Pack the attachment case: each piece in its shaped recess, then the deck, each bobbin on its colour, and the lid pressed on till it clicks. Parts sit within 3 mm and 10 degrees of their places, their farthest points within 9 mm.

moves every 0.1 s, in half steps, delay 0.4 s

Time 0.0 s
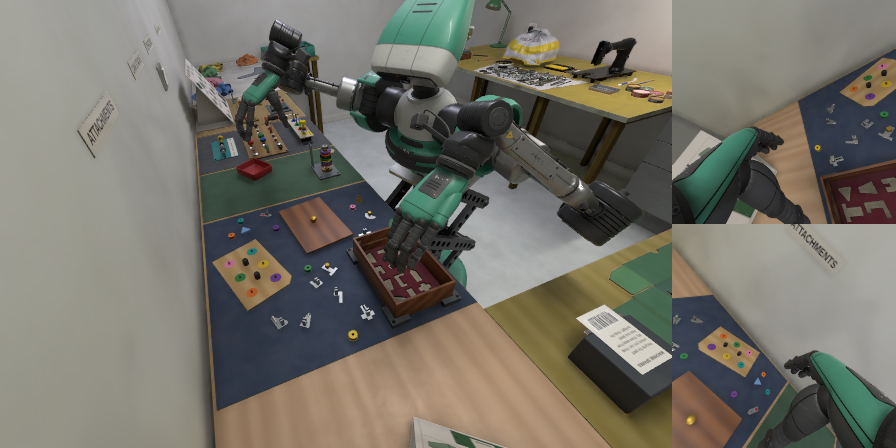C540 R451577441500600499421499439096t515488623i521606624m504606625r487607622l472604602e458568531 L529594345500600500579500561096t515512623i521394624m504394625r488393622l472396602e617595360

hold
R501490501 L501490501
R503474503499500501500e497500489 L503474503499500501500e490494502
R506456503e498490484 L503456503e484484504
R503452503e504478487 L501450501e487472507
R501466501e506476491 L501466501e489474509
R496488499501500499500e503492491 L499486499501500499500e489492506
R496502496e500504492 L496500496e489504503
R496508496
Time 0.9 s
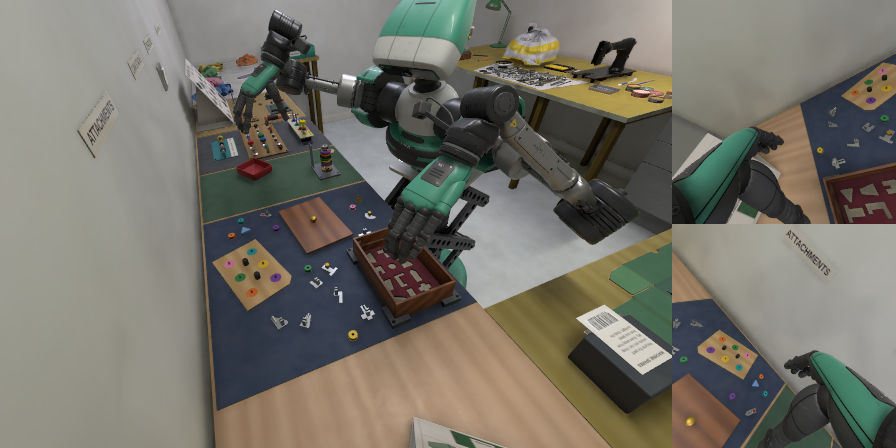C540 R451570441499600499421498439096t515488623i521606624m504606625r487607622l472604602e458567530 L529587345499600499579501561096t515512623i521394624m504394625r488393622l472396602e615594360

hold
hold
hold
E498503
E490518
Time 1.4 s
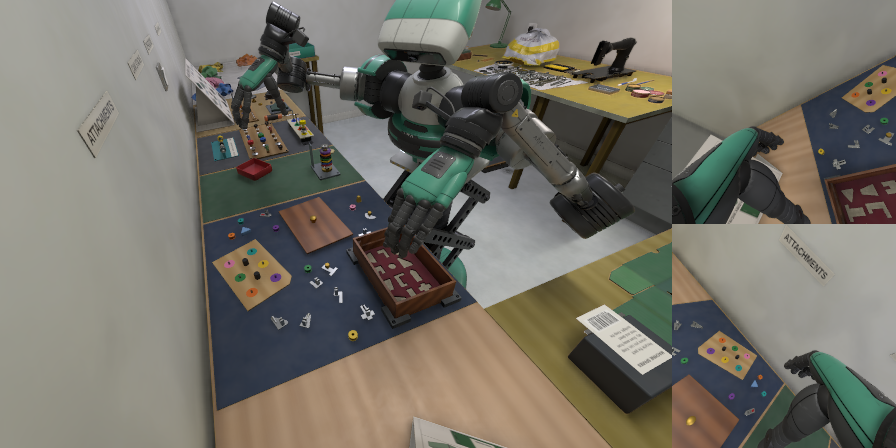C540 R451568441500600499421499439096t515488623i521606624m504606625r487607622l472604602e459565528 L529585345500600500579500561096t515512623i521394624m504394625r488393622l472396602e613592362

L500500500 E477539
E470552
E473546
hold
hold
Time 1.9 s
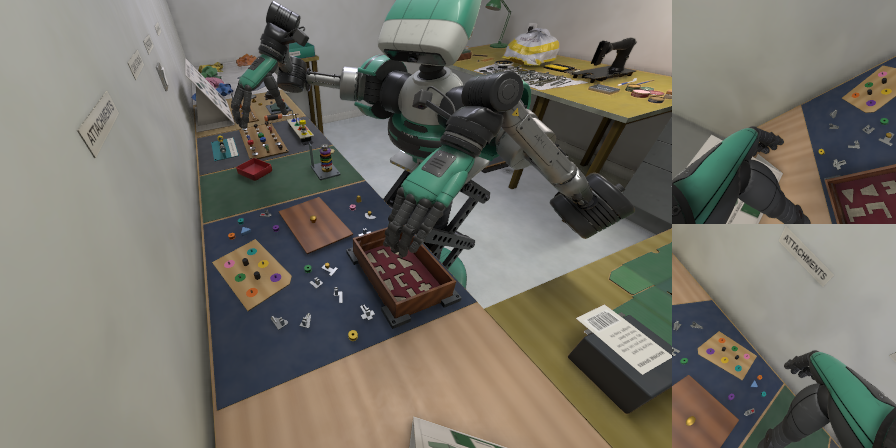C540 R451568441500600499421499439096t515488623i521606624m504606625r487607622l472604602e458565528 L529585345500600500579500561096t515512623i521394624m504394625r488393622l472396602e613591362

hold
hold
hold
hold
hold
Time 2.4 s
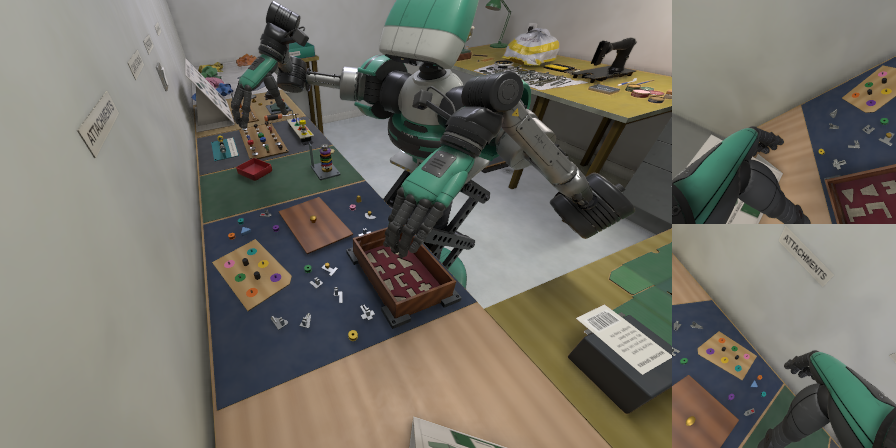C540 R451568441500600499421499439096t515488623i521606624m504606625r487607622l472604602e458565528 L529585345500600500579500561096t515512623i521394624m504394625r488393622l472396602e613592362

B501505500
B504516500
L501500498 B508532500
B511545500
B513556500
B514561501
B514562501
B514558500
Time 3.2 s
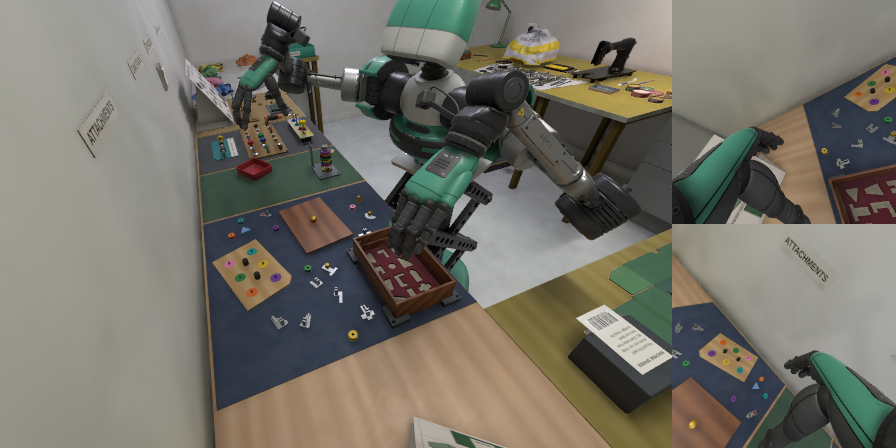C540 R452568437500600498421499439096t515488623i521606624m504606625r487607622l472604602e461565523 L531584341500600499579500561096t515512623i521394624m504394625r488393622l472396602e615591356

B512550500
B509539500
B506524500
L498494509498500499500
hold
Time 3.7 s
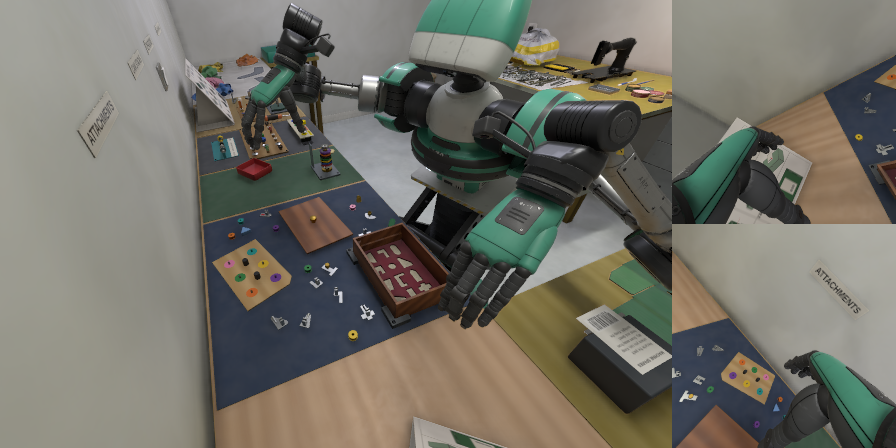C540 R466568407500600499421499439096t515488623i521606624m504606625r487607622l472604602e473565495 L544585312500600500579500561096t515512623i521394624m504394625r488393622l472396602e628592329

hold
hold
hold
hold
hold
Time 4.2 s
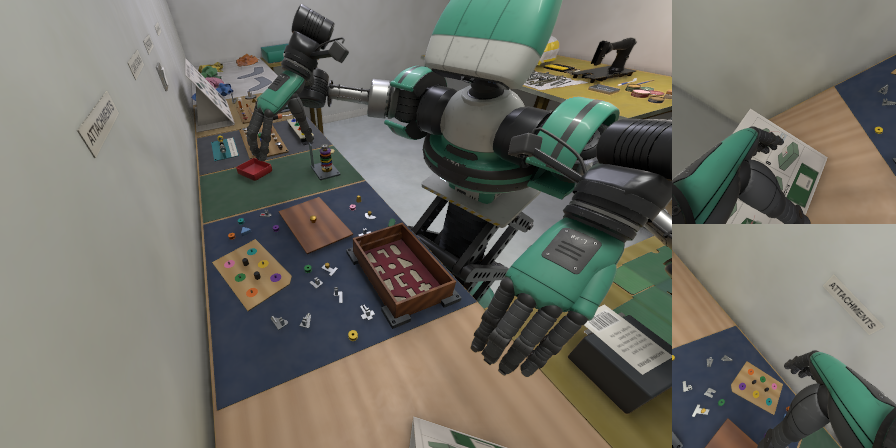C540 R470568397499600499421499439096t515488623i521606624m504606625r487607622l472604602e478565484 L549585301500600500579500561096t515512623i521394624m504394625r488393622l472396602e632591318

hold
hold
hold
hold
Lm500503500
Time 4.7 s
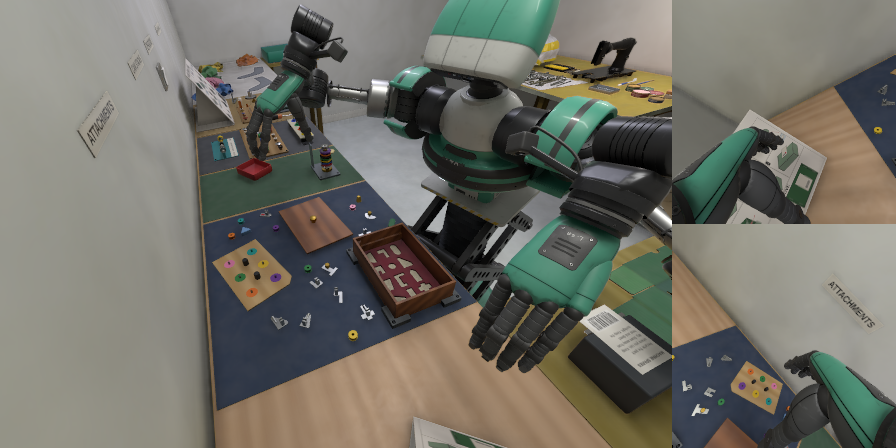C540 R470568397500600499421499439096t515488623i521606624m504606625r487607622l472604602e478565484 L549585301500600500579500561096t515512623i521394624m504394625r488393622l472396602e632591318

Li498500500m500520498r500513502l500503502
Li496500500m500547483r500546492l502524507
Li495500500m502555459r502561468l506556494
Lm502538454r503549450l507560465
Li498500500m502515468r502520455l504537454
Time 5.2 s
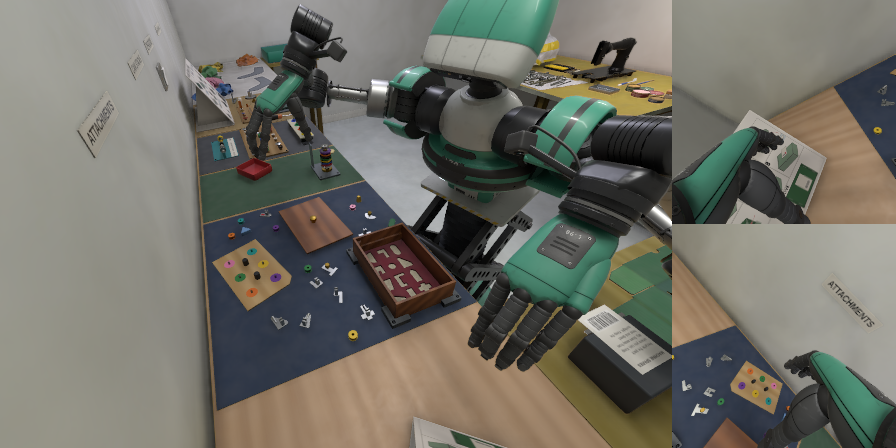C540 R470568397500600499421499439096t515488623i521606624m504606625r487607622l472604602e478565484 L548585302500600500579500561096t515512623i521394624m504394625r488393622l472396602e632591318

Ll501509465
Lr500500492l500499489
Lm500500499r500500498l501500498
Rm500497500 Lr500500499l501500498
Ri498500500m500480498r500487501l500497502 Ll501500498
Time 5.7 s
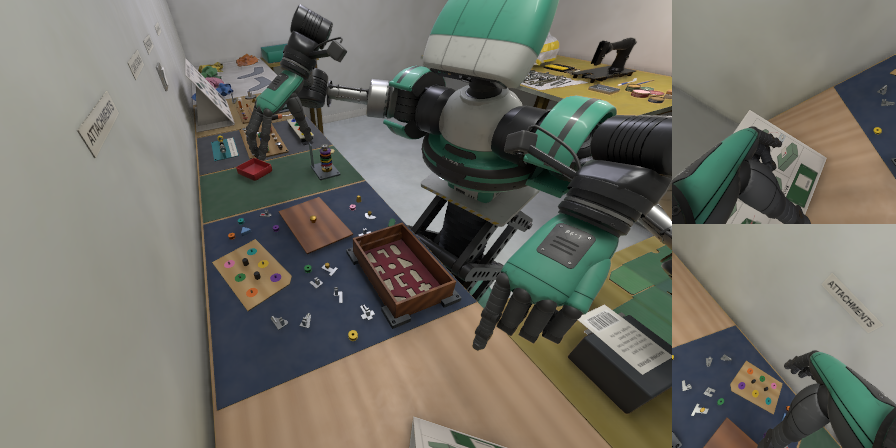C540 R470568397500600499421499439096t515488623i521606624m504606625r487607622l472604602e478565484 L548585302500600500579500561071t515512623i516396624m506456578r490460575l479462575e632591318

Ri496500500m500453483r500460494l502476507
Ri495500500m502445459r502439468l506444494 Ll500500499
Rm503462454r503450451l507440465
Ri498500500m502485468r502476457l504463454
Rr501495479l501492467
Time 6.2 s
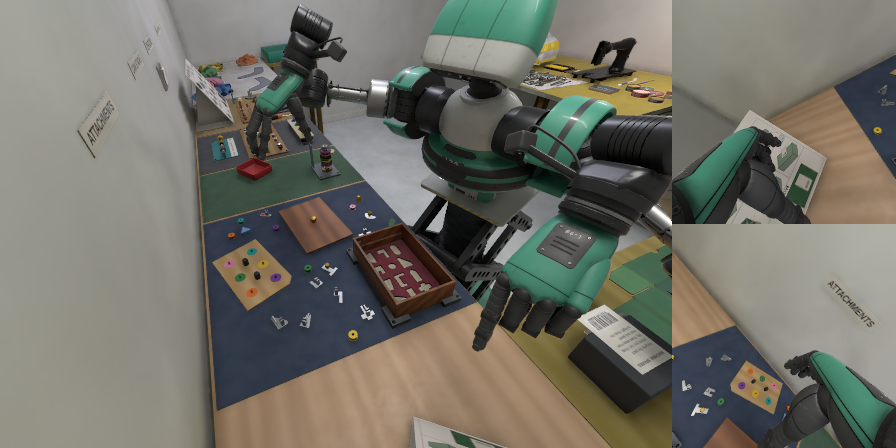C540 R470568397500600499421499439096t515488623i521606624m504600625r487604622l472604603e478565484 L548585302500600500579500561072t515512623i515394624m506457575r490460567l479462561e632591318

Rl500501486
Rt500501500i500499500m500500499r500501494l501501494
R505518496500498500500t500506501i500493501r500501495
R512544491500496500500t500511501i500489501
R518580483499494502500t500515501i500486501
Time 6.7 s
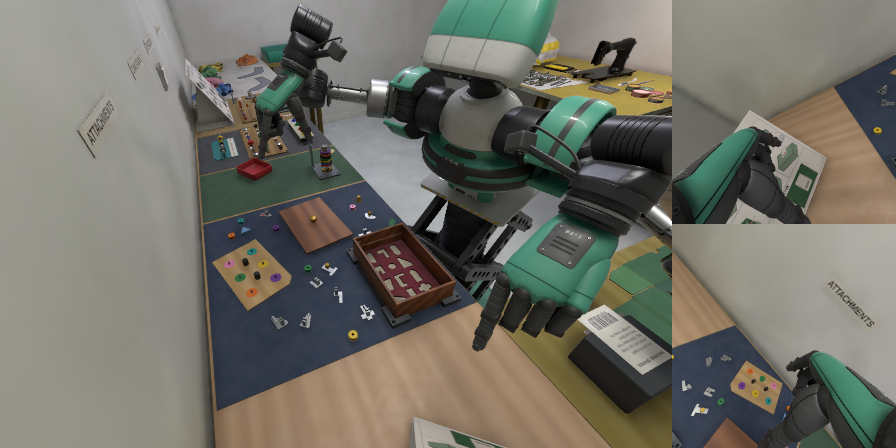C540 R470568397500600499421499439071t515488623i516605624m506544576r490539572l478538565e478565484 L548585302500600500579500561072t515512623i515394624m506456575r490460566l479461560e632591318

R524606478499490502500t500513500i500486500
R528624476499486502500t500512500i500487500
R529628475499482502500t500513500i500488500
R529630475498482503500t500514500i500488500
R529630475498482503500t500511500i500488500
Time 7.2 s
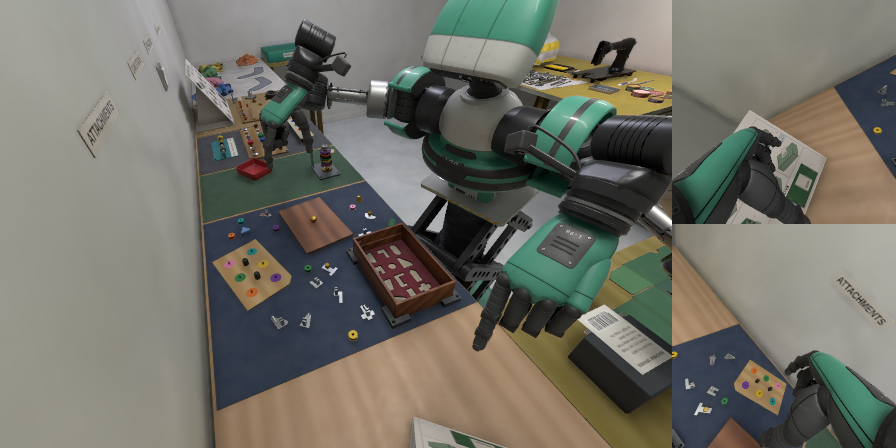C540 R472576396499600499422499437054t515499624i516593625m506544575r490540566l479539559e477569486 L548585302500600500579500561072t515512623i515394624m506456575r490460566l479461560e632591318

R529628475497482500500t500509500i500490500
R527626478497484500500t500508500i500496500
R523614483499486502500t500502500i500497500
R518600486499490502500t500503500i499498500
R512576491499494502500t500502499i500496499m500500499
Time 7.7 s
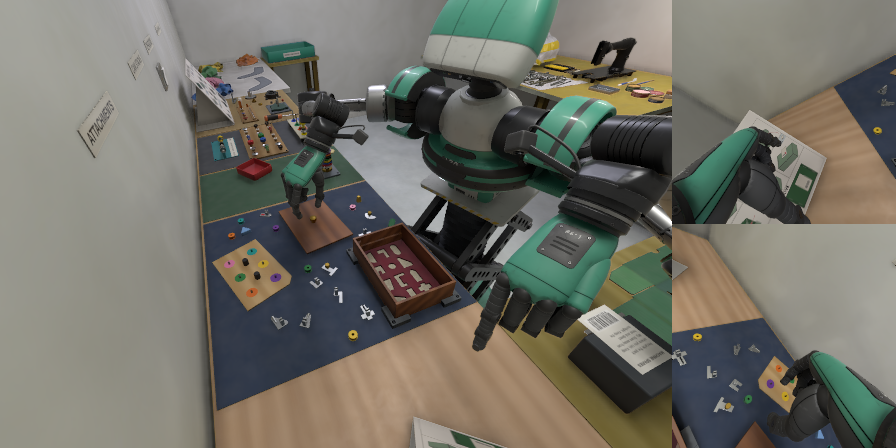C540 R479608389497600498432496427024t515519624i516573625m506544575r490540566l479539559e478582489 L548585302500600500579500561072t515512623i515394624m506456575r490460566l479462560e632591318

R505556496t499500500i499500500m500500499
R501530498t500502500i500498500
Rt501507499i501493499m500500499r500500498l500500499
R500500500t500500501i500500501r500500499
Rt500499500i500502500m500500501r500500501l500500501
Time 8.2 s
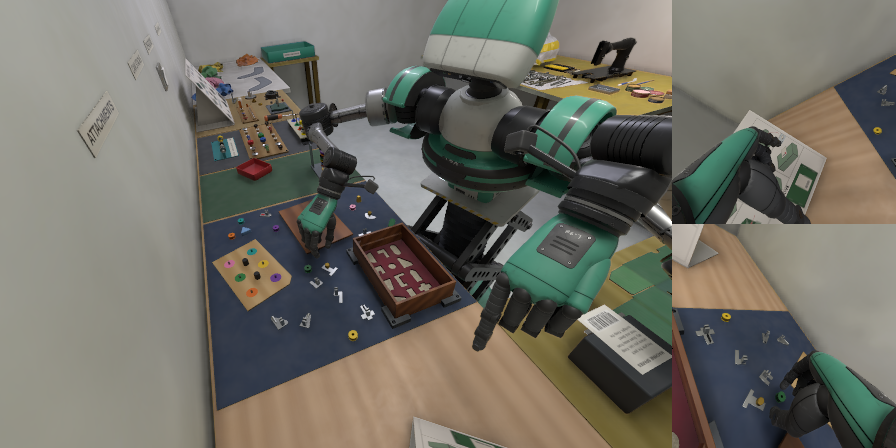C540 R484635385497600496440496420014t515526624i515567625m506544574r490540566l479539559e479593490 L548585302500600500579500561072t515512623i515394624m506456575r490460566l479462560e632591318

Rr500500501
R503502500
R505512496
R509522494498498499500
R509526494
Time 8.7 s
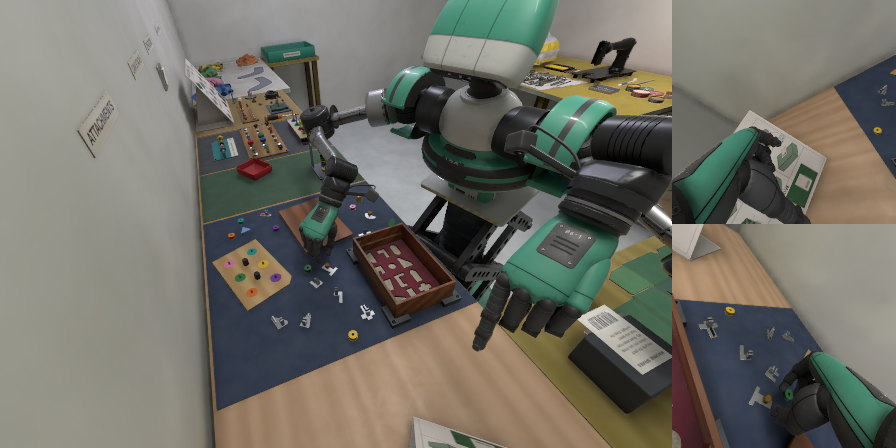C540 R484639384497600496440495420012t515528625i516565626m506543573r490540566l479539559e479594490 L548585302500600500579500561072t515512623i515394624m506456575r490460566l479462560e632591318

R508524496t500503500i500498500
R504516498t500504500i500497500
R500508500t500504500i500497500
R500504500t500504500i500497500
Ri500497500
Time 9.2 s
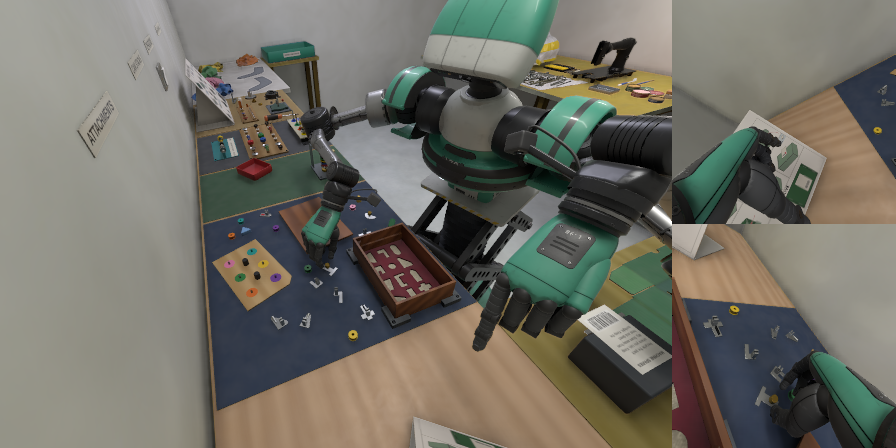C540 R486642383498600495441495420013t515527624i516566625m506543574r490540566l479539560e480596489 L548585302500600500579500561072t515512623i515394624m506456575r490460566l479462560e632591318

Rt500503500i500496500
R500498500t500503500i500496500
Rt500503500i500496500
R500496500t499504500i500496500
R500492500t500503499i501497499r500500499l500500499
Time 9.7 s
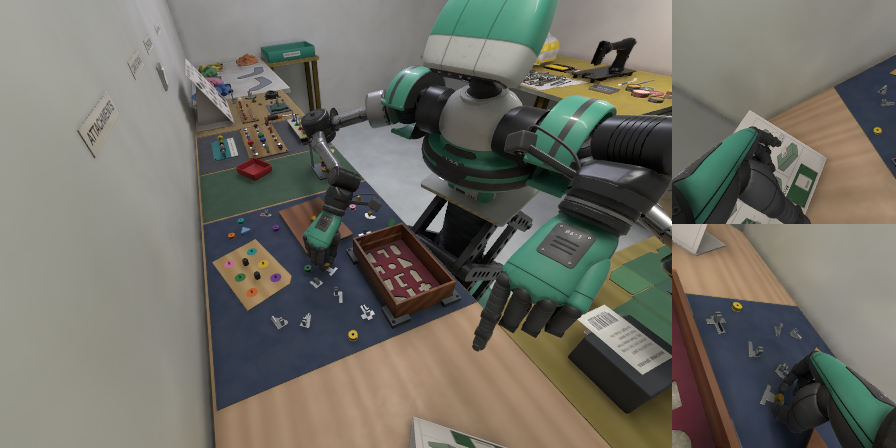C540 R486645383498600495441495420005t515532624i516562625m506543574r490540566l479539560e480597489 L548585302500600500579500561072t515512623i515394624m506456575r490460566l479462560e632591318

R500484500t500507497i501493497m500500497r500500497l500500497
R500474500t501507497i501492497l501500497
R500472500t501508498m500500497r500500497
R499480502m500500497r500500497l501501498
Rm500500497r500500497l501500498
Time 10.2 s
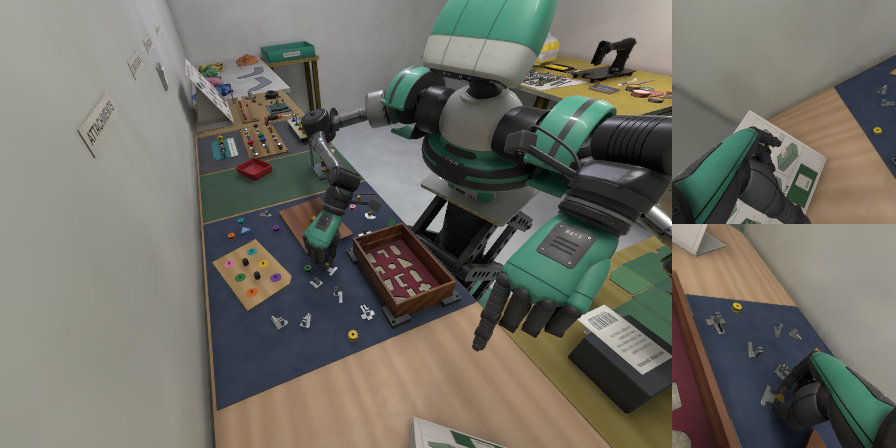C540 R486644383498600495441495420001t515535625i516559626m506543574r490540566l479539560e480597489 L548585302500600500579500561072t515512623i515394624m506456575r490460566l479461560e632591318

Rm500500497r500500497l500500498
Rm500500497r500500497l500500498
hold
R504478498500502500500m500500497r500501497l500501498
R508450496500506500500
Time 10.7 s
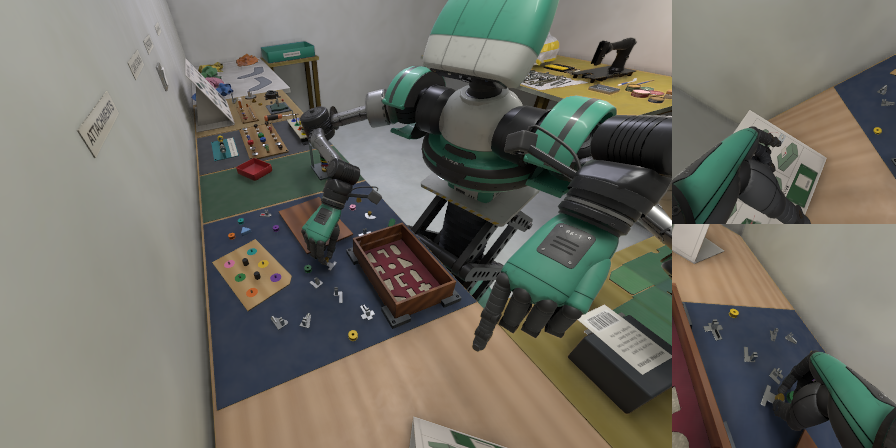C540 R486640383497600495441495420001t515535624i516558625m506544570r490540562l479540555e479595489 L548585302500600500579500561072t515512623i515394624m506456575r490460566l479462560e632591318

R537430481503514500500m500500497l500501498
R576432463506526499500e490480394
R610446445508536499500m500501498r499501499l500501499
R625466439511542499500e518472322
R631480437512546497500e537444317
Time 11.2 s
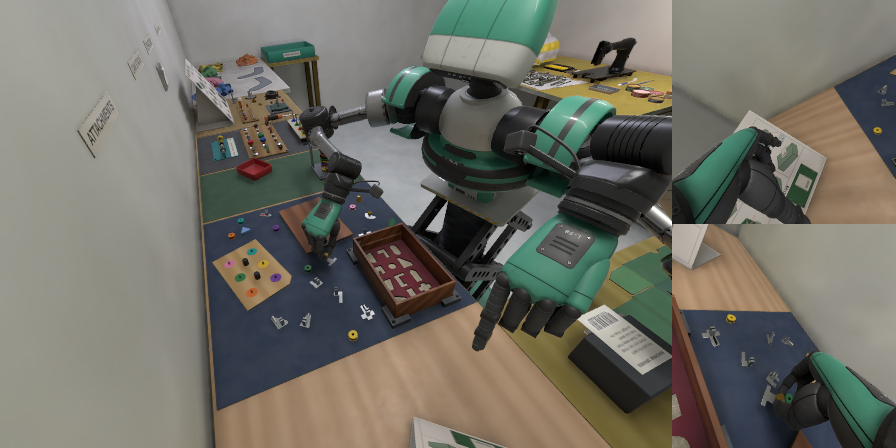C540 R487634383497600495438495421001t515535624i516558625m507544565r490541557l479541552e479594488 L548585302500600500579500561072t515512623i515394624m506456575r490460566l479461560e632591318

R629484437511546499500t502508498r500502499e558416325
R626494440510544497500e576414344
R623512441507540498500e592450364
R594542456505528496500
R552572475502516497500
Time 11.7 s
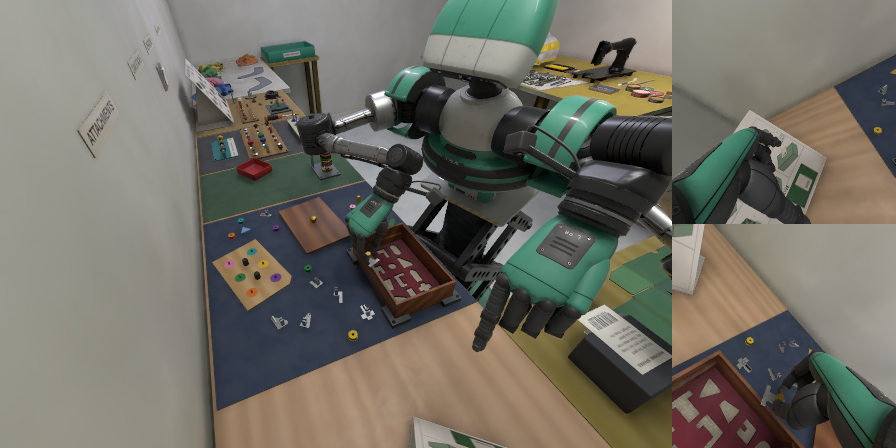C540 R515624370500600504416502446001t515535624i516558625m507545563r490541556l478542551e481587452 L548585302500600500579500561072t515512623i515394624m506456575r490460566l479462560e632591318

R518578493
R503562500
R502536501
hold
hold
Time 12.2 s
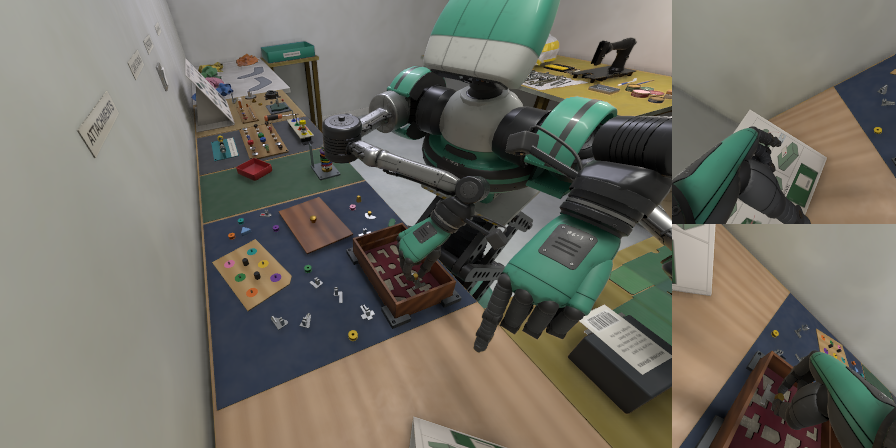C540 R537634359503600509405506469001t516535624i516558625m507545563r490543556l478542551e499579423 L549585302500600500579500561072t515512623i515394624m506456575r490460566l479462560e632592318

hold
hold
R497506500
R496512499500502500500
R496512499
R498508499
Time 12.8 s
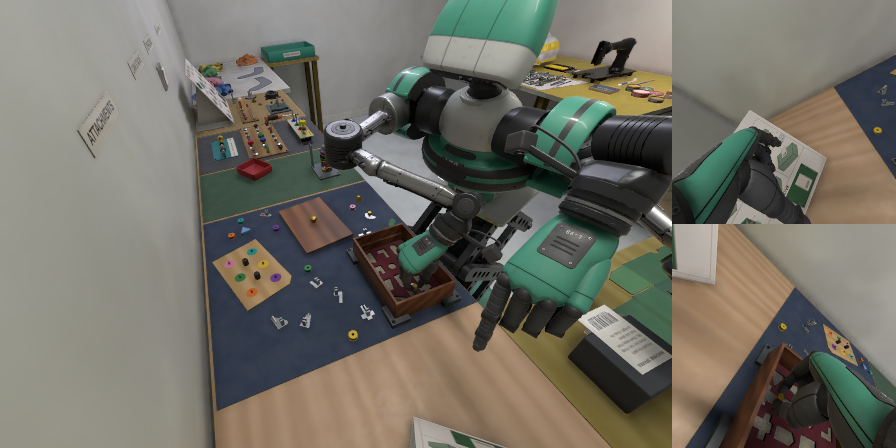C540 R537640359503600509405506469001t516535624i516558625m507545563r490543556l478542551e500583423 L548585302500600500579500561072t515512623i515394624m506456575r490460566l479462560e632592318

R498504496496500502500
R498502493493500502500
R498502496488500506500
R502504501484500508500e496518509
R504508505480500510500e493532512
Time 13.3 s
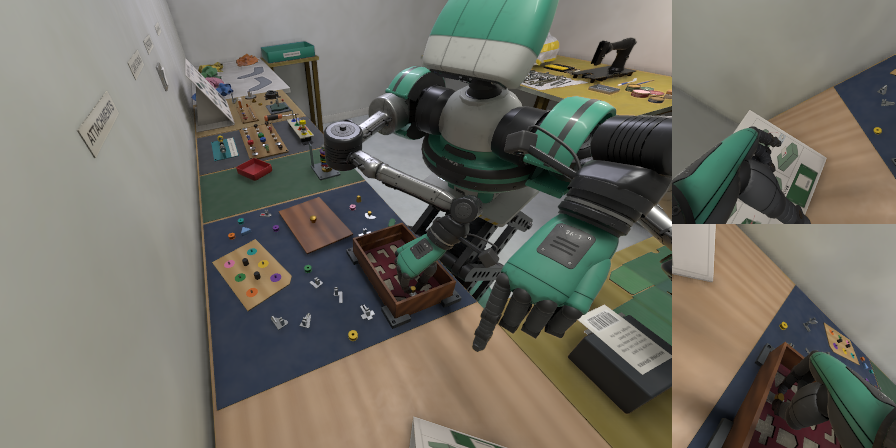C540 R537642359504600509405506470001t516535624i516558625m507545563r490543556l478542551e500583423 L548585302500600500579500561072t515512623i515394624m506456575r490460566l479462560e632592318

R502510507481500508500e493530512
R501508508
R501502506500500500500t500506498i501495498
Rt500502499i500498499
Rt500499500i500501500
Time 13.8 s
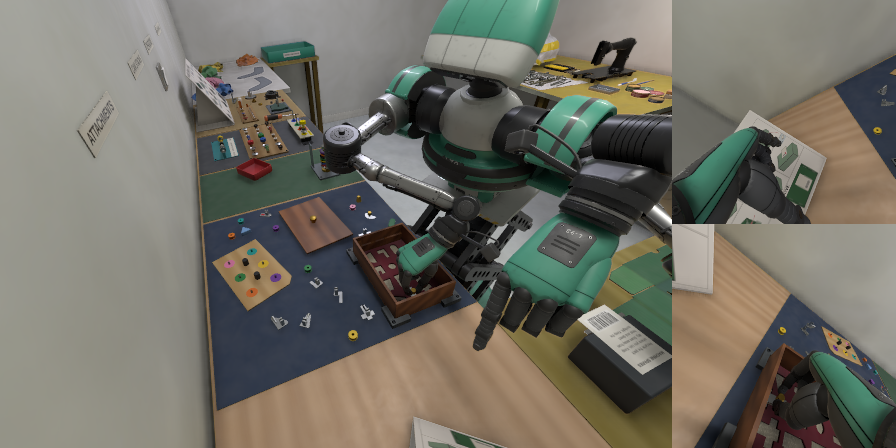C540 R537643358498600496405497469001t515535624i516558625m507545563r490543556l478542551e499586424 L548585302500600500579500561072t515512623i515394624m506456575r490460566l479462560e632591318

Rt500499500i500501500
Rt500498500i500502500
Rt500497500i500502500
hold
Rm500500502r500499502l500499501
Ri500501500m500500504r500498506l501498505
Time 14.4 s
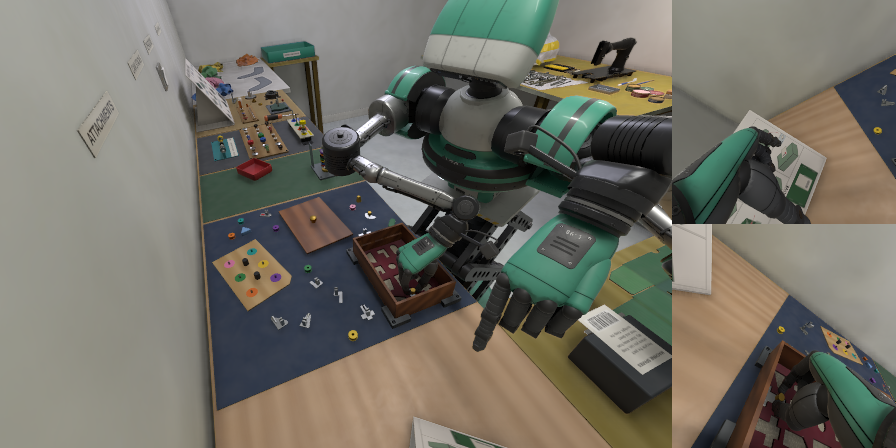C540 R537644359497600494405496469003t516534624i516560625m507545563r490543556l478542551e498588425 L548585302500600500579500561072t515512623i515394624m506456575r490460566l479461560e632591318

Rm500499505r500499505l500499504
Rm500499508r500499503l501498504
Ri499501500r500500502l501498503
Rm499500505r500500502l501499503
Rr500500502
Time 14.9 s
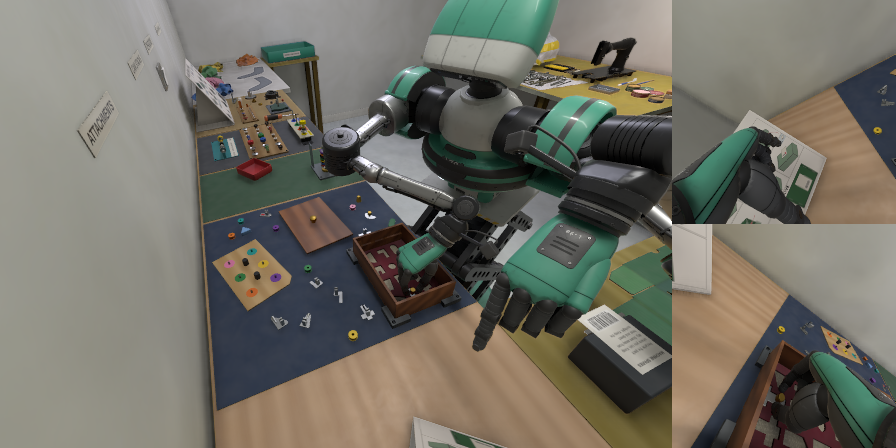C540 R537644359497600495405496469007t515531624i516562625m507545566r490541560l478540554e498588425 L548585302500600500579500561072t515512623i515394624m506456575r490460566l479462560e632591318

R502482501r500500502
R500454500m500500501r500500502l500500501
R482430501504504501500t500498500i500501500r500500502l500500501e493452500
R449420504514512505500e489416504
R414434507524522508500i500501500r500499501e495392506
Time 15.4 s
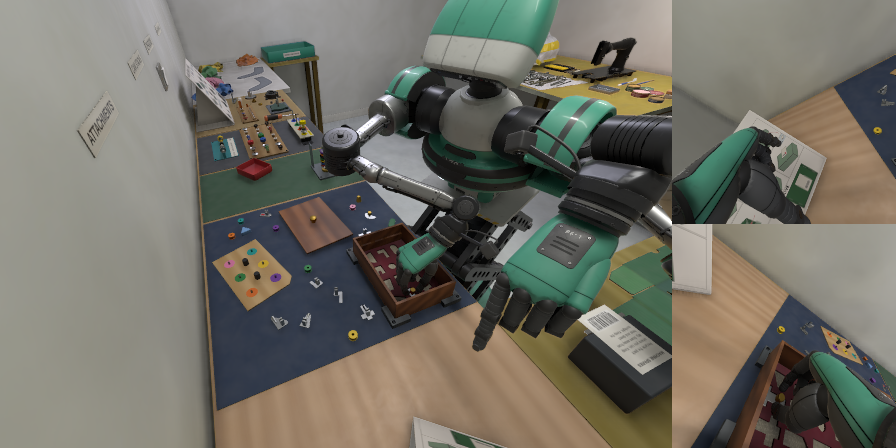C540 R537644359497600495405496469007t515531624i515563625m506544573r490541563l479539558e498588425 L548585302500600500579500561072t515512623i515394624m506456575r490460566l479462560e632591318

R386464508533532510500e505392506
R370494509538536509500e512428501
R364508509540538508500e509490492
R377520509536534505500e500542493
R396536511530528503500e499574489
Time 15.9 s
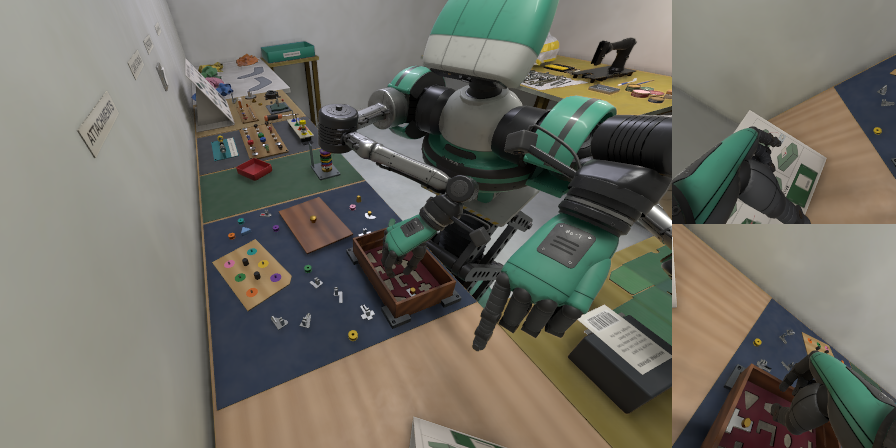C540 R525629361493600506402495479009t515529624i515564625m506544574r490540566l479539559e497573426 L548585302500600500579500561072t515512623i515394624m506456575r490460566l479462560e632591318

R427544510522518501500e502566491
R462548506512510501500e505550494
R489534501e506528492
R500518500
hold
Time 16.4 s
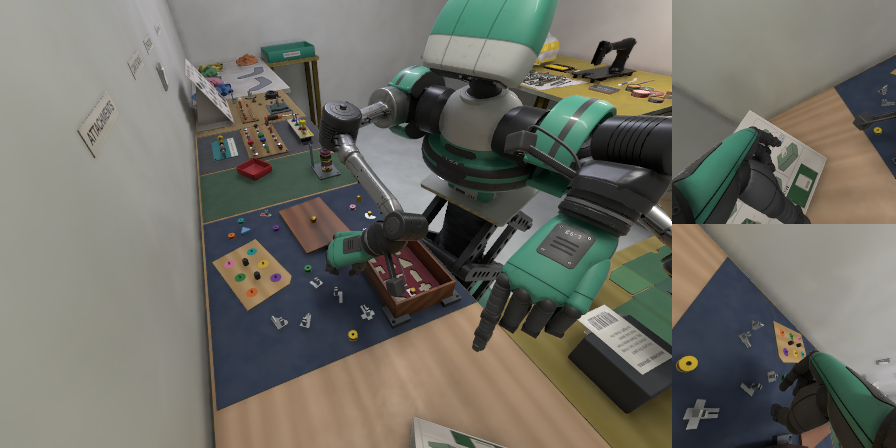C540 R495633364496593537400493506010t515529624i515564625m506544574r490540566l479539559e498572425 L548585302500600500579500561072t515512623i515394624m506456575r490460566l479462560e632591318

hold
R498512496500498500500t500503500i500498500e502516497
R497524490500496500500e506530495
R499532489500496500500t500507498i501494498m500500497r500500498l500501498e509532494
R499528492t499503500i500496500m500499500r500500501l500500501
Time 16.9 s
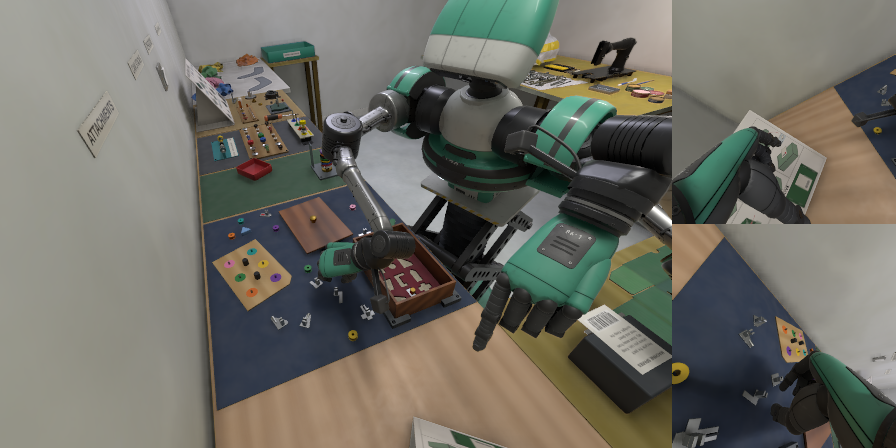C540 R492639364496591540401493508010t515529624i515564625m506544574r490540566l479539559e499579424 L548585302500600500579500561072t515512623i515394624m506456575r490460566l479462560e632591318

R498522496500498500500t500503501m500500501r500500501
R500514500t500501501i500499501e500516500
Rt500504500i500496500e499516502
Rt500505500i501496500
Rt500505500i501496500
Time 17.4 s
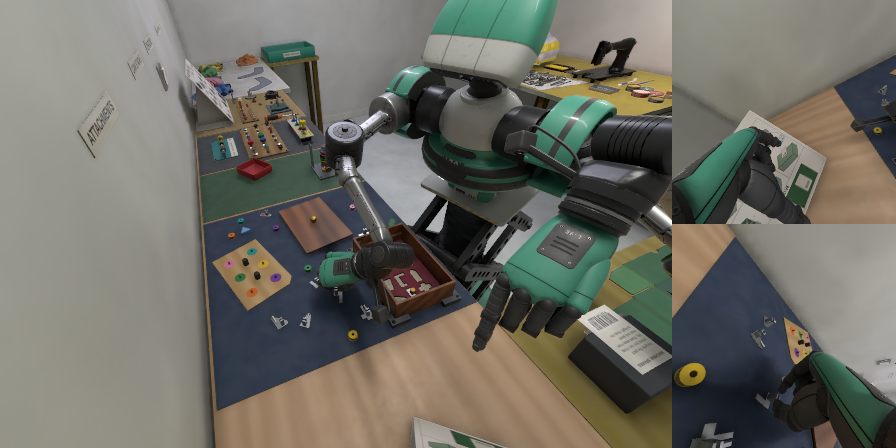C540 R492645362496591540400493506002t515534624i516560625m506543573r490540566l478539559e500584423 L548585302500600500579500561072t515512623i515394624m506456575r490460566l479462560e632591318

Rt500502499i500498499l501500499
Rt501506497i501493497m500500498r500500498l501501498
R500498500t501508497i501491497m500500497r500500497l501500497
R500494500i501493497m500500497r500500497l501500497
R500486500i501493498m500500497r500500497l501500497
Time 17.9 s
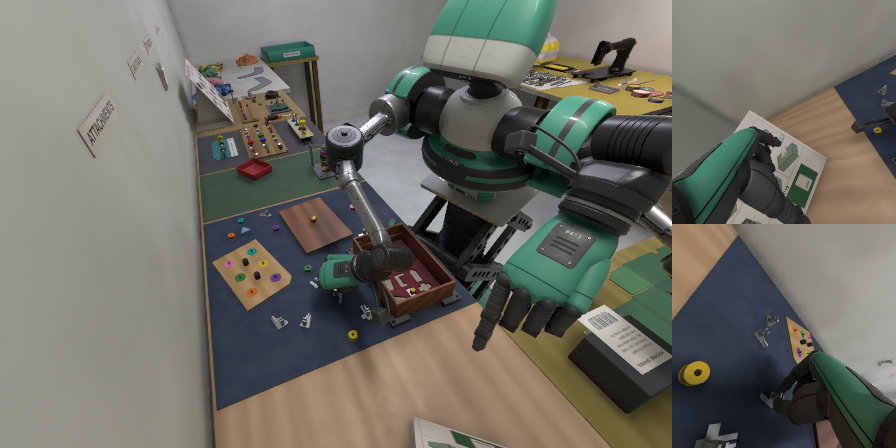C540 R492646362496591540400493505000t515538625i516557626m506544574r490540566l478539560e500586423 L548585302500600500579500561072t515512623i515394624m506456575r490460566l479461560e632591318

R500476500m500500497r500500497
R500470500m500500497r500500497l500500498
R500478500
Rm500500497r500500497l500500498
hold
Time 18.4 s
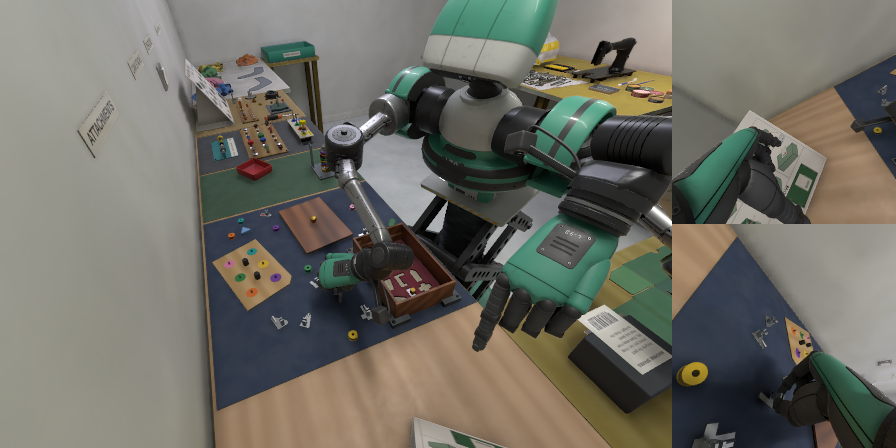C540 R492644362496591540400493505000t515538624i516556625m506544571r490540562l480539556e500586423 L548585302500600500579500561072t515512623i515394624m506456575r490460566l479462560e632591318

hold
R502474501499498502500m500500497r500501498l500501498e496472502
R507448508499496502500e490448507
R527426528495488504500e476420525
R551426552495480504500m500501498r499501499l500501499e470410540
R571438575492472507500e473392552
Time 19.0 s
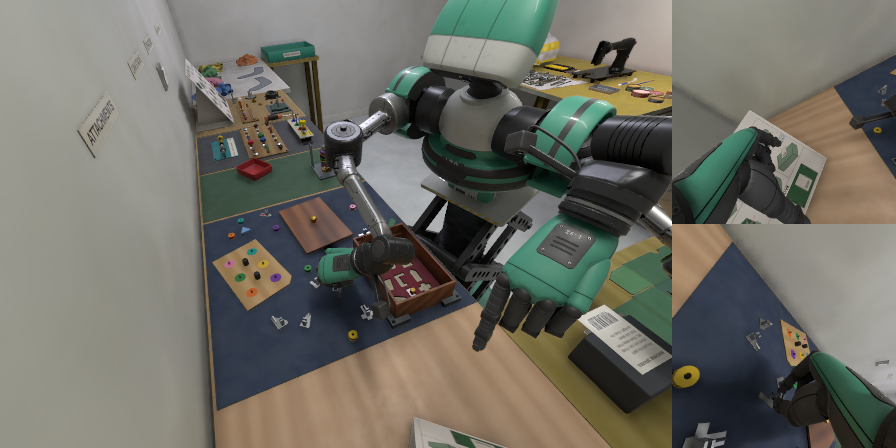C540 R492641362496591540400493505000t515538624i516556625m506544567r491540559l479539553e500584423 L548585302500600500579500561072t515512623i515394624m506456575r490460566l479462560e632591318

R583460589492470507500e490390546
R590478596490468507500r500502499l500501500e510382543
R591492598491470506500e528388532
R584518592494474505500e527428513
R570542576495478504500e519478492
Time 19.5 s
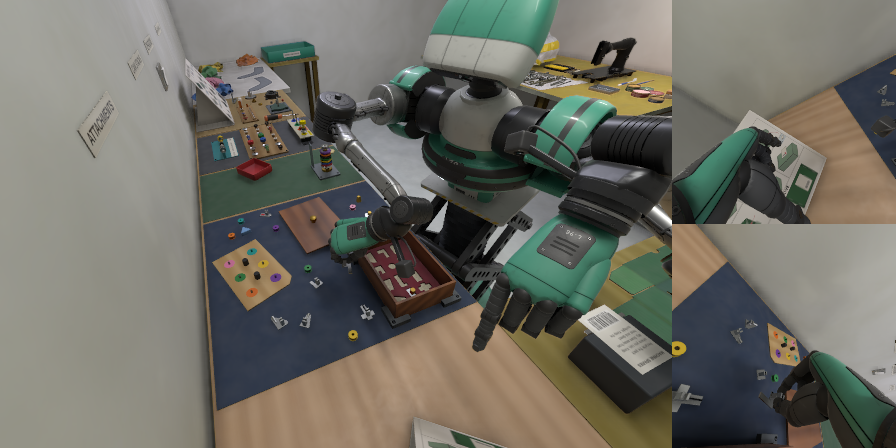C540 R500626371487593535401489493000t515538624i516556625m506545563r490541556l478541551e494564430 L548585302500600500579500561072t515512623i515394624m506456575r490460566l479461560e632591318

R544566548497486500500e508516476
R520576520
R503566502501498498500
R501546498
R500524500
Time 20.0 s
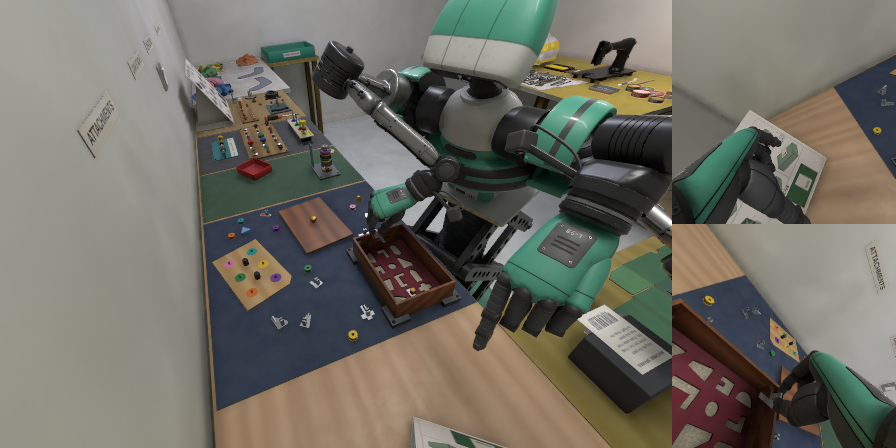C540 R520627393474594523407481470000t515538624i516556625m506545563r490543556l478542551e499544436 L548585302500600500579500561072t515512623i515394624m506456575r490460566l479462560e632591318

hold
hold
hold
R500504500
R500508500
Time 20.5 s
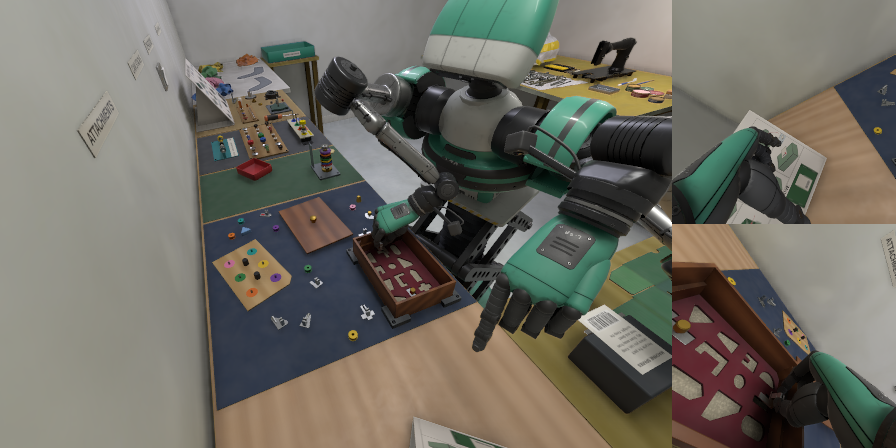C540 R522641395474594522407482467000t515538624i516556625m506545563r490543556l478542551e500551430 L548585302500600500579500561072t515512623i515394624m506456575r490460566l479461560e632591318

R500510500
R500508500
R502506504503500500500
R504502508507500498500
R504500505512500494500
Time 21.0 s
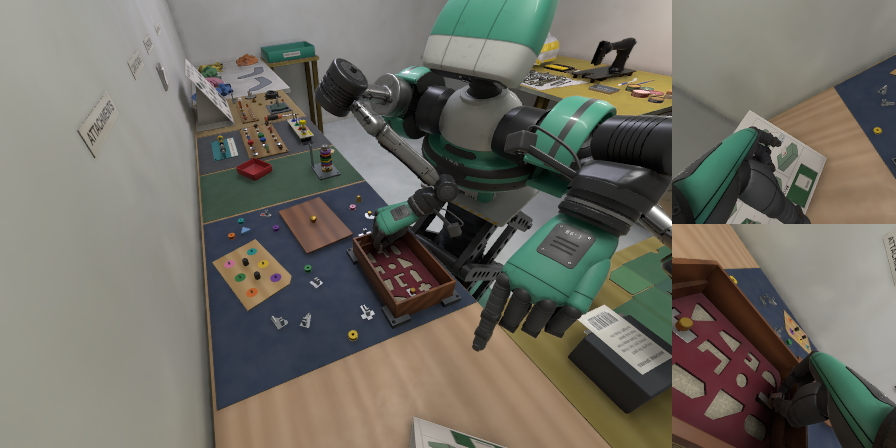C540 R522642395474594522407482467000t515538624i516556625m506545563r490543556l478542551e500551429 L548585302500600500579500561072t515512623i515394624m506456575r490460566l479462560e632591318

R500502500516500492500
R498506496520500490500
R498508496519500492500
R498506493
R498502493500500500500t500505498i501494498
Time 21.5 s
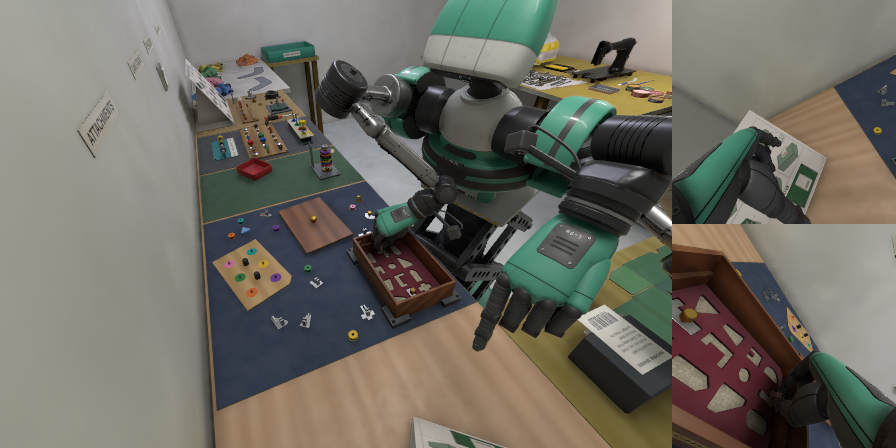C540 R523643396476593527407486466000t515538624i516557625m506545563r490543556l478542551e500552429 L548585302500600500579500561072t515512623i515394624m506456575r490460566l479462560e632591318

Rt500502499i500498499
Rt500499500i500501500
R500498500i500502500
Rt501498500i500502500
Rt501498500i500502500
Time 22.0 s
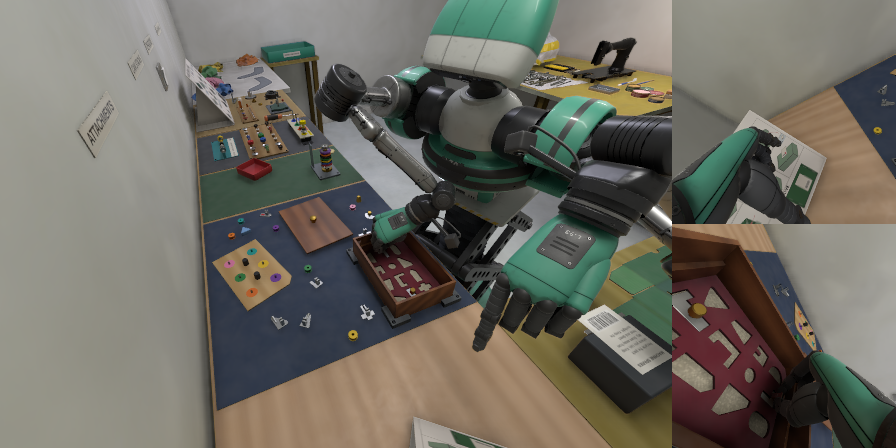C540 R522645395480591535407493465000t515538624i516556625m506545563r490543556l478542551e499554429 L548585302500600500579500561072t515512623i515394624m506456575r490460566l479462560e632591318

Rt500497500i499503500
Rt500497500m500500502r500499502l500499501
Rm500499506r500498506l501498505
Rt500499500m500499504r500499505l500499504
Rm500499507r500499503l501498504
Rm500501504r500500502l501498503
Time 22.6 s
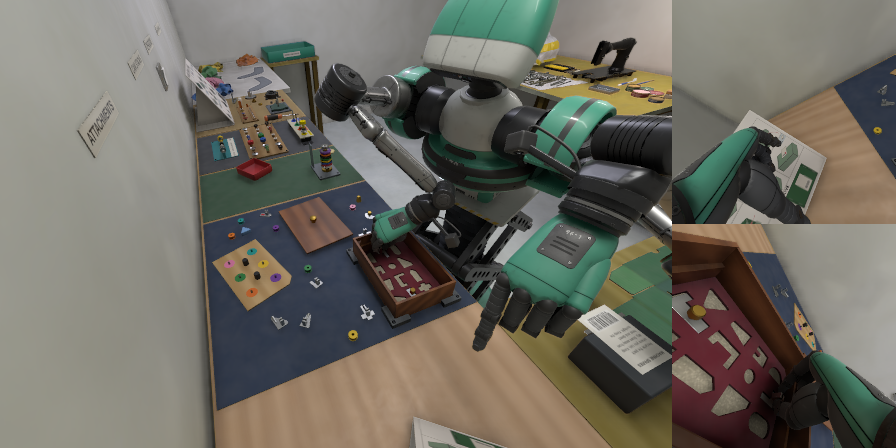C540 R522644395480591535407493465002t516535624i516560625m506545563r490543556l478542551e499554429 L548585302500600500579500561072t515512623i515394624m506456575r490460566l479462560e632591318

Rm500501504r500500502l501499503
Rm500500502r500500502
R500486500r500500502
R500460500m500500501r500500502l500500502
R504434511498508499500t500494500i500505500m500500501r500500502
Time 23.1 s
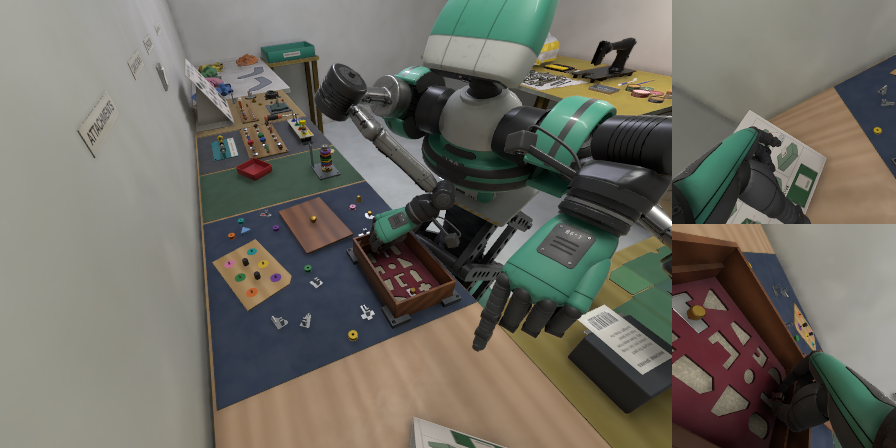C540 R522644395480591535407493465005t515533624i515562625m507544571r490541562l479539556e499554429 L548585302500600500579500561072t515512623i515394624m506456575r490460566l479462560e632591318

R513418530494520498500t500491500i500508500
R522426557491536496500m500499501r500499501e496450542
R531456584486552495500e501450538
R538486602484562495500
R540508606482564497500
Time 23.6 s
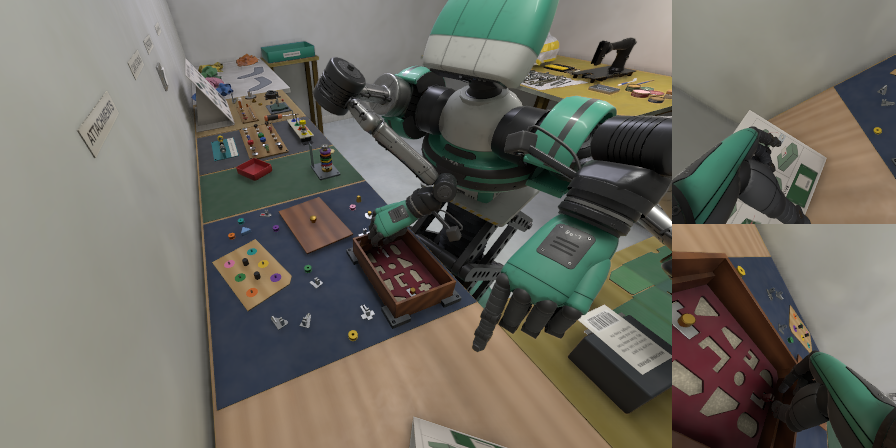C540 R522638396480592535406493467006t515532624i515563625m507544573r490541565l479539559e499550431 L548585302500600500579500561072t515512623i515394624m506456575r490460566l479462560e632591318

R534524594484558498500
R527540573488548499500
R519548547493534500500
R510546523497518500500e493536480
R504532508500508500500
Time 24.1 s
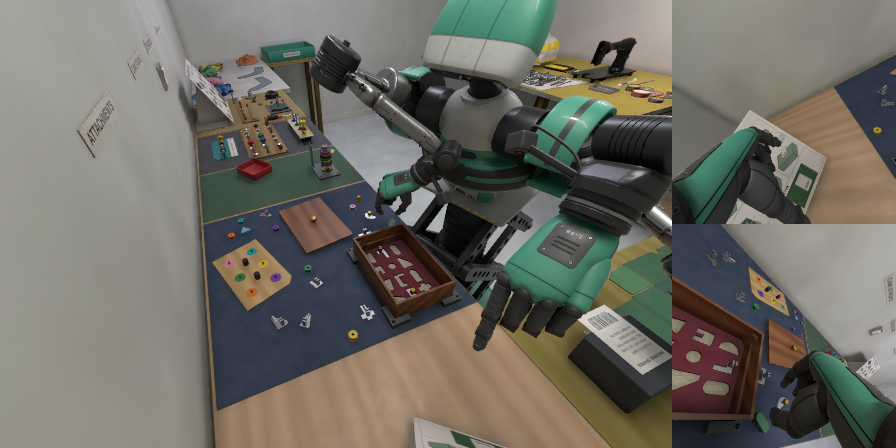C540 R530629416497596527401494509017t515524624i515570625m507543574r490540566l479539560e497542441 L548585302500600500579500561072t515512623i515394624m506456575r490460566l479462560e632592318

R500516503
hold
hold
hold
R496512495t500501500i500499500
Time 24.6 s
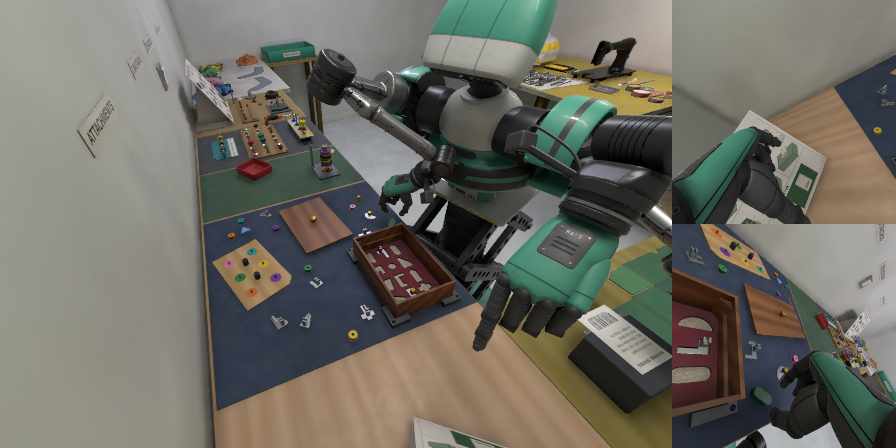C540 R535638426503598521406496534017t515524624i515570625m507543574r490540566l479539560e494548438 L548585302500600500579500561072t515512623i515394624m506456575r490460566l479462560e632591318

R493524490t500505499i500494499m500500499r500500499l500501499
R493530490500498500500t500502500i500498500m499500500r499500500l500501500
R494528491t500502500i500498500r499500500
R498522496t500505499i500495499m500500498r500500498l501500498
R498512499499500502500t500503500i500496500m500500501r501500500l501499500
R500504500i500496500m500500501
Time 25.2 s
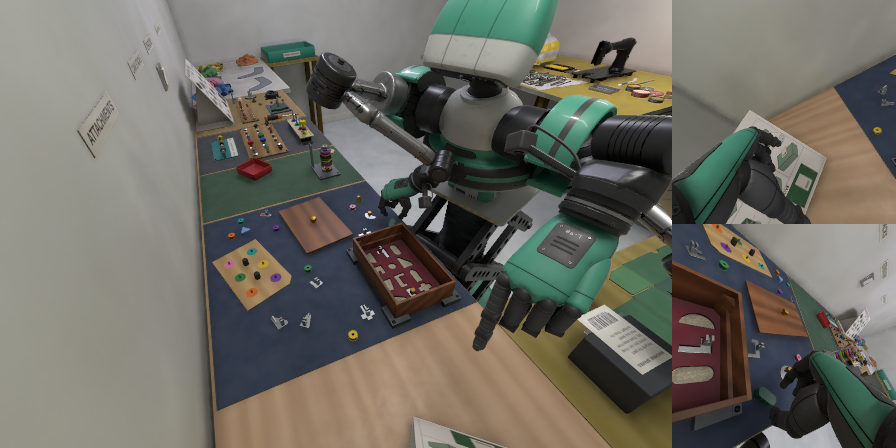C540 R534641425504598521406496535015t515525624i515568625m507543574r490540566l479539560e494550437 L548585302500600500579500561072t515512623i515394624m506456575r490460566l479462560e632591318

Rt500501501i500498501l500500501
Rt499502500i500496500
Rt499503500i500495500
Rt500502500i500499500
Rt501504499i501496498
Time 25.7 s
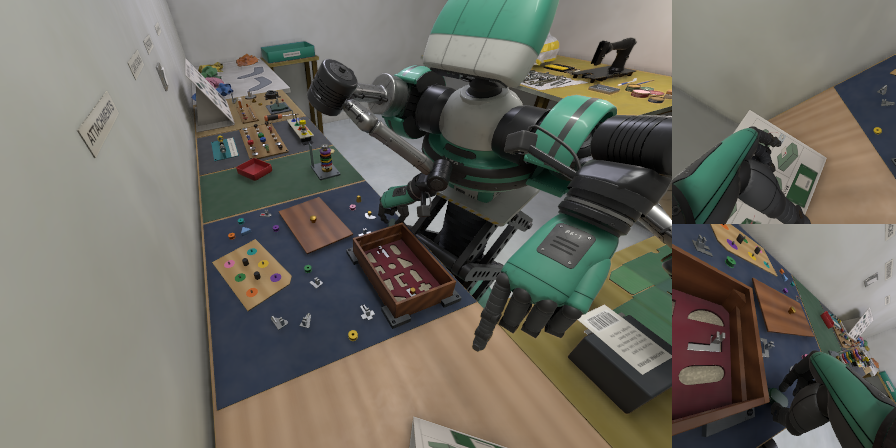C540 R533646424503598521406496534008t515530624i516563625m506543574r490540565l479539559e495552435 L548585302500600500579500561072t515512623i515394624m506456575r490460566l479462560e632591318

R500494500t501508498i501492497m500500497r499500497l500500498
R500486500i501491497l501500497
R500476500t501508498i501492498m500500497r500500497
R502472501m500500497r500500497l501501497
R502480501m500500497
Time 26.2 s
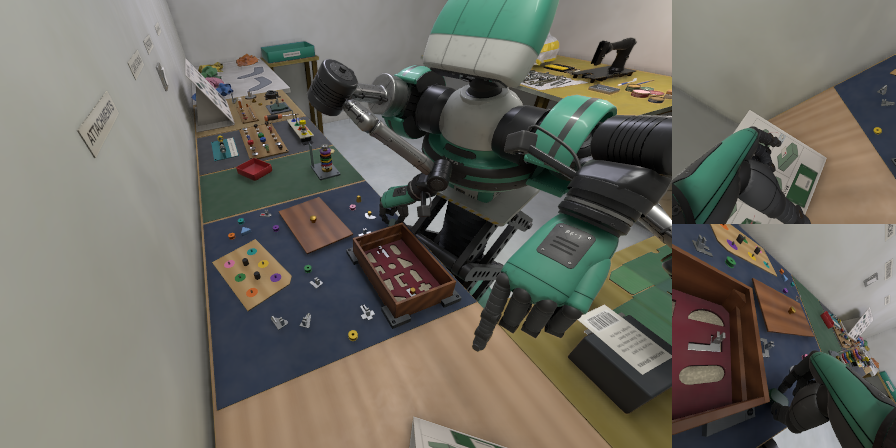C540 R533646424503598521406496534006t515531624i516560626m506543574r491540566l479539559e495552435 L548585302500600500579500561072t515512623i515394624m506456575r490460566l479462560e632591318

Rm500500497r500500497l500500498
R500498500m500500497r500501497l500500498
hold
Rm500500497r500501498l500501498
R500484500501498498500
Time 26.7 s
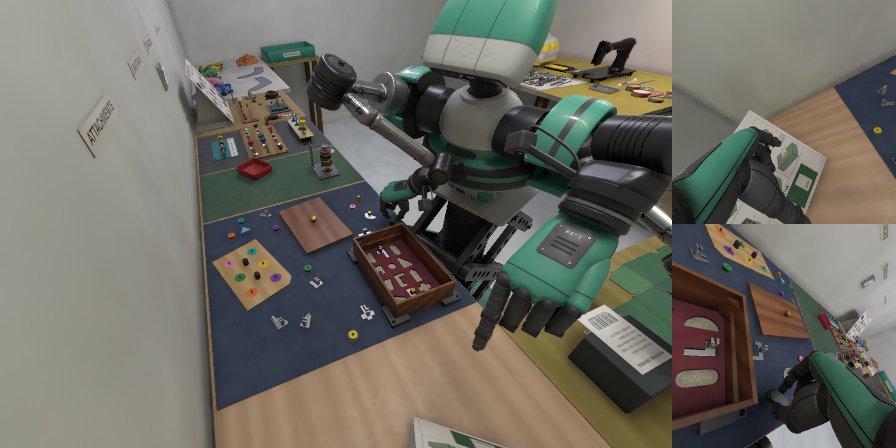C540 R533641424503598520406496534005t515531624i516559625m506544570r490540561l479540555e494550437 L548585302500600500579500561072t515512623i515394624m506456575r490460566l479462560e632591318

R500460497502494497500i501493498m500500497r500501498l500501498
R498434483504480491500
R496418456509460482500e499450547
R493424427517444475500m500501499r499502499e509452534
R491446403522434471500e511480506
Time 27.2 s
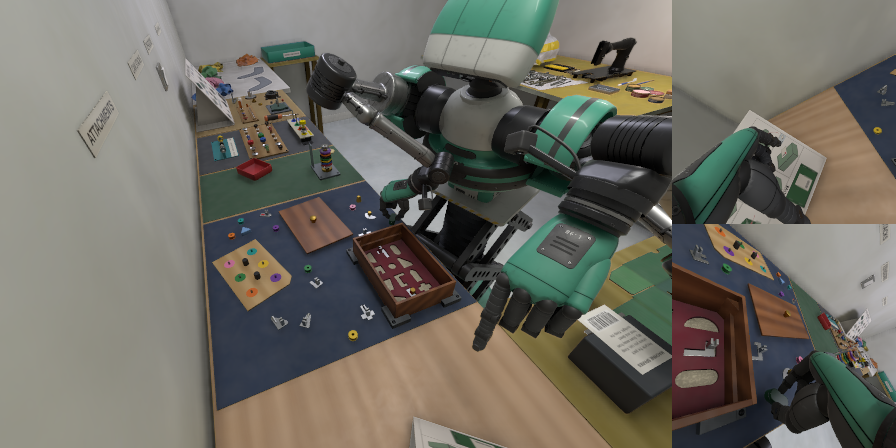C540 R533640424503598521406496534005t515531624i516559625m506544565r490541558l479541552e494549438 L548585302500600500579500561072t515512623i515394624m506456575r490460566l479462560e632591318

R493482391525434474500
R493518391526438479500
R496554416521452486500
R498580456510472493500
R500582487502488497500
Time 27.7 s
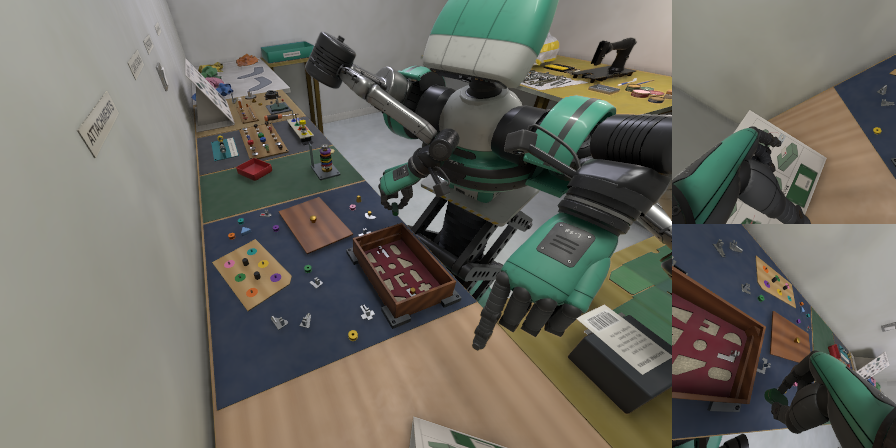C540 R532624412509594533400510499006t515531624i516559625m506545563r490543556l478541551e495541445 L548585302500600500579500561072t515512623i515394624m506456575r490460566l479462560e632592318

R500568500e497542478
R500542503e496532489
R502520501
hold
R502502501
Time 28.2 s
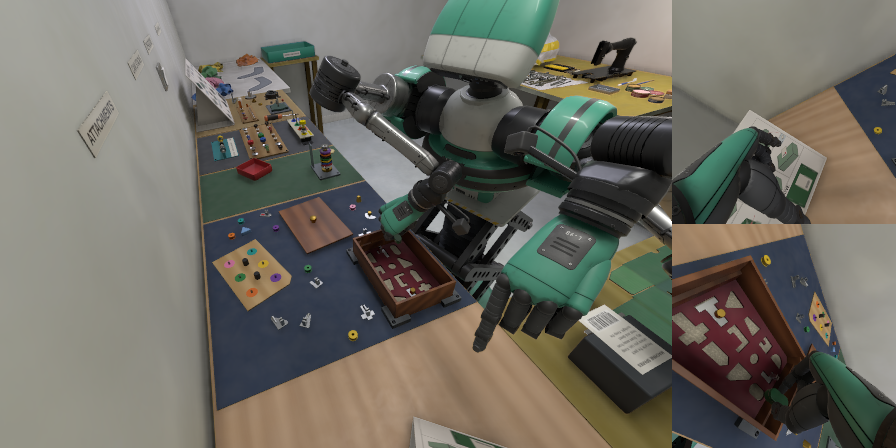C540 R531635395505587550408524468006t515531624i516559625m506545563r490543556l478541551e497551433 L548585302500600500579500561072t515512623i515394624m506456575r490460566l479462560e632591318

hold
hold
R500506500
R500512500
R502512501
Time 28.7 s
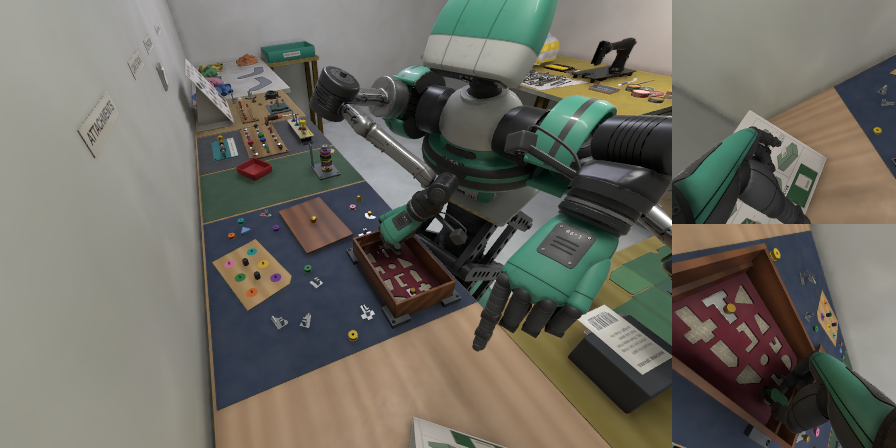C540 R531641395505587549408523468006t515531624i516559625m506545563r490543556l478541551e496555432 L548585302500600500579500561072t515512623i515394624m506456575r490460566l479462560e632591318

R500508500499500502500
R498504496495500504500
R496500495491500506500
R498500499
R500504503496500502500
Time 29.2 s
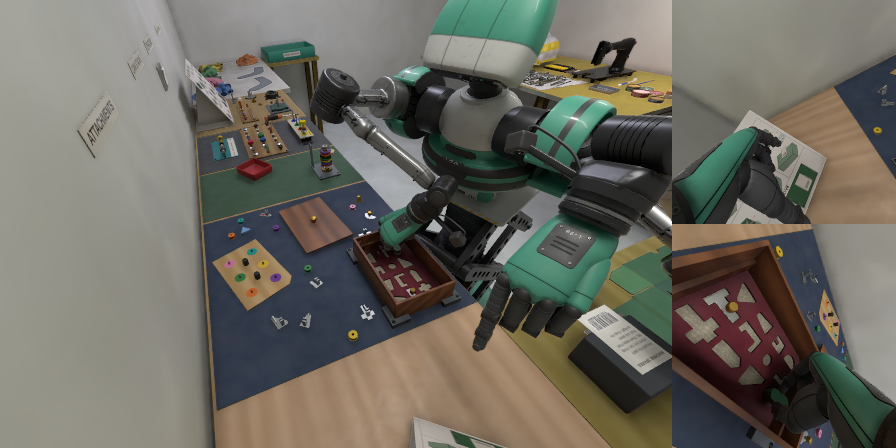C540 R531643395505587549408523468006t515531624i516559625m506545563r490543556l478541551e496556431 L548585302500600500579500561072t515512623i515394624m506456575r490460566l479462560e632591318

R502508504
R502508504
R504506505
R505504506t502506498i501495498
Rt500502500i500498500
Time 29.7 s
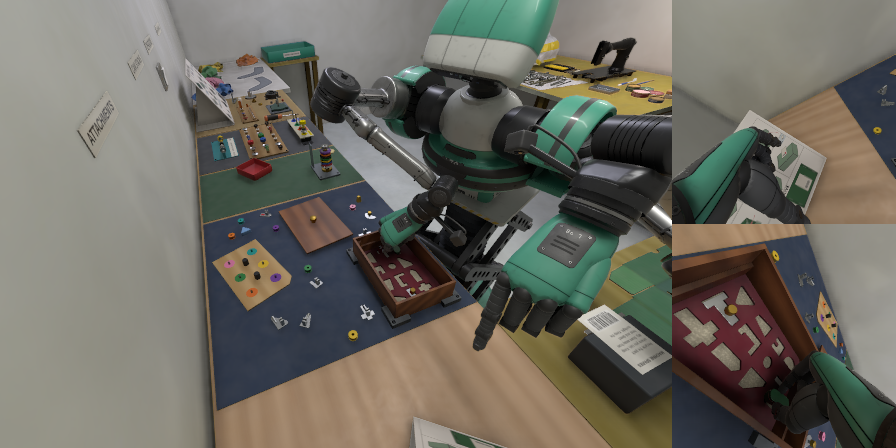C540 R531644395503589545408519467006t515531624i516559625m506545563r490543556l478541551e496556431 L548585302500600500579500561072t515512623i515394624m506456575r490460566l479462560e632591318

Rt500499500i500501500
Rt499499500i500501500
Rt500498500i500503500
R500502503t500498500i500503500
Rt500498500i500504501
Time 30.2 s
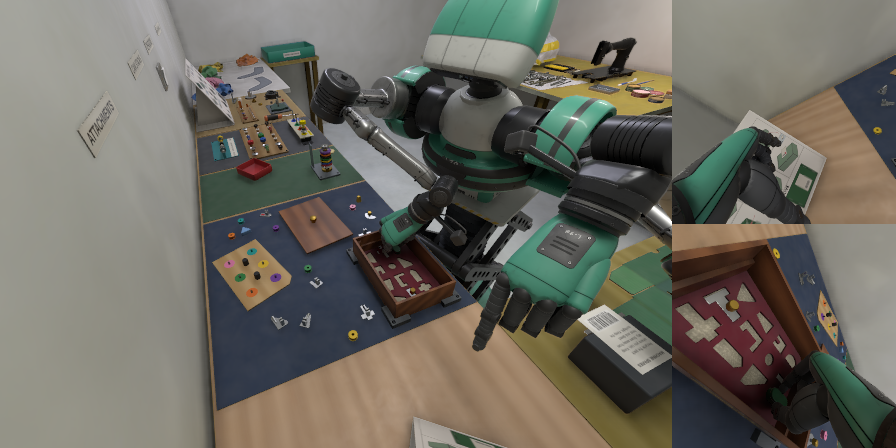C540 R532645396502589545408519467006t515531624i516560625m506545563r490543556l478541551e496556431 L548585302500600500579500561072t515512623i515394624m506456575r490460566l479462560e632591318

Rt500499500i499505501
Rt500501500i499505501
Rt500501500i499506501
hold
hold
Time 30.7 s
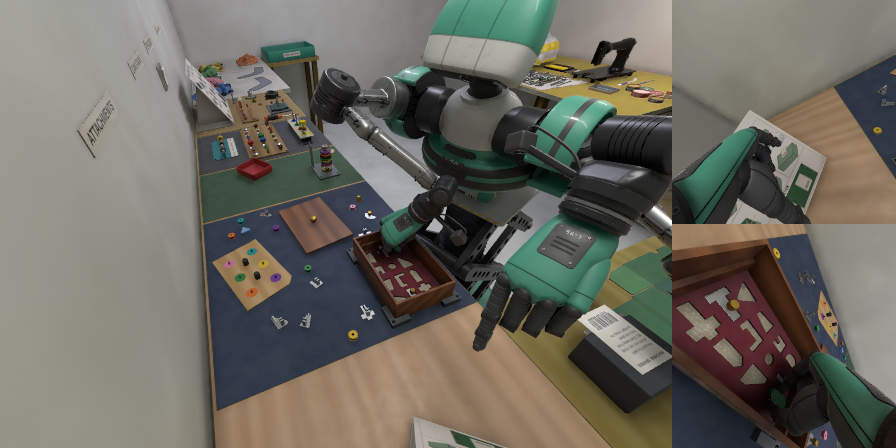C540 R532645396502589545408519467010t515527624i516561625m506545563r490543556l478541551e496556431 L548585302500600500579500561072t515512623i515394624m506456575r490460566l479462560e632591318

Ri499506501
R500486500
R500460500
R487432507497502500500m500500502r500499502l500499501
R461416521494506501500i500499500m500498504r500498504l500499503
R430428539492510501500i500498500m500499507r501497505
R402458556490514503500m500500504r500499506l501499505
R385486565488516503500m500500503
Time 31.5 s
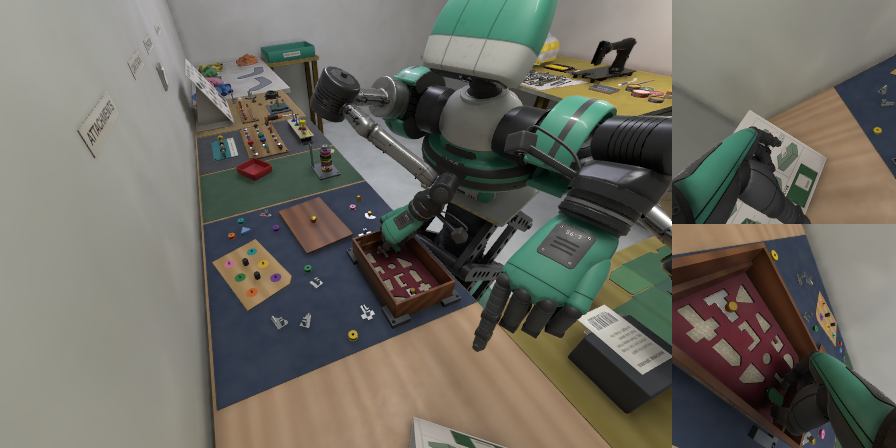C540 R532641396502589545408519467013t515528624i515567626m506545563r490543556l478541551e496555432 L548585302500600500579500561072t515512623i515394624m506456575r490460566l479461560e632591318

R378498568486518505500i500499499m500500502r500500504l500500503
R381500567484520505500l500500502e473506641
R381502567482522507500m500500502r500500502
R381500567481524508500m500500502
R381502567483524509500m500500502r500500501l501500501
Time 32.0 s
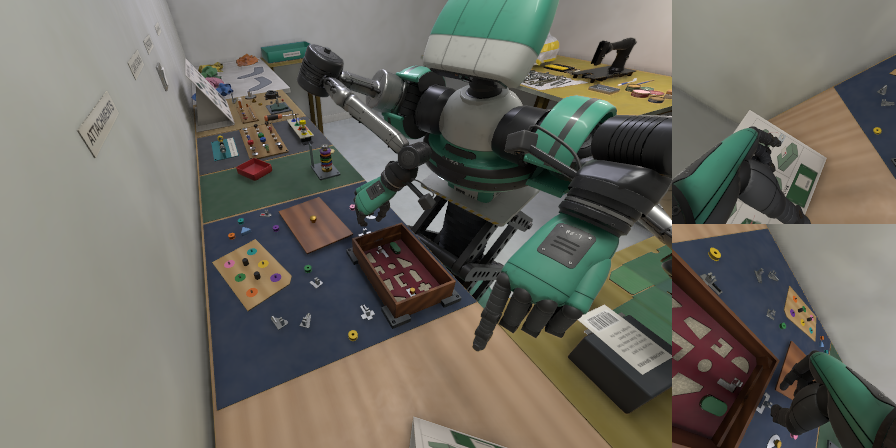C540 R513628405505593537405515474012t515528624i515566626m507544569r490541563l479540556e486547456 L548585302500600500579500561072t515512623i515394624m506456575r490460566l479462560e632591318

R382502566481524511500m500500502e511554624
R381504567483524512500m500500502e518566612
R382504568483522512500e525574605
R381504570486522512500
R381504567486520512500
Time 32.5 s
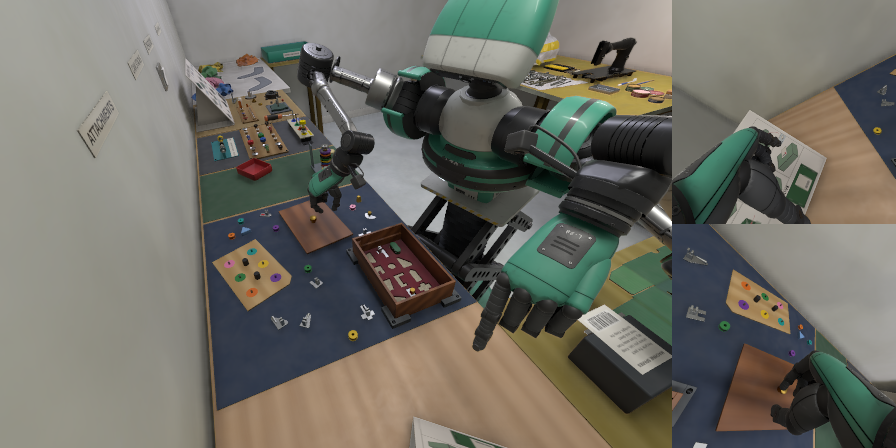C540 R484628421506598521401508491011t515528625i515566625m507543572r490541566l478539559e482553492 L548585302500600500579500561072t515512623i515394624m506456575r490460566l479462560e632592318

R383508564489518511500
R395518558490516510500
R412530549494512508500
R439538534495508506500
R468540518
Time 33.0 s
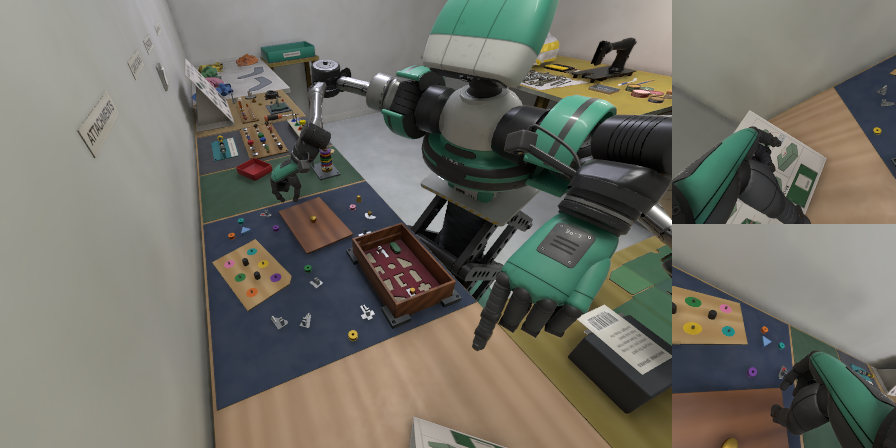C540 R454629437500600506400500509011t515528625i515566625m507543574r490540566l479540559e489568516 L548585302500600500579500561072t515512623i515394624m506456575r490460566l479462560e632591318

R488532506
R497516500
hold
hold
R499512494500502500500t500503500i500498500
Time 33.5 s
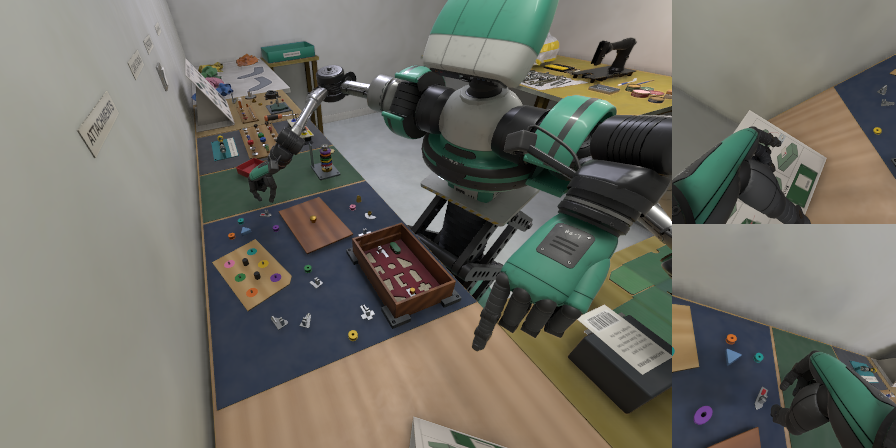C540 R435636447495600500402496519011t515528625i515566625m507543574r490540566l479540559e492573522 L548585302500600500579500561072t515512623i515394624m506456575r490460566l479462560e632591318

R499524489
R498530486t501507498i501494499m500500498r500500498l500500499
R499528489t500504500i500497500m499501501r500499500l500500501e491508488
R499520494t500504500i500497500r500500501
R500514500i500498501r500500501
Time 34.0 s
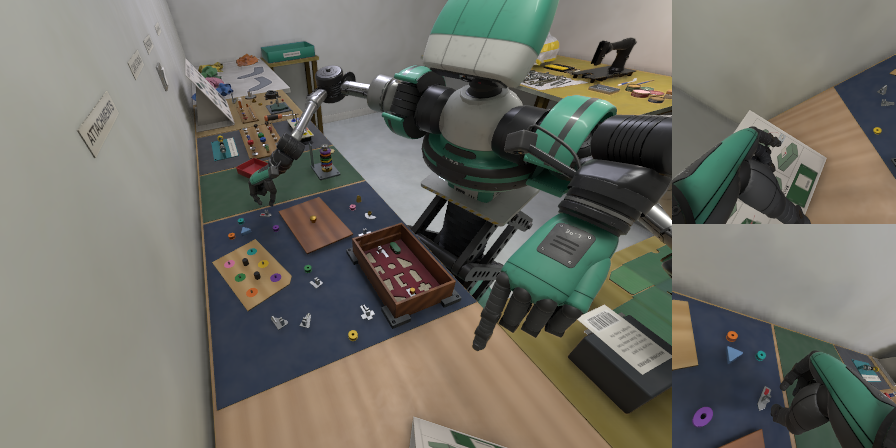C540 R434640447495600500402495520009t515529625i515565625m507543574r490540566l479540559e491573521 L548585302500600500579500561072t515512623i515394624m506456575r490460566l479462560e632591318

Rt500503500i500496500
Rt500504500i501496500
Rt500504500i501495500
Rt500501499i500498499
Rt501505498i501494498m500500498r500500498l500500498
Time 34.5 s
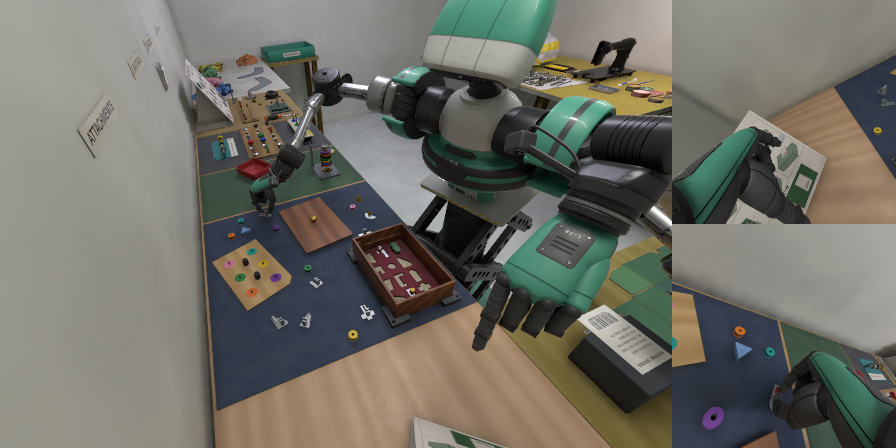C540 R434645445495600500402495520002t515535624i515560626m506544574r490540566l479539560e489574518 L548585302500600500579500561072t515512623i515394624m506456575r490460566l479462560e632592318

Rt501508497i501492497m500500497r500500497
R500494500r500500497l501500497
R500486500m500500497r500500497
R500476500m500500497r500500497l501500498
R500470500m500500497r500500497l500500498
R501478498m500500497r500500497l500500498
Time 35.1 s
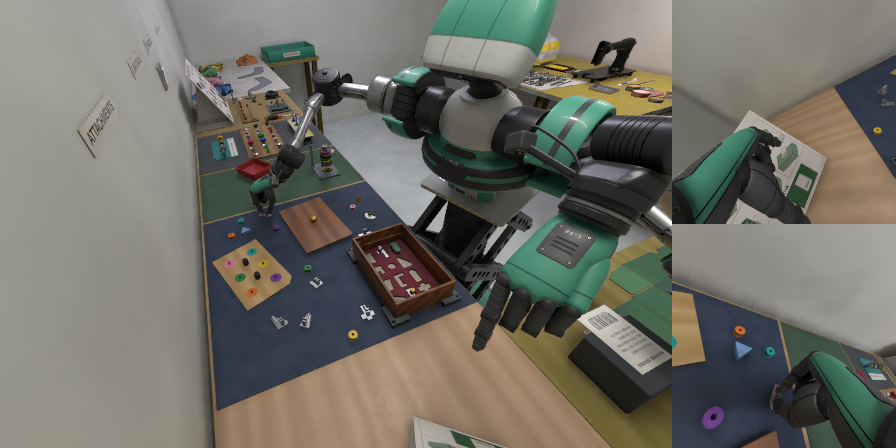C540 R434645445495600500402495520000t515537624i516557625m506544573r490540565l479540558e489574518 L548585302500600500579500561072t515512623i515394624m506456575r490460566l479462560e632592318

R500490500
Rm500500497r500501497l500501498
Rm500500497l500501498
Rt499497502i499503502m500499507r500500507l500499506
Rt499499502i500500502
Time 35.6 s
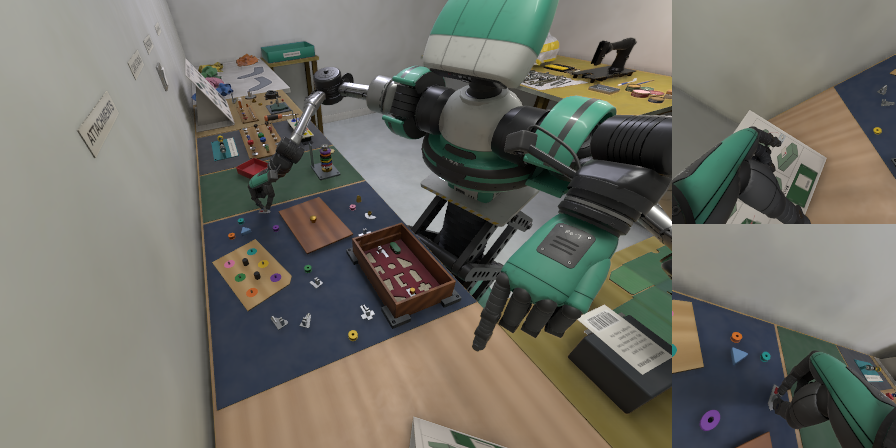C540 R434640445495600500402495519000t515537624i516557625m506545569r490540560l479540555e490574519 L548585302500600500579500561072t515512623i515394624m506456575r490460566l479462560e632591318

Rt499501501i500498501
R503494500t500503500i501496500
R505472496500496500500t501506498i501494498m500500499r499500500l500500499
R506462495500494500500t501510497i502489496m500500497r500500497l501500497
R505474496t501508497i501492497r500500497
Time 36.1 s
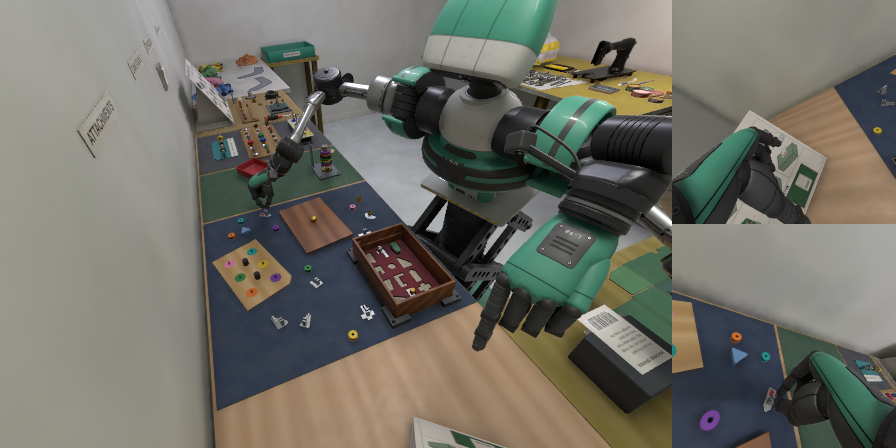C540 R434640445495600500402495520000t515539624i516555626m506543572r491540564l479539558e490574519 L548585302500600500579500561072t515512623i515394624m506456575r490460566l479462560e632592318

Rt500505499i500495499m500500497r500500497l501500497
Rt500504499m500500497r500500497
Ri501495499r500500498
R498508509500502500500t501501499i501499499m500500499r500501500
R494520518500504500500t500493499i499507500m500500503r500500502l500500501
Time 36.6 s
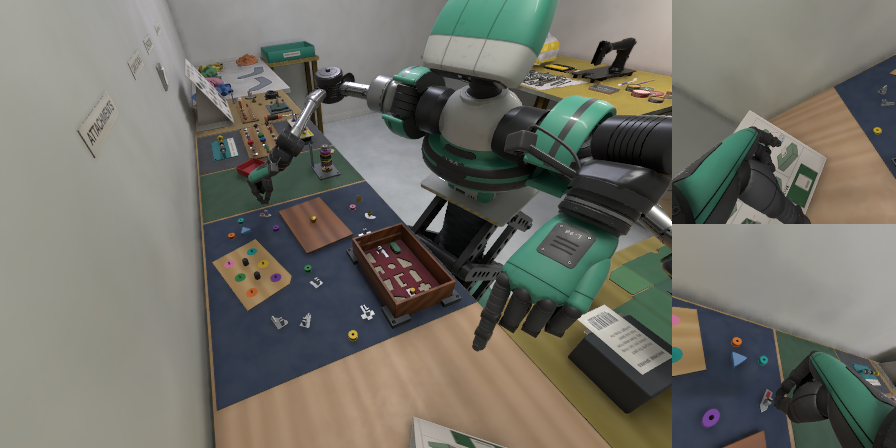C540 R435635444495600500402495517000t515541624i517552626m506544572r490540564l479539557e491574520 L548585302500600500579500561072t515512623i515394624m506456575r490460566l479461560e632591318

R494520518500504500500t500488500i498513501m500500505l500500503
Rt500489500i498515500m500500505r500500502
Ri498513499r500500502
Rr500500502l500500502
Ri500503499l500500501
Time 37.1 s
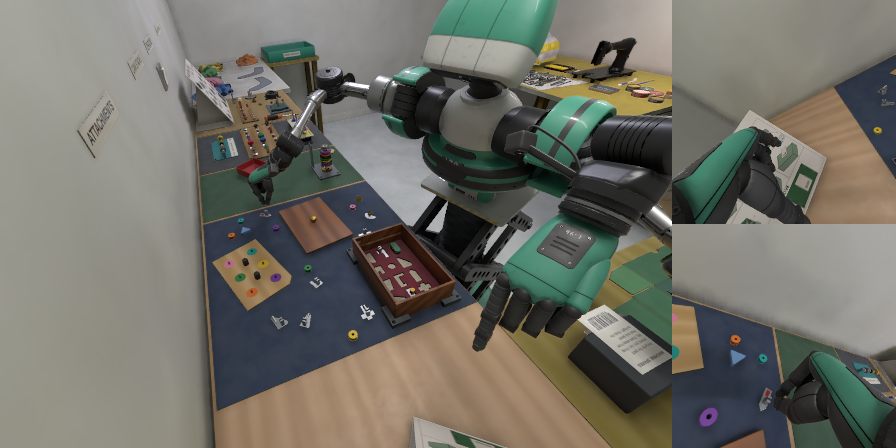C540 R435637446495600500402495518000t515539624i517551626m506543569r491540562l479539556e491574521 L548585302500600500579500561072t515512623i515394624m506456575r490460566l479462560e632591318

hold
R501504498t500502500i500499500
R500516493t500506499i500496499m500500499l500500499
R499526489t500501500i499500500m500500499l500501500
R497530490t500501500i500501500l500500501
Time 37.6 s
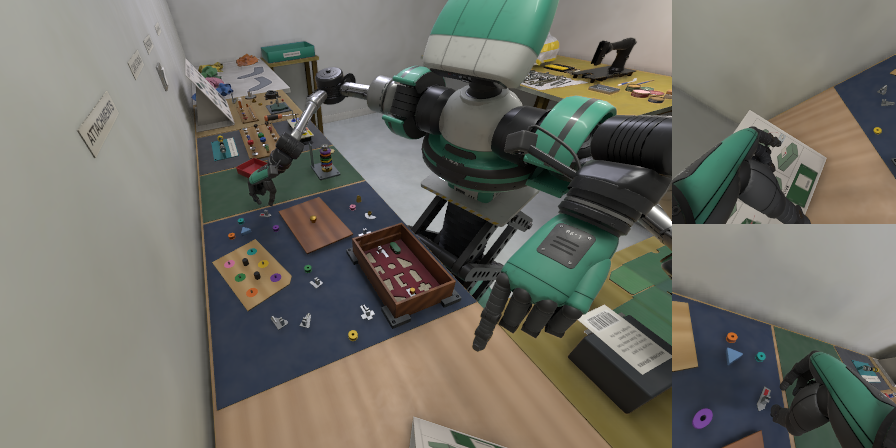C540 R434638447495600500402495519012t515528624i515566625m506544575r491540565l479539559e491575521 L548585302500600500579500561072t515512623i515394624m506456575r490460566l479462560e632591318

R499526494t501503499i501497499m500500499r499500499l500500499
R500518497t500502500i500498500m500500501r500500501l501500500
R501508498t500503501i500498501m500500501
R500502500t500502501l500500501
Rt500504500i500497500
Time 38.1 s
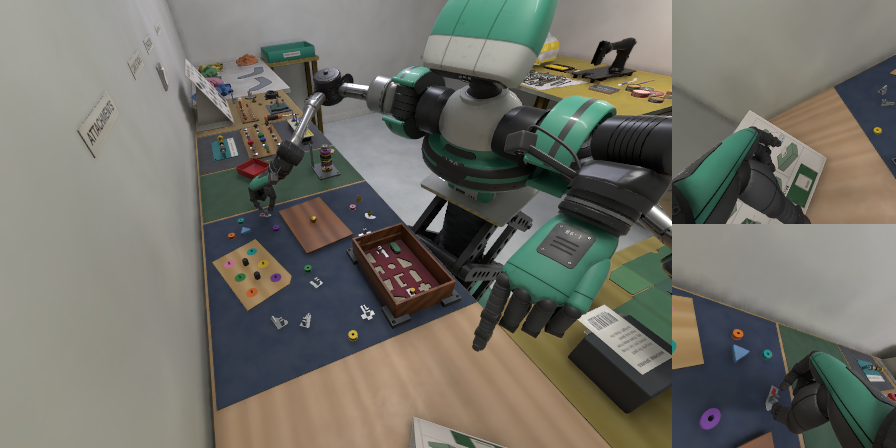C540 R434644445495600500402495519008t515531624i515565625m506544574r491540565l479539560e490575519 L548585302500600500579500561072t515512623i515394624m506456575r490460566l479462560e632592318

Rt500505500i500495500
Rt500505500i501495500
Rt500505500i501495500
R500498500t500503499i500496499
R500492500t501507497i501492497m500500497r499501498l500500498
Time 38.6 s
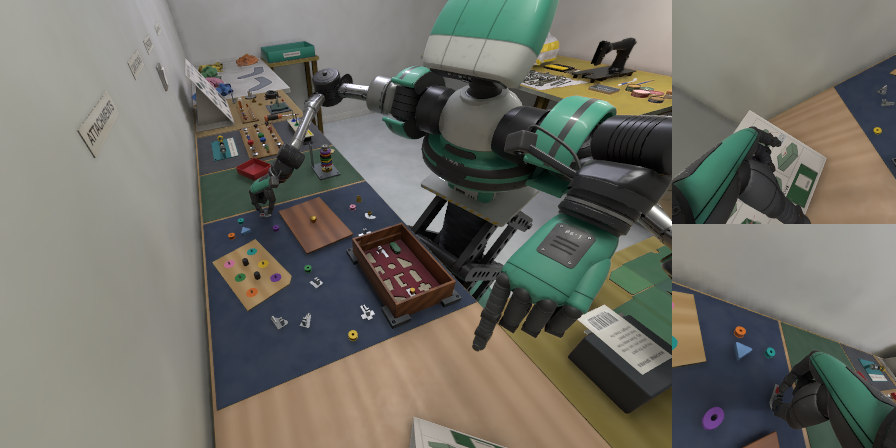C540 R434645445495600500402495519002t515535624i516561626m506544574r491540566l479539560e489575518 L548585302500600500579500561072t515512623i515394624m506456575r490460566l479462560e632591318

R500484500t500508496i501491496r500500497l501500497
R500474500t501510497i502490497m500500497r500500497
R500472500m500500497r500500497l501501497
R500482500m500500497r500500497
R502494501i501491497m500500497r500500497l500500498
Rm500500497r500500497l500500498
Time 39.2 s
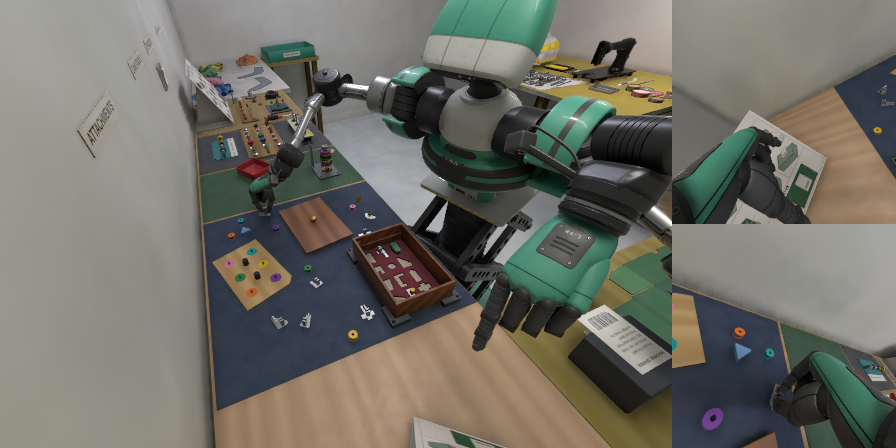C540 R434644445495600500402495519000t515537624i516558625m506544572r490540565l479539558e489575518 L548585302500600500579500561072t515512623i515394624m506456575r490460566l479462560e632592318

hold
R500498500m500500497r500501497l500501498
R505478496500498500500
R512454491500494500500m500500497l500501498
R541444473498482499500r499501499
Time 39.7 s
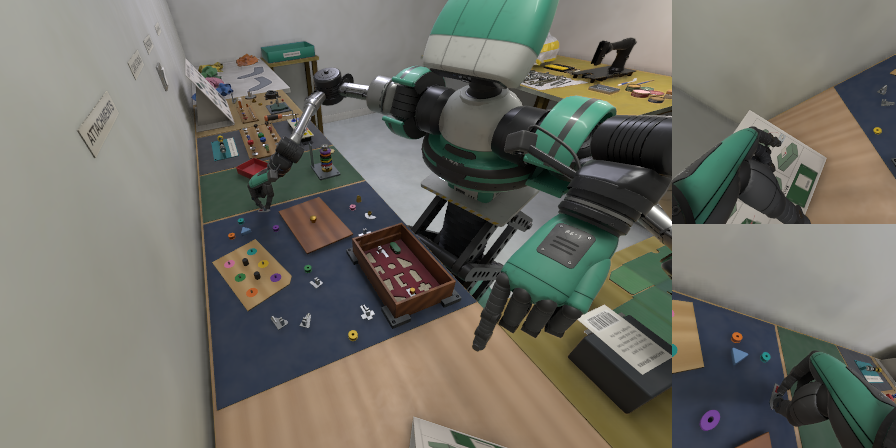C540 R434640445495600500402495519000t515538625i516558626m506544568r490540560l479540554e490574519 L548585302500600500579500561072t515512623i515394624m506456575r490460566l479462560e632592318

R573452450498468499500
R598468434498456499500m500501499r499501499l500501499
R605480429497448498500
R606488427498444496500e497490498
R605492429496440495500r500501499e494488491
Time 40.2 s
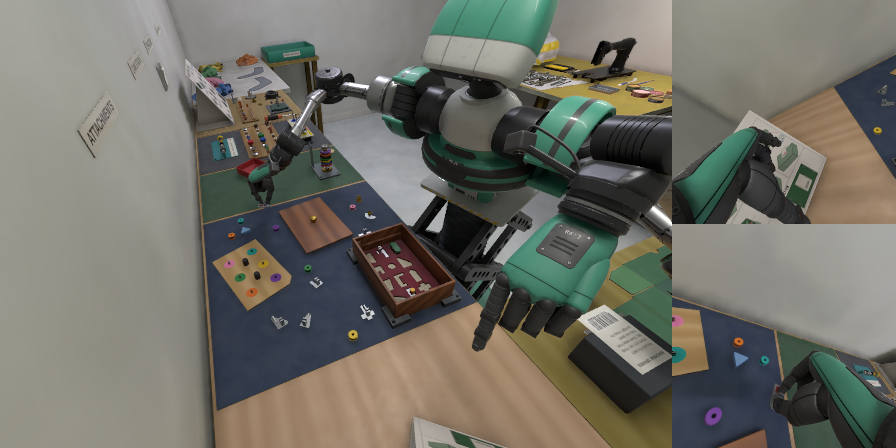C540 R437633443495600499401495514000t515538625i516558626m506544564r490541557l478541552e491574521 L548585302500600500579500561072t515512623i515394624m506456575r490460566l479461560e632591318

R603492431496438492500
R602494432496436489500
R599490430495434486500
R598492431497432485500
R599492430497432488500
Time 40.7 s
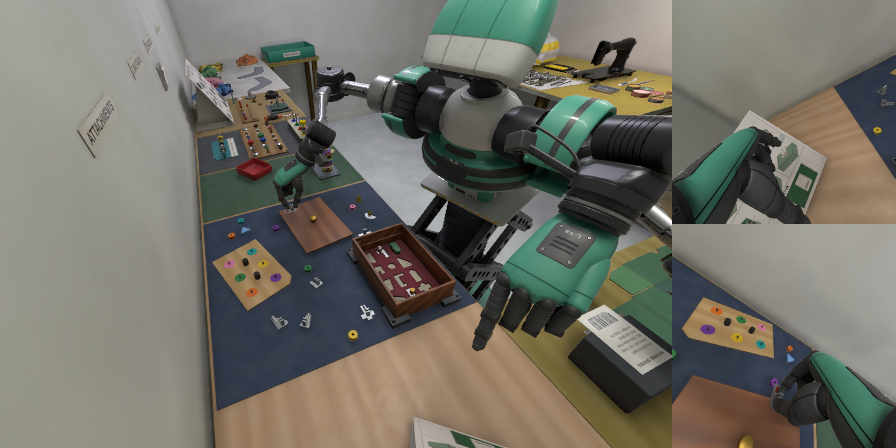C540 R463628425498600496405497470000t515538625i516558626m506545563r490542556l478542551e491572520 L548585302500600500579500561072t515512623i515394624m506456575r490460566l479462560e632591318

R601492431496432495500e472474448
R602492429497432500500e469466431
R605492429499432502500e470466417
R606492427502436501500e471464400
R607492426501438498500e475470391
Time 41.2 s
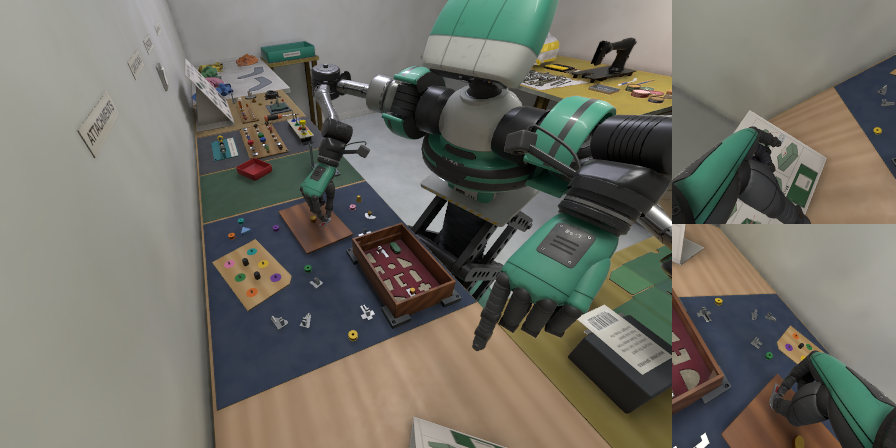C540 R488626409510599497436504424000t515538625i516558626m506545563r490543556l478542551e487569514 L548585302500600500579500561072t515512623i515394624m506456575r490460566l479462560e632592318

R607492423501440498500e483474381
R607494423501444496500e492482376
R607506426501450496500e500494372
R603522428500458497500e508508370
R574550449500470497500e509524399
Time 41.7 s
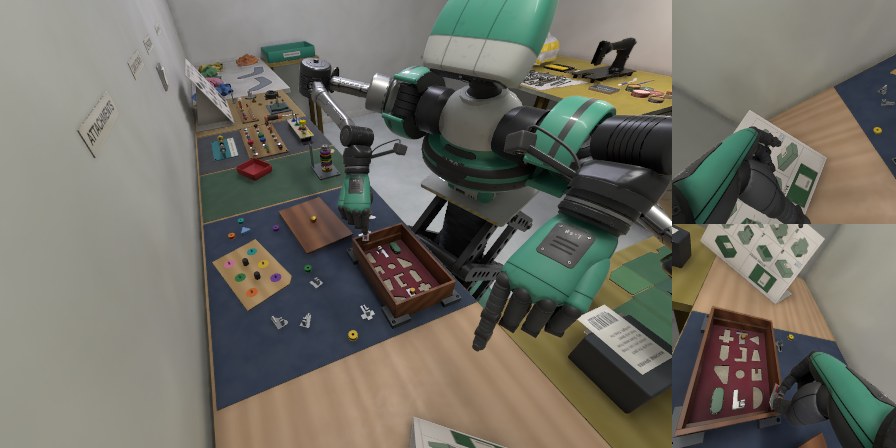C540 R514625392509600503487504401000t515538625i516558626m506545563r490543556l478542551e480561492 L548585302500600500579500561072t515512623i515394624m506456575r490460566l479462560e632592318

R538572474500484497500e504534442
R509572492498494499500
R503558500
R500534500t502510497
R500514500
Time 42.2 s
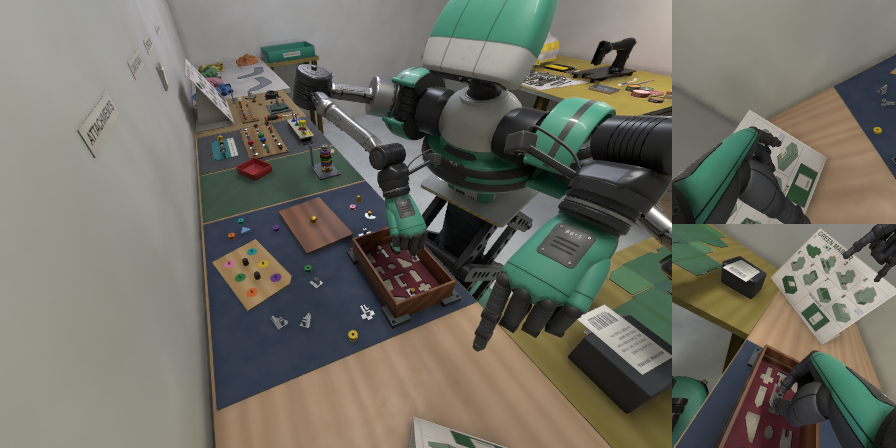C540 R539629375508599509527506404000t515538625i516558626m506545563r490543556l478542551e480560462 L548585302500600500579500561072t515512623i515394624m506456575r490460566l479462560e631592318

hold
hold
R500498500
R500500500
R502506501
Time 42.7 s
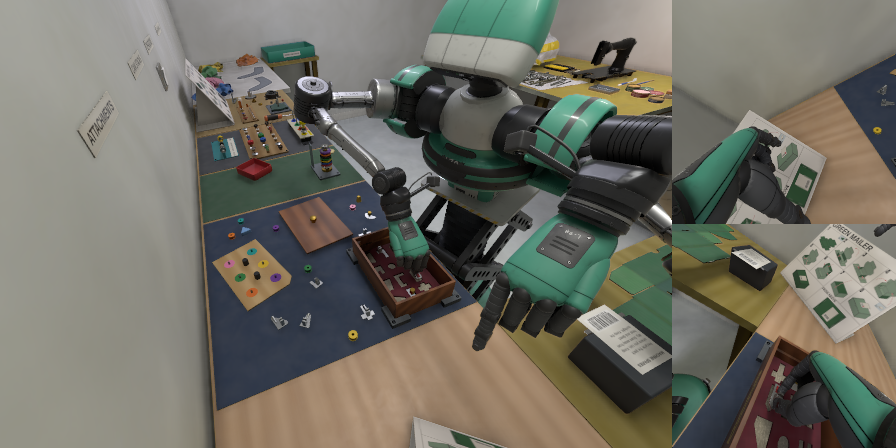C540 R540641374508599508530506405000t516538625i516558626m506545563r490543556l478542551e480566458 L548585302500600500579500561072t515512623i515394624m506456575r490460566l479462560e632591319

R503510502500498500500
R503510502
R500506500
R496502495496500502500
R496502492492500504500
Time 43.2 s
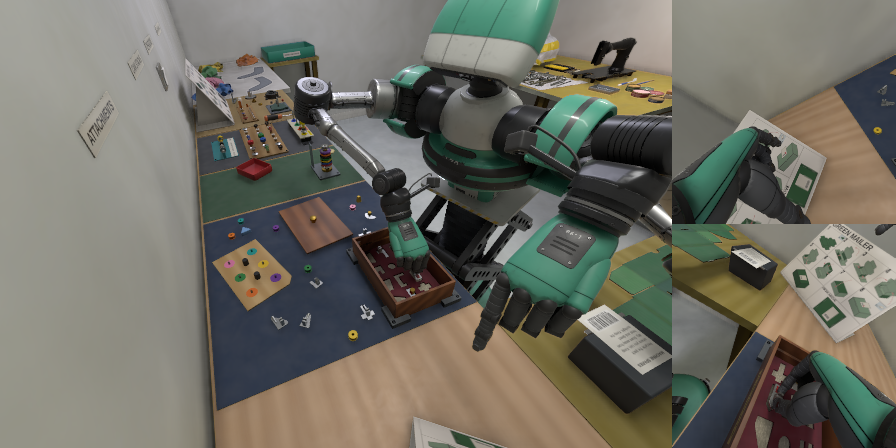C540 R541642374508599508529505405000t516538625i516558626m506545563r490543556l478542551e480566458 L548585302500600500579500561072t515512623i515394624m506456575r490460566l479462560e632591319

R498502499485500506500
R502506504481500508500
R504508505481500508500
R504508505485500506500
R504506505
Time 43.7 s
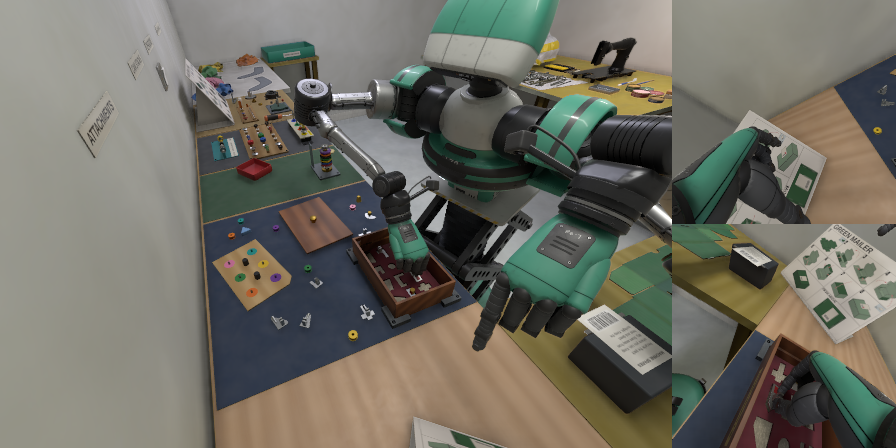C540 R540643373507600505530503405000t516537625i516557625m506545563r490543556l478542551e480567458 L548585302500600500579500561072t515512623i515394624m506456575r490460566l479462560e632591319

R504502505500502500500t501507498i501496499
Rt500501500i500499500
Rt500499500i500500499
Rt500498500i500500499
Rt500497500i500501500
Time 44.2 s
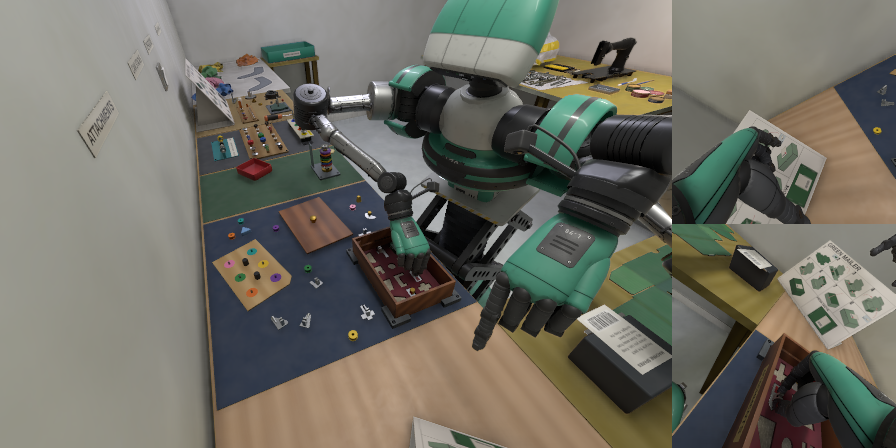C540 R541644374502600493530493405000t516537625i516557625m506545563r490543556l478542551e478571461 L548585302500600500579500561072t515512623i515394624m506456575r490460566l479462560e632591319

Rt500497500i499502500
Rt500496500i499504500
Ri500502500m500498503r500500503l500498503
Rt500499499m500499503r500499503l500499503
Rm500499507r500498507l501498506
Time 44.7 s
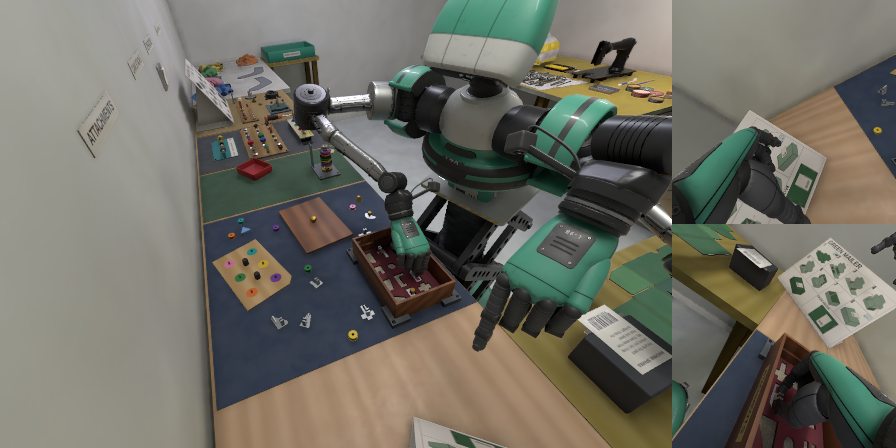C540 R541644375502600494530494405003t515534625i516559625m506545563r490543556l478542551e478571461 L548585302500600500579500561072t515512623i515394624m506456575r490460566l479462560e632591319

Rr500499504l501500504
Rl500500503
Rm500500502r500500502l500500502
Rm500500502
Rm500500502r500500502
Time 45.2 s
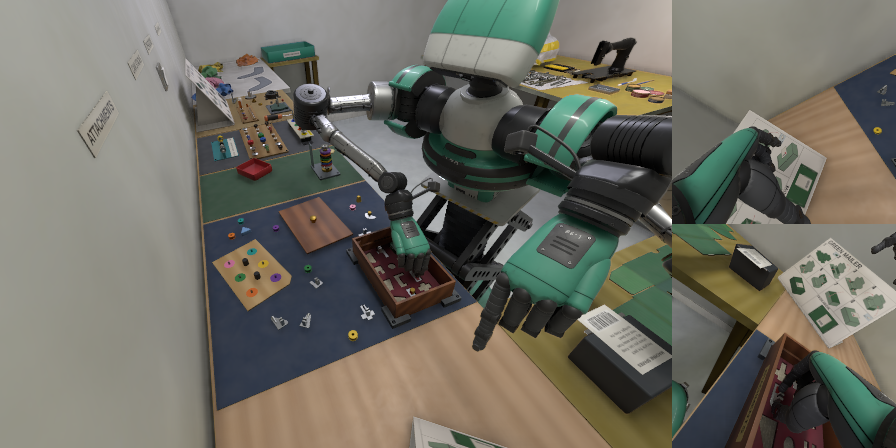C540 R541644375502600494530494405006t515532624i516561625m507543568r490541561l478540555e478571461 L548585302500600500579500561072t515512623i515394624m506456575r490460566l479462560e632591319

R500498500m500500502r500500502l501500501
R500474500m500500502
R497444498t500498500i499503500l500499501e502456507
R474422488500506500500t500496500i499504500r500499501l500499501e505440516
R442418473500514500500
R407436457500522500500
R385472450500530500500i500501500
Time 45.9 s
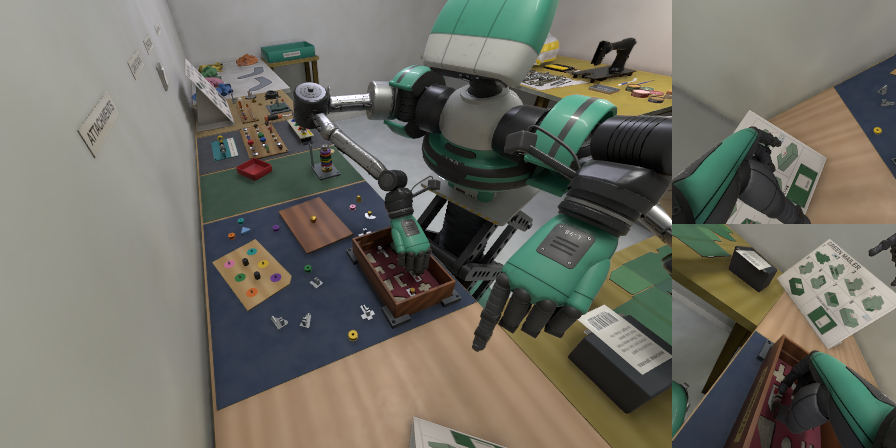C540 R541641375502600494530494405006t515531624i516561625m507543574r490541565l479540559e478570462 L548585302500600500579500561072t515512623i515394624m506456575r490460566l479462560e632591319

R371496442500536500500
R368504442500538500500e500506490
R369506440502540501500e503504477
R371504442502540501500e504508468
R373506443500538500500e505512464
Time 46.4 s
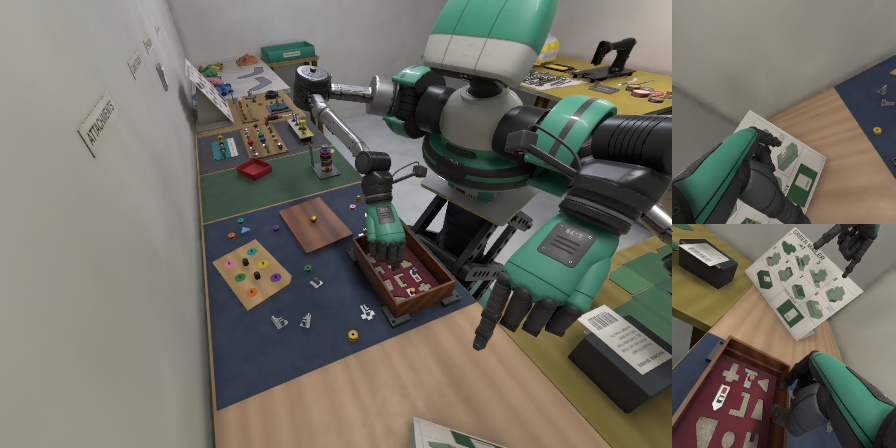C540 R521627366501600494513494401011t515528624i515565625m507543574r490540566l478539560e479561466 L548585302500600500579500561072t515512623i515394624m506456575r490460566l479462560e632591318

R373510443499536502500
R388522449499530502500
R409534458499522502500
R442542473499514502500
R473544487500508503500
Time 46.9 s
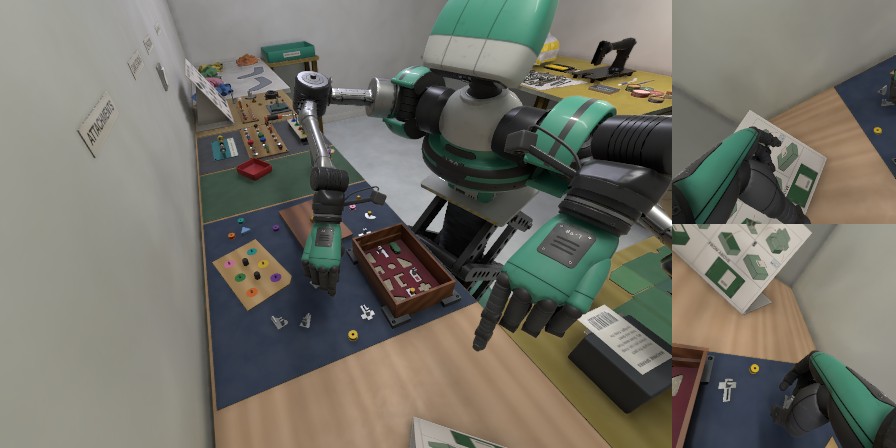C540 R489628351501600495480495402011t515528624i515565625m507543574r490540566l478539560e480563460 L548585302500600500579500561072t515512623i515394624m506456575r490460566l479462560e632591318

R492532497
R500514500
hold
hold
R500500500
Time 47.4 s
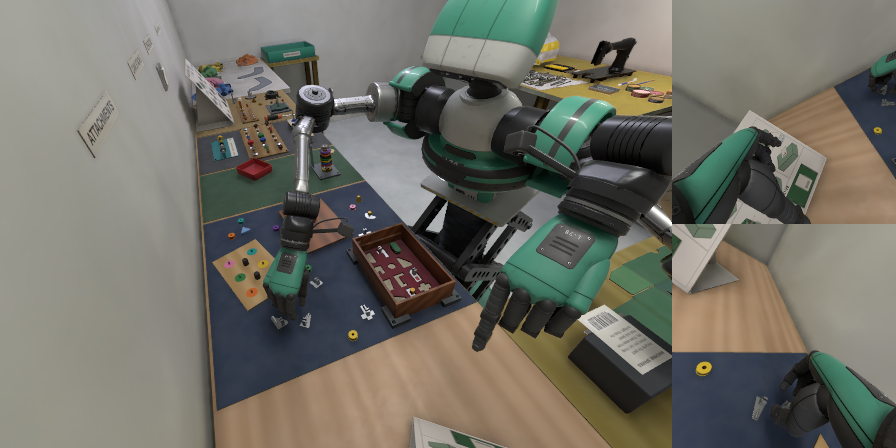C540 R472637343499600495466495406011t515528624i515565625m507543574r490540566l478539560e481569451 L548585302500600500579500561072t515512623i515394624m506456575r490460566l479462560e632592318

R503504500t500503500i500497500
R508516499i500496499l501500499
R512526497t500500501i500499500l501500500
R510530497t500501500i500499500
R507528498t500505499i501495499m500500498r500501498l500500499
R504520501t500504500i500497500m499500500r500501500l500501500
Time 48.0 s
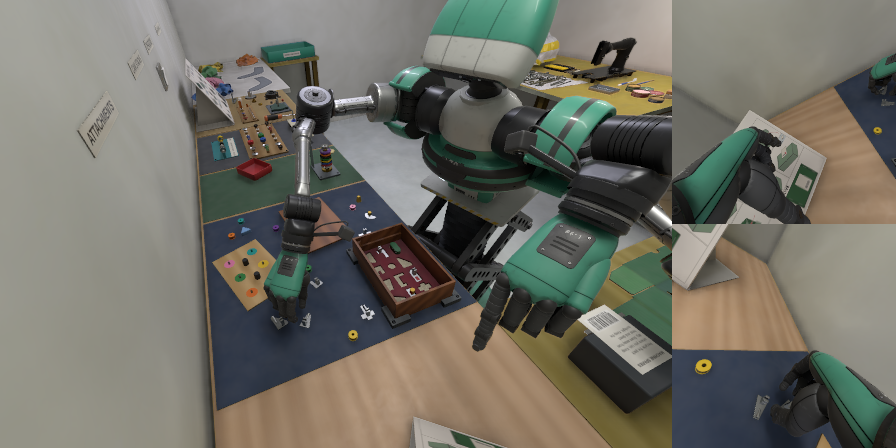C540 R472638343499600495466495406011t515528624i515565625m507543574r490540566l478539560e481570451 L548585302500600500579500561072t515512623i515394624m506456575r490460566l479462560e632592318

R502510501t500504500i500497500l500500501
Rt500503501i500498501m500500501r500500501l500500501
Rt500504500i501496500
R500500500t500505500i501496500
Rt500502499i500498499
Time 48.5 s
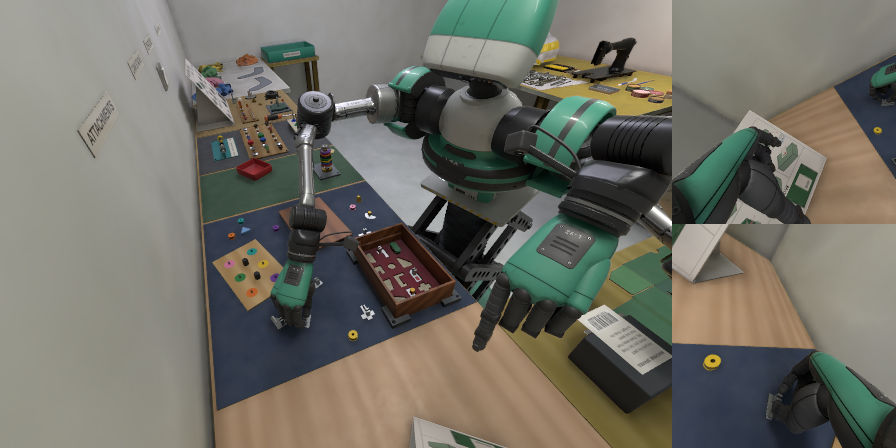C540 R474645342499600495466495406003t515533624i516559625m506543573r490540565l479539559e482573449 L548585302500600500579500561072t515512623i515394624m506456575r490460566l479461560e632592318

Rt500506498i500494498m500500499r500500499l500500498
R502498501t500509497i501491497m500500497r500500497l501500497
R500492500i501492497
R500482500t501509497i501492497m500500497r500500497l501501497
R500472500m500500497r500500497
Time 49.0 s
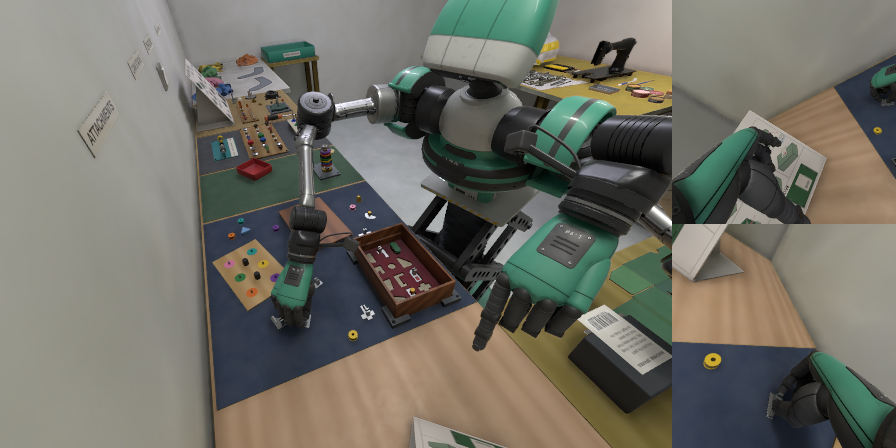C540 R474645343499600495466495406000t515535625i516557626m506543574r490541566l479539560e482573449 L548585302500600500579500561072t515512623i515394624m506456575r490460566l479462560e632592318

R502472501m500500497l500500498
R500482500m500500497r500500497l500500498
hold
Rm500500497r500501497l500501498
hold
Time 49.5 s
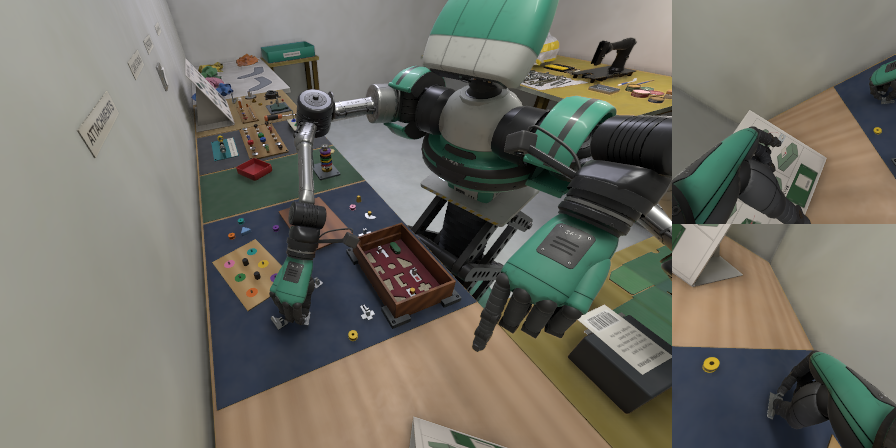C540 R474642342499600495466495406000t515537624i516557625m507544569r490540562l479540555e481572450 L548585302500600500579500561072t515512623i515394624m506456575r490460566l479462560e632592318

R502498501m500500497r500501498l500501498
R503480502500508500500
R509456504501518498500m500501498r500501498
R529444515502542497500
R552448527502568494500e514442491
R567462534501586496500
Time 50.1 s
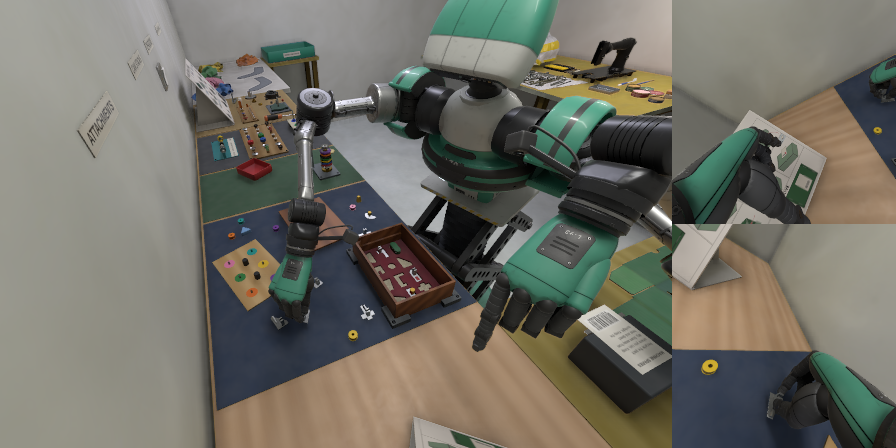C540 R474640342499600495466495406000t515537624i516557625m507544565r490541558l478541552e481571450 L548585302500600500579500561072t515512623i515394624m506456575r490460566l479462560e632592318

R569472535501594496500
R566484535500598493500
R563488536500600493500
R563492536499600494500
R563492536499600494500
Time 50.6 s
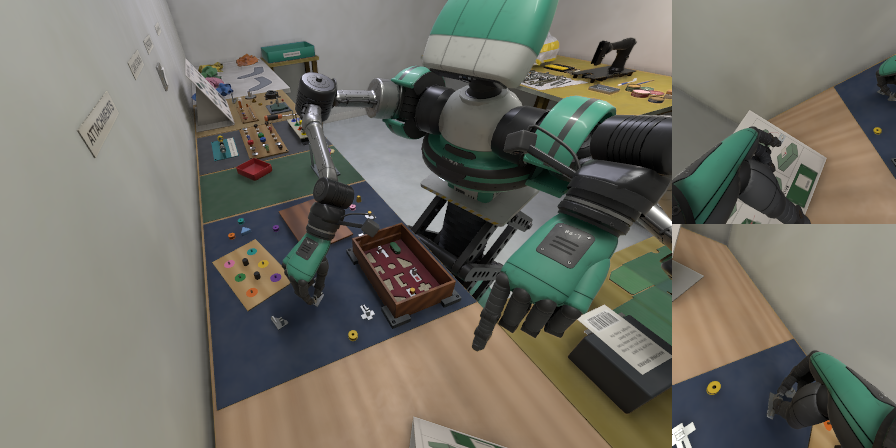C540 R483629347500600496430497429000t515537624i516557625m507545563r490542556l478541551e484560449 L548585302500600500579500561072t515512623i515394624m506456575r490460566l479462560e632591318

R564490534496600495500
R566492535496600495500e541506446
R569492538497600498500e539508452
R571496539497598498500e524536463
R575506540496596499500e513556470
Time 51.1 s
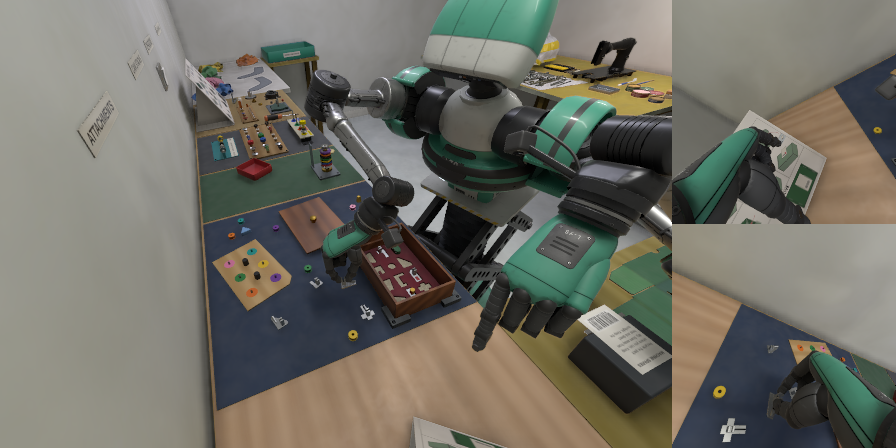C540 R498626356501600492400502505000t515537624i516557625m507545563r490542556l478541551e492558435 L548585302500600500579500561072t515512623i515394624m506456575r490460566l479462560e632592318

R577522541496590499500e509552479
R560546531497566500500
R532570517498540499500
R512574507501518498500e500552493
R503560502e498552499
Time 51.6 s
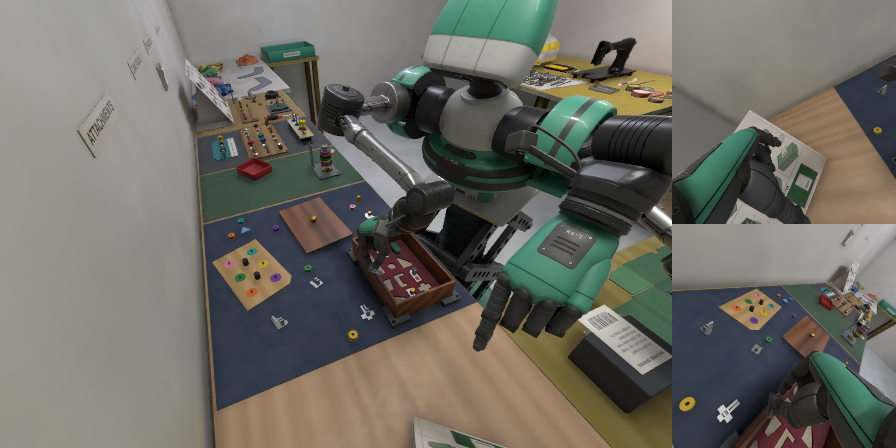C540 R515625365495599488438506578000t515537624i516557625m507545563r490542556l478541551e499564425 L548585302500600500579500561072t515512623i515394624m506456575r490460566l479462560e632591318

R500534500e498538503
hold
hold
R502500501
hold
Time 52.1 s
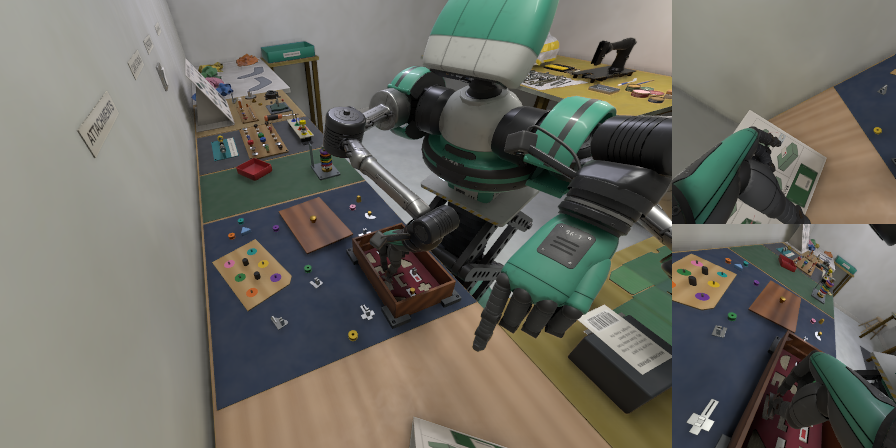C540 R523639369491599489467507594000t515537624i516557625m507545563r490542556l478541551e500576422 L548585302500600500579500561072t515512623i515394624m506456575r490460566l479462560e632592318

R500490500
R500466500t502508498m500500499r499501500l500501499
R497440500500502493500e494466505
R494422501507510475500e491450511
R491428498511518456500e490456513
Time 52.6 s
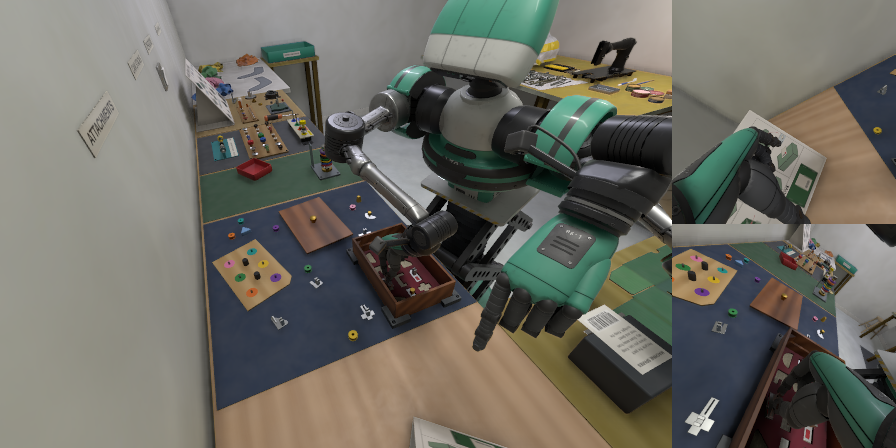C540 R523641369491599489467507594000t515537624i516557625m507545563r490542556l478541551e500578422 L548585302500600500579500561072t515512623i515394624m506456575r490460566l479462560e632591318

R490468500515524438500e488476516
R492520501512524439500e487498513
R493554500506516456500e492512507
R497564500500508480500
R500558500499502494500
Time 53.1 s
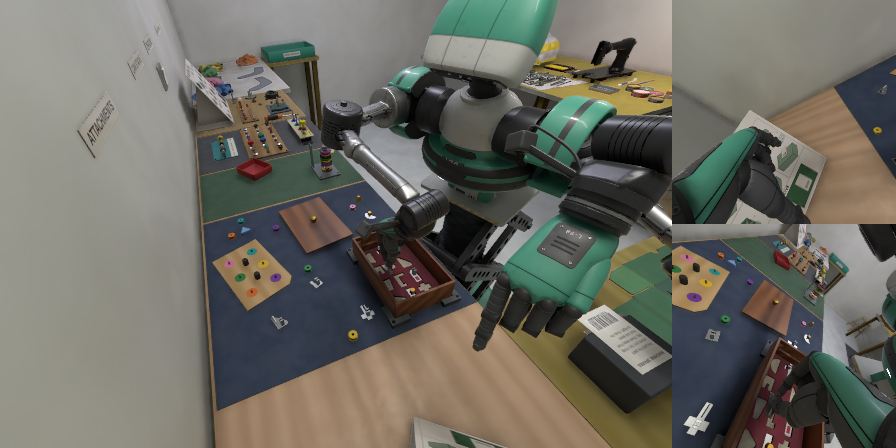C540 R523627369506600493474508596000t516536624i516557625m507545562r490543556l478542551e499569424 L548584302500600500579500561072t515512623i515394624m506456575r490460566l479462560e632591318

R502540501
R500518500
hold
R500500500500500500500
hold
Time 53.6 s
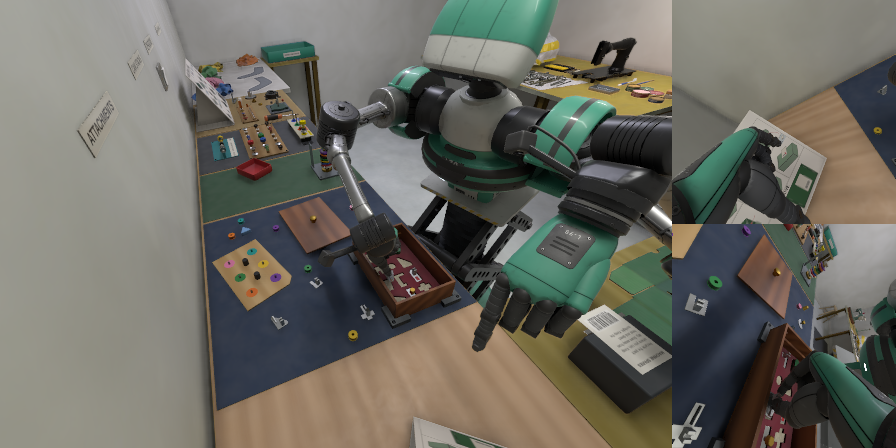C540 R523638369536593496488509599000t516536624i516557625m507545562r490543556l478542551e497573426 L548585302500600500579500561072t515512623i515394624m506456575r490460566l479462560e632591318

hold
R500502500
R500508500
R500512500
R502510501
R502504504503500500500
R504500508507500498500
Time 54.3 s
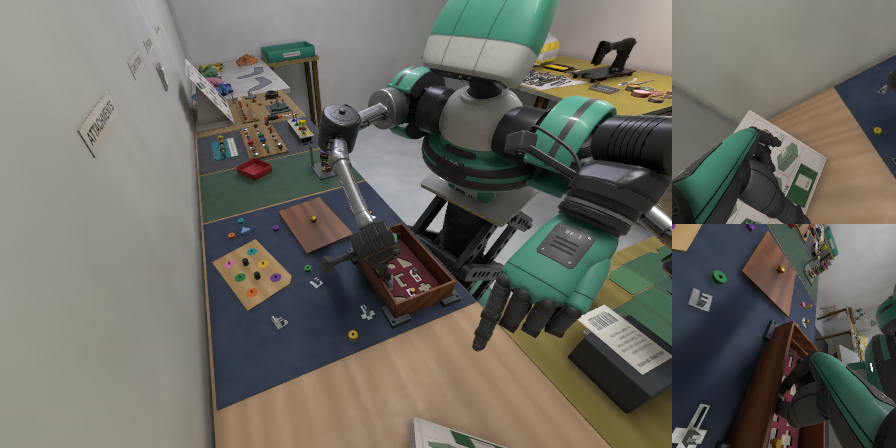C540 R523640369536593496488509599000t516536624i516557625m507545562r490543556l478542551e497574425 L548585302500600500579500561072t515512623i515394624m506456575r490460566l479462560e632591318

R502500507512500494500
R502502501516500492500e519526482
R498506496517500491500
R496510495517500491500e537512468
R496506495e529498472
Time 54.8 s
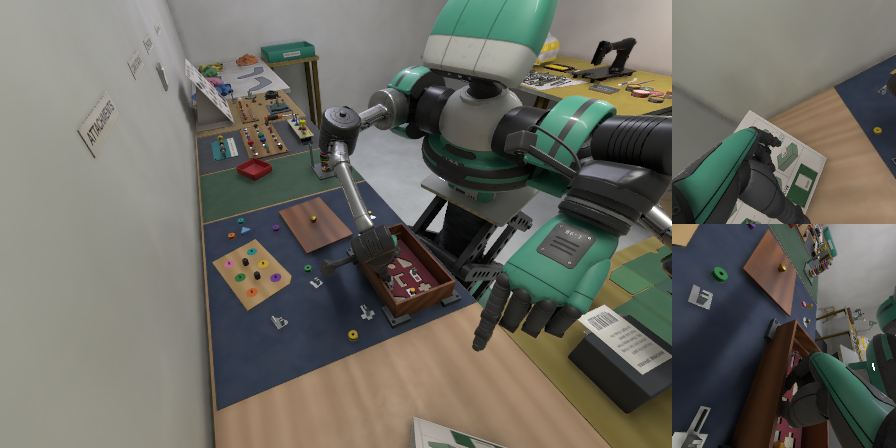C540 R523642370537593498488507599000t516536624i516557625m507545562r490543556l478542551e498575425 L548585302500600500579500561072t515512623i515394624m506456575r490460566l479462560e632591318

R495502494502500501500t502508498i501494498e514496488
R494502495t501503499i500497499e502504497
Rt501499500i500500499
Rt501498500i500501500
Rt502497500i500501500
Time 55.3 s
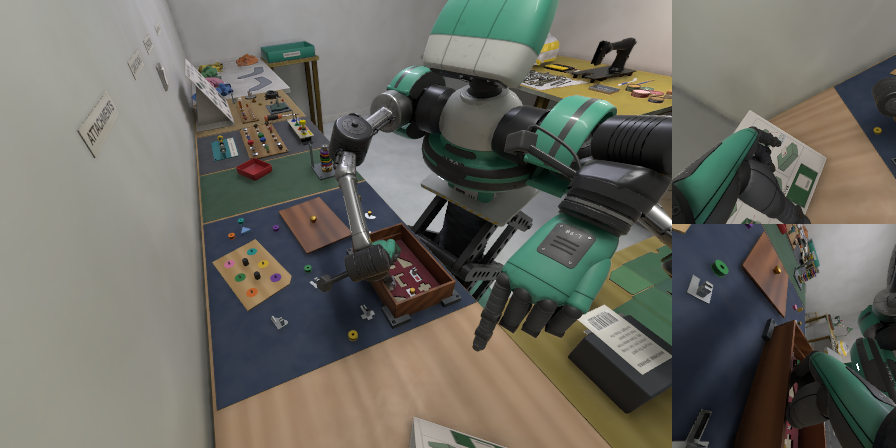C540 R523643370543590510488495599000t514537624i516557625m507545562r490543556l478542551e504579419 L548585302500600500579500561072t515512623i515394624m506456575r490460566l479462560e632591318

Rt502496500i500501500
Ri500501500
Rt503495501
hold
Rt504495501
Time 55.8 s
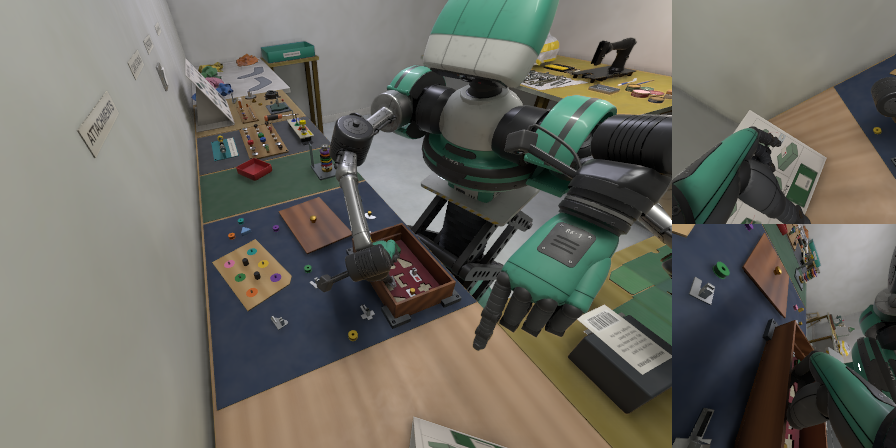C540 R523643369542590509488496599001t512536624i516559625m507545562r490543556l478542551e504579419 L549585302500600500579500561072t515512623i515394624m506456575r490460566l479462560e632591318

Rt504495501
Rt505495501
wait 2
R500474500491500511500e479486517 L490510523500512500500t500496501i500504501
R500446507484504521500t504493501i499502500m500500501e459472534 L481522551500526500500t500490502i500509502
R483418525489518514500t503492500i499505500m500500502r500500503l500499501e445452551 L474532581500544500500t500489501i500512501
R462412549501536498500t499497500i500505500m500499507r500499504l501498505e442446566 L472536599500558500500t500487500i500513500
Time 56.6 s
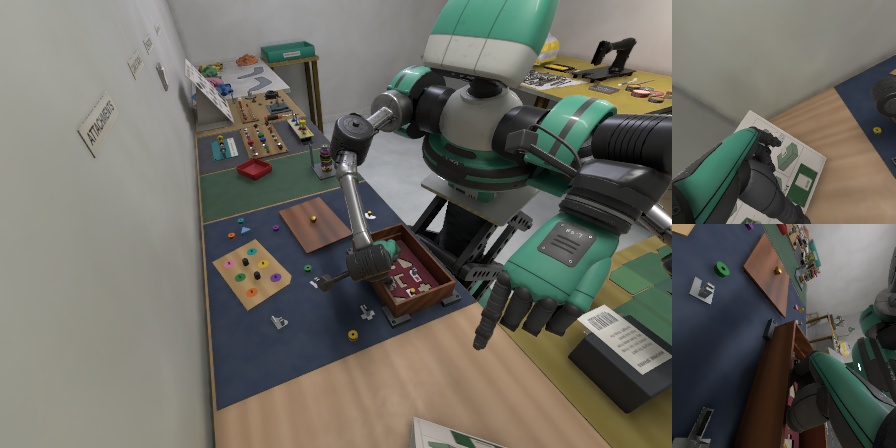C540 R523643369542590509488496599005t513533624i516560625m507545562r490543556l478542551e504579419 L549584302500600500579500561072t515512623i515394624m506456575r490460566l479462560e632591318

R437428573508552493500t498501499i500504500m500499505r500498507l501497505 L469538607502570501500t500490500i500511500
R425452588508564496500m499499507l501498505 L468538604502576501500t500489500i500512500
R423470594507574500500m499500505r500500503l500500503 L469538600502580501500t500487500i500513500
R425476594506580505500m500500505r500500502l500501503 L469538597500584503500t500489500i500512500
R427478592508582509500t499500500m500500502r500500502l500500502 L471536594500586503500t500490500i500512500
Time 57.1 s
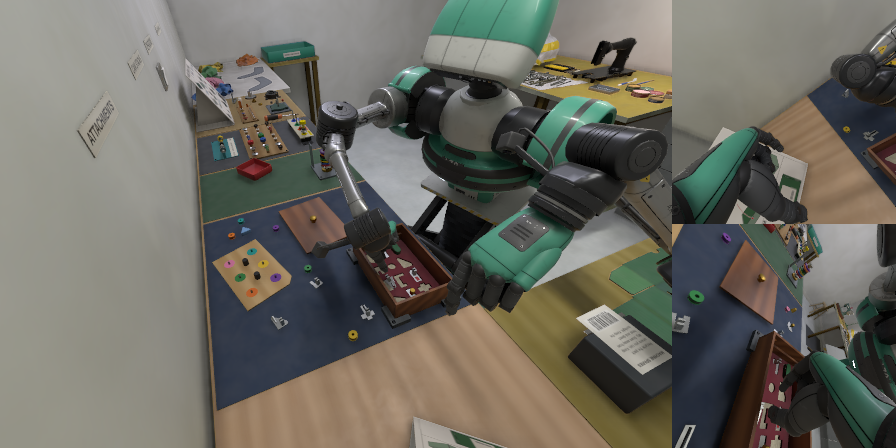C540 R519630373534594499499501600014t518525625i515564625m507544565r490542559l478541552e494571429 L544590316500600499593500538052t515500625i515408625m506456575r490460566l479462560e632595319

R429478589510584510500m500500502 L471534591502586501500t500491500i500511500
R433478585510584510500m500500501r500499501 L472532589502586501500t500491500i500505500
R434480583511584509500r500499501l501500501 L472534587502588501500t500501500i500502500
R434480580512584507500 L473534585502588501500t500493498i500510498m500500499r500500498l500499498
R434480580515586504500 L473534585503588500500t500498500i500502500m500500499r500500499l500499499
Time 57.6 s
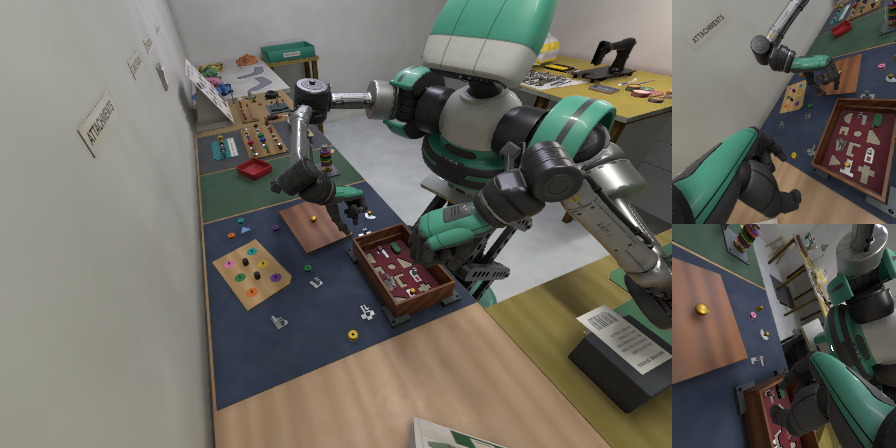C540 R501621395526595484558498581012t515527624i515566625m506543573r490541565l478540559e479566462 L536600340499600500595501469026t515483625i516427626m506457575r490460566l479462560e623604321

R432480579516584502500 L473532588503588500500t500496499i500503499e411500520
R431480581516584502500 L473532588502588501500t501490498i501507498m500500498r500499499l501500499e415482516
R428478581514582501500 L472532587502588501500t500501500i500498500m500500501r500500501l501500501e417462512
R428478584514580498500 L472534587502586501500t500497500i500502500m500500501r500499500l501500500e411456520
R424478586514576495500 L472534589502584501500t499503501i499494501r500500501l500500501e407454532
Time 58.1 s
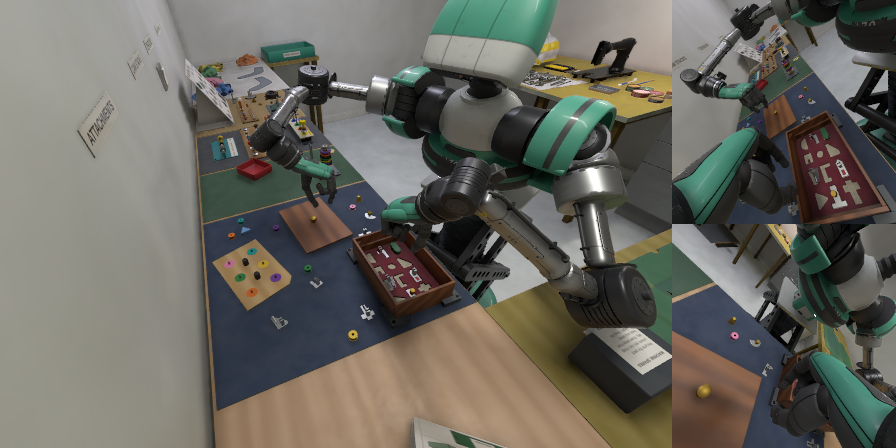C540 R483616415506598481598498520013t515527624i515566625m506543574r490540566l479539560e479565494 L529609363499600502547502412011t515474624i516438625m506457574r490460565l478461559e603611325

R424480586512572494500 L472536592503584500500i499496501e404448543
R426480580509560494500 L468536594503582500500e399444556
R435484571508548496500 L470540595502580501500e399438569
R450486555505532496500 L470544598502576501500e406440584
R465488539504522498500 L471548594502570501500e414442596
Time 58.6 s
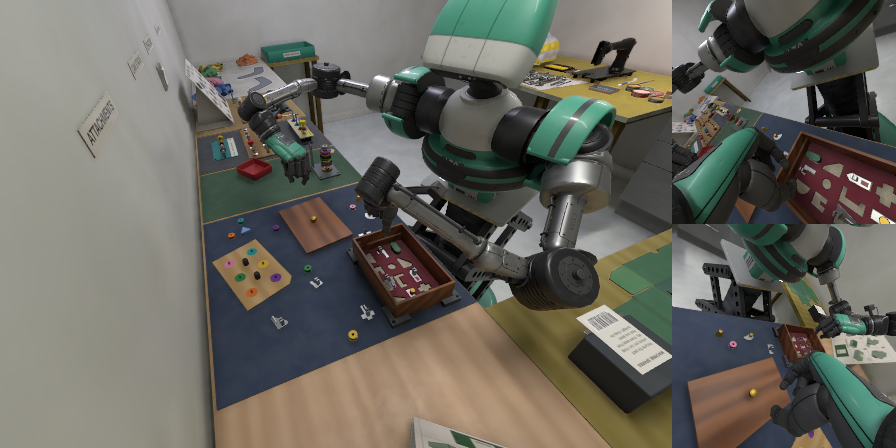C540 R464611436497600493587499452013t515527624i515566625m506543574r490540566l479539560e488569516 L522617385501600503473504404008t515470624i516439625m506457574r490459566l479461559e580603330

R481492521 L475554582500558500500e431456596
L480556563500544500500e451472584
L488550536502528501500e473490555
L495542514502516501500
L500524503
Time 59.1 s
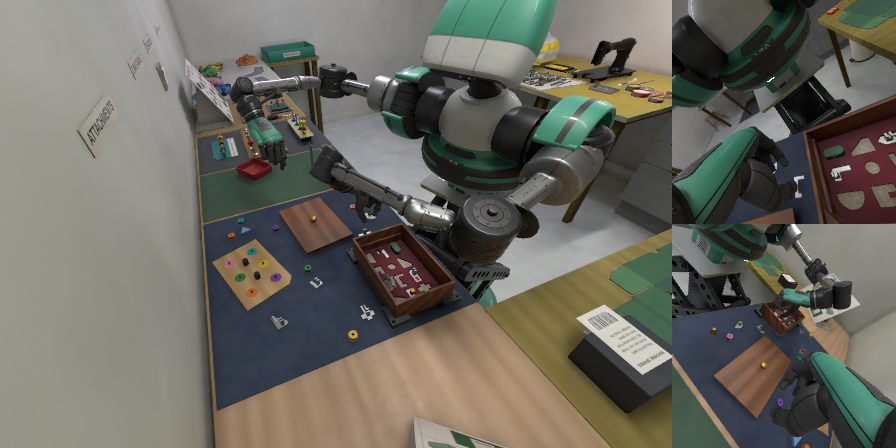C540 R450607453500600499563499422013t515527624i515566625m506543574r490540566l479539560e493571523 L514628409505600503419505442011t515472624i515435625m506456574r490460566l478461560e556588349

hold
R502500501
hold
hold
L502512494t500499500i500501500
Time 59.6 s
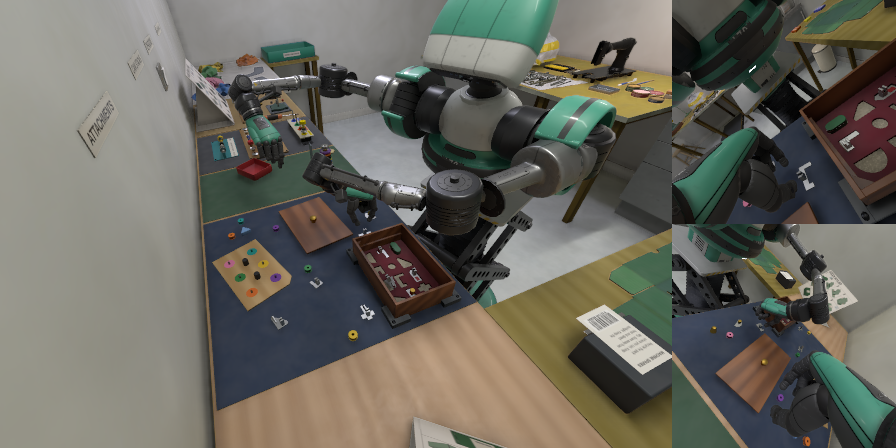C540 R449607454500600500562500421013t515527624i515566625m506543574r490540566l479539560e493571523 L511639418506600502407506463011t515472624i515435625m506456574r490460566l478461560e549586362

L504524491502500501500t500495499i500505499m500500499r500500499l500500499
L506530489t500498500i500502500m500500501r500500501l501500500
L503526492t500499500i500502500m499500500r501500500
L502520497t501495499i501505498m500500498r500500498l500500498
L500512500t500498500i500504500m500499500r499500500l500501500
L500504500500502500500t500498501m500500501r500500501l500500501
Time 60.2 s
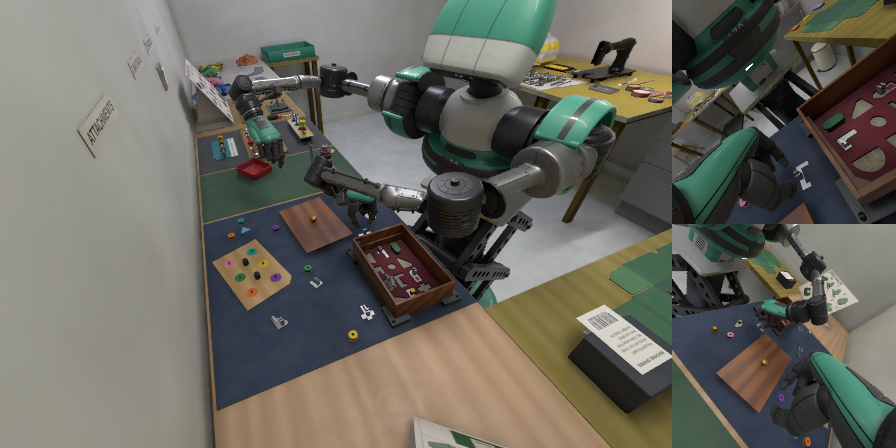C540 R449607454500600500562500421013t515527624i515566625m506543574r490540566l479539560e493571523 L511642417505600502407505463009t515470624i515436625m506456574r490460566l478461560e550587361

Lt500499501
L502500501t500497501i501504501
Lt500496500
Lt500495500i501506500
L500498500t500497499i500505498
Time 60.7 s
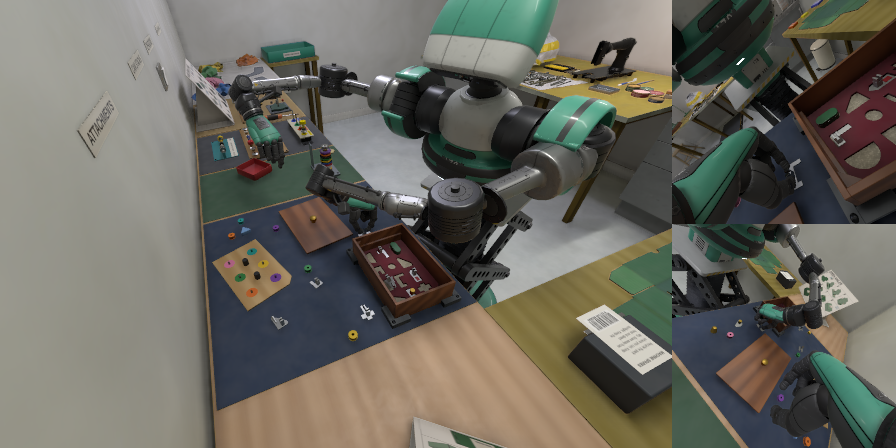C540 R449607454500600500562500421013t515527624i515566625m506543574r490540566l479539560e493571523 L512646416505600502407505463003t515467624i516441625m506456574r490460566l479461559e550589361

L500494500t500493497i501508496m500500498r500500498l500500498
L500488500t500490496i501510496m500500497r500500497
L500476500t501490497m500500497l501500497
L501470498m500500497r500500497e499482494
L501478498m500500497r500500497l501499497
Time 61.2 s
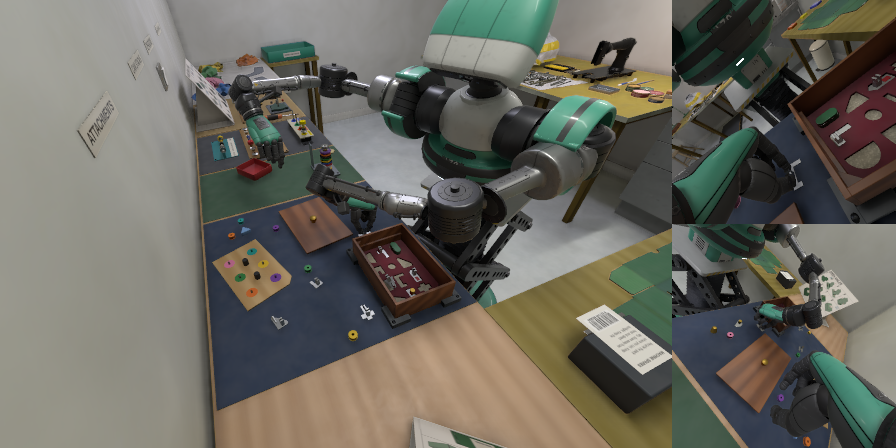C540 R449607454500600500562500421013t515527624i515566625m506543574r490540566l479539560e493571523 L512646416505600502407505464000t515465625i516444627m506456575r490460566l479461560e550589361

hold
Lm500500497r499500497l500500498
Lm500500497l500500498
Lm500500497r500500497l500500498
L500484500500496500500
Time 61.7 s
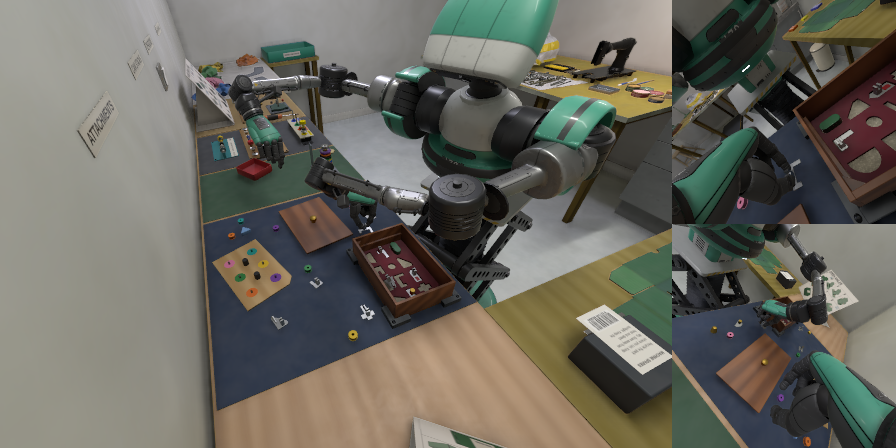C540 R449607454500600500562500421013t515527624i515566625m506543574r490540566l479539560e493571523 L512641416505600502407505464000t515464624i516444626m506456570r491460562l479460556e550586360

L501458498500488500500m500500497r500499498l500499498
L509432482500470503500
L518420456501446506500e549466406
L528430431501424508500m500499498r500499499l500499499e580468375
L536452414501414508500e608478369
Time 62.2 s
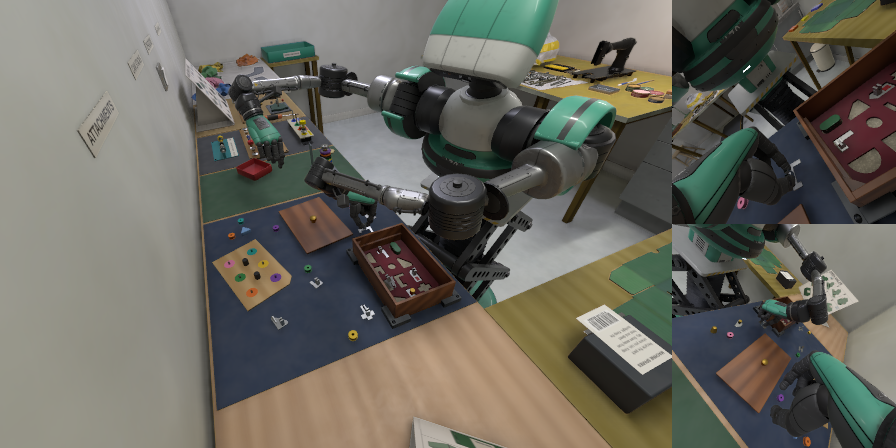C540 R449607454500600500562500421013t515527624i515566625m506543574r490540566l479539560e493572523 L512640416505600502407505463000t515464624i516444626m506456566r490460558l479460553e550586360

L538476408500408507500e628490379
L539488409500408507500r499498499e640492396
L538496411498408506500e646490415
L538498408495408506500e649486433
L537506405495410504500e650488451
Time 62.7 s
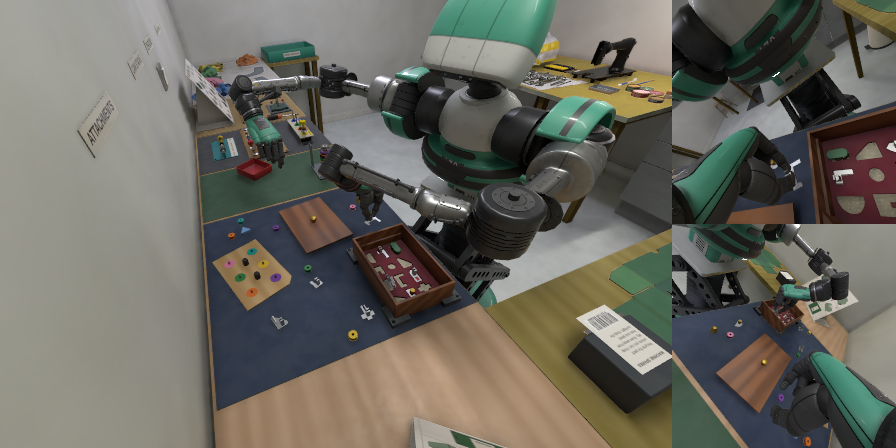C540 R449607454500600500562500421013t515527624i515566625m506543574r490540566l479539560e493572523 L516624404498600503435501424000t515464624i516444626m506455563r490458557l478458551e565580337

L539518404495416504500e640494471
L532542422495432504500e614504486
L521570453496456502500e569516495
L506578482497478500500
L501566496
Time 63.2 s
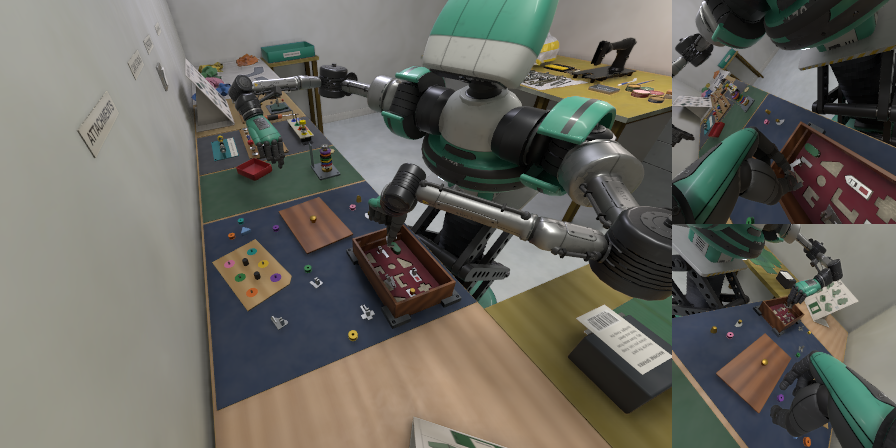C540 R449607454500600500562500421013t515527624i515566625m506543574r490540566l479539560e493572523 L526624381492600495510496401000t515464624i516444626m506455563r490457556l478458551e601577317

L500542500
hold
hold
L500498500
hold
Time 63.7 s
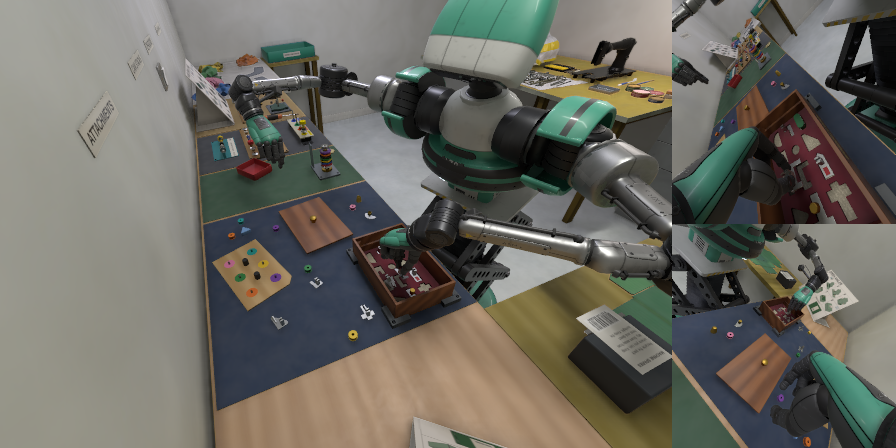C540 R449607454500600500562500421013t515527624i515566625m506543574r490540566l479539560e493572523 L530638369493599490544494410000t515464624i516444626m506455563r490457556l478458551e616580315

hold
L498506499
L498512499
L498512499
L499508502
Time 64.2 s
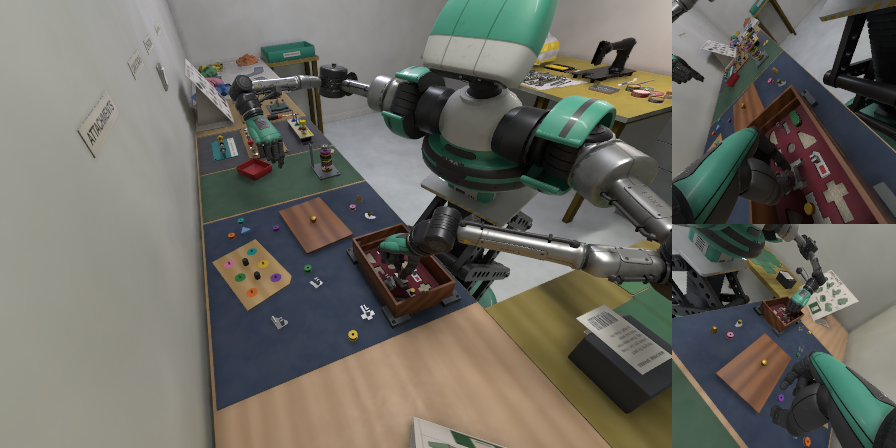C540 R449607454500600500562500421013t515527624i515566625m506543574r490540566l479539560e493572523 L530641369493599490543494410000t515464624i516444626m506455563r490457556l478458551e616581316

L501504506503500500500
L504502508507500498500
L503502502514500495500
L500504497519500492500
L498508496520500490500
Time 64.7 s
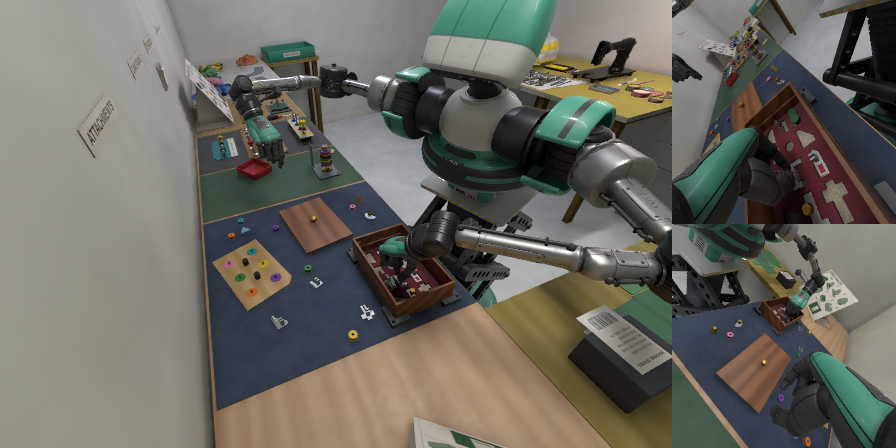C540 R449607454500600500562500421013t515527624i515566625m506543574r490540566l479539560e493572523 L530643369493599490543494410000t515464624i516444626m506455563r490457556l478458551e616582316

L496510495518500493500
L496506495
L498502493500500500500t502493498i501506498
Lt500497499i500502499
Lt500501500i500499500
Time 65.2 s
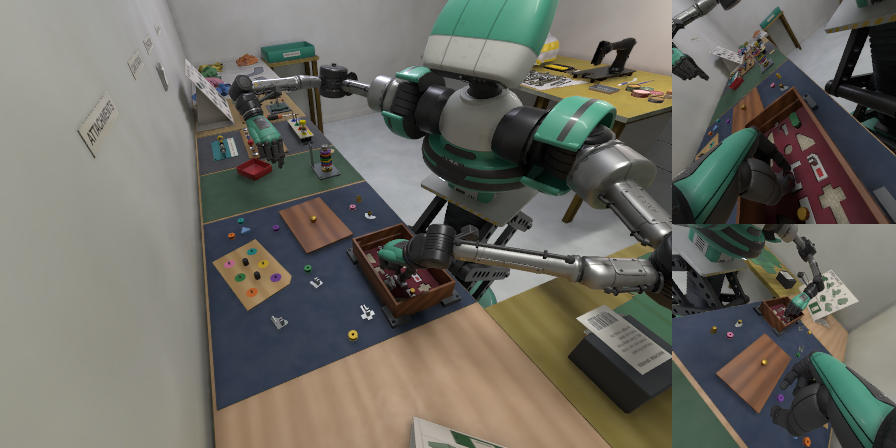C540 R449607454500600500562500421013t515527624i515566625m506543574r490540566l479539560e493572523 L530644370498600503543503410000t515465624i516445626m506455563r490457556l478458551e616584316

Li500499500
Lt500502500i500499500
Lt500503500i500498500
Lt500504500i500496500
Lt500502500i499496500m500500501r500501501l500500501
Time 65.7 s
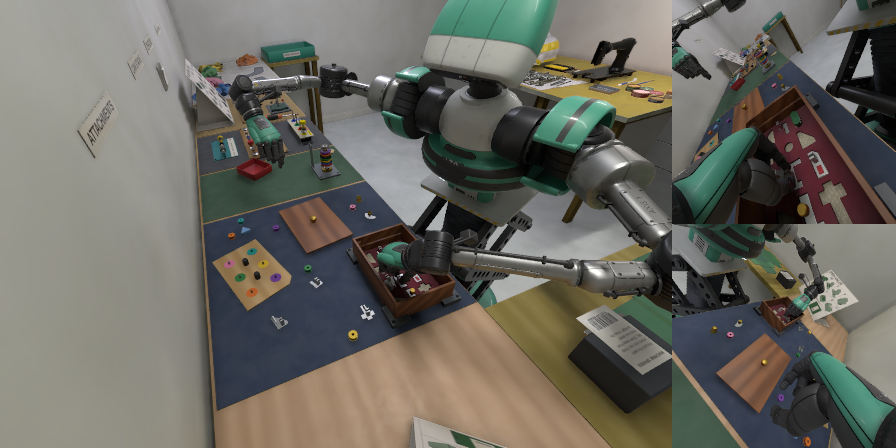C540 R449607454500600500562500421013t515527624i515566625m506543574r490540566l479539560e493572523 L530645369499600504543505410002t515466625i516443626m506455563r490457556l478458551e616585316

Lt500500499m500502504r500502504l501502503
Lt500499500m500503506r500501503l501503504
Lm500500505r500501506l500501504
Lm500500504l500501502
Lr500500502l500500502
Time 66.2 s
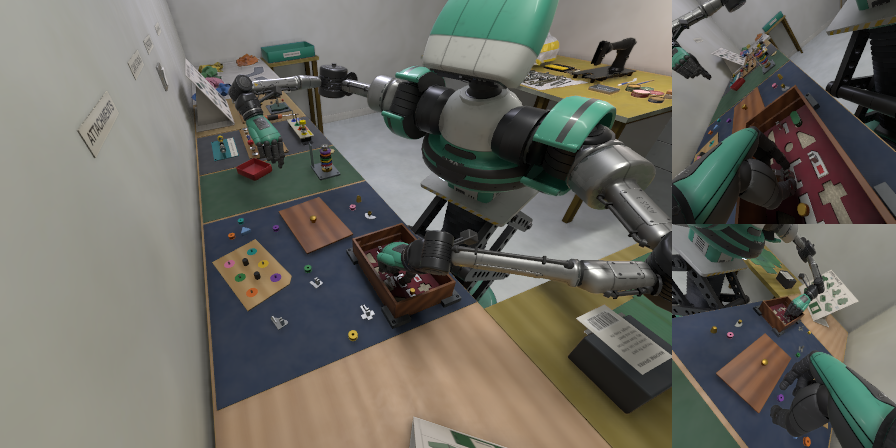C540 R449607454500600500562500421013t515527624i515566625m506543574r490540566l479539560e493572523 L530645369498600504543505410007t515469625i516439626m506455563r490458556l478458551e616585316

Lm500500502r500500502
Lm500500502r500500502l501500502
Lm500500502
R511502489500494500500t500504500i500496500 L500484500m500500502r500500502l501500502
R529508469501484498500 L500458500m500500502
R550512445501466498500t500502500i500498500 L504424491500496500500t500504500i500496500m500500502r500501501e514468498
R568516424502448497500t500504499i500496499m500500499r500500499l500500499 L511398476500490500500l500500501e532458497
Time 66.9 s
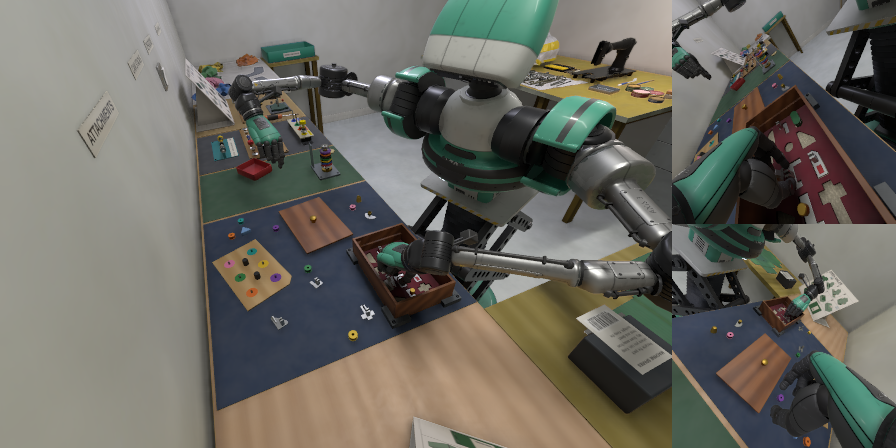C540 R449607454500600500562500421013t515527624i515566625m506543574r490540566l479539560e493572523 L530645369498600504543505410006t515468625i515438626m506457571r490459564l478461557e616585316

R580518412504434495500t500501500i500499500m499500500r501500500l500499500 L522386454500484500500e550458500
R582520409504426495500t500501500i500497500m499500500r500500499l500500499 L534390436498478499500e566464505
R578518411504422495500t501505499i501494498m500500498r500501498l500501498 L541396420498470499500
R577518416505418496500t500500501i500501500m500500501r500500501l500501500 L544402416498466499500
R575518419507416498500t500499501r500500501e467480379 L546406414500464497500
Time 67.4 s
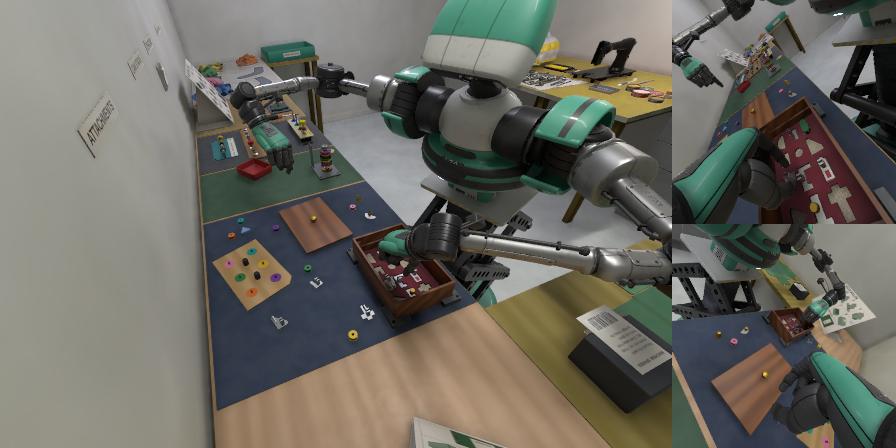C540 R458609444501600501577500436007t515531624i516563625m506543574r490540566l479539560e490569518 L530631367498600504546504411010t515471625i515436626m506457574r490460566l479461559e619580316

R574516420506416499500i499504501m500500501e478480375 L544406413498464496500
R572516422506414499500t500499500e488484370 L544406410498462496500
R572516422507414500500e501486367 L544404410497462498500
R573516425506414502500e512488366 L544406413497464498500
R574516423505414504500e533464364 L544408413500466497500
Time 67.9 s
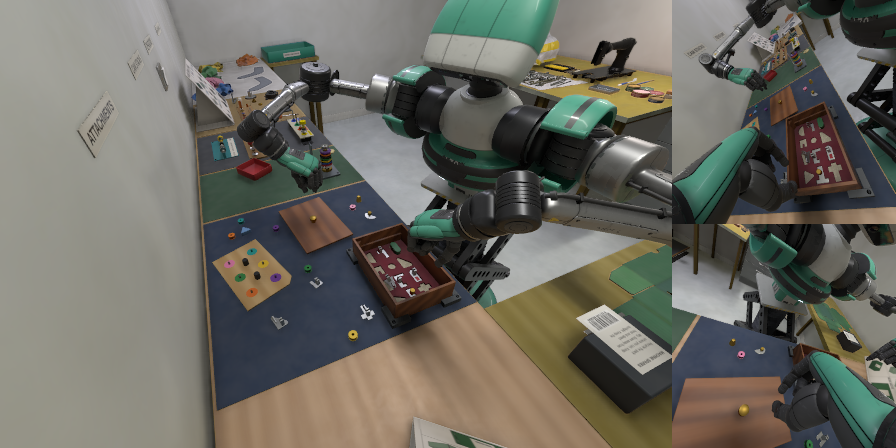C540 R477614423501600507600499500004t515533624i516561625m506543574r490540566l478540559e479564493 L540605348497600503567504426011t515472625i515435626m506457574r490460566l479461560e637573318

R572516422504414505500e552452363 L539414419500472497500
R575516422504414505500e568450368 L535424428498478499500e497488500
R577518423502416507500e570474382 L528440443497484498500e490484500
R580518422498418509500e571490398 L522454459498490499500e490486497
R581520421496422509500e562514409 L512470474
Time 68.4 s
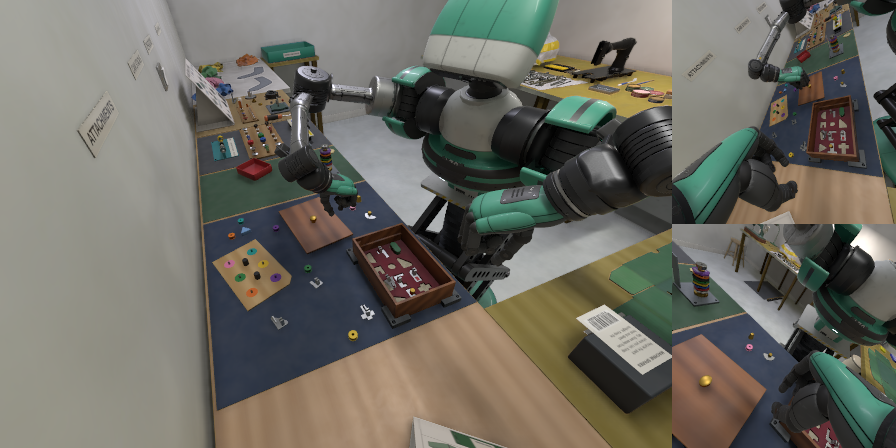C540 R495619404493599511573498568006t515532624i515561625m506543574r490540566l478540559e481559459 L552582326499600501587501450012t515472625i515435626m506457574r490460566l479461560e645571322

R581526421493426510500e552540422 L506488489498498499500e494502495
R573536428494436508500e542564432 Le500496497
R558546441498450506500e538574444
R538554461505468504500e533570457
R517552481509484502500e523554473 L499500502
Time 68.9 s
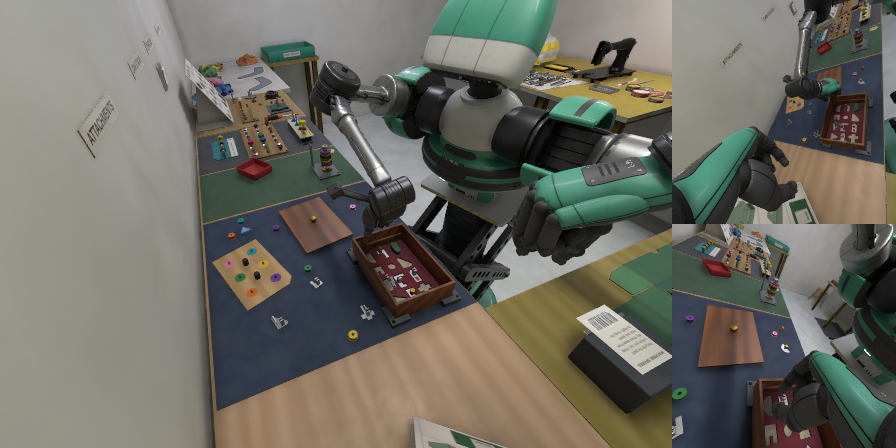C540 R514623384480598503510499600006t515532624i515561625m506543574r490540566l478540559e498553430 L558568312499600501592501462012t515472625i515435626m506457574r490460566l479461560e644568321

R502536494507494500500
hold
R499504502
hold
hold
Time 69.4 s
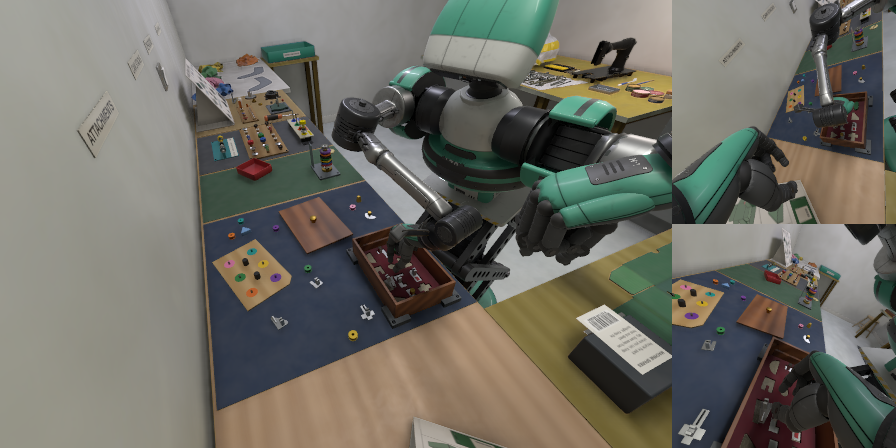C540 R527635370477597496472497596006t515532624i515561625m506543574r490540566l478540559e508569417 L559568312500600500593500462012t515472625i515435626m506457574r490460566l479461560e644568321

R501510498507504498500e510504493
R503522500514506495500e522508484
R506530499514506495500e525512484
R503528500510504497500t500503500i500499500
R502520501t500505500i500496500
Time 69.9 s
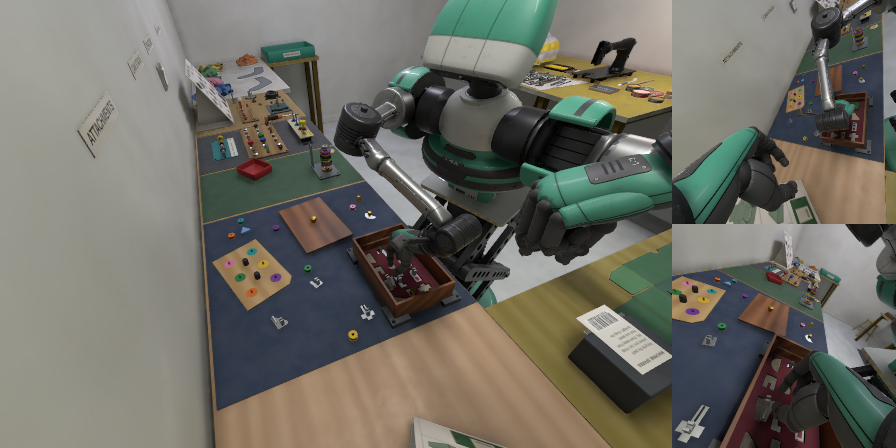C540 R527637371477597497471496596006t515532624i515561625m506543574r490540566l478540559e508571416 L559568312500600500593500462012t515472625i515435626m506457574r490460566l479461560e644568321

R500512500t500505500
R500506500500500500500t500505500i501496500
Rt500505500i501496500
Rt500505500i501496500
Rt500505500i500496500
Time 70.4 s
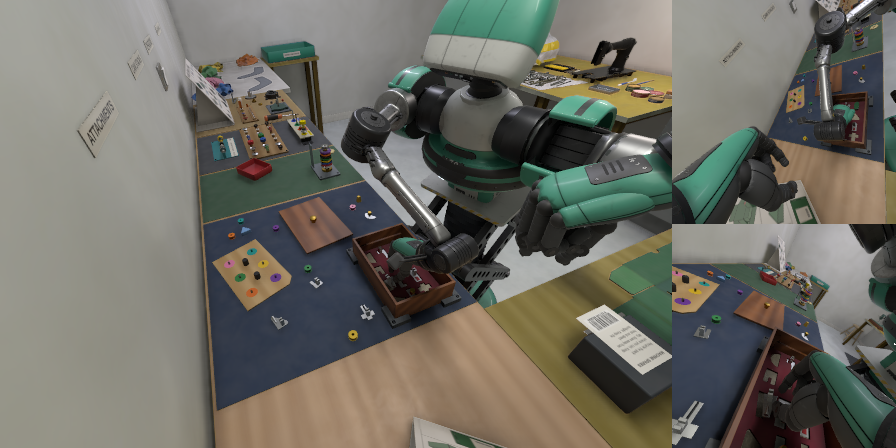C540 R527643371480598507474488596003t515534624i516560625m506543574r490540566l478540559e513574413 L559568312500600500593500462012t515472625i515435626m506457574r490460566l479461560e644567321

R499498502i500496500
Rt500503499i500498499
R500492500t500506498i501495498m500500498r500500498l501500499
R500486500m500500497r500500497l501500498
R500476500m500500497r500500497l500500497e500482500
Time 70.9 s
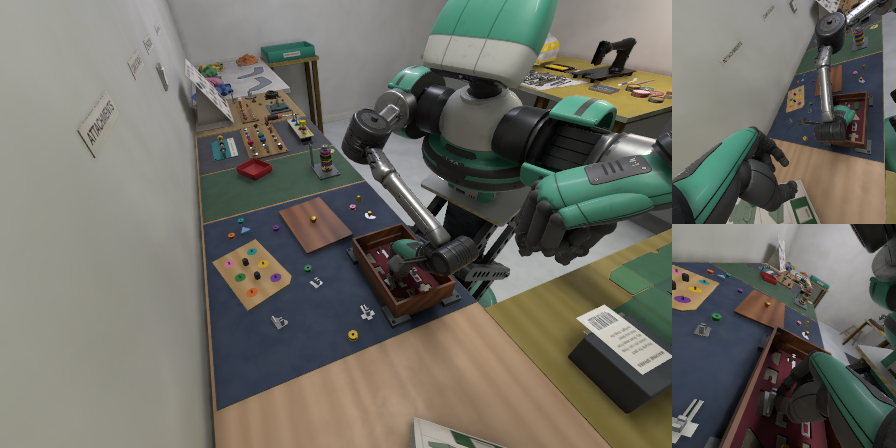C540 R527644371480598507474488596000t515541625i517554626m506543574r490540566l478540559e513574413 L559568312500600500593500462012t515472625i515435626m506457574r490460566l479461560e644567321

R502472501m500500497r500500497e502472501
R502478501m500500497r500501498l500500498
Rr500501498
hold
hold
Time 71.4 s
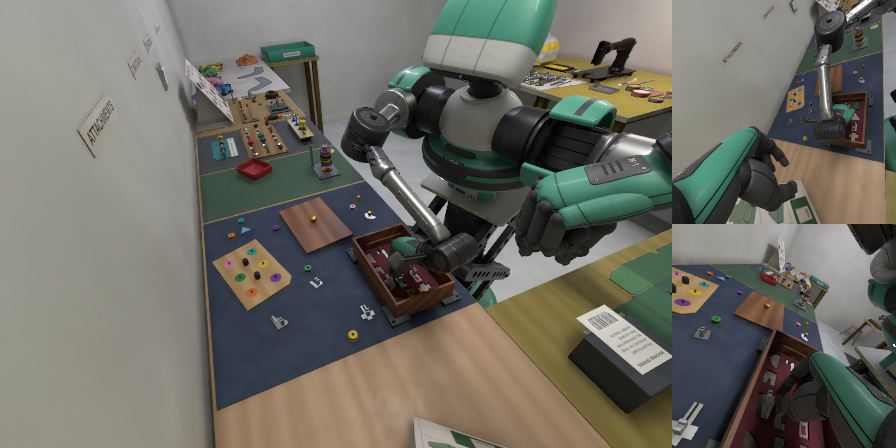C540 R527641371480598507474488596000t515542624i517554625m506543571r490540563l479540557e512573414 L559568312500600500593500462012t515472625i515435626m506457574r490460566l479461560e644567321

R493494500496496482500t500503498i500497499e473508515
R487490500494492465500t500497500i500502500m500500502r500500502l500500502e449514534
R483488502494492458500t500491500i499507500m500501504r500499504e446520534
R486490502496494466500t500490500i499508500r500499505
R493494500497496480500m500500502r500499503l500500502
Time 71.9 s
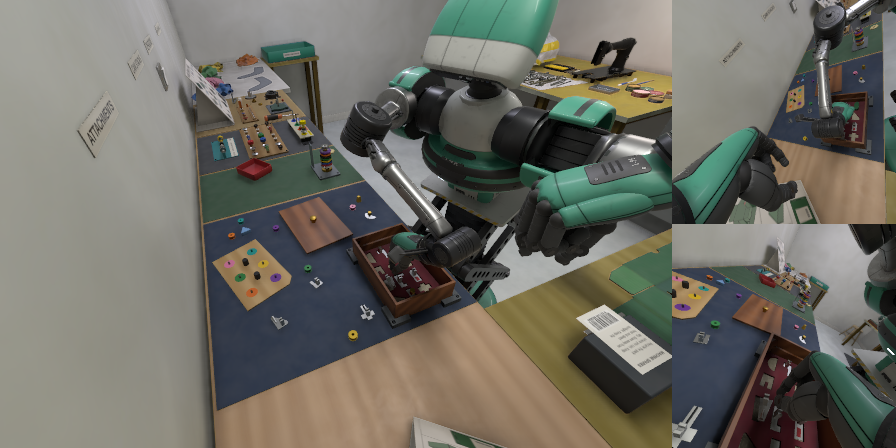C540 R527639371480598507474488596000t515542624i517554625m506543569r490541561l479540555e513570414 L559568312500600500593500462012t515472625i515435626m506457574r490460566l479461560e644568321

R498496499499498492500m500500502r500500502
hold
Rm500500501l501500501
hold
R496508499
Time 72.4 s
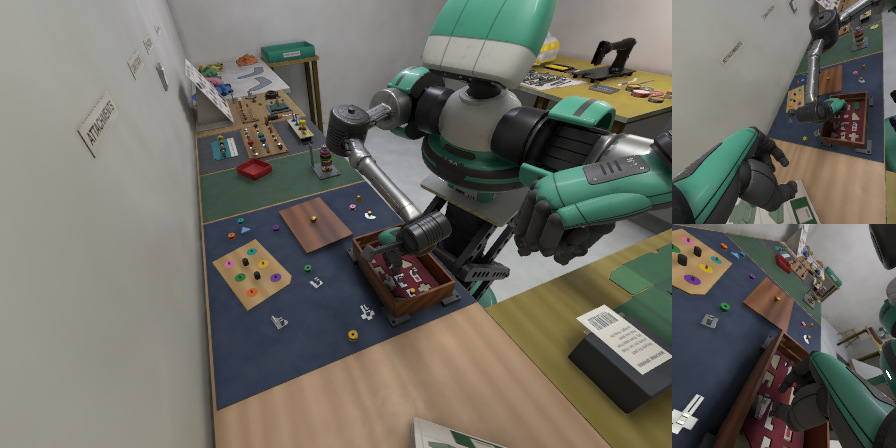C540 R525637370507600502467500594005t515532624i516561625m506544573r490540566l478540558e503573420 L558568312500600500593500462012t515472625i515435626m506457574r490460566l479461560e644568321

R490518497499500494500e494526505
R487528497499500492500e491534506
R488530499e494528505
R493526500500500497500t500504500i500496500
R498516499
R500508500t500504500i500496500
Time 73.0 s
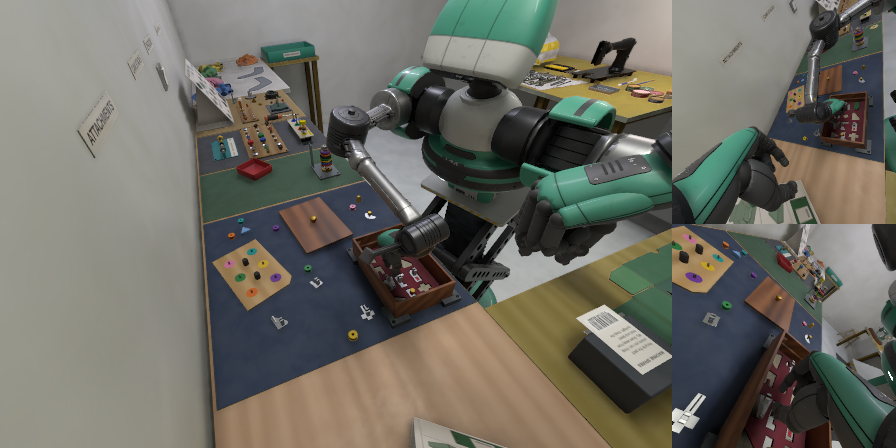C540 R525638370508600502467500594006t515532624i516562625m506544574r490540566l479540559e502575421 L559568312500600500593500462012t515472625i515435626m506457574r490460566l479461560e644567321

Rt500504500i500496500
Rt500499500i500496500
Ri501495500
Rt501504499i501496499r500500499
Rt501510497i501493497m500499497r500500497l500500498
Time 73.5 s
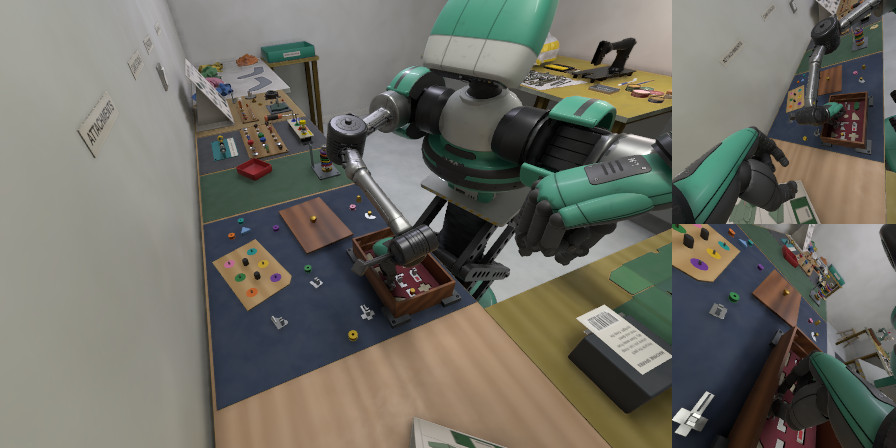C540 R523643370512599502467502594001t515534624i516558625m506544574r490540566l479540559e502579421 L559568312500600500593500462012t515472625i515435626m506457574r490460566l479461560e644567321

R500498500t501511497m500500497
R500492500t501511497i501492497m500500497r500500497l500500497
R500482500m500500497r500500497
R500472500t501509498m500500497r500500497l501500498
R500472500m500500497r500500497l501501498
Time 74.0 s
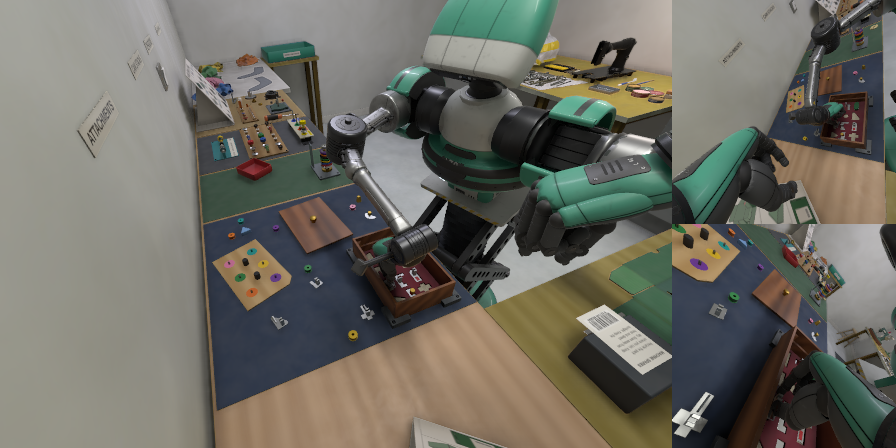C540 R523644370512599502467502594000t515535624i516555626m506544573r490540565l479540559e501579421 L558568312500600500593500462012t515472625i515435626m506457574r490460566l479461560e644567321

hold
Rm500500497r500500497l500500498
hold
Rm500500497r499501498l500500498
R502500501499500502500
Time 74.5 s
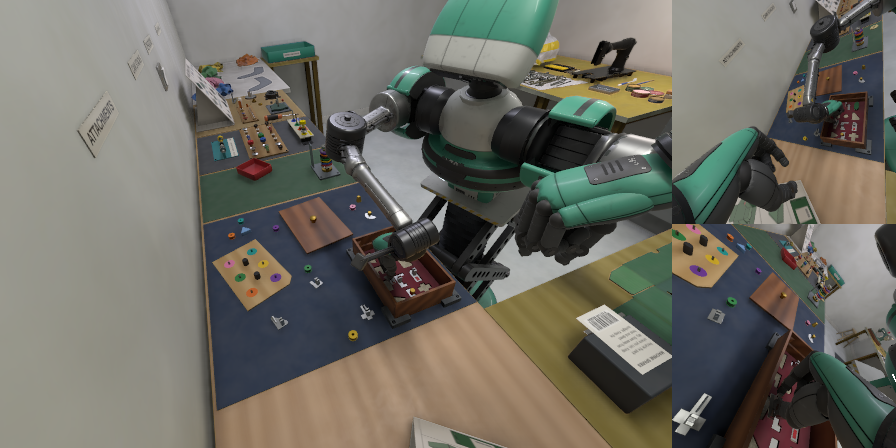C540 R523639370512599502467502594000t515536624i516556626m506544568r491540561l479540555e501577421 L559568312500600500593500462012t515472625i515435626m506457574r490460566l479461560e644567321

R503502502491502516500m500501497r499501499
R504506501484502531500r500501499l500501499e499494502
R508508503480502543500e501502498
R509510502478502546500e505514496
R508508503480502540500r500501499e505518496
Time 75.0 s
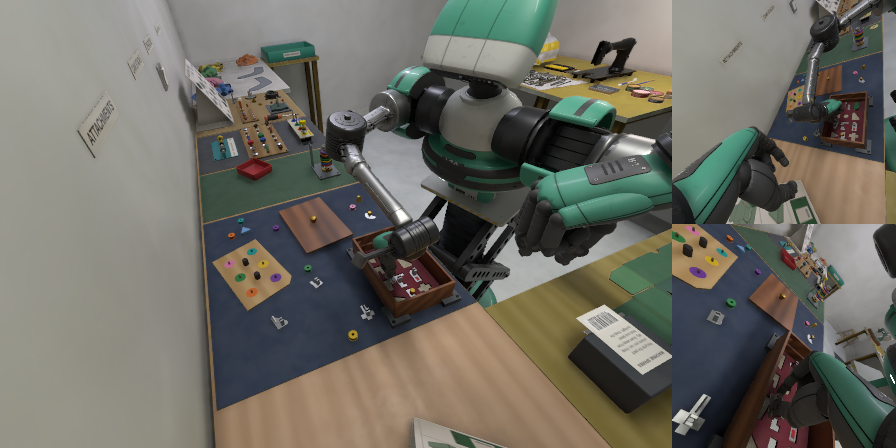C540 R523639370511599502467502594000t515536624i516556626m506544565r490540558l479540552e501577422 L558568312500600500593500462012t515472625i515435626m506457574r490460566l479461560e644567321

R504506501485502529500e506512495
R502504501492502517500
hold
R500498500
hold
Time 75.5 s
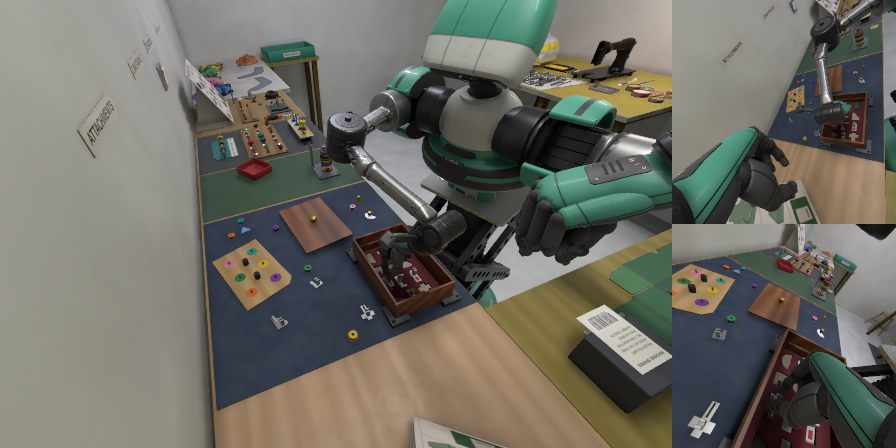C540 R523641369479597485467507594000t515536624i516556626m506545563r490541557l478541551e502578421 L559567312500600500593500462012t515472625i515435626m506457574r490460566l479461560e644567321

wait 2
R500504500
R500510500
R500512500
R500508500
R502504504502500497500
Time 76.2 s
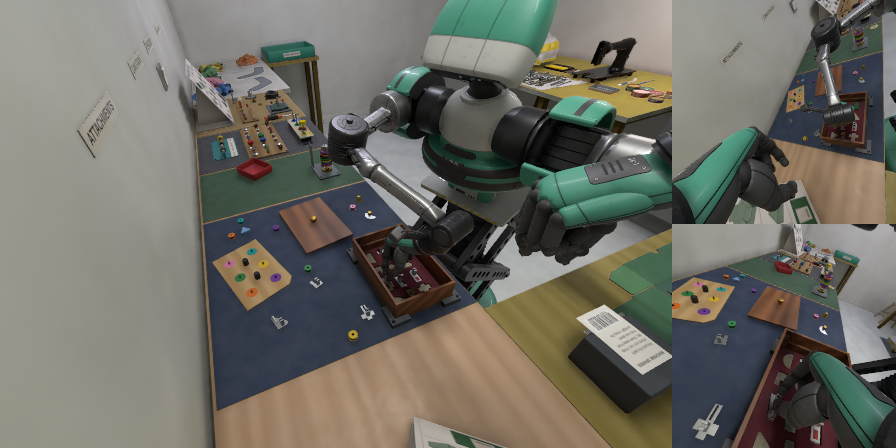C540 R523641369472594482468508594000t515536624i516556626m506545563r490542556l478541551e502578421 L559568312500600500593500462012t515472625i515435626m506457574r490460566l479461560e644567321

R504500508505500496500
R504498505512500494500e506496495
R500500500517500491500e514490488
R498504496520500490500e519488485
R496506495517500491500
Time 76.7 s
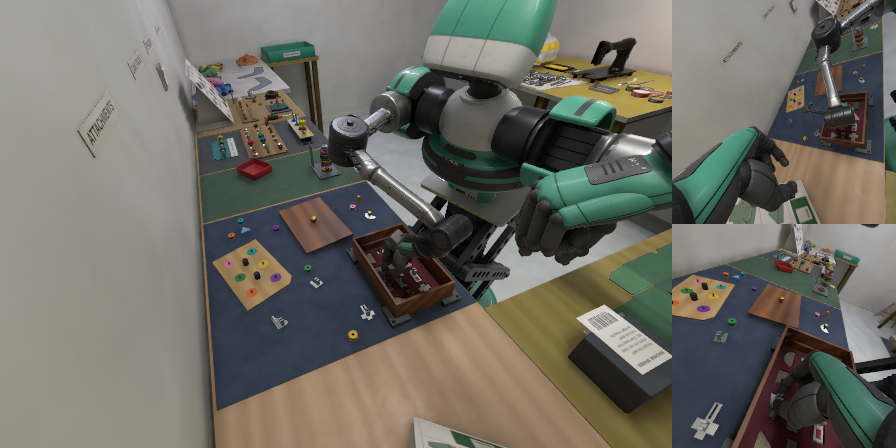C540 R523643369473595483468508594000t515536624i516556626m506545563r490542556l478541551e502580420 L559568312500600500593500462012t515472625i515435626m506457574r490460566l479461560e644567321

R496504495508500496500
R495502496500500500500t500507498i501494498r500501500
R497500498t500502499i500498499
Rt500499500i500501500r500499500
Rt500498500i500501500r500499500
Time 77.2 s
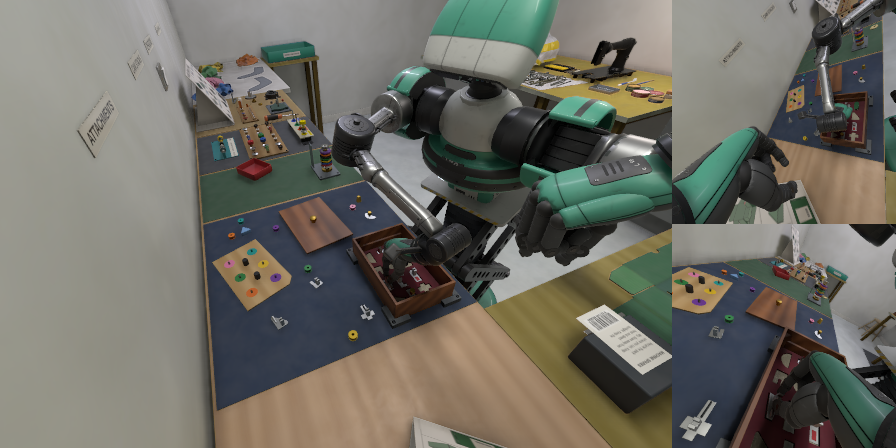C540 R524644370479598496468497595000t515536625i516556626m506545563r490542556l478541551e506578418 L559568312500600500593500462012t515472625i515435626m506457574r490460566l479461560e644568321

Rt501498500i500501500
Rt501497500i500502500
Rt500496500i499503500
hold
hold
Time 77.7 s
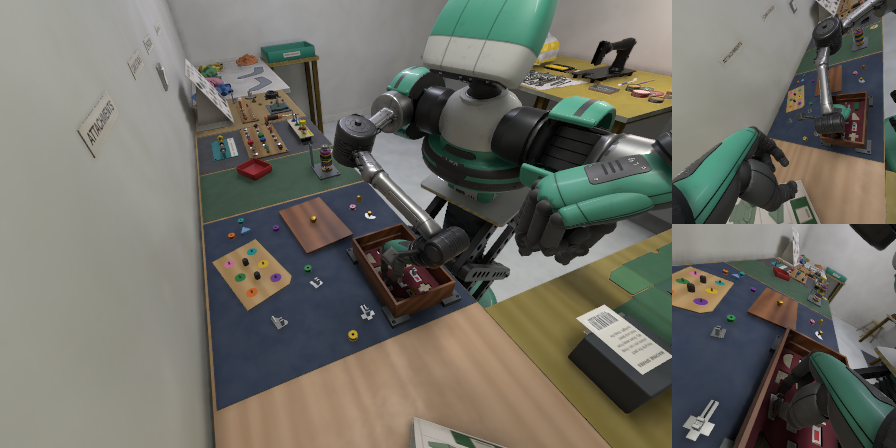C540 R523644369479598496468497595002t515535625i516558626m506545563r490542556l478541551e506578417 L559568312500600500593500462012t515472625i515435626m506457574r490460566l479461560e644568321

Rt500498500i500501500
hold
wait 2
R500474500495500496500
R498446506492502494500t500496501i500504500m500500502r500500502l500499501
R494422528493510492500t500495500i500507499m500499505r500499504e464444533
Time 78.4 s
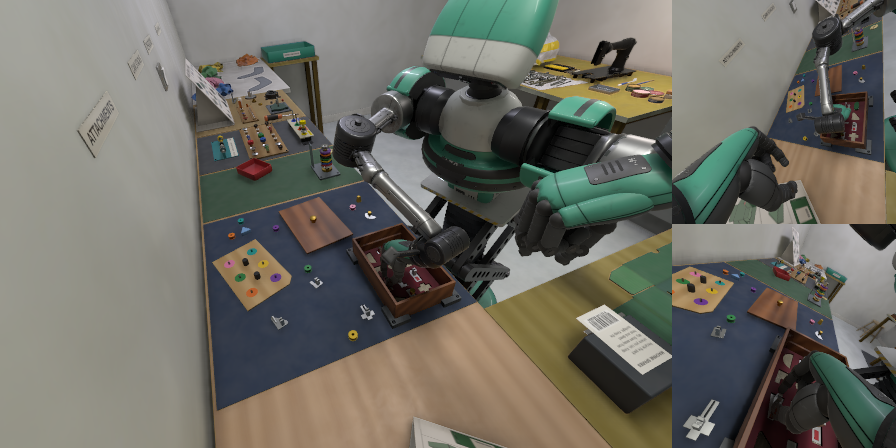C540 R523644369479598496468497595007t515530624i516561626m506545563r490542556l478541551e506578417 L559568312500600500593500462012t515472625i515435626m506457574r490460566l479461560e644568321

R491420554498518493500t500497500m500497506l500498505e459426547
R490440586504530495500m500499504r500499506l500499504e460416555
R487470609510540497500m500500502e452444566
R485494622511550496500m500500502r500500504l501500502e442474579
R484504623509556492500m500500502e434494596
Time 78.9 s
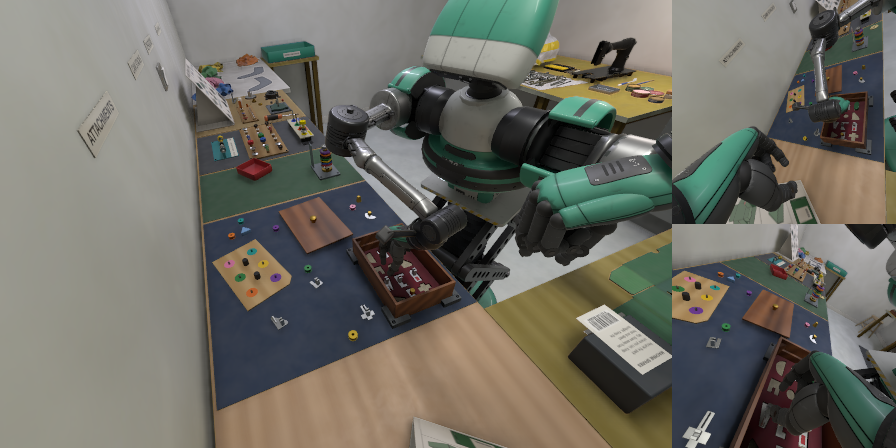C540 R523633372483598492472503596013t515526625i516565625m506544566r490541559l478540552e502573421 L559568312500600500593500462012t515472625i515435626m506457574r490460566l479461560e644568321

R482504625504558491500m500500502r500500502l500500502
R482504625503560490500m500500502l500500502
R482504625500560490500m500500502
R482504625500562490500m500500502
R484504626499560492500m500500502l500500501
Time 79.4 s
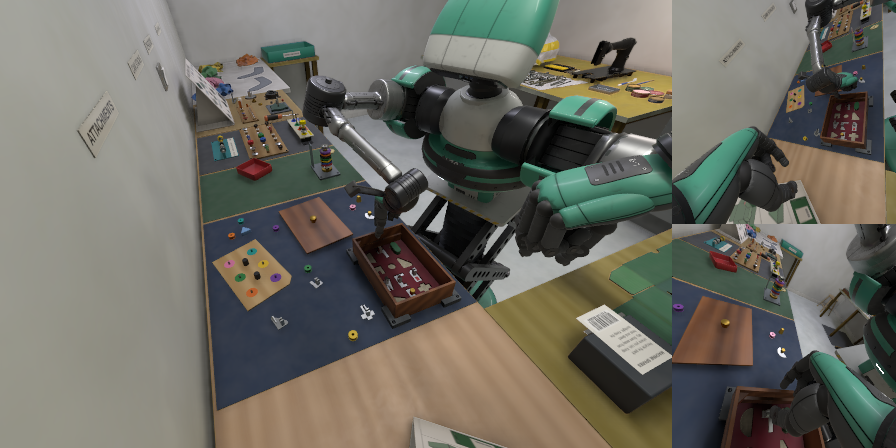C540 R519628400486599503509498600014t515526625i516568625m506543570r491540565l479539557e489561439 L558568312500600500593500462012t515472625i515435626m506457574r490460566l479461560e644567321

R486506627499558492500
R486508627496552492500m500501502
R486512623498546493500
R488524604499538494500
R491536581500528497500
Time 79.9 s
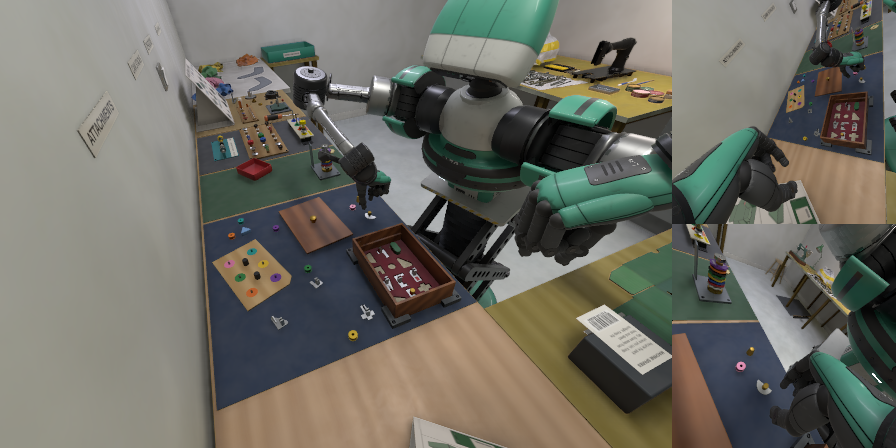C540 R515629431496600505557498582014t515526625i516568625m507543573r491540566l479539559e478563476 L558568312500600500593500462012t515472625i515435626m506457574r490460566l479461560e644567321

R495542549500516497500
R499538522501508498500
R501524506
R499510502
hold
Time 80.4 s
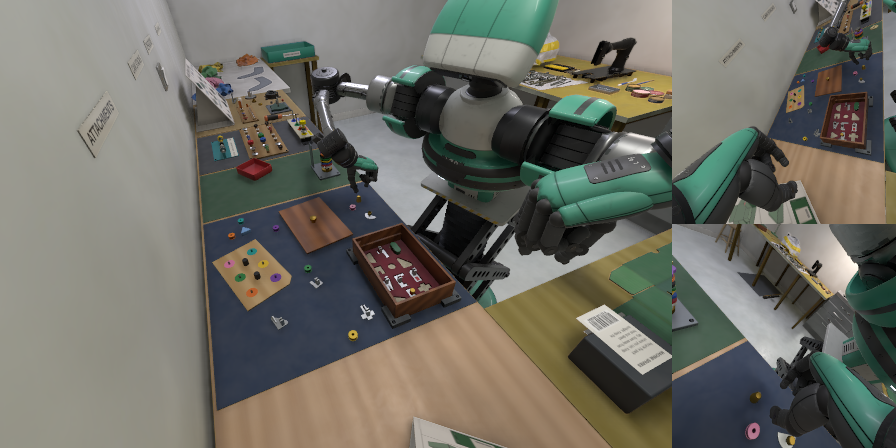C540 R512635456502600502580497560015t515526625i516568625m507544575r491540566l478539560e488573516 L559568312500600500593500462012t515472625i515435626m506457574r490460566l479461560e644567321

hold
hold
R496512505t500503500i500498501
R491524508
R490530510i500497500
R494528508t500505499i500496499m500500499r500500499l500500499
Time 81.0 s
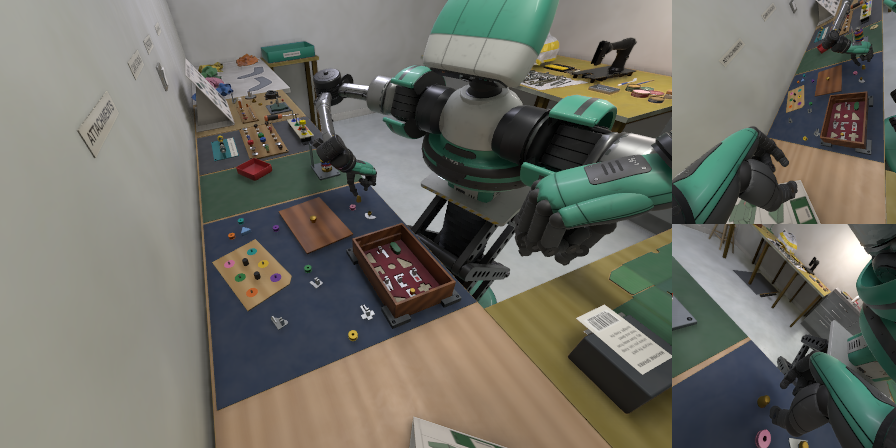C540 R512639458503600503581496558015t515526625i516568625m507544575r491540566l478539560e490575519 L559568312500600500593500462012t515472625i515435626m506457574r490460566l479461560e644567321

R496520505t500502500i500497500r499500500l501500500
R499512502t500504500i500496500
hold
Rt499504500i500495500m500500501
Rt499504500i500496500
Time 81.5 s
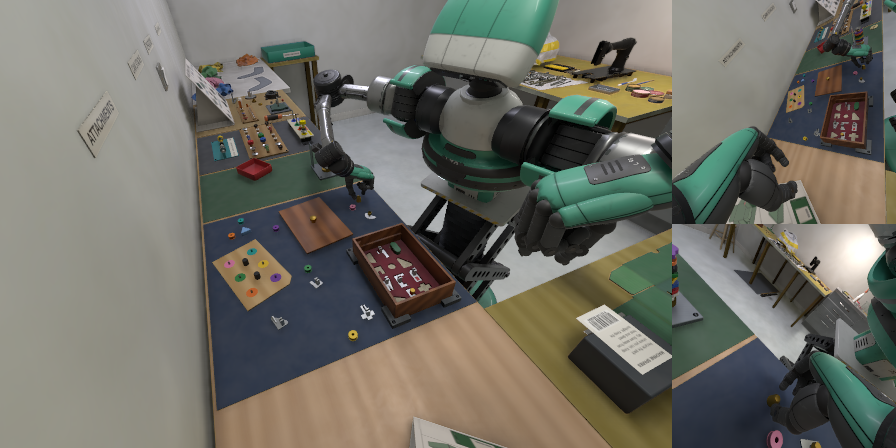C540 R511644459503600503581496558010t515529624i516565625m507544574r491540566l478539559e490576519 L558568312500600500593500462012t515472625i515435626m506457574r490460566l479461560e644567321

Rt500501500i500499500
Rt501504499i501496499m500500499r500500499l500500499
Rm500500497r500500497l500500498
R500494500t500506498i500495498l500500497
R500488500m500500497r500500497
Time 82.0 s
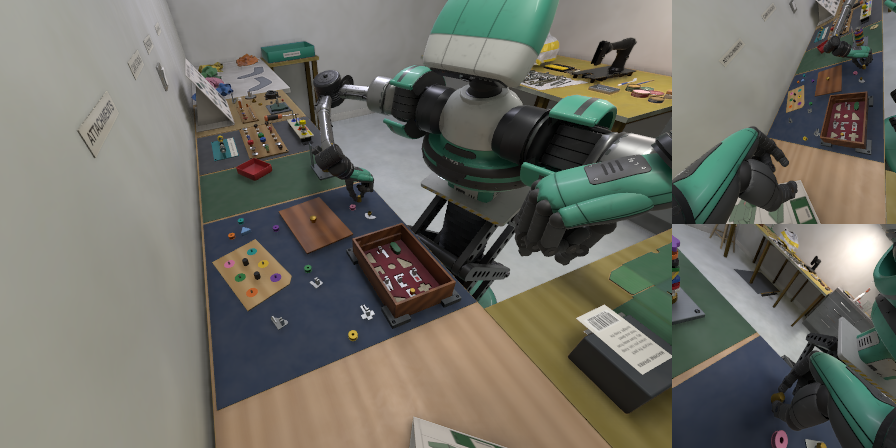C540 R511646459503600503581496558003t515534625i516560626m507544574r490540566l479539560e490577519 L558568312500600500593500462012t515472625i515435626m506457574r490460566l479461560e644567321

R500476500m500500497r500501498l500501498
R500472500i501495499m500500497r500501498
R500478500
hold
hold
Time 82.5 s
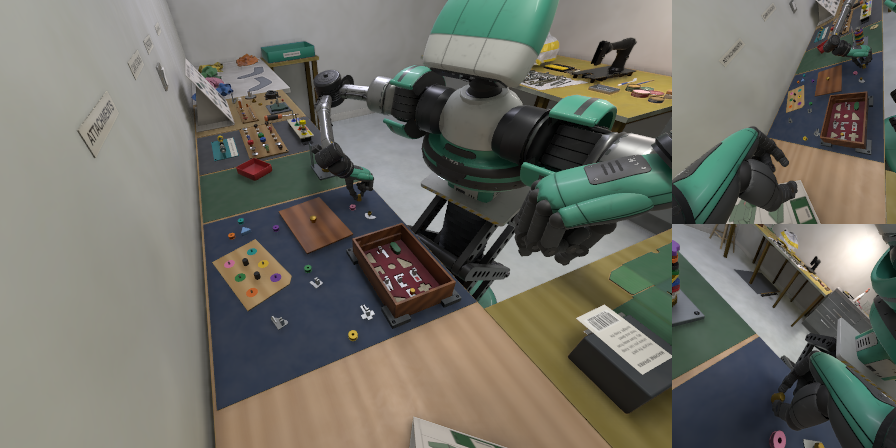C540 R511644459503600503581496558002t515535624i516560625m507544571r490540563l479539557e490577520 L558568312500600500593500462012t515472625i515435626m506457574r490460566l479461560e644567321

hold
R502474494
R505450481500498500500e490482487
R511442446501496498500e464460442
R518452408504492495500e443448391
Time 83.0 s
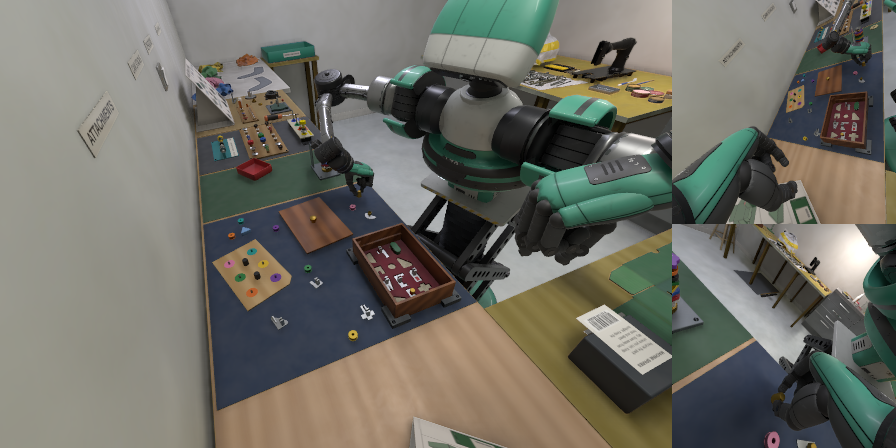C540 R511641459503600503581496558002t515535624i516560626m507544569r490541561l478540556e491576520 L558568312500600500593500462012t515472625i515435626m506457574r490460566l479461560e644567321

R522464379506490495500e437452351
R527476367506490495500t501504499l501500499e450462341
R529486366504488495500
R529486366504488495500
R529488366505486494500
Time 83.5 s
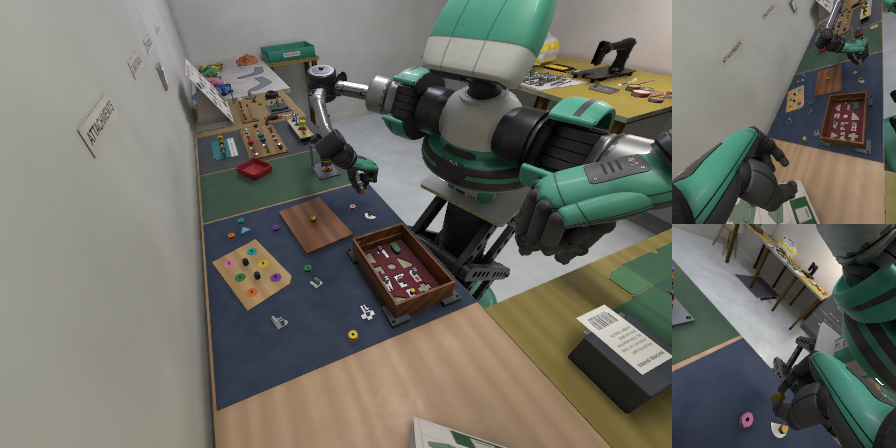C540 R513630447504600505579494561002t515535624i516560626m507544569r490541561l478540556e485570510 L559567312500600500593500462012t515472625i515435626m506457574r490460566l479461560e644568321

R529488366505486494500
R528488365504488495500
R529492366504488495500e548510358
R527510372504490495500e559518367
R526530387502492497500
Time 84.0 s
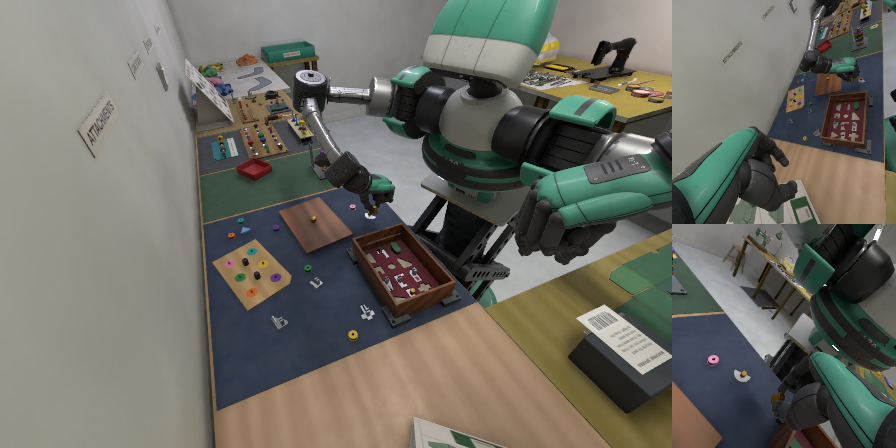C540 R520626414508599512572486568002t515534624i516560626m507544569r490541561l479540555e478564469 L558568312500600500593500462012t515472625i515435626m506457574r490460566l479461560e644567321

R516558427
R506576469498496499500
R498572496497498500500
R499552502
R500526500
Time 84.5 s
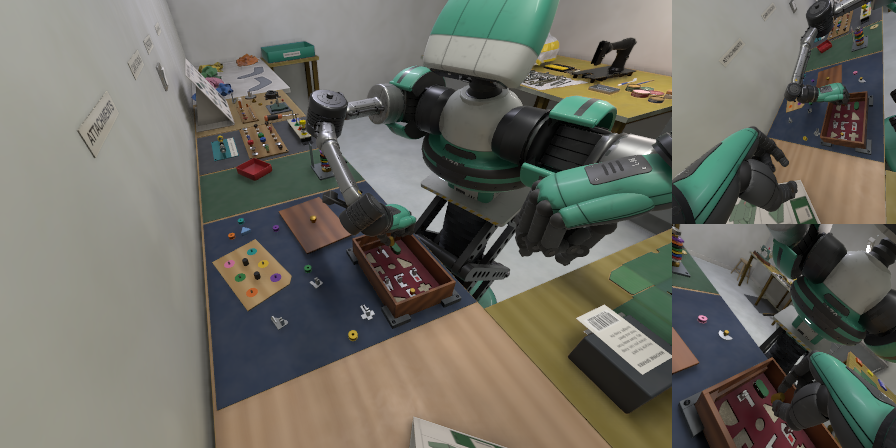C540 R527628383510598517565481573002t515534624i516560626m507544569r490541561l479540555e490568435 L559568312500600500593500462012t515472625i515435626m506457574r490460566l479461560e644567321

hold
R500500500
hold
hold
R500504500
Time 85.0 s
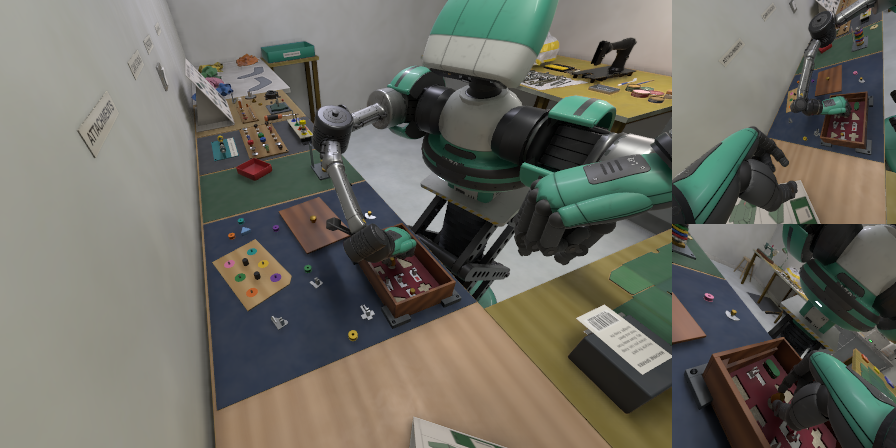C540 R527641381510598516564481574002t515534624i516560626m507544569r490541561l479540555e493576430 L558568312500600500593500462012t515472625i515435626m506457574r490460566l479461560e644567321

R501510498
R501512498
R500508500
R498504499498500503500
R497502498494500505500
R500500500488500509500
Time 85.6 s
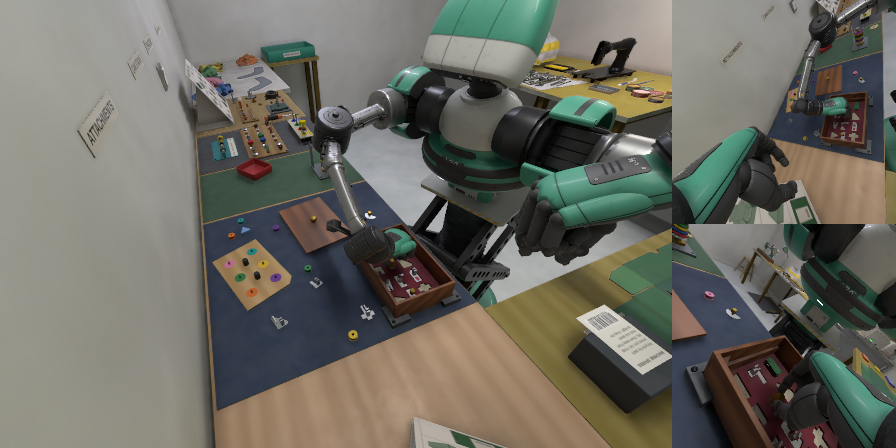C540 R527643381510598516564481574002t515534624i516560626m507544569r490541561l479540555e493577429 L559568312500600500593500462012t515472625i515435626m506457574r490460566l479461560e644567321

R502500504486500512500
R504502505486500512500
R504504505488500509500t501503499i500496499
R503502502492500504500t500501500i500499500
Rt500499500i500501500
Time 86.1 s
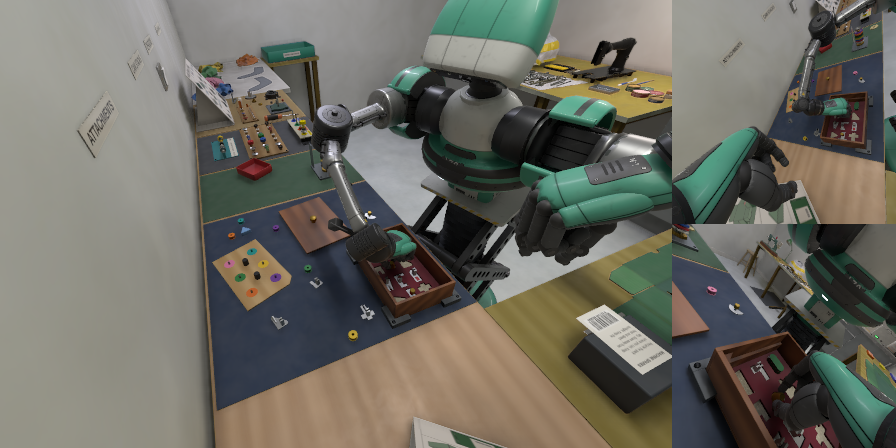C540 R527644381506599511565488575002t515534624i516560626m507544569r490541561l479540555e493576430 L559568312500600500593500462012t515472625i515435626m506457574r490460566l479461560e644567321

R500500500500500500500t499498500i500501500
Rt500498500i500502500
R500500500t500497500i500502500
Ri500502500
hold
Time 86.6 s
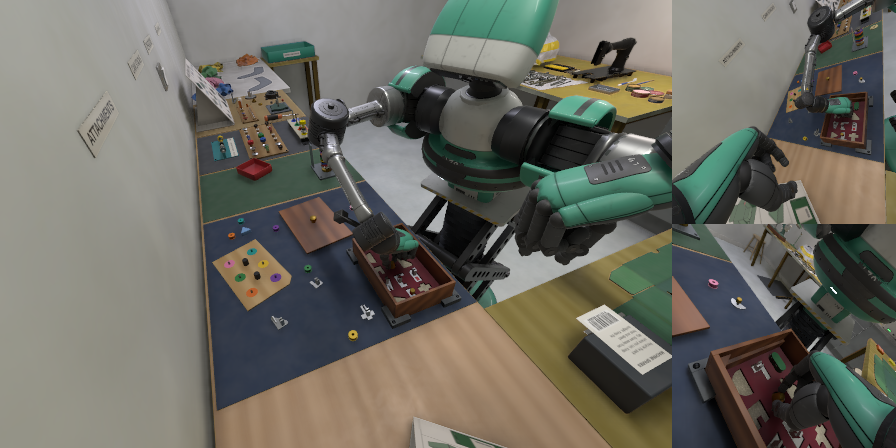C540 R527644381501600503565497576004t516534624i516561626m507544569r490541561l479540555e491573433 L559568312500600500593500462012t515472625i515435626m506457574r490460566l479461560e644567321

Rm500500502r500500502l500500502
hold
Rr500500502
Rm499500502r500500502l500500502
Rr500500502
Rm500500502r500500502
R500484500m500500502l500499501
R500458500r500500501
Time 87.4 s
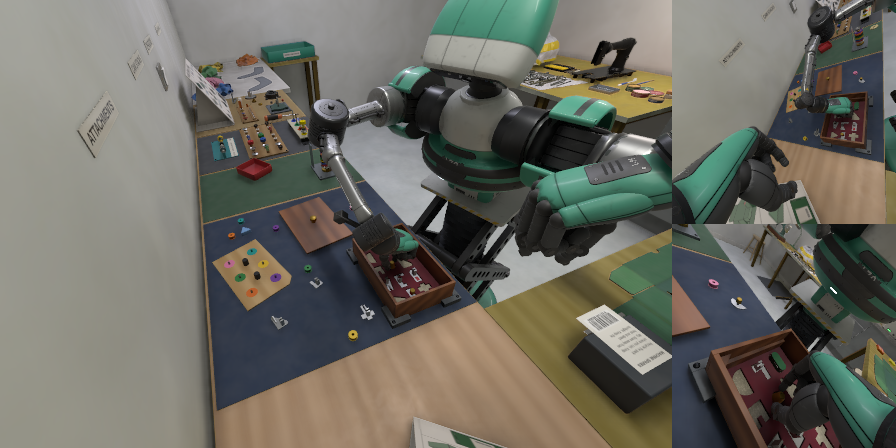C540 R527644381501600504565497576008t515531624i516564626m507544571r490541564l478540557e491573433 L559568312500600500593500462012t515472625i515435626m506457574r490460566l479461560e644567321

R497432513500504500500t499496500i499503499m500500502
R494420541500514500500m500500501l501499501
R489430577500524500500t500497500
R483460608500534497500e447466625
R480488625500542497500e450480651
R479502633501548498500e461494669
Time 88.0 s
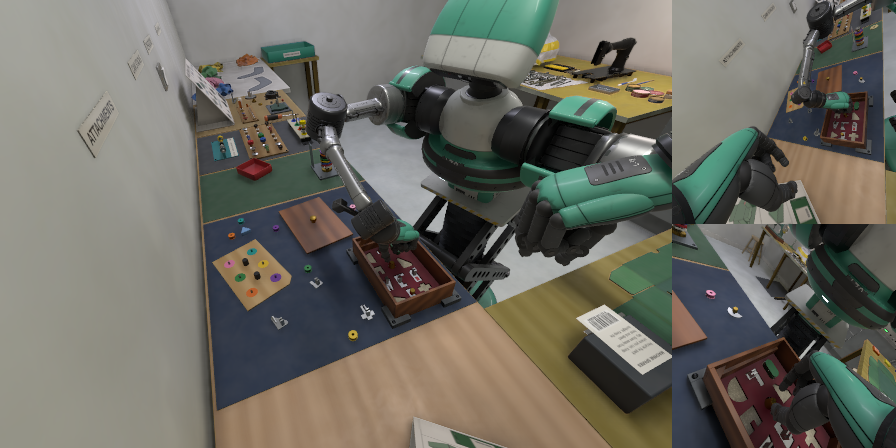C540 R527635383501600504567497575010t515529624i515565625m506544574r490541566l478539559e490570435 L559568312500600500593500462012t515472625i515435626m506457574r490460566l479461560e644567321

R479508633501550498500e480504674
R480512631502548497500
R483520618500540497500
R486534597501530498500
R492542567501520498500
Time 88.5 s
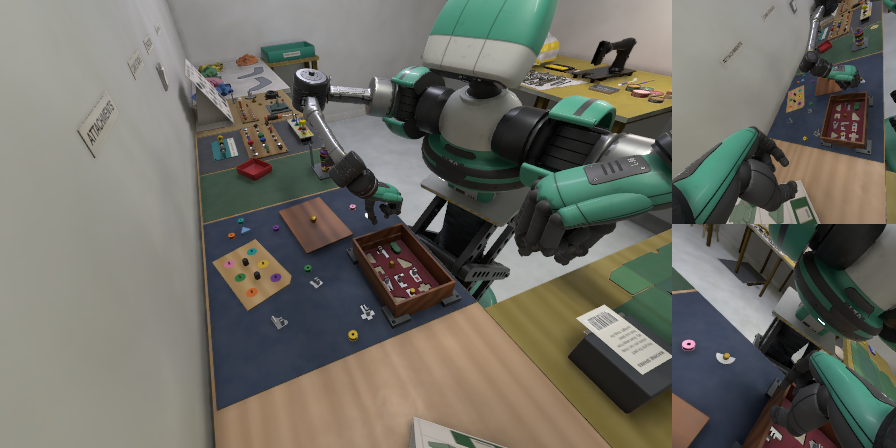C540 R523628411502600502587497549013t515527624i515566625m506544574r490541566l479539560e479562466 L558568312500600500593500462012t515472625i515435626m506457574r490460566l479461560e644567321

R497544533503512500500
R500532510
R499516502
hold
hold
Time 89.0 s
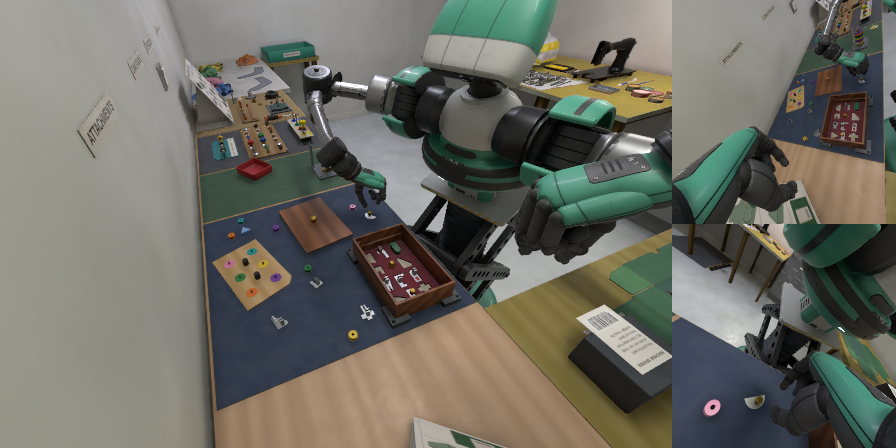C540 R519635434504600501597496523013t515527624i515566625m506544574r490541566l479539560e482568503 L559568312500600500593500462012t515472625i515435626m506457574r490460566l479461560e644567321

R500512507t500503500i500499500
R496526512500502500500
R497532513t501507498i501495499m500500498r500500498l500501498
R497528510t500504500i500497500m500499500r500499500l500501500
R498520506i500498501r500500501
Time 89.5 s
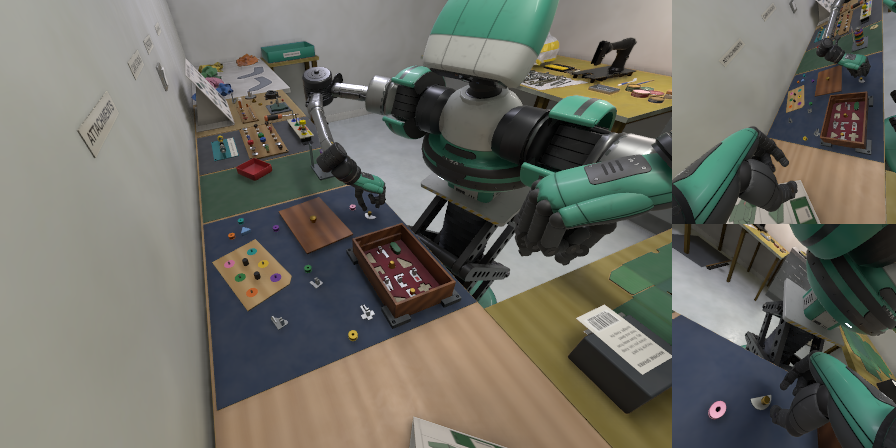C540 R519639435504600501598496522013t515527624i515566625m506544574r490541566l479539560e482570504 L559568312500600500593500462012t515472625i515435626m506457574r490460566l479461560e644567321

R499512502t499501501i499499501m500500501r500500501l500500501
R500506500t499503500i500496500
Rt500504500i501494500
Rt500504500
Rt501500500i500498500
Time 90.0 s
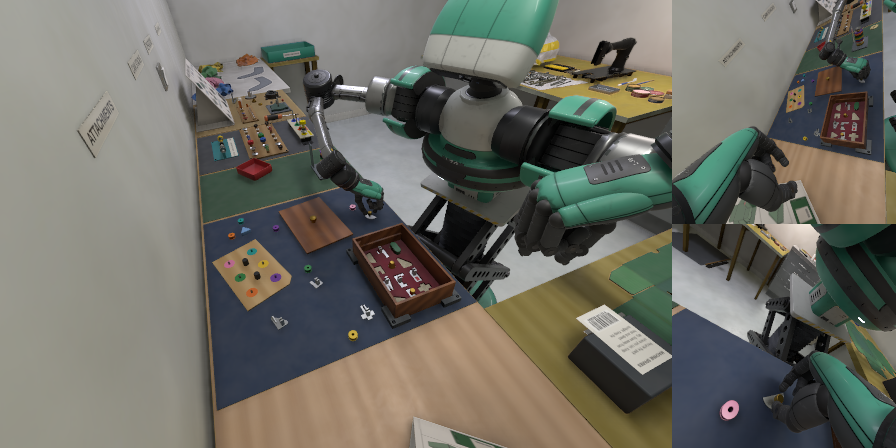C540 R518645437504600501598496521005t515532624i515563625m506543574r490540566l479540560e482573505 L558568312500600500593500462012t515472625i515435626m506457574r490460566l479461560e644567321

Rt500504498i500496498m500500499r500500499l501500499
R500498500t501508497i501493497m500500497r500500497l501500497
R500494500
R500486500i501493498m500500497r500500497l500500497
R500476500m500500497r500500497l500500498
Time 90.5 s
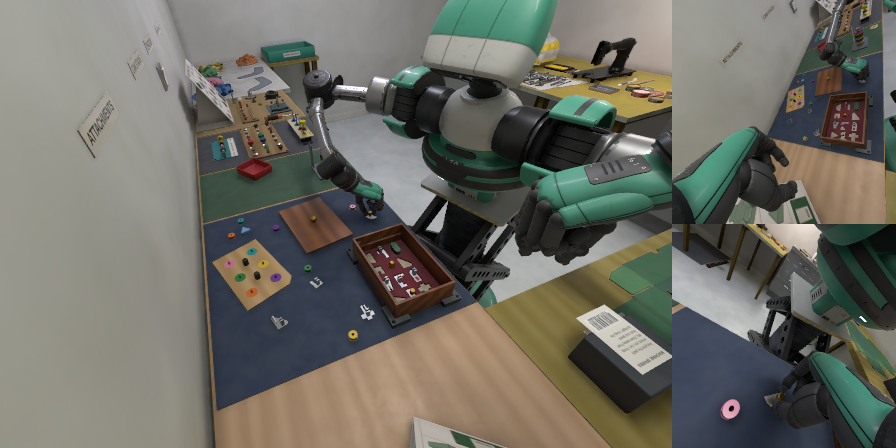C540 R518646437504600501598496521002t515534625i516559626m506544574r490540566l478539560e482573505 L559568312500600500593500462012t515472625i515435626m506457574r490460566l479461560e644567321

R500470500t501508498m500500497l500500498
R500478500m500500497r500500497l501501498
Ri501492498m500500497l501501498
Rm500500497r500501497l500501498
hold
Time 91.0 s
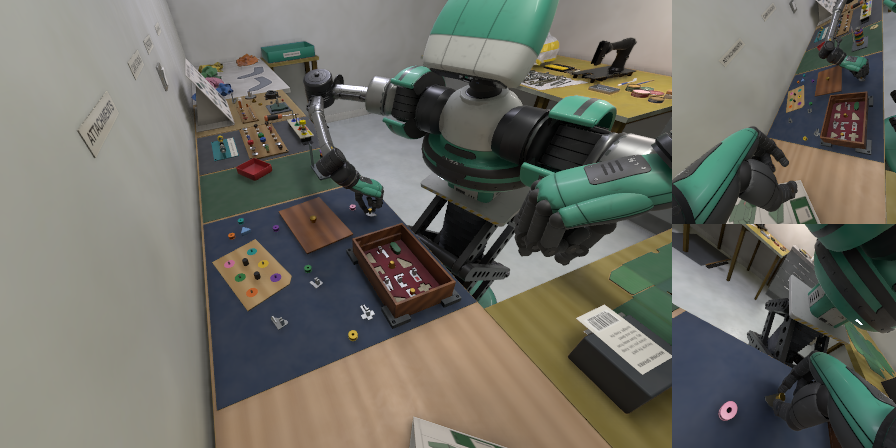C540 R518643437504600501598496521001t515535624i516558625m506544570r490540561l479540556e483572506 L558568312500600500593500462012t515472625i515435626m506457574r490460566l479461560e644567321

Rm500500497r500501498l500500498
R501486498500502500500
R501462496499504502500e504482501
R499442472499510504500m500501498r499501499l500501499
R497436435500520510500
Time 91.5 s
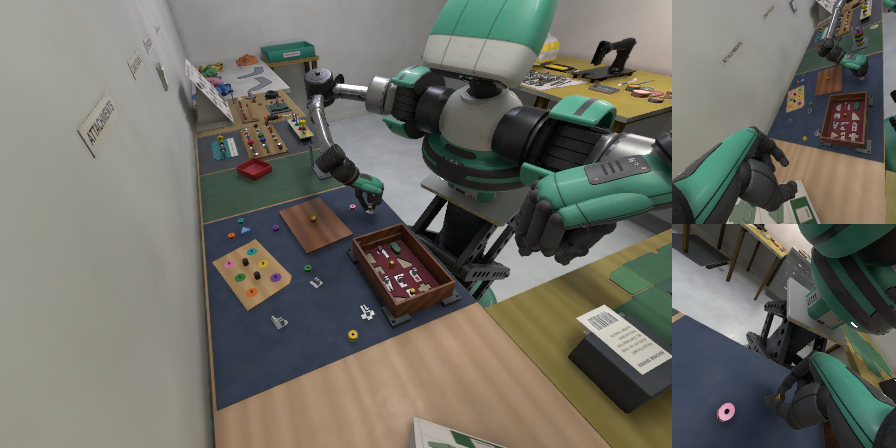C540 R518641437504600501598496521000t515536624i516558626m507544566r490541558l479541553e483572507 L558568312500600500593500462012t515472625i515435626m506457574r490460566l479461560e644567321

R495444401501530516500
R494458382501536518500r500502499
R495472375501540518500
R494478372501542518500
R494492377502540517500e501460393
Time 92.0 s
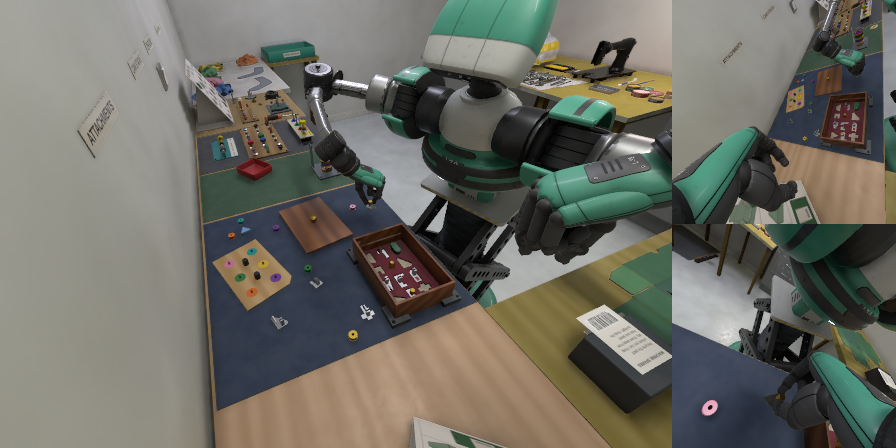C540 R518630429499600501599501511001t515536624i516558626m507545563r490542556l478542551e482567504 L559567312500600500593500462012t515472625i515435626m506457574r490460566l479461560e644567321

R496516384503534515500
R495544411501524511500
R496568452500514507500
R497572488
R499560502
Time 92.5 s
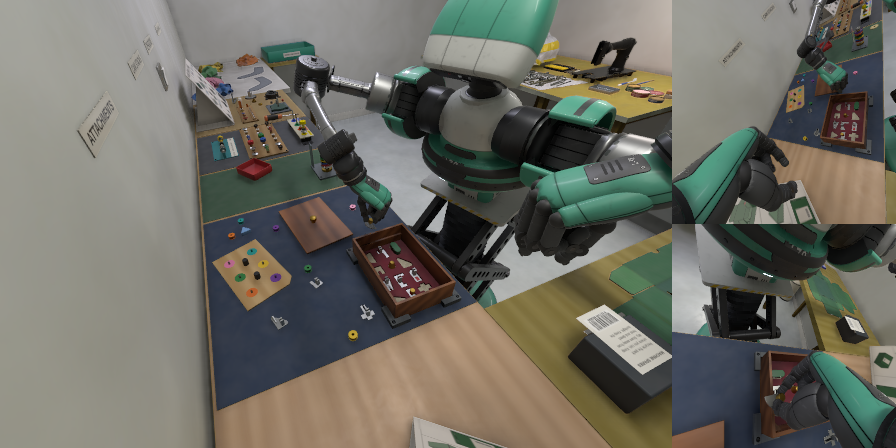C540 R516624399485599507596516478001t515536624i516558626m507545562r490543556l478542551e479557479 L558568312500600500593500462012t515472625i515435626m506457574r490460566l479461560e644567321

R500538503
R502518501
hold
hold
hold
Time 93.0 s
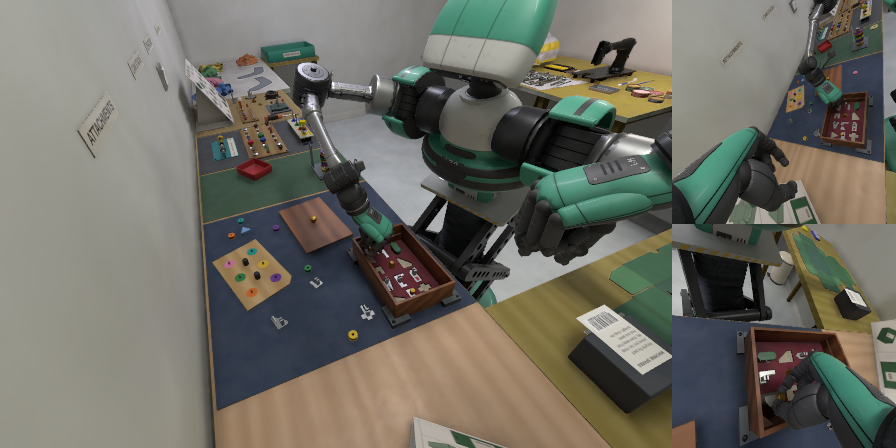C540 R515639390482598509593520470001t515536624i516558626m507545562r490543556l478542551e480559465 L558568312500600500593500462012t515472625i515435626m506457574r490460566l479461560e644567321

R499506502
R500512500
R502514501
R503510500
R506504499498500496500
R507502498496500492500
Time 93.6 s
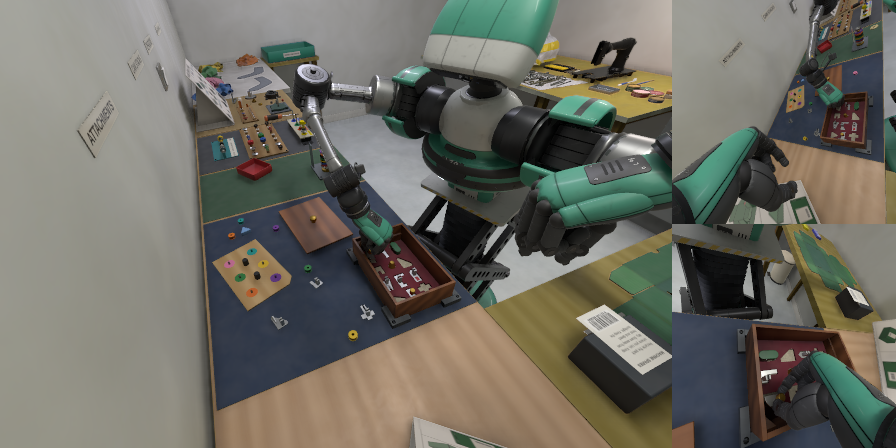C540 R515640390482598509593520470001t515536624i516558626m507545562r490543556l478542551e479560465 L558568312500600500593500462012t515472625i515435626m506457574r490460566l479461560e644567321

R503502500496500492500
R499504502
R496510502
R496512502
R493508502
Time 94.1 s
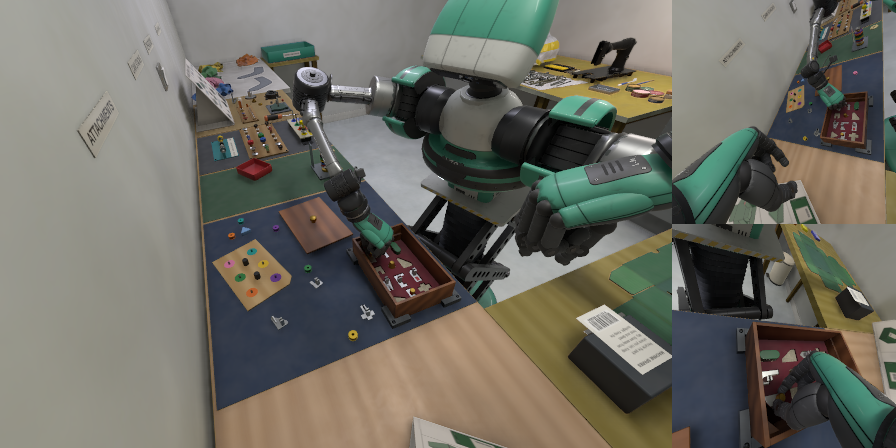C540 R516643389484598508594517470001t515535624i516558626m507545562r490543556l478542551e479562465 L559568312500600500593500462012t515472625i515435626m506457574r490460566l479461560e644567321

R493502502t500506498i501495498
R493500502t500502499i500498499
Rt500499500i500501500
Rt500499500i500501500
Rt500498500i500502500
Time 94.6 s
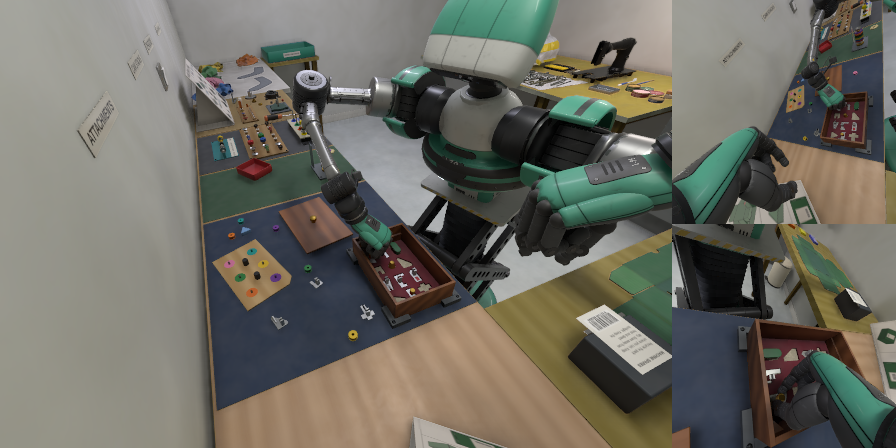C540 R516644390486599507594515470001t516535624i516557625m507545562r490543556l478542551e478564466 L559568312500600500593500462012t515472625i515435626m506457574r490460566l479461560e644567321

Rt500498500i499502500
Rt500497500i499503500
Rt500499500
Rt500498500
Ri499503500
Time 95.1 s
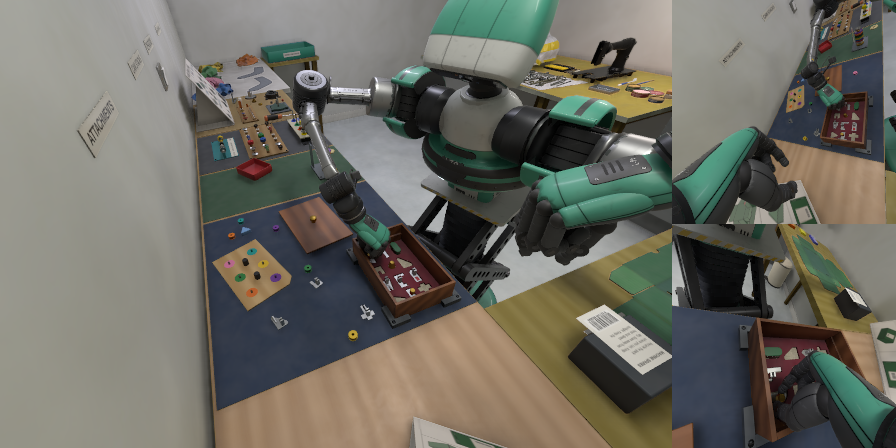C540 R515644390486599507594515470004t515533624i516559625m507545562r490543556l478542551e478564466 L559568312500600500593500462012t515472625i515435626m506457574r490460566l479461560e644567321

Ri499503501
hold
Rt501497501
Ri500503501
R500486500
R500458500i499504500
R486430492498506499500t500494500i499504500m500499503r500498502l500499502
R461418478496516495500t499496500m500497504r500499504l500499503
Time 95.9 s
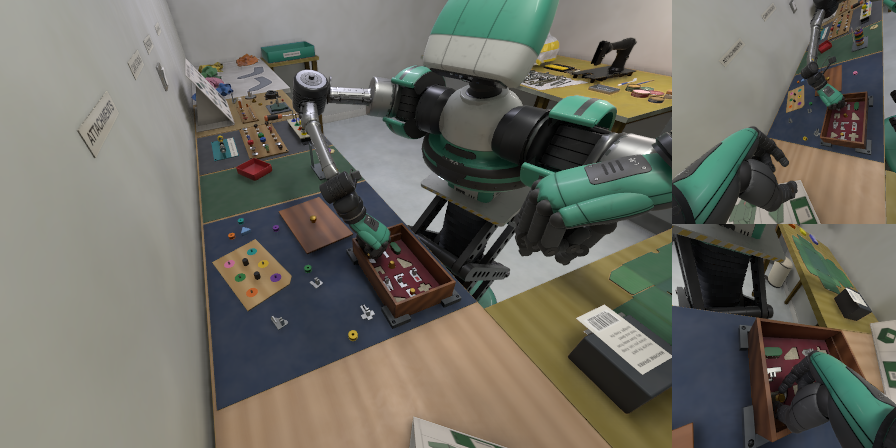C540 R515644390486599507594515470006t515532624i515561625m507545562r490543556l478542551e478564466 L559568312500600500593500462012t515472625i515435626m506457574r490460566l479461560e644567321

R428432463494530491500t499498500i500501500m500500505r500498507l501497504
R399462448493542487500m500500504l501499505
R385492440489550484500t499500500m499502505r500500504
R385510437489552484500m499500506r500500502l500500503
R397520444489546489500m500500505r500500502e497528485
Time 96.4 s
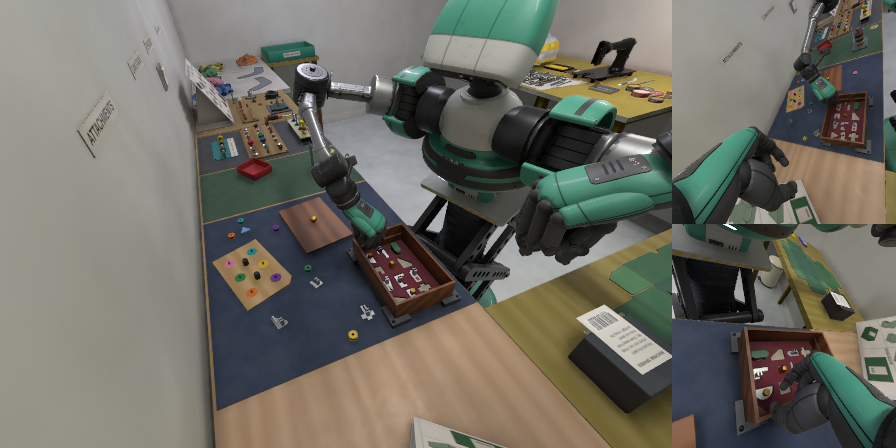C540 R510631387488599506592513463011t517529624i515566626m507543565r490542559l478541553e479560469 L559568312500600500593500462012t515472625i515435626m506457574r490460566l479461560e644567321

R416534456489536491500l500500502e497530480
R442542468491524496500
R469544484494514498500m500500501r500499501
R491534496497506500500
R500518500
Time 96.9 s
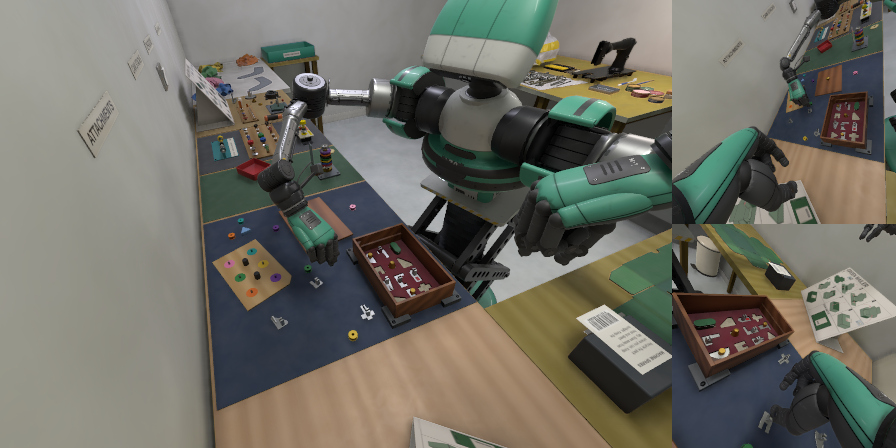C540 R484631373502600500571498430012t515528625i515566626m506544573r490541565l478539558e478566468 L558568312500600500593500462012t515472625i515435626m506457574r490460566l479461560e644567321

hold
hold
hold
R505512504500502500500t500503500i500496500
R508524509t500504499i500495499
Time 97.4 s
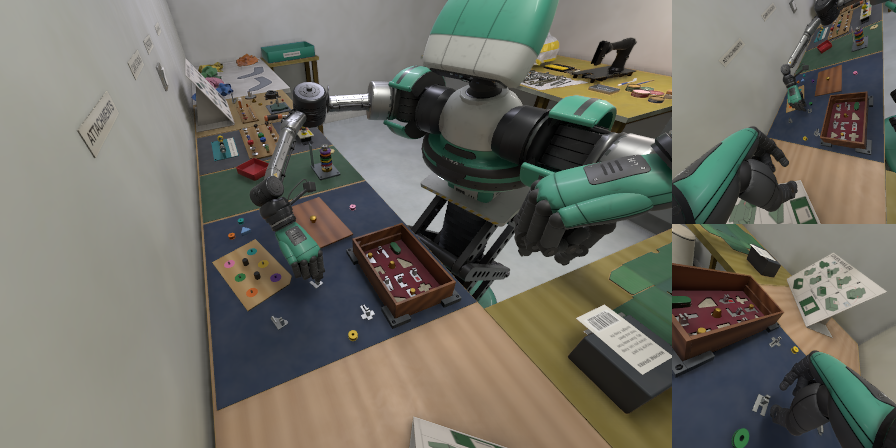C540 R478638369504600496564494424012t515528624i515566626m507544574r490540566l478539559e477571466 L558568312500600500593500462012t515472625i515435626m506457574r490460566l479461560e644567321

R510532510t500508498i501491498m500500497r500500498l501500498
R507528508t500504500i501496500m499500500r500500501l501500500
R505522504i500497501m500500501r500500501
R502512501t500501501i500498501m500500502
Rt500503500i500495500
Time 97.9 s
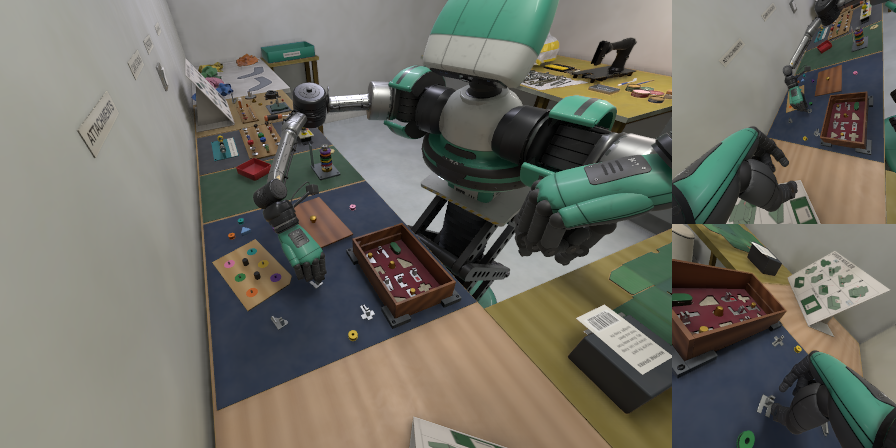C540 R480641370504600496564494423007t515531624i515562625m507544574r490540566l478539559e477572467 L559568312500600500593500462012t515472625i515435626m506457574r490460566l479461560e644567321

Rt500504500i501494500
Rt500501500i500497499
Rt500505498i501494497m500500499r500500499l500500499
Rt501509497i502491496m500500497r500500497l500500497
hold
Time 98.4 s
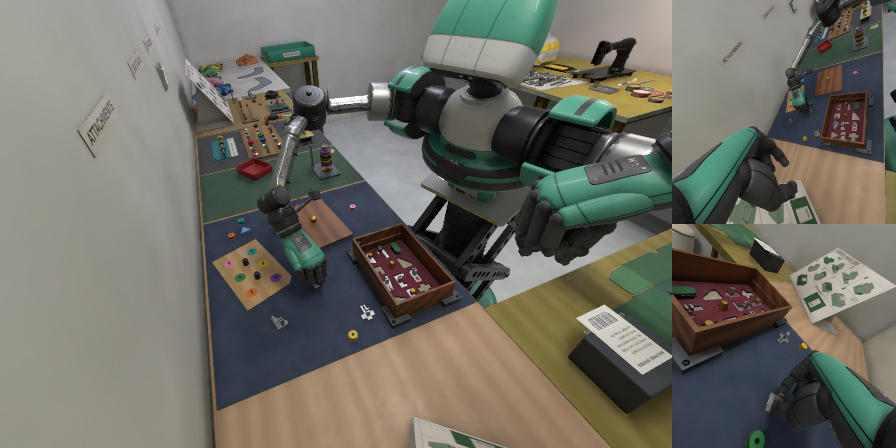C540 R480645371504600496564494423001t515535624i516557626m506544574r490540566l479539559e477574467 L559568312500600500593500462012t515472625i515435626m506457574r490460566l479461560e644567321

R502494501m500500497r500500497
R502486501m500500497r500500497l501500498
R500476500m500500497l501501498
R500470500m500500497r500500497l500501498
R500478500m500500497r500500497l500500498
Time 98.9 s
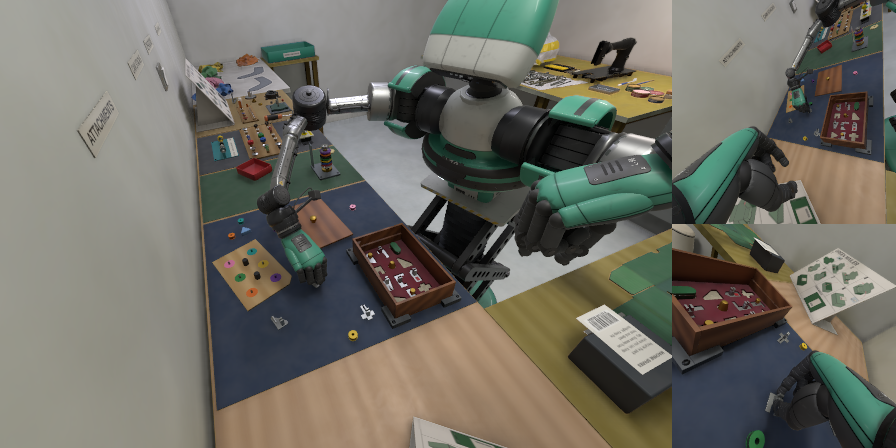C540 R480645371504600496564494423000t515535624i517556625m506544572r490540563l479540557e477574467 L558568312500600500593500462012t515472625i515435626m506457574r490460566l479461560e644567321

hold
Rm500500497r500501497l500501498
hold
Rm500500497l500501498
R502488501500496500500
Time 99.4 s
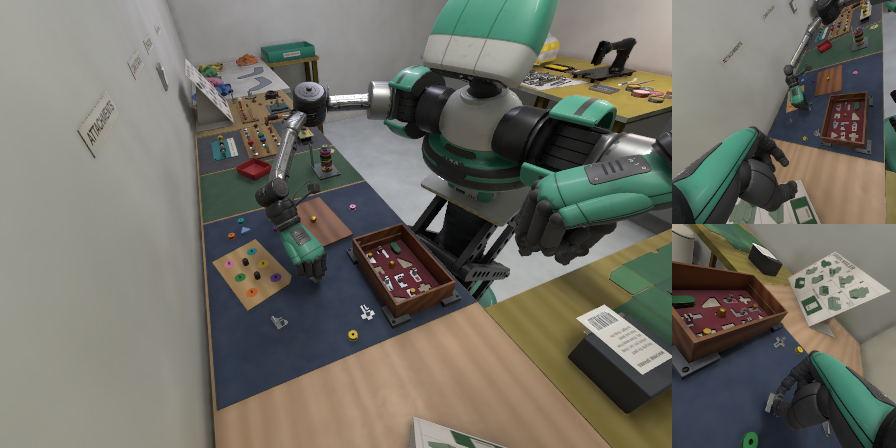C540 R480640371504600496564494423000t515535624i517555625m506544567r490540559l479540554e477572468 L559568312500600500593500462012t515472625i515435626m506457574r490460566l479461560e644567321

R502466501500486500500t502509497m500501498r499501499l500501499
R512450501502466501500
R528448503504438501500
R542458507504416501500r500502499
R548468509504406501500
R548476509505404504500
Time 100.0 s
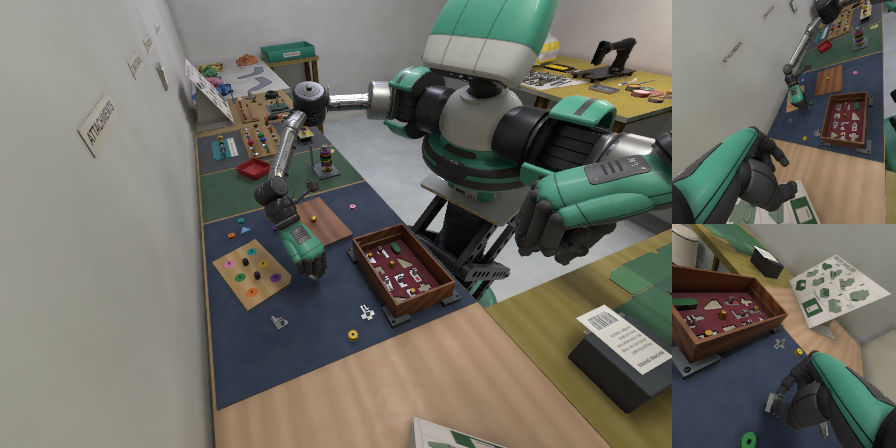C540 R480638371504600496567494426000t515535624i517556625m507544563r490541557l478542551e477571468 L558568312500600500593500462012t515472625i515435626m506457574r490460566l479461560e644567321

R548482509506404505500
R548486509505404506500
R548488509504402505500e537484432
R547488511502402507500
R546490512502402507500
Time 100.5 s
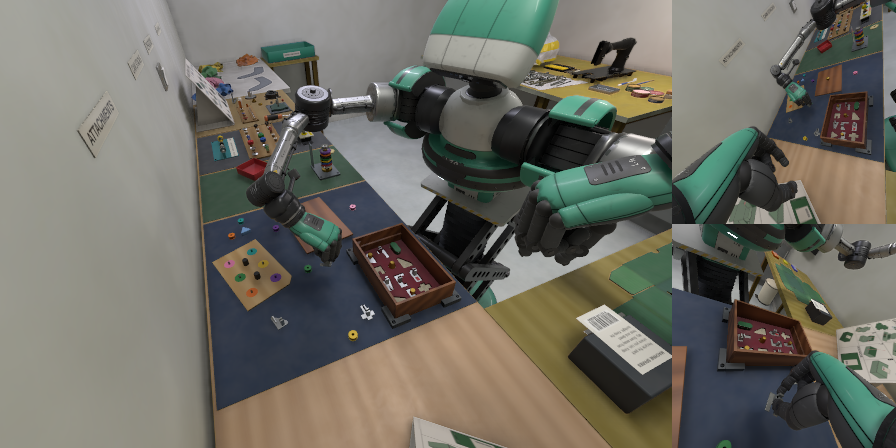C540 R490628373503600501599498483000t516536624i517556625m507545563r490543555l478542551e481570453 L558568312500600500593500462012t515472625i515435626m506457574r490460566l479461560e644567321

R549492512501404506500
R549492512501404506500
R550496513500404507500
R552498515498404506500e525454484
R553508516496406505500e524450488
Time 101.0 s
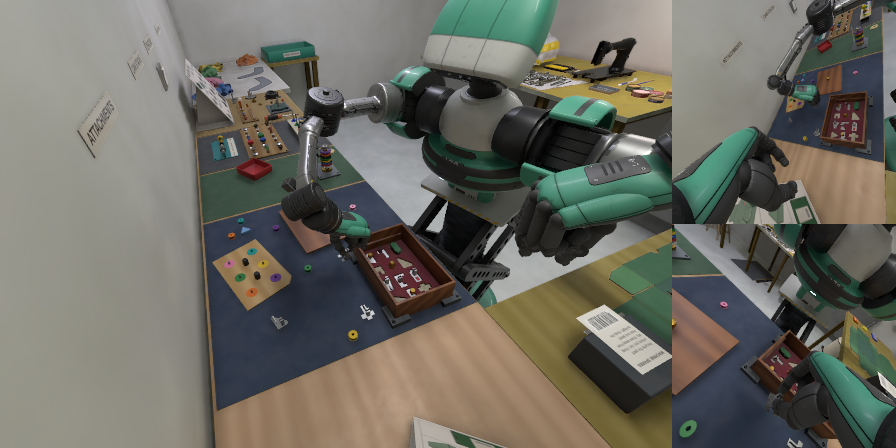C540 R501625376495600502578503562000t516536624i517556625m507545563r490543555l478542551e489566437 L559568312500600500593500462012t515472625i515435626m506457574r490460566l479461560e644567321

R552522515496410505500
R540542510498428503500
R521564506499458502500
R506570502500482500500
R502558501
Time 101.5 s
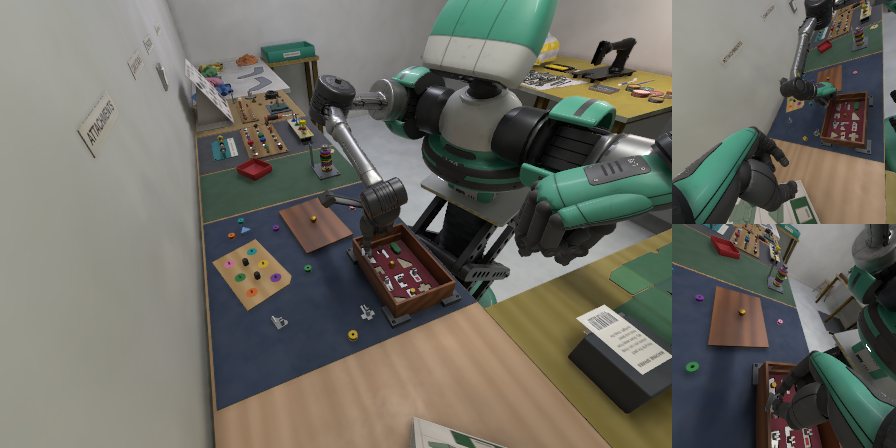C540 R513625379490599494506507600000t516536624i517556625m507545563r490543555l478542551e495558432 L559568312500600500593500462012t515472625i515435626m506457574r490460566l479461560e644568321

R500536500
R500514500
hold
hold
hold
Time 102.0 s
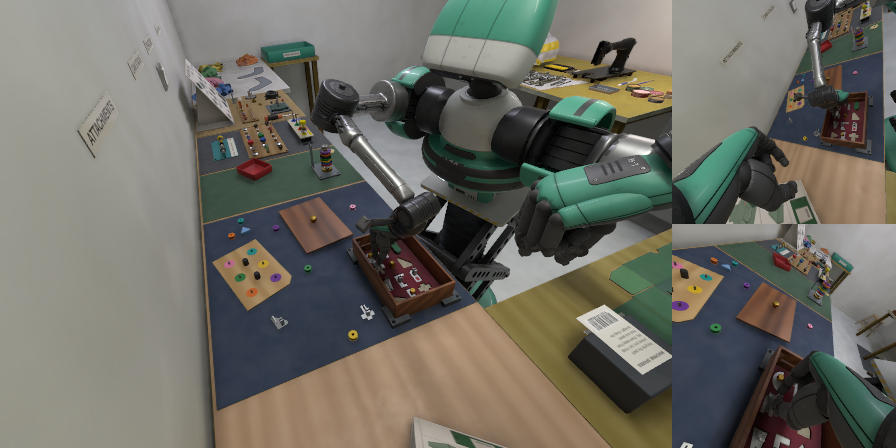C540 R519639380492599490470507595000t516536624i517556625m507545563r490543555l478542551e496562429 L558568312500600500593500462012t515472625i515435626m506457574r490460566l479461560e644568321

R499506502
R499510502
R500512503
R502508501
R504504505503500500500
R504500508507500498500
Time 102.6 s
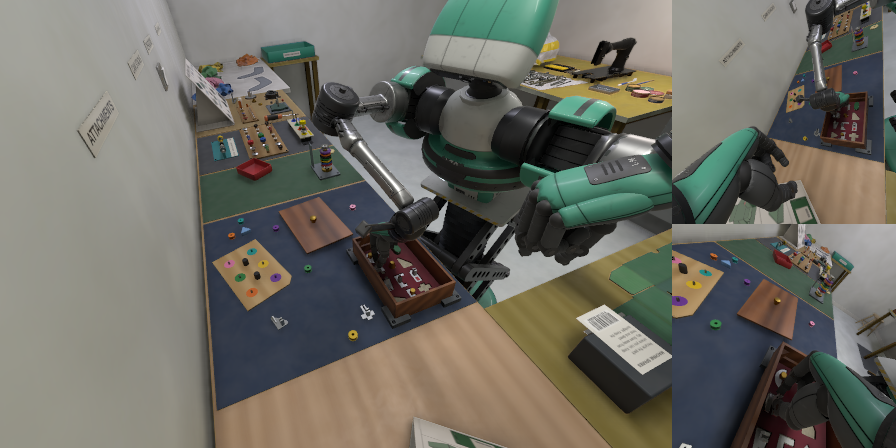C540 R518641380492599489470508595000t516536624i517556625m507545563r490543555l478542551e496563429 L558568312500600500593500462012t515472625i515435626m506457574r490460566l479461560e644567321

R502500504512500494500
R500502497517500491500
R498506496520500490500e511530483
R498508496519500492500e508536486
R496506495e503528492
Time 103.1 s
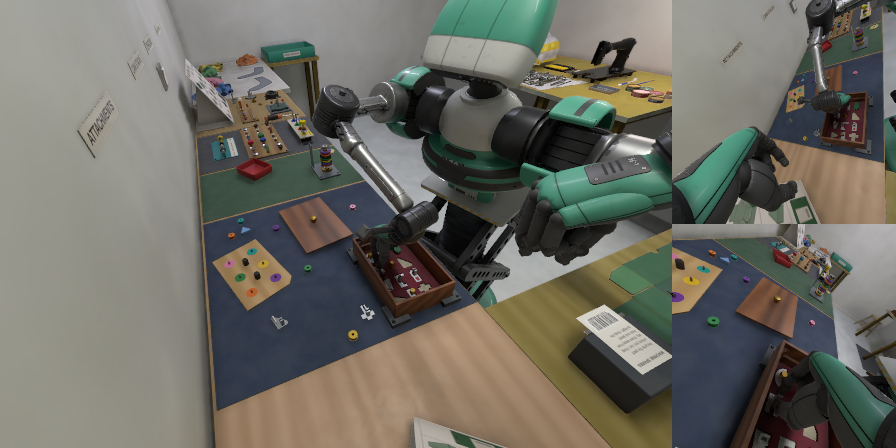C540 R519643381492599492471506595000t516536624i517556625m507545563r490543555l478542551e496564428 L559568312500600500593500462012t515472625i515435626m506457574r490460566l479461560e644567321

R496504495500500500500t501506498i500494498e500514497
Rt500502499i500498499
Rt500499500i500501500
Rt500499500
Rt500498500i500502500
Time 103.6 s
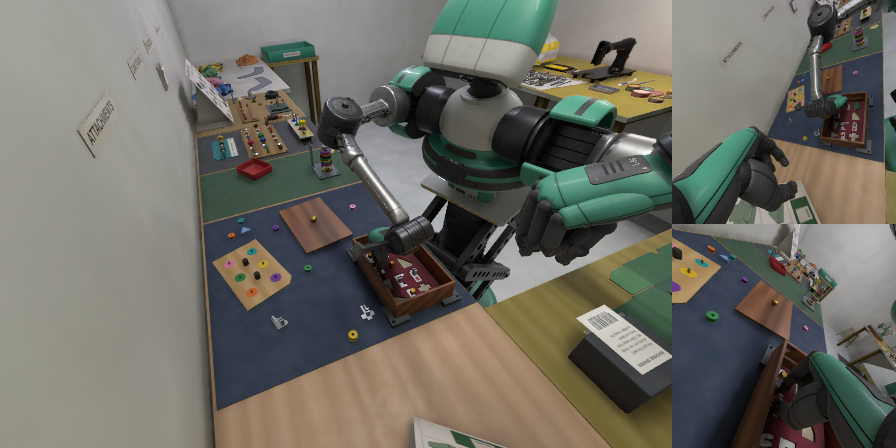C540 R519644380499600505471495595000t516535624i517555625m507545563r490543555l478542551e498570425 L559568312500600500593500462012t515472625i515435626m506457574r490460566l479461560e644567321

Rt500498500i500502500
Rt500498500i500502500
Rt500499500i499503500m500499503r500498502l500499502
Ri499503500m500499504r500499503l500499503
Rm500497506r500498507l501498506
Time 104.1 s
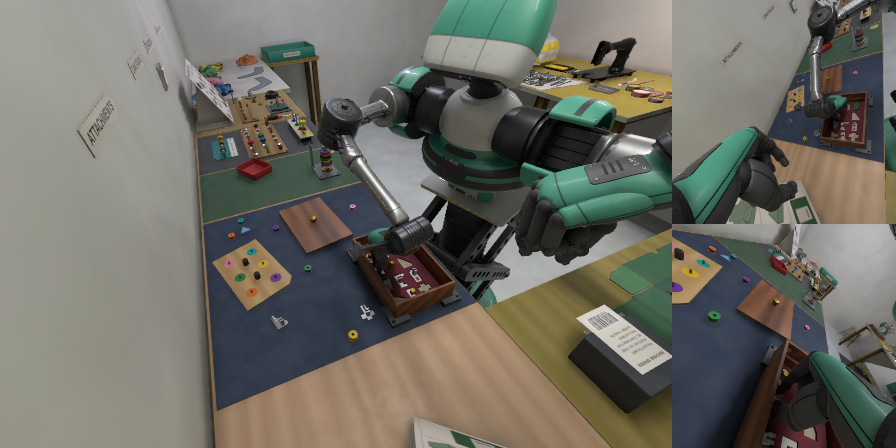C540 R518644380498600504471496596002t516533624i517557625m507545563r490543555l478542551e498571425 L559568312500600500593500462012t515472625i515435626m506457574r490460566l479461560e644567321

Rm500500507r500500505l500499503
Rm500501505r500499503l501498503
Rm500500503r500500502l501499503
Rm500500502r500500502l501499503
R500484500m500500502r500500502
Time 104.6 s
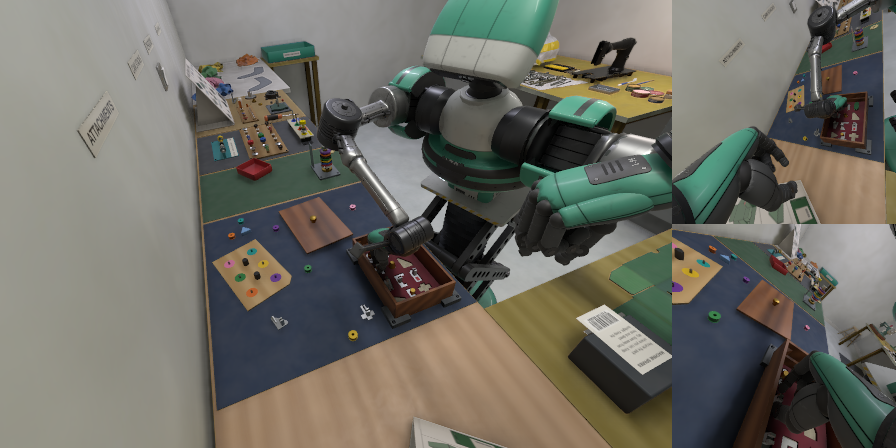C540 R518644380498600504471496596005t515532624i516561625m507542568r490541561l478540555e498571425 L559568312500600500593500462012t515472625i515435626m506457574r490460566l479461560e644567321

R500458500r500500502l500500501e502466504
R487432507500510500500t499494501i499506500m499500502l500500501e497440518
R464418518501526496500t499488501i499512500r500499501e486432535
R434430530500544493500i500512500
R410460542500558490500t500493500
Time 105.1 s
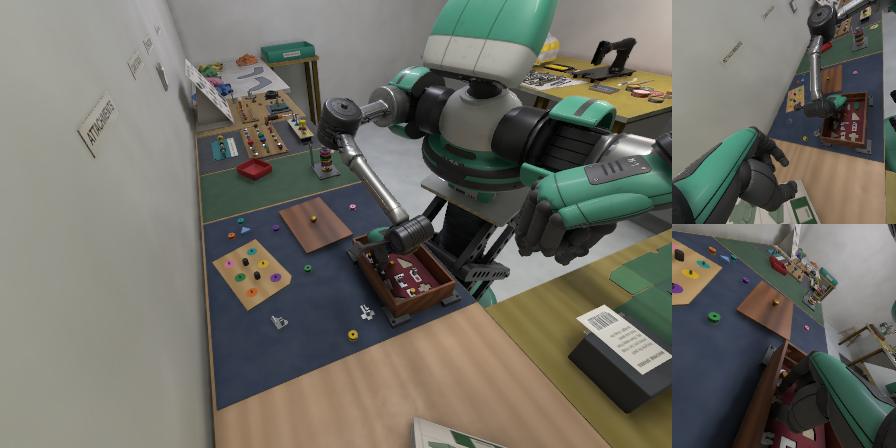C540 R518642380498600504471496596005t516532624i516562626m507543573r490541564l479539559e498570425 L558568312500600500593500462012t515472625i515435626m506457574r490460566l479461560e644567321

R397488549500570487500i500503500
R394500550499578489500
R401502547497580488500
R406502547496582489500
R409502546493584490500
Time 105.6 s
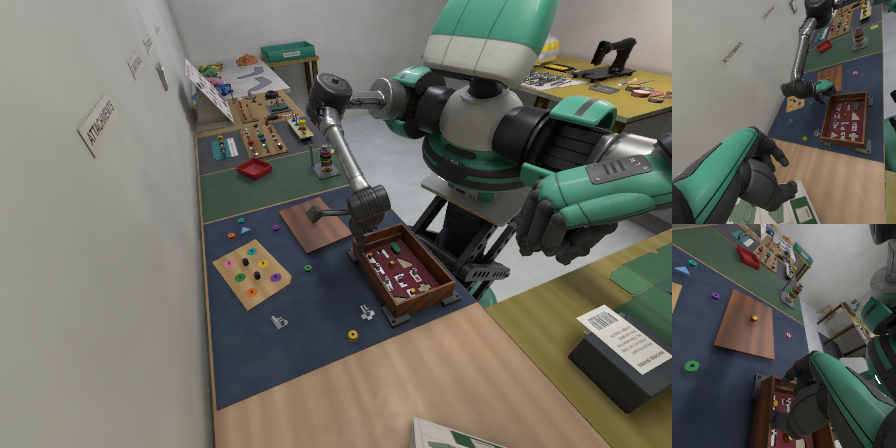C540 R505628386504600503503497600023t515520625i516574626m506543575r490540566l479539560e492559435 L559568312500600500593500462012t515472625i515435626m506457574r490460566l479461560e644567321

R411504548492586491500
R412504546490586493500
R415504546490584493500
R416502544489584494500
R416502544487586497500
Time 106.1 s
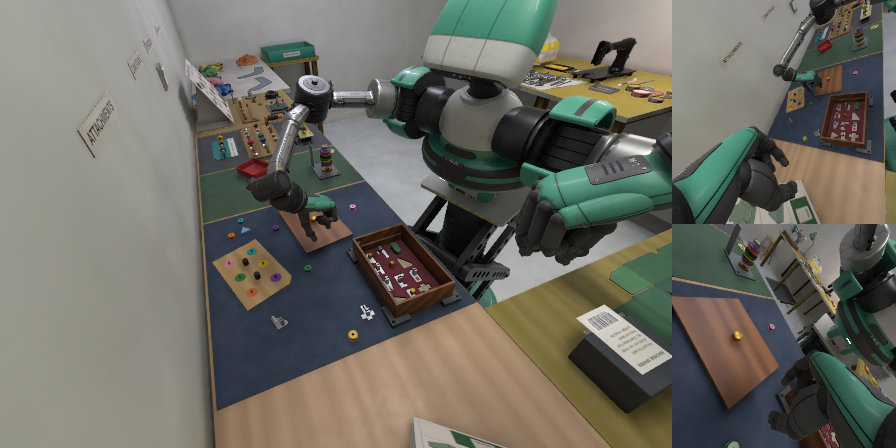C540 R481628397514599492568497574024t515520625i515574626m506543575r490540566l479539560e480565456 L559568312500600500593500462012t515472625i515435626m506457574r490460566l479461560e644567321

R415502546487586500500
R416504547487584500500
R415504546488582503500
R413504544489582504500e521506584
R410504545490578507500e521502571
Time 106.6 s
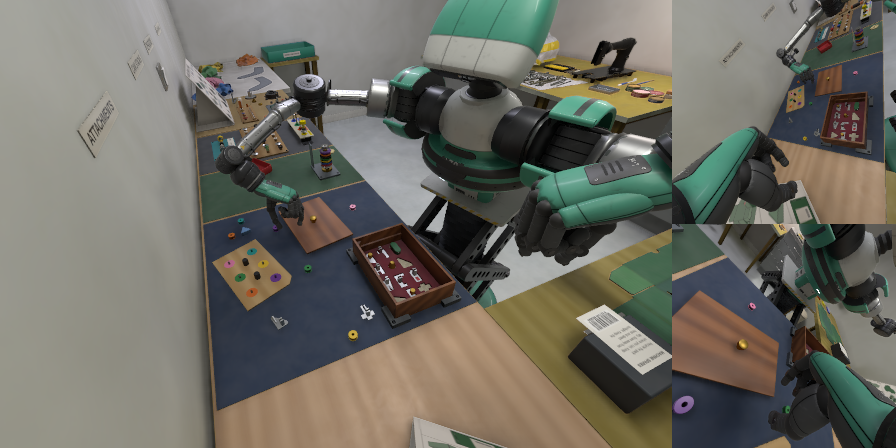C540 R459629408506596474600496508024t515520625i515574626m506543575r490540566l479539560e477569479 L558568312500600500593500462012t515472625i515435626m506457574r490460566l479461560e644567321

R406508547490574507500
R414518543492564507500
R426532537495552506500
R449538524498536506500
R473540512499520504500
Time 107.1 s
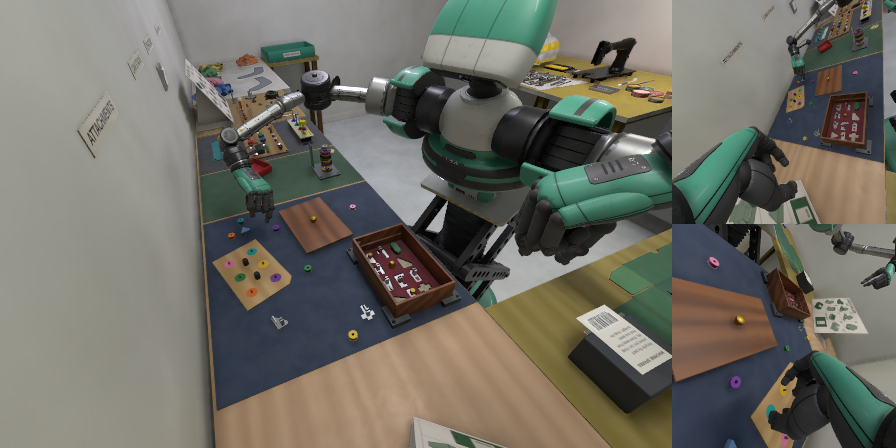C540 R436630419482593469581496441024t515520625i515574626m506543575r490540566l479539560e480572500 L558568312500600500593500462012t515472625i515435626m506457574r490460566l479461560e644567321

R493532502500508503500
R500516500
hold
hold
hold
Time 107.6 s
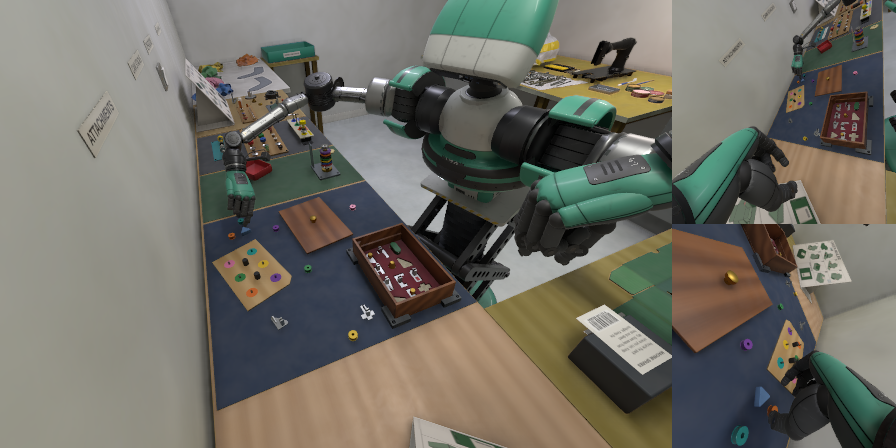C540 R421638425469592474556496417024t515520625i515574626m506543575r490540566l479539560e483575506 L558568312500600500593500462012t515472625i515435626m506457574r490460566l479461560e644567321

R500500500
R500506500500498500500t501503500i500498500
R500518500500494500500t501505499i500497499m500500498r500500499l500500499
R500528500500490500500t500502500i499498500m501500500r500500501l501500500
R500532500500492500500t500503500i500497500m500500499r500501500
R500526500500496500500t500502500i500498500m500500499r500501499l500500499
R501516498500498500500t500504500i500496500m500501500r499500500l499500500
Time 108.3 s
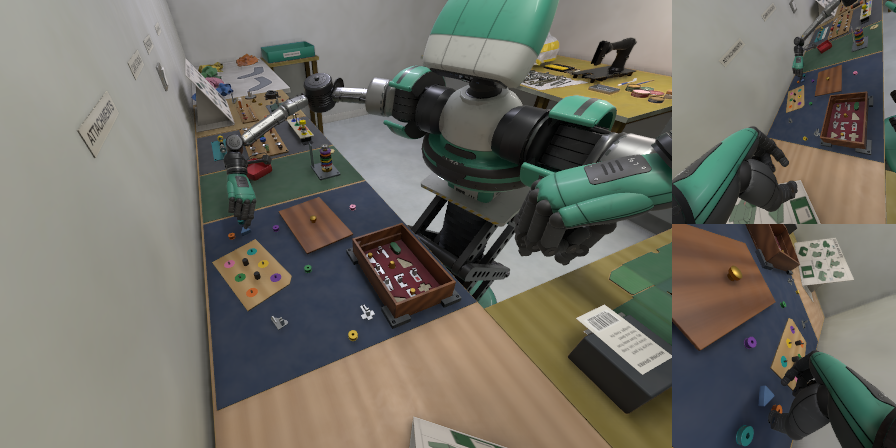C540 R421640425469591474556496418022t515521625i515574626m506543575r490540566l479539560e483575506 L559568312500600500593500462012t515472625i515435626m506457574r490460566l479461560e644567321

R500506500t500504500i500495500r500500501l500500501
R500502500t500504500m500500501l500500501
Rt500504500i500495500
Rt500501500i500498500
Rt500502499i500497499m500500499r500500498l501500498
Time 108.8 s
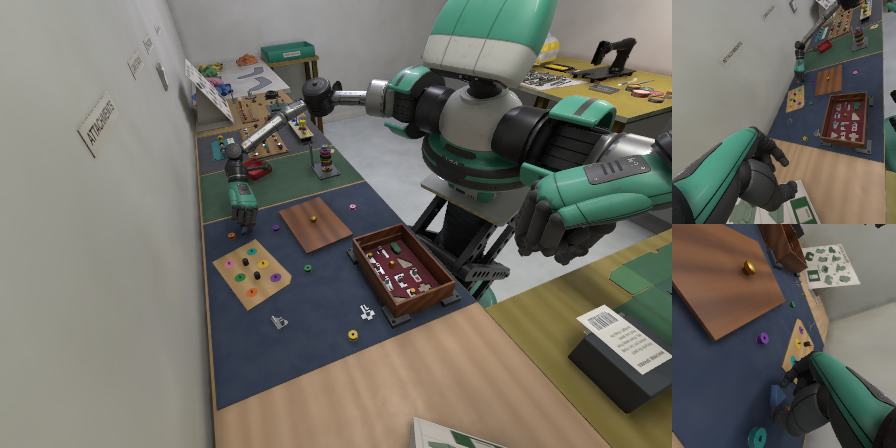C540 R421646425470591473560496420015t515526624i515570625m506543573r490540565l478539559e481578504 L558568312500600500593500462012t515472625i515435626m506457574r490460566l479461560e644567321

Rm500500498
R500496500t500504499i500496499m500500497r500500497l501501498
R500490500l500501498
R500482500
R500472500
R500474500
R500484500
hold
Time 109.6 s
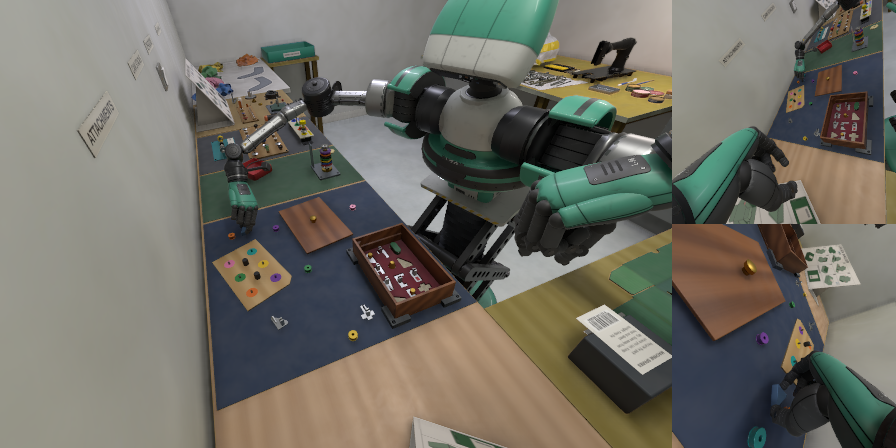C540 R421646425470591473560496420012t515528624i515566625m506543571r490541563l479540557e481578503 L558568312500600500593500462012t515472625i515435626m506457574r490460566l479461560e644567321

hold
R505474496
R519448489
R551440466497496500500e512474524
R587454446496494499500
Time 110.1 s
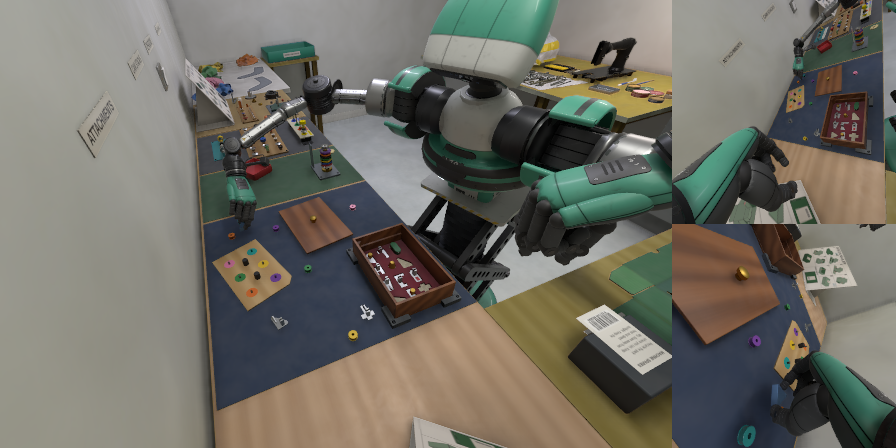C540 R421641425470591473560496420012t515528624i515567625m506543571r490541563l479540557e482576504 L558568312500600500593500462012t515472625i515435626m506457574r490460566l479461560e644567321

R609470430496492499500
R616480425496492499500
R616488425494492498500
R616490425494492498500
R617490426493490500500e494486485
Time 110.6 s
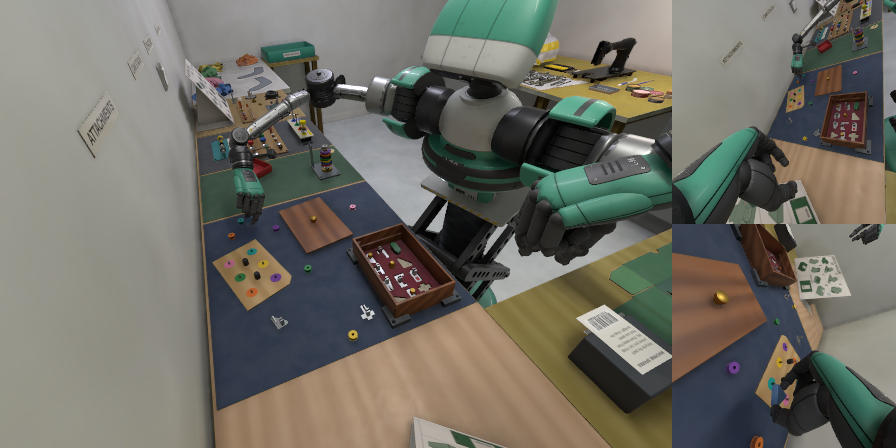C540 R433631417471591470563495422012t515528624i515567625m506543571r490541563l479540557e484573508 L559568312500600500593500462012t515472625i515435626m506457574r490460566l479461560e644568321

R618490424491488498500e489484474
R617490426491488498500e487480465
R616492425492490497500
R616490425494490498500
R617490426494490498500
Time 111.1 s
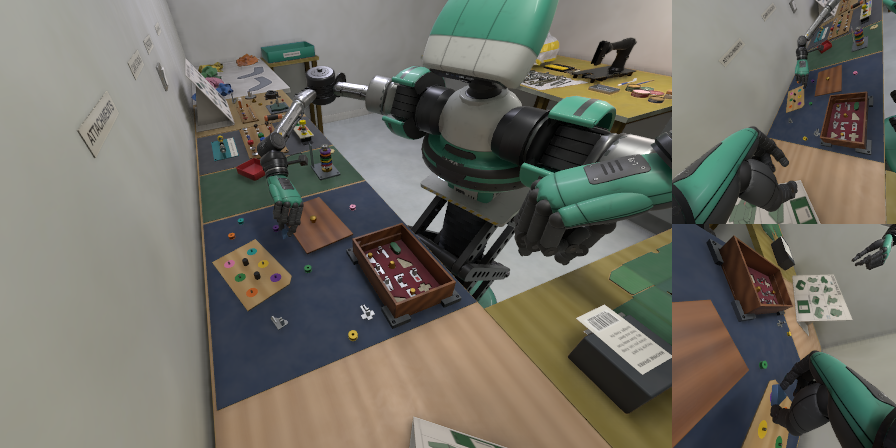C540 R463628399473590464568491427012t515528624i515567625m506543571r490541563l479540557e484571509 L558568312500600500593500462012t515472625i515435626m506457574r490460566l479461560e644568321

R617488426491490498500
R617490423491490498500
R617490423493490500500
R617492423494492498500
R614506426494492498500
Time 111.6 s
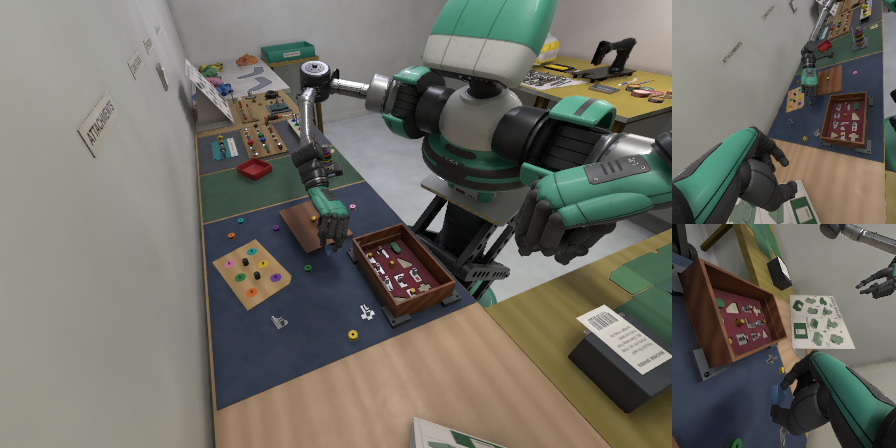C540 R492626380478588458574487434012t515528624i515567625m506543571r490541563l479540557e480564496 L558568312500600500593500462012t515472625i515435626m506457574r490460566l479461560e644567321

R604526433496494499500
R567554455497496500500
R529574479497498500500
R504572495
R497554500
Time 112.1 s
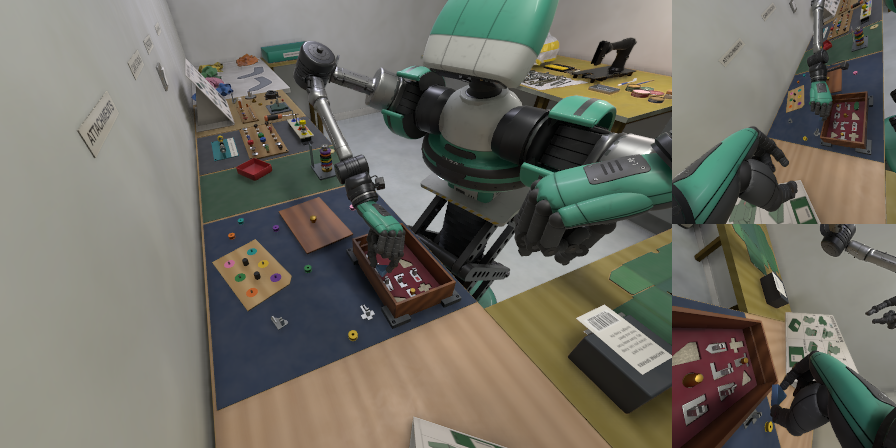C540 R522626361483586452579482441012t515528624i515567625m506543571r490541563l479540557e483548469 L558568312500600500593500462012t515472625i515435626m506457574r490460566l479461560e644567321

R497528500
hold
hold
hold
hold
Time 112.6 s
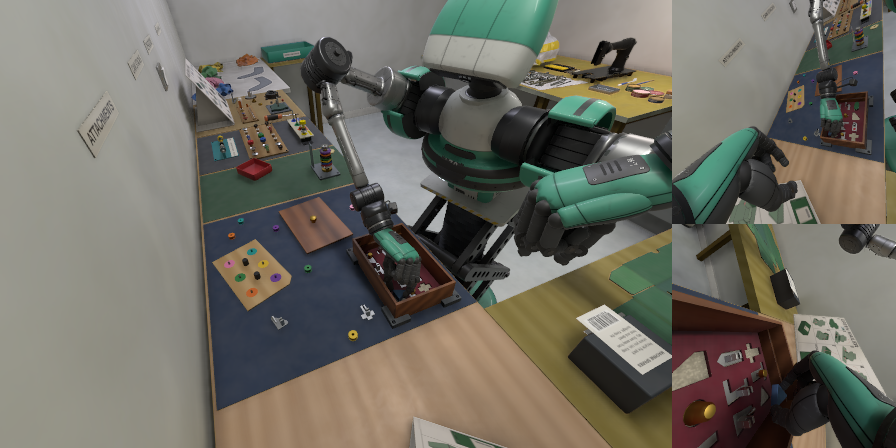C540 R528641357484586451579481442012t515528624i515567625m506543571r490541563l479540557e491543448 L558568312500600500593500462012t515472625i515435626m506457574r490460566l479461560e644567321

R502508501e497508498
R505516504e495512496
R503516502e492518497
R502510501503500500500e493514500
R497502500504500501500
R496502505506500502500
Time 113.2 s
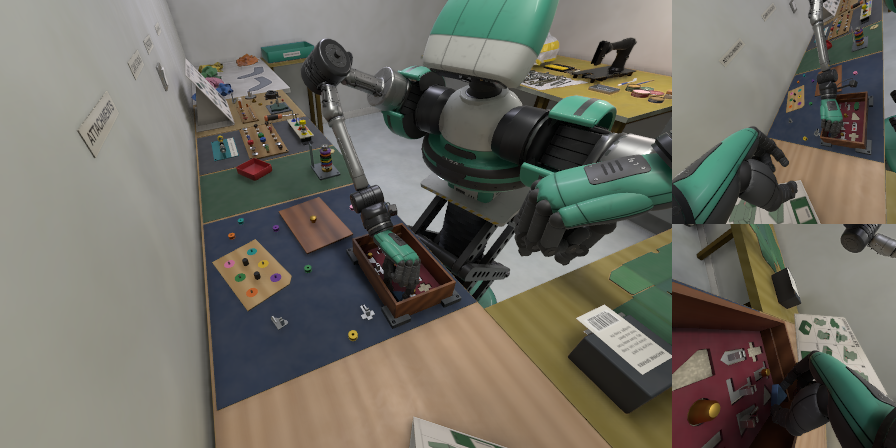C540 R528642357484586451579482442012t515528624i515567625m506543571r490541563l479540557e491544447 L558568312500600500593500462012t515472625i515435626m506457574r490460566l479461560e644567321

R496502502508500503500
R498500499
R500500497504500501500
R502500497t500502500
Rt500501500i500499500
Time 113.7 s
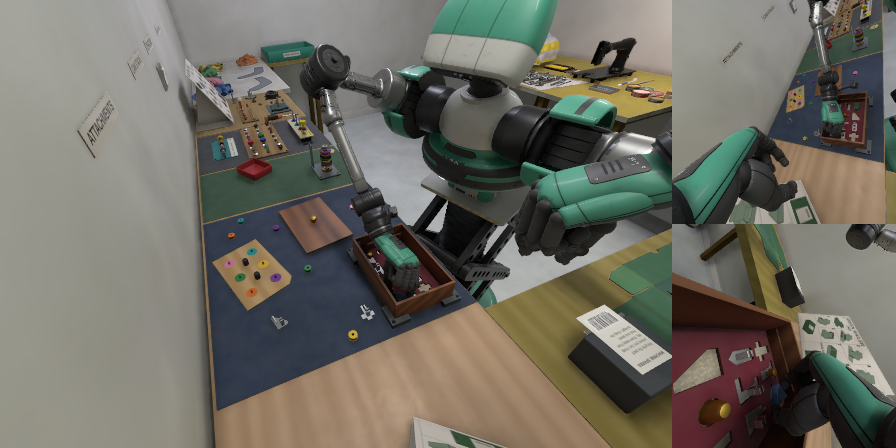C540 R528644357484587453580483442012t515528624i515567625m506543571r490541563l479540557e490547446 L559568312500600500593500462012t515472625i515435626m506457574r490460566l479461560e644567321

R501500498t500499500i500501500
Ri500502500
Rt500498500i500502500
Rt500497500i500503500
Ri500502500
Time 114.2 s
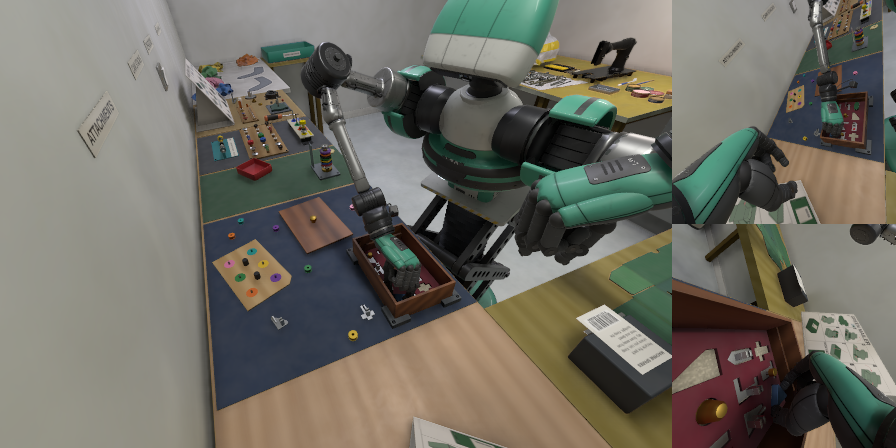C540 R528644357483588456580486441012t514528624i515567625m506543571r490541563l479540557e491546445 L559568312500600500593500462012t515472625i515435626m506457574r490460566l479461560e644567321

Rt500497500
Rt501497500
hold
Rt501497500
hold
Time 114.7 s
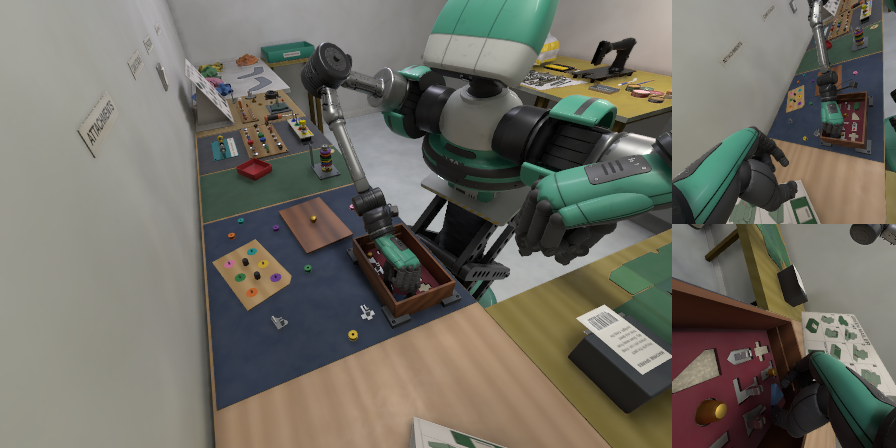C540 R528644357483588456580486441016t514525624i515571626m506543571r490541563l479540557e491546445 L559568312500600500593500462012t515472625i515435626m506457574r490460566l479461560e644567321

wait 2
R500472500 L477514507500502500500
R498442503500504500500t501500501i500496500m500500504r500500503l500499503 L451530515499504502500
R489414514501520498500t500503501 L421550525499508502500
R477410530506540495500t500504501 L403560531498510503500
R464424548510560493500t500504499i500496499m500501500e612372528 L395568535495512504500
R453446558510572493500t500502500i500499500e619392526 L393568534494514505500
R448468558510576493500e611420519 L399564533495514506500
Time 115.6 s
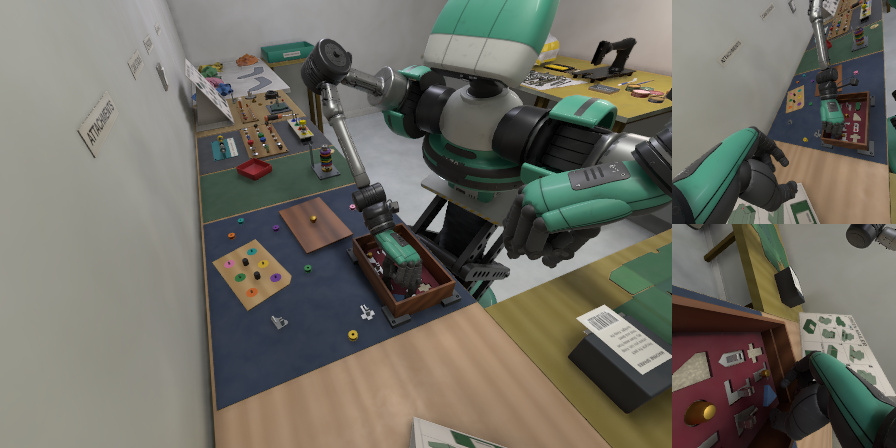C540 R528639357482588456579486441019t515523624i515570626m506543572r490540564l479540557e492543448 L554570313500600500592500461012t515472625i515435626m506457574r490460566l479461560e642567321

R449476554509574492500e587446518 L404558530497514508500
R456484547507570490500m500500501e555468520 L414554527495512506500
R461484541504564491500e518484526 L421548525495512506500
R465488539504558491500e491496528 L429544524495510506500
R464488540503562490500e481500531 L425546523496512505500
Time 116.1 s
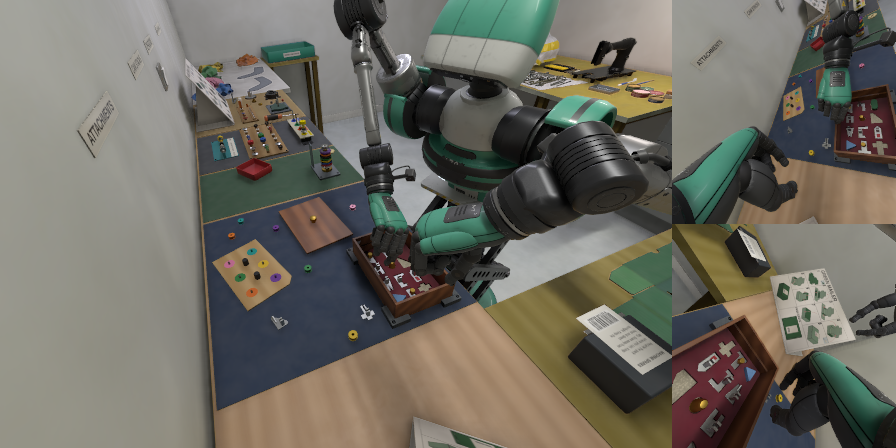C540 R518623369470592474541488409013t515527625i515566626m506544574r490540566l479539560e515516455 L529586321497600497588501452012t515472625i515434626m506457574r490460566l479461560e627568317

R456486547503574487500e477504533 L411556528495514506500
R450484555499586484500e460514540 L397566532497516508500
R447482560498590483500e438528545 L390570535496516509500
R445484561495592484500e421544548 L388570535496516509500
R444484563494592485500e416556547 L388570535494516508500
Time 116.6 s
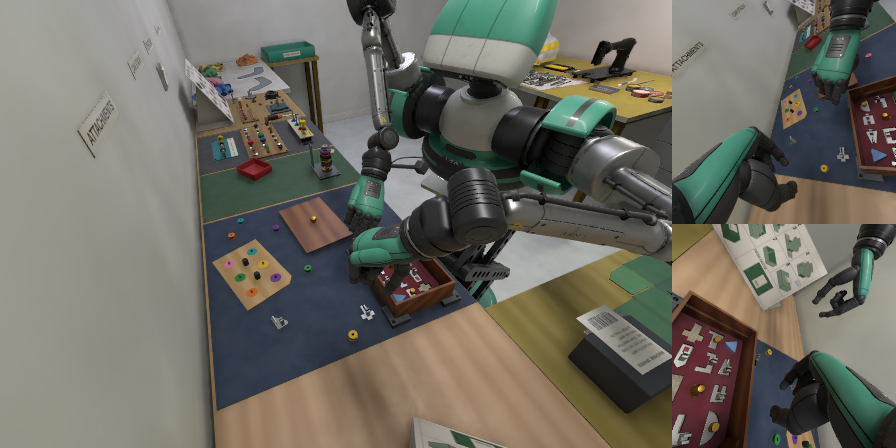C540 R508620380470595495485490402013t515527625i515567626m507544574r490540566l479539560e519512462 L509599327493600494582502443012t515472625i515434626m506457574r490460566l479461560e611570316

R443484565493592487500e419566546 L390570535495516506500
R442480566490590490500e427572550 L394572533497514508500
R441480571488590493500e431578553 L407574529497510508500
R440480572486586495500e441582558 L426572521498508506500
R440480572488580496500e455576556 L448562515498506506500
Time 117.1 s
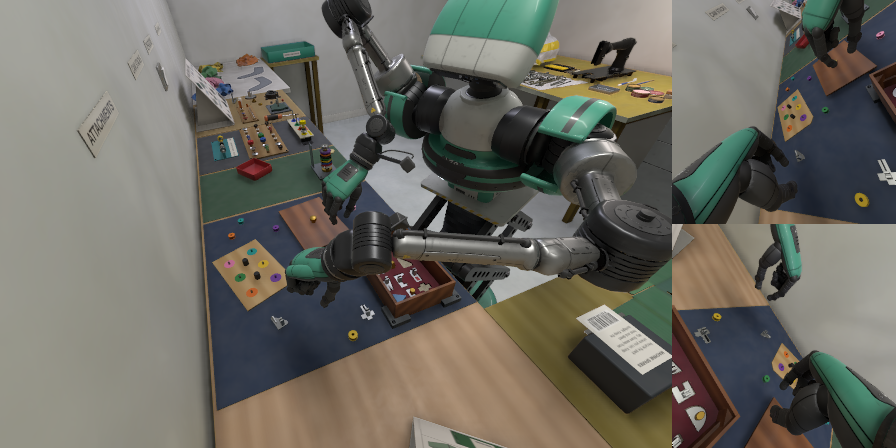C540 R496615395486599509421494439013t515527625i515567626m507544574r490540566l479539560e504520474 L481616335486599492573505431012t515472625i515434626m506457574r490460566l479461560e587577322

R445484569490568497500 L474554508
R452484559492554501500 L489536501
R463486545493538502500 L500518497
R474490531496524502500
R486494515
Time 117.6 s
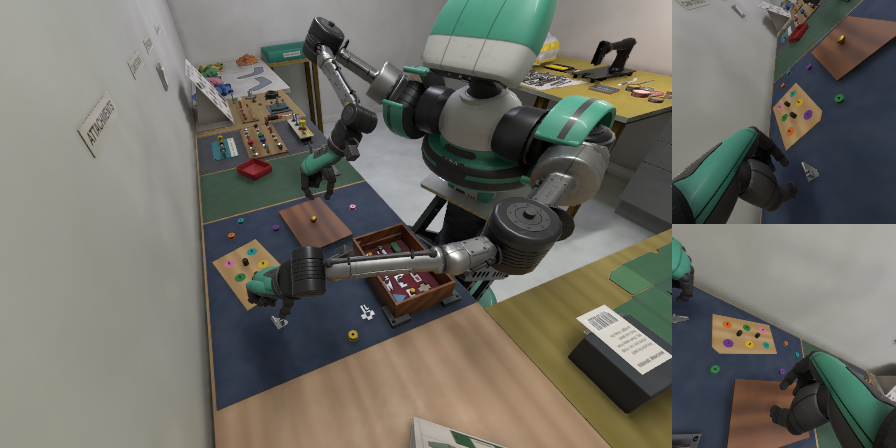C540 R482610412499600504400499508013t515527625i515567626m507544574r490540566l479539560e488539488 L460634342482598492566506425012t515472625i515434626m506457574r490460566l479461560e565585337

hold
R500500500
hold
hold
hold
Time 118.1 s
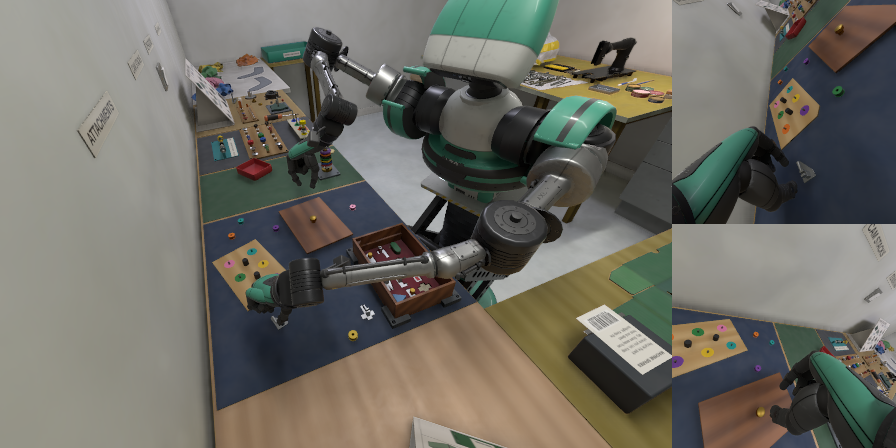C540 R473607422500600499407500538013t515527625i515567626m507544574r490540566l479539560e488544497 L459639342480598492565507425012t515472625i515434626m506457574r490460566l479461560e564588339

L504512505500502500500t500497499i500503499
L508524509t501493498i501507498m500500499r500500499l500500499
L511532509498502499500t500497500i500502500m500499500r500499500l501500500
L508528503498502499500t500498500i500502500
L503520502t499502501i499499501m500500501r500500501
L500512503t500497500i500504500
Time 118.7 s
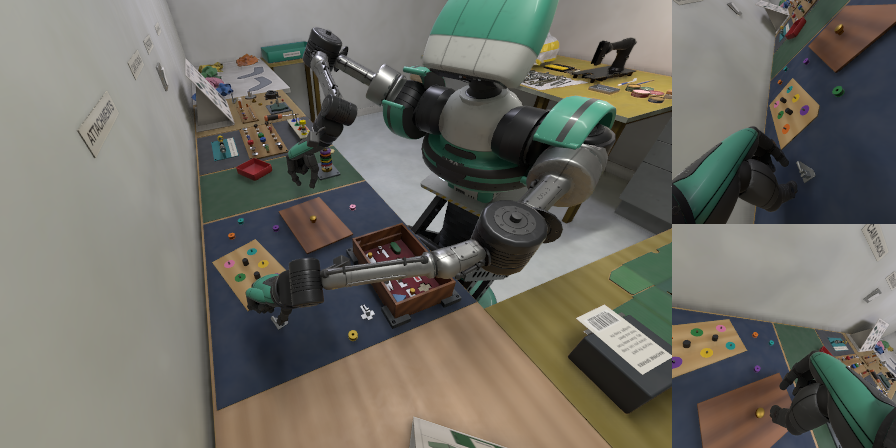C540 R473607423499600499407500538013t515527625i515567626m507544574r490540566l479539560e488544497 L459640342480598492565507424011t515472624i515435626m506457574r490460566l479461560e564588339

Li500504500
L500502500t500496500i501505500
Lt500496500i501505500
Li501505500
Lt500498499i500503498m500500499r500500499
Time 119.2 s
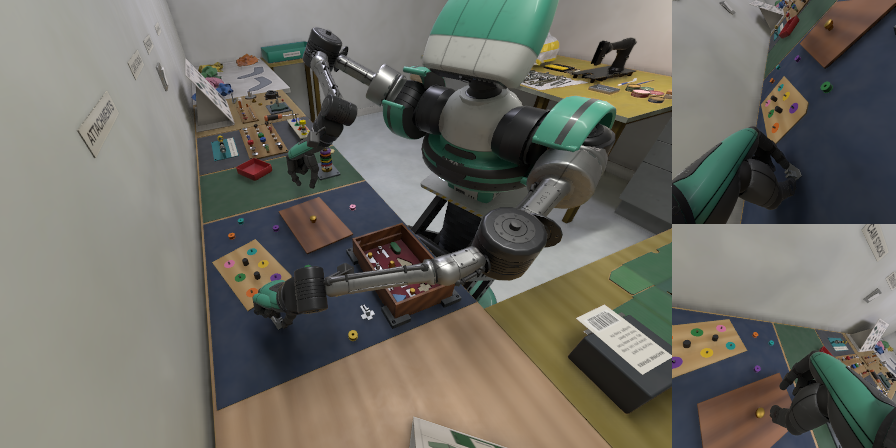C540 R473608422499600499407500538013t515527625i515567626m507544574r490540566l479539560e488544497 L461646343481598491564506423005t515468624i515439626m506457574r490460566l479461560e565591339

L502498501t501494498i501507497m500500497r500500497l500500498
L503494500t501492497i501508496
L501486498i501507498m500500497r500500497l500500497
L500476500m500500497r500500497
L499470502m500500497r500500497l501499498
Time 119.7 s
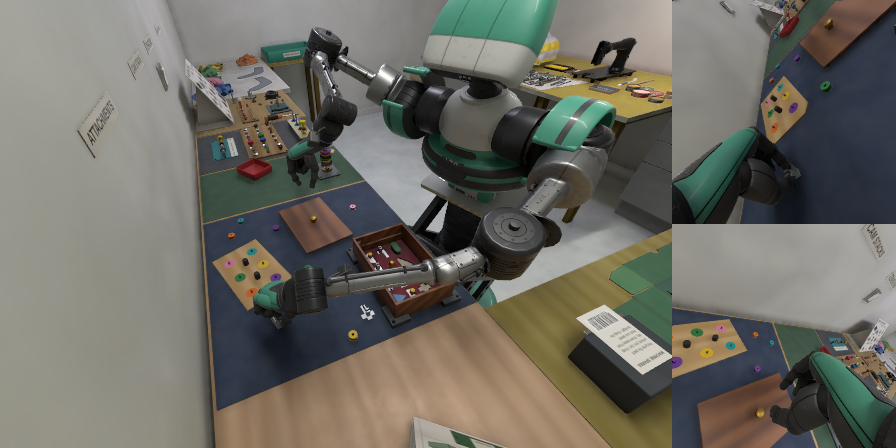C540 R473607422499600499407500538013t515527625i515567626m507544574r490540566l479539560e488544497 L460646344481598491564506423000t515465624i516444626m506457574r490460566l479461560e565591339

L500478500m500500497r500500497l501499498
L500490500
Lm500500497r500499497l500500498
hold
Lm500500497r500499497l500500498
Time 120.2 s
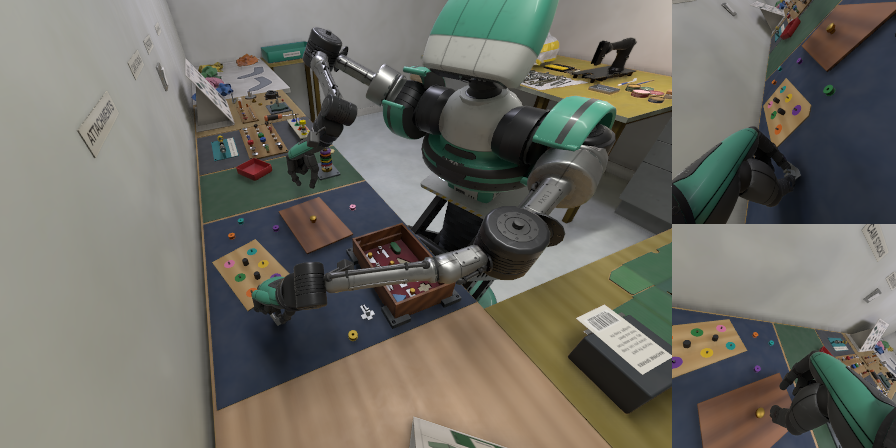C540 R473607422499600499407500538013t515527625i515567626m507544574r490540566l479539560e488544497 L461643343481598491564506424000t515464624i516444625m507456569r490460562l479460556e565590338

L503484502e505486494
L509458504500502500500m500499497r500499498l500499498e512474484
L533440516503504500500e536470462
L572442535504506498500e570478438
L605456550506510499500i502508497r499498499e596482427
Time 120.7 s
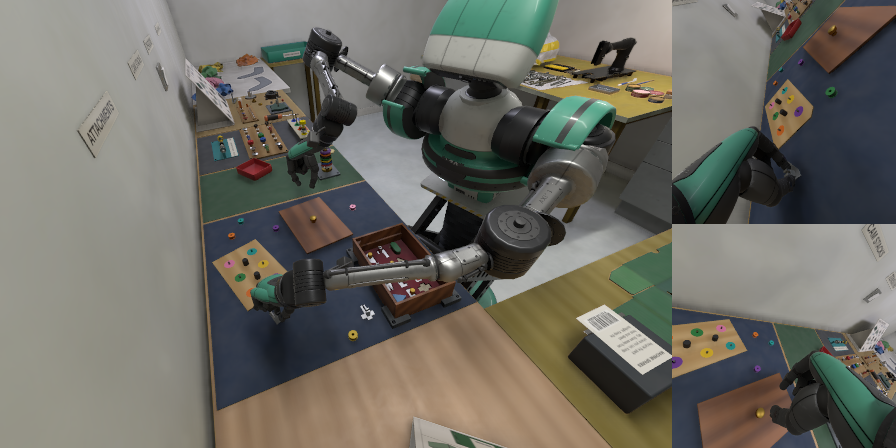C540 R473608422499600499407500538013t515527625i515567626m507544574r490540566l479539560e488544497 L461641343481598491564506423000t515464624i516444625m507456565r490459557l479460553e565589338

L622470558506512499500
L628480560508514499500
L630486564508516496500e599498460
L630488564508516496500e594496469
L628486563508516496500e591496476
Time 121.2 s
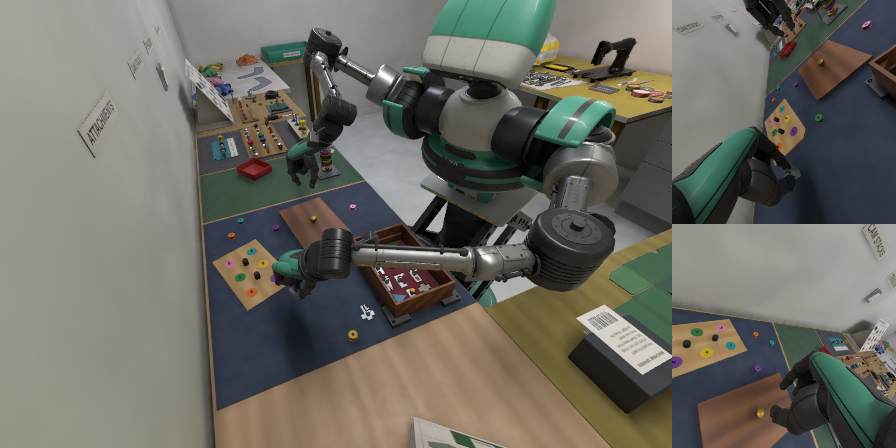C540 R473608422499600499407500538013t515527625i515567626m507544574r490540566l479539560e488544497 L475629351480598494560507420000t515464624i517444625m507455563r490457556l478459551e577583327

L628486563511516496500e592500482
L628486563509516494500e590498488
L628496563508514496500e589498495
L624514562505512496500e588502500
L602538551505510496500
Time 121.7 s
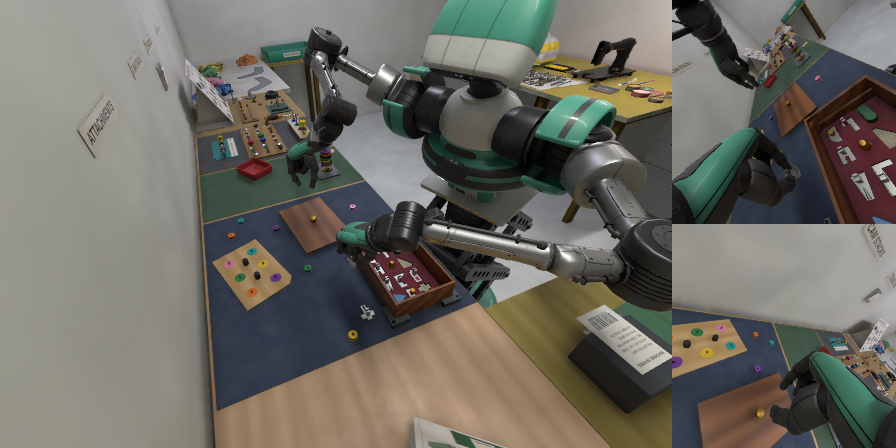C540 R473608422499600499407500538013t515527625i515567626m507544574r490540566l479539560e488544497 L507625367481598502550511414000t515464624i517444625m507455563r490457555l478459551e602582317

L560568531
L521578511
L505570504
L502544501501502498500t502493498i500507498
L500520500
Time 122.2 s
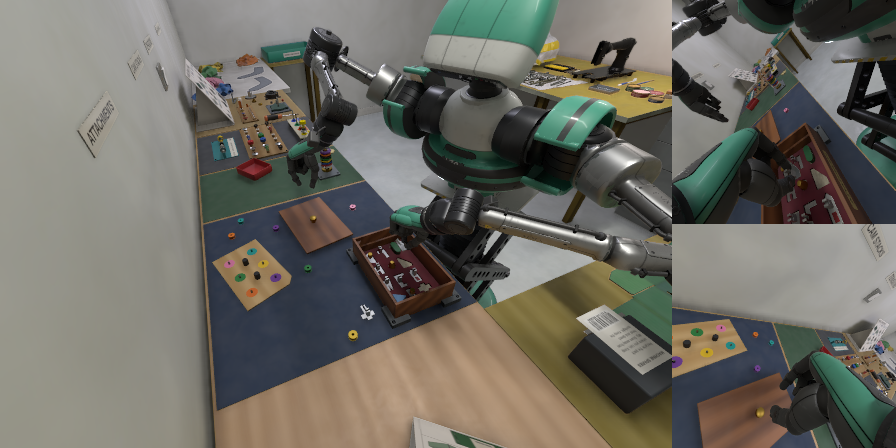C540 R473607423499600499407500538013t515527625i515567626m507544574r490540566l479539560e488544497 L536629381484598509541515410000t515464624i517444625m507455563r490457555l478459551e624582316

hold
hold
hold
L500506500
L502510501
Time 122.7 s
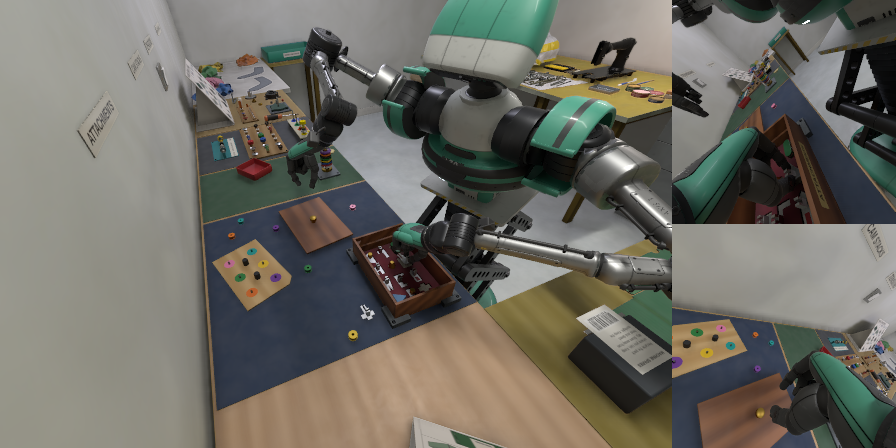C540 R473607422499600499407500538013t515527625i515567626m507544574r490540566l479539560e488544497 L537642382485598510540515410000t516464624i516444625m507455563r490457555l478459551e625588317

L502512501
L501508498
L499504494498498503500
L496502492494498505500
L498500496488500506500
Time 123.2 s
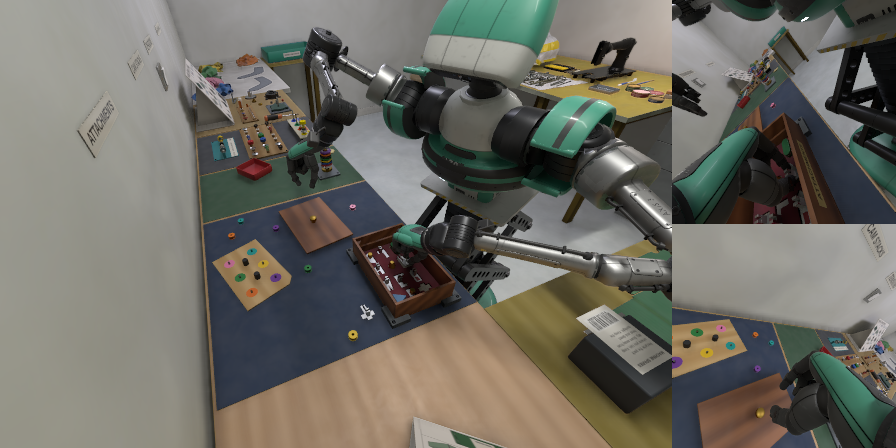C540 R473608422499600499407500538013t515527625i515567626m507544574r490540566l479539560e488544497 L537643382485598510540515410000t516464624i516444625m507455563r490457555l478459551e625588317

L500502503482500507500
L504506505480500507500
L504508505481500508500e494490498
L504504505
L504502505500500500500t500495499i501506498
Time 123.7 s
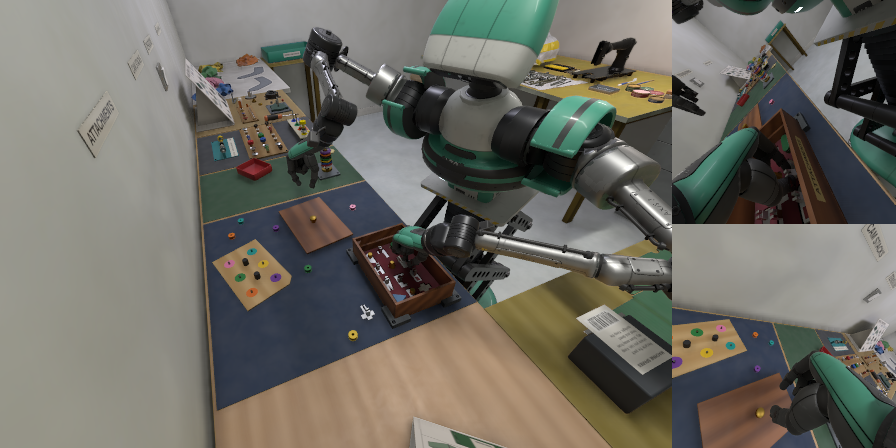C540 R473607423499600499407500538013t515527625i515567626m507544574r490540566l479539560e488544497 L537644381482598504540511409000t516464624i516444625m507455563r490457555l478459551e626588317

L502500504t500498499i500502499
Lt500501500i500499500
Li500498500
Lt501502500i500498500
Lt501502500i500497500
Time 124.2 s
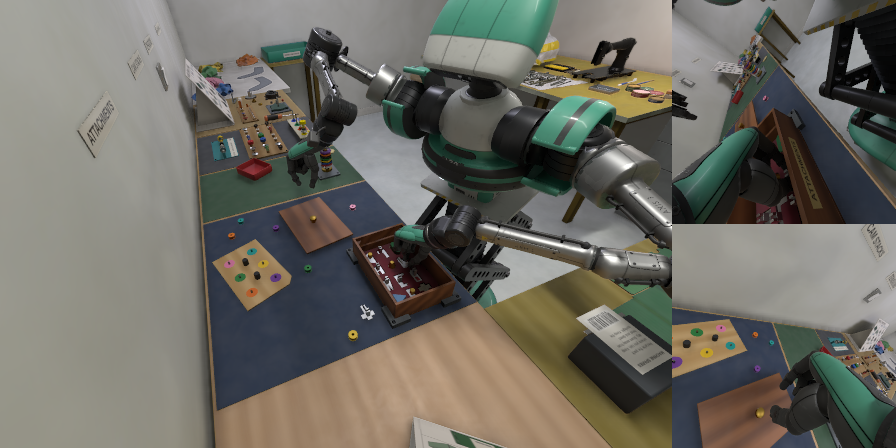C540 R473608422499600499407500538013t515527625i515567626m507544574r490540566l479539560e488544497 L537645382478597495540505408000t516465624i516444625m507455563r490457555l478459551e625587316

Lt500502500
Li499497500m500500502r500501502l501502502
Lt499500500m500501507r500502506l500502505
Lm500501505r500502504l501502505
Lt499500500m500502505r500503504l500500503
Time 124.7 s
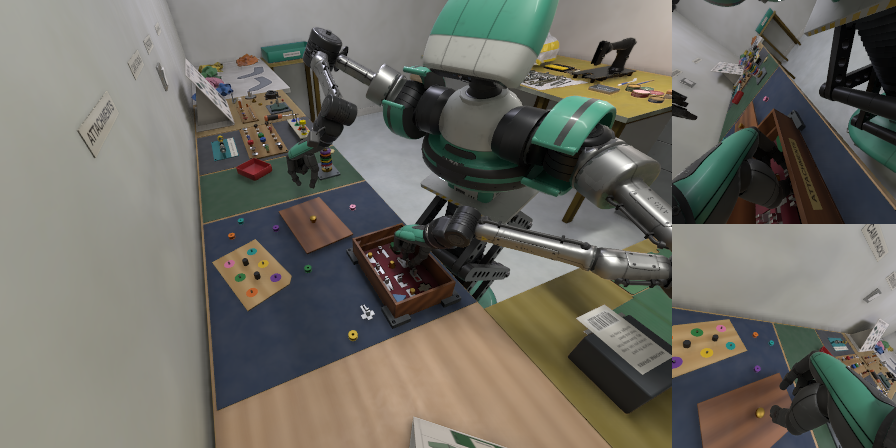C540 R473607422499600499407500538013t515527625i515567626m507544574r490540566l479539560e488544497 L537645382478598496540505408004t516467624i516441625m507455563r490457555l478459551e625587316

Lm500502504r500501505l501500502
hold
Lm500500502r500499503l500500502
L500484500m499499502r500500502l500500502
L500456500
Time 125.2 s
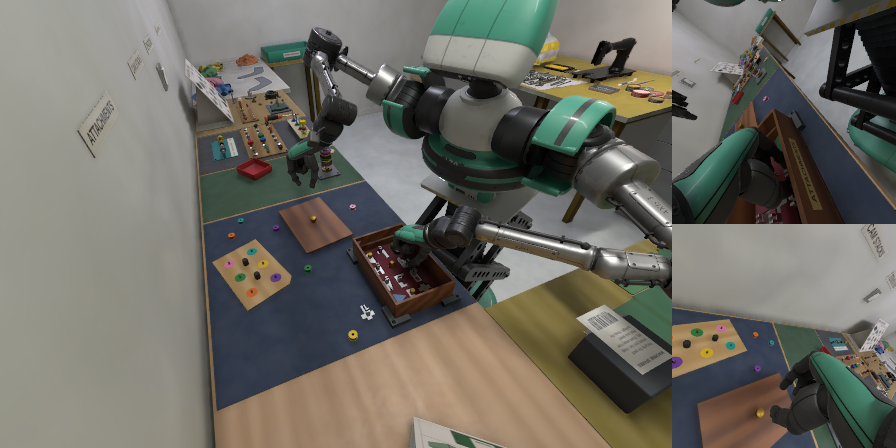C540 R473607422499600499407500538013t515527625i515567626m507544574r490540566l479539560e488544497 L537645382478598496540505408005t515468624i515438625m507457569r490460561l478461556e625587316

L491430488500496500500t500504501i500496500
L473416467500488500500m500499501
L455430448500466500500m500499501
L445458437500440500500
L446484439500416500500
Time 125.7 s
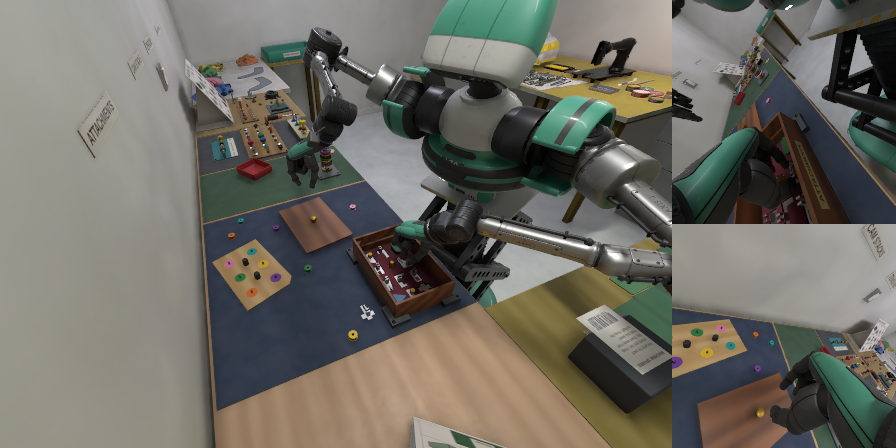C540 R473608422499600499407500538013t515527625i515567626m507544574r490540566l479539560e488544497 L537640382478598496540505408005t515468624i515438625m506458573r490460566l478461559e625586316

L453496449500406500500e484490498
L462500461500400500500e465494496
L466500466499398502500e445500496
L467502470499396502500e420508499
L467500470499398502500e402508506
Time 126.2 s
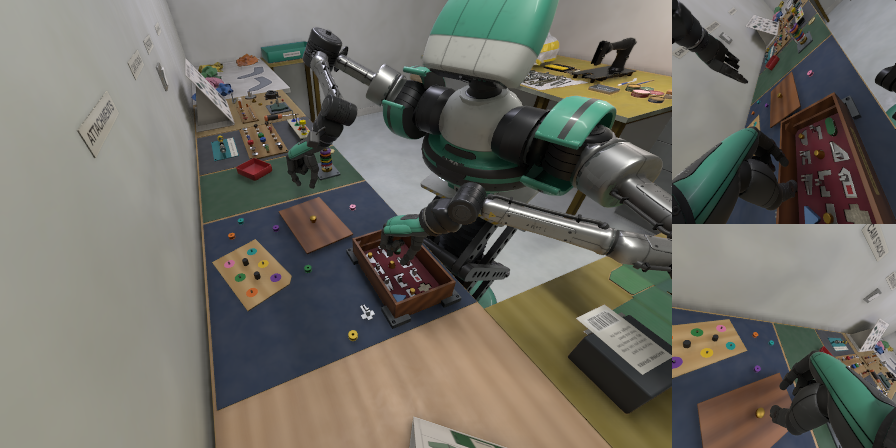C540 R473608422499600499407500538013t515527625i515567626m507544574r490540566l479539560e488544497 L526628368483598487577505436011t515472625i515434625m506456574r490460566l478461559e625581316

L469502471499398502500e391508515
L472502471499396502500e386508524
L475504473497396500500e387510532
L475508473498396499500e392504539
L475510473498398499500e399474543
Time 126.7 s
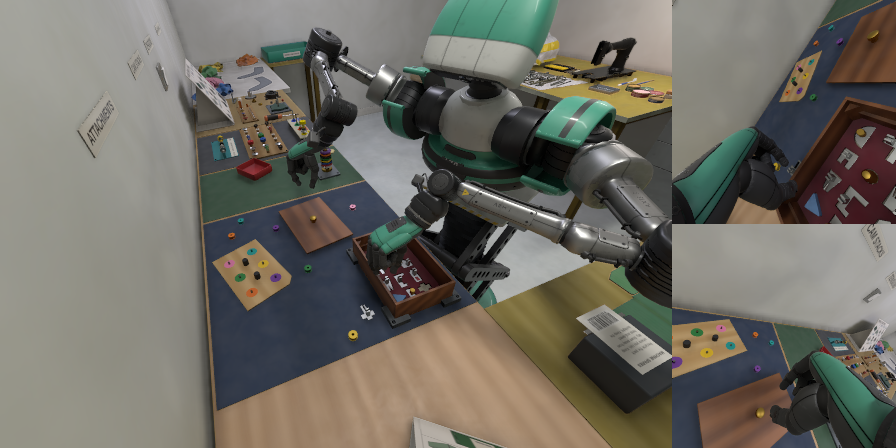C540 R473608422499600499407500538013t515527625i515567626m507544574r490540566l479539560e488544497 L518628359499598479598505517011t515472625i515434625m506456574r490460566l478461559e610581316

L476512472497398498500e405444548
L479514471497398498500e418434551
L481518473498398499500e427444555
L483522477497406500500e439458554
L489526481497418500500e451470548
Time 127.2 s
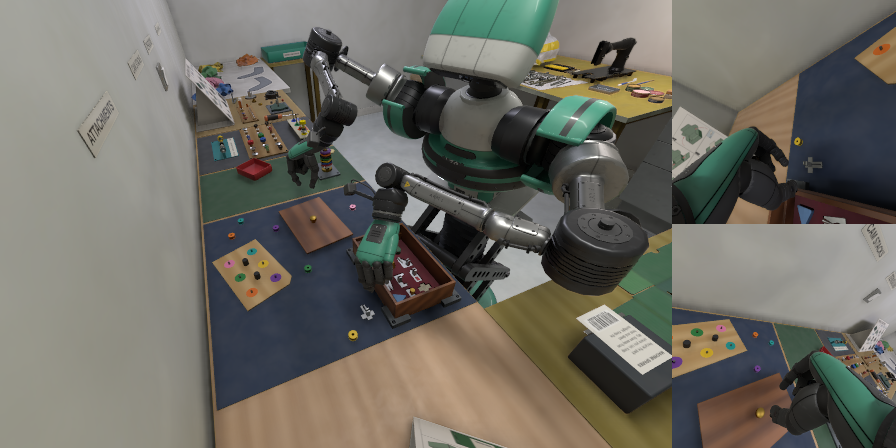C540 R473608422499600499407500538013t515527625i515567626m507544574r490540566l479539560e488544497 L513630353515598486548505587011t515472625i515434625m506456574r490460566l478461559e584581323

L494528488500438500500e465484536
L498526493500462500500e476494525
L498522499500482500500e487504513
Le496502505
hold
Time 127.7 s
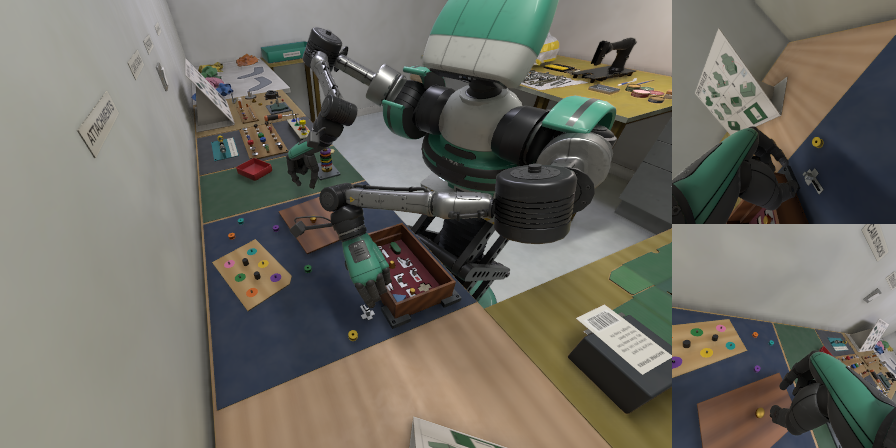C540 R473608422499600499407500538013t515527625i515567626m507544574r490540566l479539560e488544497 L509635347521598500471506596011t515472625i515434625m506456574r490460566l478461559e566568336

hold
hold
L500512500500498500500t500497500i500503500
L500524500500496500500t500494499i500503499
L502532501500496500500t501490497i501508498m500500497r500500498l501500498
L502528501t500497500i500504500m500500501r500499500l500500501
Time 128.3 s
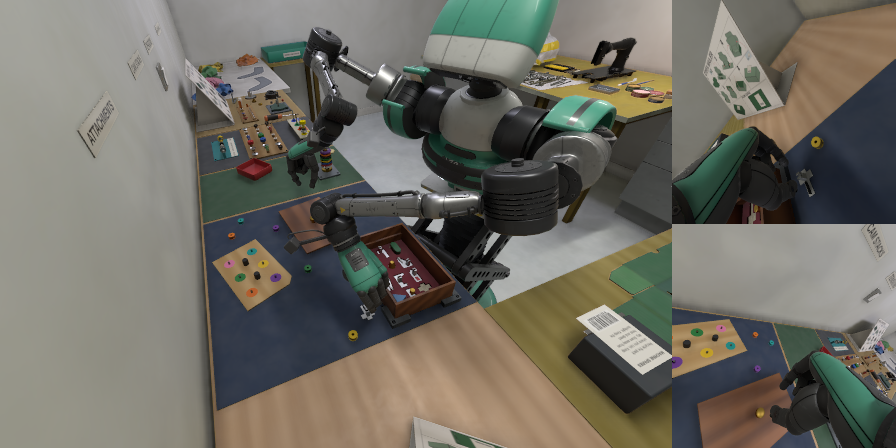C540 R473607422499600499407500538013t515527625i515567626m507544574r490540566l479539560e488544497 L508639347521598503459506591011t515472625i515434625m506456574r490460566l478461559e563568340

L500520500t500498501m500500501l500500501
L500512500i499501501r500500501
Lt499503500i500504500
L501502498i501505500
Lt500498500i500501500
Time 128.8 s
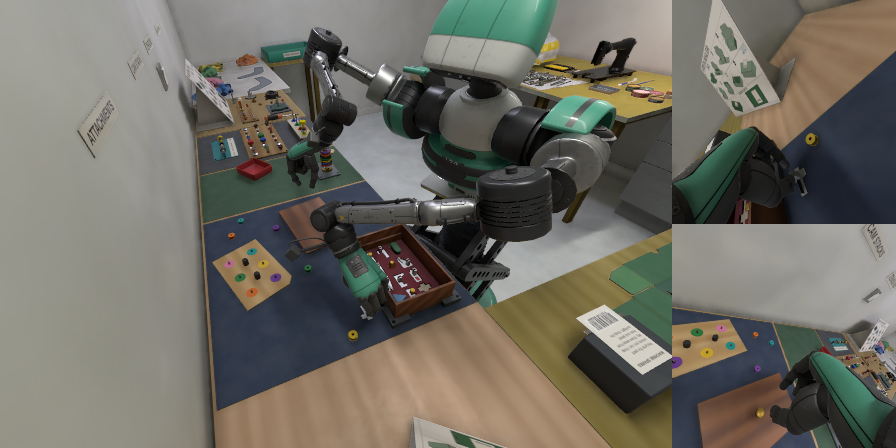C540 R473608422499600499407500538013t515527625i515567626m507544574r490540566l479539560e488544497 L508644347521598503457506590000t516464623i516441624m506457573r490460565l479461558e562571340

Lt501492498i501504498m500500499r500500499l501500499
L502500501t501488497i501507497m500500497r500500497l501500497
hold
L500494500t500492498m500500497r500500497l501500497
L500486500m500500497r500500497l501500497
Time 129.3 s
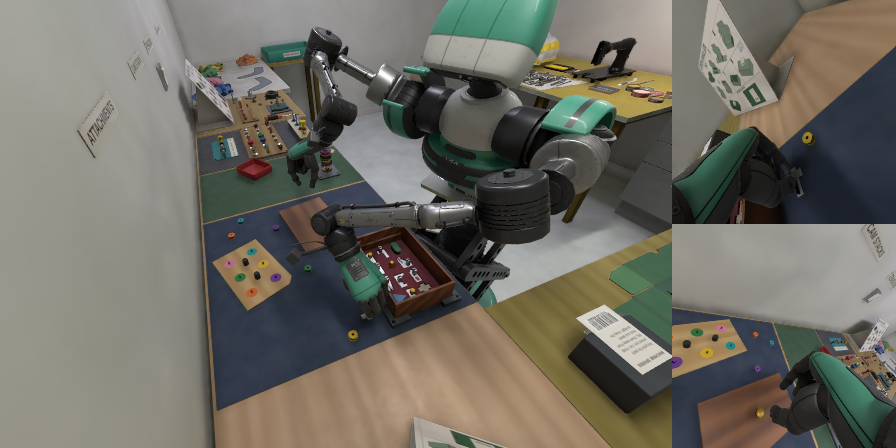C540 R473607422499600499407500538013t515527625i515567626m507544574r490540566l479539560e488544497 L508646347521598503457506590002t515467624i516443626m506457574r490460566l478461560e562572340

L500476500t501492498m500500497r500500497
L500472500m500500497r500500497l500500498
L500478500m500500497r500500497l500500498
hold
Lm500500497r500499498l500499498
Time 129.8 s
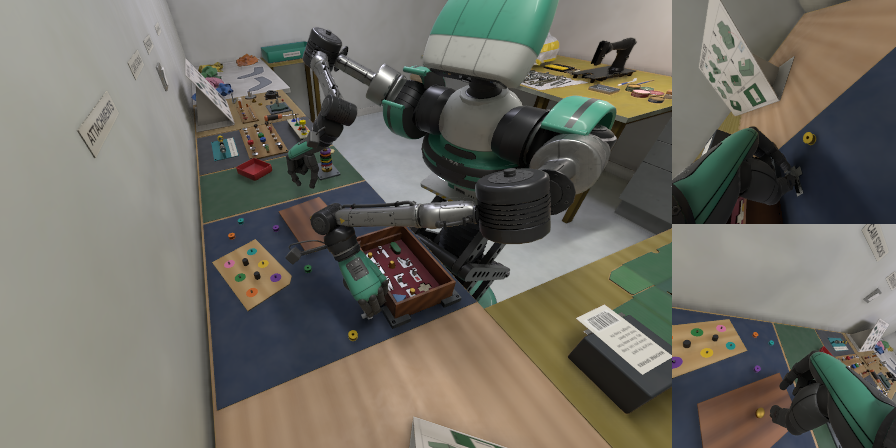C540 R473608422499600499407500538013t515527625i515567626m507544574r490540566l479539560e488544497 L508645347521598503458506590000t515463624i516443625m506456570r490460562l479461556e562572340

hold
Lm500500497r500499499
L502488501500504500500
L502468501502514501500m500499498r499499499l500499499
L505448504500536503500e524442488
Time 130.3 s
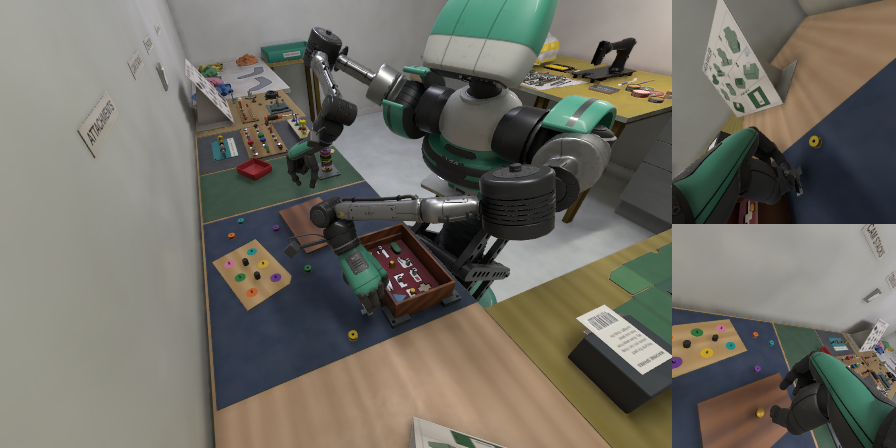C540 R473608422499600499407500538013t515527625i515567626m507544574r490540566l479539560e488544497 L508641347521598503458506590000t515463624i516443625m506456566r490460558l479460552e563570340

L511438506502564504500e543428477
L520440510503586502500r500498499l500499500e562432465
L529450515503594502500e578448454
L537464518503596502500e588460454
L540470520506598502500e602468452
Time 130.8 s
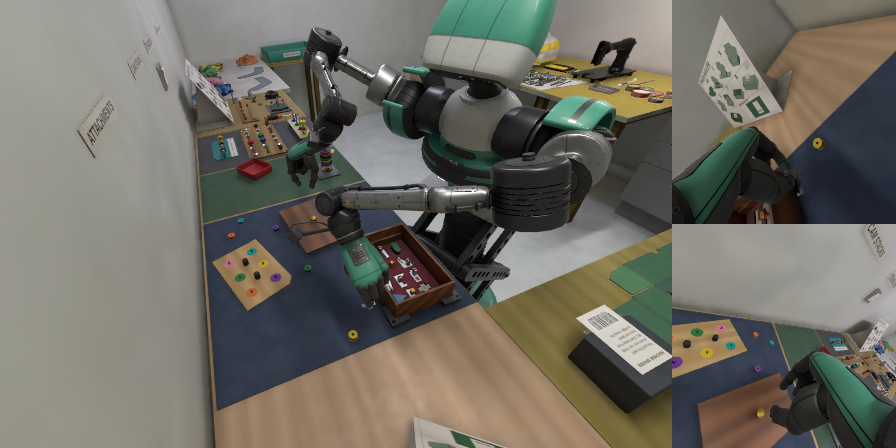C540 R473608422499600499407500538013t515527625i515567626m507544574r490540566l479539560e488544497 L509634347520598500473505596000t515463624i516443625m506455563r490459557l478459551e565565338

L544482521506598499500e609486453
L543484520506598499500e621498454
L544492521506598499500e626520458
L544494521506598499500e632528465
L544498518506598499500e627536479
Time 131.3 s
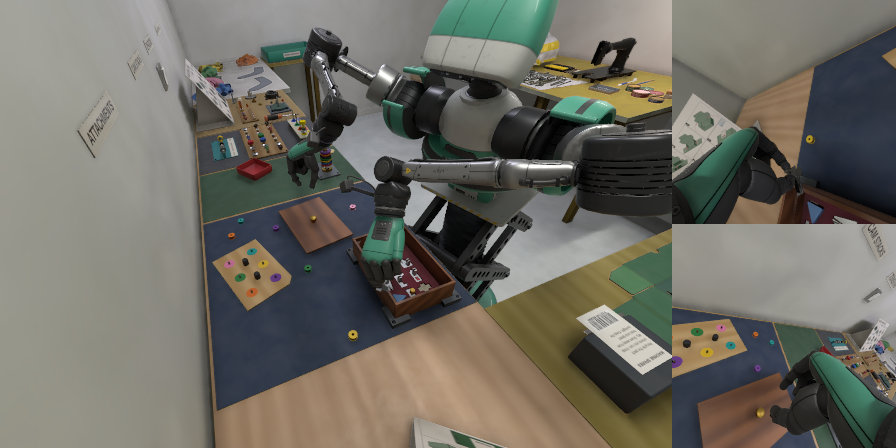C540 R473608422499600499407500538013t515527625i515567626m507544574r490540566l479539560e488544497 L516623351513598489553502585000t515463624i516443625m506455563r490457556l478458551e585552328

L544500518505598496500
L544502518505598496500
L544504518504596495500
L545506517504594495500
L547510518502594494500
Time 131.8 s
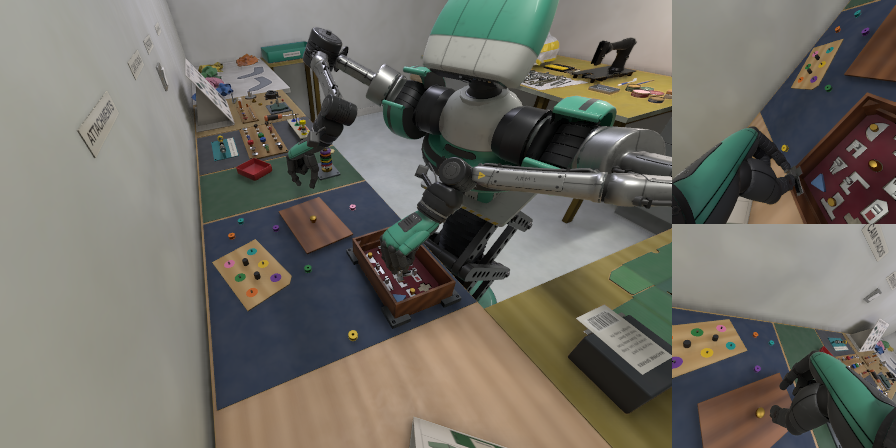C540 R473608422499600499407500538013t515527625i515567626m507544574r490540566l479539560e488544497 L527622356503599485599500516000t515463624i516443625m506455563r490457556l478458551e616556319

L548518519502596494500e518520503
L547532518500594493500e495512496
L539548515502580494500e482510494
L523566510502552494500
L508572503501524496500
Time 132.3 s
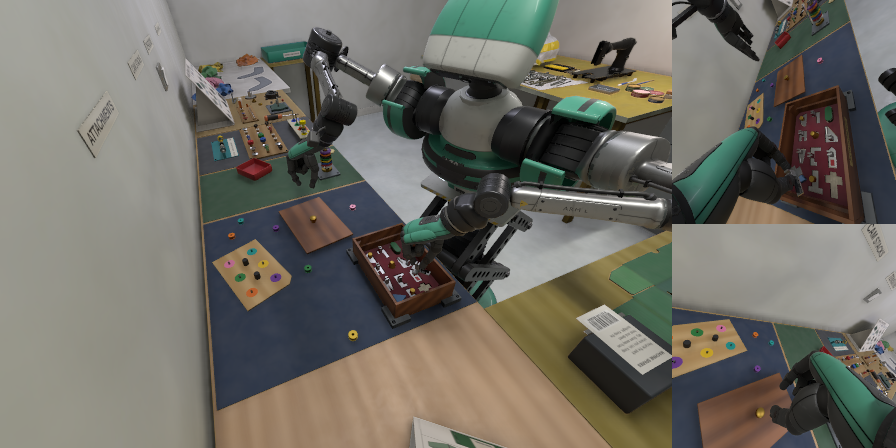C540 R473607422499600499407500538013t515527625i515567626m507544574r490540566l479539560e488544497 L538623360495599487579496438000t515463624i516443625m506455563r490457556l478458551e635566319

R500498500 L500560500
L502540501
L502518501500500500500
hold
hold
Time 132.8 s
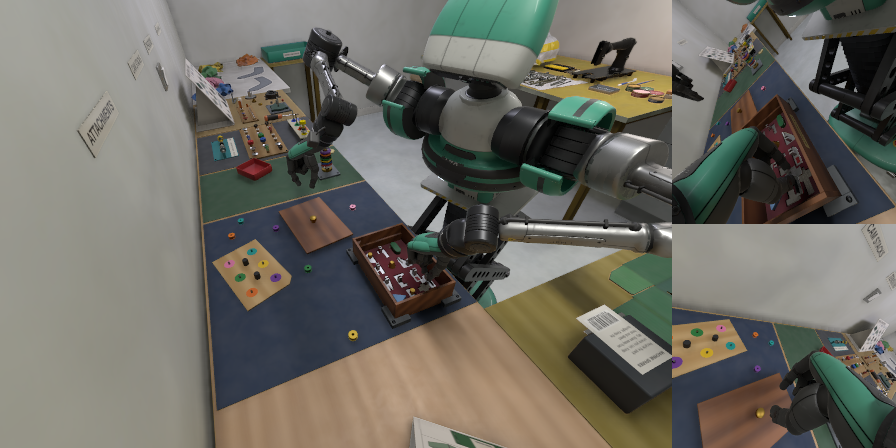C540 R473608422499600499407500538013t515527625i515567626m507544574r490540566l479539560e488544497 L544637363493599490541494409000t515463624i516443625m506455563r490457556l478458551e632569317

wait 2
L500504500
L500510500
L500512500
L500510500
L496504502502500504500
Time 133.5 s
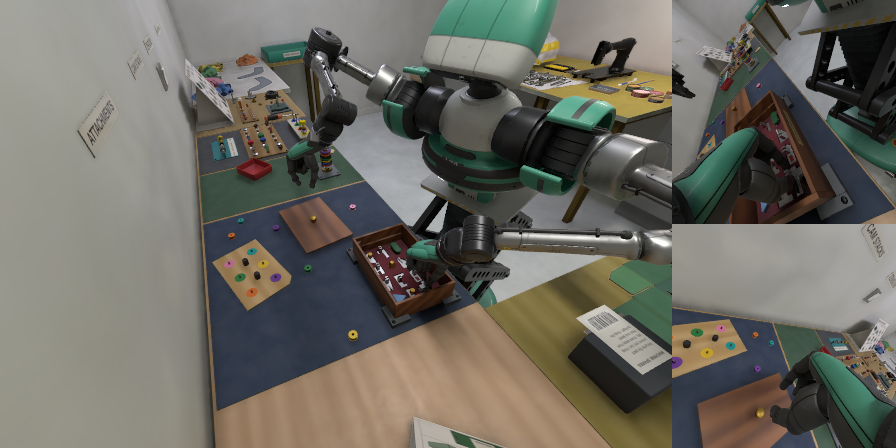C540 R473607422499600499407500538013t515527625i515567626m507544574r490540566l479539560e488544497 L544641363493599490540494409000t515463624i516443625m506455563r490457556l478458551e630571317

L492500504502500507500
L495500504504500508500
L499502502502500507500
L503506500502500504500
L503510500
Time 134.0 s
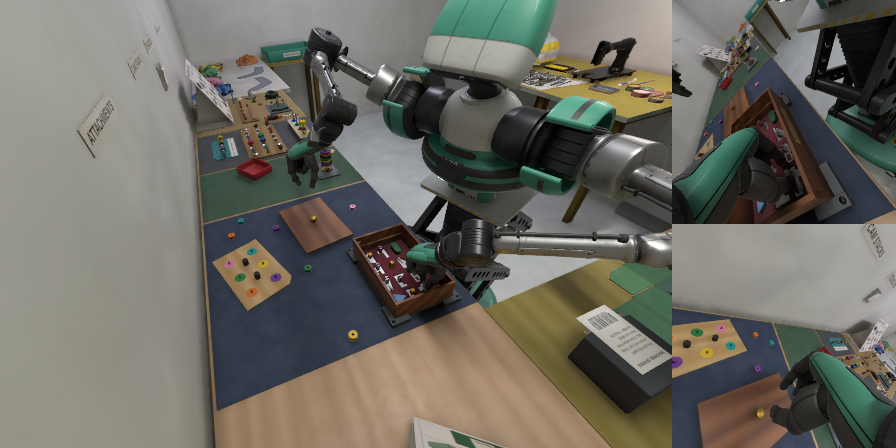C540 R473607422499600499407500538013t515527625i515567626m507544574r490540566l479539560e488544497 L544643363492599491540495409000t515463624i516443625m506455563r490457556l478458551e630571317

L506508499
L507504498t500493498i501504499
L504500498t500498499i500501499
Lt500501500i500500499
Lt501502500i500499500
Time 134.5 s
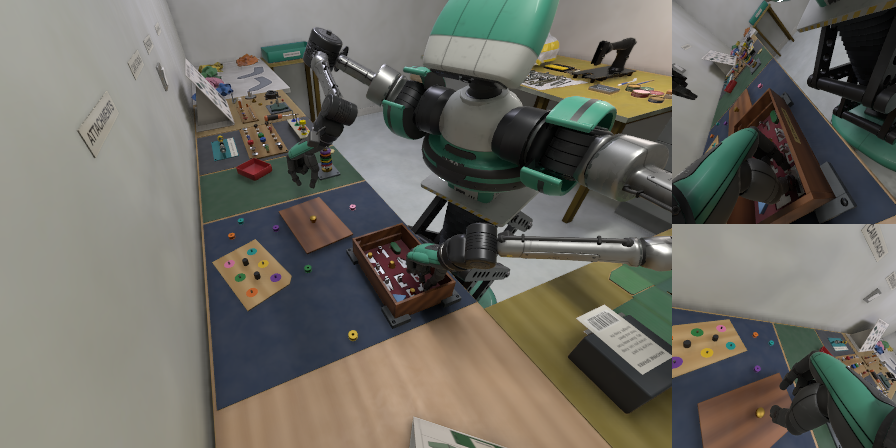C540 R473607422499600499407500538013t515527625i515567626m507544574r490540566l479539560e488544497 L544644363488599492541498409000t515464625i516444625m506455563r490457556l478458551e632573317

Lt501502500i500499500
Lt500503500i499498500
hold
Lt500502500i500499500
hold
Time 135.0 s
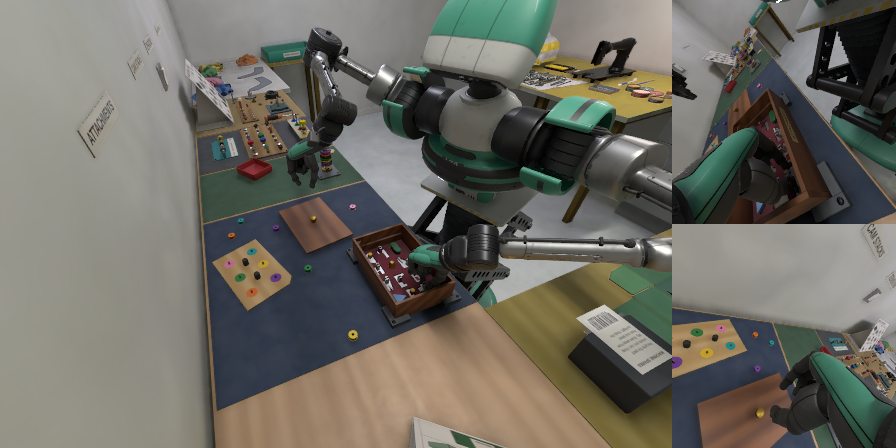C540 R473607422499600499407500538013t515527625i515567626m507544574r490540566l479539560e488544497 L544645363488599493541498409002t515465624i516442625m506455563r490457556l478458551e633573317

hold
R478512486500506500500t500498500i500502500 L500470500i500499500m500500502r500501502l500501501
R454524468500512500500 L501436498t500503500i499496500m500501507r500500504l501502505
R426540446502520501500e481500423 L508400486501500498500t500505500i499494501m500501505r500501504l500501504e530478507
R408550432500528503500e481506400 L519382472504500495500m500501507r500502506l501502504e537478514
R399556425500536503500e482520383 L531372453506500492500t500502500m500500505l501502503
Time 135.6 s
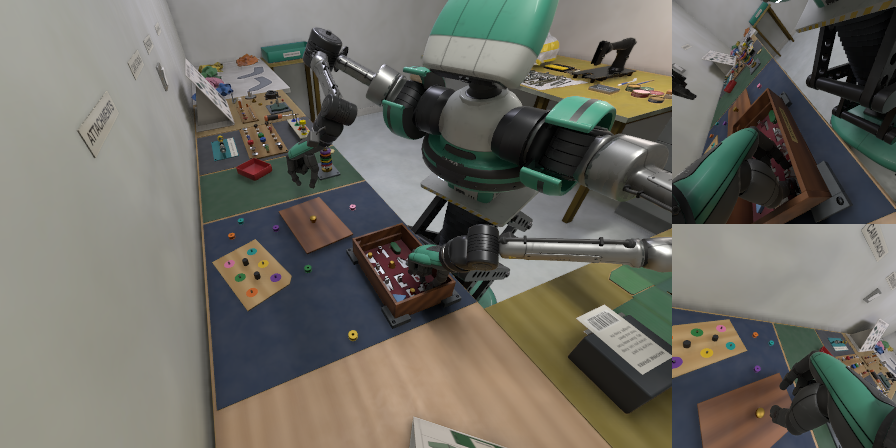C540 R473607422499600499407500538013t515527625i515567626m507544574r490540566l479539560e488544497 L544645363488599493541498409005t515468624i516440625m506455563r490457556l478458551e633573317

R397558424500540503500e484540372 L542376442506500489500i500499500m500500505r500500503l501501503
R399558425502540504500e494550370 L547378435507500488500r500500502
R403562429501538506500 L548384434507500488500r500500502l500500502
R419564438499530504500 L543396437506500489500
R438566453499522504500 L537412448504500491500l500500501
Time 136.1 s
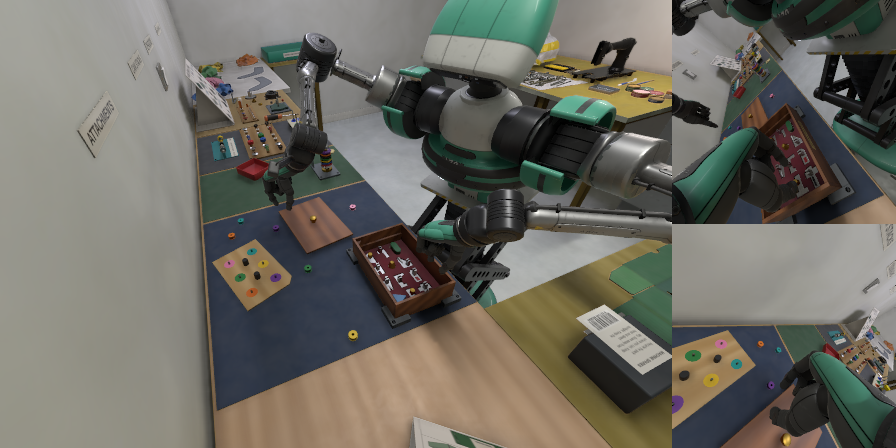C540 R455617409499600500416499555016t515525625i515568626m506544575r490540566l479539560e483546477 L548621358490599494541499409012t515473624i515434626m507457571r490459563l479461557e641569320

R464558475500514503500 L529432462
R484546491e502548474 L521452473501500496500
R496526499499502502500 L511474486
hold
hold
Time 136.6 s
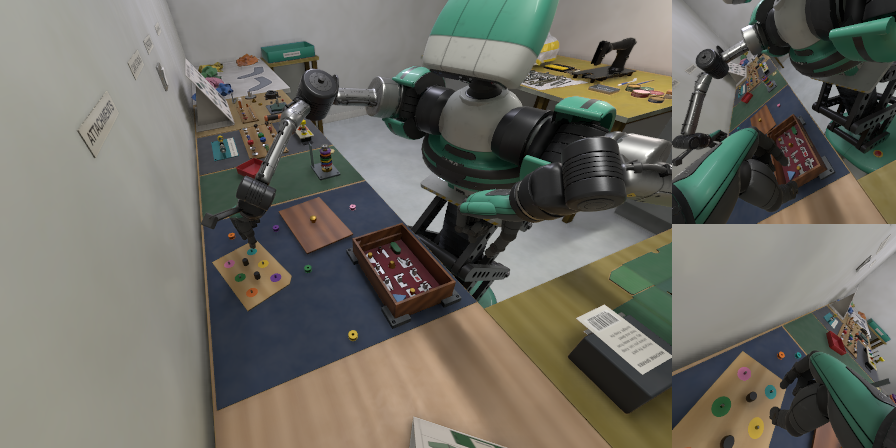C540 R433633393498600502436497576016t515525625i515568626m506544575r490540566l479539560e484562448 L559594343498600499541500409013t515473624i515434626m507456574r490459566l479461559e646568322

hold
R495512496t500503500i500497500
R490524493t500507499i500495499m500500499
R490532493t500503500i500497500
R494528495t500503500i500497500
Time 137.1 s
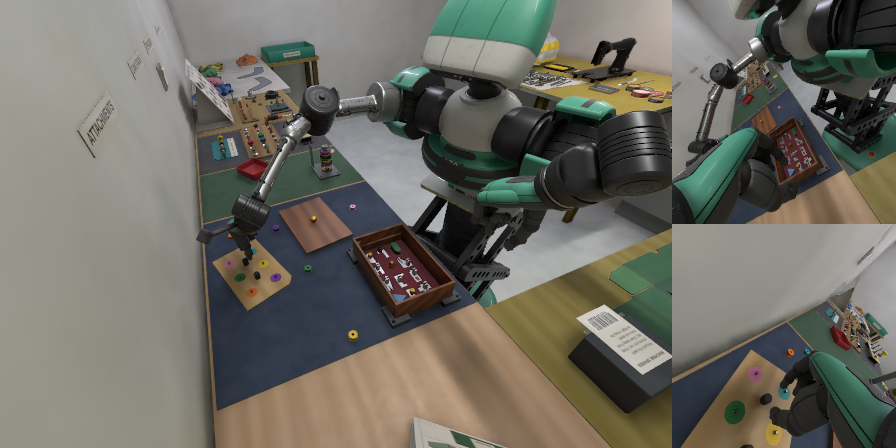C540 R431639391497600502438497579016t515525625i515568626m506544575r490540566l479539560e484568444 L562587340500600500541500409013t515473624i515433626m507456574r490459566l479461559e646567322

R497520498t500504500i500496500
R498510499t500505500i500495500m500500501
R500504500t500505500i500495500
Rt500501500i500495500
Rt501506498i501494498m500500499
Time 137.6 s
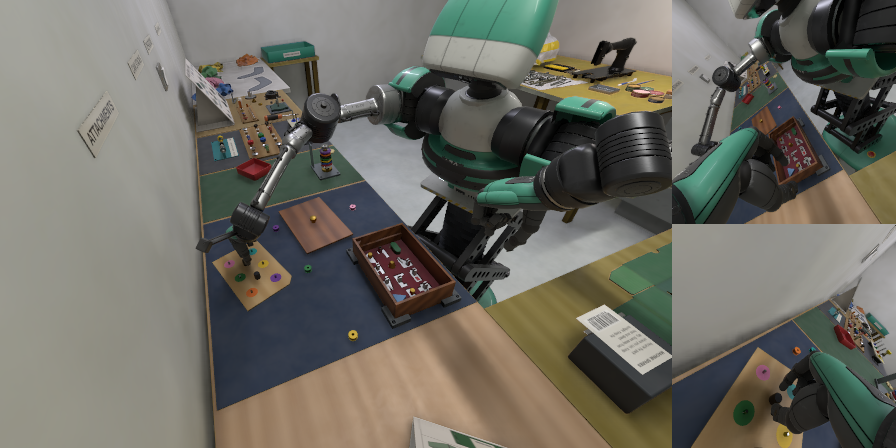C540 R430645390498600502438497579010t515529625i515565626m507544574r490540566l479539560e485573441 L562587340500600500541500409013t515473624i515433626m507456574r490459566l479461559e646567322

Rt501512496i502488496m500500497r500500497l501500498
Rt502518493i503484493
Rm500500497r500500497l501500497
Rt502518494i503484494m500500497r500500497l501500497
R500496500m500500497
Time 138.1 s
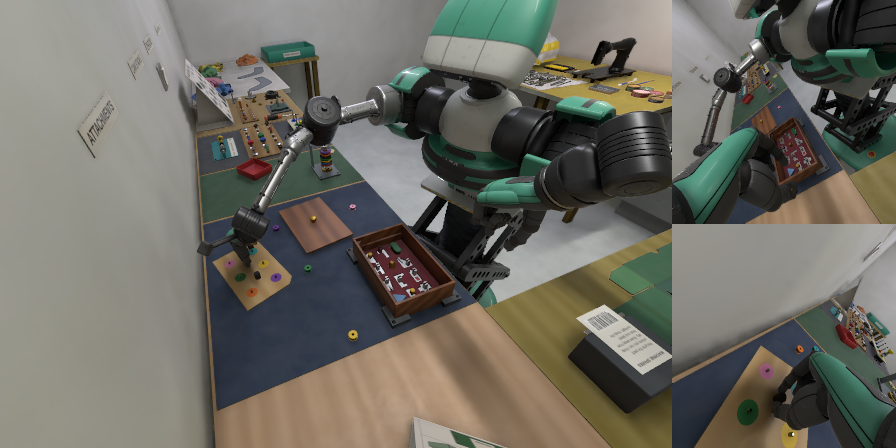C540 R429646390497600502438497578004t515533625i516560626m507544574r490540566l479539560e486574441 L562587340500600500541500409013t515473624i515433626m507456574r490459566l479461559e646567322

R500492500m500500497r500500497l500500498
R500486500i502483494m500500497r500500497l500500498
R500476500
R500470500m500500497r499501497l500501498
R500478500
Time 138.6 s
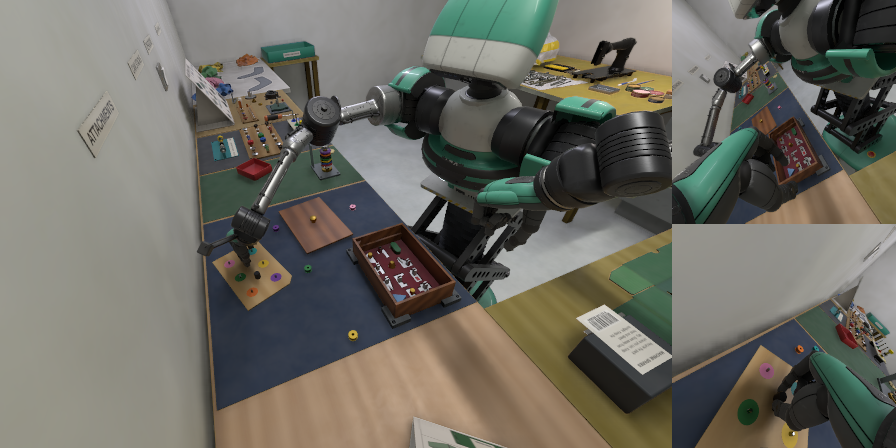C540 R429646390497600502438497578002t515535624i516559625m507544569r491540561l480539555e486574441 L562587340500600500541500409013t515473624i515433626m507456574r490459566l479461559e646567322

R502490501m500500497
Rm500501498r500501499l500501499
hold
hold
R506474499500494500500m500500499r500501499l500501499
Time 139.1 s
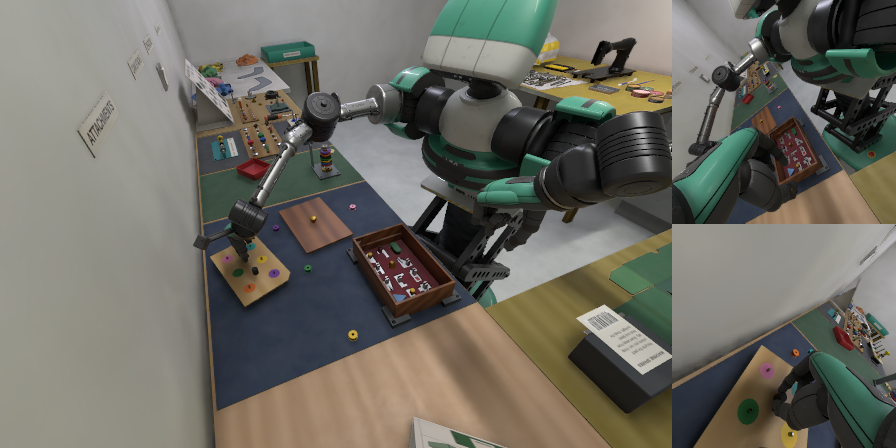C540 R429641390497600502438497578002t515535624i516559625m507544565r490541557l479540552e485572442 L562587340500600500541500409013t515473624i515433626m507456574r490459566l479461559e646567322

R515450497500486500500
R539438492502474501500e493440535
R563450487503462500500e494440541
R577464486503454500500e494446544
R578476484503450500500e496456538
R575484484504450501500
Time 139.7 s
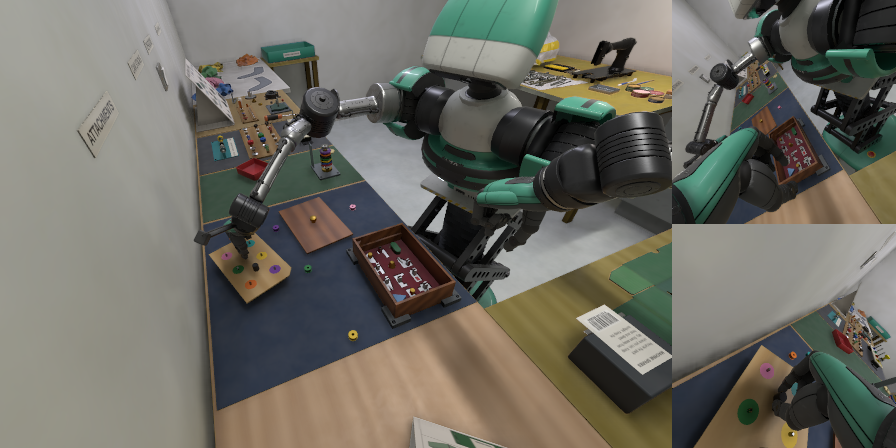C540 R430637390497600502435497576002t515535624i516559625m507545563r490542556l478542551e484568444 L562587340500600500541500409013t515473624i515433626m507456574r490459566l479461559e646567322

R571484483503448502500
R572486485502446501500
R569486485502446501500
R567486488502446501500e503474530
R565490487502446501500e503476530
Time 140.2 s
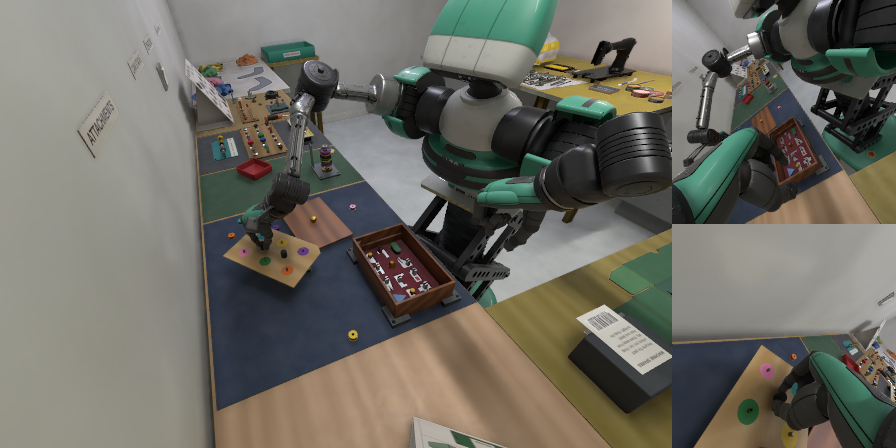C540 R448628386494600503411494546002t515535624i516559625m507545563r490542556l478542551e484555454 L562587340500600500541500409013t515473624i515433626m507456574r490459566l479461559e646567322

R563488487502446501500e502482527
R563488487502446501500e501486528
R561488489502446501500e502486527
R561488489500444503500
R561488489500444503500
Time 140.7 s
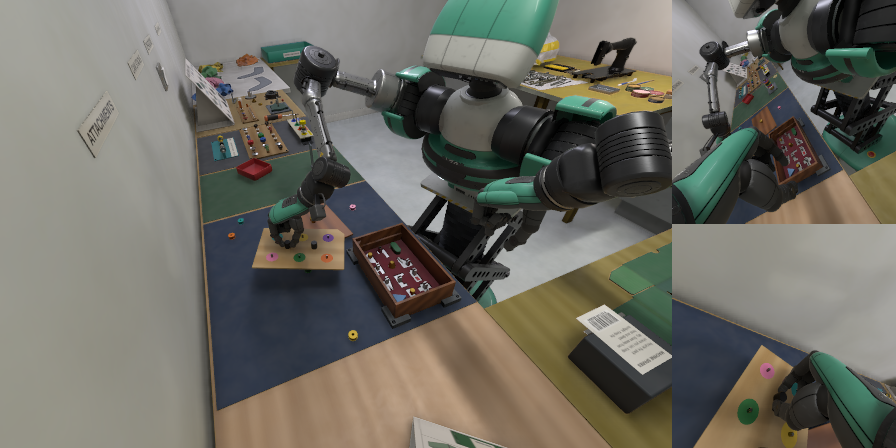C540 R465625383491600501400491500002t515535624i516559625m507545563r490542556l478542551e484549462 L562587340500600500541500409013t515473624i515433626m507456574r490459566l479461559e646567322

R561488489500444503500
R561488489500444503500
R561488489499446502500e501494528
R561488489499446502500e502494524
R561488489499446502500e500498523
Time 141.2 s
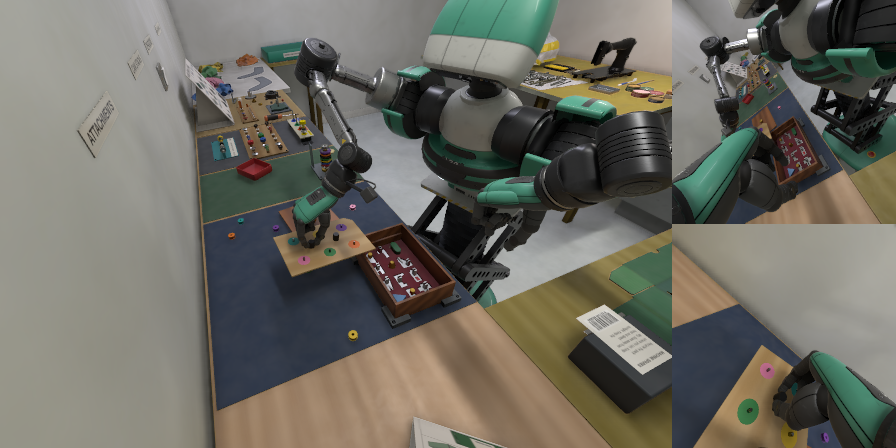C540 R480622380488599498412489454002t515535624i516559625m507545563r490542556l478542551e484546469 L562587340500600500541500409013t515473624i515433626m507456574r490459566l479461559e646567322

R564486489499444502500e500500520
R564488489499444502500e499500517
R564486489496446502500e502496514
R567488488497446500500
R570488488497448500500
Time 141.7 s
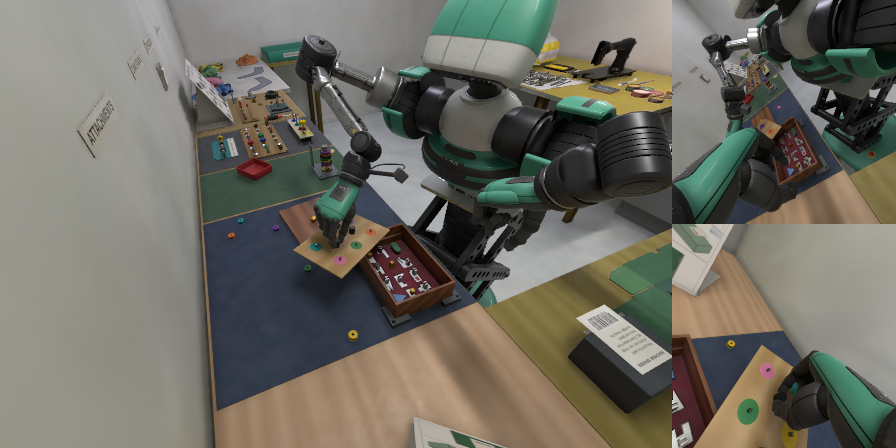C540 R496620377488599492444486418002t515535624i516559625m507545563r490542556l478542551e484545475 L562587340500600500541500409013t515473624i515433626m507456574r490459566l479461559e646567322

R571488486497448500500
R574490486497450500500
R578492484497450500500t501516494r500501500e509486472
R575504484497456500500e511484463
R569518485497462500500e506496456
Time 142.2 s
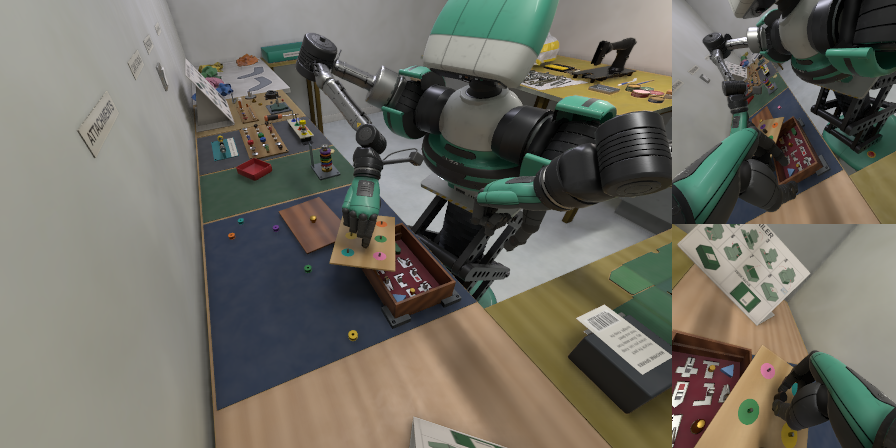C540 R513617373491598485488484402002t515535624i516559625m507545563r490542556l478542551e484544477 L562587340500600500541500409013t515473624i515433626m507456574r490459566l479461559e646567322

R544532491498474499500
R522536497498484499500 L500500500
R504526501
hold
R500498500500500500500
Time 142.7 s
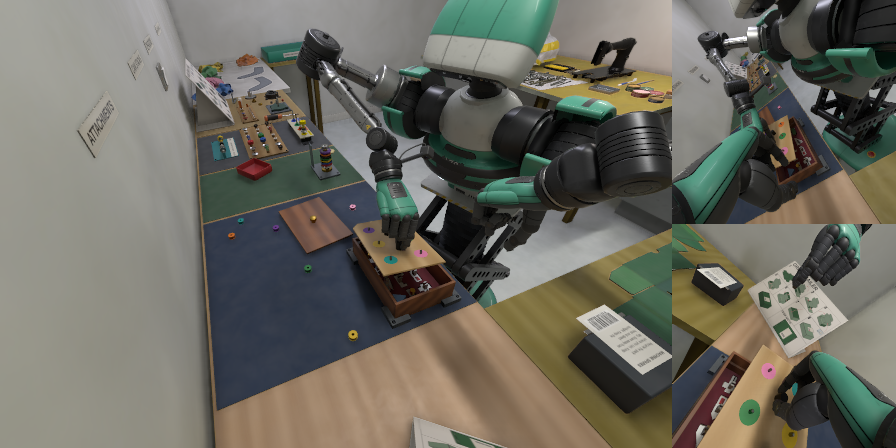C540 R532617370497598481527482405001t515535624i516558625m507545562r490543556l478542551e486542469 L562587340500600500541500409013t515473624i515433626m507456574r490459566l479461559e646567322

hold
hold
hold
R503506502502502504500
R506512502505504506500
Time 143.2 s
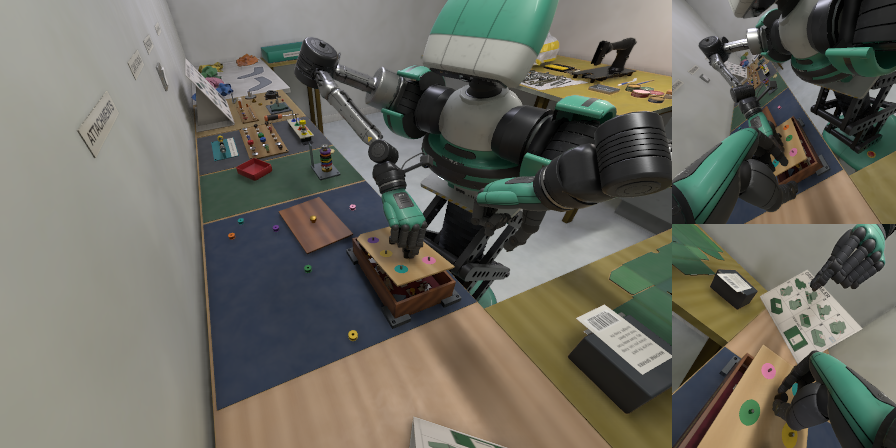C540 R534622369499598480534481408001t515535624i516558625m507545562r490543556l478542551e484545467 L562587340500600500541500409013t515473624i515433626m507456574r490459566l479461559e646567322

R508516503504502505500
R504516501
R506514505
R508510506502500497500
R504510505504498491500
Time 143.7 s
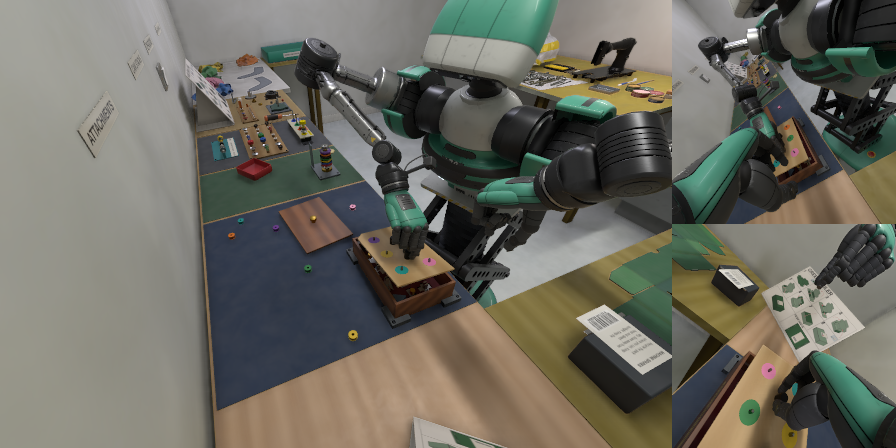C540 R535624369496598482533484407001t515535624i516558625m507545562r490543556l478542551e485545465 L562587340500600500541500409013t515473624i515433626m507456574r490459566l479461559e646567322

R497514500505498486500
R491520498506498489500
R492526497505500496500
R497530498507500500500
R500528497508500503500e508498473
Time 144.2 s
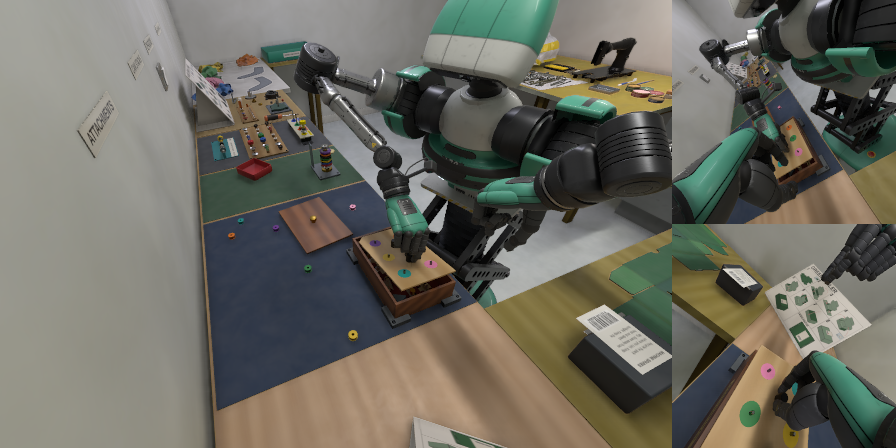C540 R536627370500599484533485407001t515535624i516558625m507545562r490543556l478542551e484548464 L562587340500600500541500409013t515473624i515433626m507456574r490459566l479461559e646567322

R501524496511500506500e514486468
R502522497512500507500e520480465
R504520495514500505500e520482465
R502518497514500505500
hold
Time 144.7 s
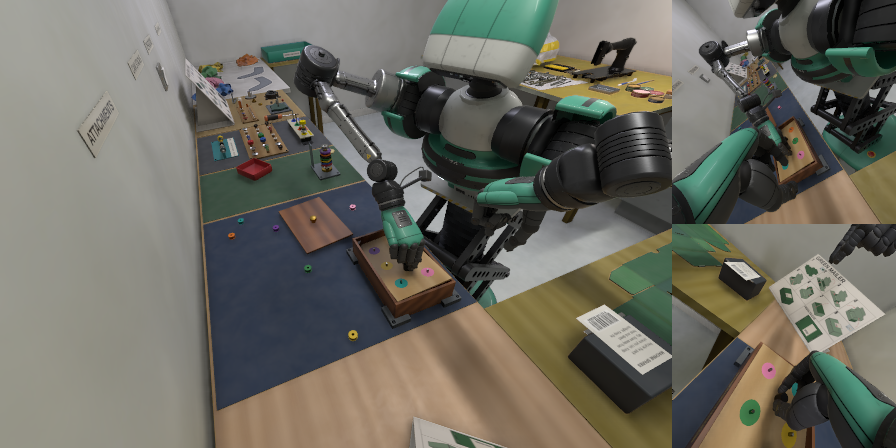C540 R535634370502599489533489406001t515535624i516558625m507545562r490543556l478542551e484549460 L562588340500600500541500409013t515473624i515433626m507456574r490459566l479461559e646567322

R500504500
hold
hold
hold
R501498498t501508498i501491497
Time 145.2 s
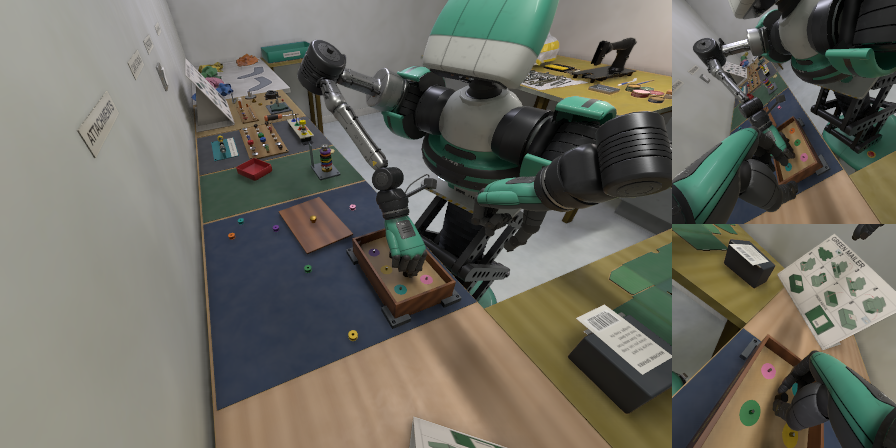C540 R535638369498600499533500406001t515535624i516558625m507545562r490543556l478542551e488545453 L562587340500600500541500409013t515473624i515433626m507456574r490459566l479461559e646567322

Rt500501500i500501500
R500496500t500499500
Rt500499500i500502500
R500498500t500498500i500502500
Rt500498500i499502500
Rt500496500i499504500m500499504r500498504l500499503
Rr500499503
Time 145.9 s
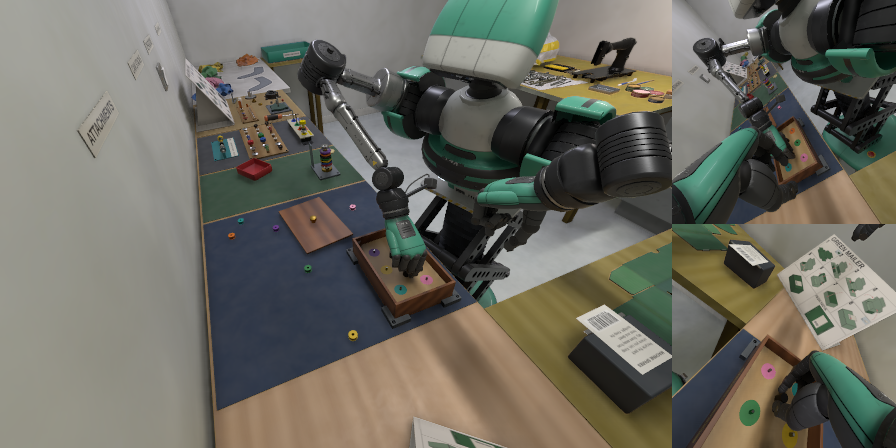C540 R535638369498600499533500406004t515533624i516560626m507545562r490543556l478542551e488545452 L562587340500600500541500409013t515473624i515433626m507456574r490459566l479461559e646567322

Rm499499508r500498507l501498506
Rt500498500i500501500m499500505
Rr500500504l500500503
R500496500t500498500i500501500m500500502r500500502l500500502
R497472498500502500500t501495500i500505500m500500502r500500502l500500502
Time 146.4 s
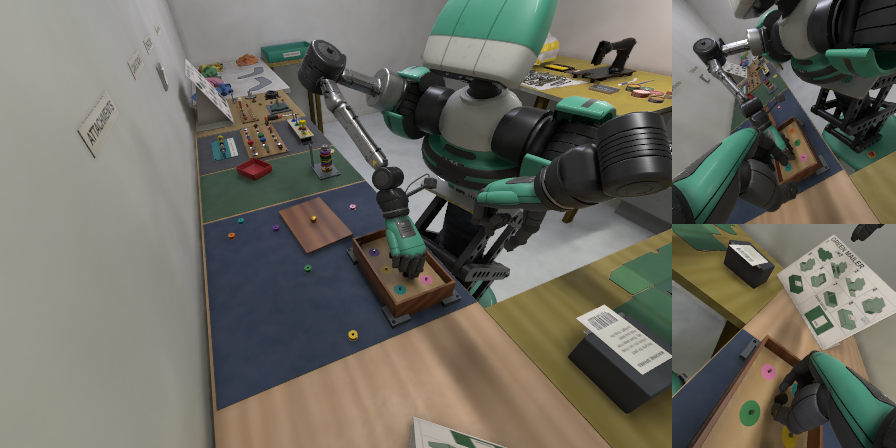C540 R535638369498600499533500406010t515529624i515565626m507544566r490542559l478541553e488545453 L562587340500600500541500409013t515473624i515433626m507456574r490459566l479461559e646567322

R489448489500508500500m500500502
R458444460498518499500m500500502
R425460430498530499500m500500502r500499501e506496489
R402482410498542496500m500500502e509506469
R397498404497548498500e514512453
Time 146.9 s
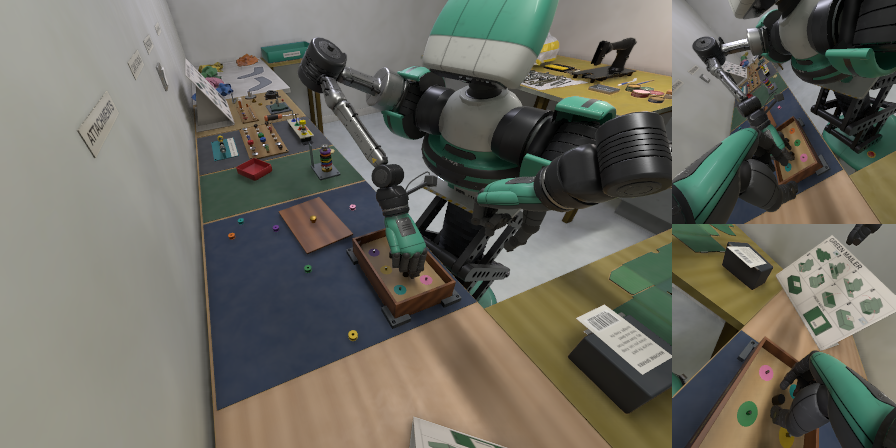C540 R535635369498600499533500405015t515525624i515569626m506544572r490541565l478539559e489544453 L562588340500600500541500409013t515473624i515433626m507456574r490459566l479461559e646567322

R399510405497548498500e507532448
R404516409496546499500e495562448
R417532424496538499500e483588459 Le503496502
R434546442497530500500e487588465
R462554468497518500500e490574477
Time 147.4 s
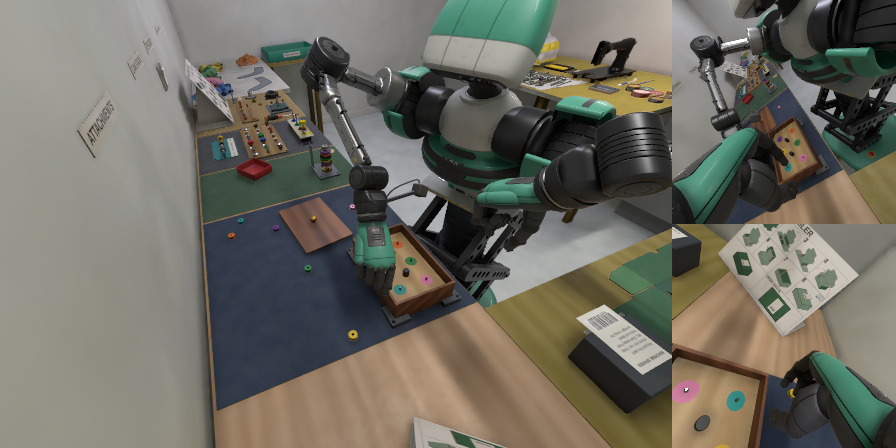C540 R515628350500600498502498400018t515523624i515571626m506543574r490540566l478539559e491543449 L562588340500600500541500409013t515473624i515433626m507456574r490459566l479461559e646567322

R484544485497510500500e493552490
R497528498e494530498
R500512500e498512499
Re500504497
hold
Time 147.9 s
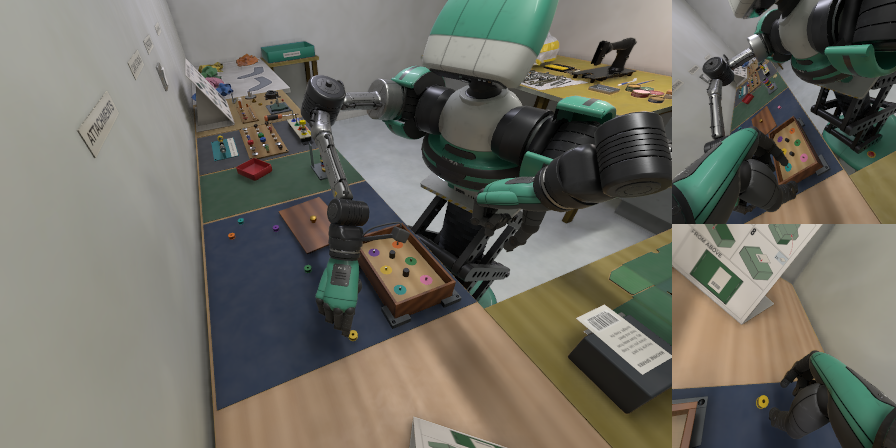C540 R499637334501600496476497403019t515523624i515571626m506543574r490540566l478539559e488561439 L562587340500600500541500409013t515473624i515433626m507456574r490459566l479461559e647566323

hold
R506510499t500502500i500497500
R513524500t500506499i501493499m500500498r500501498l501500499
R513534500t500501500i500498500m500501500r499500500l501500500
R510530500t500505499i500494499m500500499r500500499l500500499
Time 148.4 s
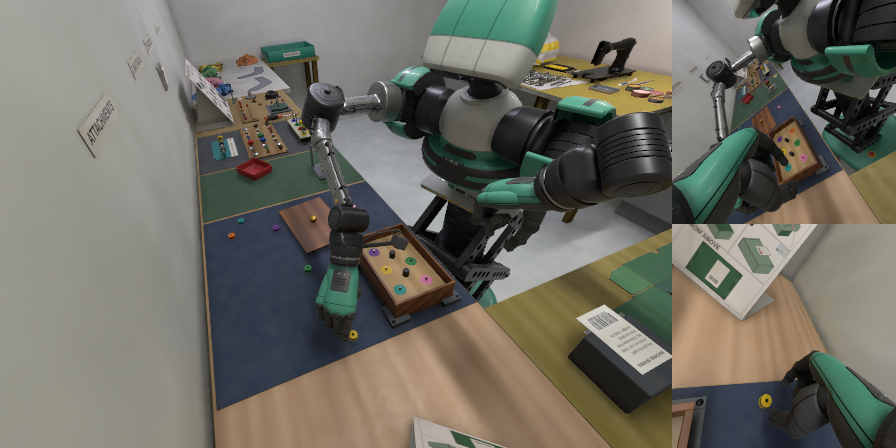C540 R499640334501600496475496403019t515523624i515571626m506543574r490540566l478539559e488565439 L562588340500600500541500409013t515473624i515433626m507456574r490459566l479461559e647567323

R504522501t499500500i499499500m500500501r500500501l500500501
R502512501t500503500i500495500
R500504500t500502501
Rt500503500i500495500
R500500500502500501500t500504500i501495500
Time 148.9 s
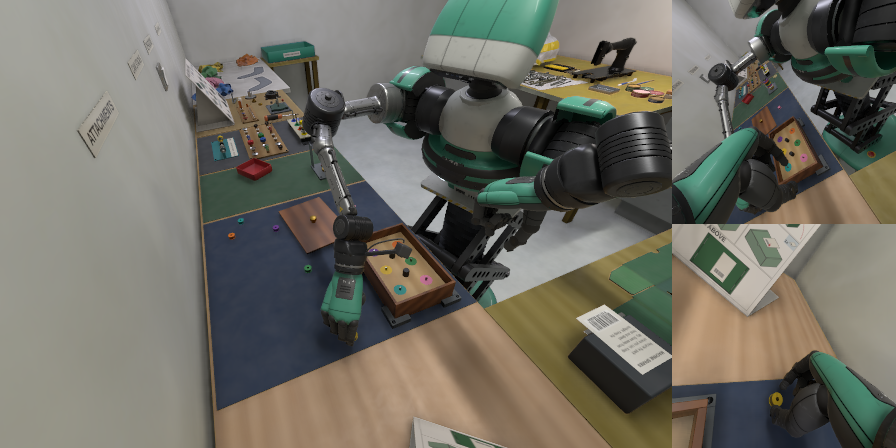C540 R501646334500600496475496403011t515528624i515565625m506544573r490540565l479540559e488568438 L562587340500600500541500409013t515473624i515433626m507456574r490459566l479461559e646567323

Rt500502499i500498499
Rt501506499i501494498m500500498r500500498l500500499
R500498500t501507498m500500497r500500497l500500497
R500492500i501494498m500500497
R500486500i501493498m500500497r500500497l501500497
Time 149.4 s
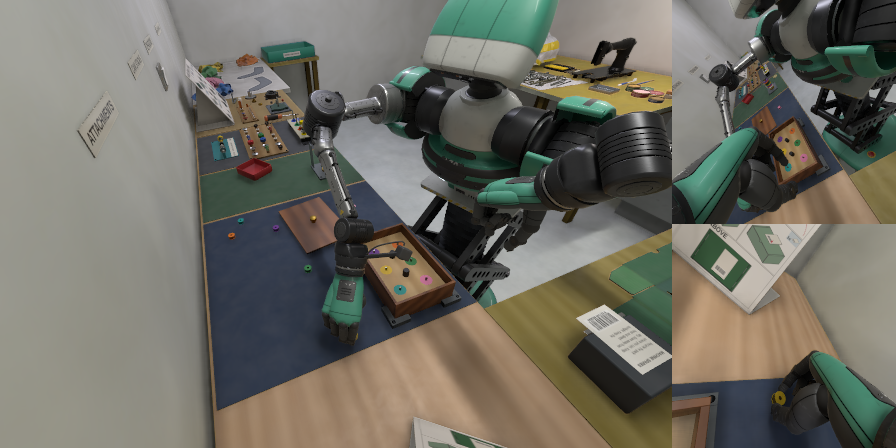C540 R501647334500600496475496403007t515530624i516561626m506544574r490540566l479539560e488569437 L562587340500600500541500409013t515473624i515433626m507456574r490459566l479461559e646567323

R500476500m500500497r500500497
R500472500m500500497l501501498
R500478500m500500497r500500497l500500498
hold
R502498501m500500497r500501498l500501498
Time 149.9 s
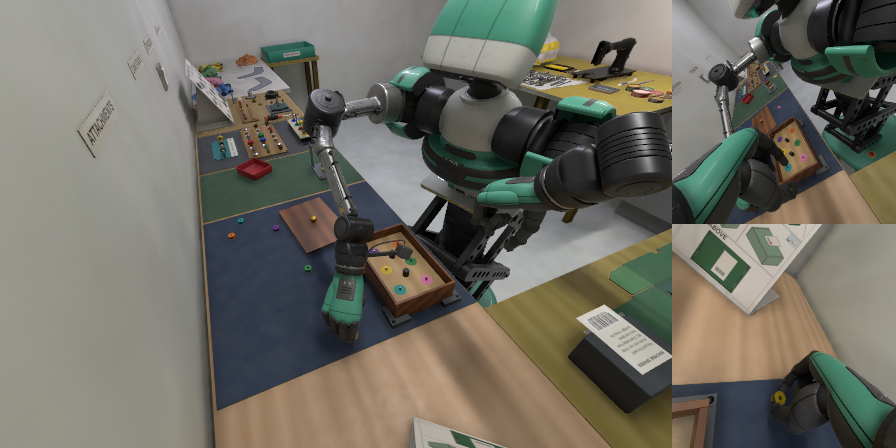C540 R501646334500600496476496403007t515530624i516561625m506544570r490540562l479540556e488569437 L562587340500600500541500409013t515473624i515433626m507456574r490459566l479461559e646567323

hold
hold
R502474504500498500500t501507498i501494498r499501499e501480506
R507448510500496500500
R524432541500488500500
R543440576500480500500
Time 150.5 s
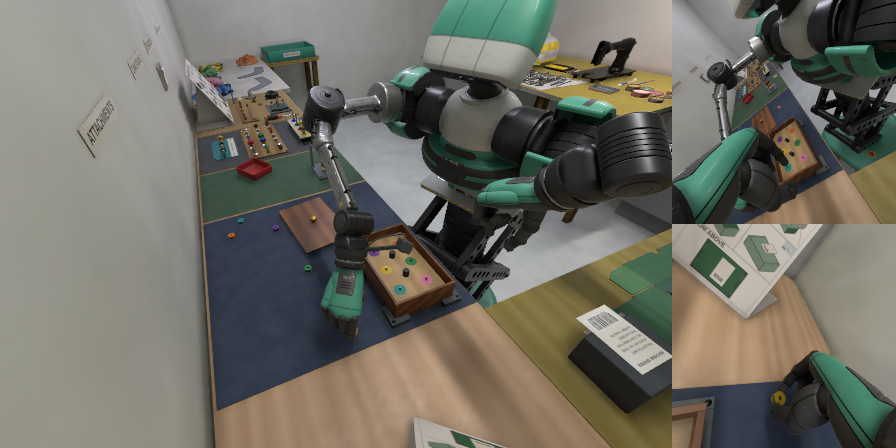C540 R501642334500600496475496403007t515530624i516560625m507544565r490541558l479541553e488567438 L562587340500600500541500409013t515473624i515433626m507456574r490459566l479461559e646567323

R556454601500474500500e474456583
R563468609500472500500e476464587
R566482611501470498500e480478588
R563494609501472498500e482492582
R554512591501478498500e487502563
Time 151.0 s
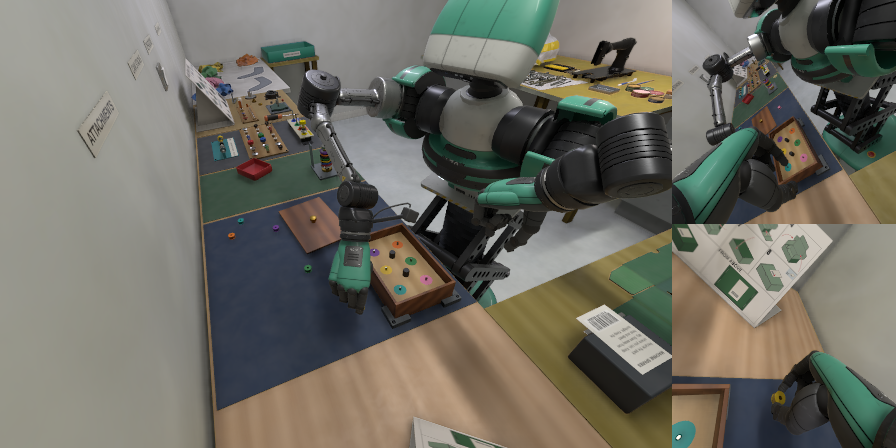C540 R507630344500600496485496401006t515531624i516561625m507544565r490542558l479541553e485559446 L562588340500600500541500409013t515473624i515433626m507456574r490459566l479461559e647566323

R541532569501484498500e490512540
R522544540501490498500
R508540516
R502526504
hold
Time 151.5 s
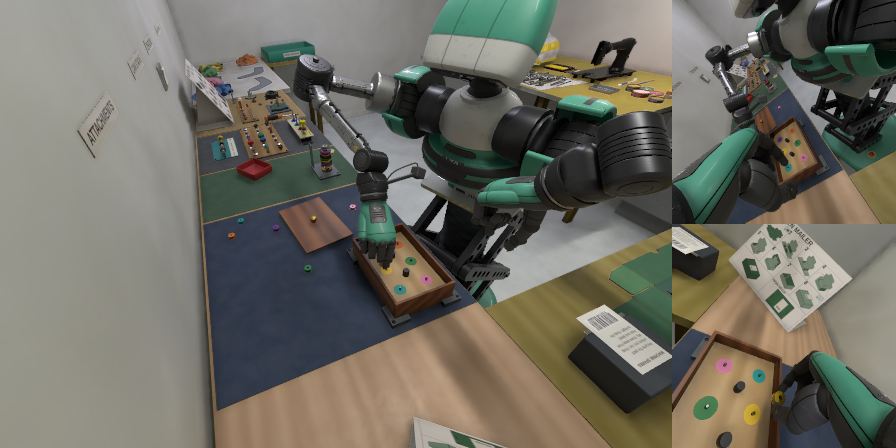C540 R521628369500600495507495400006t515531624i516561625m507544565r490542558l479541553e481554466 L562587340500600500541500409013t515473624i515433626m507456574r490459566l479461559e647566323

hold
hold
R500502500
R500508500
R500510500
R500510500
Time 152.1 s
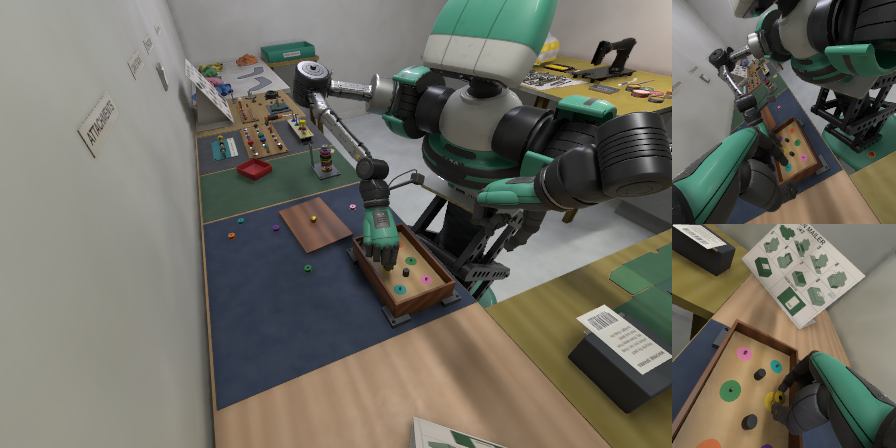C540 R523635373501600495510495401006t515531624i516561625m507544565r490542558l479541553e479559468 L562587340500600500541500409013t515473624i515433626m507456574r490459566l479461559e647566323

R500510500
R502510501
hold
R500502500502498501500
hold
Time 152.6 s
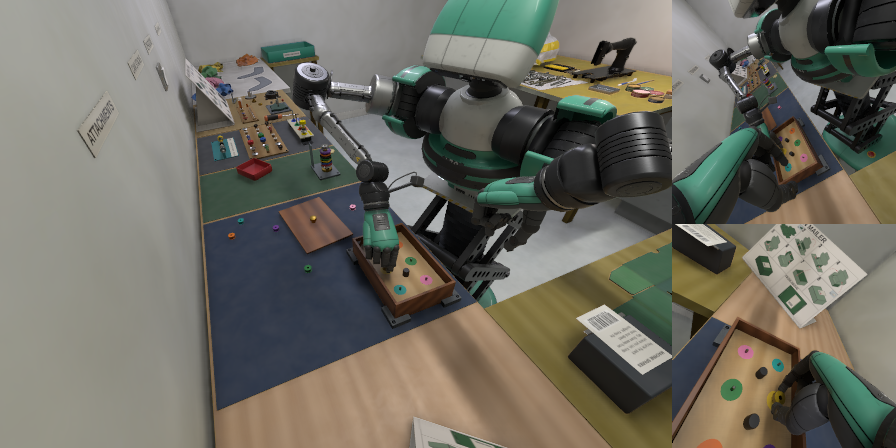C540 R523637373501600495510495401006t515531624i516561625m507544565r490542558l479541553e479560468 L562587340500600500541500409013t515473624i515433626m507456574r490459566l479461559e647566323

R500500500500500500500
hold
hold
hold
Rt501503499i500497499
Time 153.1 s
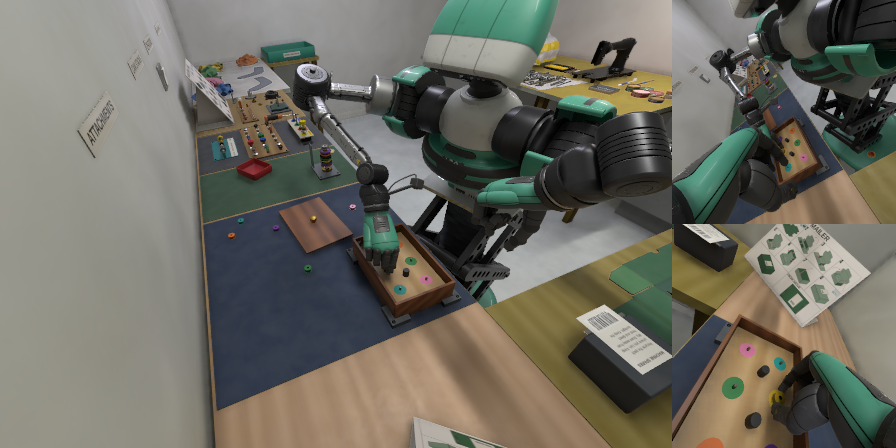C540 R523638373501600496511496401006t515531624i516561625m507544565r490542558l479541553e479560467 L562587340500600500541500409013t515473624i515433626m507456574r490459566l479461559e647566323

R500498500t499500500i500499500
Rt500499500i500501500
Rt500499500i500502500
Rt500499500
hold
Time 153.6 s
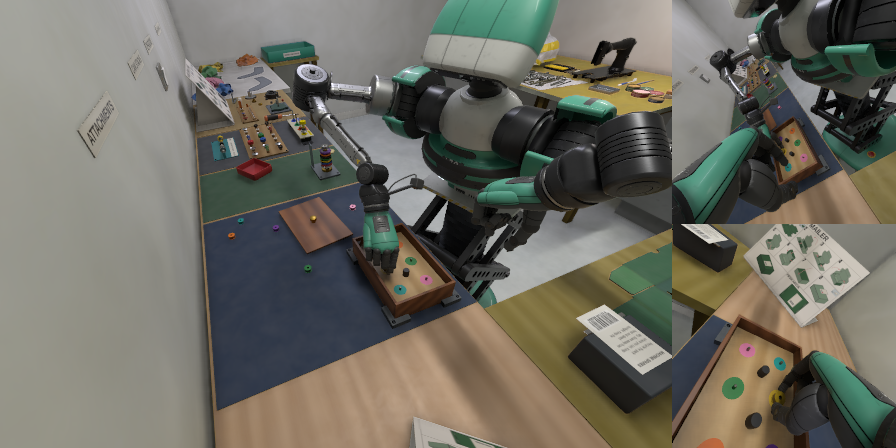C540 R523638373501600496510496401007t515530624i516561625m507544565r490542558l479541553e479561467 L562587340500600500541500409013t515473624i515433626m507456574r490459566l479461559e647566323

Rt500497500i500503500
Ri499504500m500500502r500500502l500498502
Ri499504500l500499504
Rm500500507r500499506
R497484500t500497500i500504500l500500502
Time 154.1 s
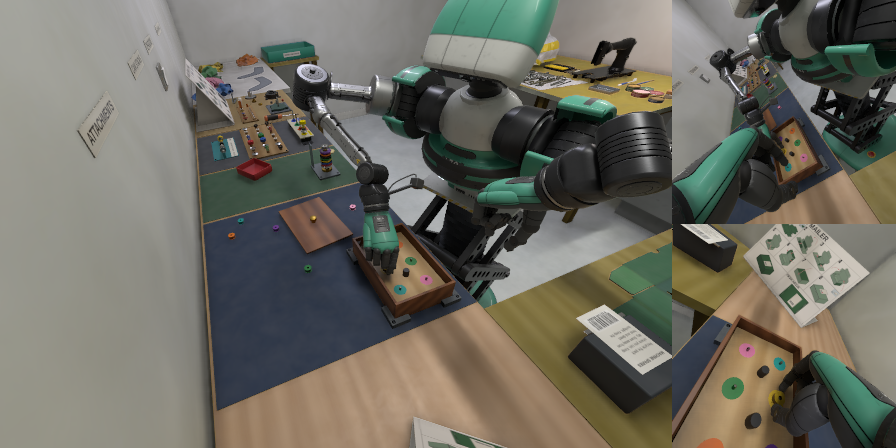C540 R523638373501600496510496401010t515529624i516563625m507544565r490542558l479541553e479560467 L562587340500600500541500409013t515473624i515433626m507456574r490459566l479461559e647566323

R492458501500502500500m500500505r500499505l500500502
R461444508500508500500r500500502e506466535 Le500502500
R415454518500516500500m500500502r500500502l501500502e504474561
R377476526500522500500
R361496530500526500500
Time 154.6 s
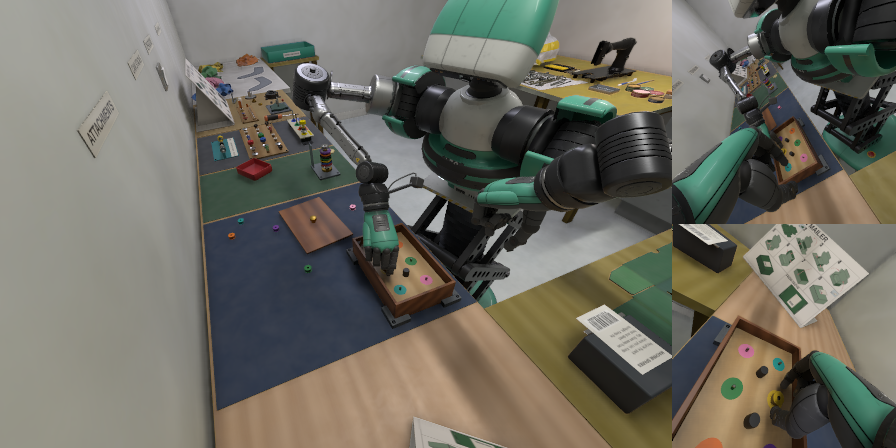C540 R523636373501600496510496401017t515525624i515569625m507544572r490540564l478540556e479560468 L562588340500600500541500409013t515473624i515433626m507456574r490459566l479461559e647566323

R360510531501528498500l500499501
R361514530501528498500e501520548
R374522527502526501500e500516533
R395532523500520503500e498516516
R427542517500512503500
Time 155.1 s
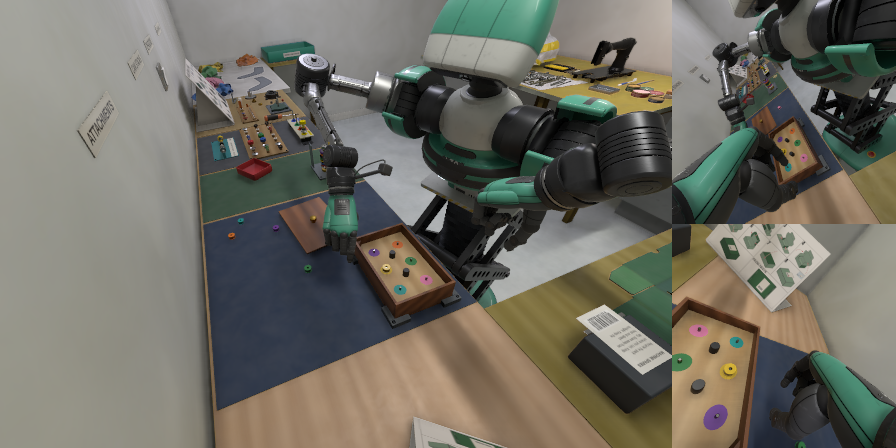C540 R498629378501600495494495400019t515523624i515571625m507544574r490540566l479540559e479557482 L562587340500600500541500409013t515473624i515433626m507456574r490459566l479461559e647566323

R461544508500506500500
R488536503500504500500
hold
R502504501
hold
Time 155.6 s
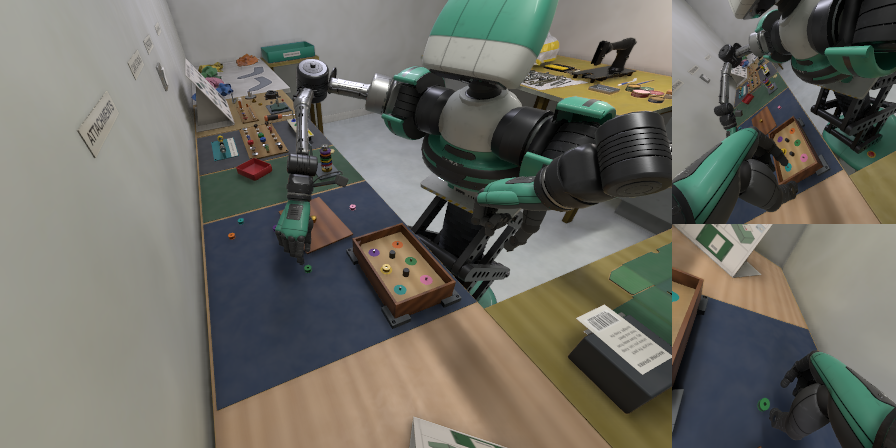C540 R472636383500600496477496403019t515523624i515571625m507544574r490540566l478539559e479562489 L562587340500600500541500409013t515473624i515433626m507456574r490459566l479461559e646567323

hold
R506512499t500502500i500498500
R511524499
R514532498t501506499i501494499m500500498r500500497l501501498
R510530497t500503500i500497500m499500500r500500499l501500500
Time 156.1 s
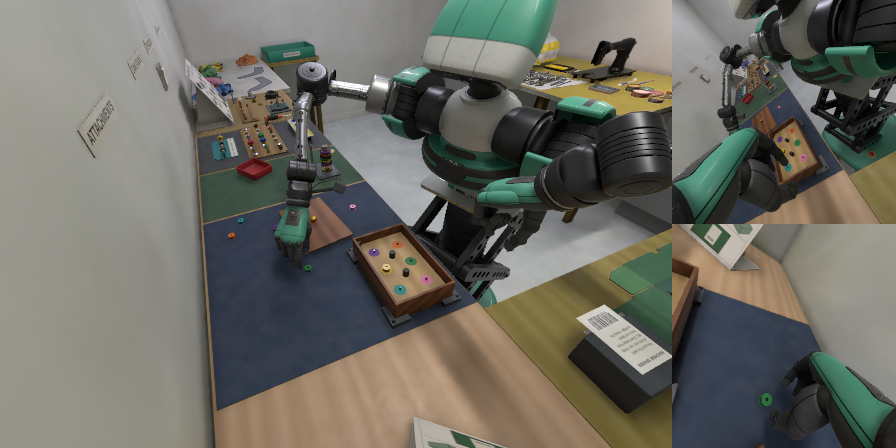C540 R471640383500600496475496403019t515523624i515571625m507544574r490540566l478539559e478564489 L562587340500600500541500409013t515473624i515433626m507456574r490459566l479461559e646567323

R504522498t500502501i500497501r500500501
R502512501t499501501i499498501r500500501
R500504500t500503500i500495500m500500501
Rt500505500i500493500
Rt500505500i500494500e499510504
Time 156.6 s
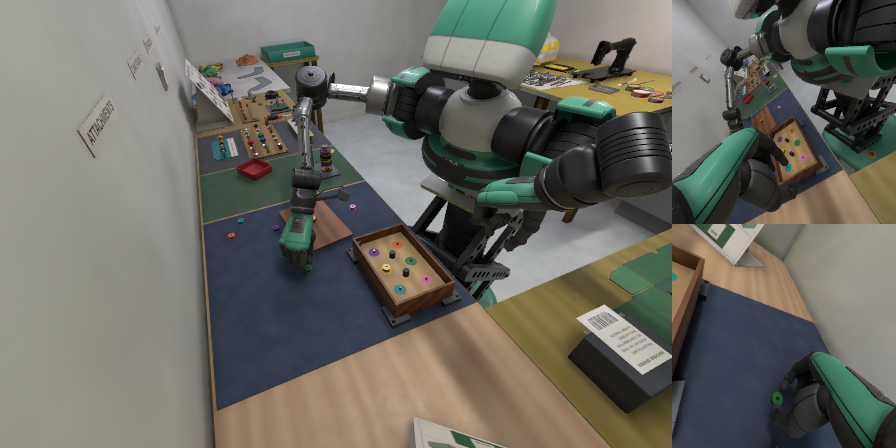C540 R473646383500600496475496403012t515528624i516567625m506543573r490540565l479539559e478566487 L562587340500600500541500409013t515473624i515433626m507456574r490459566l479461559e646567323

Rt500499500i500498500
Rt500504499i501495498m500500499
Rt500507498i501492497m500500497r500500497l500500498
R502494501t501508498i501493498
R502486501t501509497i501493498m500500497r500500497l501500497
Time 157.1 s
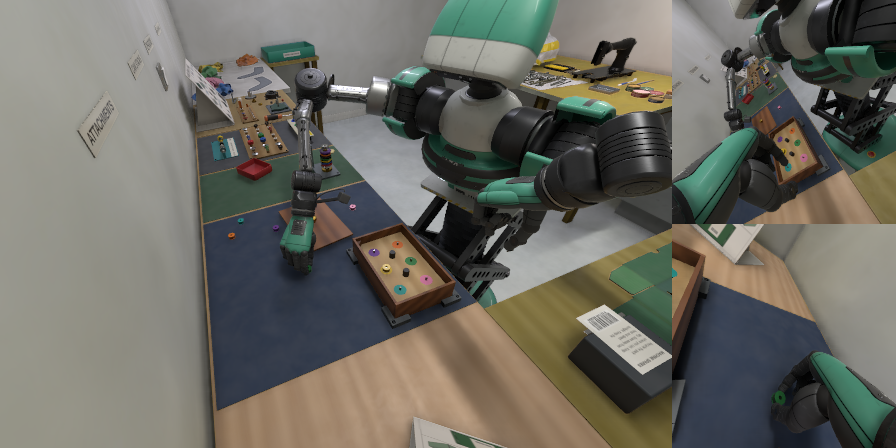C540 R473647383500600496475496403007t515530625i515562626m506543574r490540566l479539559e478567487 L562587340500600500541500409013t515473624i515433626m507456574r490459566l479461559e646567323

R500476500t501509498m500500497r500500497
R500472500m500500497l501501498
R500478500t500507498m500500497r500500497l500500498
hold
Rm500500497r500501497l500501498
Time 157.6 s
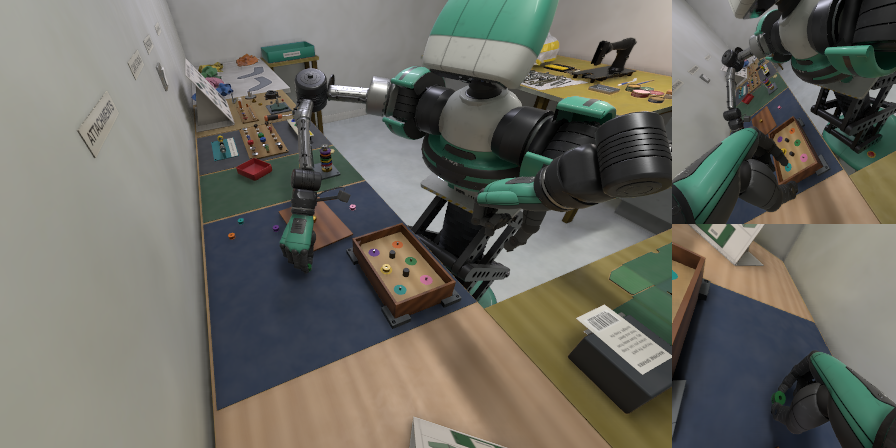C540 R473645383500600495475496403006t515531624i516560626m506544571r490540563l479539557e478568488 L562587340500600500541500409013t515473624i515433626m507456574r490459566l479461559e646567323

hold
hold
R503474500500498500500t500508498m500501498r500501499l500501499
R511450499500494500500
R544434496500486500500
R579438495500478500500
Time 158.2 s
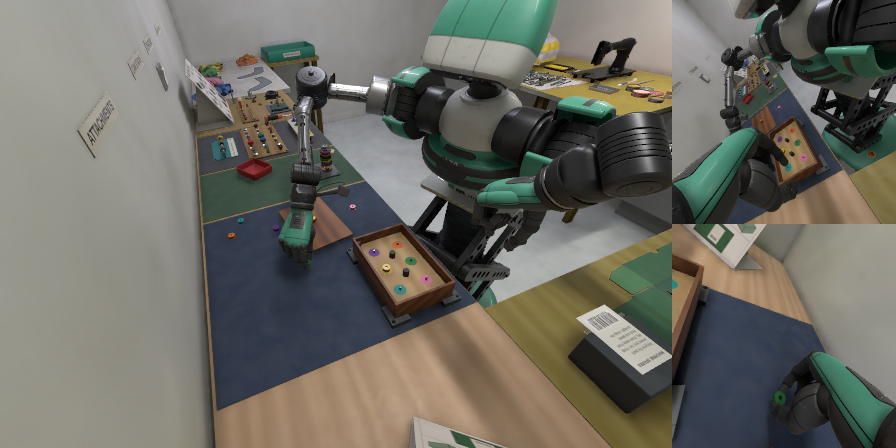C540 R473642383500600496475496403006t515531624i516560626m506544566r490541559l479540553e478567488 L562587340500600500541500409013t515473624i515433626m507456574r490459566l479461559e646567323

R609452493500470500500
R619470493500464500500e499482484
R626484493500460500500e501482476
R624486492500458500500e500480467
R627488492501458498500
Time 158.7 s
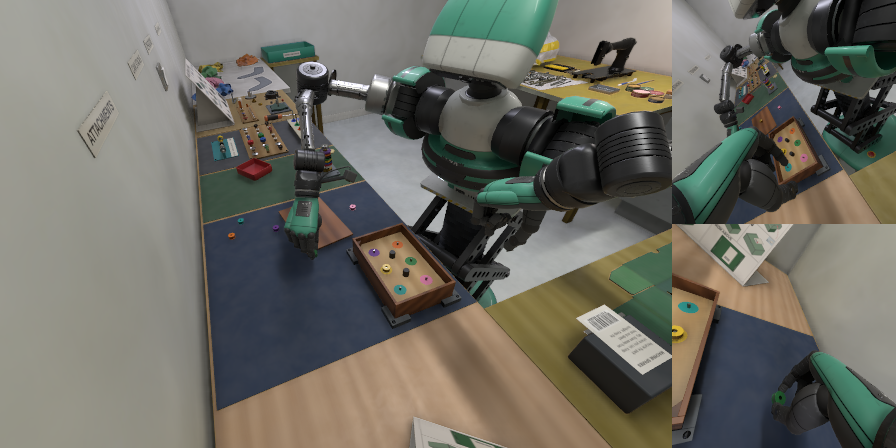C540 R481631382500600495484495401007t515531624i516560626m506545564r490542558l478541552e479563490 L562587340500600500541500409013t515473624i515433626m507456574r490459566l479461559e646567323

R626488490501460498500
R624496492501464498500
R616506493498468499500
R595524495498474499500e503498440
R568540497498482499500
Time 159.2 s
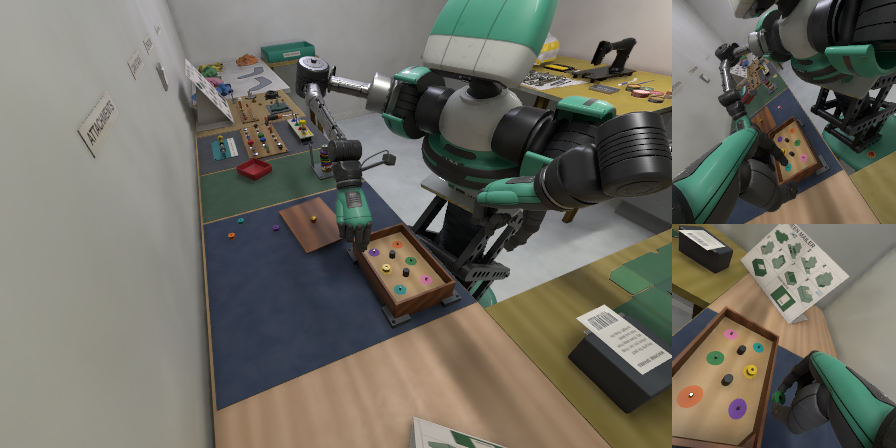C540 R512626381501600496518496402007t515531624i516560626m506545564r490542558l478541552e479558484 L562587340500600500541500409013t515473624i515433626m507456574r490459566l479461559e647566323

R537544498500490500500
R514538501
R500522500
R499510502
hold
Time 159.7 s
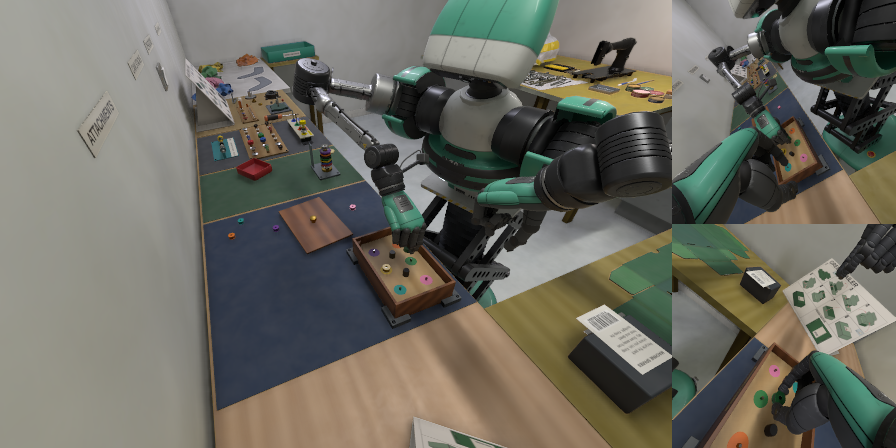C540 R538630379502600496542496409007t515531624i516560626m506545564r490542558l478541552e479557469 L562588340500600500541500409013t515473624i515433626m507456574r490459566l479461559e646567323

hold
hold
R500502500
R500506500
R502510501
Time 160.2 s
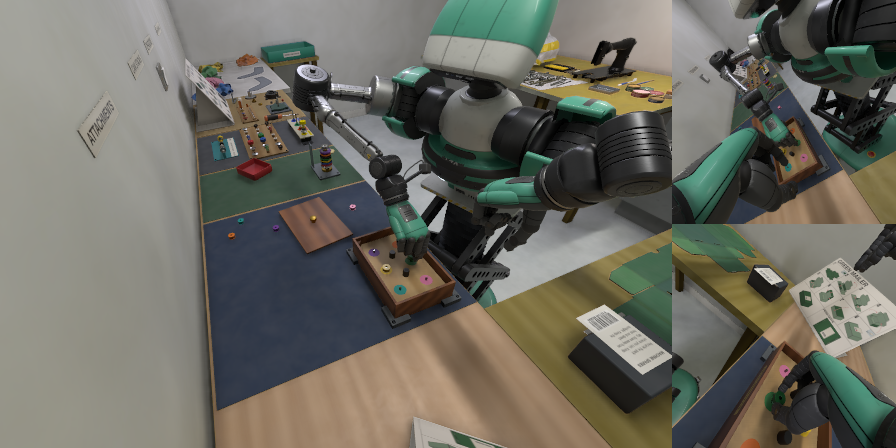C540 R539635379502600496543496410007t515531624i516560626m506545564r490542558l478541552e479560466 L562587340500600500541500409013t515473624i515433626m507456574r490459566l479461559e646567323

R500510503
R500510503500498500500
R500510500
Rt502508498r499501499
hold
hold
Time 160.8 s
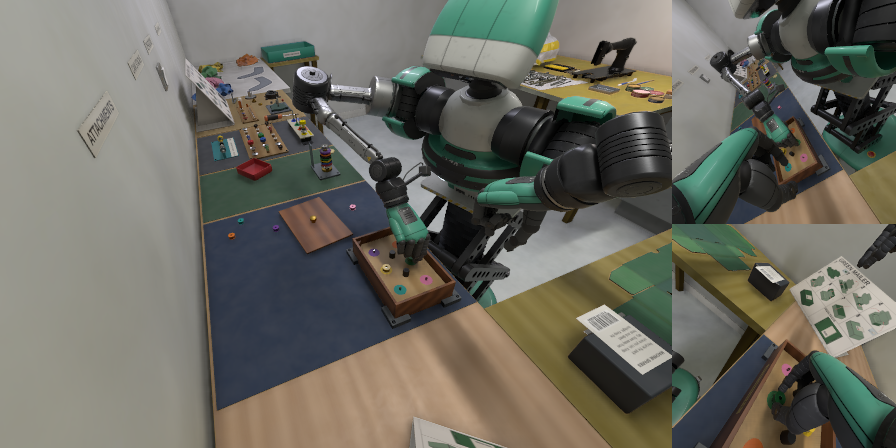C540 R539637379502600496543496410007t515531624i516560626m506545564r490542558l478541552e479561466 L562587340500600500541500409013t515473624i515433626m507456574r490459566l479461559e646567323

Rt501506499i501494499
R500496500t500502500i500498500
Rt500499500i500501500
Rt500499500
Rt500498499i500502499
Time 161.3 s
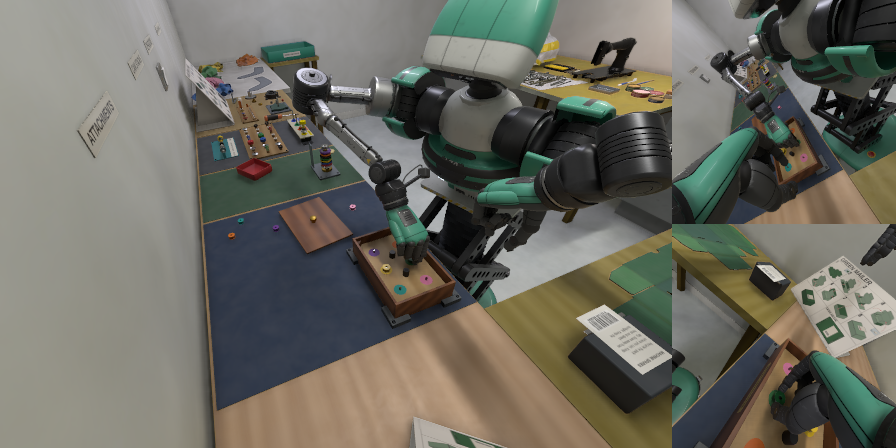C540 R539638379502600496544496410007t516531624i516560626m506545564r490542557l478541552e479562466 L562587340500600500541500409013t515473624i515433626m507456574r490459566l479461559e646567323

Rt500498500i500502500
Rt500496500i500504500
Rt499497500i499505500m500500502r500500502l500500502
Rt499499500r500500504
R499496502t499500500m500498505r500499504l501497503
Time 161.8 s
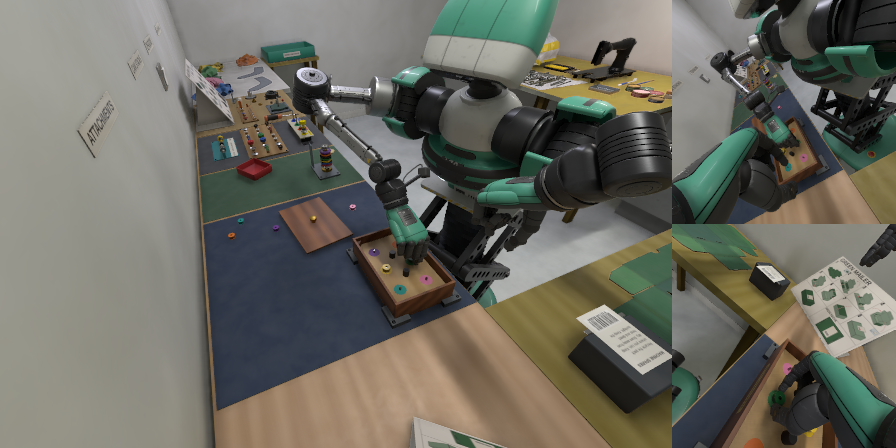C540 R539638379502600496544496410010t516528624i516562625m506545564r490542557l478541552e479562466 L562587340500600500541500409013t515473624i515433626m507456574r490459566l479461559e646567323

R496476502500502500500t500498500i500503500m500499504r500500504l500499503
R488452506500504500500i500503500r500500502l500500503
R455446523500512500500m500500502r500500502l500500503e500470563
R416458541500520500500t500499500m500500502r500500502e503484598
R389476553500526500500m500500502
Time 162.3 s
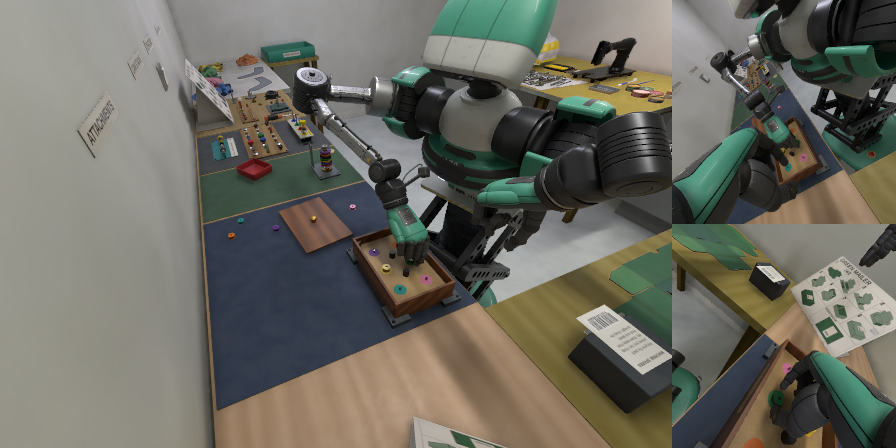C540 R539637379502600497544496410015t515526624i515568626m506544568r490542561l478540555e479562466 L562587340500600500541500409013t515473624i515433626m507456574r490459566l479461559e646567323

R381494560501530498500m500500502r500500501l501500501
R378504560503534500500m500500502r500499501
R381504557502538501500m500500502
R381504557502540501500m500500502r500499501e526526591
R381504557502542501500r500499501e529524580
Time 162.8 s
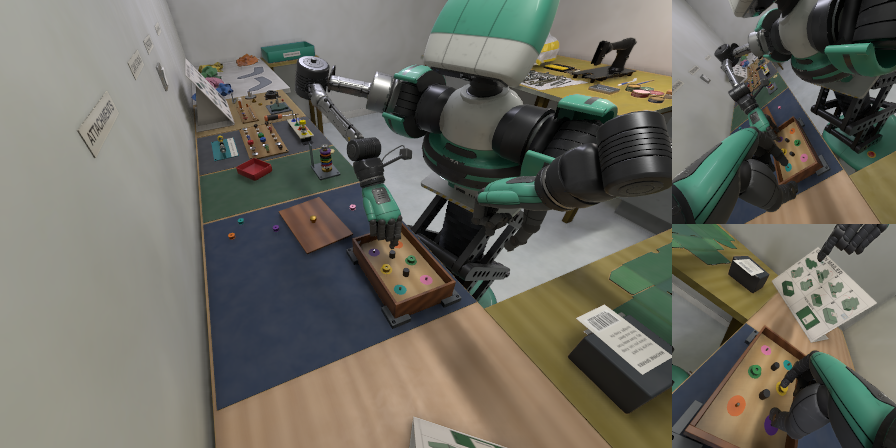C540 R522627387501600496530495405018t515524624i515571626m506544571r490542564l478539559e479558484 L562587340500600500541500409013t515473624i515433626m507456574r490459566l479461559e647566323

R381504557502544501500e529526570
R382504556502544501500e528526559
R382504556502544501500e528524549
R382502556502546501500e524518538
R381504557500546500500e520516530
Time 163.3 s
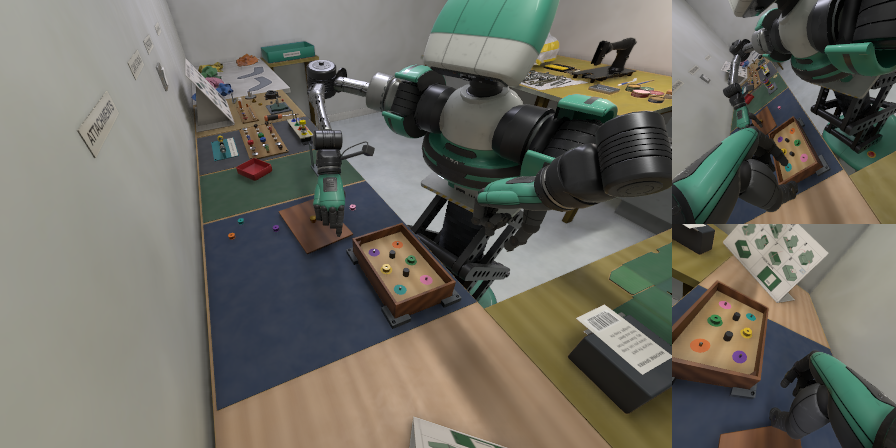C540 R492628402501600496496496400018t515524624i515571626m506543574r490540566l479539559e485566509 L562587340500600500541500409013t515473624i515433626m507456574r490459566l479461559e647566323

R382502556500544500500e514512521
R382504556502542501500e509508512
R382502556502542501500e504504505
R381504557500540503500e498500499
R381502557500538503500
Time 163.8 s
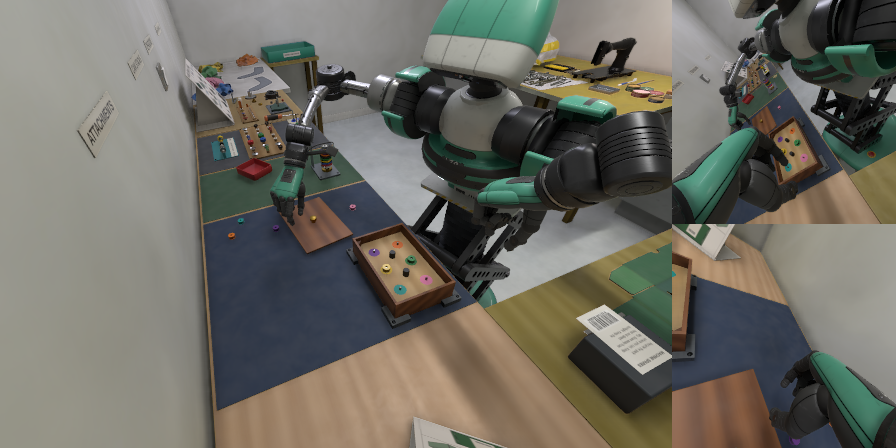C540 R462629416500600495459496409018t515524624i515571626m506543574r490540566l479539559e492572521 L562587340500600500541500409013t515473624i515433626m507456574r490459566l479461559e647566323

R382506556502534501500
R387512552500530500500
R405524545500522503500
R428534535500516503500
R457540520502510501500
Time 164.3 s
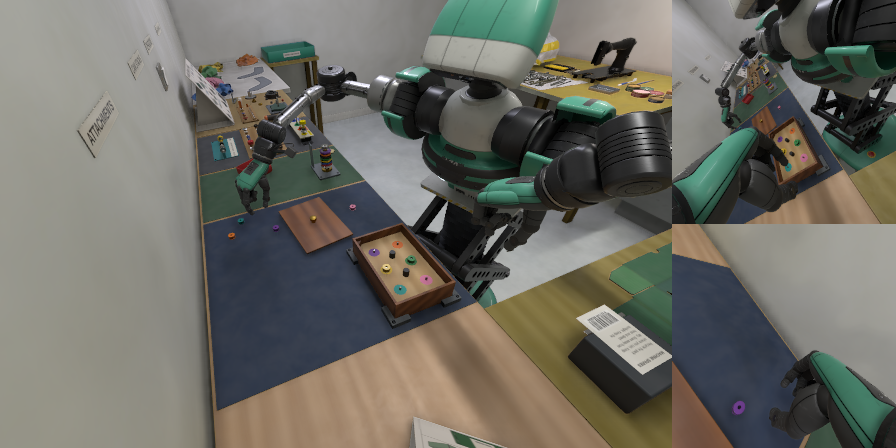C540 R432630430498600496430496429018t515524624i515571626m506543574r490540566l479539559e492573522 L562587340500600500541500409013t515473624i515433626m507456574r490459566l479461559e646567323

R481538508500506500500
R497524500
hold
hold
hold
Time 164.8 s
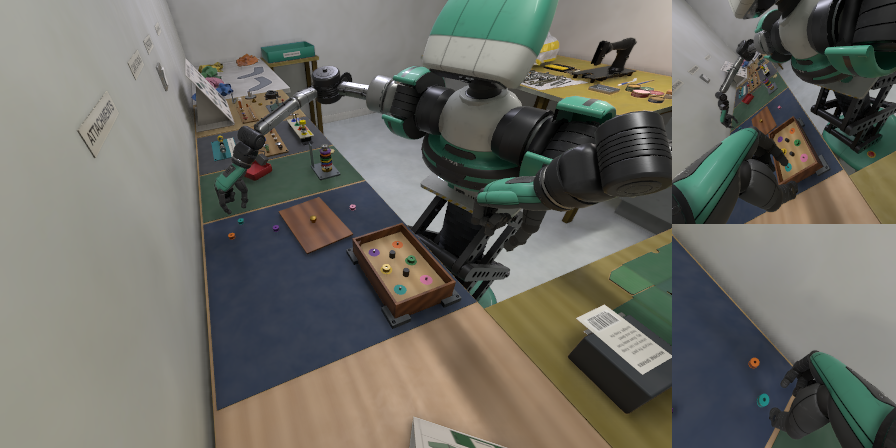C540 R413638439498600497420497441018t515524624i515571626m506543574r490540566l479539559e489573517 L562587340500600500541500409013t515473624i515433626m507456574r490459566l479461559e646567323

hold
R502512494t500501500i500498500
R506524489t501505499i501494499m500500499r500500499l500500499
R509532489t500501500i500497500m500501500r501500500l500500501
R506528492t500502500i500497500r500501500l500499500
R502520497t500505500i500495499m500500498r500501498l500500498
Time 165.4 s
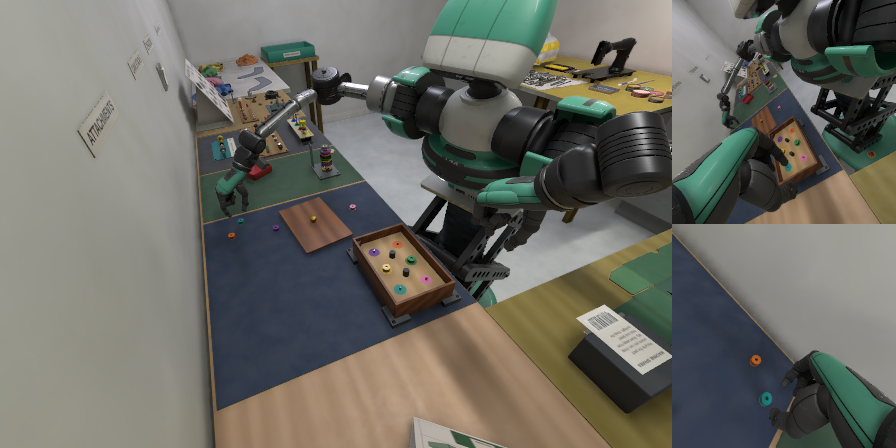C540 R413640438498600496419496441018t515524624i515571626m506543574r490540566l479539559e488573516 L562587340500600500541500409013t515473624i515433626m507456574r490459566l479461559e646567323

R500512500t500503501i500496500m500500501r499500500l501500500
Rt500503500i500496500r500499501l500500501
Rt500503500
R501500498t499504500i500496500
Ri500496500
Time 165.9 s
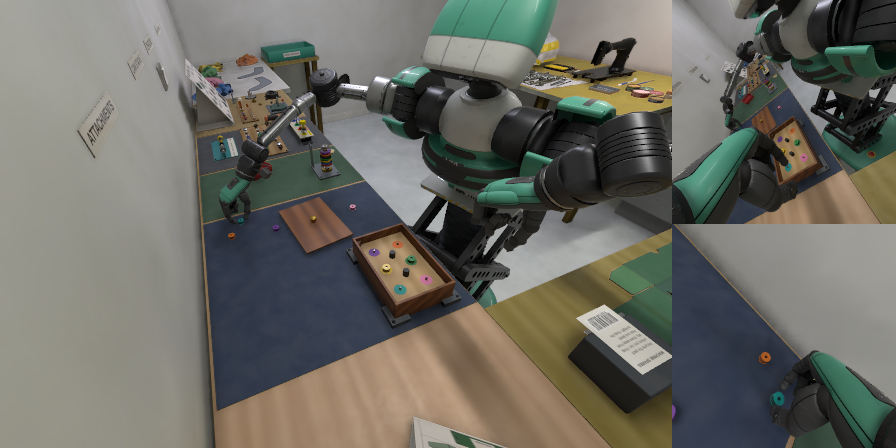C540 R414646436498600496419496441010t515529624i516564625m506544573r490541565l478539558e487574515 L562587340500600500541500409013t515473624i515433626m507456574r490459566l479461559e646567323

Rt500502499i500497499m500500499r500500499
R500498500t501506498i501494498m500500497r500500497l501500497
R500494500t502506498
R500486500t501508498i501493498m500500497r500500497
R502476501t501508498m500500497r500500497l501501497
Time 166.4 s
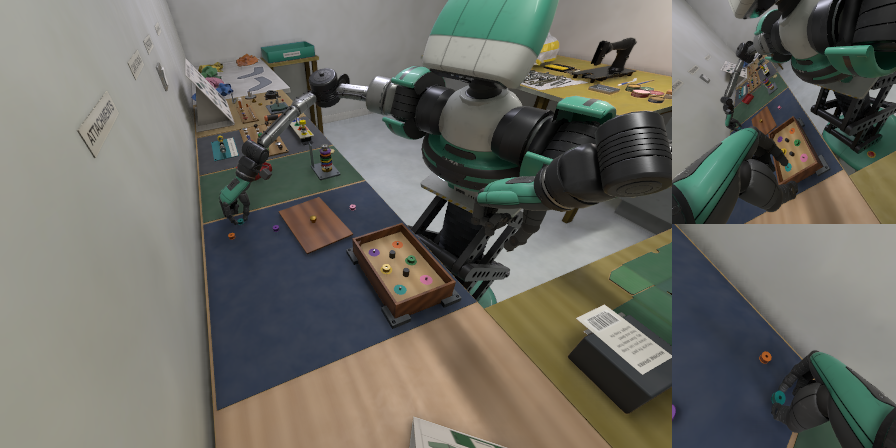C540 R414647436498600496419496441007t514531625i515562626m506544575r490540566l478539560e487574514 L562587340500600500541500409013t515473624i515433626m507456574r490459566l479461559e646567323

R500470500m500500497r500500497
R500478500m500500497r500500497
Rm500500497r500501498l500500498
hold
Rm500500497r500501498l500501498
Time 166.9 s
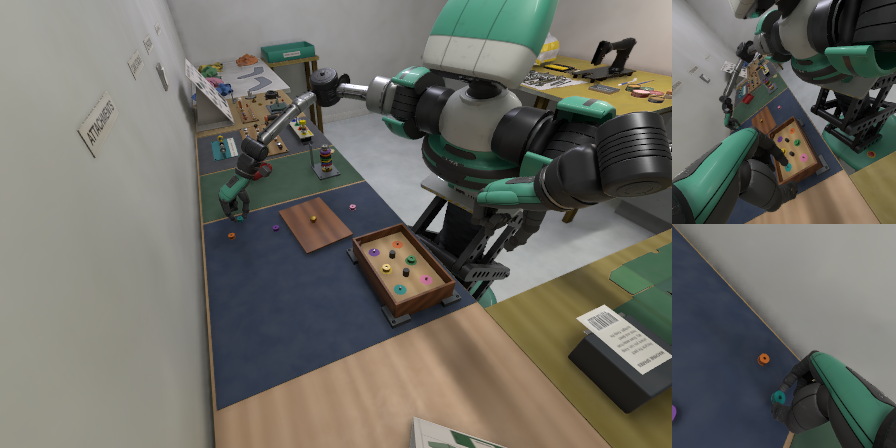C540 R414644436498600496419496441006t515531624i515561625m507544570r490540562l479540555e487574515 L562587340500600500541500409013t515473624i515433626m507456574r490459566l479461559e646567323

hold
R504486498
R508462493500496500500m500500499r499501499
R529446479500490500500
R562446455500482500500
R591462436500476500500
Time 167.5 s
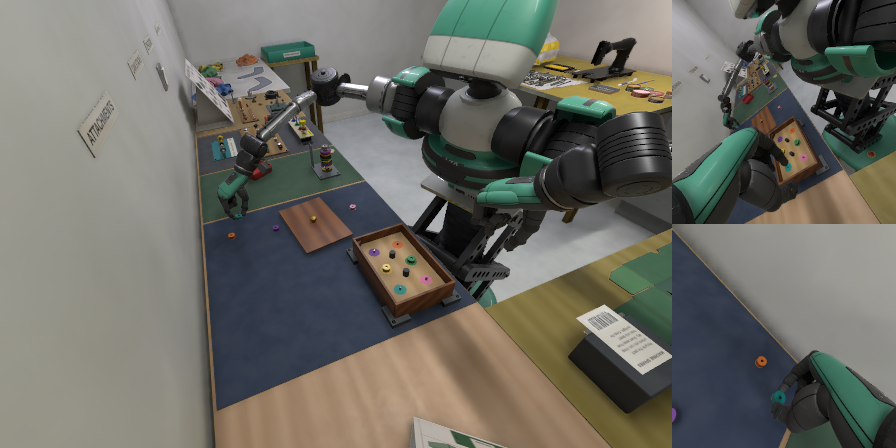C540 R414642436498600496419496441006t515531624i515561625m507544565r490541558l479541552e488574516 L562587340500600500541500409013t515473624i515433626m507456574r490459566l479461559e646567323

R604476426500470500500
R608490424500466500500e496492495
R610492423500464500500e491486486
R608492424498462499500e489484481
R608494424500460497500
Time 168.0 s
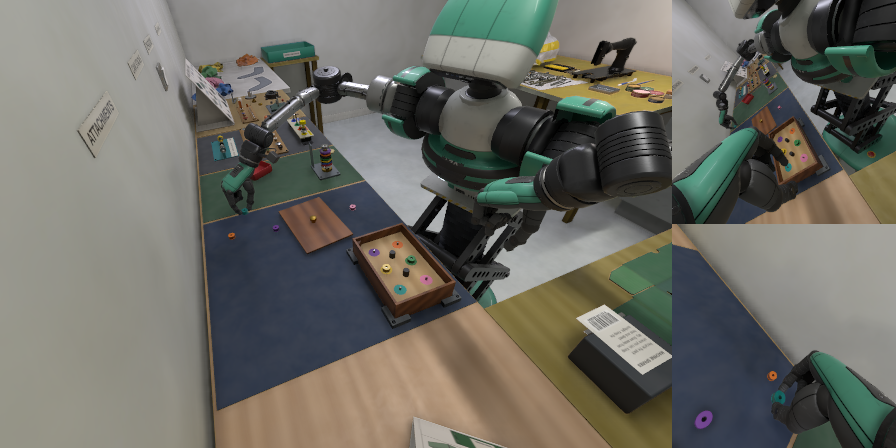C540 R425632429498600496426496433006t515531624i515561625m507544565r490541557l479541552e489573518 L562587340500600500541500409013t515473624i515433626m507456574r490459566l479461559e646567323

R607494426501458498500
R607492426500456500500
R607492426498454499500e478482453
R607492426498454499500e477478442
R607494426498456499500e478476430
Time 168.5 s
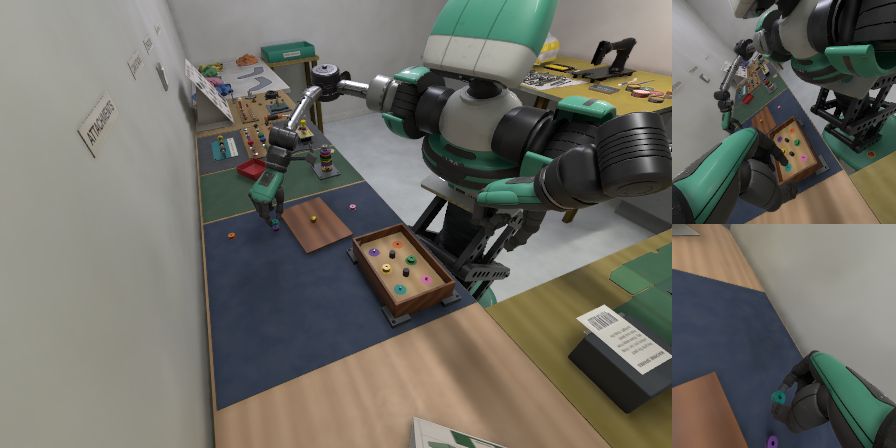C540 R452630410499600496451496413006t515531624i515561625m507544565r490541557l479541552e487570514 L562587340500600500541500409013t515473624i515433626m507456574r490459566l479461559e646567323

R607494426498456499500
R607490426498458499500
R607494426500458500500
R608492424500460500500e489488403
R608492424498462499500e495488401
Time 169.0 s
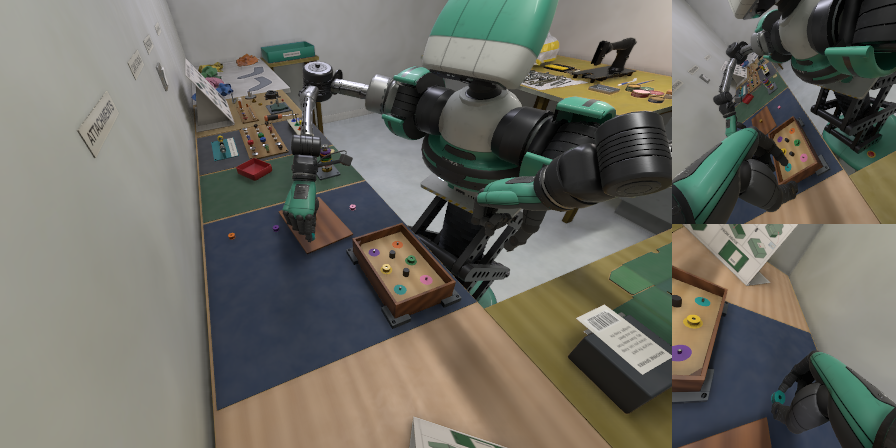C540 R480628392500600496487496401006t515531624i515561625m507544565r490541557l479541552e481565501 L562588340500600500541500409013t515473624i515433626m507456574r490459566l479461559e646567323

R608494424498466499500e502490398
R607498426498470499500e509494396
R595512435498474499500e513504404
R576526447498480499500
R550536465498486499500
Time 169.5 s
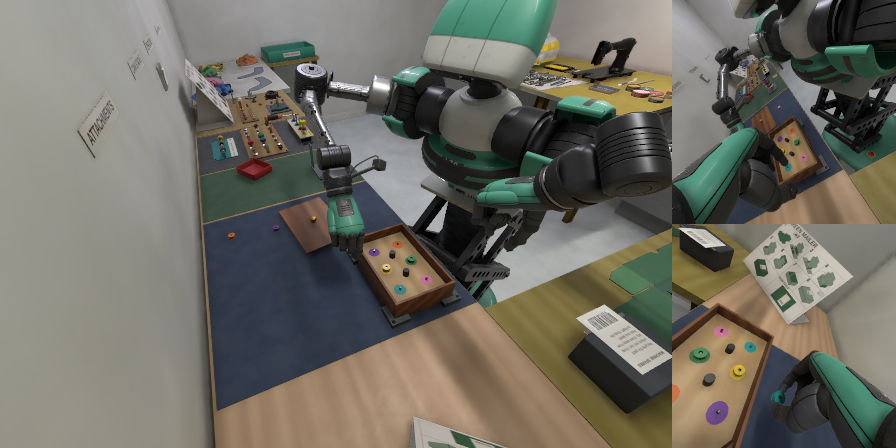C540 R507626373501600497523497403006t515531624i515561625m507544565r490541557l479541552e478562478 L562588340500600500541500409013t515473624i515433626m507456574r490459566l479461559e646567323

R525542484
R505532496
R499516502
hold
hold
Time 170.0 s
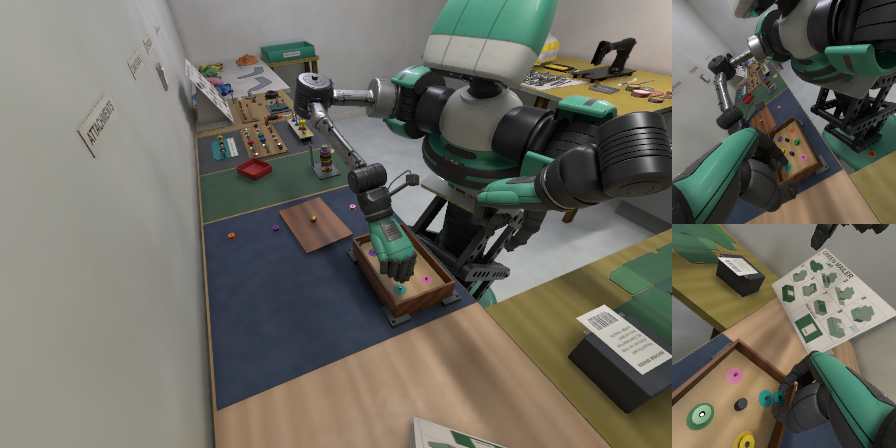C540 R528631358503600497543496410006t515531624i515561625m507544565r490541557l479541552e481563455 L562587340500600500541500409013t515473624i515433626m507456574r490459566l479461559e647566323

R500504500
R500508500
R502510501
R500508503
R502510501t502507498r500501500
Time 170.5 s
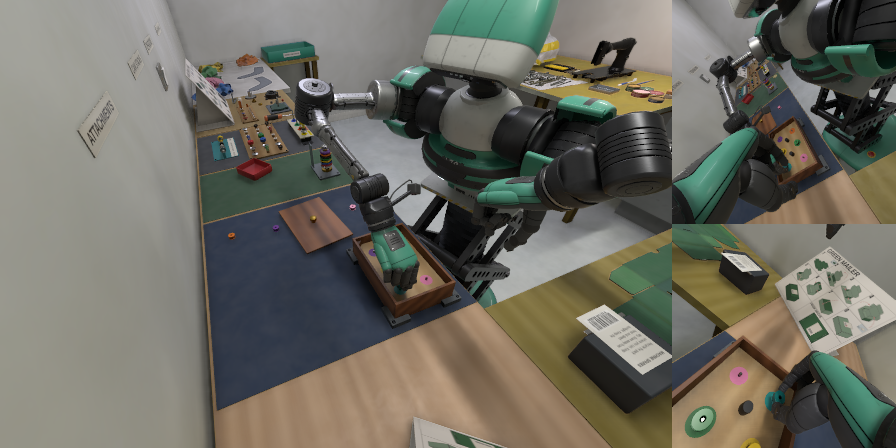C540 R529635358503600496543495410006t515531624i515561625m507544565r490541557l479541552e481566454 L562587340500600500541500409013t515473624i515433626m507456574r490459566l479461559e647566323

R500510500
hold
hold
hold
Rt501505499i501495499
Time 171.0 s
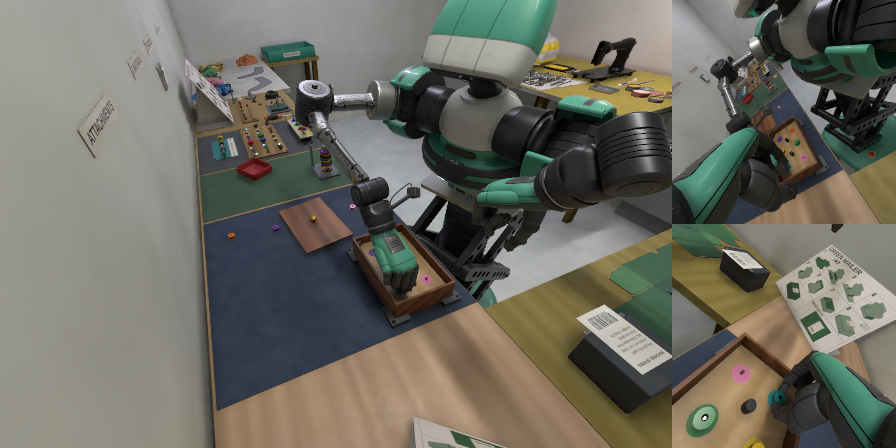C540 R529637358503600496543495410006t516531624i515561625m507544565r490542557l479541552e481567454 L562587340500600500541500409013t515473624i515433626m507456574r490459566l479461559e647566323

Rt500502500i500498500
Rt500499500i500501500
Rt500499500
Rt500498500i500502500
R500498500t500498500i500502500
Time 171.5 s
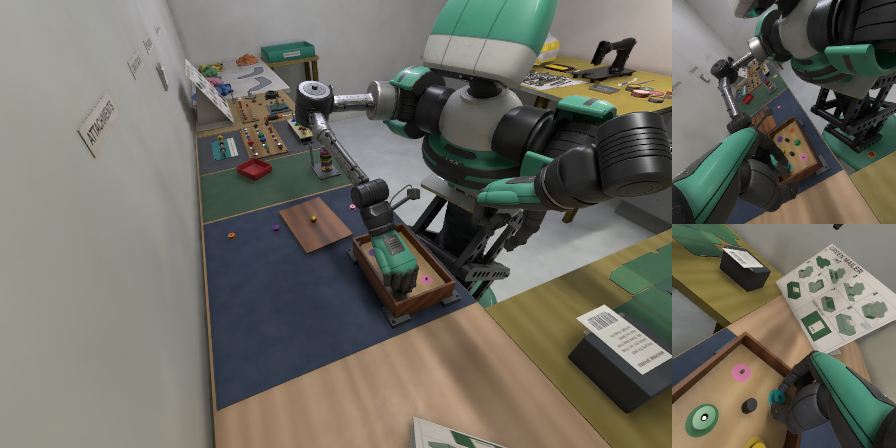C540 R529638358503600496543495410006t516531624i516561625m507544565r490542558l479541552e481567453 L562587340500600500541500409013t515473624i515433626m507456574r490459566l479461559e647566323

Rt500497500i499503500
Ri500503500m500499503r500499502l500499502
Ri500503500m500499505r500497504l500499504
Rt499499500r500498506l500499503
hold
R499496502t500498500i500502500m499500502r500501503l500500502
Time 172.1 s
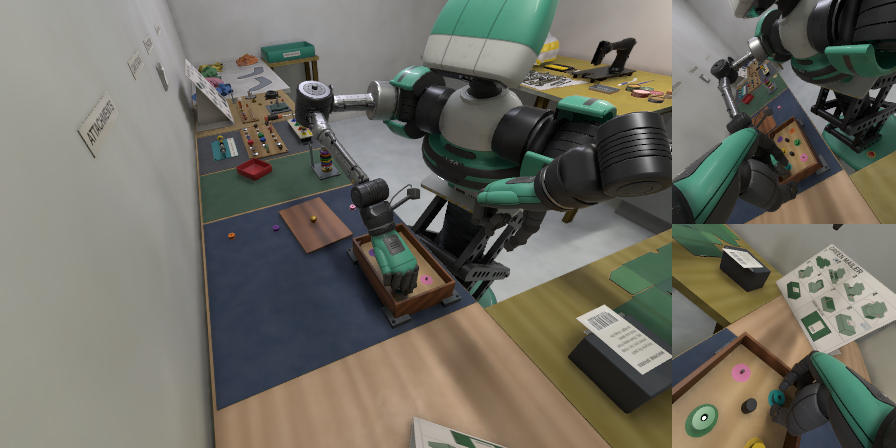C540 R529638358503600496543495410012t516527624i515565626m507544565r490542558l479541552e481567453 L562587340500600500541500409013t515473624i515433626m507456574r490459566l479461559e647566323

R495474504t500497500i500503500m499500502r500500502
R486450509500504500500t500497500m500500502r500500502e497472523
R449444527500510500500m500500502l500500502e491470551
R411458548500518500500m500500502
R384480562500524500500m500500502l501500501
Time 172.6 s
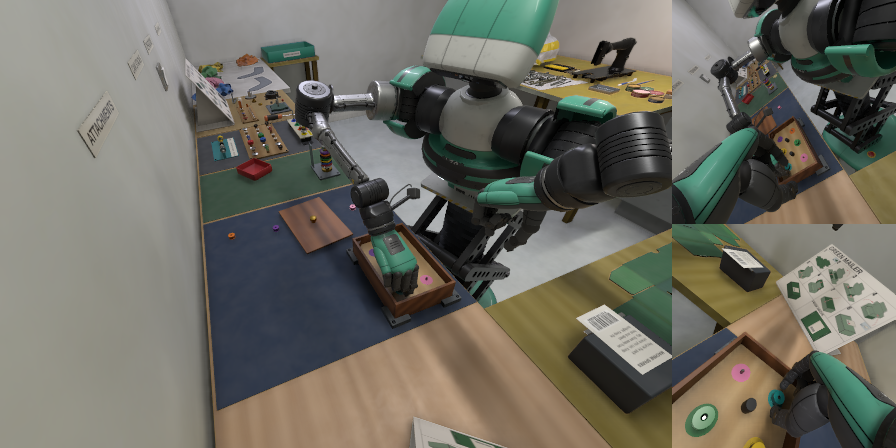C540 R529637358503600496543496410015t515526624i515568626m506543570r490540564l478540557e481567453 L562587340500600500541500409013t515473624i515433626m507456574r490459566l479461559e647566323

R378494568500526500500l501500501
R377504569503528500500m500501501e495510595
R376504566503530500500l500499501e502508590
R377502565502534501500e507508583
R377504565502536501500e510510576
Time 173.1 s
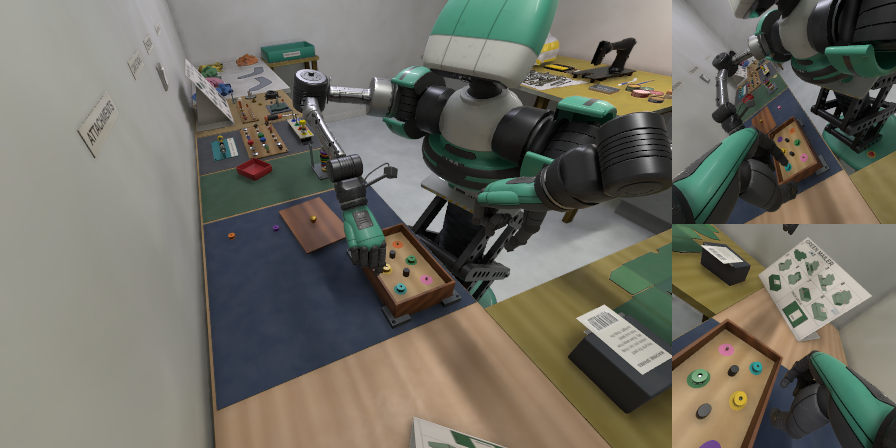C540 R511628367502600495531495405018t515523624i515571626m506543573r490540566l478540559e478563469 L562587340500600500541500409013t515473624i515433626m507456574r490459566l479461559e647567323

R377506565502536501500e512512567
R377502565500536500500e513510558
R377504565502536501500e514508551
R377502565500536503500e512510540
R377504565502536501500e512508534
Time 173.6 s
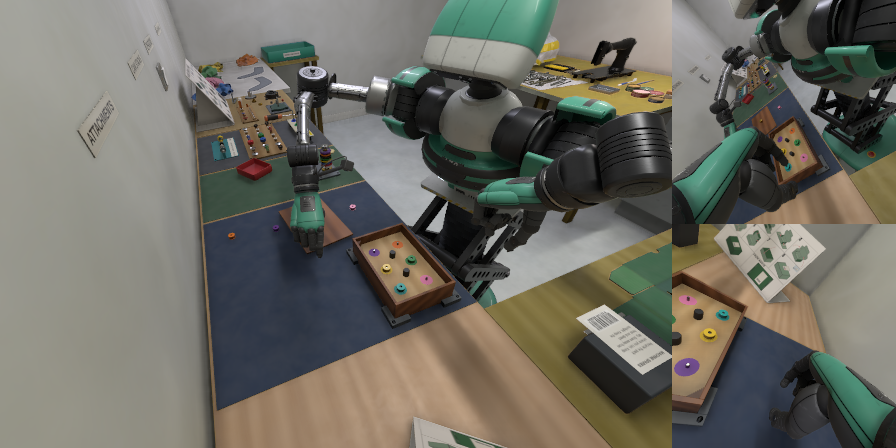C540 R480629384502600496503496400019t515523624i515571626m506544574r490540566l478539560e479566491 L562587340500600500541500409013t515473624i515433626m507456574r490459566l479461559e647567323

R379506566500534500500e509506524
R377504565500534500500
R377504565502532501500
R379506566502528501500
R383510564500524503500
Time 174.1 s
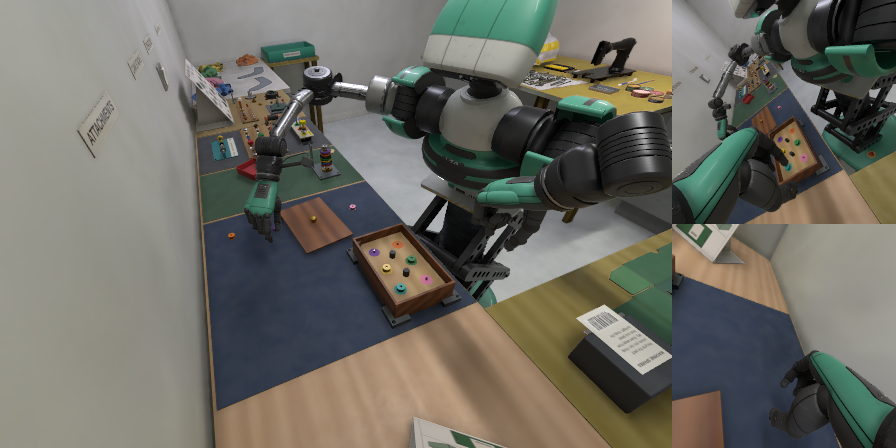C540 R449630400500600495472496404019t515523624i515571626m506544574r490540566l478539560e482569503 L562587340500600500541500409013t515473624i515433626m507456574r490459566l479461559e647566323

R399522553500520503500
R423534542502516501500e490508477
R453540525500510500500
R479538511
R496526502
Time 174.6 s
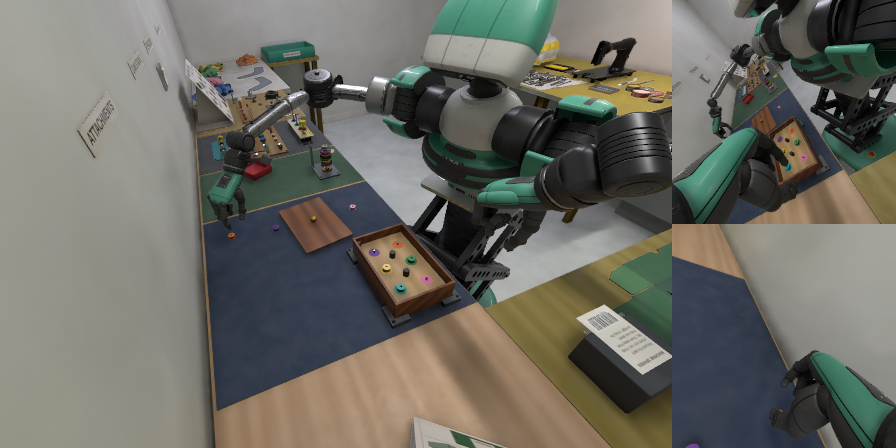C540 R418632416499600496449496414019t515523624i515571626m506544574r490540566l478539560e482572504 L562587340500600500541500409013t515473624i515433626m507456574r490459566l479461559e647566323

hold
hold
hold
R505512496t500503500i500497500
R510524493i500496499l501500499
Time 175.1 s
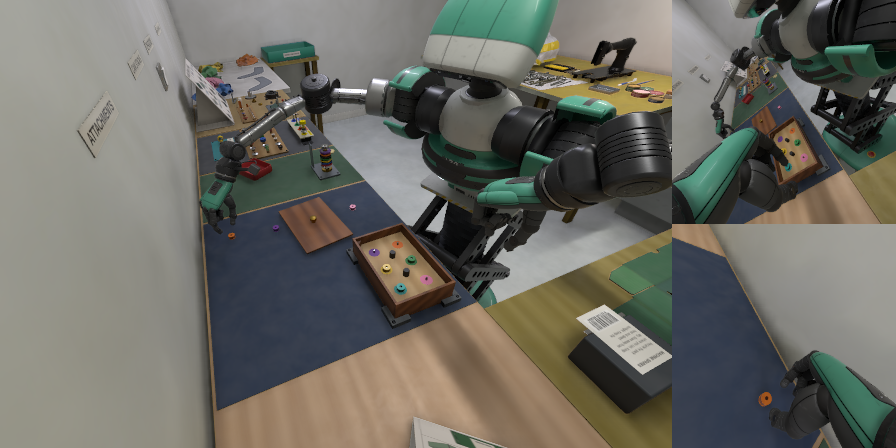C540 R409640420499600496444496417019t515523624i515571626m506544574r490540566l478539560e480574501 L562587340500600500541500409013t515473624i515433626m507456574r490459566l479461559e647566323

R513532493t500507499i500492499m500500497r500500498l501500497
R509528494t500503500i500496500m500500501r500500501l501500500
R505522496t500503500i500497500r500500501l500500501
R501512498t500502500i500497500m500500502
Rt500503500i500496500
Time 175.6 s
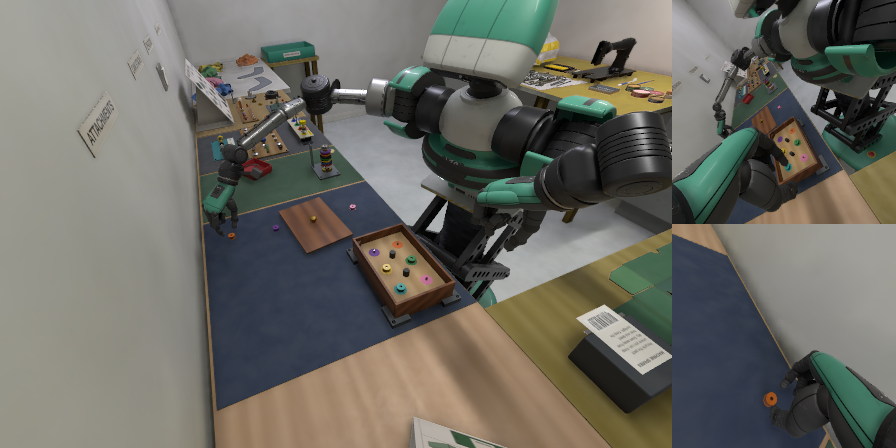C540 R411643419499600496444496417015t515526624i516568625m506544574r490540566l479539559e480575501 L562587340500600500541500409013t515473624i515433626m507456574r490459566l479461559e647566323

Rt500503500
Rt500499500i500501500
Rt500503499i500496499m500500499r500500499l500500499
Rt501506498i501493498m500500497r500500497l501500497
hold
R500494500t500507499m500500497r500500497l501500497
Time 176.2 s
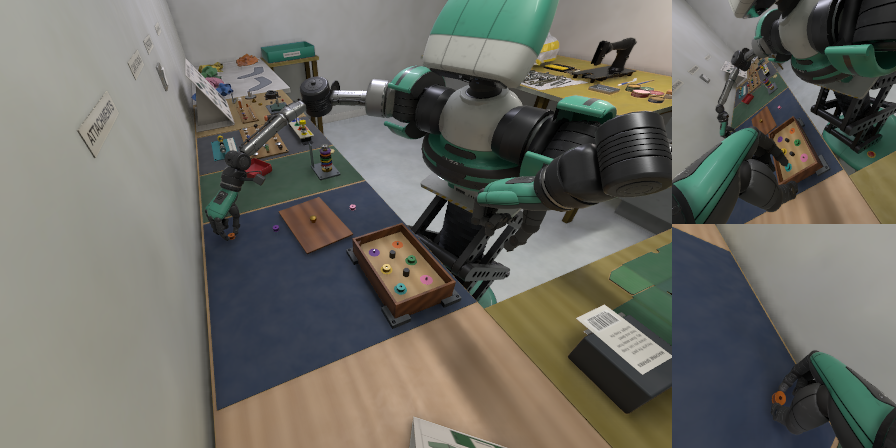C540 R412647419499600496444496417008t515530624i515562625m506544574r490540566l479539560e480576500 L562587340500600500541500409013t515473624i515433626m507456574r490459566l479461559e647566323

R500486500t500506499m500500497r500500497l500500497
R500476500m500500497r500500497
R500472500m500500497r500500497l500501498
R500478500
Rm500500497r500501498l500501498
hold
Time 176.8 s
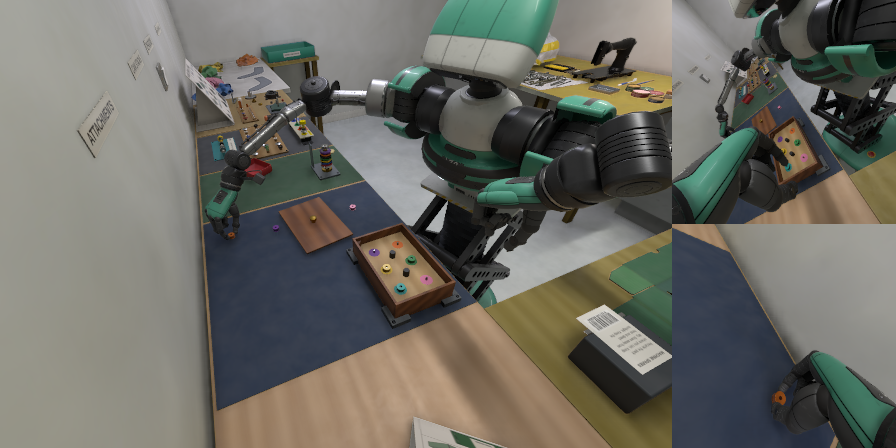C540 R412646419499600496444496417006t515531624i516561625m507544570r490540562l479539556e480576500 L562587340500600500541500409013t515473624i515433626m507456574r490459566l479461559e647566323

hold
R506474499500498500500m500500498r500501499l500501499
R518450496500494500500
R554442489500486500500e513478530
R593454481500476500500r499501499e520480543
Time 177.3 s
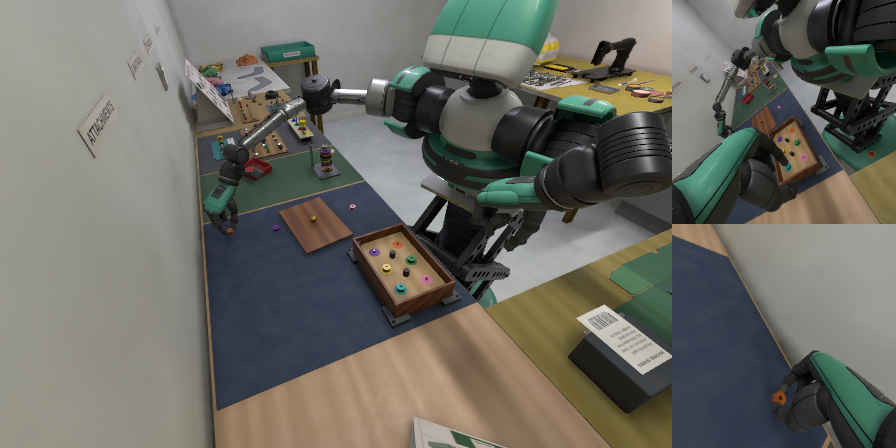C540 R411642419499600496444496417006t515531624i516561625m507544566r490540559l479540553e480575501 L562587340500600500541500409013t515473624i515433626m507456574r490459566l479461559e647566323

R618470474500468500500e520492543
R626482473500464500500e520500540
R628492474500460500500e517502533
R629494476501456498500e511502521
R629492473501454498500e507500513
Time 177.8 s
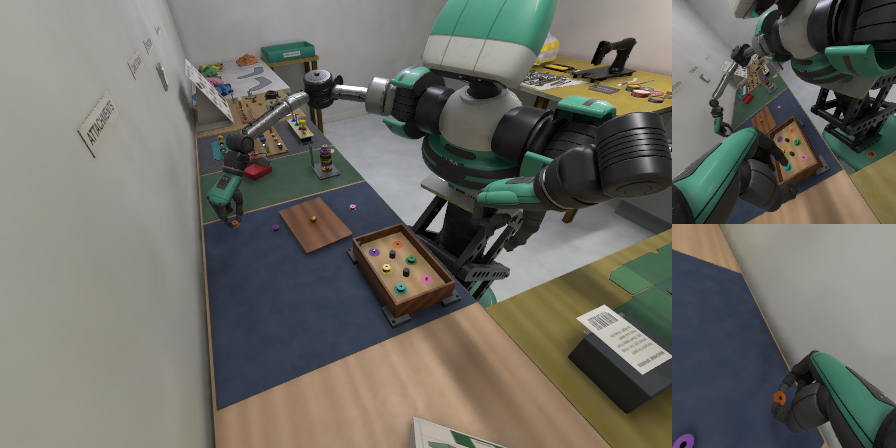C540 R421633417499600496452495412006t515531624i516561625m507544564r490541557l478541552e483572506 L562588340500600500541500409013t515473624i515433626m507456574r490459566l479461559e647567323

R629492473500452497500
R628492474500450497500
R628496474500450497500
R628494474500450500500
R628492474500450500500e489490479
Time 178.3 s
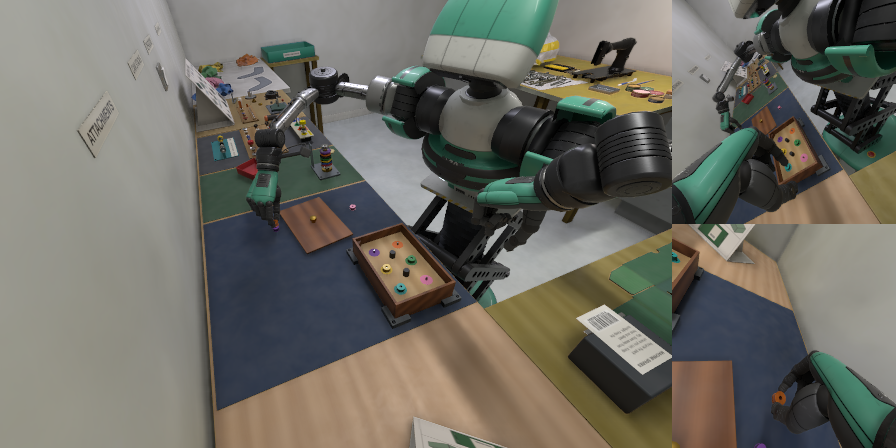C540 R453630410499600496485496401006t515531624i516561625m507544564r490542557l478541552e486572514 L562588340500600500541500409013t515473624i515433626m507456574r490459566l479461559e646567323

R628492474500452497500e484484468
R627492472500454497500
R629496473501456498500
R627492472500458500500
R626496473498462499500
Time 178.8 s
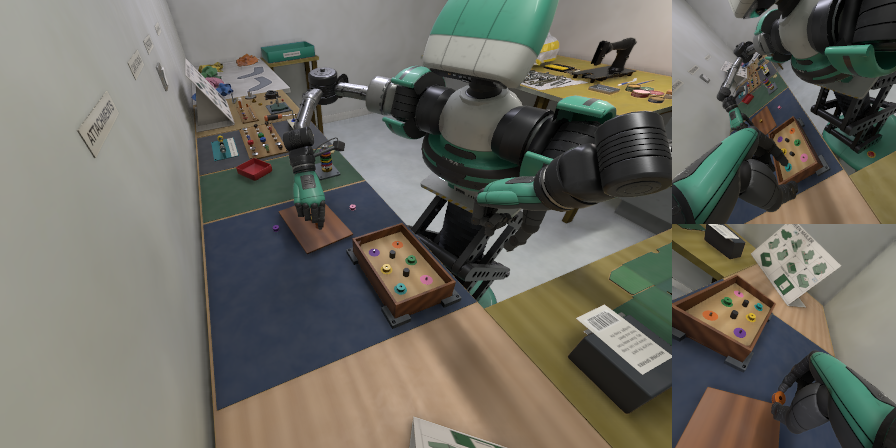C540 R485628404500600496527496404006t515531624i516561625m507544564r490542557l478541552e485571512 L562587340500600500541500409013t515473624i515433626m507456574r490459566l479461559e647566323

R622502475498466499500e480482427
R603518481500474497500
R577532486500482497500
R544542491500490497500
R518538496500494500500
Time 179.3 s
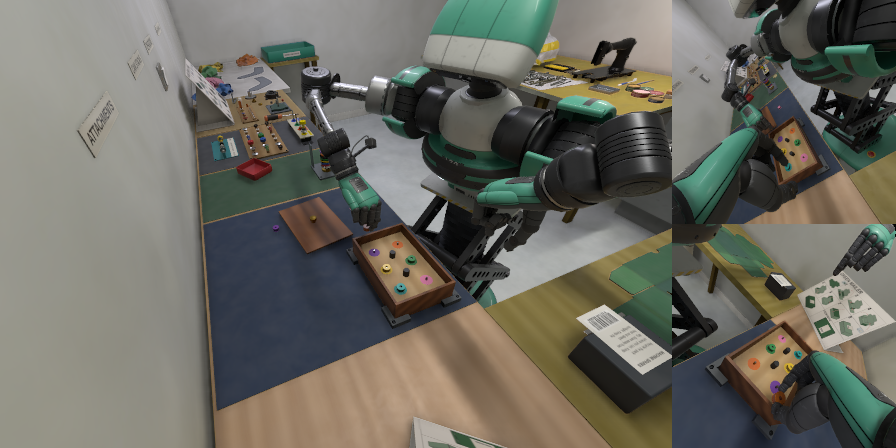C540 R517626398502600497560496420006t515531624i516561625m507544564r490542557l478541552e480568498 L562587340500600500541500409013t515473624i515433626m507456574r490459566l479461559e647566323

R501524498
hold
hold
hold
R500504503
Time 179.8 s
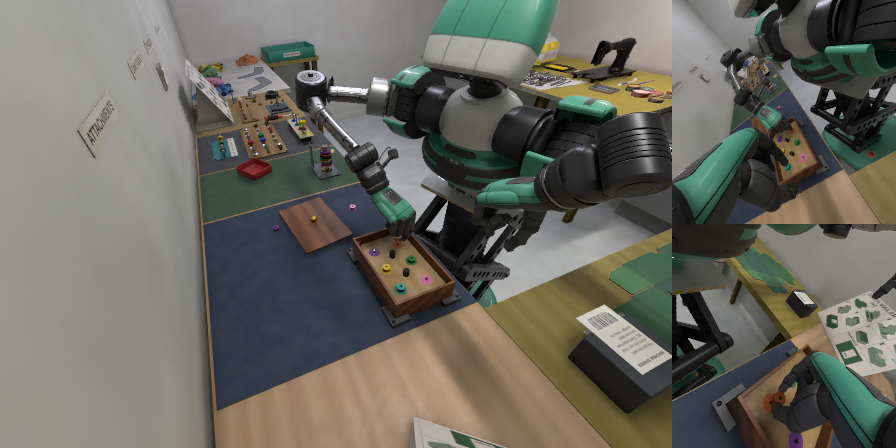C540 R534634395503600498572496430006t515531624i516561625m507544564r490542557l478541552e477568484 L562588340500600500541500409013t515473624i515433626m507456574r490459566l479461559e647566323

R500506503
R502510501
R500508500
R500510500
R500510500
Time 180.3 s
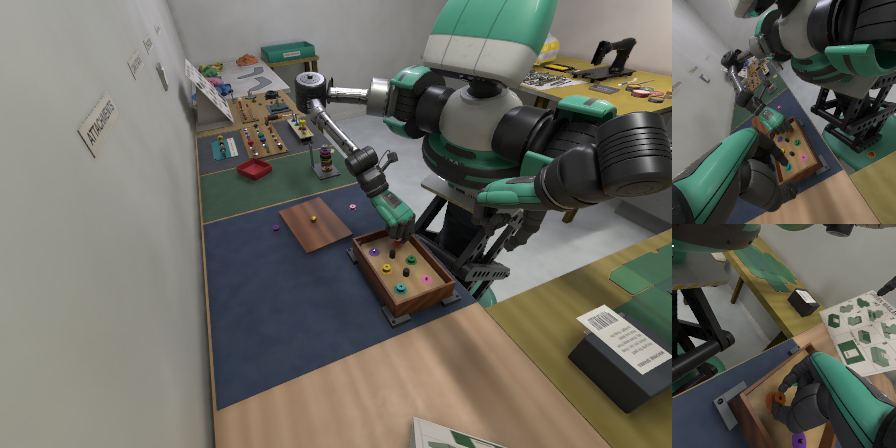C540 R533636395503600498572496431006t515531624i516561625m507544564r490542557l478541552e477569484 L562587340500600500541500409013t515473624i515433626m507456574r490459566l479461559e647566323

hold
hold
hold
Rt500503499i500497499
Rt501500500i500499500
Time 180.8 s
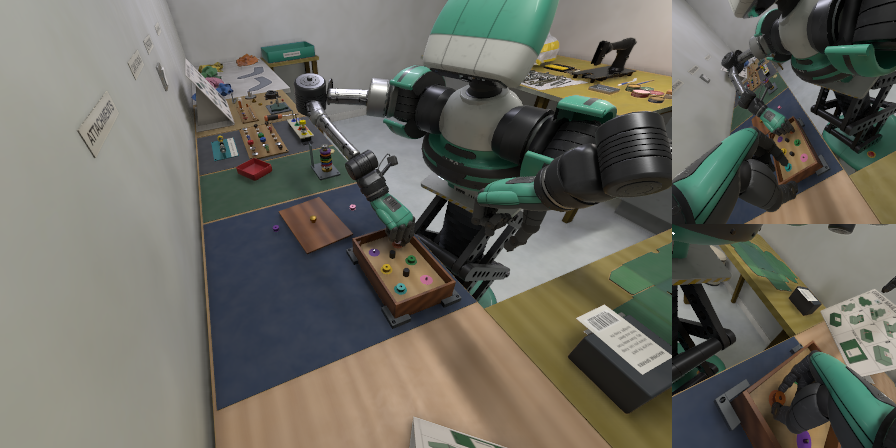C540 R534638395503600497572496430006t515531624i516561625m507544564r490542557l478541552e477570484 L562587340500600500541500409013t515473624i515433626m507456574r490459566l479461559e647566323

R500498500t500499500i500501500
Rt500498500i500502500
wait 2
Rt500497500i500504500m500500502r500500502l500500502
Rm500499505r501497503l500500503
Rm500500504r500499506l500499503
Ri499502500m500498504r500500504l500499502
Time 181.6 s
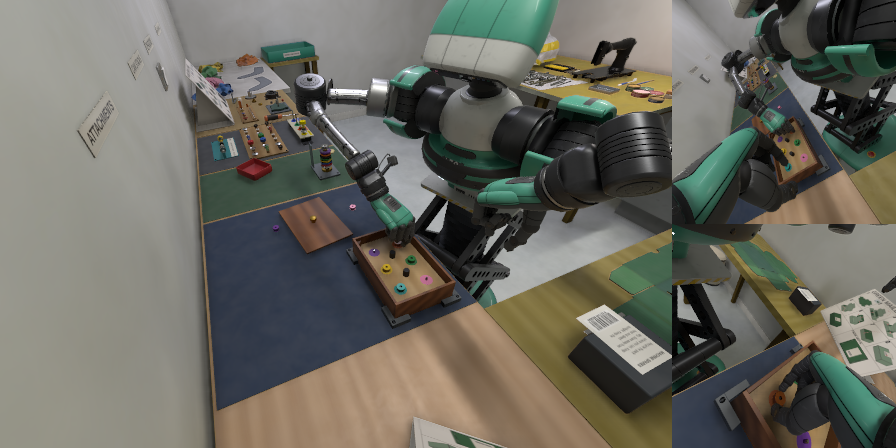C540 R534638395503600498572496430009t515529624i516563625m507544564r490542557l478541552e477570484 L562587340500600500541500409013t515473624i515433626m507456574r490459566l479461559e647566323

R497486500500502500500t500497500i499504500m500499504r500500503l501498504e501488506
R493460502500504500500r500500502l501499504e503478515
R465446513500510500500i500502500r500500502l501499503e509480544
R421452530500520500500m499501502r500500502l500500502
R384472542500532500500r500500502
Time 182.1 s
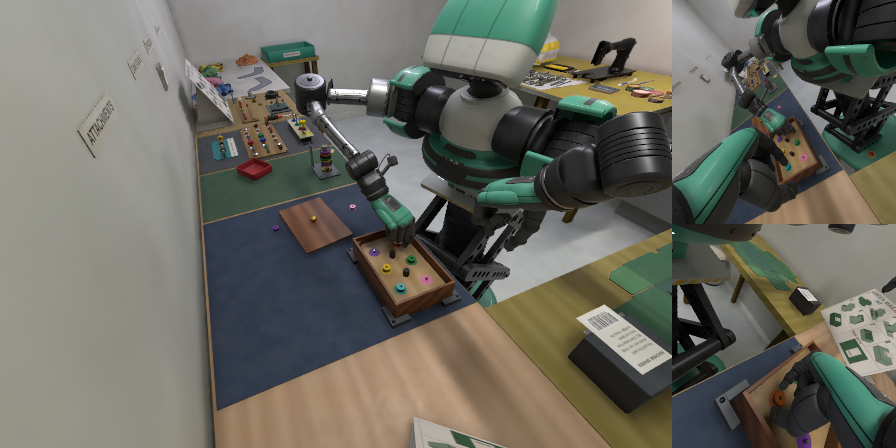C540 R534638395503600497572496430014t515526624i515567625m507543569r490540562l478540555e477570484 L562587340500600500541500409013t515473624i515433626m507456574r490459566l479461559e647566323

R370490549500540500500
R367502549500546500500m500501501
R368506548502548501500e538516582
R368506548502550501500
R369506546502552501500
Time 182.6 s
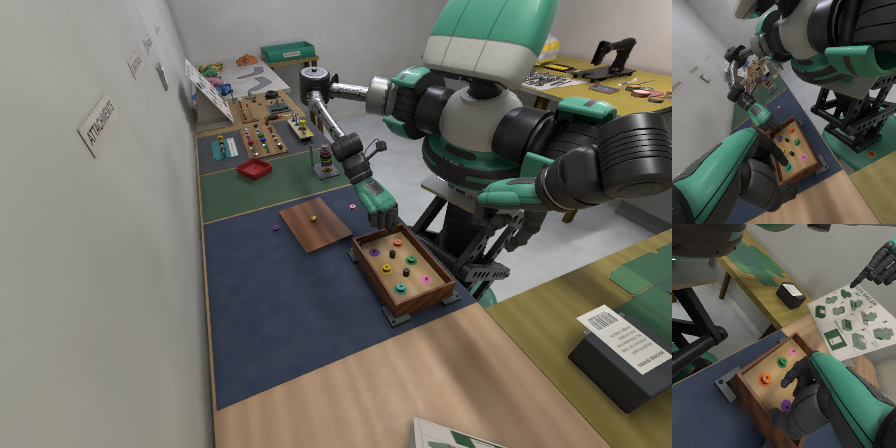C540 R520628399503600497562496422018t515524624i515570625m506543573r490540566l478539560e480568498 L562587340500600500541500409013t515473624i515433626m507456574r490459566l479461559e646567323

R370508549503552500500
R368506548502550501500
R368508548502548501500
R369510546500544500500
R382518543500538500500
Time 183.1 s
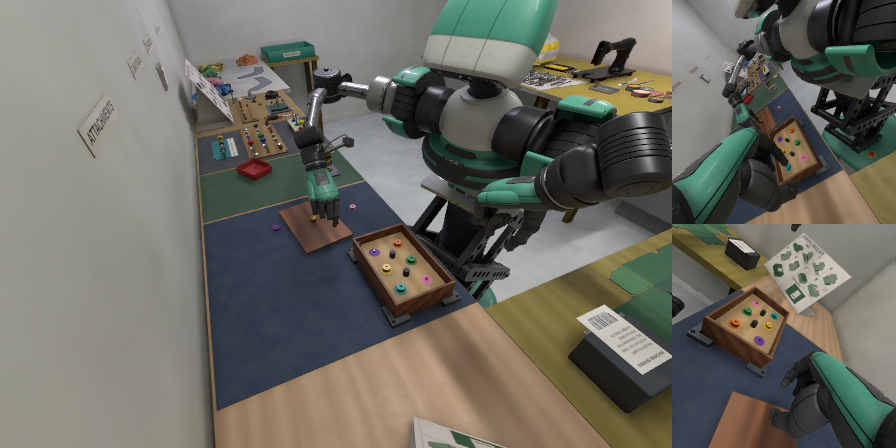C540 R487629411502600496525495403018t515523624i515571625m506544574r490540566l478539560e489573518 L562587340500600500541500409013t515473624i515433626m507456574r490459566l479461559e647566323

R399530536500530503500
R429540527500520503500
R462544514500510503500
R489536504502504501500
R500518500
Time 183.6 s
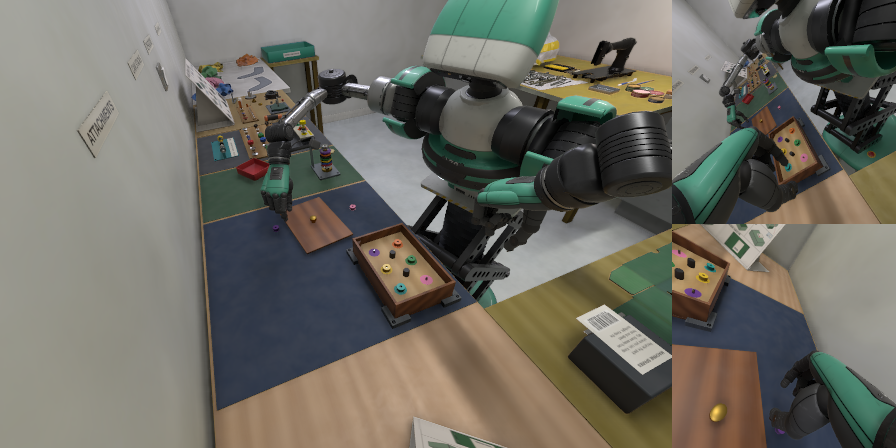C540 R455631422501600495485496401018t515523624i515571625m506544574r490540566l478539560e493576523 L562587340500600500541500409013t515473624i515433626m507456574r490459566l479461559e647566323

hold
hold
hold
hold
R498512499e497494498
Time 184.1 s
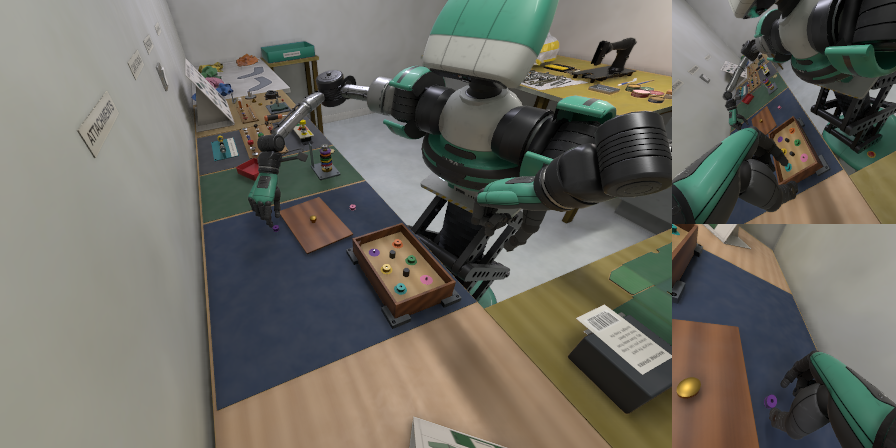C540 R445640426500600496476496403018t515523624i515571625m506544574r490540566l478539560e492577522 L562587340500600500541500409013t515473624i515433626m507456574r490459566l479461559e647566323

R498524499t501505499i501495499m500500499r500500499l501500499e495494494
R500530500t500502500i500498500m500500501r500499500l501500500
R500528500m500500501r500500499
R500522500t500504499i500496499m500500498r500500498l500500498
R500514500t500503500i500496500m500500501r500501500l499500500
Rm500500501r500500501l500500501
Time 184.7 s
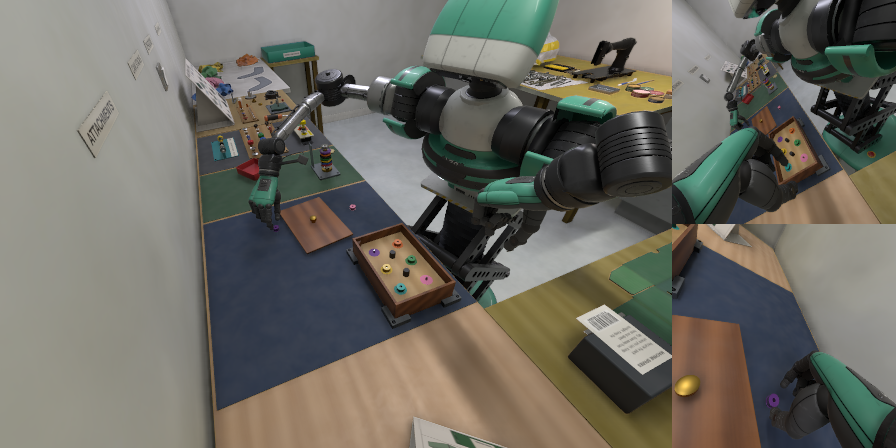C540 R445643426500600496476496403015t515526624i516568625m506544573r490540566l479539559e491576521 L562587340500600500541500409013t515473624i515433626m507456574r490459566l479461559e647566323

Rt500502501i500498501
Ri500496500
Rt500503500i500496500
Rt500504500i500495500
R500498500t499500500i500499500
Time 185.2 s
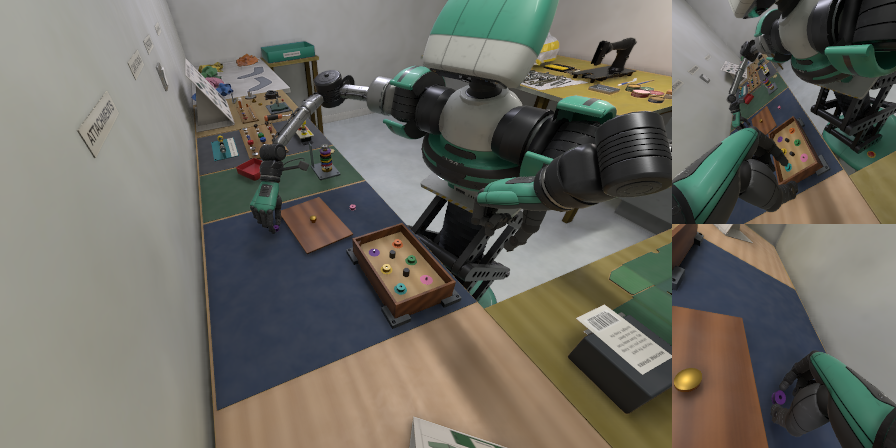C540 R445647426500600496476496403010t515529624i516565625m506543574r490540566l479539560e491577520 L562587340500600500541500409013t515473624i515433626m507456574r490459566l479461559e647566323

R500494500t500504499i500496499m500500499r500500499l500500499
R500488500t501507498i501493498m500500497r500500497l500500497
R500476500i501494498l501500497
R503470500t501508498i501493498m500500497r500500497
R501478498m500500497r500500497l501501497
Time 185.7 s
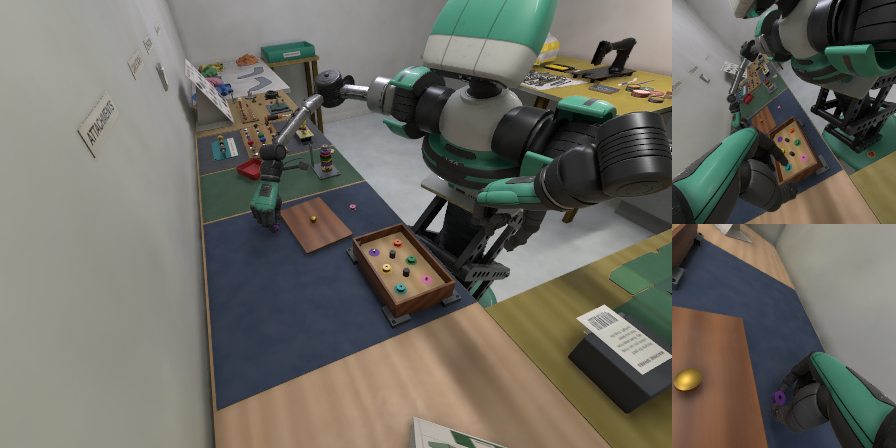C540 R445647426500600496476496403008t515530625i516562626m506543574r490540566l479539560e491577520 L562587340500600500541500409013t515473624i515433626m507456574r490459566l479461559e647566323

Rm500500497
Rm500500497r500500497l500500498
Rm500500497l500500498
hold
R506484499m500500497r500501498
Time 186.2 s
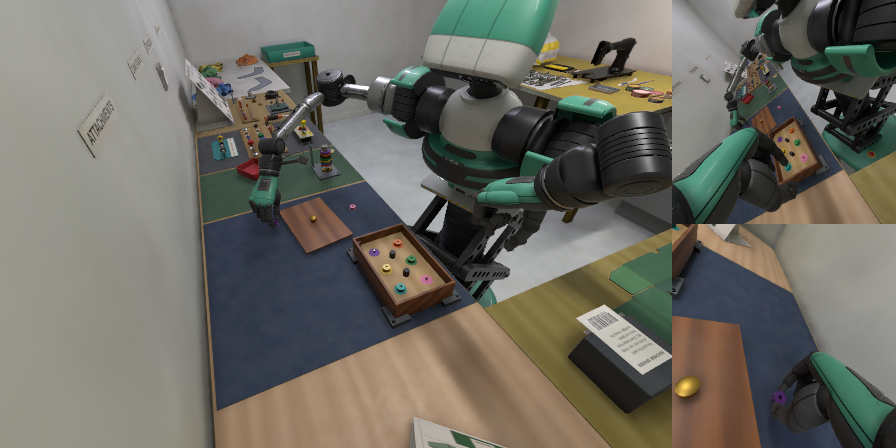C540 R445642425500600496476496403006t515531624i516561625m506544570r490540562l479540556e491576521 L562587340500600500541500409013t515473624i515433626m507456574r490459566l479461559e647566323

R511458496500496500500
R536442480500490500500m500501498l500501499
R576444457500482500500
R609460440500474500500r499502499
R623474435500466500500
R627484433500462500500e479484471
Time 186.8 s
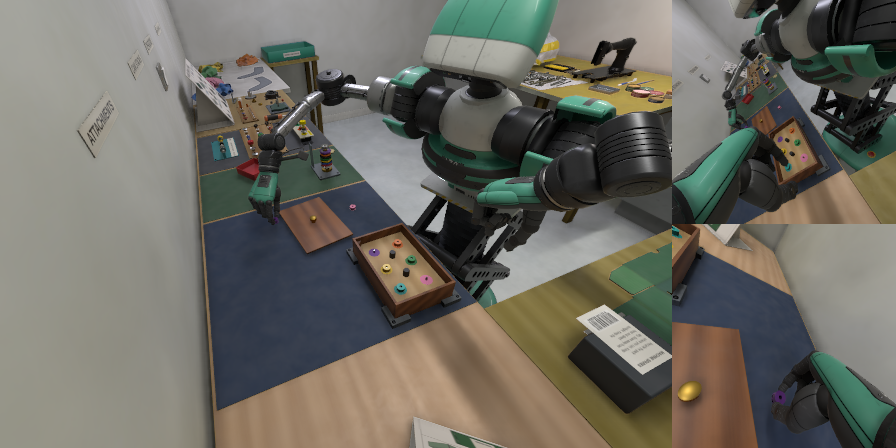C540 R446637425499600496477496403006t515531624i516561625m507544565r490541558l479540553e492576522 L562587340500600500541500409013t515473624i515433626m507456574r490459566l479461559e647566323

R625488435500462497500e473478459
R627486433500462497500e469476446
R625488435500460497500e466478439
R627488433498462499500e466476429
R625492435498464499500e468472413
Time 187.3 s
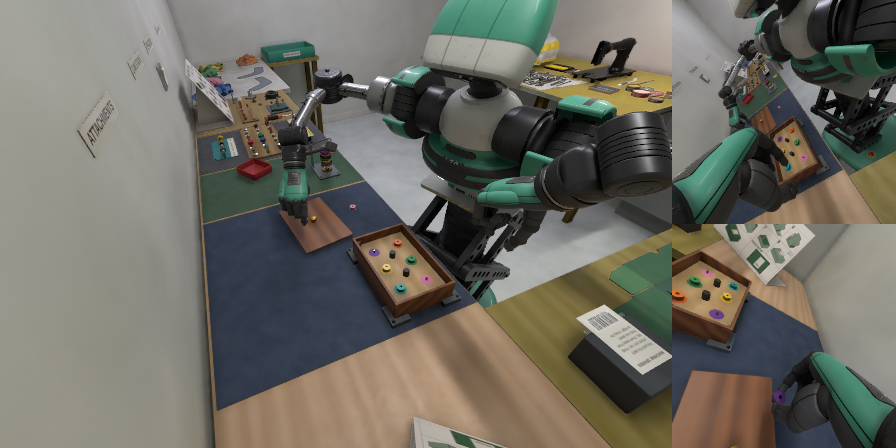C540 R474629410500600496503496400006t515531624i516561625m507545564r490542557l478541552e490574519 L562587340500600500541500409013t515473624i515433626m507456574r490459566l479461559e647566323

R616500438498470499500e471478413
R597518449498478499500e478488413
R567538465498486499500
R533542483498492499500
R508536496
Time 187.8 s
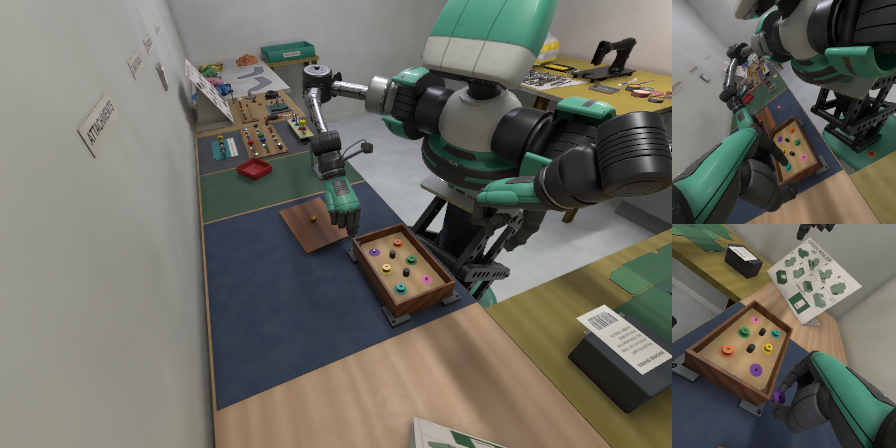C540 R506627394502600497535496406006t515531624i516561625m507545564r490542557l478541552e481567502 L562587340500600500541500409013t515473624i515433626m507456574r490459566l479461559e646567323

hold
R499504502
hold
hold
R500504500
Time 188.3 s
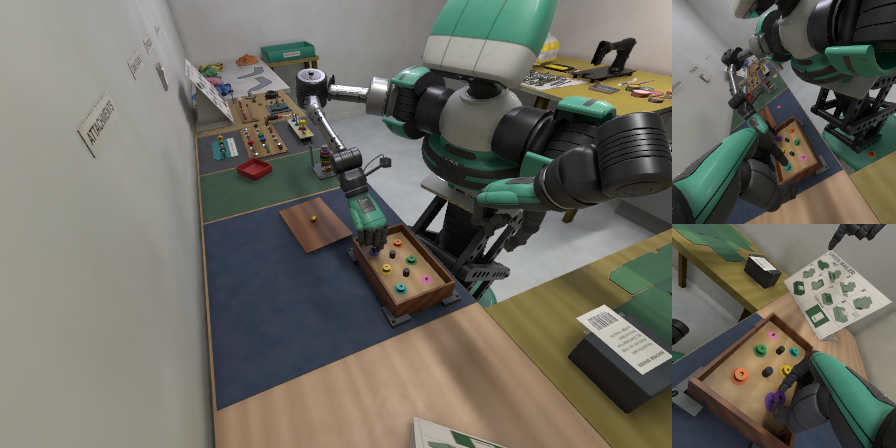C540 R517635388503600497544496410006t515531624i516561625m507545564r490542557l478541552e478567488 L562587340500600500541500409013t515473624i515433626m507456574r490459566l479461559e646567323

R500506500
R500508500
R500510500
R500510500
R500510500
hold
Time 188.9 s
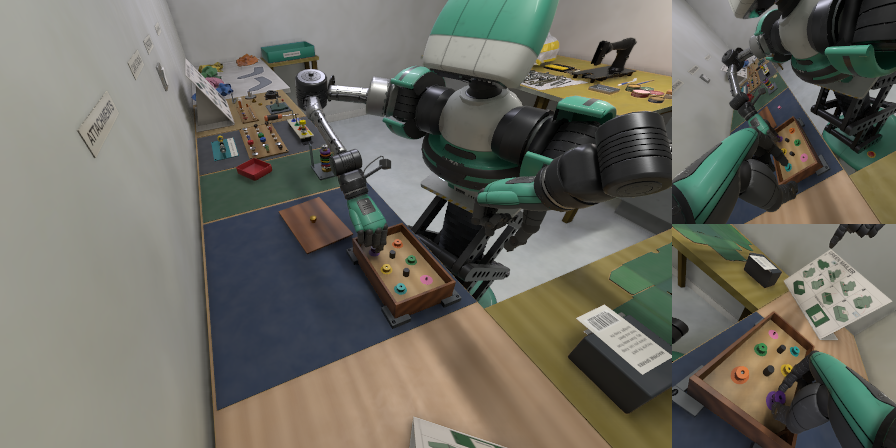C540 R517636388503600496543496410006t515531624i516561625m507545564r490542557l478541552e478568488 L562587340500600500541500409013t515473624i515433626m507456574r490459566l479461559e647567323

hold
hold
Rt501506499i501495499
Rt500502500i500498500
Rt500499500i500501500
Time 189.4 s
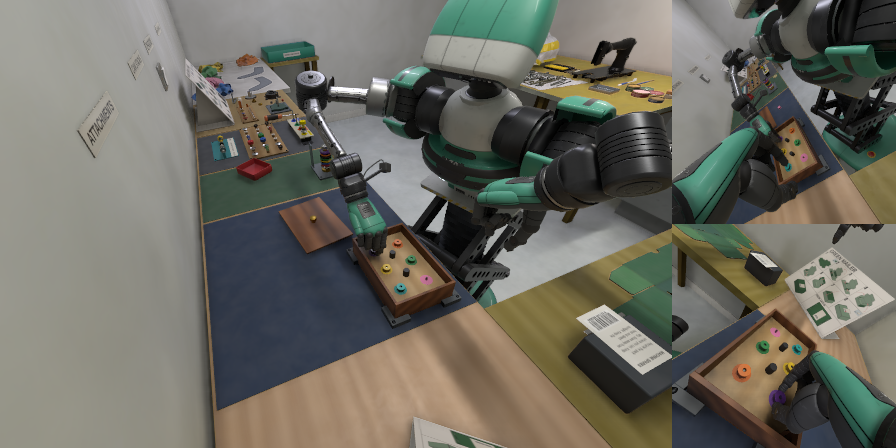C540 R517638388503600496543496410006t515531624i516561625m507545564r490542557l478541552e478569487 L562587340500600500541500409013t515473624i515433626m507456574r490459566l479461559e647567323

R500498500t500499500
Rt500498500i500502500
Rt500497500i499502500
Rt500496500i499504500
Rt500498500m500500502r500498502l500499502
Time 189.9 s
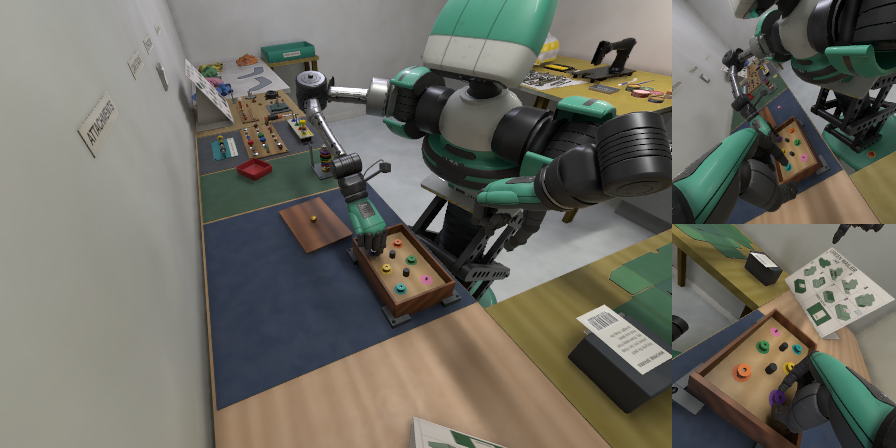C540 R517638388503600496543496410008t515531625i515562626m507545564r490542557l478541552e478569488 L562587340500600500541500409013t515473624i515433626m507456574r490459566l479461559e647567323

Rm500497504r500499504l501498503
Ri500501500m500498505l500499505
Rm500500503r500500502
R500494503t500501500i500499500m500500502r500500502l500500503 L498500503t500502500i500498500
R498472503500502500500m500500502r500500502 L486510525500502500500t500504500i500496500
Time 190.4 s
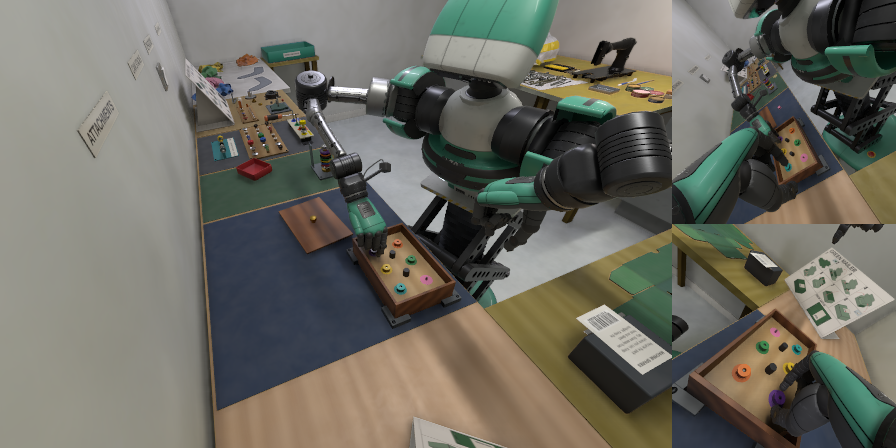C540 R517638388503600496543496410014t515526625i515566626m507545565r490542558l478541553e478569488 L562587340500600500541500409013t515473624i515433626m507456574r490459566l479461559e647567323

R492444507500504500500m500500502r500500502l501500502 L471522554500506500500
R472416524500512500500m500500502r500500502e515470549 L454534586500510500500
R449402547502520501500m500500502r500500502 L443542607502512501500
R431398563502528501500m500500502 L437546618502516501500
R425406571503532500500r500499501 L436548623502518501500
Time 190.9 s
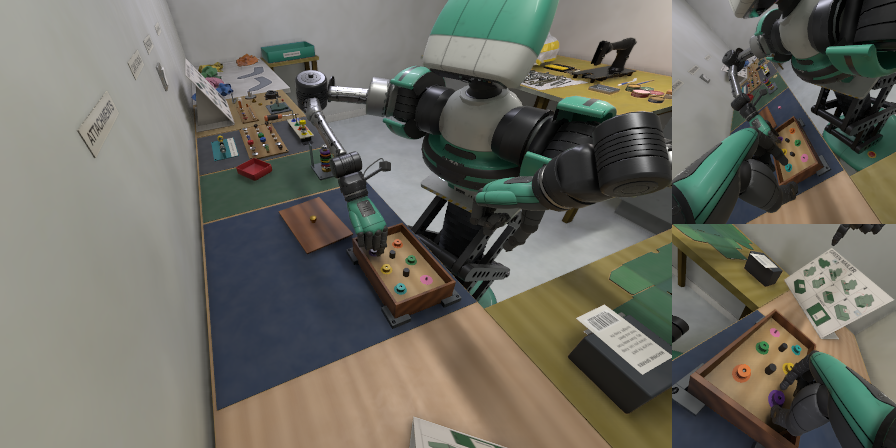C540 R517636388503600497543496410012t515527625i515567626m507543570r490541563l478539558e478568488 L561588341500600500540500409015t515474624i515432626m507456574r490459566l479461559e646566322

R420410572503536500500m499501502r500499501 L435548621502520501500e392460493
R418412574503540500500 L435548621503520502500e380462502
R418412574503542500500 L435548621503522502500e369472510
R418412574503542500500 L435548621503522502500e360484521
R418412574503540500500 L433548620502522501500e355492535
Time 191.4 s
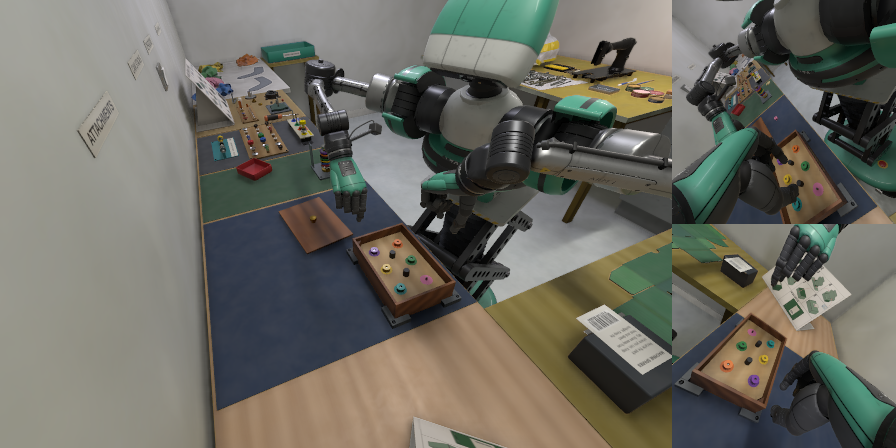C540 R505613400501600496526496403012t515527625i515566626m507543573r490541565l479539560e484564507 L547598367500600500529500404019t515477624i515430626m507456574r490459566l479461559e630560319

R418412574504538501500 L433548620502522501500e357498549
R418412574504536501500 L433546620503522502500e361512560
R420414572503534500500 L435548621503522502500e370518572
R427424565503528500500 L433548620503522502500e377532582
R436436557503522500500 L433548620502520501500e384538595
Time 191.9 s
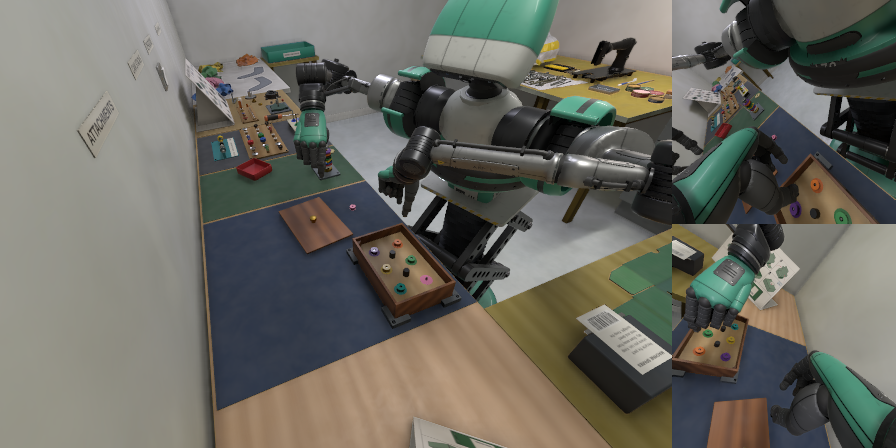C540 R484592418500600497491497400012t515527625i515566626m506543574r490540566l479539560e494568523 L531611397500600501511501401019t515477624i515430626m507456574r490459566l479461559e596553323

R452450544502514501500 L433550620503518502500e399542602
R467464530502510501500 L437554615503516502500e413568600
R483478515 L446556597502512504500e434590586
L460560572500510503500e455604569
L476556542e477586543
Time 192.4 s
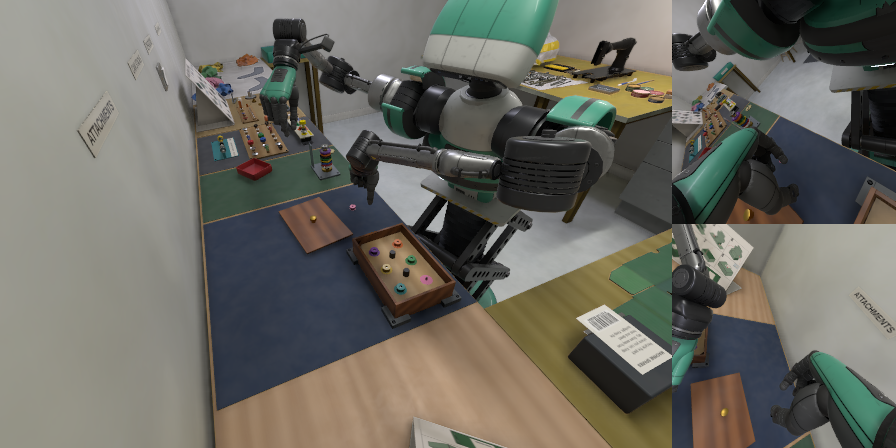C540 R466572434500600499466499406012t515527625i515566626m506543574r490540566l479539560e496567526 L514623427501600502491502400019t515477624i515430626m507456574r490459566l479461559e564558342

L488548519502502501500e493564520
L496528505e499534504
Le500514500
hold
hold
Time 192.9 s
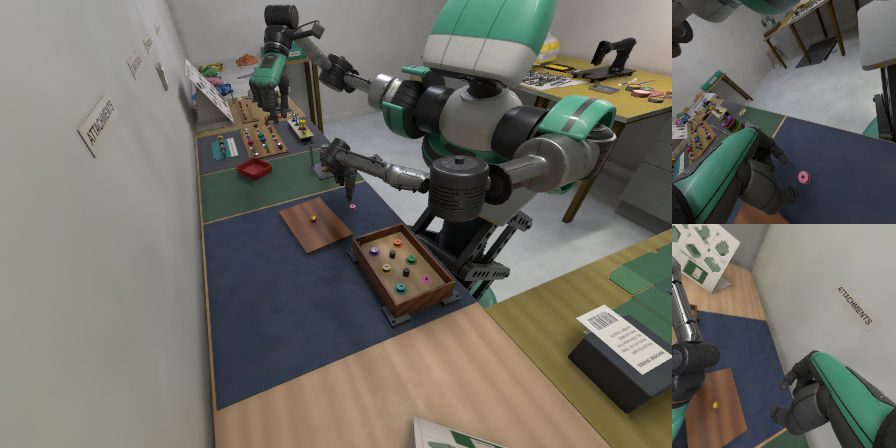C540 R461567438500600499462499408012t515527625i515566626m506543574r490540566l479539560e496566526 L503637448501600503481503402019t515477624i515430626m507456574r490459566l479461559e549579362

hold
L504510498t500497499i500503499e502516497
R500500500 L510524497t500492499i500507499m500500498r500500498l500499498e508532493
L511530496t500498500i500502500m499500500r500501500l500499500e508538493
L508528496t500496499i500504499m500500499r500500499l500500499e508532496
L504522498t500499501i500502501m500500501r500500501l501500501e506526499
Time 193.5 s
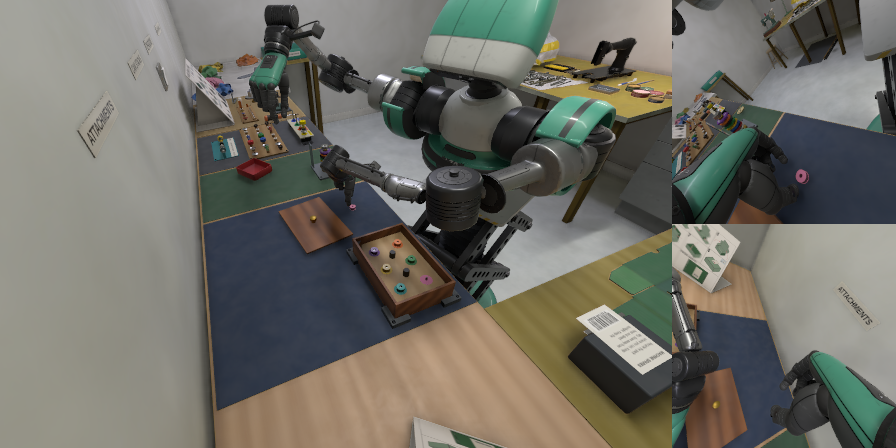C540 R461567438500600499462499408012t515527625i515566626m506543574r490540566l479539560e496566525 L502641449501600504481504402019t515477624i515430626m507456574r490459566l479461559e549583362

L503512500t500498501i500503501m500500501r500500501e503522502
Lt500498501i500503501e502518501
L500500500t500495500i501506500
Lt500494500i501507500
L500500500t500498499i500504499
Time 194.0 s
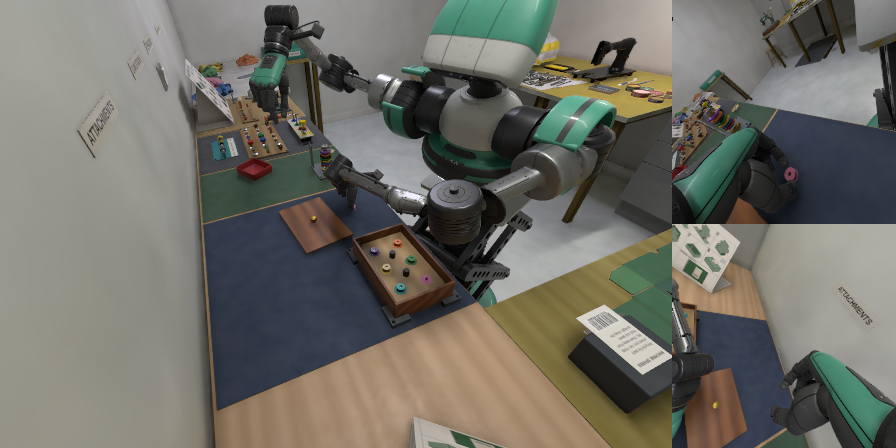C540 R461567438500600499462499408012t515527625i515566626m506543574r490540566l479539560e496566526 L504647448501600504481504402010t515471624i515435625m506456573r490460565l479461559e550591361

Lt500494498i500508497m500500499r500500499l500500499
L500500500t501492497i501509496m500500497r500500497l500500497
L500494500t501490497
L502486501i501508498m500500497r500500497
L502476501t500491498m500500497r500500497l500500498
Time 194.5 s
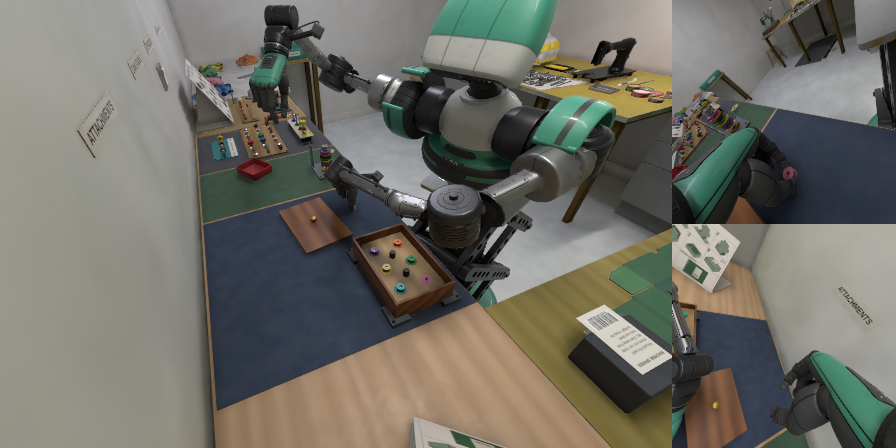C540 R461567438500600499462499408012t515527625i515566626m506543574r490540566l479539560e496566525 L504647448501600504481504402006t515469625i516438627m506456574r490460566l479461559e551593361

L500472500m500500497l500499498
L500478500m500500497r500500497l500499498
hold
Lt501491498m500500497r500499498l500499498
hold
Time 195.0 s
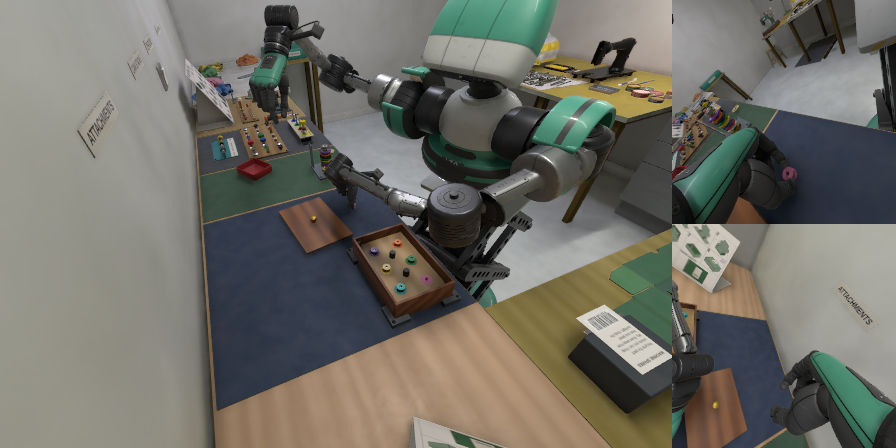C540 R461567438500600499462499408012t515527625i515566626m506543574r490540566l479539560e496566525 L504645449501600504481504402006t515469624i515439626m506456570r490460562l479461556e550592361

hold
L502472494500498500500m500500498r499499499
L509446482500496500500
L524436445500488500500
L545448408500482500500
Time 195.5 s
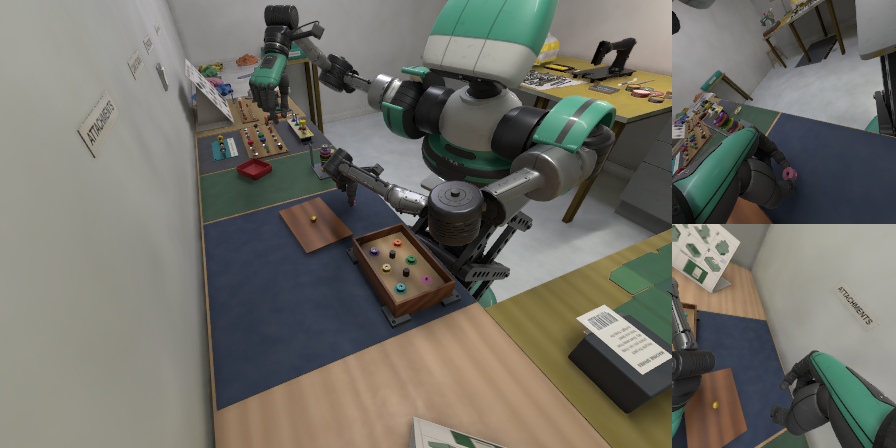C540 R461567438500600499462499408012t515527625i515566626m506543574r490540566l479539560e496566525 L504643449501600504481504402006t515469625i515439626m506456566r490459558l478459553e550591361

L557464380500476500500e581478378
L561478371500472500500e600482380
L561488371501468498500e614486391
L561490371500466497500e630490403
L563490372500466497500e639490417
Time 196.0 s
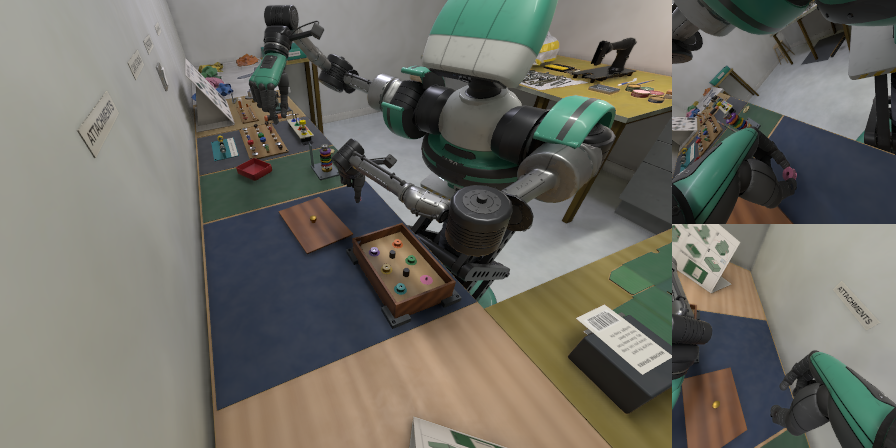C540 R461567439500600499462499408012t515527625i515566626m506543574r490540566l479539560e496566525 L510631436500600504490504401006t515469625i515439626m506456564r490458558l478459553e556587349

L563490372498466499500e647490433
L561492371498466499500e650492451
L560490369498468499500e656490468
L561494371500470497500e652492485
L560502375501474498500e640494501
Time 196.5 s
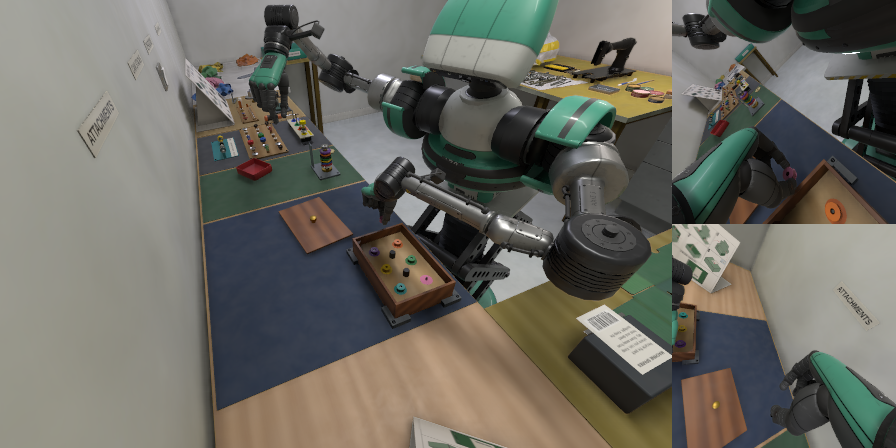C540 R461567438500600499462499408012t515527625i515566626m506543574r490540566l479539560e496566525 L525628404498600504518504402006t515469625i515439626m506456564r490458558l478459553e585583323

L551518393500478497500
L539536416498484499500
L522544451498492499500
L509542479500496500500
L501528496
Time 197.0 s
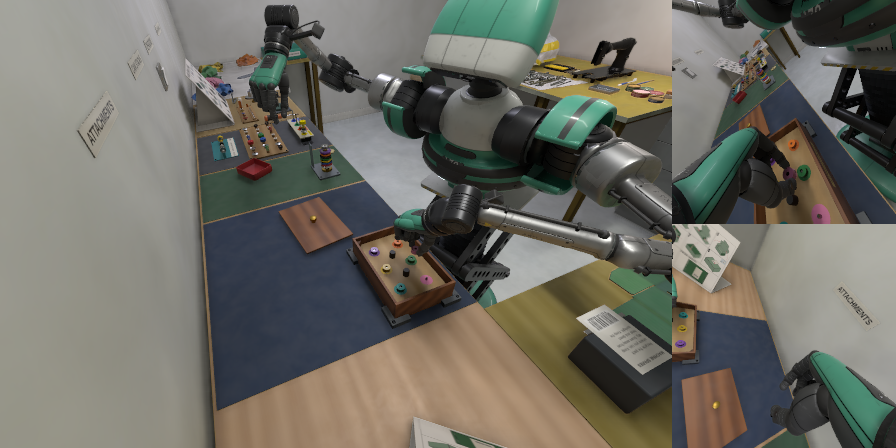C540 R461567438500600499462499408012t515527625i515566626m506543574r490540566l479539560e496566526 L540627372497600503543504410006t515469625i515439626m506456564r490458558l478459553e623581316

hold
hold
hold
hold
L500502500
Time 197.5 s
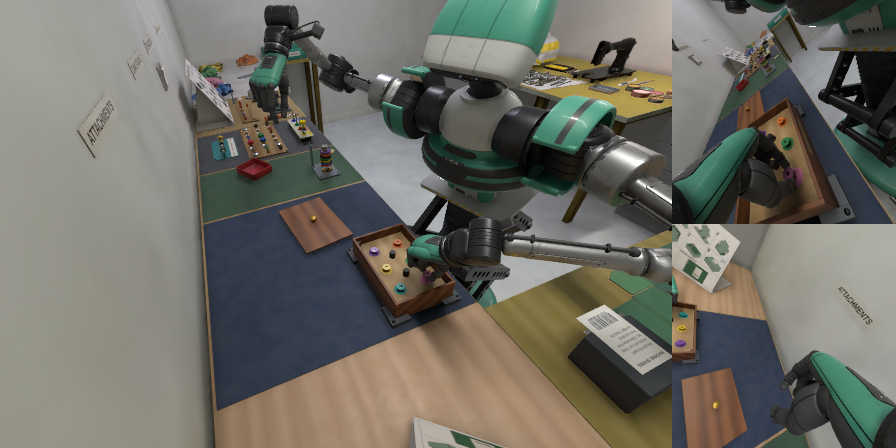C540 R461567438500600499462499408012t515527625i515566626m506543574r490540566l479539560e496566525 L544636363497600503548504413006t515469625i515439626m506456564r490458558l478459553e635583318

L500506500
L502508501
L502510501
L500510500
L500510500
L500506500
hold
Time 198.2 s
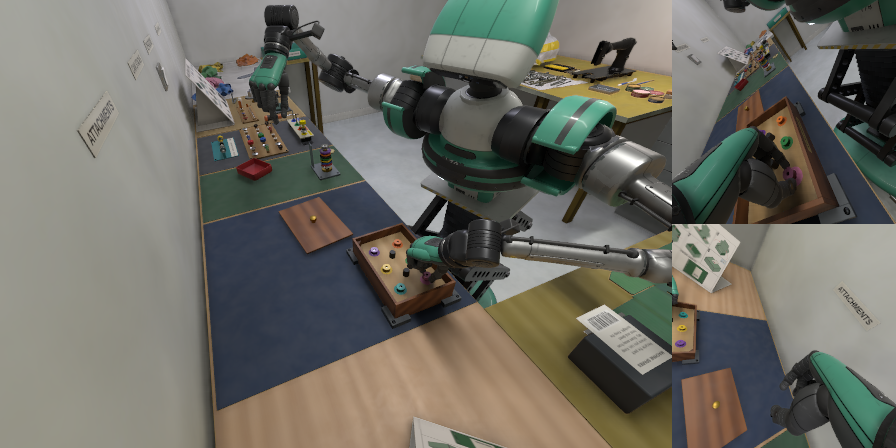C540 R461567438500600499462499408012t515527625i515566626m506543574r490540566l479539560e496566525 L544637363497600503548504412006t515469625i515439626m506456564r490458558l478459553e635583318

hold
Lt501493498i501507498
L500498500t500498499i500502499
Lt500501500i500499500
Lt500501500i500499500
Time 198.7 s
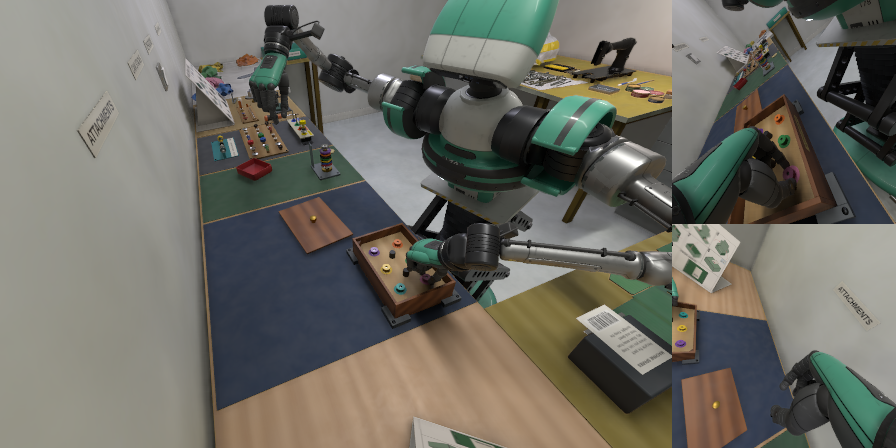C540 R461567438500600499462499408012t515527625i515566626m506543574r490540566l479539560e496566525 L544639363497600503548504412006t515469625i515439626m506456564r490458558l478459553e634584318

Lt500502500i500498500
Lt500502500i500498500
Lt500505500i499494500m500500502r500500501l500500501
Lt500503500r500501504
Li500497500m500501507l501503503
Lr500500504l501502504
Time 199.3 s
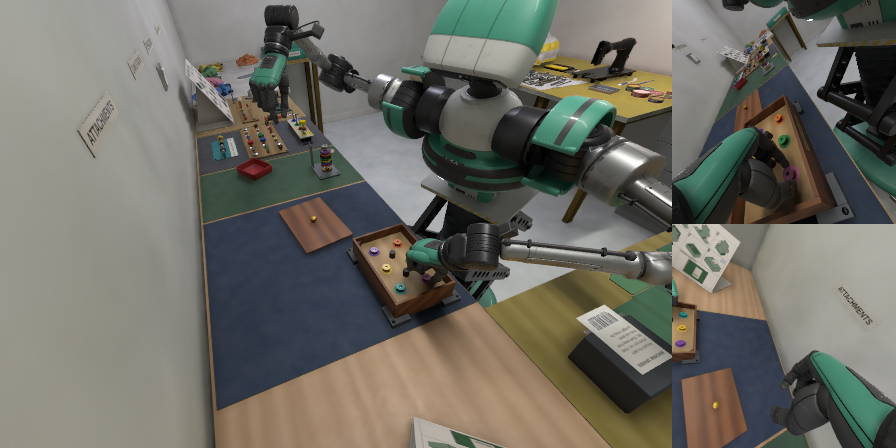C540 R461567438500600499462499408012t515527625i515566626m506543574r490540566l479539560e496566525 L544638363497600503548504412009t515471625i515437626m506456564r490458558l478459553e634584318

Lm500500504r500499503l500501502
L500494500t500501500i500500499m500500502r500500502l500500502
L496472505t500503500i500498500m500500502r500500502l500500502
L485448513i500497500m500500502
L453446542i500498500m500500502r500500502l501500502e440486487
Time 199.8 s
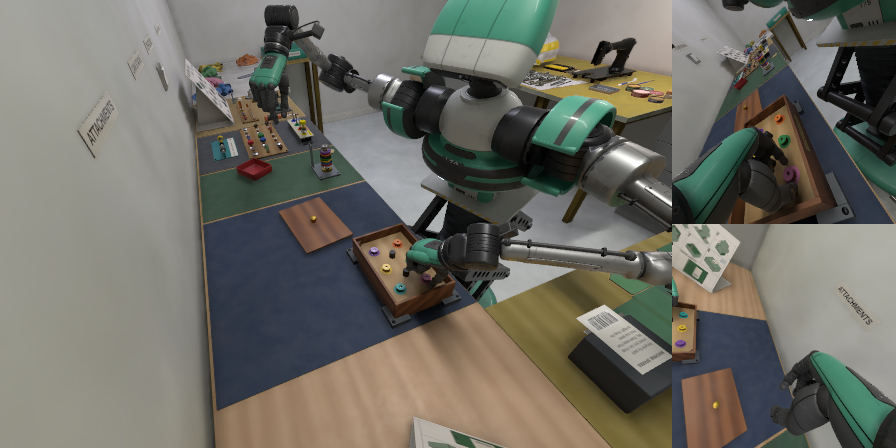C540 R461567438500600499462499408012t515527625i515566626m506543574r490540566l479539560e496566525 L544638363497600503548504412015t515474625i515432626m507457571r490459562l479461556e634584318

L420460572
L398480591r500501501
L390492597500498500500
L392498599e352498523
L393500600e356494536
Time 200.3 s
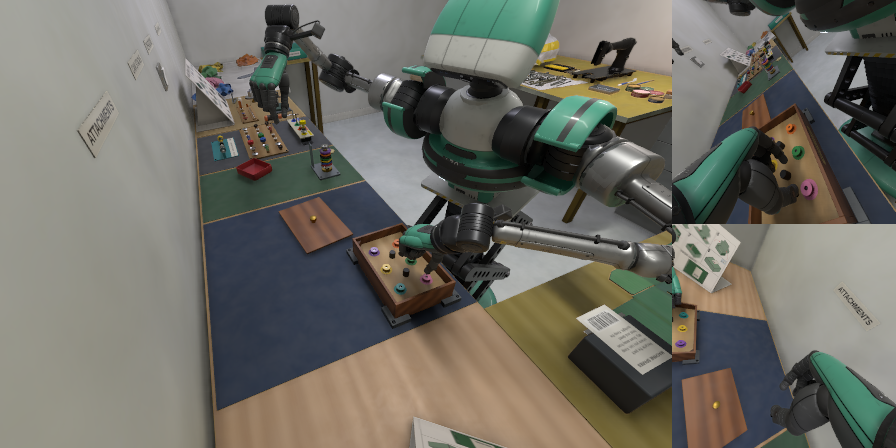C540 R462567438500600499462499408012t515527625i515566626m506543574r490540566l479539560e496566525 L538630369497600503548504412019t515477625i515430626m507457573r490459566l479461559e630582317

L392502599e364494549
L389502599502498501500e369500563
L389502599e376498576
L391502600
L390504597499498502500
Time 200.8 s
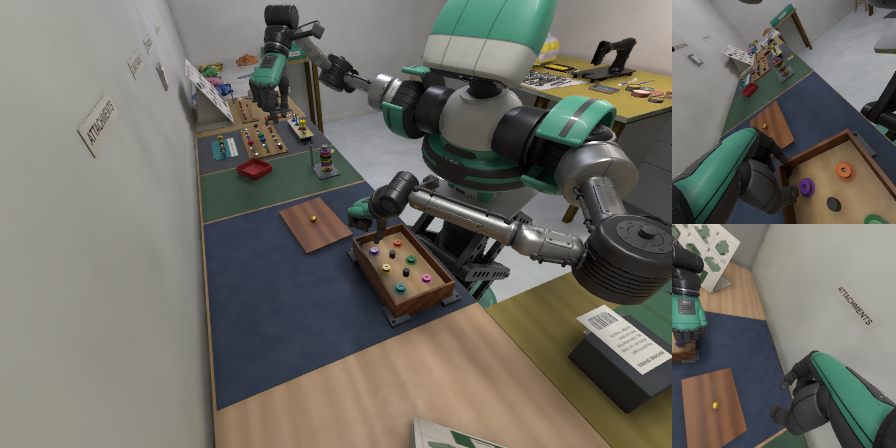C540 R461567438500600499462499408012t515527625i515566626m506543574r490540566l479539560e496566525 L511628393498600503549503413019t515477625i515430626m507457574r490460566l479461559e593581319

L394508595
L408520581500498503500e428510601
L427532565e449514587
L455542536500498503500
L479542517
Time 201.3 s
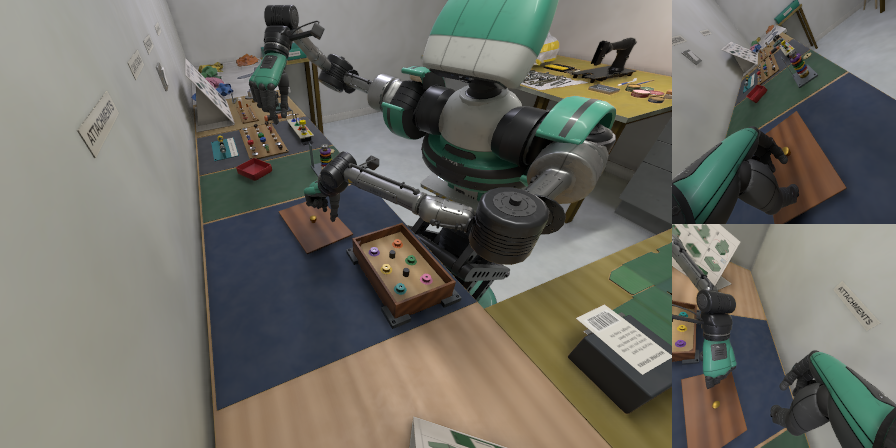C540 R461567438500600500462499408012t515527625i515566626m506543574r490540566l479539560e496566525 L484629417500600503549503413019t515477625i515430626m507457574r490460566l479461559e562581340

L494528501
L500512500
hold
L500500500
hold
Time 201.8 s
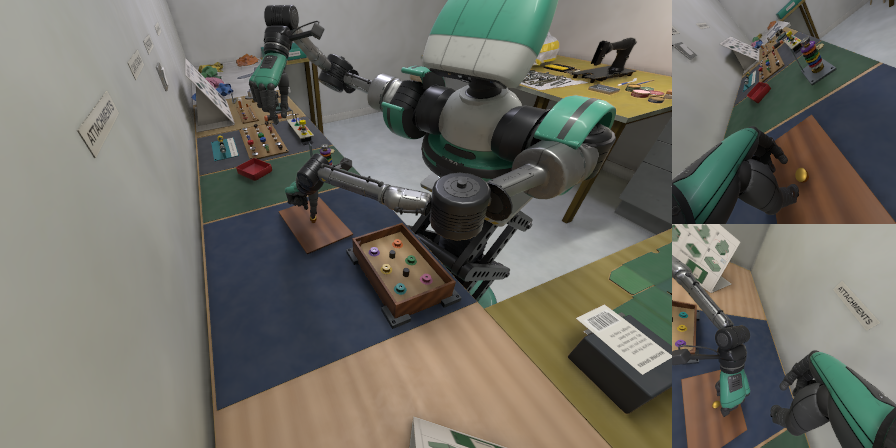C540 R461567438500600499462499408012t515527625i515566626m506543574r490540566l479539560e496566525 L471637429499600503550503414019t515477625i515430626m507457574r490460566l479461559e550585358

L502506501t500497500i500502500
L509518504t501492499i501507499m500500499r500500499l500500499
L512528507t500497500i500502500m500499500r500499500l500500501
L511530506t500493498i500507498m500499499r500500499l500500499
L506524502t499500500i499500500m500500501r500500501l500500501
L502518501t500497500i500503500
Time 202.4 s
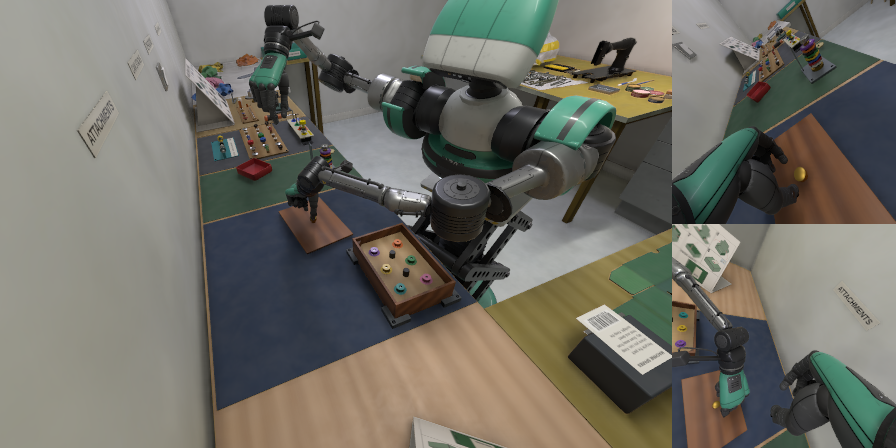C540 R461567438500600499462499408012t515527625i515566626m506543574r490540566l479539560e496566525 L471638429498600503550503414018t515477625i515430626m507457574r490460566l479461559e551586358

L500510500t500503501
Li500503500
Li500503500
Li500501500
Lt501491498i501505498m500500499r500500499l500500499
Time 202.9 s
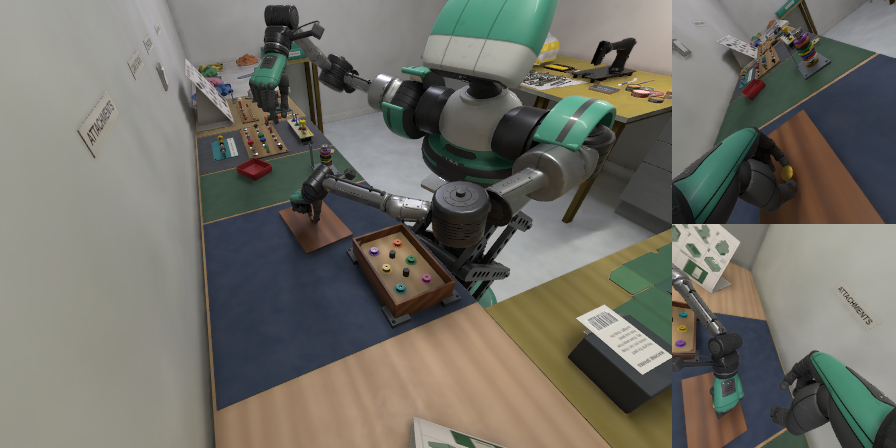C540 R461567438500600499462499408012t515527625i515566626m506543574r490540566l479539560e496566525 L473644430498600503550503414010t515471624i515435625m507457574r490460566l479461560e551590358

Lt502483496i502512496m500500497r500500497l501500497
Lt502479494i503517494
Lm500500497r500500497l501499497
L502494501i502518494m500500497r500500497l501500497
L502490501m500500497r500500497l501500498
L500480500m500500497r500500497l500500498
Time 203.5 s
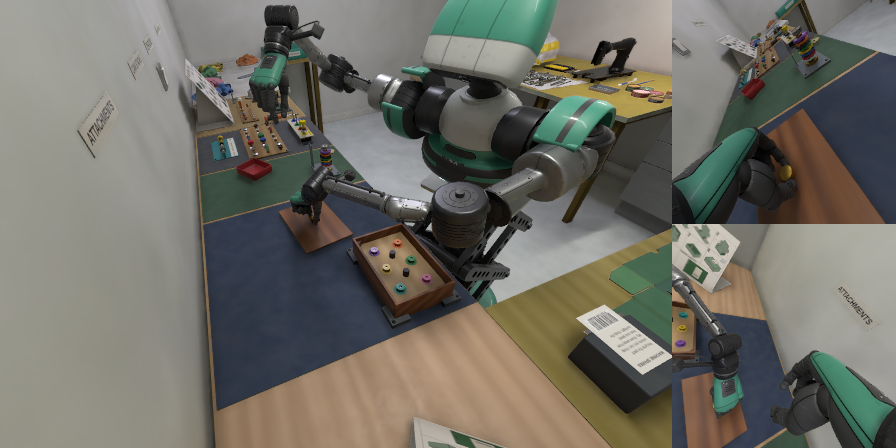C540 R461567438500600499462499408012t515527625i515566626m506543574r490540566l479539560e496566525 L473645430498600503550503414007t515470624i516438625m507457573r490460565l479461559e551590358

L500470500m500500497r500500497l500500498
L502472501
L502482501m500500497r500499497l500499498
L500492500
hold
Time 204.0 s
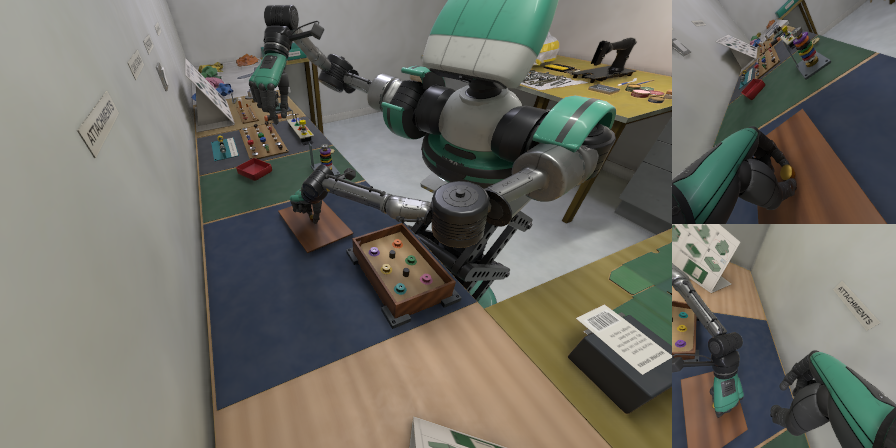C540 R461567438500600499462499408012t515527625i515566626m506543574r490540566l479539560e496566525 L473644430499600503550503414006t515469624i515439625m507457568r490460561l479461555e551589358

Lm500499498r500499499l500499499
L501492498
L502470497e499480494
L506444495r499499499l500499499e501466488
L523428480500502500500e513462467
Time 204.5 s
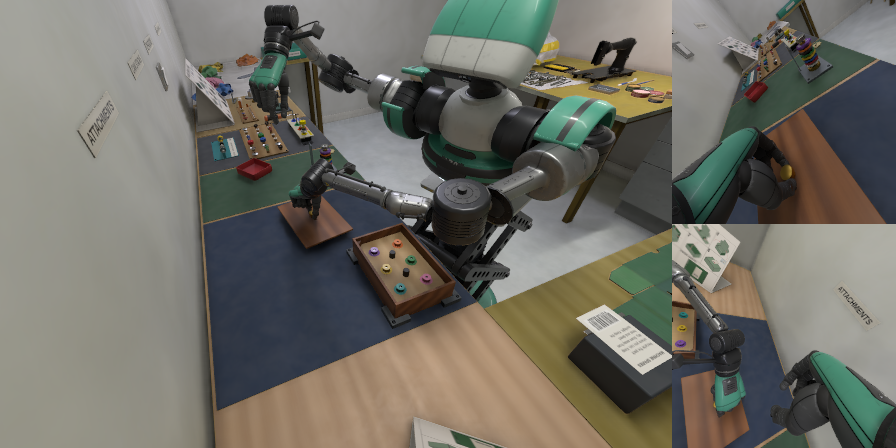C540 R461567438500600499462499408012t515527625i515566626m506543574r490540566l479539560e496566525 L473640430498600503550503414006t515469624i515439625m507457564r490459557l479460552e551588358

L542426462500504500500e527466448
L559442442e542474429
L568458434501504498500e554482423
L576478427501506498500e562494422
L576482427501506498500
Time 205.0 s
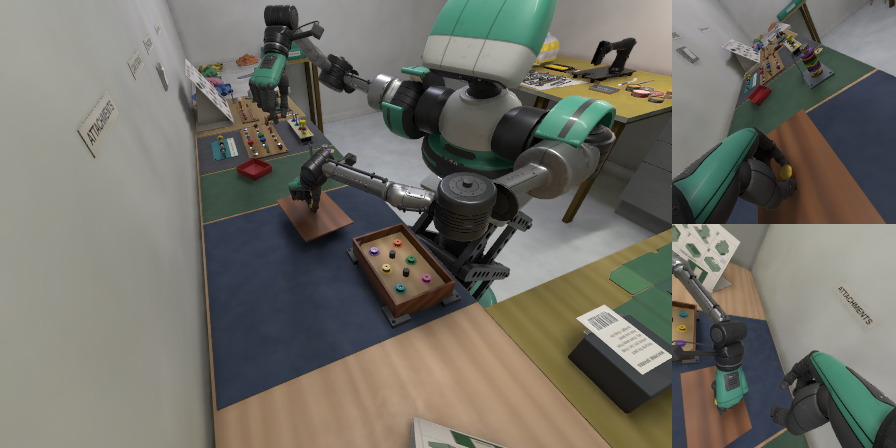C540 R461567438500600499462499408012t515527625i515566626m506543574r490540566l479539560e496566525 L474631429498600503550503413007t515469624i515439625m507456563r490458556l478458551e552582355

L579486427500506497500
L579486427500506497500
L577486426501506498500e581502444
L577488426501506498500e584500449
L576488427500506497500e584500456
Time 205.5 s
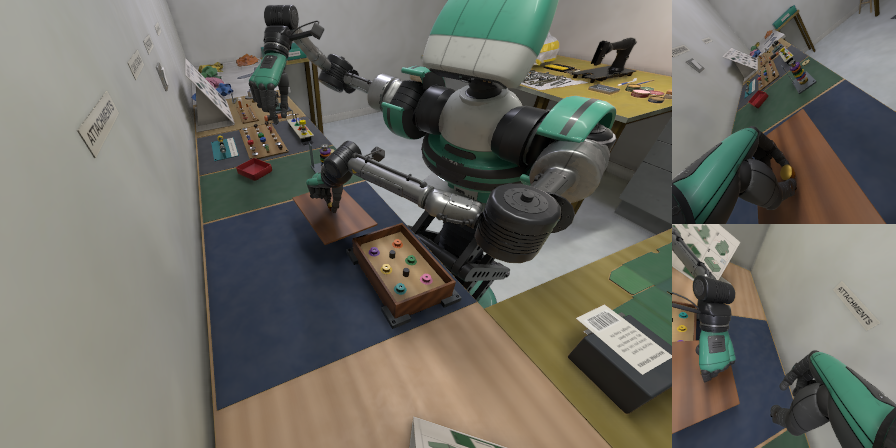C540 R461567438500600499462499408012t515527625i515566626m506543574r490540566l479539560e496566525 L491621413498600503547504412007t515469624i515439625m507456563r490458556l478458551e566579336

L577488428500506497500e588502461
L577490428500506497500e594502466
L576496427e596504473
L569510432501504498500e590510481
L561526443e580514488
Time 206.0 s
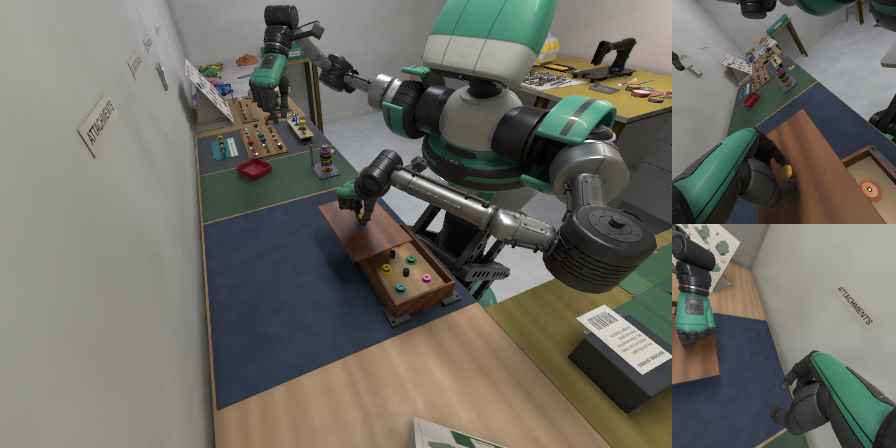C540 R461567438500600499462499408012t515527625i515566626m506543574r490540566l479539560e496566525 L510618394498600504542504410007t515469624i515439625m507456563r490458556l478458551e586579322

L538536464e549514495
L517538485498502499500
L504524498
L502510501
hold
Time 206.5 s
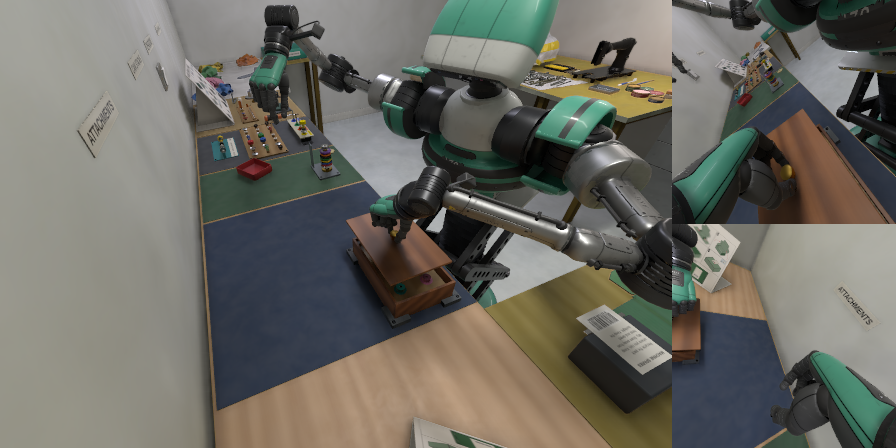C540 R461567438500600499462499408012t515527625i515566626m506543574r490540566l479539560e496566525 L528620378499600504539504408007t515469624i515439625m507456563r490458556l478458551e609581316

hold
hold
L500504500t500482494i503518493r500499500
L500512500
L500514500
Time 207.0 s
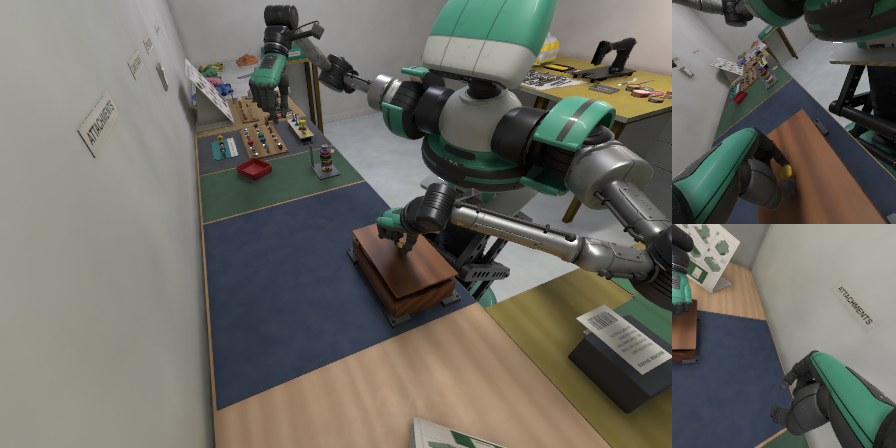C540 R461567438500600499462499408012t515527625i515566626m506543574r490540566l479539560e496566525 L530625376499600504538503408007t515469624i515439625m507456563r490458556l478458551e612583316

L500510500
hold
Lt504482494
hold
hold
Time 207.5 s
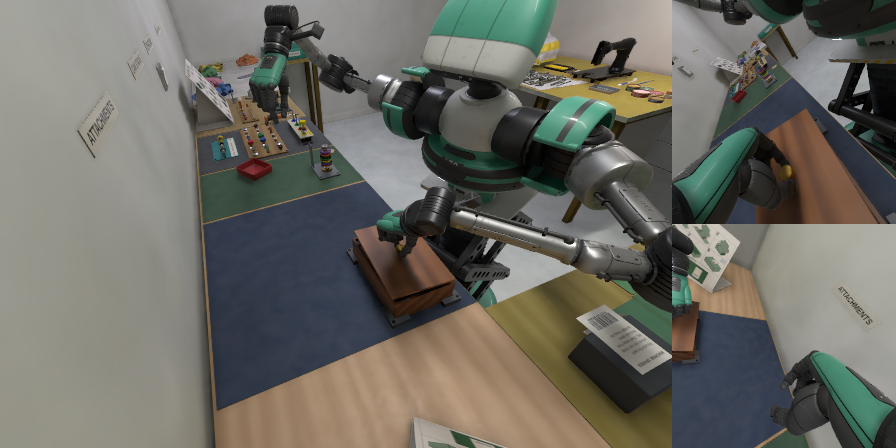C540 R461567438500600499462499408012t515527625i515566626m506543574r490540566l479539560e496566525 L530627375500600504539503408007t513469624i515439625m507456563r490457556l478458551e612584316

hold
L502498501501490498500
L502500501501484498500
L502500501501486498500
hold
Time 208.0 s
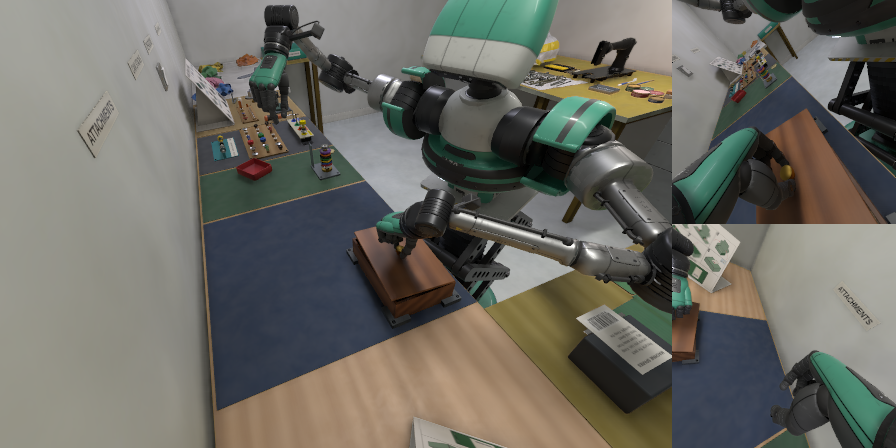C540 R461567438500600499462499408012t515527625i515566626m506543574r490540566l479539560e496566525 L530628375500600504539503408007t514469624i515439625m507456563r490457556l478458551e612584316

hold
hold
L500500500499502502500
hold
L502502501
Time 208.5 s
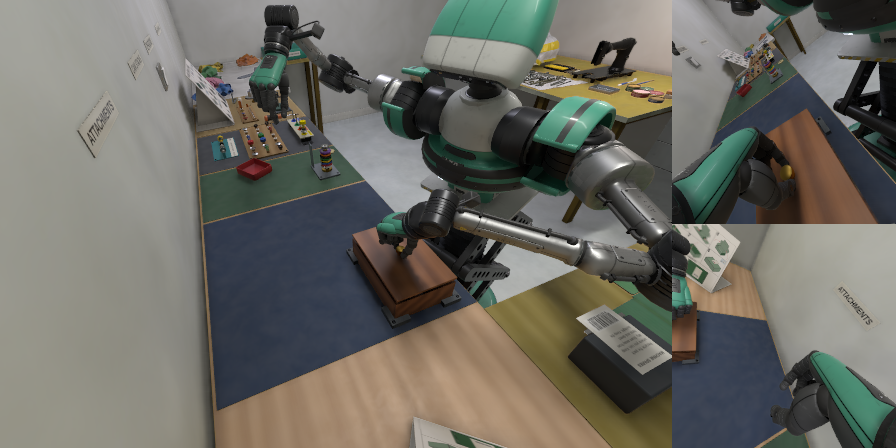C540 R461567438500600499462499408012t515527625i515566626m506543574r490540566l479539560e496566525 L530628376500600504546504411007t514469624i515439625m507456563r490457556l478458551e614584316

L502502501
L500504500
L500502500
L500502500
hold
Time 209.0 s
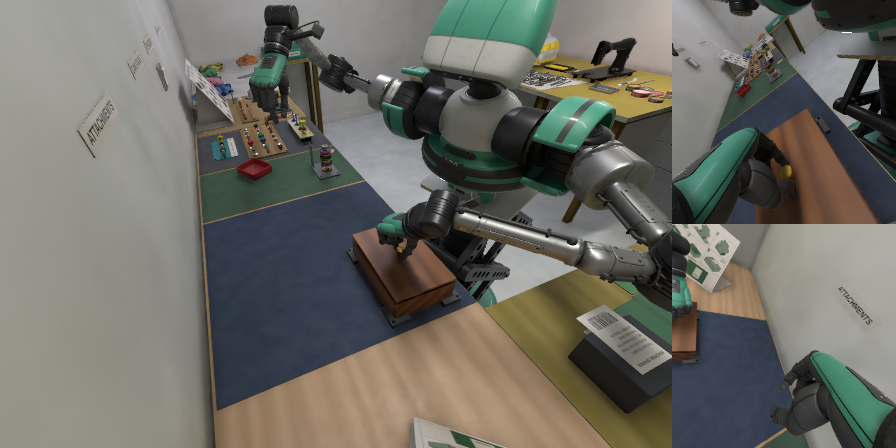C540 R461567438500600499462499408012t515527625i515566626m506543574r490540566l479539560e496566525 L530629376500600504545503411007t514469624i515439625m507456563r490457556l478458551e614584316

hold
hold
L500506500
L500512500
L500516500
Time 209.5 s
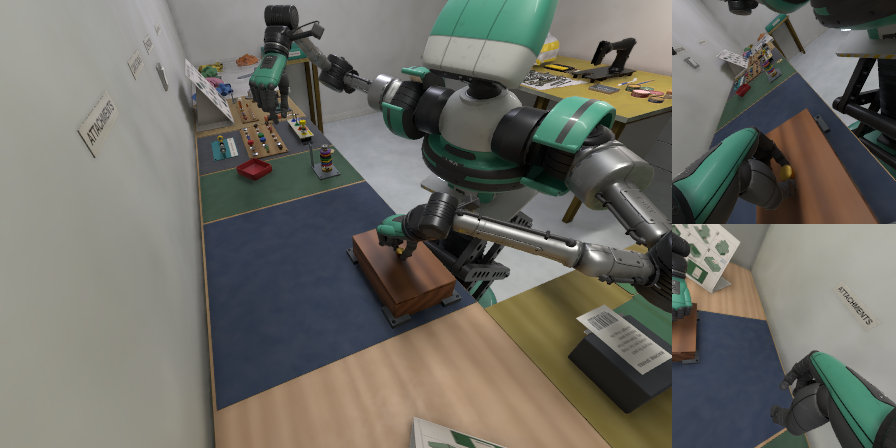C540 R461567438500600499462499408012t515527625i515566626m506543574r490540566l479539560e496566525 L530630376500600504545503411007t514469624i515439625m507456563r490457556l478458551e614585316

L500520500
L501526498
L501530498
L501530498
hold
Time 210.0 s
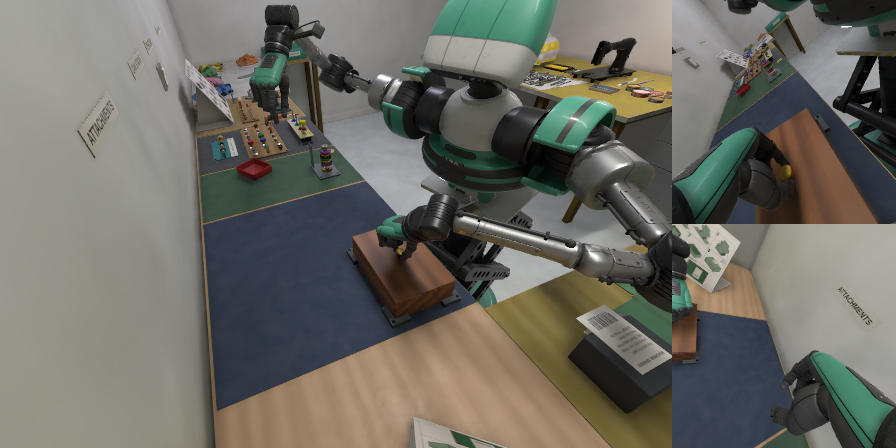C540 R462567438500600499462499408012t515527625i515566626m506543574r490540566l479539560e496566525 L530631376499600504545504411007t514469624i516439625m507456563r490457556l478458551e614585316

hold
L500514500
L500500500
L500494500
L501490498503500500500t502482494i503517494
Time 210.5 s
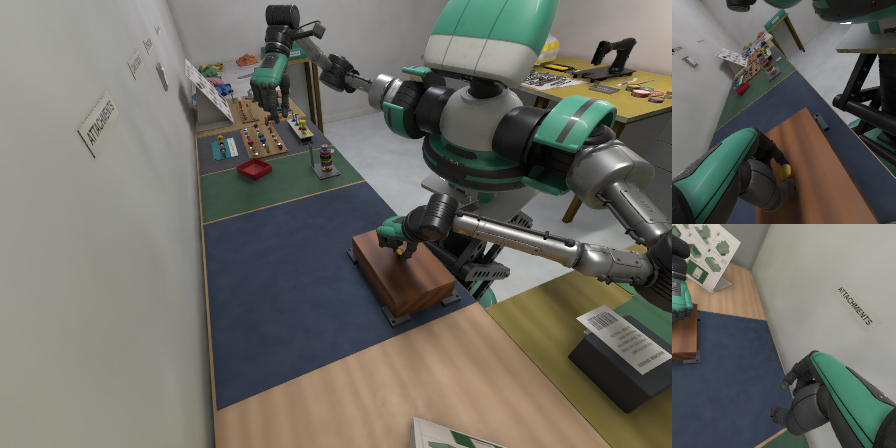C540 R462567439500600499462499408012t515527625i515566626m506543574r490540566l479539560e496566525 L530631376499600502545503411006t514469623i515438625m507456563r490457556l478458551e614585316

hold
hold
hold
hold
Lt501491497i501509497
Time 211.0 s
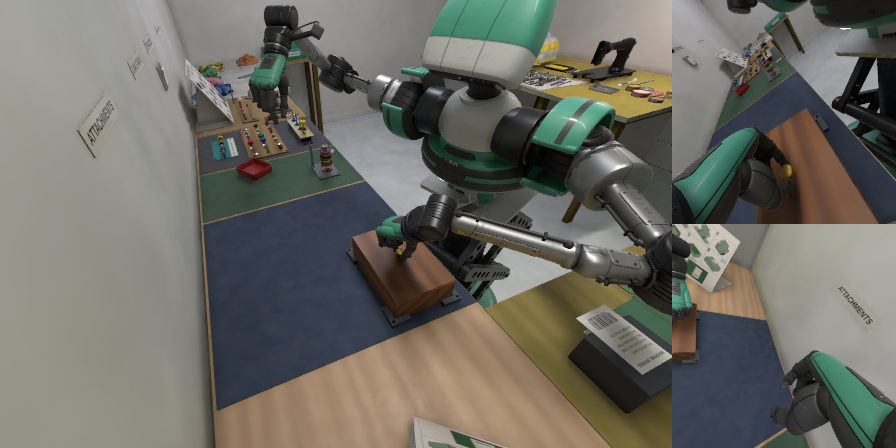C540 R461567438500600499462499408012t515527625i515566626m506543574r490540566l479539560e496566525 L530631375501600504545503411007t514469624i515438625m507456563r490457556l478458551e614586316

Lt500501500i500501500
Li500499500
L502496501t500501500i500498500
Lt500502500i500498500
Lt500503500i500498500
hold
Li500498500m500501504r500502503l500502503
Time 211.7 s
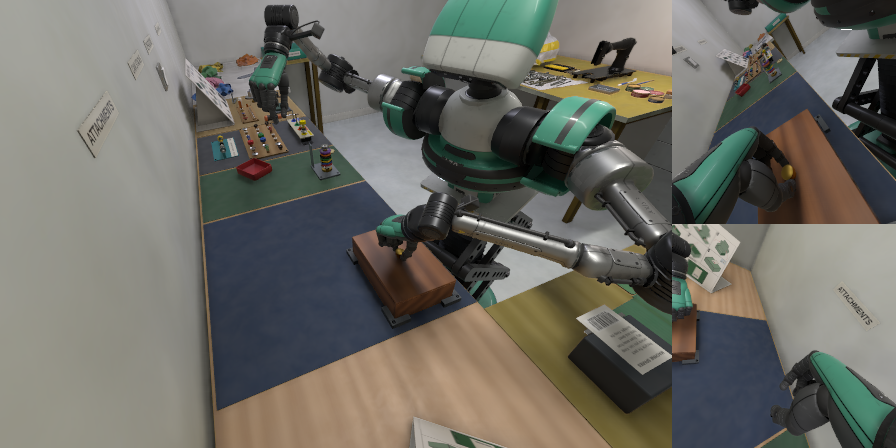C540 R461567438500600499462499408012t515527625i515566626m506543574r490540566l479539560e496566525 L530630375500600504545503411009t514470624i515437625m507456563r490457556l478458551e614585316

Lt501503500i500496500m500501506r501503504l500501503
Lm499500506r500502506l501502506
Lt501503501i500497500m499500506l501501503
Lm500500505
L501484498m500501503r500500502l500500502e504486498
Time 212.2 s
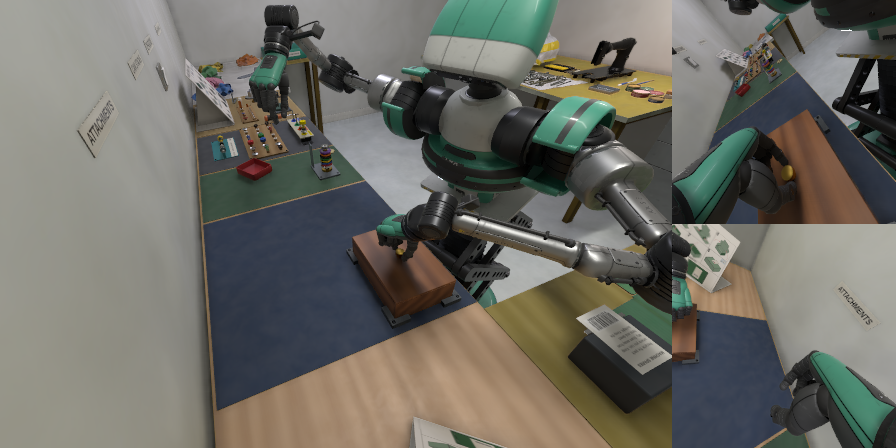C540 R461567438500600499462499408012t515527625i515566626m506543574r490540566l479539560e496566525 L530630376500600504545503411013t514473624i515433625m507456565r490459558l478459552e614585316

L502456494m500500502r500500502
L505424476r500500502
L512402449m500499501r500500502l500500502
L516396429
L517408425
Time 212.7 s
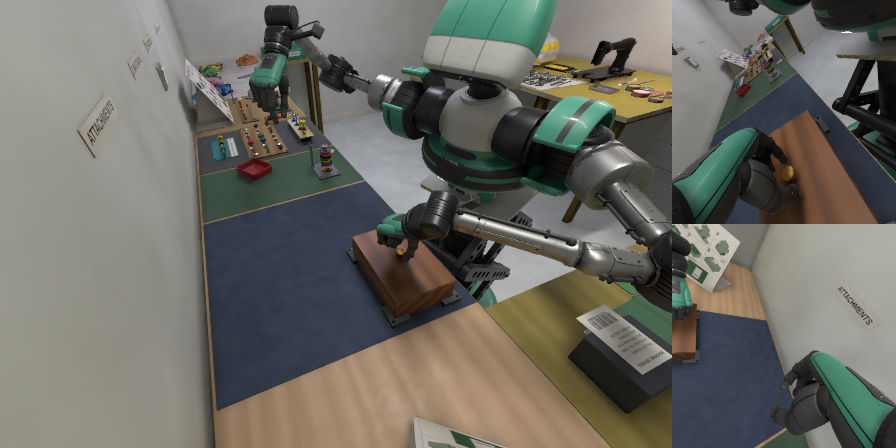C540 R461567438500600499462499408012t515527625i515566626m506543574r490540566l479539560e496566525 L530628375500600504545503411018t515477625i515429625m506457573r490460563l478460557e614585316

L517428435l501501501e522474501
L512450451
L506468469
L503488487
hold
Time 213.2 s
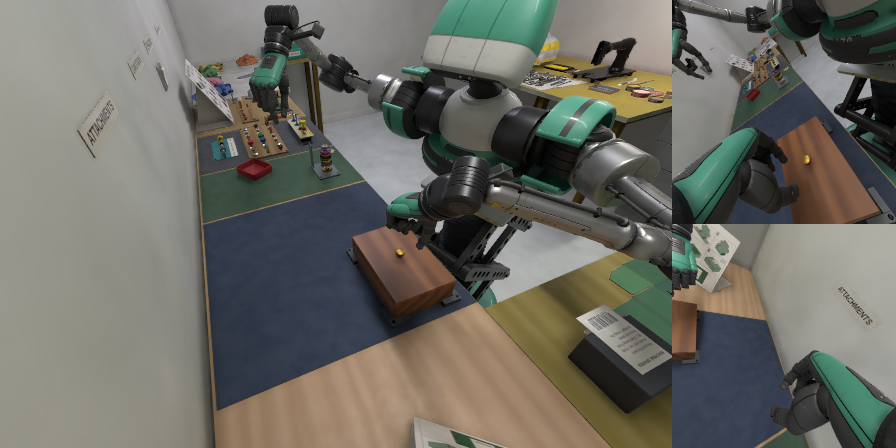C540 R461567438500600499462499408012t515527625i515566626m506543574r490540566l479539560e496566525 L533605362500600504545504411019t515477625i515429625m506456574r490460566l478460559e619578315

L500500500
hold
hold
hold
hold
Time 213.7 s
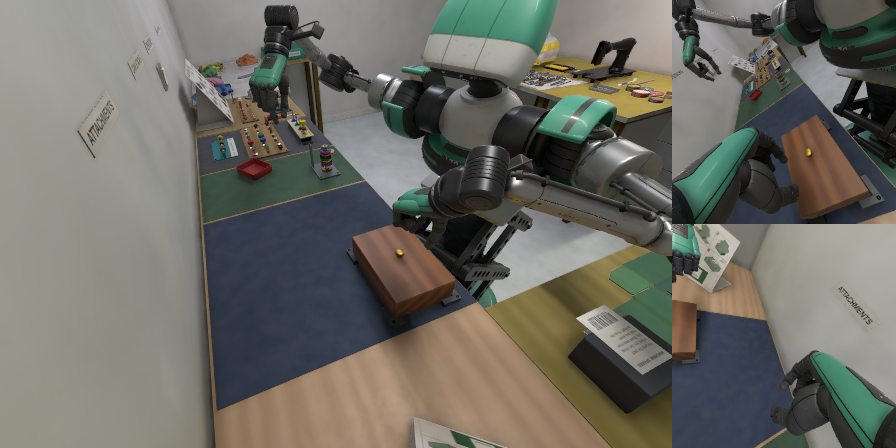C540 R461567438500600499462499408012t515527625i515566626m506543574r490540566l479539560e496566526 L535600356500600504545504411019t515477625i515429625m506456574r490460566l479461560e621575316

hold
hold
hold
hold
hold
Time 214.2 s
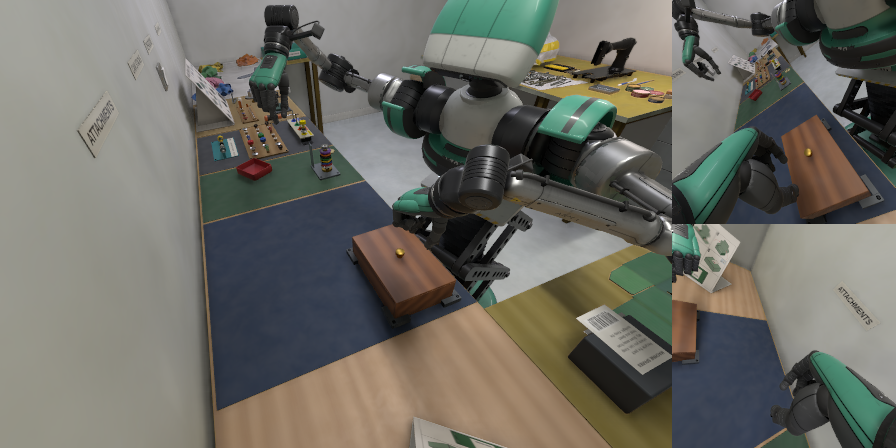C540 R461567438500600499462499408012t515527625i515566626m506543574r490540566l479539560e496566526 L535600356500600504545503411019t515477625i515429625m506456574r490460566l479461560e621575316

hold
hold
hold
hold
hold
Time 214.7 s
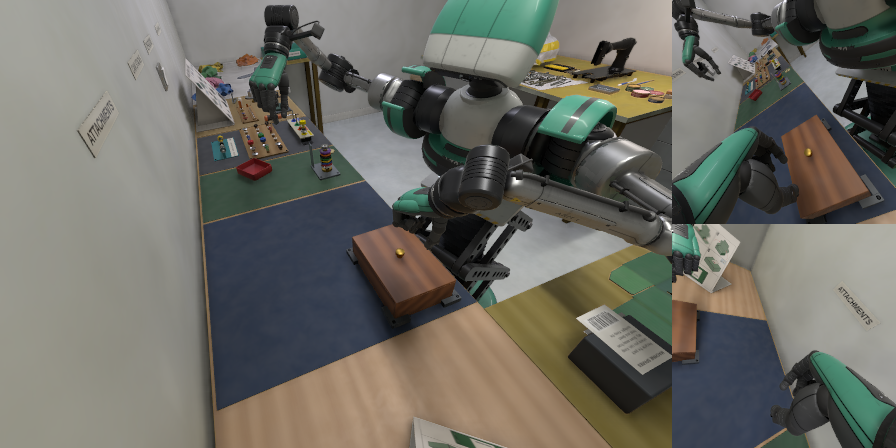C540 R461567438500600499462499408012t515527625i515566626m506543574r490540566l479539560e496566526 L535600356500600504545503411019t515477625i515429625m506456574r490460566l479461560e621575316

done
